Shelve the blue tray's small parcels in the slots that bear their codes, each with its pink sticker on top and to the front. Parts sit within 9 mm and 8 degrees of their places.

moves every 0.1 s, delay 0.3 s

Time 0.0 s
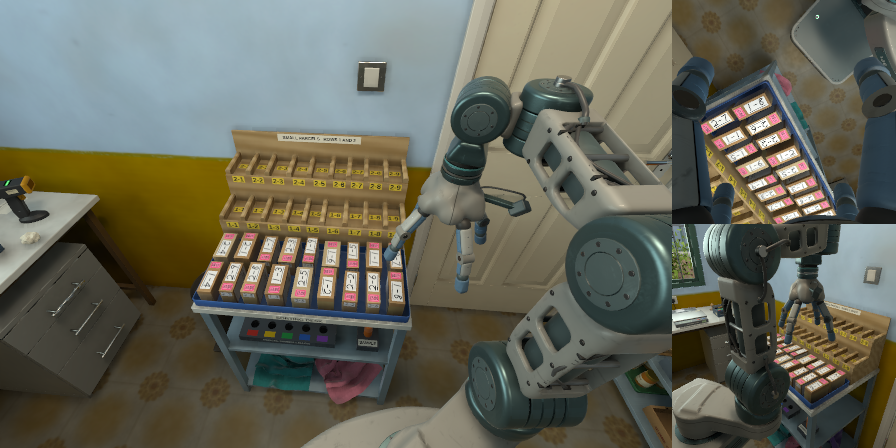C543 R550610344500600500403500478161t500407658i593500658m500593658r407500658e569554284

hold
B499500503
B497500512
B494500525
B491500538
R499500500 B488499548
B486499556
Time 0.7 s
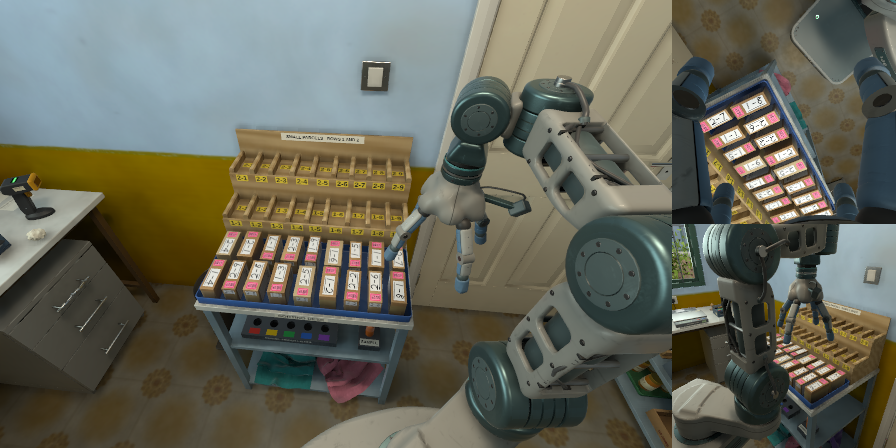C543 R550610344500600500403500478161t500407658i593500658m500593658r407500658e569554284

B484499563
B483499568
B482499573
R499499500 B482499575
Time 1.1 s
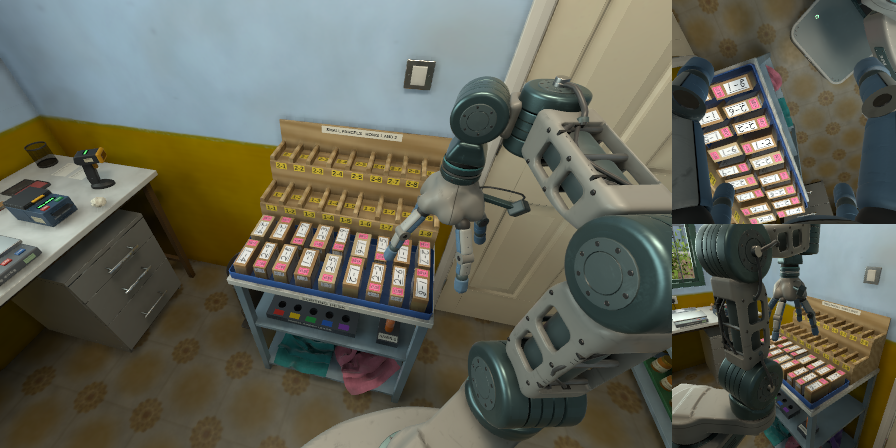C543 R550610344500600500403500478161t500407658i593500658m500593658r407500658e570554284

B481499575
B482499573
B483499570
B484499564
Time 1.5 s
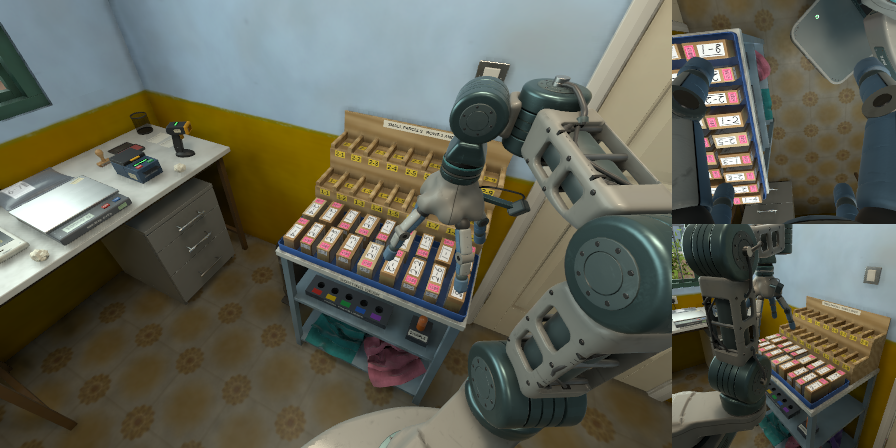C543 R550610344500600500403500478161t500407658i593500658m500593658r407500658e570554284

B486499555
R501500499 B488499546
B491499536
B494499524
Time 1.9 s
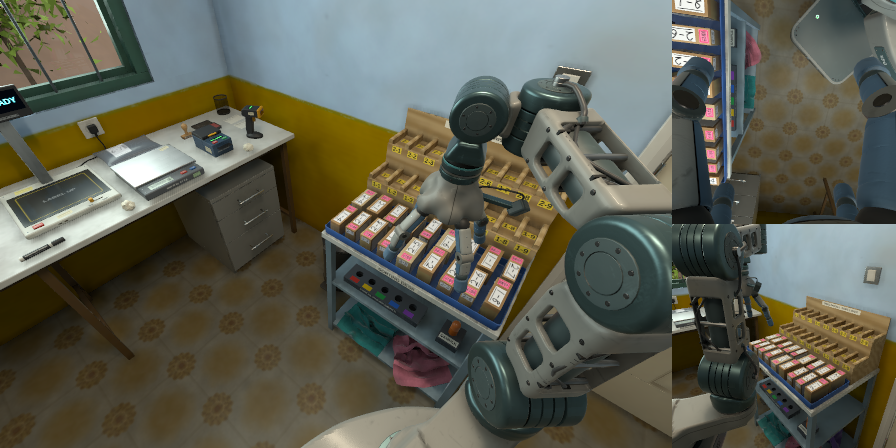C543 R550610344500600500403500478161t500407658i593500658m500593658r407500658e570554284

B497500512
R501500501 B503500503
B515500500
B529500500
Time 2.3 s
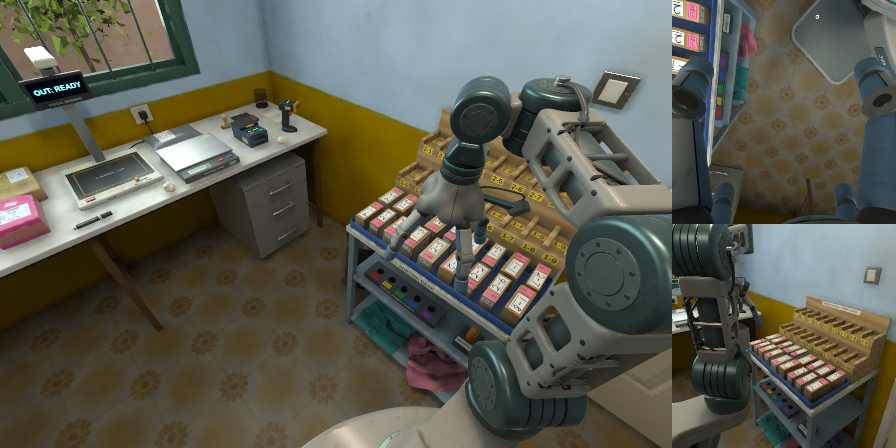C543 R550610344500600500403500478161t500407658i593500658m500593658r407500658e569554284

B542500500
B551500501
B555500501
B553500501
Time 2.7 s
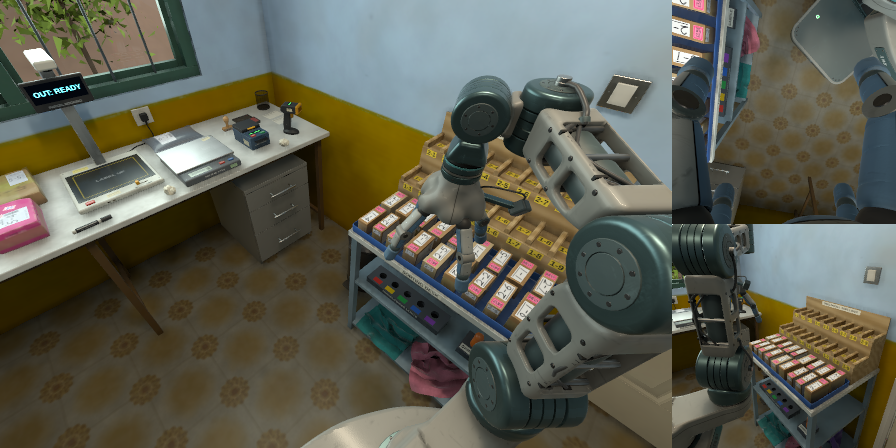C543 R550610344500600500403500478161t500407658i593500658m500593658r407500658e570554282

B546500501
B535500500
B521500500
B508500499
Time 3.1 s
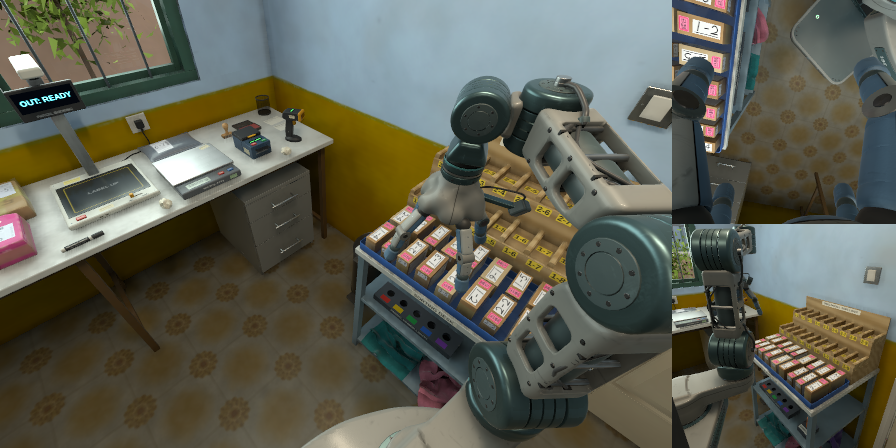C543 R550610344500600500403500478161t500407658i593500658m500593658r407500658e570554281

B502500493
B503500483
B507500472
R501501501 B510499464
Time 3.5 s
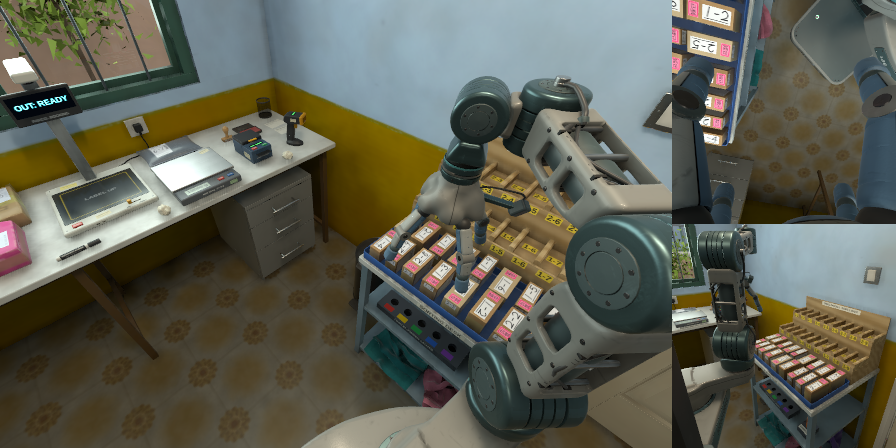C543 R550610344500600500403500478161t500407658i593500658m500593658r407500658e569554284

B513499456
B515499449
B517499443
B518499437
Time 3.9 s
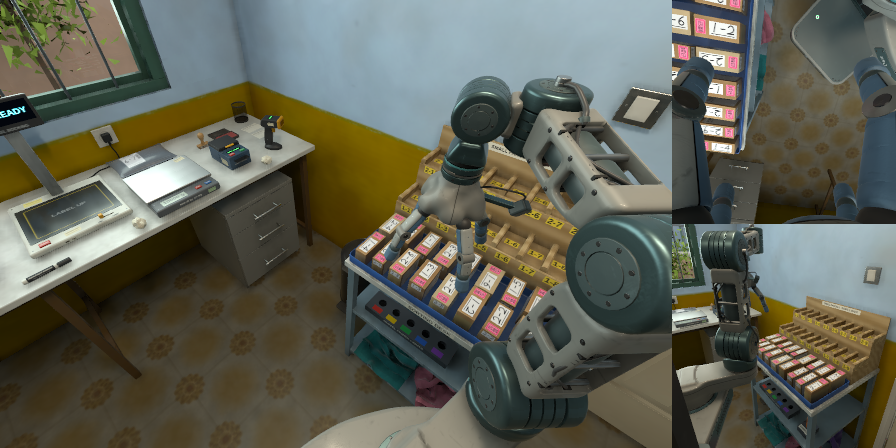C543 R550610344500600500403500478161t500407658i593500658m500593658r407500658e569554284

B520498432
B521498428
B522498426
B523498424
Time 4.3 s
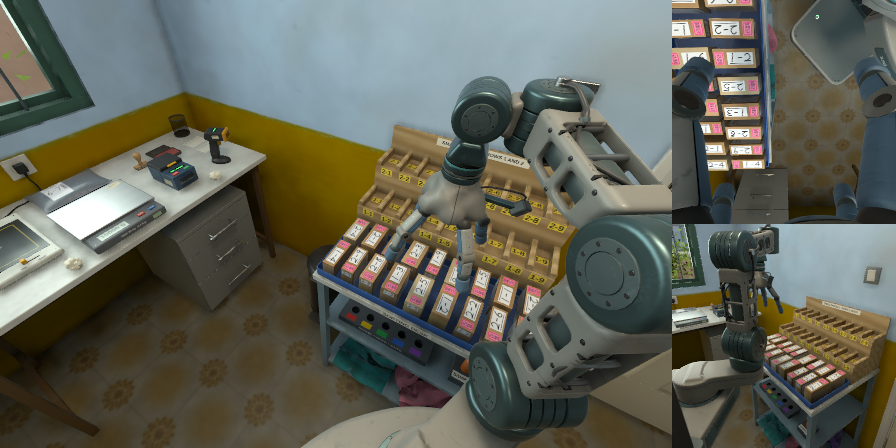C543 R551610344500600500403500478161t500407658i593500658m500593658r407500658e568554284

B523498423
R501500500 B523498423
B522498425
B521498427
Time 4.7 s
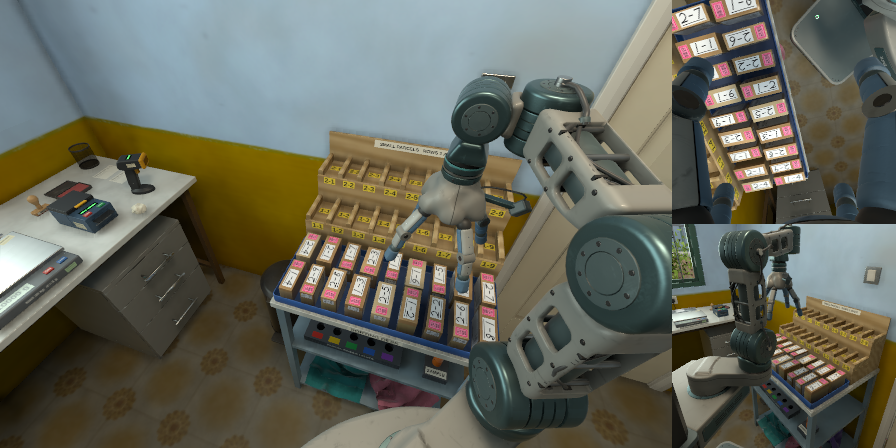C543 R551610344500600500403500478161t500407658i593500658m500593658r407500658e568554284

B520498431
B519498435
B518498441
B516499447
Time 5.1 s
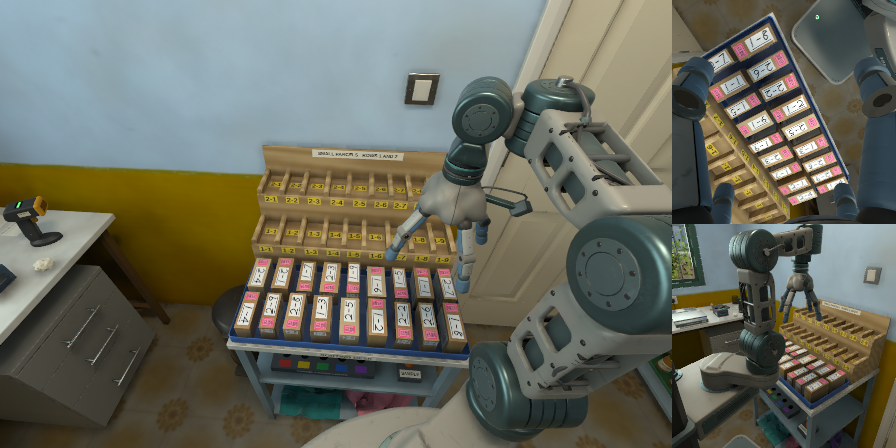C543 R551610344500600500403500478161t500407658i593500658m500593658r407500658e568554284

R499500500 B513499455
B510499462
B508499470
B506499479
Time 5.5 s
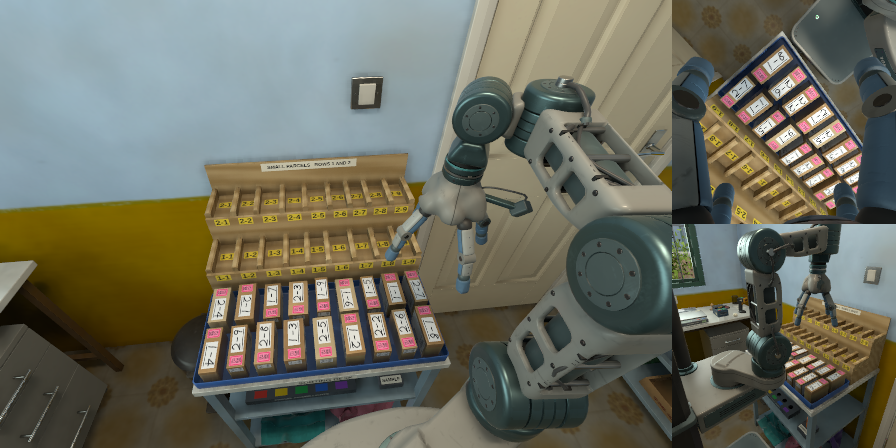C543 R551610344500600500403500478161t500407658i593500658m500593658r407500658e569554283

B503499488
R499499500
hold
hold
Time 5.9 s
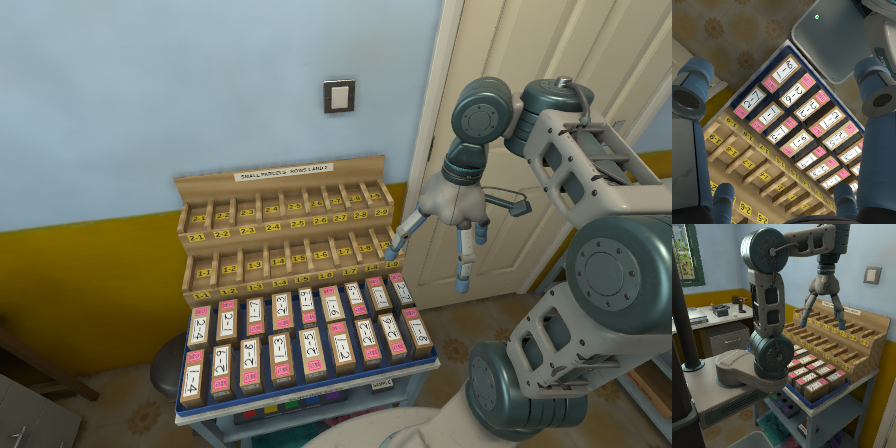C543 R550610344500600500403500478161t500407658i593500658m500593658r407500658e569554284

hold
B500500500
hold
hold
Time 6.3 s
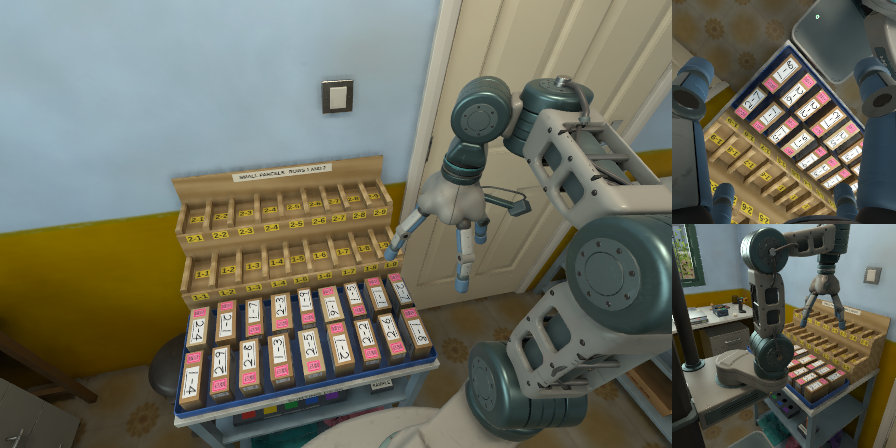C543 R550610344500600500403500478161t500407658i593500658m500593658r407500658e569554284

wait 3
Re504500494
Re507500490
Re507500490
Re506500490
hold
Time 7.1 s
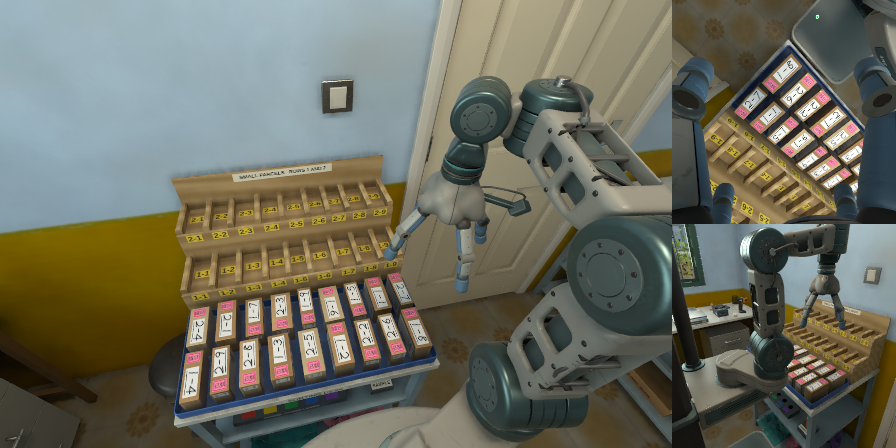C543 R550610344500600500403500478161t500407658i593500658m500593658r407500658e570554283

Re504500492
hold
Re504501493
Rt500504500i496500500m500496500r504500500
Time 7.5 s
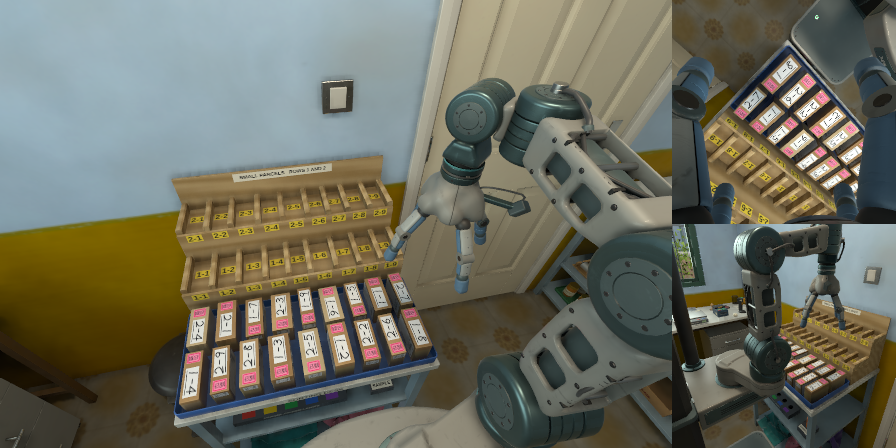C543 R550611344500600500403500477161t500407658i593500658m500593658r407500658e572554280

R495501498t500512500i488500500m500488500r512500500
R490503497t500512500
R485507497t500511499i489500499m500489499r511500499
R482509496t500511499i490500499m500490499r510500499e497504498
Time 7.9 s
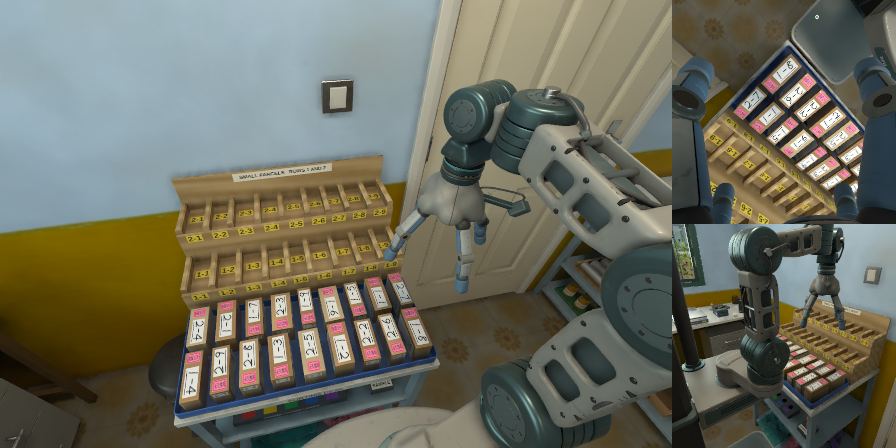C543 R550611344500600500403500477161t500408658i592500658m500592658r408500658e573554277

R479511495t500512500i489500500m500489500r511500500e497504499
R476511494t500513500i488500500m500488500r512500500e499503502
R476512492t500513500i488500500m500488500r512500500
R475513493500499500500t500512500i488500500m500488500r512500500
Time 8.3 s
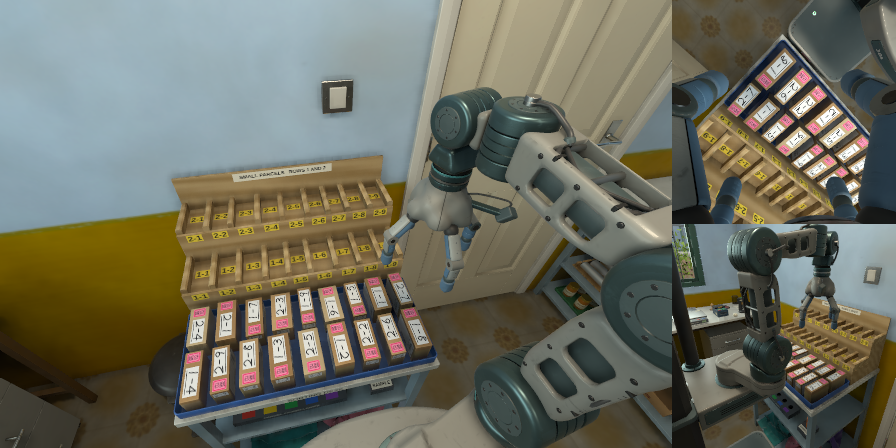C543 R545613343500600500403500478136t500423657i578500657m500578657r422500657e573555277

R471515493500498500500t500512500i488500500m500488500r512500500
R467517491500498500500t500512500i488500500m500488500r512500500
R461520489500495500500t500512500i488500500m500488500r512500500
R455523488500492501500t500505500i488500500m500488500r512500500
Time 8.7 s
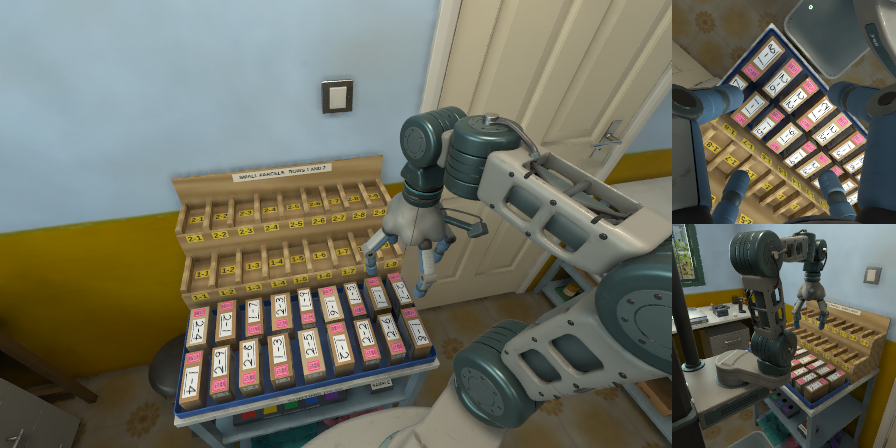C543 R534618340500600500403500477106t500439657i564500657m500564657r436500657e573556279

R451525488500489501500t500504500i495500500m500495500r505500500
R451525487500488501500t500502500i495500500m500495500r505500500
R450525487499487501500t500503499i496500499m500496499r504500499
R450525487499487501500t500501500i497500500m500497500r503500500
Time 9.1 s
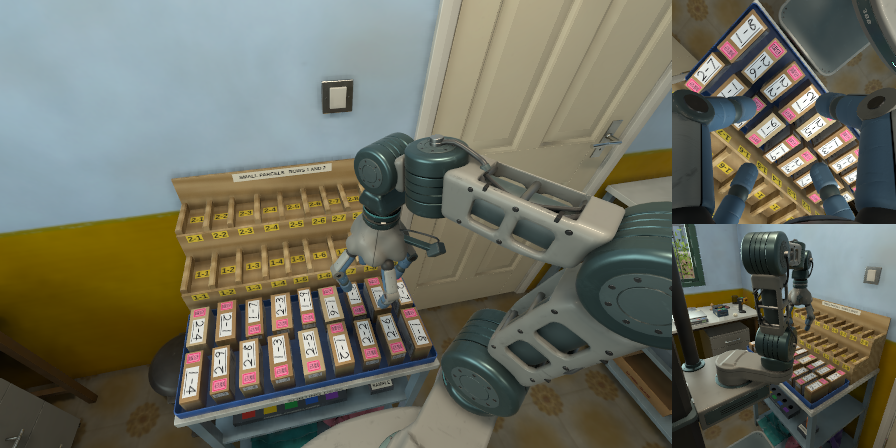C543 R518627336501600500405501470079t500453657i551500658m500551658r449500658e570555286

R450525487500487501500t500503499i496500499m500496499r504500499
R451525487501487501500t500500501i499500500m500499500r501500500
R451525487501487500500
R450525487502487500500
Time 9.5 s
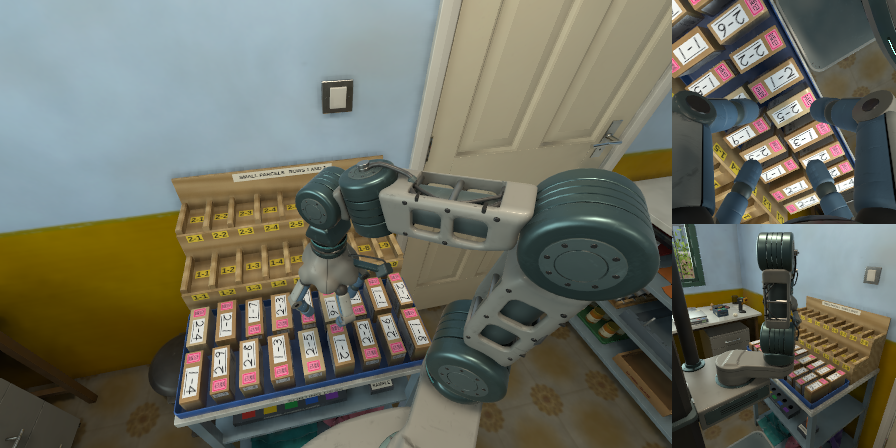C543 R497638330501600500412500453071t500455657i546500657m500546657r454500657e558554297

R450525487504487501500
R450525487506487501500
R451525487508487501500
R450525487508487501500
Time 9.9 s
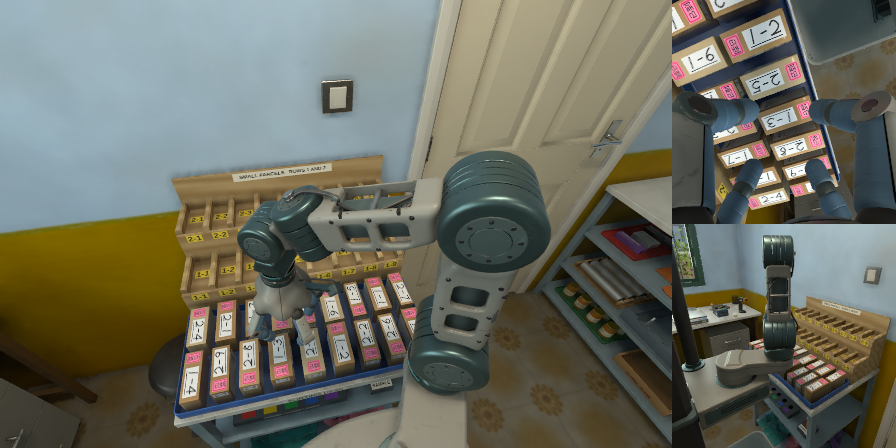C543 R476649324501600502422502437070t500455658i544500657m500544657r456500657e538554304

R451526486508487502500
R453527487508488502500
R460532490506491502500
R469536493504494501500e461521493
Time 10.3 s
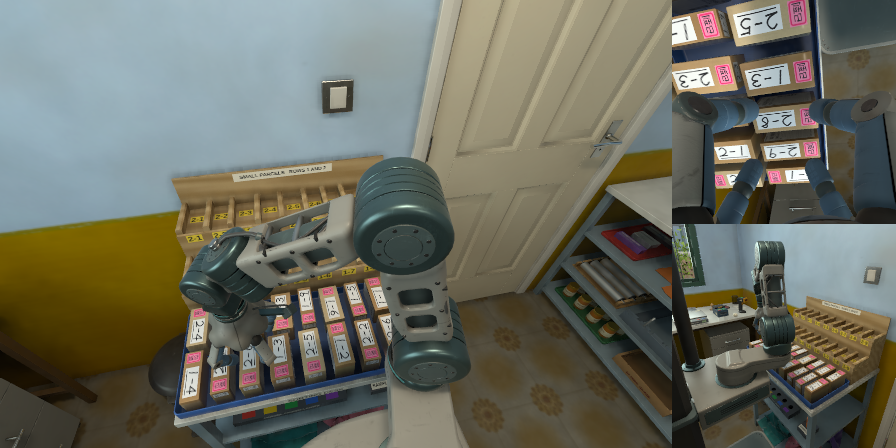C543 R455660319500599511435509424070t500455658i544500657m500544657r456500657e516558305

R481532496502497501500
R491523498
R497512500
R499505501500500501500
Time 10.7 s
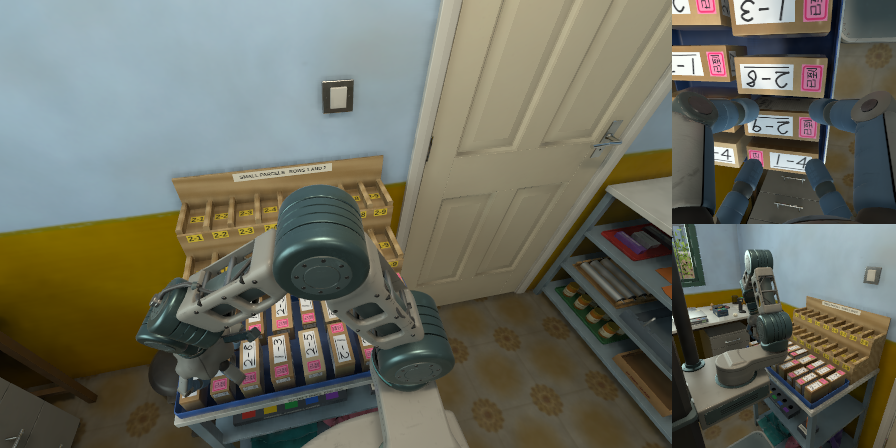C543 R438673314497598519446515417070t500455658i544500657m500544657r455500657e497564301

hold
hold
R500502500
R500507500
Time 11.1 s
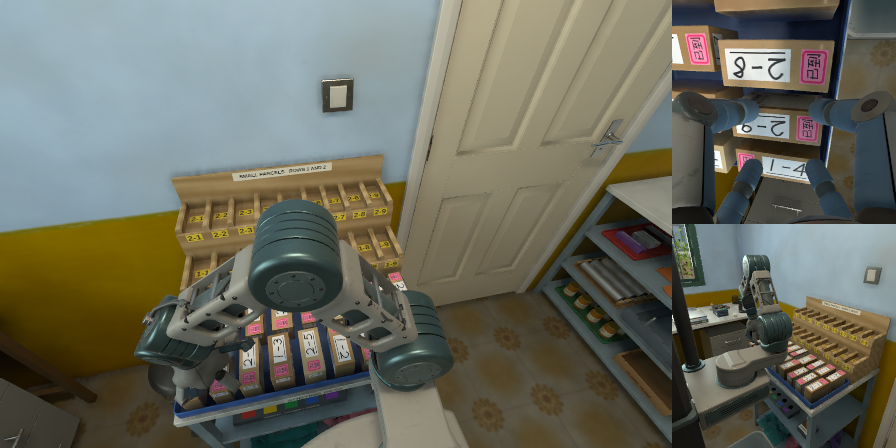C543 R435679314496598520447515417070t500455658i544500657m500544657r456500657e492567300

R500515500
R500521500
R500522500
R500519500
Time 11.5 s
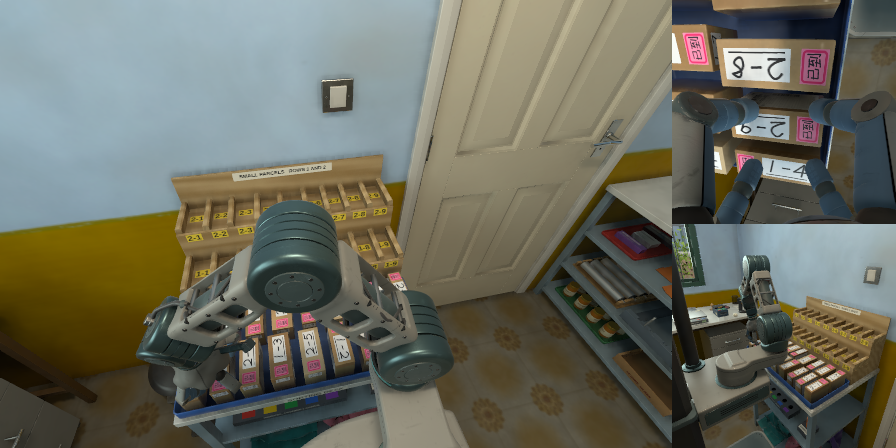C543 R435680314495598520447515417070t500455658i544500657m500544657r456500657e491568300

R501514501i501500500
R501509501
R500504500m500501500
hold
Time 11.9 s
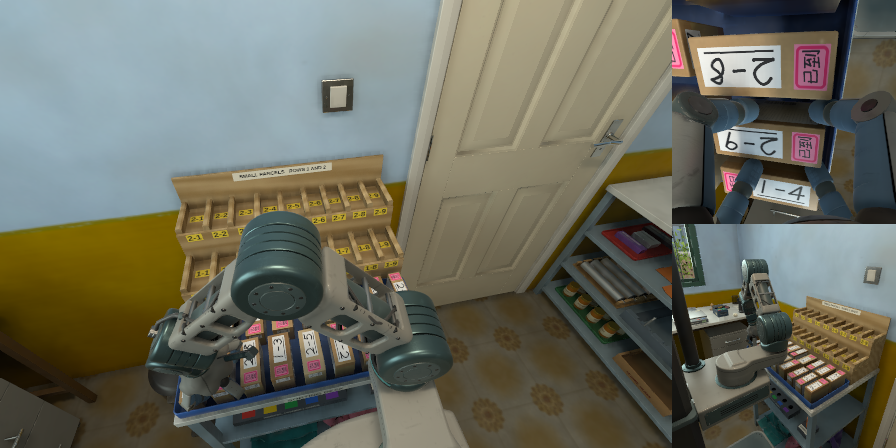C543 R435689314496598520447515417070t500455658i544500657m500544657r456500657e486572300

hold
hold
Rt500512499i489500500m500489500r511500500
hold
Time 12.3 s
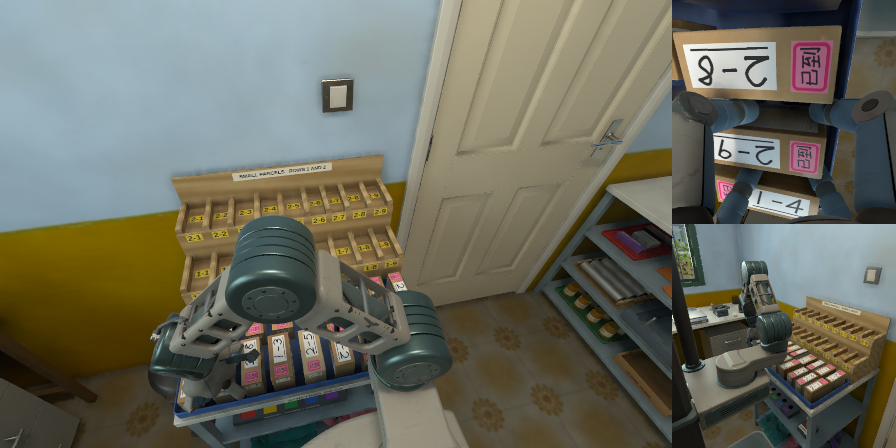C543 R435691314495598520447515417071t500455658i545500657m500545657r456500657e485573300

Rt500506499i489500500m500489500r510500500
Rt500502499i498500499m500498499r503500499
R500501500t500505498i494500497m500493497r508500497
Rt500509497i490500496m500489496r512500495
R500495500t500508497
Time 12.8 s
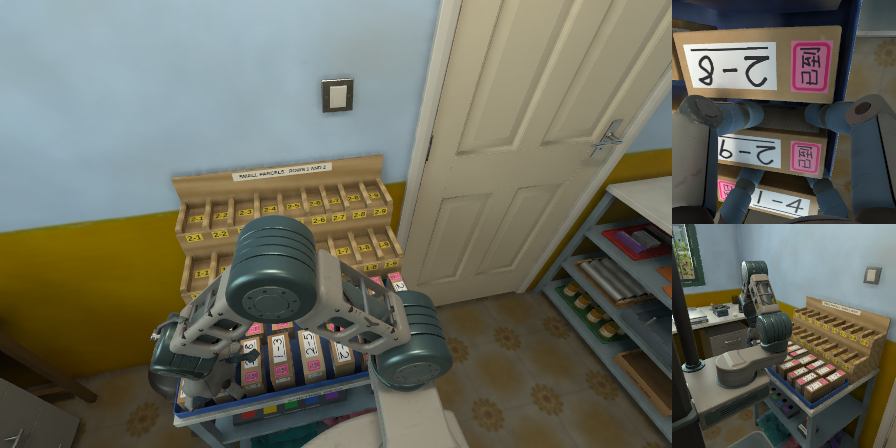C543 R435691314495598520447515417061t500460658i540500658m500540658r459500658e485573300

R500486500
R500473500
R500460500t500507498
R503452503
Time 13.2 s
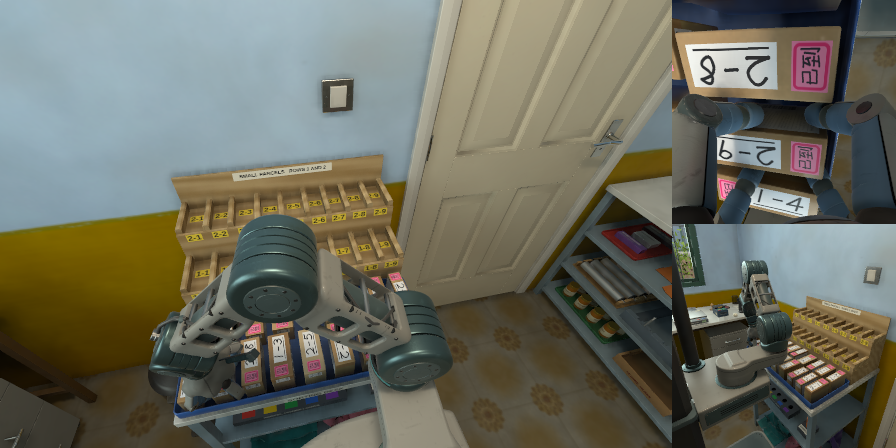C543 R435690314495598520447515417060t500461657i539500657m500540657r460500657e485573300

R507450507
R515456515
R525467524
R533477532
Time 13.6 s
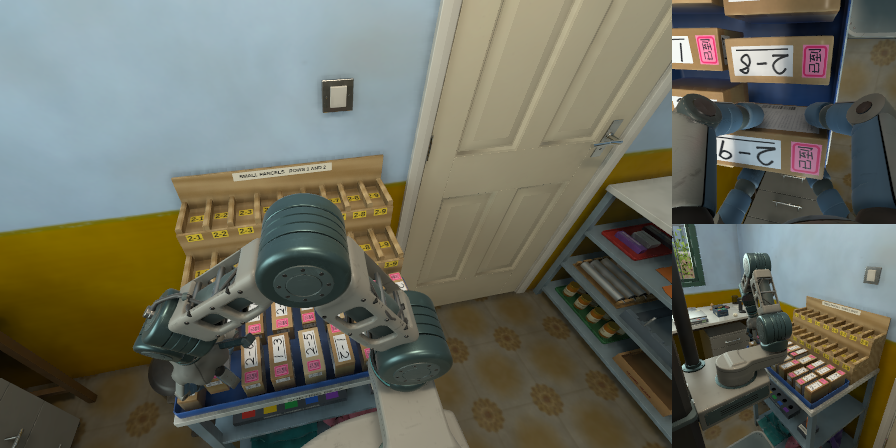C543 R436673315495598520447514417060t500461657i539500657m500540657r460500657e494566300

R537483536
R538486537
R539487537
R539487537
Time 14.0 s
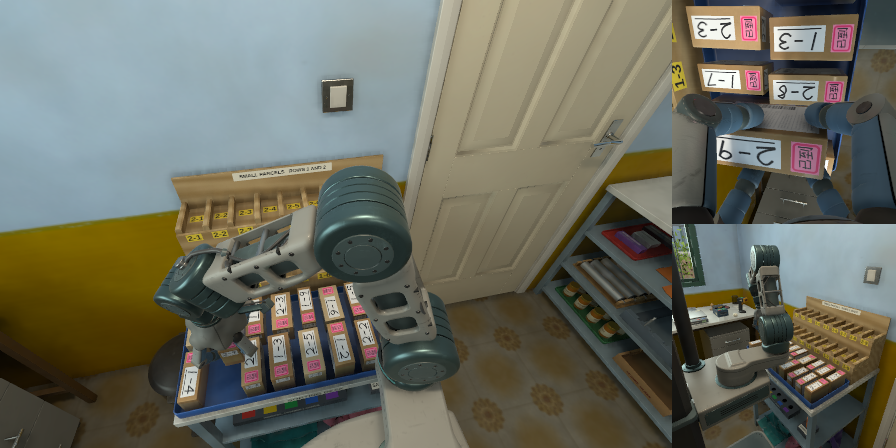C543 R447660325495598520447514417060t500461657i539500657m500540657r460500657e509559304

R539487537
R538487536
R538487536
R538487537501501500500
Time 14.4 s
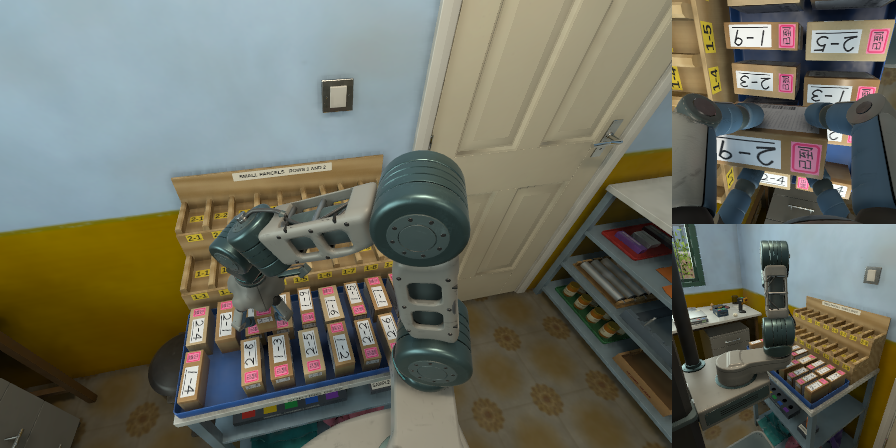C543 R464654341495598520447514416060t500461657i539500657m500540657r460500657e524556307

R538486537
R539486537
R539487537i490500497m499489497
R538487537
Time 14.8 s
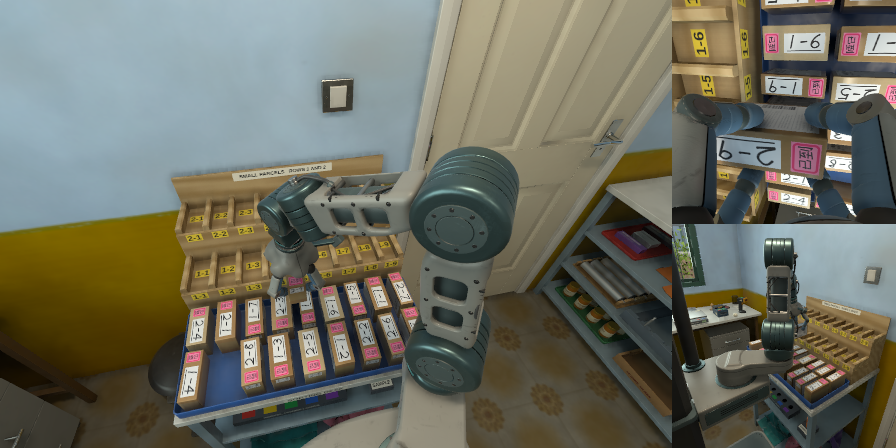C543 R480649357495598520446514417060t500461657i539500657m500540657r460500657e536555307

R538487537
R539487536500501500500m499489496e513501510
R539487536m499489496
R539487536m499489497
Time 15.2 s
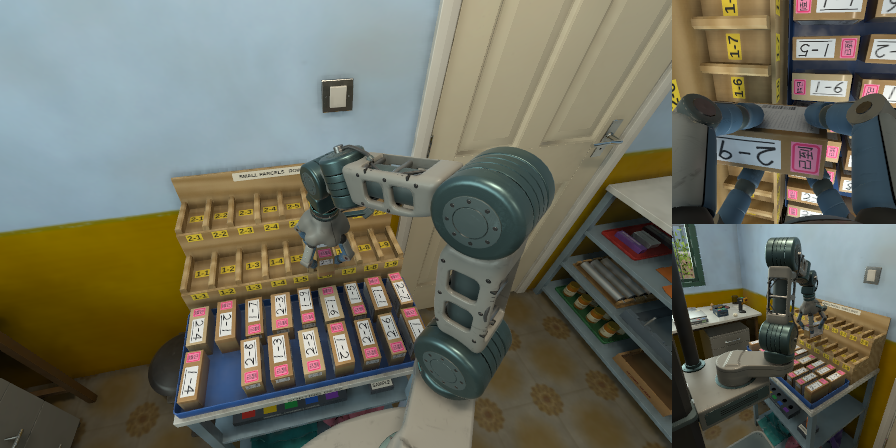C543 R496643373495598520446514417060t500461657i539500657m500540657r460500657e544555308

R537487537m499489497
R537487537m499489497
R539487537m499489497
R538487538m499489497
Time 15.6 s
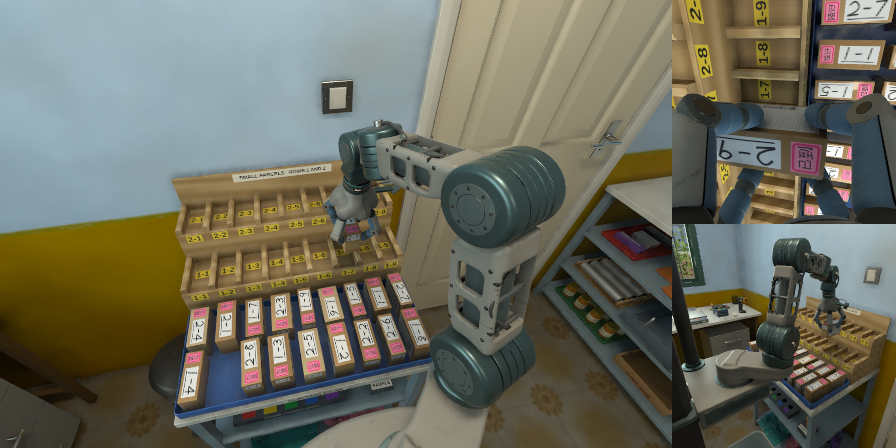C543 R513638388495598520446514417060t500461657i539500657m500540657r460500657e548557313

R536487539m498489497
R530490542m498489497
R520494547m498489497
R508499550t500506499m498489497
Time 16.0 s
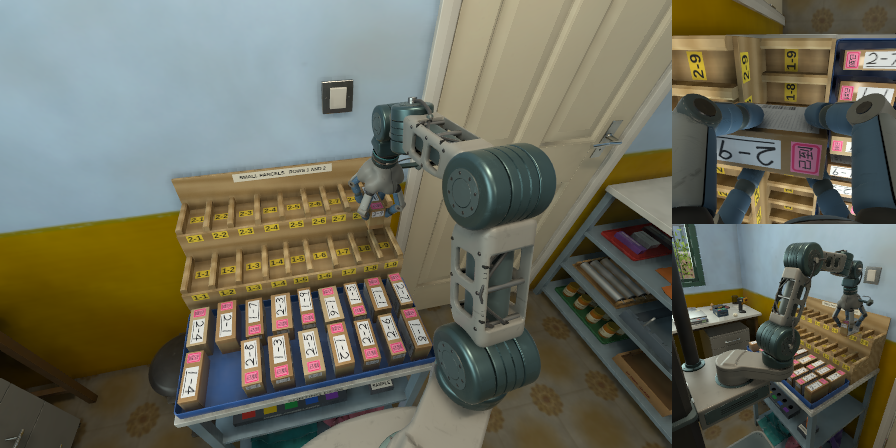C543 R529633405495598520446514417060t500461657i539500657m500540657r460500657e551559321

R498502549m498489497
R494503541m498489497
R494502530m498489497
R496501518t500507498m498489497
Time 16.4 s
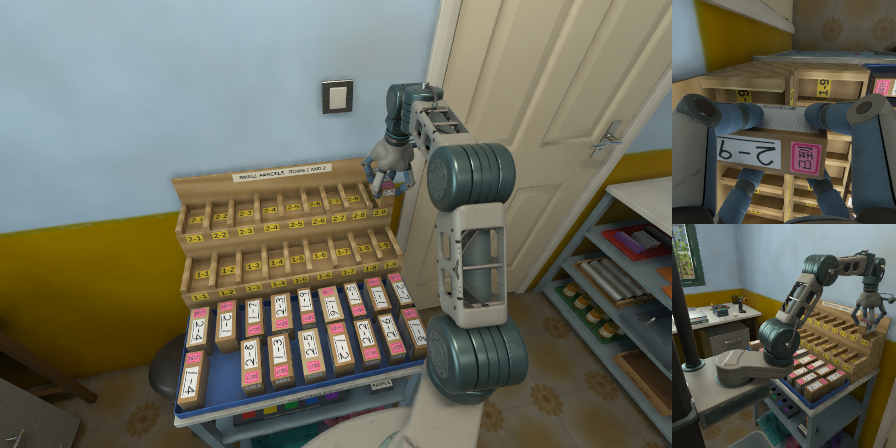C543 R536631424495598519446513417060t500461657i539500657m500540657r460500657e550567338

Rm498489497
Rm498489497
Rm498489497
Rm498489497
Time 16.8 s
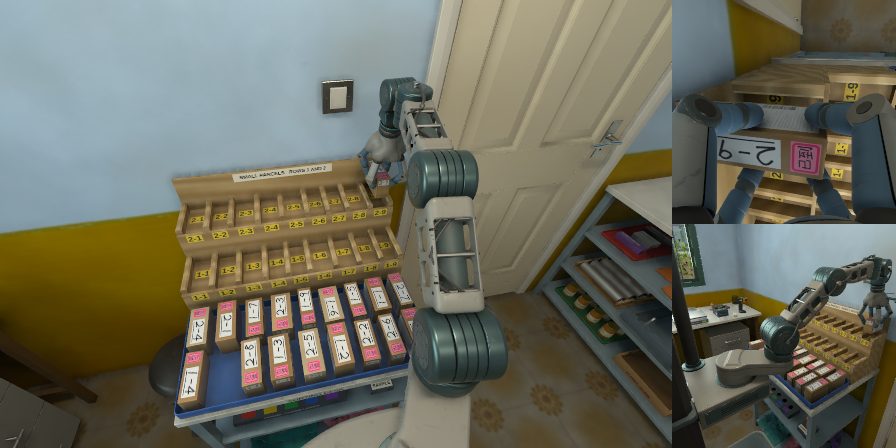C543 R534632435495598520446514417060t500461657i539500657m500540657r460500657e546578351

Rm498489497
R500499500m498489497
R500499501i490499497m498489497
R499499501i490499497m498489497
Ri490499497m498489497r512499497
Ri490499497m498489497r512499497
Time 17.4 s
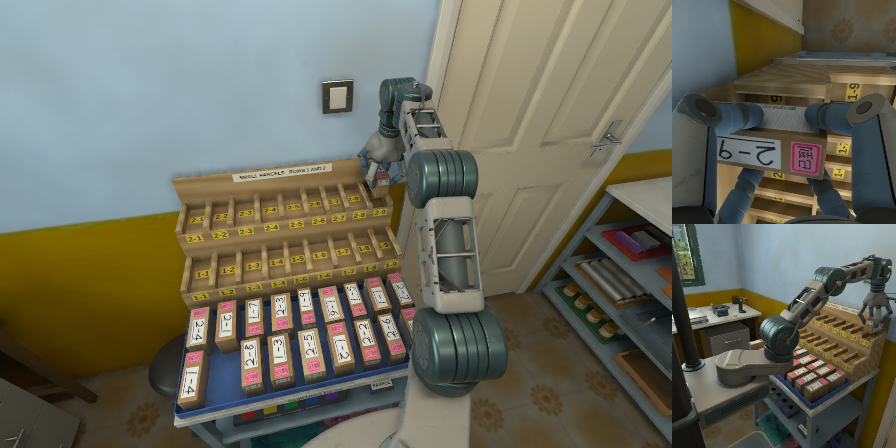C543 R534632436495598520446514417060t500461657i539500657m500540657r460500657e546578352

Ri490499497m498489497r512499497
R500501500i490499497m498489497r512499497
R500507502501501499500i490499497m498489497r512499497
R500515505i490499497m498489497
R499521504i491499497m498489497
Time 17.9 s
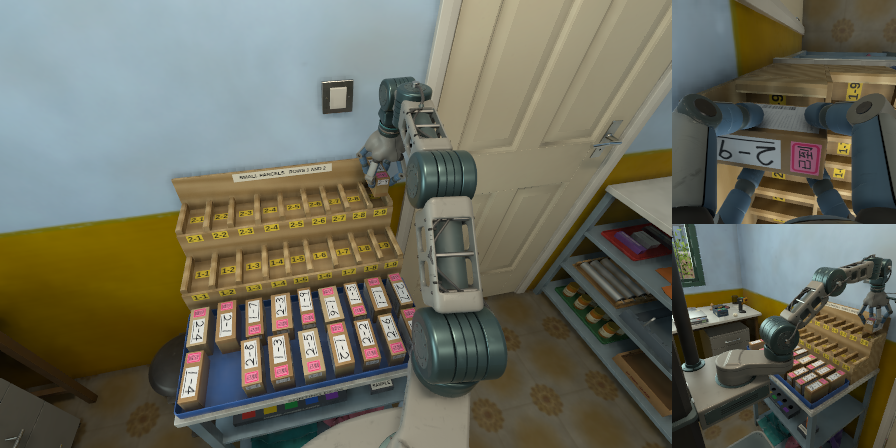C543 R534632436495598520446514417060t500461657i539500657m500540657r460500657e546578352

R500524502i491499497m498489497r512499496
R500520500i491499497m498489497r512499496
R501514500i491499497m498489497r512499496
R500507500i490499498m498489497r512499497
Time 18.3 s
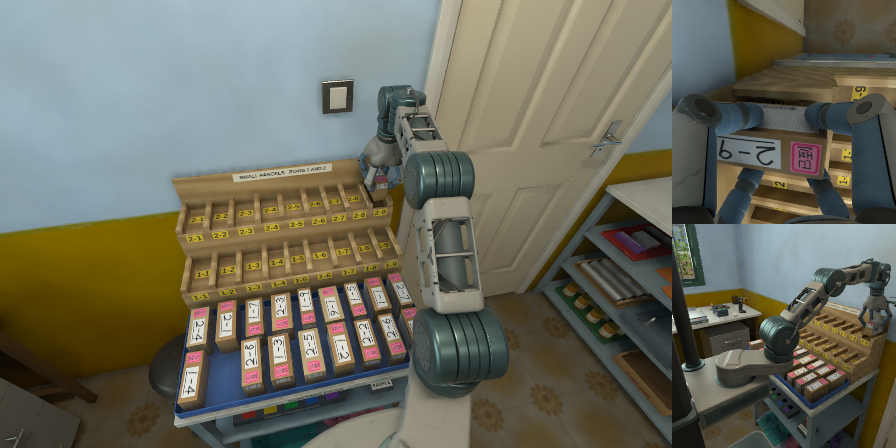C543 R534638437496598521445515418060t500461657i539500657m500540657r460500657e545579352

R500502499i490499498m498489497r512499497
Ri491499498m498489497r512499497
Ri490499497m498489497r512499496
R500500501t500505499i493499498m498492498r509499498
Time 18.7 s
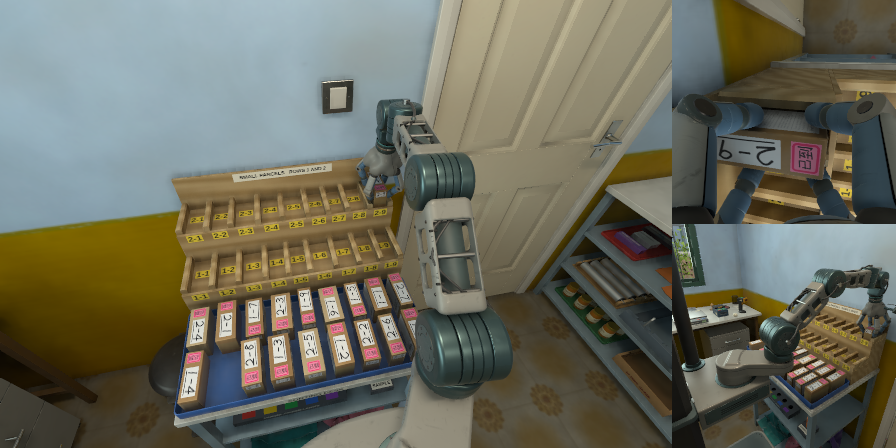C543 R534645437496598521445515418060t500461657i539500657m500540657r460500657e545579352

Rt500502499i498500499m499497499r503500499
Rt500499500i501500500m500501500r499500500
Rt500497500i503500500m500503500r497500500
Rt500496500i504500500m500504500r496500500
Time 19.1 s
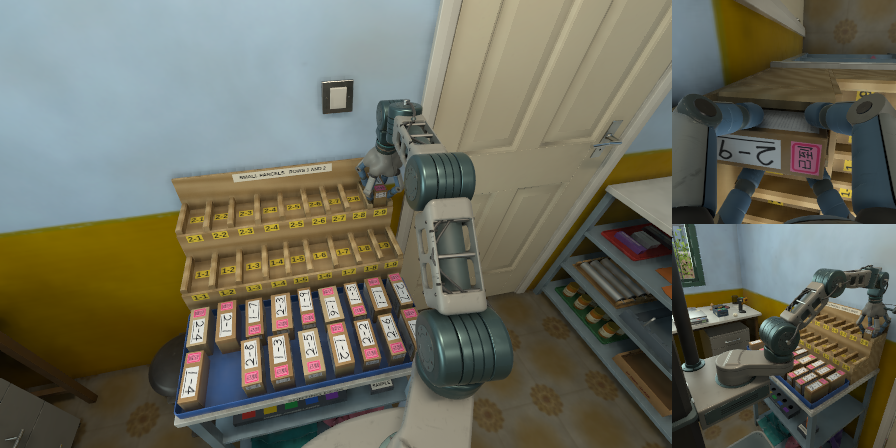C543 R534645437496598521445515418060t500461657i540500657m500540657r460500657e545579352

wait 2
Rt500498500
R500498500i501500500
R500490499
R500481499499500500500m500501500r499500500
R501472496498500500500
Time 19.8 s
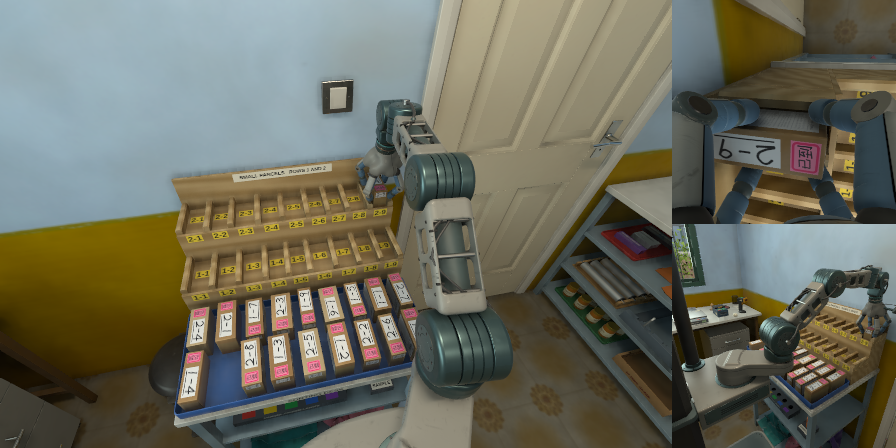C543 R534645437496598521445515418070t500456657i544500657m500544657r455500657e545579352

R502468491497500500500
R504476480496500499500e505492491
R506490470496501499500e508484479
R509504460495500499500
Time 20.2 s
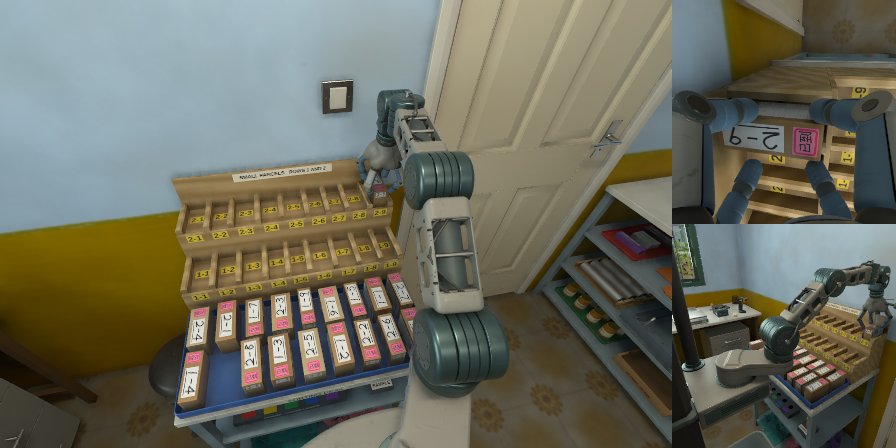C543 R534637437496598520445514418071t500455657i545500657m500545657r455500657e545579352

R510512453495500499500
R510516450495500499500
R511518450495500499500
R511518450495500499500
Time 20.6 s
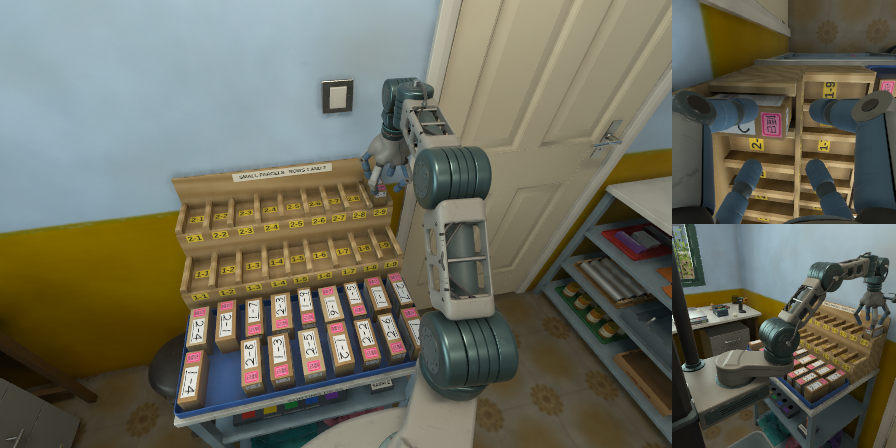C543 R537632425497599514445511417072t500455657i545500657m500545657r455500657e548572344

R511518450494500500500
R511518450494500500500
R510519451495500499500
R510518450495500499500
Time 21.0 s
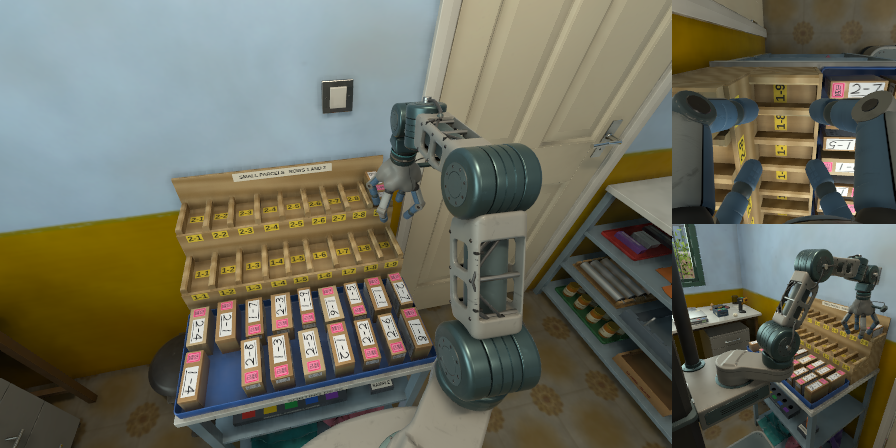C543 R541639403499600508445506417072t500455657i545500657m500545657r455500657e554562328

R510518450494500499500
R511518450495500500500
R511518451496500500500
R511518451497500500500
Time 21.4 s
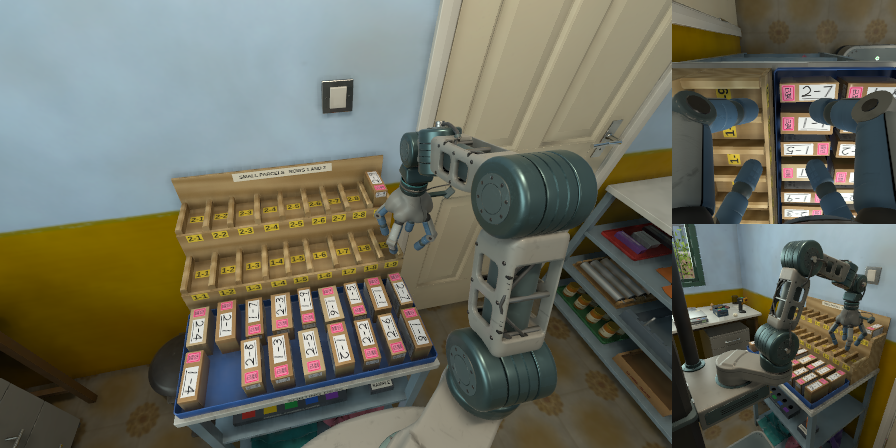C543 R546647382500600502445501417072t500455657i545500657m500545657r455500657e559558314

R510521452
R508528459
R507535467499500500500
R505541480e502504513
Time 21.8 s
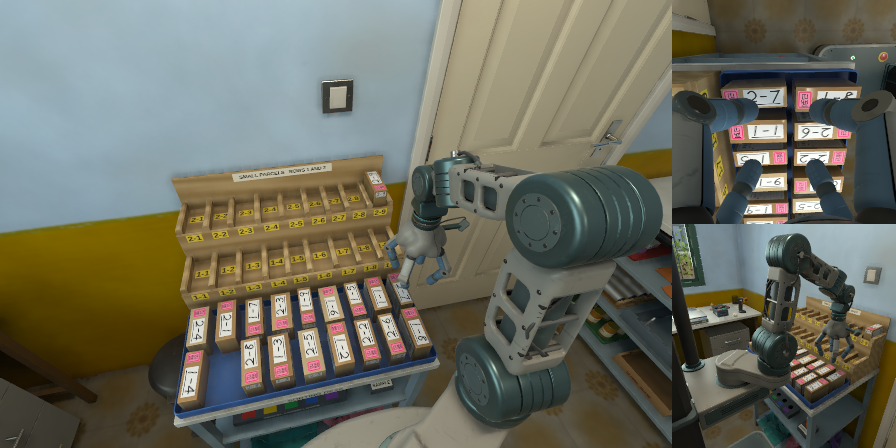C543 R550655361500600496445497417072t500455657i545500657m500545657r455500657e564555301

R502542491e499508525
R501534497e498509524
R500523499e498508516
R500511500e500505507
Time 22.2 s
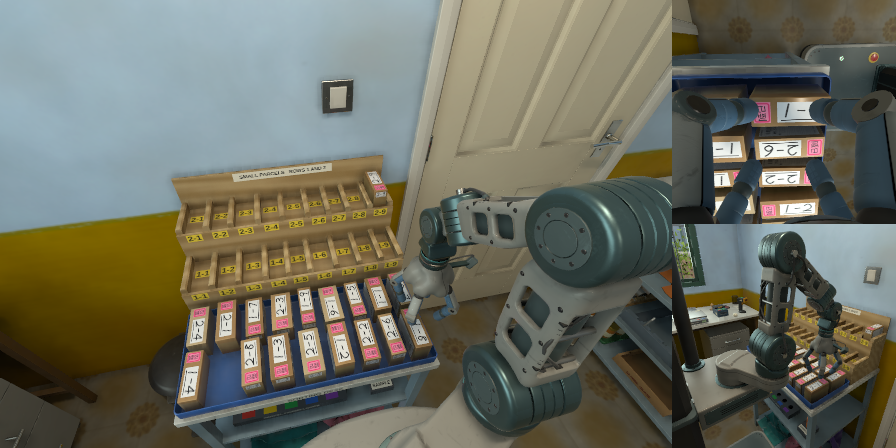C543 R554669347501600495445497417072t500455657i545500657m500545657r455500657e566555298

R500503500
hold
hold
R500503500500500499500t500499500i501500500m500501500r499500500
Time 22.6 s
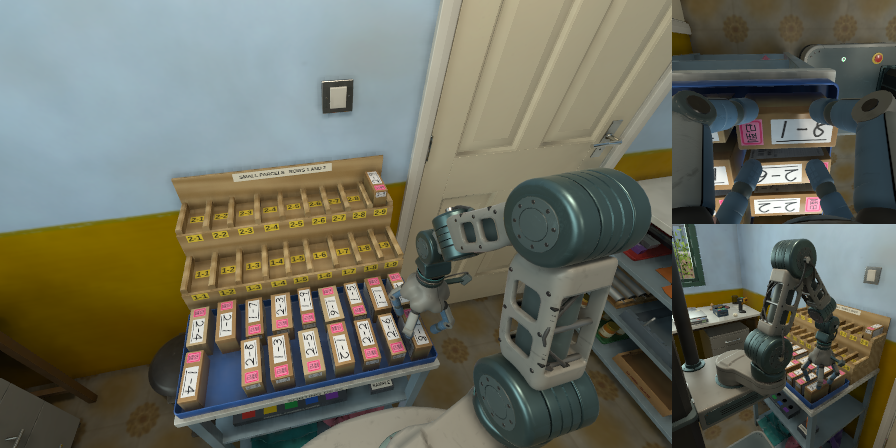C543 R554680346501600495445496417072t500455657i545500657m500545657r455500657e565558306

R500507499499499499500
R499514499
R499519500
R500517500
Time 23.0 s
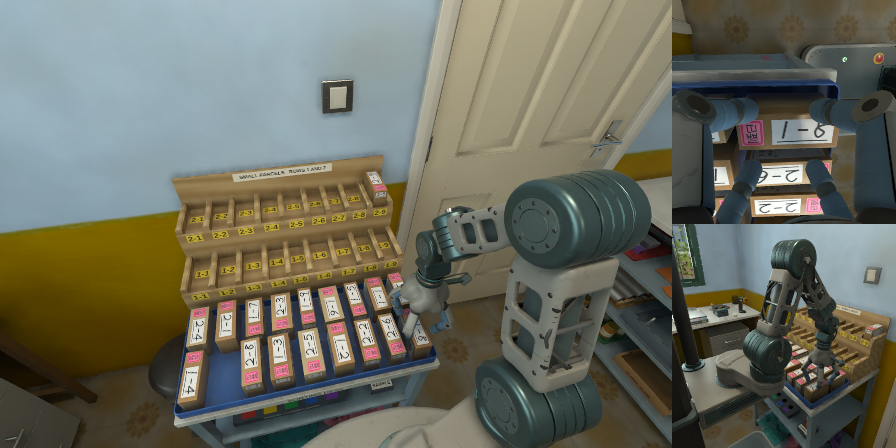C543 R554681346501600495445497417072t500455657i545500657m500545657r454500657e565559306

R500512500
R500506500
R500502500
hold
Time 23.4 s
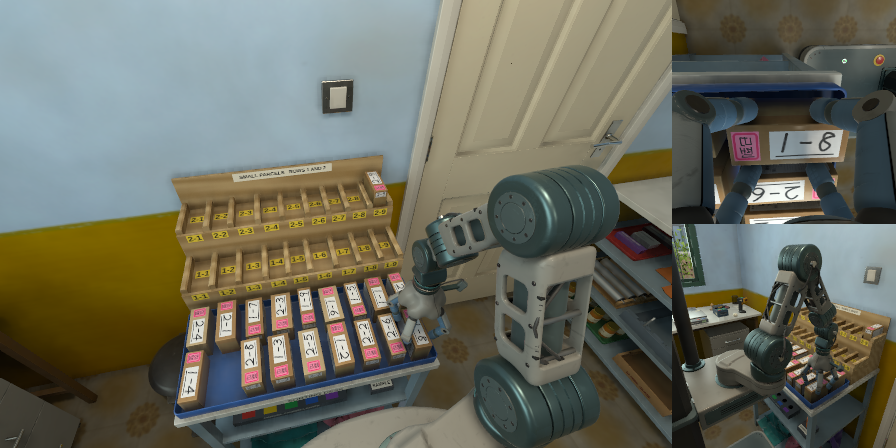C543 R554688345501600494446496416073t500454657i546500657m500546657r454500657e563561312

hold
Rt500511500i489500500m500489500r511500500
hold
Rt500507500i494500500m500493500r507500500
Rt500500499i498500499m500497499r503500499
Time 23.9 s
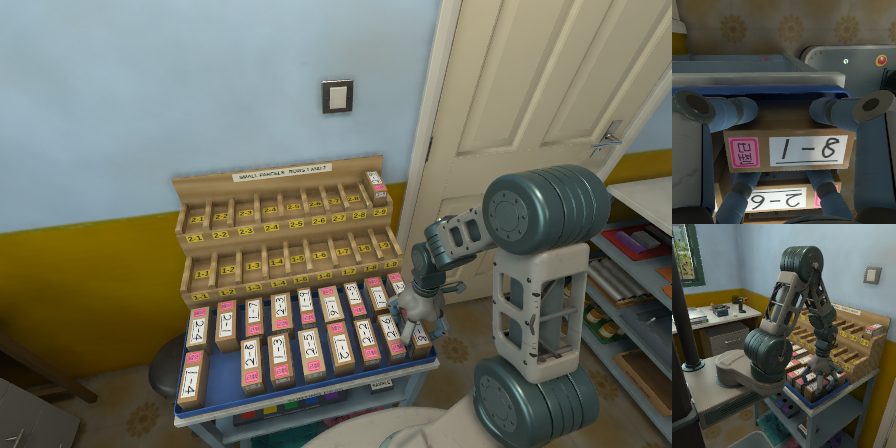C543 R553689345501600495446496416073t500454657i546500657m500546657r454500657e563562314

Rt500503498i493500497m500492497r508500497
Rt500506497i489500496m500489496r511500496
R500495500
R500486500
R500473500500501500500
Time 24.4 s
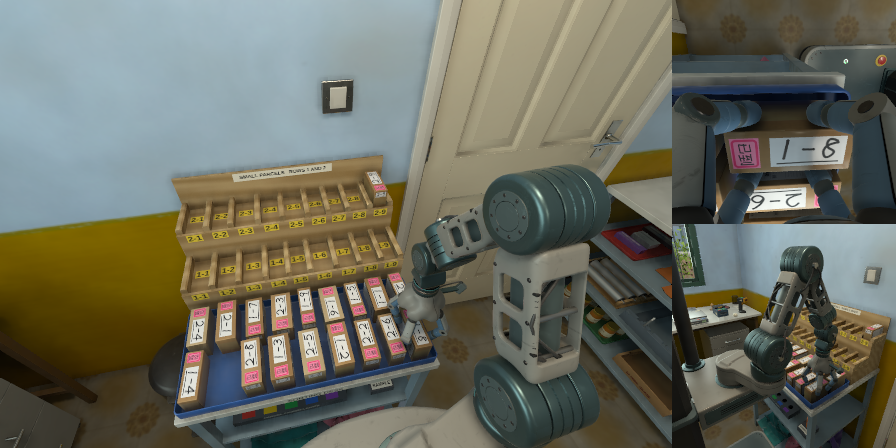C543 R554689345501600495446496416064t500458657i541500657m500541657r458500657e563562313

R500460500500502500500
R499454502500508500500
R497454506500517500500
R494461513500528500500
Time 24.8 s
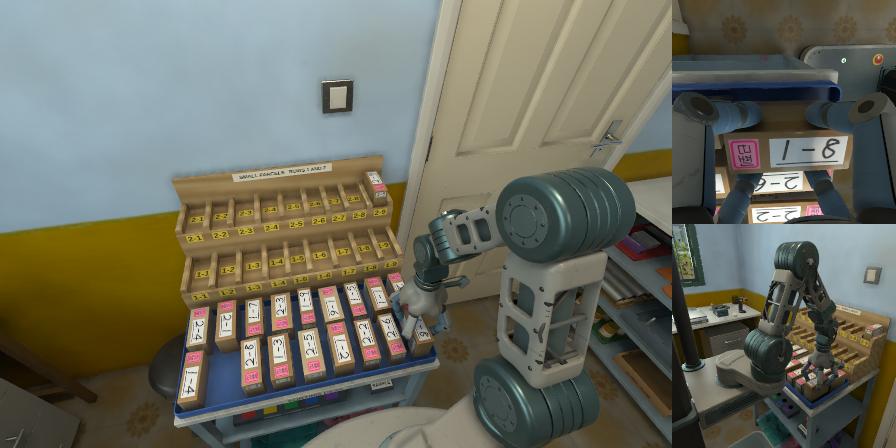C543 R554681345501600495445496417063t500459657i541500657m500541657r459500657e564559308

R491471519499537500500
R488480524499542500500
R486487527500543500500
R485490529500543500500
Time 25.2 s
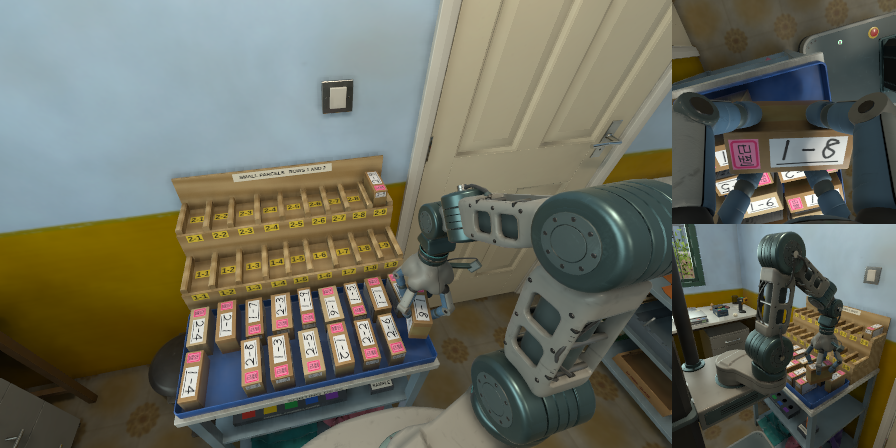C543 R552663349500600495422497437063t500459657i541500657m500541657r459500657e567555296

R485492530500543501500
R485493531500544501500
R485493530500544500500e492504520
R485493530500543500500
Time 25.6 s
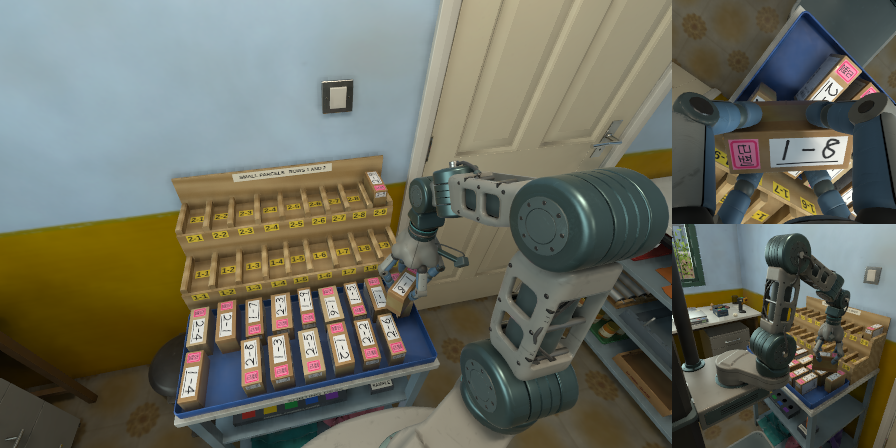C543 R546658361497600496400496496063t500459657i541500657m500541657r459500657e564555302

R485493530500543500500
R484492530501544500500
R484492530501544500500
R485493530501543501500
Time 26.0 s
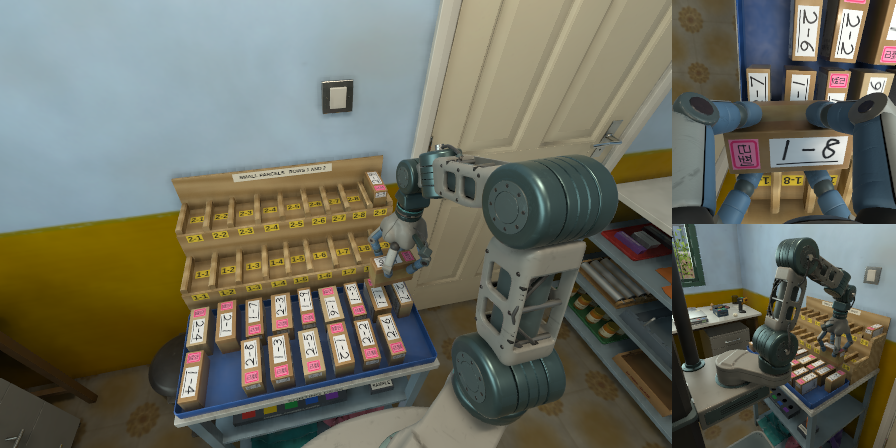C543 R539655374495600498418496557063t500459657i541500657m500541657r459500657e560557311

R485494530500543501500
R485496530500544500500
R486498529501544500500
R488502527501541500500
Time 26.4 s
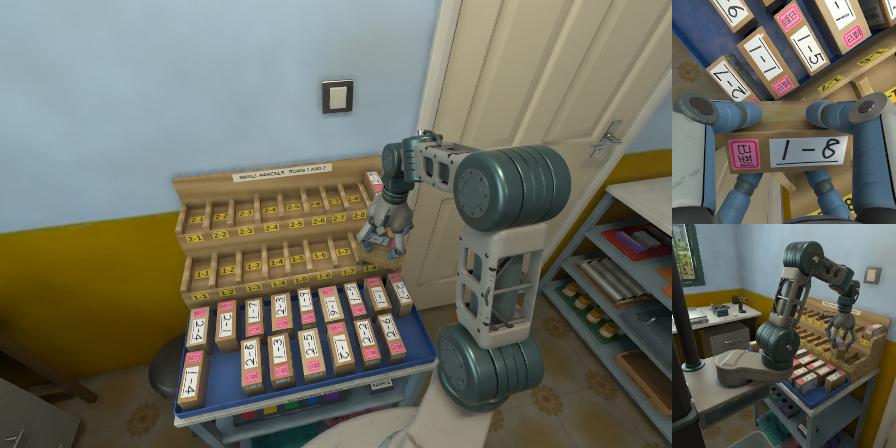C543 R533652387495600502468496595063t500459657i541500657m500541657r459500657e554559320

R491505523501537500500
R493506518500530500500e492508515
R495504513500521500500
R498503507501512500500
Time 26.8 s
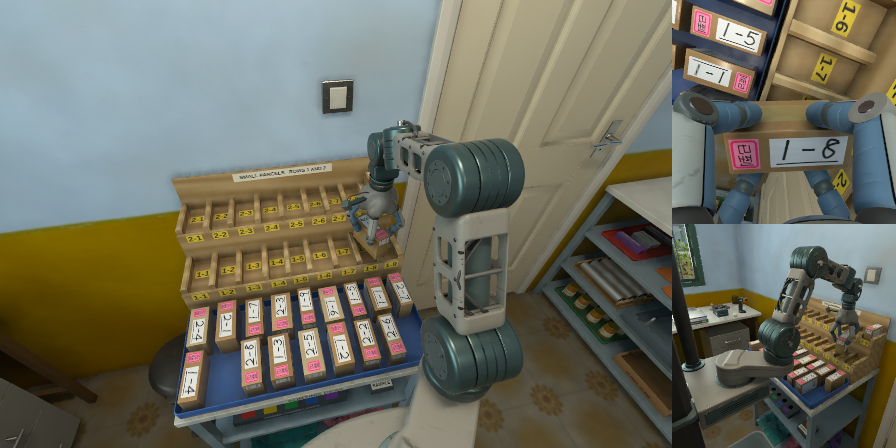C543 R527652399497600505530496595063t500459657i541500657m500541657r459500657e547561329

R499501503
hold
hold
hold
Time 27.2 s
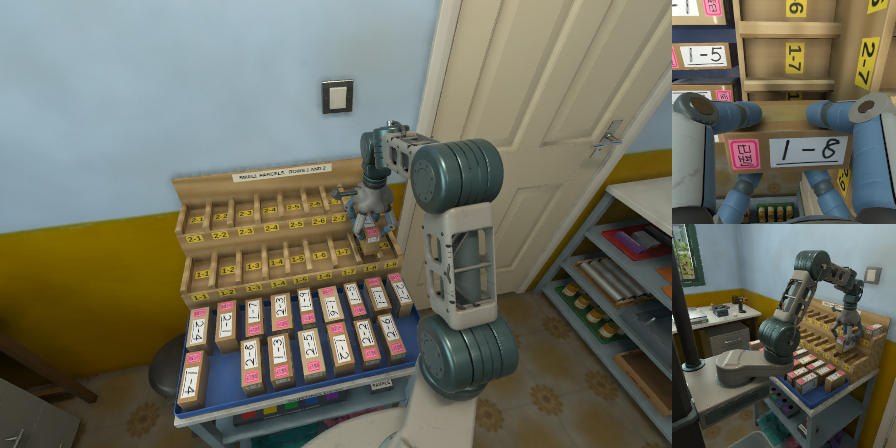C543 R525654403499600506554496584063t500459657i541500657m500541657r459500657e543564334

hold
hold
R500500499
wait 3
R499507503500501500500
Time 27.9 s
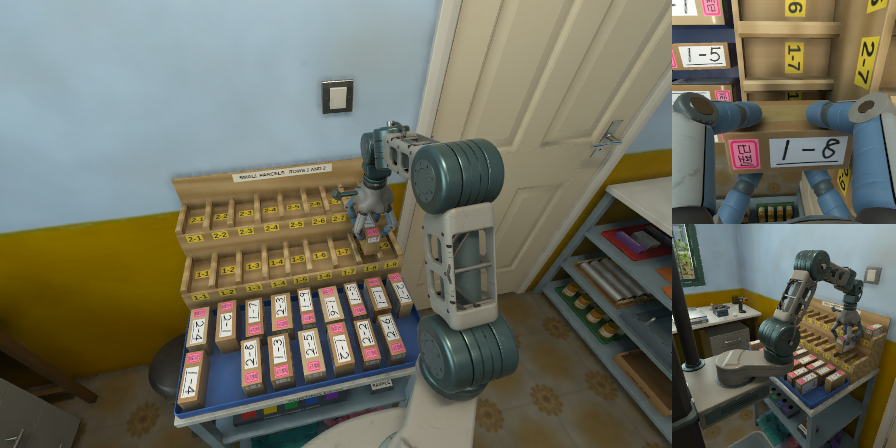C543 R525654403499600506554496584063t500459657i541500657m500541657r459500657e543564334

R498515506
R498521505
R499523502
R500520500
R500515500
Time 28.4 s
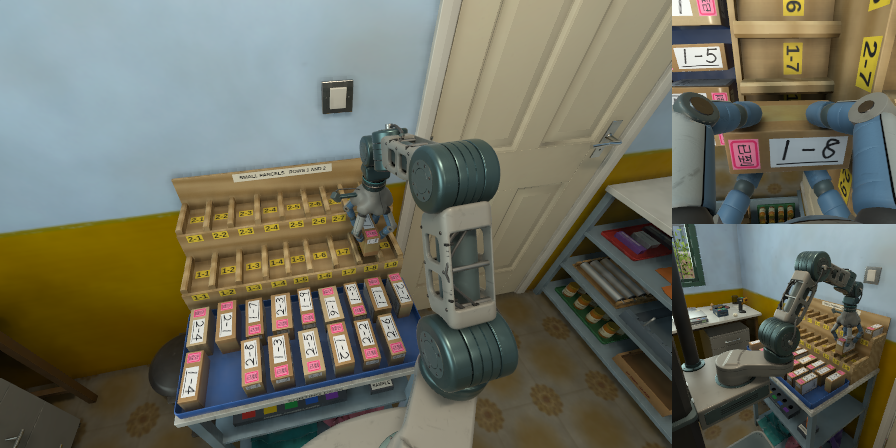C543 R525657405499600506555496583063t500459657i541500657m500541657r459500657e543565336

R500508499
hold
hold
hold
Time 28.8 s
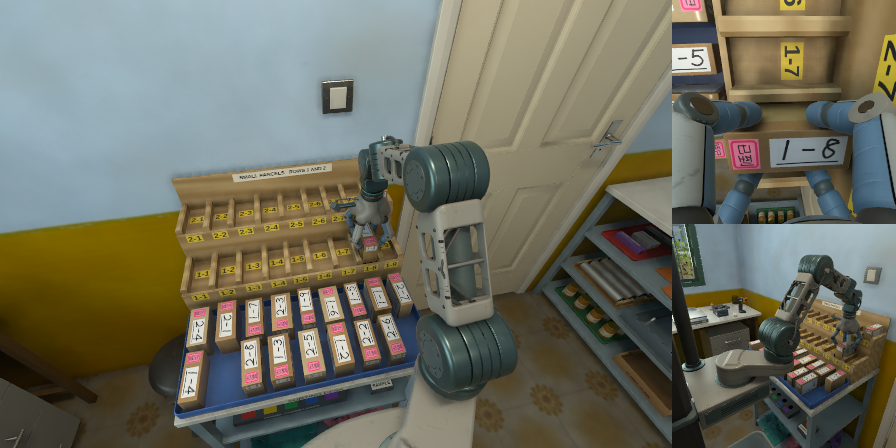C543 R525666405499600506555496583063t500459657i541500657m500541657r459500657e542568339

Rt500503499i493500498m500492498r508500498
Rt500501500i497500500m500497500r503500500
Rt500499500i501500500m500501500r499500500
Rt500497500i503500500m500503500r497500500
Rt500496500i504500500m500504500r496500500
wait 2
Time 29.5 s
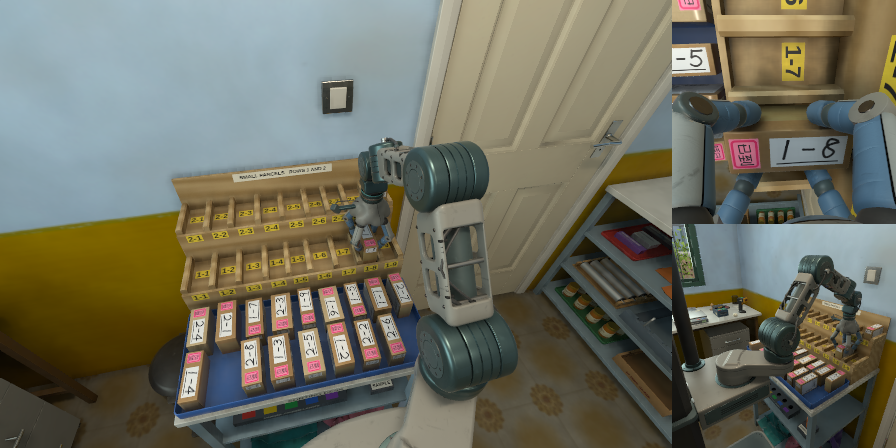C543 R525667405499600506555496583066t500458657i542500657m500542657r458500657e542568339

Rr498500500
R500499500t500499500i501500500m500502500
R500491500i502500500
R500481499
R501472496
R502468490
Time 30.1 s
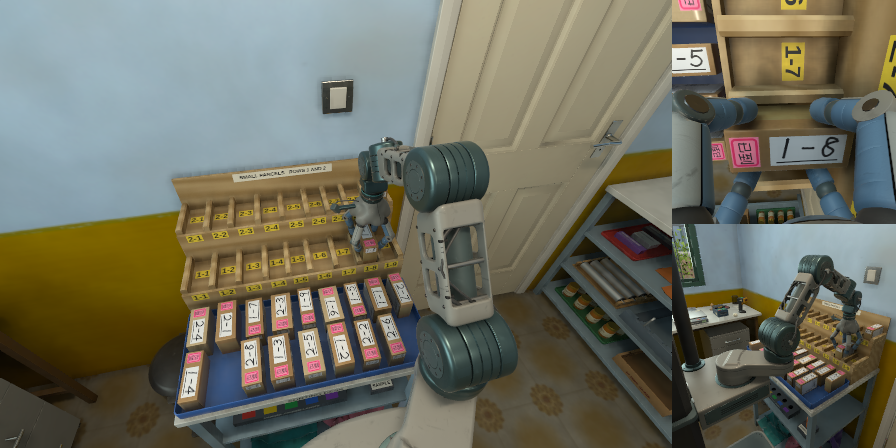C543 R525666405499600506555496583073t500454657i546500657m500546657r454500657e542568339

R504475480500500500500
R506488469501500501500
R509502459
R510511453501499500500
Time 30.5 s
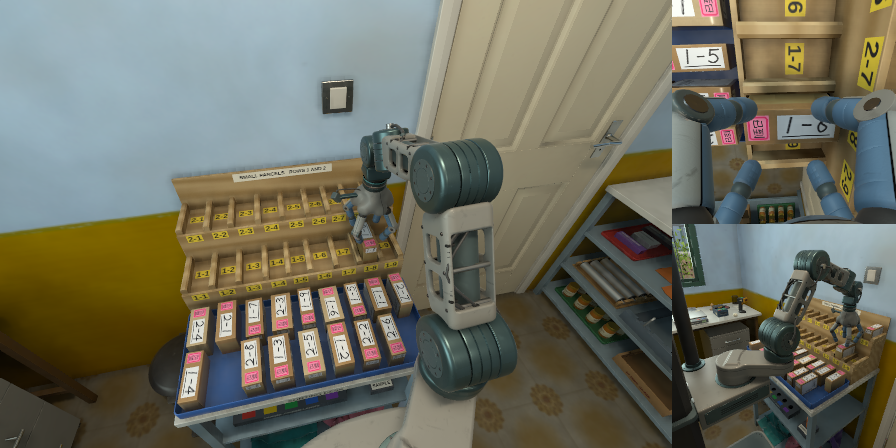C543 R525654402499600506555495583075t500454657i547500657m500547657r453500657e543564334

R511515450502499500500
R511515449
R511515449501500501500
R510516450501500501500e520496464
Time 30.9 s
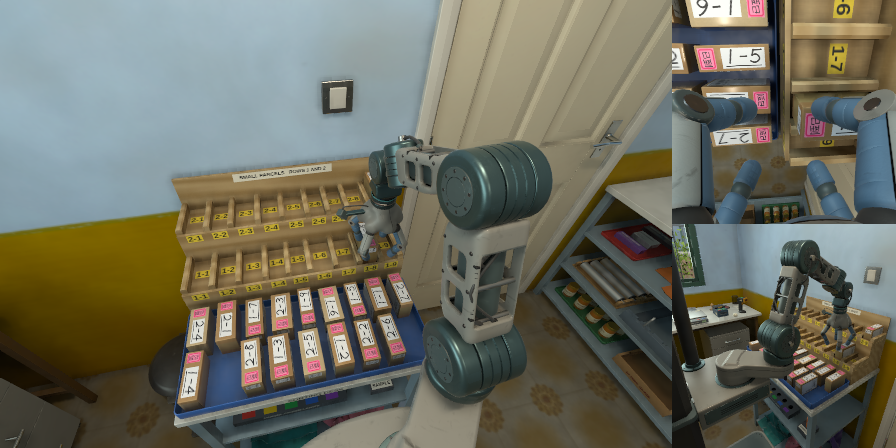C543 R529656385498600509554493584075t500454657i547500657m500547657r453500657e548558320

R510516449501499501500e524498466
R511516449501499500500e525499468
R511517451501500500500e524499471
R510519454501500501500
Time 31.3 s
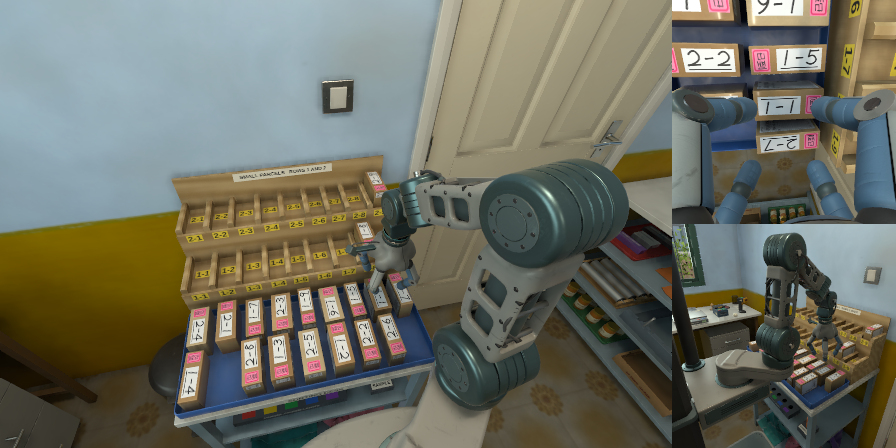C543 R534662363497599512554491584075t500454657i547500657m500547657r453500657e556554303

R508524460501499501500
R505529469
R503528481
R501521491
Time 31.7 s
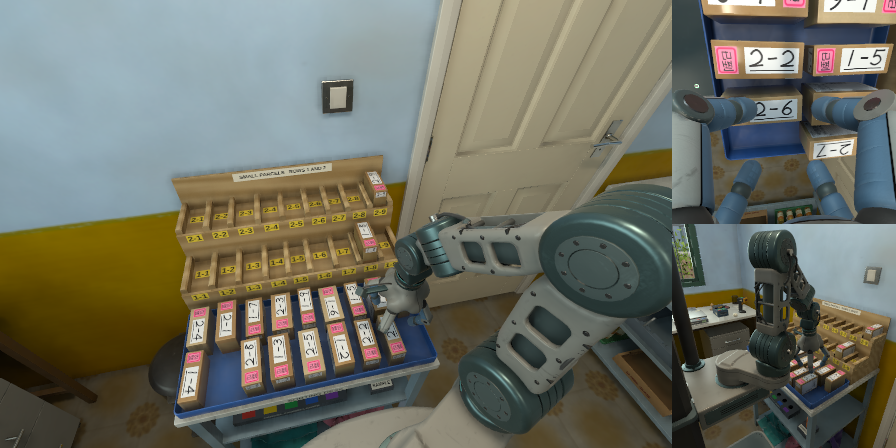C543 R538670343497599515554489584075t500453657i547500657m500547657r453500657e566554291

R500512497500500501500
R500504499
hold
hold
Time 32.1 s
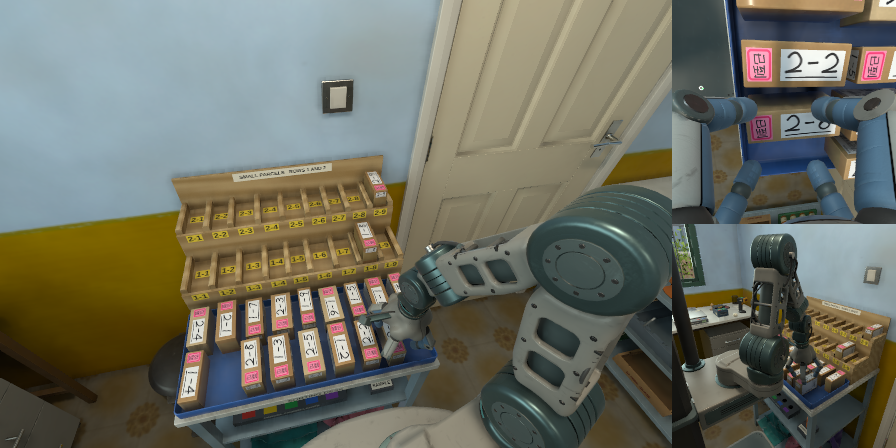C543 R539681336496599515553489584075t500453657i547500657m500547657r453500657e564556292

hold
hold
R500503500500499499500i499500500m500499500r501500500e498503499
R500507500t500503500i494500499m500494499r506500499e495505502
R500516500i496500500m500496500r504500500e491509509
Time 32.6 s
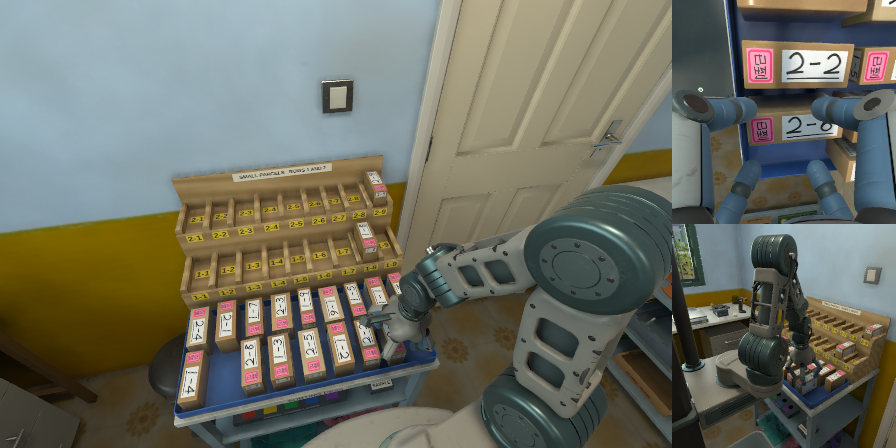C543 R539681336496599515554489584075t500453657i547500657m500547657r453500657e564556293

R500523501t500502500e488513514
R500522501t500505500i493500499m500493499r507500499e490513512
R500515499t500500501i499500500m500499500r501500500e493509509
R500508499t500503500i494500499m500494499r506500499e497504503
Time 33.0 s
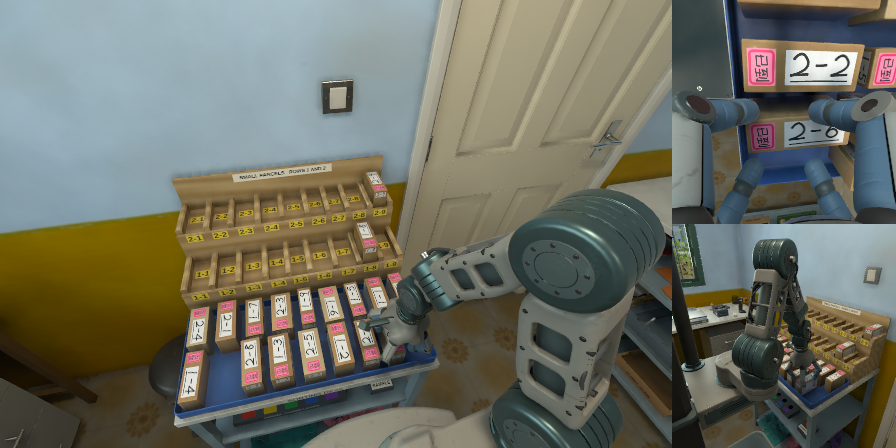C543 R539686336497599515553489584068t500456657i543500657m500543657r457500657e562558295

Rt500499501i502500501m500503501r497500501
hold
Rt500499500i503500501
Rt500506499i495500500m500495500r506500500
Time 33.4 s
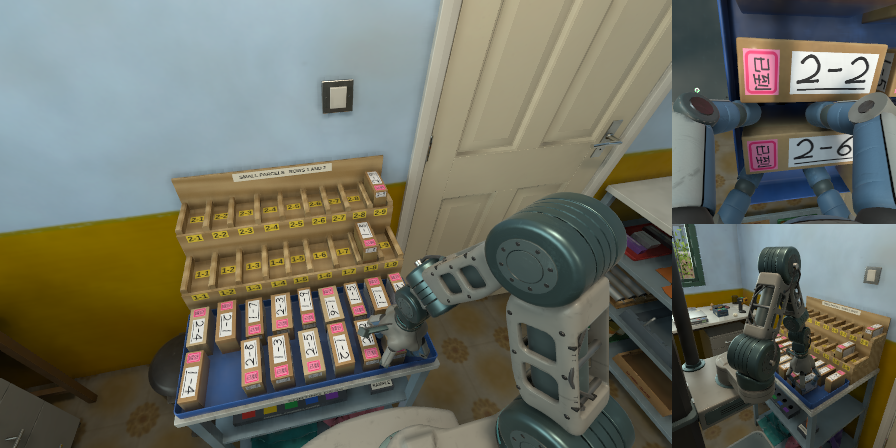C543 R539692336497599515553489584063t500458657i540500656m500540657r461500657e558562298

Rt500502500i498500500m500498500r502500500
Rt500505499i493500498m500493498r507500498
Rt500506498i490500497m500490497r510500497
R500498500t500508498i488500497m500488497r512500497
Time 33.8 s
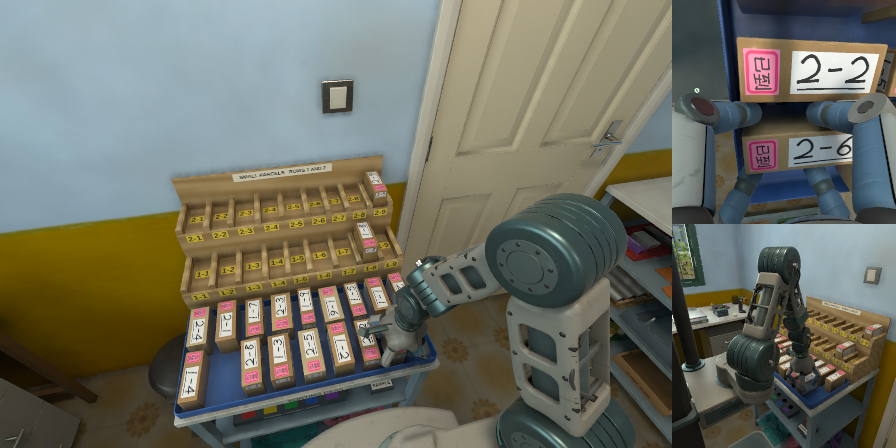C543 R539692336496599515553489584062t500460657i540500657m500540657r460500657e558562298

R500490500t500507498i490500497
R500480500m500490497e511493480
R500467501e516489470
R499456502
R495451508
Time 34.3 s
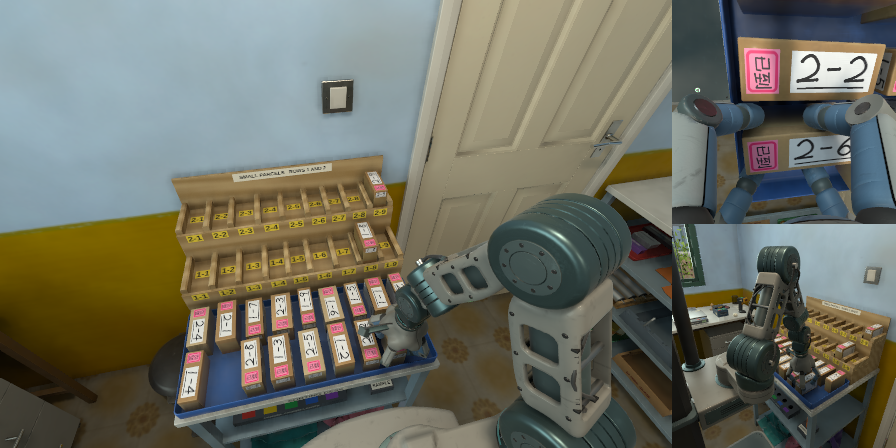C543 R539690336497599515553489584057t500462657i538500657m500538657r463500657e559562297

R489452515
R481459526
R475467535
R472473540
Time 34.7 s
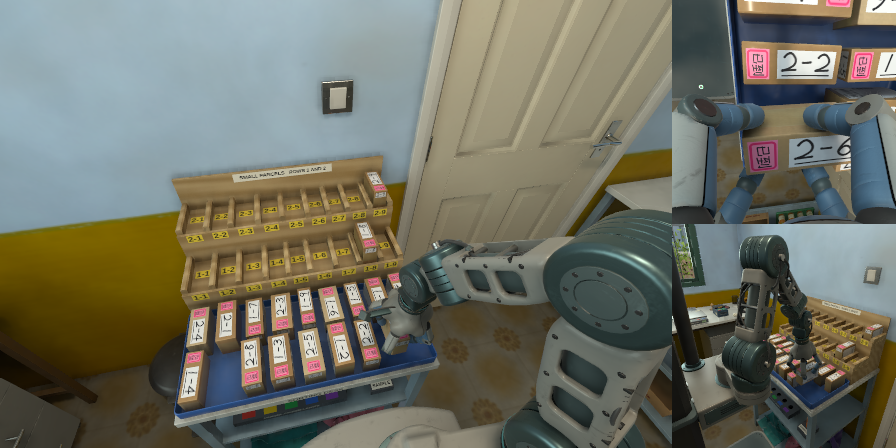C543 R539673337496599516553489584057t500462657i538500657m500538657r463500657e566557284

R471476540
R471476540500501500500
R470477540
R470477540
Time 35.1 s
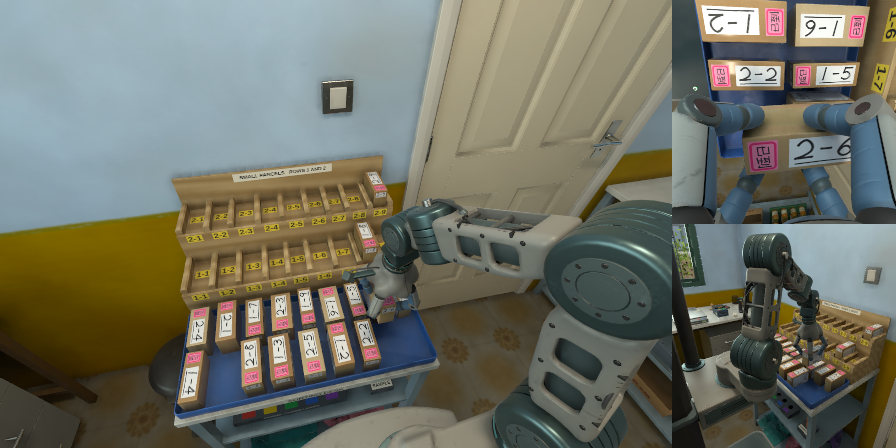C543 R529658350497599515553489584057t500462657i538500657m500538657r463500657e565556289

R471477541
R471477541
R471477540501501500500
R471477540
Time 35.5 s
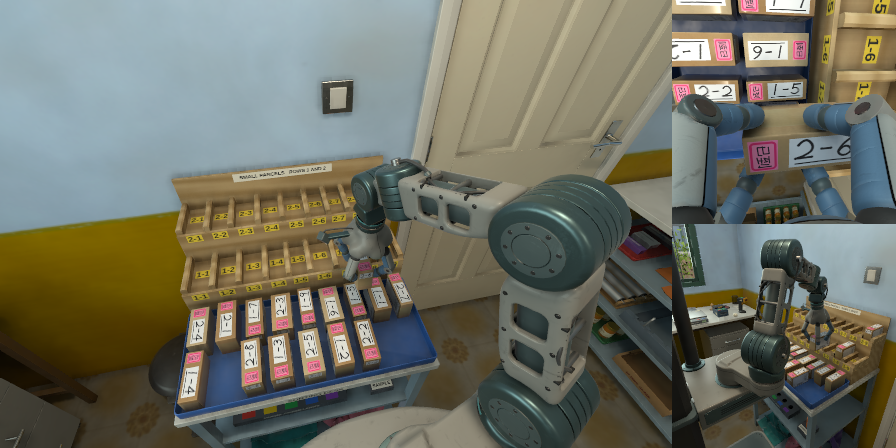C543 R517648367497599514554490584057t500462657i538500657m500538657r463500657e557559302

R471477541
R472479542
R473482544
R477488547
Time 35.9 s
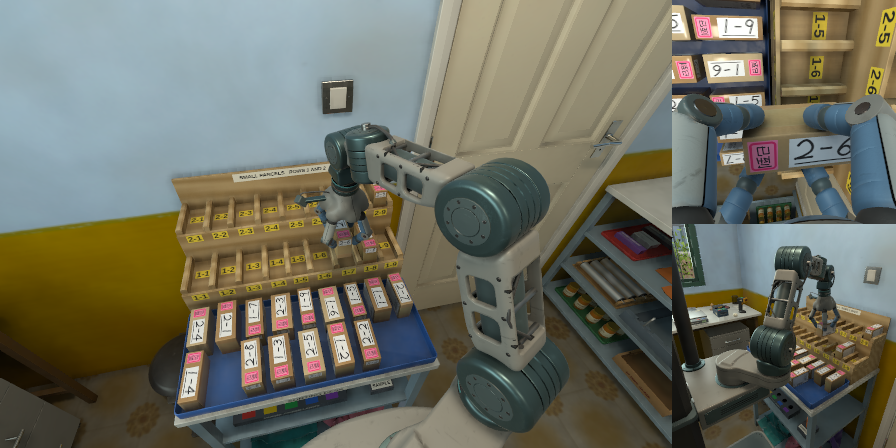C543 R504638385497599514554490583057t500462657i538500657m500538657r463500657e546562316

R481494550
R485499550
R489503545
R493503535
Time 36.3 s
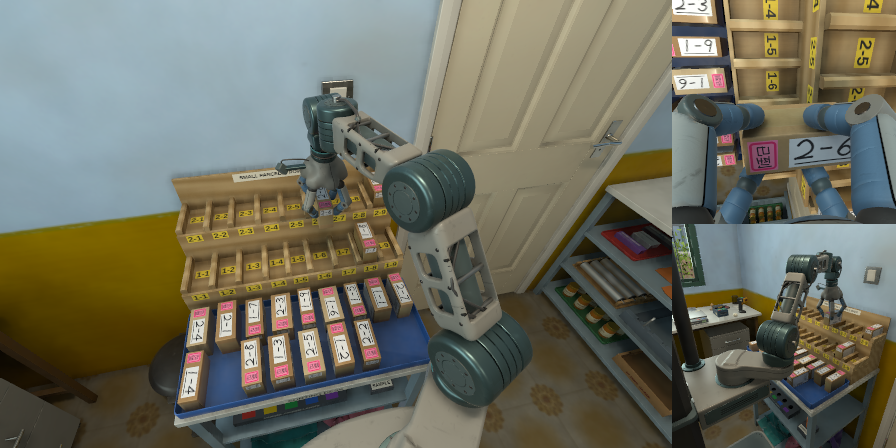C543 R493631403497599514554490583057t500462657i538500657m500538657r463500657e532569333

R496502524
R498500512
R500500504
Ri491499497m500491497r510499496
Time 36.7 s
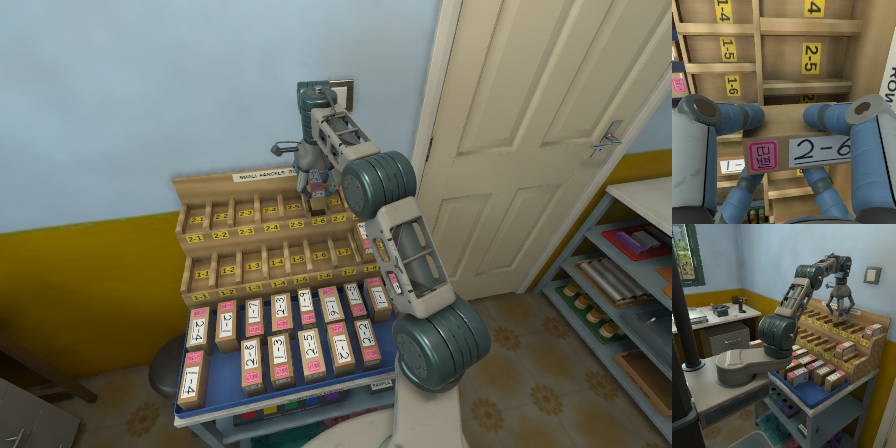C543 R488631422497599514554490583057t500462657i538500657m500538657r463500657e518578348

Ri491499497r510499496
R499501500i491499497r510499496
R499507502501500500500i490499497r510499497
R498515505501501499500i490499497r509499497
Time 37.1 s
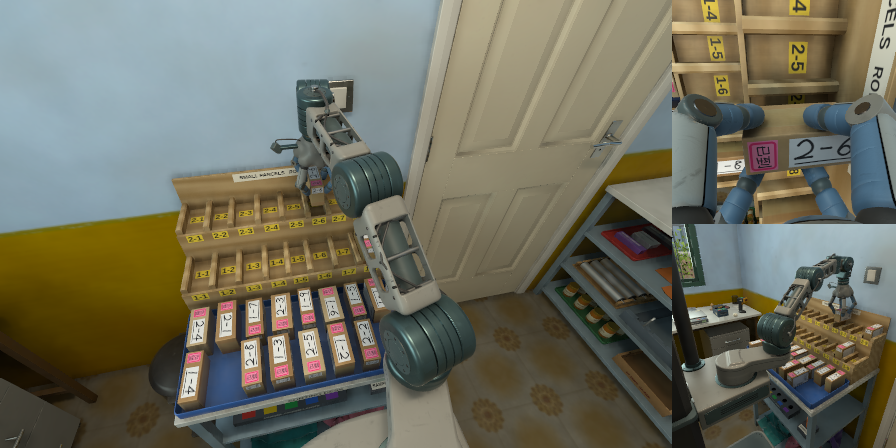C543 R487631425497599515554489583057t500462657i538500657m500538657r463500657e515579350

R499521504i490499497r509499497
R498524501501500500500i491499497r509499497e509513503
R501520500i491499497r510499497
R502514500i491499497r510499497
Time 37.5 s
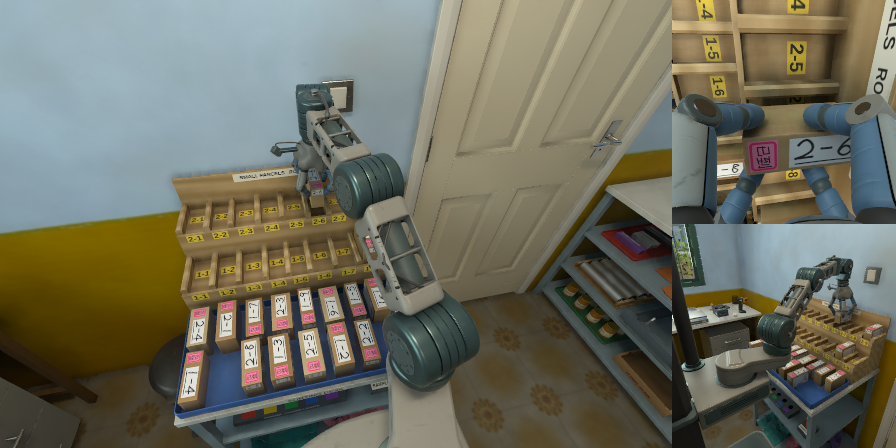C543 R487635426498599516555488583057t500462657i538500657m500538657r463500656e515580350

R499507500i491499497r510499497
Ri491499497r509499497
R500499500i491498497r509498497
Ri491498497r509498497
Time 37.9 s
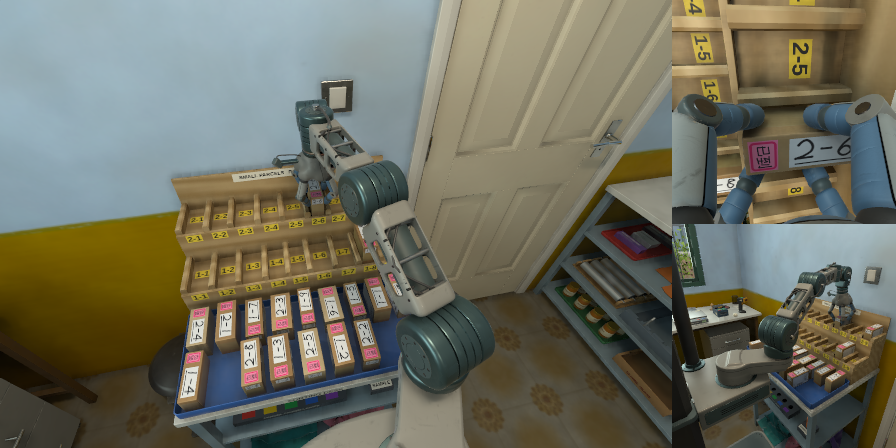C543 R487643426498599516555487583057t500462657i538500657m500538657r463500656e518584351

Rt500505499i493499498m500493498r507499498
Rt500502500i498500500m500498500r502500500
Rt500499500i501500500m500501500r499500500
Rt500497500i503500500m500503500r497500500
Rt500497500i503500500m500503500
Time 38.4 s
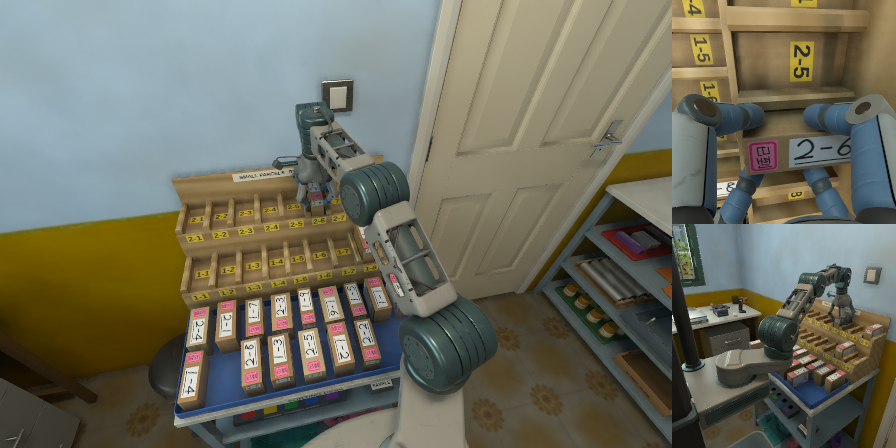C543 R487644426498599516555488583058t500462657i538500657m500538657r462500657e519585351

Rr498500500
hold
Rm500501500r499500500
R500499500t500499500i501500500m500502500r498500500
R501491499t500498500i502500500
R501480497
R501468495r499500500
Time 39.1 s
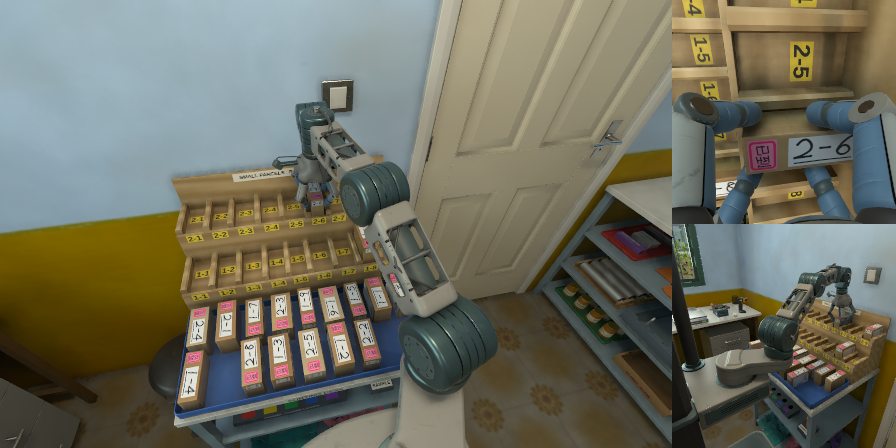C543 R487644426498599517555488583064t500458657i541500657m500542657r459500657e519585351

R501461492
R500468485
R499482478
R500500472499500499500e516483478
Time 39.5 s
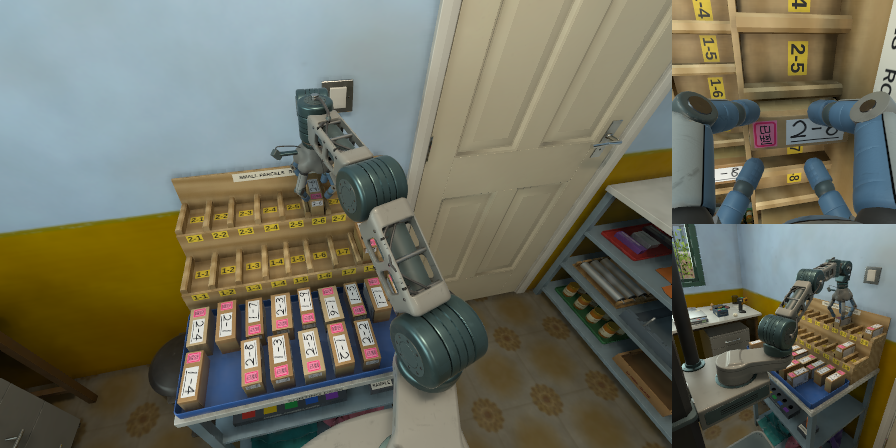C543 R487633425497599517555488583068t500457657i543500657m500543657r457500657e517581350

R499514467e525487476
R497524461e527489474
R497529457498500500500e525490473
R497531455497499501500
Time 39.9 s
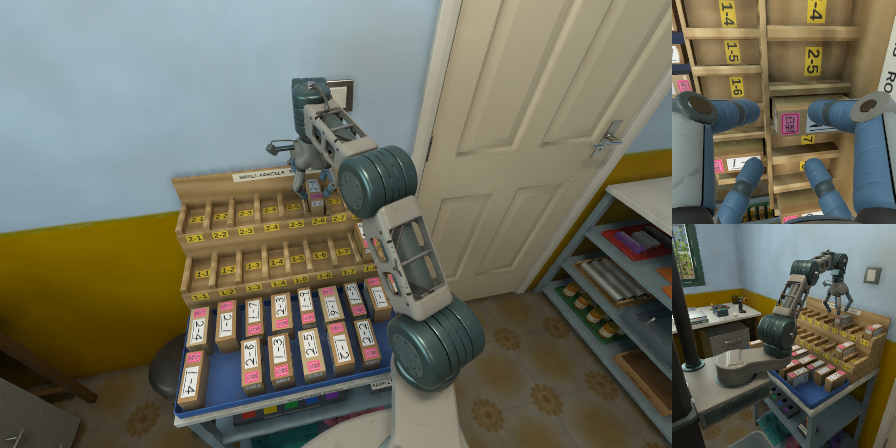C543 R487629415498599516555487583068t500457657i543500657m500543657r457500657e518573342

R496532455496499501500
R497532455496500500500
R497533455496500500500
R497533456496499500500
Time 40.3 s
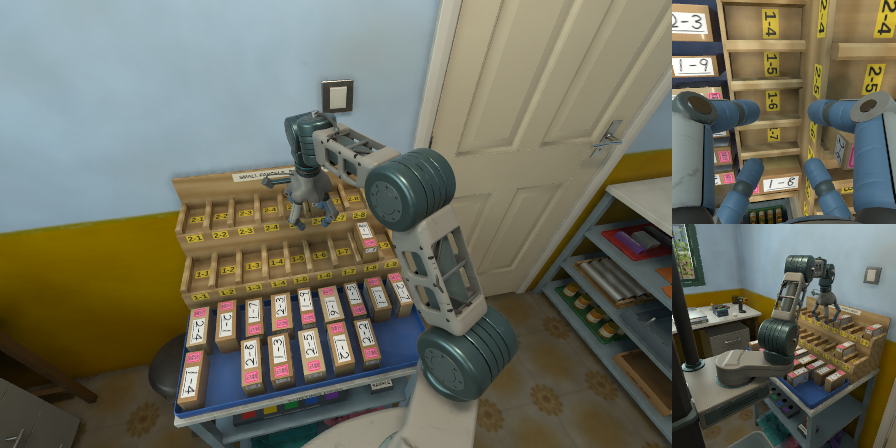C543 R486641397498599514554489583068t500457657i543500657m500543657r457500657e528568331

R497532456495499500500
R497533456496500500500
R497535457496500500500
R497537465
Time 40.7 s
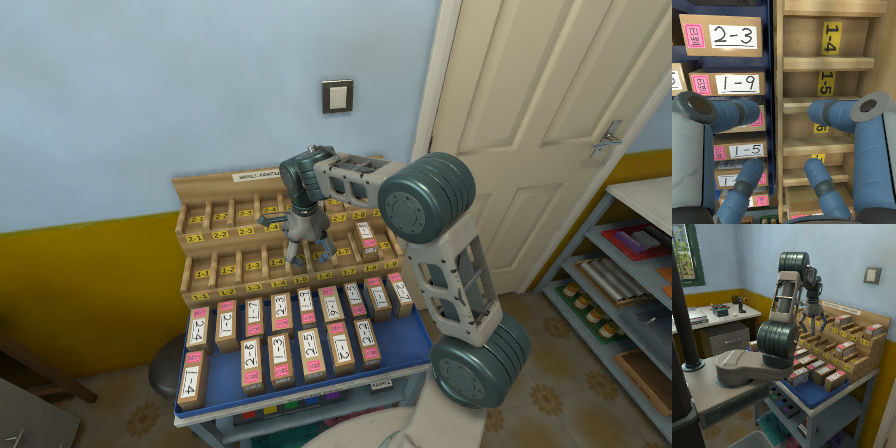C543 R484655378499600509554493584068t500457657i543500657m500543657r457500657e531565324

R497540476497499500500
R498536487
R499526495499500500500
R499514499
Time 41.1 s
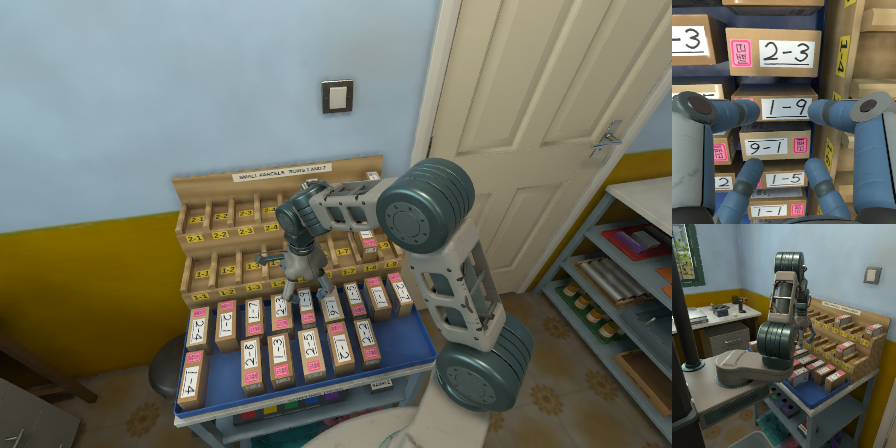C543 R483671361499600505554497584068t500457657i543500657m500543657r457500657e530565320

R499505501
hold
hold
R500503500500501500500t500501500i499500500m500498500r501500500
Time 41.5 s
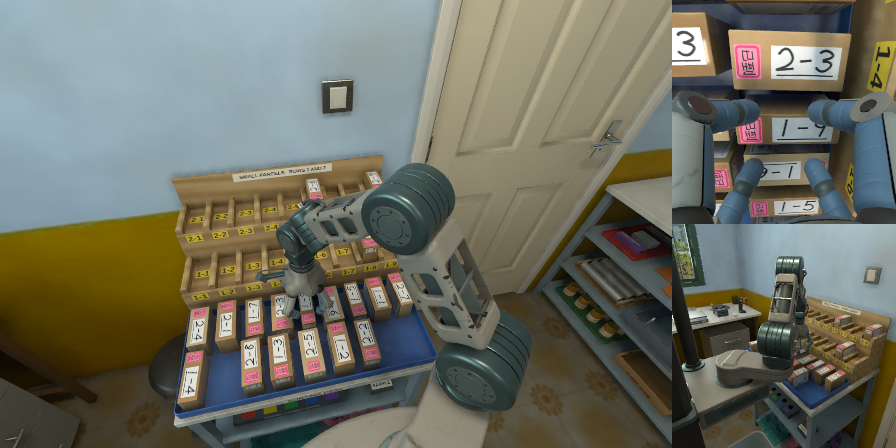C543 R482680359499600503554498584068t500457657i543500657m500543657r457500657e526569322

R500507501t500502500i497500500m500497500r503500500e499507502
R500514501500501500500t500505499i492500498m500492498r508500498
R501518500t500501500i499500500m500499500r501500500
R500517500t500504499i495500499m500494499r505500499
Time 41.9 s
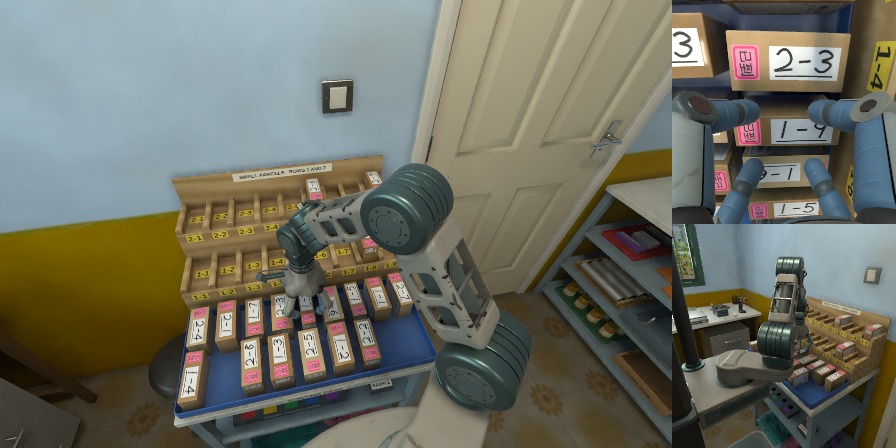C543 R482682359499600503554498584067t500457657i543500657m500542657r457500657e526569322

R500512500t500499501i503500501m500503501r497500501
R500507500m500503501
Rt500498501i503500501m500504501r496500501
R500500500r498500501
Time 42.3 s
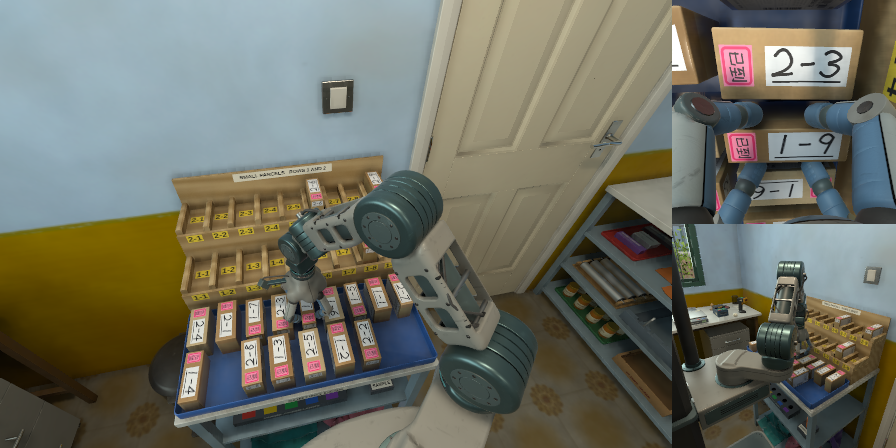C543 R482688359499600503555498584058t500461656i539500656m500538656r462500656e524573324

Rm500501500
Rt500506500i495500500m500494500r505500500
Rt500512500i488500500m500488500r512500500
hold
Rt500500499i498500499m500498499r502500499
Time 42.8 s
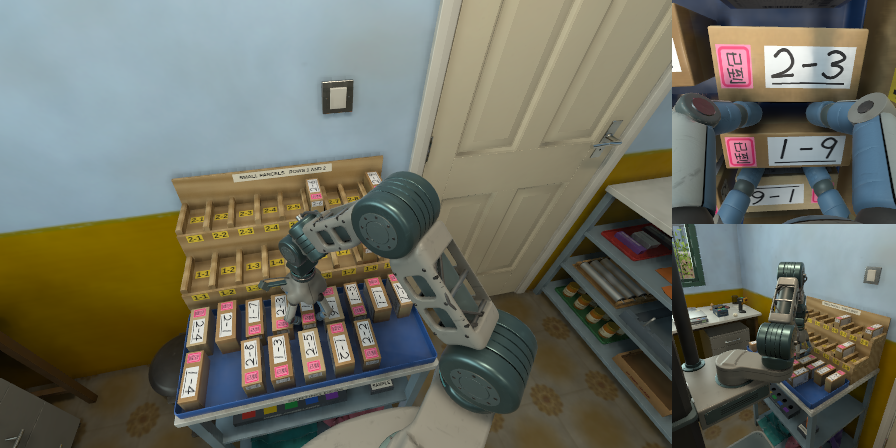C543 R482689359499600503555498584064t500459657i541500657m500541657r458500657e523574325

Rt500502497i494500496m500493496r507500496
Rt500506496i490500495m500489495r511500495
R500498500m500490496
R500489500t500505498i491500497r510500497
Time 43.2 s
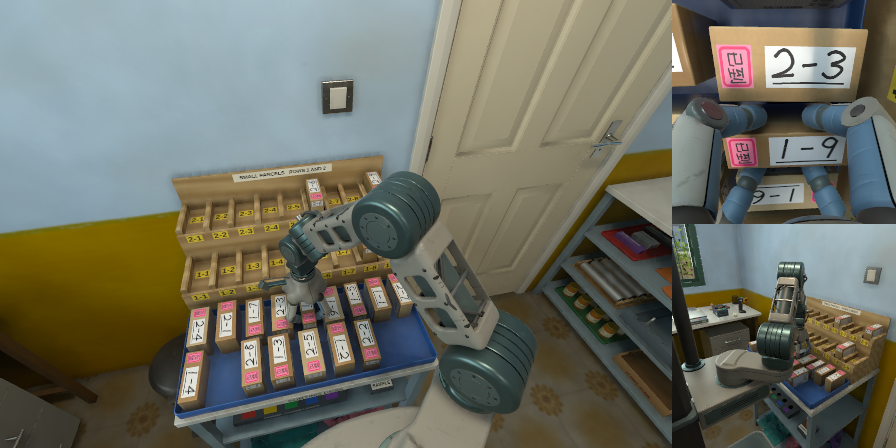C543 R482689359499600503555498584054t500464659i537500658m500537659r463500659e523574325

R500479500
R500465500
R501453500
R505447501
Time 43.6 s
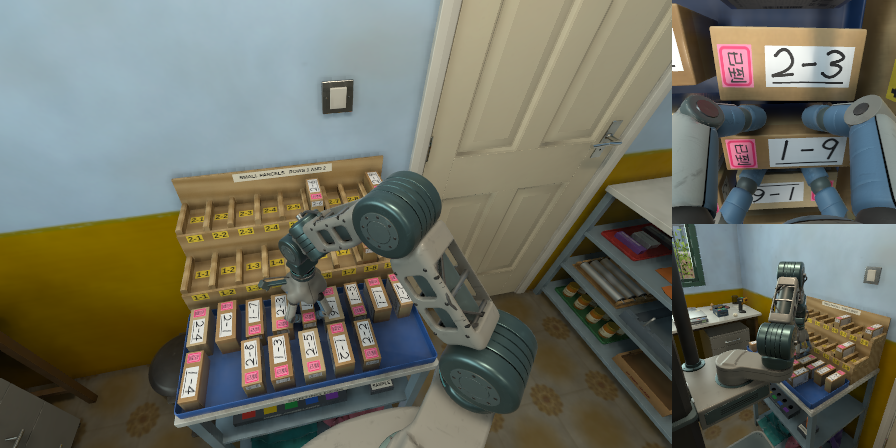C543 R482688359499600503555498584053t500464656i536500657m500536657r463500657e524573324

R511448503
R524457508
R537467513
R547476515
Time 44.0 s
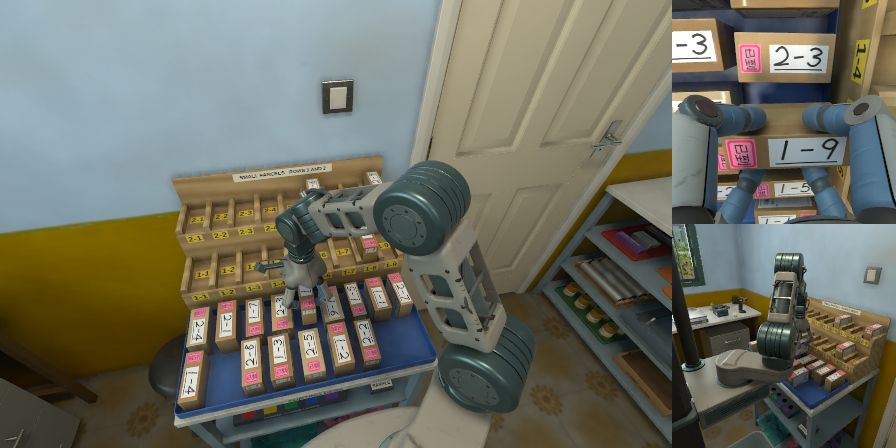C543 R483670359499600503555498584053t500464656i536500657m500536657r463500657e531565319

R550481516
R551483517
R552484517
R552484516
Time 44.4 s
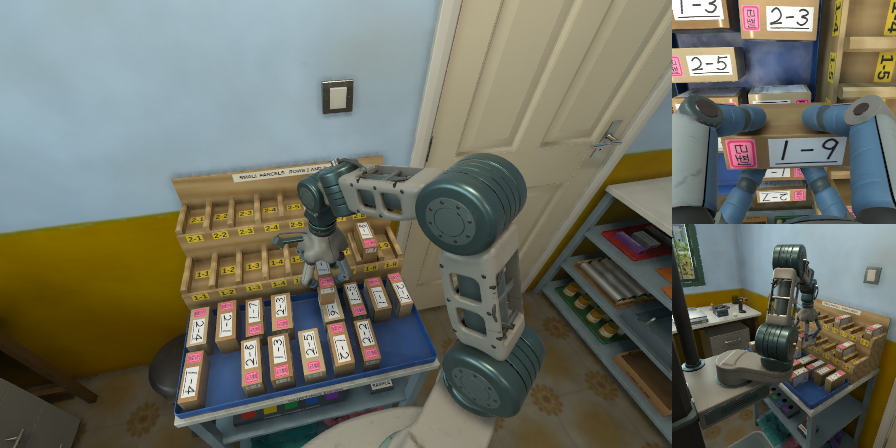C543 R497655364499600503555498584053t500464656i536500657m500536657r463500657e543560314

R552484516e522501494
R551484517500500499500
R550486519
R542491523
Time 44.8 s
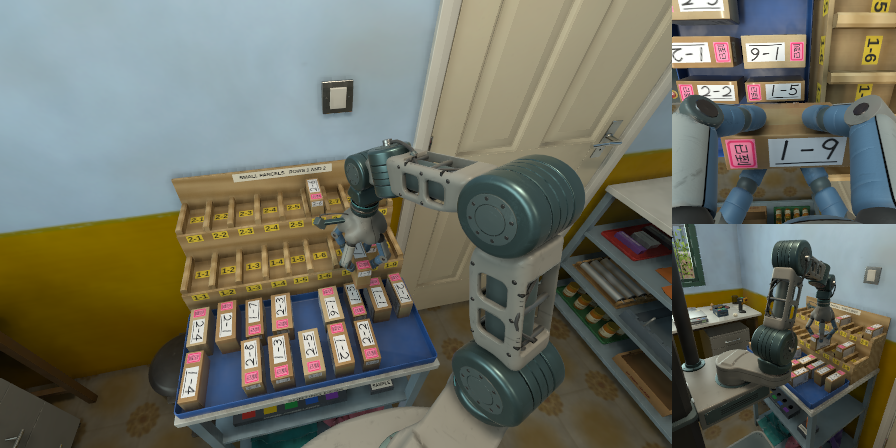C543 R519648371499600503555498584053t500464656i536500657m500536657r463500657e554558310

R532499529
R517510538
R503519545
R493523546
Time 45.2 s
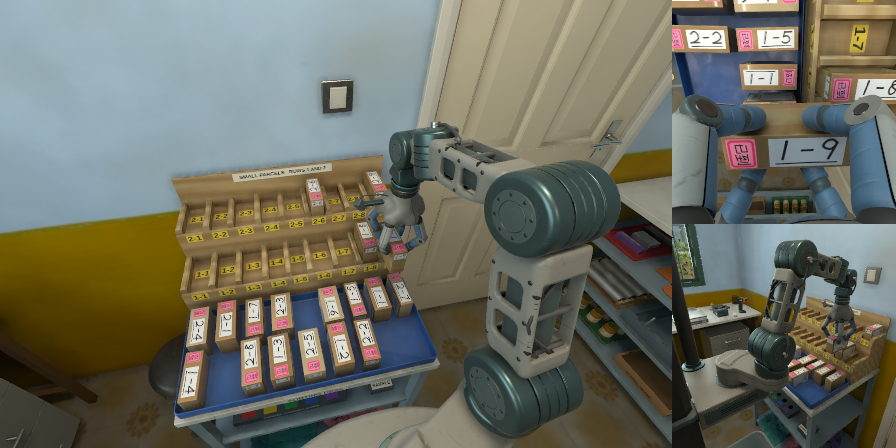C543 R540642380499600503554498584053t500464656i536500657m500536657r463500657e561559311

R490523542
R492518532
R494512522e494515519
R496505511
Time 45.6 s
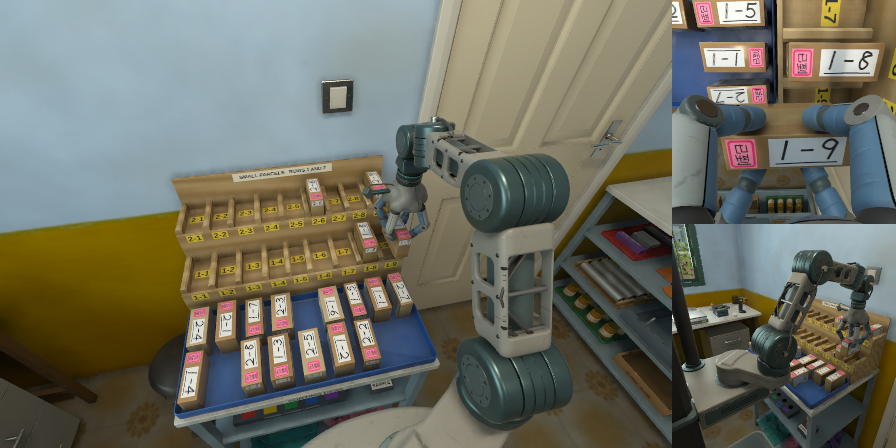C543 R544648397499600502554499584053t500464656i536500657m500536657r463500657e558565327

hold
R499500500
hold
R499501500
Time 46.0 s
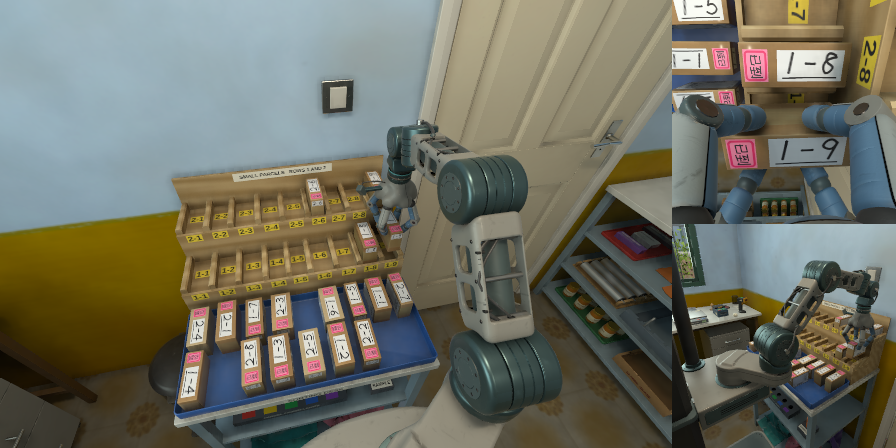C543 R541654407499600503555498584053t500464656i536500657m500536657r463500657e555572336

R498507502501500500500
R497515505
R498522504
R499524502
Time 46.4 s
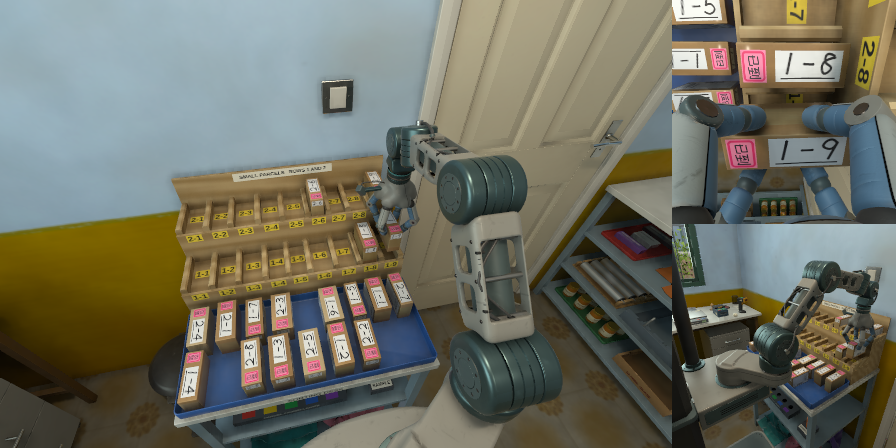C543 R541654407499600503555498584053t500464656i536500657m500536657r463500657e555572336

R500520500
R500514500
R500507500
R500502499
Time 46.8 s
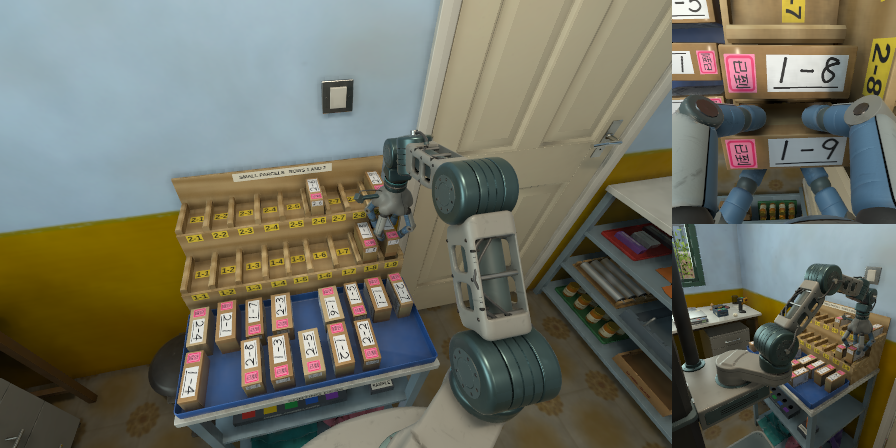C543 R540662409499600504554497584053t500464656i536500657m500536657r463500657e554574339

hold
R499500500
hold
Rt500504499m499490496r510499496
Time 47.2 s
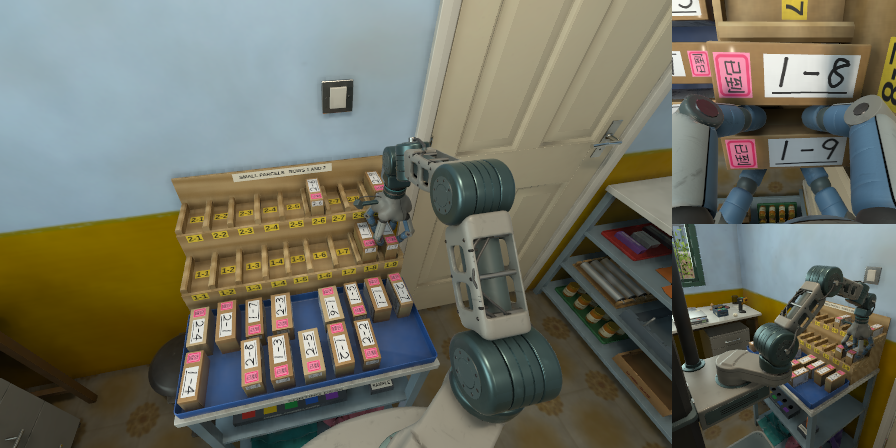C543 R540666409499600504555497584053t500464656i536500656m500536657r463500657e554576340

hold
Rt500502500i496500499m500495499r505500499
Rt500501500i499500500m500500501r500500501
Rt500498500i502500500m500502501r498500501
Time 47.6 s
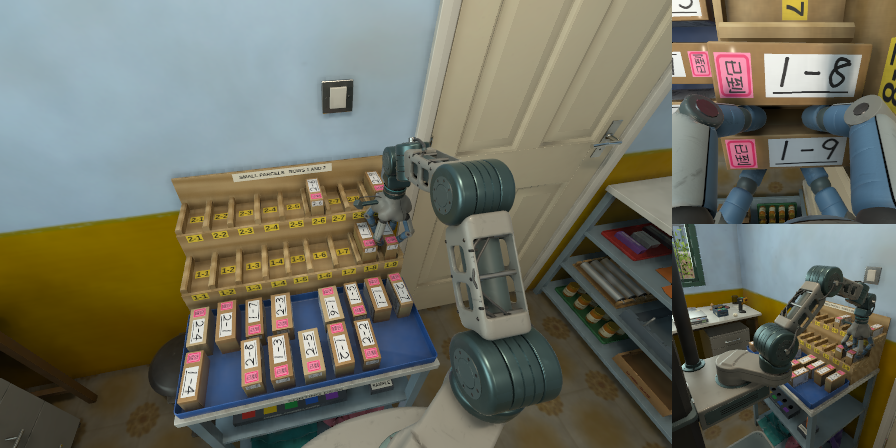C543 R540666409499600504554497584053t500464656i536500656m500536657r464500657e554576340

Rt500497500i503500500m500503500r497500500
hold
hold
Rt500498500i501500500
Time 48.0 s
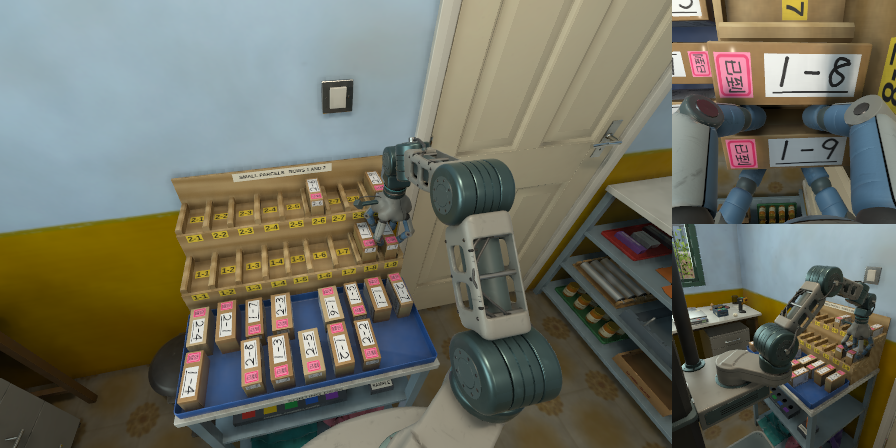C543 R540666409499600504554497584055t500464657i537500657m500538658r462500657e554576340

R500500500500501499500t500498500i501500500
R500496500
R500487499t500498500
R500477498t500498500
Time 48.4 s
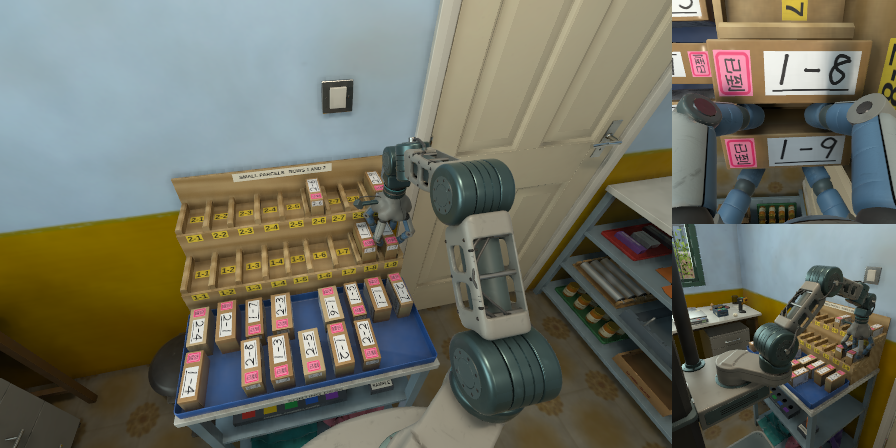C543 R540666409499600504554497584059t500462656i539500657m500540657r460500657e554576340

R501468495499500500500t500501500
R503469487498500500500t500501500m500501500r499500500
R506479477496499499500t500499501i501500500m500502500
R509492466494499498500i502500500
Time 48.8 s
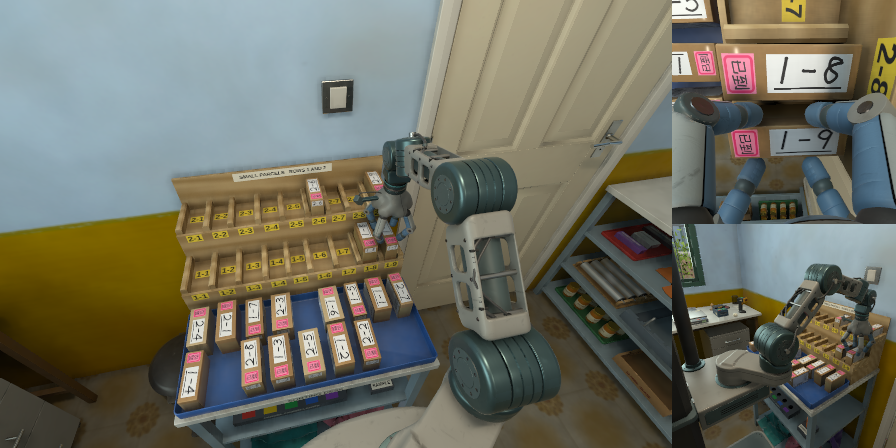C543 R540661408500600504555497583061t500460656i540500657m500540657r460500657e554574339

R510503459493500498500t500498501i502500501r499500500
R511511454492500499500e512492477
R512516453492500499500t500499500e512495479
R511524460492499499500
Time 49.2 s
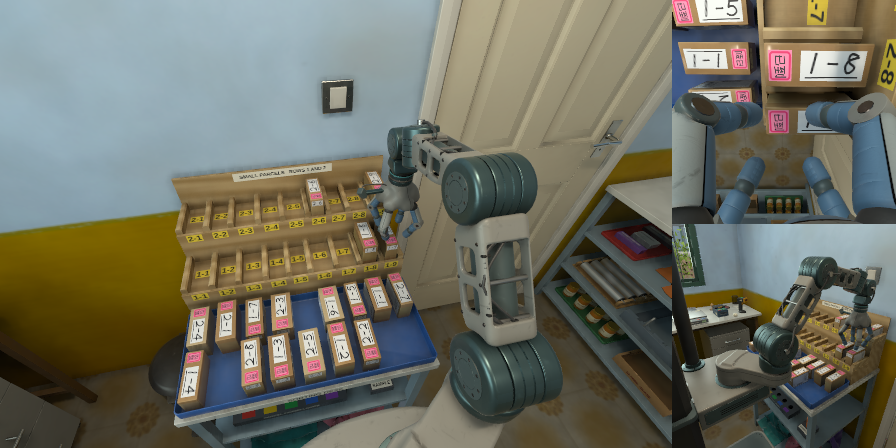C543 R542652399501600499554500584063t500459657i541500657m500541657r459500657e556568332

R507533472492499498500
R503540483493500498500
R502542492495500499500
R501537497497500500500
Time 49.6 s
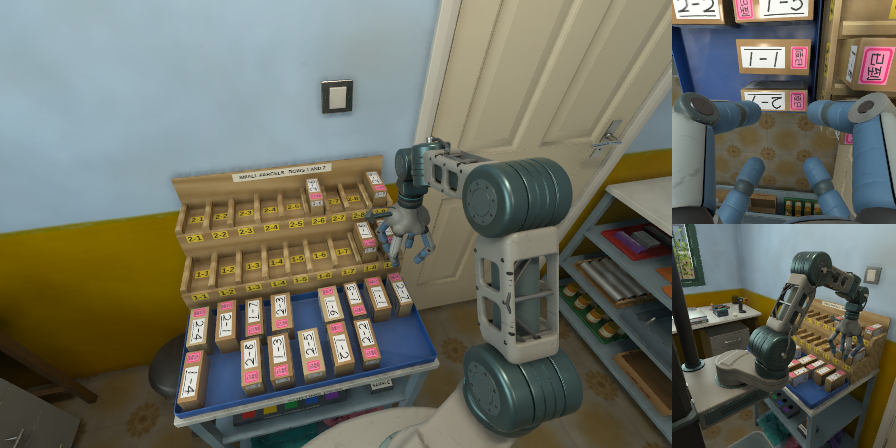C543 R547659380503599489554508584065t500458657i542500658m500542657r458500657e560565323

R500527500498500500500
R499516501
hold
hold
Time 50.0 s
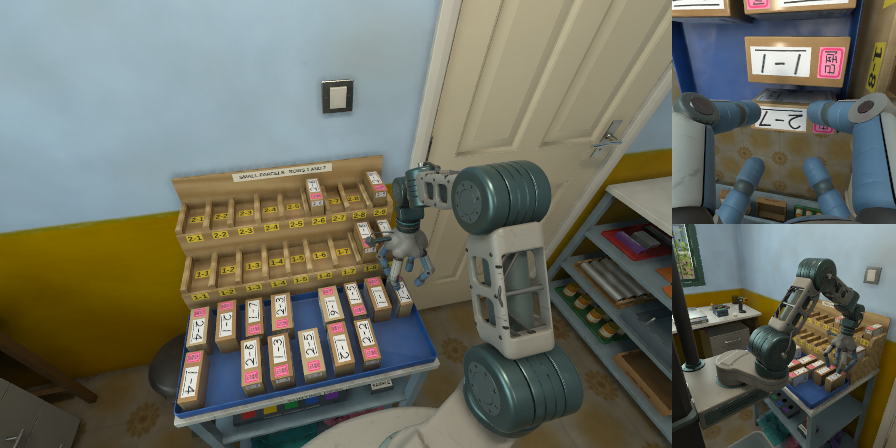C543 R549676375505598481554514583065t500458657i542500658m500542657r458500657e558570330

hold
hold
R501503500500499500500t500501500i499500500
R502507500
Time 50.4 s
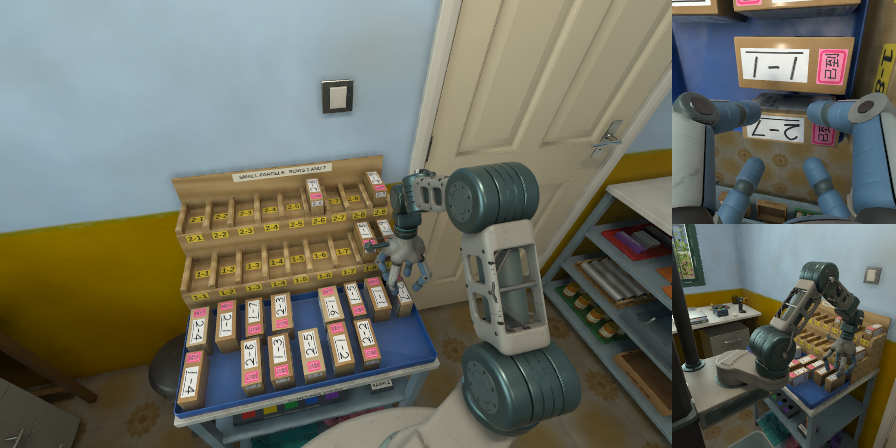C543 R548680375505598480554514583065t500458657i542500658m500542657r458500657e558572332

R502516500500499501500
R501523500
R500521500
R499514500
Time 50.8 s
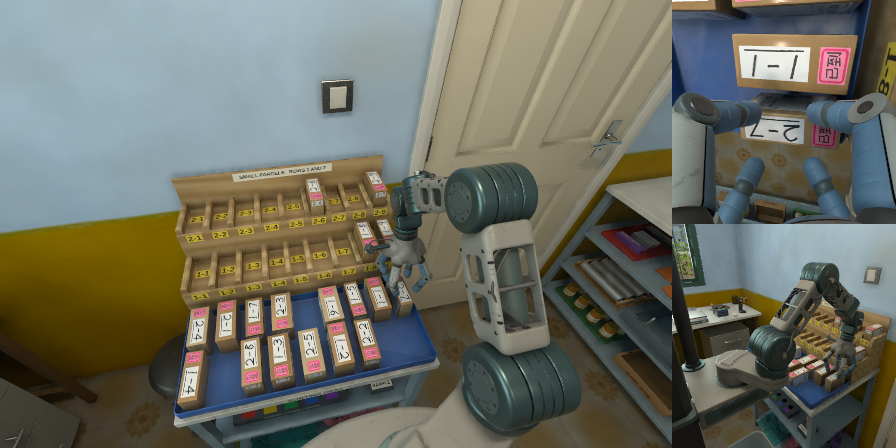C543 R549682375505598480553514584064t500459657i542500658m500542657r458500657e558573333

R500507499
hold
R500500500
hold
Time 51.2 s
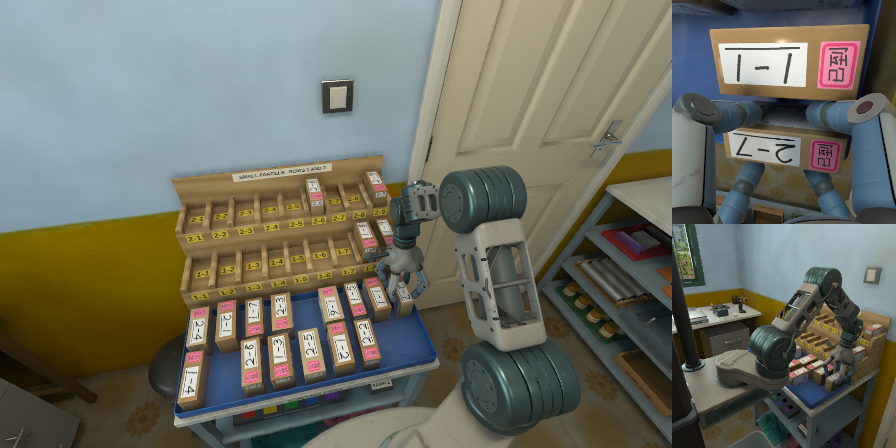C543 R549690375504598480553515584064t500459657i541500658m500542657r458500657e557576337

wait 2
Rt500511500i488500500m500489500r511500500
hold
Rt500510500i493500500m500489500r511500500
Rt500500498i497500497m500497498r503500498
Rt500503497i492500495m500492496r508500496
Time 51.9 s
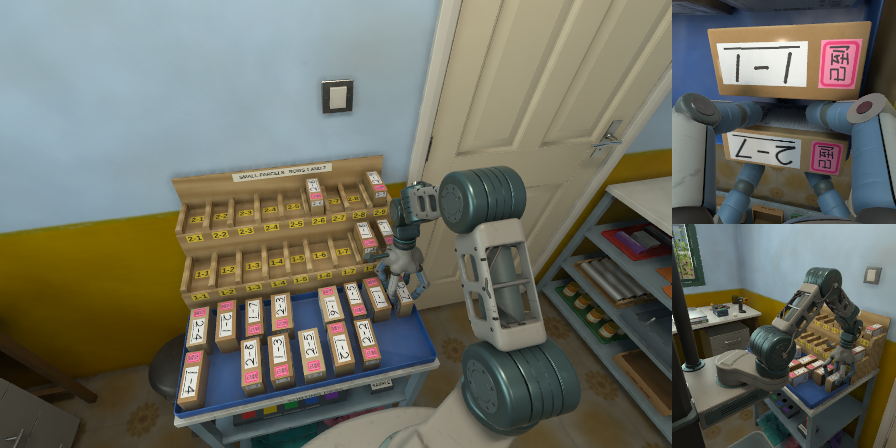C543 R549690375505598480553515584060t500461657i539500658m500540657r460500657e557577337

Rt500506497i488500495m500489495r511500495
R500494500
R500484500t500506498i489500497
R500471500500498500500m500490497e503488487
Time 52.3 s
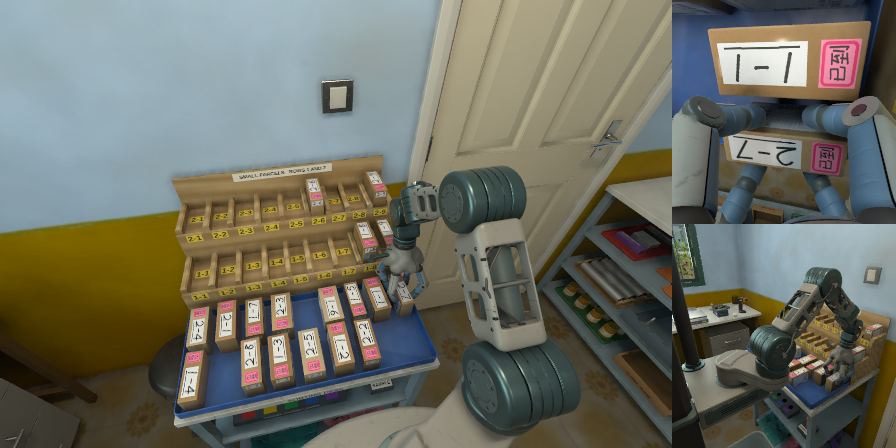C543 R549690375505598480553515584055t500464657i536500657m500537658r463500657e557577337

R500459500500496500500e504485482
R500449499500488500500e502482478
R499445499500477500500e499482476
R498446500499467499500
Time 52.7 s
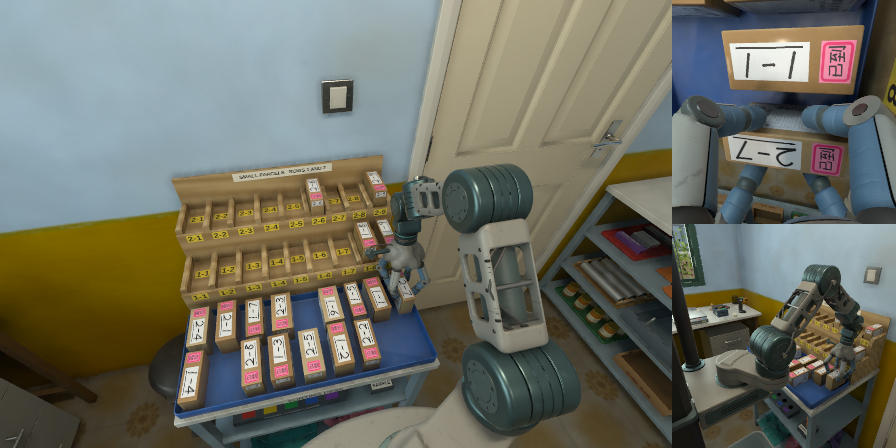C543 R549684375505598480552515584053t500464657i536500657m500536657r463500657e558574334

R498450501499459499500
R494457505499455499500
R490463509499454499500
R484470515499453499500
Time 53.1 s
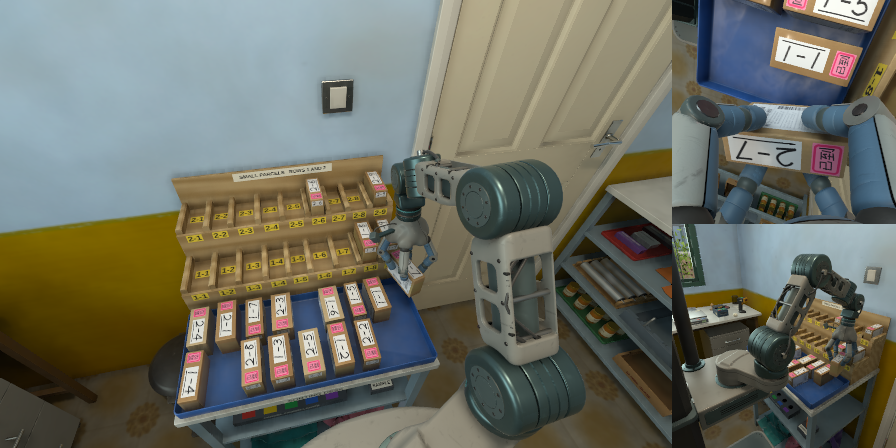C543 R549661375510598483524514596053t500464656i536500657m500536657r463500657e558566324

R479477522500453499500
R475483527500454499500
R472486531500454499500
R471488532500454499500
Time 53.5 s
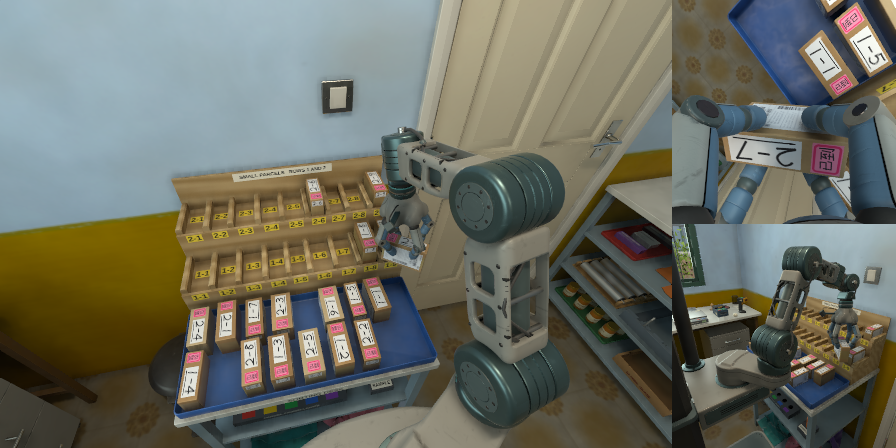C543 R545645379519598493459515590053t500464656i536500657m500536657r463500657e552561319

R470488532500454500500
R471487532500454500500
R471487533500454500500
R471487533501454500500
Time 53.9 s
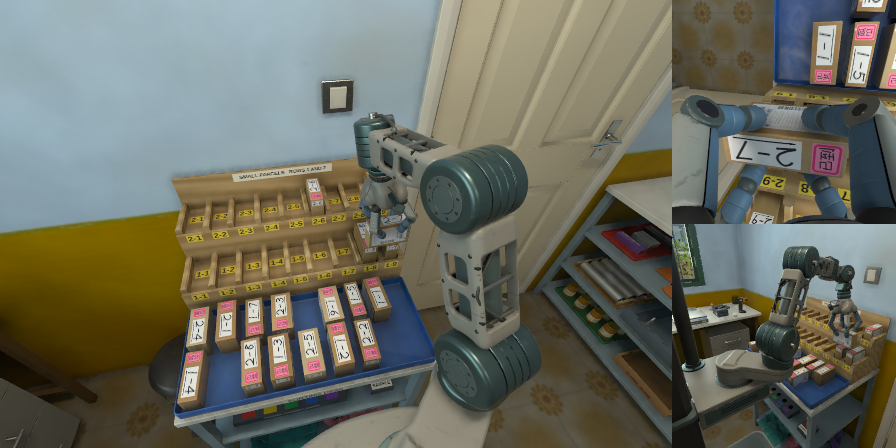C543 R534638392519598506412515544053t500464656i536500657m500536657r463500657e544562323

R472487533501454500500
R471487534501455500500
R469487536501456500500
R470490538500463500500
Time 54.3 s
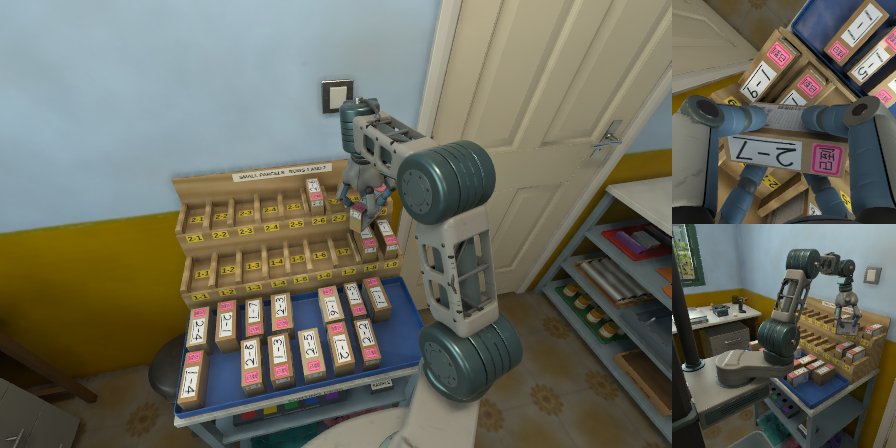C543 R521633406511598516403515479053t500464656i536500657m500536657r463500657e538563329

R473496538500474500500
R478502534501484501500
R485506525501493501500
R493505515501498500500
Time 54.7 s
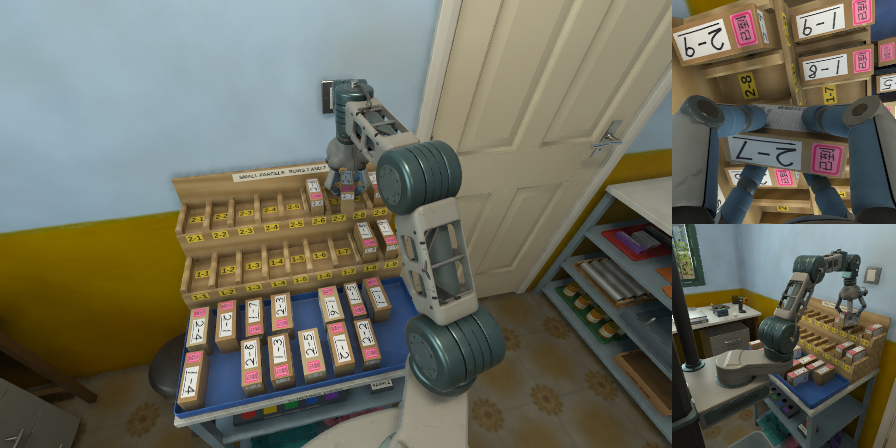C543 R508628421500598519434514427053t500464656i536500657m500536657r463500657e531569341

hold
R499500502
hold
hold
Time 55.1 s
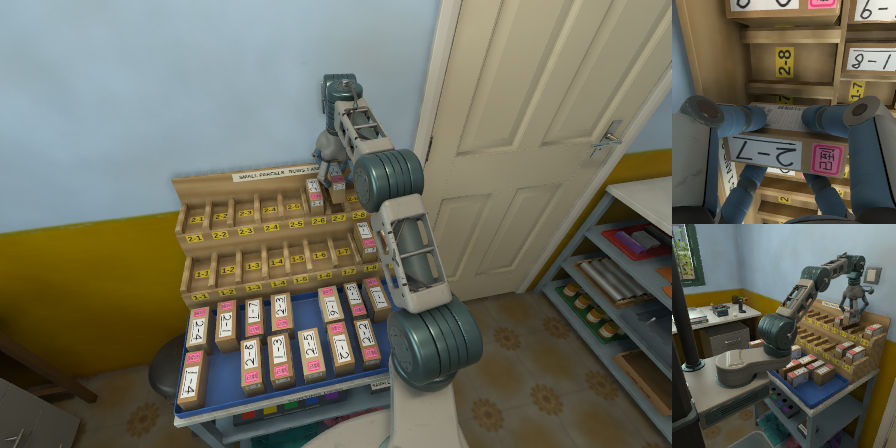C543 R501630432496598519446514417053t500464656i536500657m500536657r463500657e523579352

R499507504500500501500e508511504
R500515506500499502500
R502523505
R500524502
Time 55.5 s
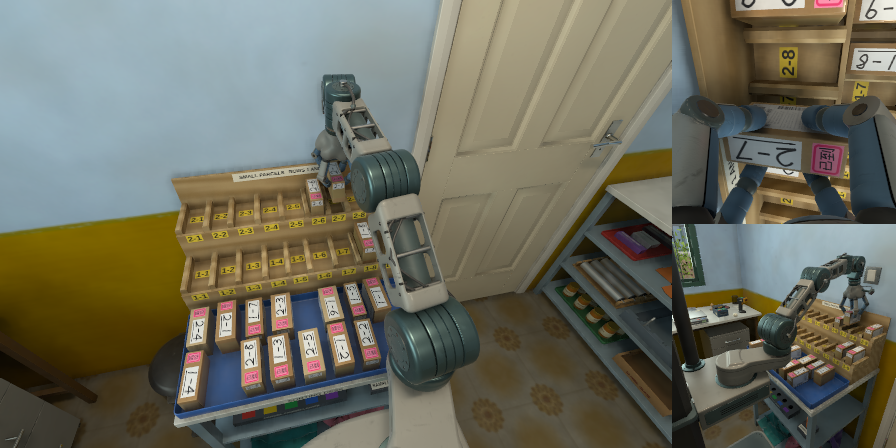C543 R501630433497598520446515417053t500464656i536500657m500536657r463500657e523579352

R498520500
R500515500
R502508500
hold
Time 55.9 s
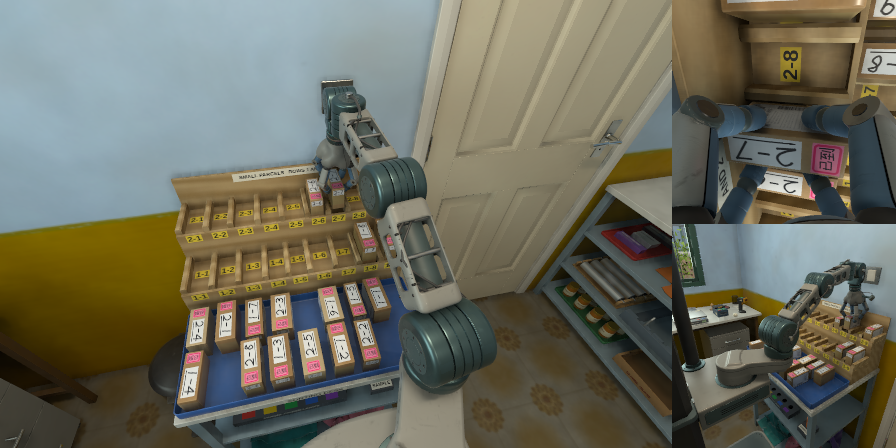C543 R501638435495598520446514417053t500464656i536500657m500536657r463500657e527584354

hold
hold
hold
hold
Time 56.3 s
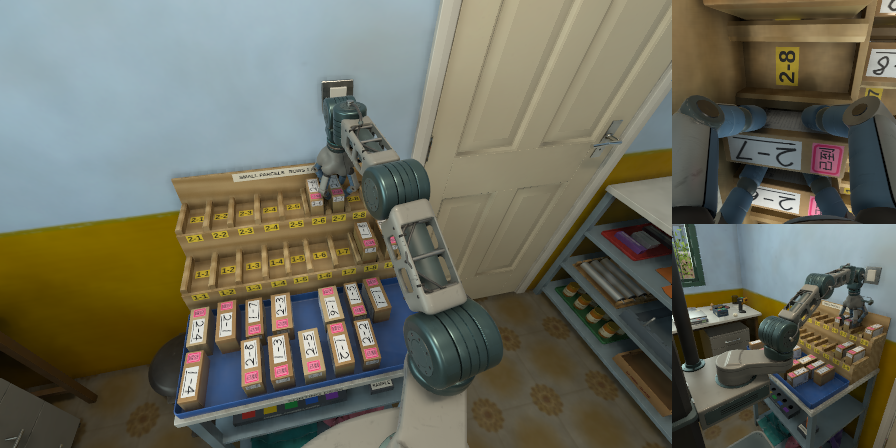C543 R501642435495598520446514417053t500464656i536500657m500536657r464500657e528585354

Rt500502499i495500498m500495498r505500498
Rt500499500i499500500m500499500r499500500
Rt500498500i502500500m500502500r498500500
Rt500496500i504500500m500504500r496500500
Rt500497500
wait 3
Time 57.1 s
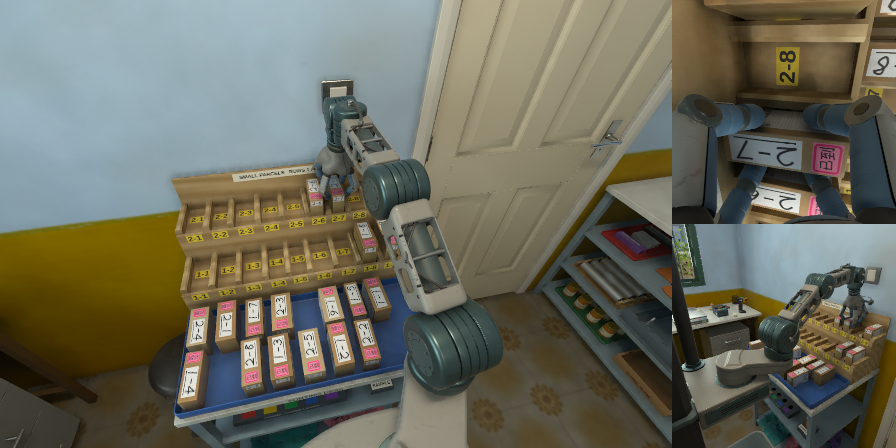C543 R501642435495598520446514417058t500462657i538500657m500539657r461500657e528585354

R499495499m500502500
R500486498r501500500
R500475496i501500500
R500465492
R496466485t500499500i501500500r499500500
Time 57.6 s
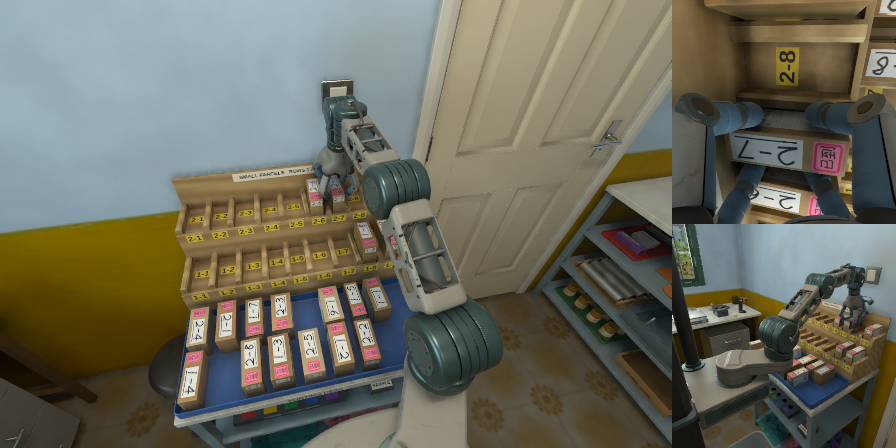C543 R501642434495598520446514417062t500460657i540500657m500540657r459500657e528584354

R492476476i501500500
R488492467t500498501r498500501
R484506459e511481467
R481514454500500500500e513484465
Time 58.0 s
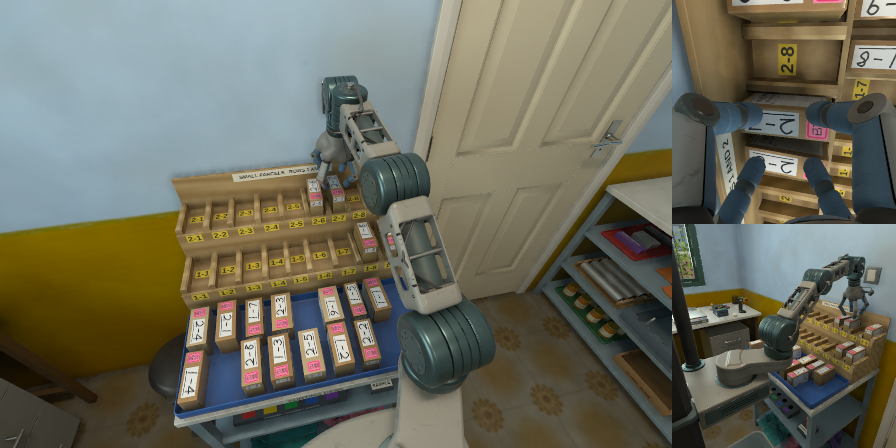C543 R501629431494598520446514417063t500460657i541500657m500542657r460500657e527579351

R480518453501500500500i501500500e511485465
R479519452
R479519452
R479519453500499501500
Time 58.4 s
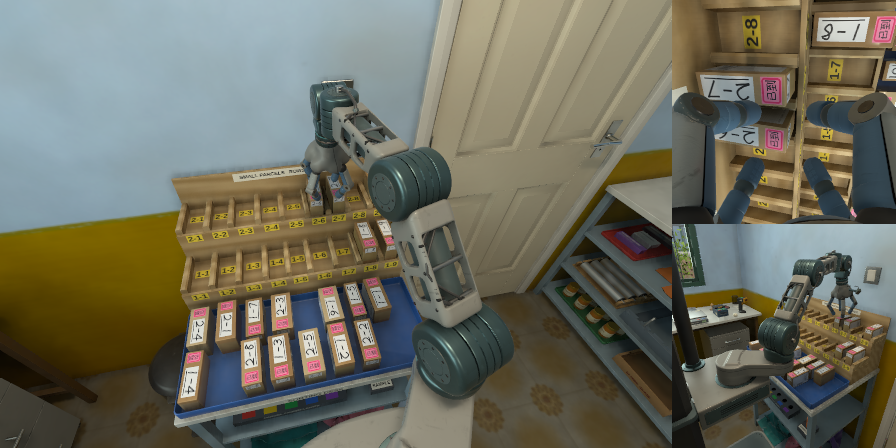C543 R494630415495598520446514417065t500458657i541500657m500542657r458500658e530571338

R480519453
R480519453501500500500
R479519453501500500500
R479519453
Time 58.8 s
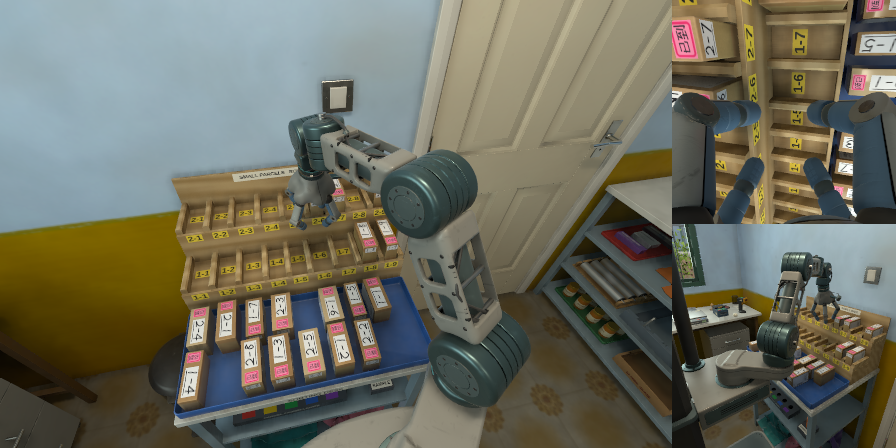C543 R485638395495597522446516417065t500458658i542500657m500542657r457500658e533565324

R480519453500499500500
R479519453
R479519453501500500500e492501484
R479519453e491503484
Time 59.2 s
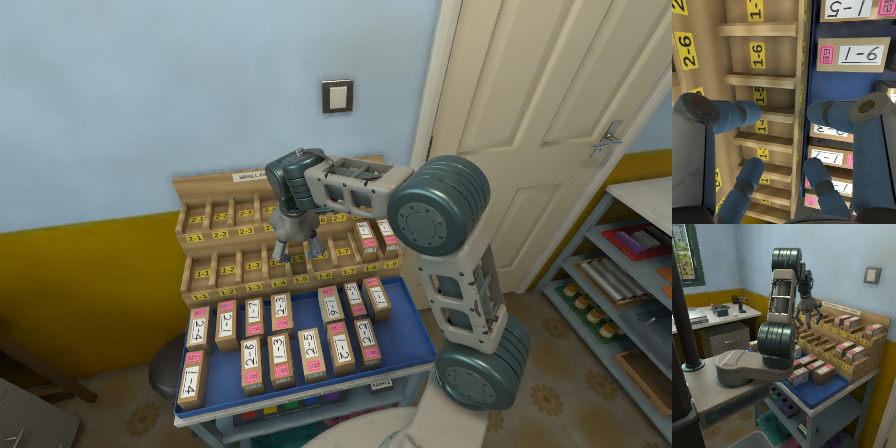C543 R477646374494597524446517418065t500458658i542500657m500542657r457500658e533562315

R480519452
R480519453500499501500
R479519453
R480519453501499500500
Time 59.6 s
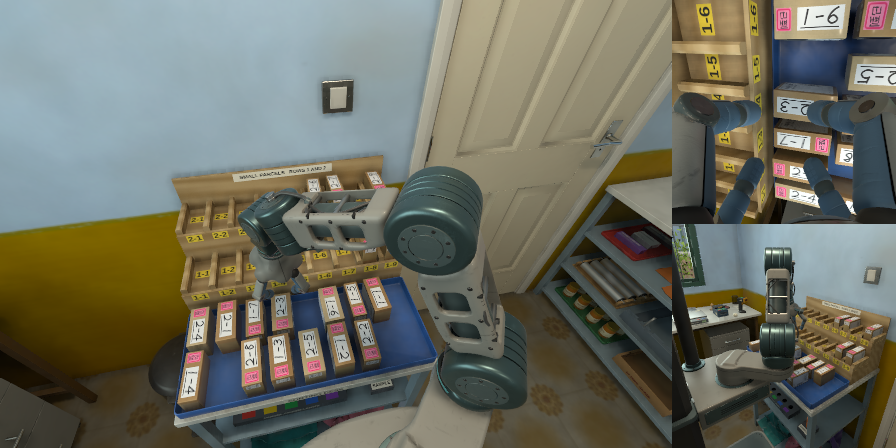C543 R468654354494597525446518418065t500458658i542500657m500542657r457500658e529562308

R480521454
R482526459
R486531467
R490531478
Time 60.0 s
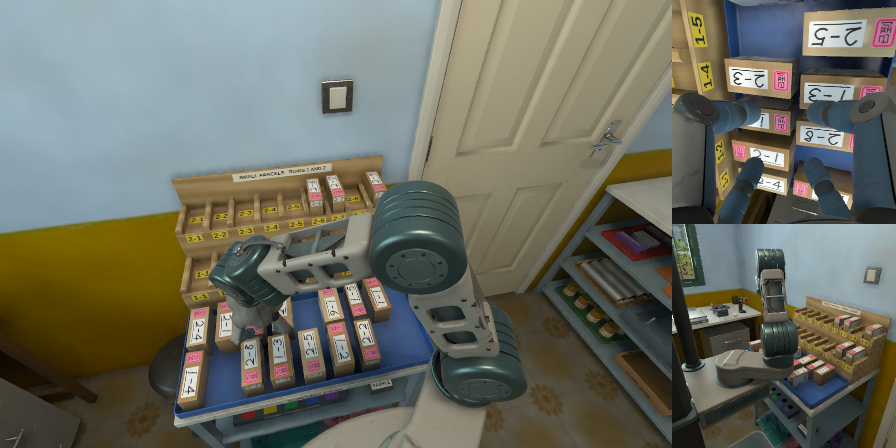C543 R459663334493596526447519417065t500458658i542500657m500542657r457500658e523563302

R495525488
R498516495
hold
R500501500
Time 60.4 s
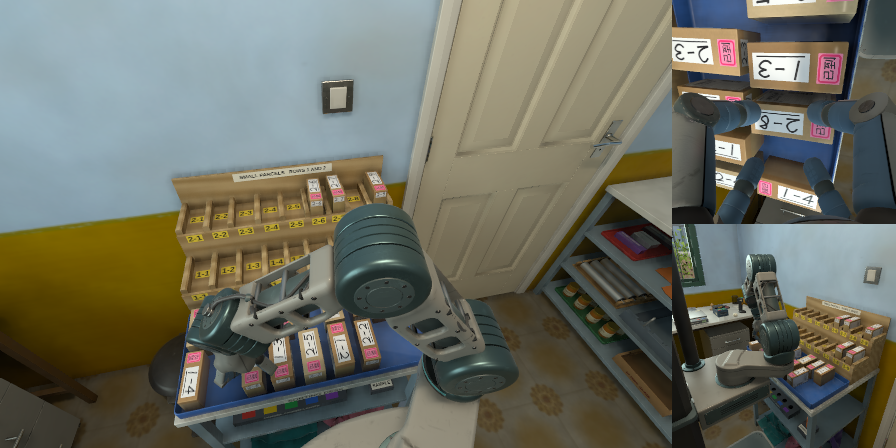C543 R453675320494596527447520417065t500458658i542500657m500542657r457500658e513568298

hold
hold
hold
R501503499501500500500t500495500i505500501m500506501r495500500
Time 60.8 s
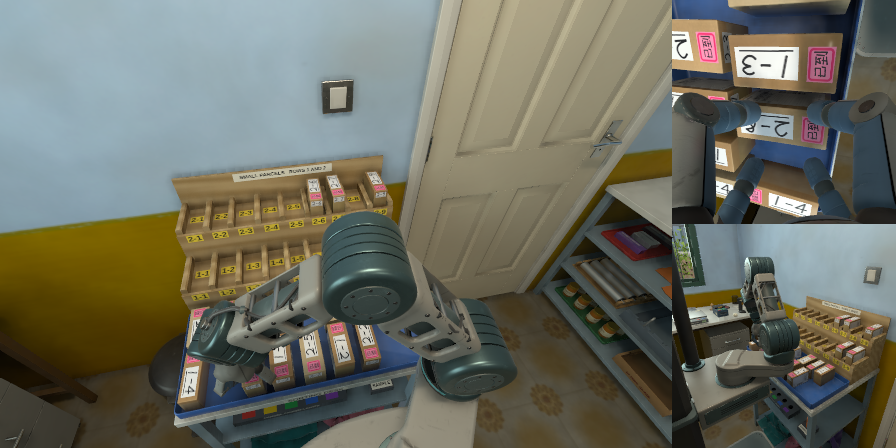C543 R452679318494596526447519417065t500458658i542500657m500542657r457500658e510570298

R501507498
R500515498i505500500
R500521499500499500500m500502500
R500522500
R501519500
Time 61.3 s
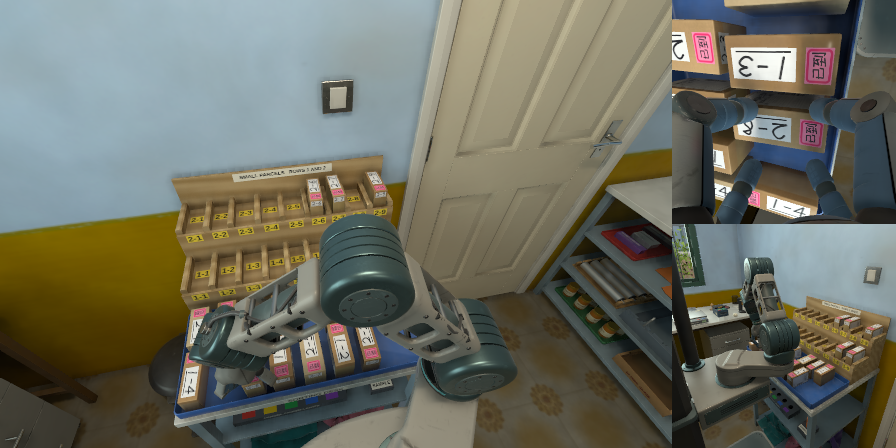C543 R452681318493596527447520417074t500454658i546500658m500546658r454500658e510570297

R501514500
R500509501
hold
R500501500
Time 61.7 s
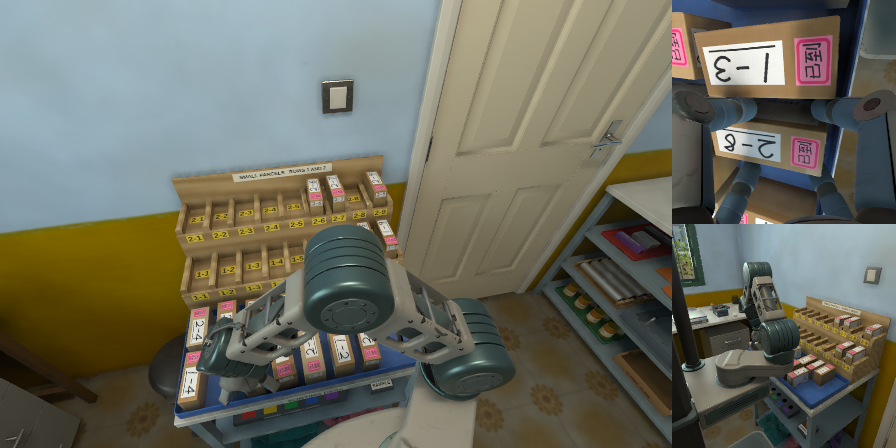C543 R453690318493596527448520417076t500453658i547500657m500547658r453500658e505574297

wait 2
Rt500506500i494500500m500494500r507500500
Rt500512500i488500500m500488500r512500500
hold
Rt500501499i498500499m500497499r504500499
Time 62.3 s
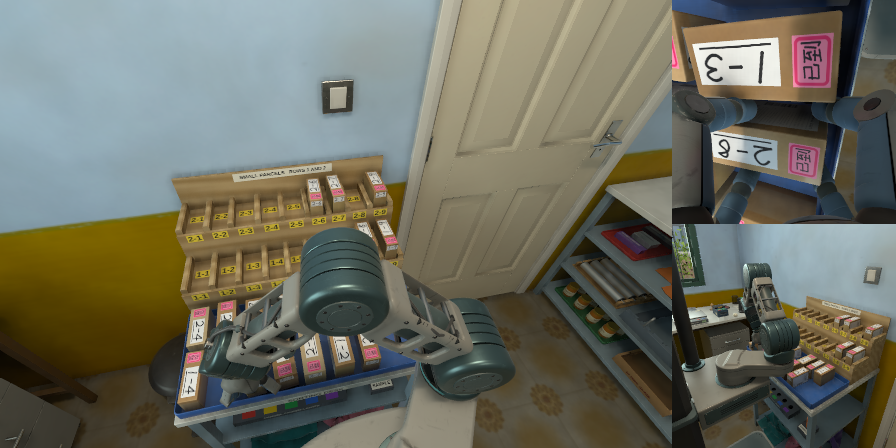C543 R453692318493596527448520417076t500453658i548500657m500547658r453500658e504575297

Rt500503497i494500497m500492496r508500496
Rt500506496i490500496m500488495r512500495
R500498500t500507498m500489497
R500490500r511500497
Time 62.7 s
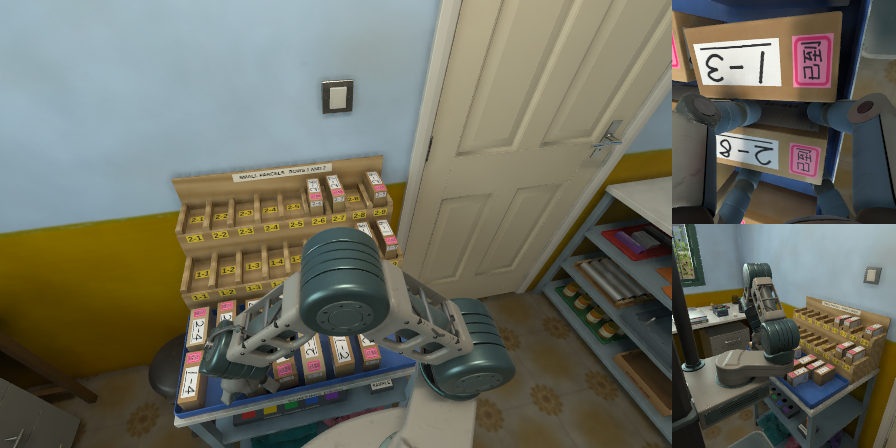C543 R453691318493596527448520417067t500457658i543500658m500543658r457500659e504575297

R500480500t500506499
R501467500
R502456502
R506452507
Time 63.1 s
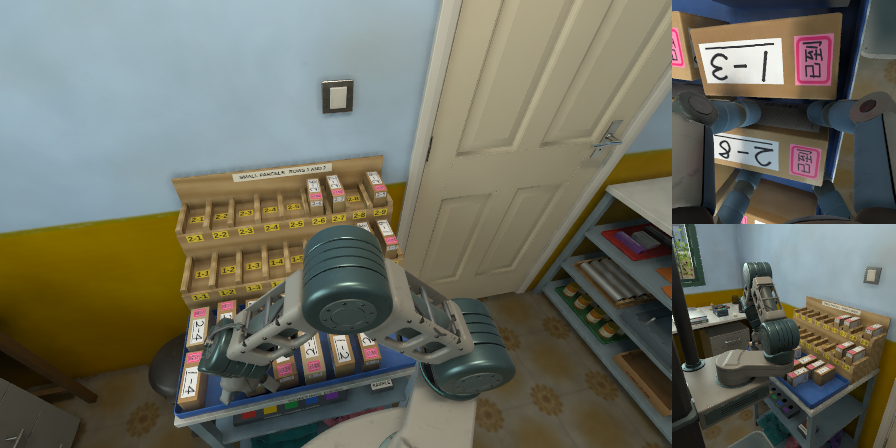C543 R453689318493596527448520417066t500458657i543500657m500542657r458500657e505574297

R513454514
R522463524
R529472532
R533479537
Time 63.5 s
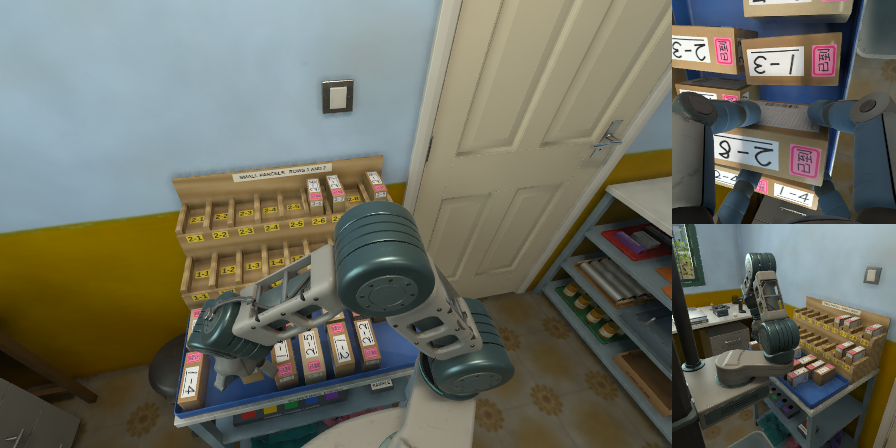C543 R454671320493596527448519417066t500458657i543500657m500542657r458500657e514566298

R535482538
R535483538500501500500
R535483538
R535483538
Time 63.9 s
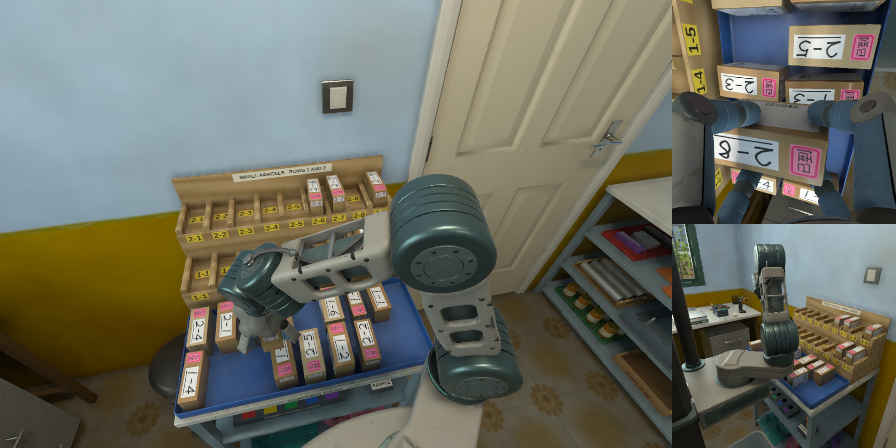C543 R467659334493596527448519417066t500458657i543500657m500542657r458500657e529560301

R535483538501501499500
R535483539
R535483539
R535483538500501500500
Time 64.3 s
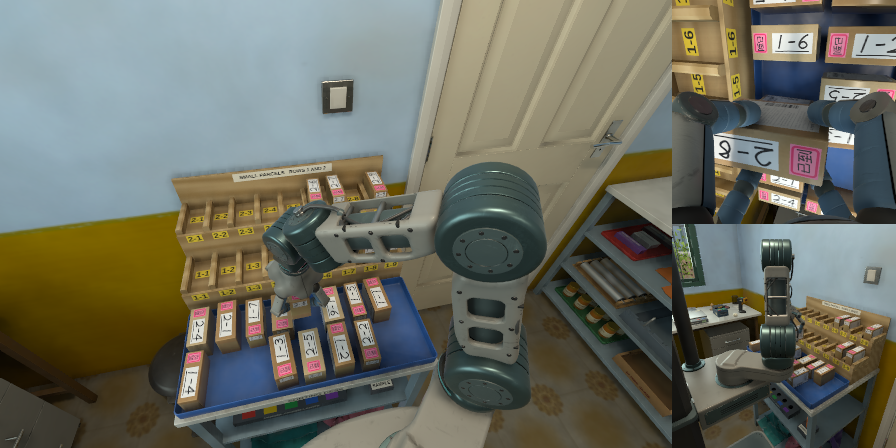C543 R482652350493596527447519417066t500458657i543500657m500542657r458500657e541557303

R535482538
R534483538501502500500
R535483538
R535483538
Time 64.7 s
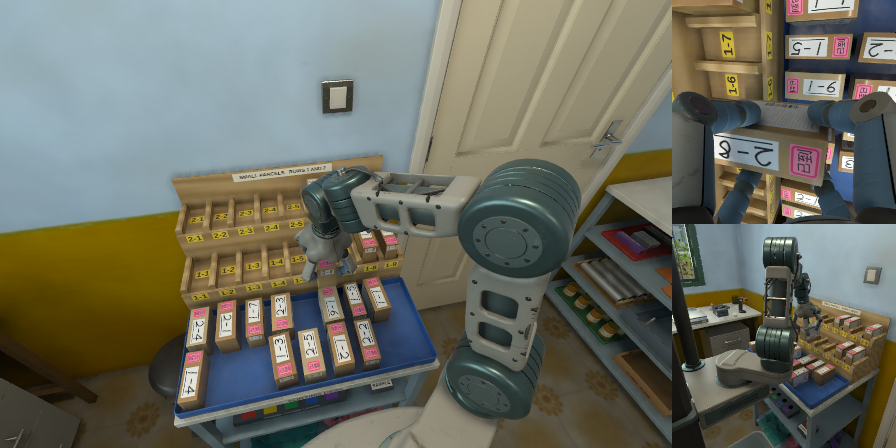C543 R497645366494596527447519418066t500458657i543500657m500542657r458500657e549556303

R535483538e507506512
R533483540
R530484542
R520488547
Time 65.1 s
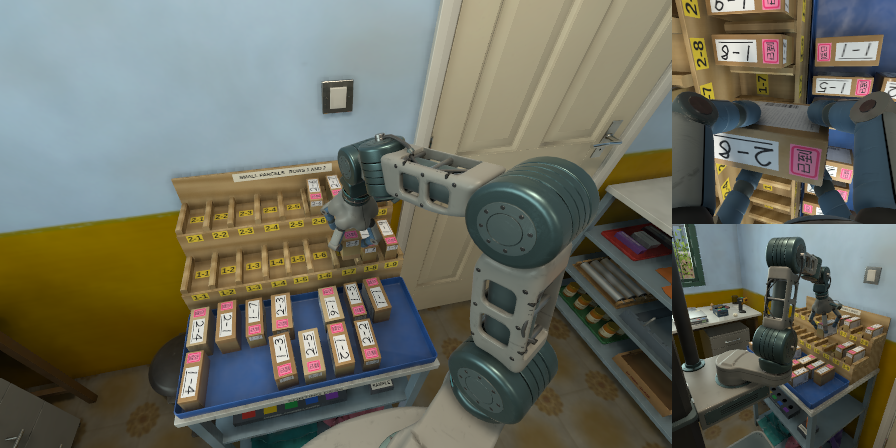C543 R512638383494596527445520419066t500458657i543500657m500542657r458500657e553556306

R509492550500501500500
R499496553
R493498553
R490499550
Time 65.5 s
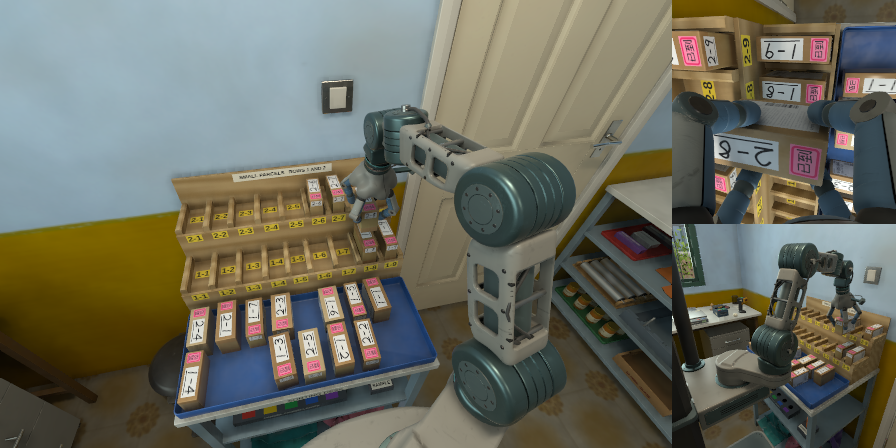C543 R522632402494596527445519419066t500458657i543500657m500542657r458500657e554560316

R490500545
R492500534
R494499523
R496498511
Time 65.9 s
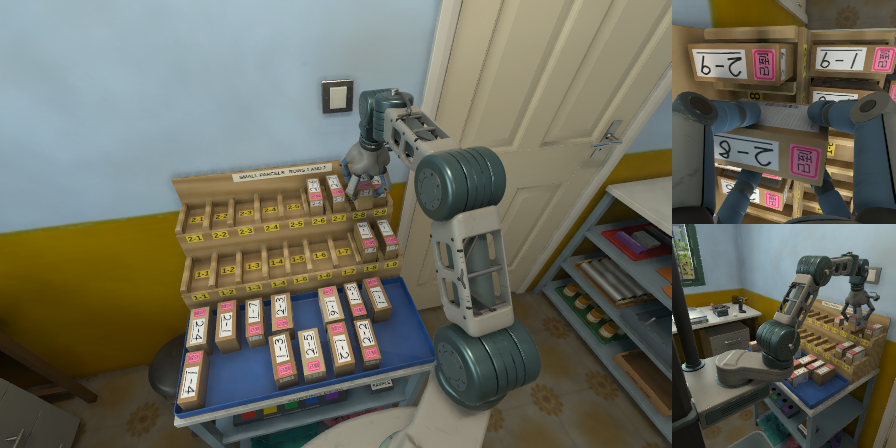C543 R520631423494596526445519419066t500458657i543500657m500542657r458500657e546568335

hold
R500500500
R501500499501500500500
R500499500
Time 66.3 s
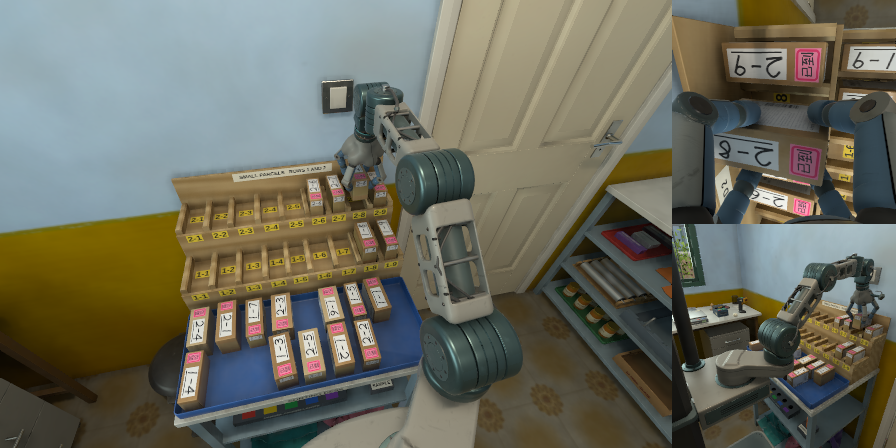C543 R518631432494596527445519419066t500458657i543500657m500542657r458500657e541574345

R500500501
R499507504i490499498m499490498r511499498
R498515506501499500500i490499497m499490497r511499497
R498521505i490499497m499490497r511499497e502509504
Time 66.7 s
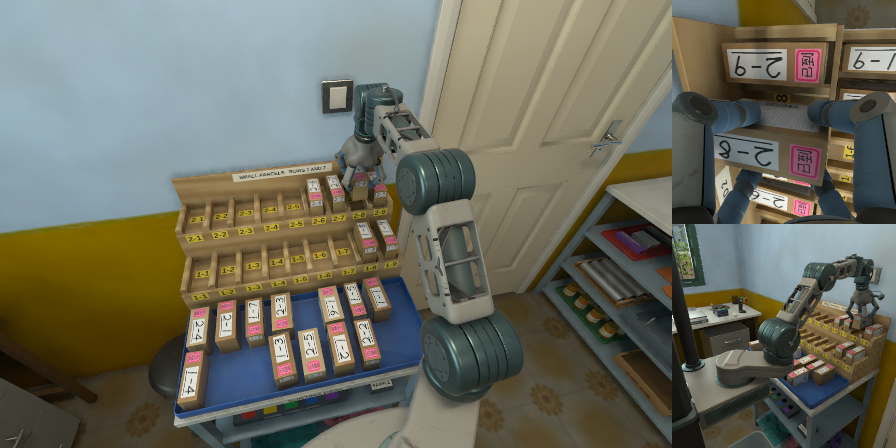C543 R518631432494596527445520419066t500458657i543500657m500542657r458500657e541574345

R499523502i490499498m499490497r511499497
R501520500i491499498m499490497r511499497
R500515499i491499498m499490498r511499498
R500508499i490499498m499490498r511499498
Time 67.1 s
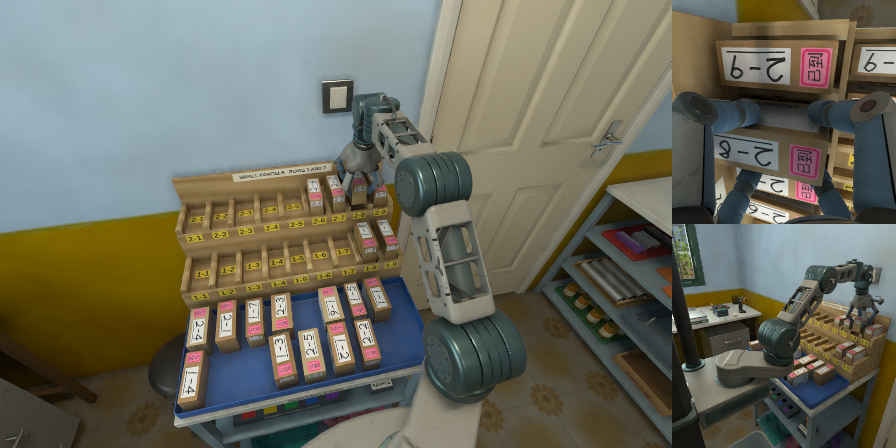C543 R517638434494596528446520419066t500458657i542500657m500542657r458500657e541576346

Ri490498498m499490498r511498497
Ri490498498m499490498r511498497
Ri490498497m499490497r511498497
Rt500504499i493499498m499492498r508499498
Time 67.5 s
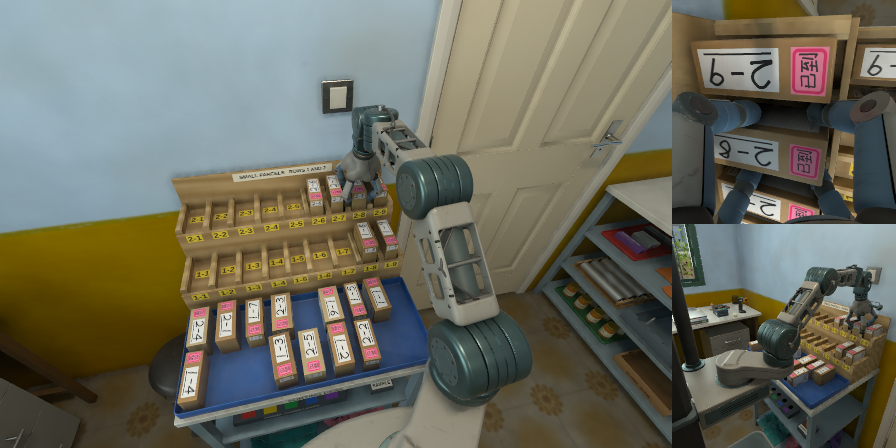C543 R518644434494596528445520419066t500458657i543500657m500542657r458500657e542578346

Rt500501500i498500500m500497500r503500500
Rt500499500i501500500m500501500r499500500
Rt500497500i503500500m500503500r497500500
Rt500496500i504500500m500504500r496500500
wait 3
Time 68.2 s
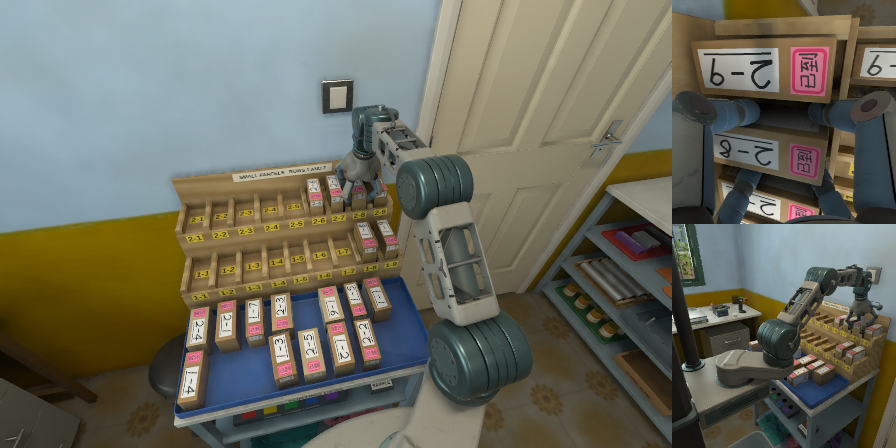C543 R517644434494596528445520419069t500456657i544500657m500544657r456500658e542578346

R500499500
R500491500
R500481500500501500500
R500469499499503500500
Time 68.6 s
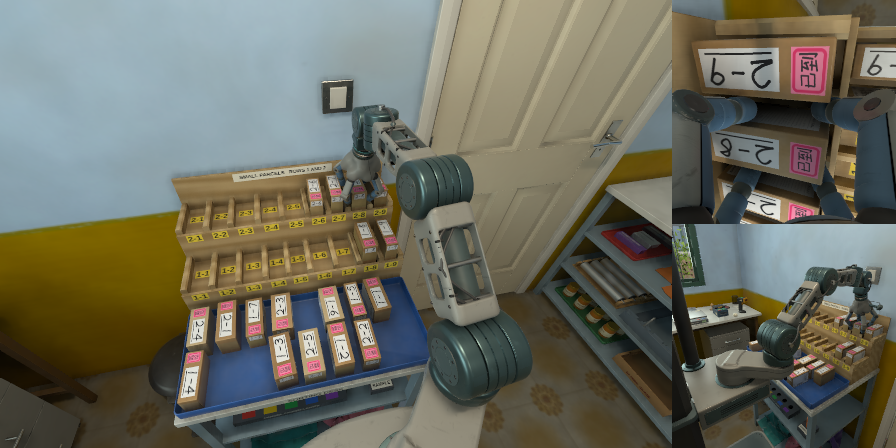C543 R517644434494596528445520419075t500453657i547500657m500547657r453500658e542578346

R501461497499506499500m500501500r499500500
R501464490498511499500
R502473481497516500500t500499500i501500500
R505489469496521500500m500501500r499500500
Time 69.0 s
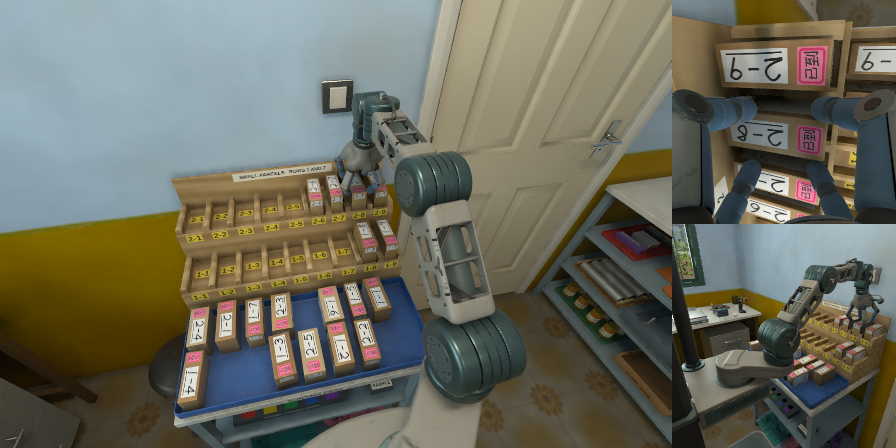C543 R518634434495596528443520420075t500453657i547500657m500547657r453500658e541576346

R507502459495524500500
R508511452494526500500
R509515450494526500500e513488470
R510517449495526501500
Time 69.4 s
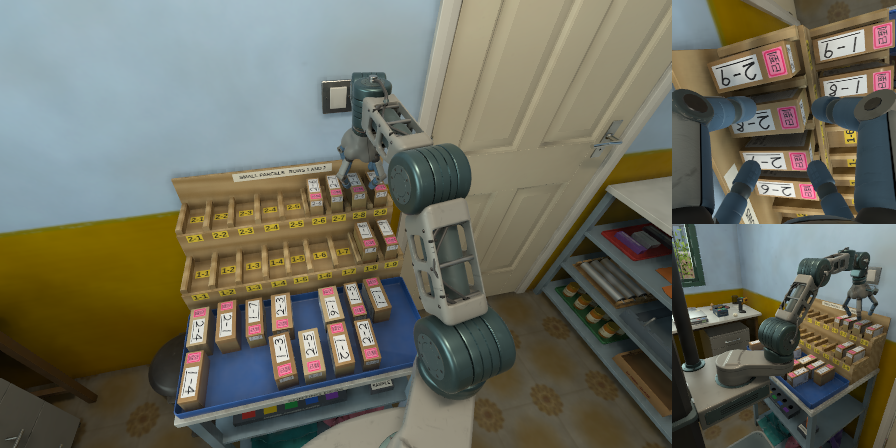C543 R519625424501597524425517436076t500452657i548500657m500548657r452500658e537570341

R510517449495526502500
R509517449495526502500
R509517449495525502500t500499501
R510517449495525503500
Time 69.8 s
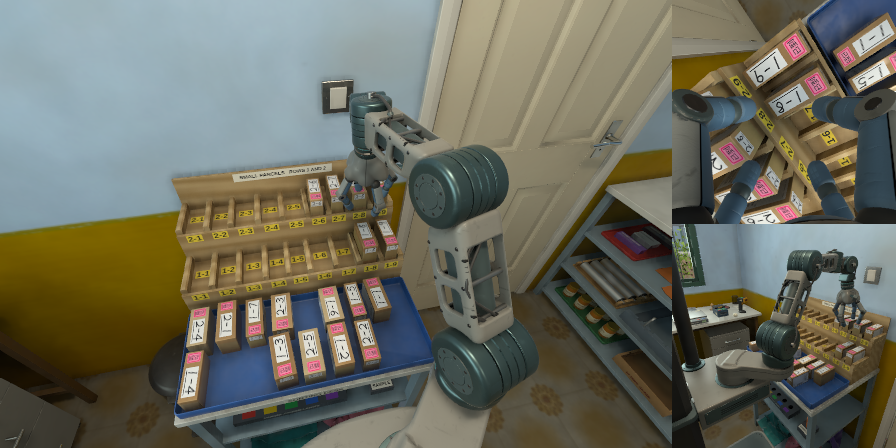C543 R523631403507598516406512468077t500452657i548500657m500548657r452500658e542564328

R510516449495526504500
R509517449496526504500
R509517449497525505500
R510516449497524505500
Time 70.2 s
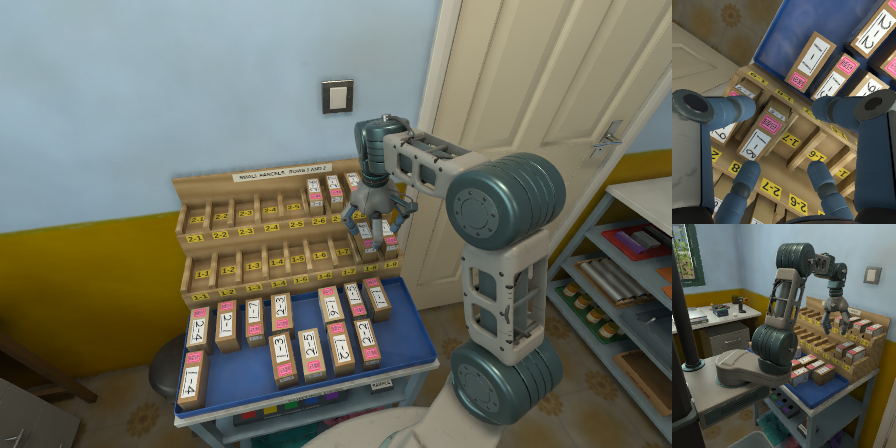C543 R527638381508599508400508504078t500451658i548500657m500548657r452500658e551560315

R510516449497523505500
R508516453497518504500
R507515458498513503500
R505513469499508502500
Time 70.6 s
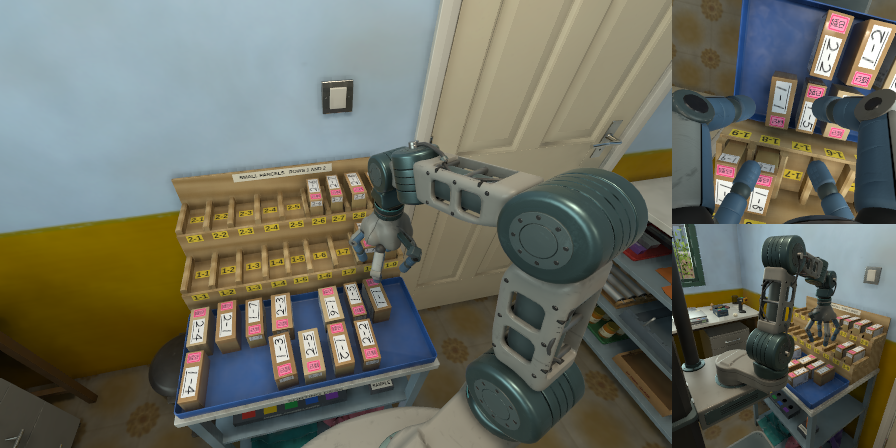C543 R531645360504600502408502539078t500451658i548500657m500548657r452500658e560556301

R503511480
R501507491499501500500
hold
R500500500499500500500
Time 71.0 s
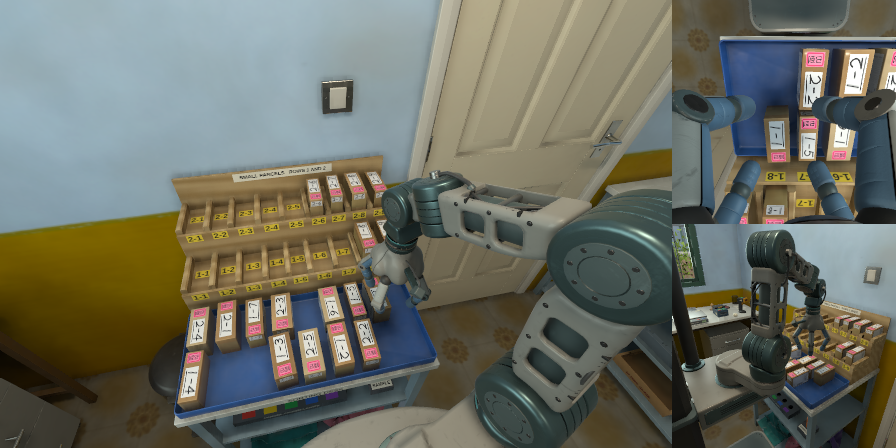C543 R533651345500600501416500554078t500451658i548500657m500548657r452500658e567554290

hold
hold
B499500504
B496500511
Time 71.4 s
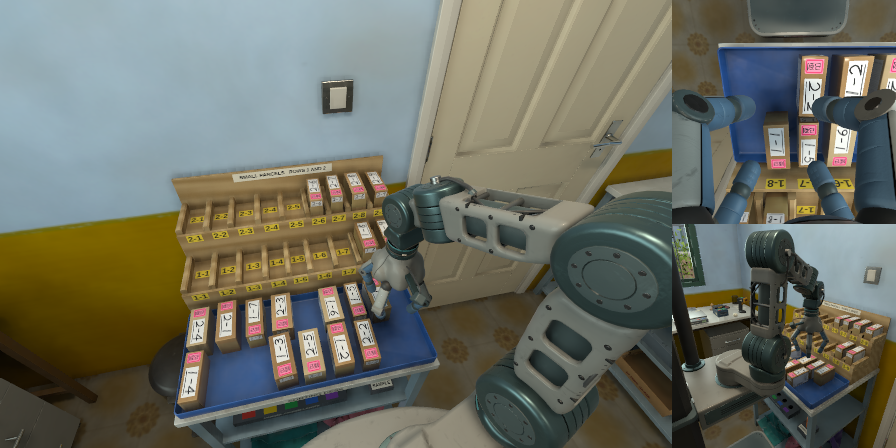C543 R533652343500600500416500555078t500451658i548500657m500548657r452500658e568554289

B492500519
B489500527
B487500534
B485499540
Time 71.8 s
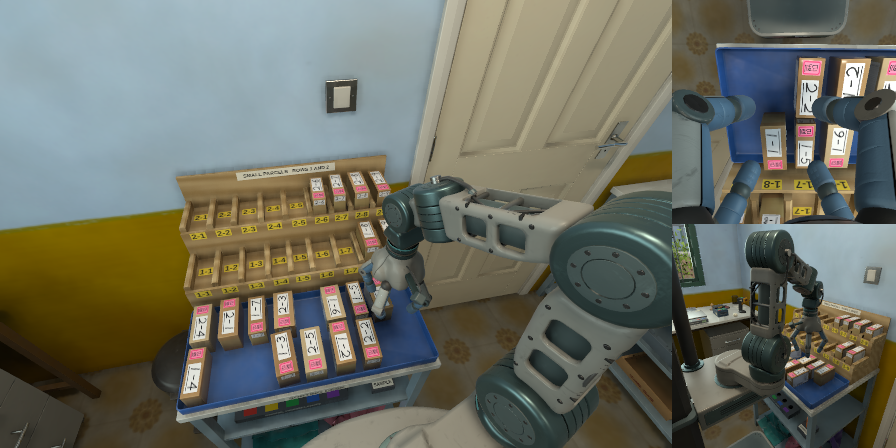C543 R533652343500600500416500555078t500451658i548500657m500548657r452500658e568554289

B482499546
B479499551
B477499557
B475499563
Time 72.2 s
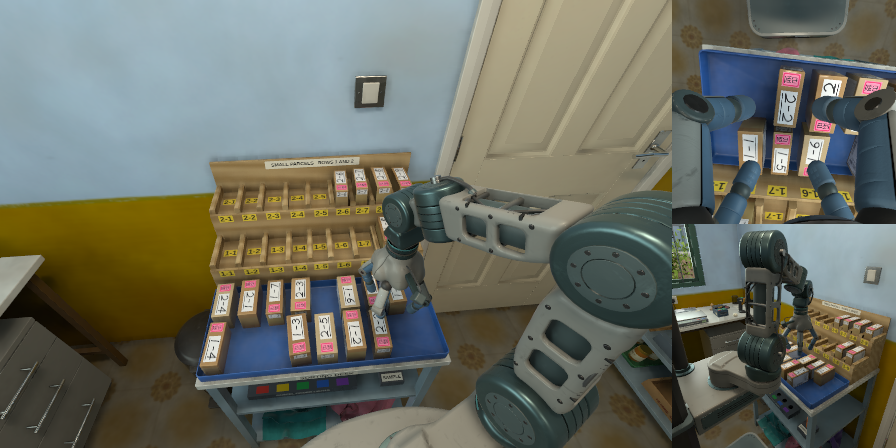C543 R533652343500600500416500555078t500451658i548500657m500548657r452500658e568554289

R499500500 B473498567
B471498571
B470498574
B469498576
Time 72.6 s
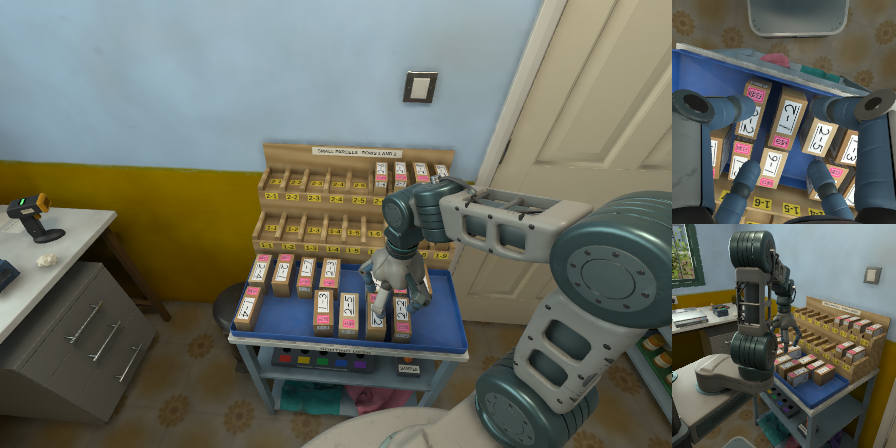C543 R533652343500600500416500555078t500451658i548500657m500548657r452500658e568554289

B468497579
B468497581
B467497580
B467497579
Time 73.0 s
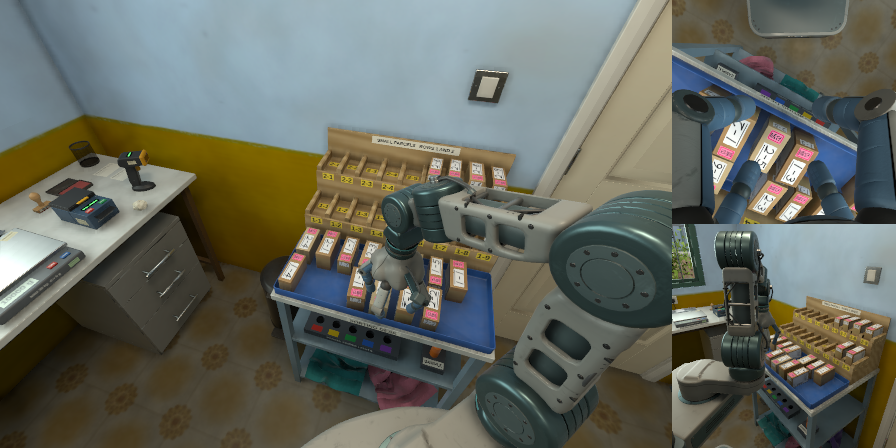C543 R533652343500600500416500555078t500451658i548500657m500548657r452500658e568554290

B468497579
B469497578
B469497575
B470498572
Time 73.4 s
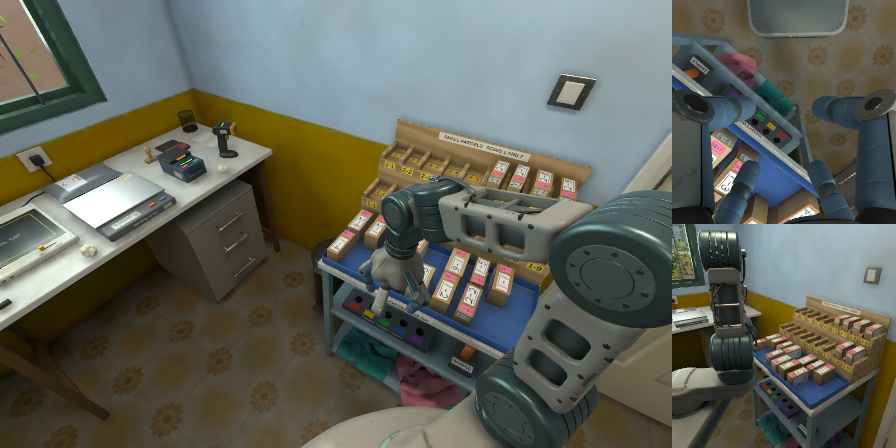C543 R533652343500600500416500555078t500451658i548500657m500548657r452500658e568554290

B471498569
B473498566
B475498563
B478498556
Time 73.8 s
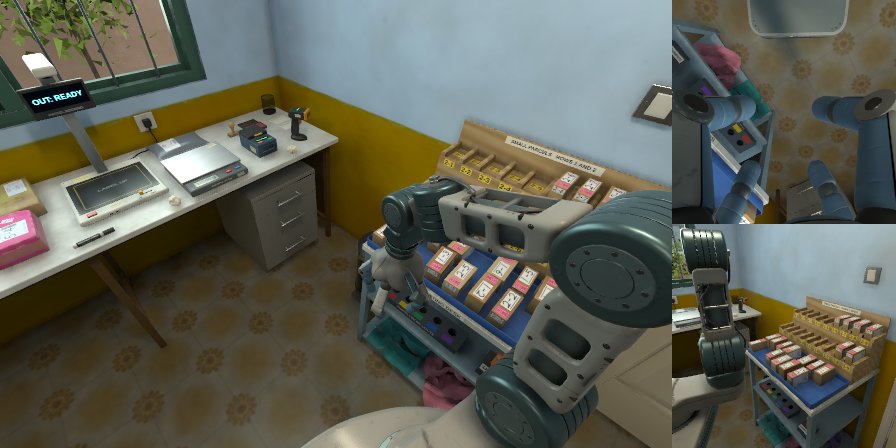C543 R533652343500600500416500555078t500451658i548500657m500548657r452500658e568554290

B480498551
B482498545
B484499538
R501500500 B487499531
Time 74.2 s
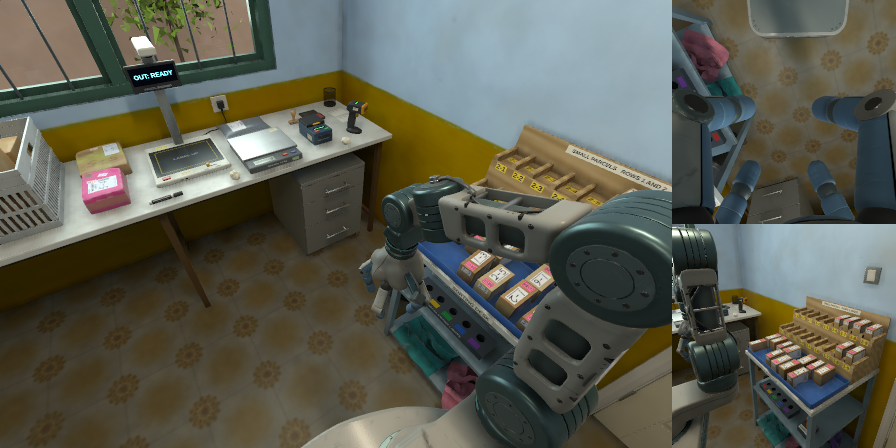C543 R533652343500600500416500555078t500451658i548500657m500548657r452500658e568554290

B490499526
B493499520
B496499512
hold
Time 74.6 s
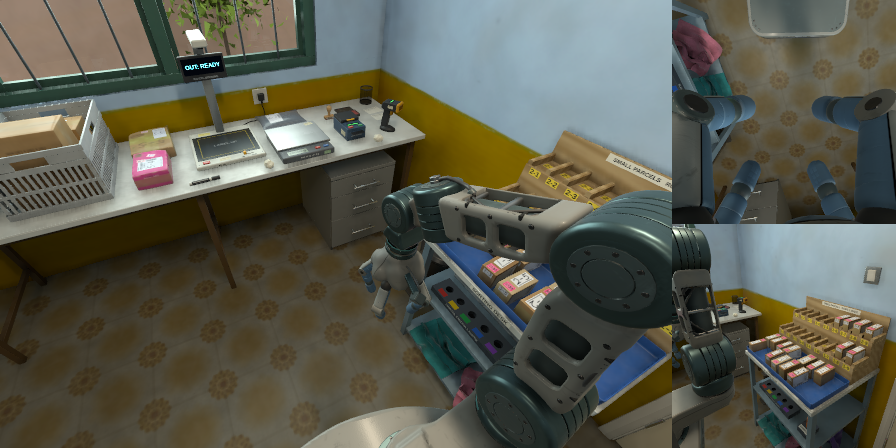C543 R533652343500600500416500555078t500451658i548500657m500548657r452500658e568554289

B506499503
B517499502
B529499504
R500501502 B538500508
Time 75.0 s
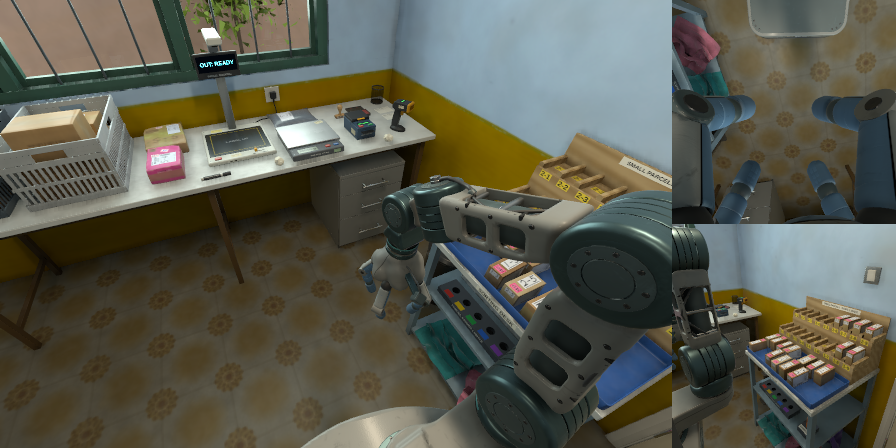C543 R533652343500600500416500555078t500451658i548500657m500548657r452500658e568554289

B547500510
B554500509
B559501508
B562501508
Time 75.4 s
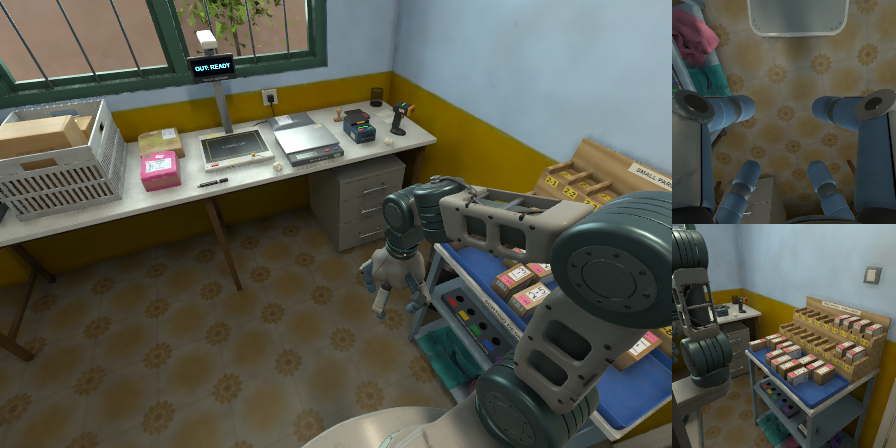C543 R533652343500600500416500555078t500451658i548500657m500548657r452500658e568554286

B564501505
B564501504
B561501504
B556501504
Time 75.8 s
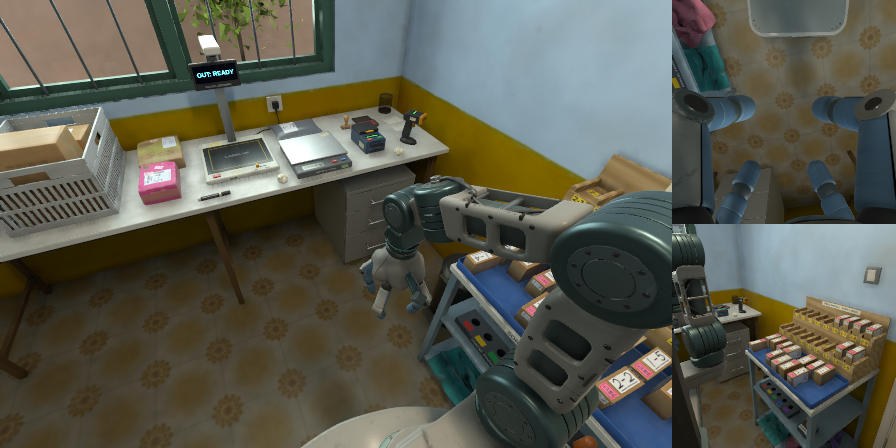C543 R534652343500600500416500555078t500451658i548500657m500548657r452500658e568554285

B550501503
B542501502
B533501501
B522501500
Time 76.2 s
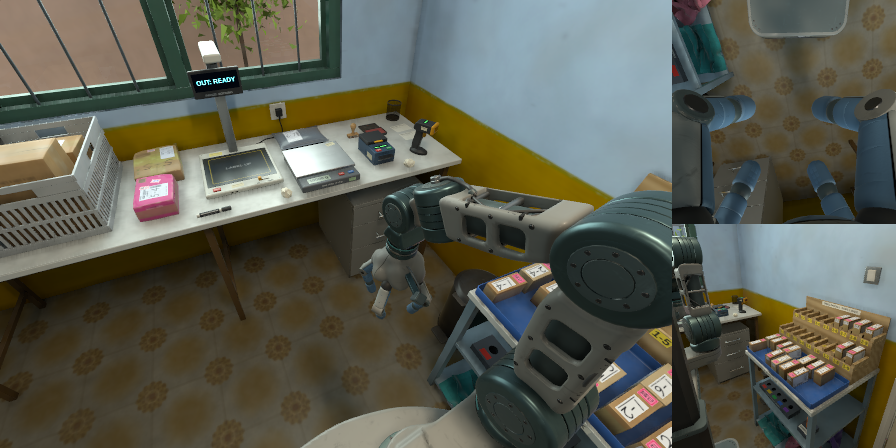C543 R534652343500600500416500555078t500451658i548500657m500548657r452500658e568554286

B511501499
B503501497
B502501491
B504501483
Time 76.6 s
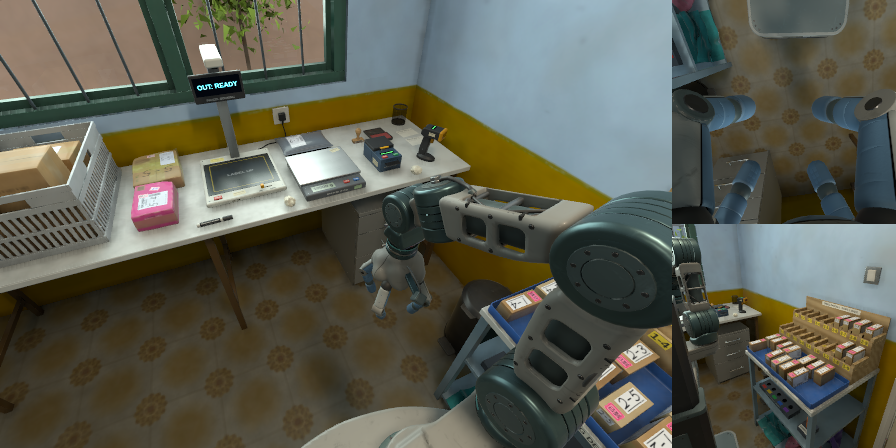C543 R534652343500600500416501555078t500451658i548500657m500548657r452500658e568554288

B506501474
R501500500 B508501468
B511501461
B513501455
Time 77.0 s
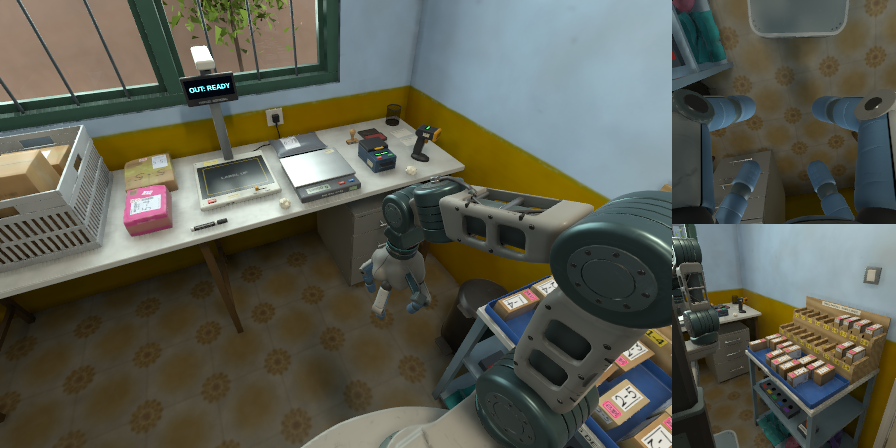C543 R534652343500600500416500555078t500451658i548500657m500548657r452500658e567554289

B514501448
B516500443
B518500437
R500500501 B519500431
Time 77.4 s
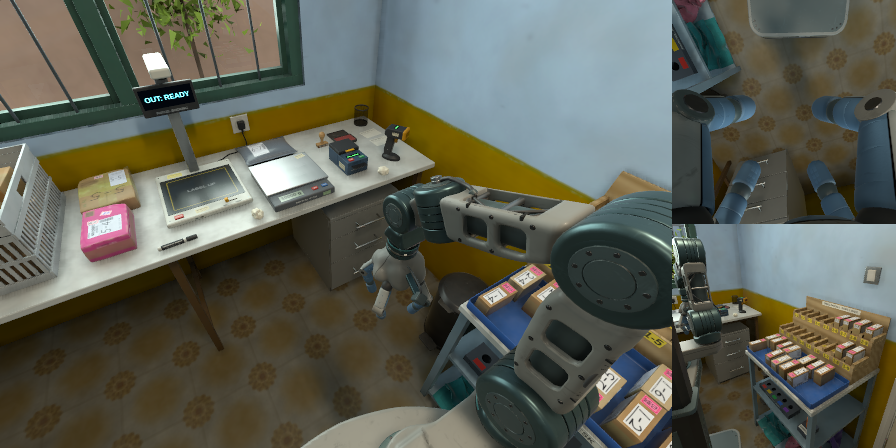C543 R534652343500600500416500555078t500451658i548500657m500548657r452500658e567554288

B520500426
B522499421
B523499417
B523499414
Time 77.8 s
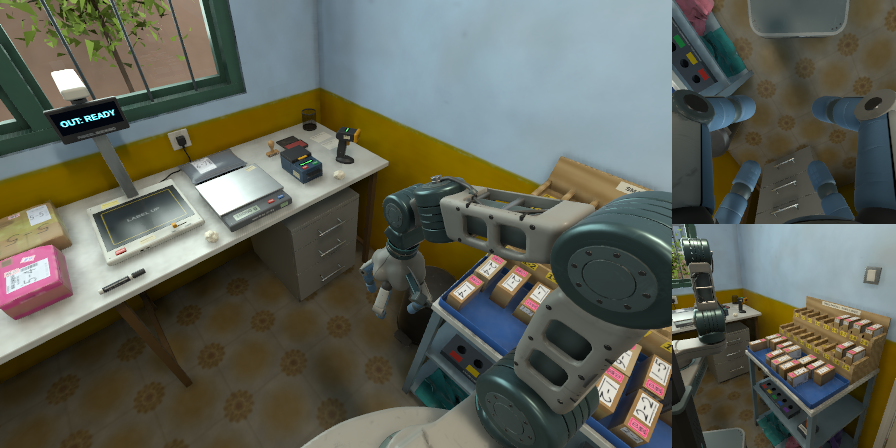C543 R534652343500600500416500555078t500451658i548500657m500548657r452500658e567554288

R501500500 B524499413
B524498412
B524498411
B524498412
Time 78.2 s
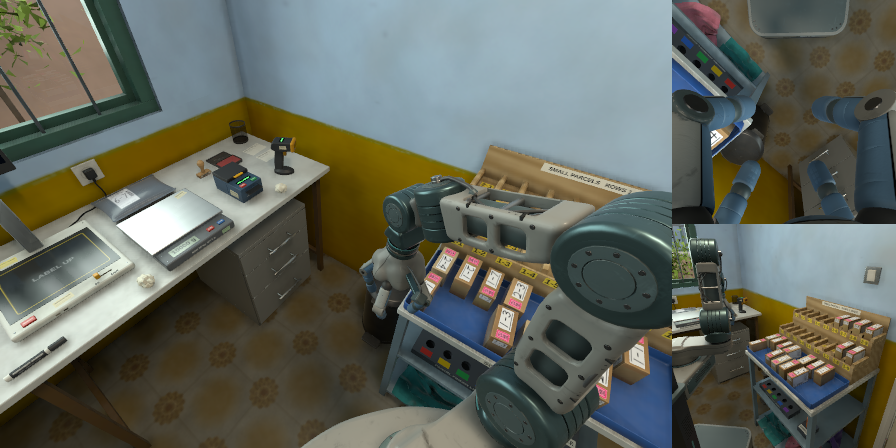C543 R534652343500600500416500555078t500451658i548500657m500548657r452500658e567554288

B524498414
B524498415
B523498418
B522498422
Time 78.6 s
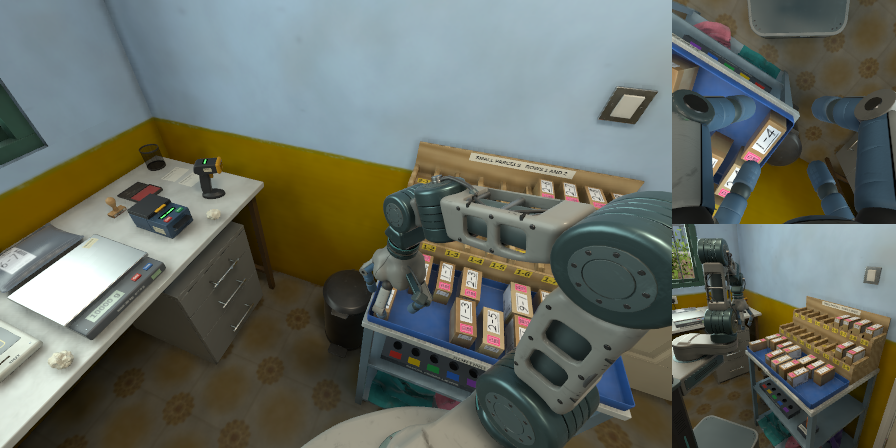C543 R534652343500600500416500555078t500451658i548500657m500548657r452500658e567554288

B521498427
B520498432
B518498438
B516498444
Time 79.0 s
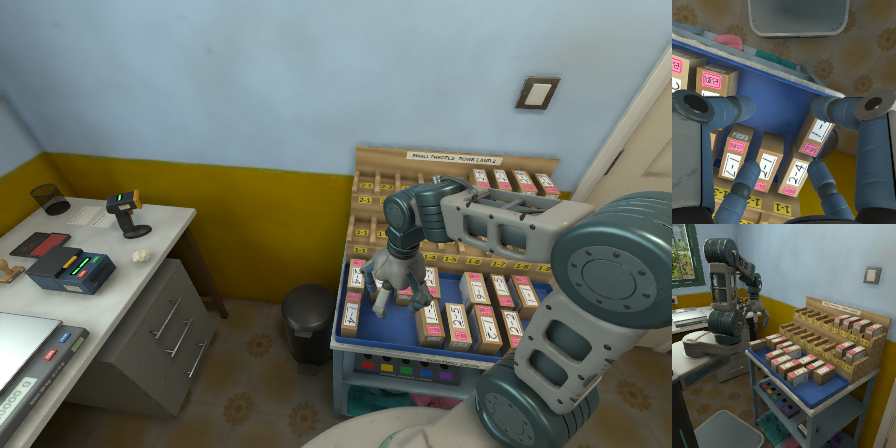C543 R534652343500600500416500555078t500451658i548500657m500548657r452500658e567554288

B514499451
B513499457
R499500499 B511499464
B509499471
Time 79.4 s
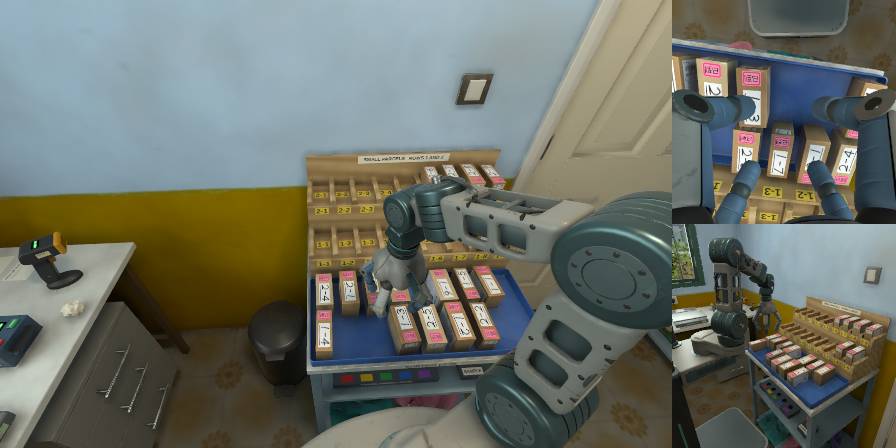C543 R534652343500600500416500555078t500451658i548500657m500548657r452500658e567554288

B507499479
B504499486
R499500501 B502499493
hold
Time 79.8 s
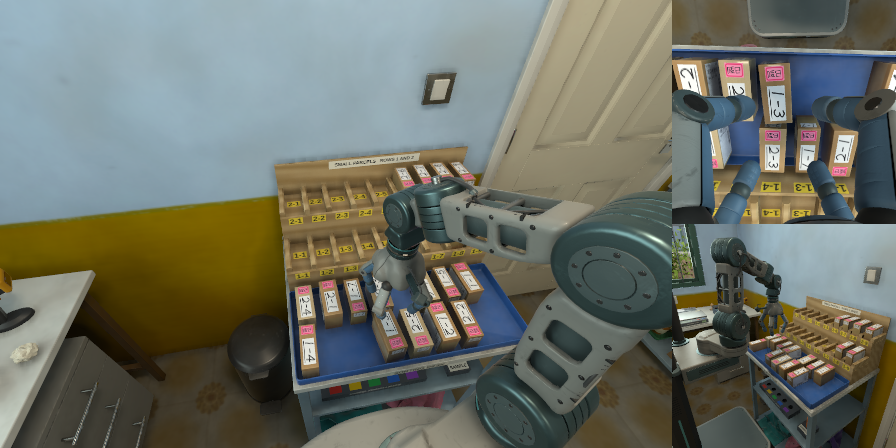C543 R534652343500600500416500555078t500451658i548500657m500548657r452500658e567554288

hold
hold
R501500500500501500500i501500501m500501500r499500500 B500500500
R503501500500506500500t500497500i504500501m500504500r496500500
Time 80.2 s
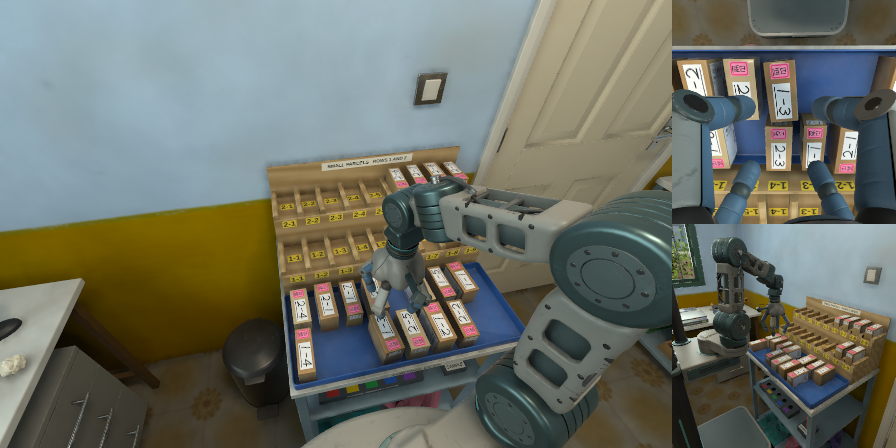C543 R533652343500600500416500555078t500451658i548500657m500548657r452500658e568554289

R506503499500514500500
R511507499500523500500
R516511499500530500500r499500500
R520517498500535500500
R524522498500539500500
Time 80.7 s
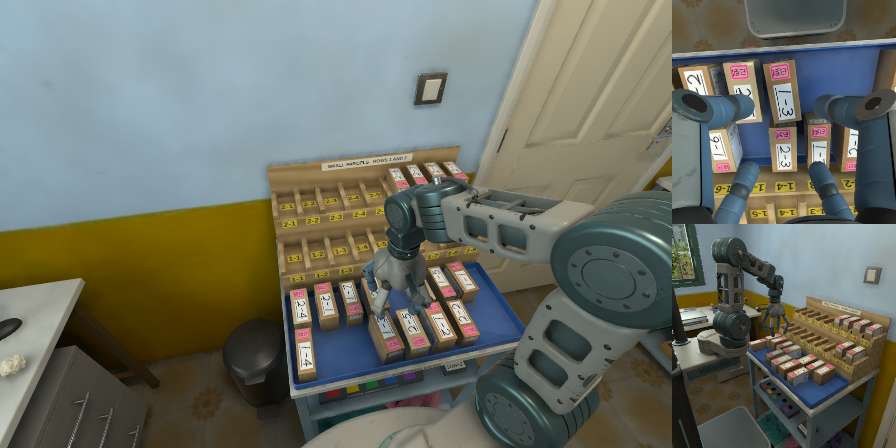C543 R535653343500600500422500563082t500449658i551500658m500550657r449500658e568554288

R525526498500541500500
R525527498500541500500
R521529498501540500500
R518530498501539500500
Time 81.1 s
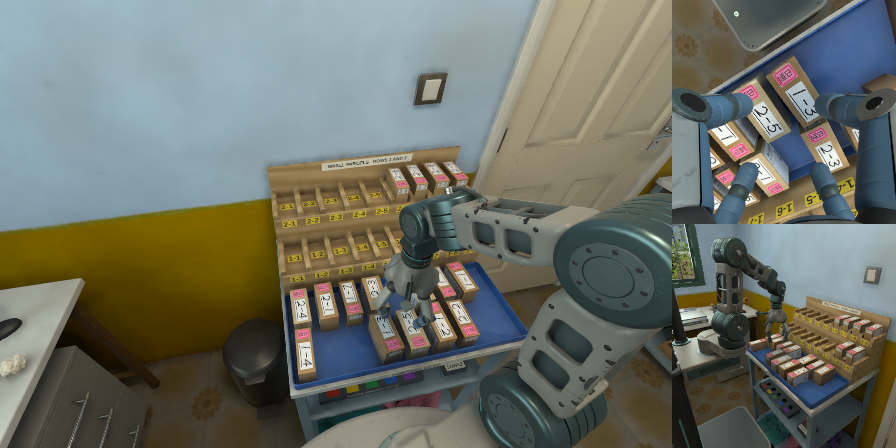C543 R543660343500600500462500592084t500448658i552500658m500552657r448500658e569555289

R512528499500535500500
R507525499500529500500
R503519499500520500500e498507512
R501513499501513500500
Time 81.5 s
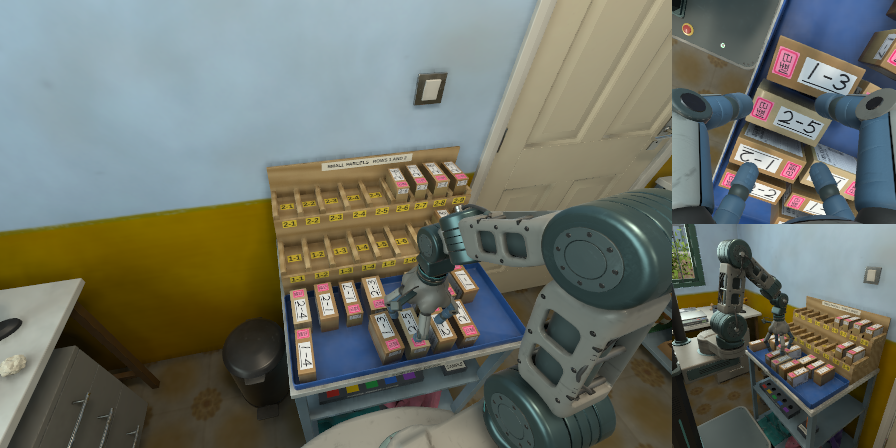C543 R552672342500600500521500598084t500448658i552500658m500552657r448500658e568556294

R501506499501507500500
hold
hold
hold
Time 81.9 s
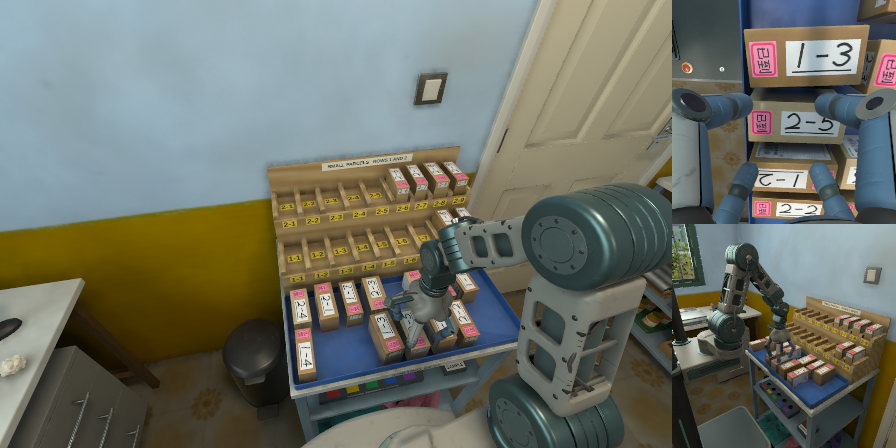C543 R554681342500600500551500586084t500448658i552500658m500552657r448500658e567559300

R499503501500499500500
R499506501
R500508500500499500500
R500509499
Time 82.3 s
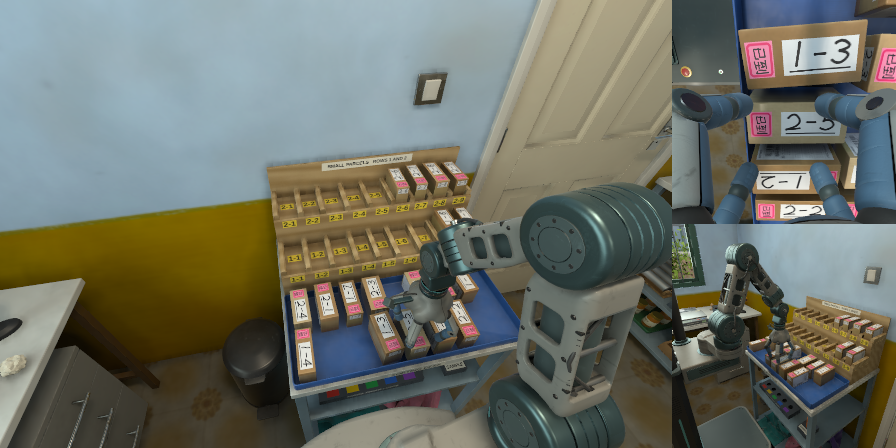C543 R554681342500600500553500585084t500448658i552500658m500552657r448500658e567559300

R500507500
R500505501
hold
hold
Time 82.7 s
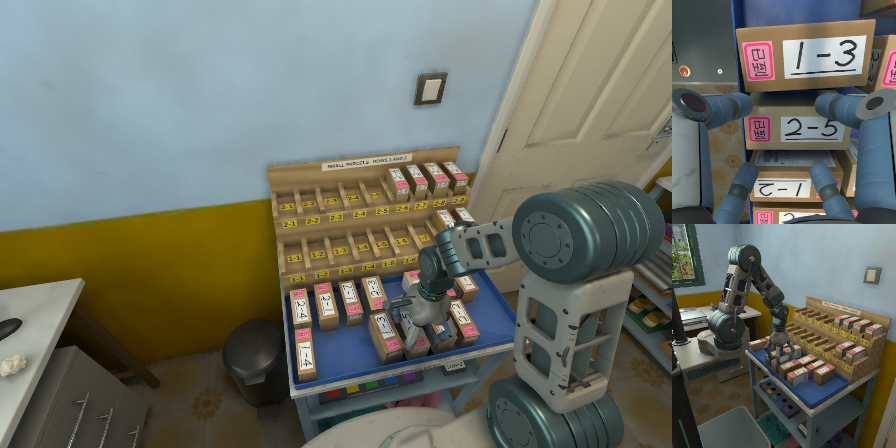C543 R554684342500600500552500585084t500448658i552500658m500552657r448500658e566560303

R498500499
R497500499
R496500499
R496500499
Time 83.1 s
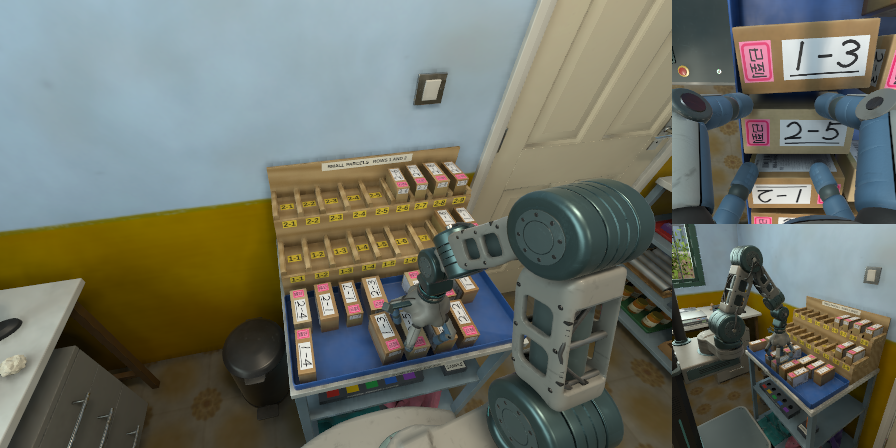C543 R554686342500600500552500585084t500448658i552500658m500552657r448500658e566560304

hold
R499501500
R501505501
R502510501
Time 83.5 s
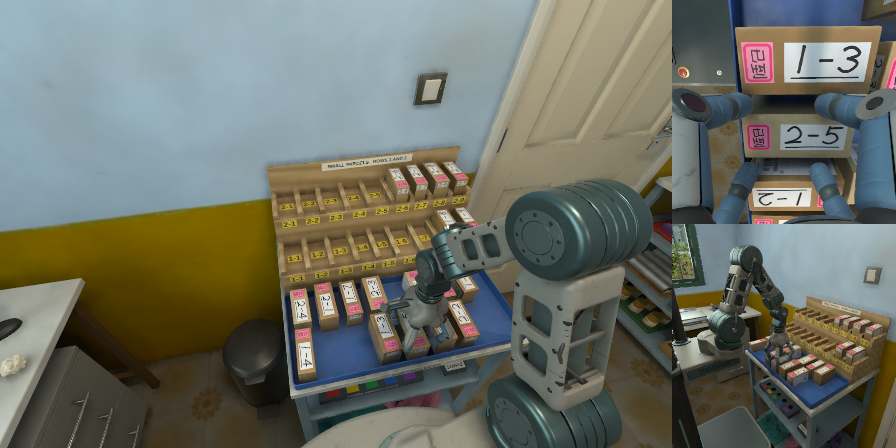C543 R553686341500600500552500585084t500448658i552500658m500552657r448500658e565560304

R502511500505500501500
R501509498511500503500
R501508496514500503500
R501507497513500503500e503507481
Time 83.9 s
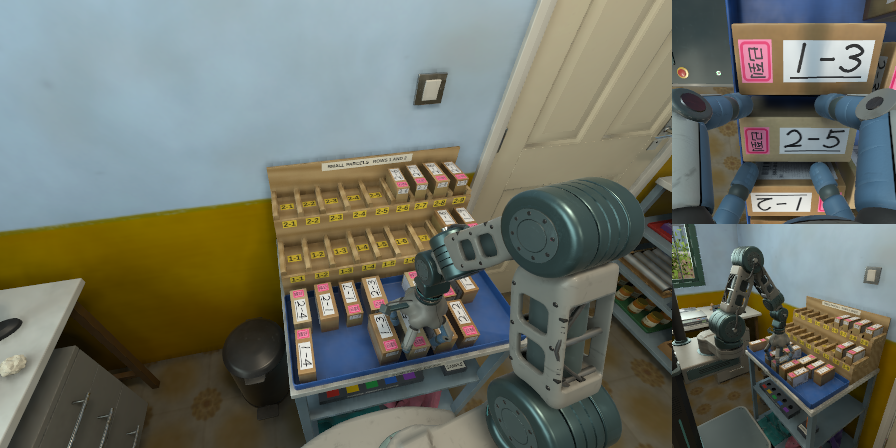C543 R553688342500600500552500585084t500448658i552500658m500552657r448500658e565561306

R500505499508500502500e503506484
Re501503493
hold
hold
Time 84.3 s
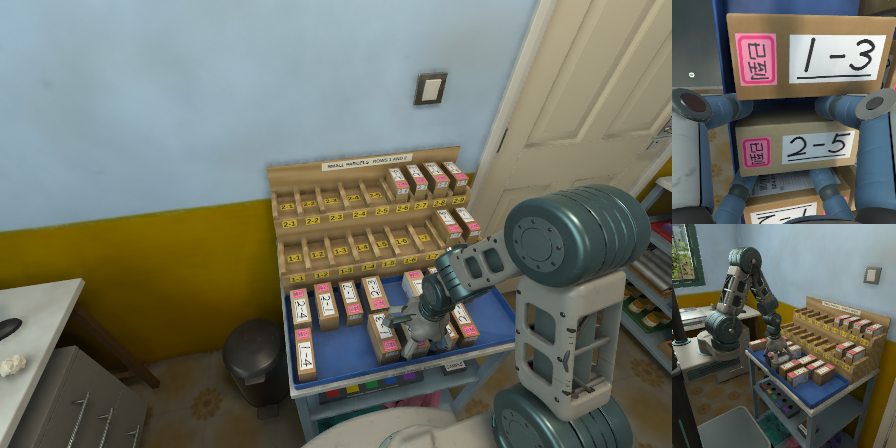C543 R553692341496598517552487584084t500448658i552500658m500552657r448500658e566562301

Rt500506500i493500500m500494500r506500500
Rt500502500i497500500m500498500r502500500
Rt500505499i492500498m500493499r508500499
Rt500507498i488500497m500489498r512500498
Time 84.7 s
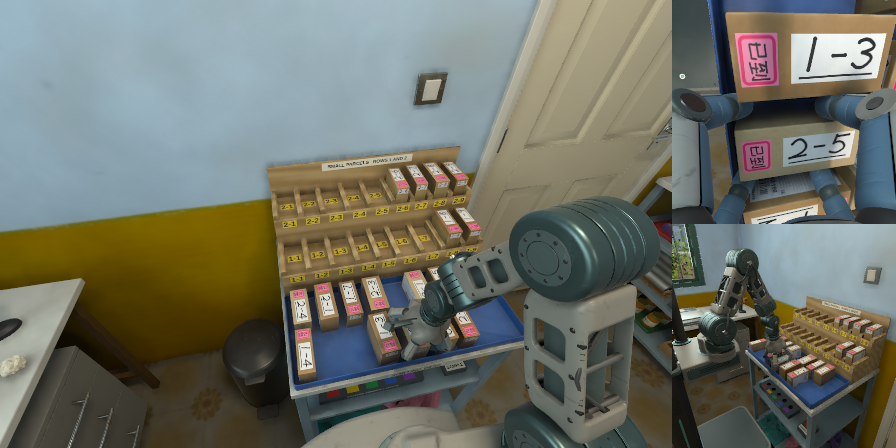C543 R553692341495598520553485584084t500448658i552500658m500552657r448500658e566563299

R500498500t500509498i487500497m500487497r513500497
R500490500
R500479500e507493475
R500464501m500489498e511490460
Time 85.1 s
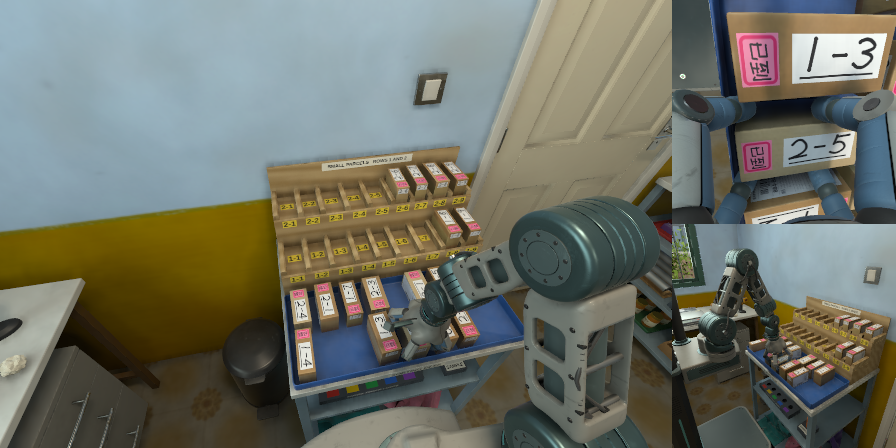C543 R553692341495598520553486584077t500452657i547500657m500548657r452500657e566563299

R499453502e512487457
R498449511
R496451521
R494459534
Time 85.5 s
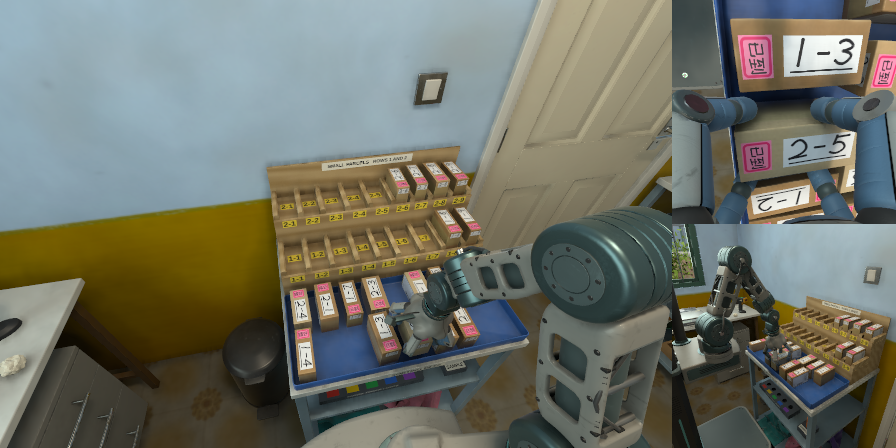C543 R553683341495598520553485584075t500453657i546500657m500547657r454500657e568560290

R493467544
R492472550
R491474550500501500500
R491475550
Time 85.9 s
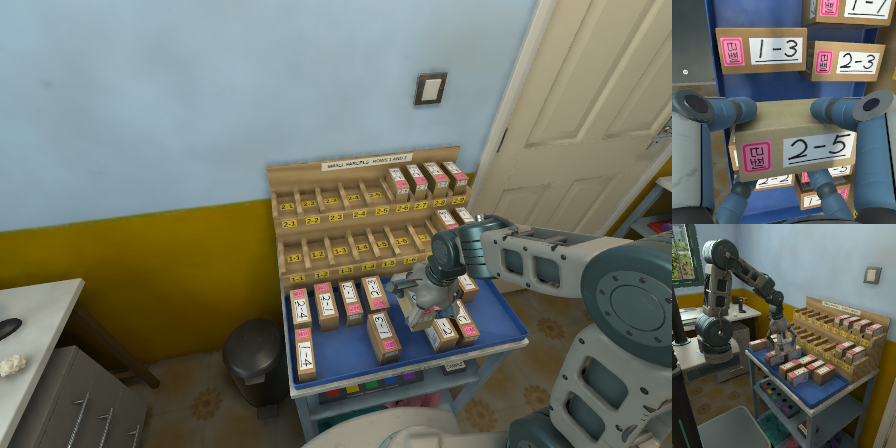C543 R552663350495598520553486584075t500453657i546500657m500547657r454500657e572556282

R492475550501501500500
R492475550
R491475550
R491475551501501500500
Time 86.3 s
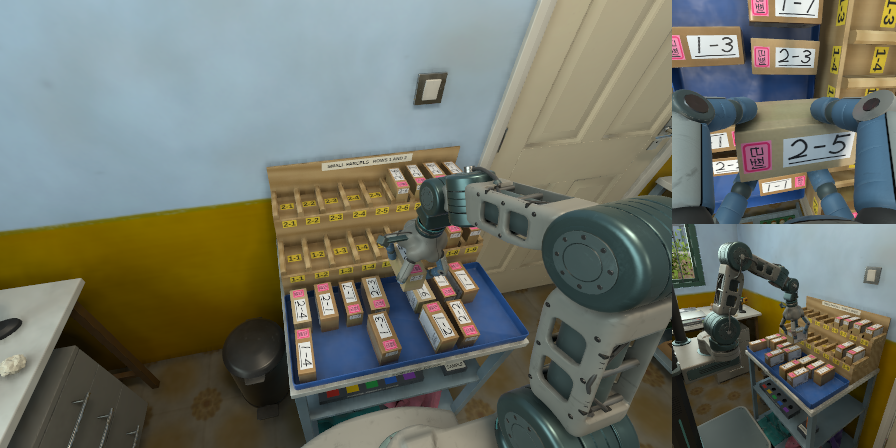C543 R548652371495598519553486584075t500453657i546500657m500547657r454500657e569558295

R491475551
R491477551
R491480552e485518546
R490486554e484524549
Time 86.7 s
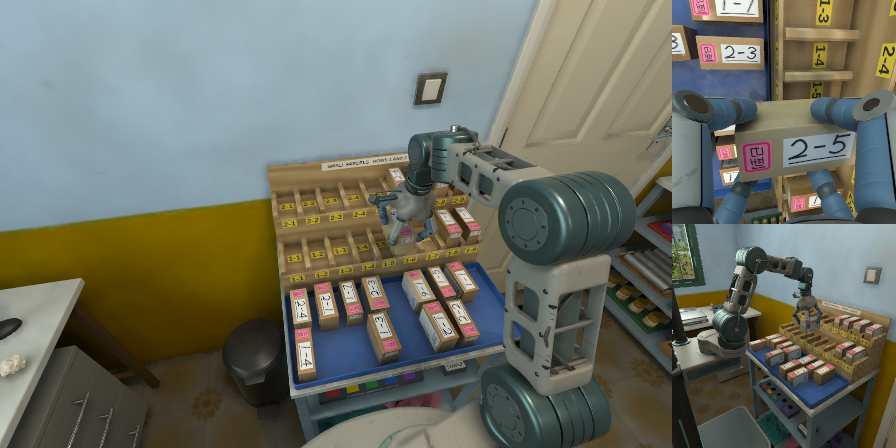C543 R545641392495598519554486583075t500453657i546500657m500547657r454500657e565561311

R489492555
R489496553
R489498549
R492499537
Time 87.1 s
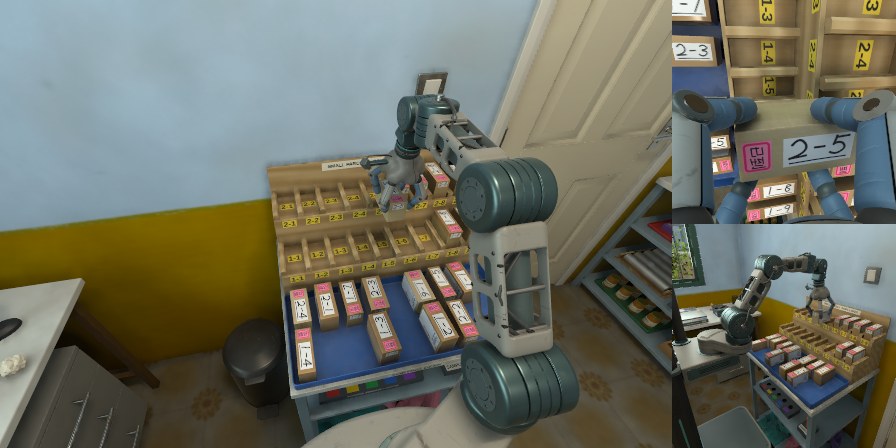C543 R541633414495598519554487583075t500453657i546500657m500547657r454500657e558569331

R495499526
R499498513
hold
hold
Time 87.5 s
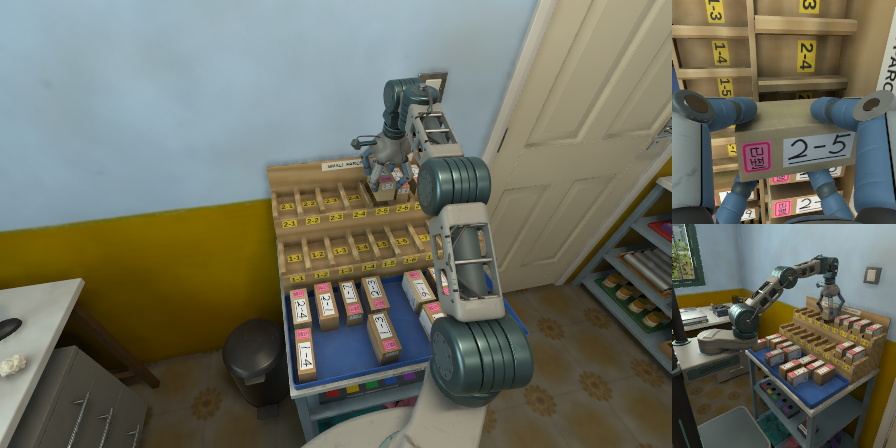C543 R536632433495598519554486583075t500453657i546500657m500547657r454500657e550581351

hold
hold
R498507505501500499500
R498515508e494506503
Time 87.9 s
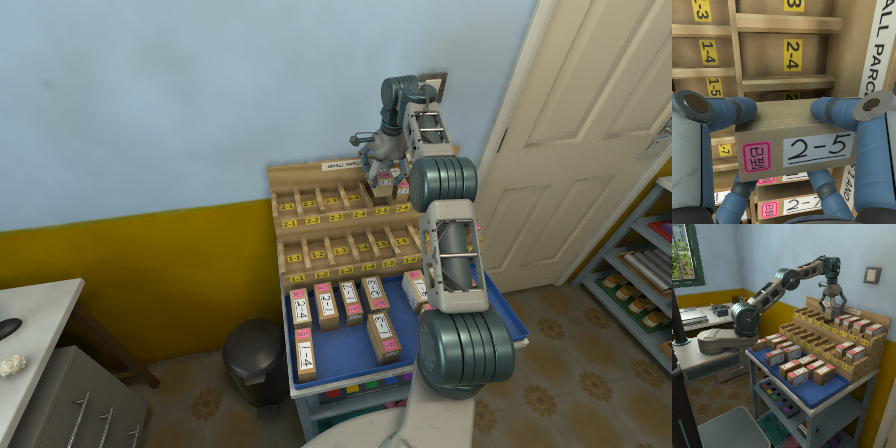C543 R536632437495598520554486583075t500453657i546500657m500547657r454500657e548583355

R498522507501500499500
R499524504
R501521500
R501515500
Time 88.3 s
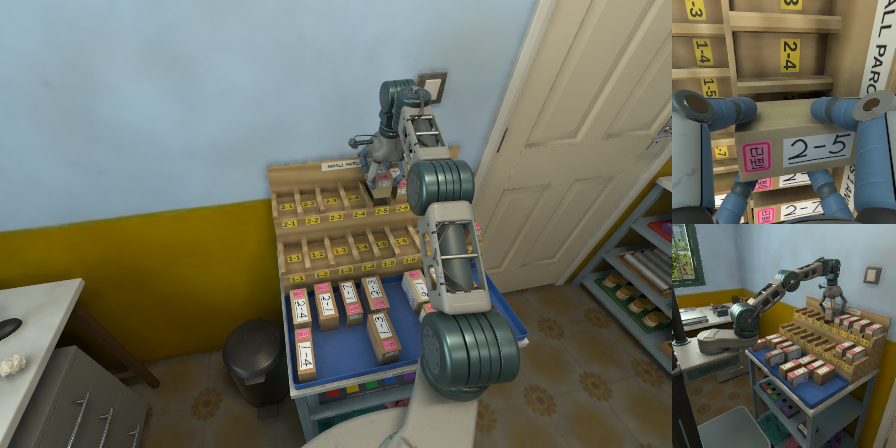C543 R535635439496598521554485583075t500453657i546500657m500547657r454500657e547585355

R500507500
R499502500
hold
hold
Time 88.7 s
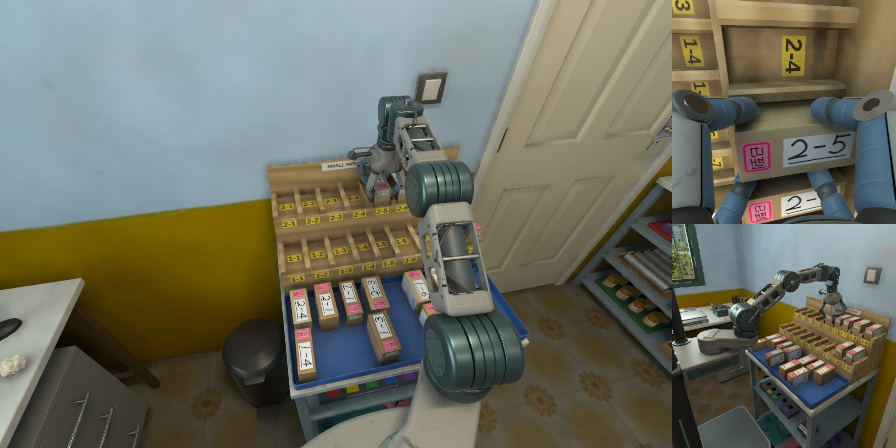C543 R535644440497598521554484582075t500453657i546500657m500547657r454500657e547585354

Rt500503499i495500499m500494499r505500499
Rt500499500i501500500m500499500r499500500
Rt500498500i502500500m500502500r498500500
Rt500496500i504500500m500504500r496500500
Rt500496500i504500500m500504500r496500500
hold
Rt500498500r497500500
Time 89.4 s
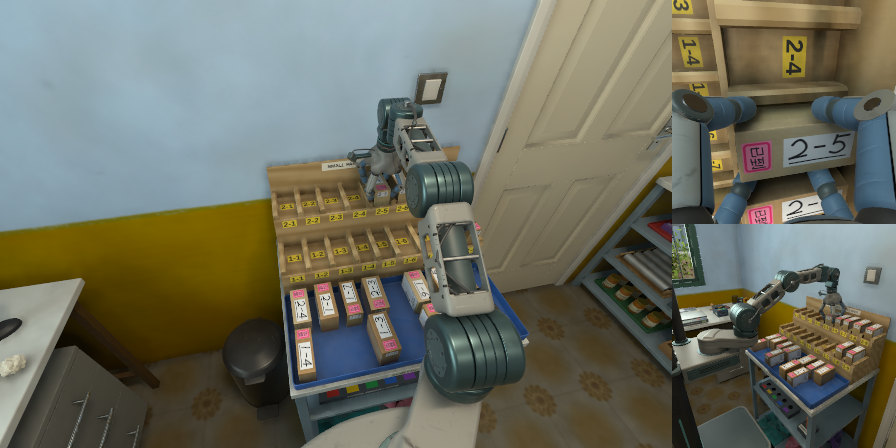C543 R535644440497598521554484582077t500452657i548500657m500548657r452500657e547585354

hold
R501495499
R501485498
R501472497
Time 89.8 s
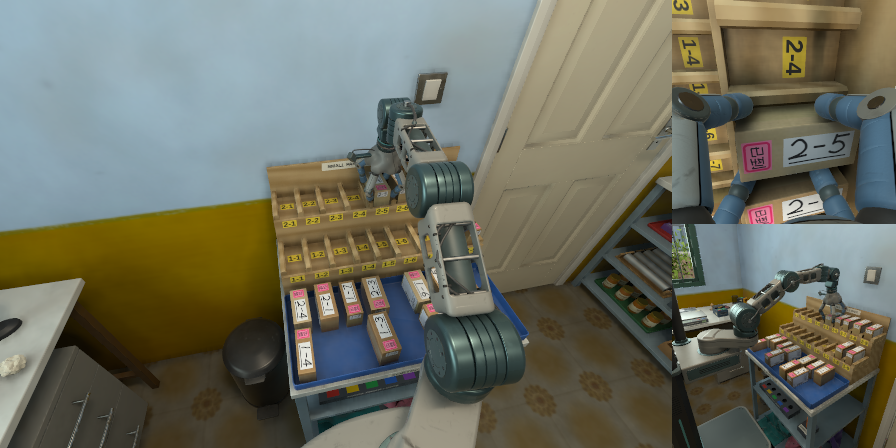C543 R535644440497598521554484582084t500448657i551500657m500552657r449500657e547585354

R502461495i501500500r499500500
R507462490m500501500
R514472484
R525489479499501500500e521487480
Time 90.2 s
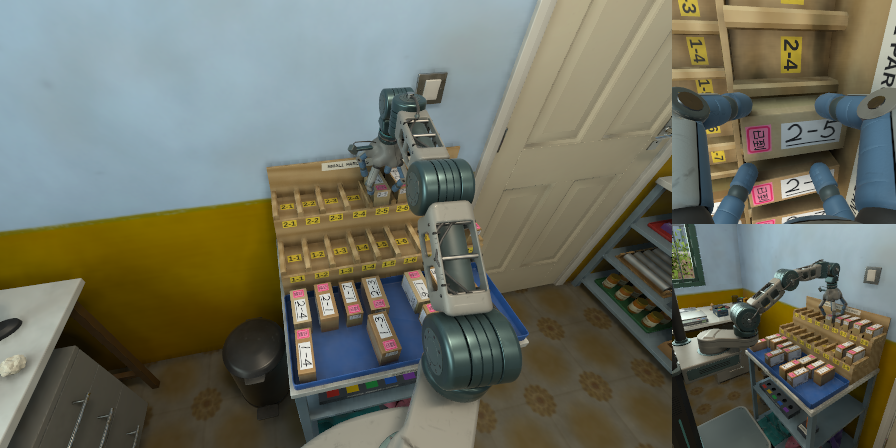C543 R536636439497598522554484582085t500448657i552500657m500552657r448500657e547583354

R533507473498500500500
R538519468497500500500
R539522466496499500500
R539523467495499499500
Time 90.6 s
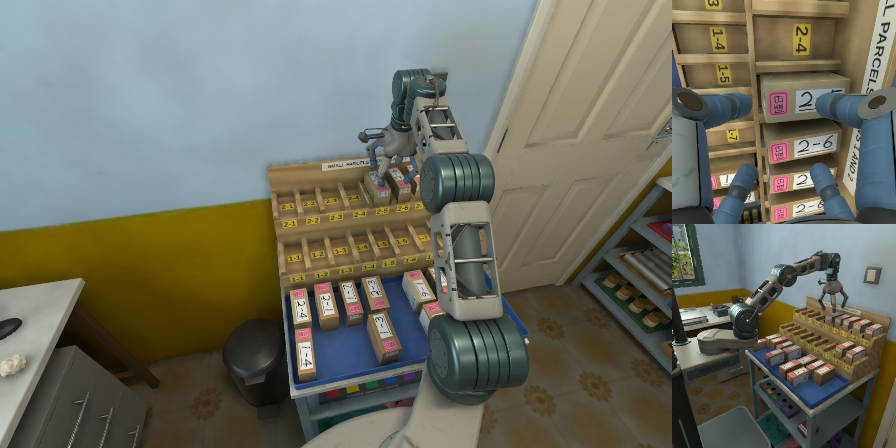C543 R543627432497598521555484582086t500448657i552500657m500552657r447500657e551578349

R539525468494499499500
R540525468493500499500i501500500
R540524468493500499500
R540524468494500499500
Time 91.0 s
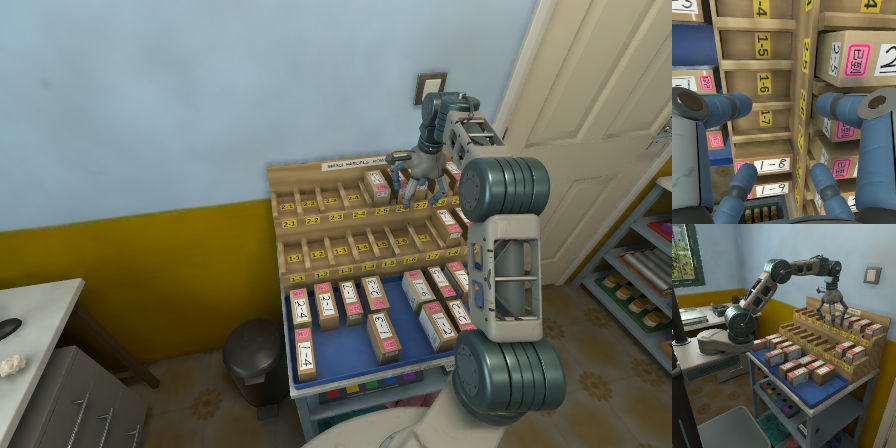C543 R560637417498599515553488584086t500448657i552500657m500552657r447500657e563572336

R540524468494499499500
R540524468494499499500e520503487
R539525469494500499500
R535531471494500499500
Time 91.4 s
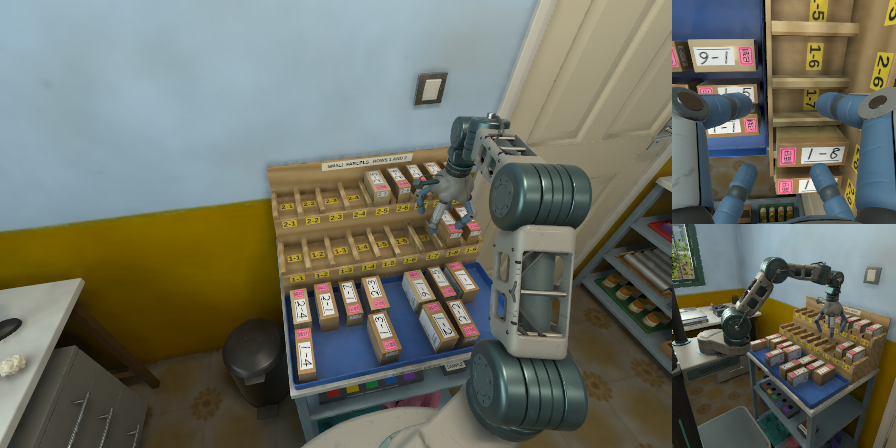C543 R577647403499600506553495585086t500448657i553500657m500552657r447500657e572570329

R529539476494499499500
R520545484495499499500
R510548492497500499500
R503542497498500499500
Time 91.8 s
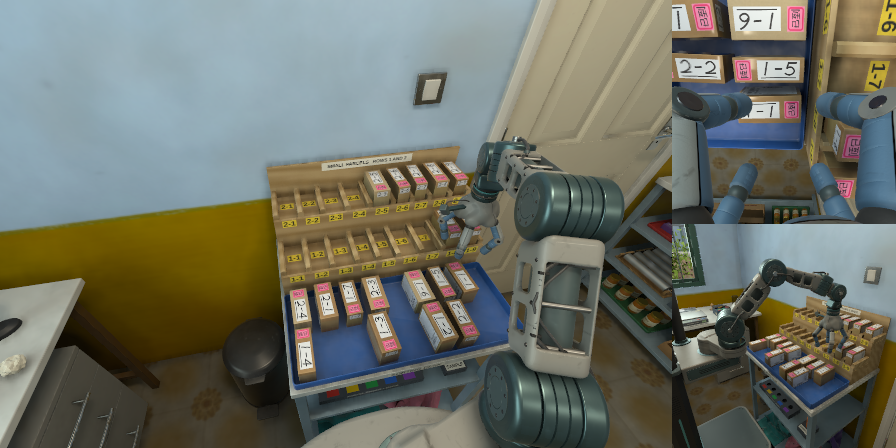C543 R593660391500600498552502585086t500448657i553500657m500552657r447500657e580571325

R500531500
R500518501
R500507500
hold
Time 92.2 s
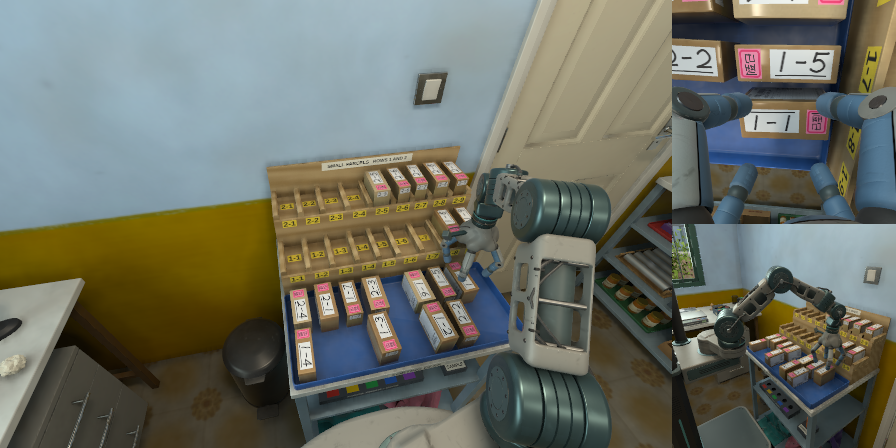C543 R597678387501600493552505585086t500448657i553500657m500552657r447500657e583577329

hold
R500500500
R499502500t500501500i497500500m500497500r503500500
R499504499t500505500i492500500m500492500r508500500
R499510499500499499500t500501500i498500500m500498500r502500500e500506501
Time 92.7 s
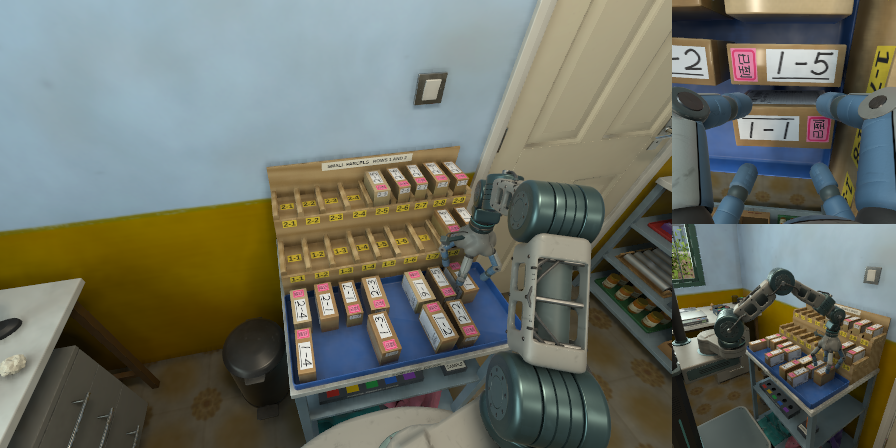C543 R597682387501600493552505585086t500448657i553500657m500552657r447500657e583579331

R499518500t500505500i493500499m500493499r507500499e501512504
R500521500t500499500i502500500m500503500r498500500e501510506
R500517500t500499501e501508506
R500510500i504500501m500504501r496500501
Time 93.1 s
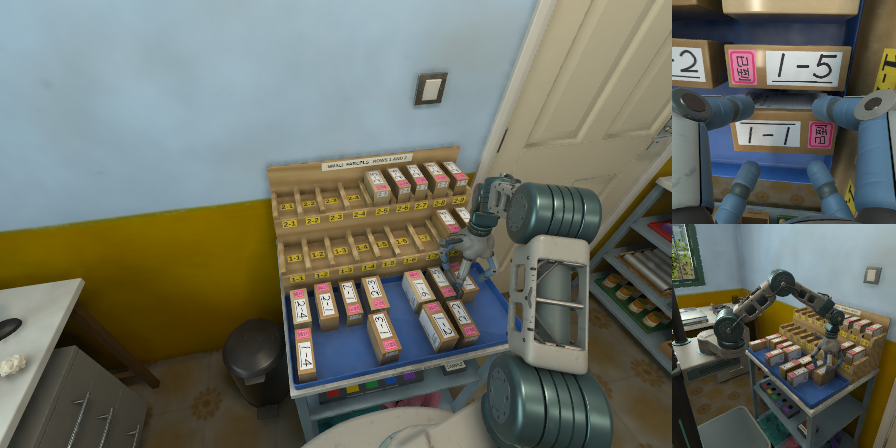C543 R597685387502600493551505586079t500450657i548500657m500548657r451500657e583581332

R500504500
hold
Ri501500500
Ri500500499
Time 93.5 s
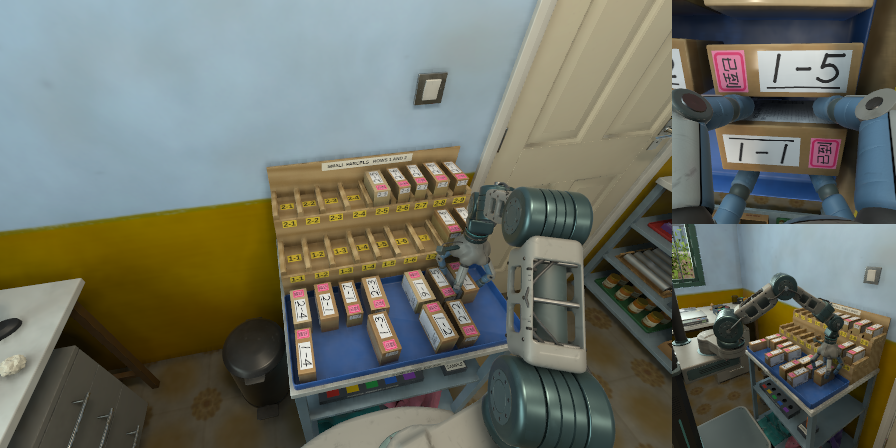C543 R597691387502600493551505586082t500450658i550500657m500550657r450500657e583584334

Rt500512500i488500500m500488500r512500500
hold
Rt500504500i497500500m500496500r503500500
Rt500502498i497500498m500496498r505500498
Rt500505497i492500497m500491497r510500497
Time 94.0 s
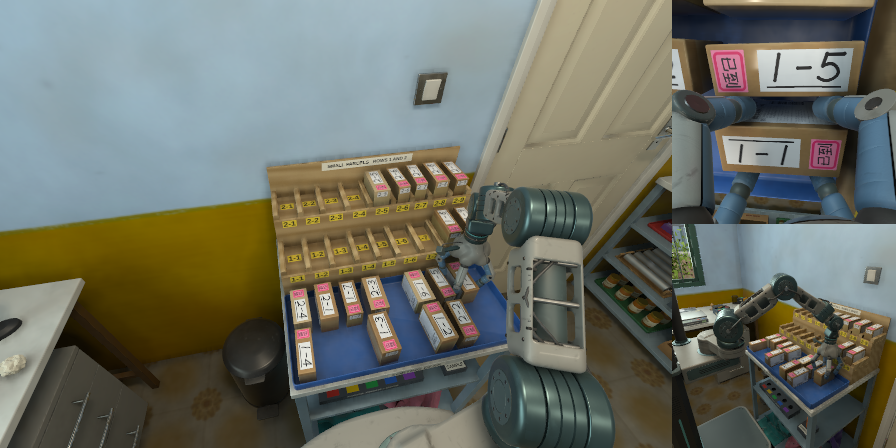C543 R597691387502600493551505586074t500454658i547500658m500547658r453500658e583584334

Rt500507497i489500497m500488496r513500496
R500494500r512500497
R500485500
R500472500m500490498
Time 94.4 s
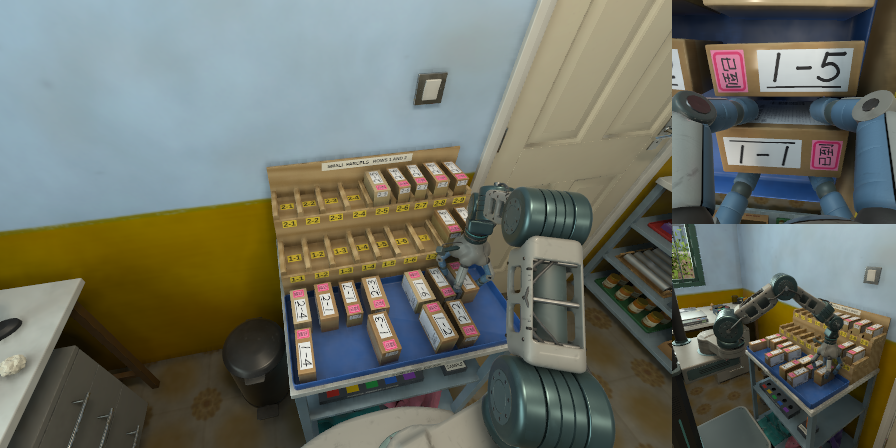C543 R597691387502600493551505586072t500455657i545500657m500546657r454500657e583584334

R500459500
R499451500500497500500
R498447500500492500500
R492451500500483500500
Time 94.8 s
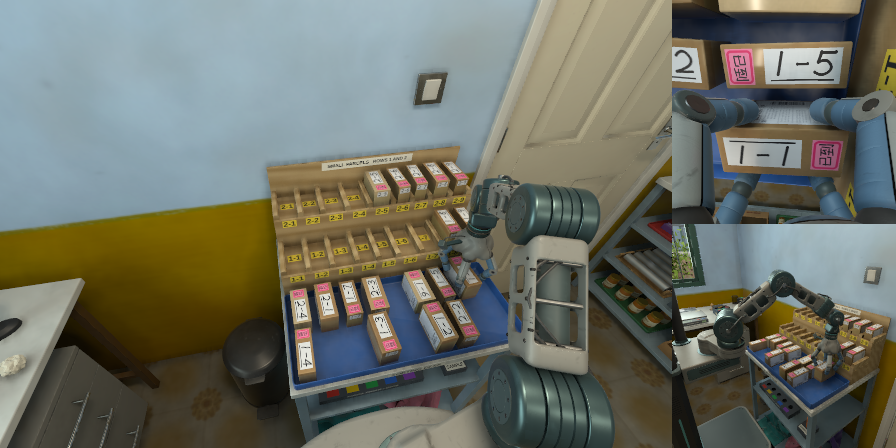C543 R597683387502600493551504586071t500455657i545500657m500545657r455500657e583581332

R483459500499473500500
R470472501499465500500
R457485501499460500500e481493492
R448494501500458500500
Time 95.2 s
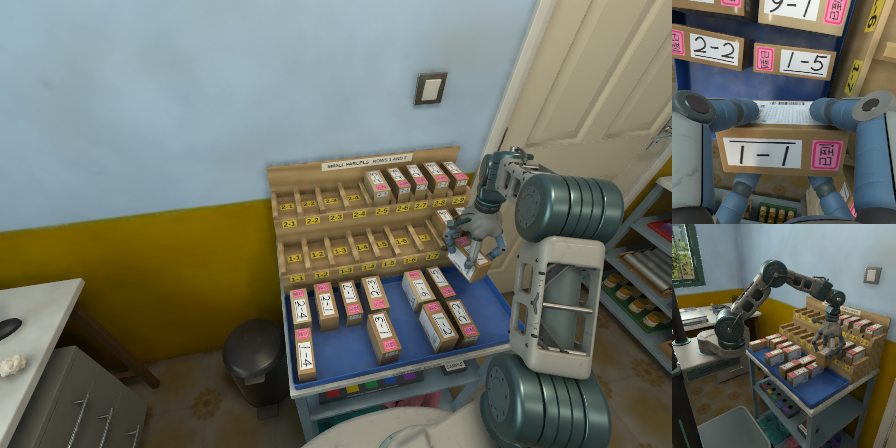C543 R595662387503600495535504594071t500455657i545500657m500545657r455500657e580572325

R445498501500458500500
R444500501500458500500
R444500501500458500500
R444500500500459500500
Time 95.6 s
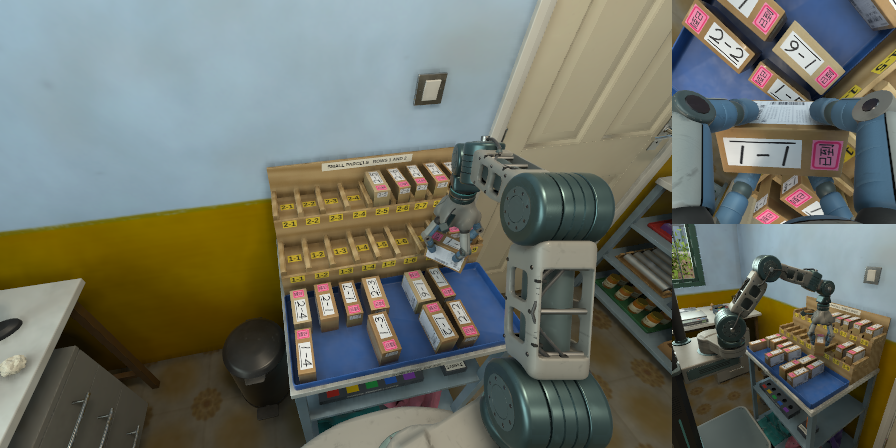C543 R576656387506600497477504597071t500455657i545500657m500545657r455500657e573568321

R444500501500459500500
R445500501500458500500
R445500501500458500500e479504503
R445499501500459500500
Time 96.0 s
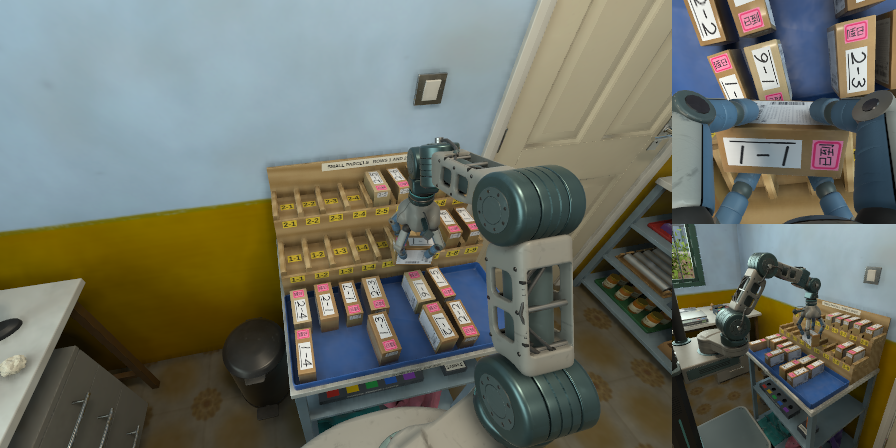C543 R552656388507600501425504566071t500455657i545500657m500545657r455500657e563566321

R445499501500459500500
R444500501500458501500
R444500501500458501500
R445500501500459500500
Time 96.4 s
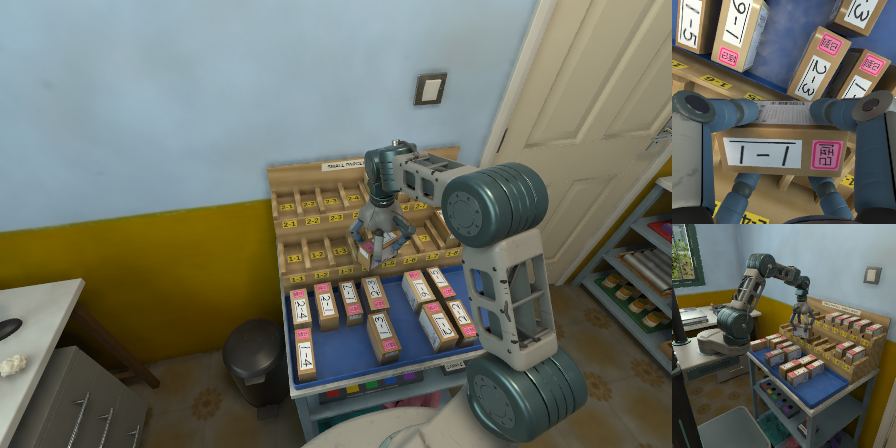C543 R529656388505600505401505509071t500455657i545500657m500545657r455500657e553567322

R445499501501459500500
R445500501501463500500
R446500502500468501500e472511512
R447500504500476501500e470514514
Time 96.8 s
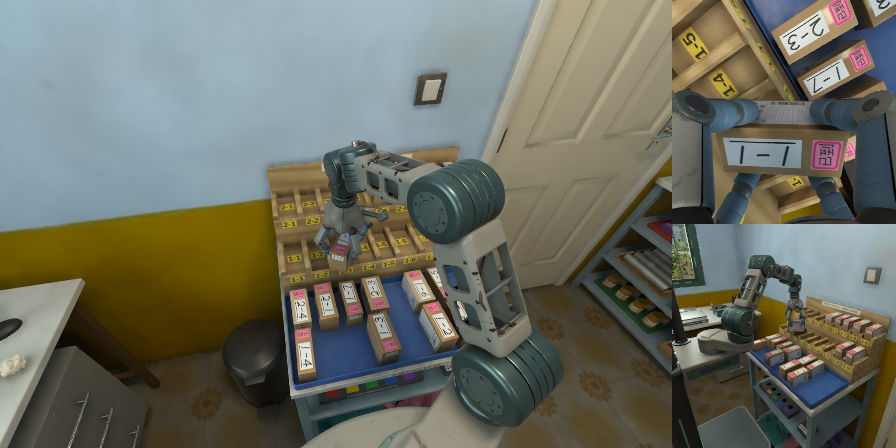C543 R505656389501600507414505450071t500455657i545500657m500545657r455500657e542569326

R451500508500486500500e468515515
R461499511501494500500
R473500512
R486500509
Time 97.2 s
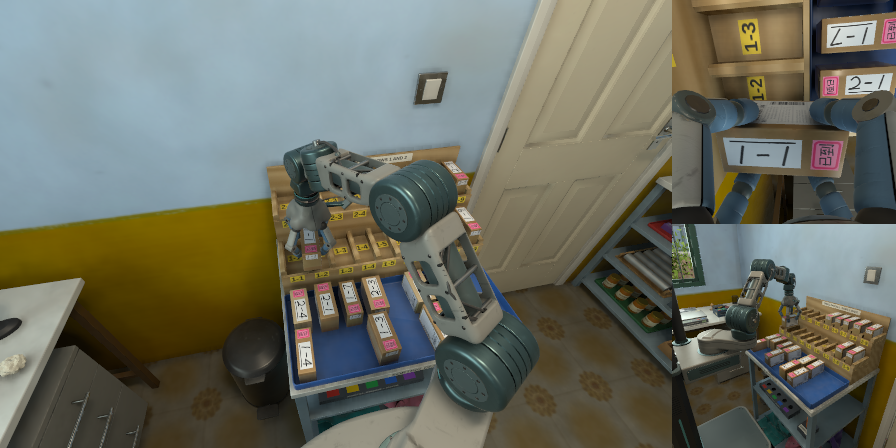C543 R482656390498600507442504418071t500455657i545500657m500545657r455500657e530573331

R495499504
R499499501
Rt500506499i489499497r511499497
R500500500500499500500
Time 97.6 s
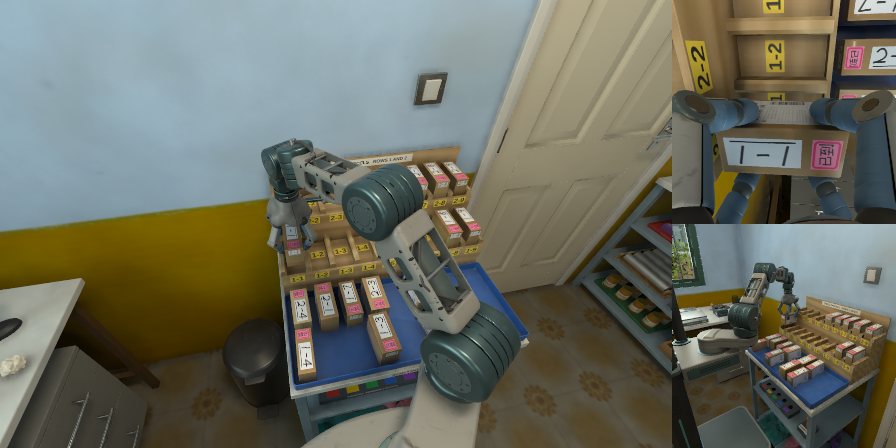C543 R472656394498600507445505417071t500455657i545500657m500545657r455500657e520577336

hold
hold
R500507503
R500516506499500501500i490499498r511499498
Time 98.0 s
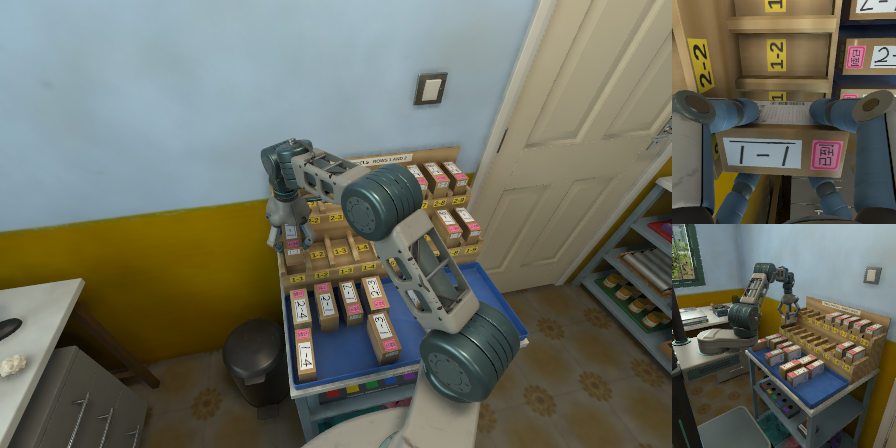C543 R471656394498600507445505416071t500455657i545500657m500545657r455500657e520578336

R500523505i490499498r511499498
R500524502i490499498r511499498
R500520500i490499498r511499498
R500515500i489499498r511499498
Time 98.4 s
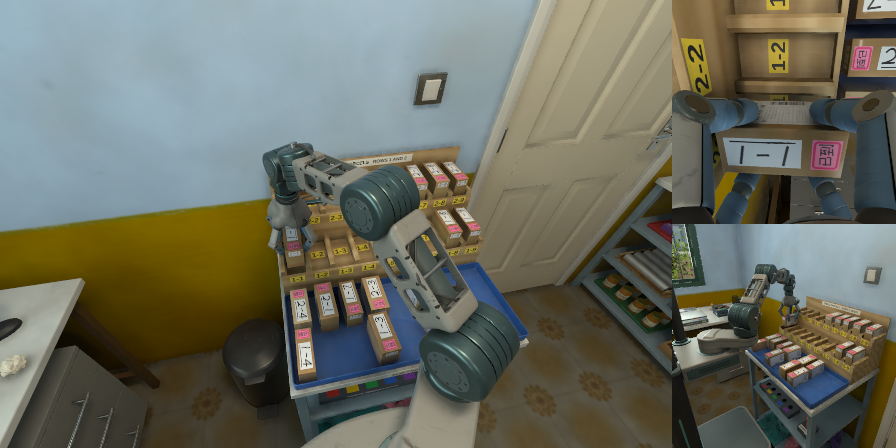C543 R471661396497600506445504416071t500455657i545500657m500545657r455500657e519579338

R500508500i489499498r511499498
Ri489499498r511499498
Ri489499497r512499497
Ri489499497r512499497
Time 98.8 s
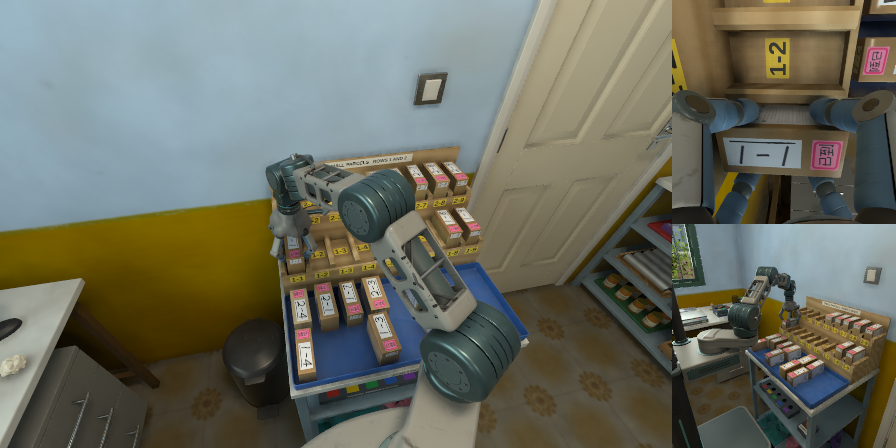C543 R471669396497600506445503416071t500455657i545500657m500545657r455500657e518582340

Rt500504499i492499498m500492498r509499498
Rt500501500i497500500m500497500r503500500
Rt500499500i501500500m500501500r499500500
Rt500497500i503500500m500503500r497500500
Rt500496500i504500500m500504500r496500500
hold
Rt500498500
Rm500502500r498500500
R500498500t500499500i502500500
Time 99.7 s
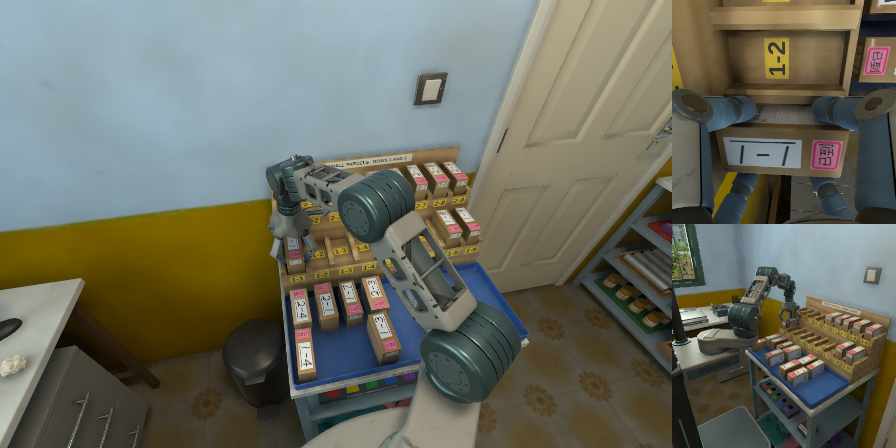C543 R471669396497600506445504416079t500451657i549500657m500549657r451500657e518582340

R500490500t500499500
R500480499
R501470495
R503467489
R505477477e512486482
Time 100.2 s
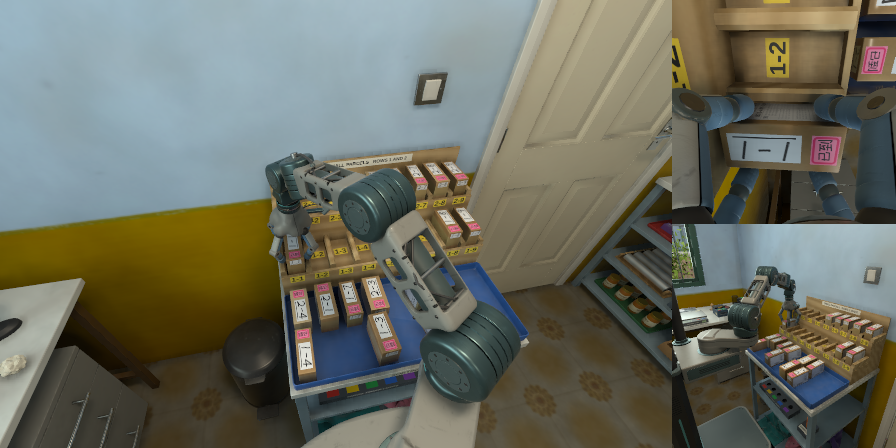C543 R471666396497600506445504416082t500450657i551500657m500551657r449500657e519582339

R506492465e515486476
R508505455499500499500e515486473
R509512449498501499500e516488472
R510516447497501499500
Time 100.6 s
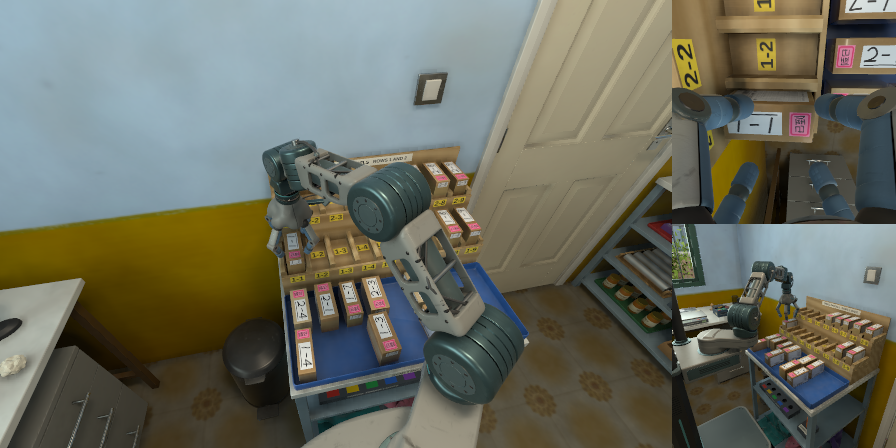C543 R473655389497600507445504416082t500450657i551500657m500551657r449500657e522576334

R510517447497501499500
R509518447496500499500
R509517447496500499500
R510517448496501499500
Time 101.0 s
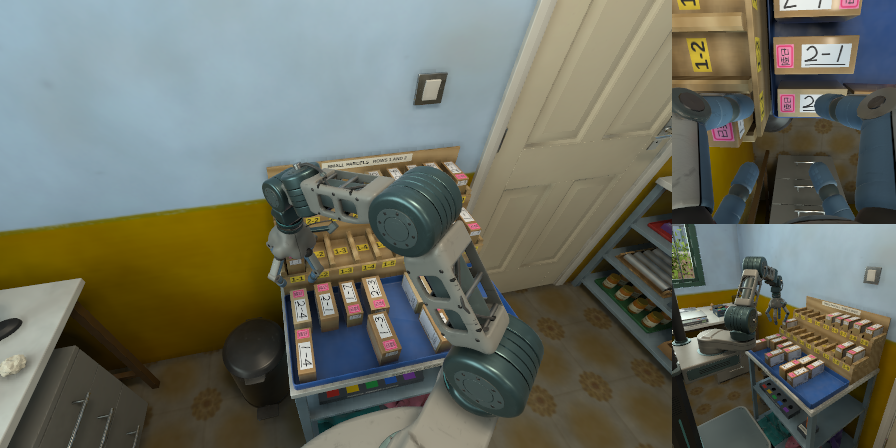C543 R476660367498600505444503417082t500450657i551500657m500551657r449500657e528570322

R509520449496501499500
R508526457496501499500
R506531467496501499500
R504529481
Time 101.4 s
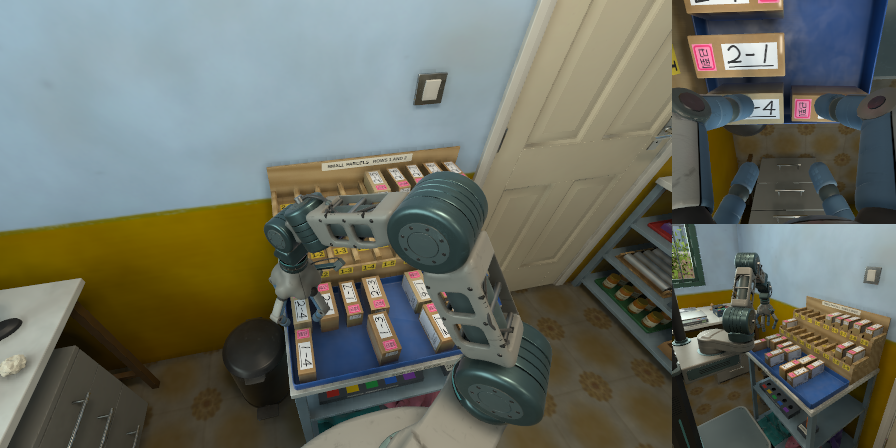C543 R481668345499600500444500417082t500450657i551500657m500551657r449500657e533566313

R502522491498500499500e492509502
R500511497e496507501
R500503499
hold
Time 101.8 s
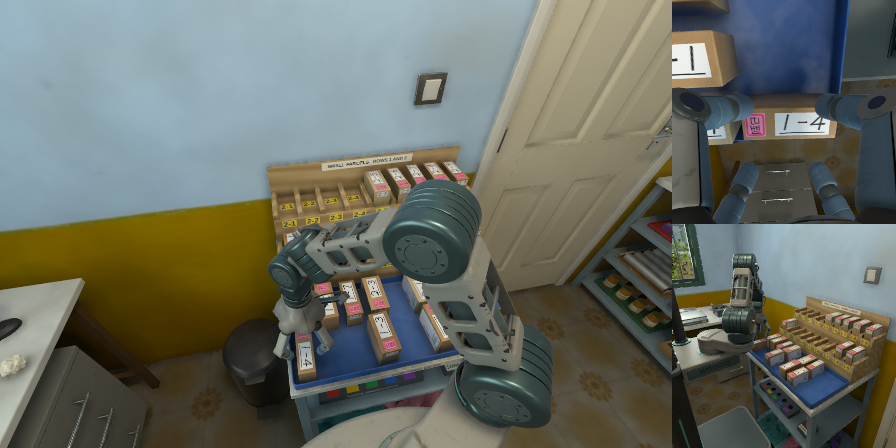C543 R483680332501600496443497418082t500450657i551500657m500551657r449500657e531567310

R500500500
R500501500t500504500i496500500m500495500r505500500
R499503500
R499507500499500501500t500504500r505500500
R499516500t500500501i500500501m500500501r501500500
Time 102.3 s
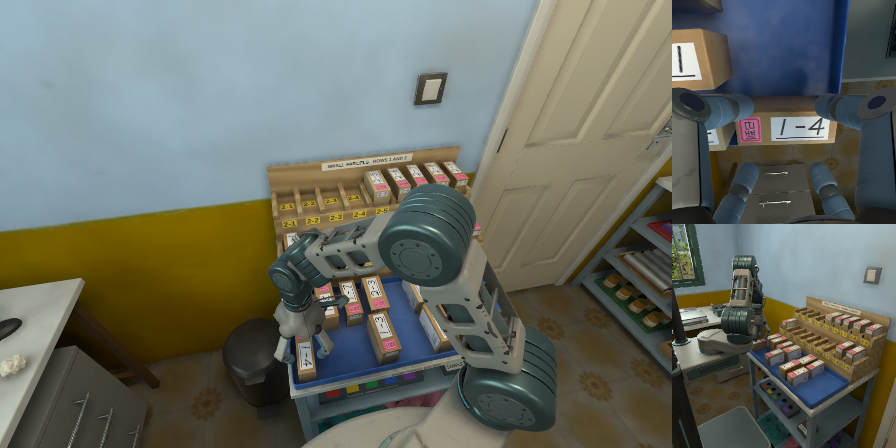C543 R483682332501600495443497418082t500450657i551500657m500551657r449500657e530569310

R500524501t500503500i495500500m500495499r505500499
R500523500t500502500i497500500m500498500r502500500
R500516500t500503499i495500499m500495499r505500499
R501508500t500499500i500500501m500501500r499500500
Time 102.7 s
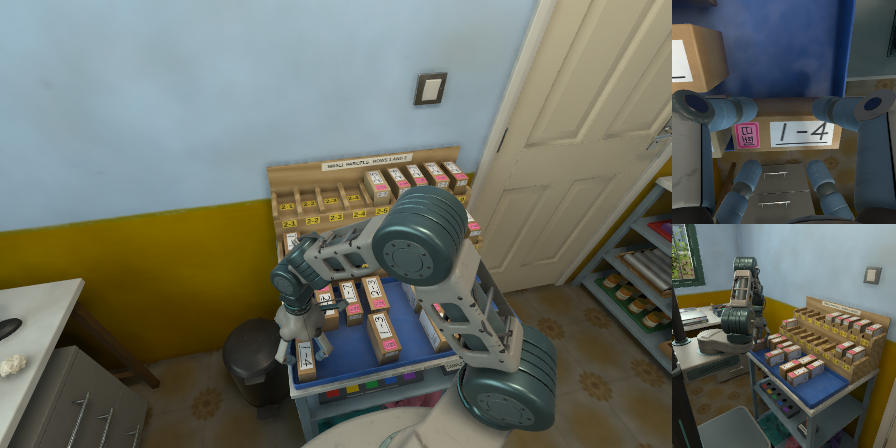C543 R483687332501600494443495418075t500453657i548500657m500547658r454500657e528570311

Rt500500501i500500501m500501500
Rr498500501
hold
Rt500506500i493500500m500495501r505500501
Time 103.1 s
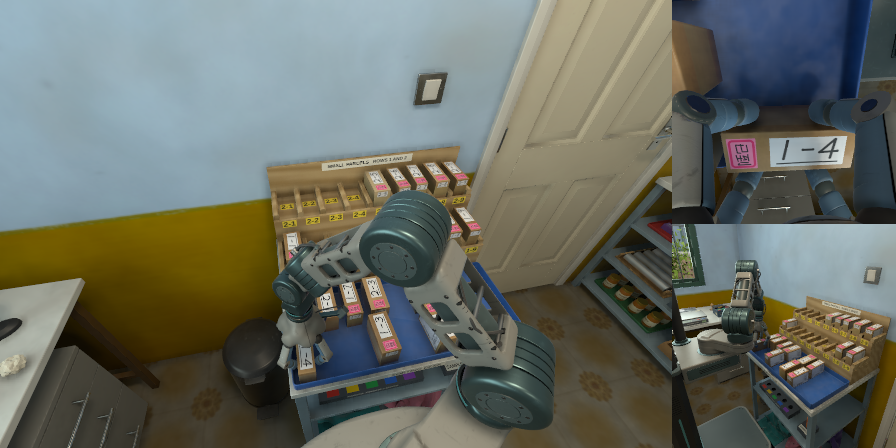C543 R483693332500600494443495418070t500455657i544500657m500544657r456500657e525574313

Rt500512500i488500500m500489501r512500500
Ri492500500m500489501r512500500
Rt500501498i496500498m500497498r504500498
Rt500503497i492500496m500493496r508500496
Rt500506497i488500495m500489495r511500495
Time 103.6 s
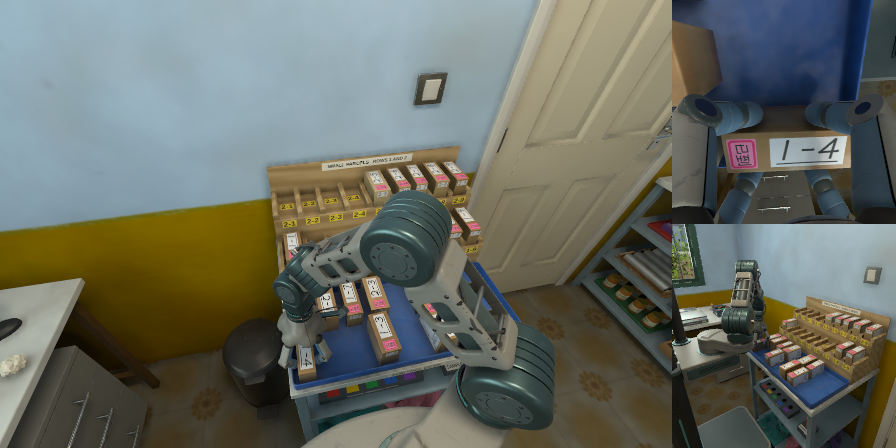C543 R483693332500600494443495418061t500461658i540500659m500541658r459500658e525574313

R500498500m500490496
R500490500
R500480500m500491497
R500467500500501500500
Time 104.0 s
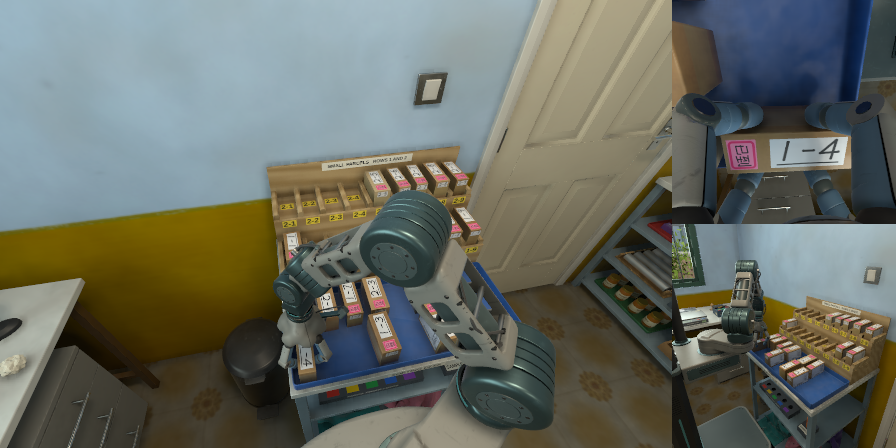C543 R483693332500600494443496418060t500461657i539500657m500540657r460500657e525574313

R500457501500504500500
R503453505500511500500
R506456510500520500500
R511466518500531500500e521493495
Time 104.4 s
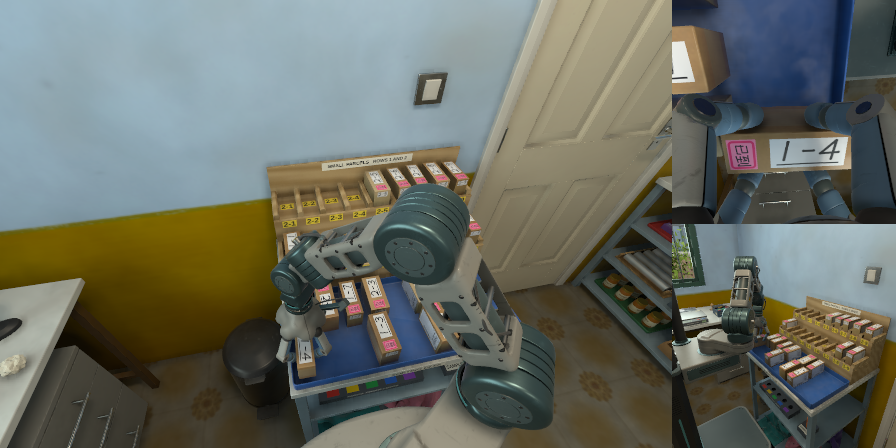C543 R483682332500600494442496419060t500461657i539500657m500540657r460500657e529570311

R517477526499539499500e518498500
R521486532499542500500e515501505
R522492536500543500500
R523494537500544500500
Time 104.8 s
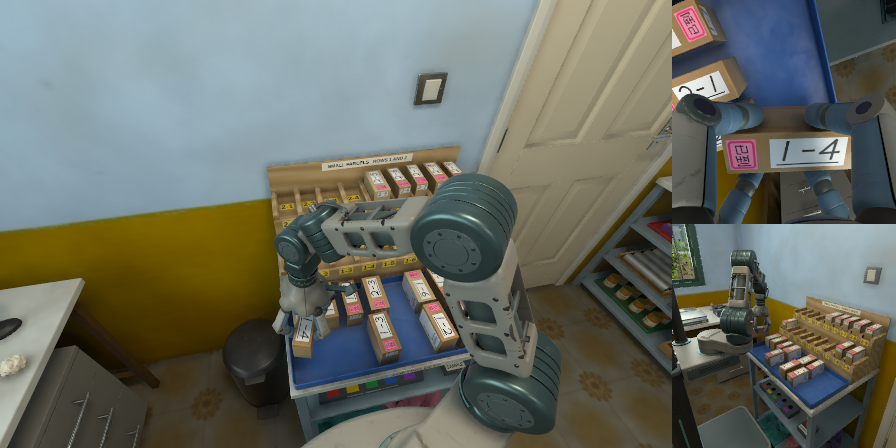C543 R486666338498600495417496444060t500461657i539500657m500540657r460500657e539563307

R523494537500544500500
R524495537500543500500
R524495537500543500500
R524494537501544500500
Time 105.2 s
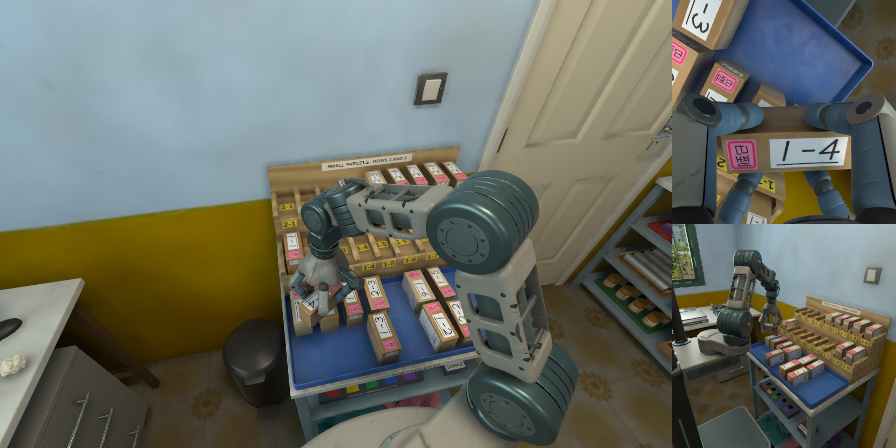C543 R496662353495600497400495506060t500461657i539500657m500540657r460500657e544564310

R523494537501544500500
R523494537500543500500e506507514
R523494538500543500500e505508515
R524495537501544500500e503508517
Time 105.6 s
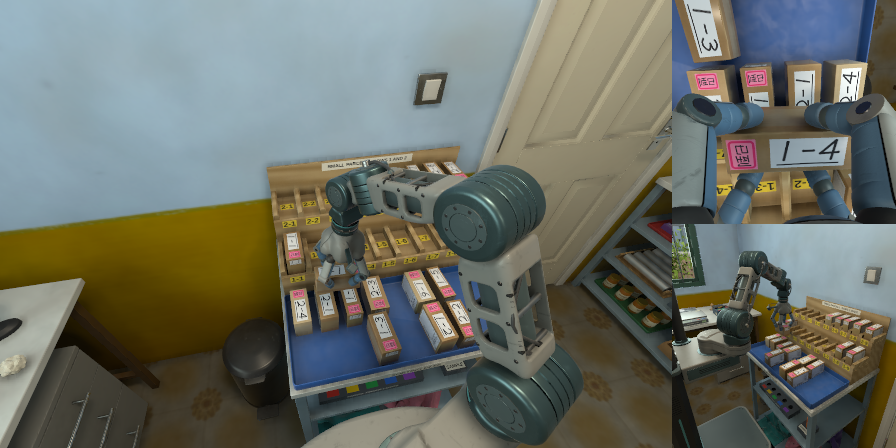C543 R506660369494600500424495565060t500461657i539500657m500540657r460500657e548564315

R522495537501544500500e503508516
R521495537501543500500
R519497536500542500500
R514501533500538500500
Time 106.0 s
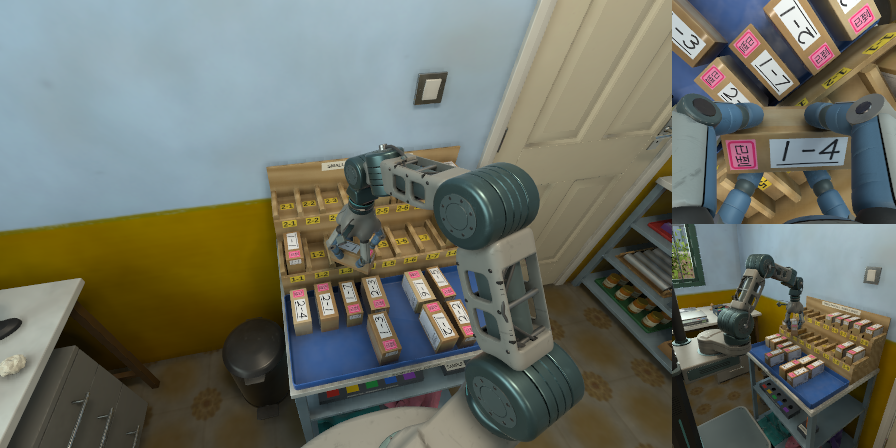C543 R516657385496600504478495598060t500461657i539500657m500540657r460500657e550567321

R509503528501532500500
R505502520501524500500
R503501513501516500500
R501501507501508500500
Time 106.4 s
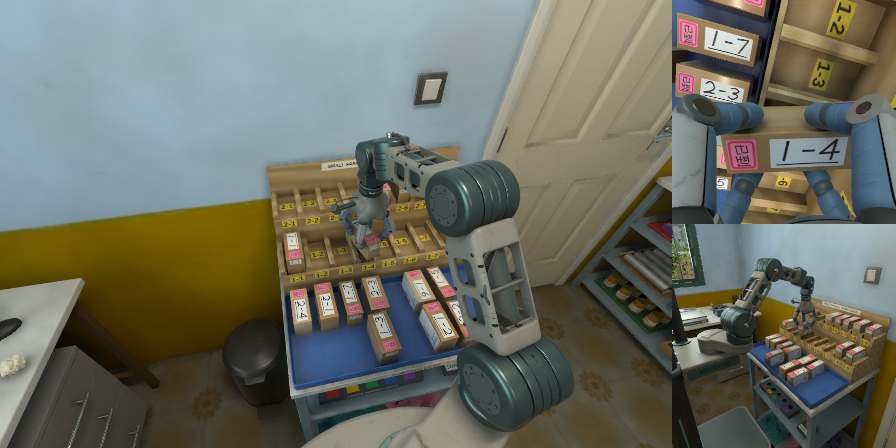C543 R523657399498600505536496593060t500461657i539500657m500540657r460500657e550571331

hold
hold
hold
R499507502
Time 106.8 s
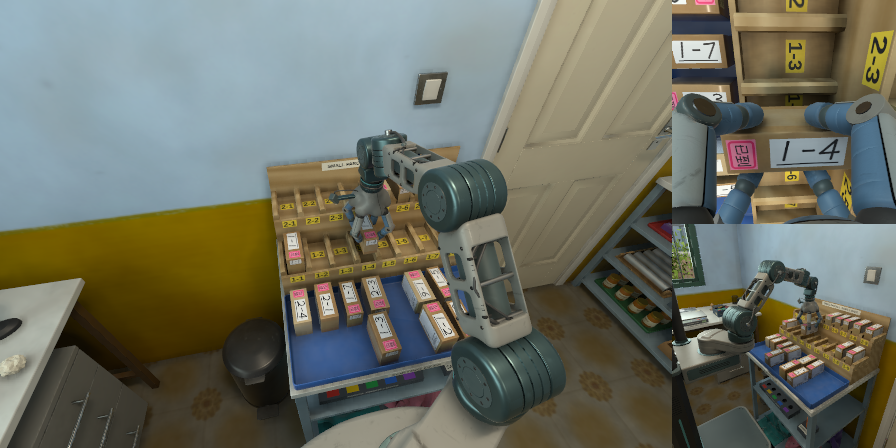C543 R524658405499600506555495584060t500461657i539500657m500540657r460500657e548574335

R498516505
R498523504
R499524501
R500520500
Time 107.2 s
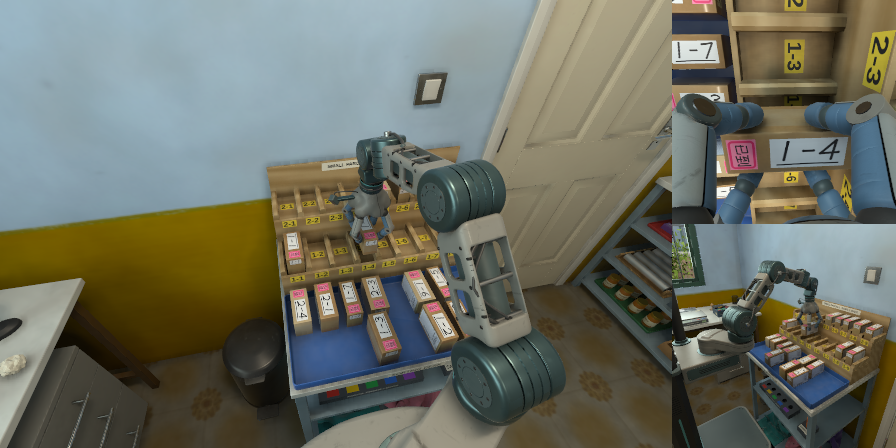C543 R524660405499600506554495584060t500461657i539500657m500540657r460500657e548574336

R500515500
R500508500
hold
hold
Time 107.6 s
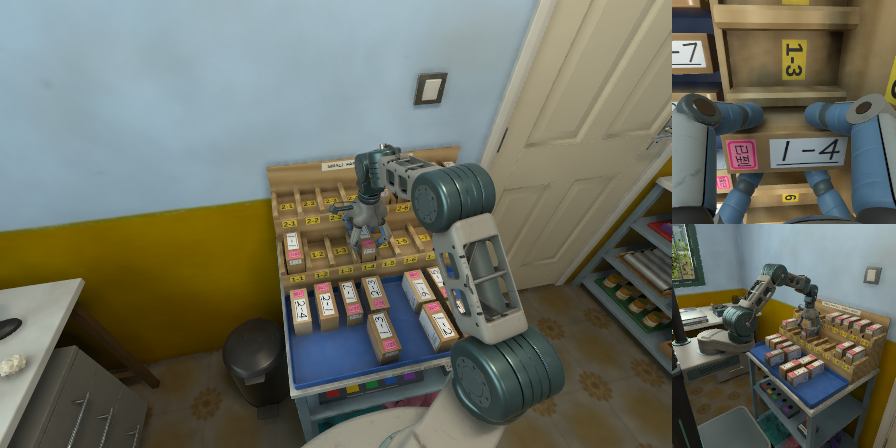C543 R523669406499600506554495584060t500461657i539500657m500540657r460500657e547577339

R500500500499500500500t500504499i492500498m500493498r508500498
Rt500501499i497500499m500498499r503500499
Rt500499500i501500500m500501500r499500500
Rt500497500i503500500m500503500r497500500
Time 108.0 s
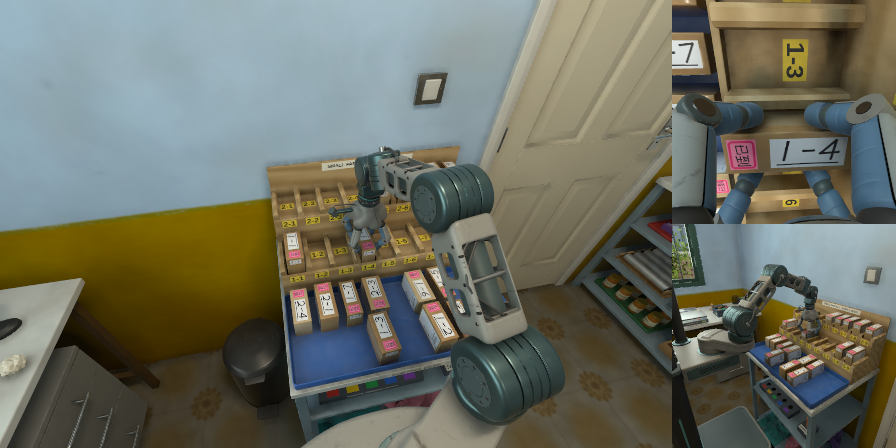C543 R523670406499600506554495584060t500461657i539500657m500540657r460500657e547578339

Rt500496500i504500500m500504500r496500500
Rm500503500
hold
Rt500499500i502500500
R500498500t500499500
R500489500
R500479499t500499501m500501501e503494493
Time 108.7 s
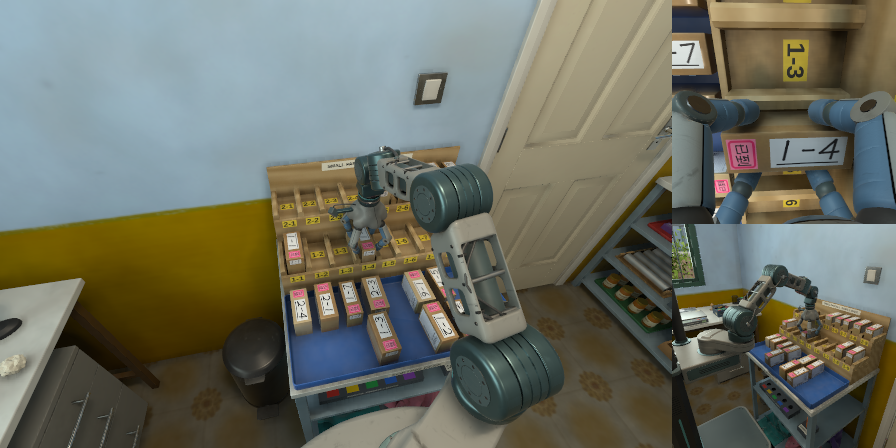C543 R523670406499600505554496584070t500456657i544500657m500544657r455500657e547578340

R501470494e505490488
R502467488e507486482
R504476475
R506491463
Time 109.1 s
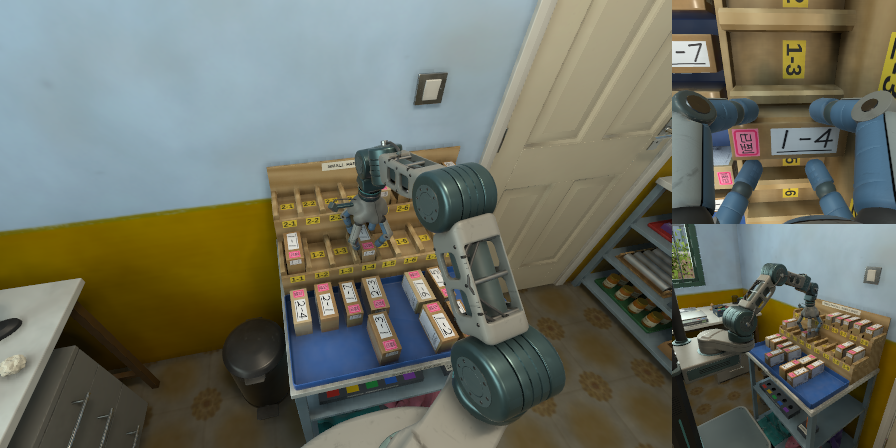C543 R524664406499600506554496584071t500455657i545500657m500545657r455500657e547577338

R508503453500499500500
R508511447
R508514445499499500500
R508514445
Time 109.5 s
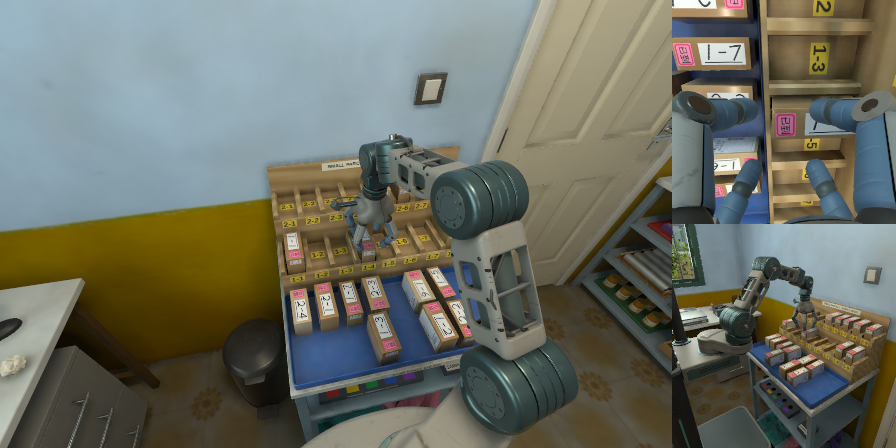C543 R525657394499600506554495584072t500455658i545500657m500546658r455500657e551570328

R508515446
R509515446499499501500
R509515446
R508517447498499500500e509496469
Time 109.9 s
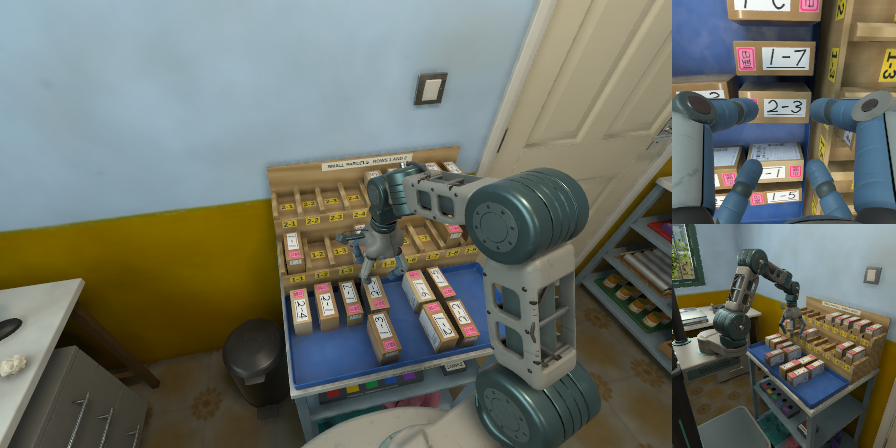C543 R529663370499600506553495585072t500455658i545500657m500546658r455500657e557563312

R506524455e504500479
R505530465
R503528479
R502521490
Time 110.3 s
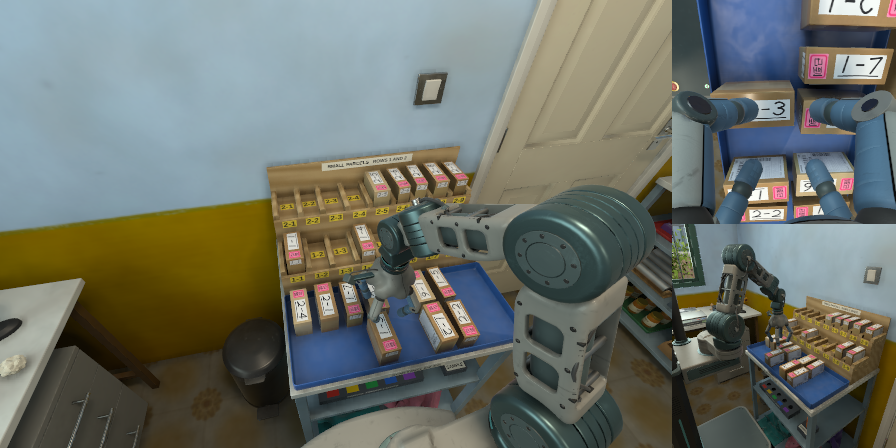C543 R532670348499600505552496585072t500455658i545500657m500546658r455500657e562559298

R501511496
hold
hold
R500500500
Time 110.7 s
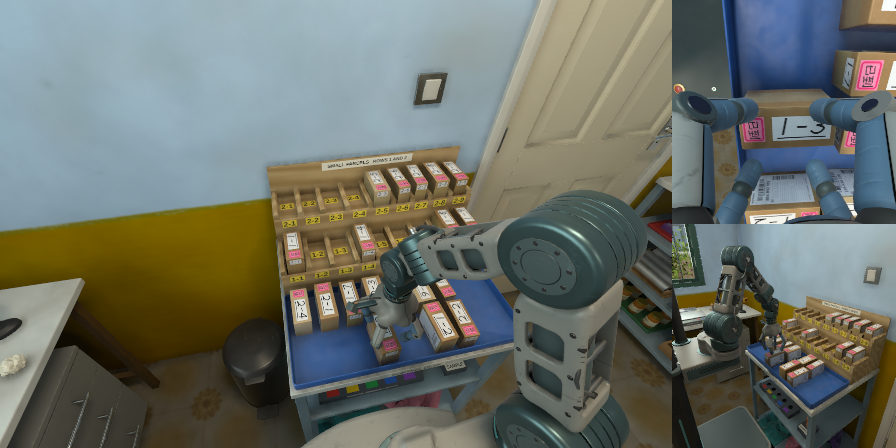C543 R534680340499600505552497585072t500455658i545500657m500546658r455500657e560560297

Rt500494500i506500501m500506500r494500501
R500503501500499500500r493500501
R500507501501498500500i506500500
R500515500r497500500
R500521500
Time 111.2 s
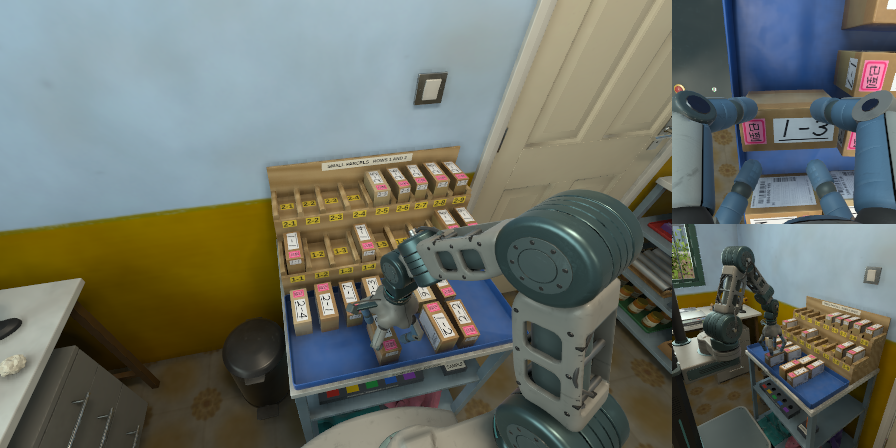C543 R534681340499600505552497585077t500452658i548500658m500548658r453500657e560560297

R501519500
R500513500
R500506500
R500502500
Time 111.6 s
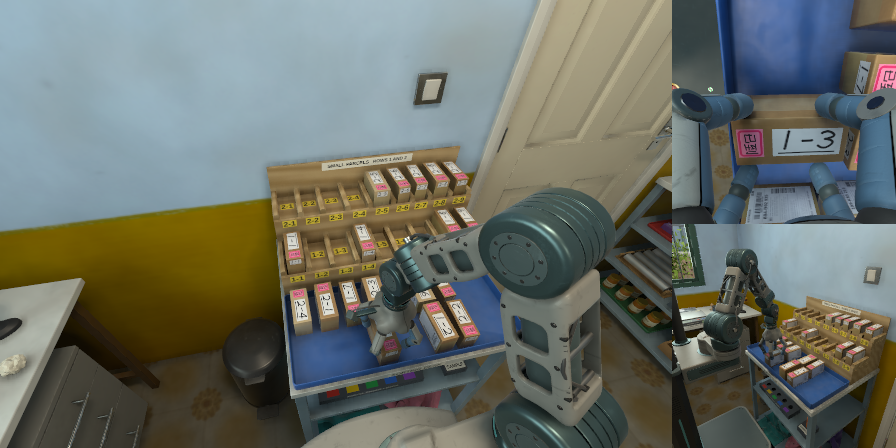C543 R534688340499600505550496586083t500449658i552500657m500551658r448500658e557563301

hold
hold
Rt500511500i488500500m500489500r512500500
Rt500503499i495500499m500495499r505500499
Rt500505498i492500498m500491498r509500498
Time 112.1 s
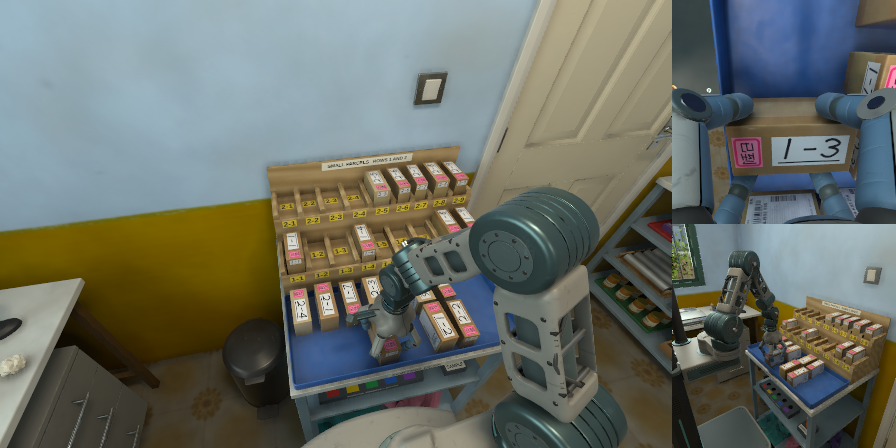C543 R534690340499600505550496586084t500449658i552500657m500551658r448500658e556564303

Rt500506498i490500497m500489497r511500497
R500494500
R500484500
R500471500
R500458501
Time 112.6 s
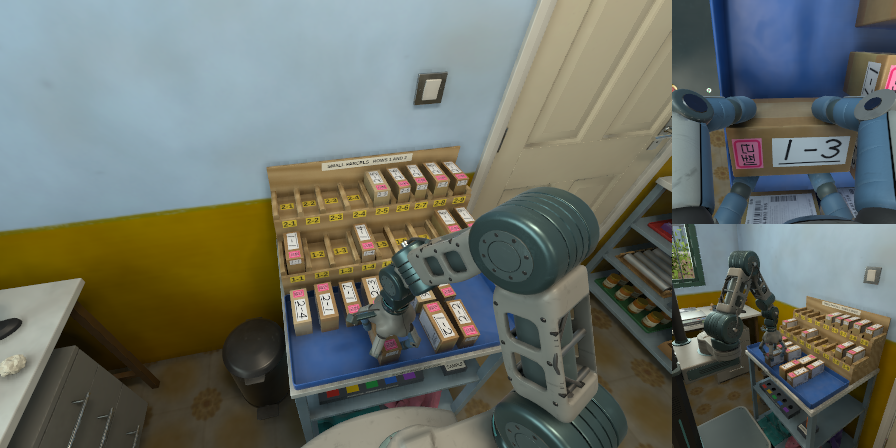C543 R534690340499600505550496586075t500453657i547500657m500547657r453500657e556564303

R497451504
R494451510
R487459522499501500500
R480470536499502500500
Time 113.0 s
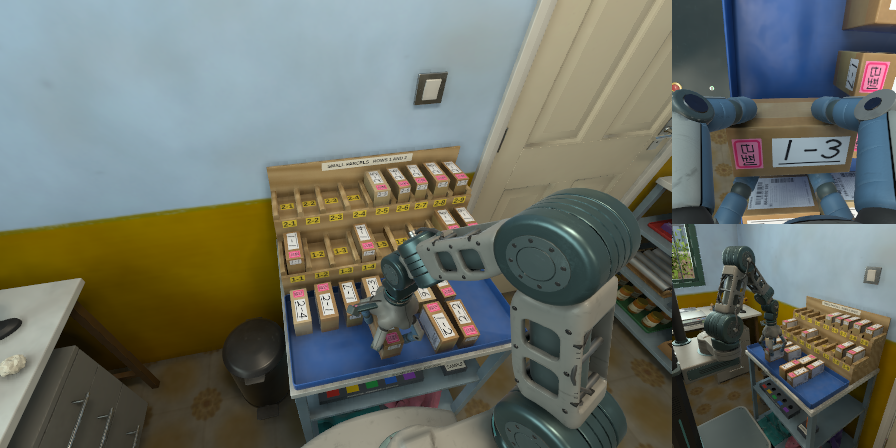C543 R534679340499600505550496586075t500453657i547500657m500547657r453500657e561559296

R474481545500502500500
R472487548500502500500
R472490549501502500500
R473491550501502500500e477515538
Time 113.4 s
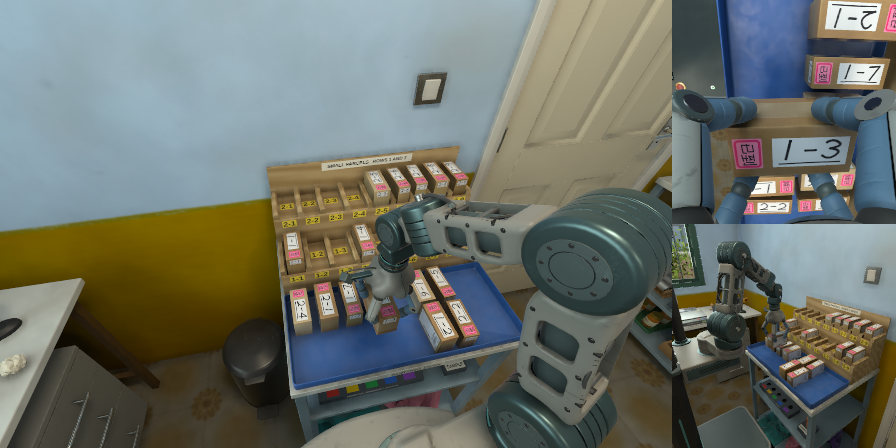C543 R529661349498600505552497586075t500453657i547500657m500547657r453500657e563557295

R475492551e477518539
R478494552
R481496552
R485498551
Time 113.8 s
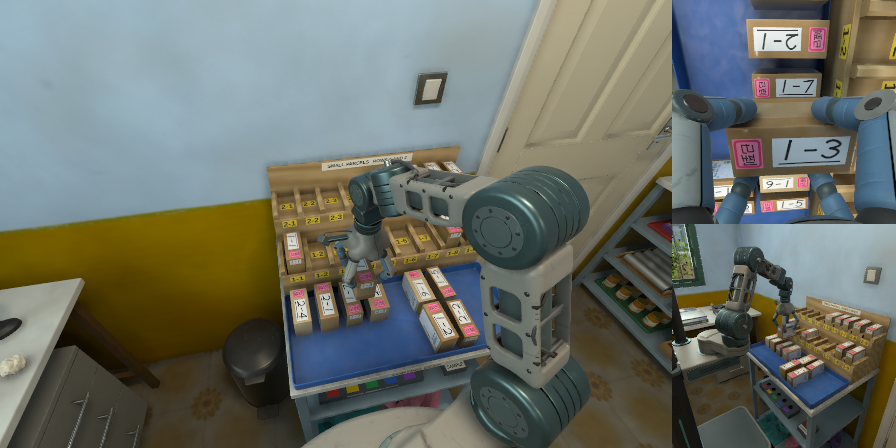C543 R517656369499600505554497584075t500453657i547500657m500547657r453500657e553562311

R490498543
R494499531
R496499518
R498499507
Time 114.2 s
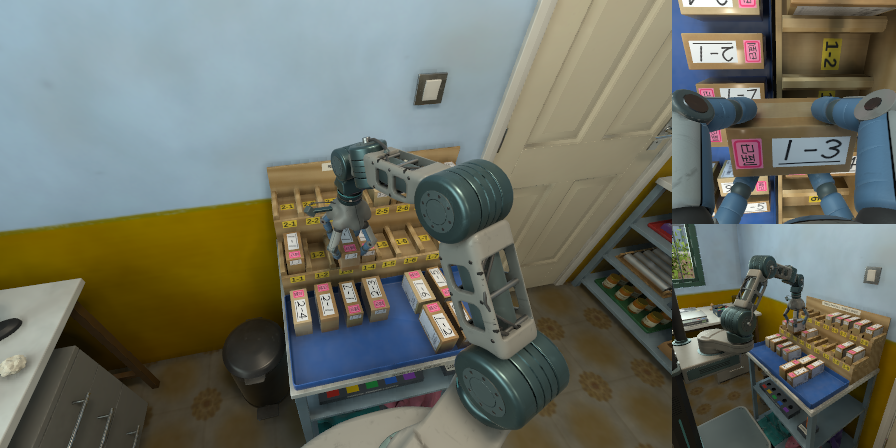C543 R509655391499600504554497584075t500453657i547500657m500547657r453500657e544570328

hold
hold
R500506503501501500500
R499515506502501500500
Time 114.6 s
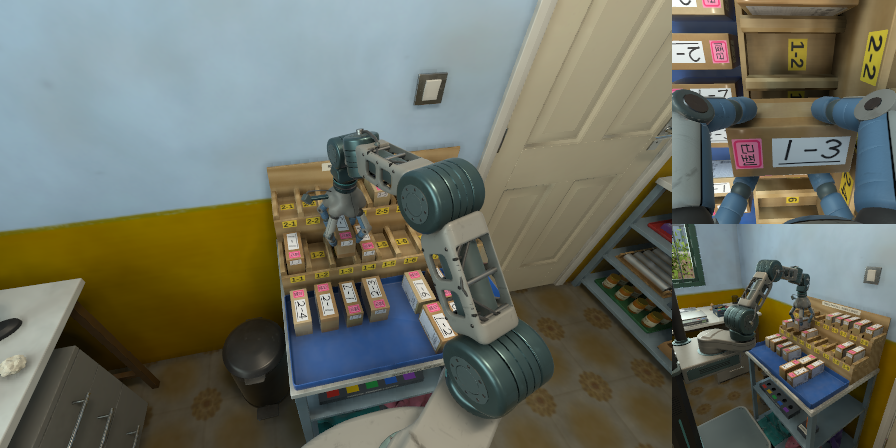C543 R507655400499600505554497584075t500453657i547500657m500547657r453500657e540573335

R499522505
R499524501
R500520500e499510504
R500514500
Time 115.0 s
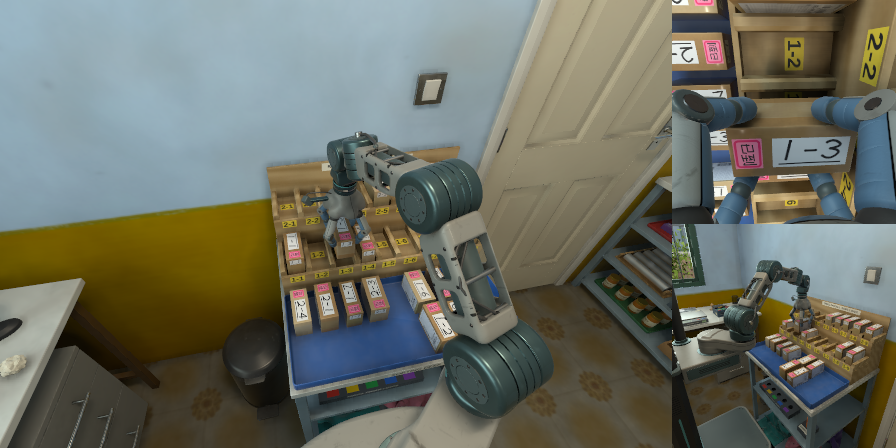C543 R507658402499600506555495583075t500453657i547500657m500547657r453500657e540574336

R500506500
hold
hold
hold
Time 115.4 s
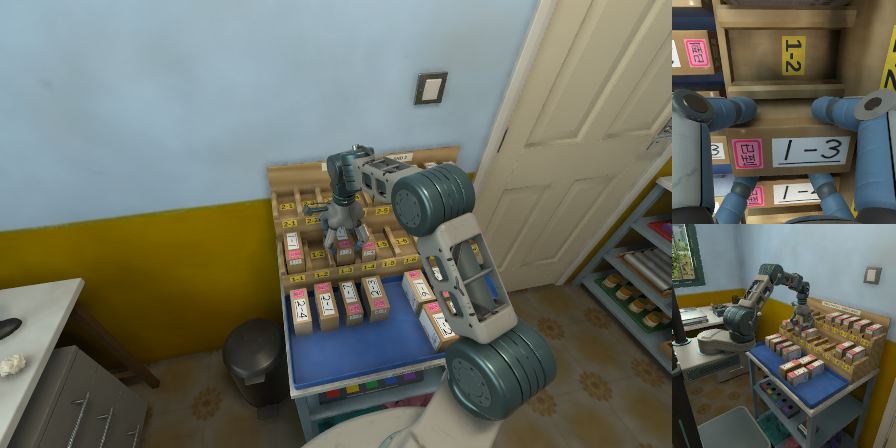C543 R507666402499600507555495583075t500453657i547500657m500547657r453500657e539578337

R500500500t500504500i493499499m500493499r507499499
Rt500501500i498500500m500498500r502500500
Rt500499500i501500500m500501500r499500500
Rt500497500i503500500m500503500r497500500
Rt500496500i504500500m500504500r496500500
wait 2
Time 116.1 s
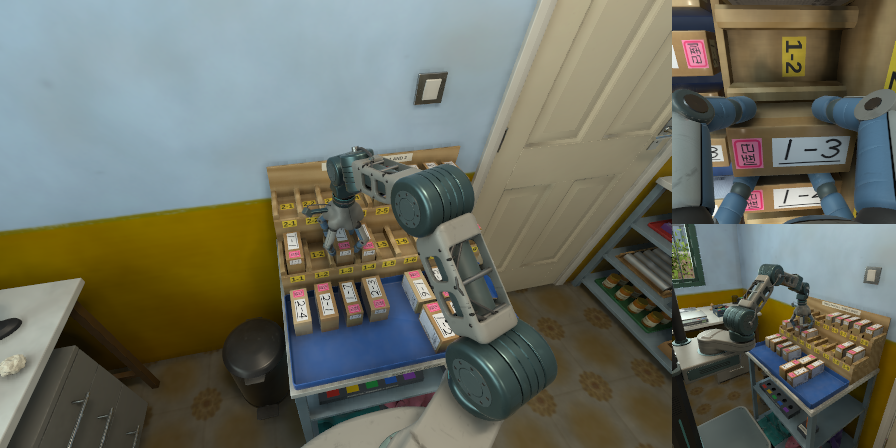C543 R507667402499600507555495583076t500452657i548500657m500548657r452500657e539578338

Rt500499500m500502500r498500500
R501499500t500499500
R501490500i501500500
R501479499
R504469498
R511466496499500499500
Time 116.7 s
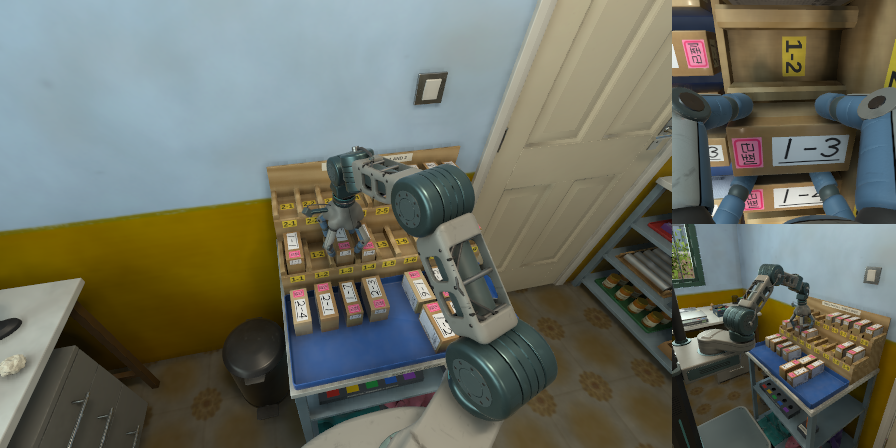C543 R507667402499600507555495583085t500448657i552500657m500552657r448500657e539578338

R524476491498500499500
R535490486497499499500
R545502483496499499500
R549509481496500499500
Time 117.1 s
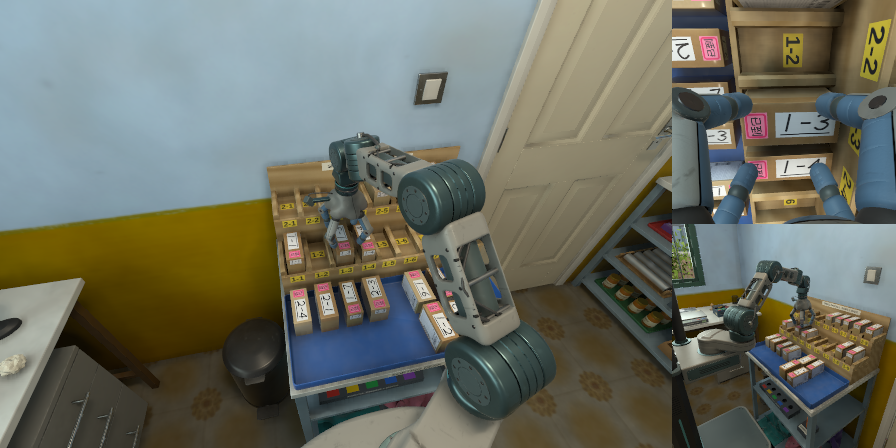C543 R509655401499600507555495583085t500448657i552500657m500552657r448500657e541573334

R551513480496500499500
R552514480496500500500e528498487
R552514480496499499500e527502486
R551514481496499499500e524500488
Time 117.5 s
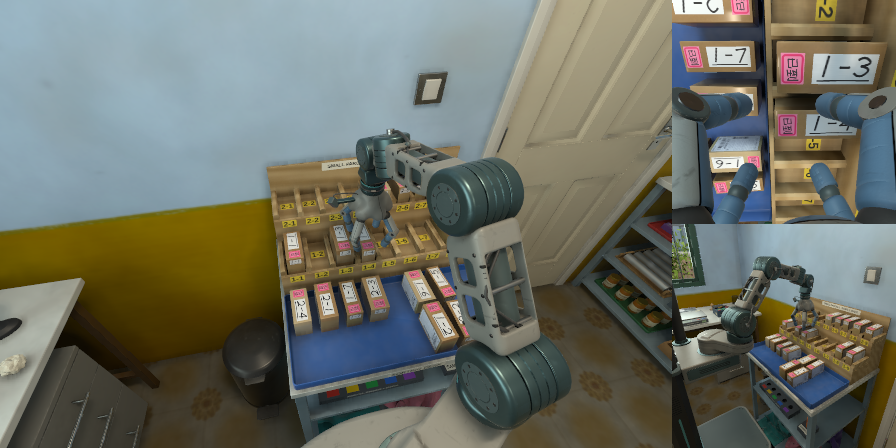C543 R527655394500600502554498584085t500448657i552500657m500552657r448500657e551569328

R548517481496500499500
R544523483496500499500
R533532488497500499500
R520538493497500499500
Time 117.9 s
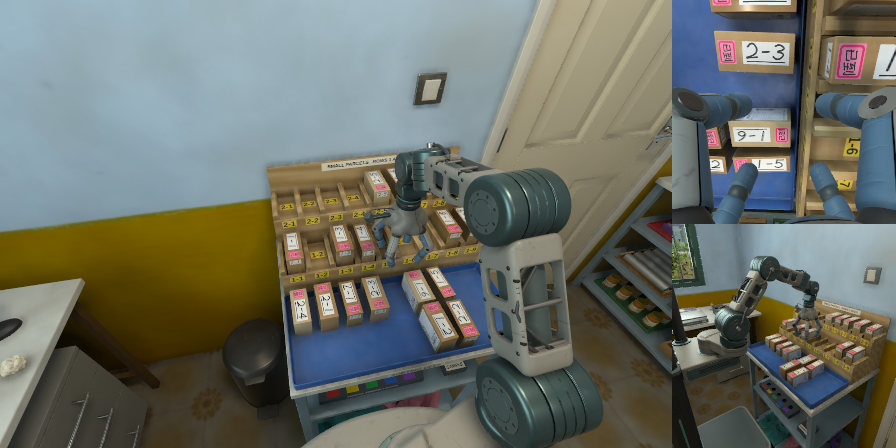C543 R549661386501600497553502585085t500448657i552500657m500552657r448500657e562569323

R508534497
R503524499
R501512499
hold
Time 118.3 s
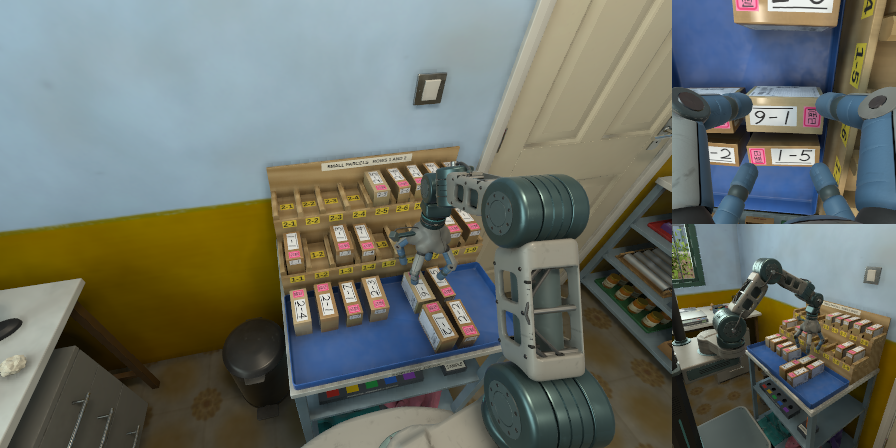C543 R563674380502600492553506585085t500448657i552500657m500552657r448500657e568572324

hold
hold
R499503501503500501500t500499500i501500500m500502500r499500500
R499508502505499502500
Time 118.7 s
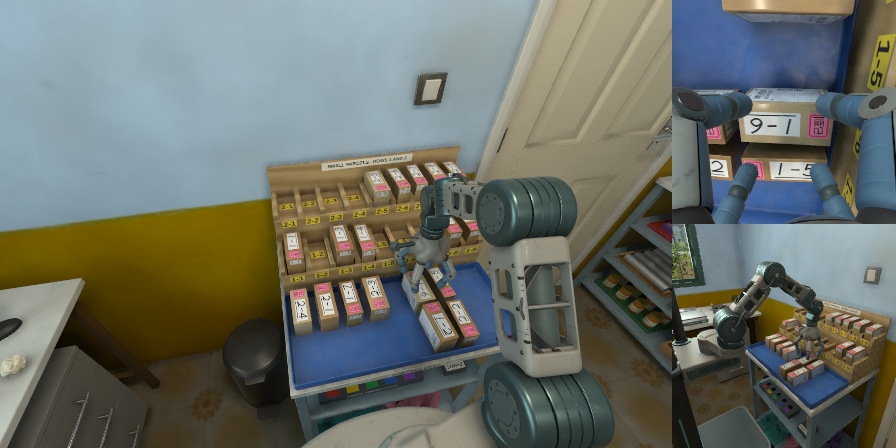C543 R564681380502600491553506584085t500448657i552500657m500552657r448500657e568574327

R499518501504499502500
R499526500502500501500e501513506
R499525500
R500517500
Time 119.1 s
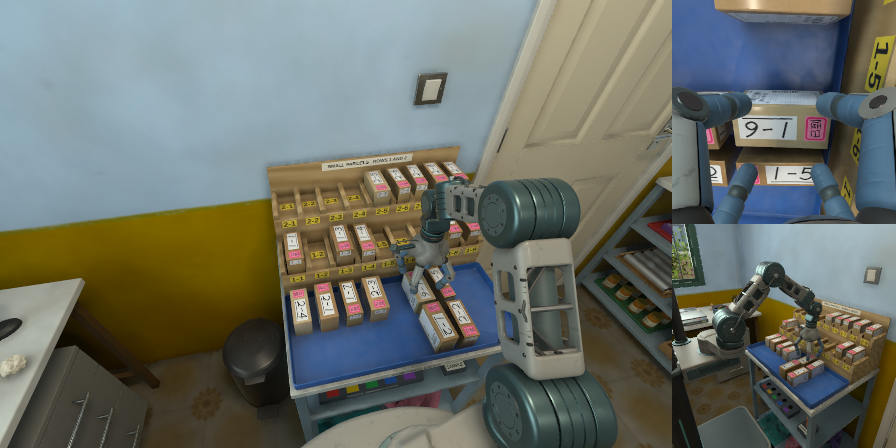C543 R564683381501600496552503585087t500447657i553500657m500553657r447500657e569574326

R500508500
hold
hold
Rt500506500i495500500m500494500r506500500
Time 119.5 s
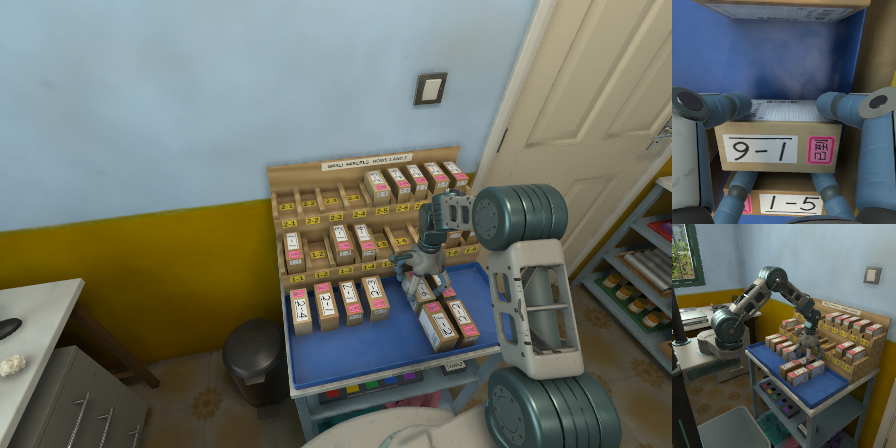C543 R563692381500600496553503585088t500447657i553500657m500554657r447500657e569579329

Rt500512500i489500500m500488500r511500500
Rt500504500i497500500m500496500r503500500
Ri497500500m500497500r503500500
Rt500503498i493500498m500492498r508500498
Rt500506499i490500498m500489498r512500498
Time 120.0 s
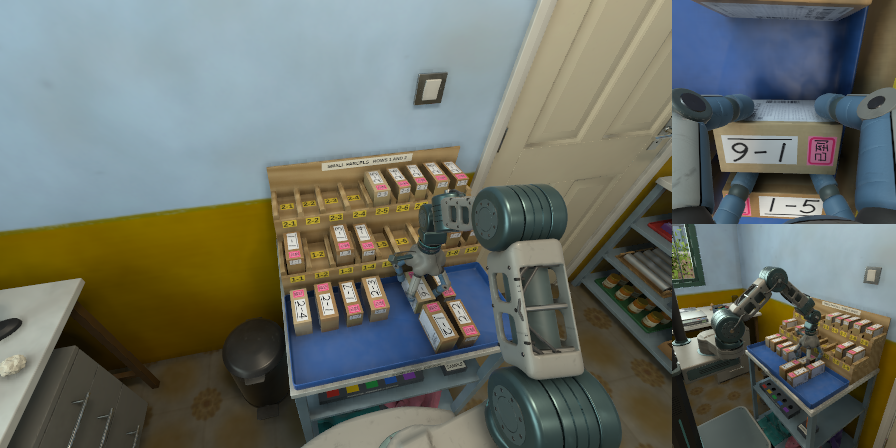C543 R563692381500600497553503585080t500451657i550500657m500550657r450500657e569579329

R500498500t500506499m500490498
R500489500r510500498
R500478500
R500464500500498500500
R500453499500493500500
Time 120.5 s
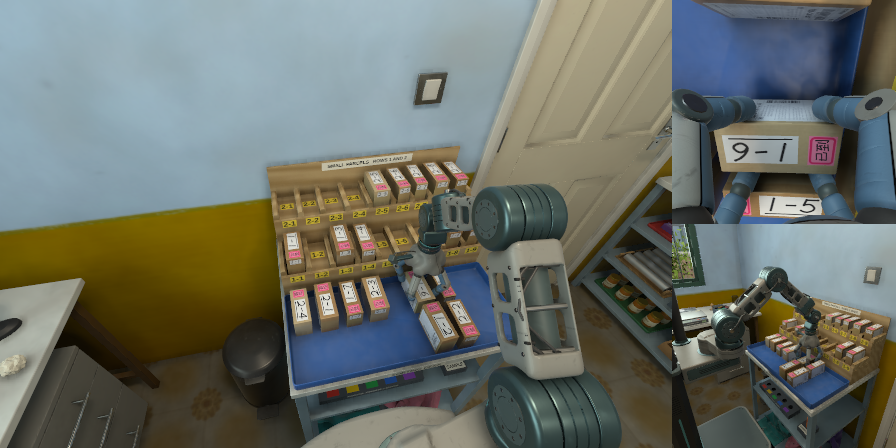C543 R563691380500600497553503585078t500452657i548500657m500548657r452500657e569579329

R500449499500482500500
R501453498500470500500
R500463500499461499500
R499473502499456499500
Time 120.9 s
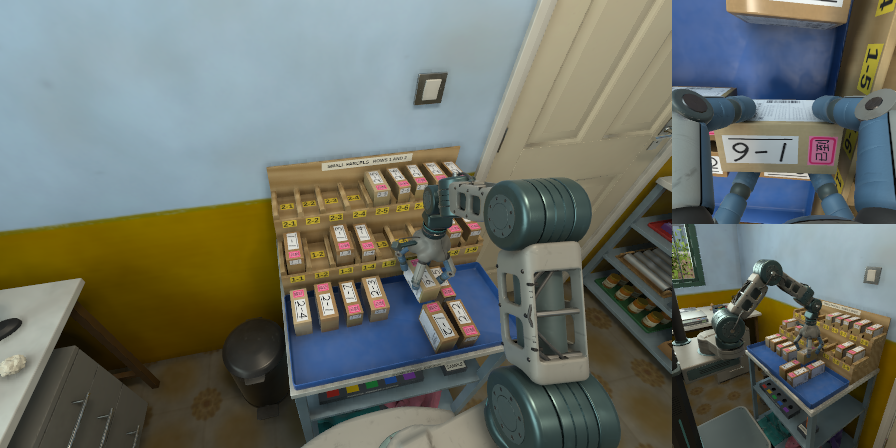C543 R563675380500600497546502589078t500452657i548500657m500548657r452500657e569572323

R498482505499454500500e499500497
R498487508500453500500
R498491511500453500500
R496494516500454500500
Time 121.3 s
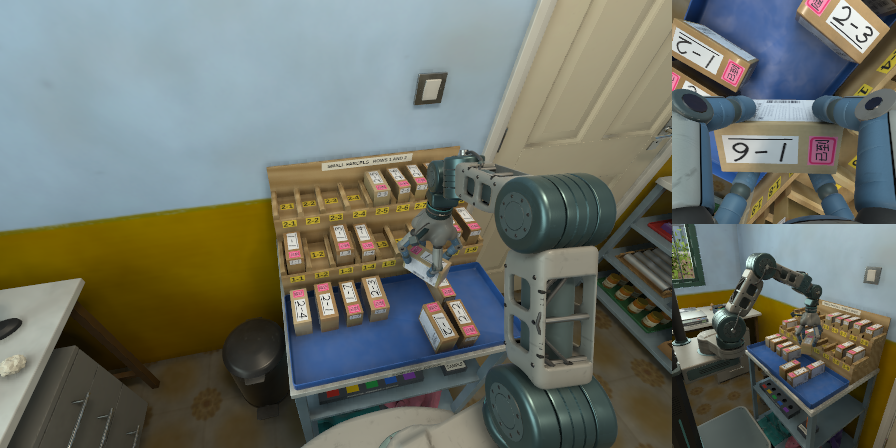C543 R563661381503600498489503599078t500452657i548500657m500548657r452500657e569566317

R496497518500454499500
R496497520500454499500
R495498521500454500500
R495499523500454500500e497511516
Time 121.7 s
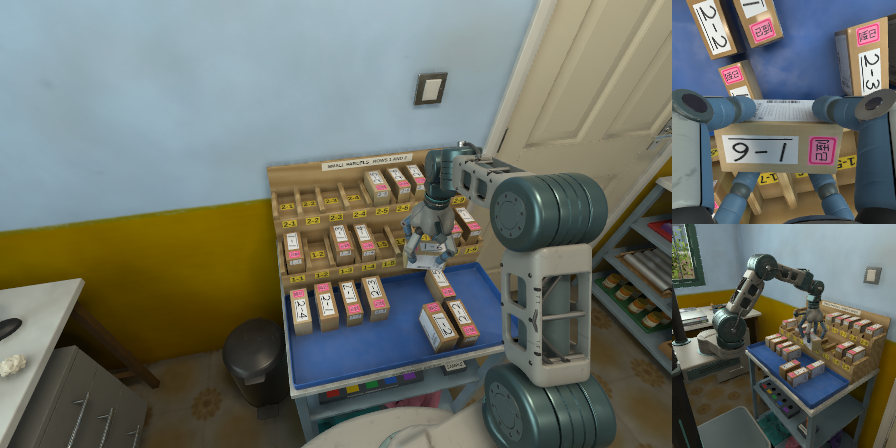C543 R562657386503600500428502570078t500452657i548500657m500548657r452500657e568567318

R495500523500454500500e497512516
R495500523501454500500e496510518
R495500523501454500500e496509518
R495499523501454500500e497511517
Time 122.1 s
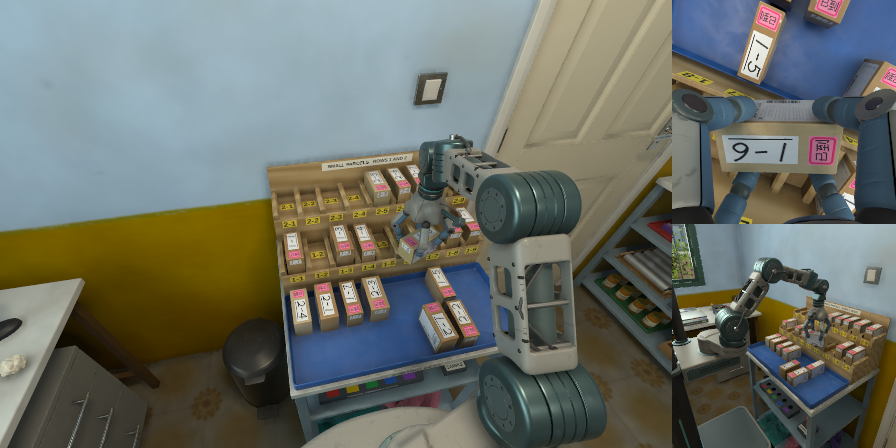C543 R560657395503600501400503509078t500452657i548500657m500548657r452500657e566571325

R496499522501456500500e498513517
R496500520500461500500t500505499i491499498r510499498
R497500515500471500500i491499498r510499498
R497500510501480500500i491499498r510499498
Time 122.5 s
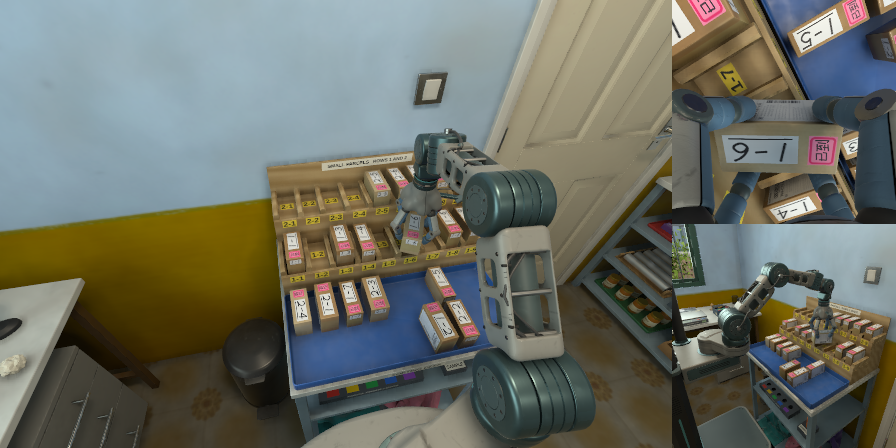C543 R558657405501600503417502444078t500452657i548500657m500548657r452500657e565575332

R499499505501490500500i491499498r510499498
Ri491498498r510498498
Ri491498498r510498498
Ri491498499r510498498
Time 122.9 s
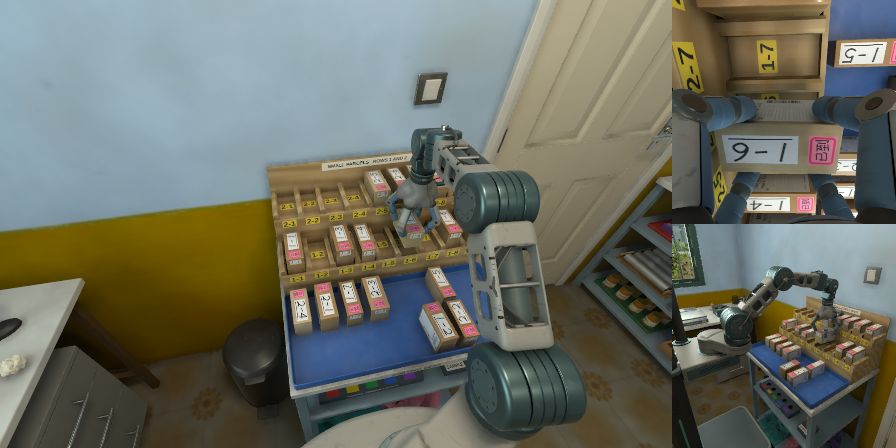C543 R557657411499600503445502417078t500452657i548500657m500548657r452500657e564579338

R500500500i491498499r510498498
R499507503i491498499r510498498
R499515505501500501500i491498498r510498498
R499521505i491498498r510498498
R500523502i491498498r510498498
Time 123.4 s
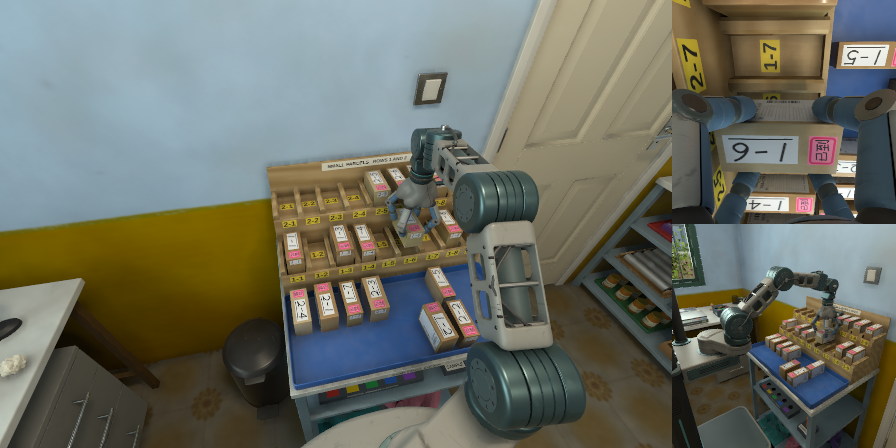C543 R557657412500600503445502416078t500452657i548500657m500548657r452500657e564579339

R500520500i491498498r510498498
R500515500i491498498r510498498
R500507500i491498498r510498498
Ri491498498r510498498
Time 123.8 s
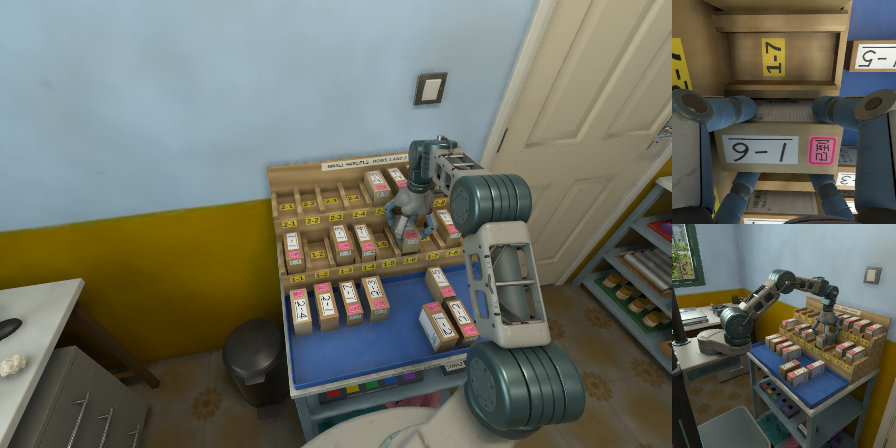C543 R556666413499600504445502416078t500452657i548500657m500548657r452500657e564582341

Ri491498498r510498498
Ri491498498r510498498
R500500500t500504500i493498499m500493499r507498499
Rt500501500i498499500m500498500r502499500
Rt500499500i501500500m500501500r499500500
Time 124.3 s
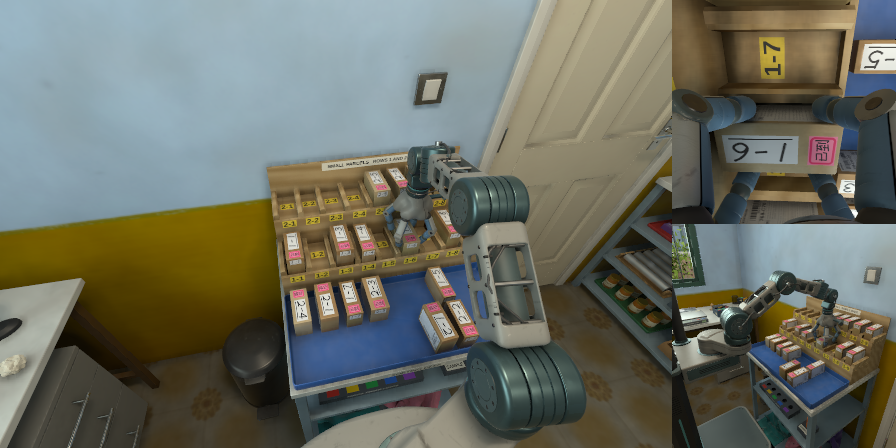C543 R556669413499600504445502416078t500452657i548500657m500548657r452500657e564584342

Rt500497500i503500500m500503500r497500500
Rt500495500i505500500m500505500r495500500
Rr496500500
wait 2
R500498499
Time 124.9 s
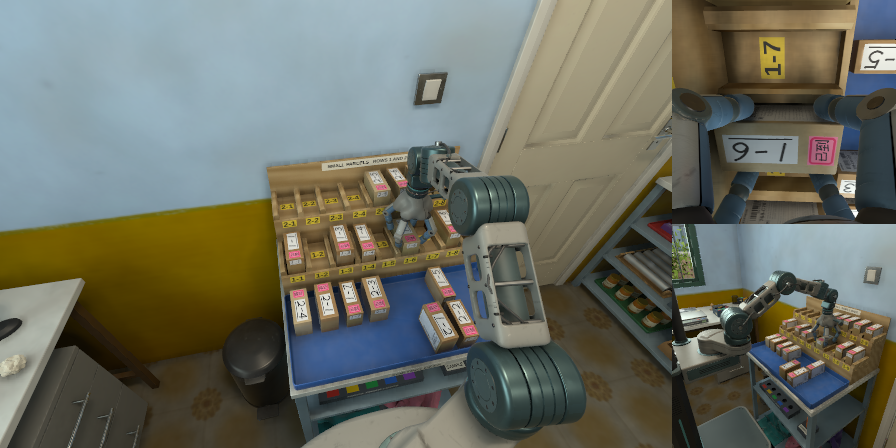C543 R556669413499600504445503416084t500449657i551500657m500551657r449500658e564584342

R500491499t500499500r499500500
R500482498i501500500
R501474494
R503472486
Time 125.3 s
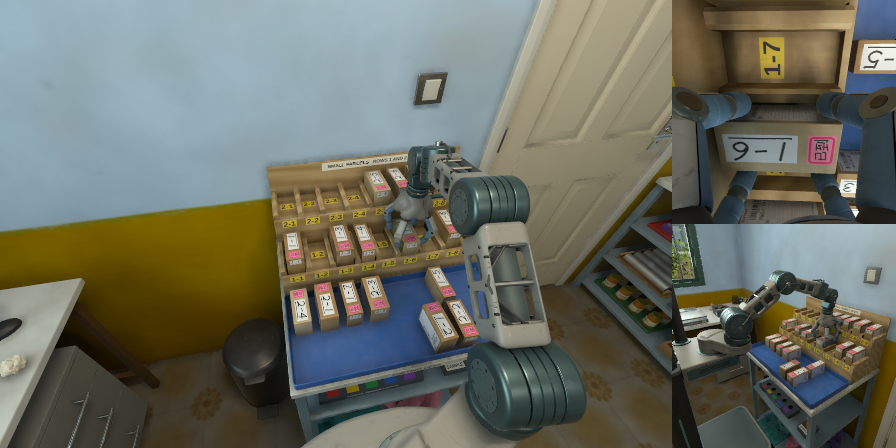C543 R556669413499600504445503416089t500446657i553500657m500554657r446500658e564584341

R507481473499500500500
R509493463498499500500
R510504455498499499500e510486466
R511510451498499499500
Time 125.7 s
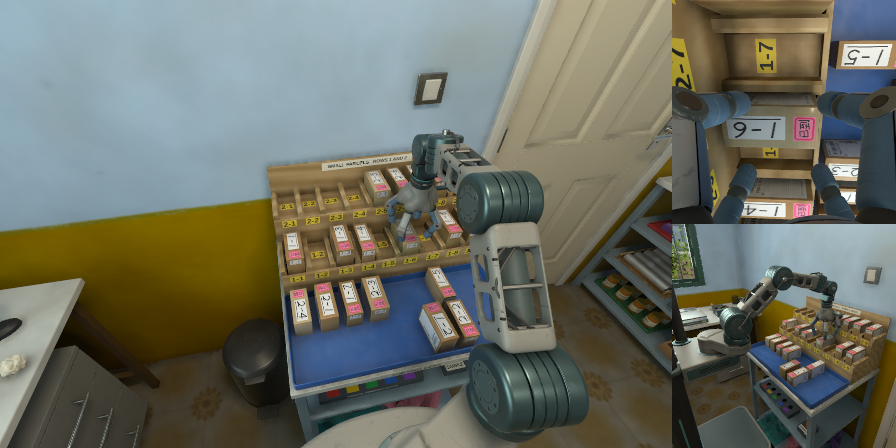C543 R557658409499600504445503416089t500446657i554500657m500554657r446500657e565578337

R512513449498499500500
R512513450498498500500
R511514450497498500500
R511514449
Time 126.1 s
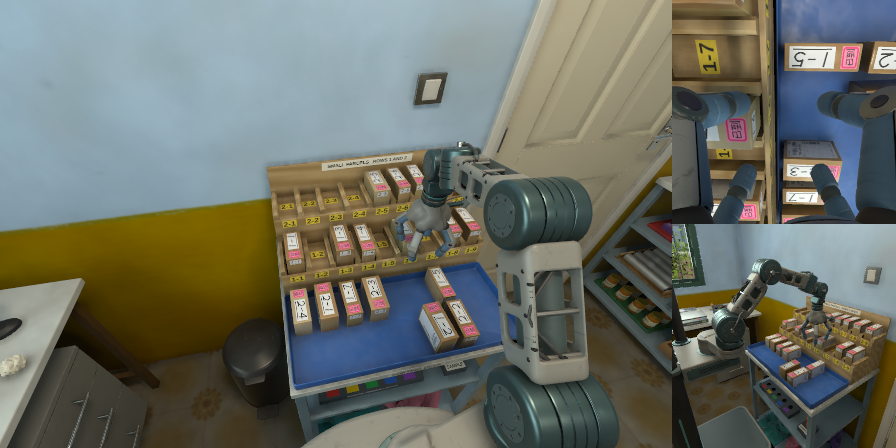C543 R562660389500600502446502416089t500446657i554500657m500554657r446500657e569571323

R511515450498499499500
R511516452498499499500
R509523460497499500500
R507528470498499500500
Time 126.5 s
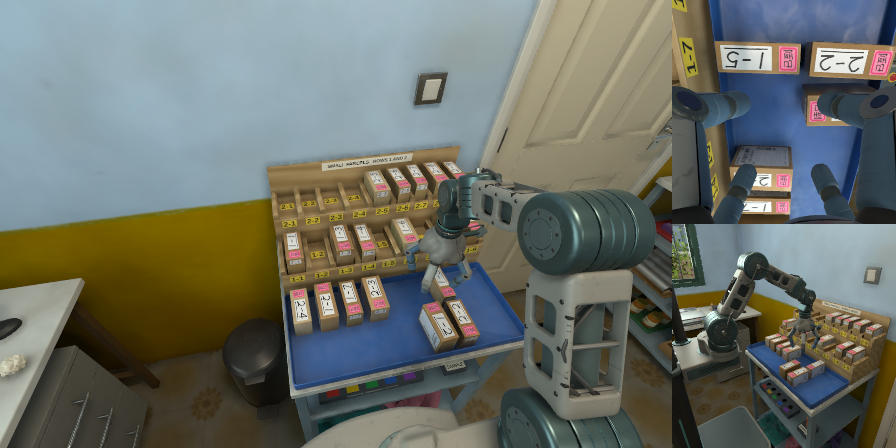C543 R567667368500600500448500414089t500446657i554500657m500554657r446500657e572565308

R504527483
R502520492
R500511497
hold
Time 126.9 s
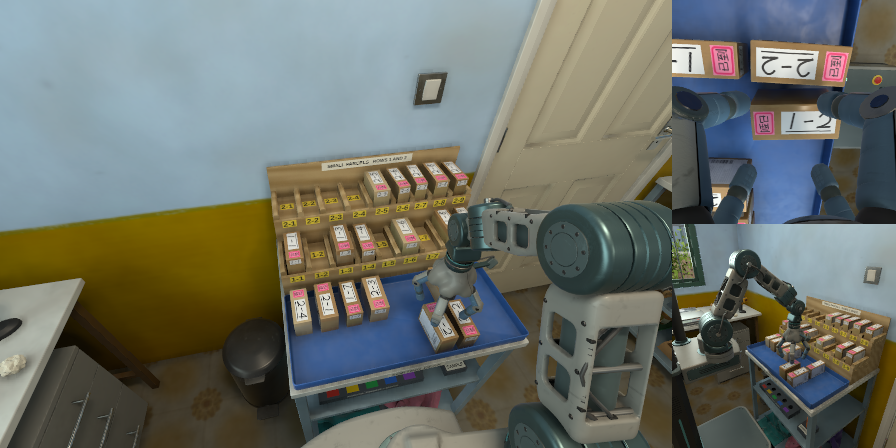C543 R570677352501600497450498414090t500446657i554500657m500554657r446500657e574564300

hold
hold
hold
hold
R500503500499500500500t500505500i495500500m500495500r505500500
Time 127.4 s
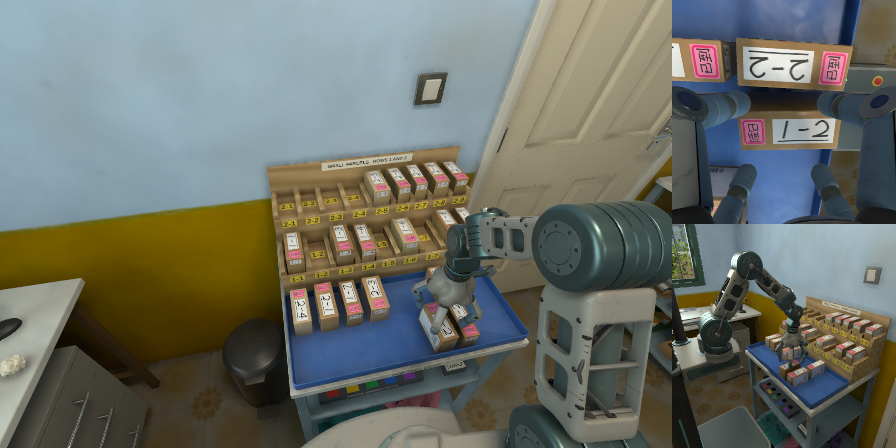C543 R571681351501600497450498414090t500446657i554500657m500554657r446500657e574565302

R500507501
R500514501t500501500i500500501m500499500r501500500
R500519500t500503500i494500500m500494499r506500499
R500517500t500500501i500500501m500499500r501500500
R500512500t500504499i495500499m500495499r506500499
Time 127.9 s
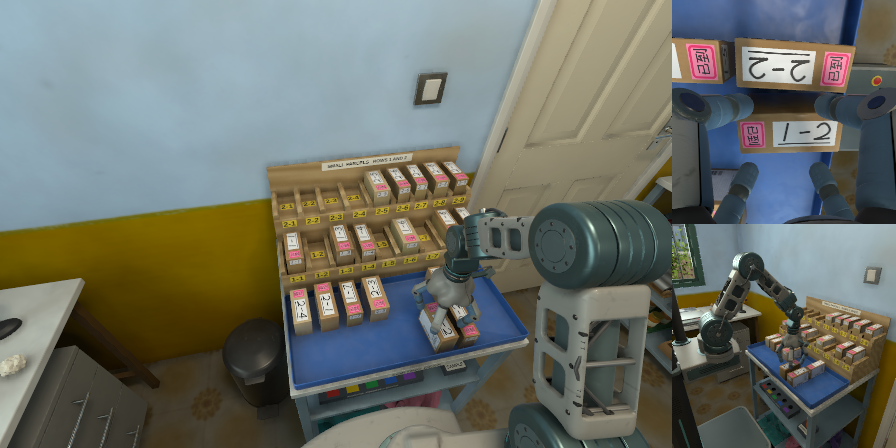C543 R571683351501600496450497414082t500449657i551500657m500550657r449500658e574566303

R500506500t500501500i501500500m500501500r499500500
Rr499500500
Rm500502501
R500500500i501500500
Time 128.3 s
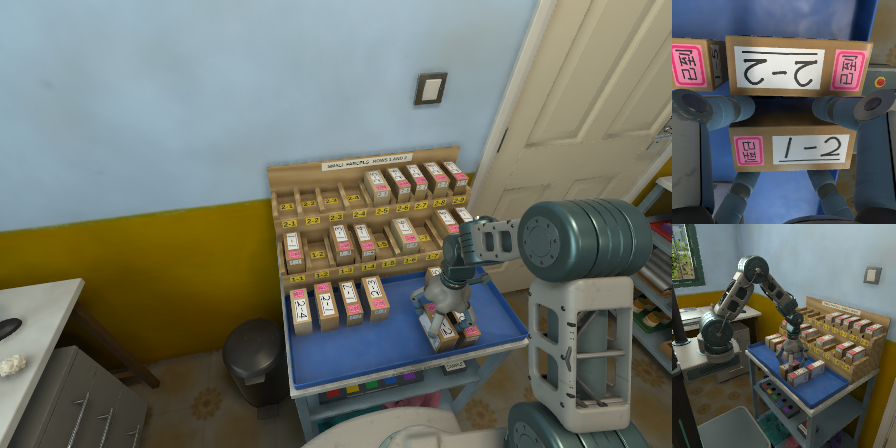C543 R571689351501600496450497414077t500451657i548500657m500547657r452500657e573568307

Rt500506500i494500500m500495500r505500500
Rt500512500i488500500m500488500r511500500
Rr511500500
Rt500501499i497500499m500497499r503500499
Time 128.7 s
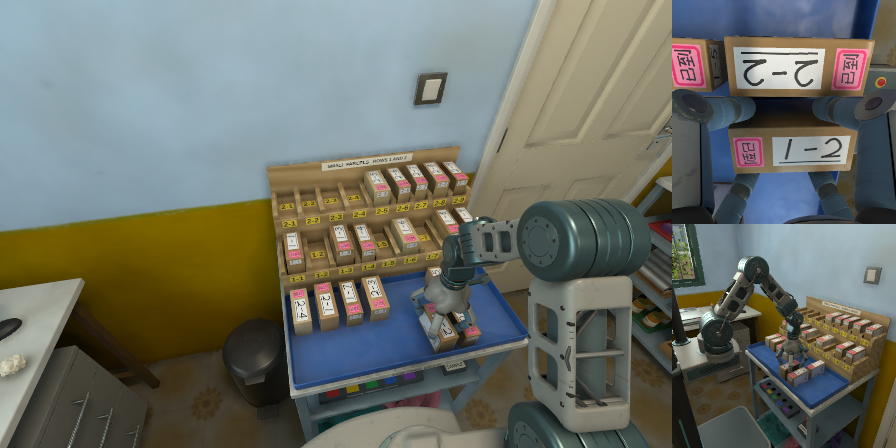C543 R571690351501600496450497414079t500451657i549500657m500549658r451500657e573569308

Rt500503498i493500497m500492497r508500497
Rt500506497i490500496m500488496r512500496
R500498500
R500490500r511500498
R500480500
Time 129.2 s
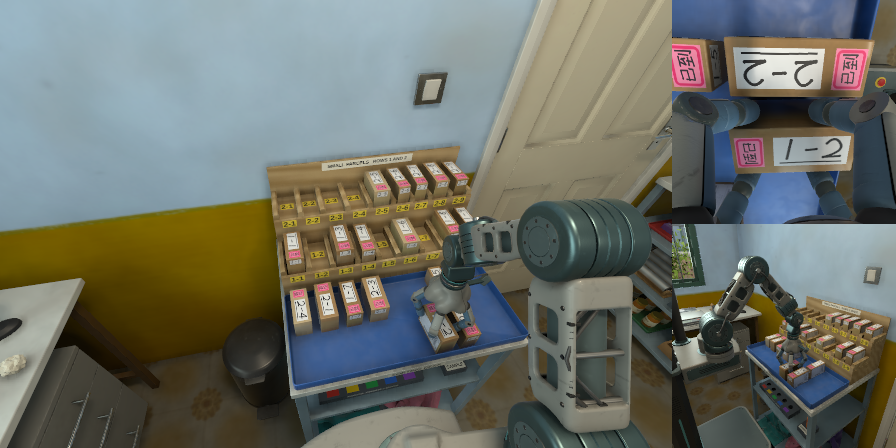C543 R571690351501600496450497414070t500456657i544500658m500545658r455500657e573569308

R500468500500502500500
R499458500500505500500
R495454501500512500500
R490457503500521500500e500492478
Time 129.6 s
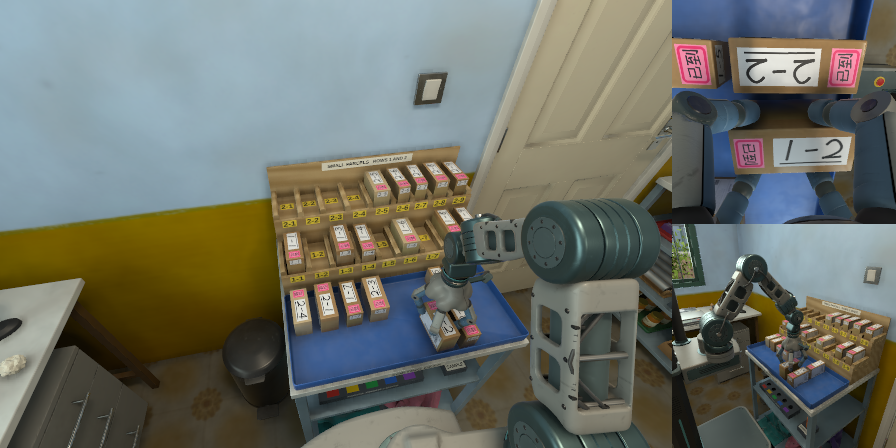C543 R571686351501600496450497414068t500457657i543500657m500544657r456500657e574567305

R480467507499532500500e496498488
R470477509499539500500
R462486512499542501500
R459492513500543501500
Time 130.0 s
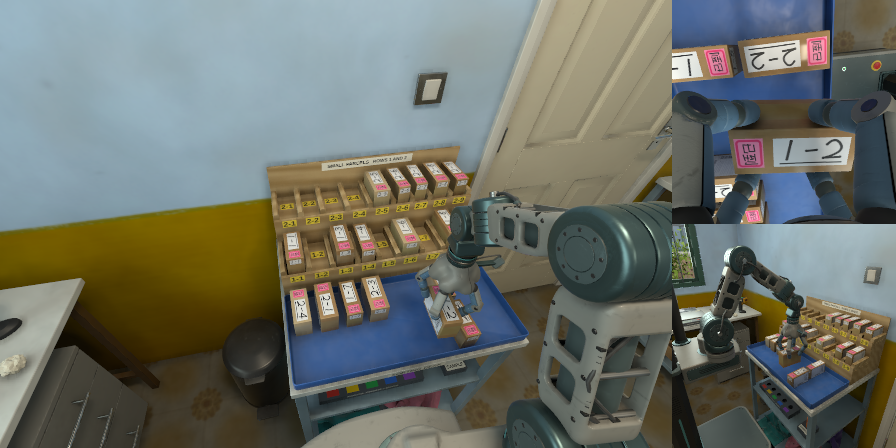C543 R569667352500600497435498424068t500457657i543500657m500544657r456500657e574560295

R458495514500543500500
R456496514500543500500
R455496514500543501500e484506514
R456495513500543501500
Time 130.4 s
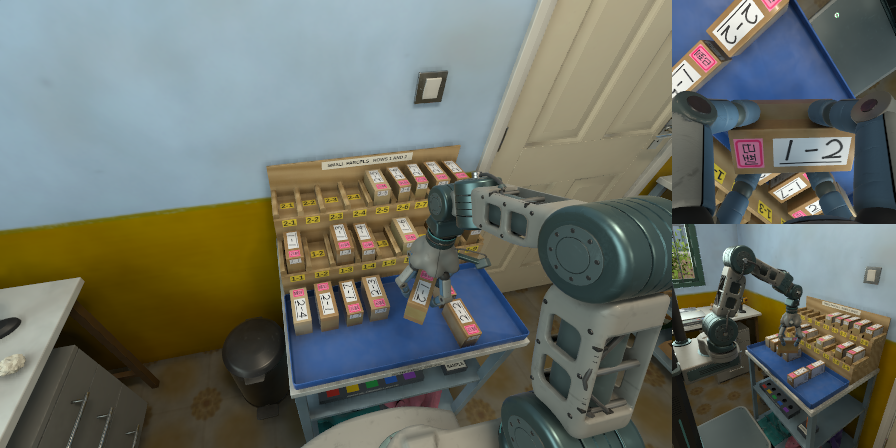C543 R554659356498600497403497474068t500457657i543500657m500544657r456500657e570560296

R457495513500543501500
R456496514500543501500
R456496514500544501500
R456495513500544500500
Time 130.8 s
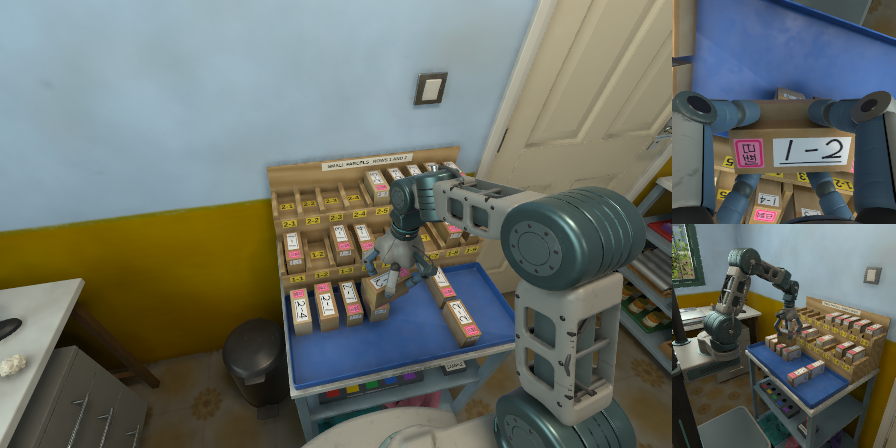C543 R535658362497600499407497536068t500457657i543500657m500544657r456500657e563562303

R456495514500543500500
R457496515501543501500e476511516
R460496517501543501500
R463496519500543501500
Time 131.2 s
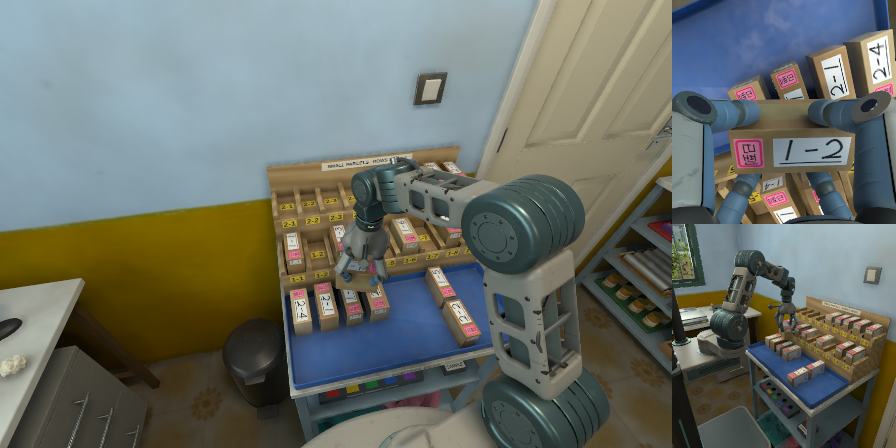C543 R516657368497600501447497585068t500457657i543500657m500544657r456500657e554564311

R468497528500542500500
R475498536501539500500
R483499539501530501500
R489500538501520501500
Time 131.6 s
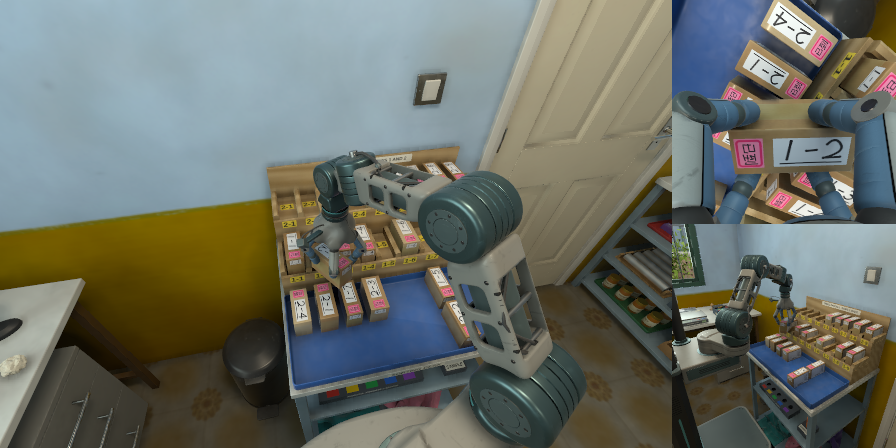C543 R499655375498600503508497600068t500457657i543500657m500544657r456500657e543569319

R494500531501511500500
R496499522501505500500
R498499511
hold
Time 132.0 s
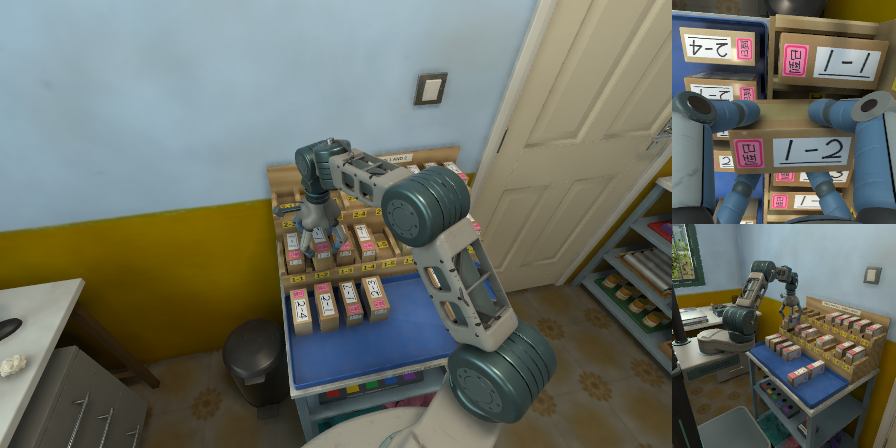C543 R491655391499600504551497586068t500457657i543500657m500544657r456500657e533575331

hold
hold
R498508502
R497516504
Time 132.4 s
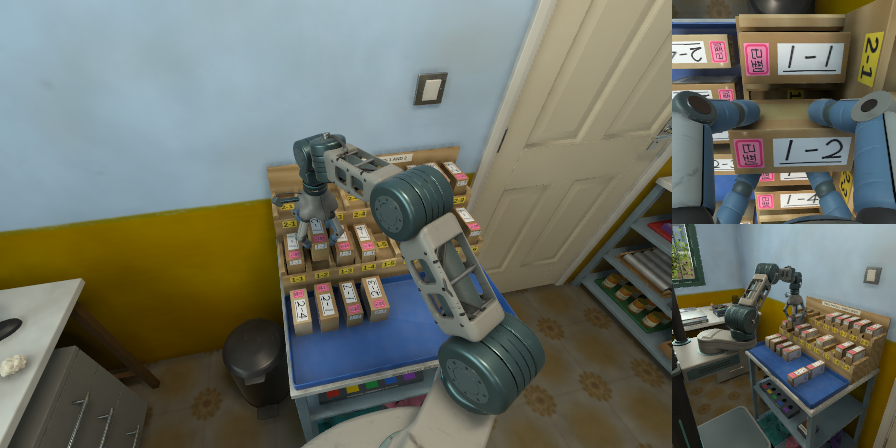C543 R489655397499600504555497583068t500457657i543500657m500544657r456500657e531578336

R497522504e497512505
R499523502
R500520500
R500515499
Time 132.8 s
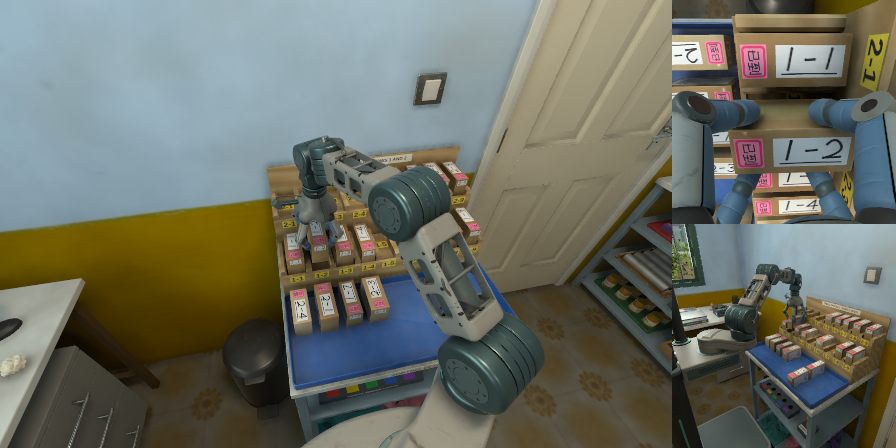C543 R489658397499600504555497584068t500457657i543500657m500544657r456500657e530579337

hold
R501502500
hold
Rt500505499i491499498m499489497r511499497
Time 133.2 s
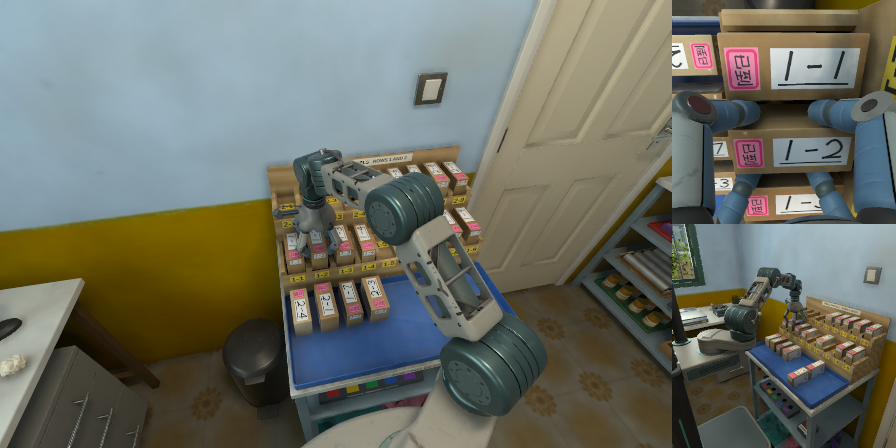C543 R488666398500600504555497584068t500457657i543500657m500544657r456500657e529582338

Rt500504499i493500499m499492498r508500498
Rt500501500i498500500m500497500r503500500
Rt500499500i501500500m500501500r499500500
Rt500497500i503500500m500503500r497500500
Rt500496500i504500500m500504500r496500500
hold
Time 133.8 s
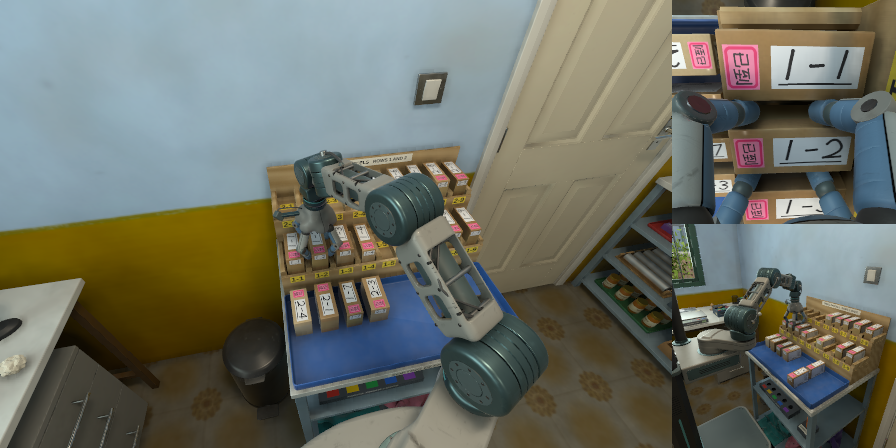C543 R488667398499600505555497584070t500456657i544500657m500545657r455500657e529583338

hold
hold
R500499500
R500491500
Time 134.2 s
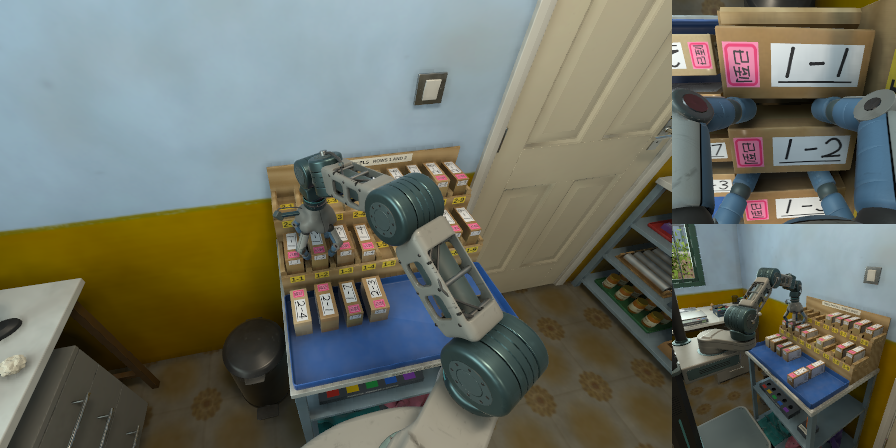C543 R488667398499600505555497584077t500452657i548500657m500548657r452500657e529583338

R501481499m500501500
R503471496501499500500t500499500i501500500r499500500
R506466492t500498500m500501500
R512475483502500500500i502500500
R519489474503500501500
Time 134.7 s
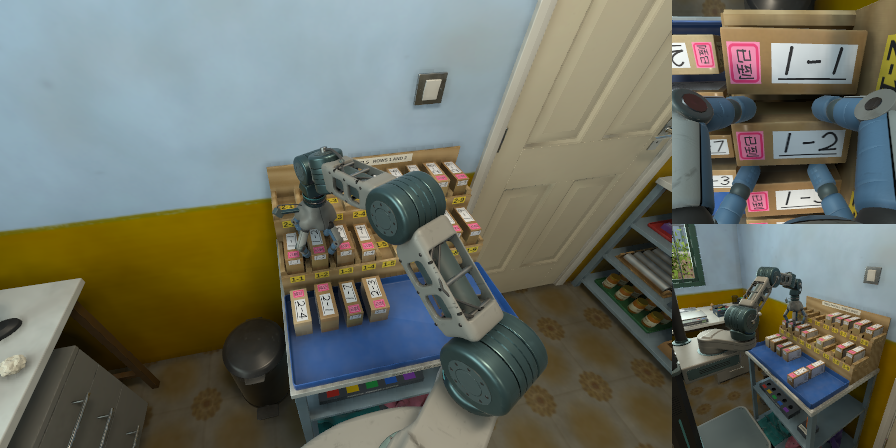C543 R489663398499600505555497584078t500452657i548500657m500549657r451500657e530581337

R525501465504500501500
R529509460505500501500e529484458
R531514458505500501500
R531517458504499501500
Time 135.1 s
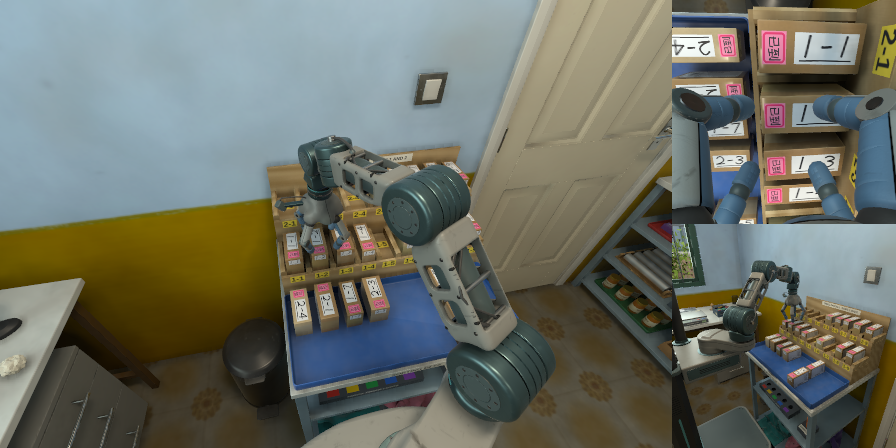C543 R494653391499600508554494584080t500450657i549500657m500549657r451500657e536573329

R528522462504499501500
R523529467504500501500
R516536478504500501500
R509539488
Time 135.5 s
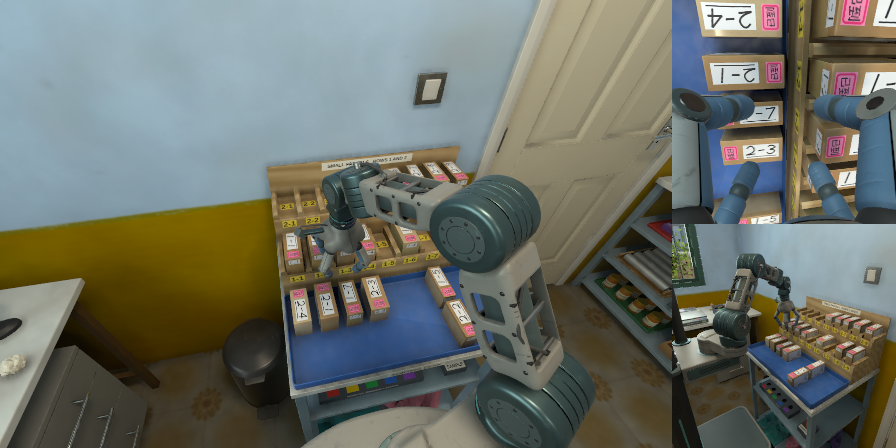C543 R506658374497599516554488583080t500450657i550500657m500549657r451500657e548566311

R504534496501500500500
R501523499
R500511499
hold
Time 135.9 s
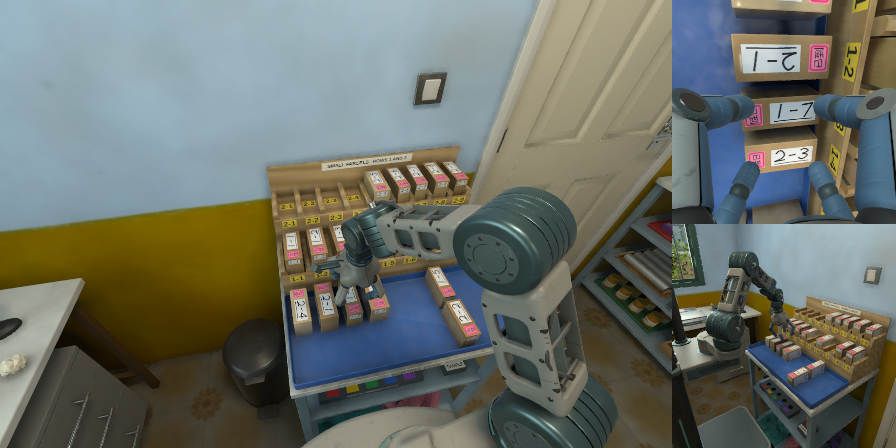C543 R513673364496598521554484583080t500450657i550500657m500549657r451500657e551565305

hold
R500500500
hold
R500503500500500501500t500503500i495500499m500494499r505500499
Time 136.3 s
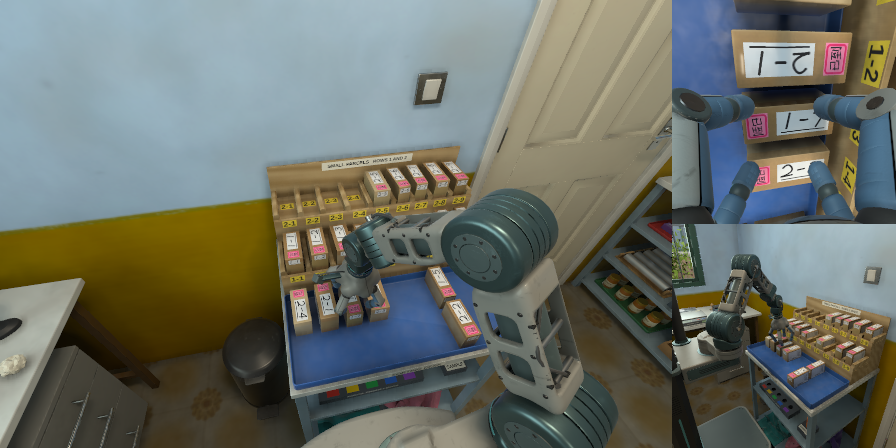C543 R514679364496597522554484583080t500450657i550500657m500549657r451500657e549567307

R499507500t500502500i498500500m500498500r502500500
R499516500t500502500i496500500m500495500r505500500e496509503
R500522500t500499501i501500501m500501501r499500501
R500522500t500500501i500500501
R500519500m500502500
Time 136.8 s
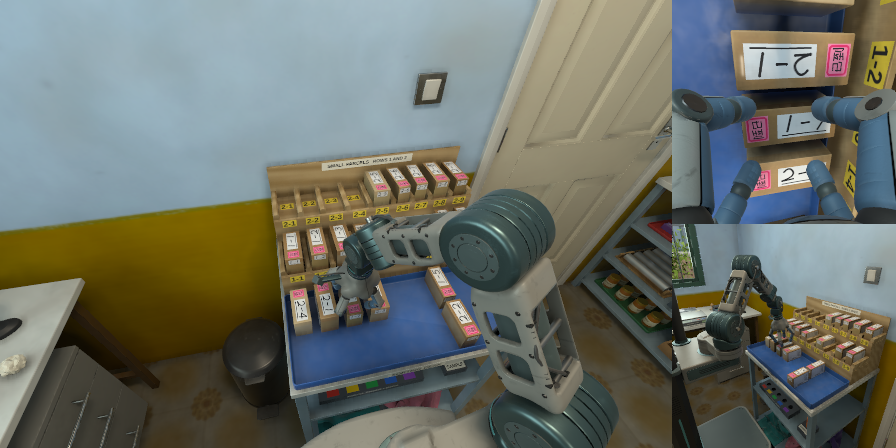C543 R513681364495597522554484583076t500452657i547500657m500547657r453500657e549568307

R500515499
R500510500r499500500
R500505500
R500501500
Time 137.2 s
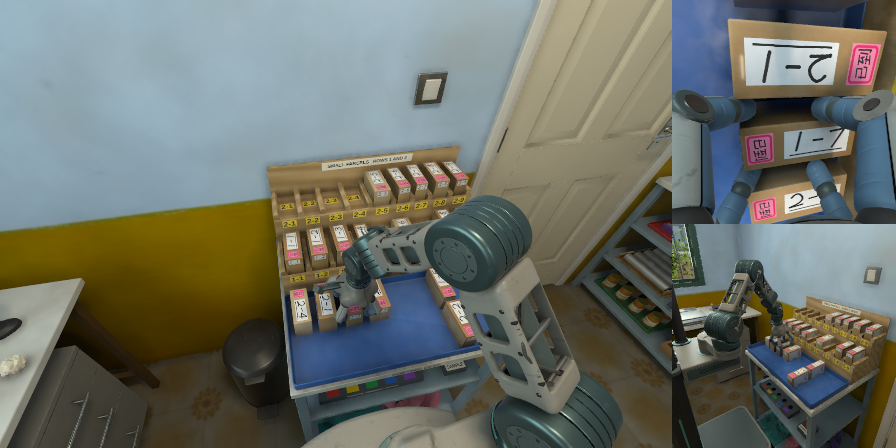C543 R514690364495597522554484583076t500452658i547500658m500547658r453500658e546573310

hold
hold
Rt500507500i494500500m500494500r506500500
Rt500502500i498500500m500498500r502500500
Rt500505499i492500499m500493499r508500499
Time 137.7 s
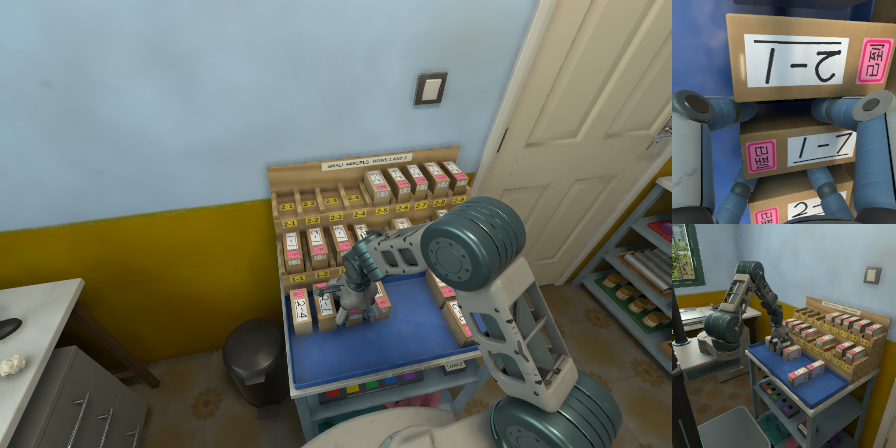C543 R514692364495597522554484583076t500452658i547500658m500547657r452500658e545574312

Rt500507498i488500497m500489497r512500497
R500498500t500508498i487500497m500487497r513500497
R500490500i488500497
R500480500
R500466500
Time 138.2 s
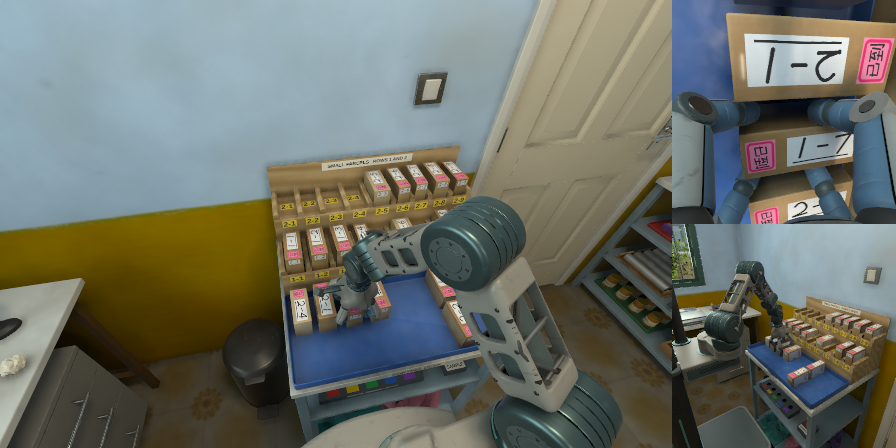C543 R514692364495597522554484583067t500457657i543500657m500543657r457500657e545574311

R502455501
R510452504
R520455507
R533464510
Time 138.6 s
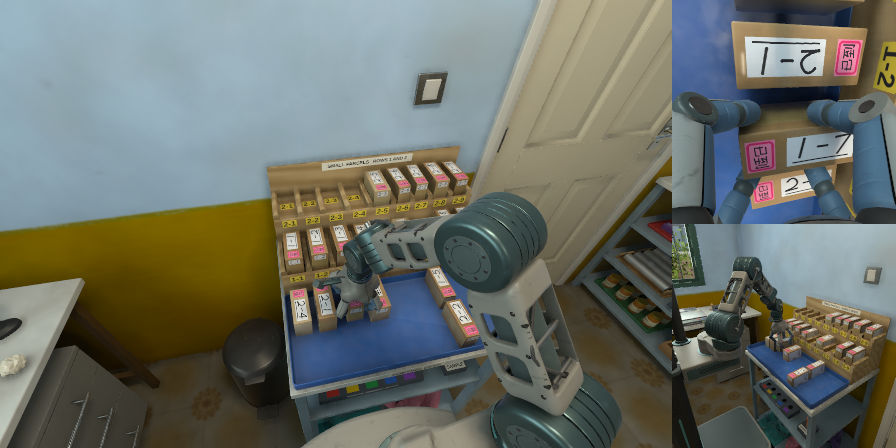C543 R514681364495597522554484583066t500457657i542500657m500542657r458500657e548570308

R543473514
R549479516
R550482516e521499492
R550483516500501500500e519502494
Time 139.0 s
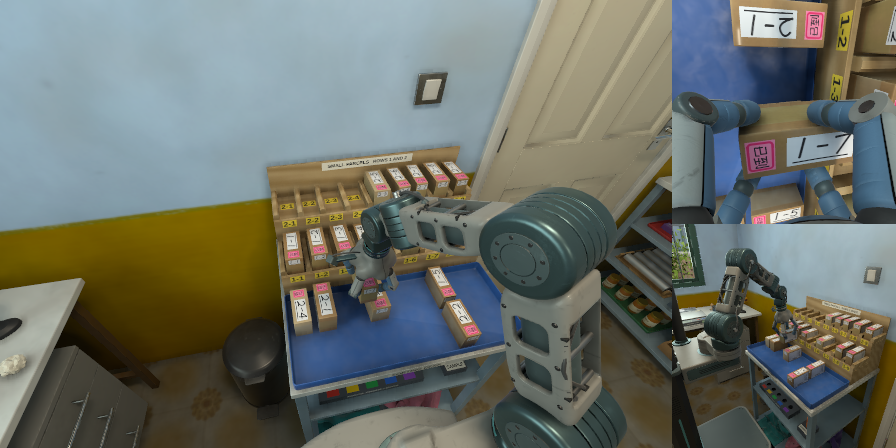C543 R524664367495597522554484583066t500457657i542500657m500542657r458500657e557562301

R550483516
R551483517
R550484516
R550483516
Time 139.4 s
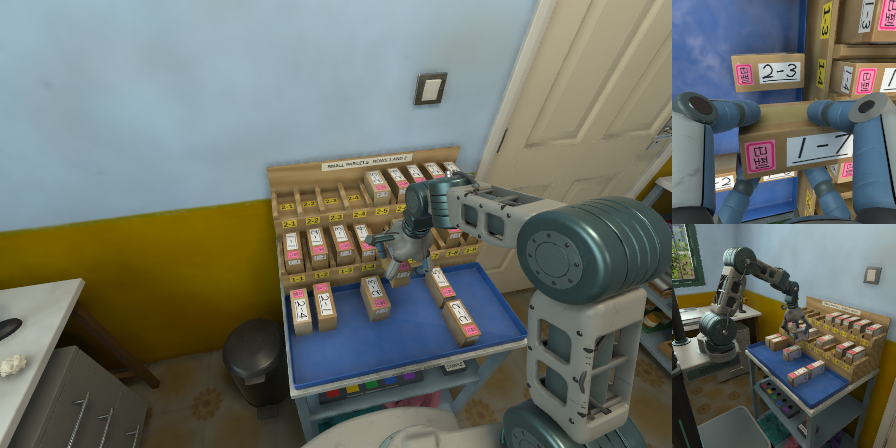C543 R545656374494597522554485583066t500457657i542500657m500542657r458500657e567562298

R548484518
R542489523
R532496528
R517506537501501499500
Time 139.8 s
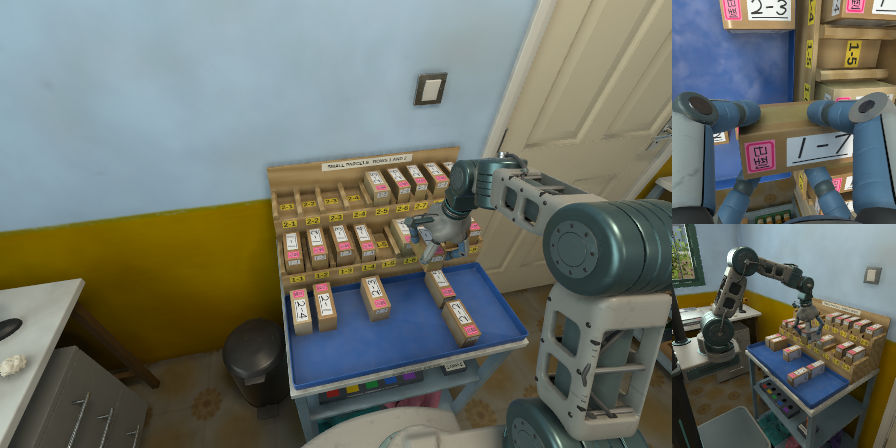C543 R567649381494597522554485583066t500457657i542500657m500542657r458500657e574562298

R503515545
R494519546e496524543
R492519542
R493515532
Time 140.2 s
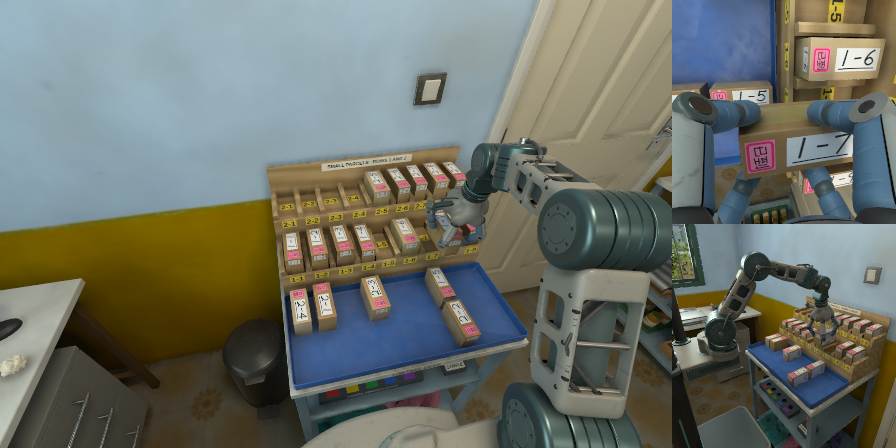C543 R578649395495597522555485582066t500457657i542500657m500542657r458500657e579566309

R494510523501500500500
R496505511
hold
hold
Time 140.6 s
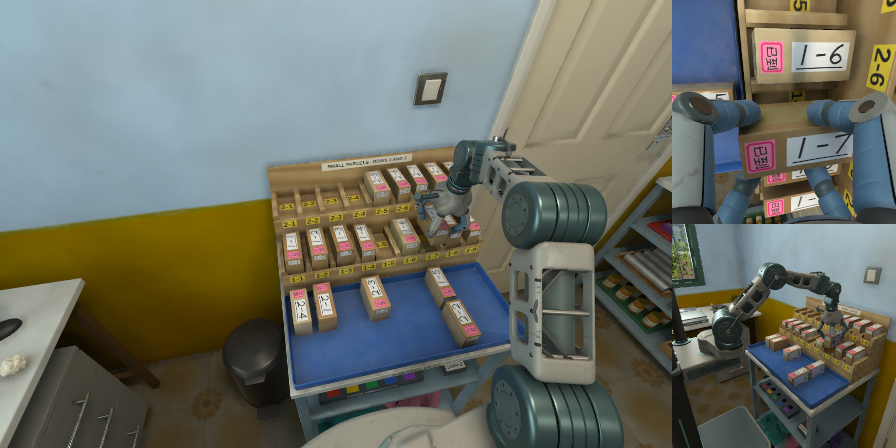C543 R576656410495598522555485582066t500457657i542500657m500542657r458500657e577575325

R499506503
R498515506501500499500
R498522505
R498524502
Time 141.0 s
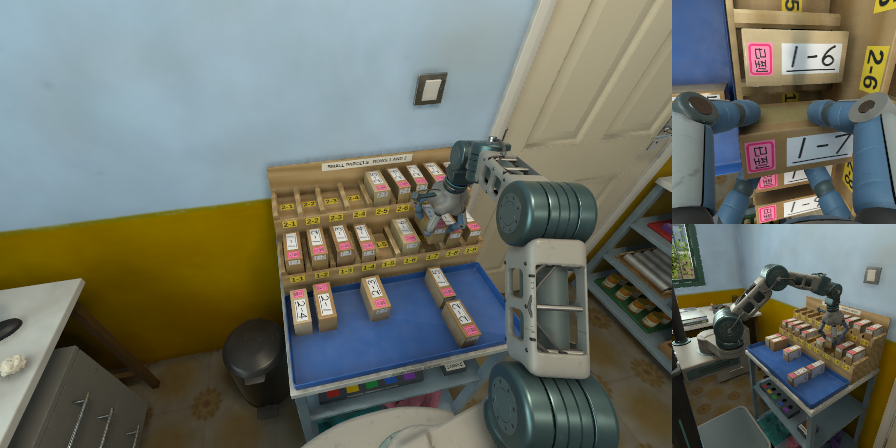C543 R575657412495597522555484582066t500457657i542500657m500542657r458500657e576576328

R500520500
R500515500
R500507500
hold
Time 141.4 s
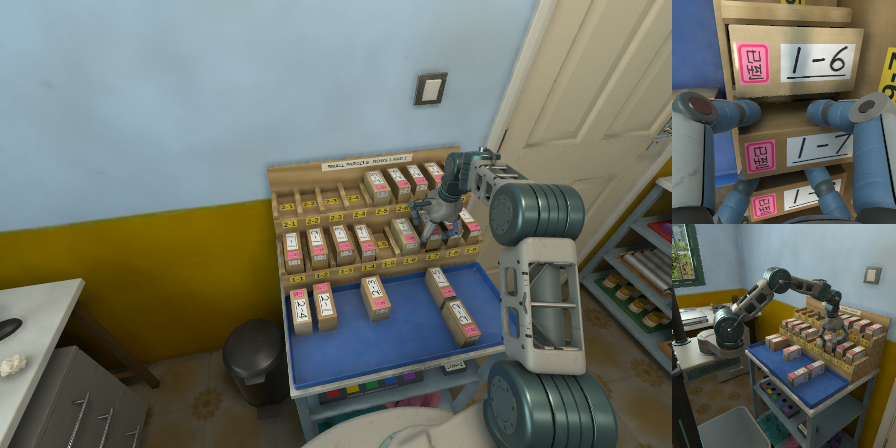C543 R574666414496597523555483582066t500457657i542500657m500542657r458500657e576579331

hold
hold
Rt500503500i494500499m501495499r505500499
Rt500499500i501500500m500499500r501500500
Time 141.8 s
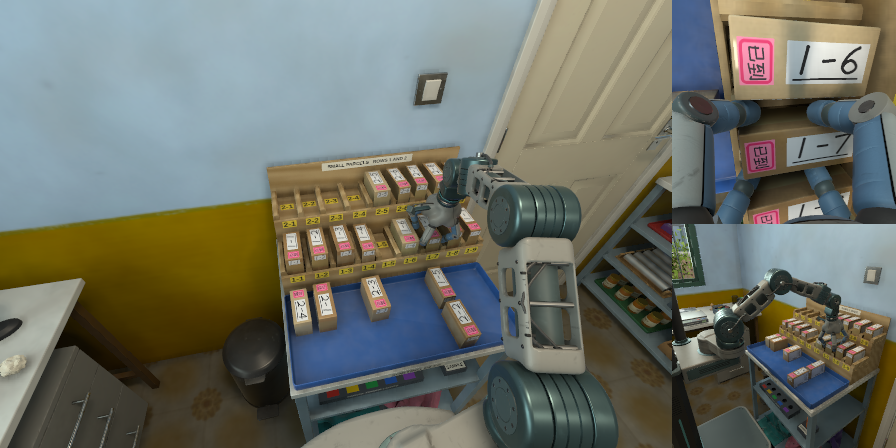C543 R574669414496597523555483582066t500457657i542500657m500542657r458500657e576581331

Rt500498500i502500500m500502500r498500500
Rt500496500i504500500m500504500r496500500
Rt500496500m500504500r496500500
Ri503500500
Rm500502500
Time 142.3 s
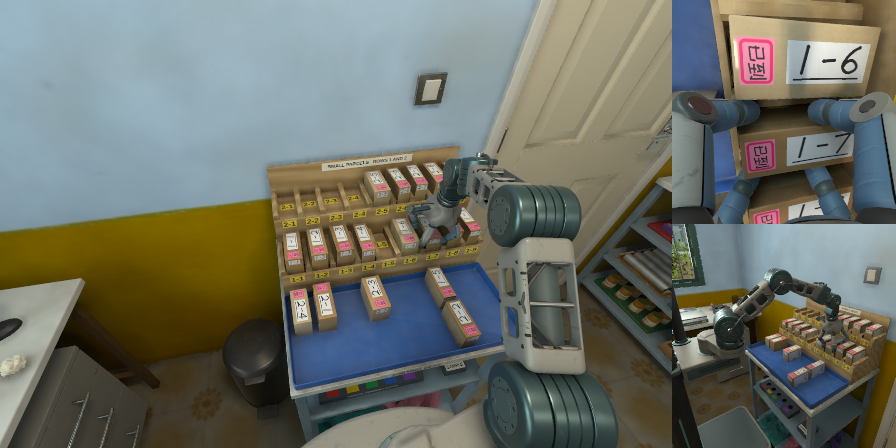C543 R574669414496597523555483582069t500456657i544500658m500544657r457500657e576581331

Ri501500500m500502500
R500495500
R500487500
R500474500
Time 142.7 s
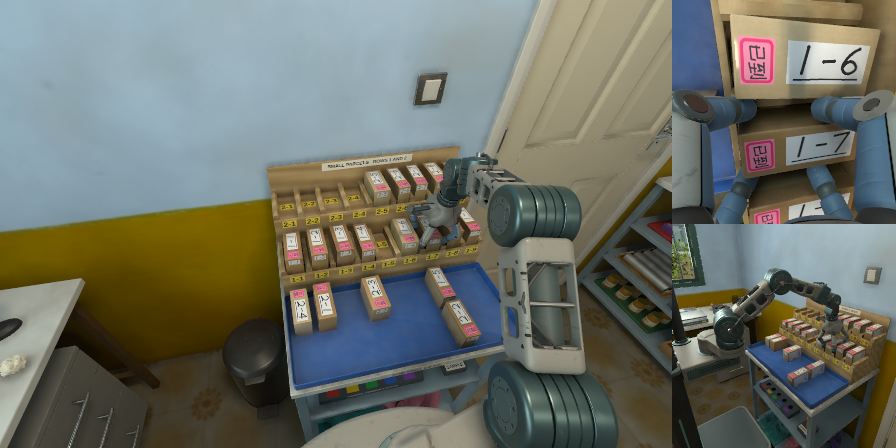C543 R575669414496597523555483582076t500452657i547500658m500547657r453500657e576581331

R500462500499500500500m500499500e500492493
R500458498498500500500i501500500m500499500r499500500
R501461495497501500500m500501500
R502472489496501499500m500501500
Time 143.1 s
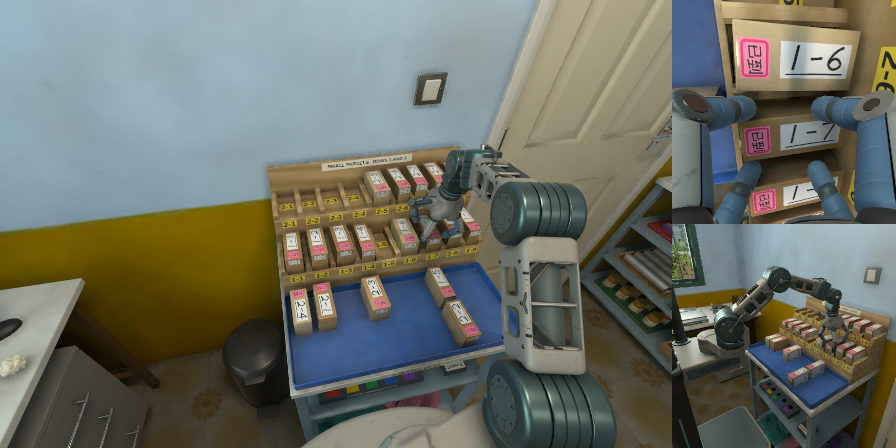C543 R575661414496597523555483582077t500452657i548500658m500548657r453500657e576578330

R504489481495500499500r499500500
R506506472494500499500
R508519465494500499500
R509528461494500499500
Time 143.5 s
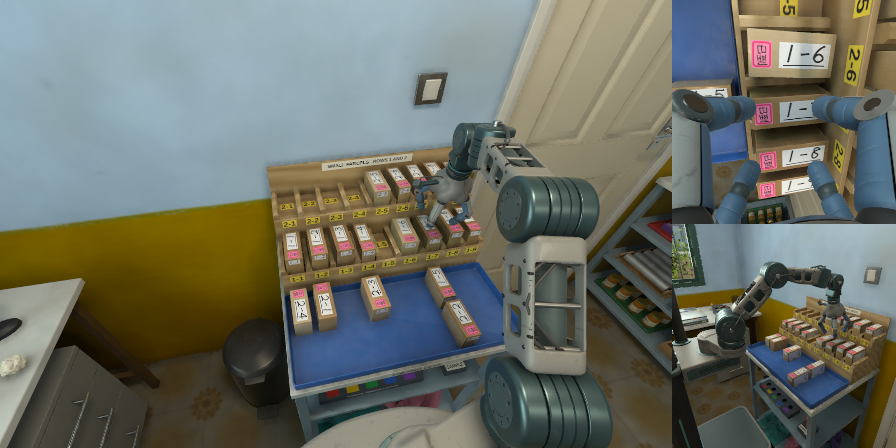C543 R575647410497598519555486582077t500452657i548500658m500548657r452500657e576574327

R509531460494500499500
R509534462493501499500
R507538466493501499500e504506493
R505542475494500499500
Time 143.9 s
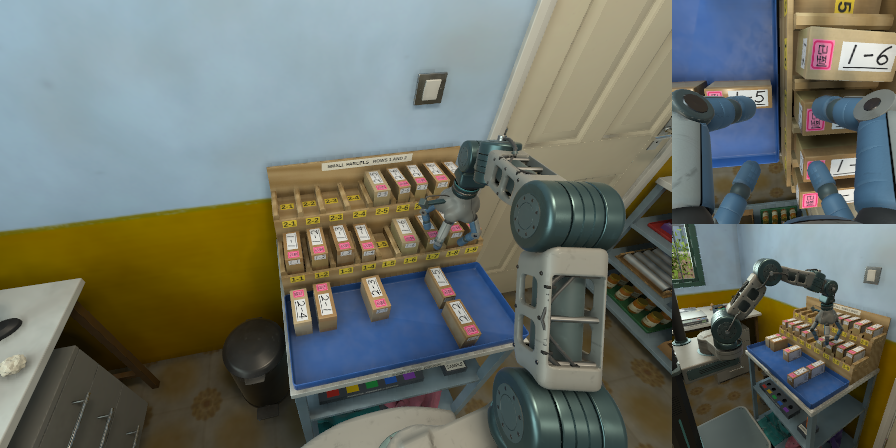C543 R579656395498599510555492583077t500452657i548500658m500548657r452500657e577571320

R503544485496500500500
R501538493498500500500
R501528497499500500500
R500516499
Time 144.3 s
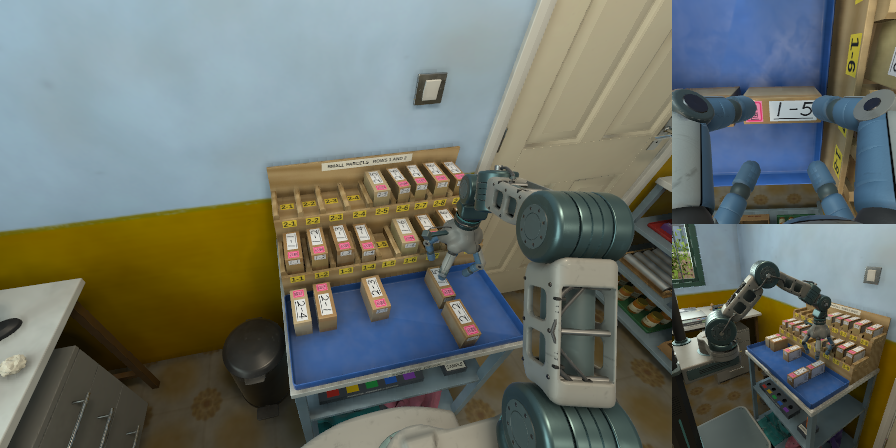C543 R581673382499600502555499583077t500452657i548500658m500548657r452500657e578573317

hold
hold
hold
R500500500
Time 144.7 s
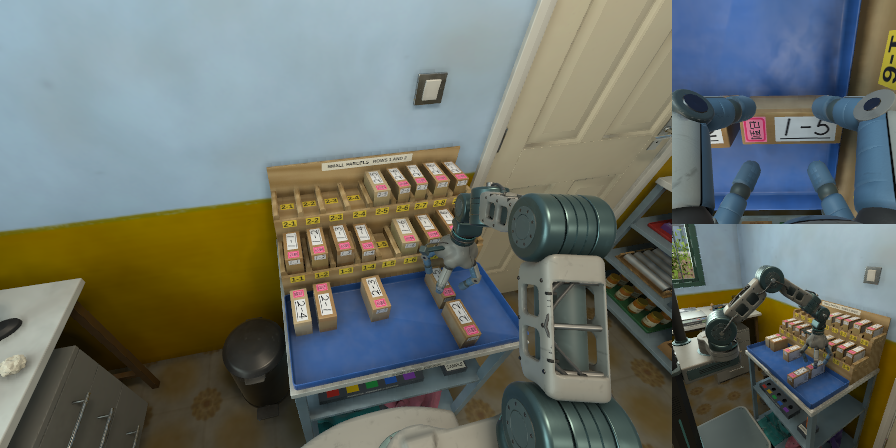C543 R582683381499600500555500583077t500452657i548500658m500548657r452500657e579577321

R500502501t500505500i495500500m500496500r505500500
R499504502502499500500
R499510502503498500500i495500500m500496500r505500500
R499518501
R500520500t500505499i492500498m500493499r507500498
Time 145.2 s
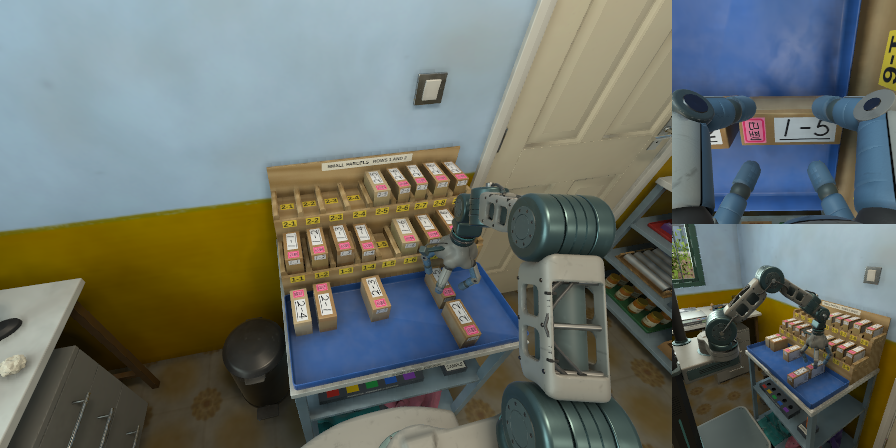C543 R582684381499600500555500583076t500453657i548500658m500548657r452500657e579577322

R500516500t500501500i497500500m500498500r502500500
R500509500i501500500r499500500
hold
hold
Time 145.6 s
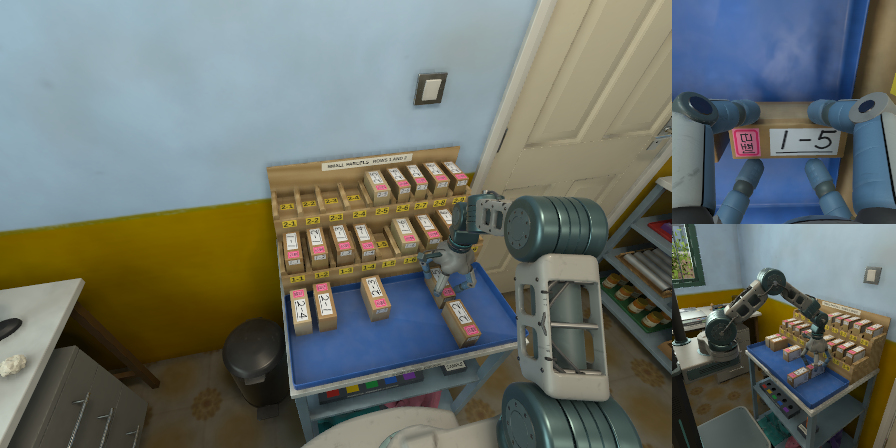C543 R581690382499600502554498584067t500458657i542500657m500543657r458500657e579580323

hold
Rt500505500i494500500m500495500r505500500
Rt500511500i489500500m500489500r511500500
Rt500511500i489500500m500489500r511500500
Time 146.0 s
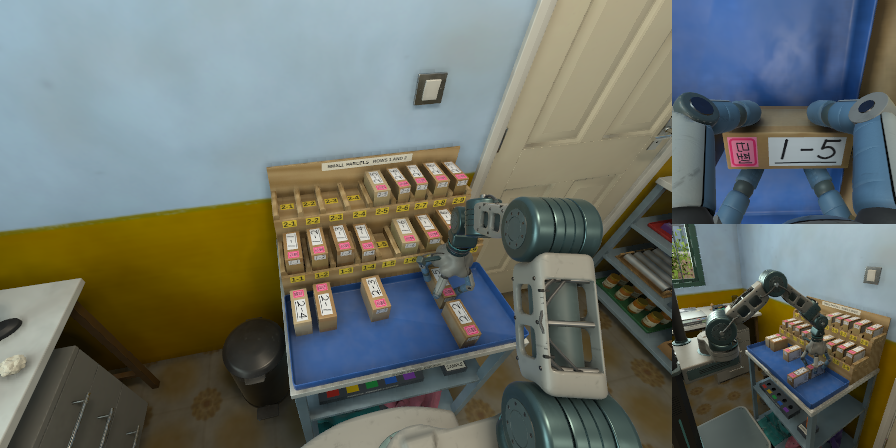C543 R581692382499600503554498584065t500458657i542500657m500542657r457500657e579581324

Rt500500499i499500499m500498499r501500499
Rt500502498i494500497m500494497r506500497
Rt500505496i489500495m500489495r511500495
R500499500
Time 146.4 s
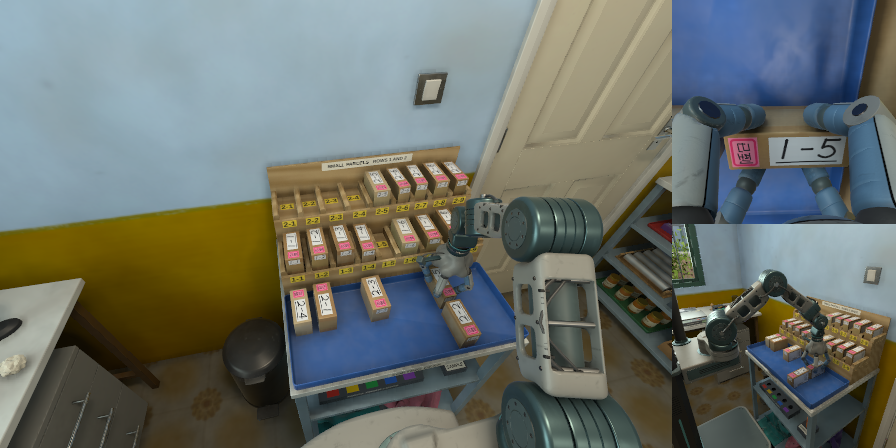C543 R581692382499600503554498584056t500463658i538500658m500538658r461500658e579581324

R500491500t500506498m500490497r510500497
R500481500i490500497e500492490
R500468500e500488485
R499457500
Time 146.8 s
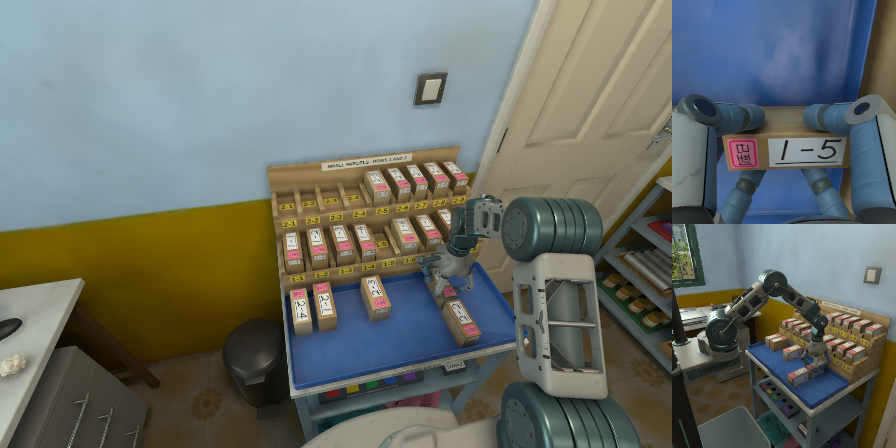C543 R581692382499600503554498584056t500463656i537500657m500538657r462500656e579581324

R495451500
R489451500
R478455499
R468461499
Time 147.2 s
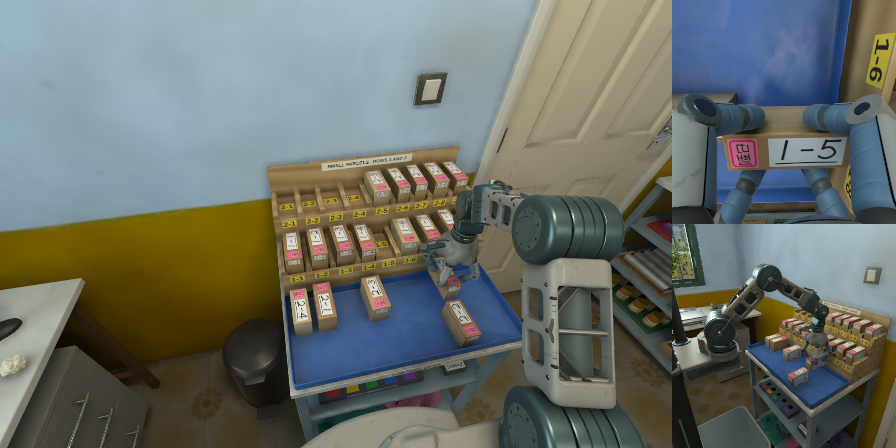C543 R581677382499600503554498584056t500463656i537500657m500538657r462500656e579576319

R459468500
R456473500500501500500
R454475501
R455477503e484498500
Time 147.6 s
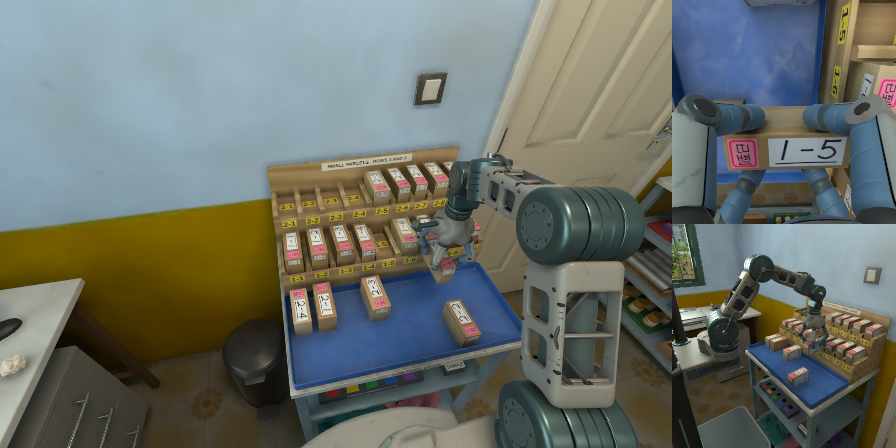C543 R571659381499600503554498584056t500463656i537500657m500538657r462500656e575568313

R460484510
R468494519
R476506532
R483514541500500500500
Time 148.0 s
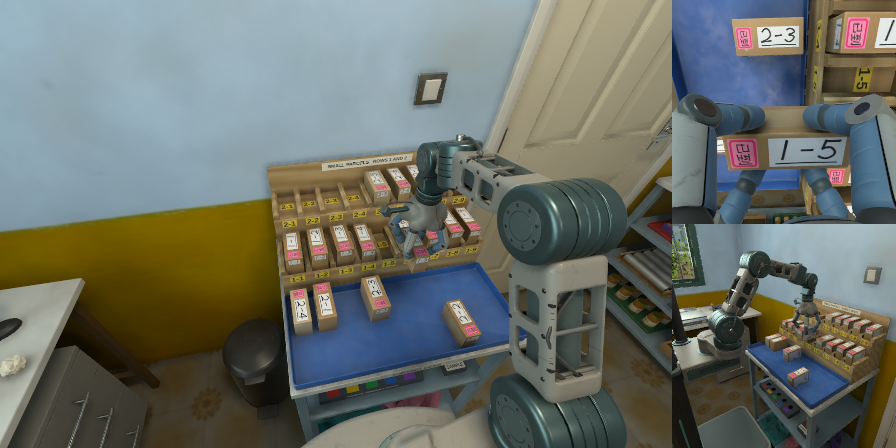C543 R552649382500600503555497584056t500463656i537500657m500538657r462500656e567565312

R489518543
R491518539
R494514530
R497509520
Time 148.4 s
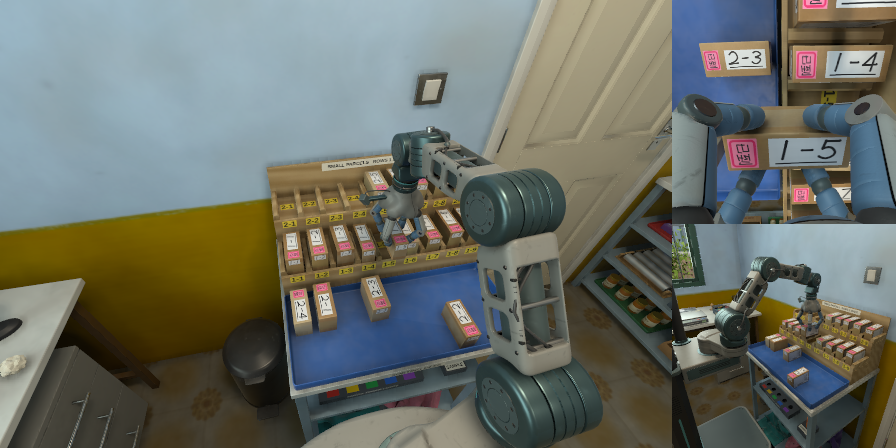C543 R542652396500600502555498584056t500463656i537500657m500538657r462500656e561570324

R499504510
hold
hold
hold
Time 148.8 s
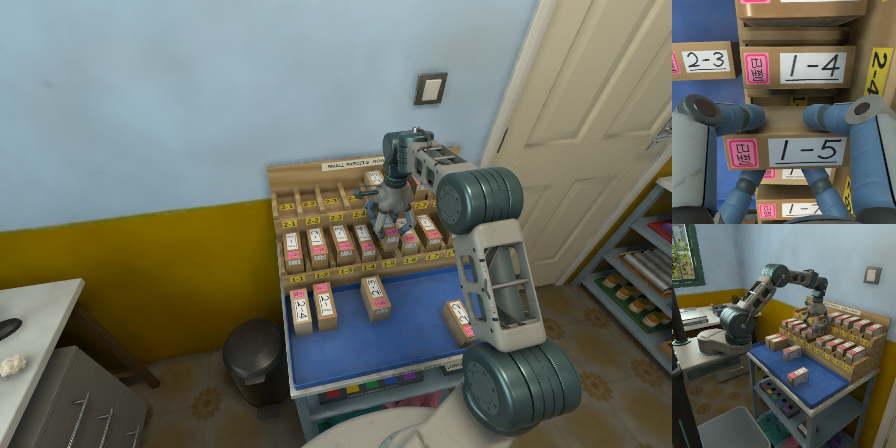C543 R540657407500600502555498584056t500463656i537500657m500538657r462500656e556577337

hold
R499507503501500500500
R498515506502499500500
R498522505e499513506
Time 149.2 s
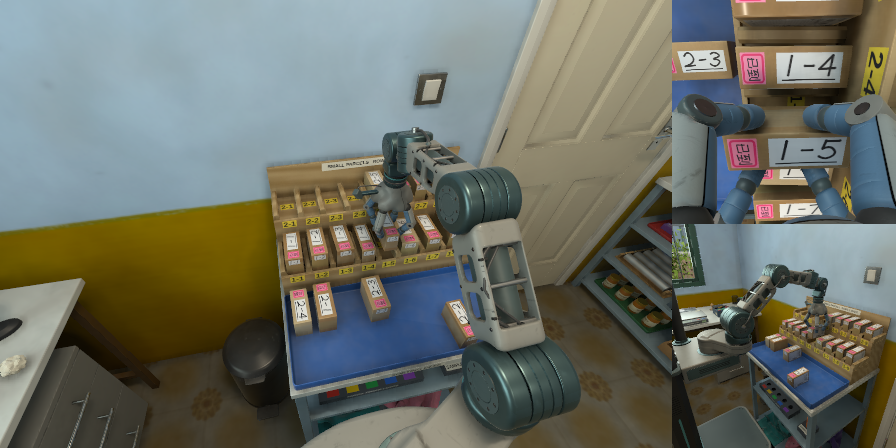C543 R539657408500600503555498584056t500463656i537500657m500538657r462500656e556577337

R499523502e500512504
R501520500
R500514500
R500507500
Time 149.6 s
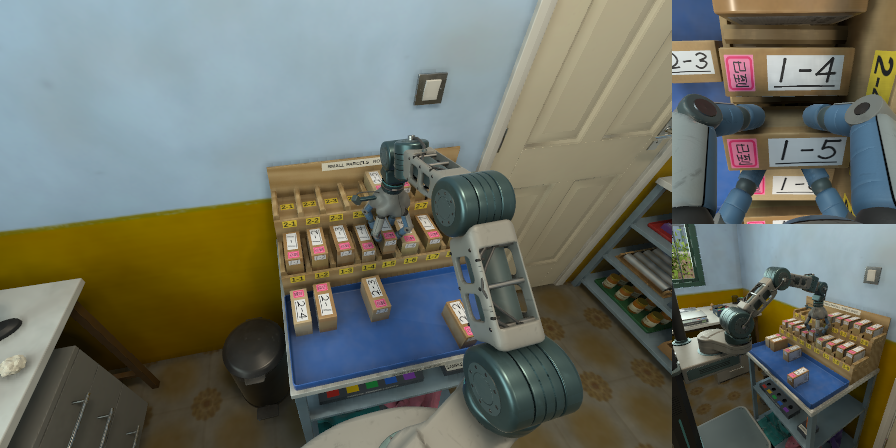C543 R539664410500600504554497584056t500463656i537500657m500538657r462500656e556580339

hold
R500501500
hold
Rt500504500i492500498m500492498r507500499
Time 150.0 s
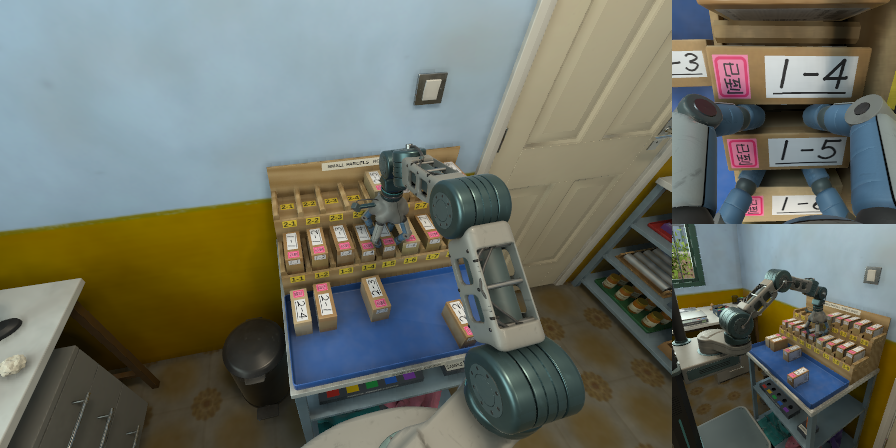C543 R539669410500600505554496584056t500463656i537500657m500538657r462500656e555583340

Rt500501499i497500499m500497499r502500499
Rt500499500i501500500m500501500r499500500
Rt500497500i503500500m500503500r497500500
hold
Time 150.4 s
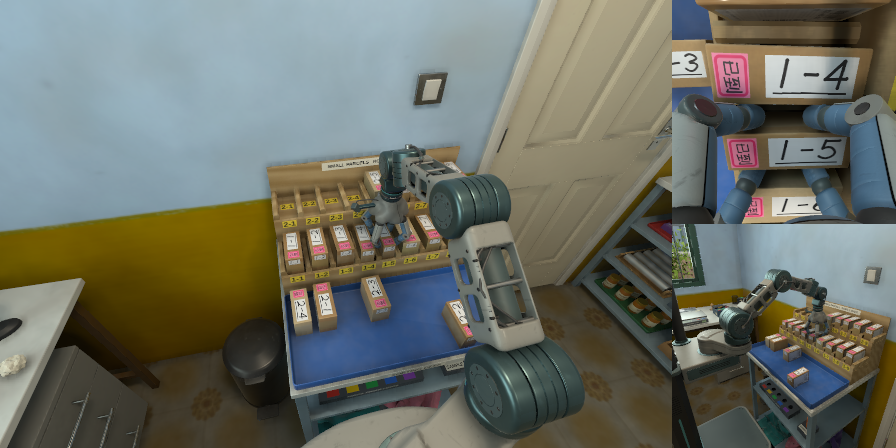C543 R539670410500600505554496584056t500462657i537500657m500538657r462500657e555583340

Rt500498500
Ri501500500m500501500
Rr499500500
R500499500t500499500
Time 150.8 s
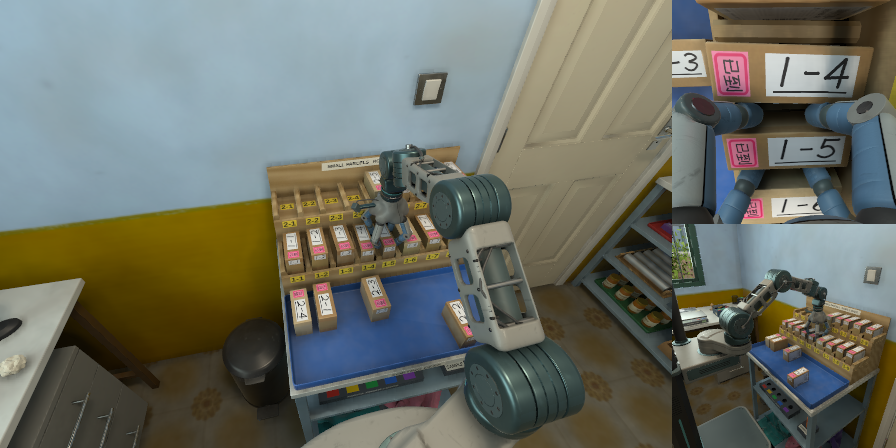C543 R539670410500600505554496584062t500460657i540500657m500541657r460500657e555583340

R500490499
R501480499t500499500r499500500
R503469496i501500500
R507466491m500501500
R516476480t500499500i502500500r499500500
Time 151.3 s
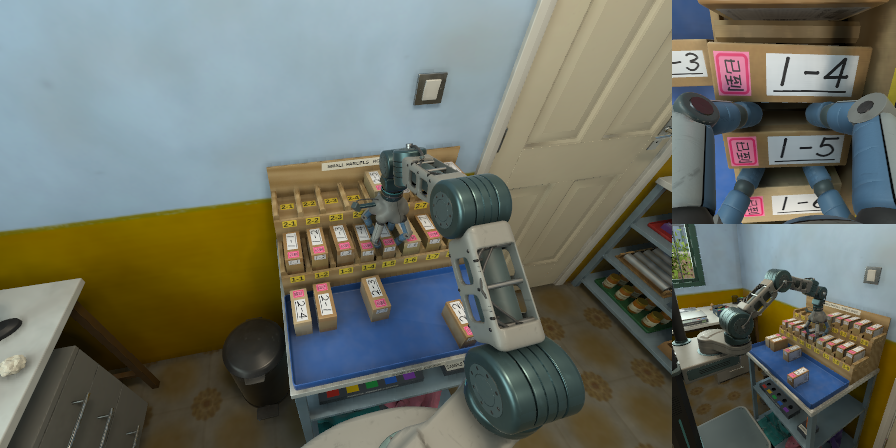C543 R539668410500600505554496584063t500459656i541500657m500541657r459500657e556582339

R524490470501500500500t500498500m500502500
R531502463502499501500t500498501r499500501
R534510459502499501500r499500501
R535514457502499501500e523488460
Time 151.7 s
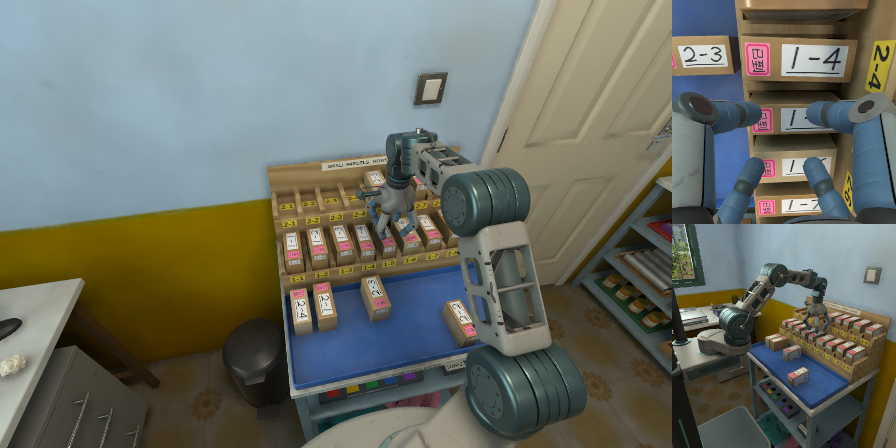C543 R543656405500600505554496584064t500458656i542500657m500542657r458500657e559575333

R535514457502499501500e522491459
R535513456502499501500
R535513457502499501500
R534514457502499501500
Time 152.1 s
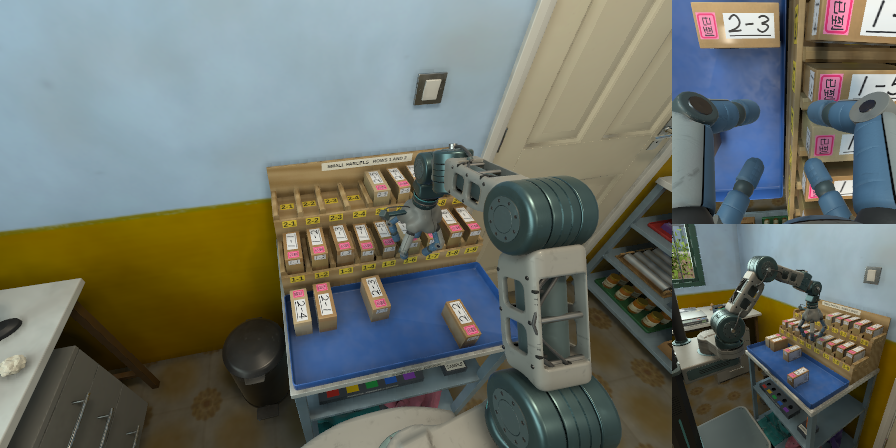C543 R556659389499600509553493584068t500456657i543500657m500543657r457500658e568568316

R535514457502499501500
R535515457502499501500
R533517459502499501500
R529523465502500500500
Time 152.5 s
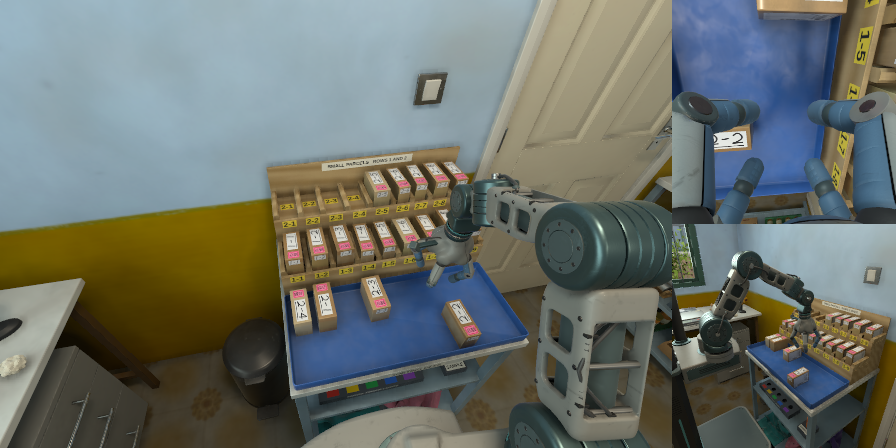C543 R571665370497599512552491585068t500456657i543500657m500543657r457500658e576564300

R523529473501500500500i501500500
R513528483e508509501
R506522492500500500500e505508504
R502511497e502504504
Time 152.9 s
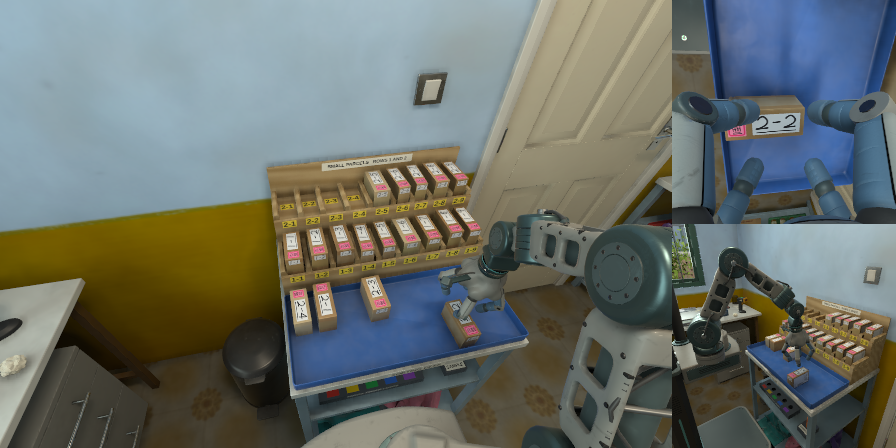C543 R585673354496599516551488585068t500456657i543500657m500543657r457500658e581562288

Re501501502
hold
R500500500
Rt500498500i502500500m500503500r497500500
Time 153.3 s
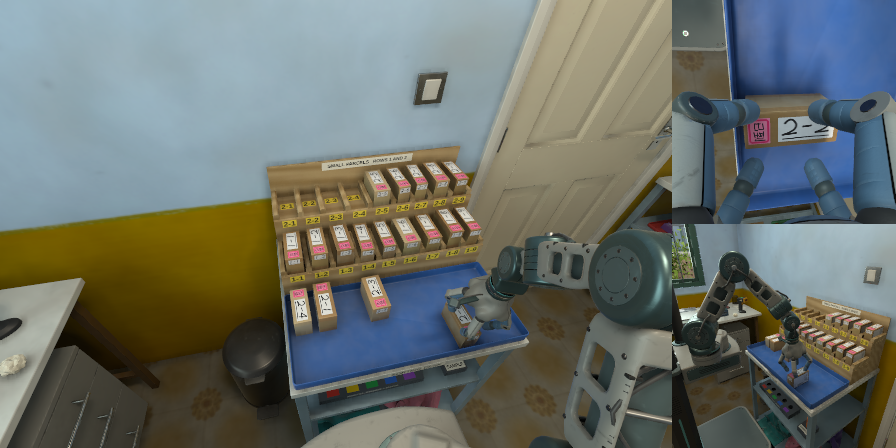C543 R589682349496599517551488585068t500456657i544500657m500543657r457500658e583565290

R500503499500501500500
R501507498t500498500
R501516499
R500522500
R500521500
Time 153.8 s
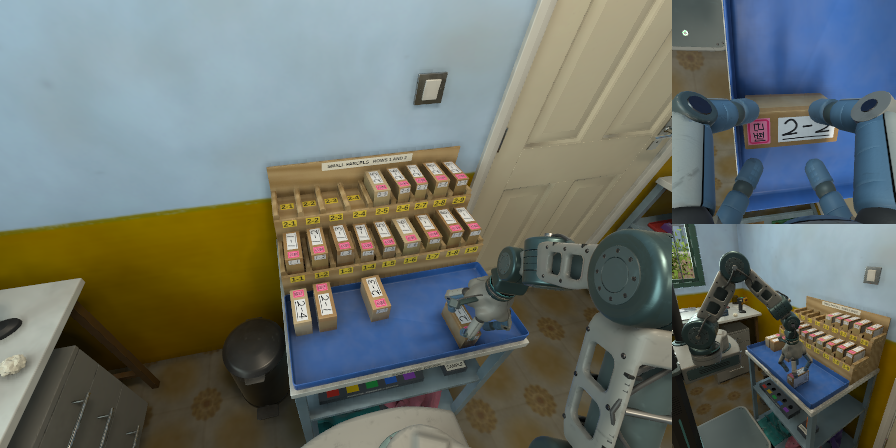C543 R589683348496599516551488585071t500455657i545500657m500545657r455500658e583565290

R500514500
R500507500
hold
hold
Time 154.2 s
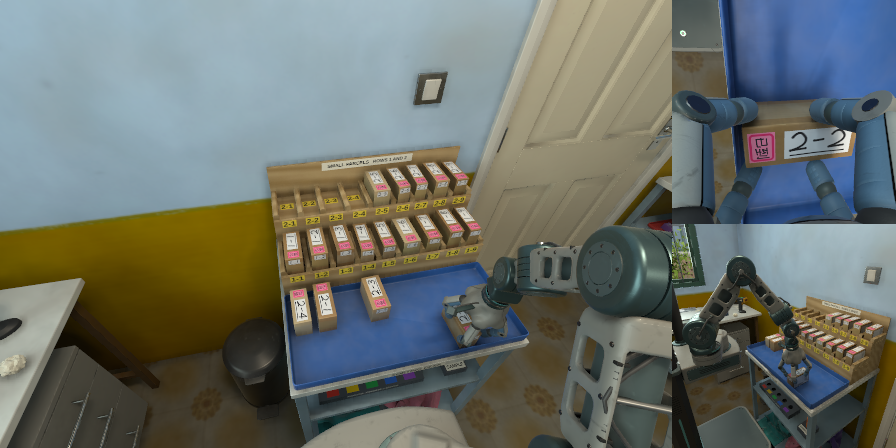C543 R589691348496599516552488585073t500454657i545500657m500546657r454500658e585569295

hold
Rt500512500i489500500m500489500r512500500
hold
Rt500507500i493500501m500493501r507500500
Rt500501499i497500499m500497499r505500498
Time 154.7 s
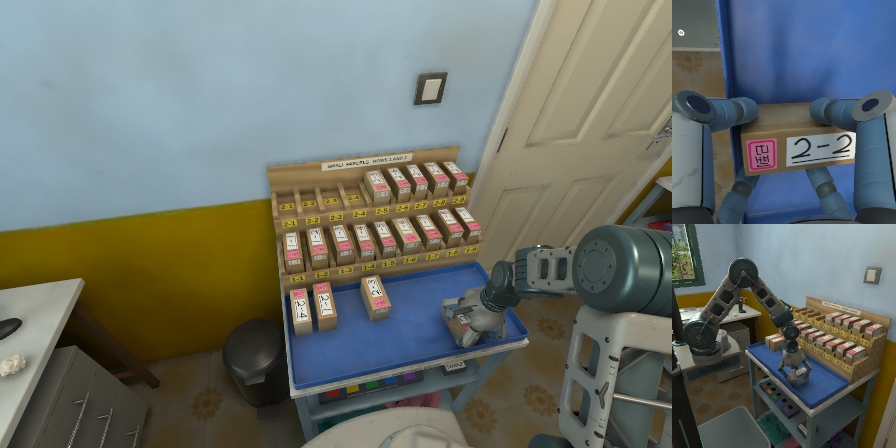C543 R589692348496599517552488585073t500454657i545500657m500546657r454500658e585569296

Rt500504497i493500497m500492497r510500496
Rt500507497i489500496m500488496r513500495
R500495500m500489496
R500486500
R500473500t500506498
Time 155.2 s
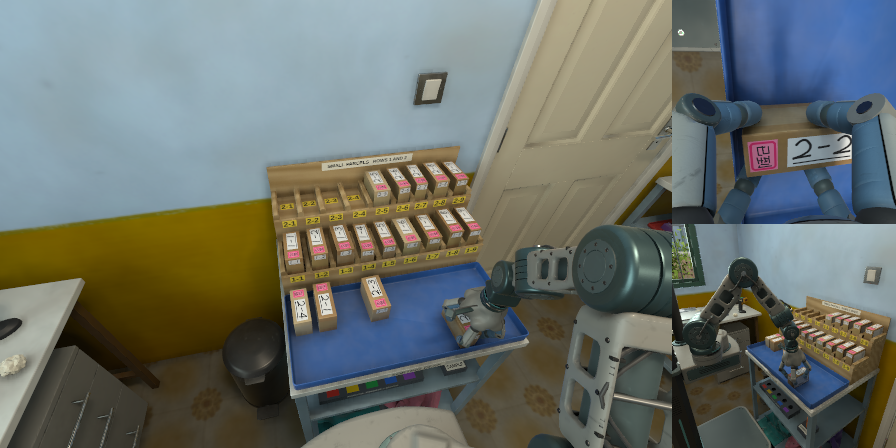C543 R589692348496599517552488585064t500459657i541500658m500542658r458500658e585569296

R500461500r511500497
R498452501
R495449503
R486453508
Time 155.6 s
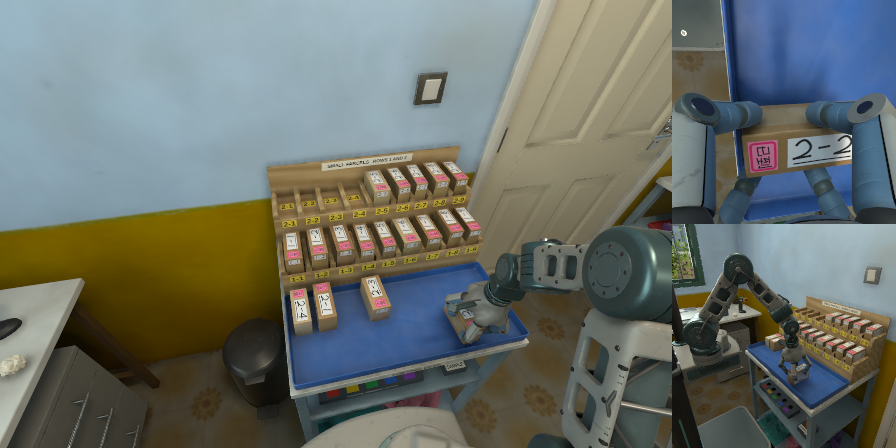C543 R589684348496599517552488585063t500459657i541500657m500541657r459500657e584566292

R475461514
R464471520500500500500e488497499
R457479524e488500508
R454483525500501500500e487502515
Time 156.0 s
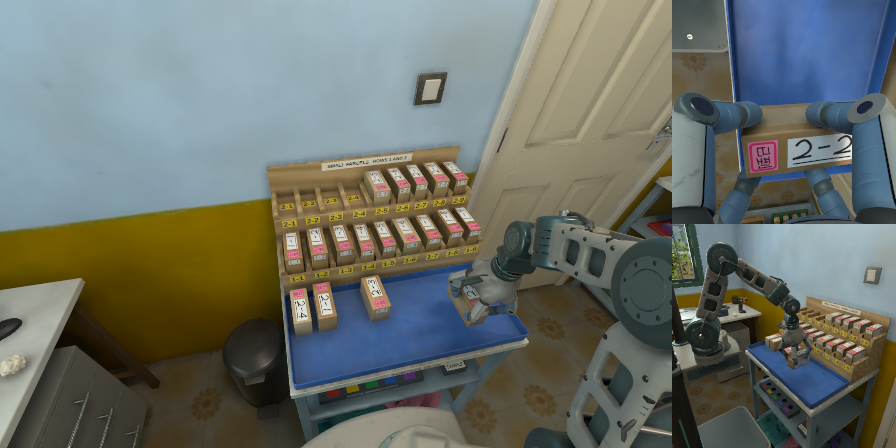C543 R585664350496598517552488585063t500459657i541500657m500541657r459500657e581559281

R454485525
R454486525
R454485526
R453485525501501501500
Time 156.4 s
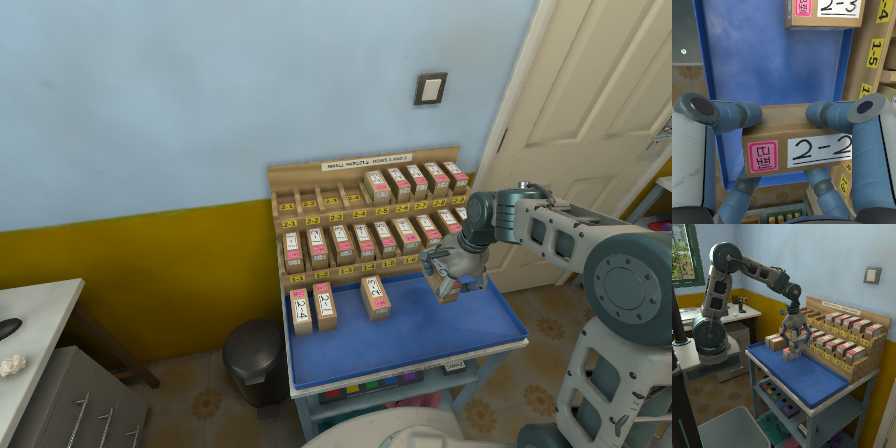C543 R567655360496599517553488584063t500459657i541500657m500541657r459500657e576559284

R453486525
R454485525
R454485526500501500500
R454485526
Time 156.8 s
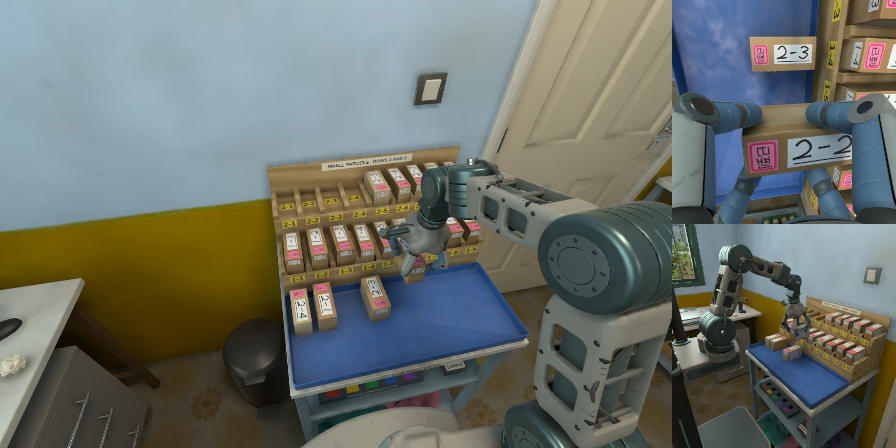C543 R547649371496598517554488584063t500459657i541500657m500541657r459500657e570560293

R454486525
R455486525
R454485525
R454485525501501500500e470513528
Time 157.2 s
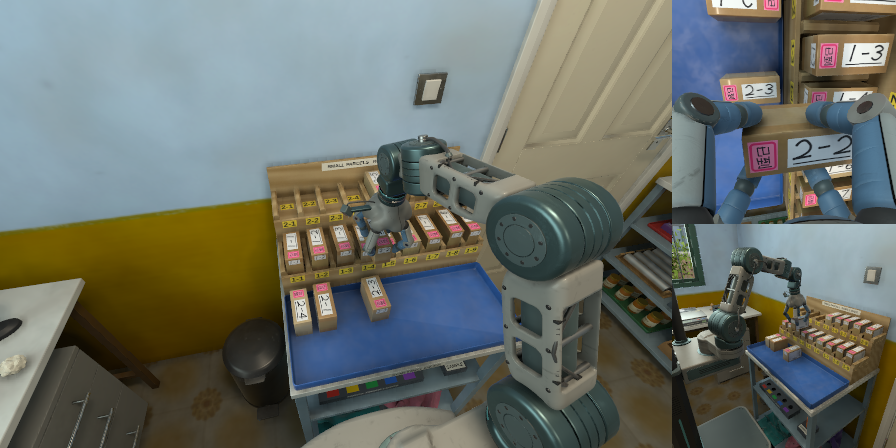C543 R528643382496599517555488583063t500459657i541500657m500541657r459500657e561562305

R454486525
R455486526
R455486528
R459489532
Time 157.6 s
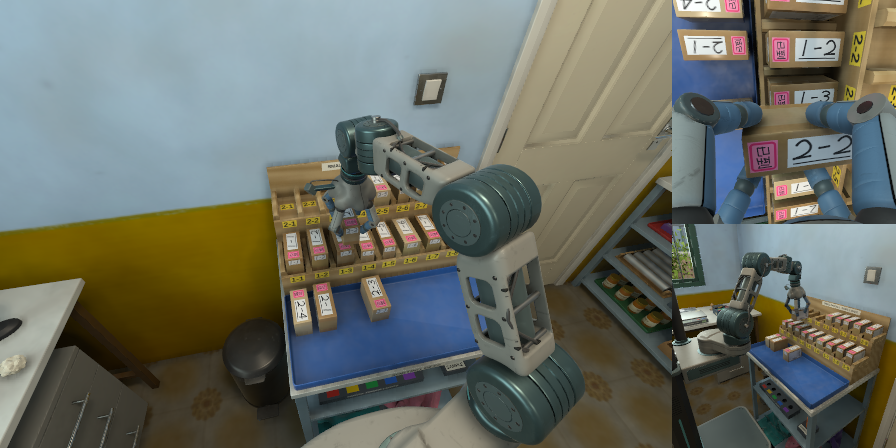C543 R508636392496599517555488582063t500459657i541500657m500541657r459500657e549566318

R466494539
R474499545
R482502546
R489503539
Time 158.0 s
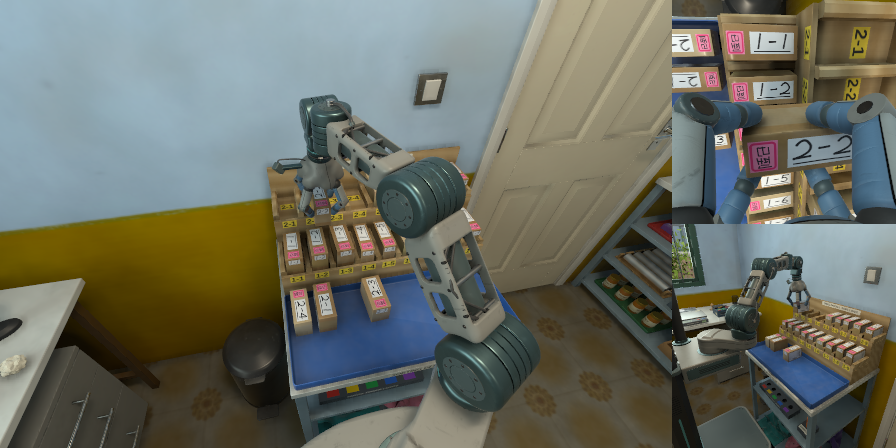C543 R490631405496599517555488582063t500459657i541500657m500541657r459500657e532572332

R494503528501500500500
R498501517
R500500508
hold
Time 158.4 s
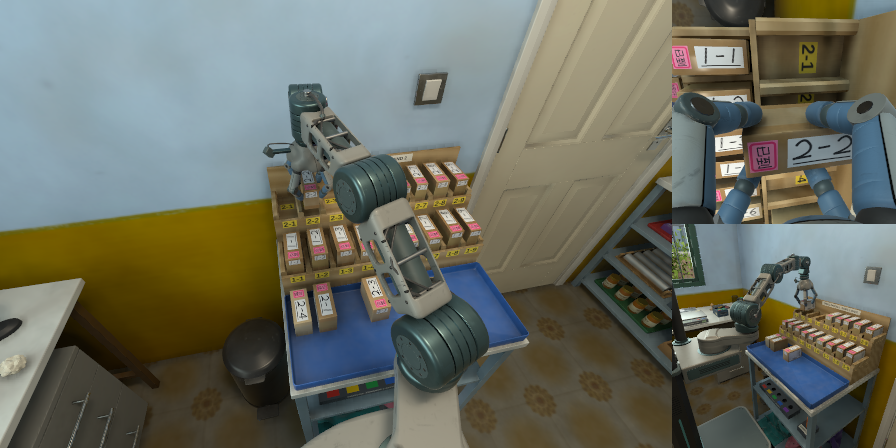C543 R483632422496599516555488583063t500459657i541500657m500541657r459500657e516579347

Ri489499496r511499497
hold
hold
R499507502501500500500
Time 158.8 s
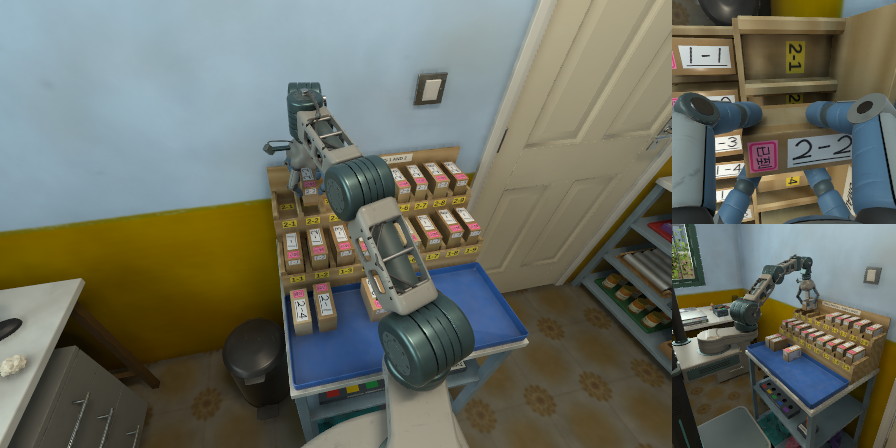C543 R482632426496598517555488583063t500459657i541500657m500541657r459500657e512581350

R498516505
R499522505
R500524502
R500520500
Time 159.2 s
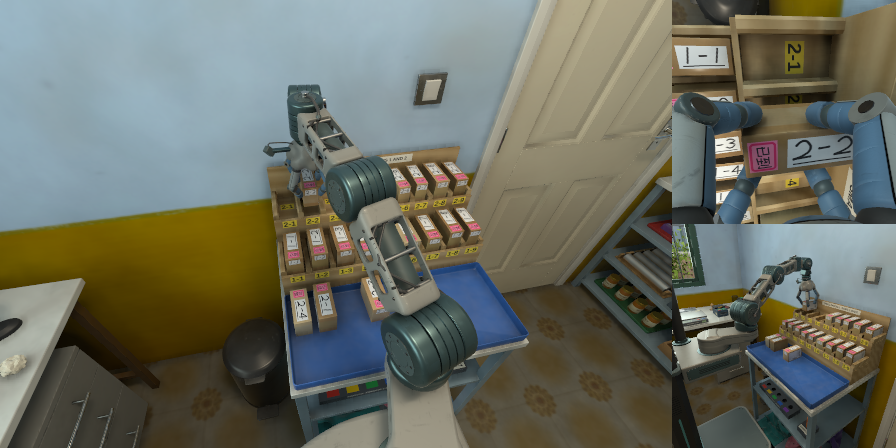C543 R482635426496598518555487582063t500459657i541500657m500541657r459500657e512582350

R500514500
R499507500
hold
hold
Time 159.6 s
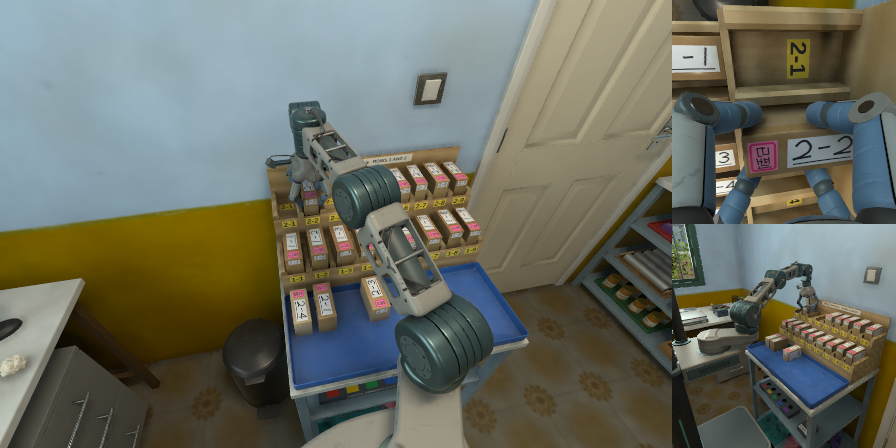C543 R482644427497598518555487582063t500459657i541500657m500541657r459500657e515587352

R500500499
hold
hold
hold
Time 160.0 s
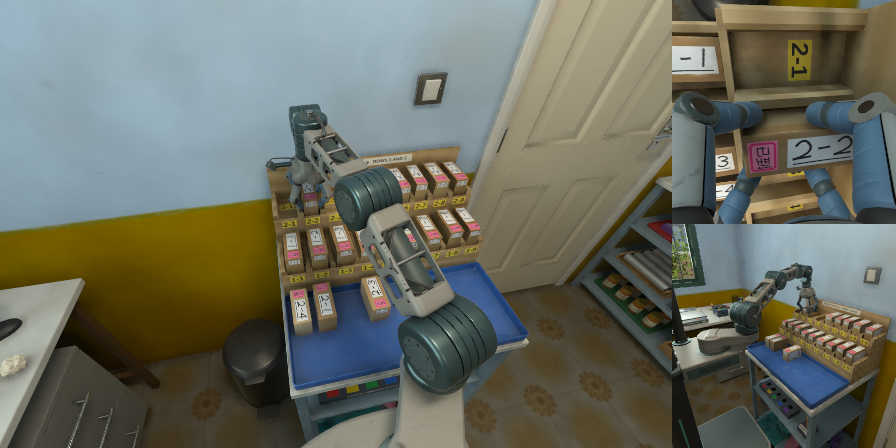C543 R482645427496598518555487582063t500459657i541500657m500541657r459500657e516588352

hold
R501500501
hold
R501500501
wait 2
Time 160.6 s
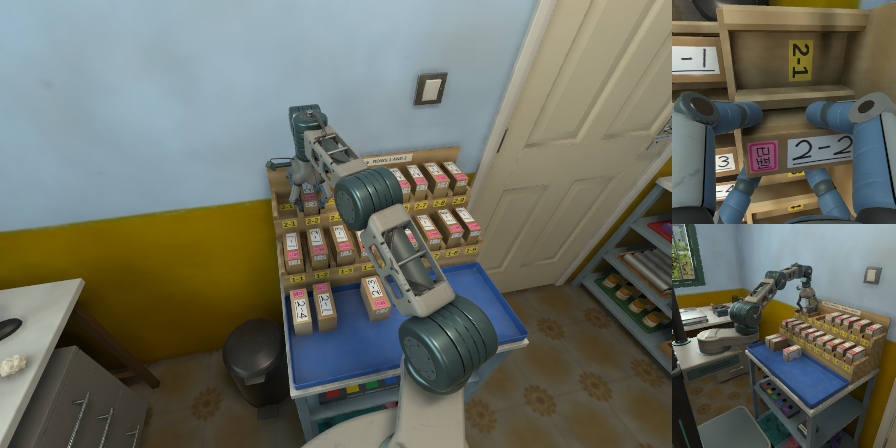C543 R482645427496598518555487582063t500459657i541500657m500541657r459500657e516588352

hold
Rt500503500i495499499m500495499r506499499
Rt500500501i501500500m500501500r501500500
Rt500498500i502500500m500502500r498500500
Rt500496500i504500500m500504500r496500500
Rt500497499
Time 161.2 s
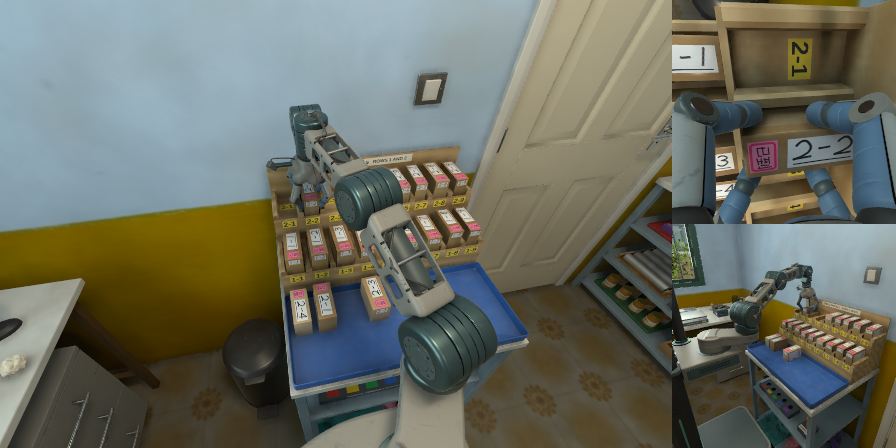C543 R482645427496598518555487582064t500459657i541500657m500541657r459500657e516588352

hold
Rr498500500
hold
R500495500r498500500
R500486500
R500476499501500500500
R501467497503500500500t500499501
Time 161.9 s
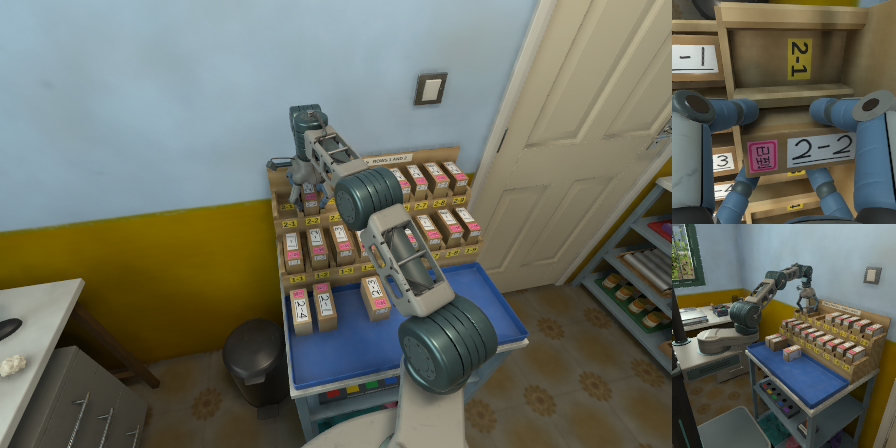C543 R482645427496598518555487582072t500455656i545500657m500546657r455500657e516588352

R502467491504500500500i501500500m500501500
R503477483503500500500
R505494474t500499500
R508509464e529492473
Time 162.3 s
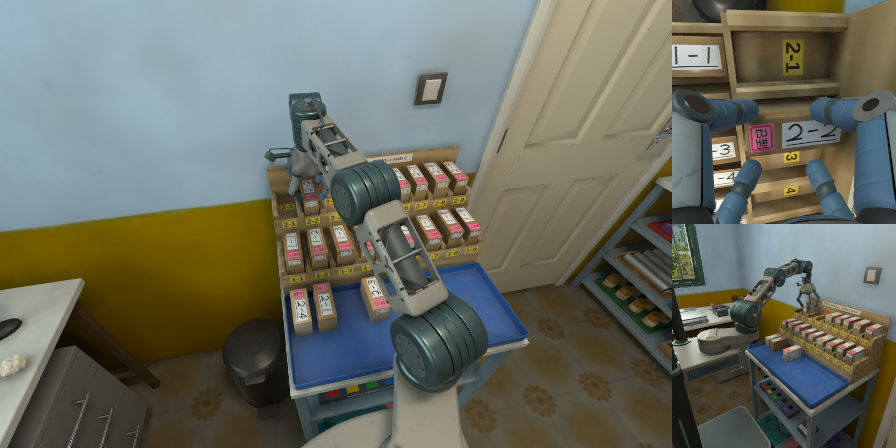C543 R482636427496598520555486582072t500455657i545500657m500546657r454500657e514583350

R509519457497500500500
R509524454494500499500
R508526455491500498500
R508527455487500498500
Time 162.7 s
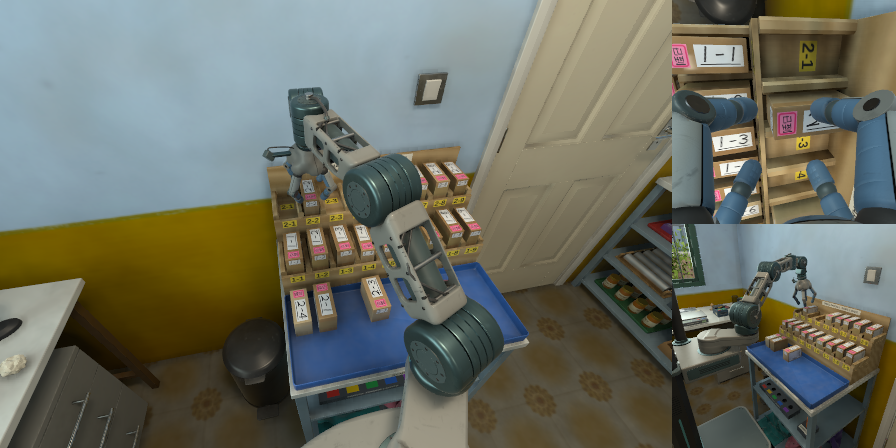C543 R484632417496597523555483582074t500454657i546500657m500546657r454500657e522576340

R509527455485500498500
R509527455485500498500
R508526455485500497500
R509527456485500497500
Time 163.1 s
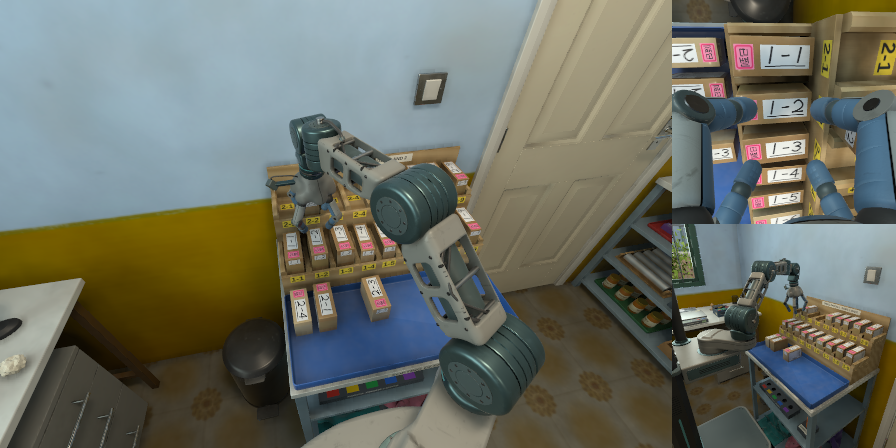C543 R488642397499599512555491583074t500453657i546500657m500546657r454500657e531575331

R508531459486500498500
R508536463486500498500
R505540472488500498500e498515510
R503544485491500499500
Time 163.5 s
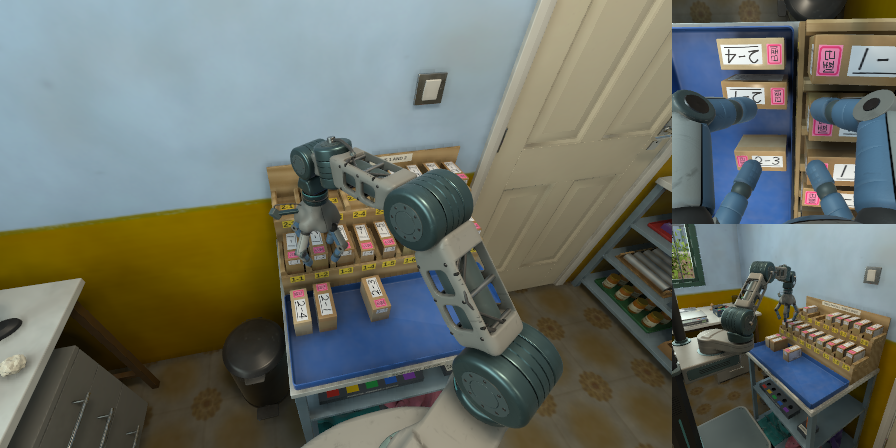C543 R492654377503600492555505583074t500453657i546500657m500546657r454500657e536575329

R502539494495500500500
R501529498497500500500
R500517499
R500507500
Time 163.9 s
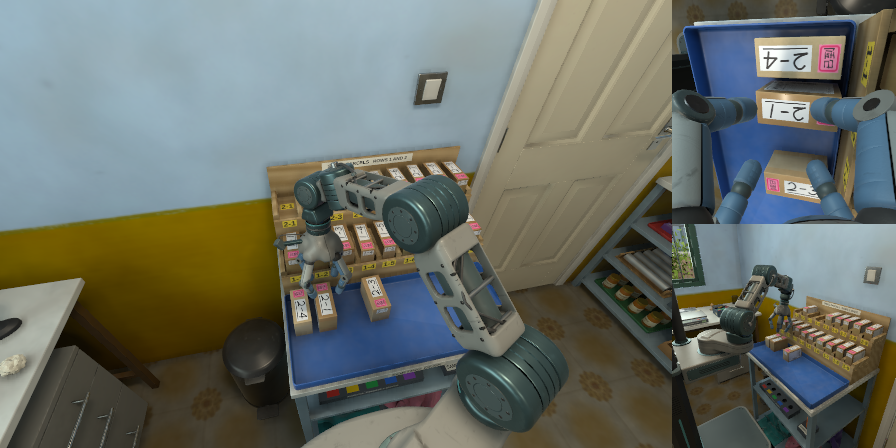C543 R495670365506597476556517581074t500453657i546500657m500546657r454500657e535580332

hold
hold
hold
R500503500t500496500i504500500m500504500r496500500
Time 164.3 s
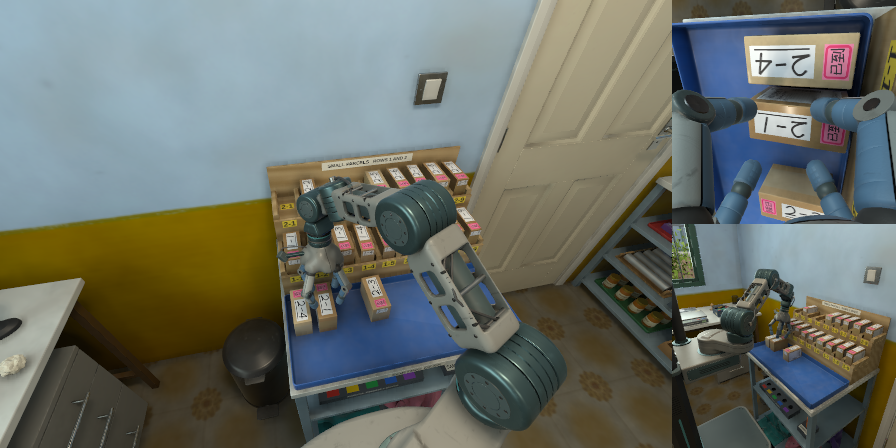C543 R495679364506596473556519581074t500453657i546500657m500546657r454500657e533583334

R500507500500501500500
R500514500
R501520500
R500522500
R500519500
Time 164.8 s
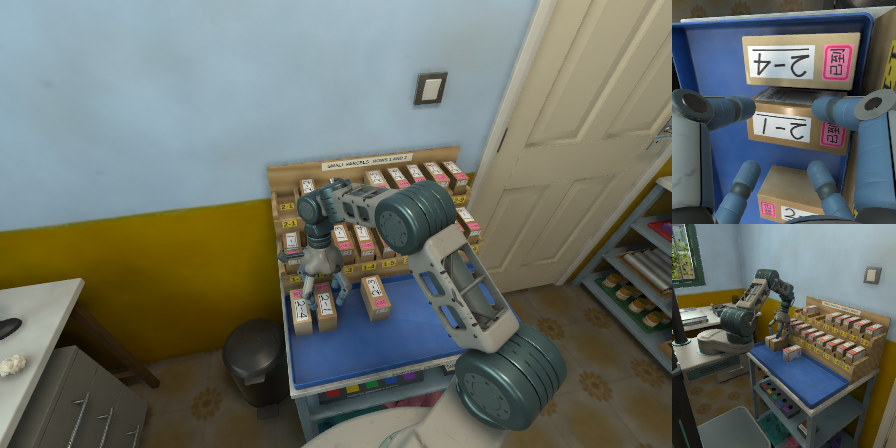C543 R495680364506596473556519581079t500451657i548500657m500549657r451500657e533584335

R500513500
R500509499i501500501
hold
hold
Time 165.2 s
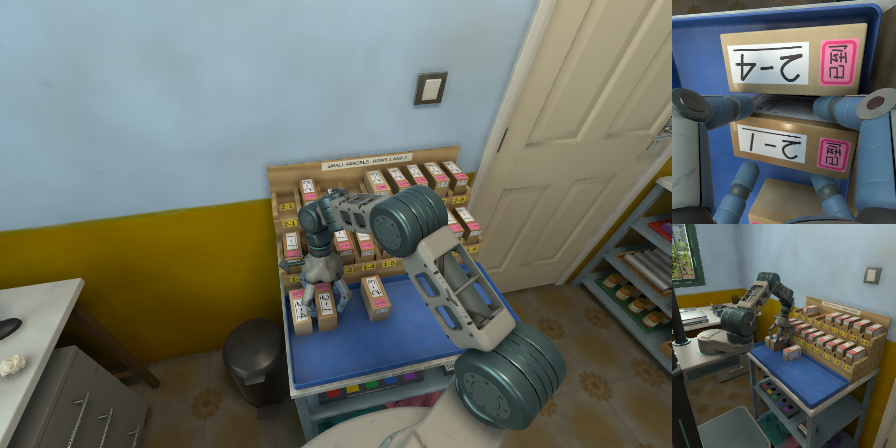C543 R495688364506596473556519580082t500449657i550500657m500550657r450500657e531588336

R500500500
hold
hold
Re497493502
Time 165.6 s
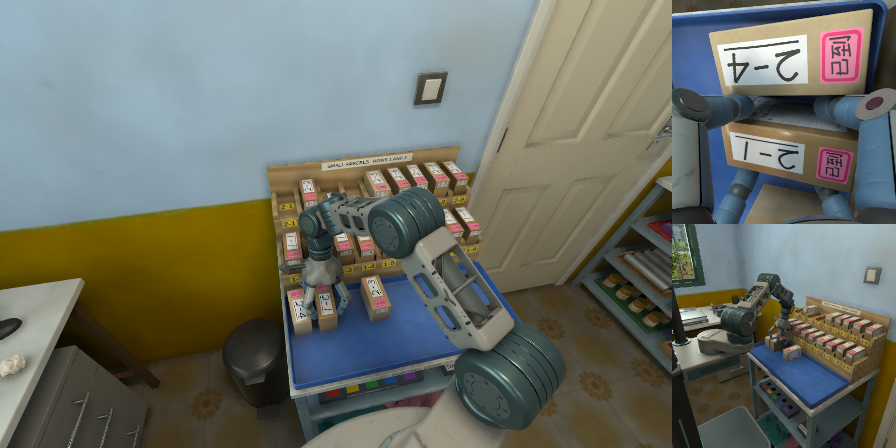C543 R495691364506596473556519580082t500449657i551500658m500550657r450500657e531589337

Re493488506
Re490482507
Re488481508
Re489484506
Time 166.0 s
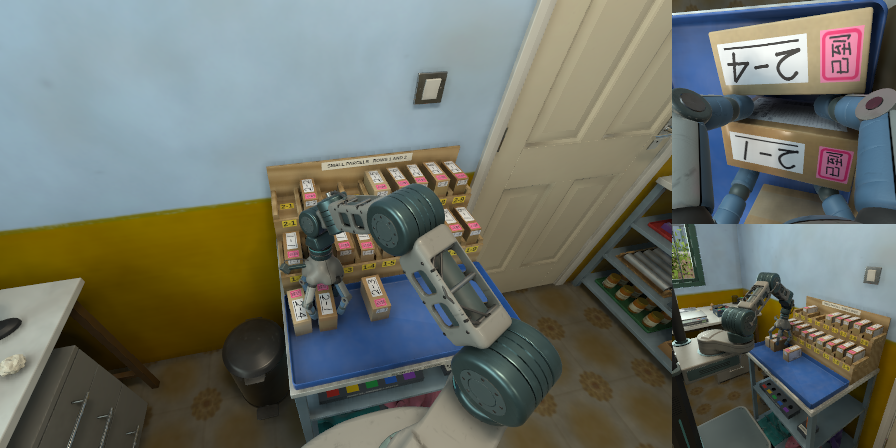C543 R495690364506596473556519580082t500449657i551500658m500550657r450500657e530587337

Re488485506
Re487487506
Re487488505
Re487489504
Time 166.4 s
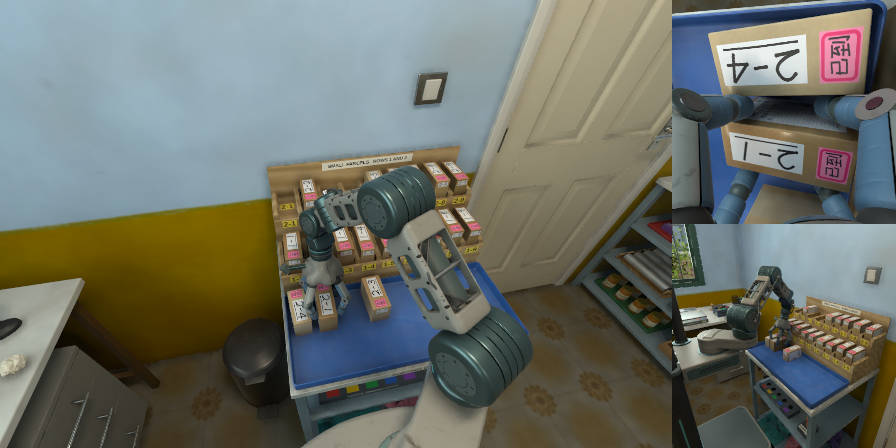C543 R495691364505596473556519580082t500449657i551500658m500550657r450500657e526581340

R500500500e486490503
Re487491502
hold
hold
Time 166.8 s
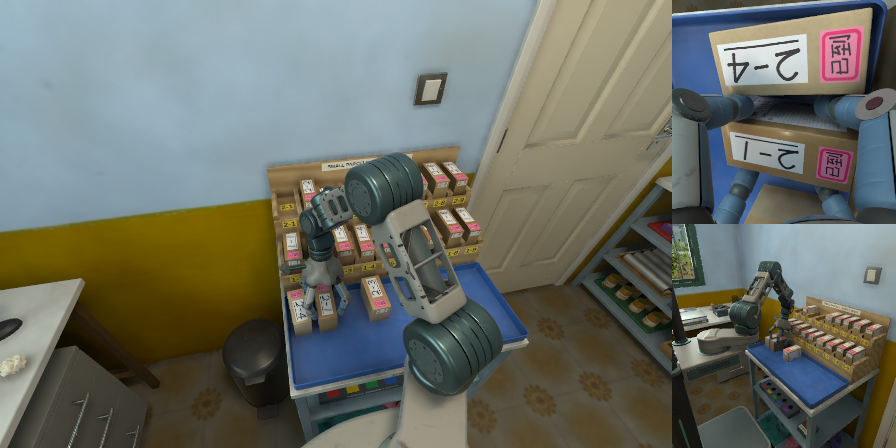C543 R495691364505596473556519580082t500449657i551500658m500550657r450500657e521576343

hold
hold
Rt500503500i496500499m500497500r503500500
Rt500512500i488500499m500489500r512500500
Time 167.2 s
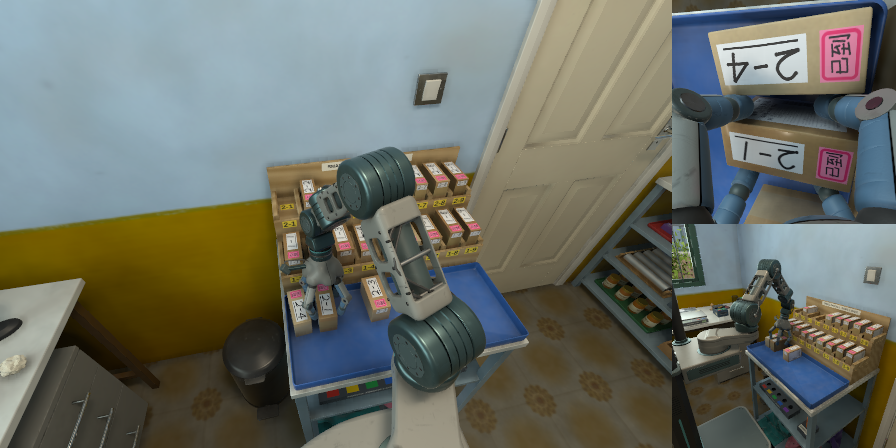C543 R495691364506596473556519580082t500449657i551500658m500550657r450500657e517574343

Ri488500500
Rt500501500i497500500m500497500r503500500
Rt500502498i494500498m500493498r507500497
Rt500505498i489500497m500489497r512500497
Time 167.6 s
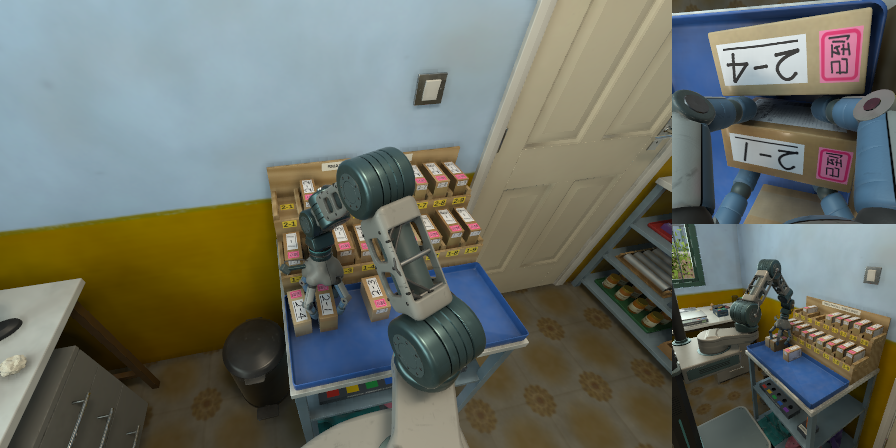C543 R495691364506596473556519580073t500454658i546500657m500546657r454500658e517574343

R500499500i489500497
R500491500r510500498
R500481500
R500468499500498500500
R499456499500496500500
R499449499500486500500
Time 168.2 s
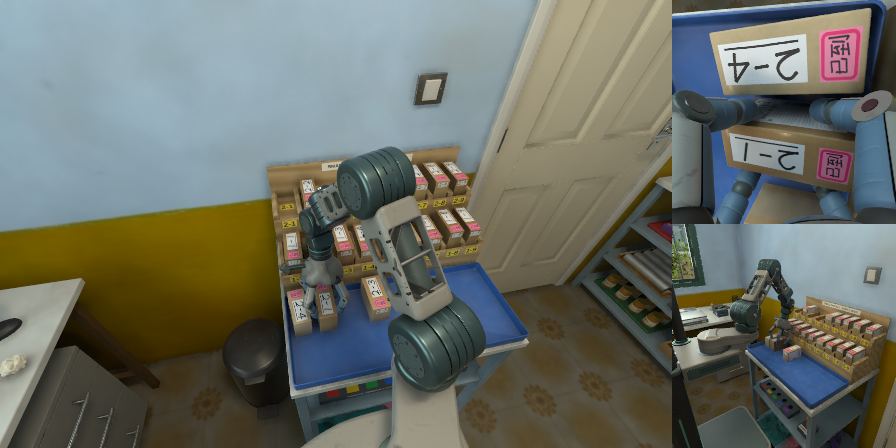C543 R495690364506596473556519580072t500454657i545500657m500545657r455500657e518573342

R499448500500474500500
R499454501499464500500
R498462501499458499500
R497469502500455499500
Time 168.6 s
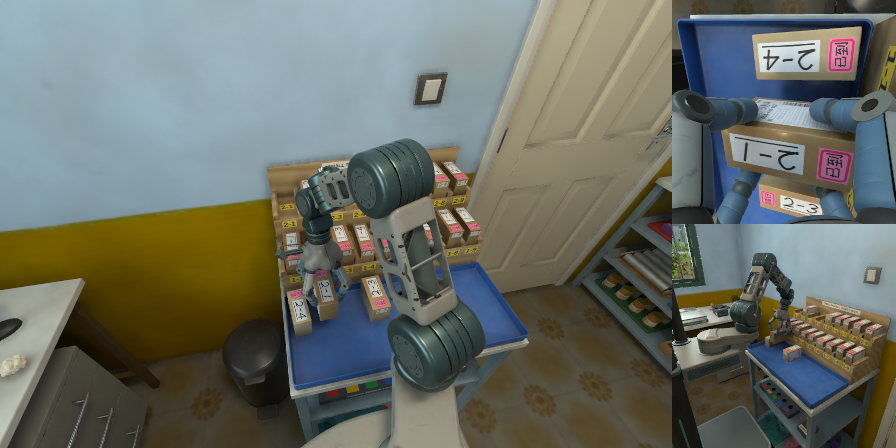C543 R495673364508596474548519585072t500454657i545500657m500545657r455500657e522565334

R495473503500454499500
R494477506500454499500
R492481509500454499500
R490483512500454499500
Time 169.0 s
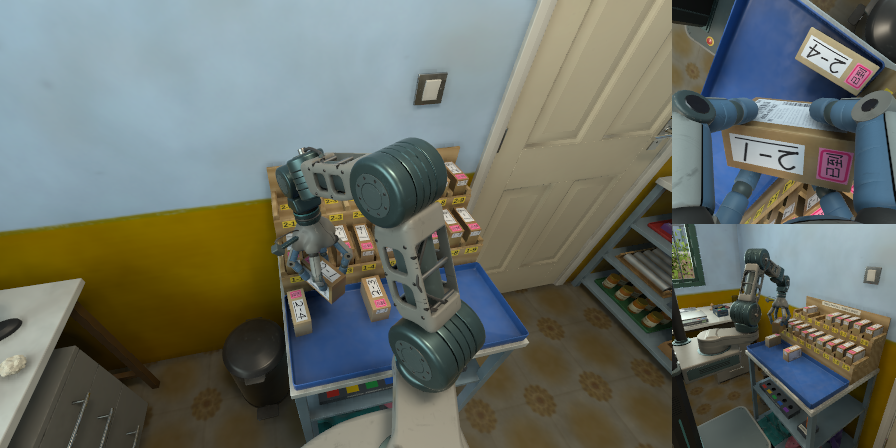C543 R494656365520596483493519598072t500454657i545500657m500545657r455500657e522561326

R488485514501454499500
R487487517501455499500
R487488519501455499500
R486489520501454499500
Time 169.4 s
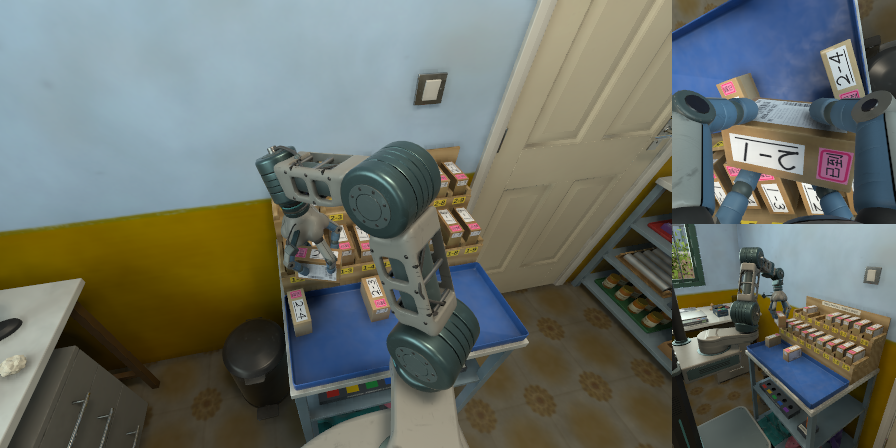C543 R491647369526596499434519573072t500454657i545500657m500545657r455500657e519560321

R486489520501454499500
R486489520501455500500
R485488522500455500500
R485487524500455500500
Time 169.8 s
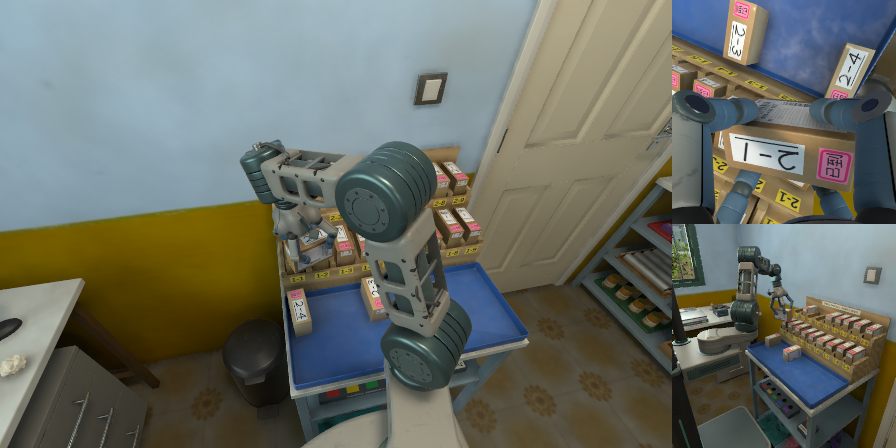C543 R486642377521596516403519516072t500454657i545500657m500545657r455500657e518559318

R483487528501456500500
R480486535501462501500
R479486542500470501500
R480490548500481500500
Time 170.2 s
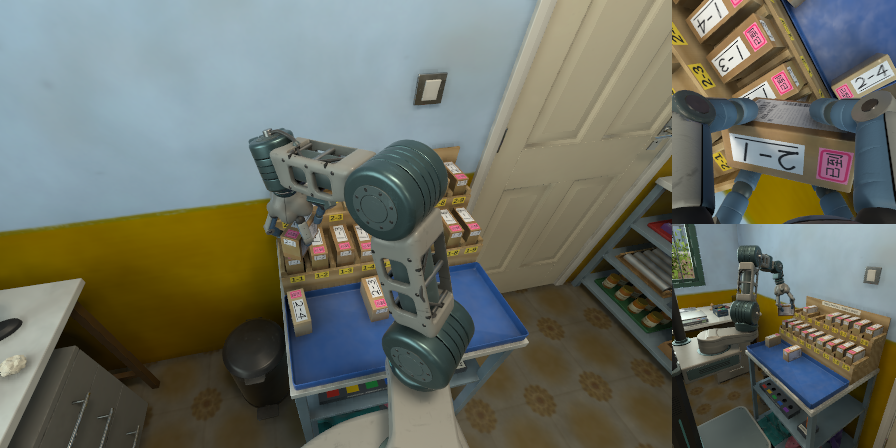C543 R479637387507596526414519452072t500454657i545500657m500545657r455500657e521559319

R483494552501492500500
R487497552
R489499550
R492500539
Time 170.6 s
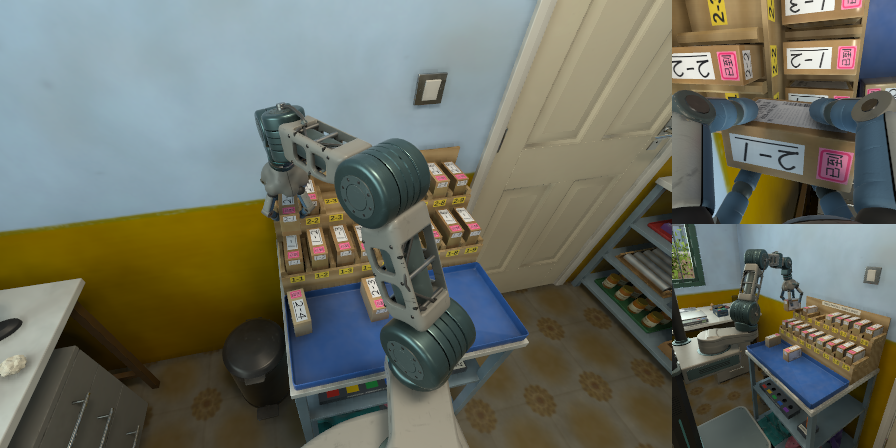C543 R470631404495596526444519420072t500454657i545500657m500545657r455500657e515563329

R494501527
R497500514
hold
R500499501
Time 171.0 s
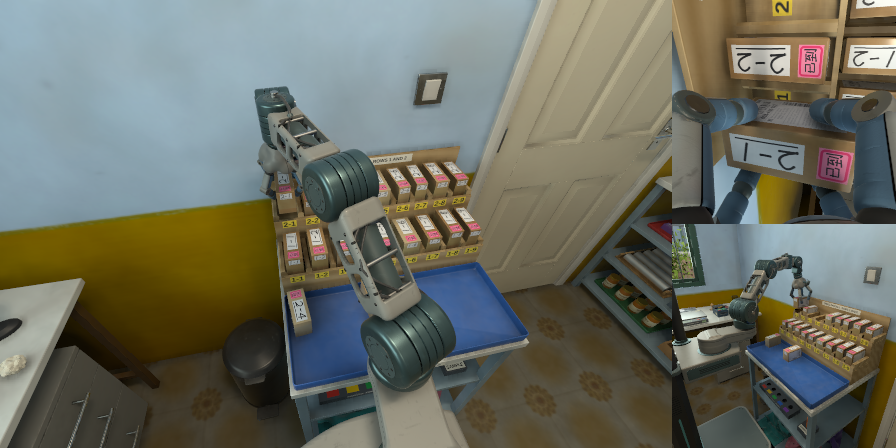C543 R465631424494596526445519419072t500454657i545500657m500545657r455500657e503576344

hold
hold
hold
hold
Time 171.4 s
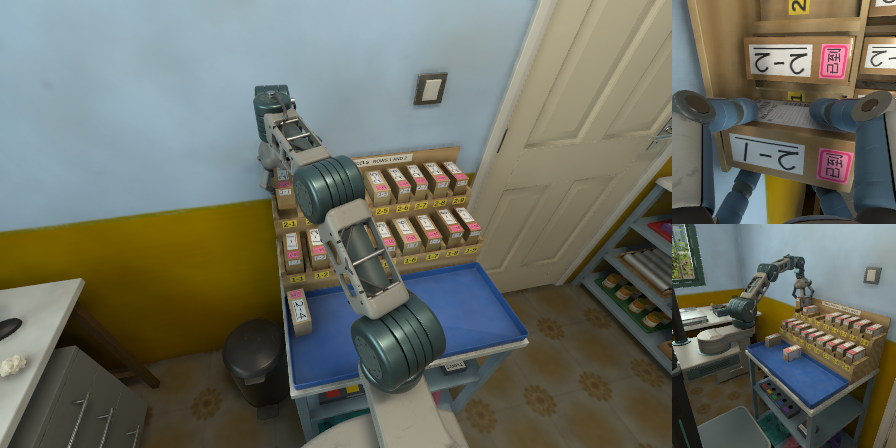C543 R464631428494596527445519419072t500454657i545500657m500545657r455500657e499580347

hold
R500500499
hold
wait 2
R500507503499499501500
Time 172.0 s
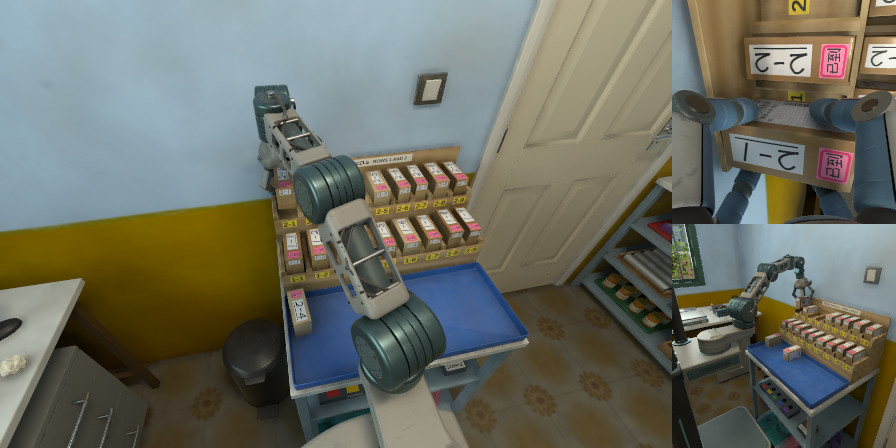C543 R464631427494596527445519419072t500454657i545500657m500545657r455500657e499579347

R499515505499498501500
R500522505e509510507
R499525502
R500521500
R501515500
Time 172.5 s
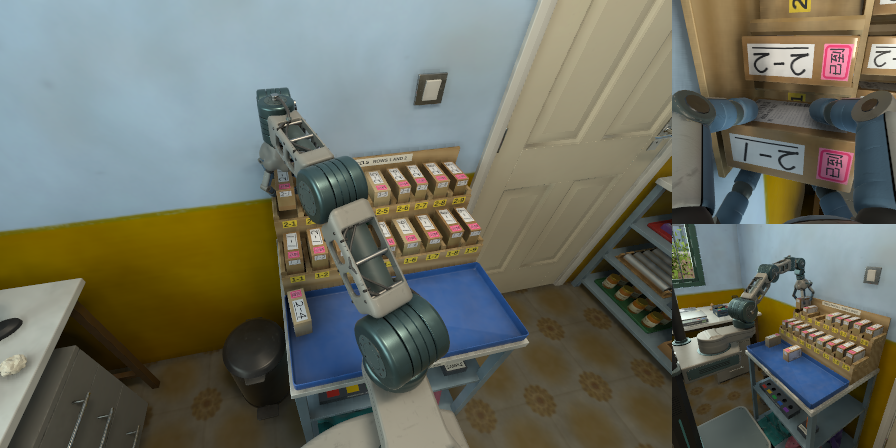C543 R464634428493596526445518418072t500454657i545500657m500545657r455500657e501581348

R500507500
hold
hold
hold
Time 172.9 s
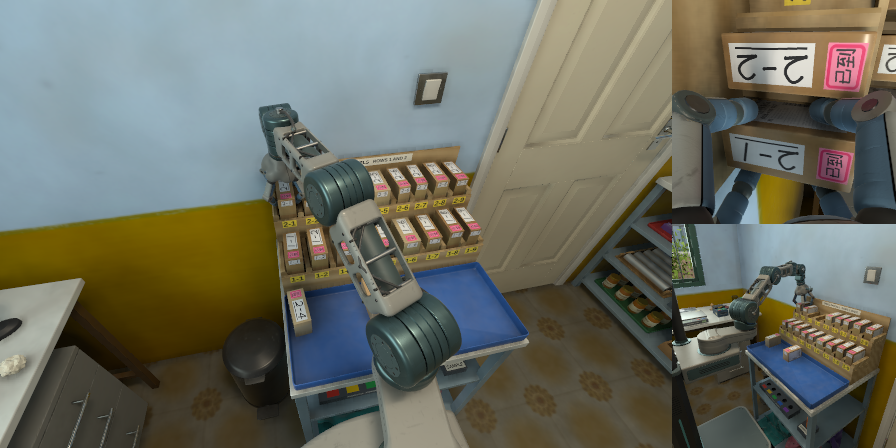C543 R464643429493596526446518418072t500454657i545500657m500545657r455500657e503583349

hold
hold
R501499501
hold
hold
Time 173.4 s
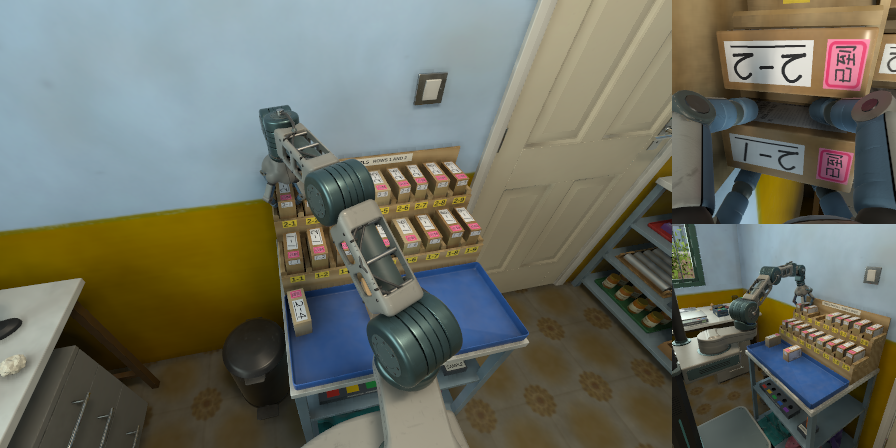C543 R464643429493596526446518418072t500454657i545500657m500545657r455500657e504583349

hold
Rt500502500i495500499m500495499r505500499
Rt500499500i501500500m500499500r501500500
Rt500498500i502500500m500502500r498500500
Rt500496500i504500500m500504500r496500500
R501500500t500496500i504500500m500504500r496500500
hold
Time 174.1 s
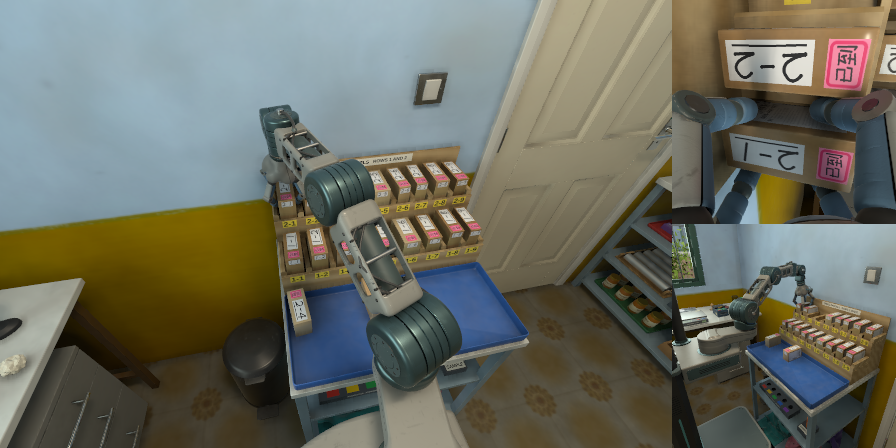C543 R464643429493596526446518418074t500453657i546500657m500546657r454500657e504583349

Rt500499500i504500500
hold
R501496500i505500500
R501486500i505500500
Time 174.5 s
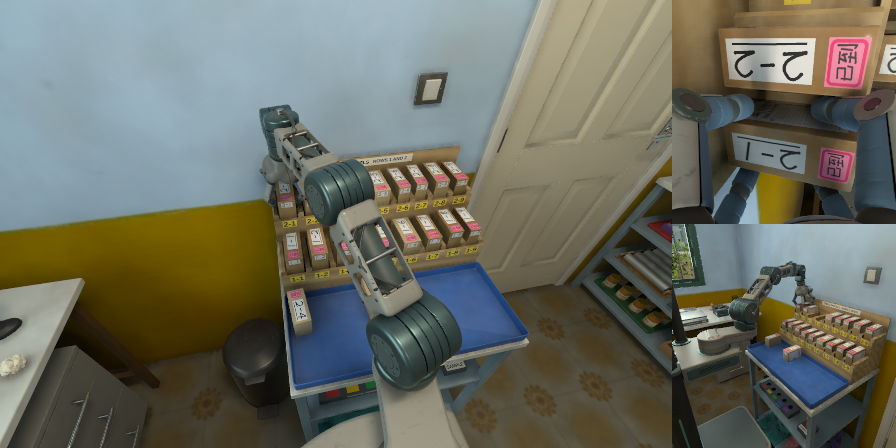C543 R464643429493596526446518418082t500449657i547500657m500550657r450500657e503583349

R500474498i504500500
R500464497i501500500
R501466489r499500500
R503476479499500499500m500501500
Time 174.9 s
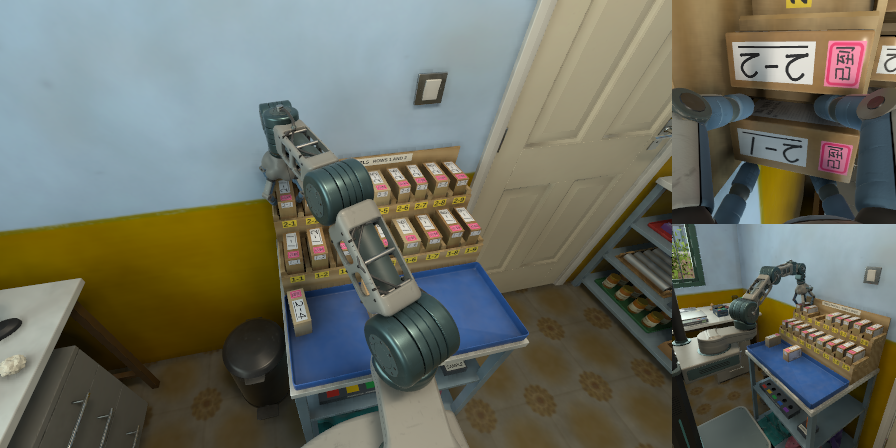C543 R464639429493596526446518418082t500449657i551500657m500550657r450500657e503583349

R507491468498500499500
R509505458496500499500t500499500r499500500
R510513452493499498500e531482476
R509516450490498498500
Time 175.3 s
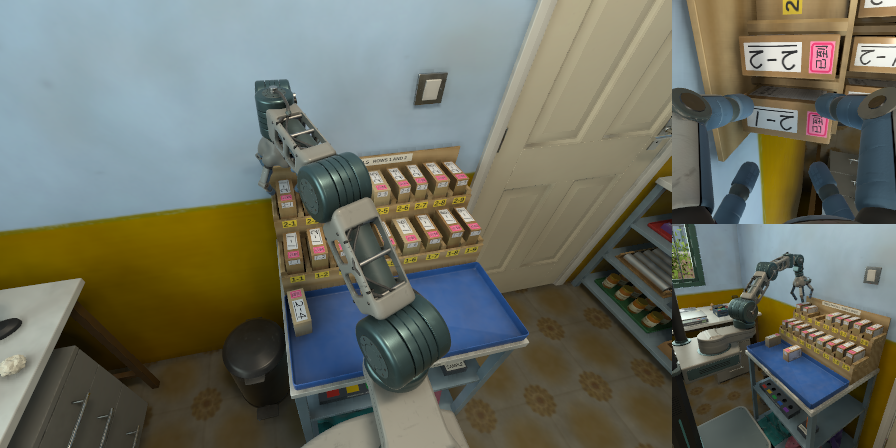C543 R465627423493596526446518418082t500449657i552500657m500551657r450500657e501577345

R508519450489498497500
R509519450488499497500
R509518449487499497500
R509518450487498497500
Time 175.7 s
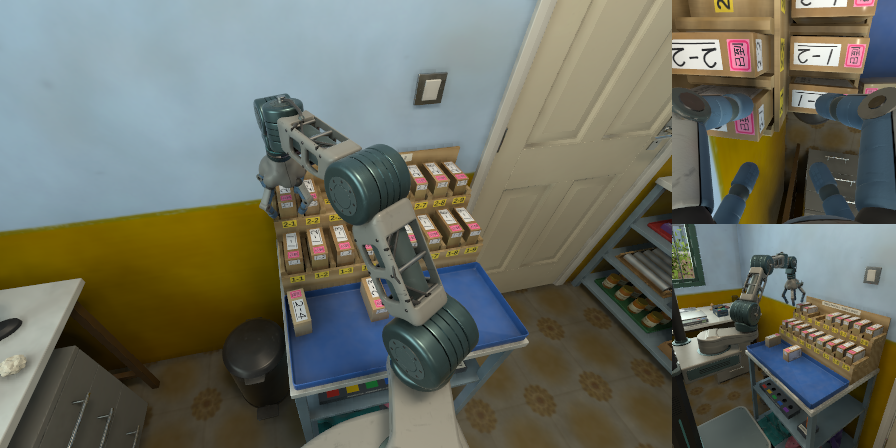C543 R469633403495599516447511416083t500449657i552500657m500551657r449500657e513569335

R509519450488498497500
R509520450488499497500
R508525455487499497500
R507533463487498497500
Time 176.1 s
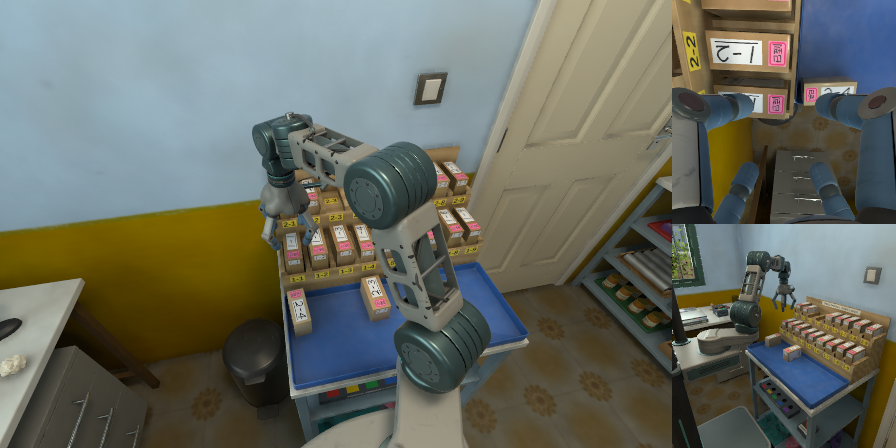C543 R473641381500600500449500414083t500449657i552500657m500551657r449500657e520564329

R504543475489498497500
R502550486492499498500
R500552495495500499500
R500550499497500500500
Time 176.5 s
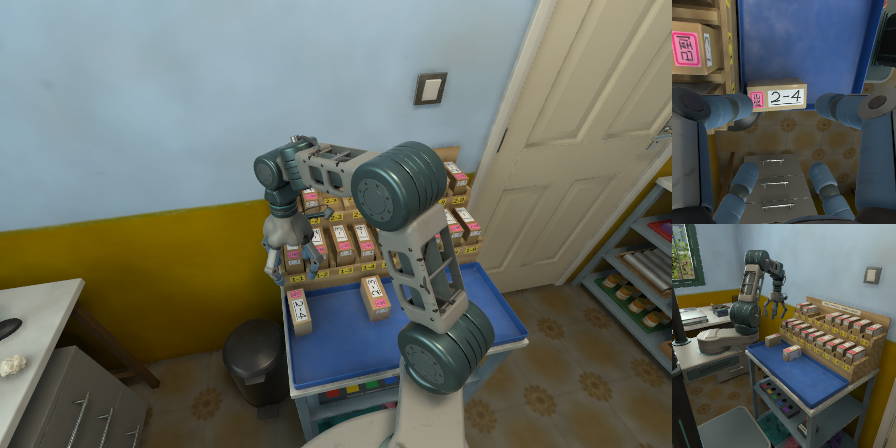C543 R476653363505598483451488414083t500449657i552500657m500551657r449500657e523563327

R500541500499500500500
R500529500
R500517500
R500507500
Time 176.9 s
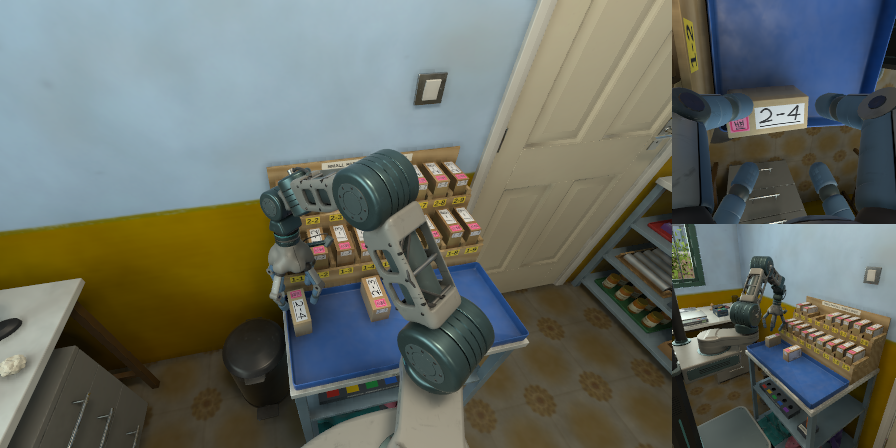C543 R477674360507597476451482415083t500449657i552500657m500551657r449500657e516570334

hold
hold
hold
hold
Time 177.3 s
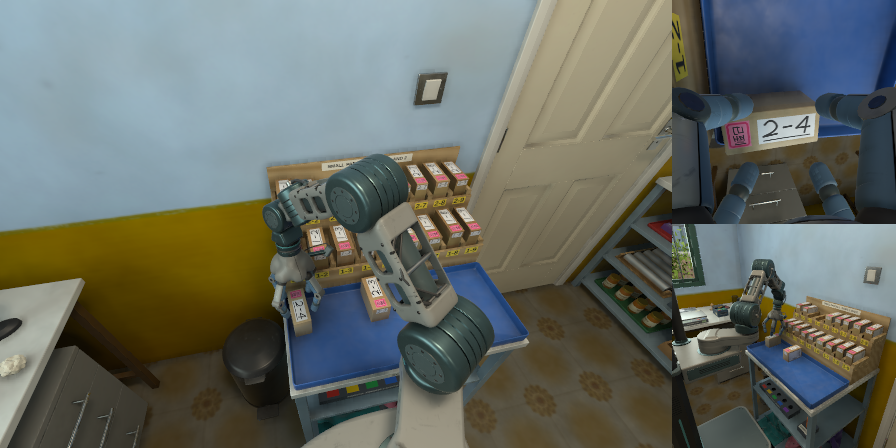C543 R477681360507597476451483415083t500449657i552500657m500551657r449500657e514573337

R500500500
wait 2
R500503500500499500500t500502500i497500500m500497500r503500500
R499507499t500505500i492500500m500492499r508500499
R499517499t500501500i498500500m500498500r503500500
R500525500t500505499i493500499m500493499r507500499
R501524500t500499500i502500500m500503500r497500500
R500516500m500503501e498511504
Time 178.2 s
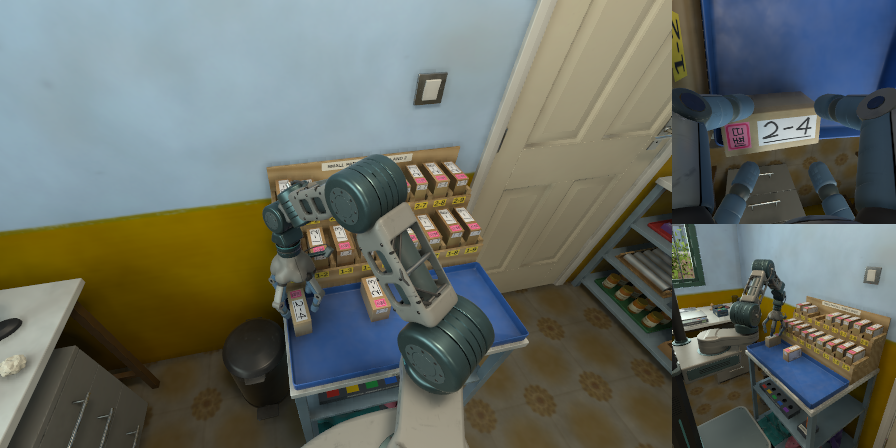C543 R477682360507597477452483414079t500450657i549500657m500549657r451500657e513574337

R500508500t500498501i503500501m500504501r495500501
Rr498500501
hold
hold
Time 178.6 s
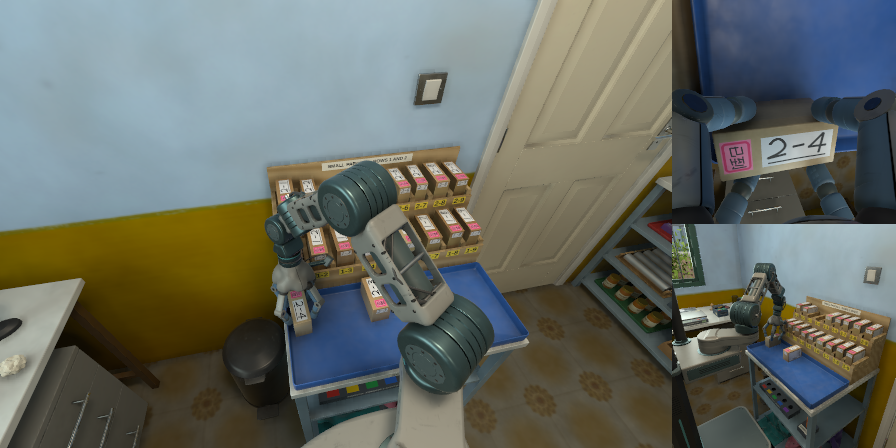C543 R477691360507597476452483414077t500452657i548500657m500547657r453500657e511579339

Rt500512500i488500500m500488500r512500500
hold
Rt500501499i498500499m500498499r502500499
Rt500501498i496500498m500495498r505500498
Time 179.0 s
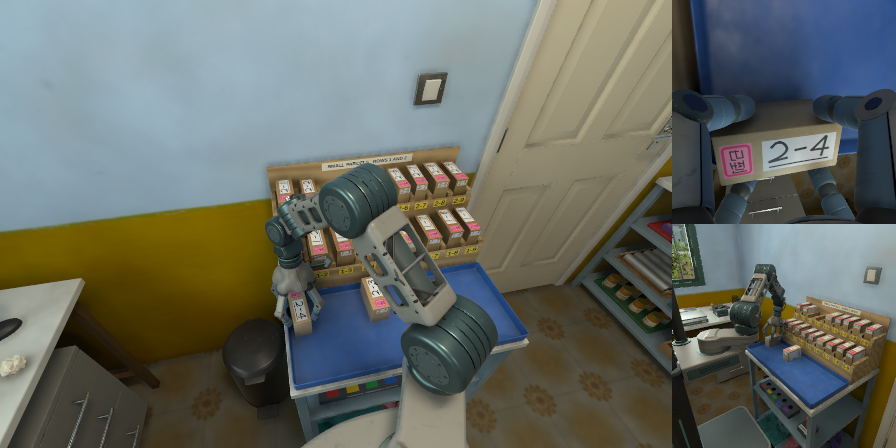C543 R476692360507597477452483414079t500451658i549500658m500549658r451500658e511579339

Rt500505497i491500496m500490496r511500496
R500500500t500507498i489500497m500489497r512500497
R500495500
R500486500
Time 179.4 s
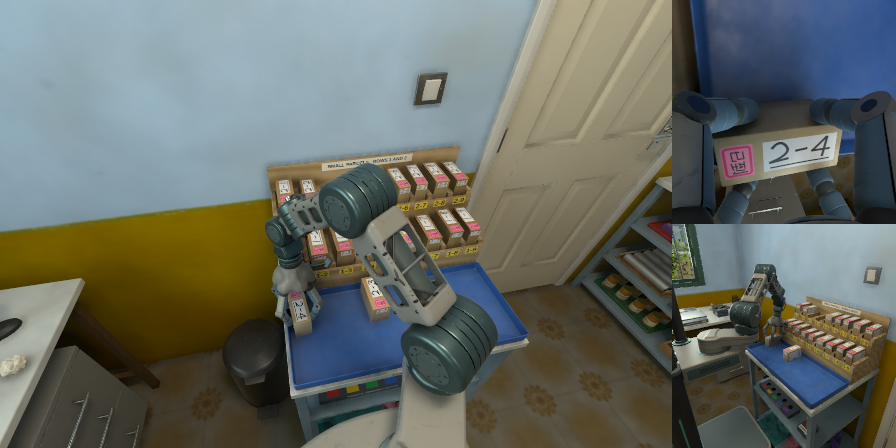C543 R477692360507597477452483414071t500455657i545500657m500545657r455500658e511579339

R500473500
R500461500500501500500
R500452500500506500500
R500448500500512500500
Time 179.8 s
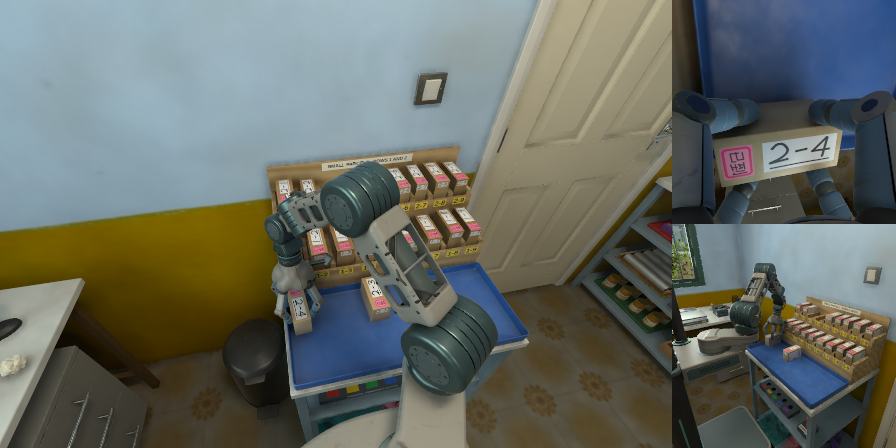C543 R477688360507597477452483414069t500456657i544500657m500544657r456500657e512578339

R501447501500521500500
R502447501499530500500
R504450504499537500500
R507455509499541500500
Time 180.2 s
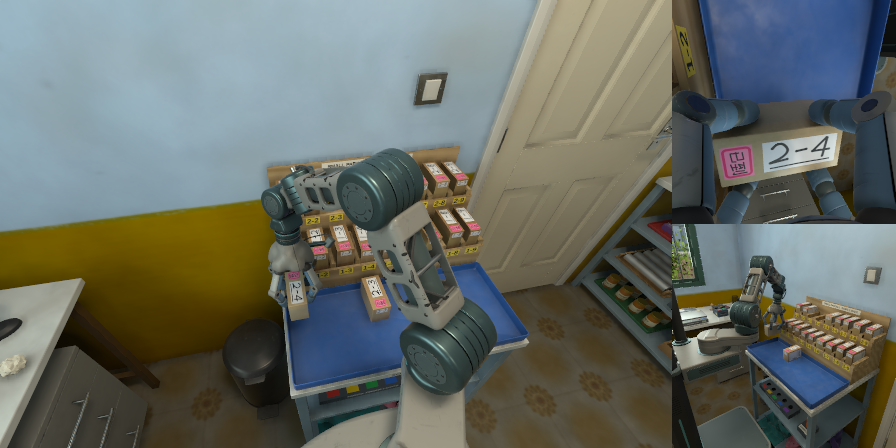C543 R476668360504597477441483421069t500456657i544500657m500544657r456500657e518569333

R512464518499543500500
R518474527499543501500
R523482535499543501500
R527487541499543500500
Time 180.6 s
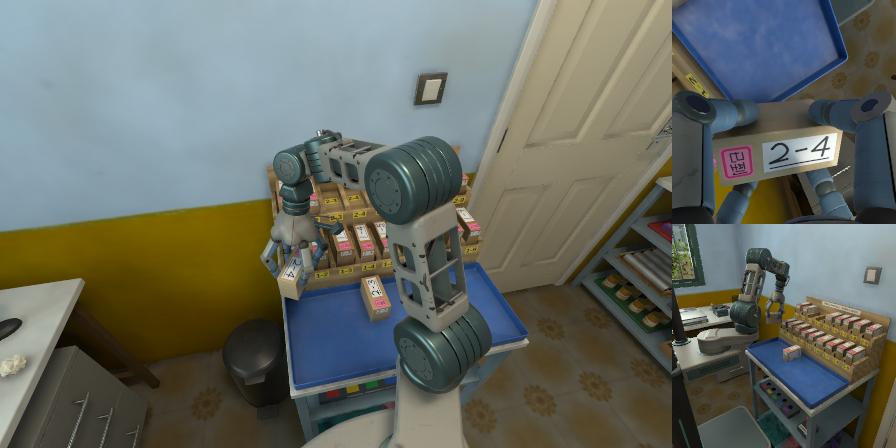C543 R478647363491597478409483463069t500456657i544500657m500544657r456500657e527561328

R528490543500543500500
R528491544500543500500
R528490543500543500500
R527490544500543500500
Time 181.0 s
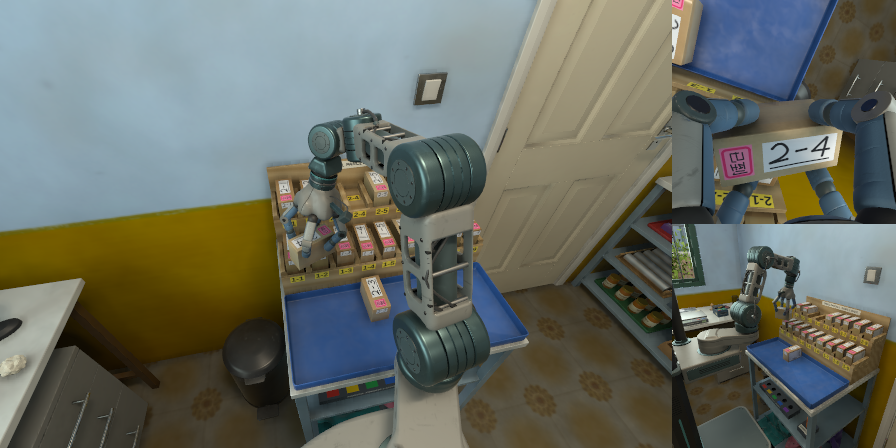C543 R488640378479597487405483525069t500456657i544500657m500544657r456500657e534560327

R527490544500543500500
R528489543501543500500
R528489543501543500500
R526490543501543500500
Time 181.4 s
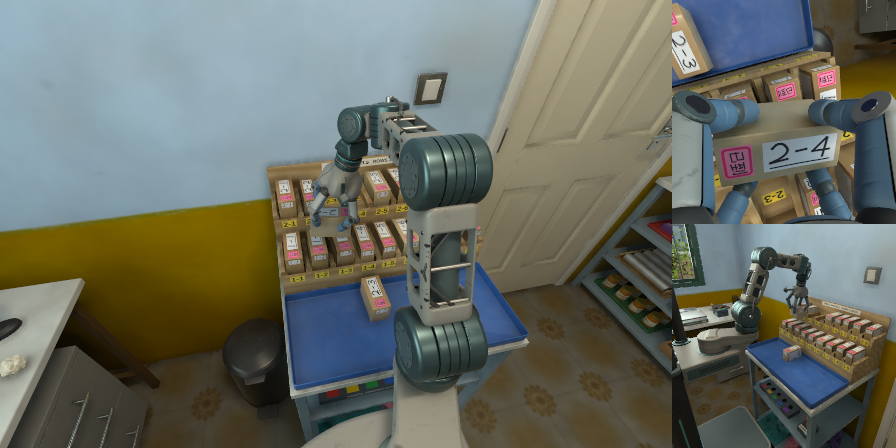C543 R500636397475597502439483577069t500456657i544500657m500544657r456500657e537560331

R524491544500542500500
R521493545500541500500
R515496542501538499500
R507500538501531499500
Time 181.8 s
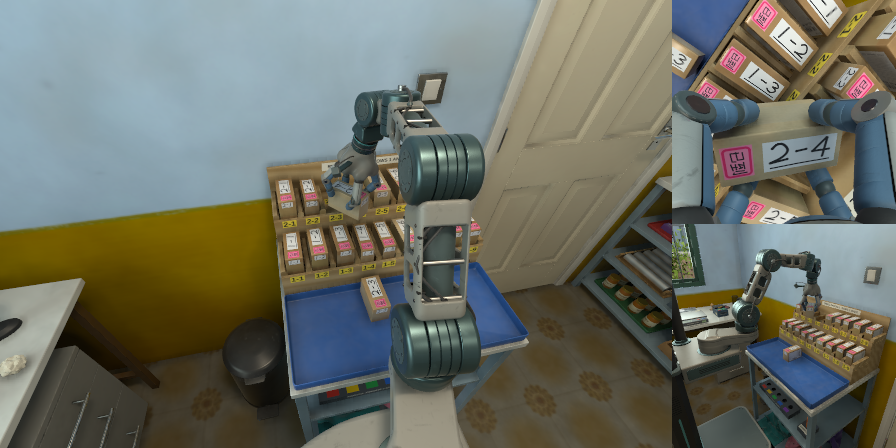C543 R511632416481597516497483598069t500456657i544500657m500544657r456500657e538562335

R500501530501523500500
R499502522501515500500
R498501513501508499500
R498500506
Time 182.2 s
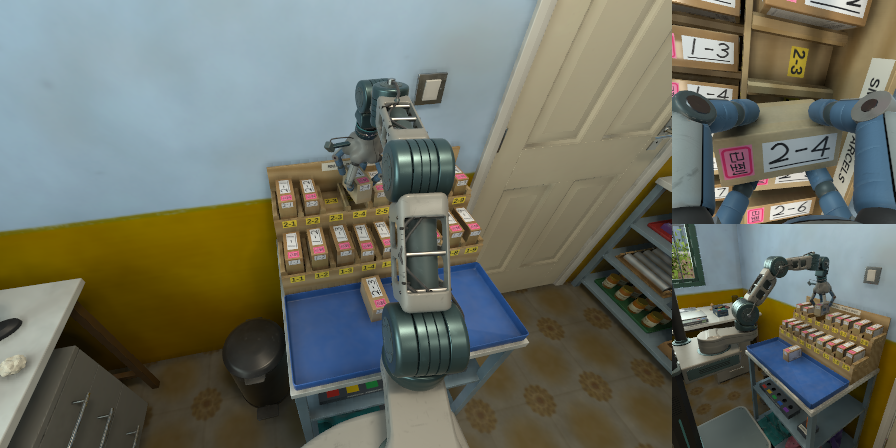C543 R518631434492597523545483588069t500456657i544500657m500544657r456500657e534570346

R499500501500501500500
hold
hold
hold
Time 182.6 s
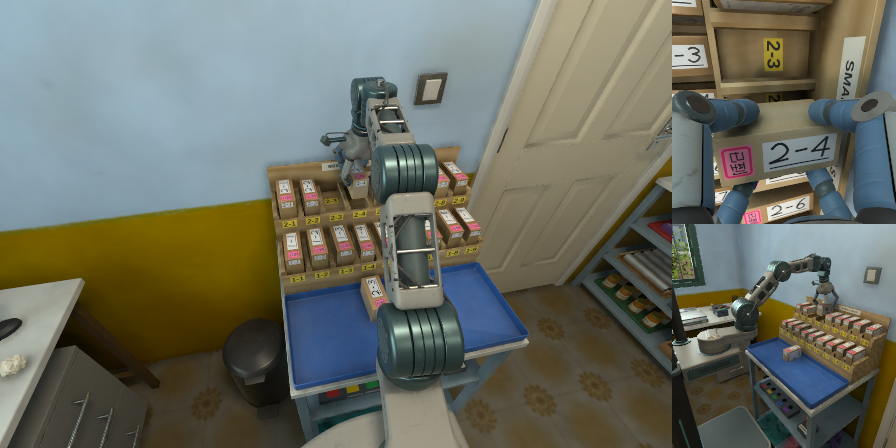C543 R517631439495597524555483582069t500456657i544500657m500544657r456500657e530575352

R498507503501500499500
R498515506
R497522504500500499500
R499524502
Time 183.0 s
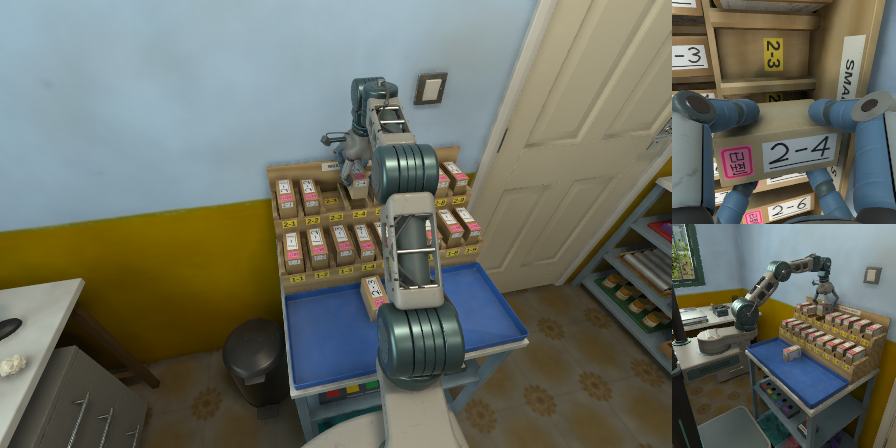C543 R517632439494597524555483582069t500456657i544500657m500544657r456500657e530575352

R500521500
R500514499
R500507499
hold
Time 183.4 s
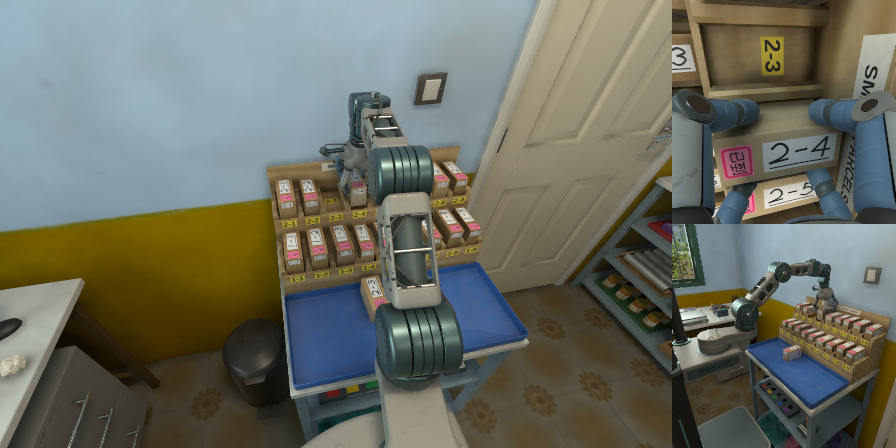C543 R516641440496597524555482582069t500456657i544500657m500544657r456500657e528576353

hold
hold
Rt500503500i495499499m500495499r505499499
Rt500501500i499500500m500501500r499500500
Rt500498500i502500500m500502500r498500500
Rt500496500i504500500m500504500r496500500
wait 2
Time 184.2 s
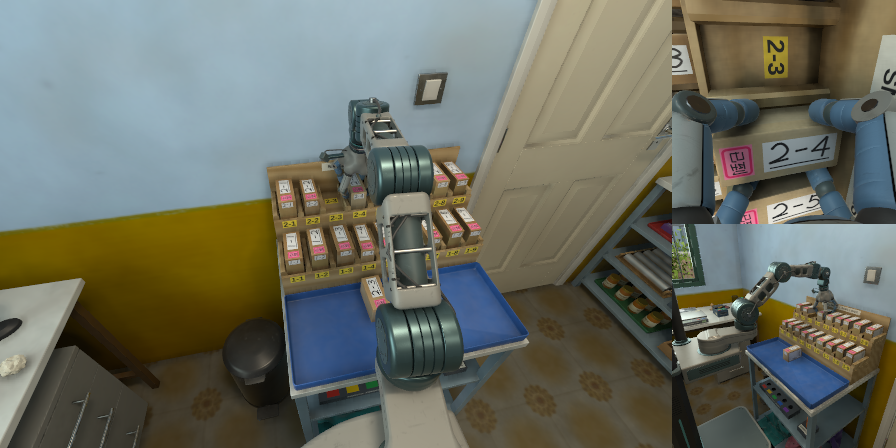C543 R516644440496597525555482582071t500455657i545500657m500545657r455500657e528576353

hold
Rr497500500
R501496499
R501487498r497500500
R501473496
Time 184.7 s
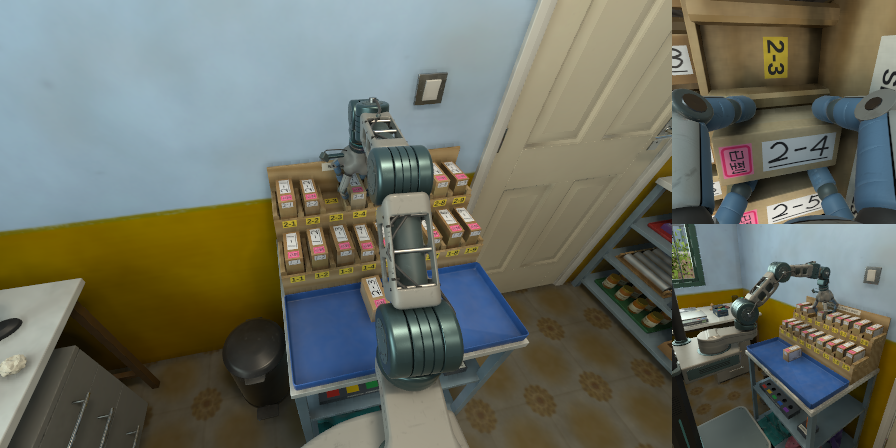C543 R516644440496597525555482582078t500452657i548500657m500548657r453500657e528576353

R501461493
R502457489r501500500
R503461486i501500500m500501500r499500500
R504474481499500500500t500499500
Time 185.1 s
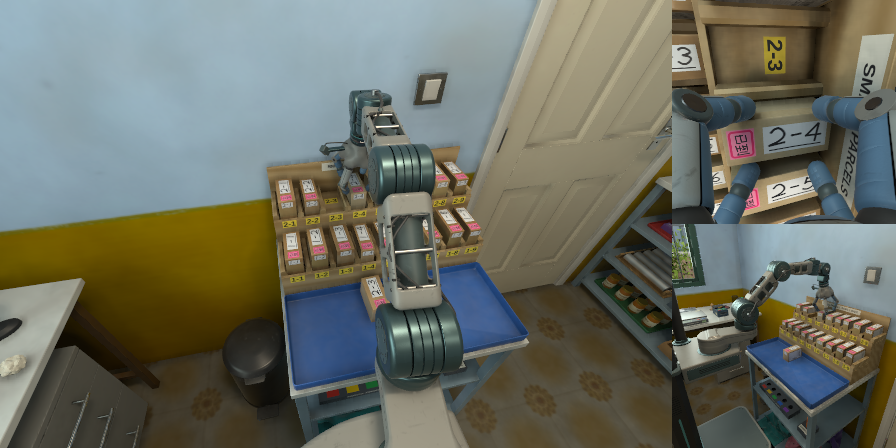C543 R517636439496597525555482582078t500452657i548500657m500548657r451500657e529575351

R506492475r499500500
R507510467m500501500e510476467
R509524461499500500500
R510531459
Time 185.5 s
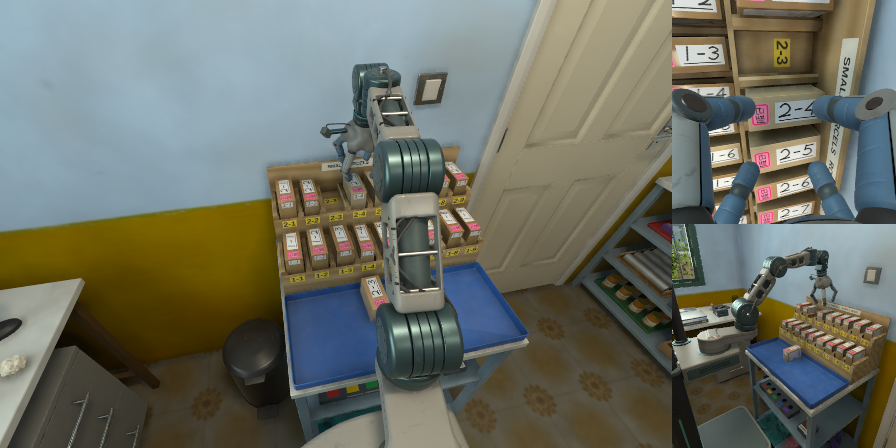C543 R518622432496597524555482582079t500451657i549500657m500549657r450500657e530570346

R508534458498499500500
R509535457497499500500
R510535458497499500500
R509535458497499500500
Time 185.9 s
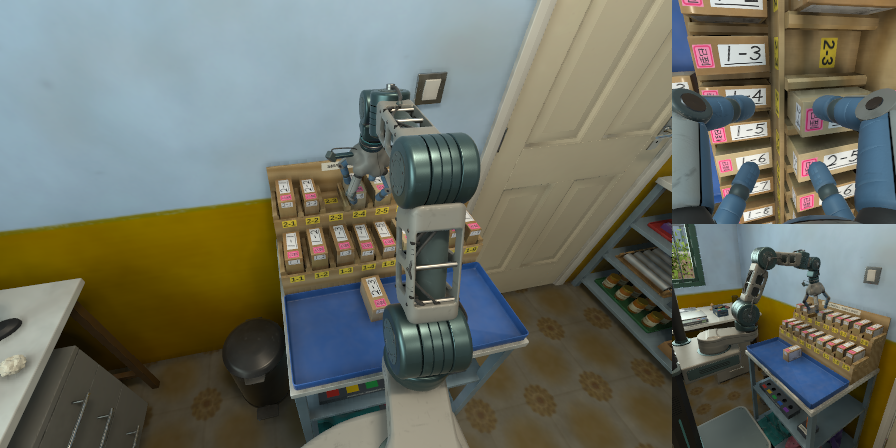C543 R522632416495597524555482582080t500451657i549500657m500549657r450500657e534560331

R509535458497499499500
R509534458
R509534458497499500500
R509535458
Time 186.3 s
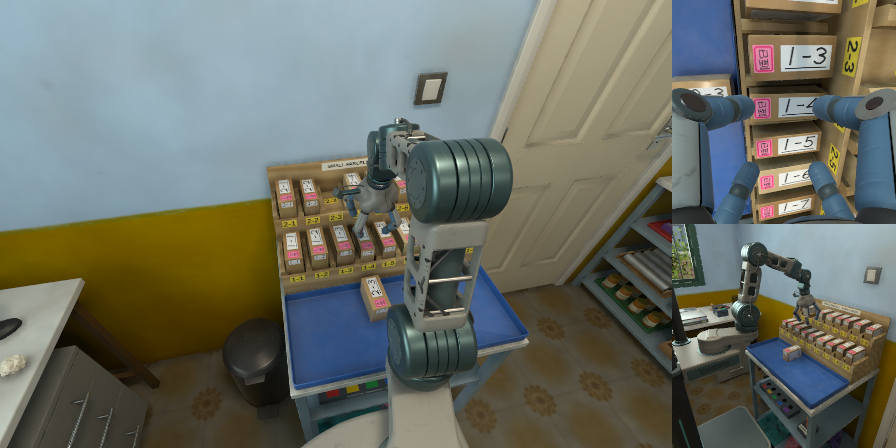C543 R526647398495598521553485583080t500451657i549500657m500549657r450500657e537556319

R509536460498499500500
R508537465
R506539473498500500500
R504536482
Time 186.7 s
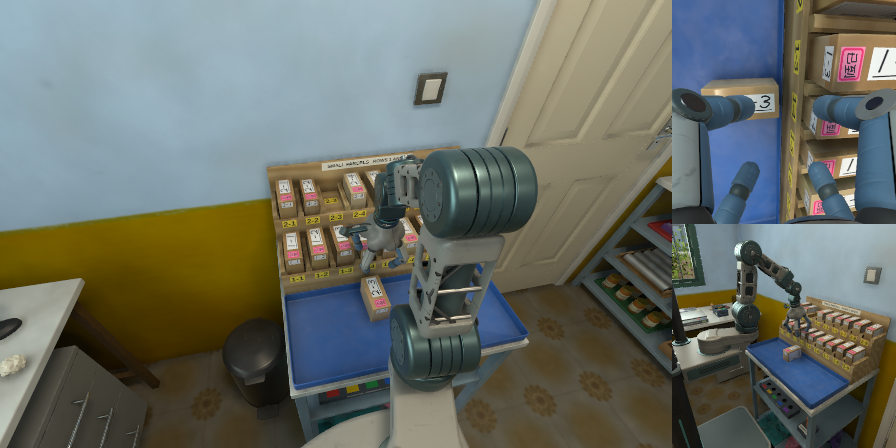C543 R529662380495598518552487584080t500451657i549500657m500550657r450500657e539555312

R502528490e502504522
R501516495e504504515
R501507499e503502507
R500501500e501501502
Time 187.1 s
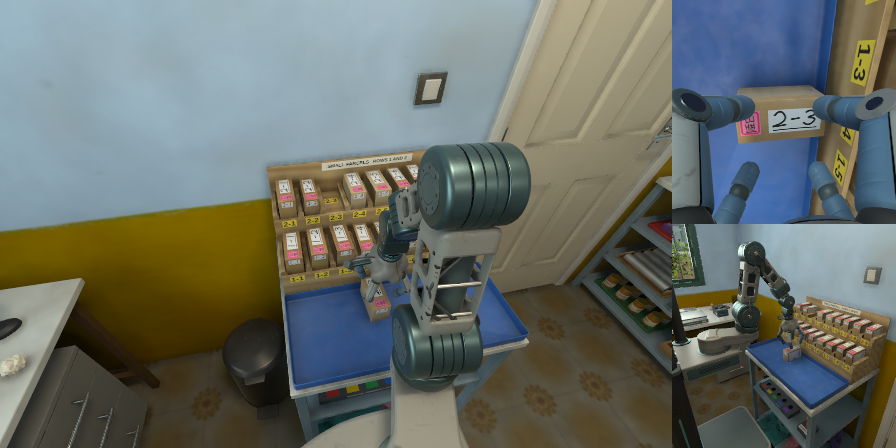C543 R532678370495599517552488585080t500451657i549500657m500550657r450500657e540555316

hold
hold
R499503500t500496500i504500500m500504500r497500500
R498507500500500499500
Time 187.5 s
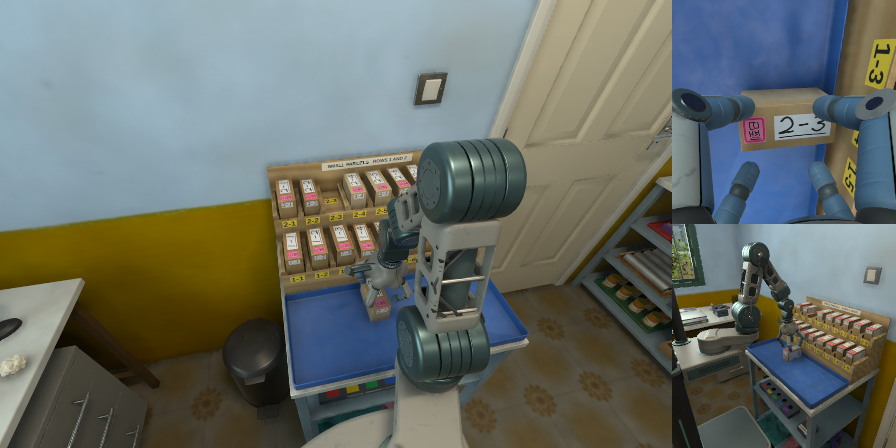C543 R532681369496599517552488585080t500451657i549500657m500550657r450500657e541556320

R499517500
R499525500
R500524500
R500517500t500500501
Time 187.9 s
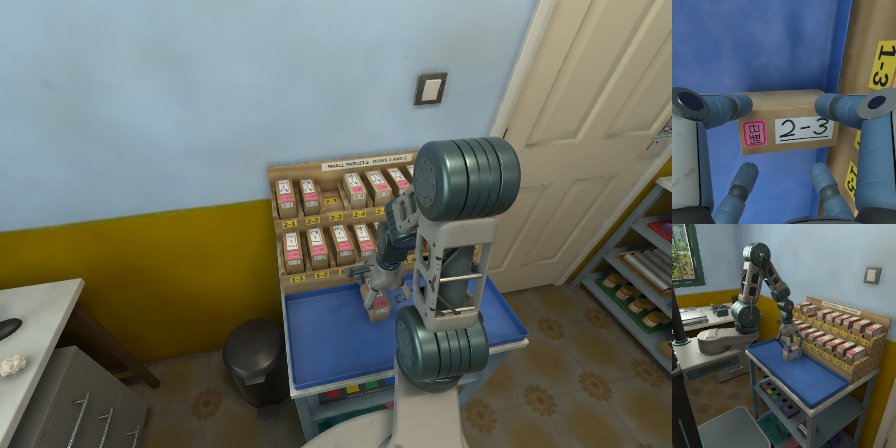C543 R531683369496599517552488585086t500447657i552500657m500552657r448500657e540557321

hold
R501502500
hold
hold
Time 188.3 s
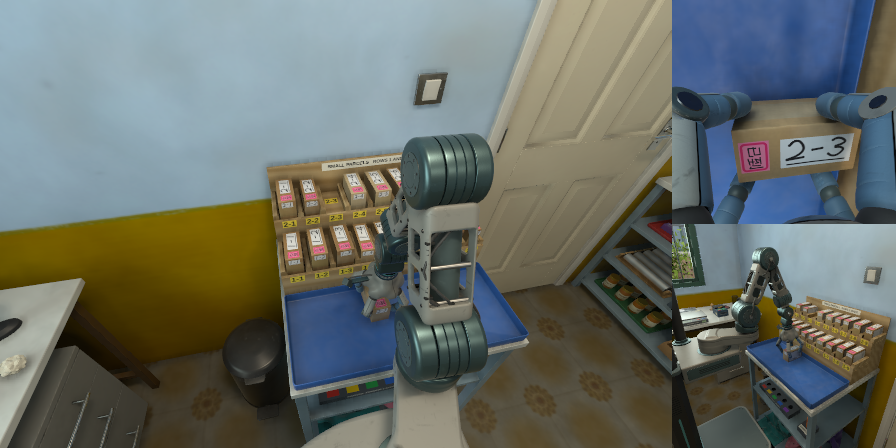C543 R531692369496599516552488585087t500447657i553500657m500553657r448500657e538561332

Rt500506500i495500501m500494501r506500501
Rt500512500i489500501m500488501r511500501
Rt500504499i497500500m500496500r503500500
Rt500502499i496500499m500496499r504500499
Rt500505498i491500497m500492497r509500497
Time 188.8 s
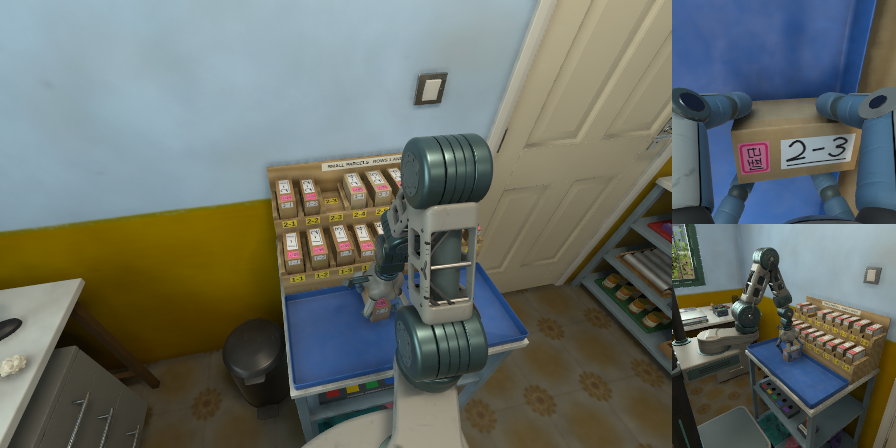C543 R532692369496599517552488585085t500448658i552500657m500552657r448500657e538561332

Rt500507498i488500497m500489497r513500497
R500498500i489500498
R499490500r511500498
R500481500
R500468500e510487464
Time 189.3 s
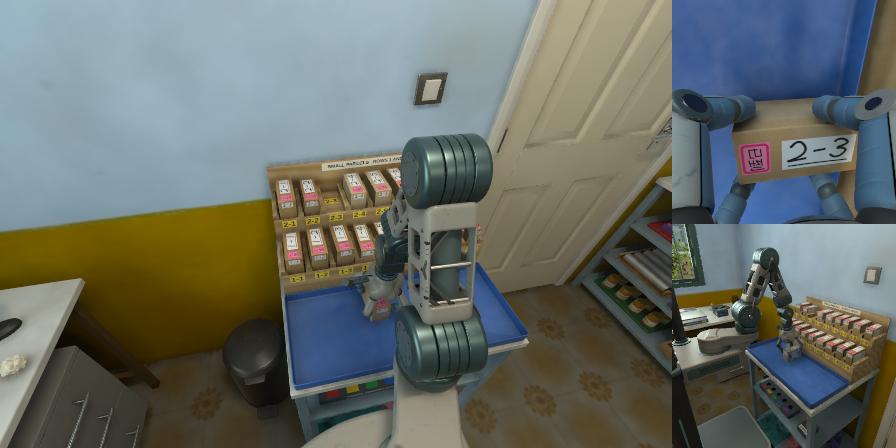C543 R532692369496599517552488585078t500452657i548500657m500548657r452500657e538561332

R500457500
R500450500
R499448500
R500447500
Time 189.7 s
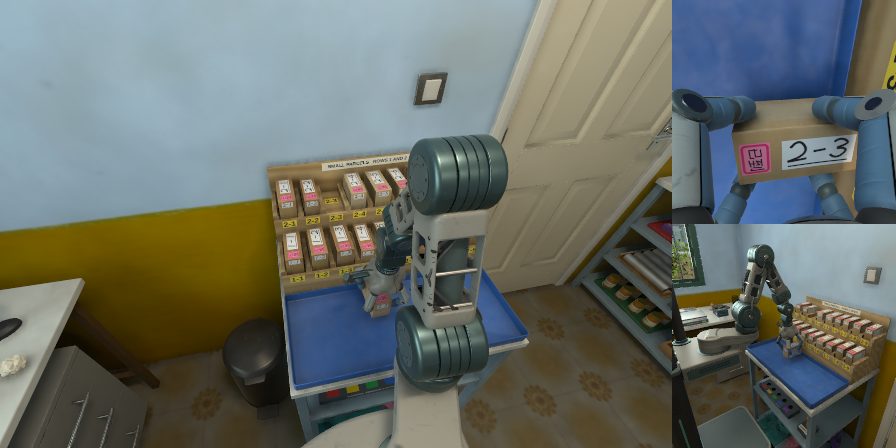C543 R532685369496599517552488585077t500452657i548500657m500548657r452500657e540557323

R500446501
R496448505500501500500
R491452511
R484462521499501500500
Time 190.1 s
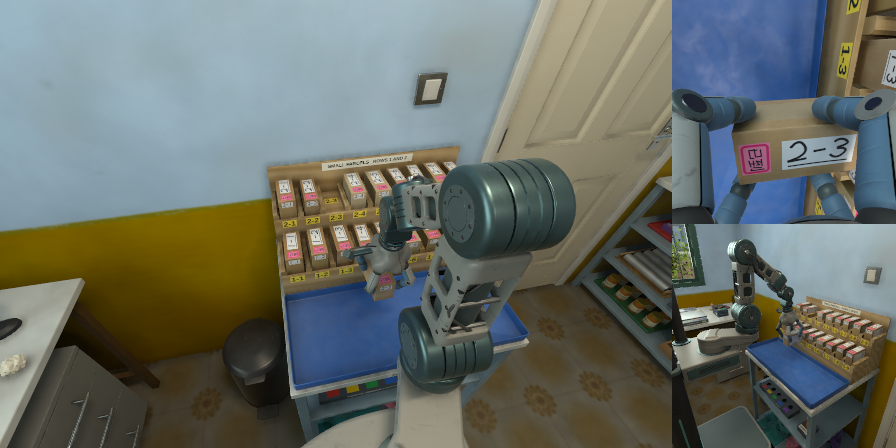C543 R532663369496598517552487584077t500452657i548500657m500548657r452500657e545554302

R478471531
R472481539500501500500
R469486541
R469488542501501500500
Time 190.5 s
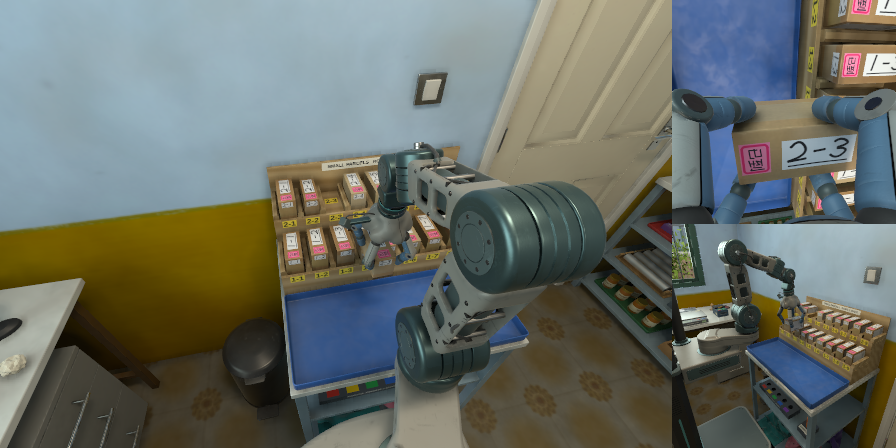C543 R528643374496599517553488584077t500452657i548500657m500548657r452500657e544554296

R469488543501501500500
R472490544
R475491546
R479494548
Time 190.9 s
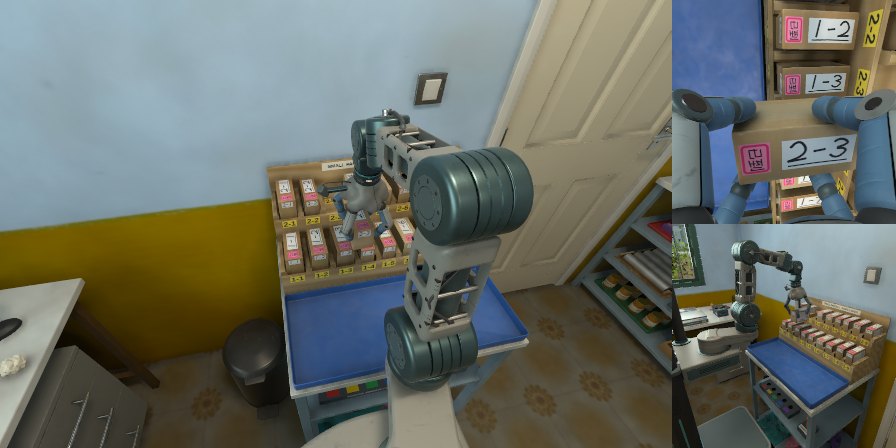C543 R516636390497599516554488583077t500452657i548500657m500548657r452500657e536555312

R484496550
R488498549
R490499544
R493499534
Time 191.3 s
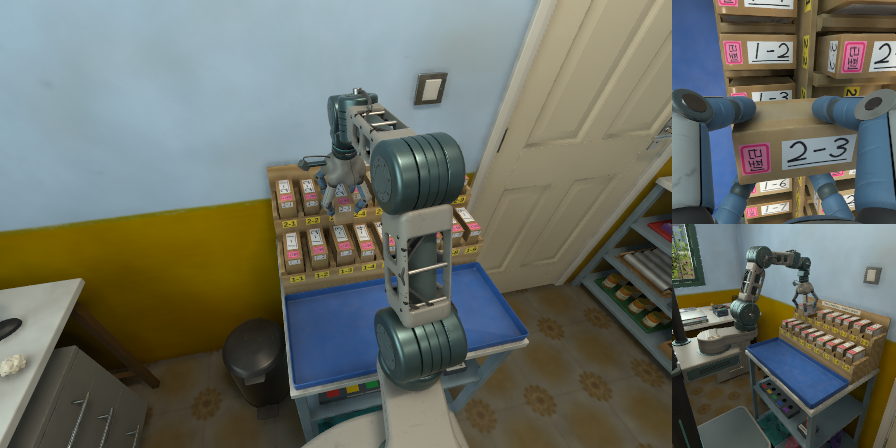C543 R505632410497599516555489583077t500452657i548500657m500548657r452500657e526560331

R495499523
R498498511
hold
hold
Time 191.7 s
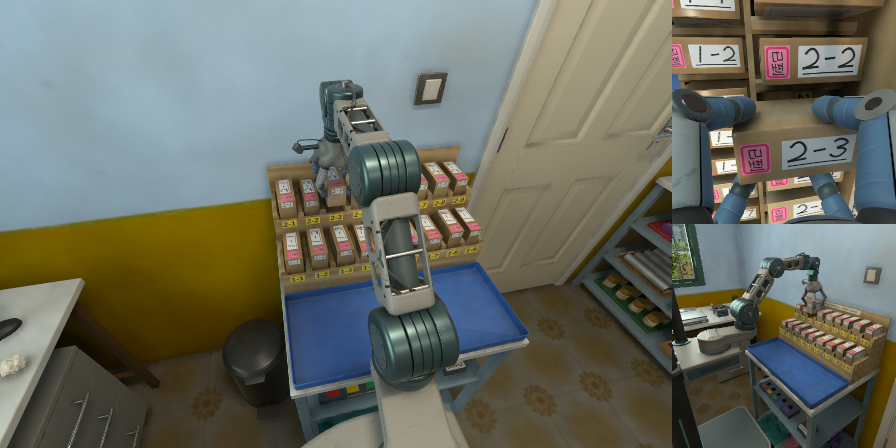C543 R500632428497599516554489583077t500452657i548500657m500548657r452500657e520573347

R500499500
R500501501
R500507503501501500500
R499514505
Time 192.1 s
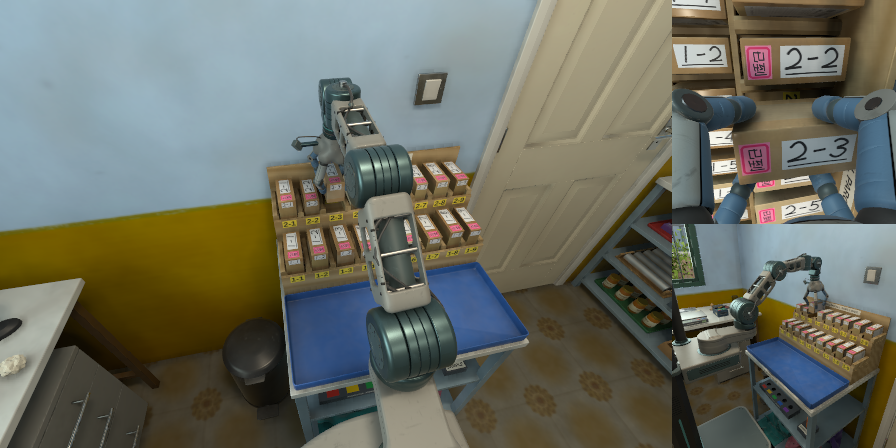C543 R500632431497599517554488583077t500452657i548500657m500548657r452500657e519575350

R499521504
R499524502
R500521500
R500514500
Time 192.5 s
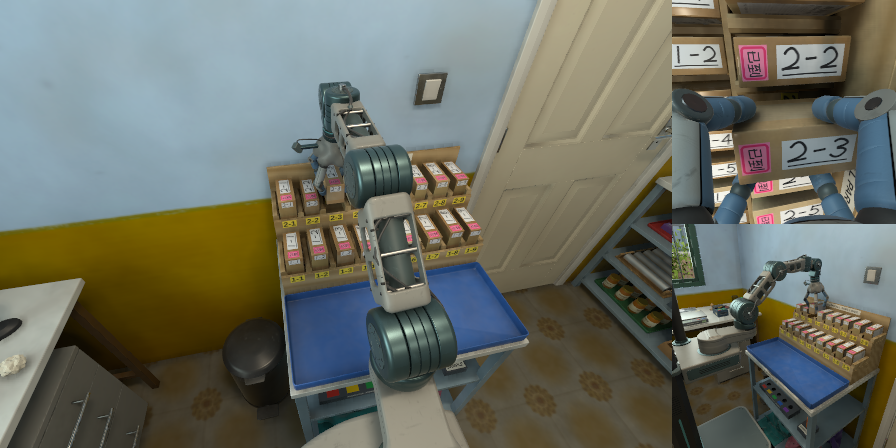C543 R500635432497598517555487582077t500452657i548500657m500548657r452500657e519576351

R500507500
R500502500
hold
hold
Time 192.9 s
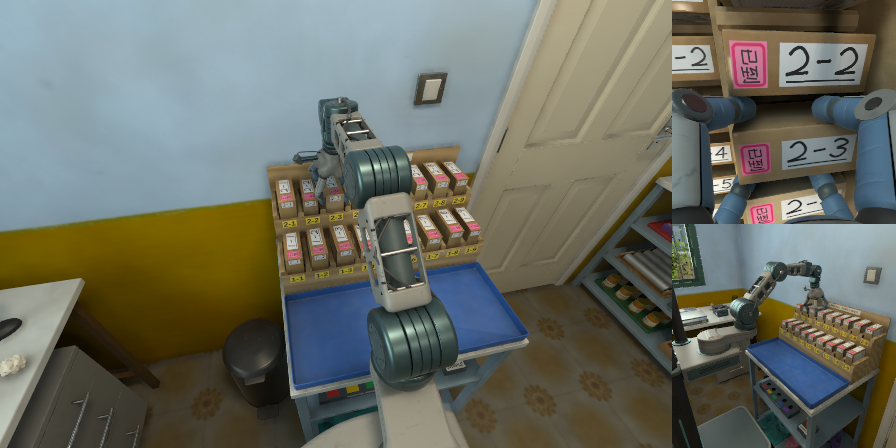C543 R499644432497598517555487582077t500452657i548500657m500548657r452500657e519576351

Rt500503500i495500499m500495499r506500499
Rt500501500i501500500m500501500r501500500
Rt500498500i502500500m500502500r498500500
Rt500496500i504500500m500504500r496500500
Rt500496500r496500500
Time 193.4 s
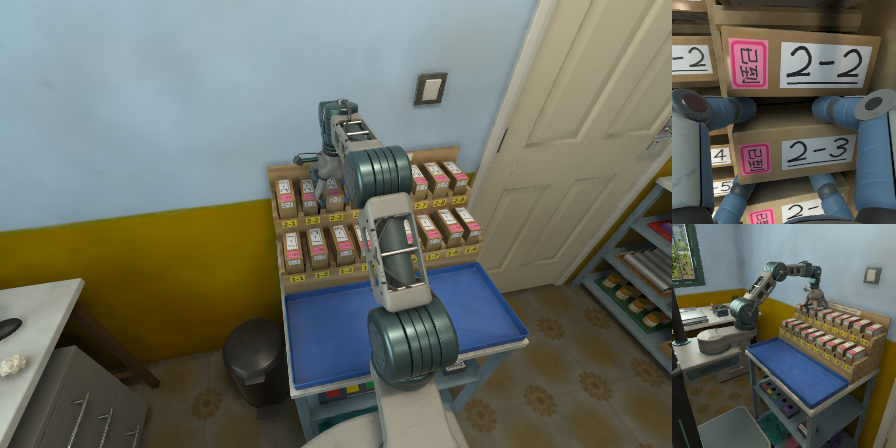C543 R499645432497598518555487582078t500452657i548500657m500548657r452500657e519576351

Rm500503500
Rt500498500
Ri501500500
R500495500
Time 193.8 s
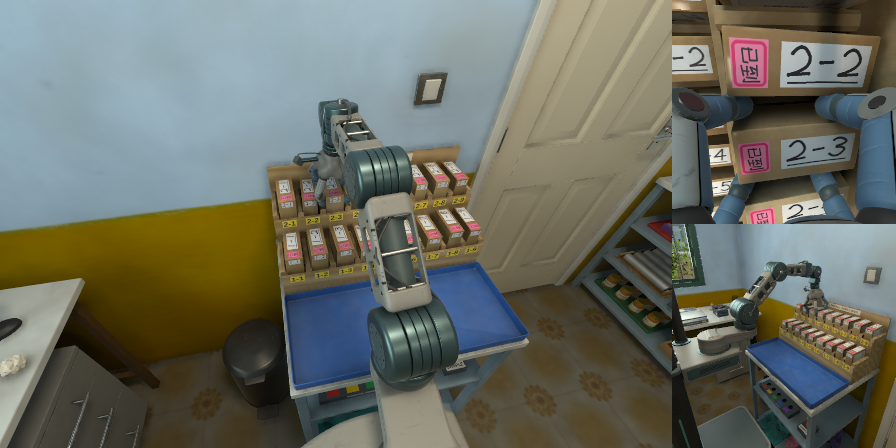C543 R499644432497598518555487582085t500448657i552500657m500552657r448500657e519576351

R500487500
R501476497500500499500
R502466493i501500500r499500500
R503466484498500500500m500501500
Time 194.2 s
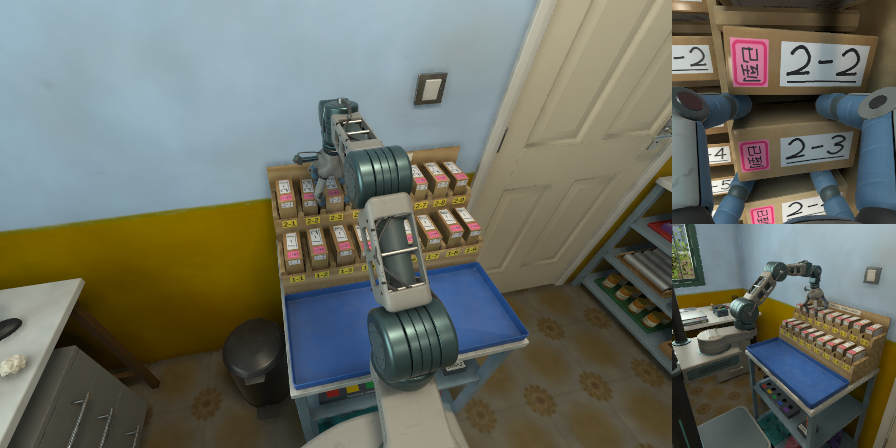C543 R499643432497598518555487582087t500447657i553500657m500553657r447500657e519576351

R506476472497500500500
R509489461497500499500
R509497452497500499500
R510502448496500499500e519474459
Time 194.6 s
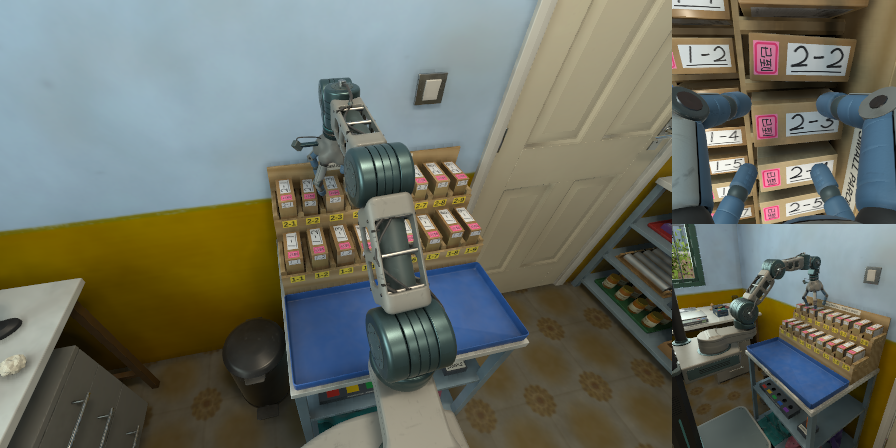C543 R501630428497599516555488583088t500447657i553500657m500553657r447500657e519573348

R512505447496500499500e520479460
R513505448496500500500e517483460
R511505447496500500500e515487460
R510505447496500499500e515490461
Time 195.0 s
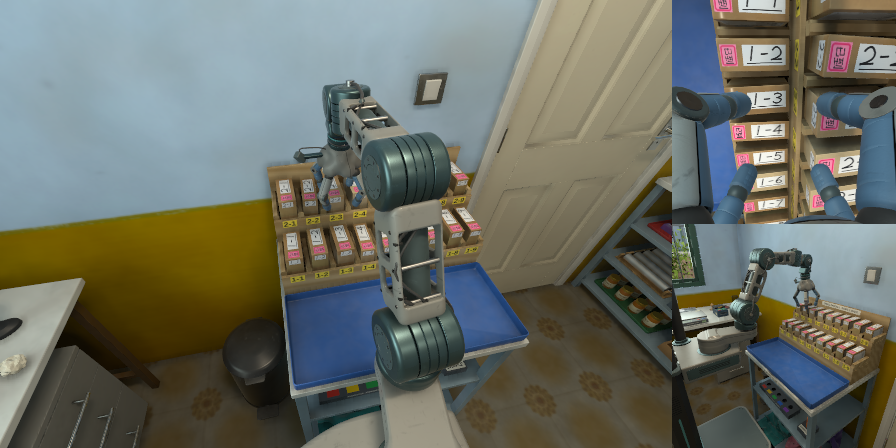C543 R505630407499599513555490583088t500447657i553500657m500553657r447500657e525561332

R511505448496500499500
R511505448495500500500
R511505447495500500500
R510507450496500499500
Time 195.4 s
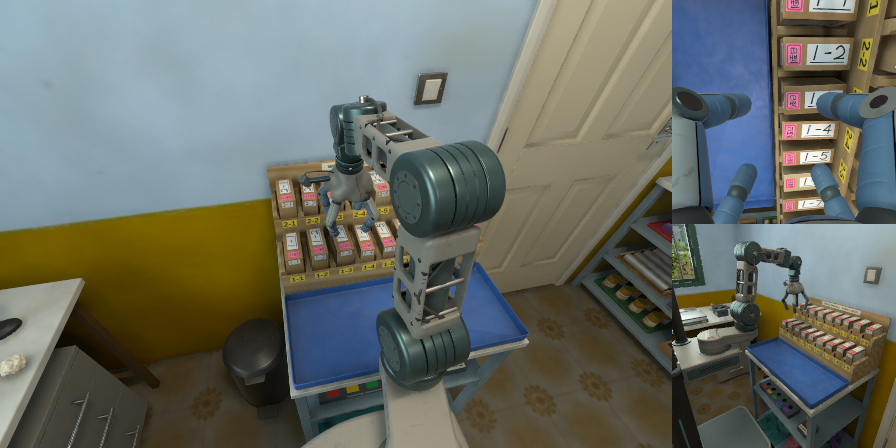C543 R509632385499600509555493584088t500447657i553500657m500553657r447500657e532555314

R509511454496500499500
R507514464496500499500
R505514477
R503510488498500500500
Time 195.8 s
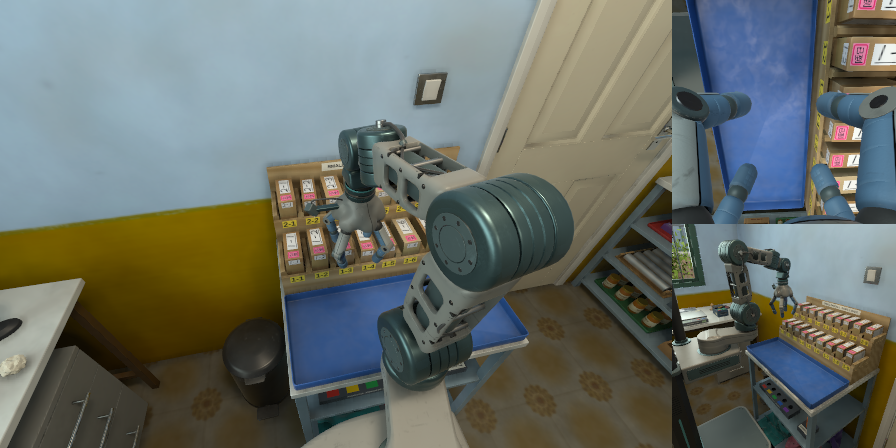C543 R514635363500600504555497584088t500447657i553500657m500553657r447500657e539554297

R501504495
R500501499
hold
hold
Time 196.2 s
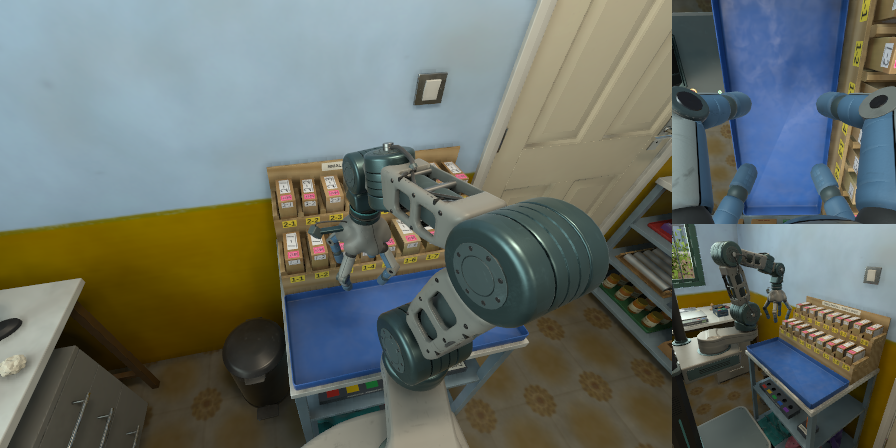C543 R516640354500600501555499584088t500447657i553500657m500553657r447500657e543556289

hold
hold
hold
hold
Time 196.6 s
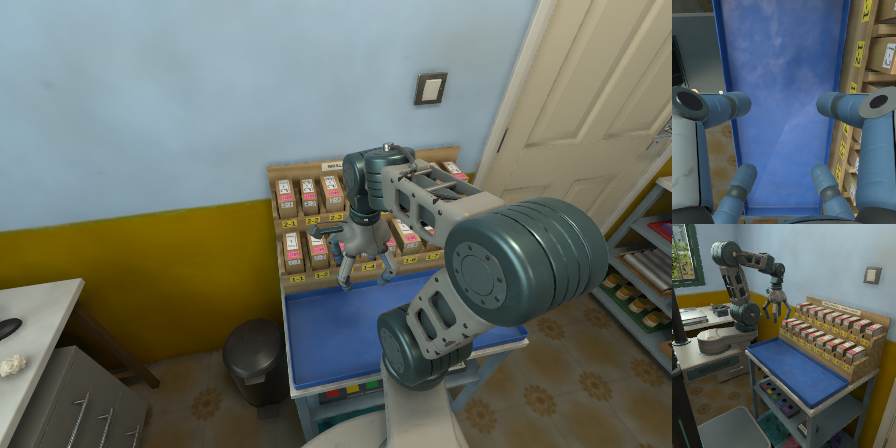C543 R516640354500600501555499584088t500447657i553500657m500553657r447500657e543556289

hold
hold
hold
hold
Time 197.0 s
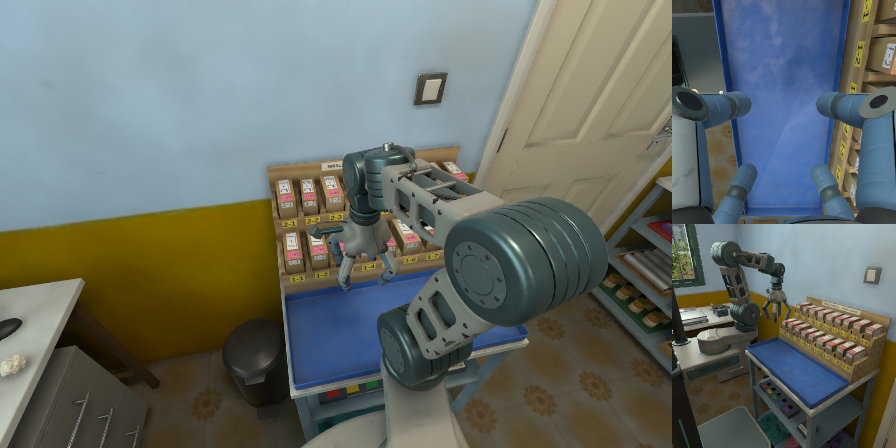C543 R516640354500600501555499584088t500447657i553500657m500553657r447500657e543556289

hold
hold
hold
hold
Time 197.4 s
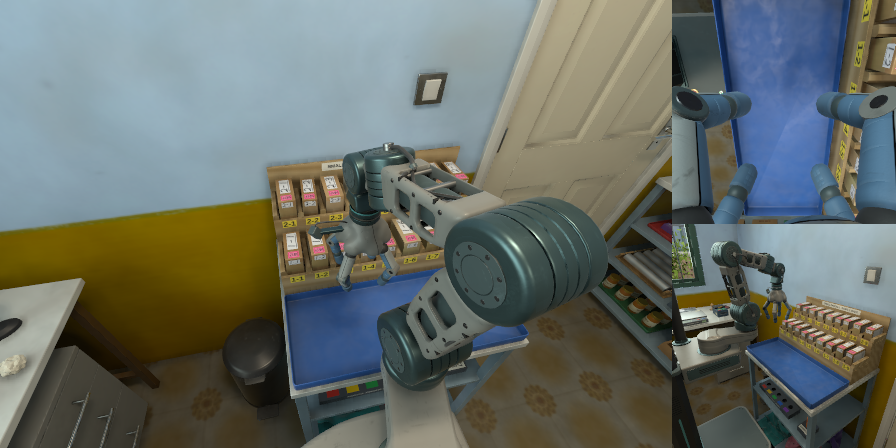C543 R516640354500600501555499584088t500447657i553500657m500553657r447500657e543556289

done
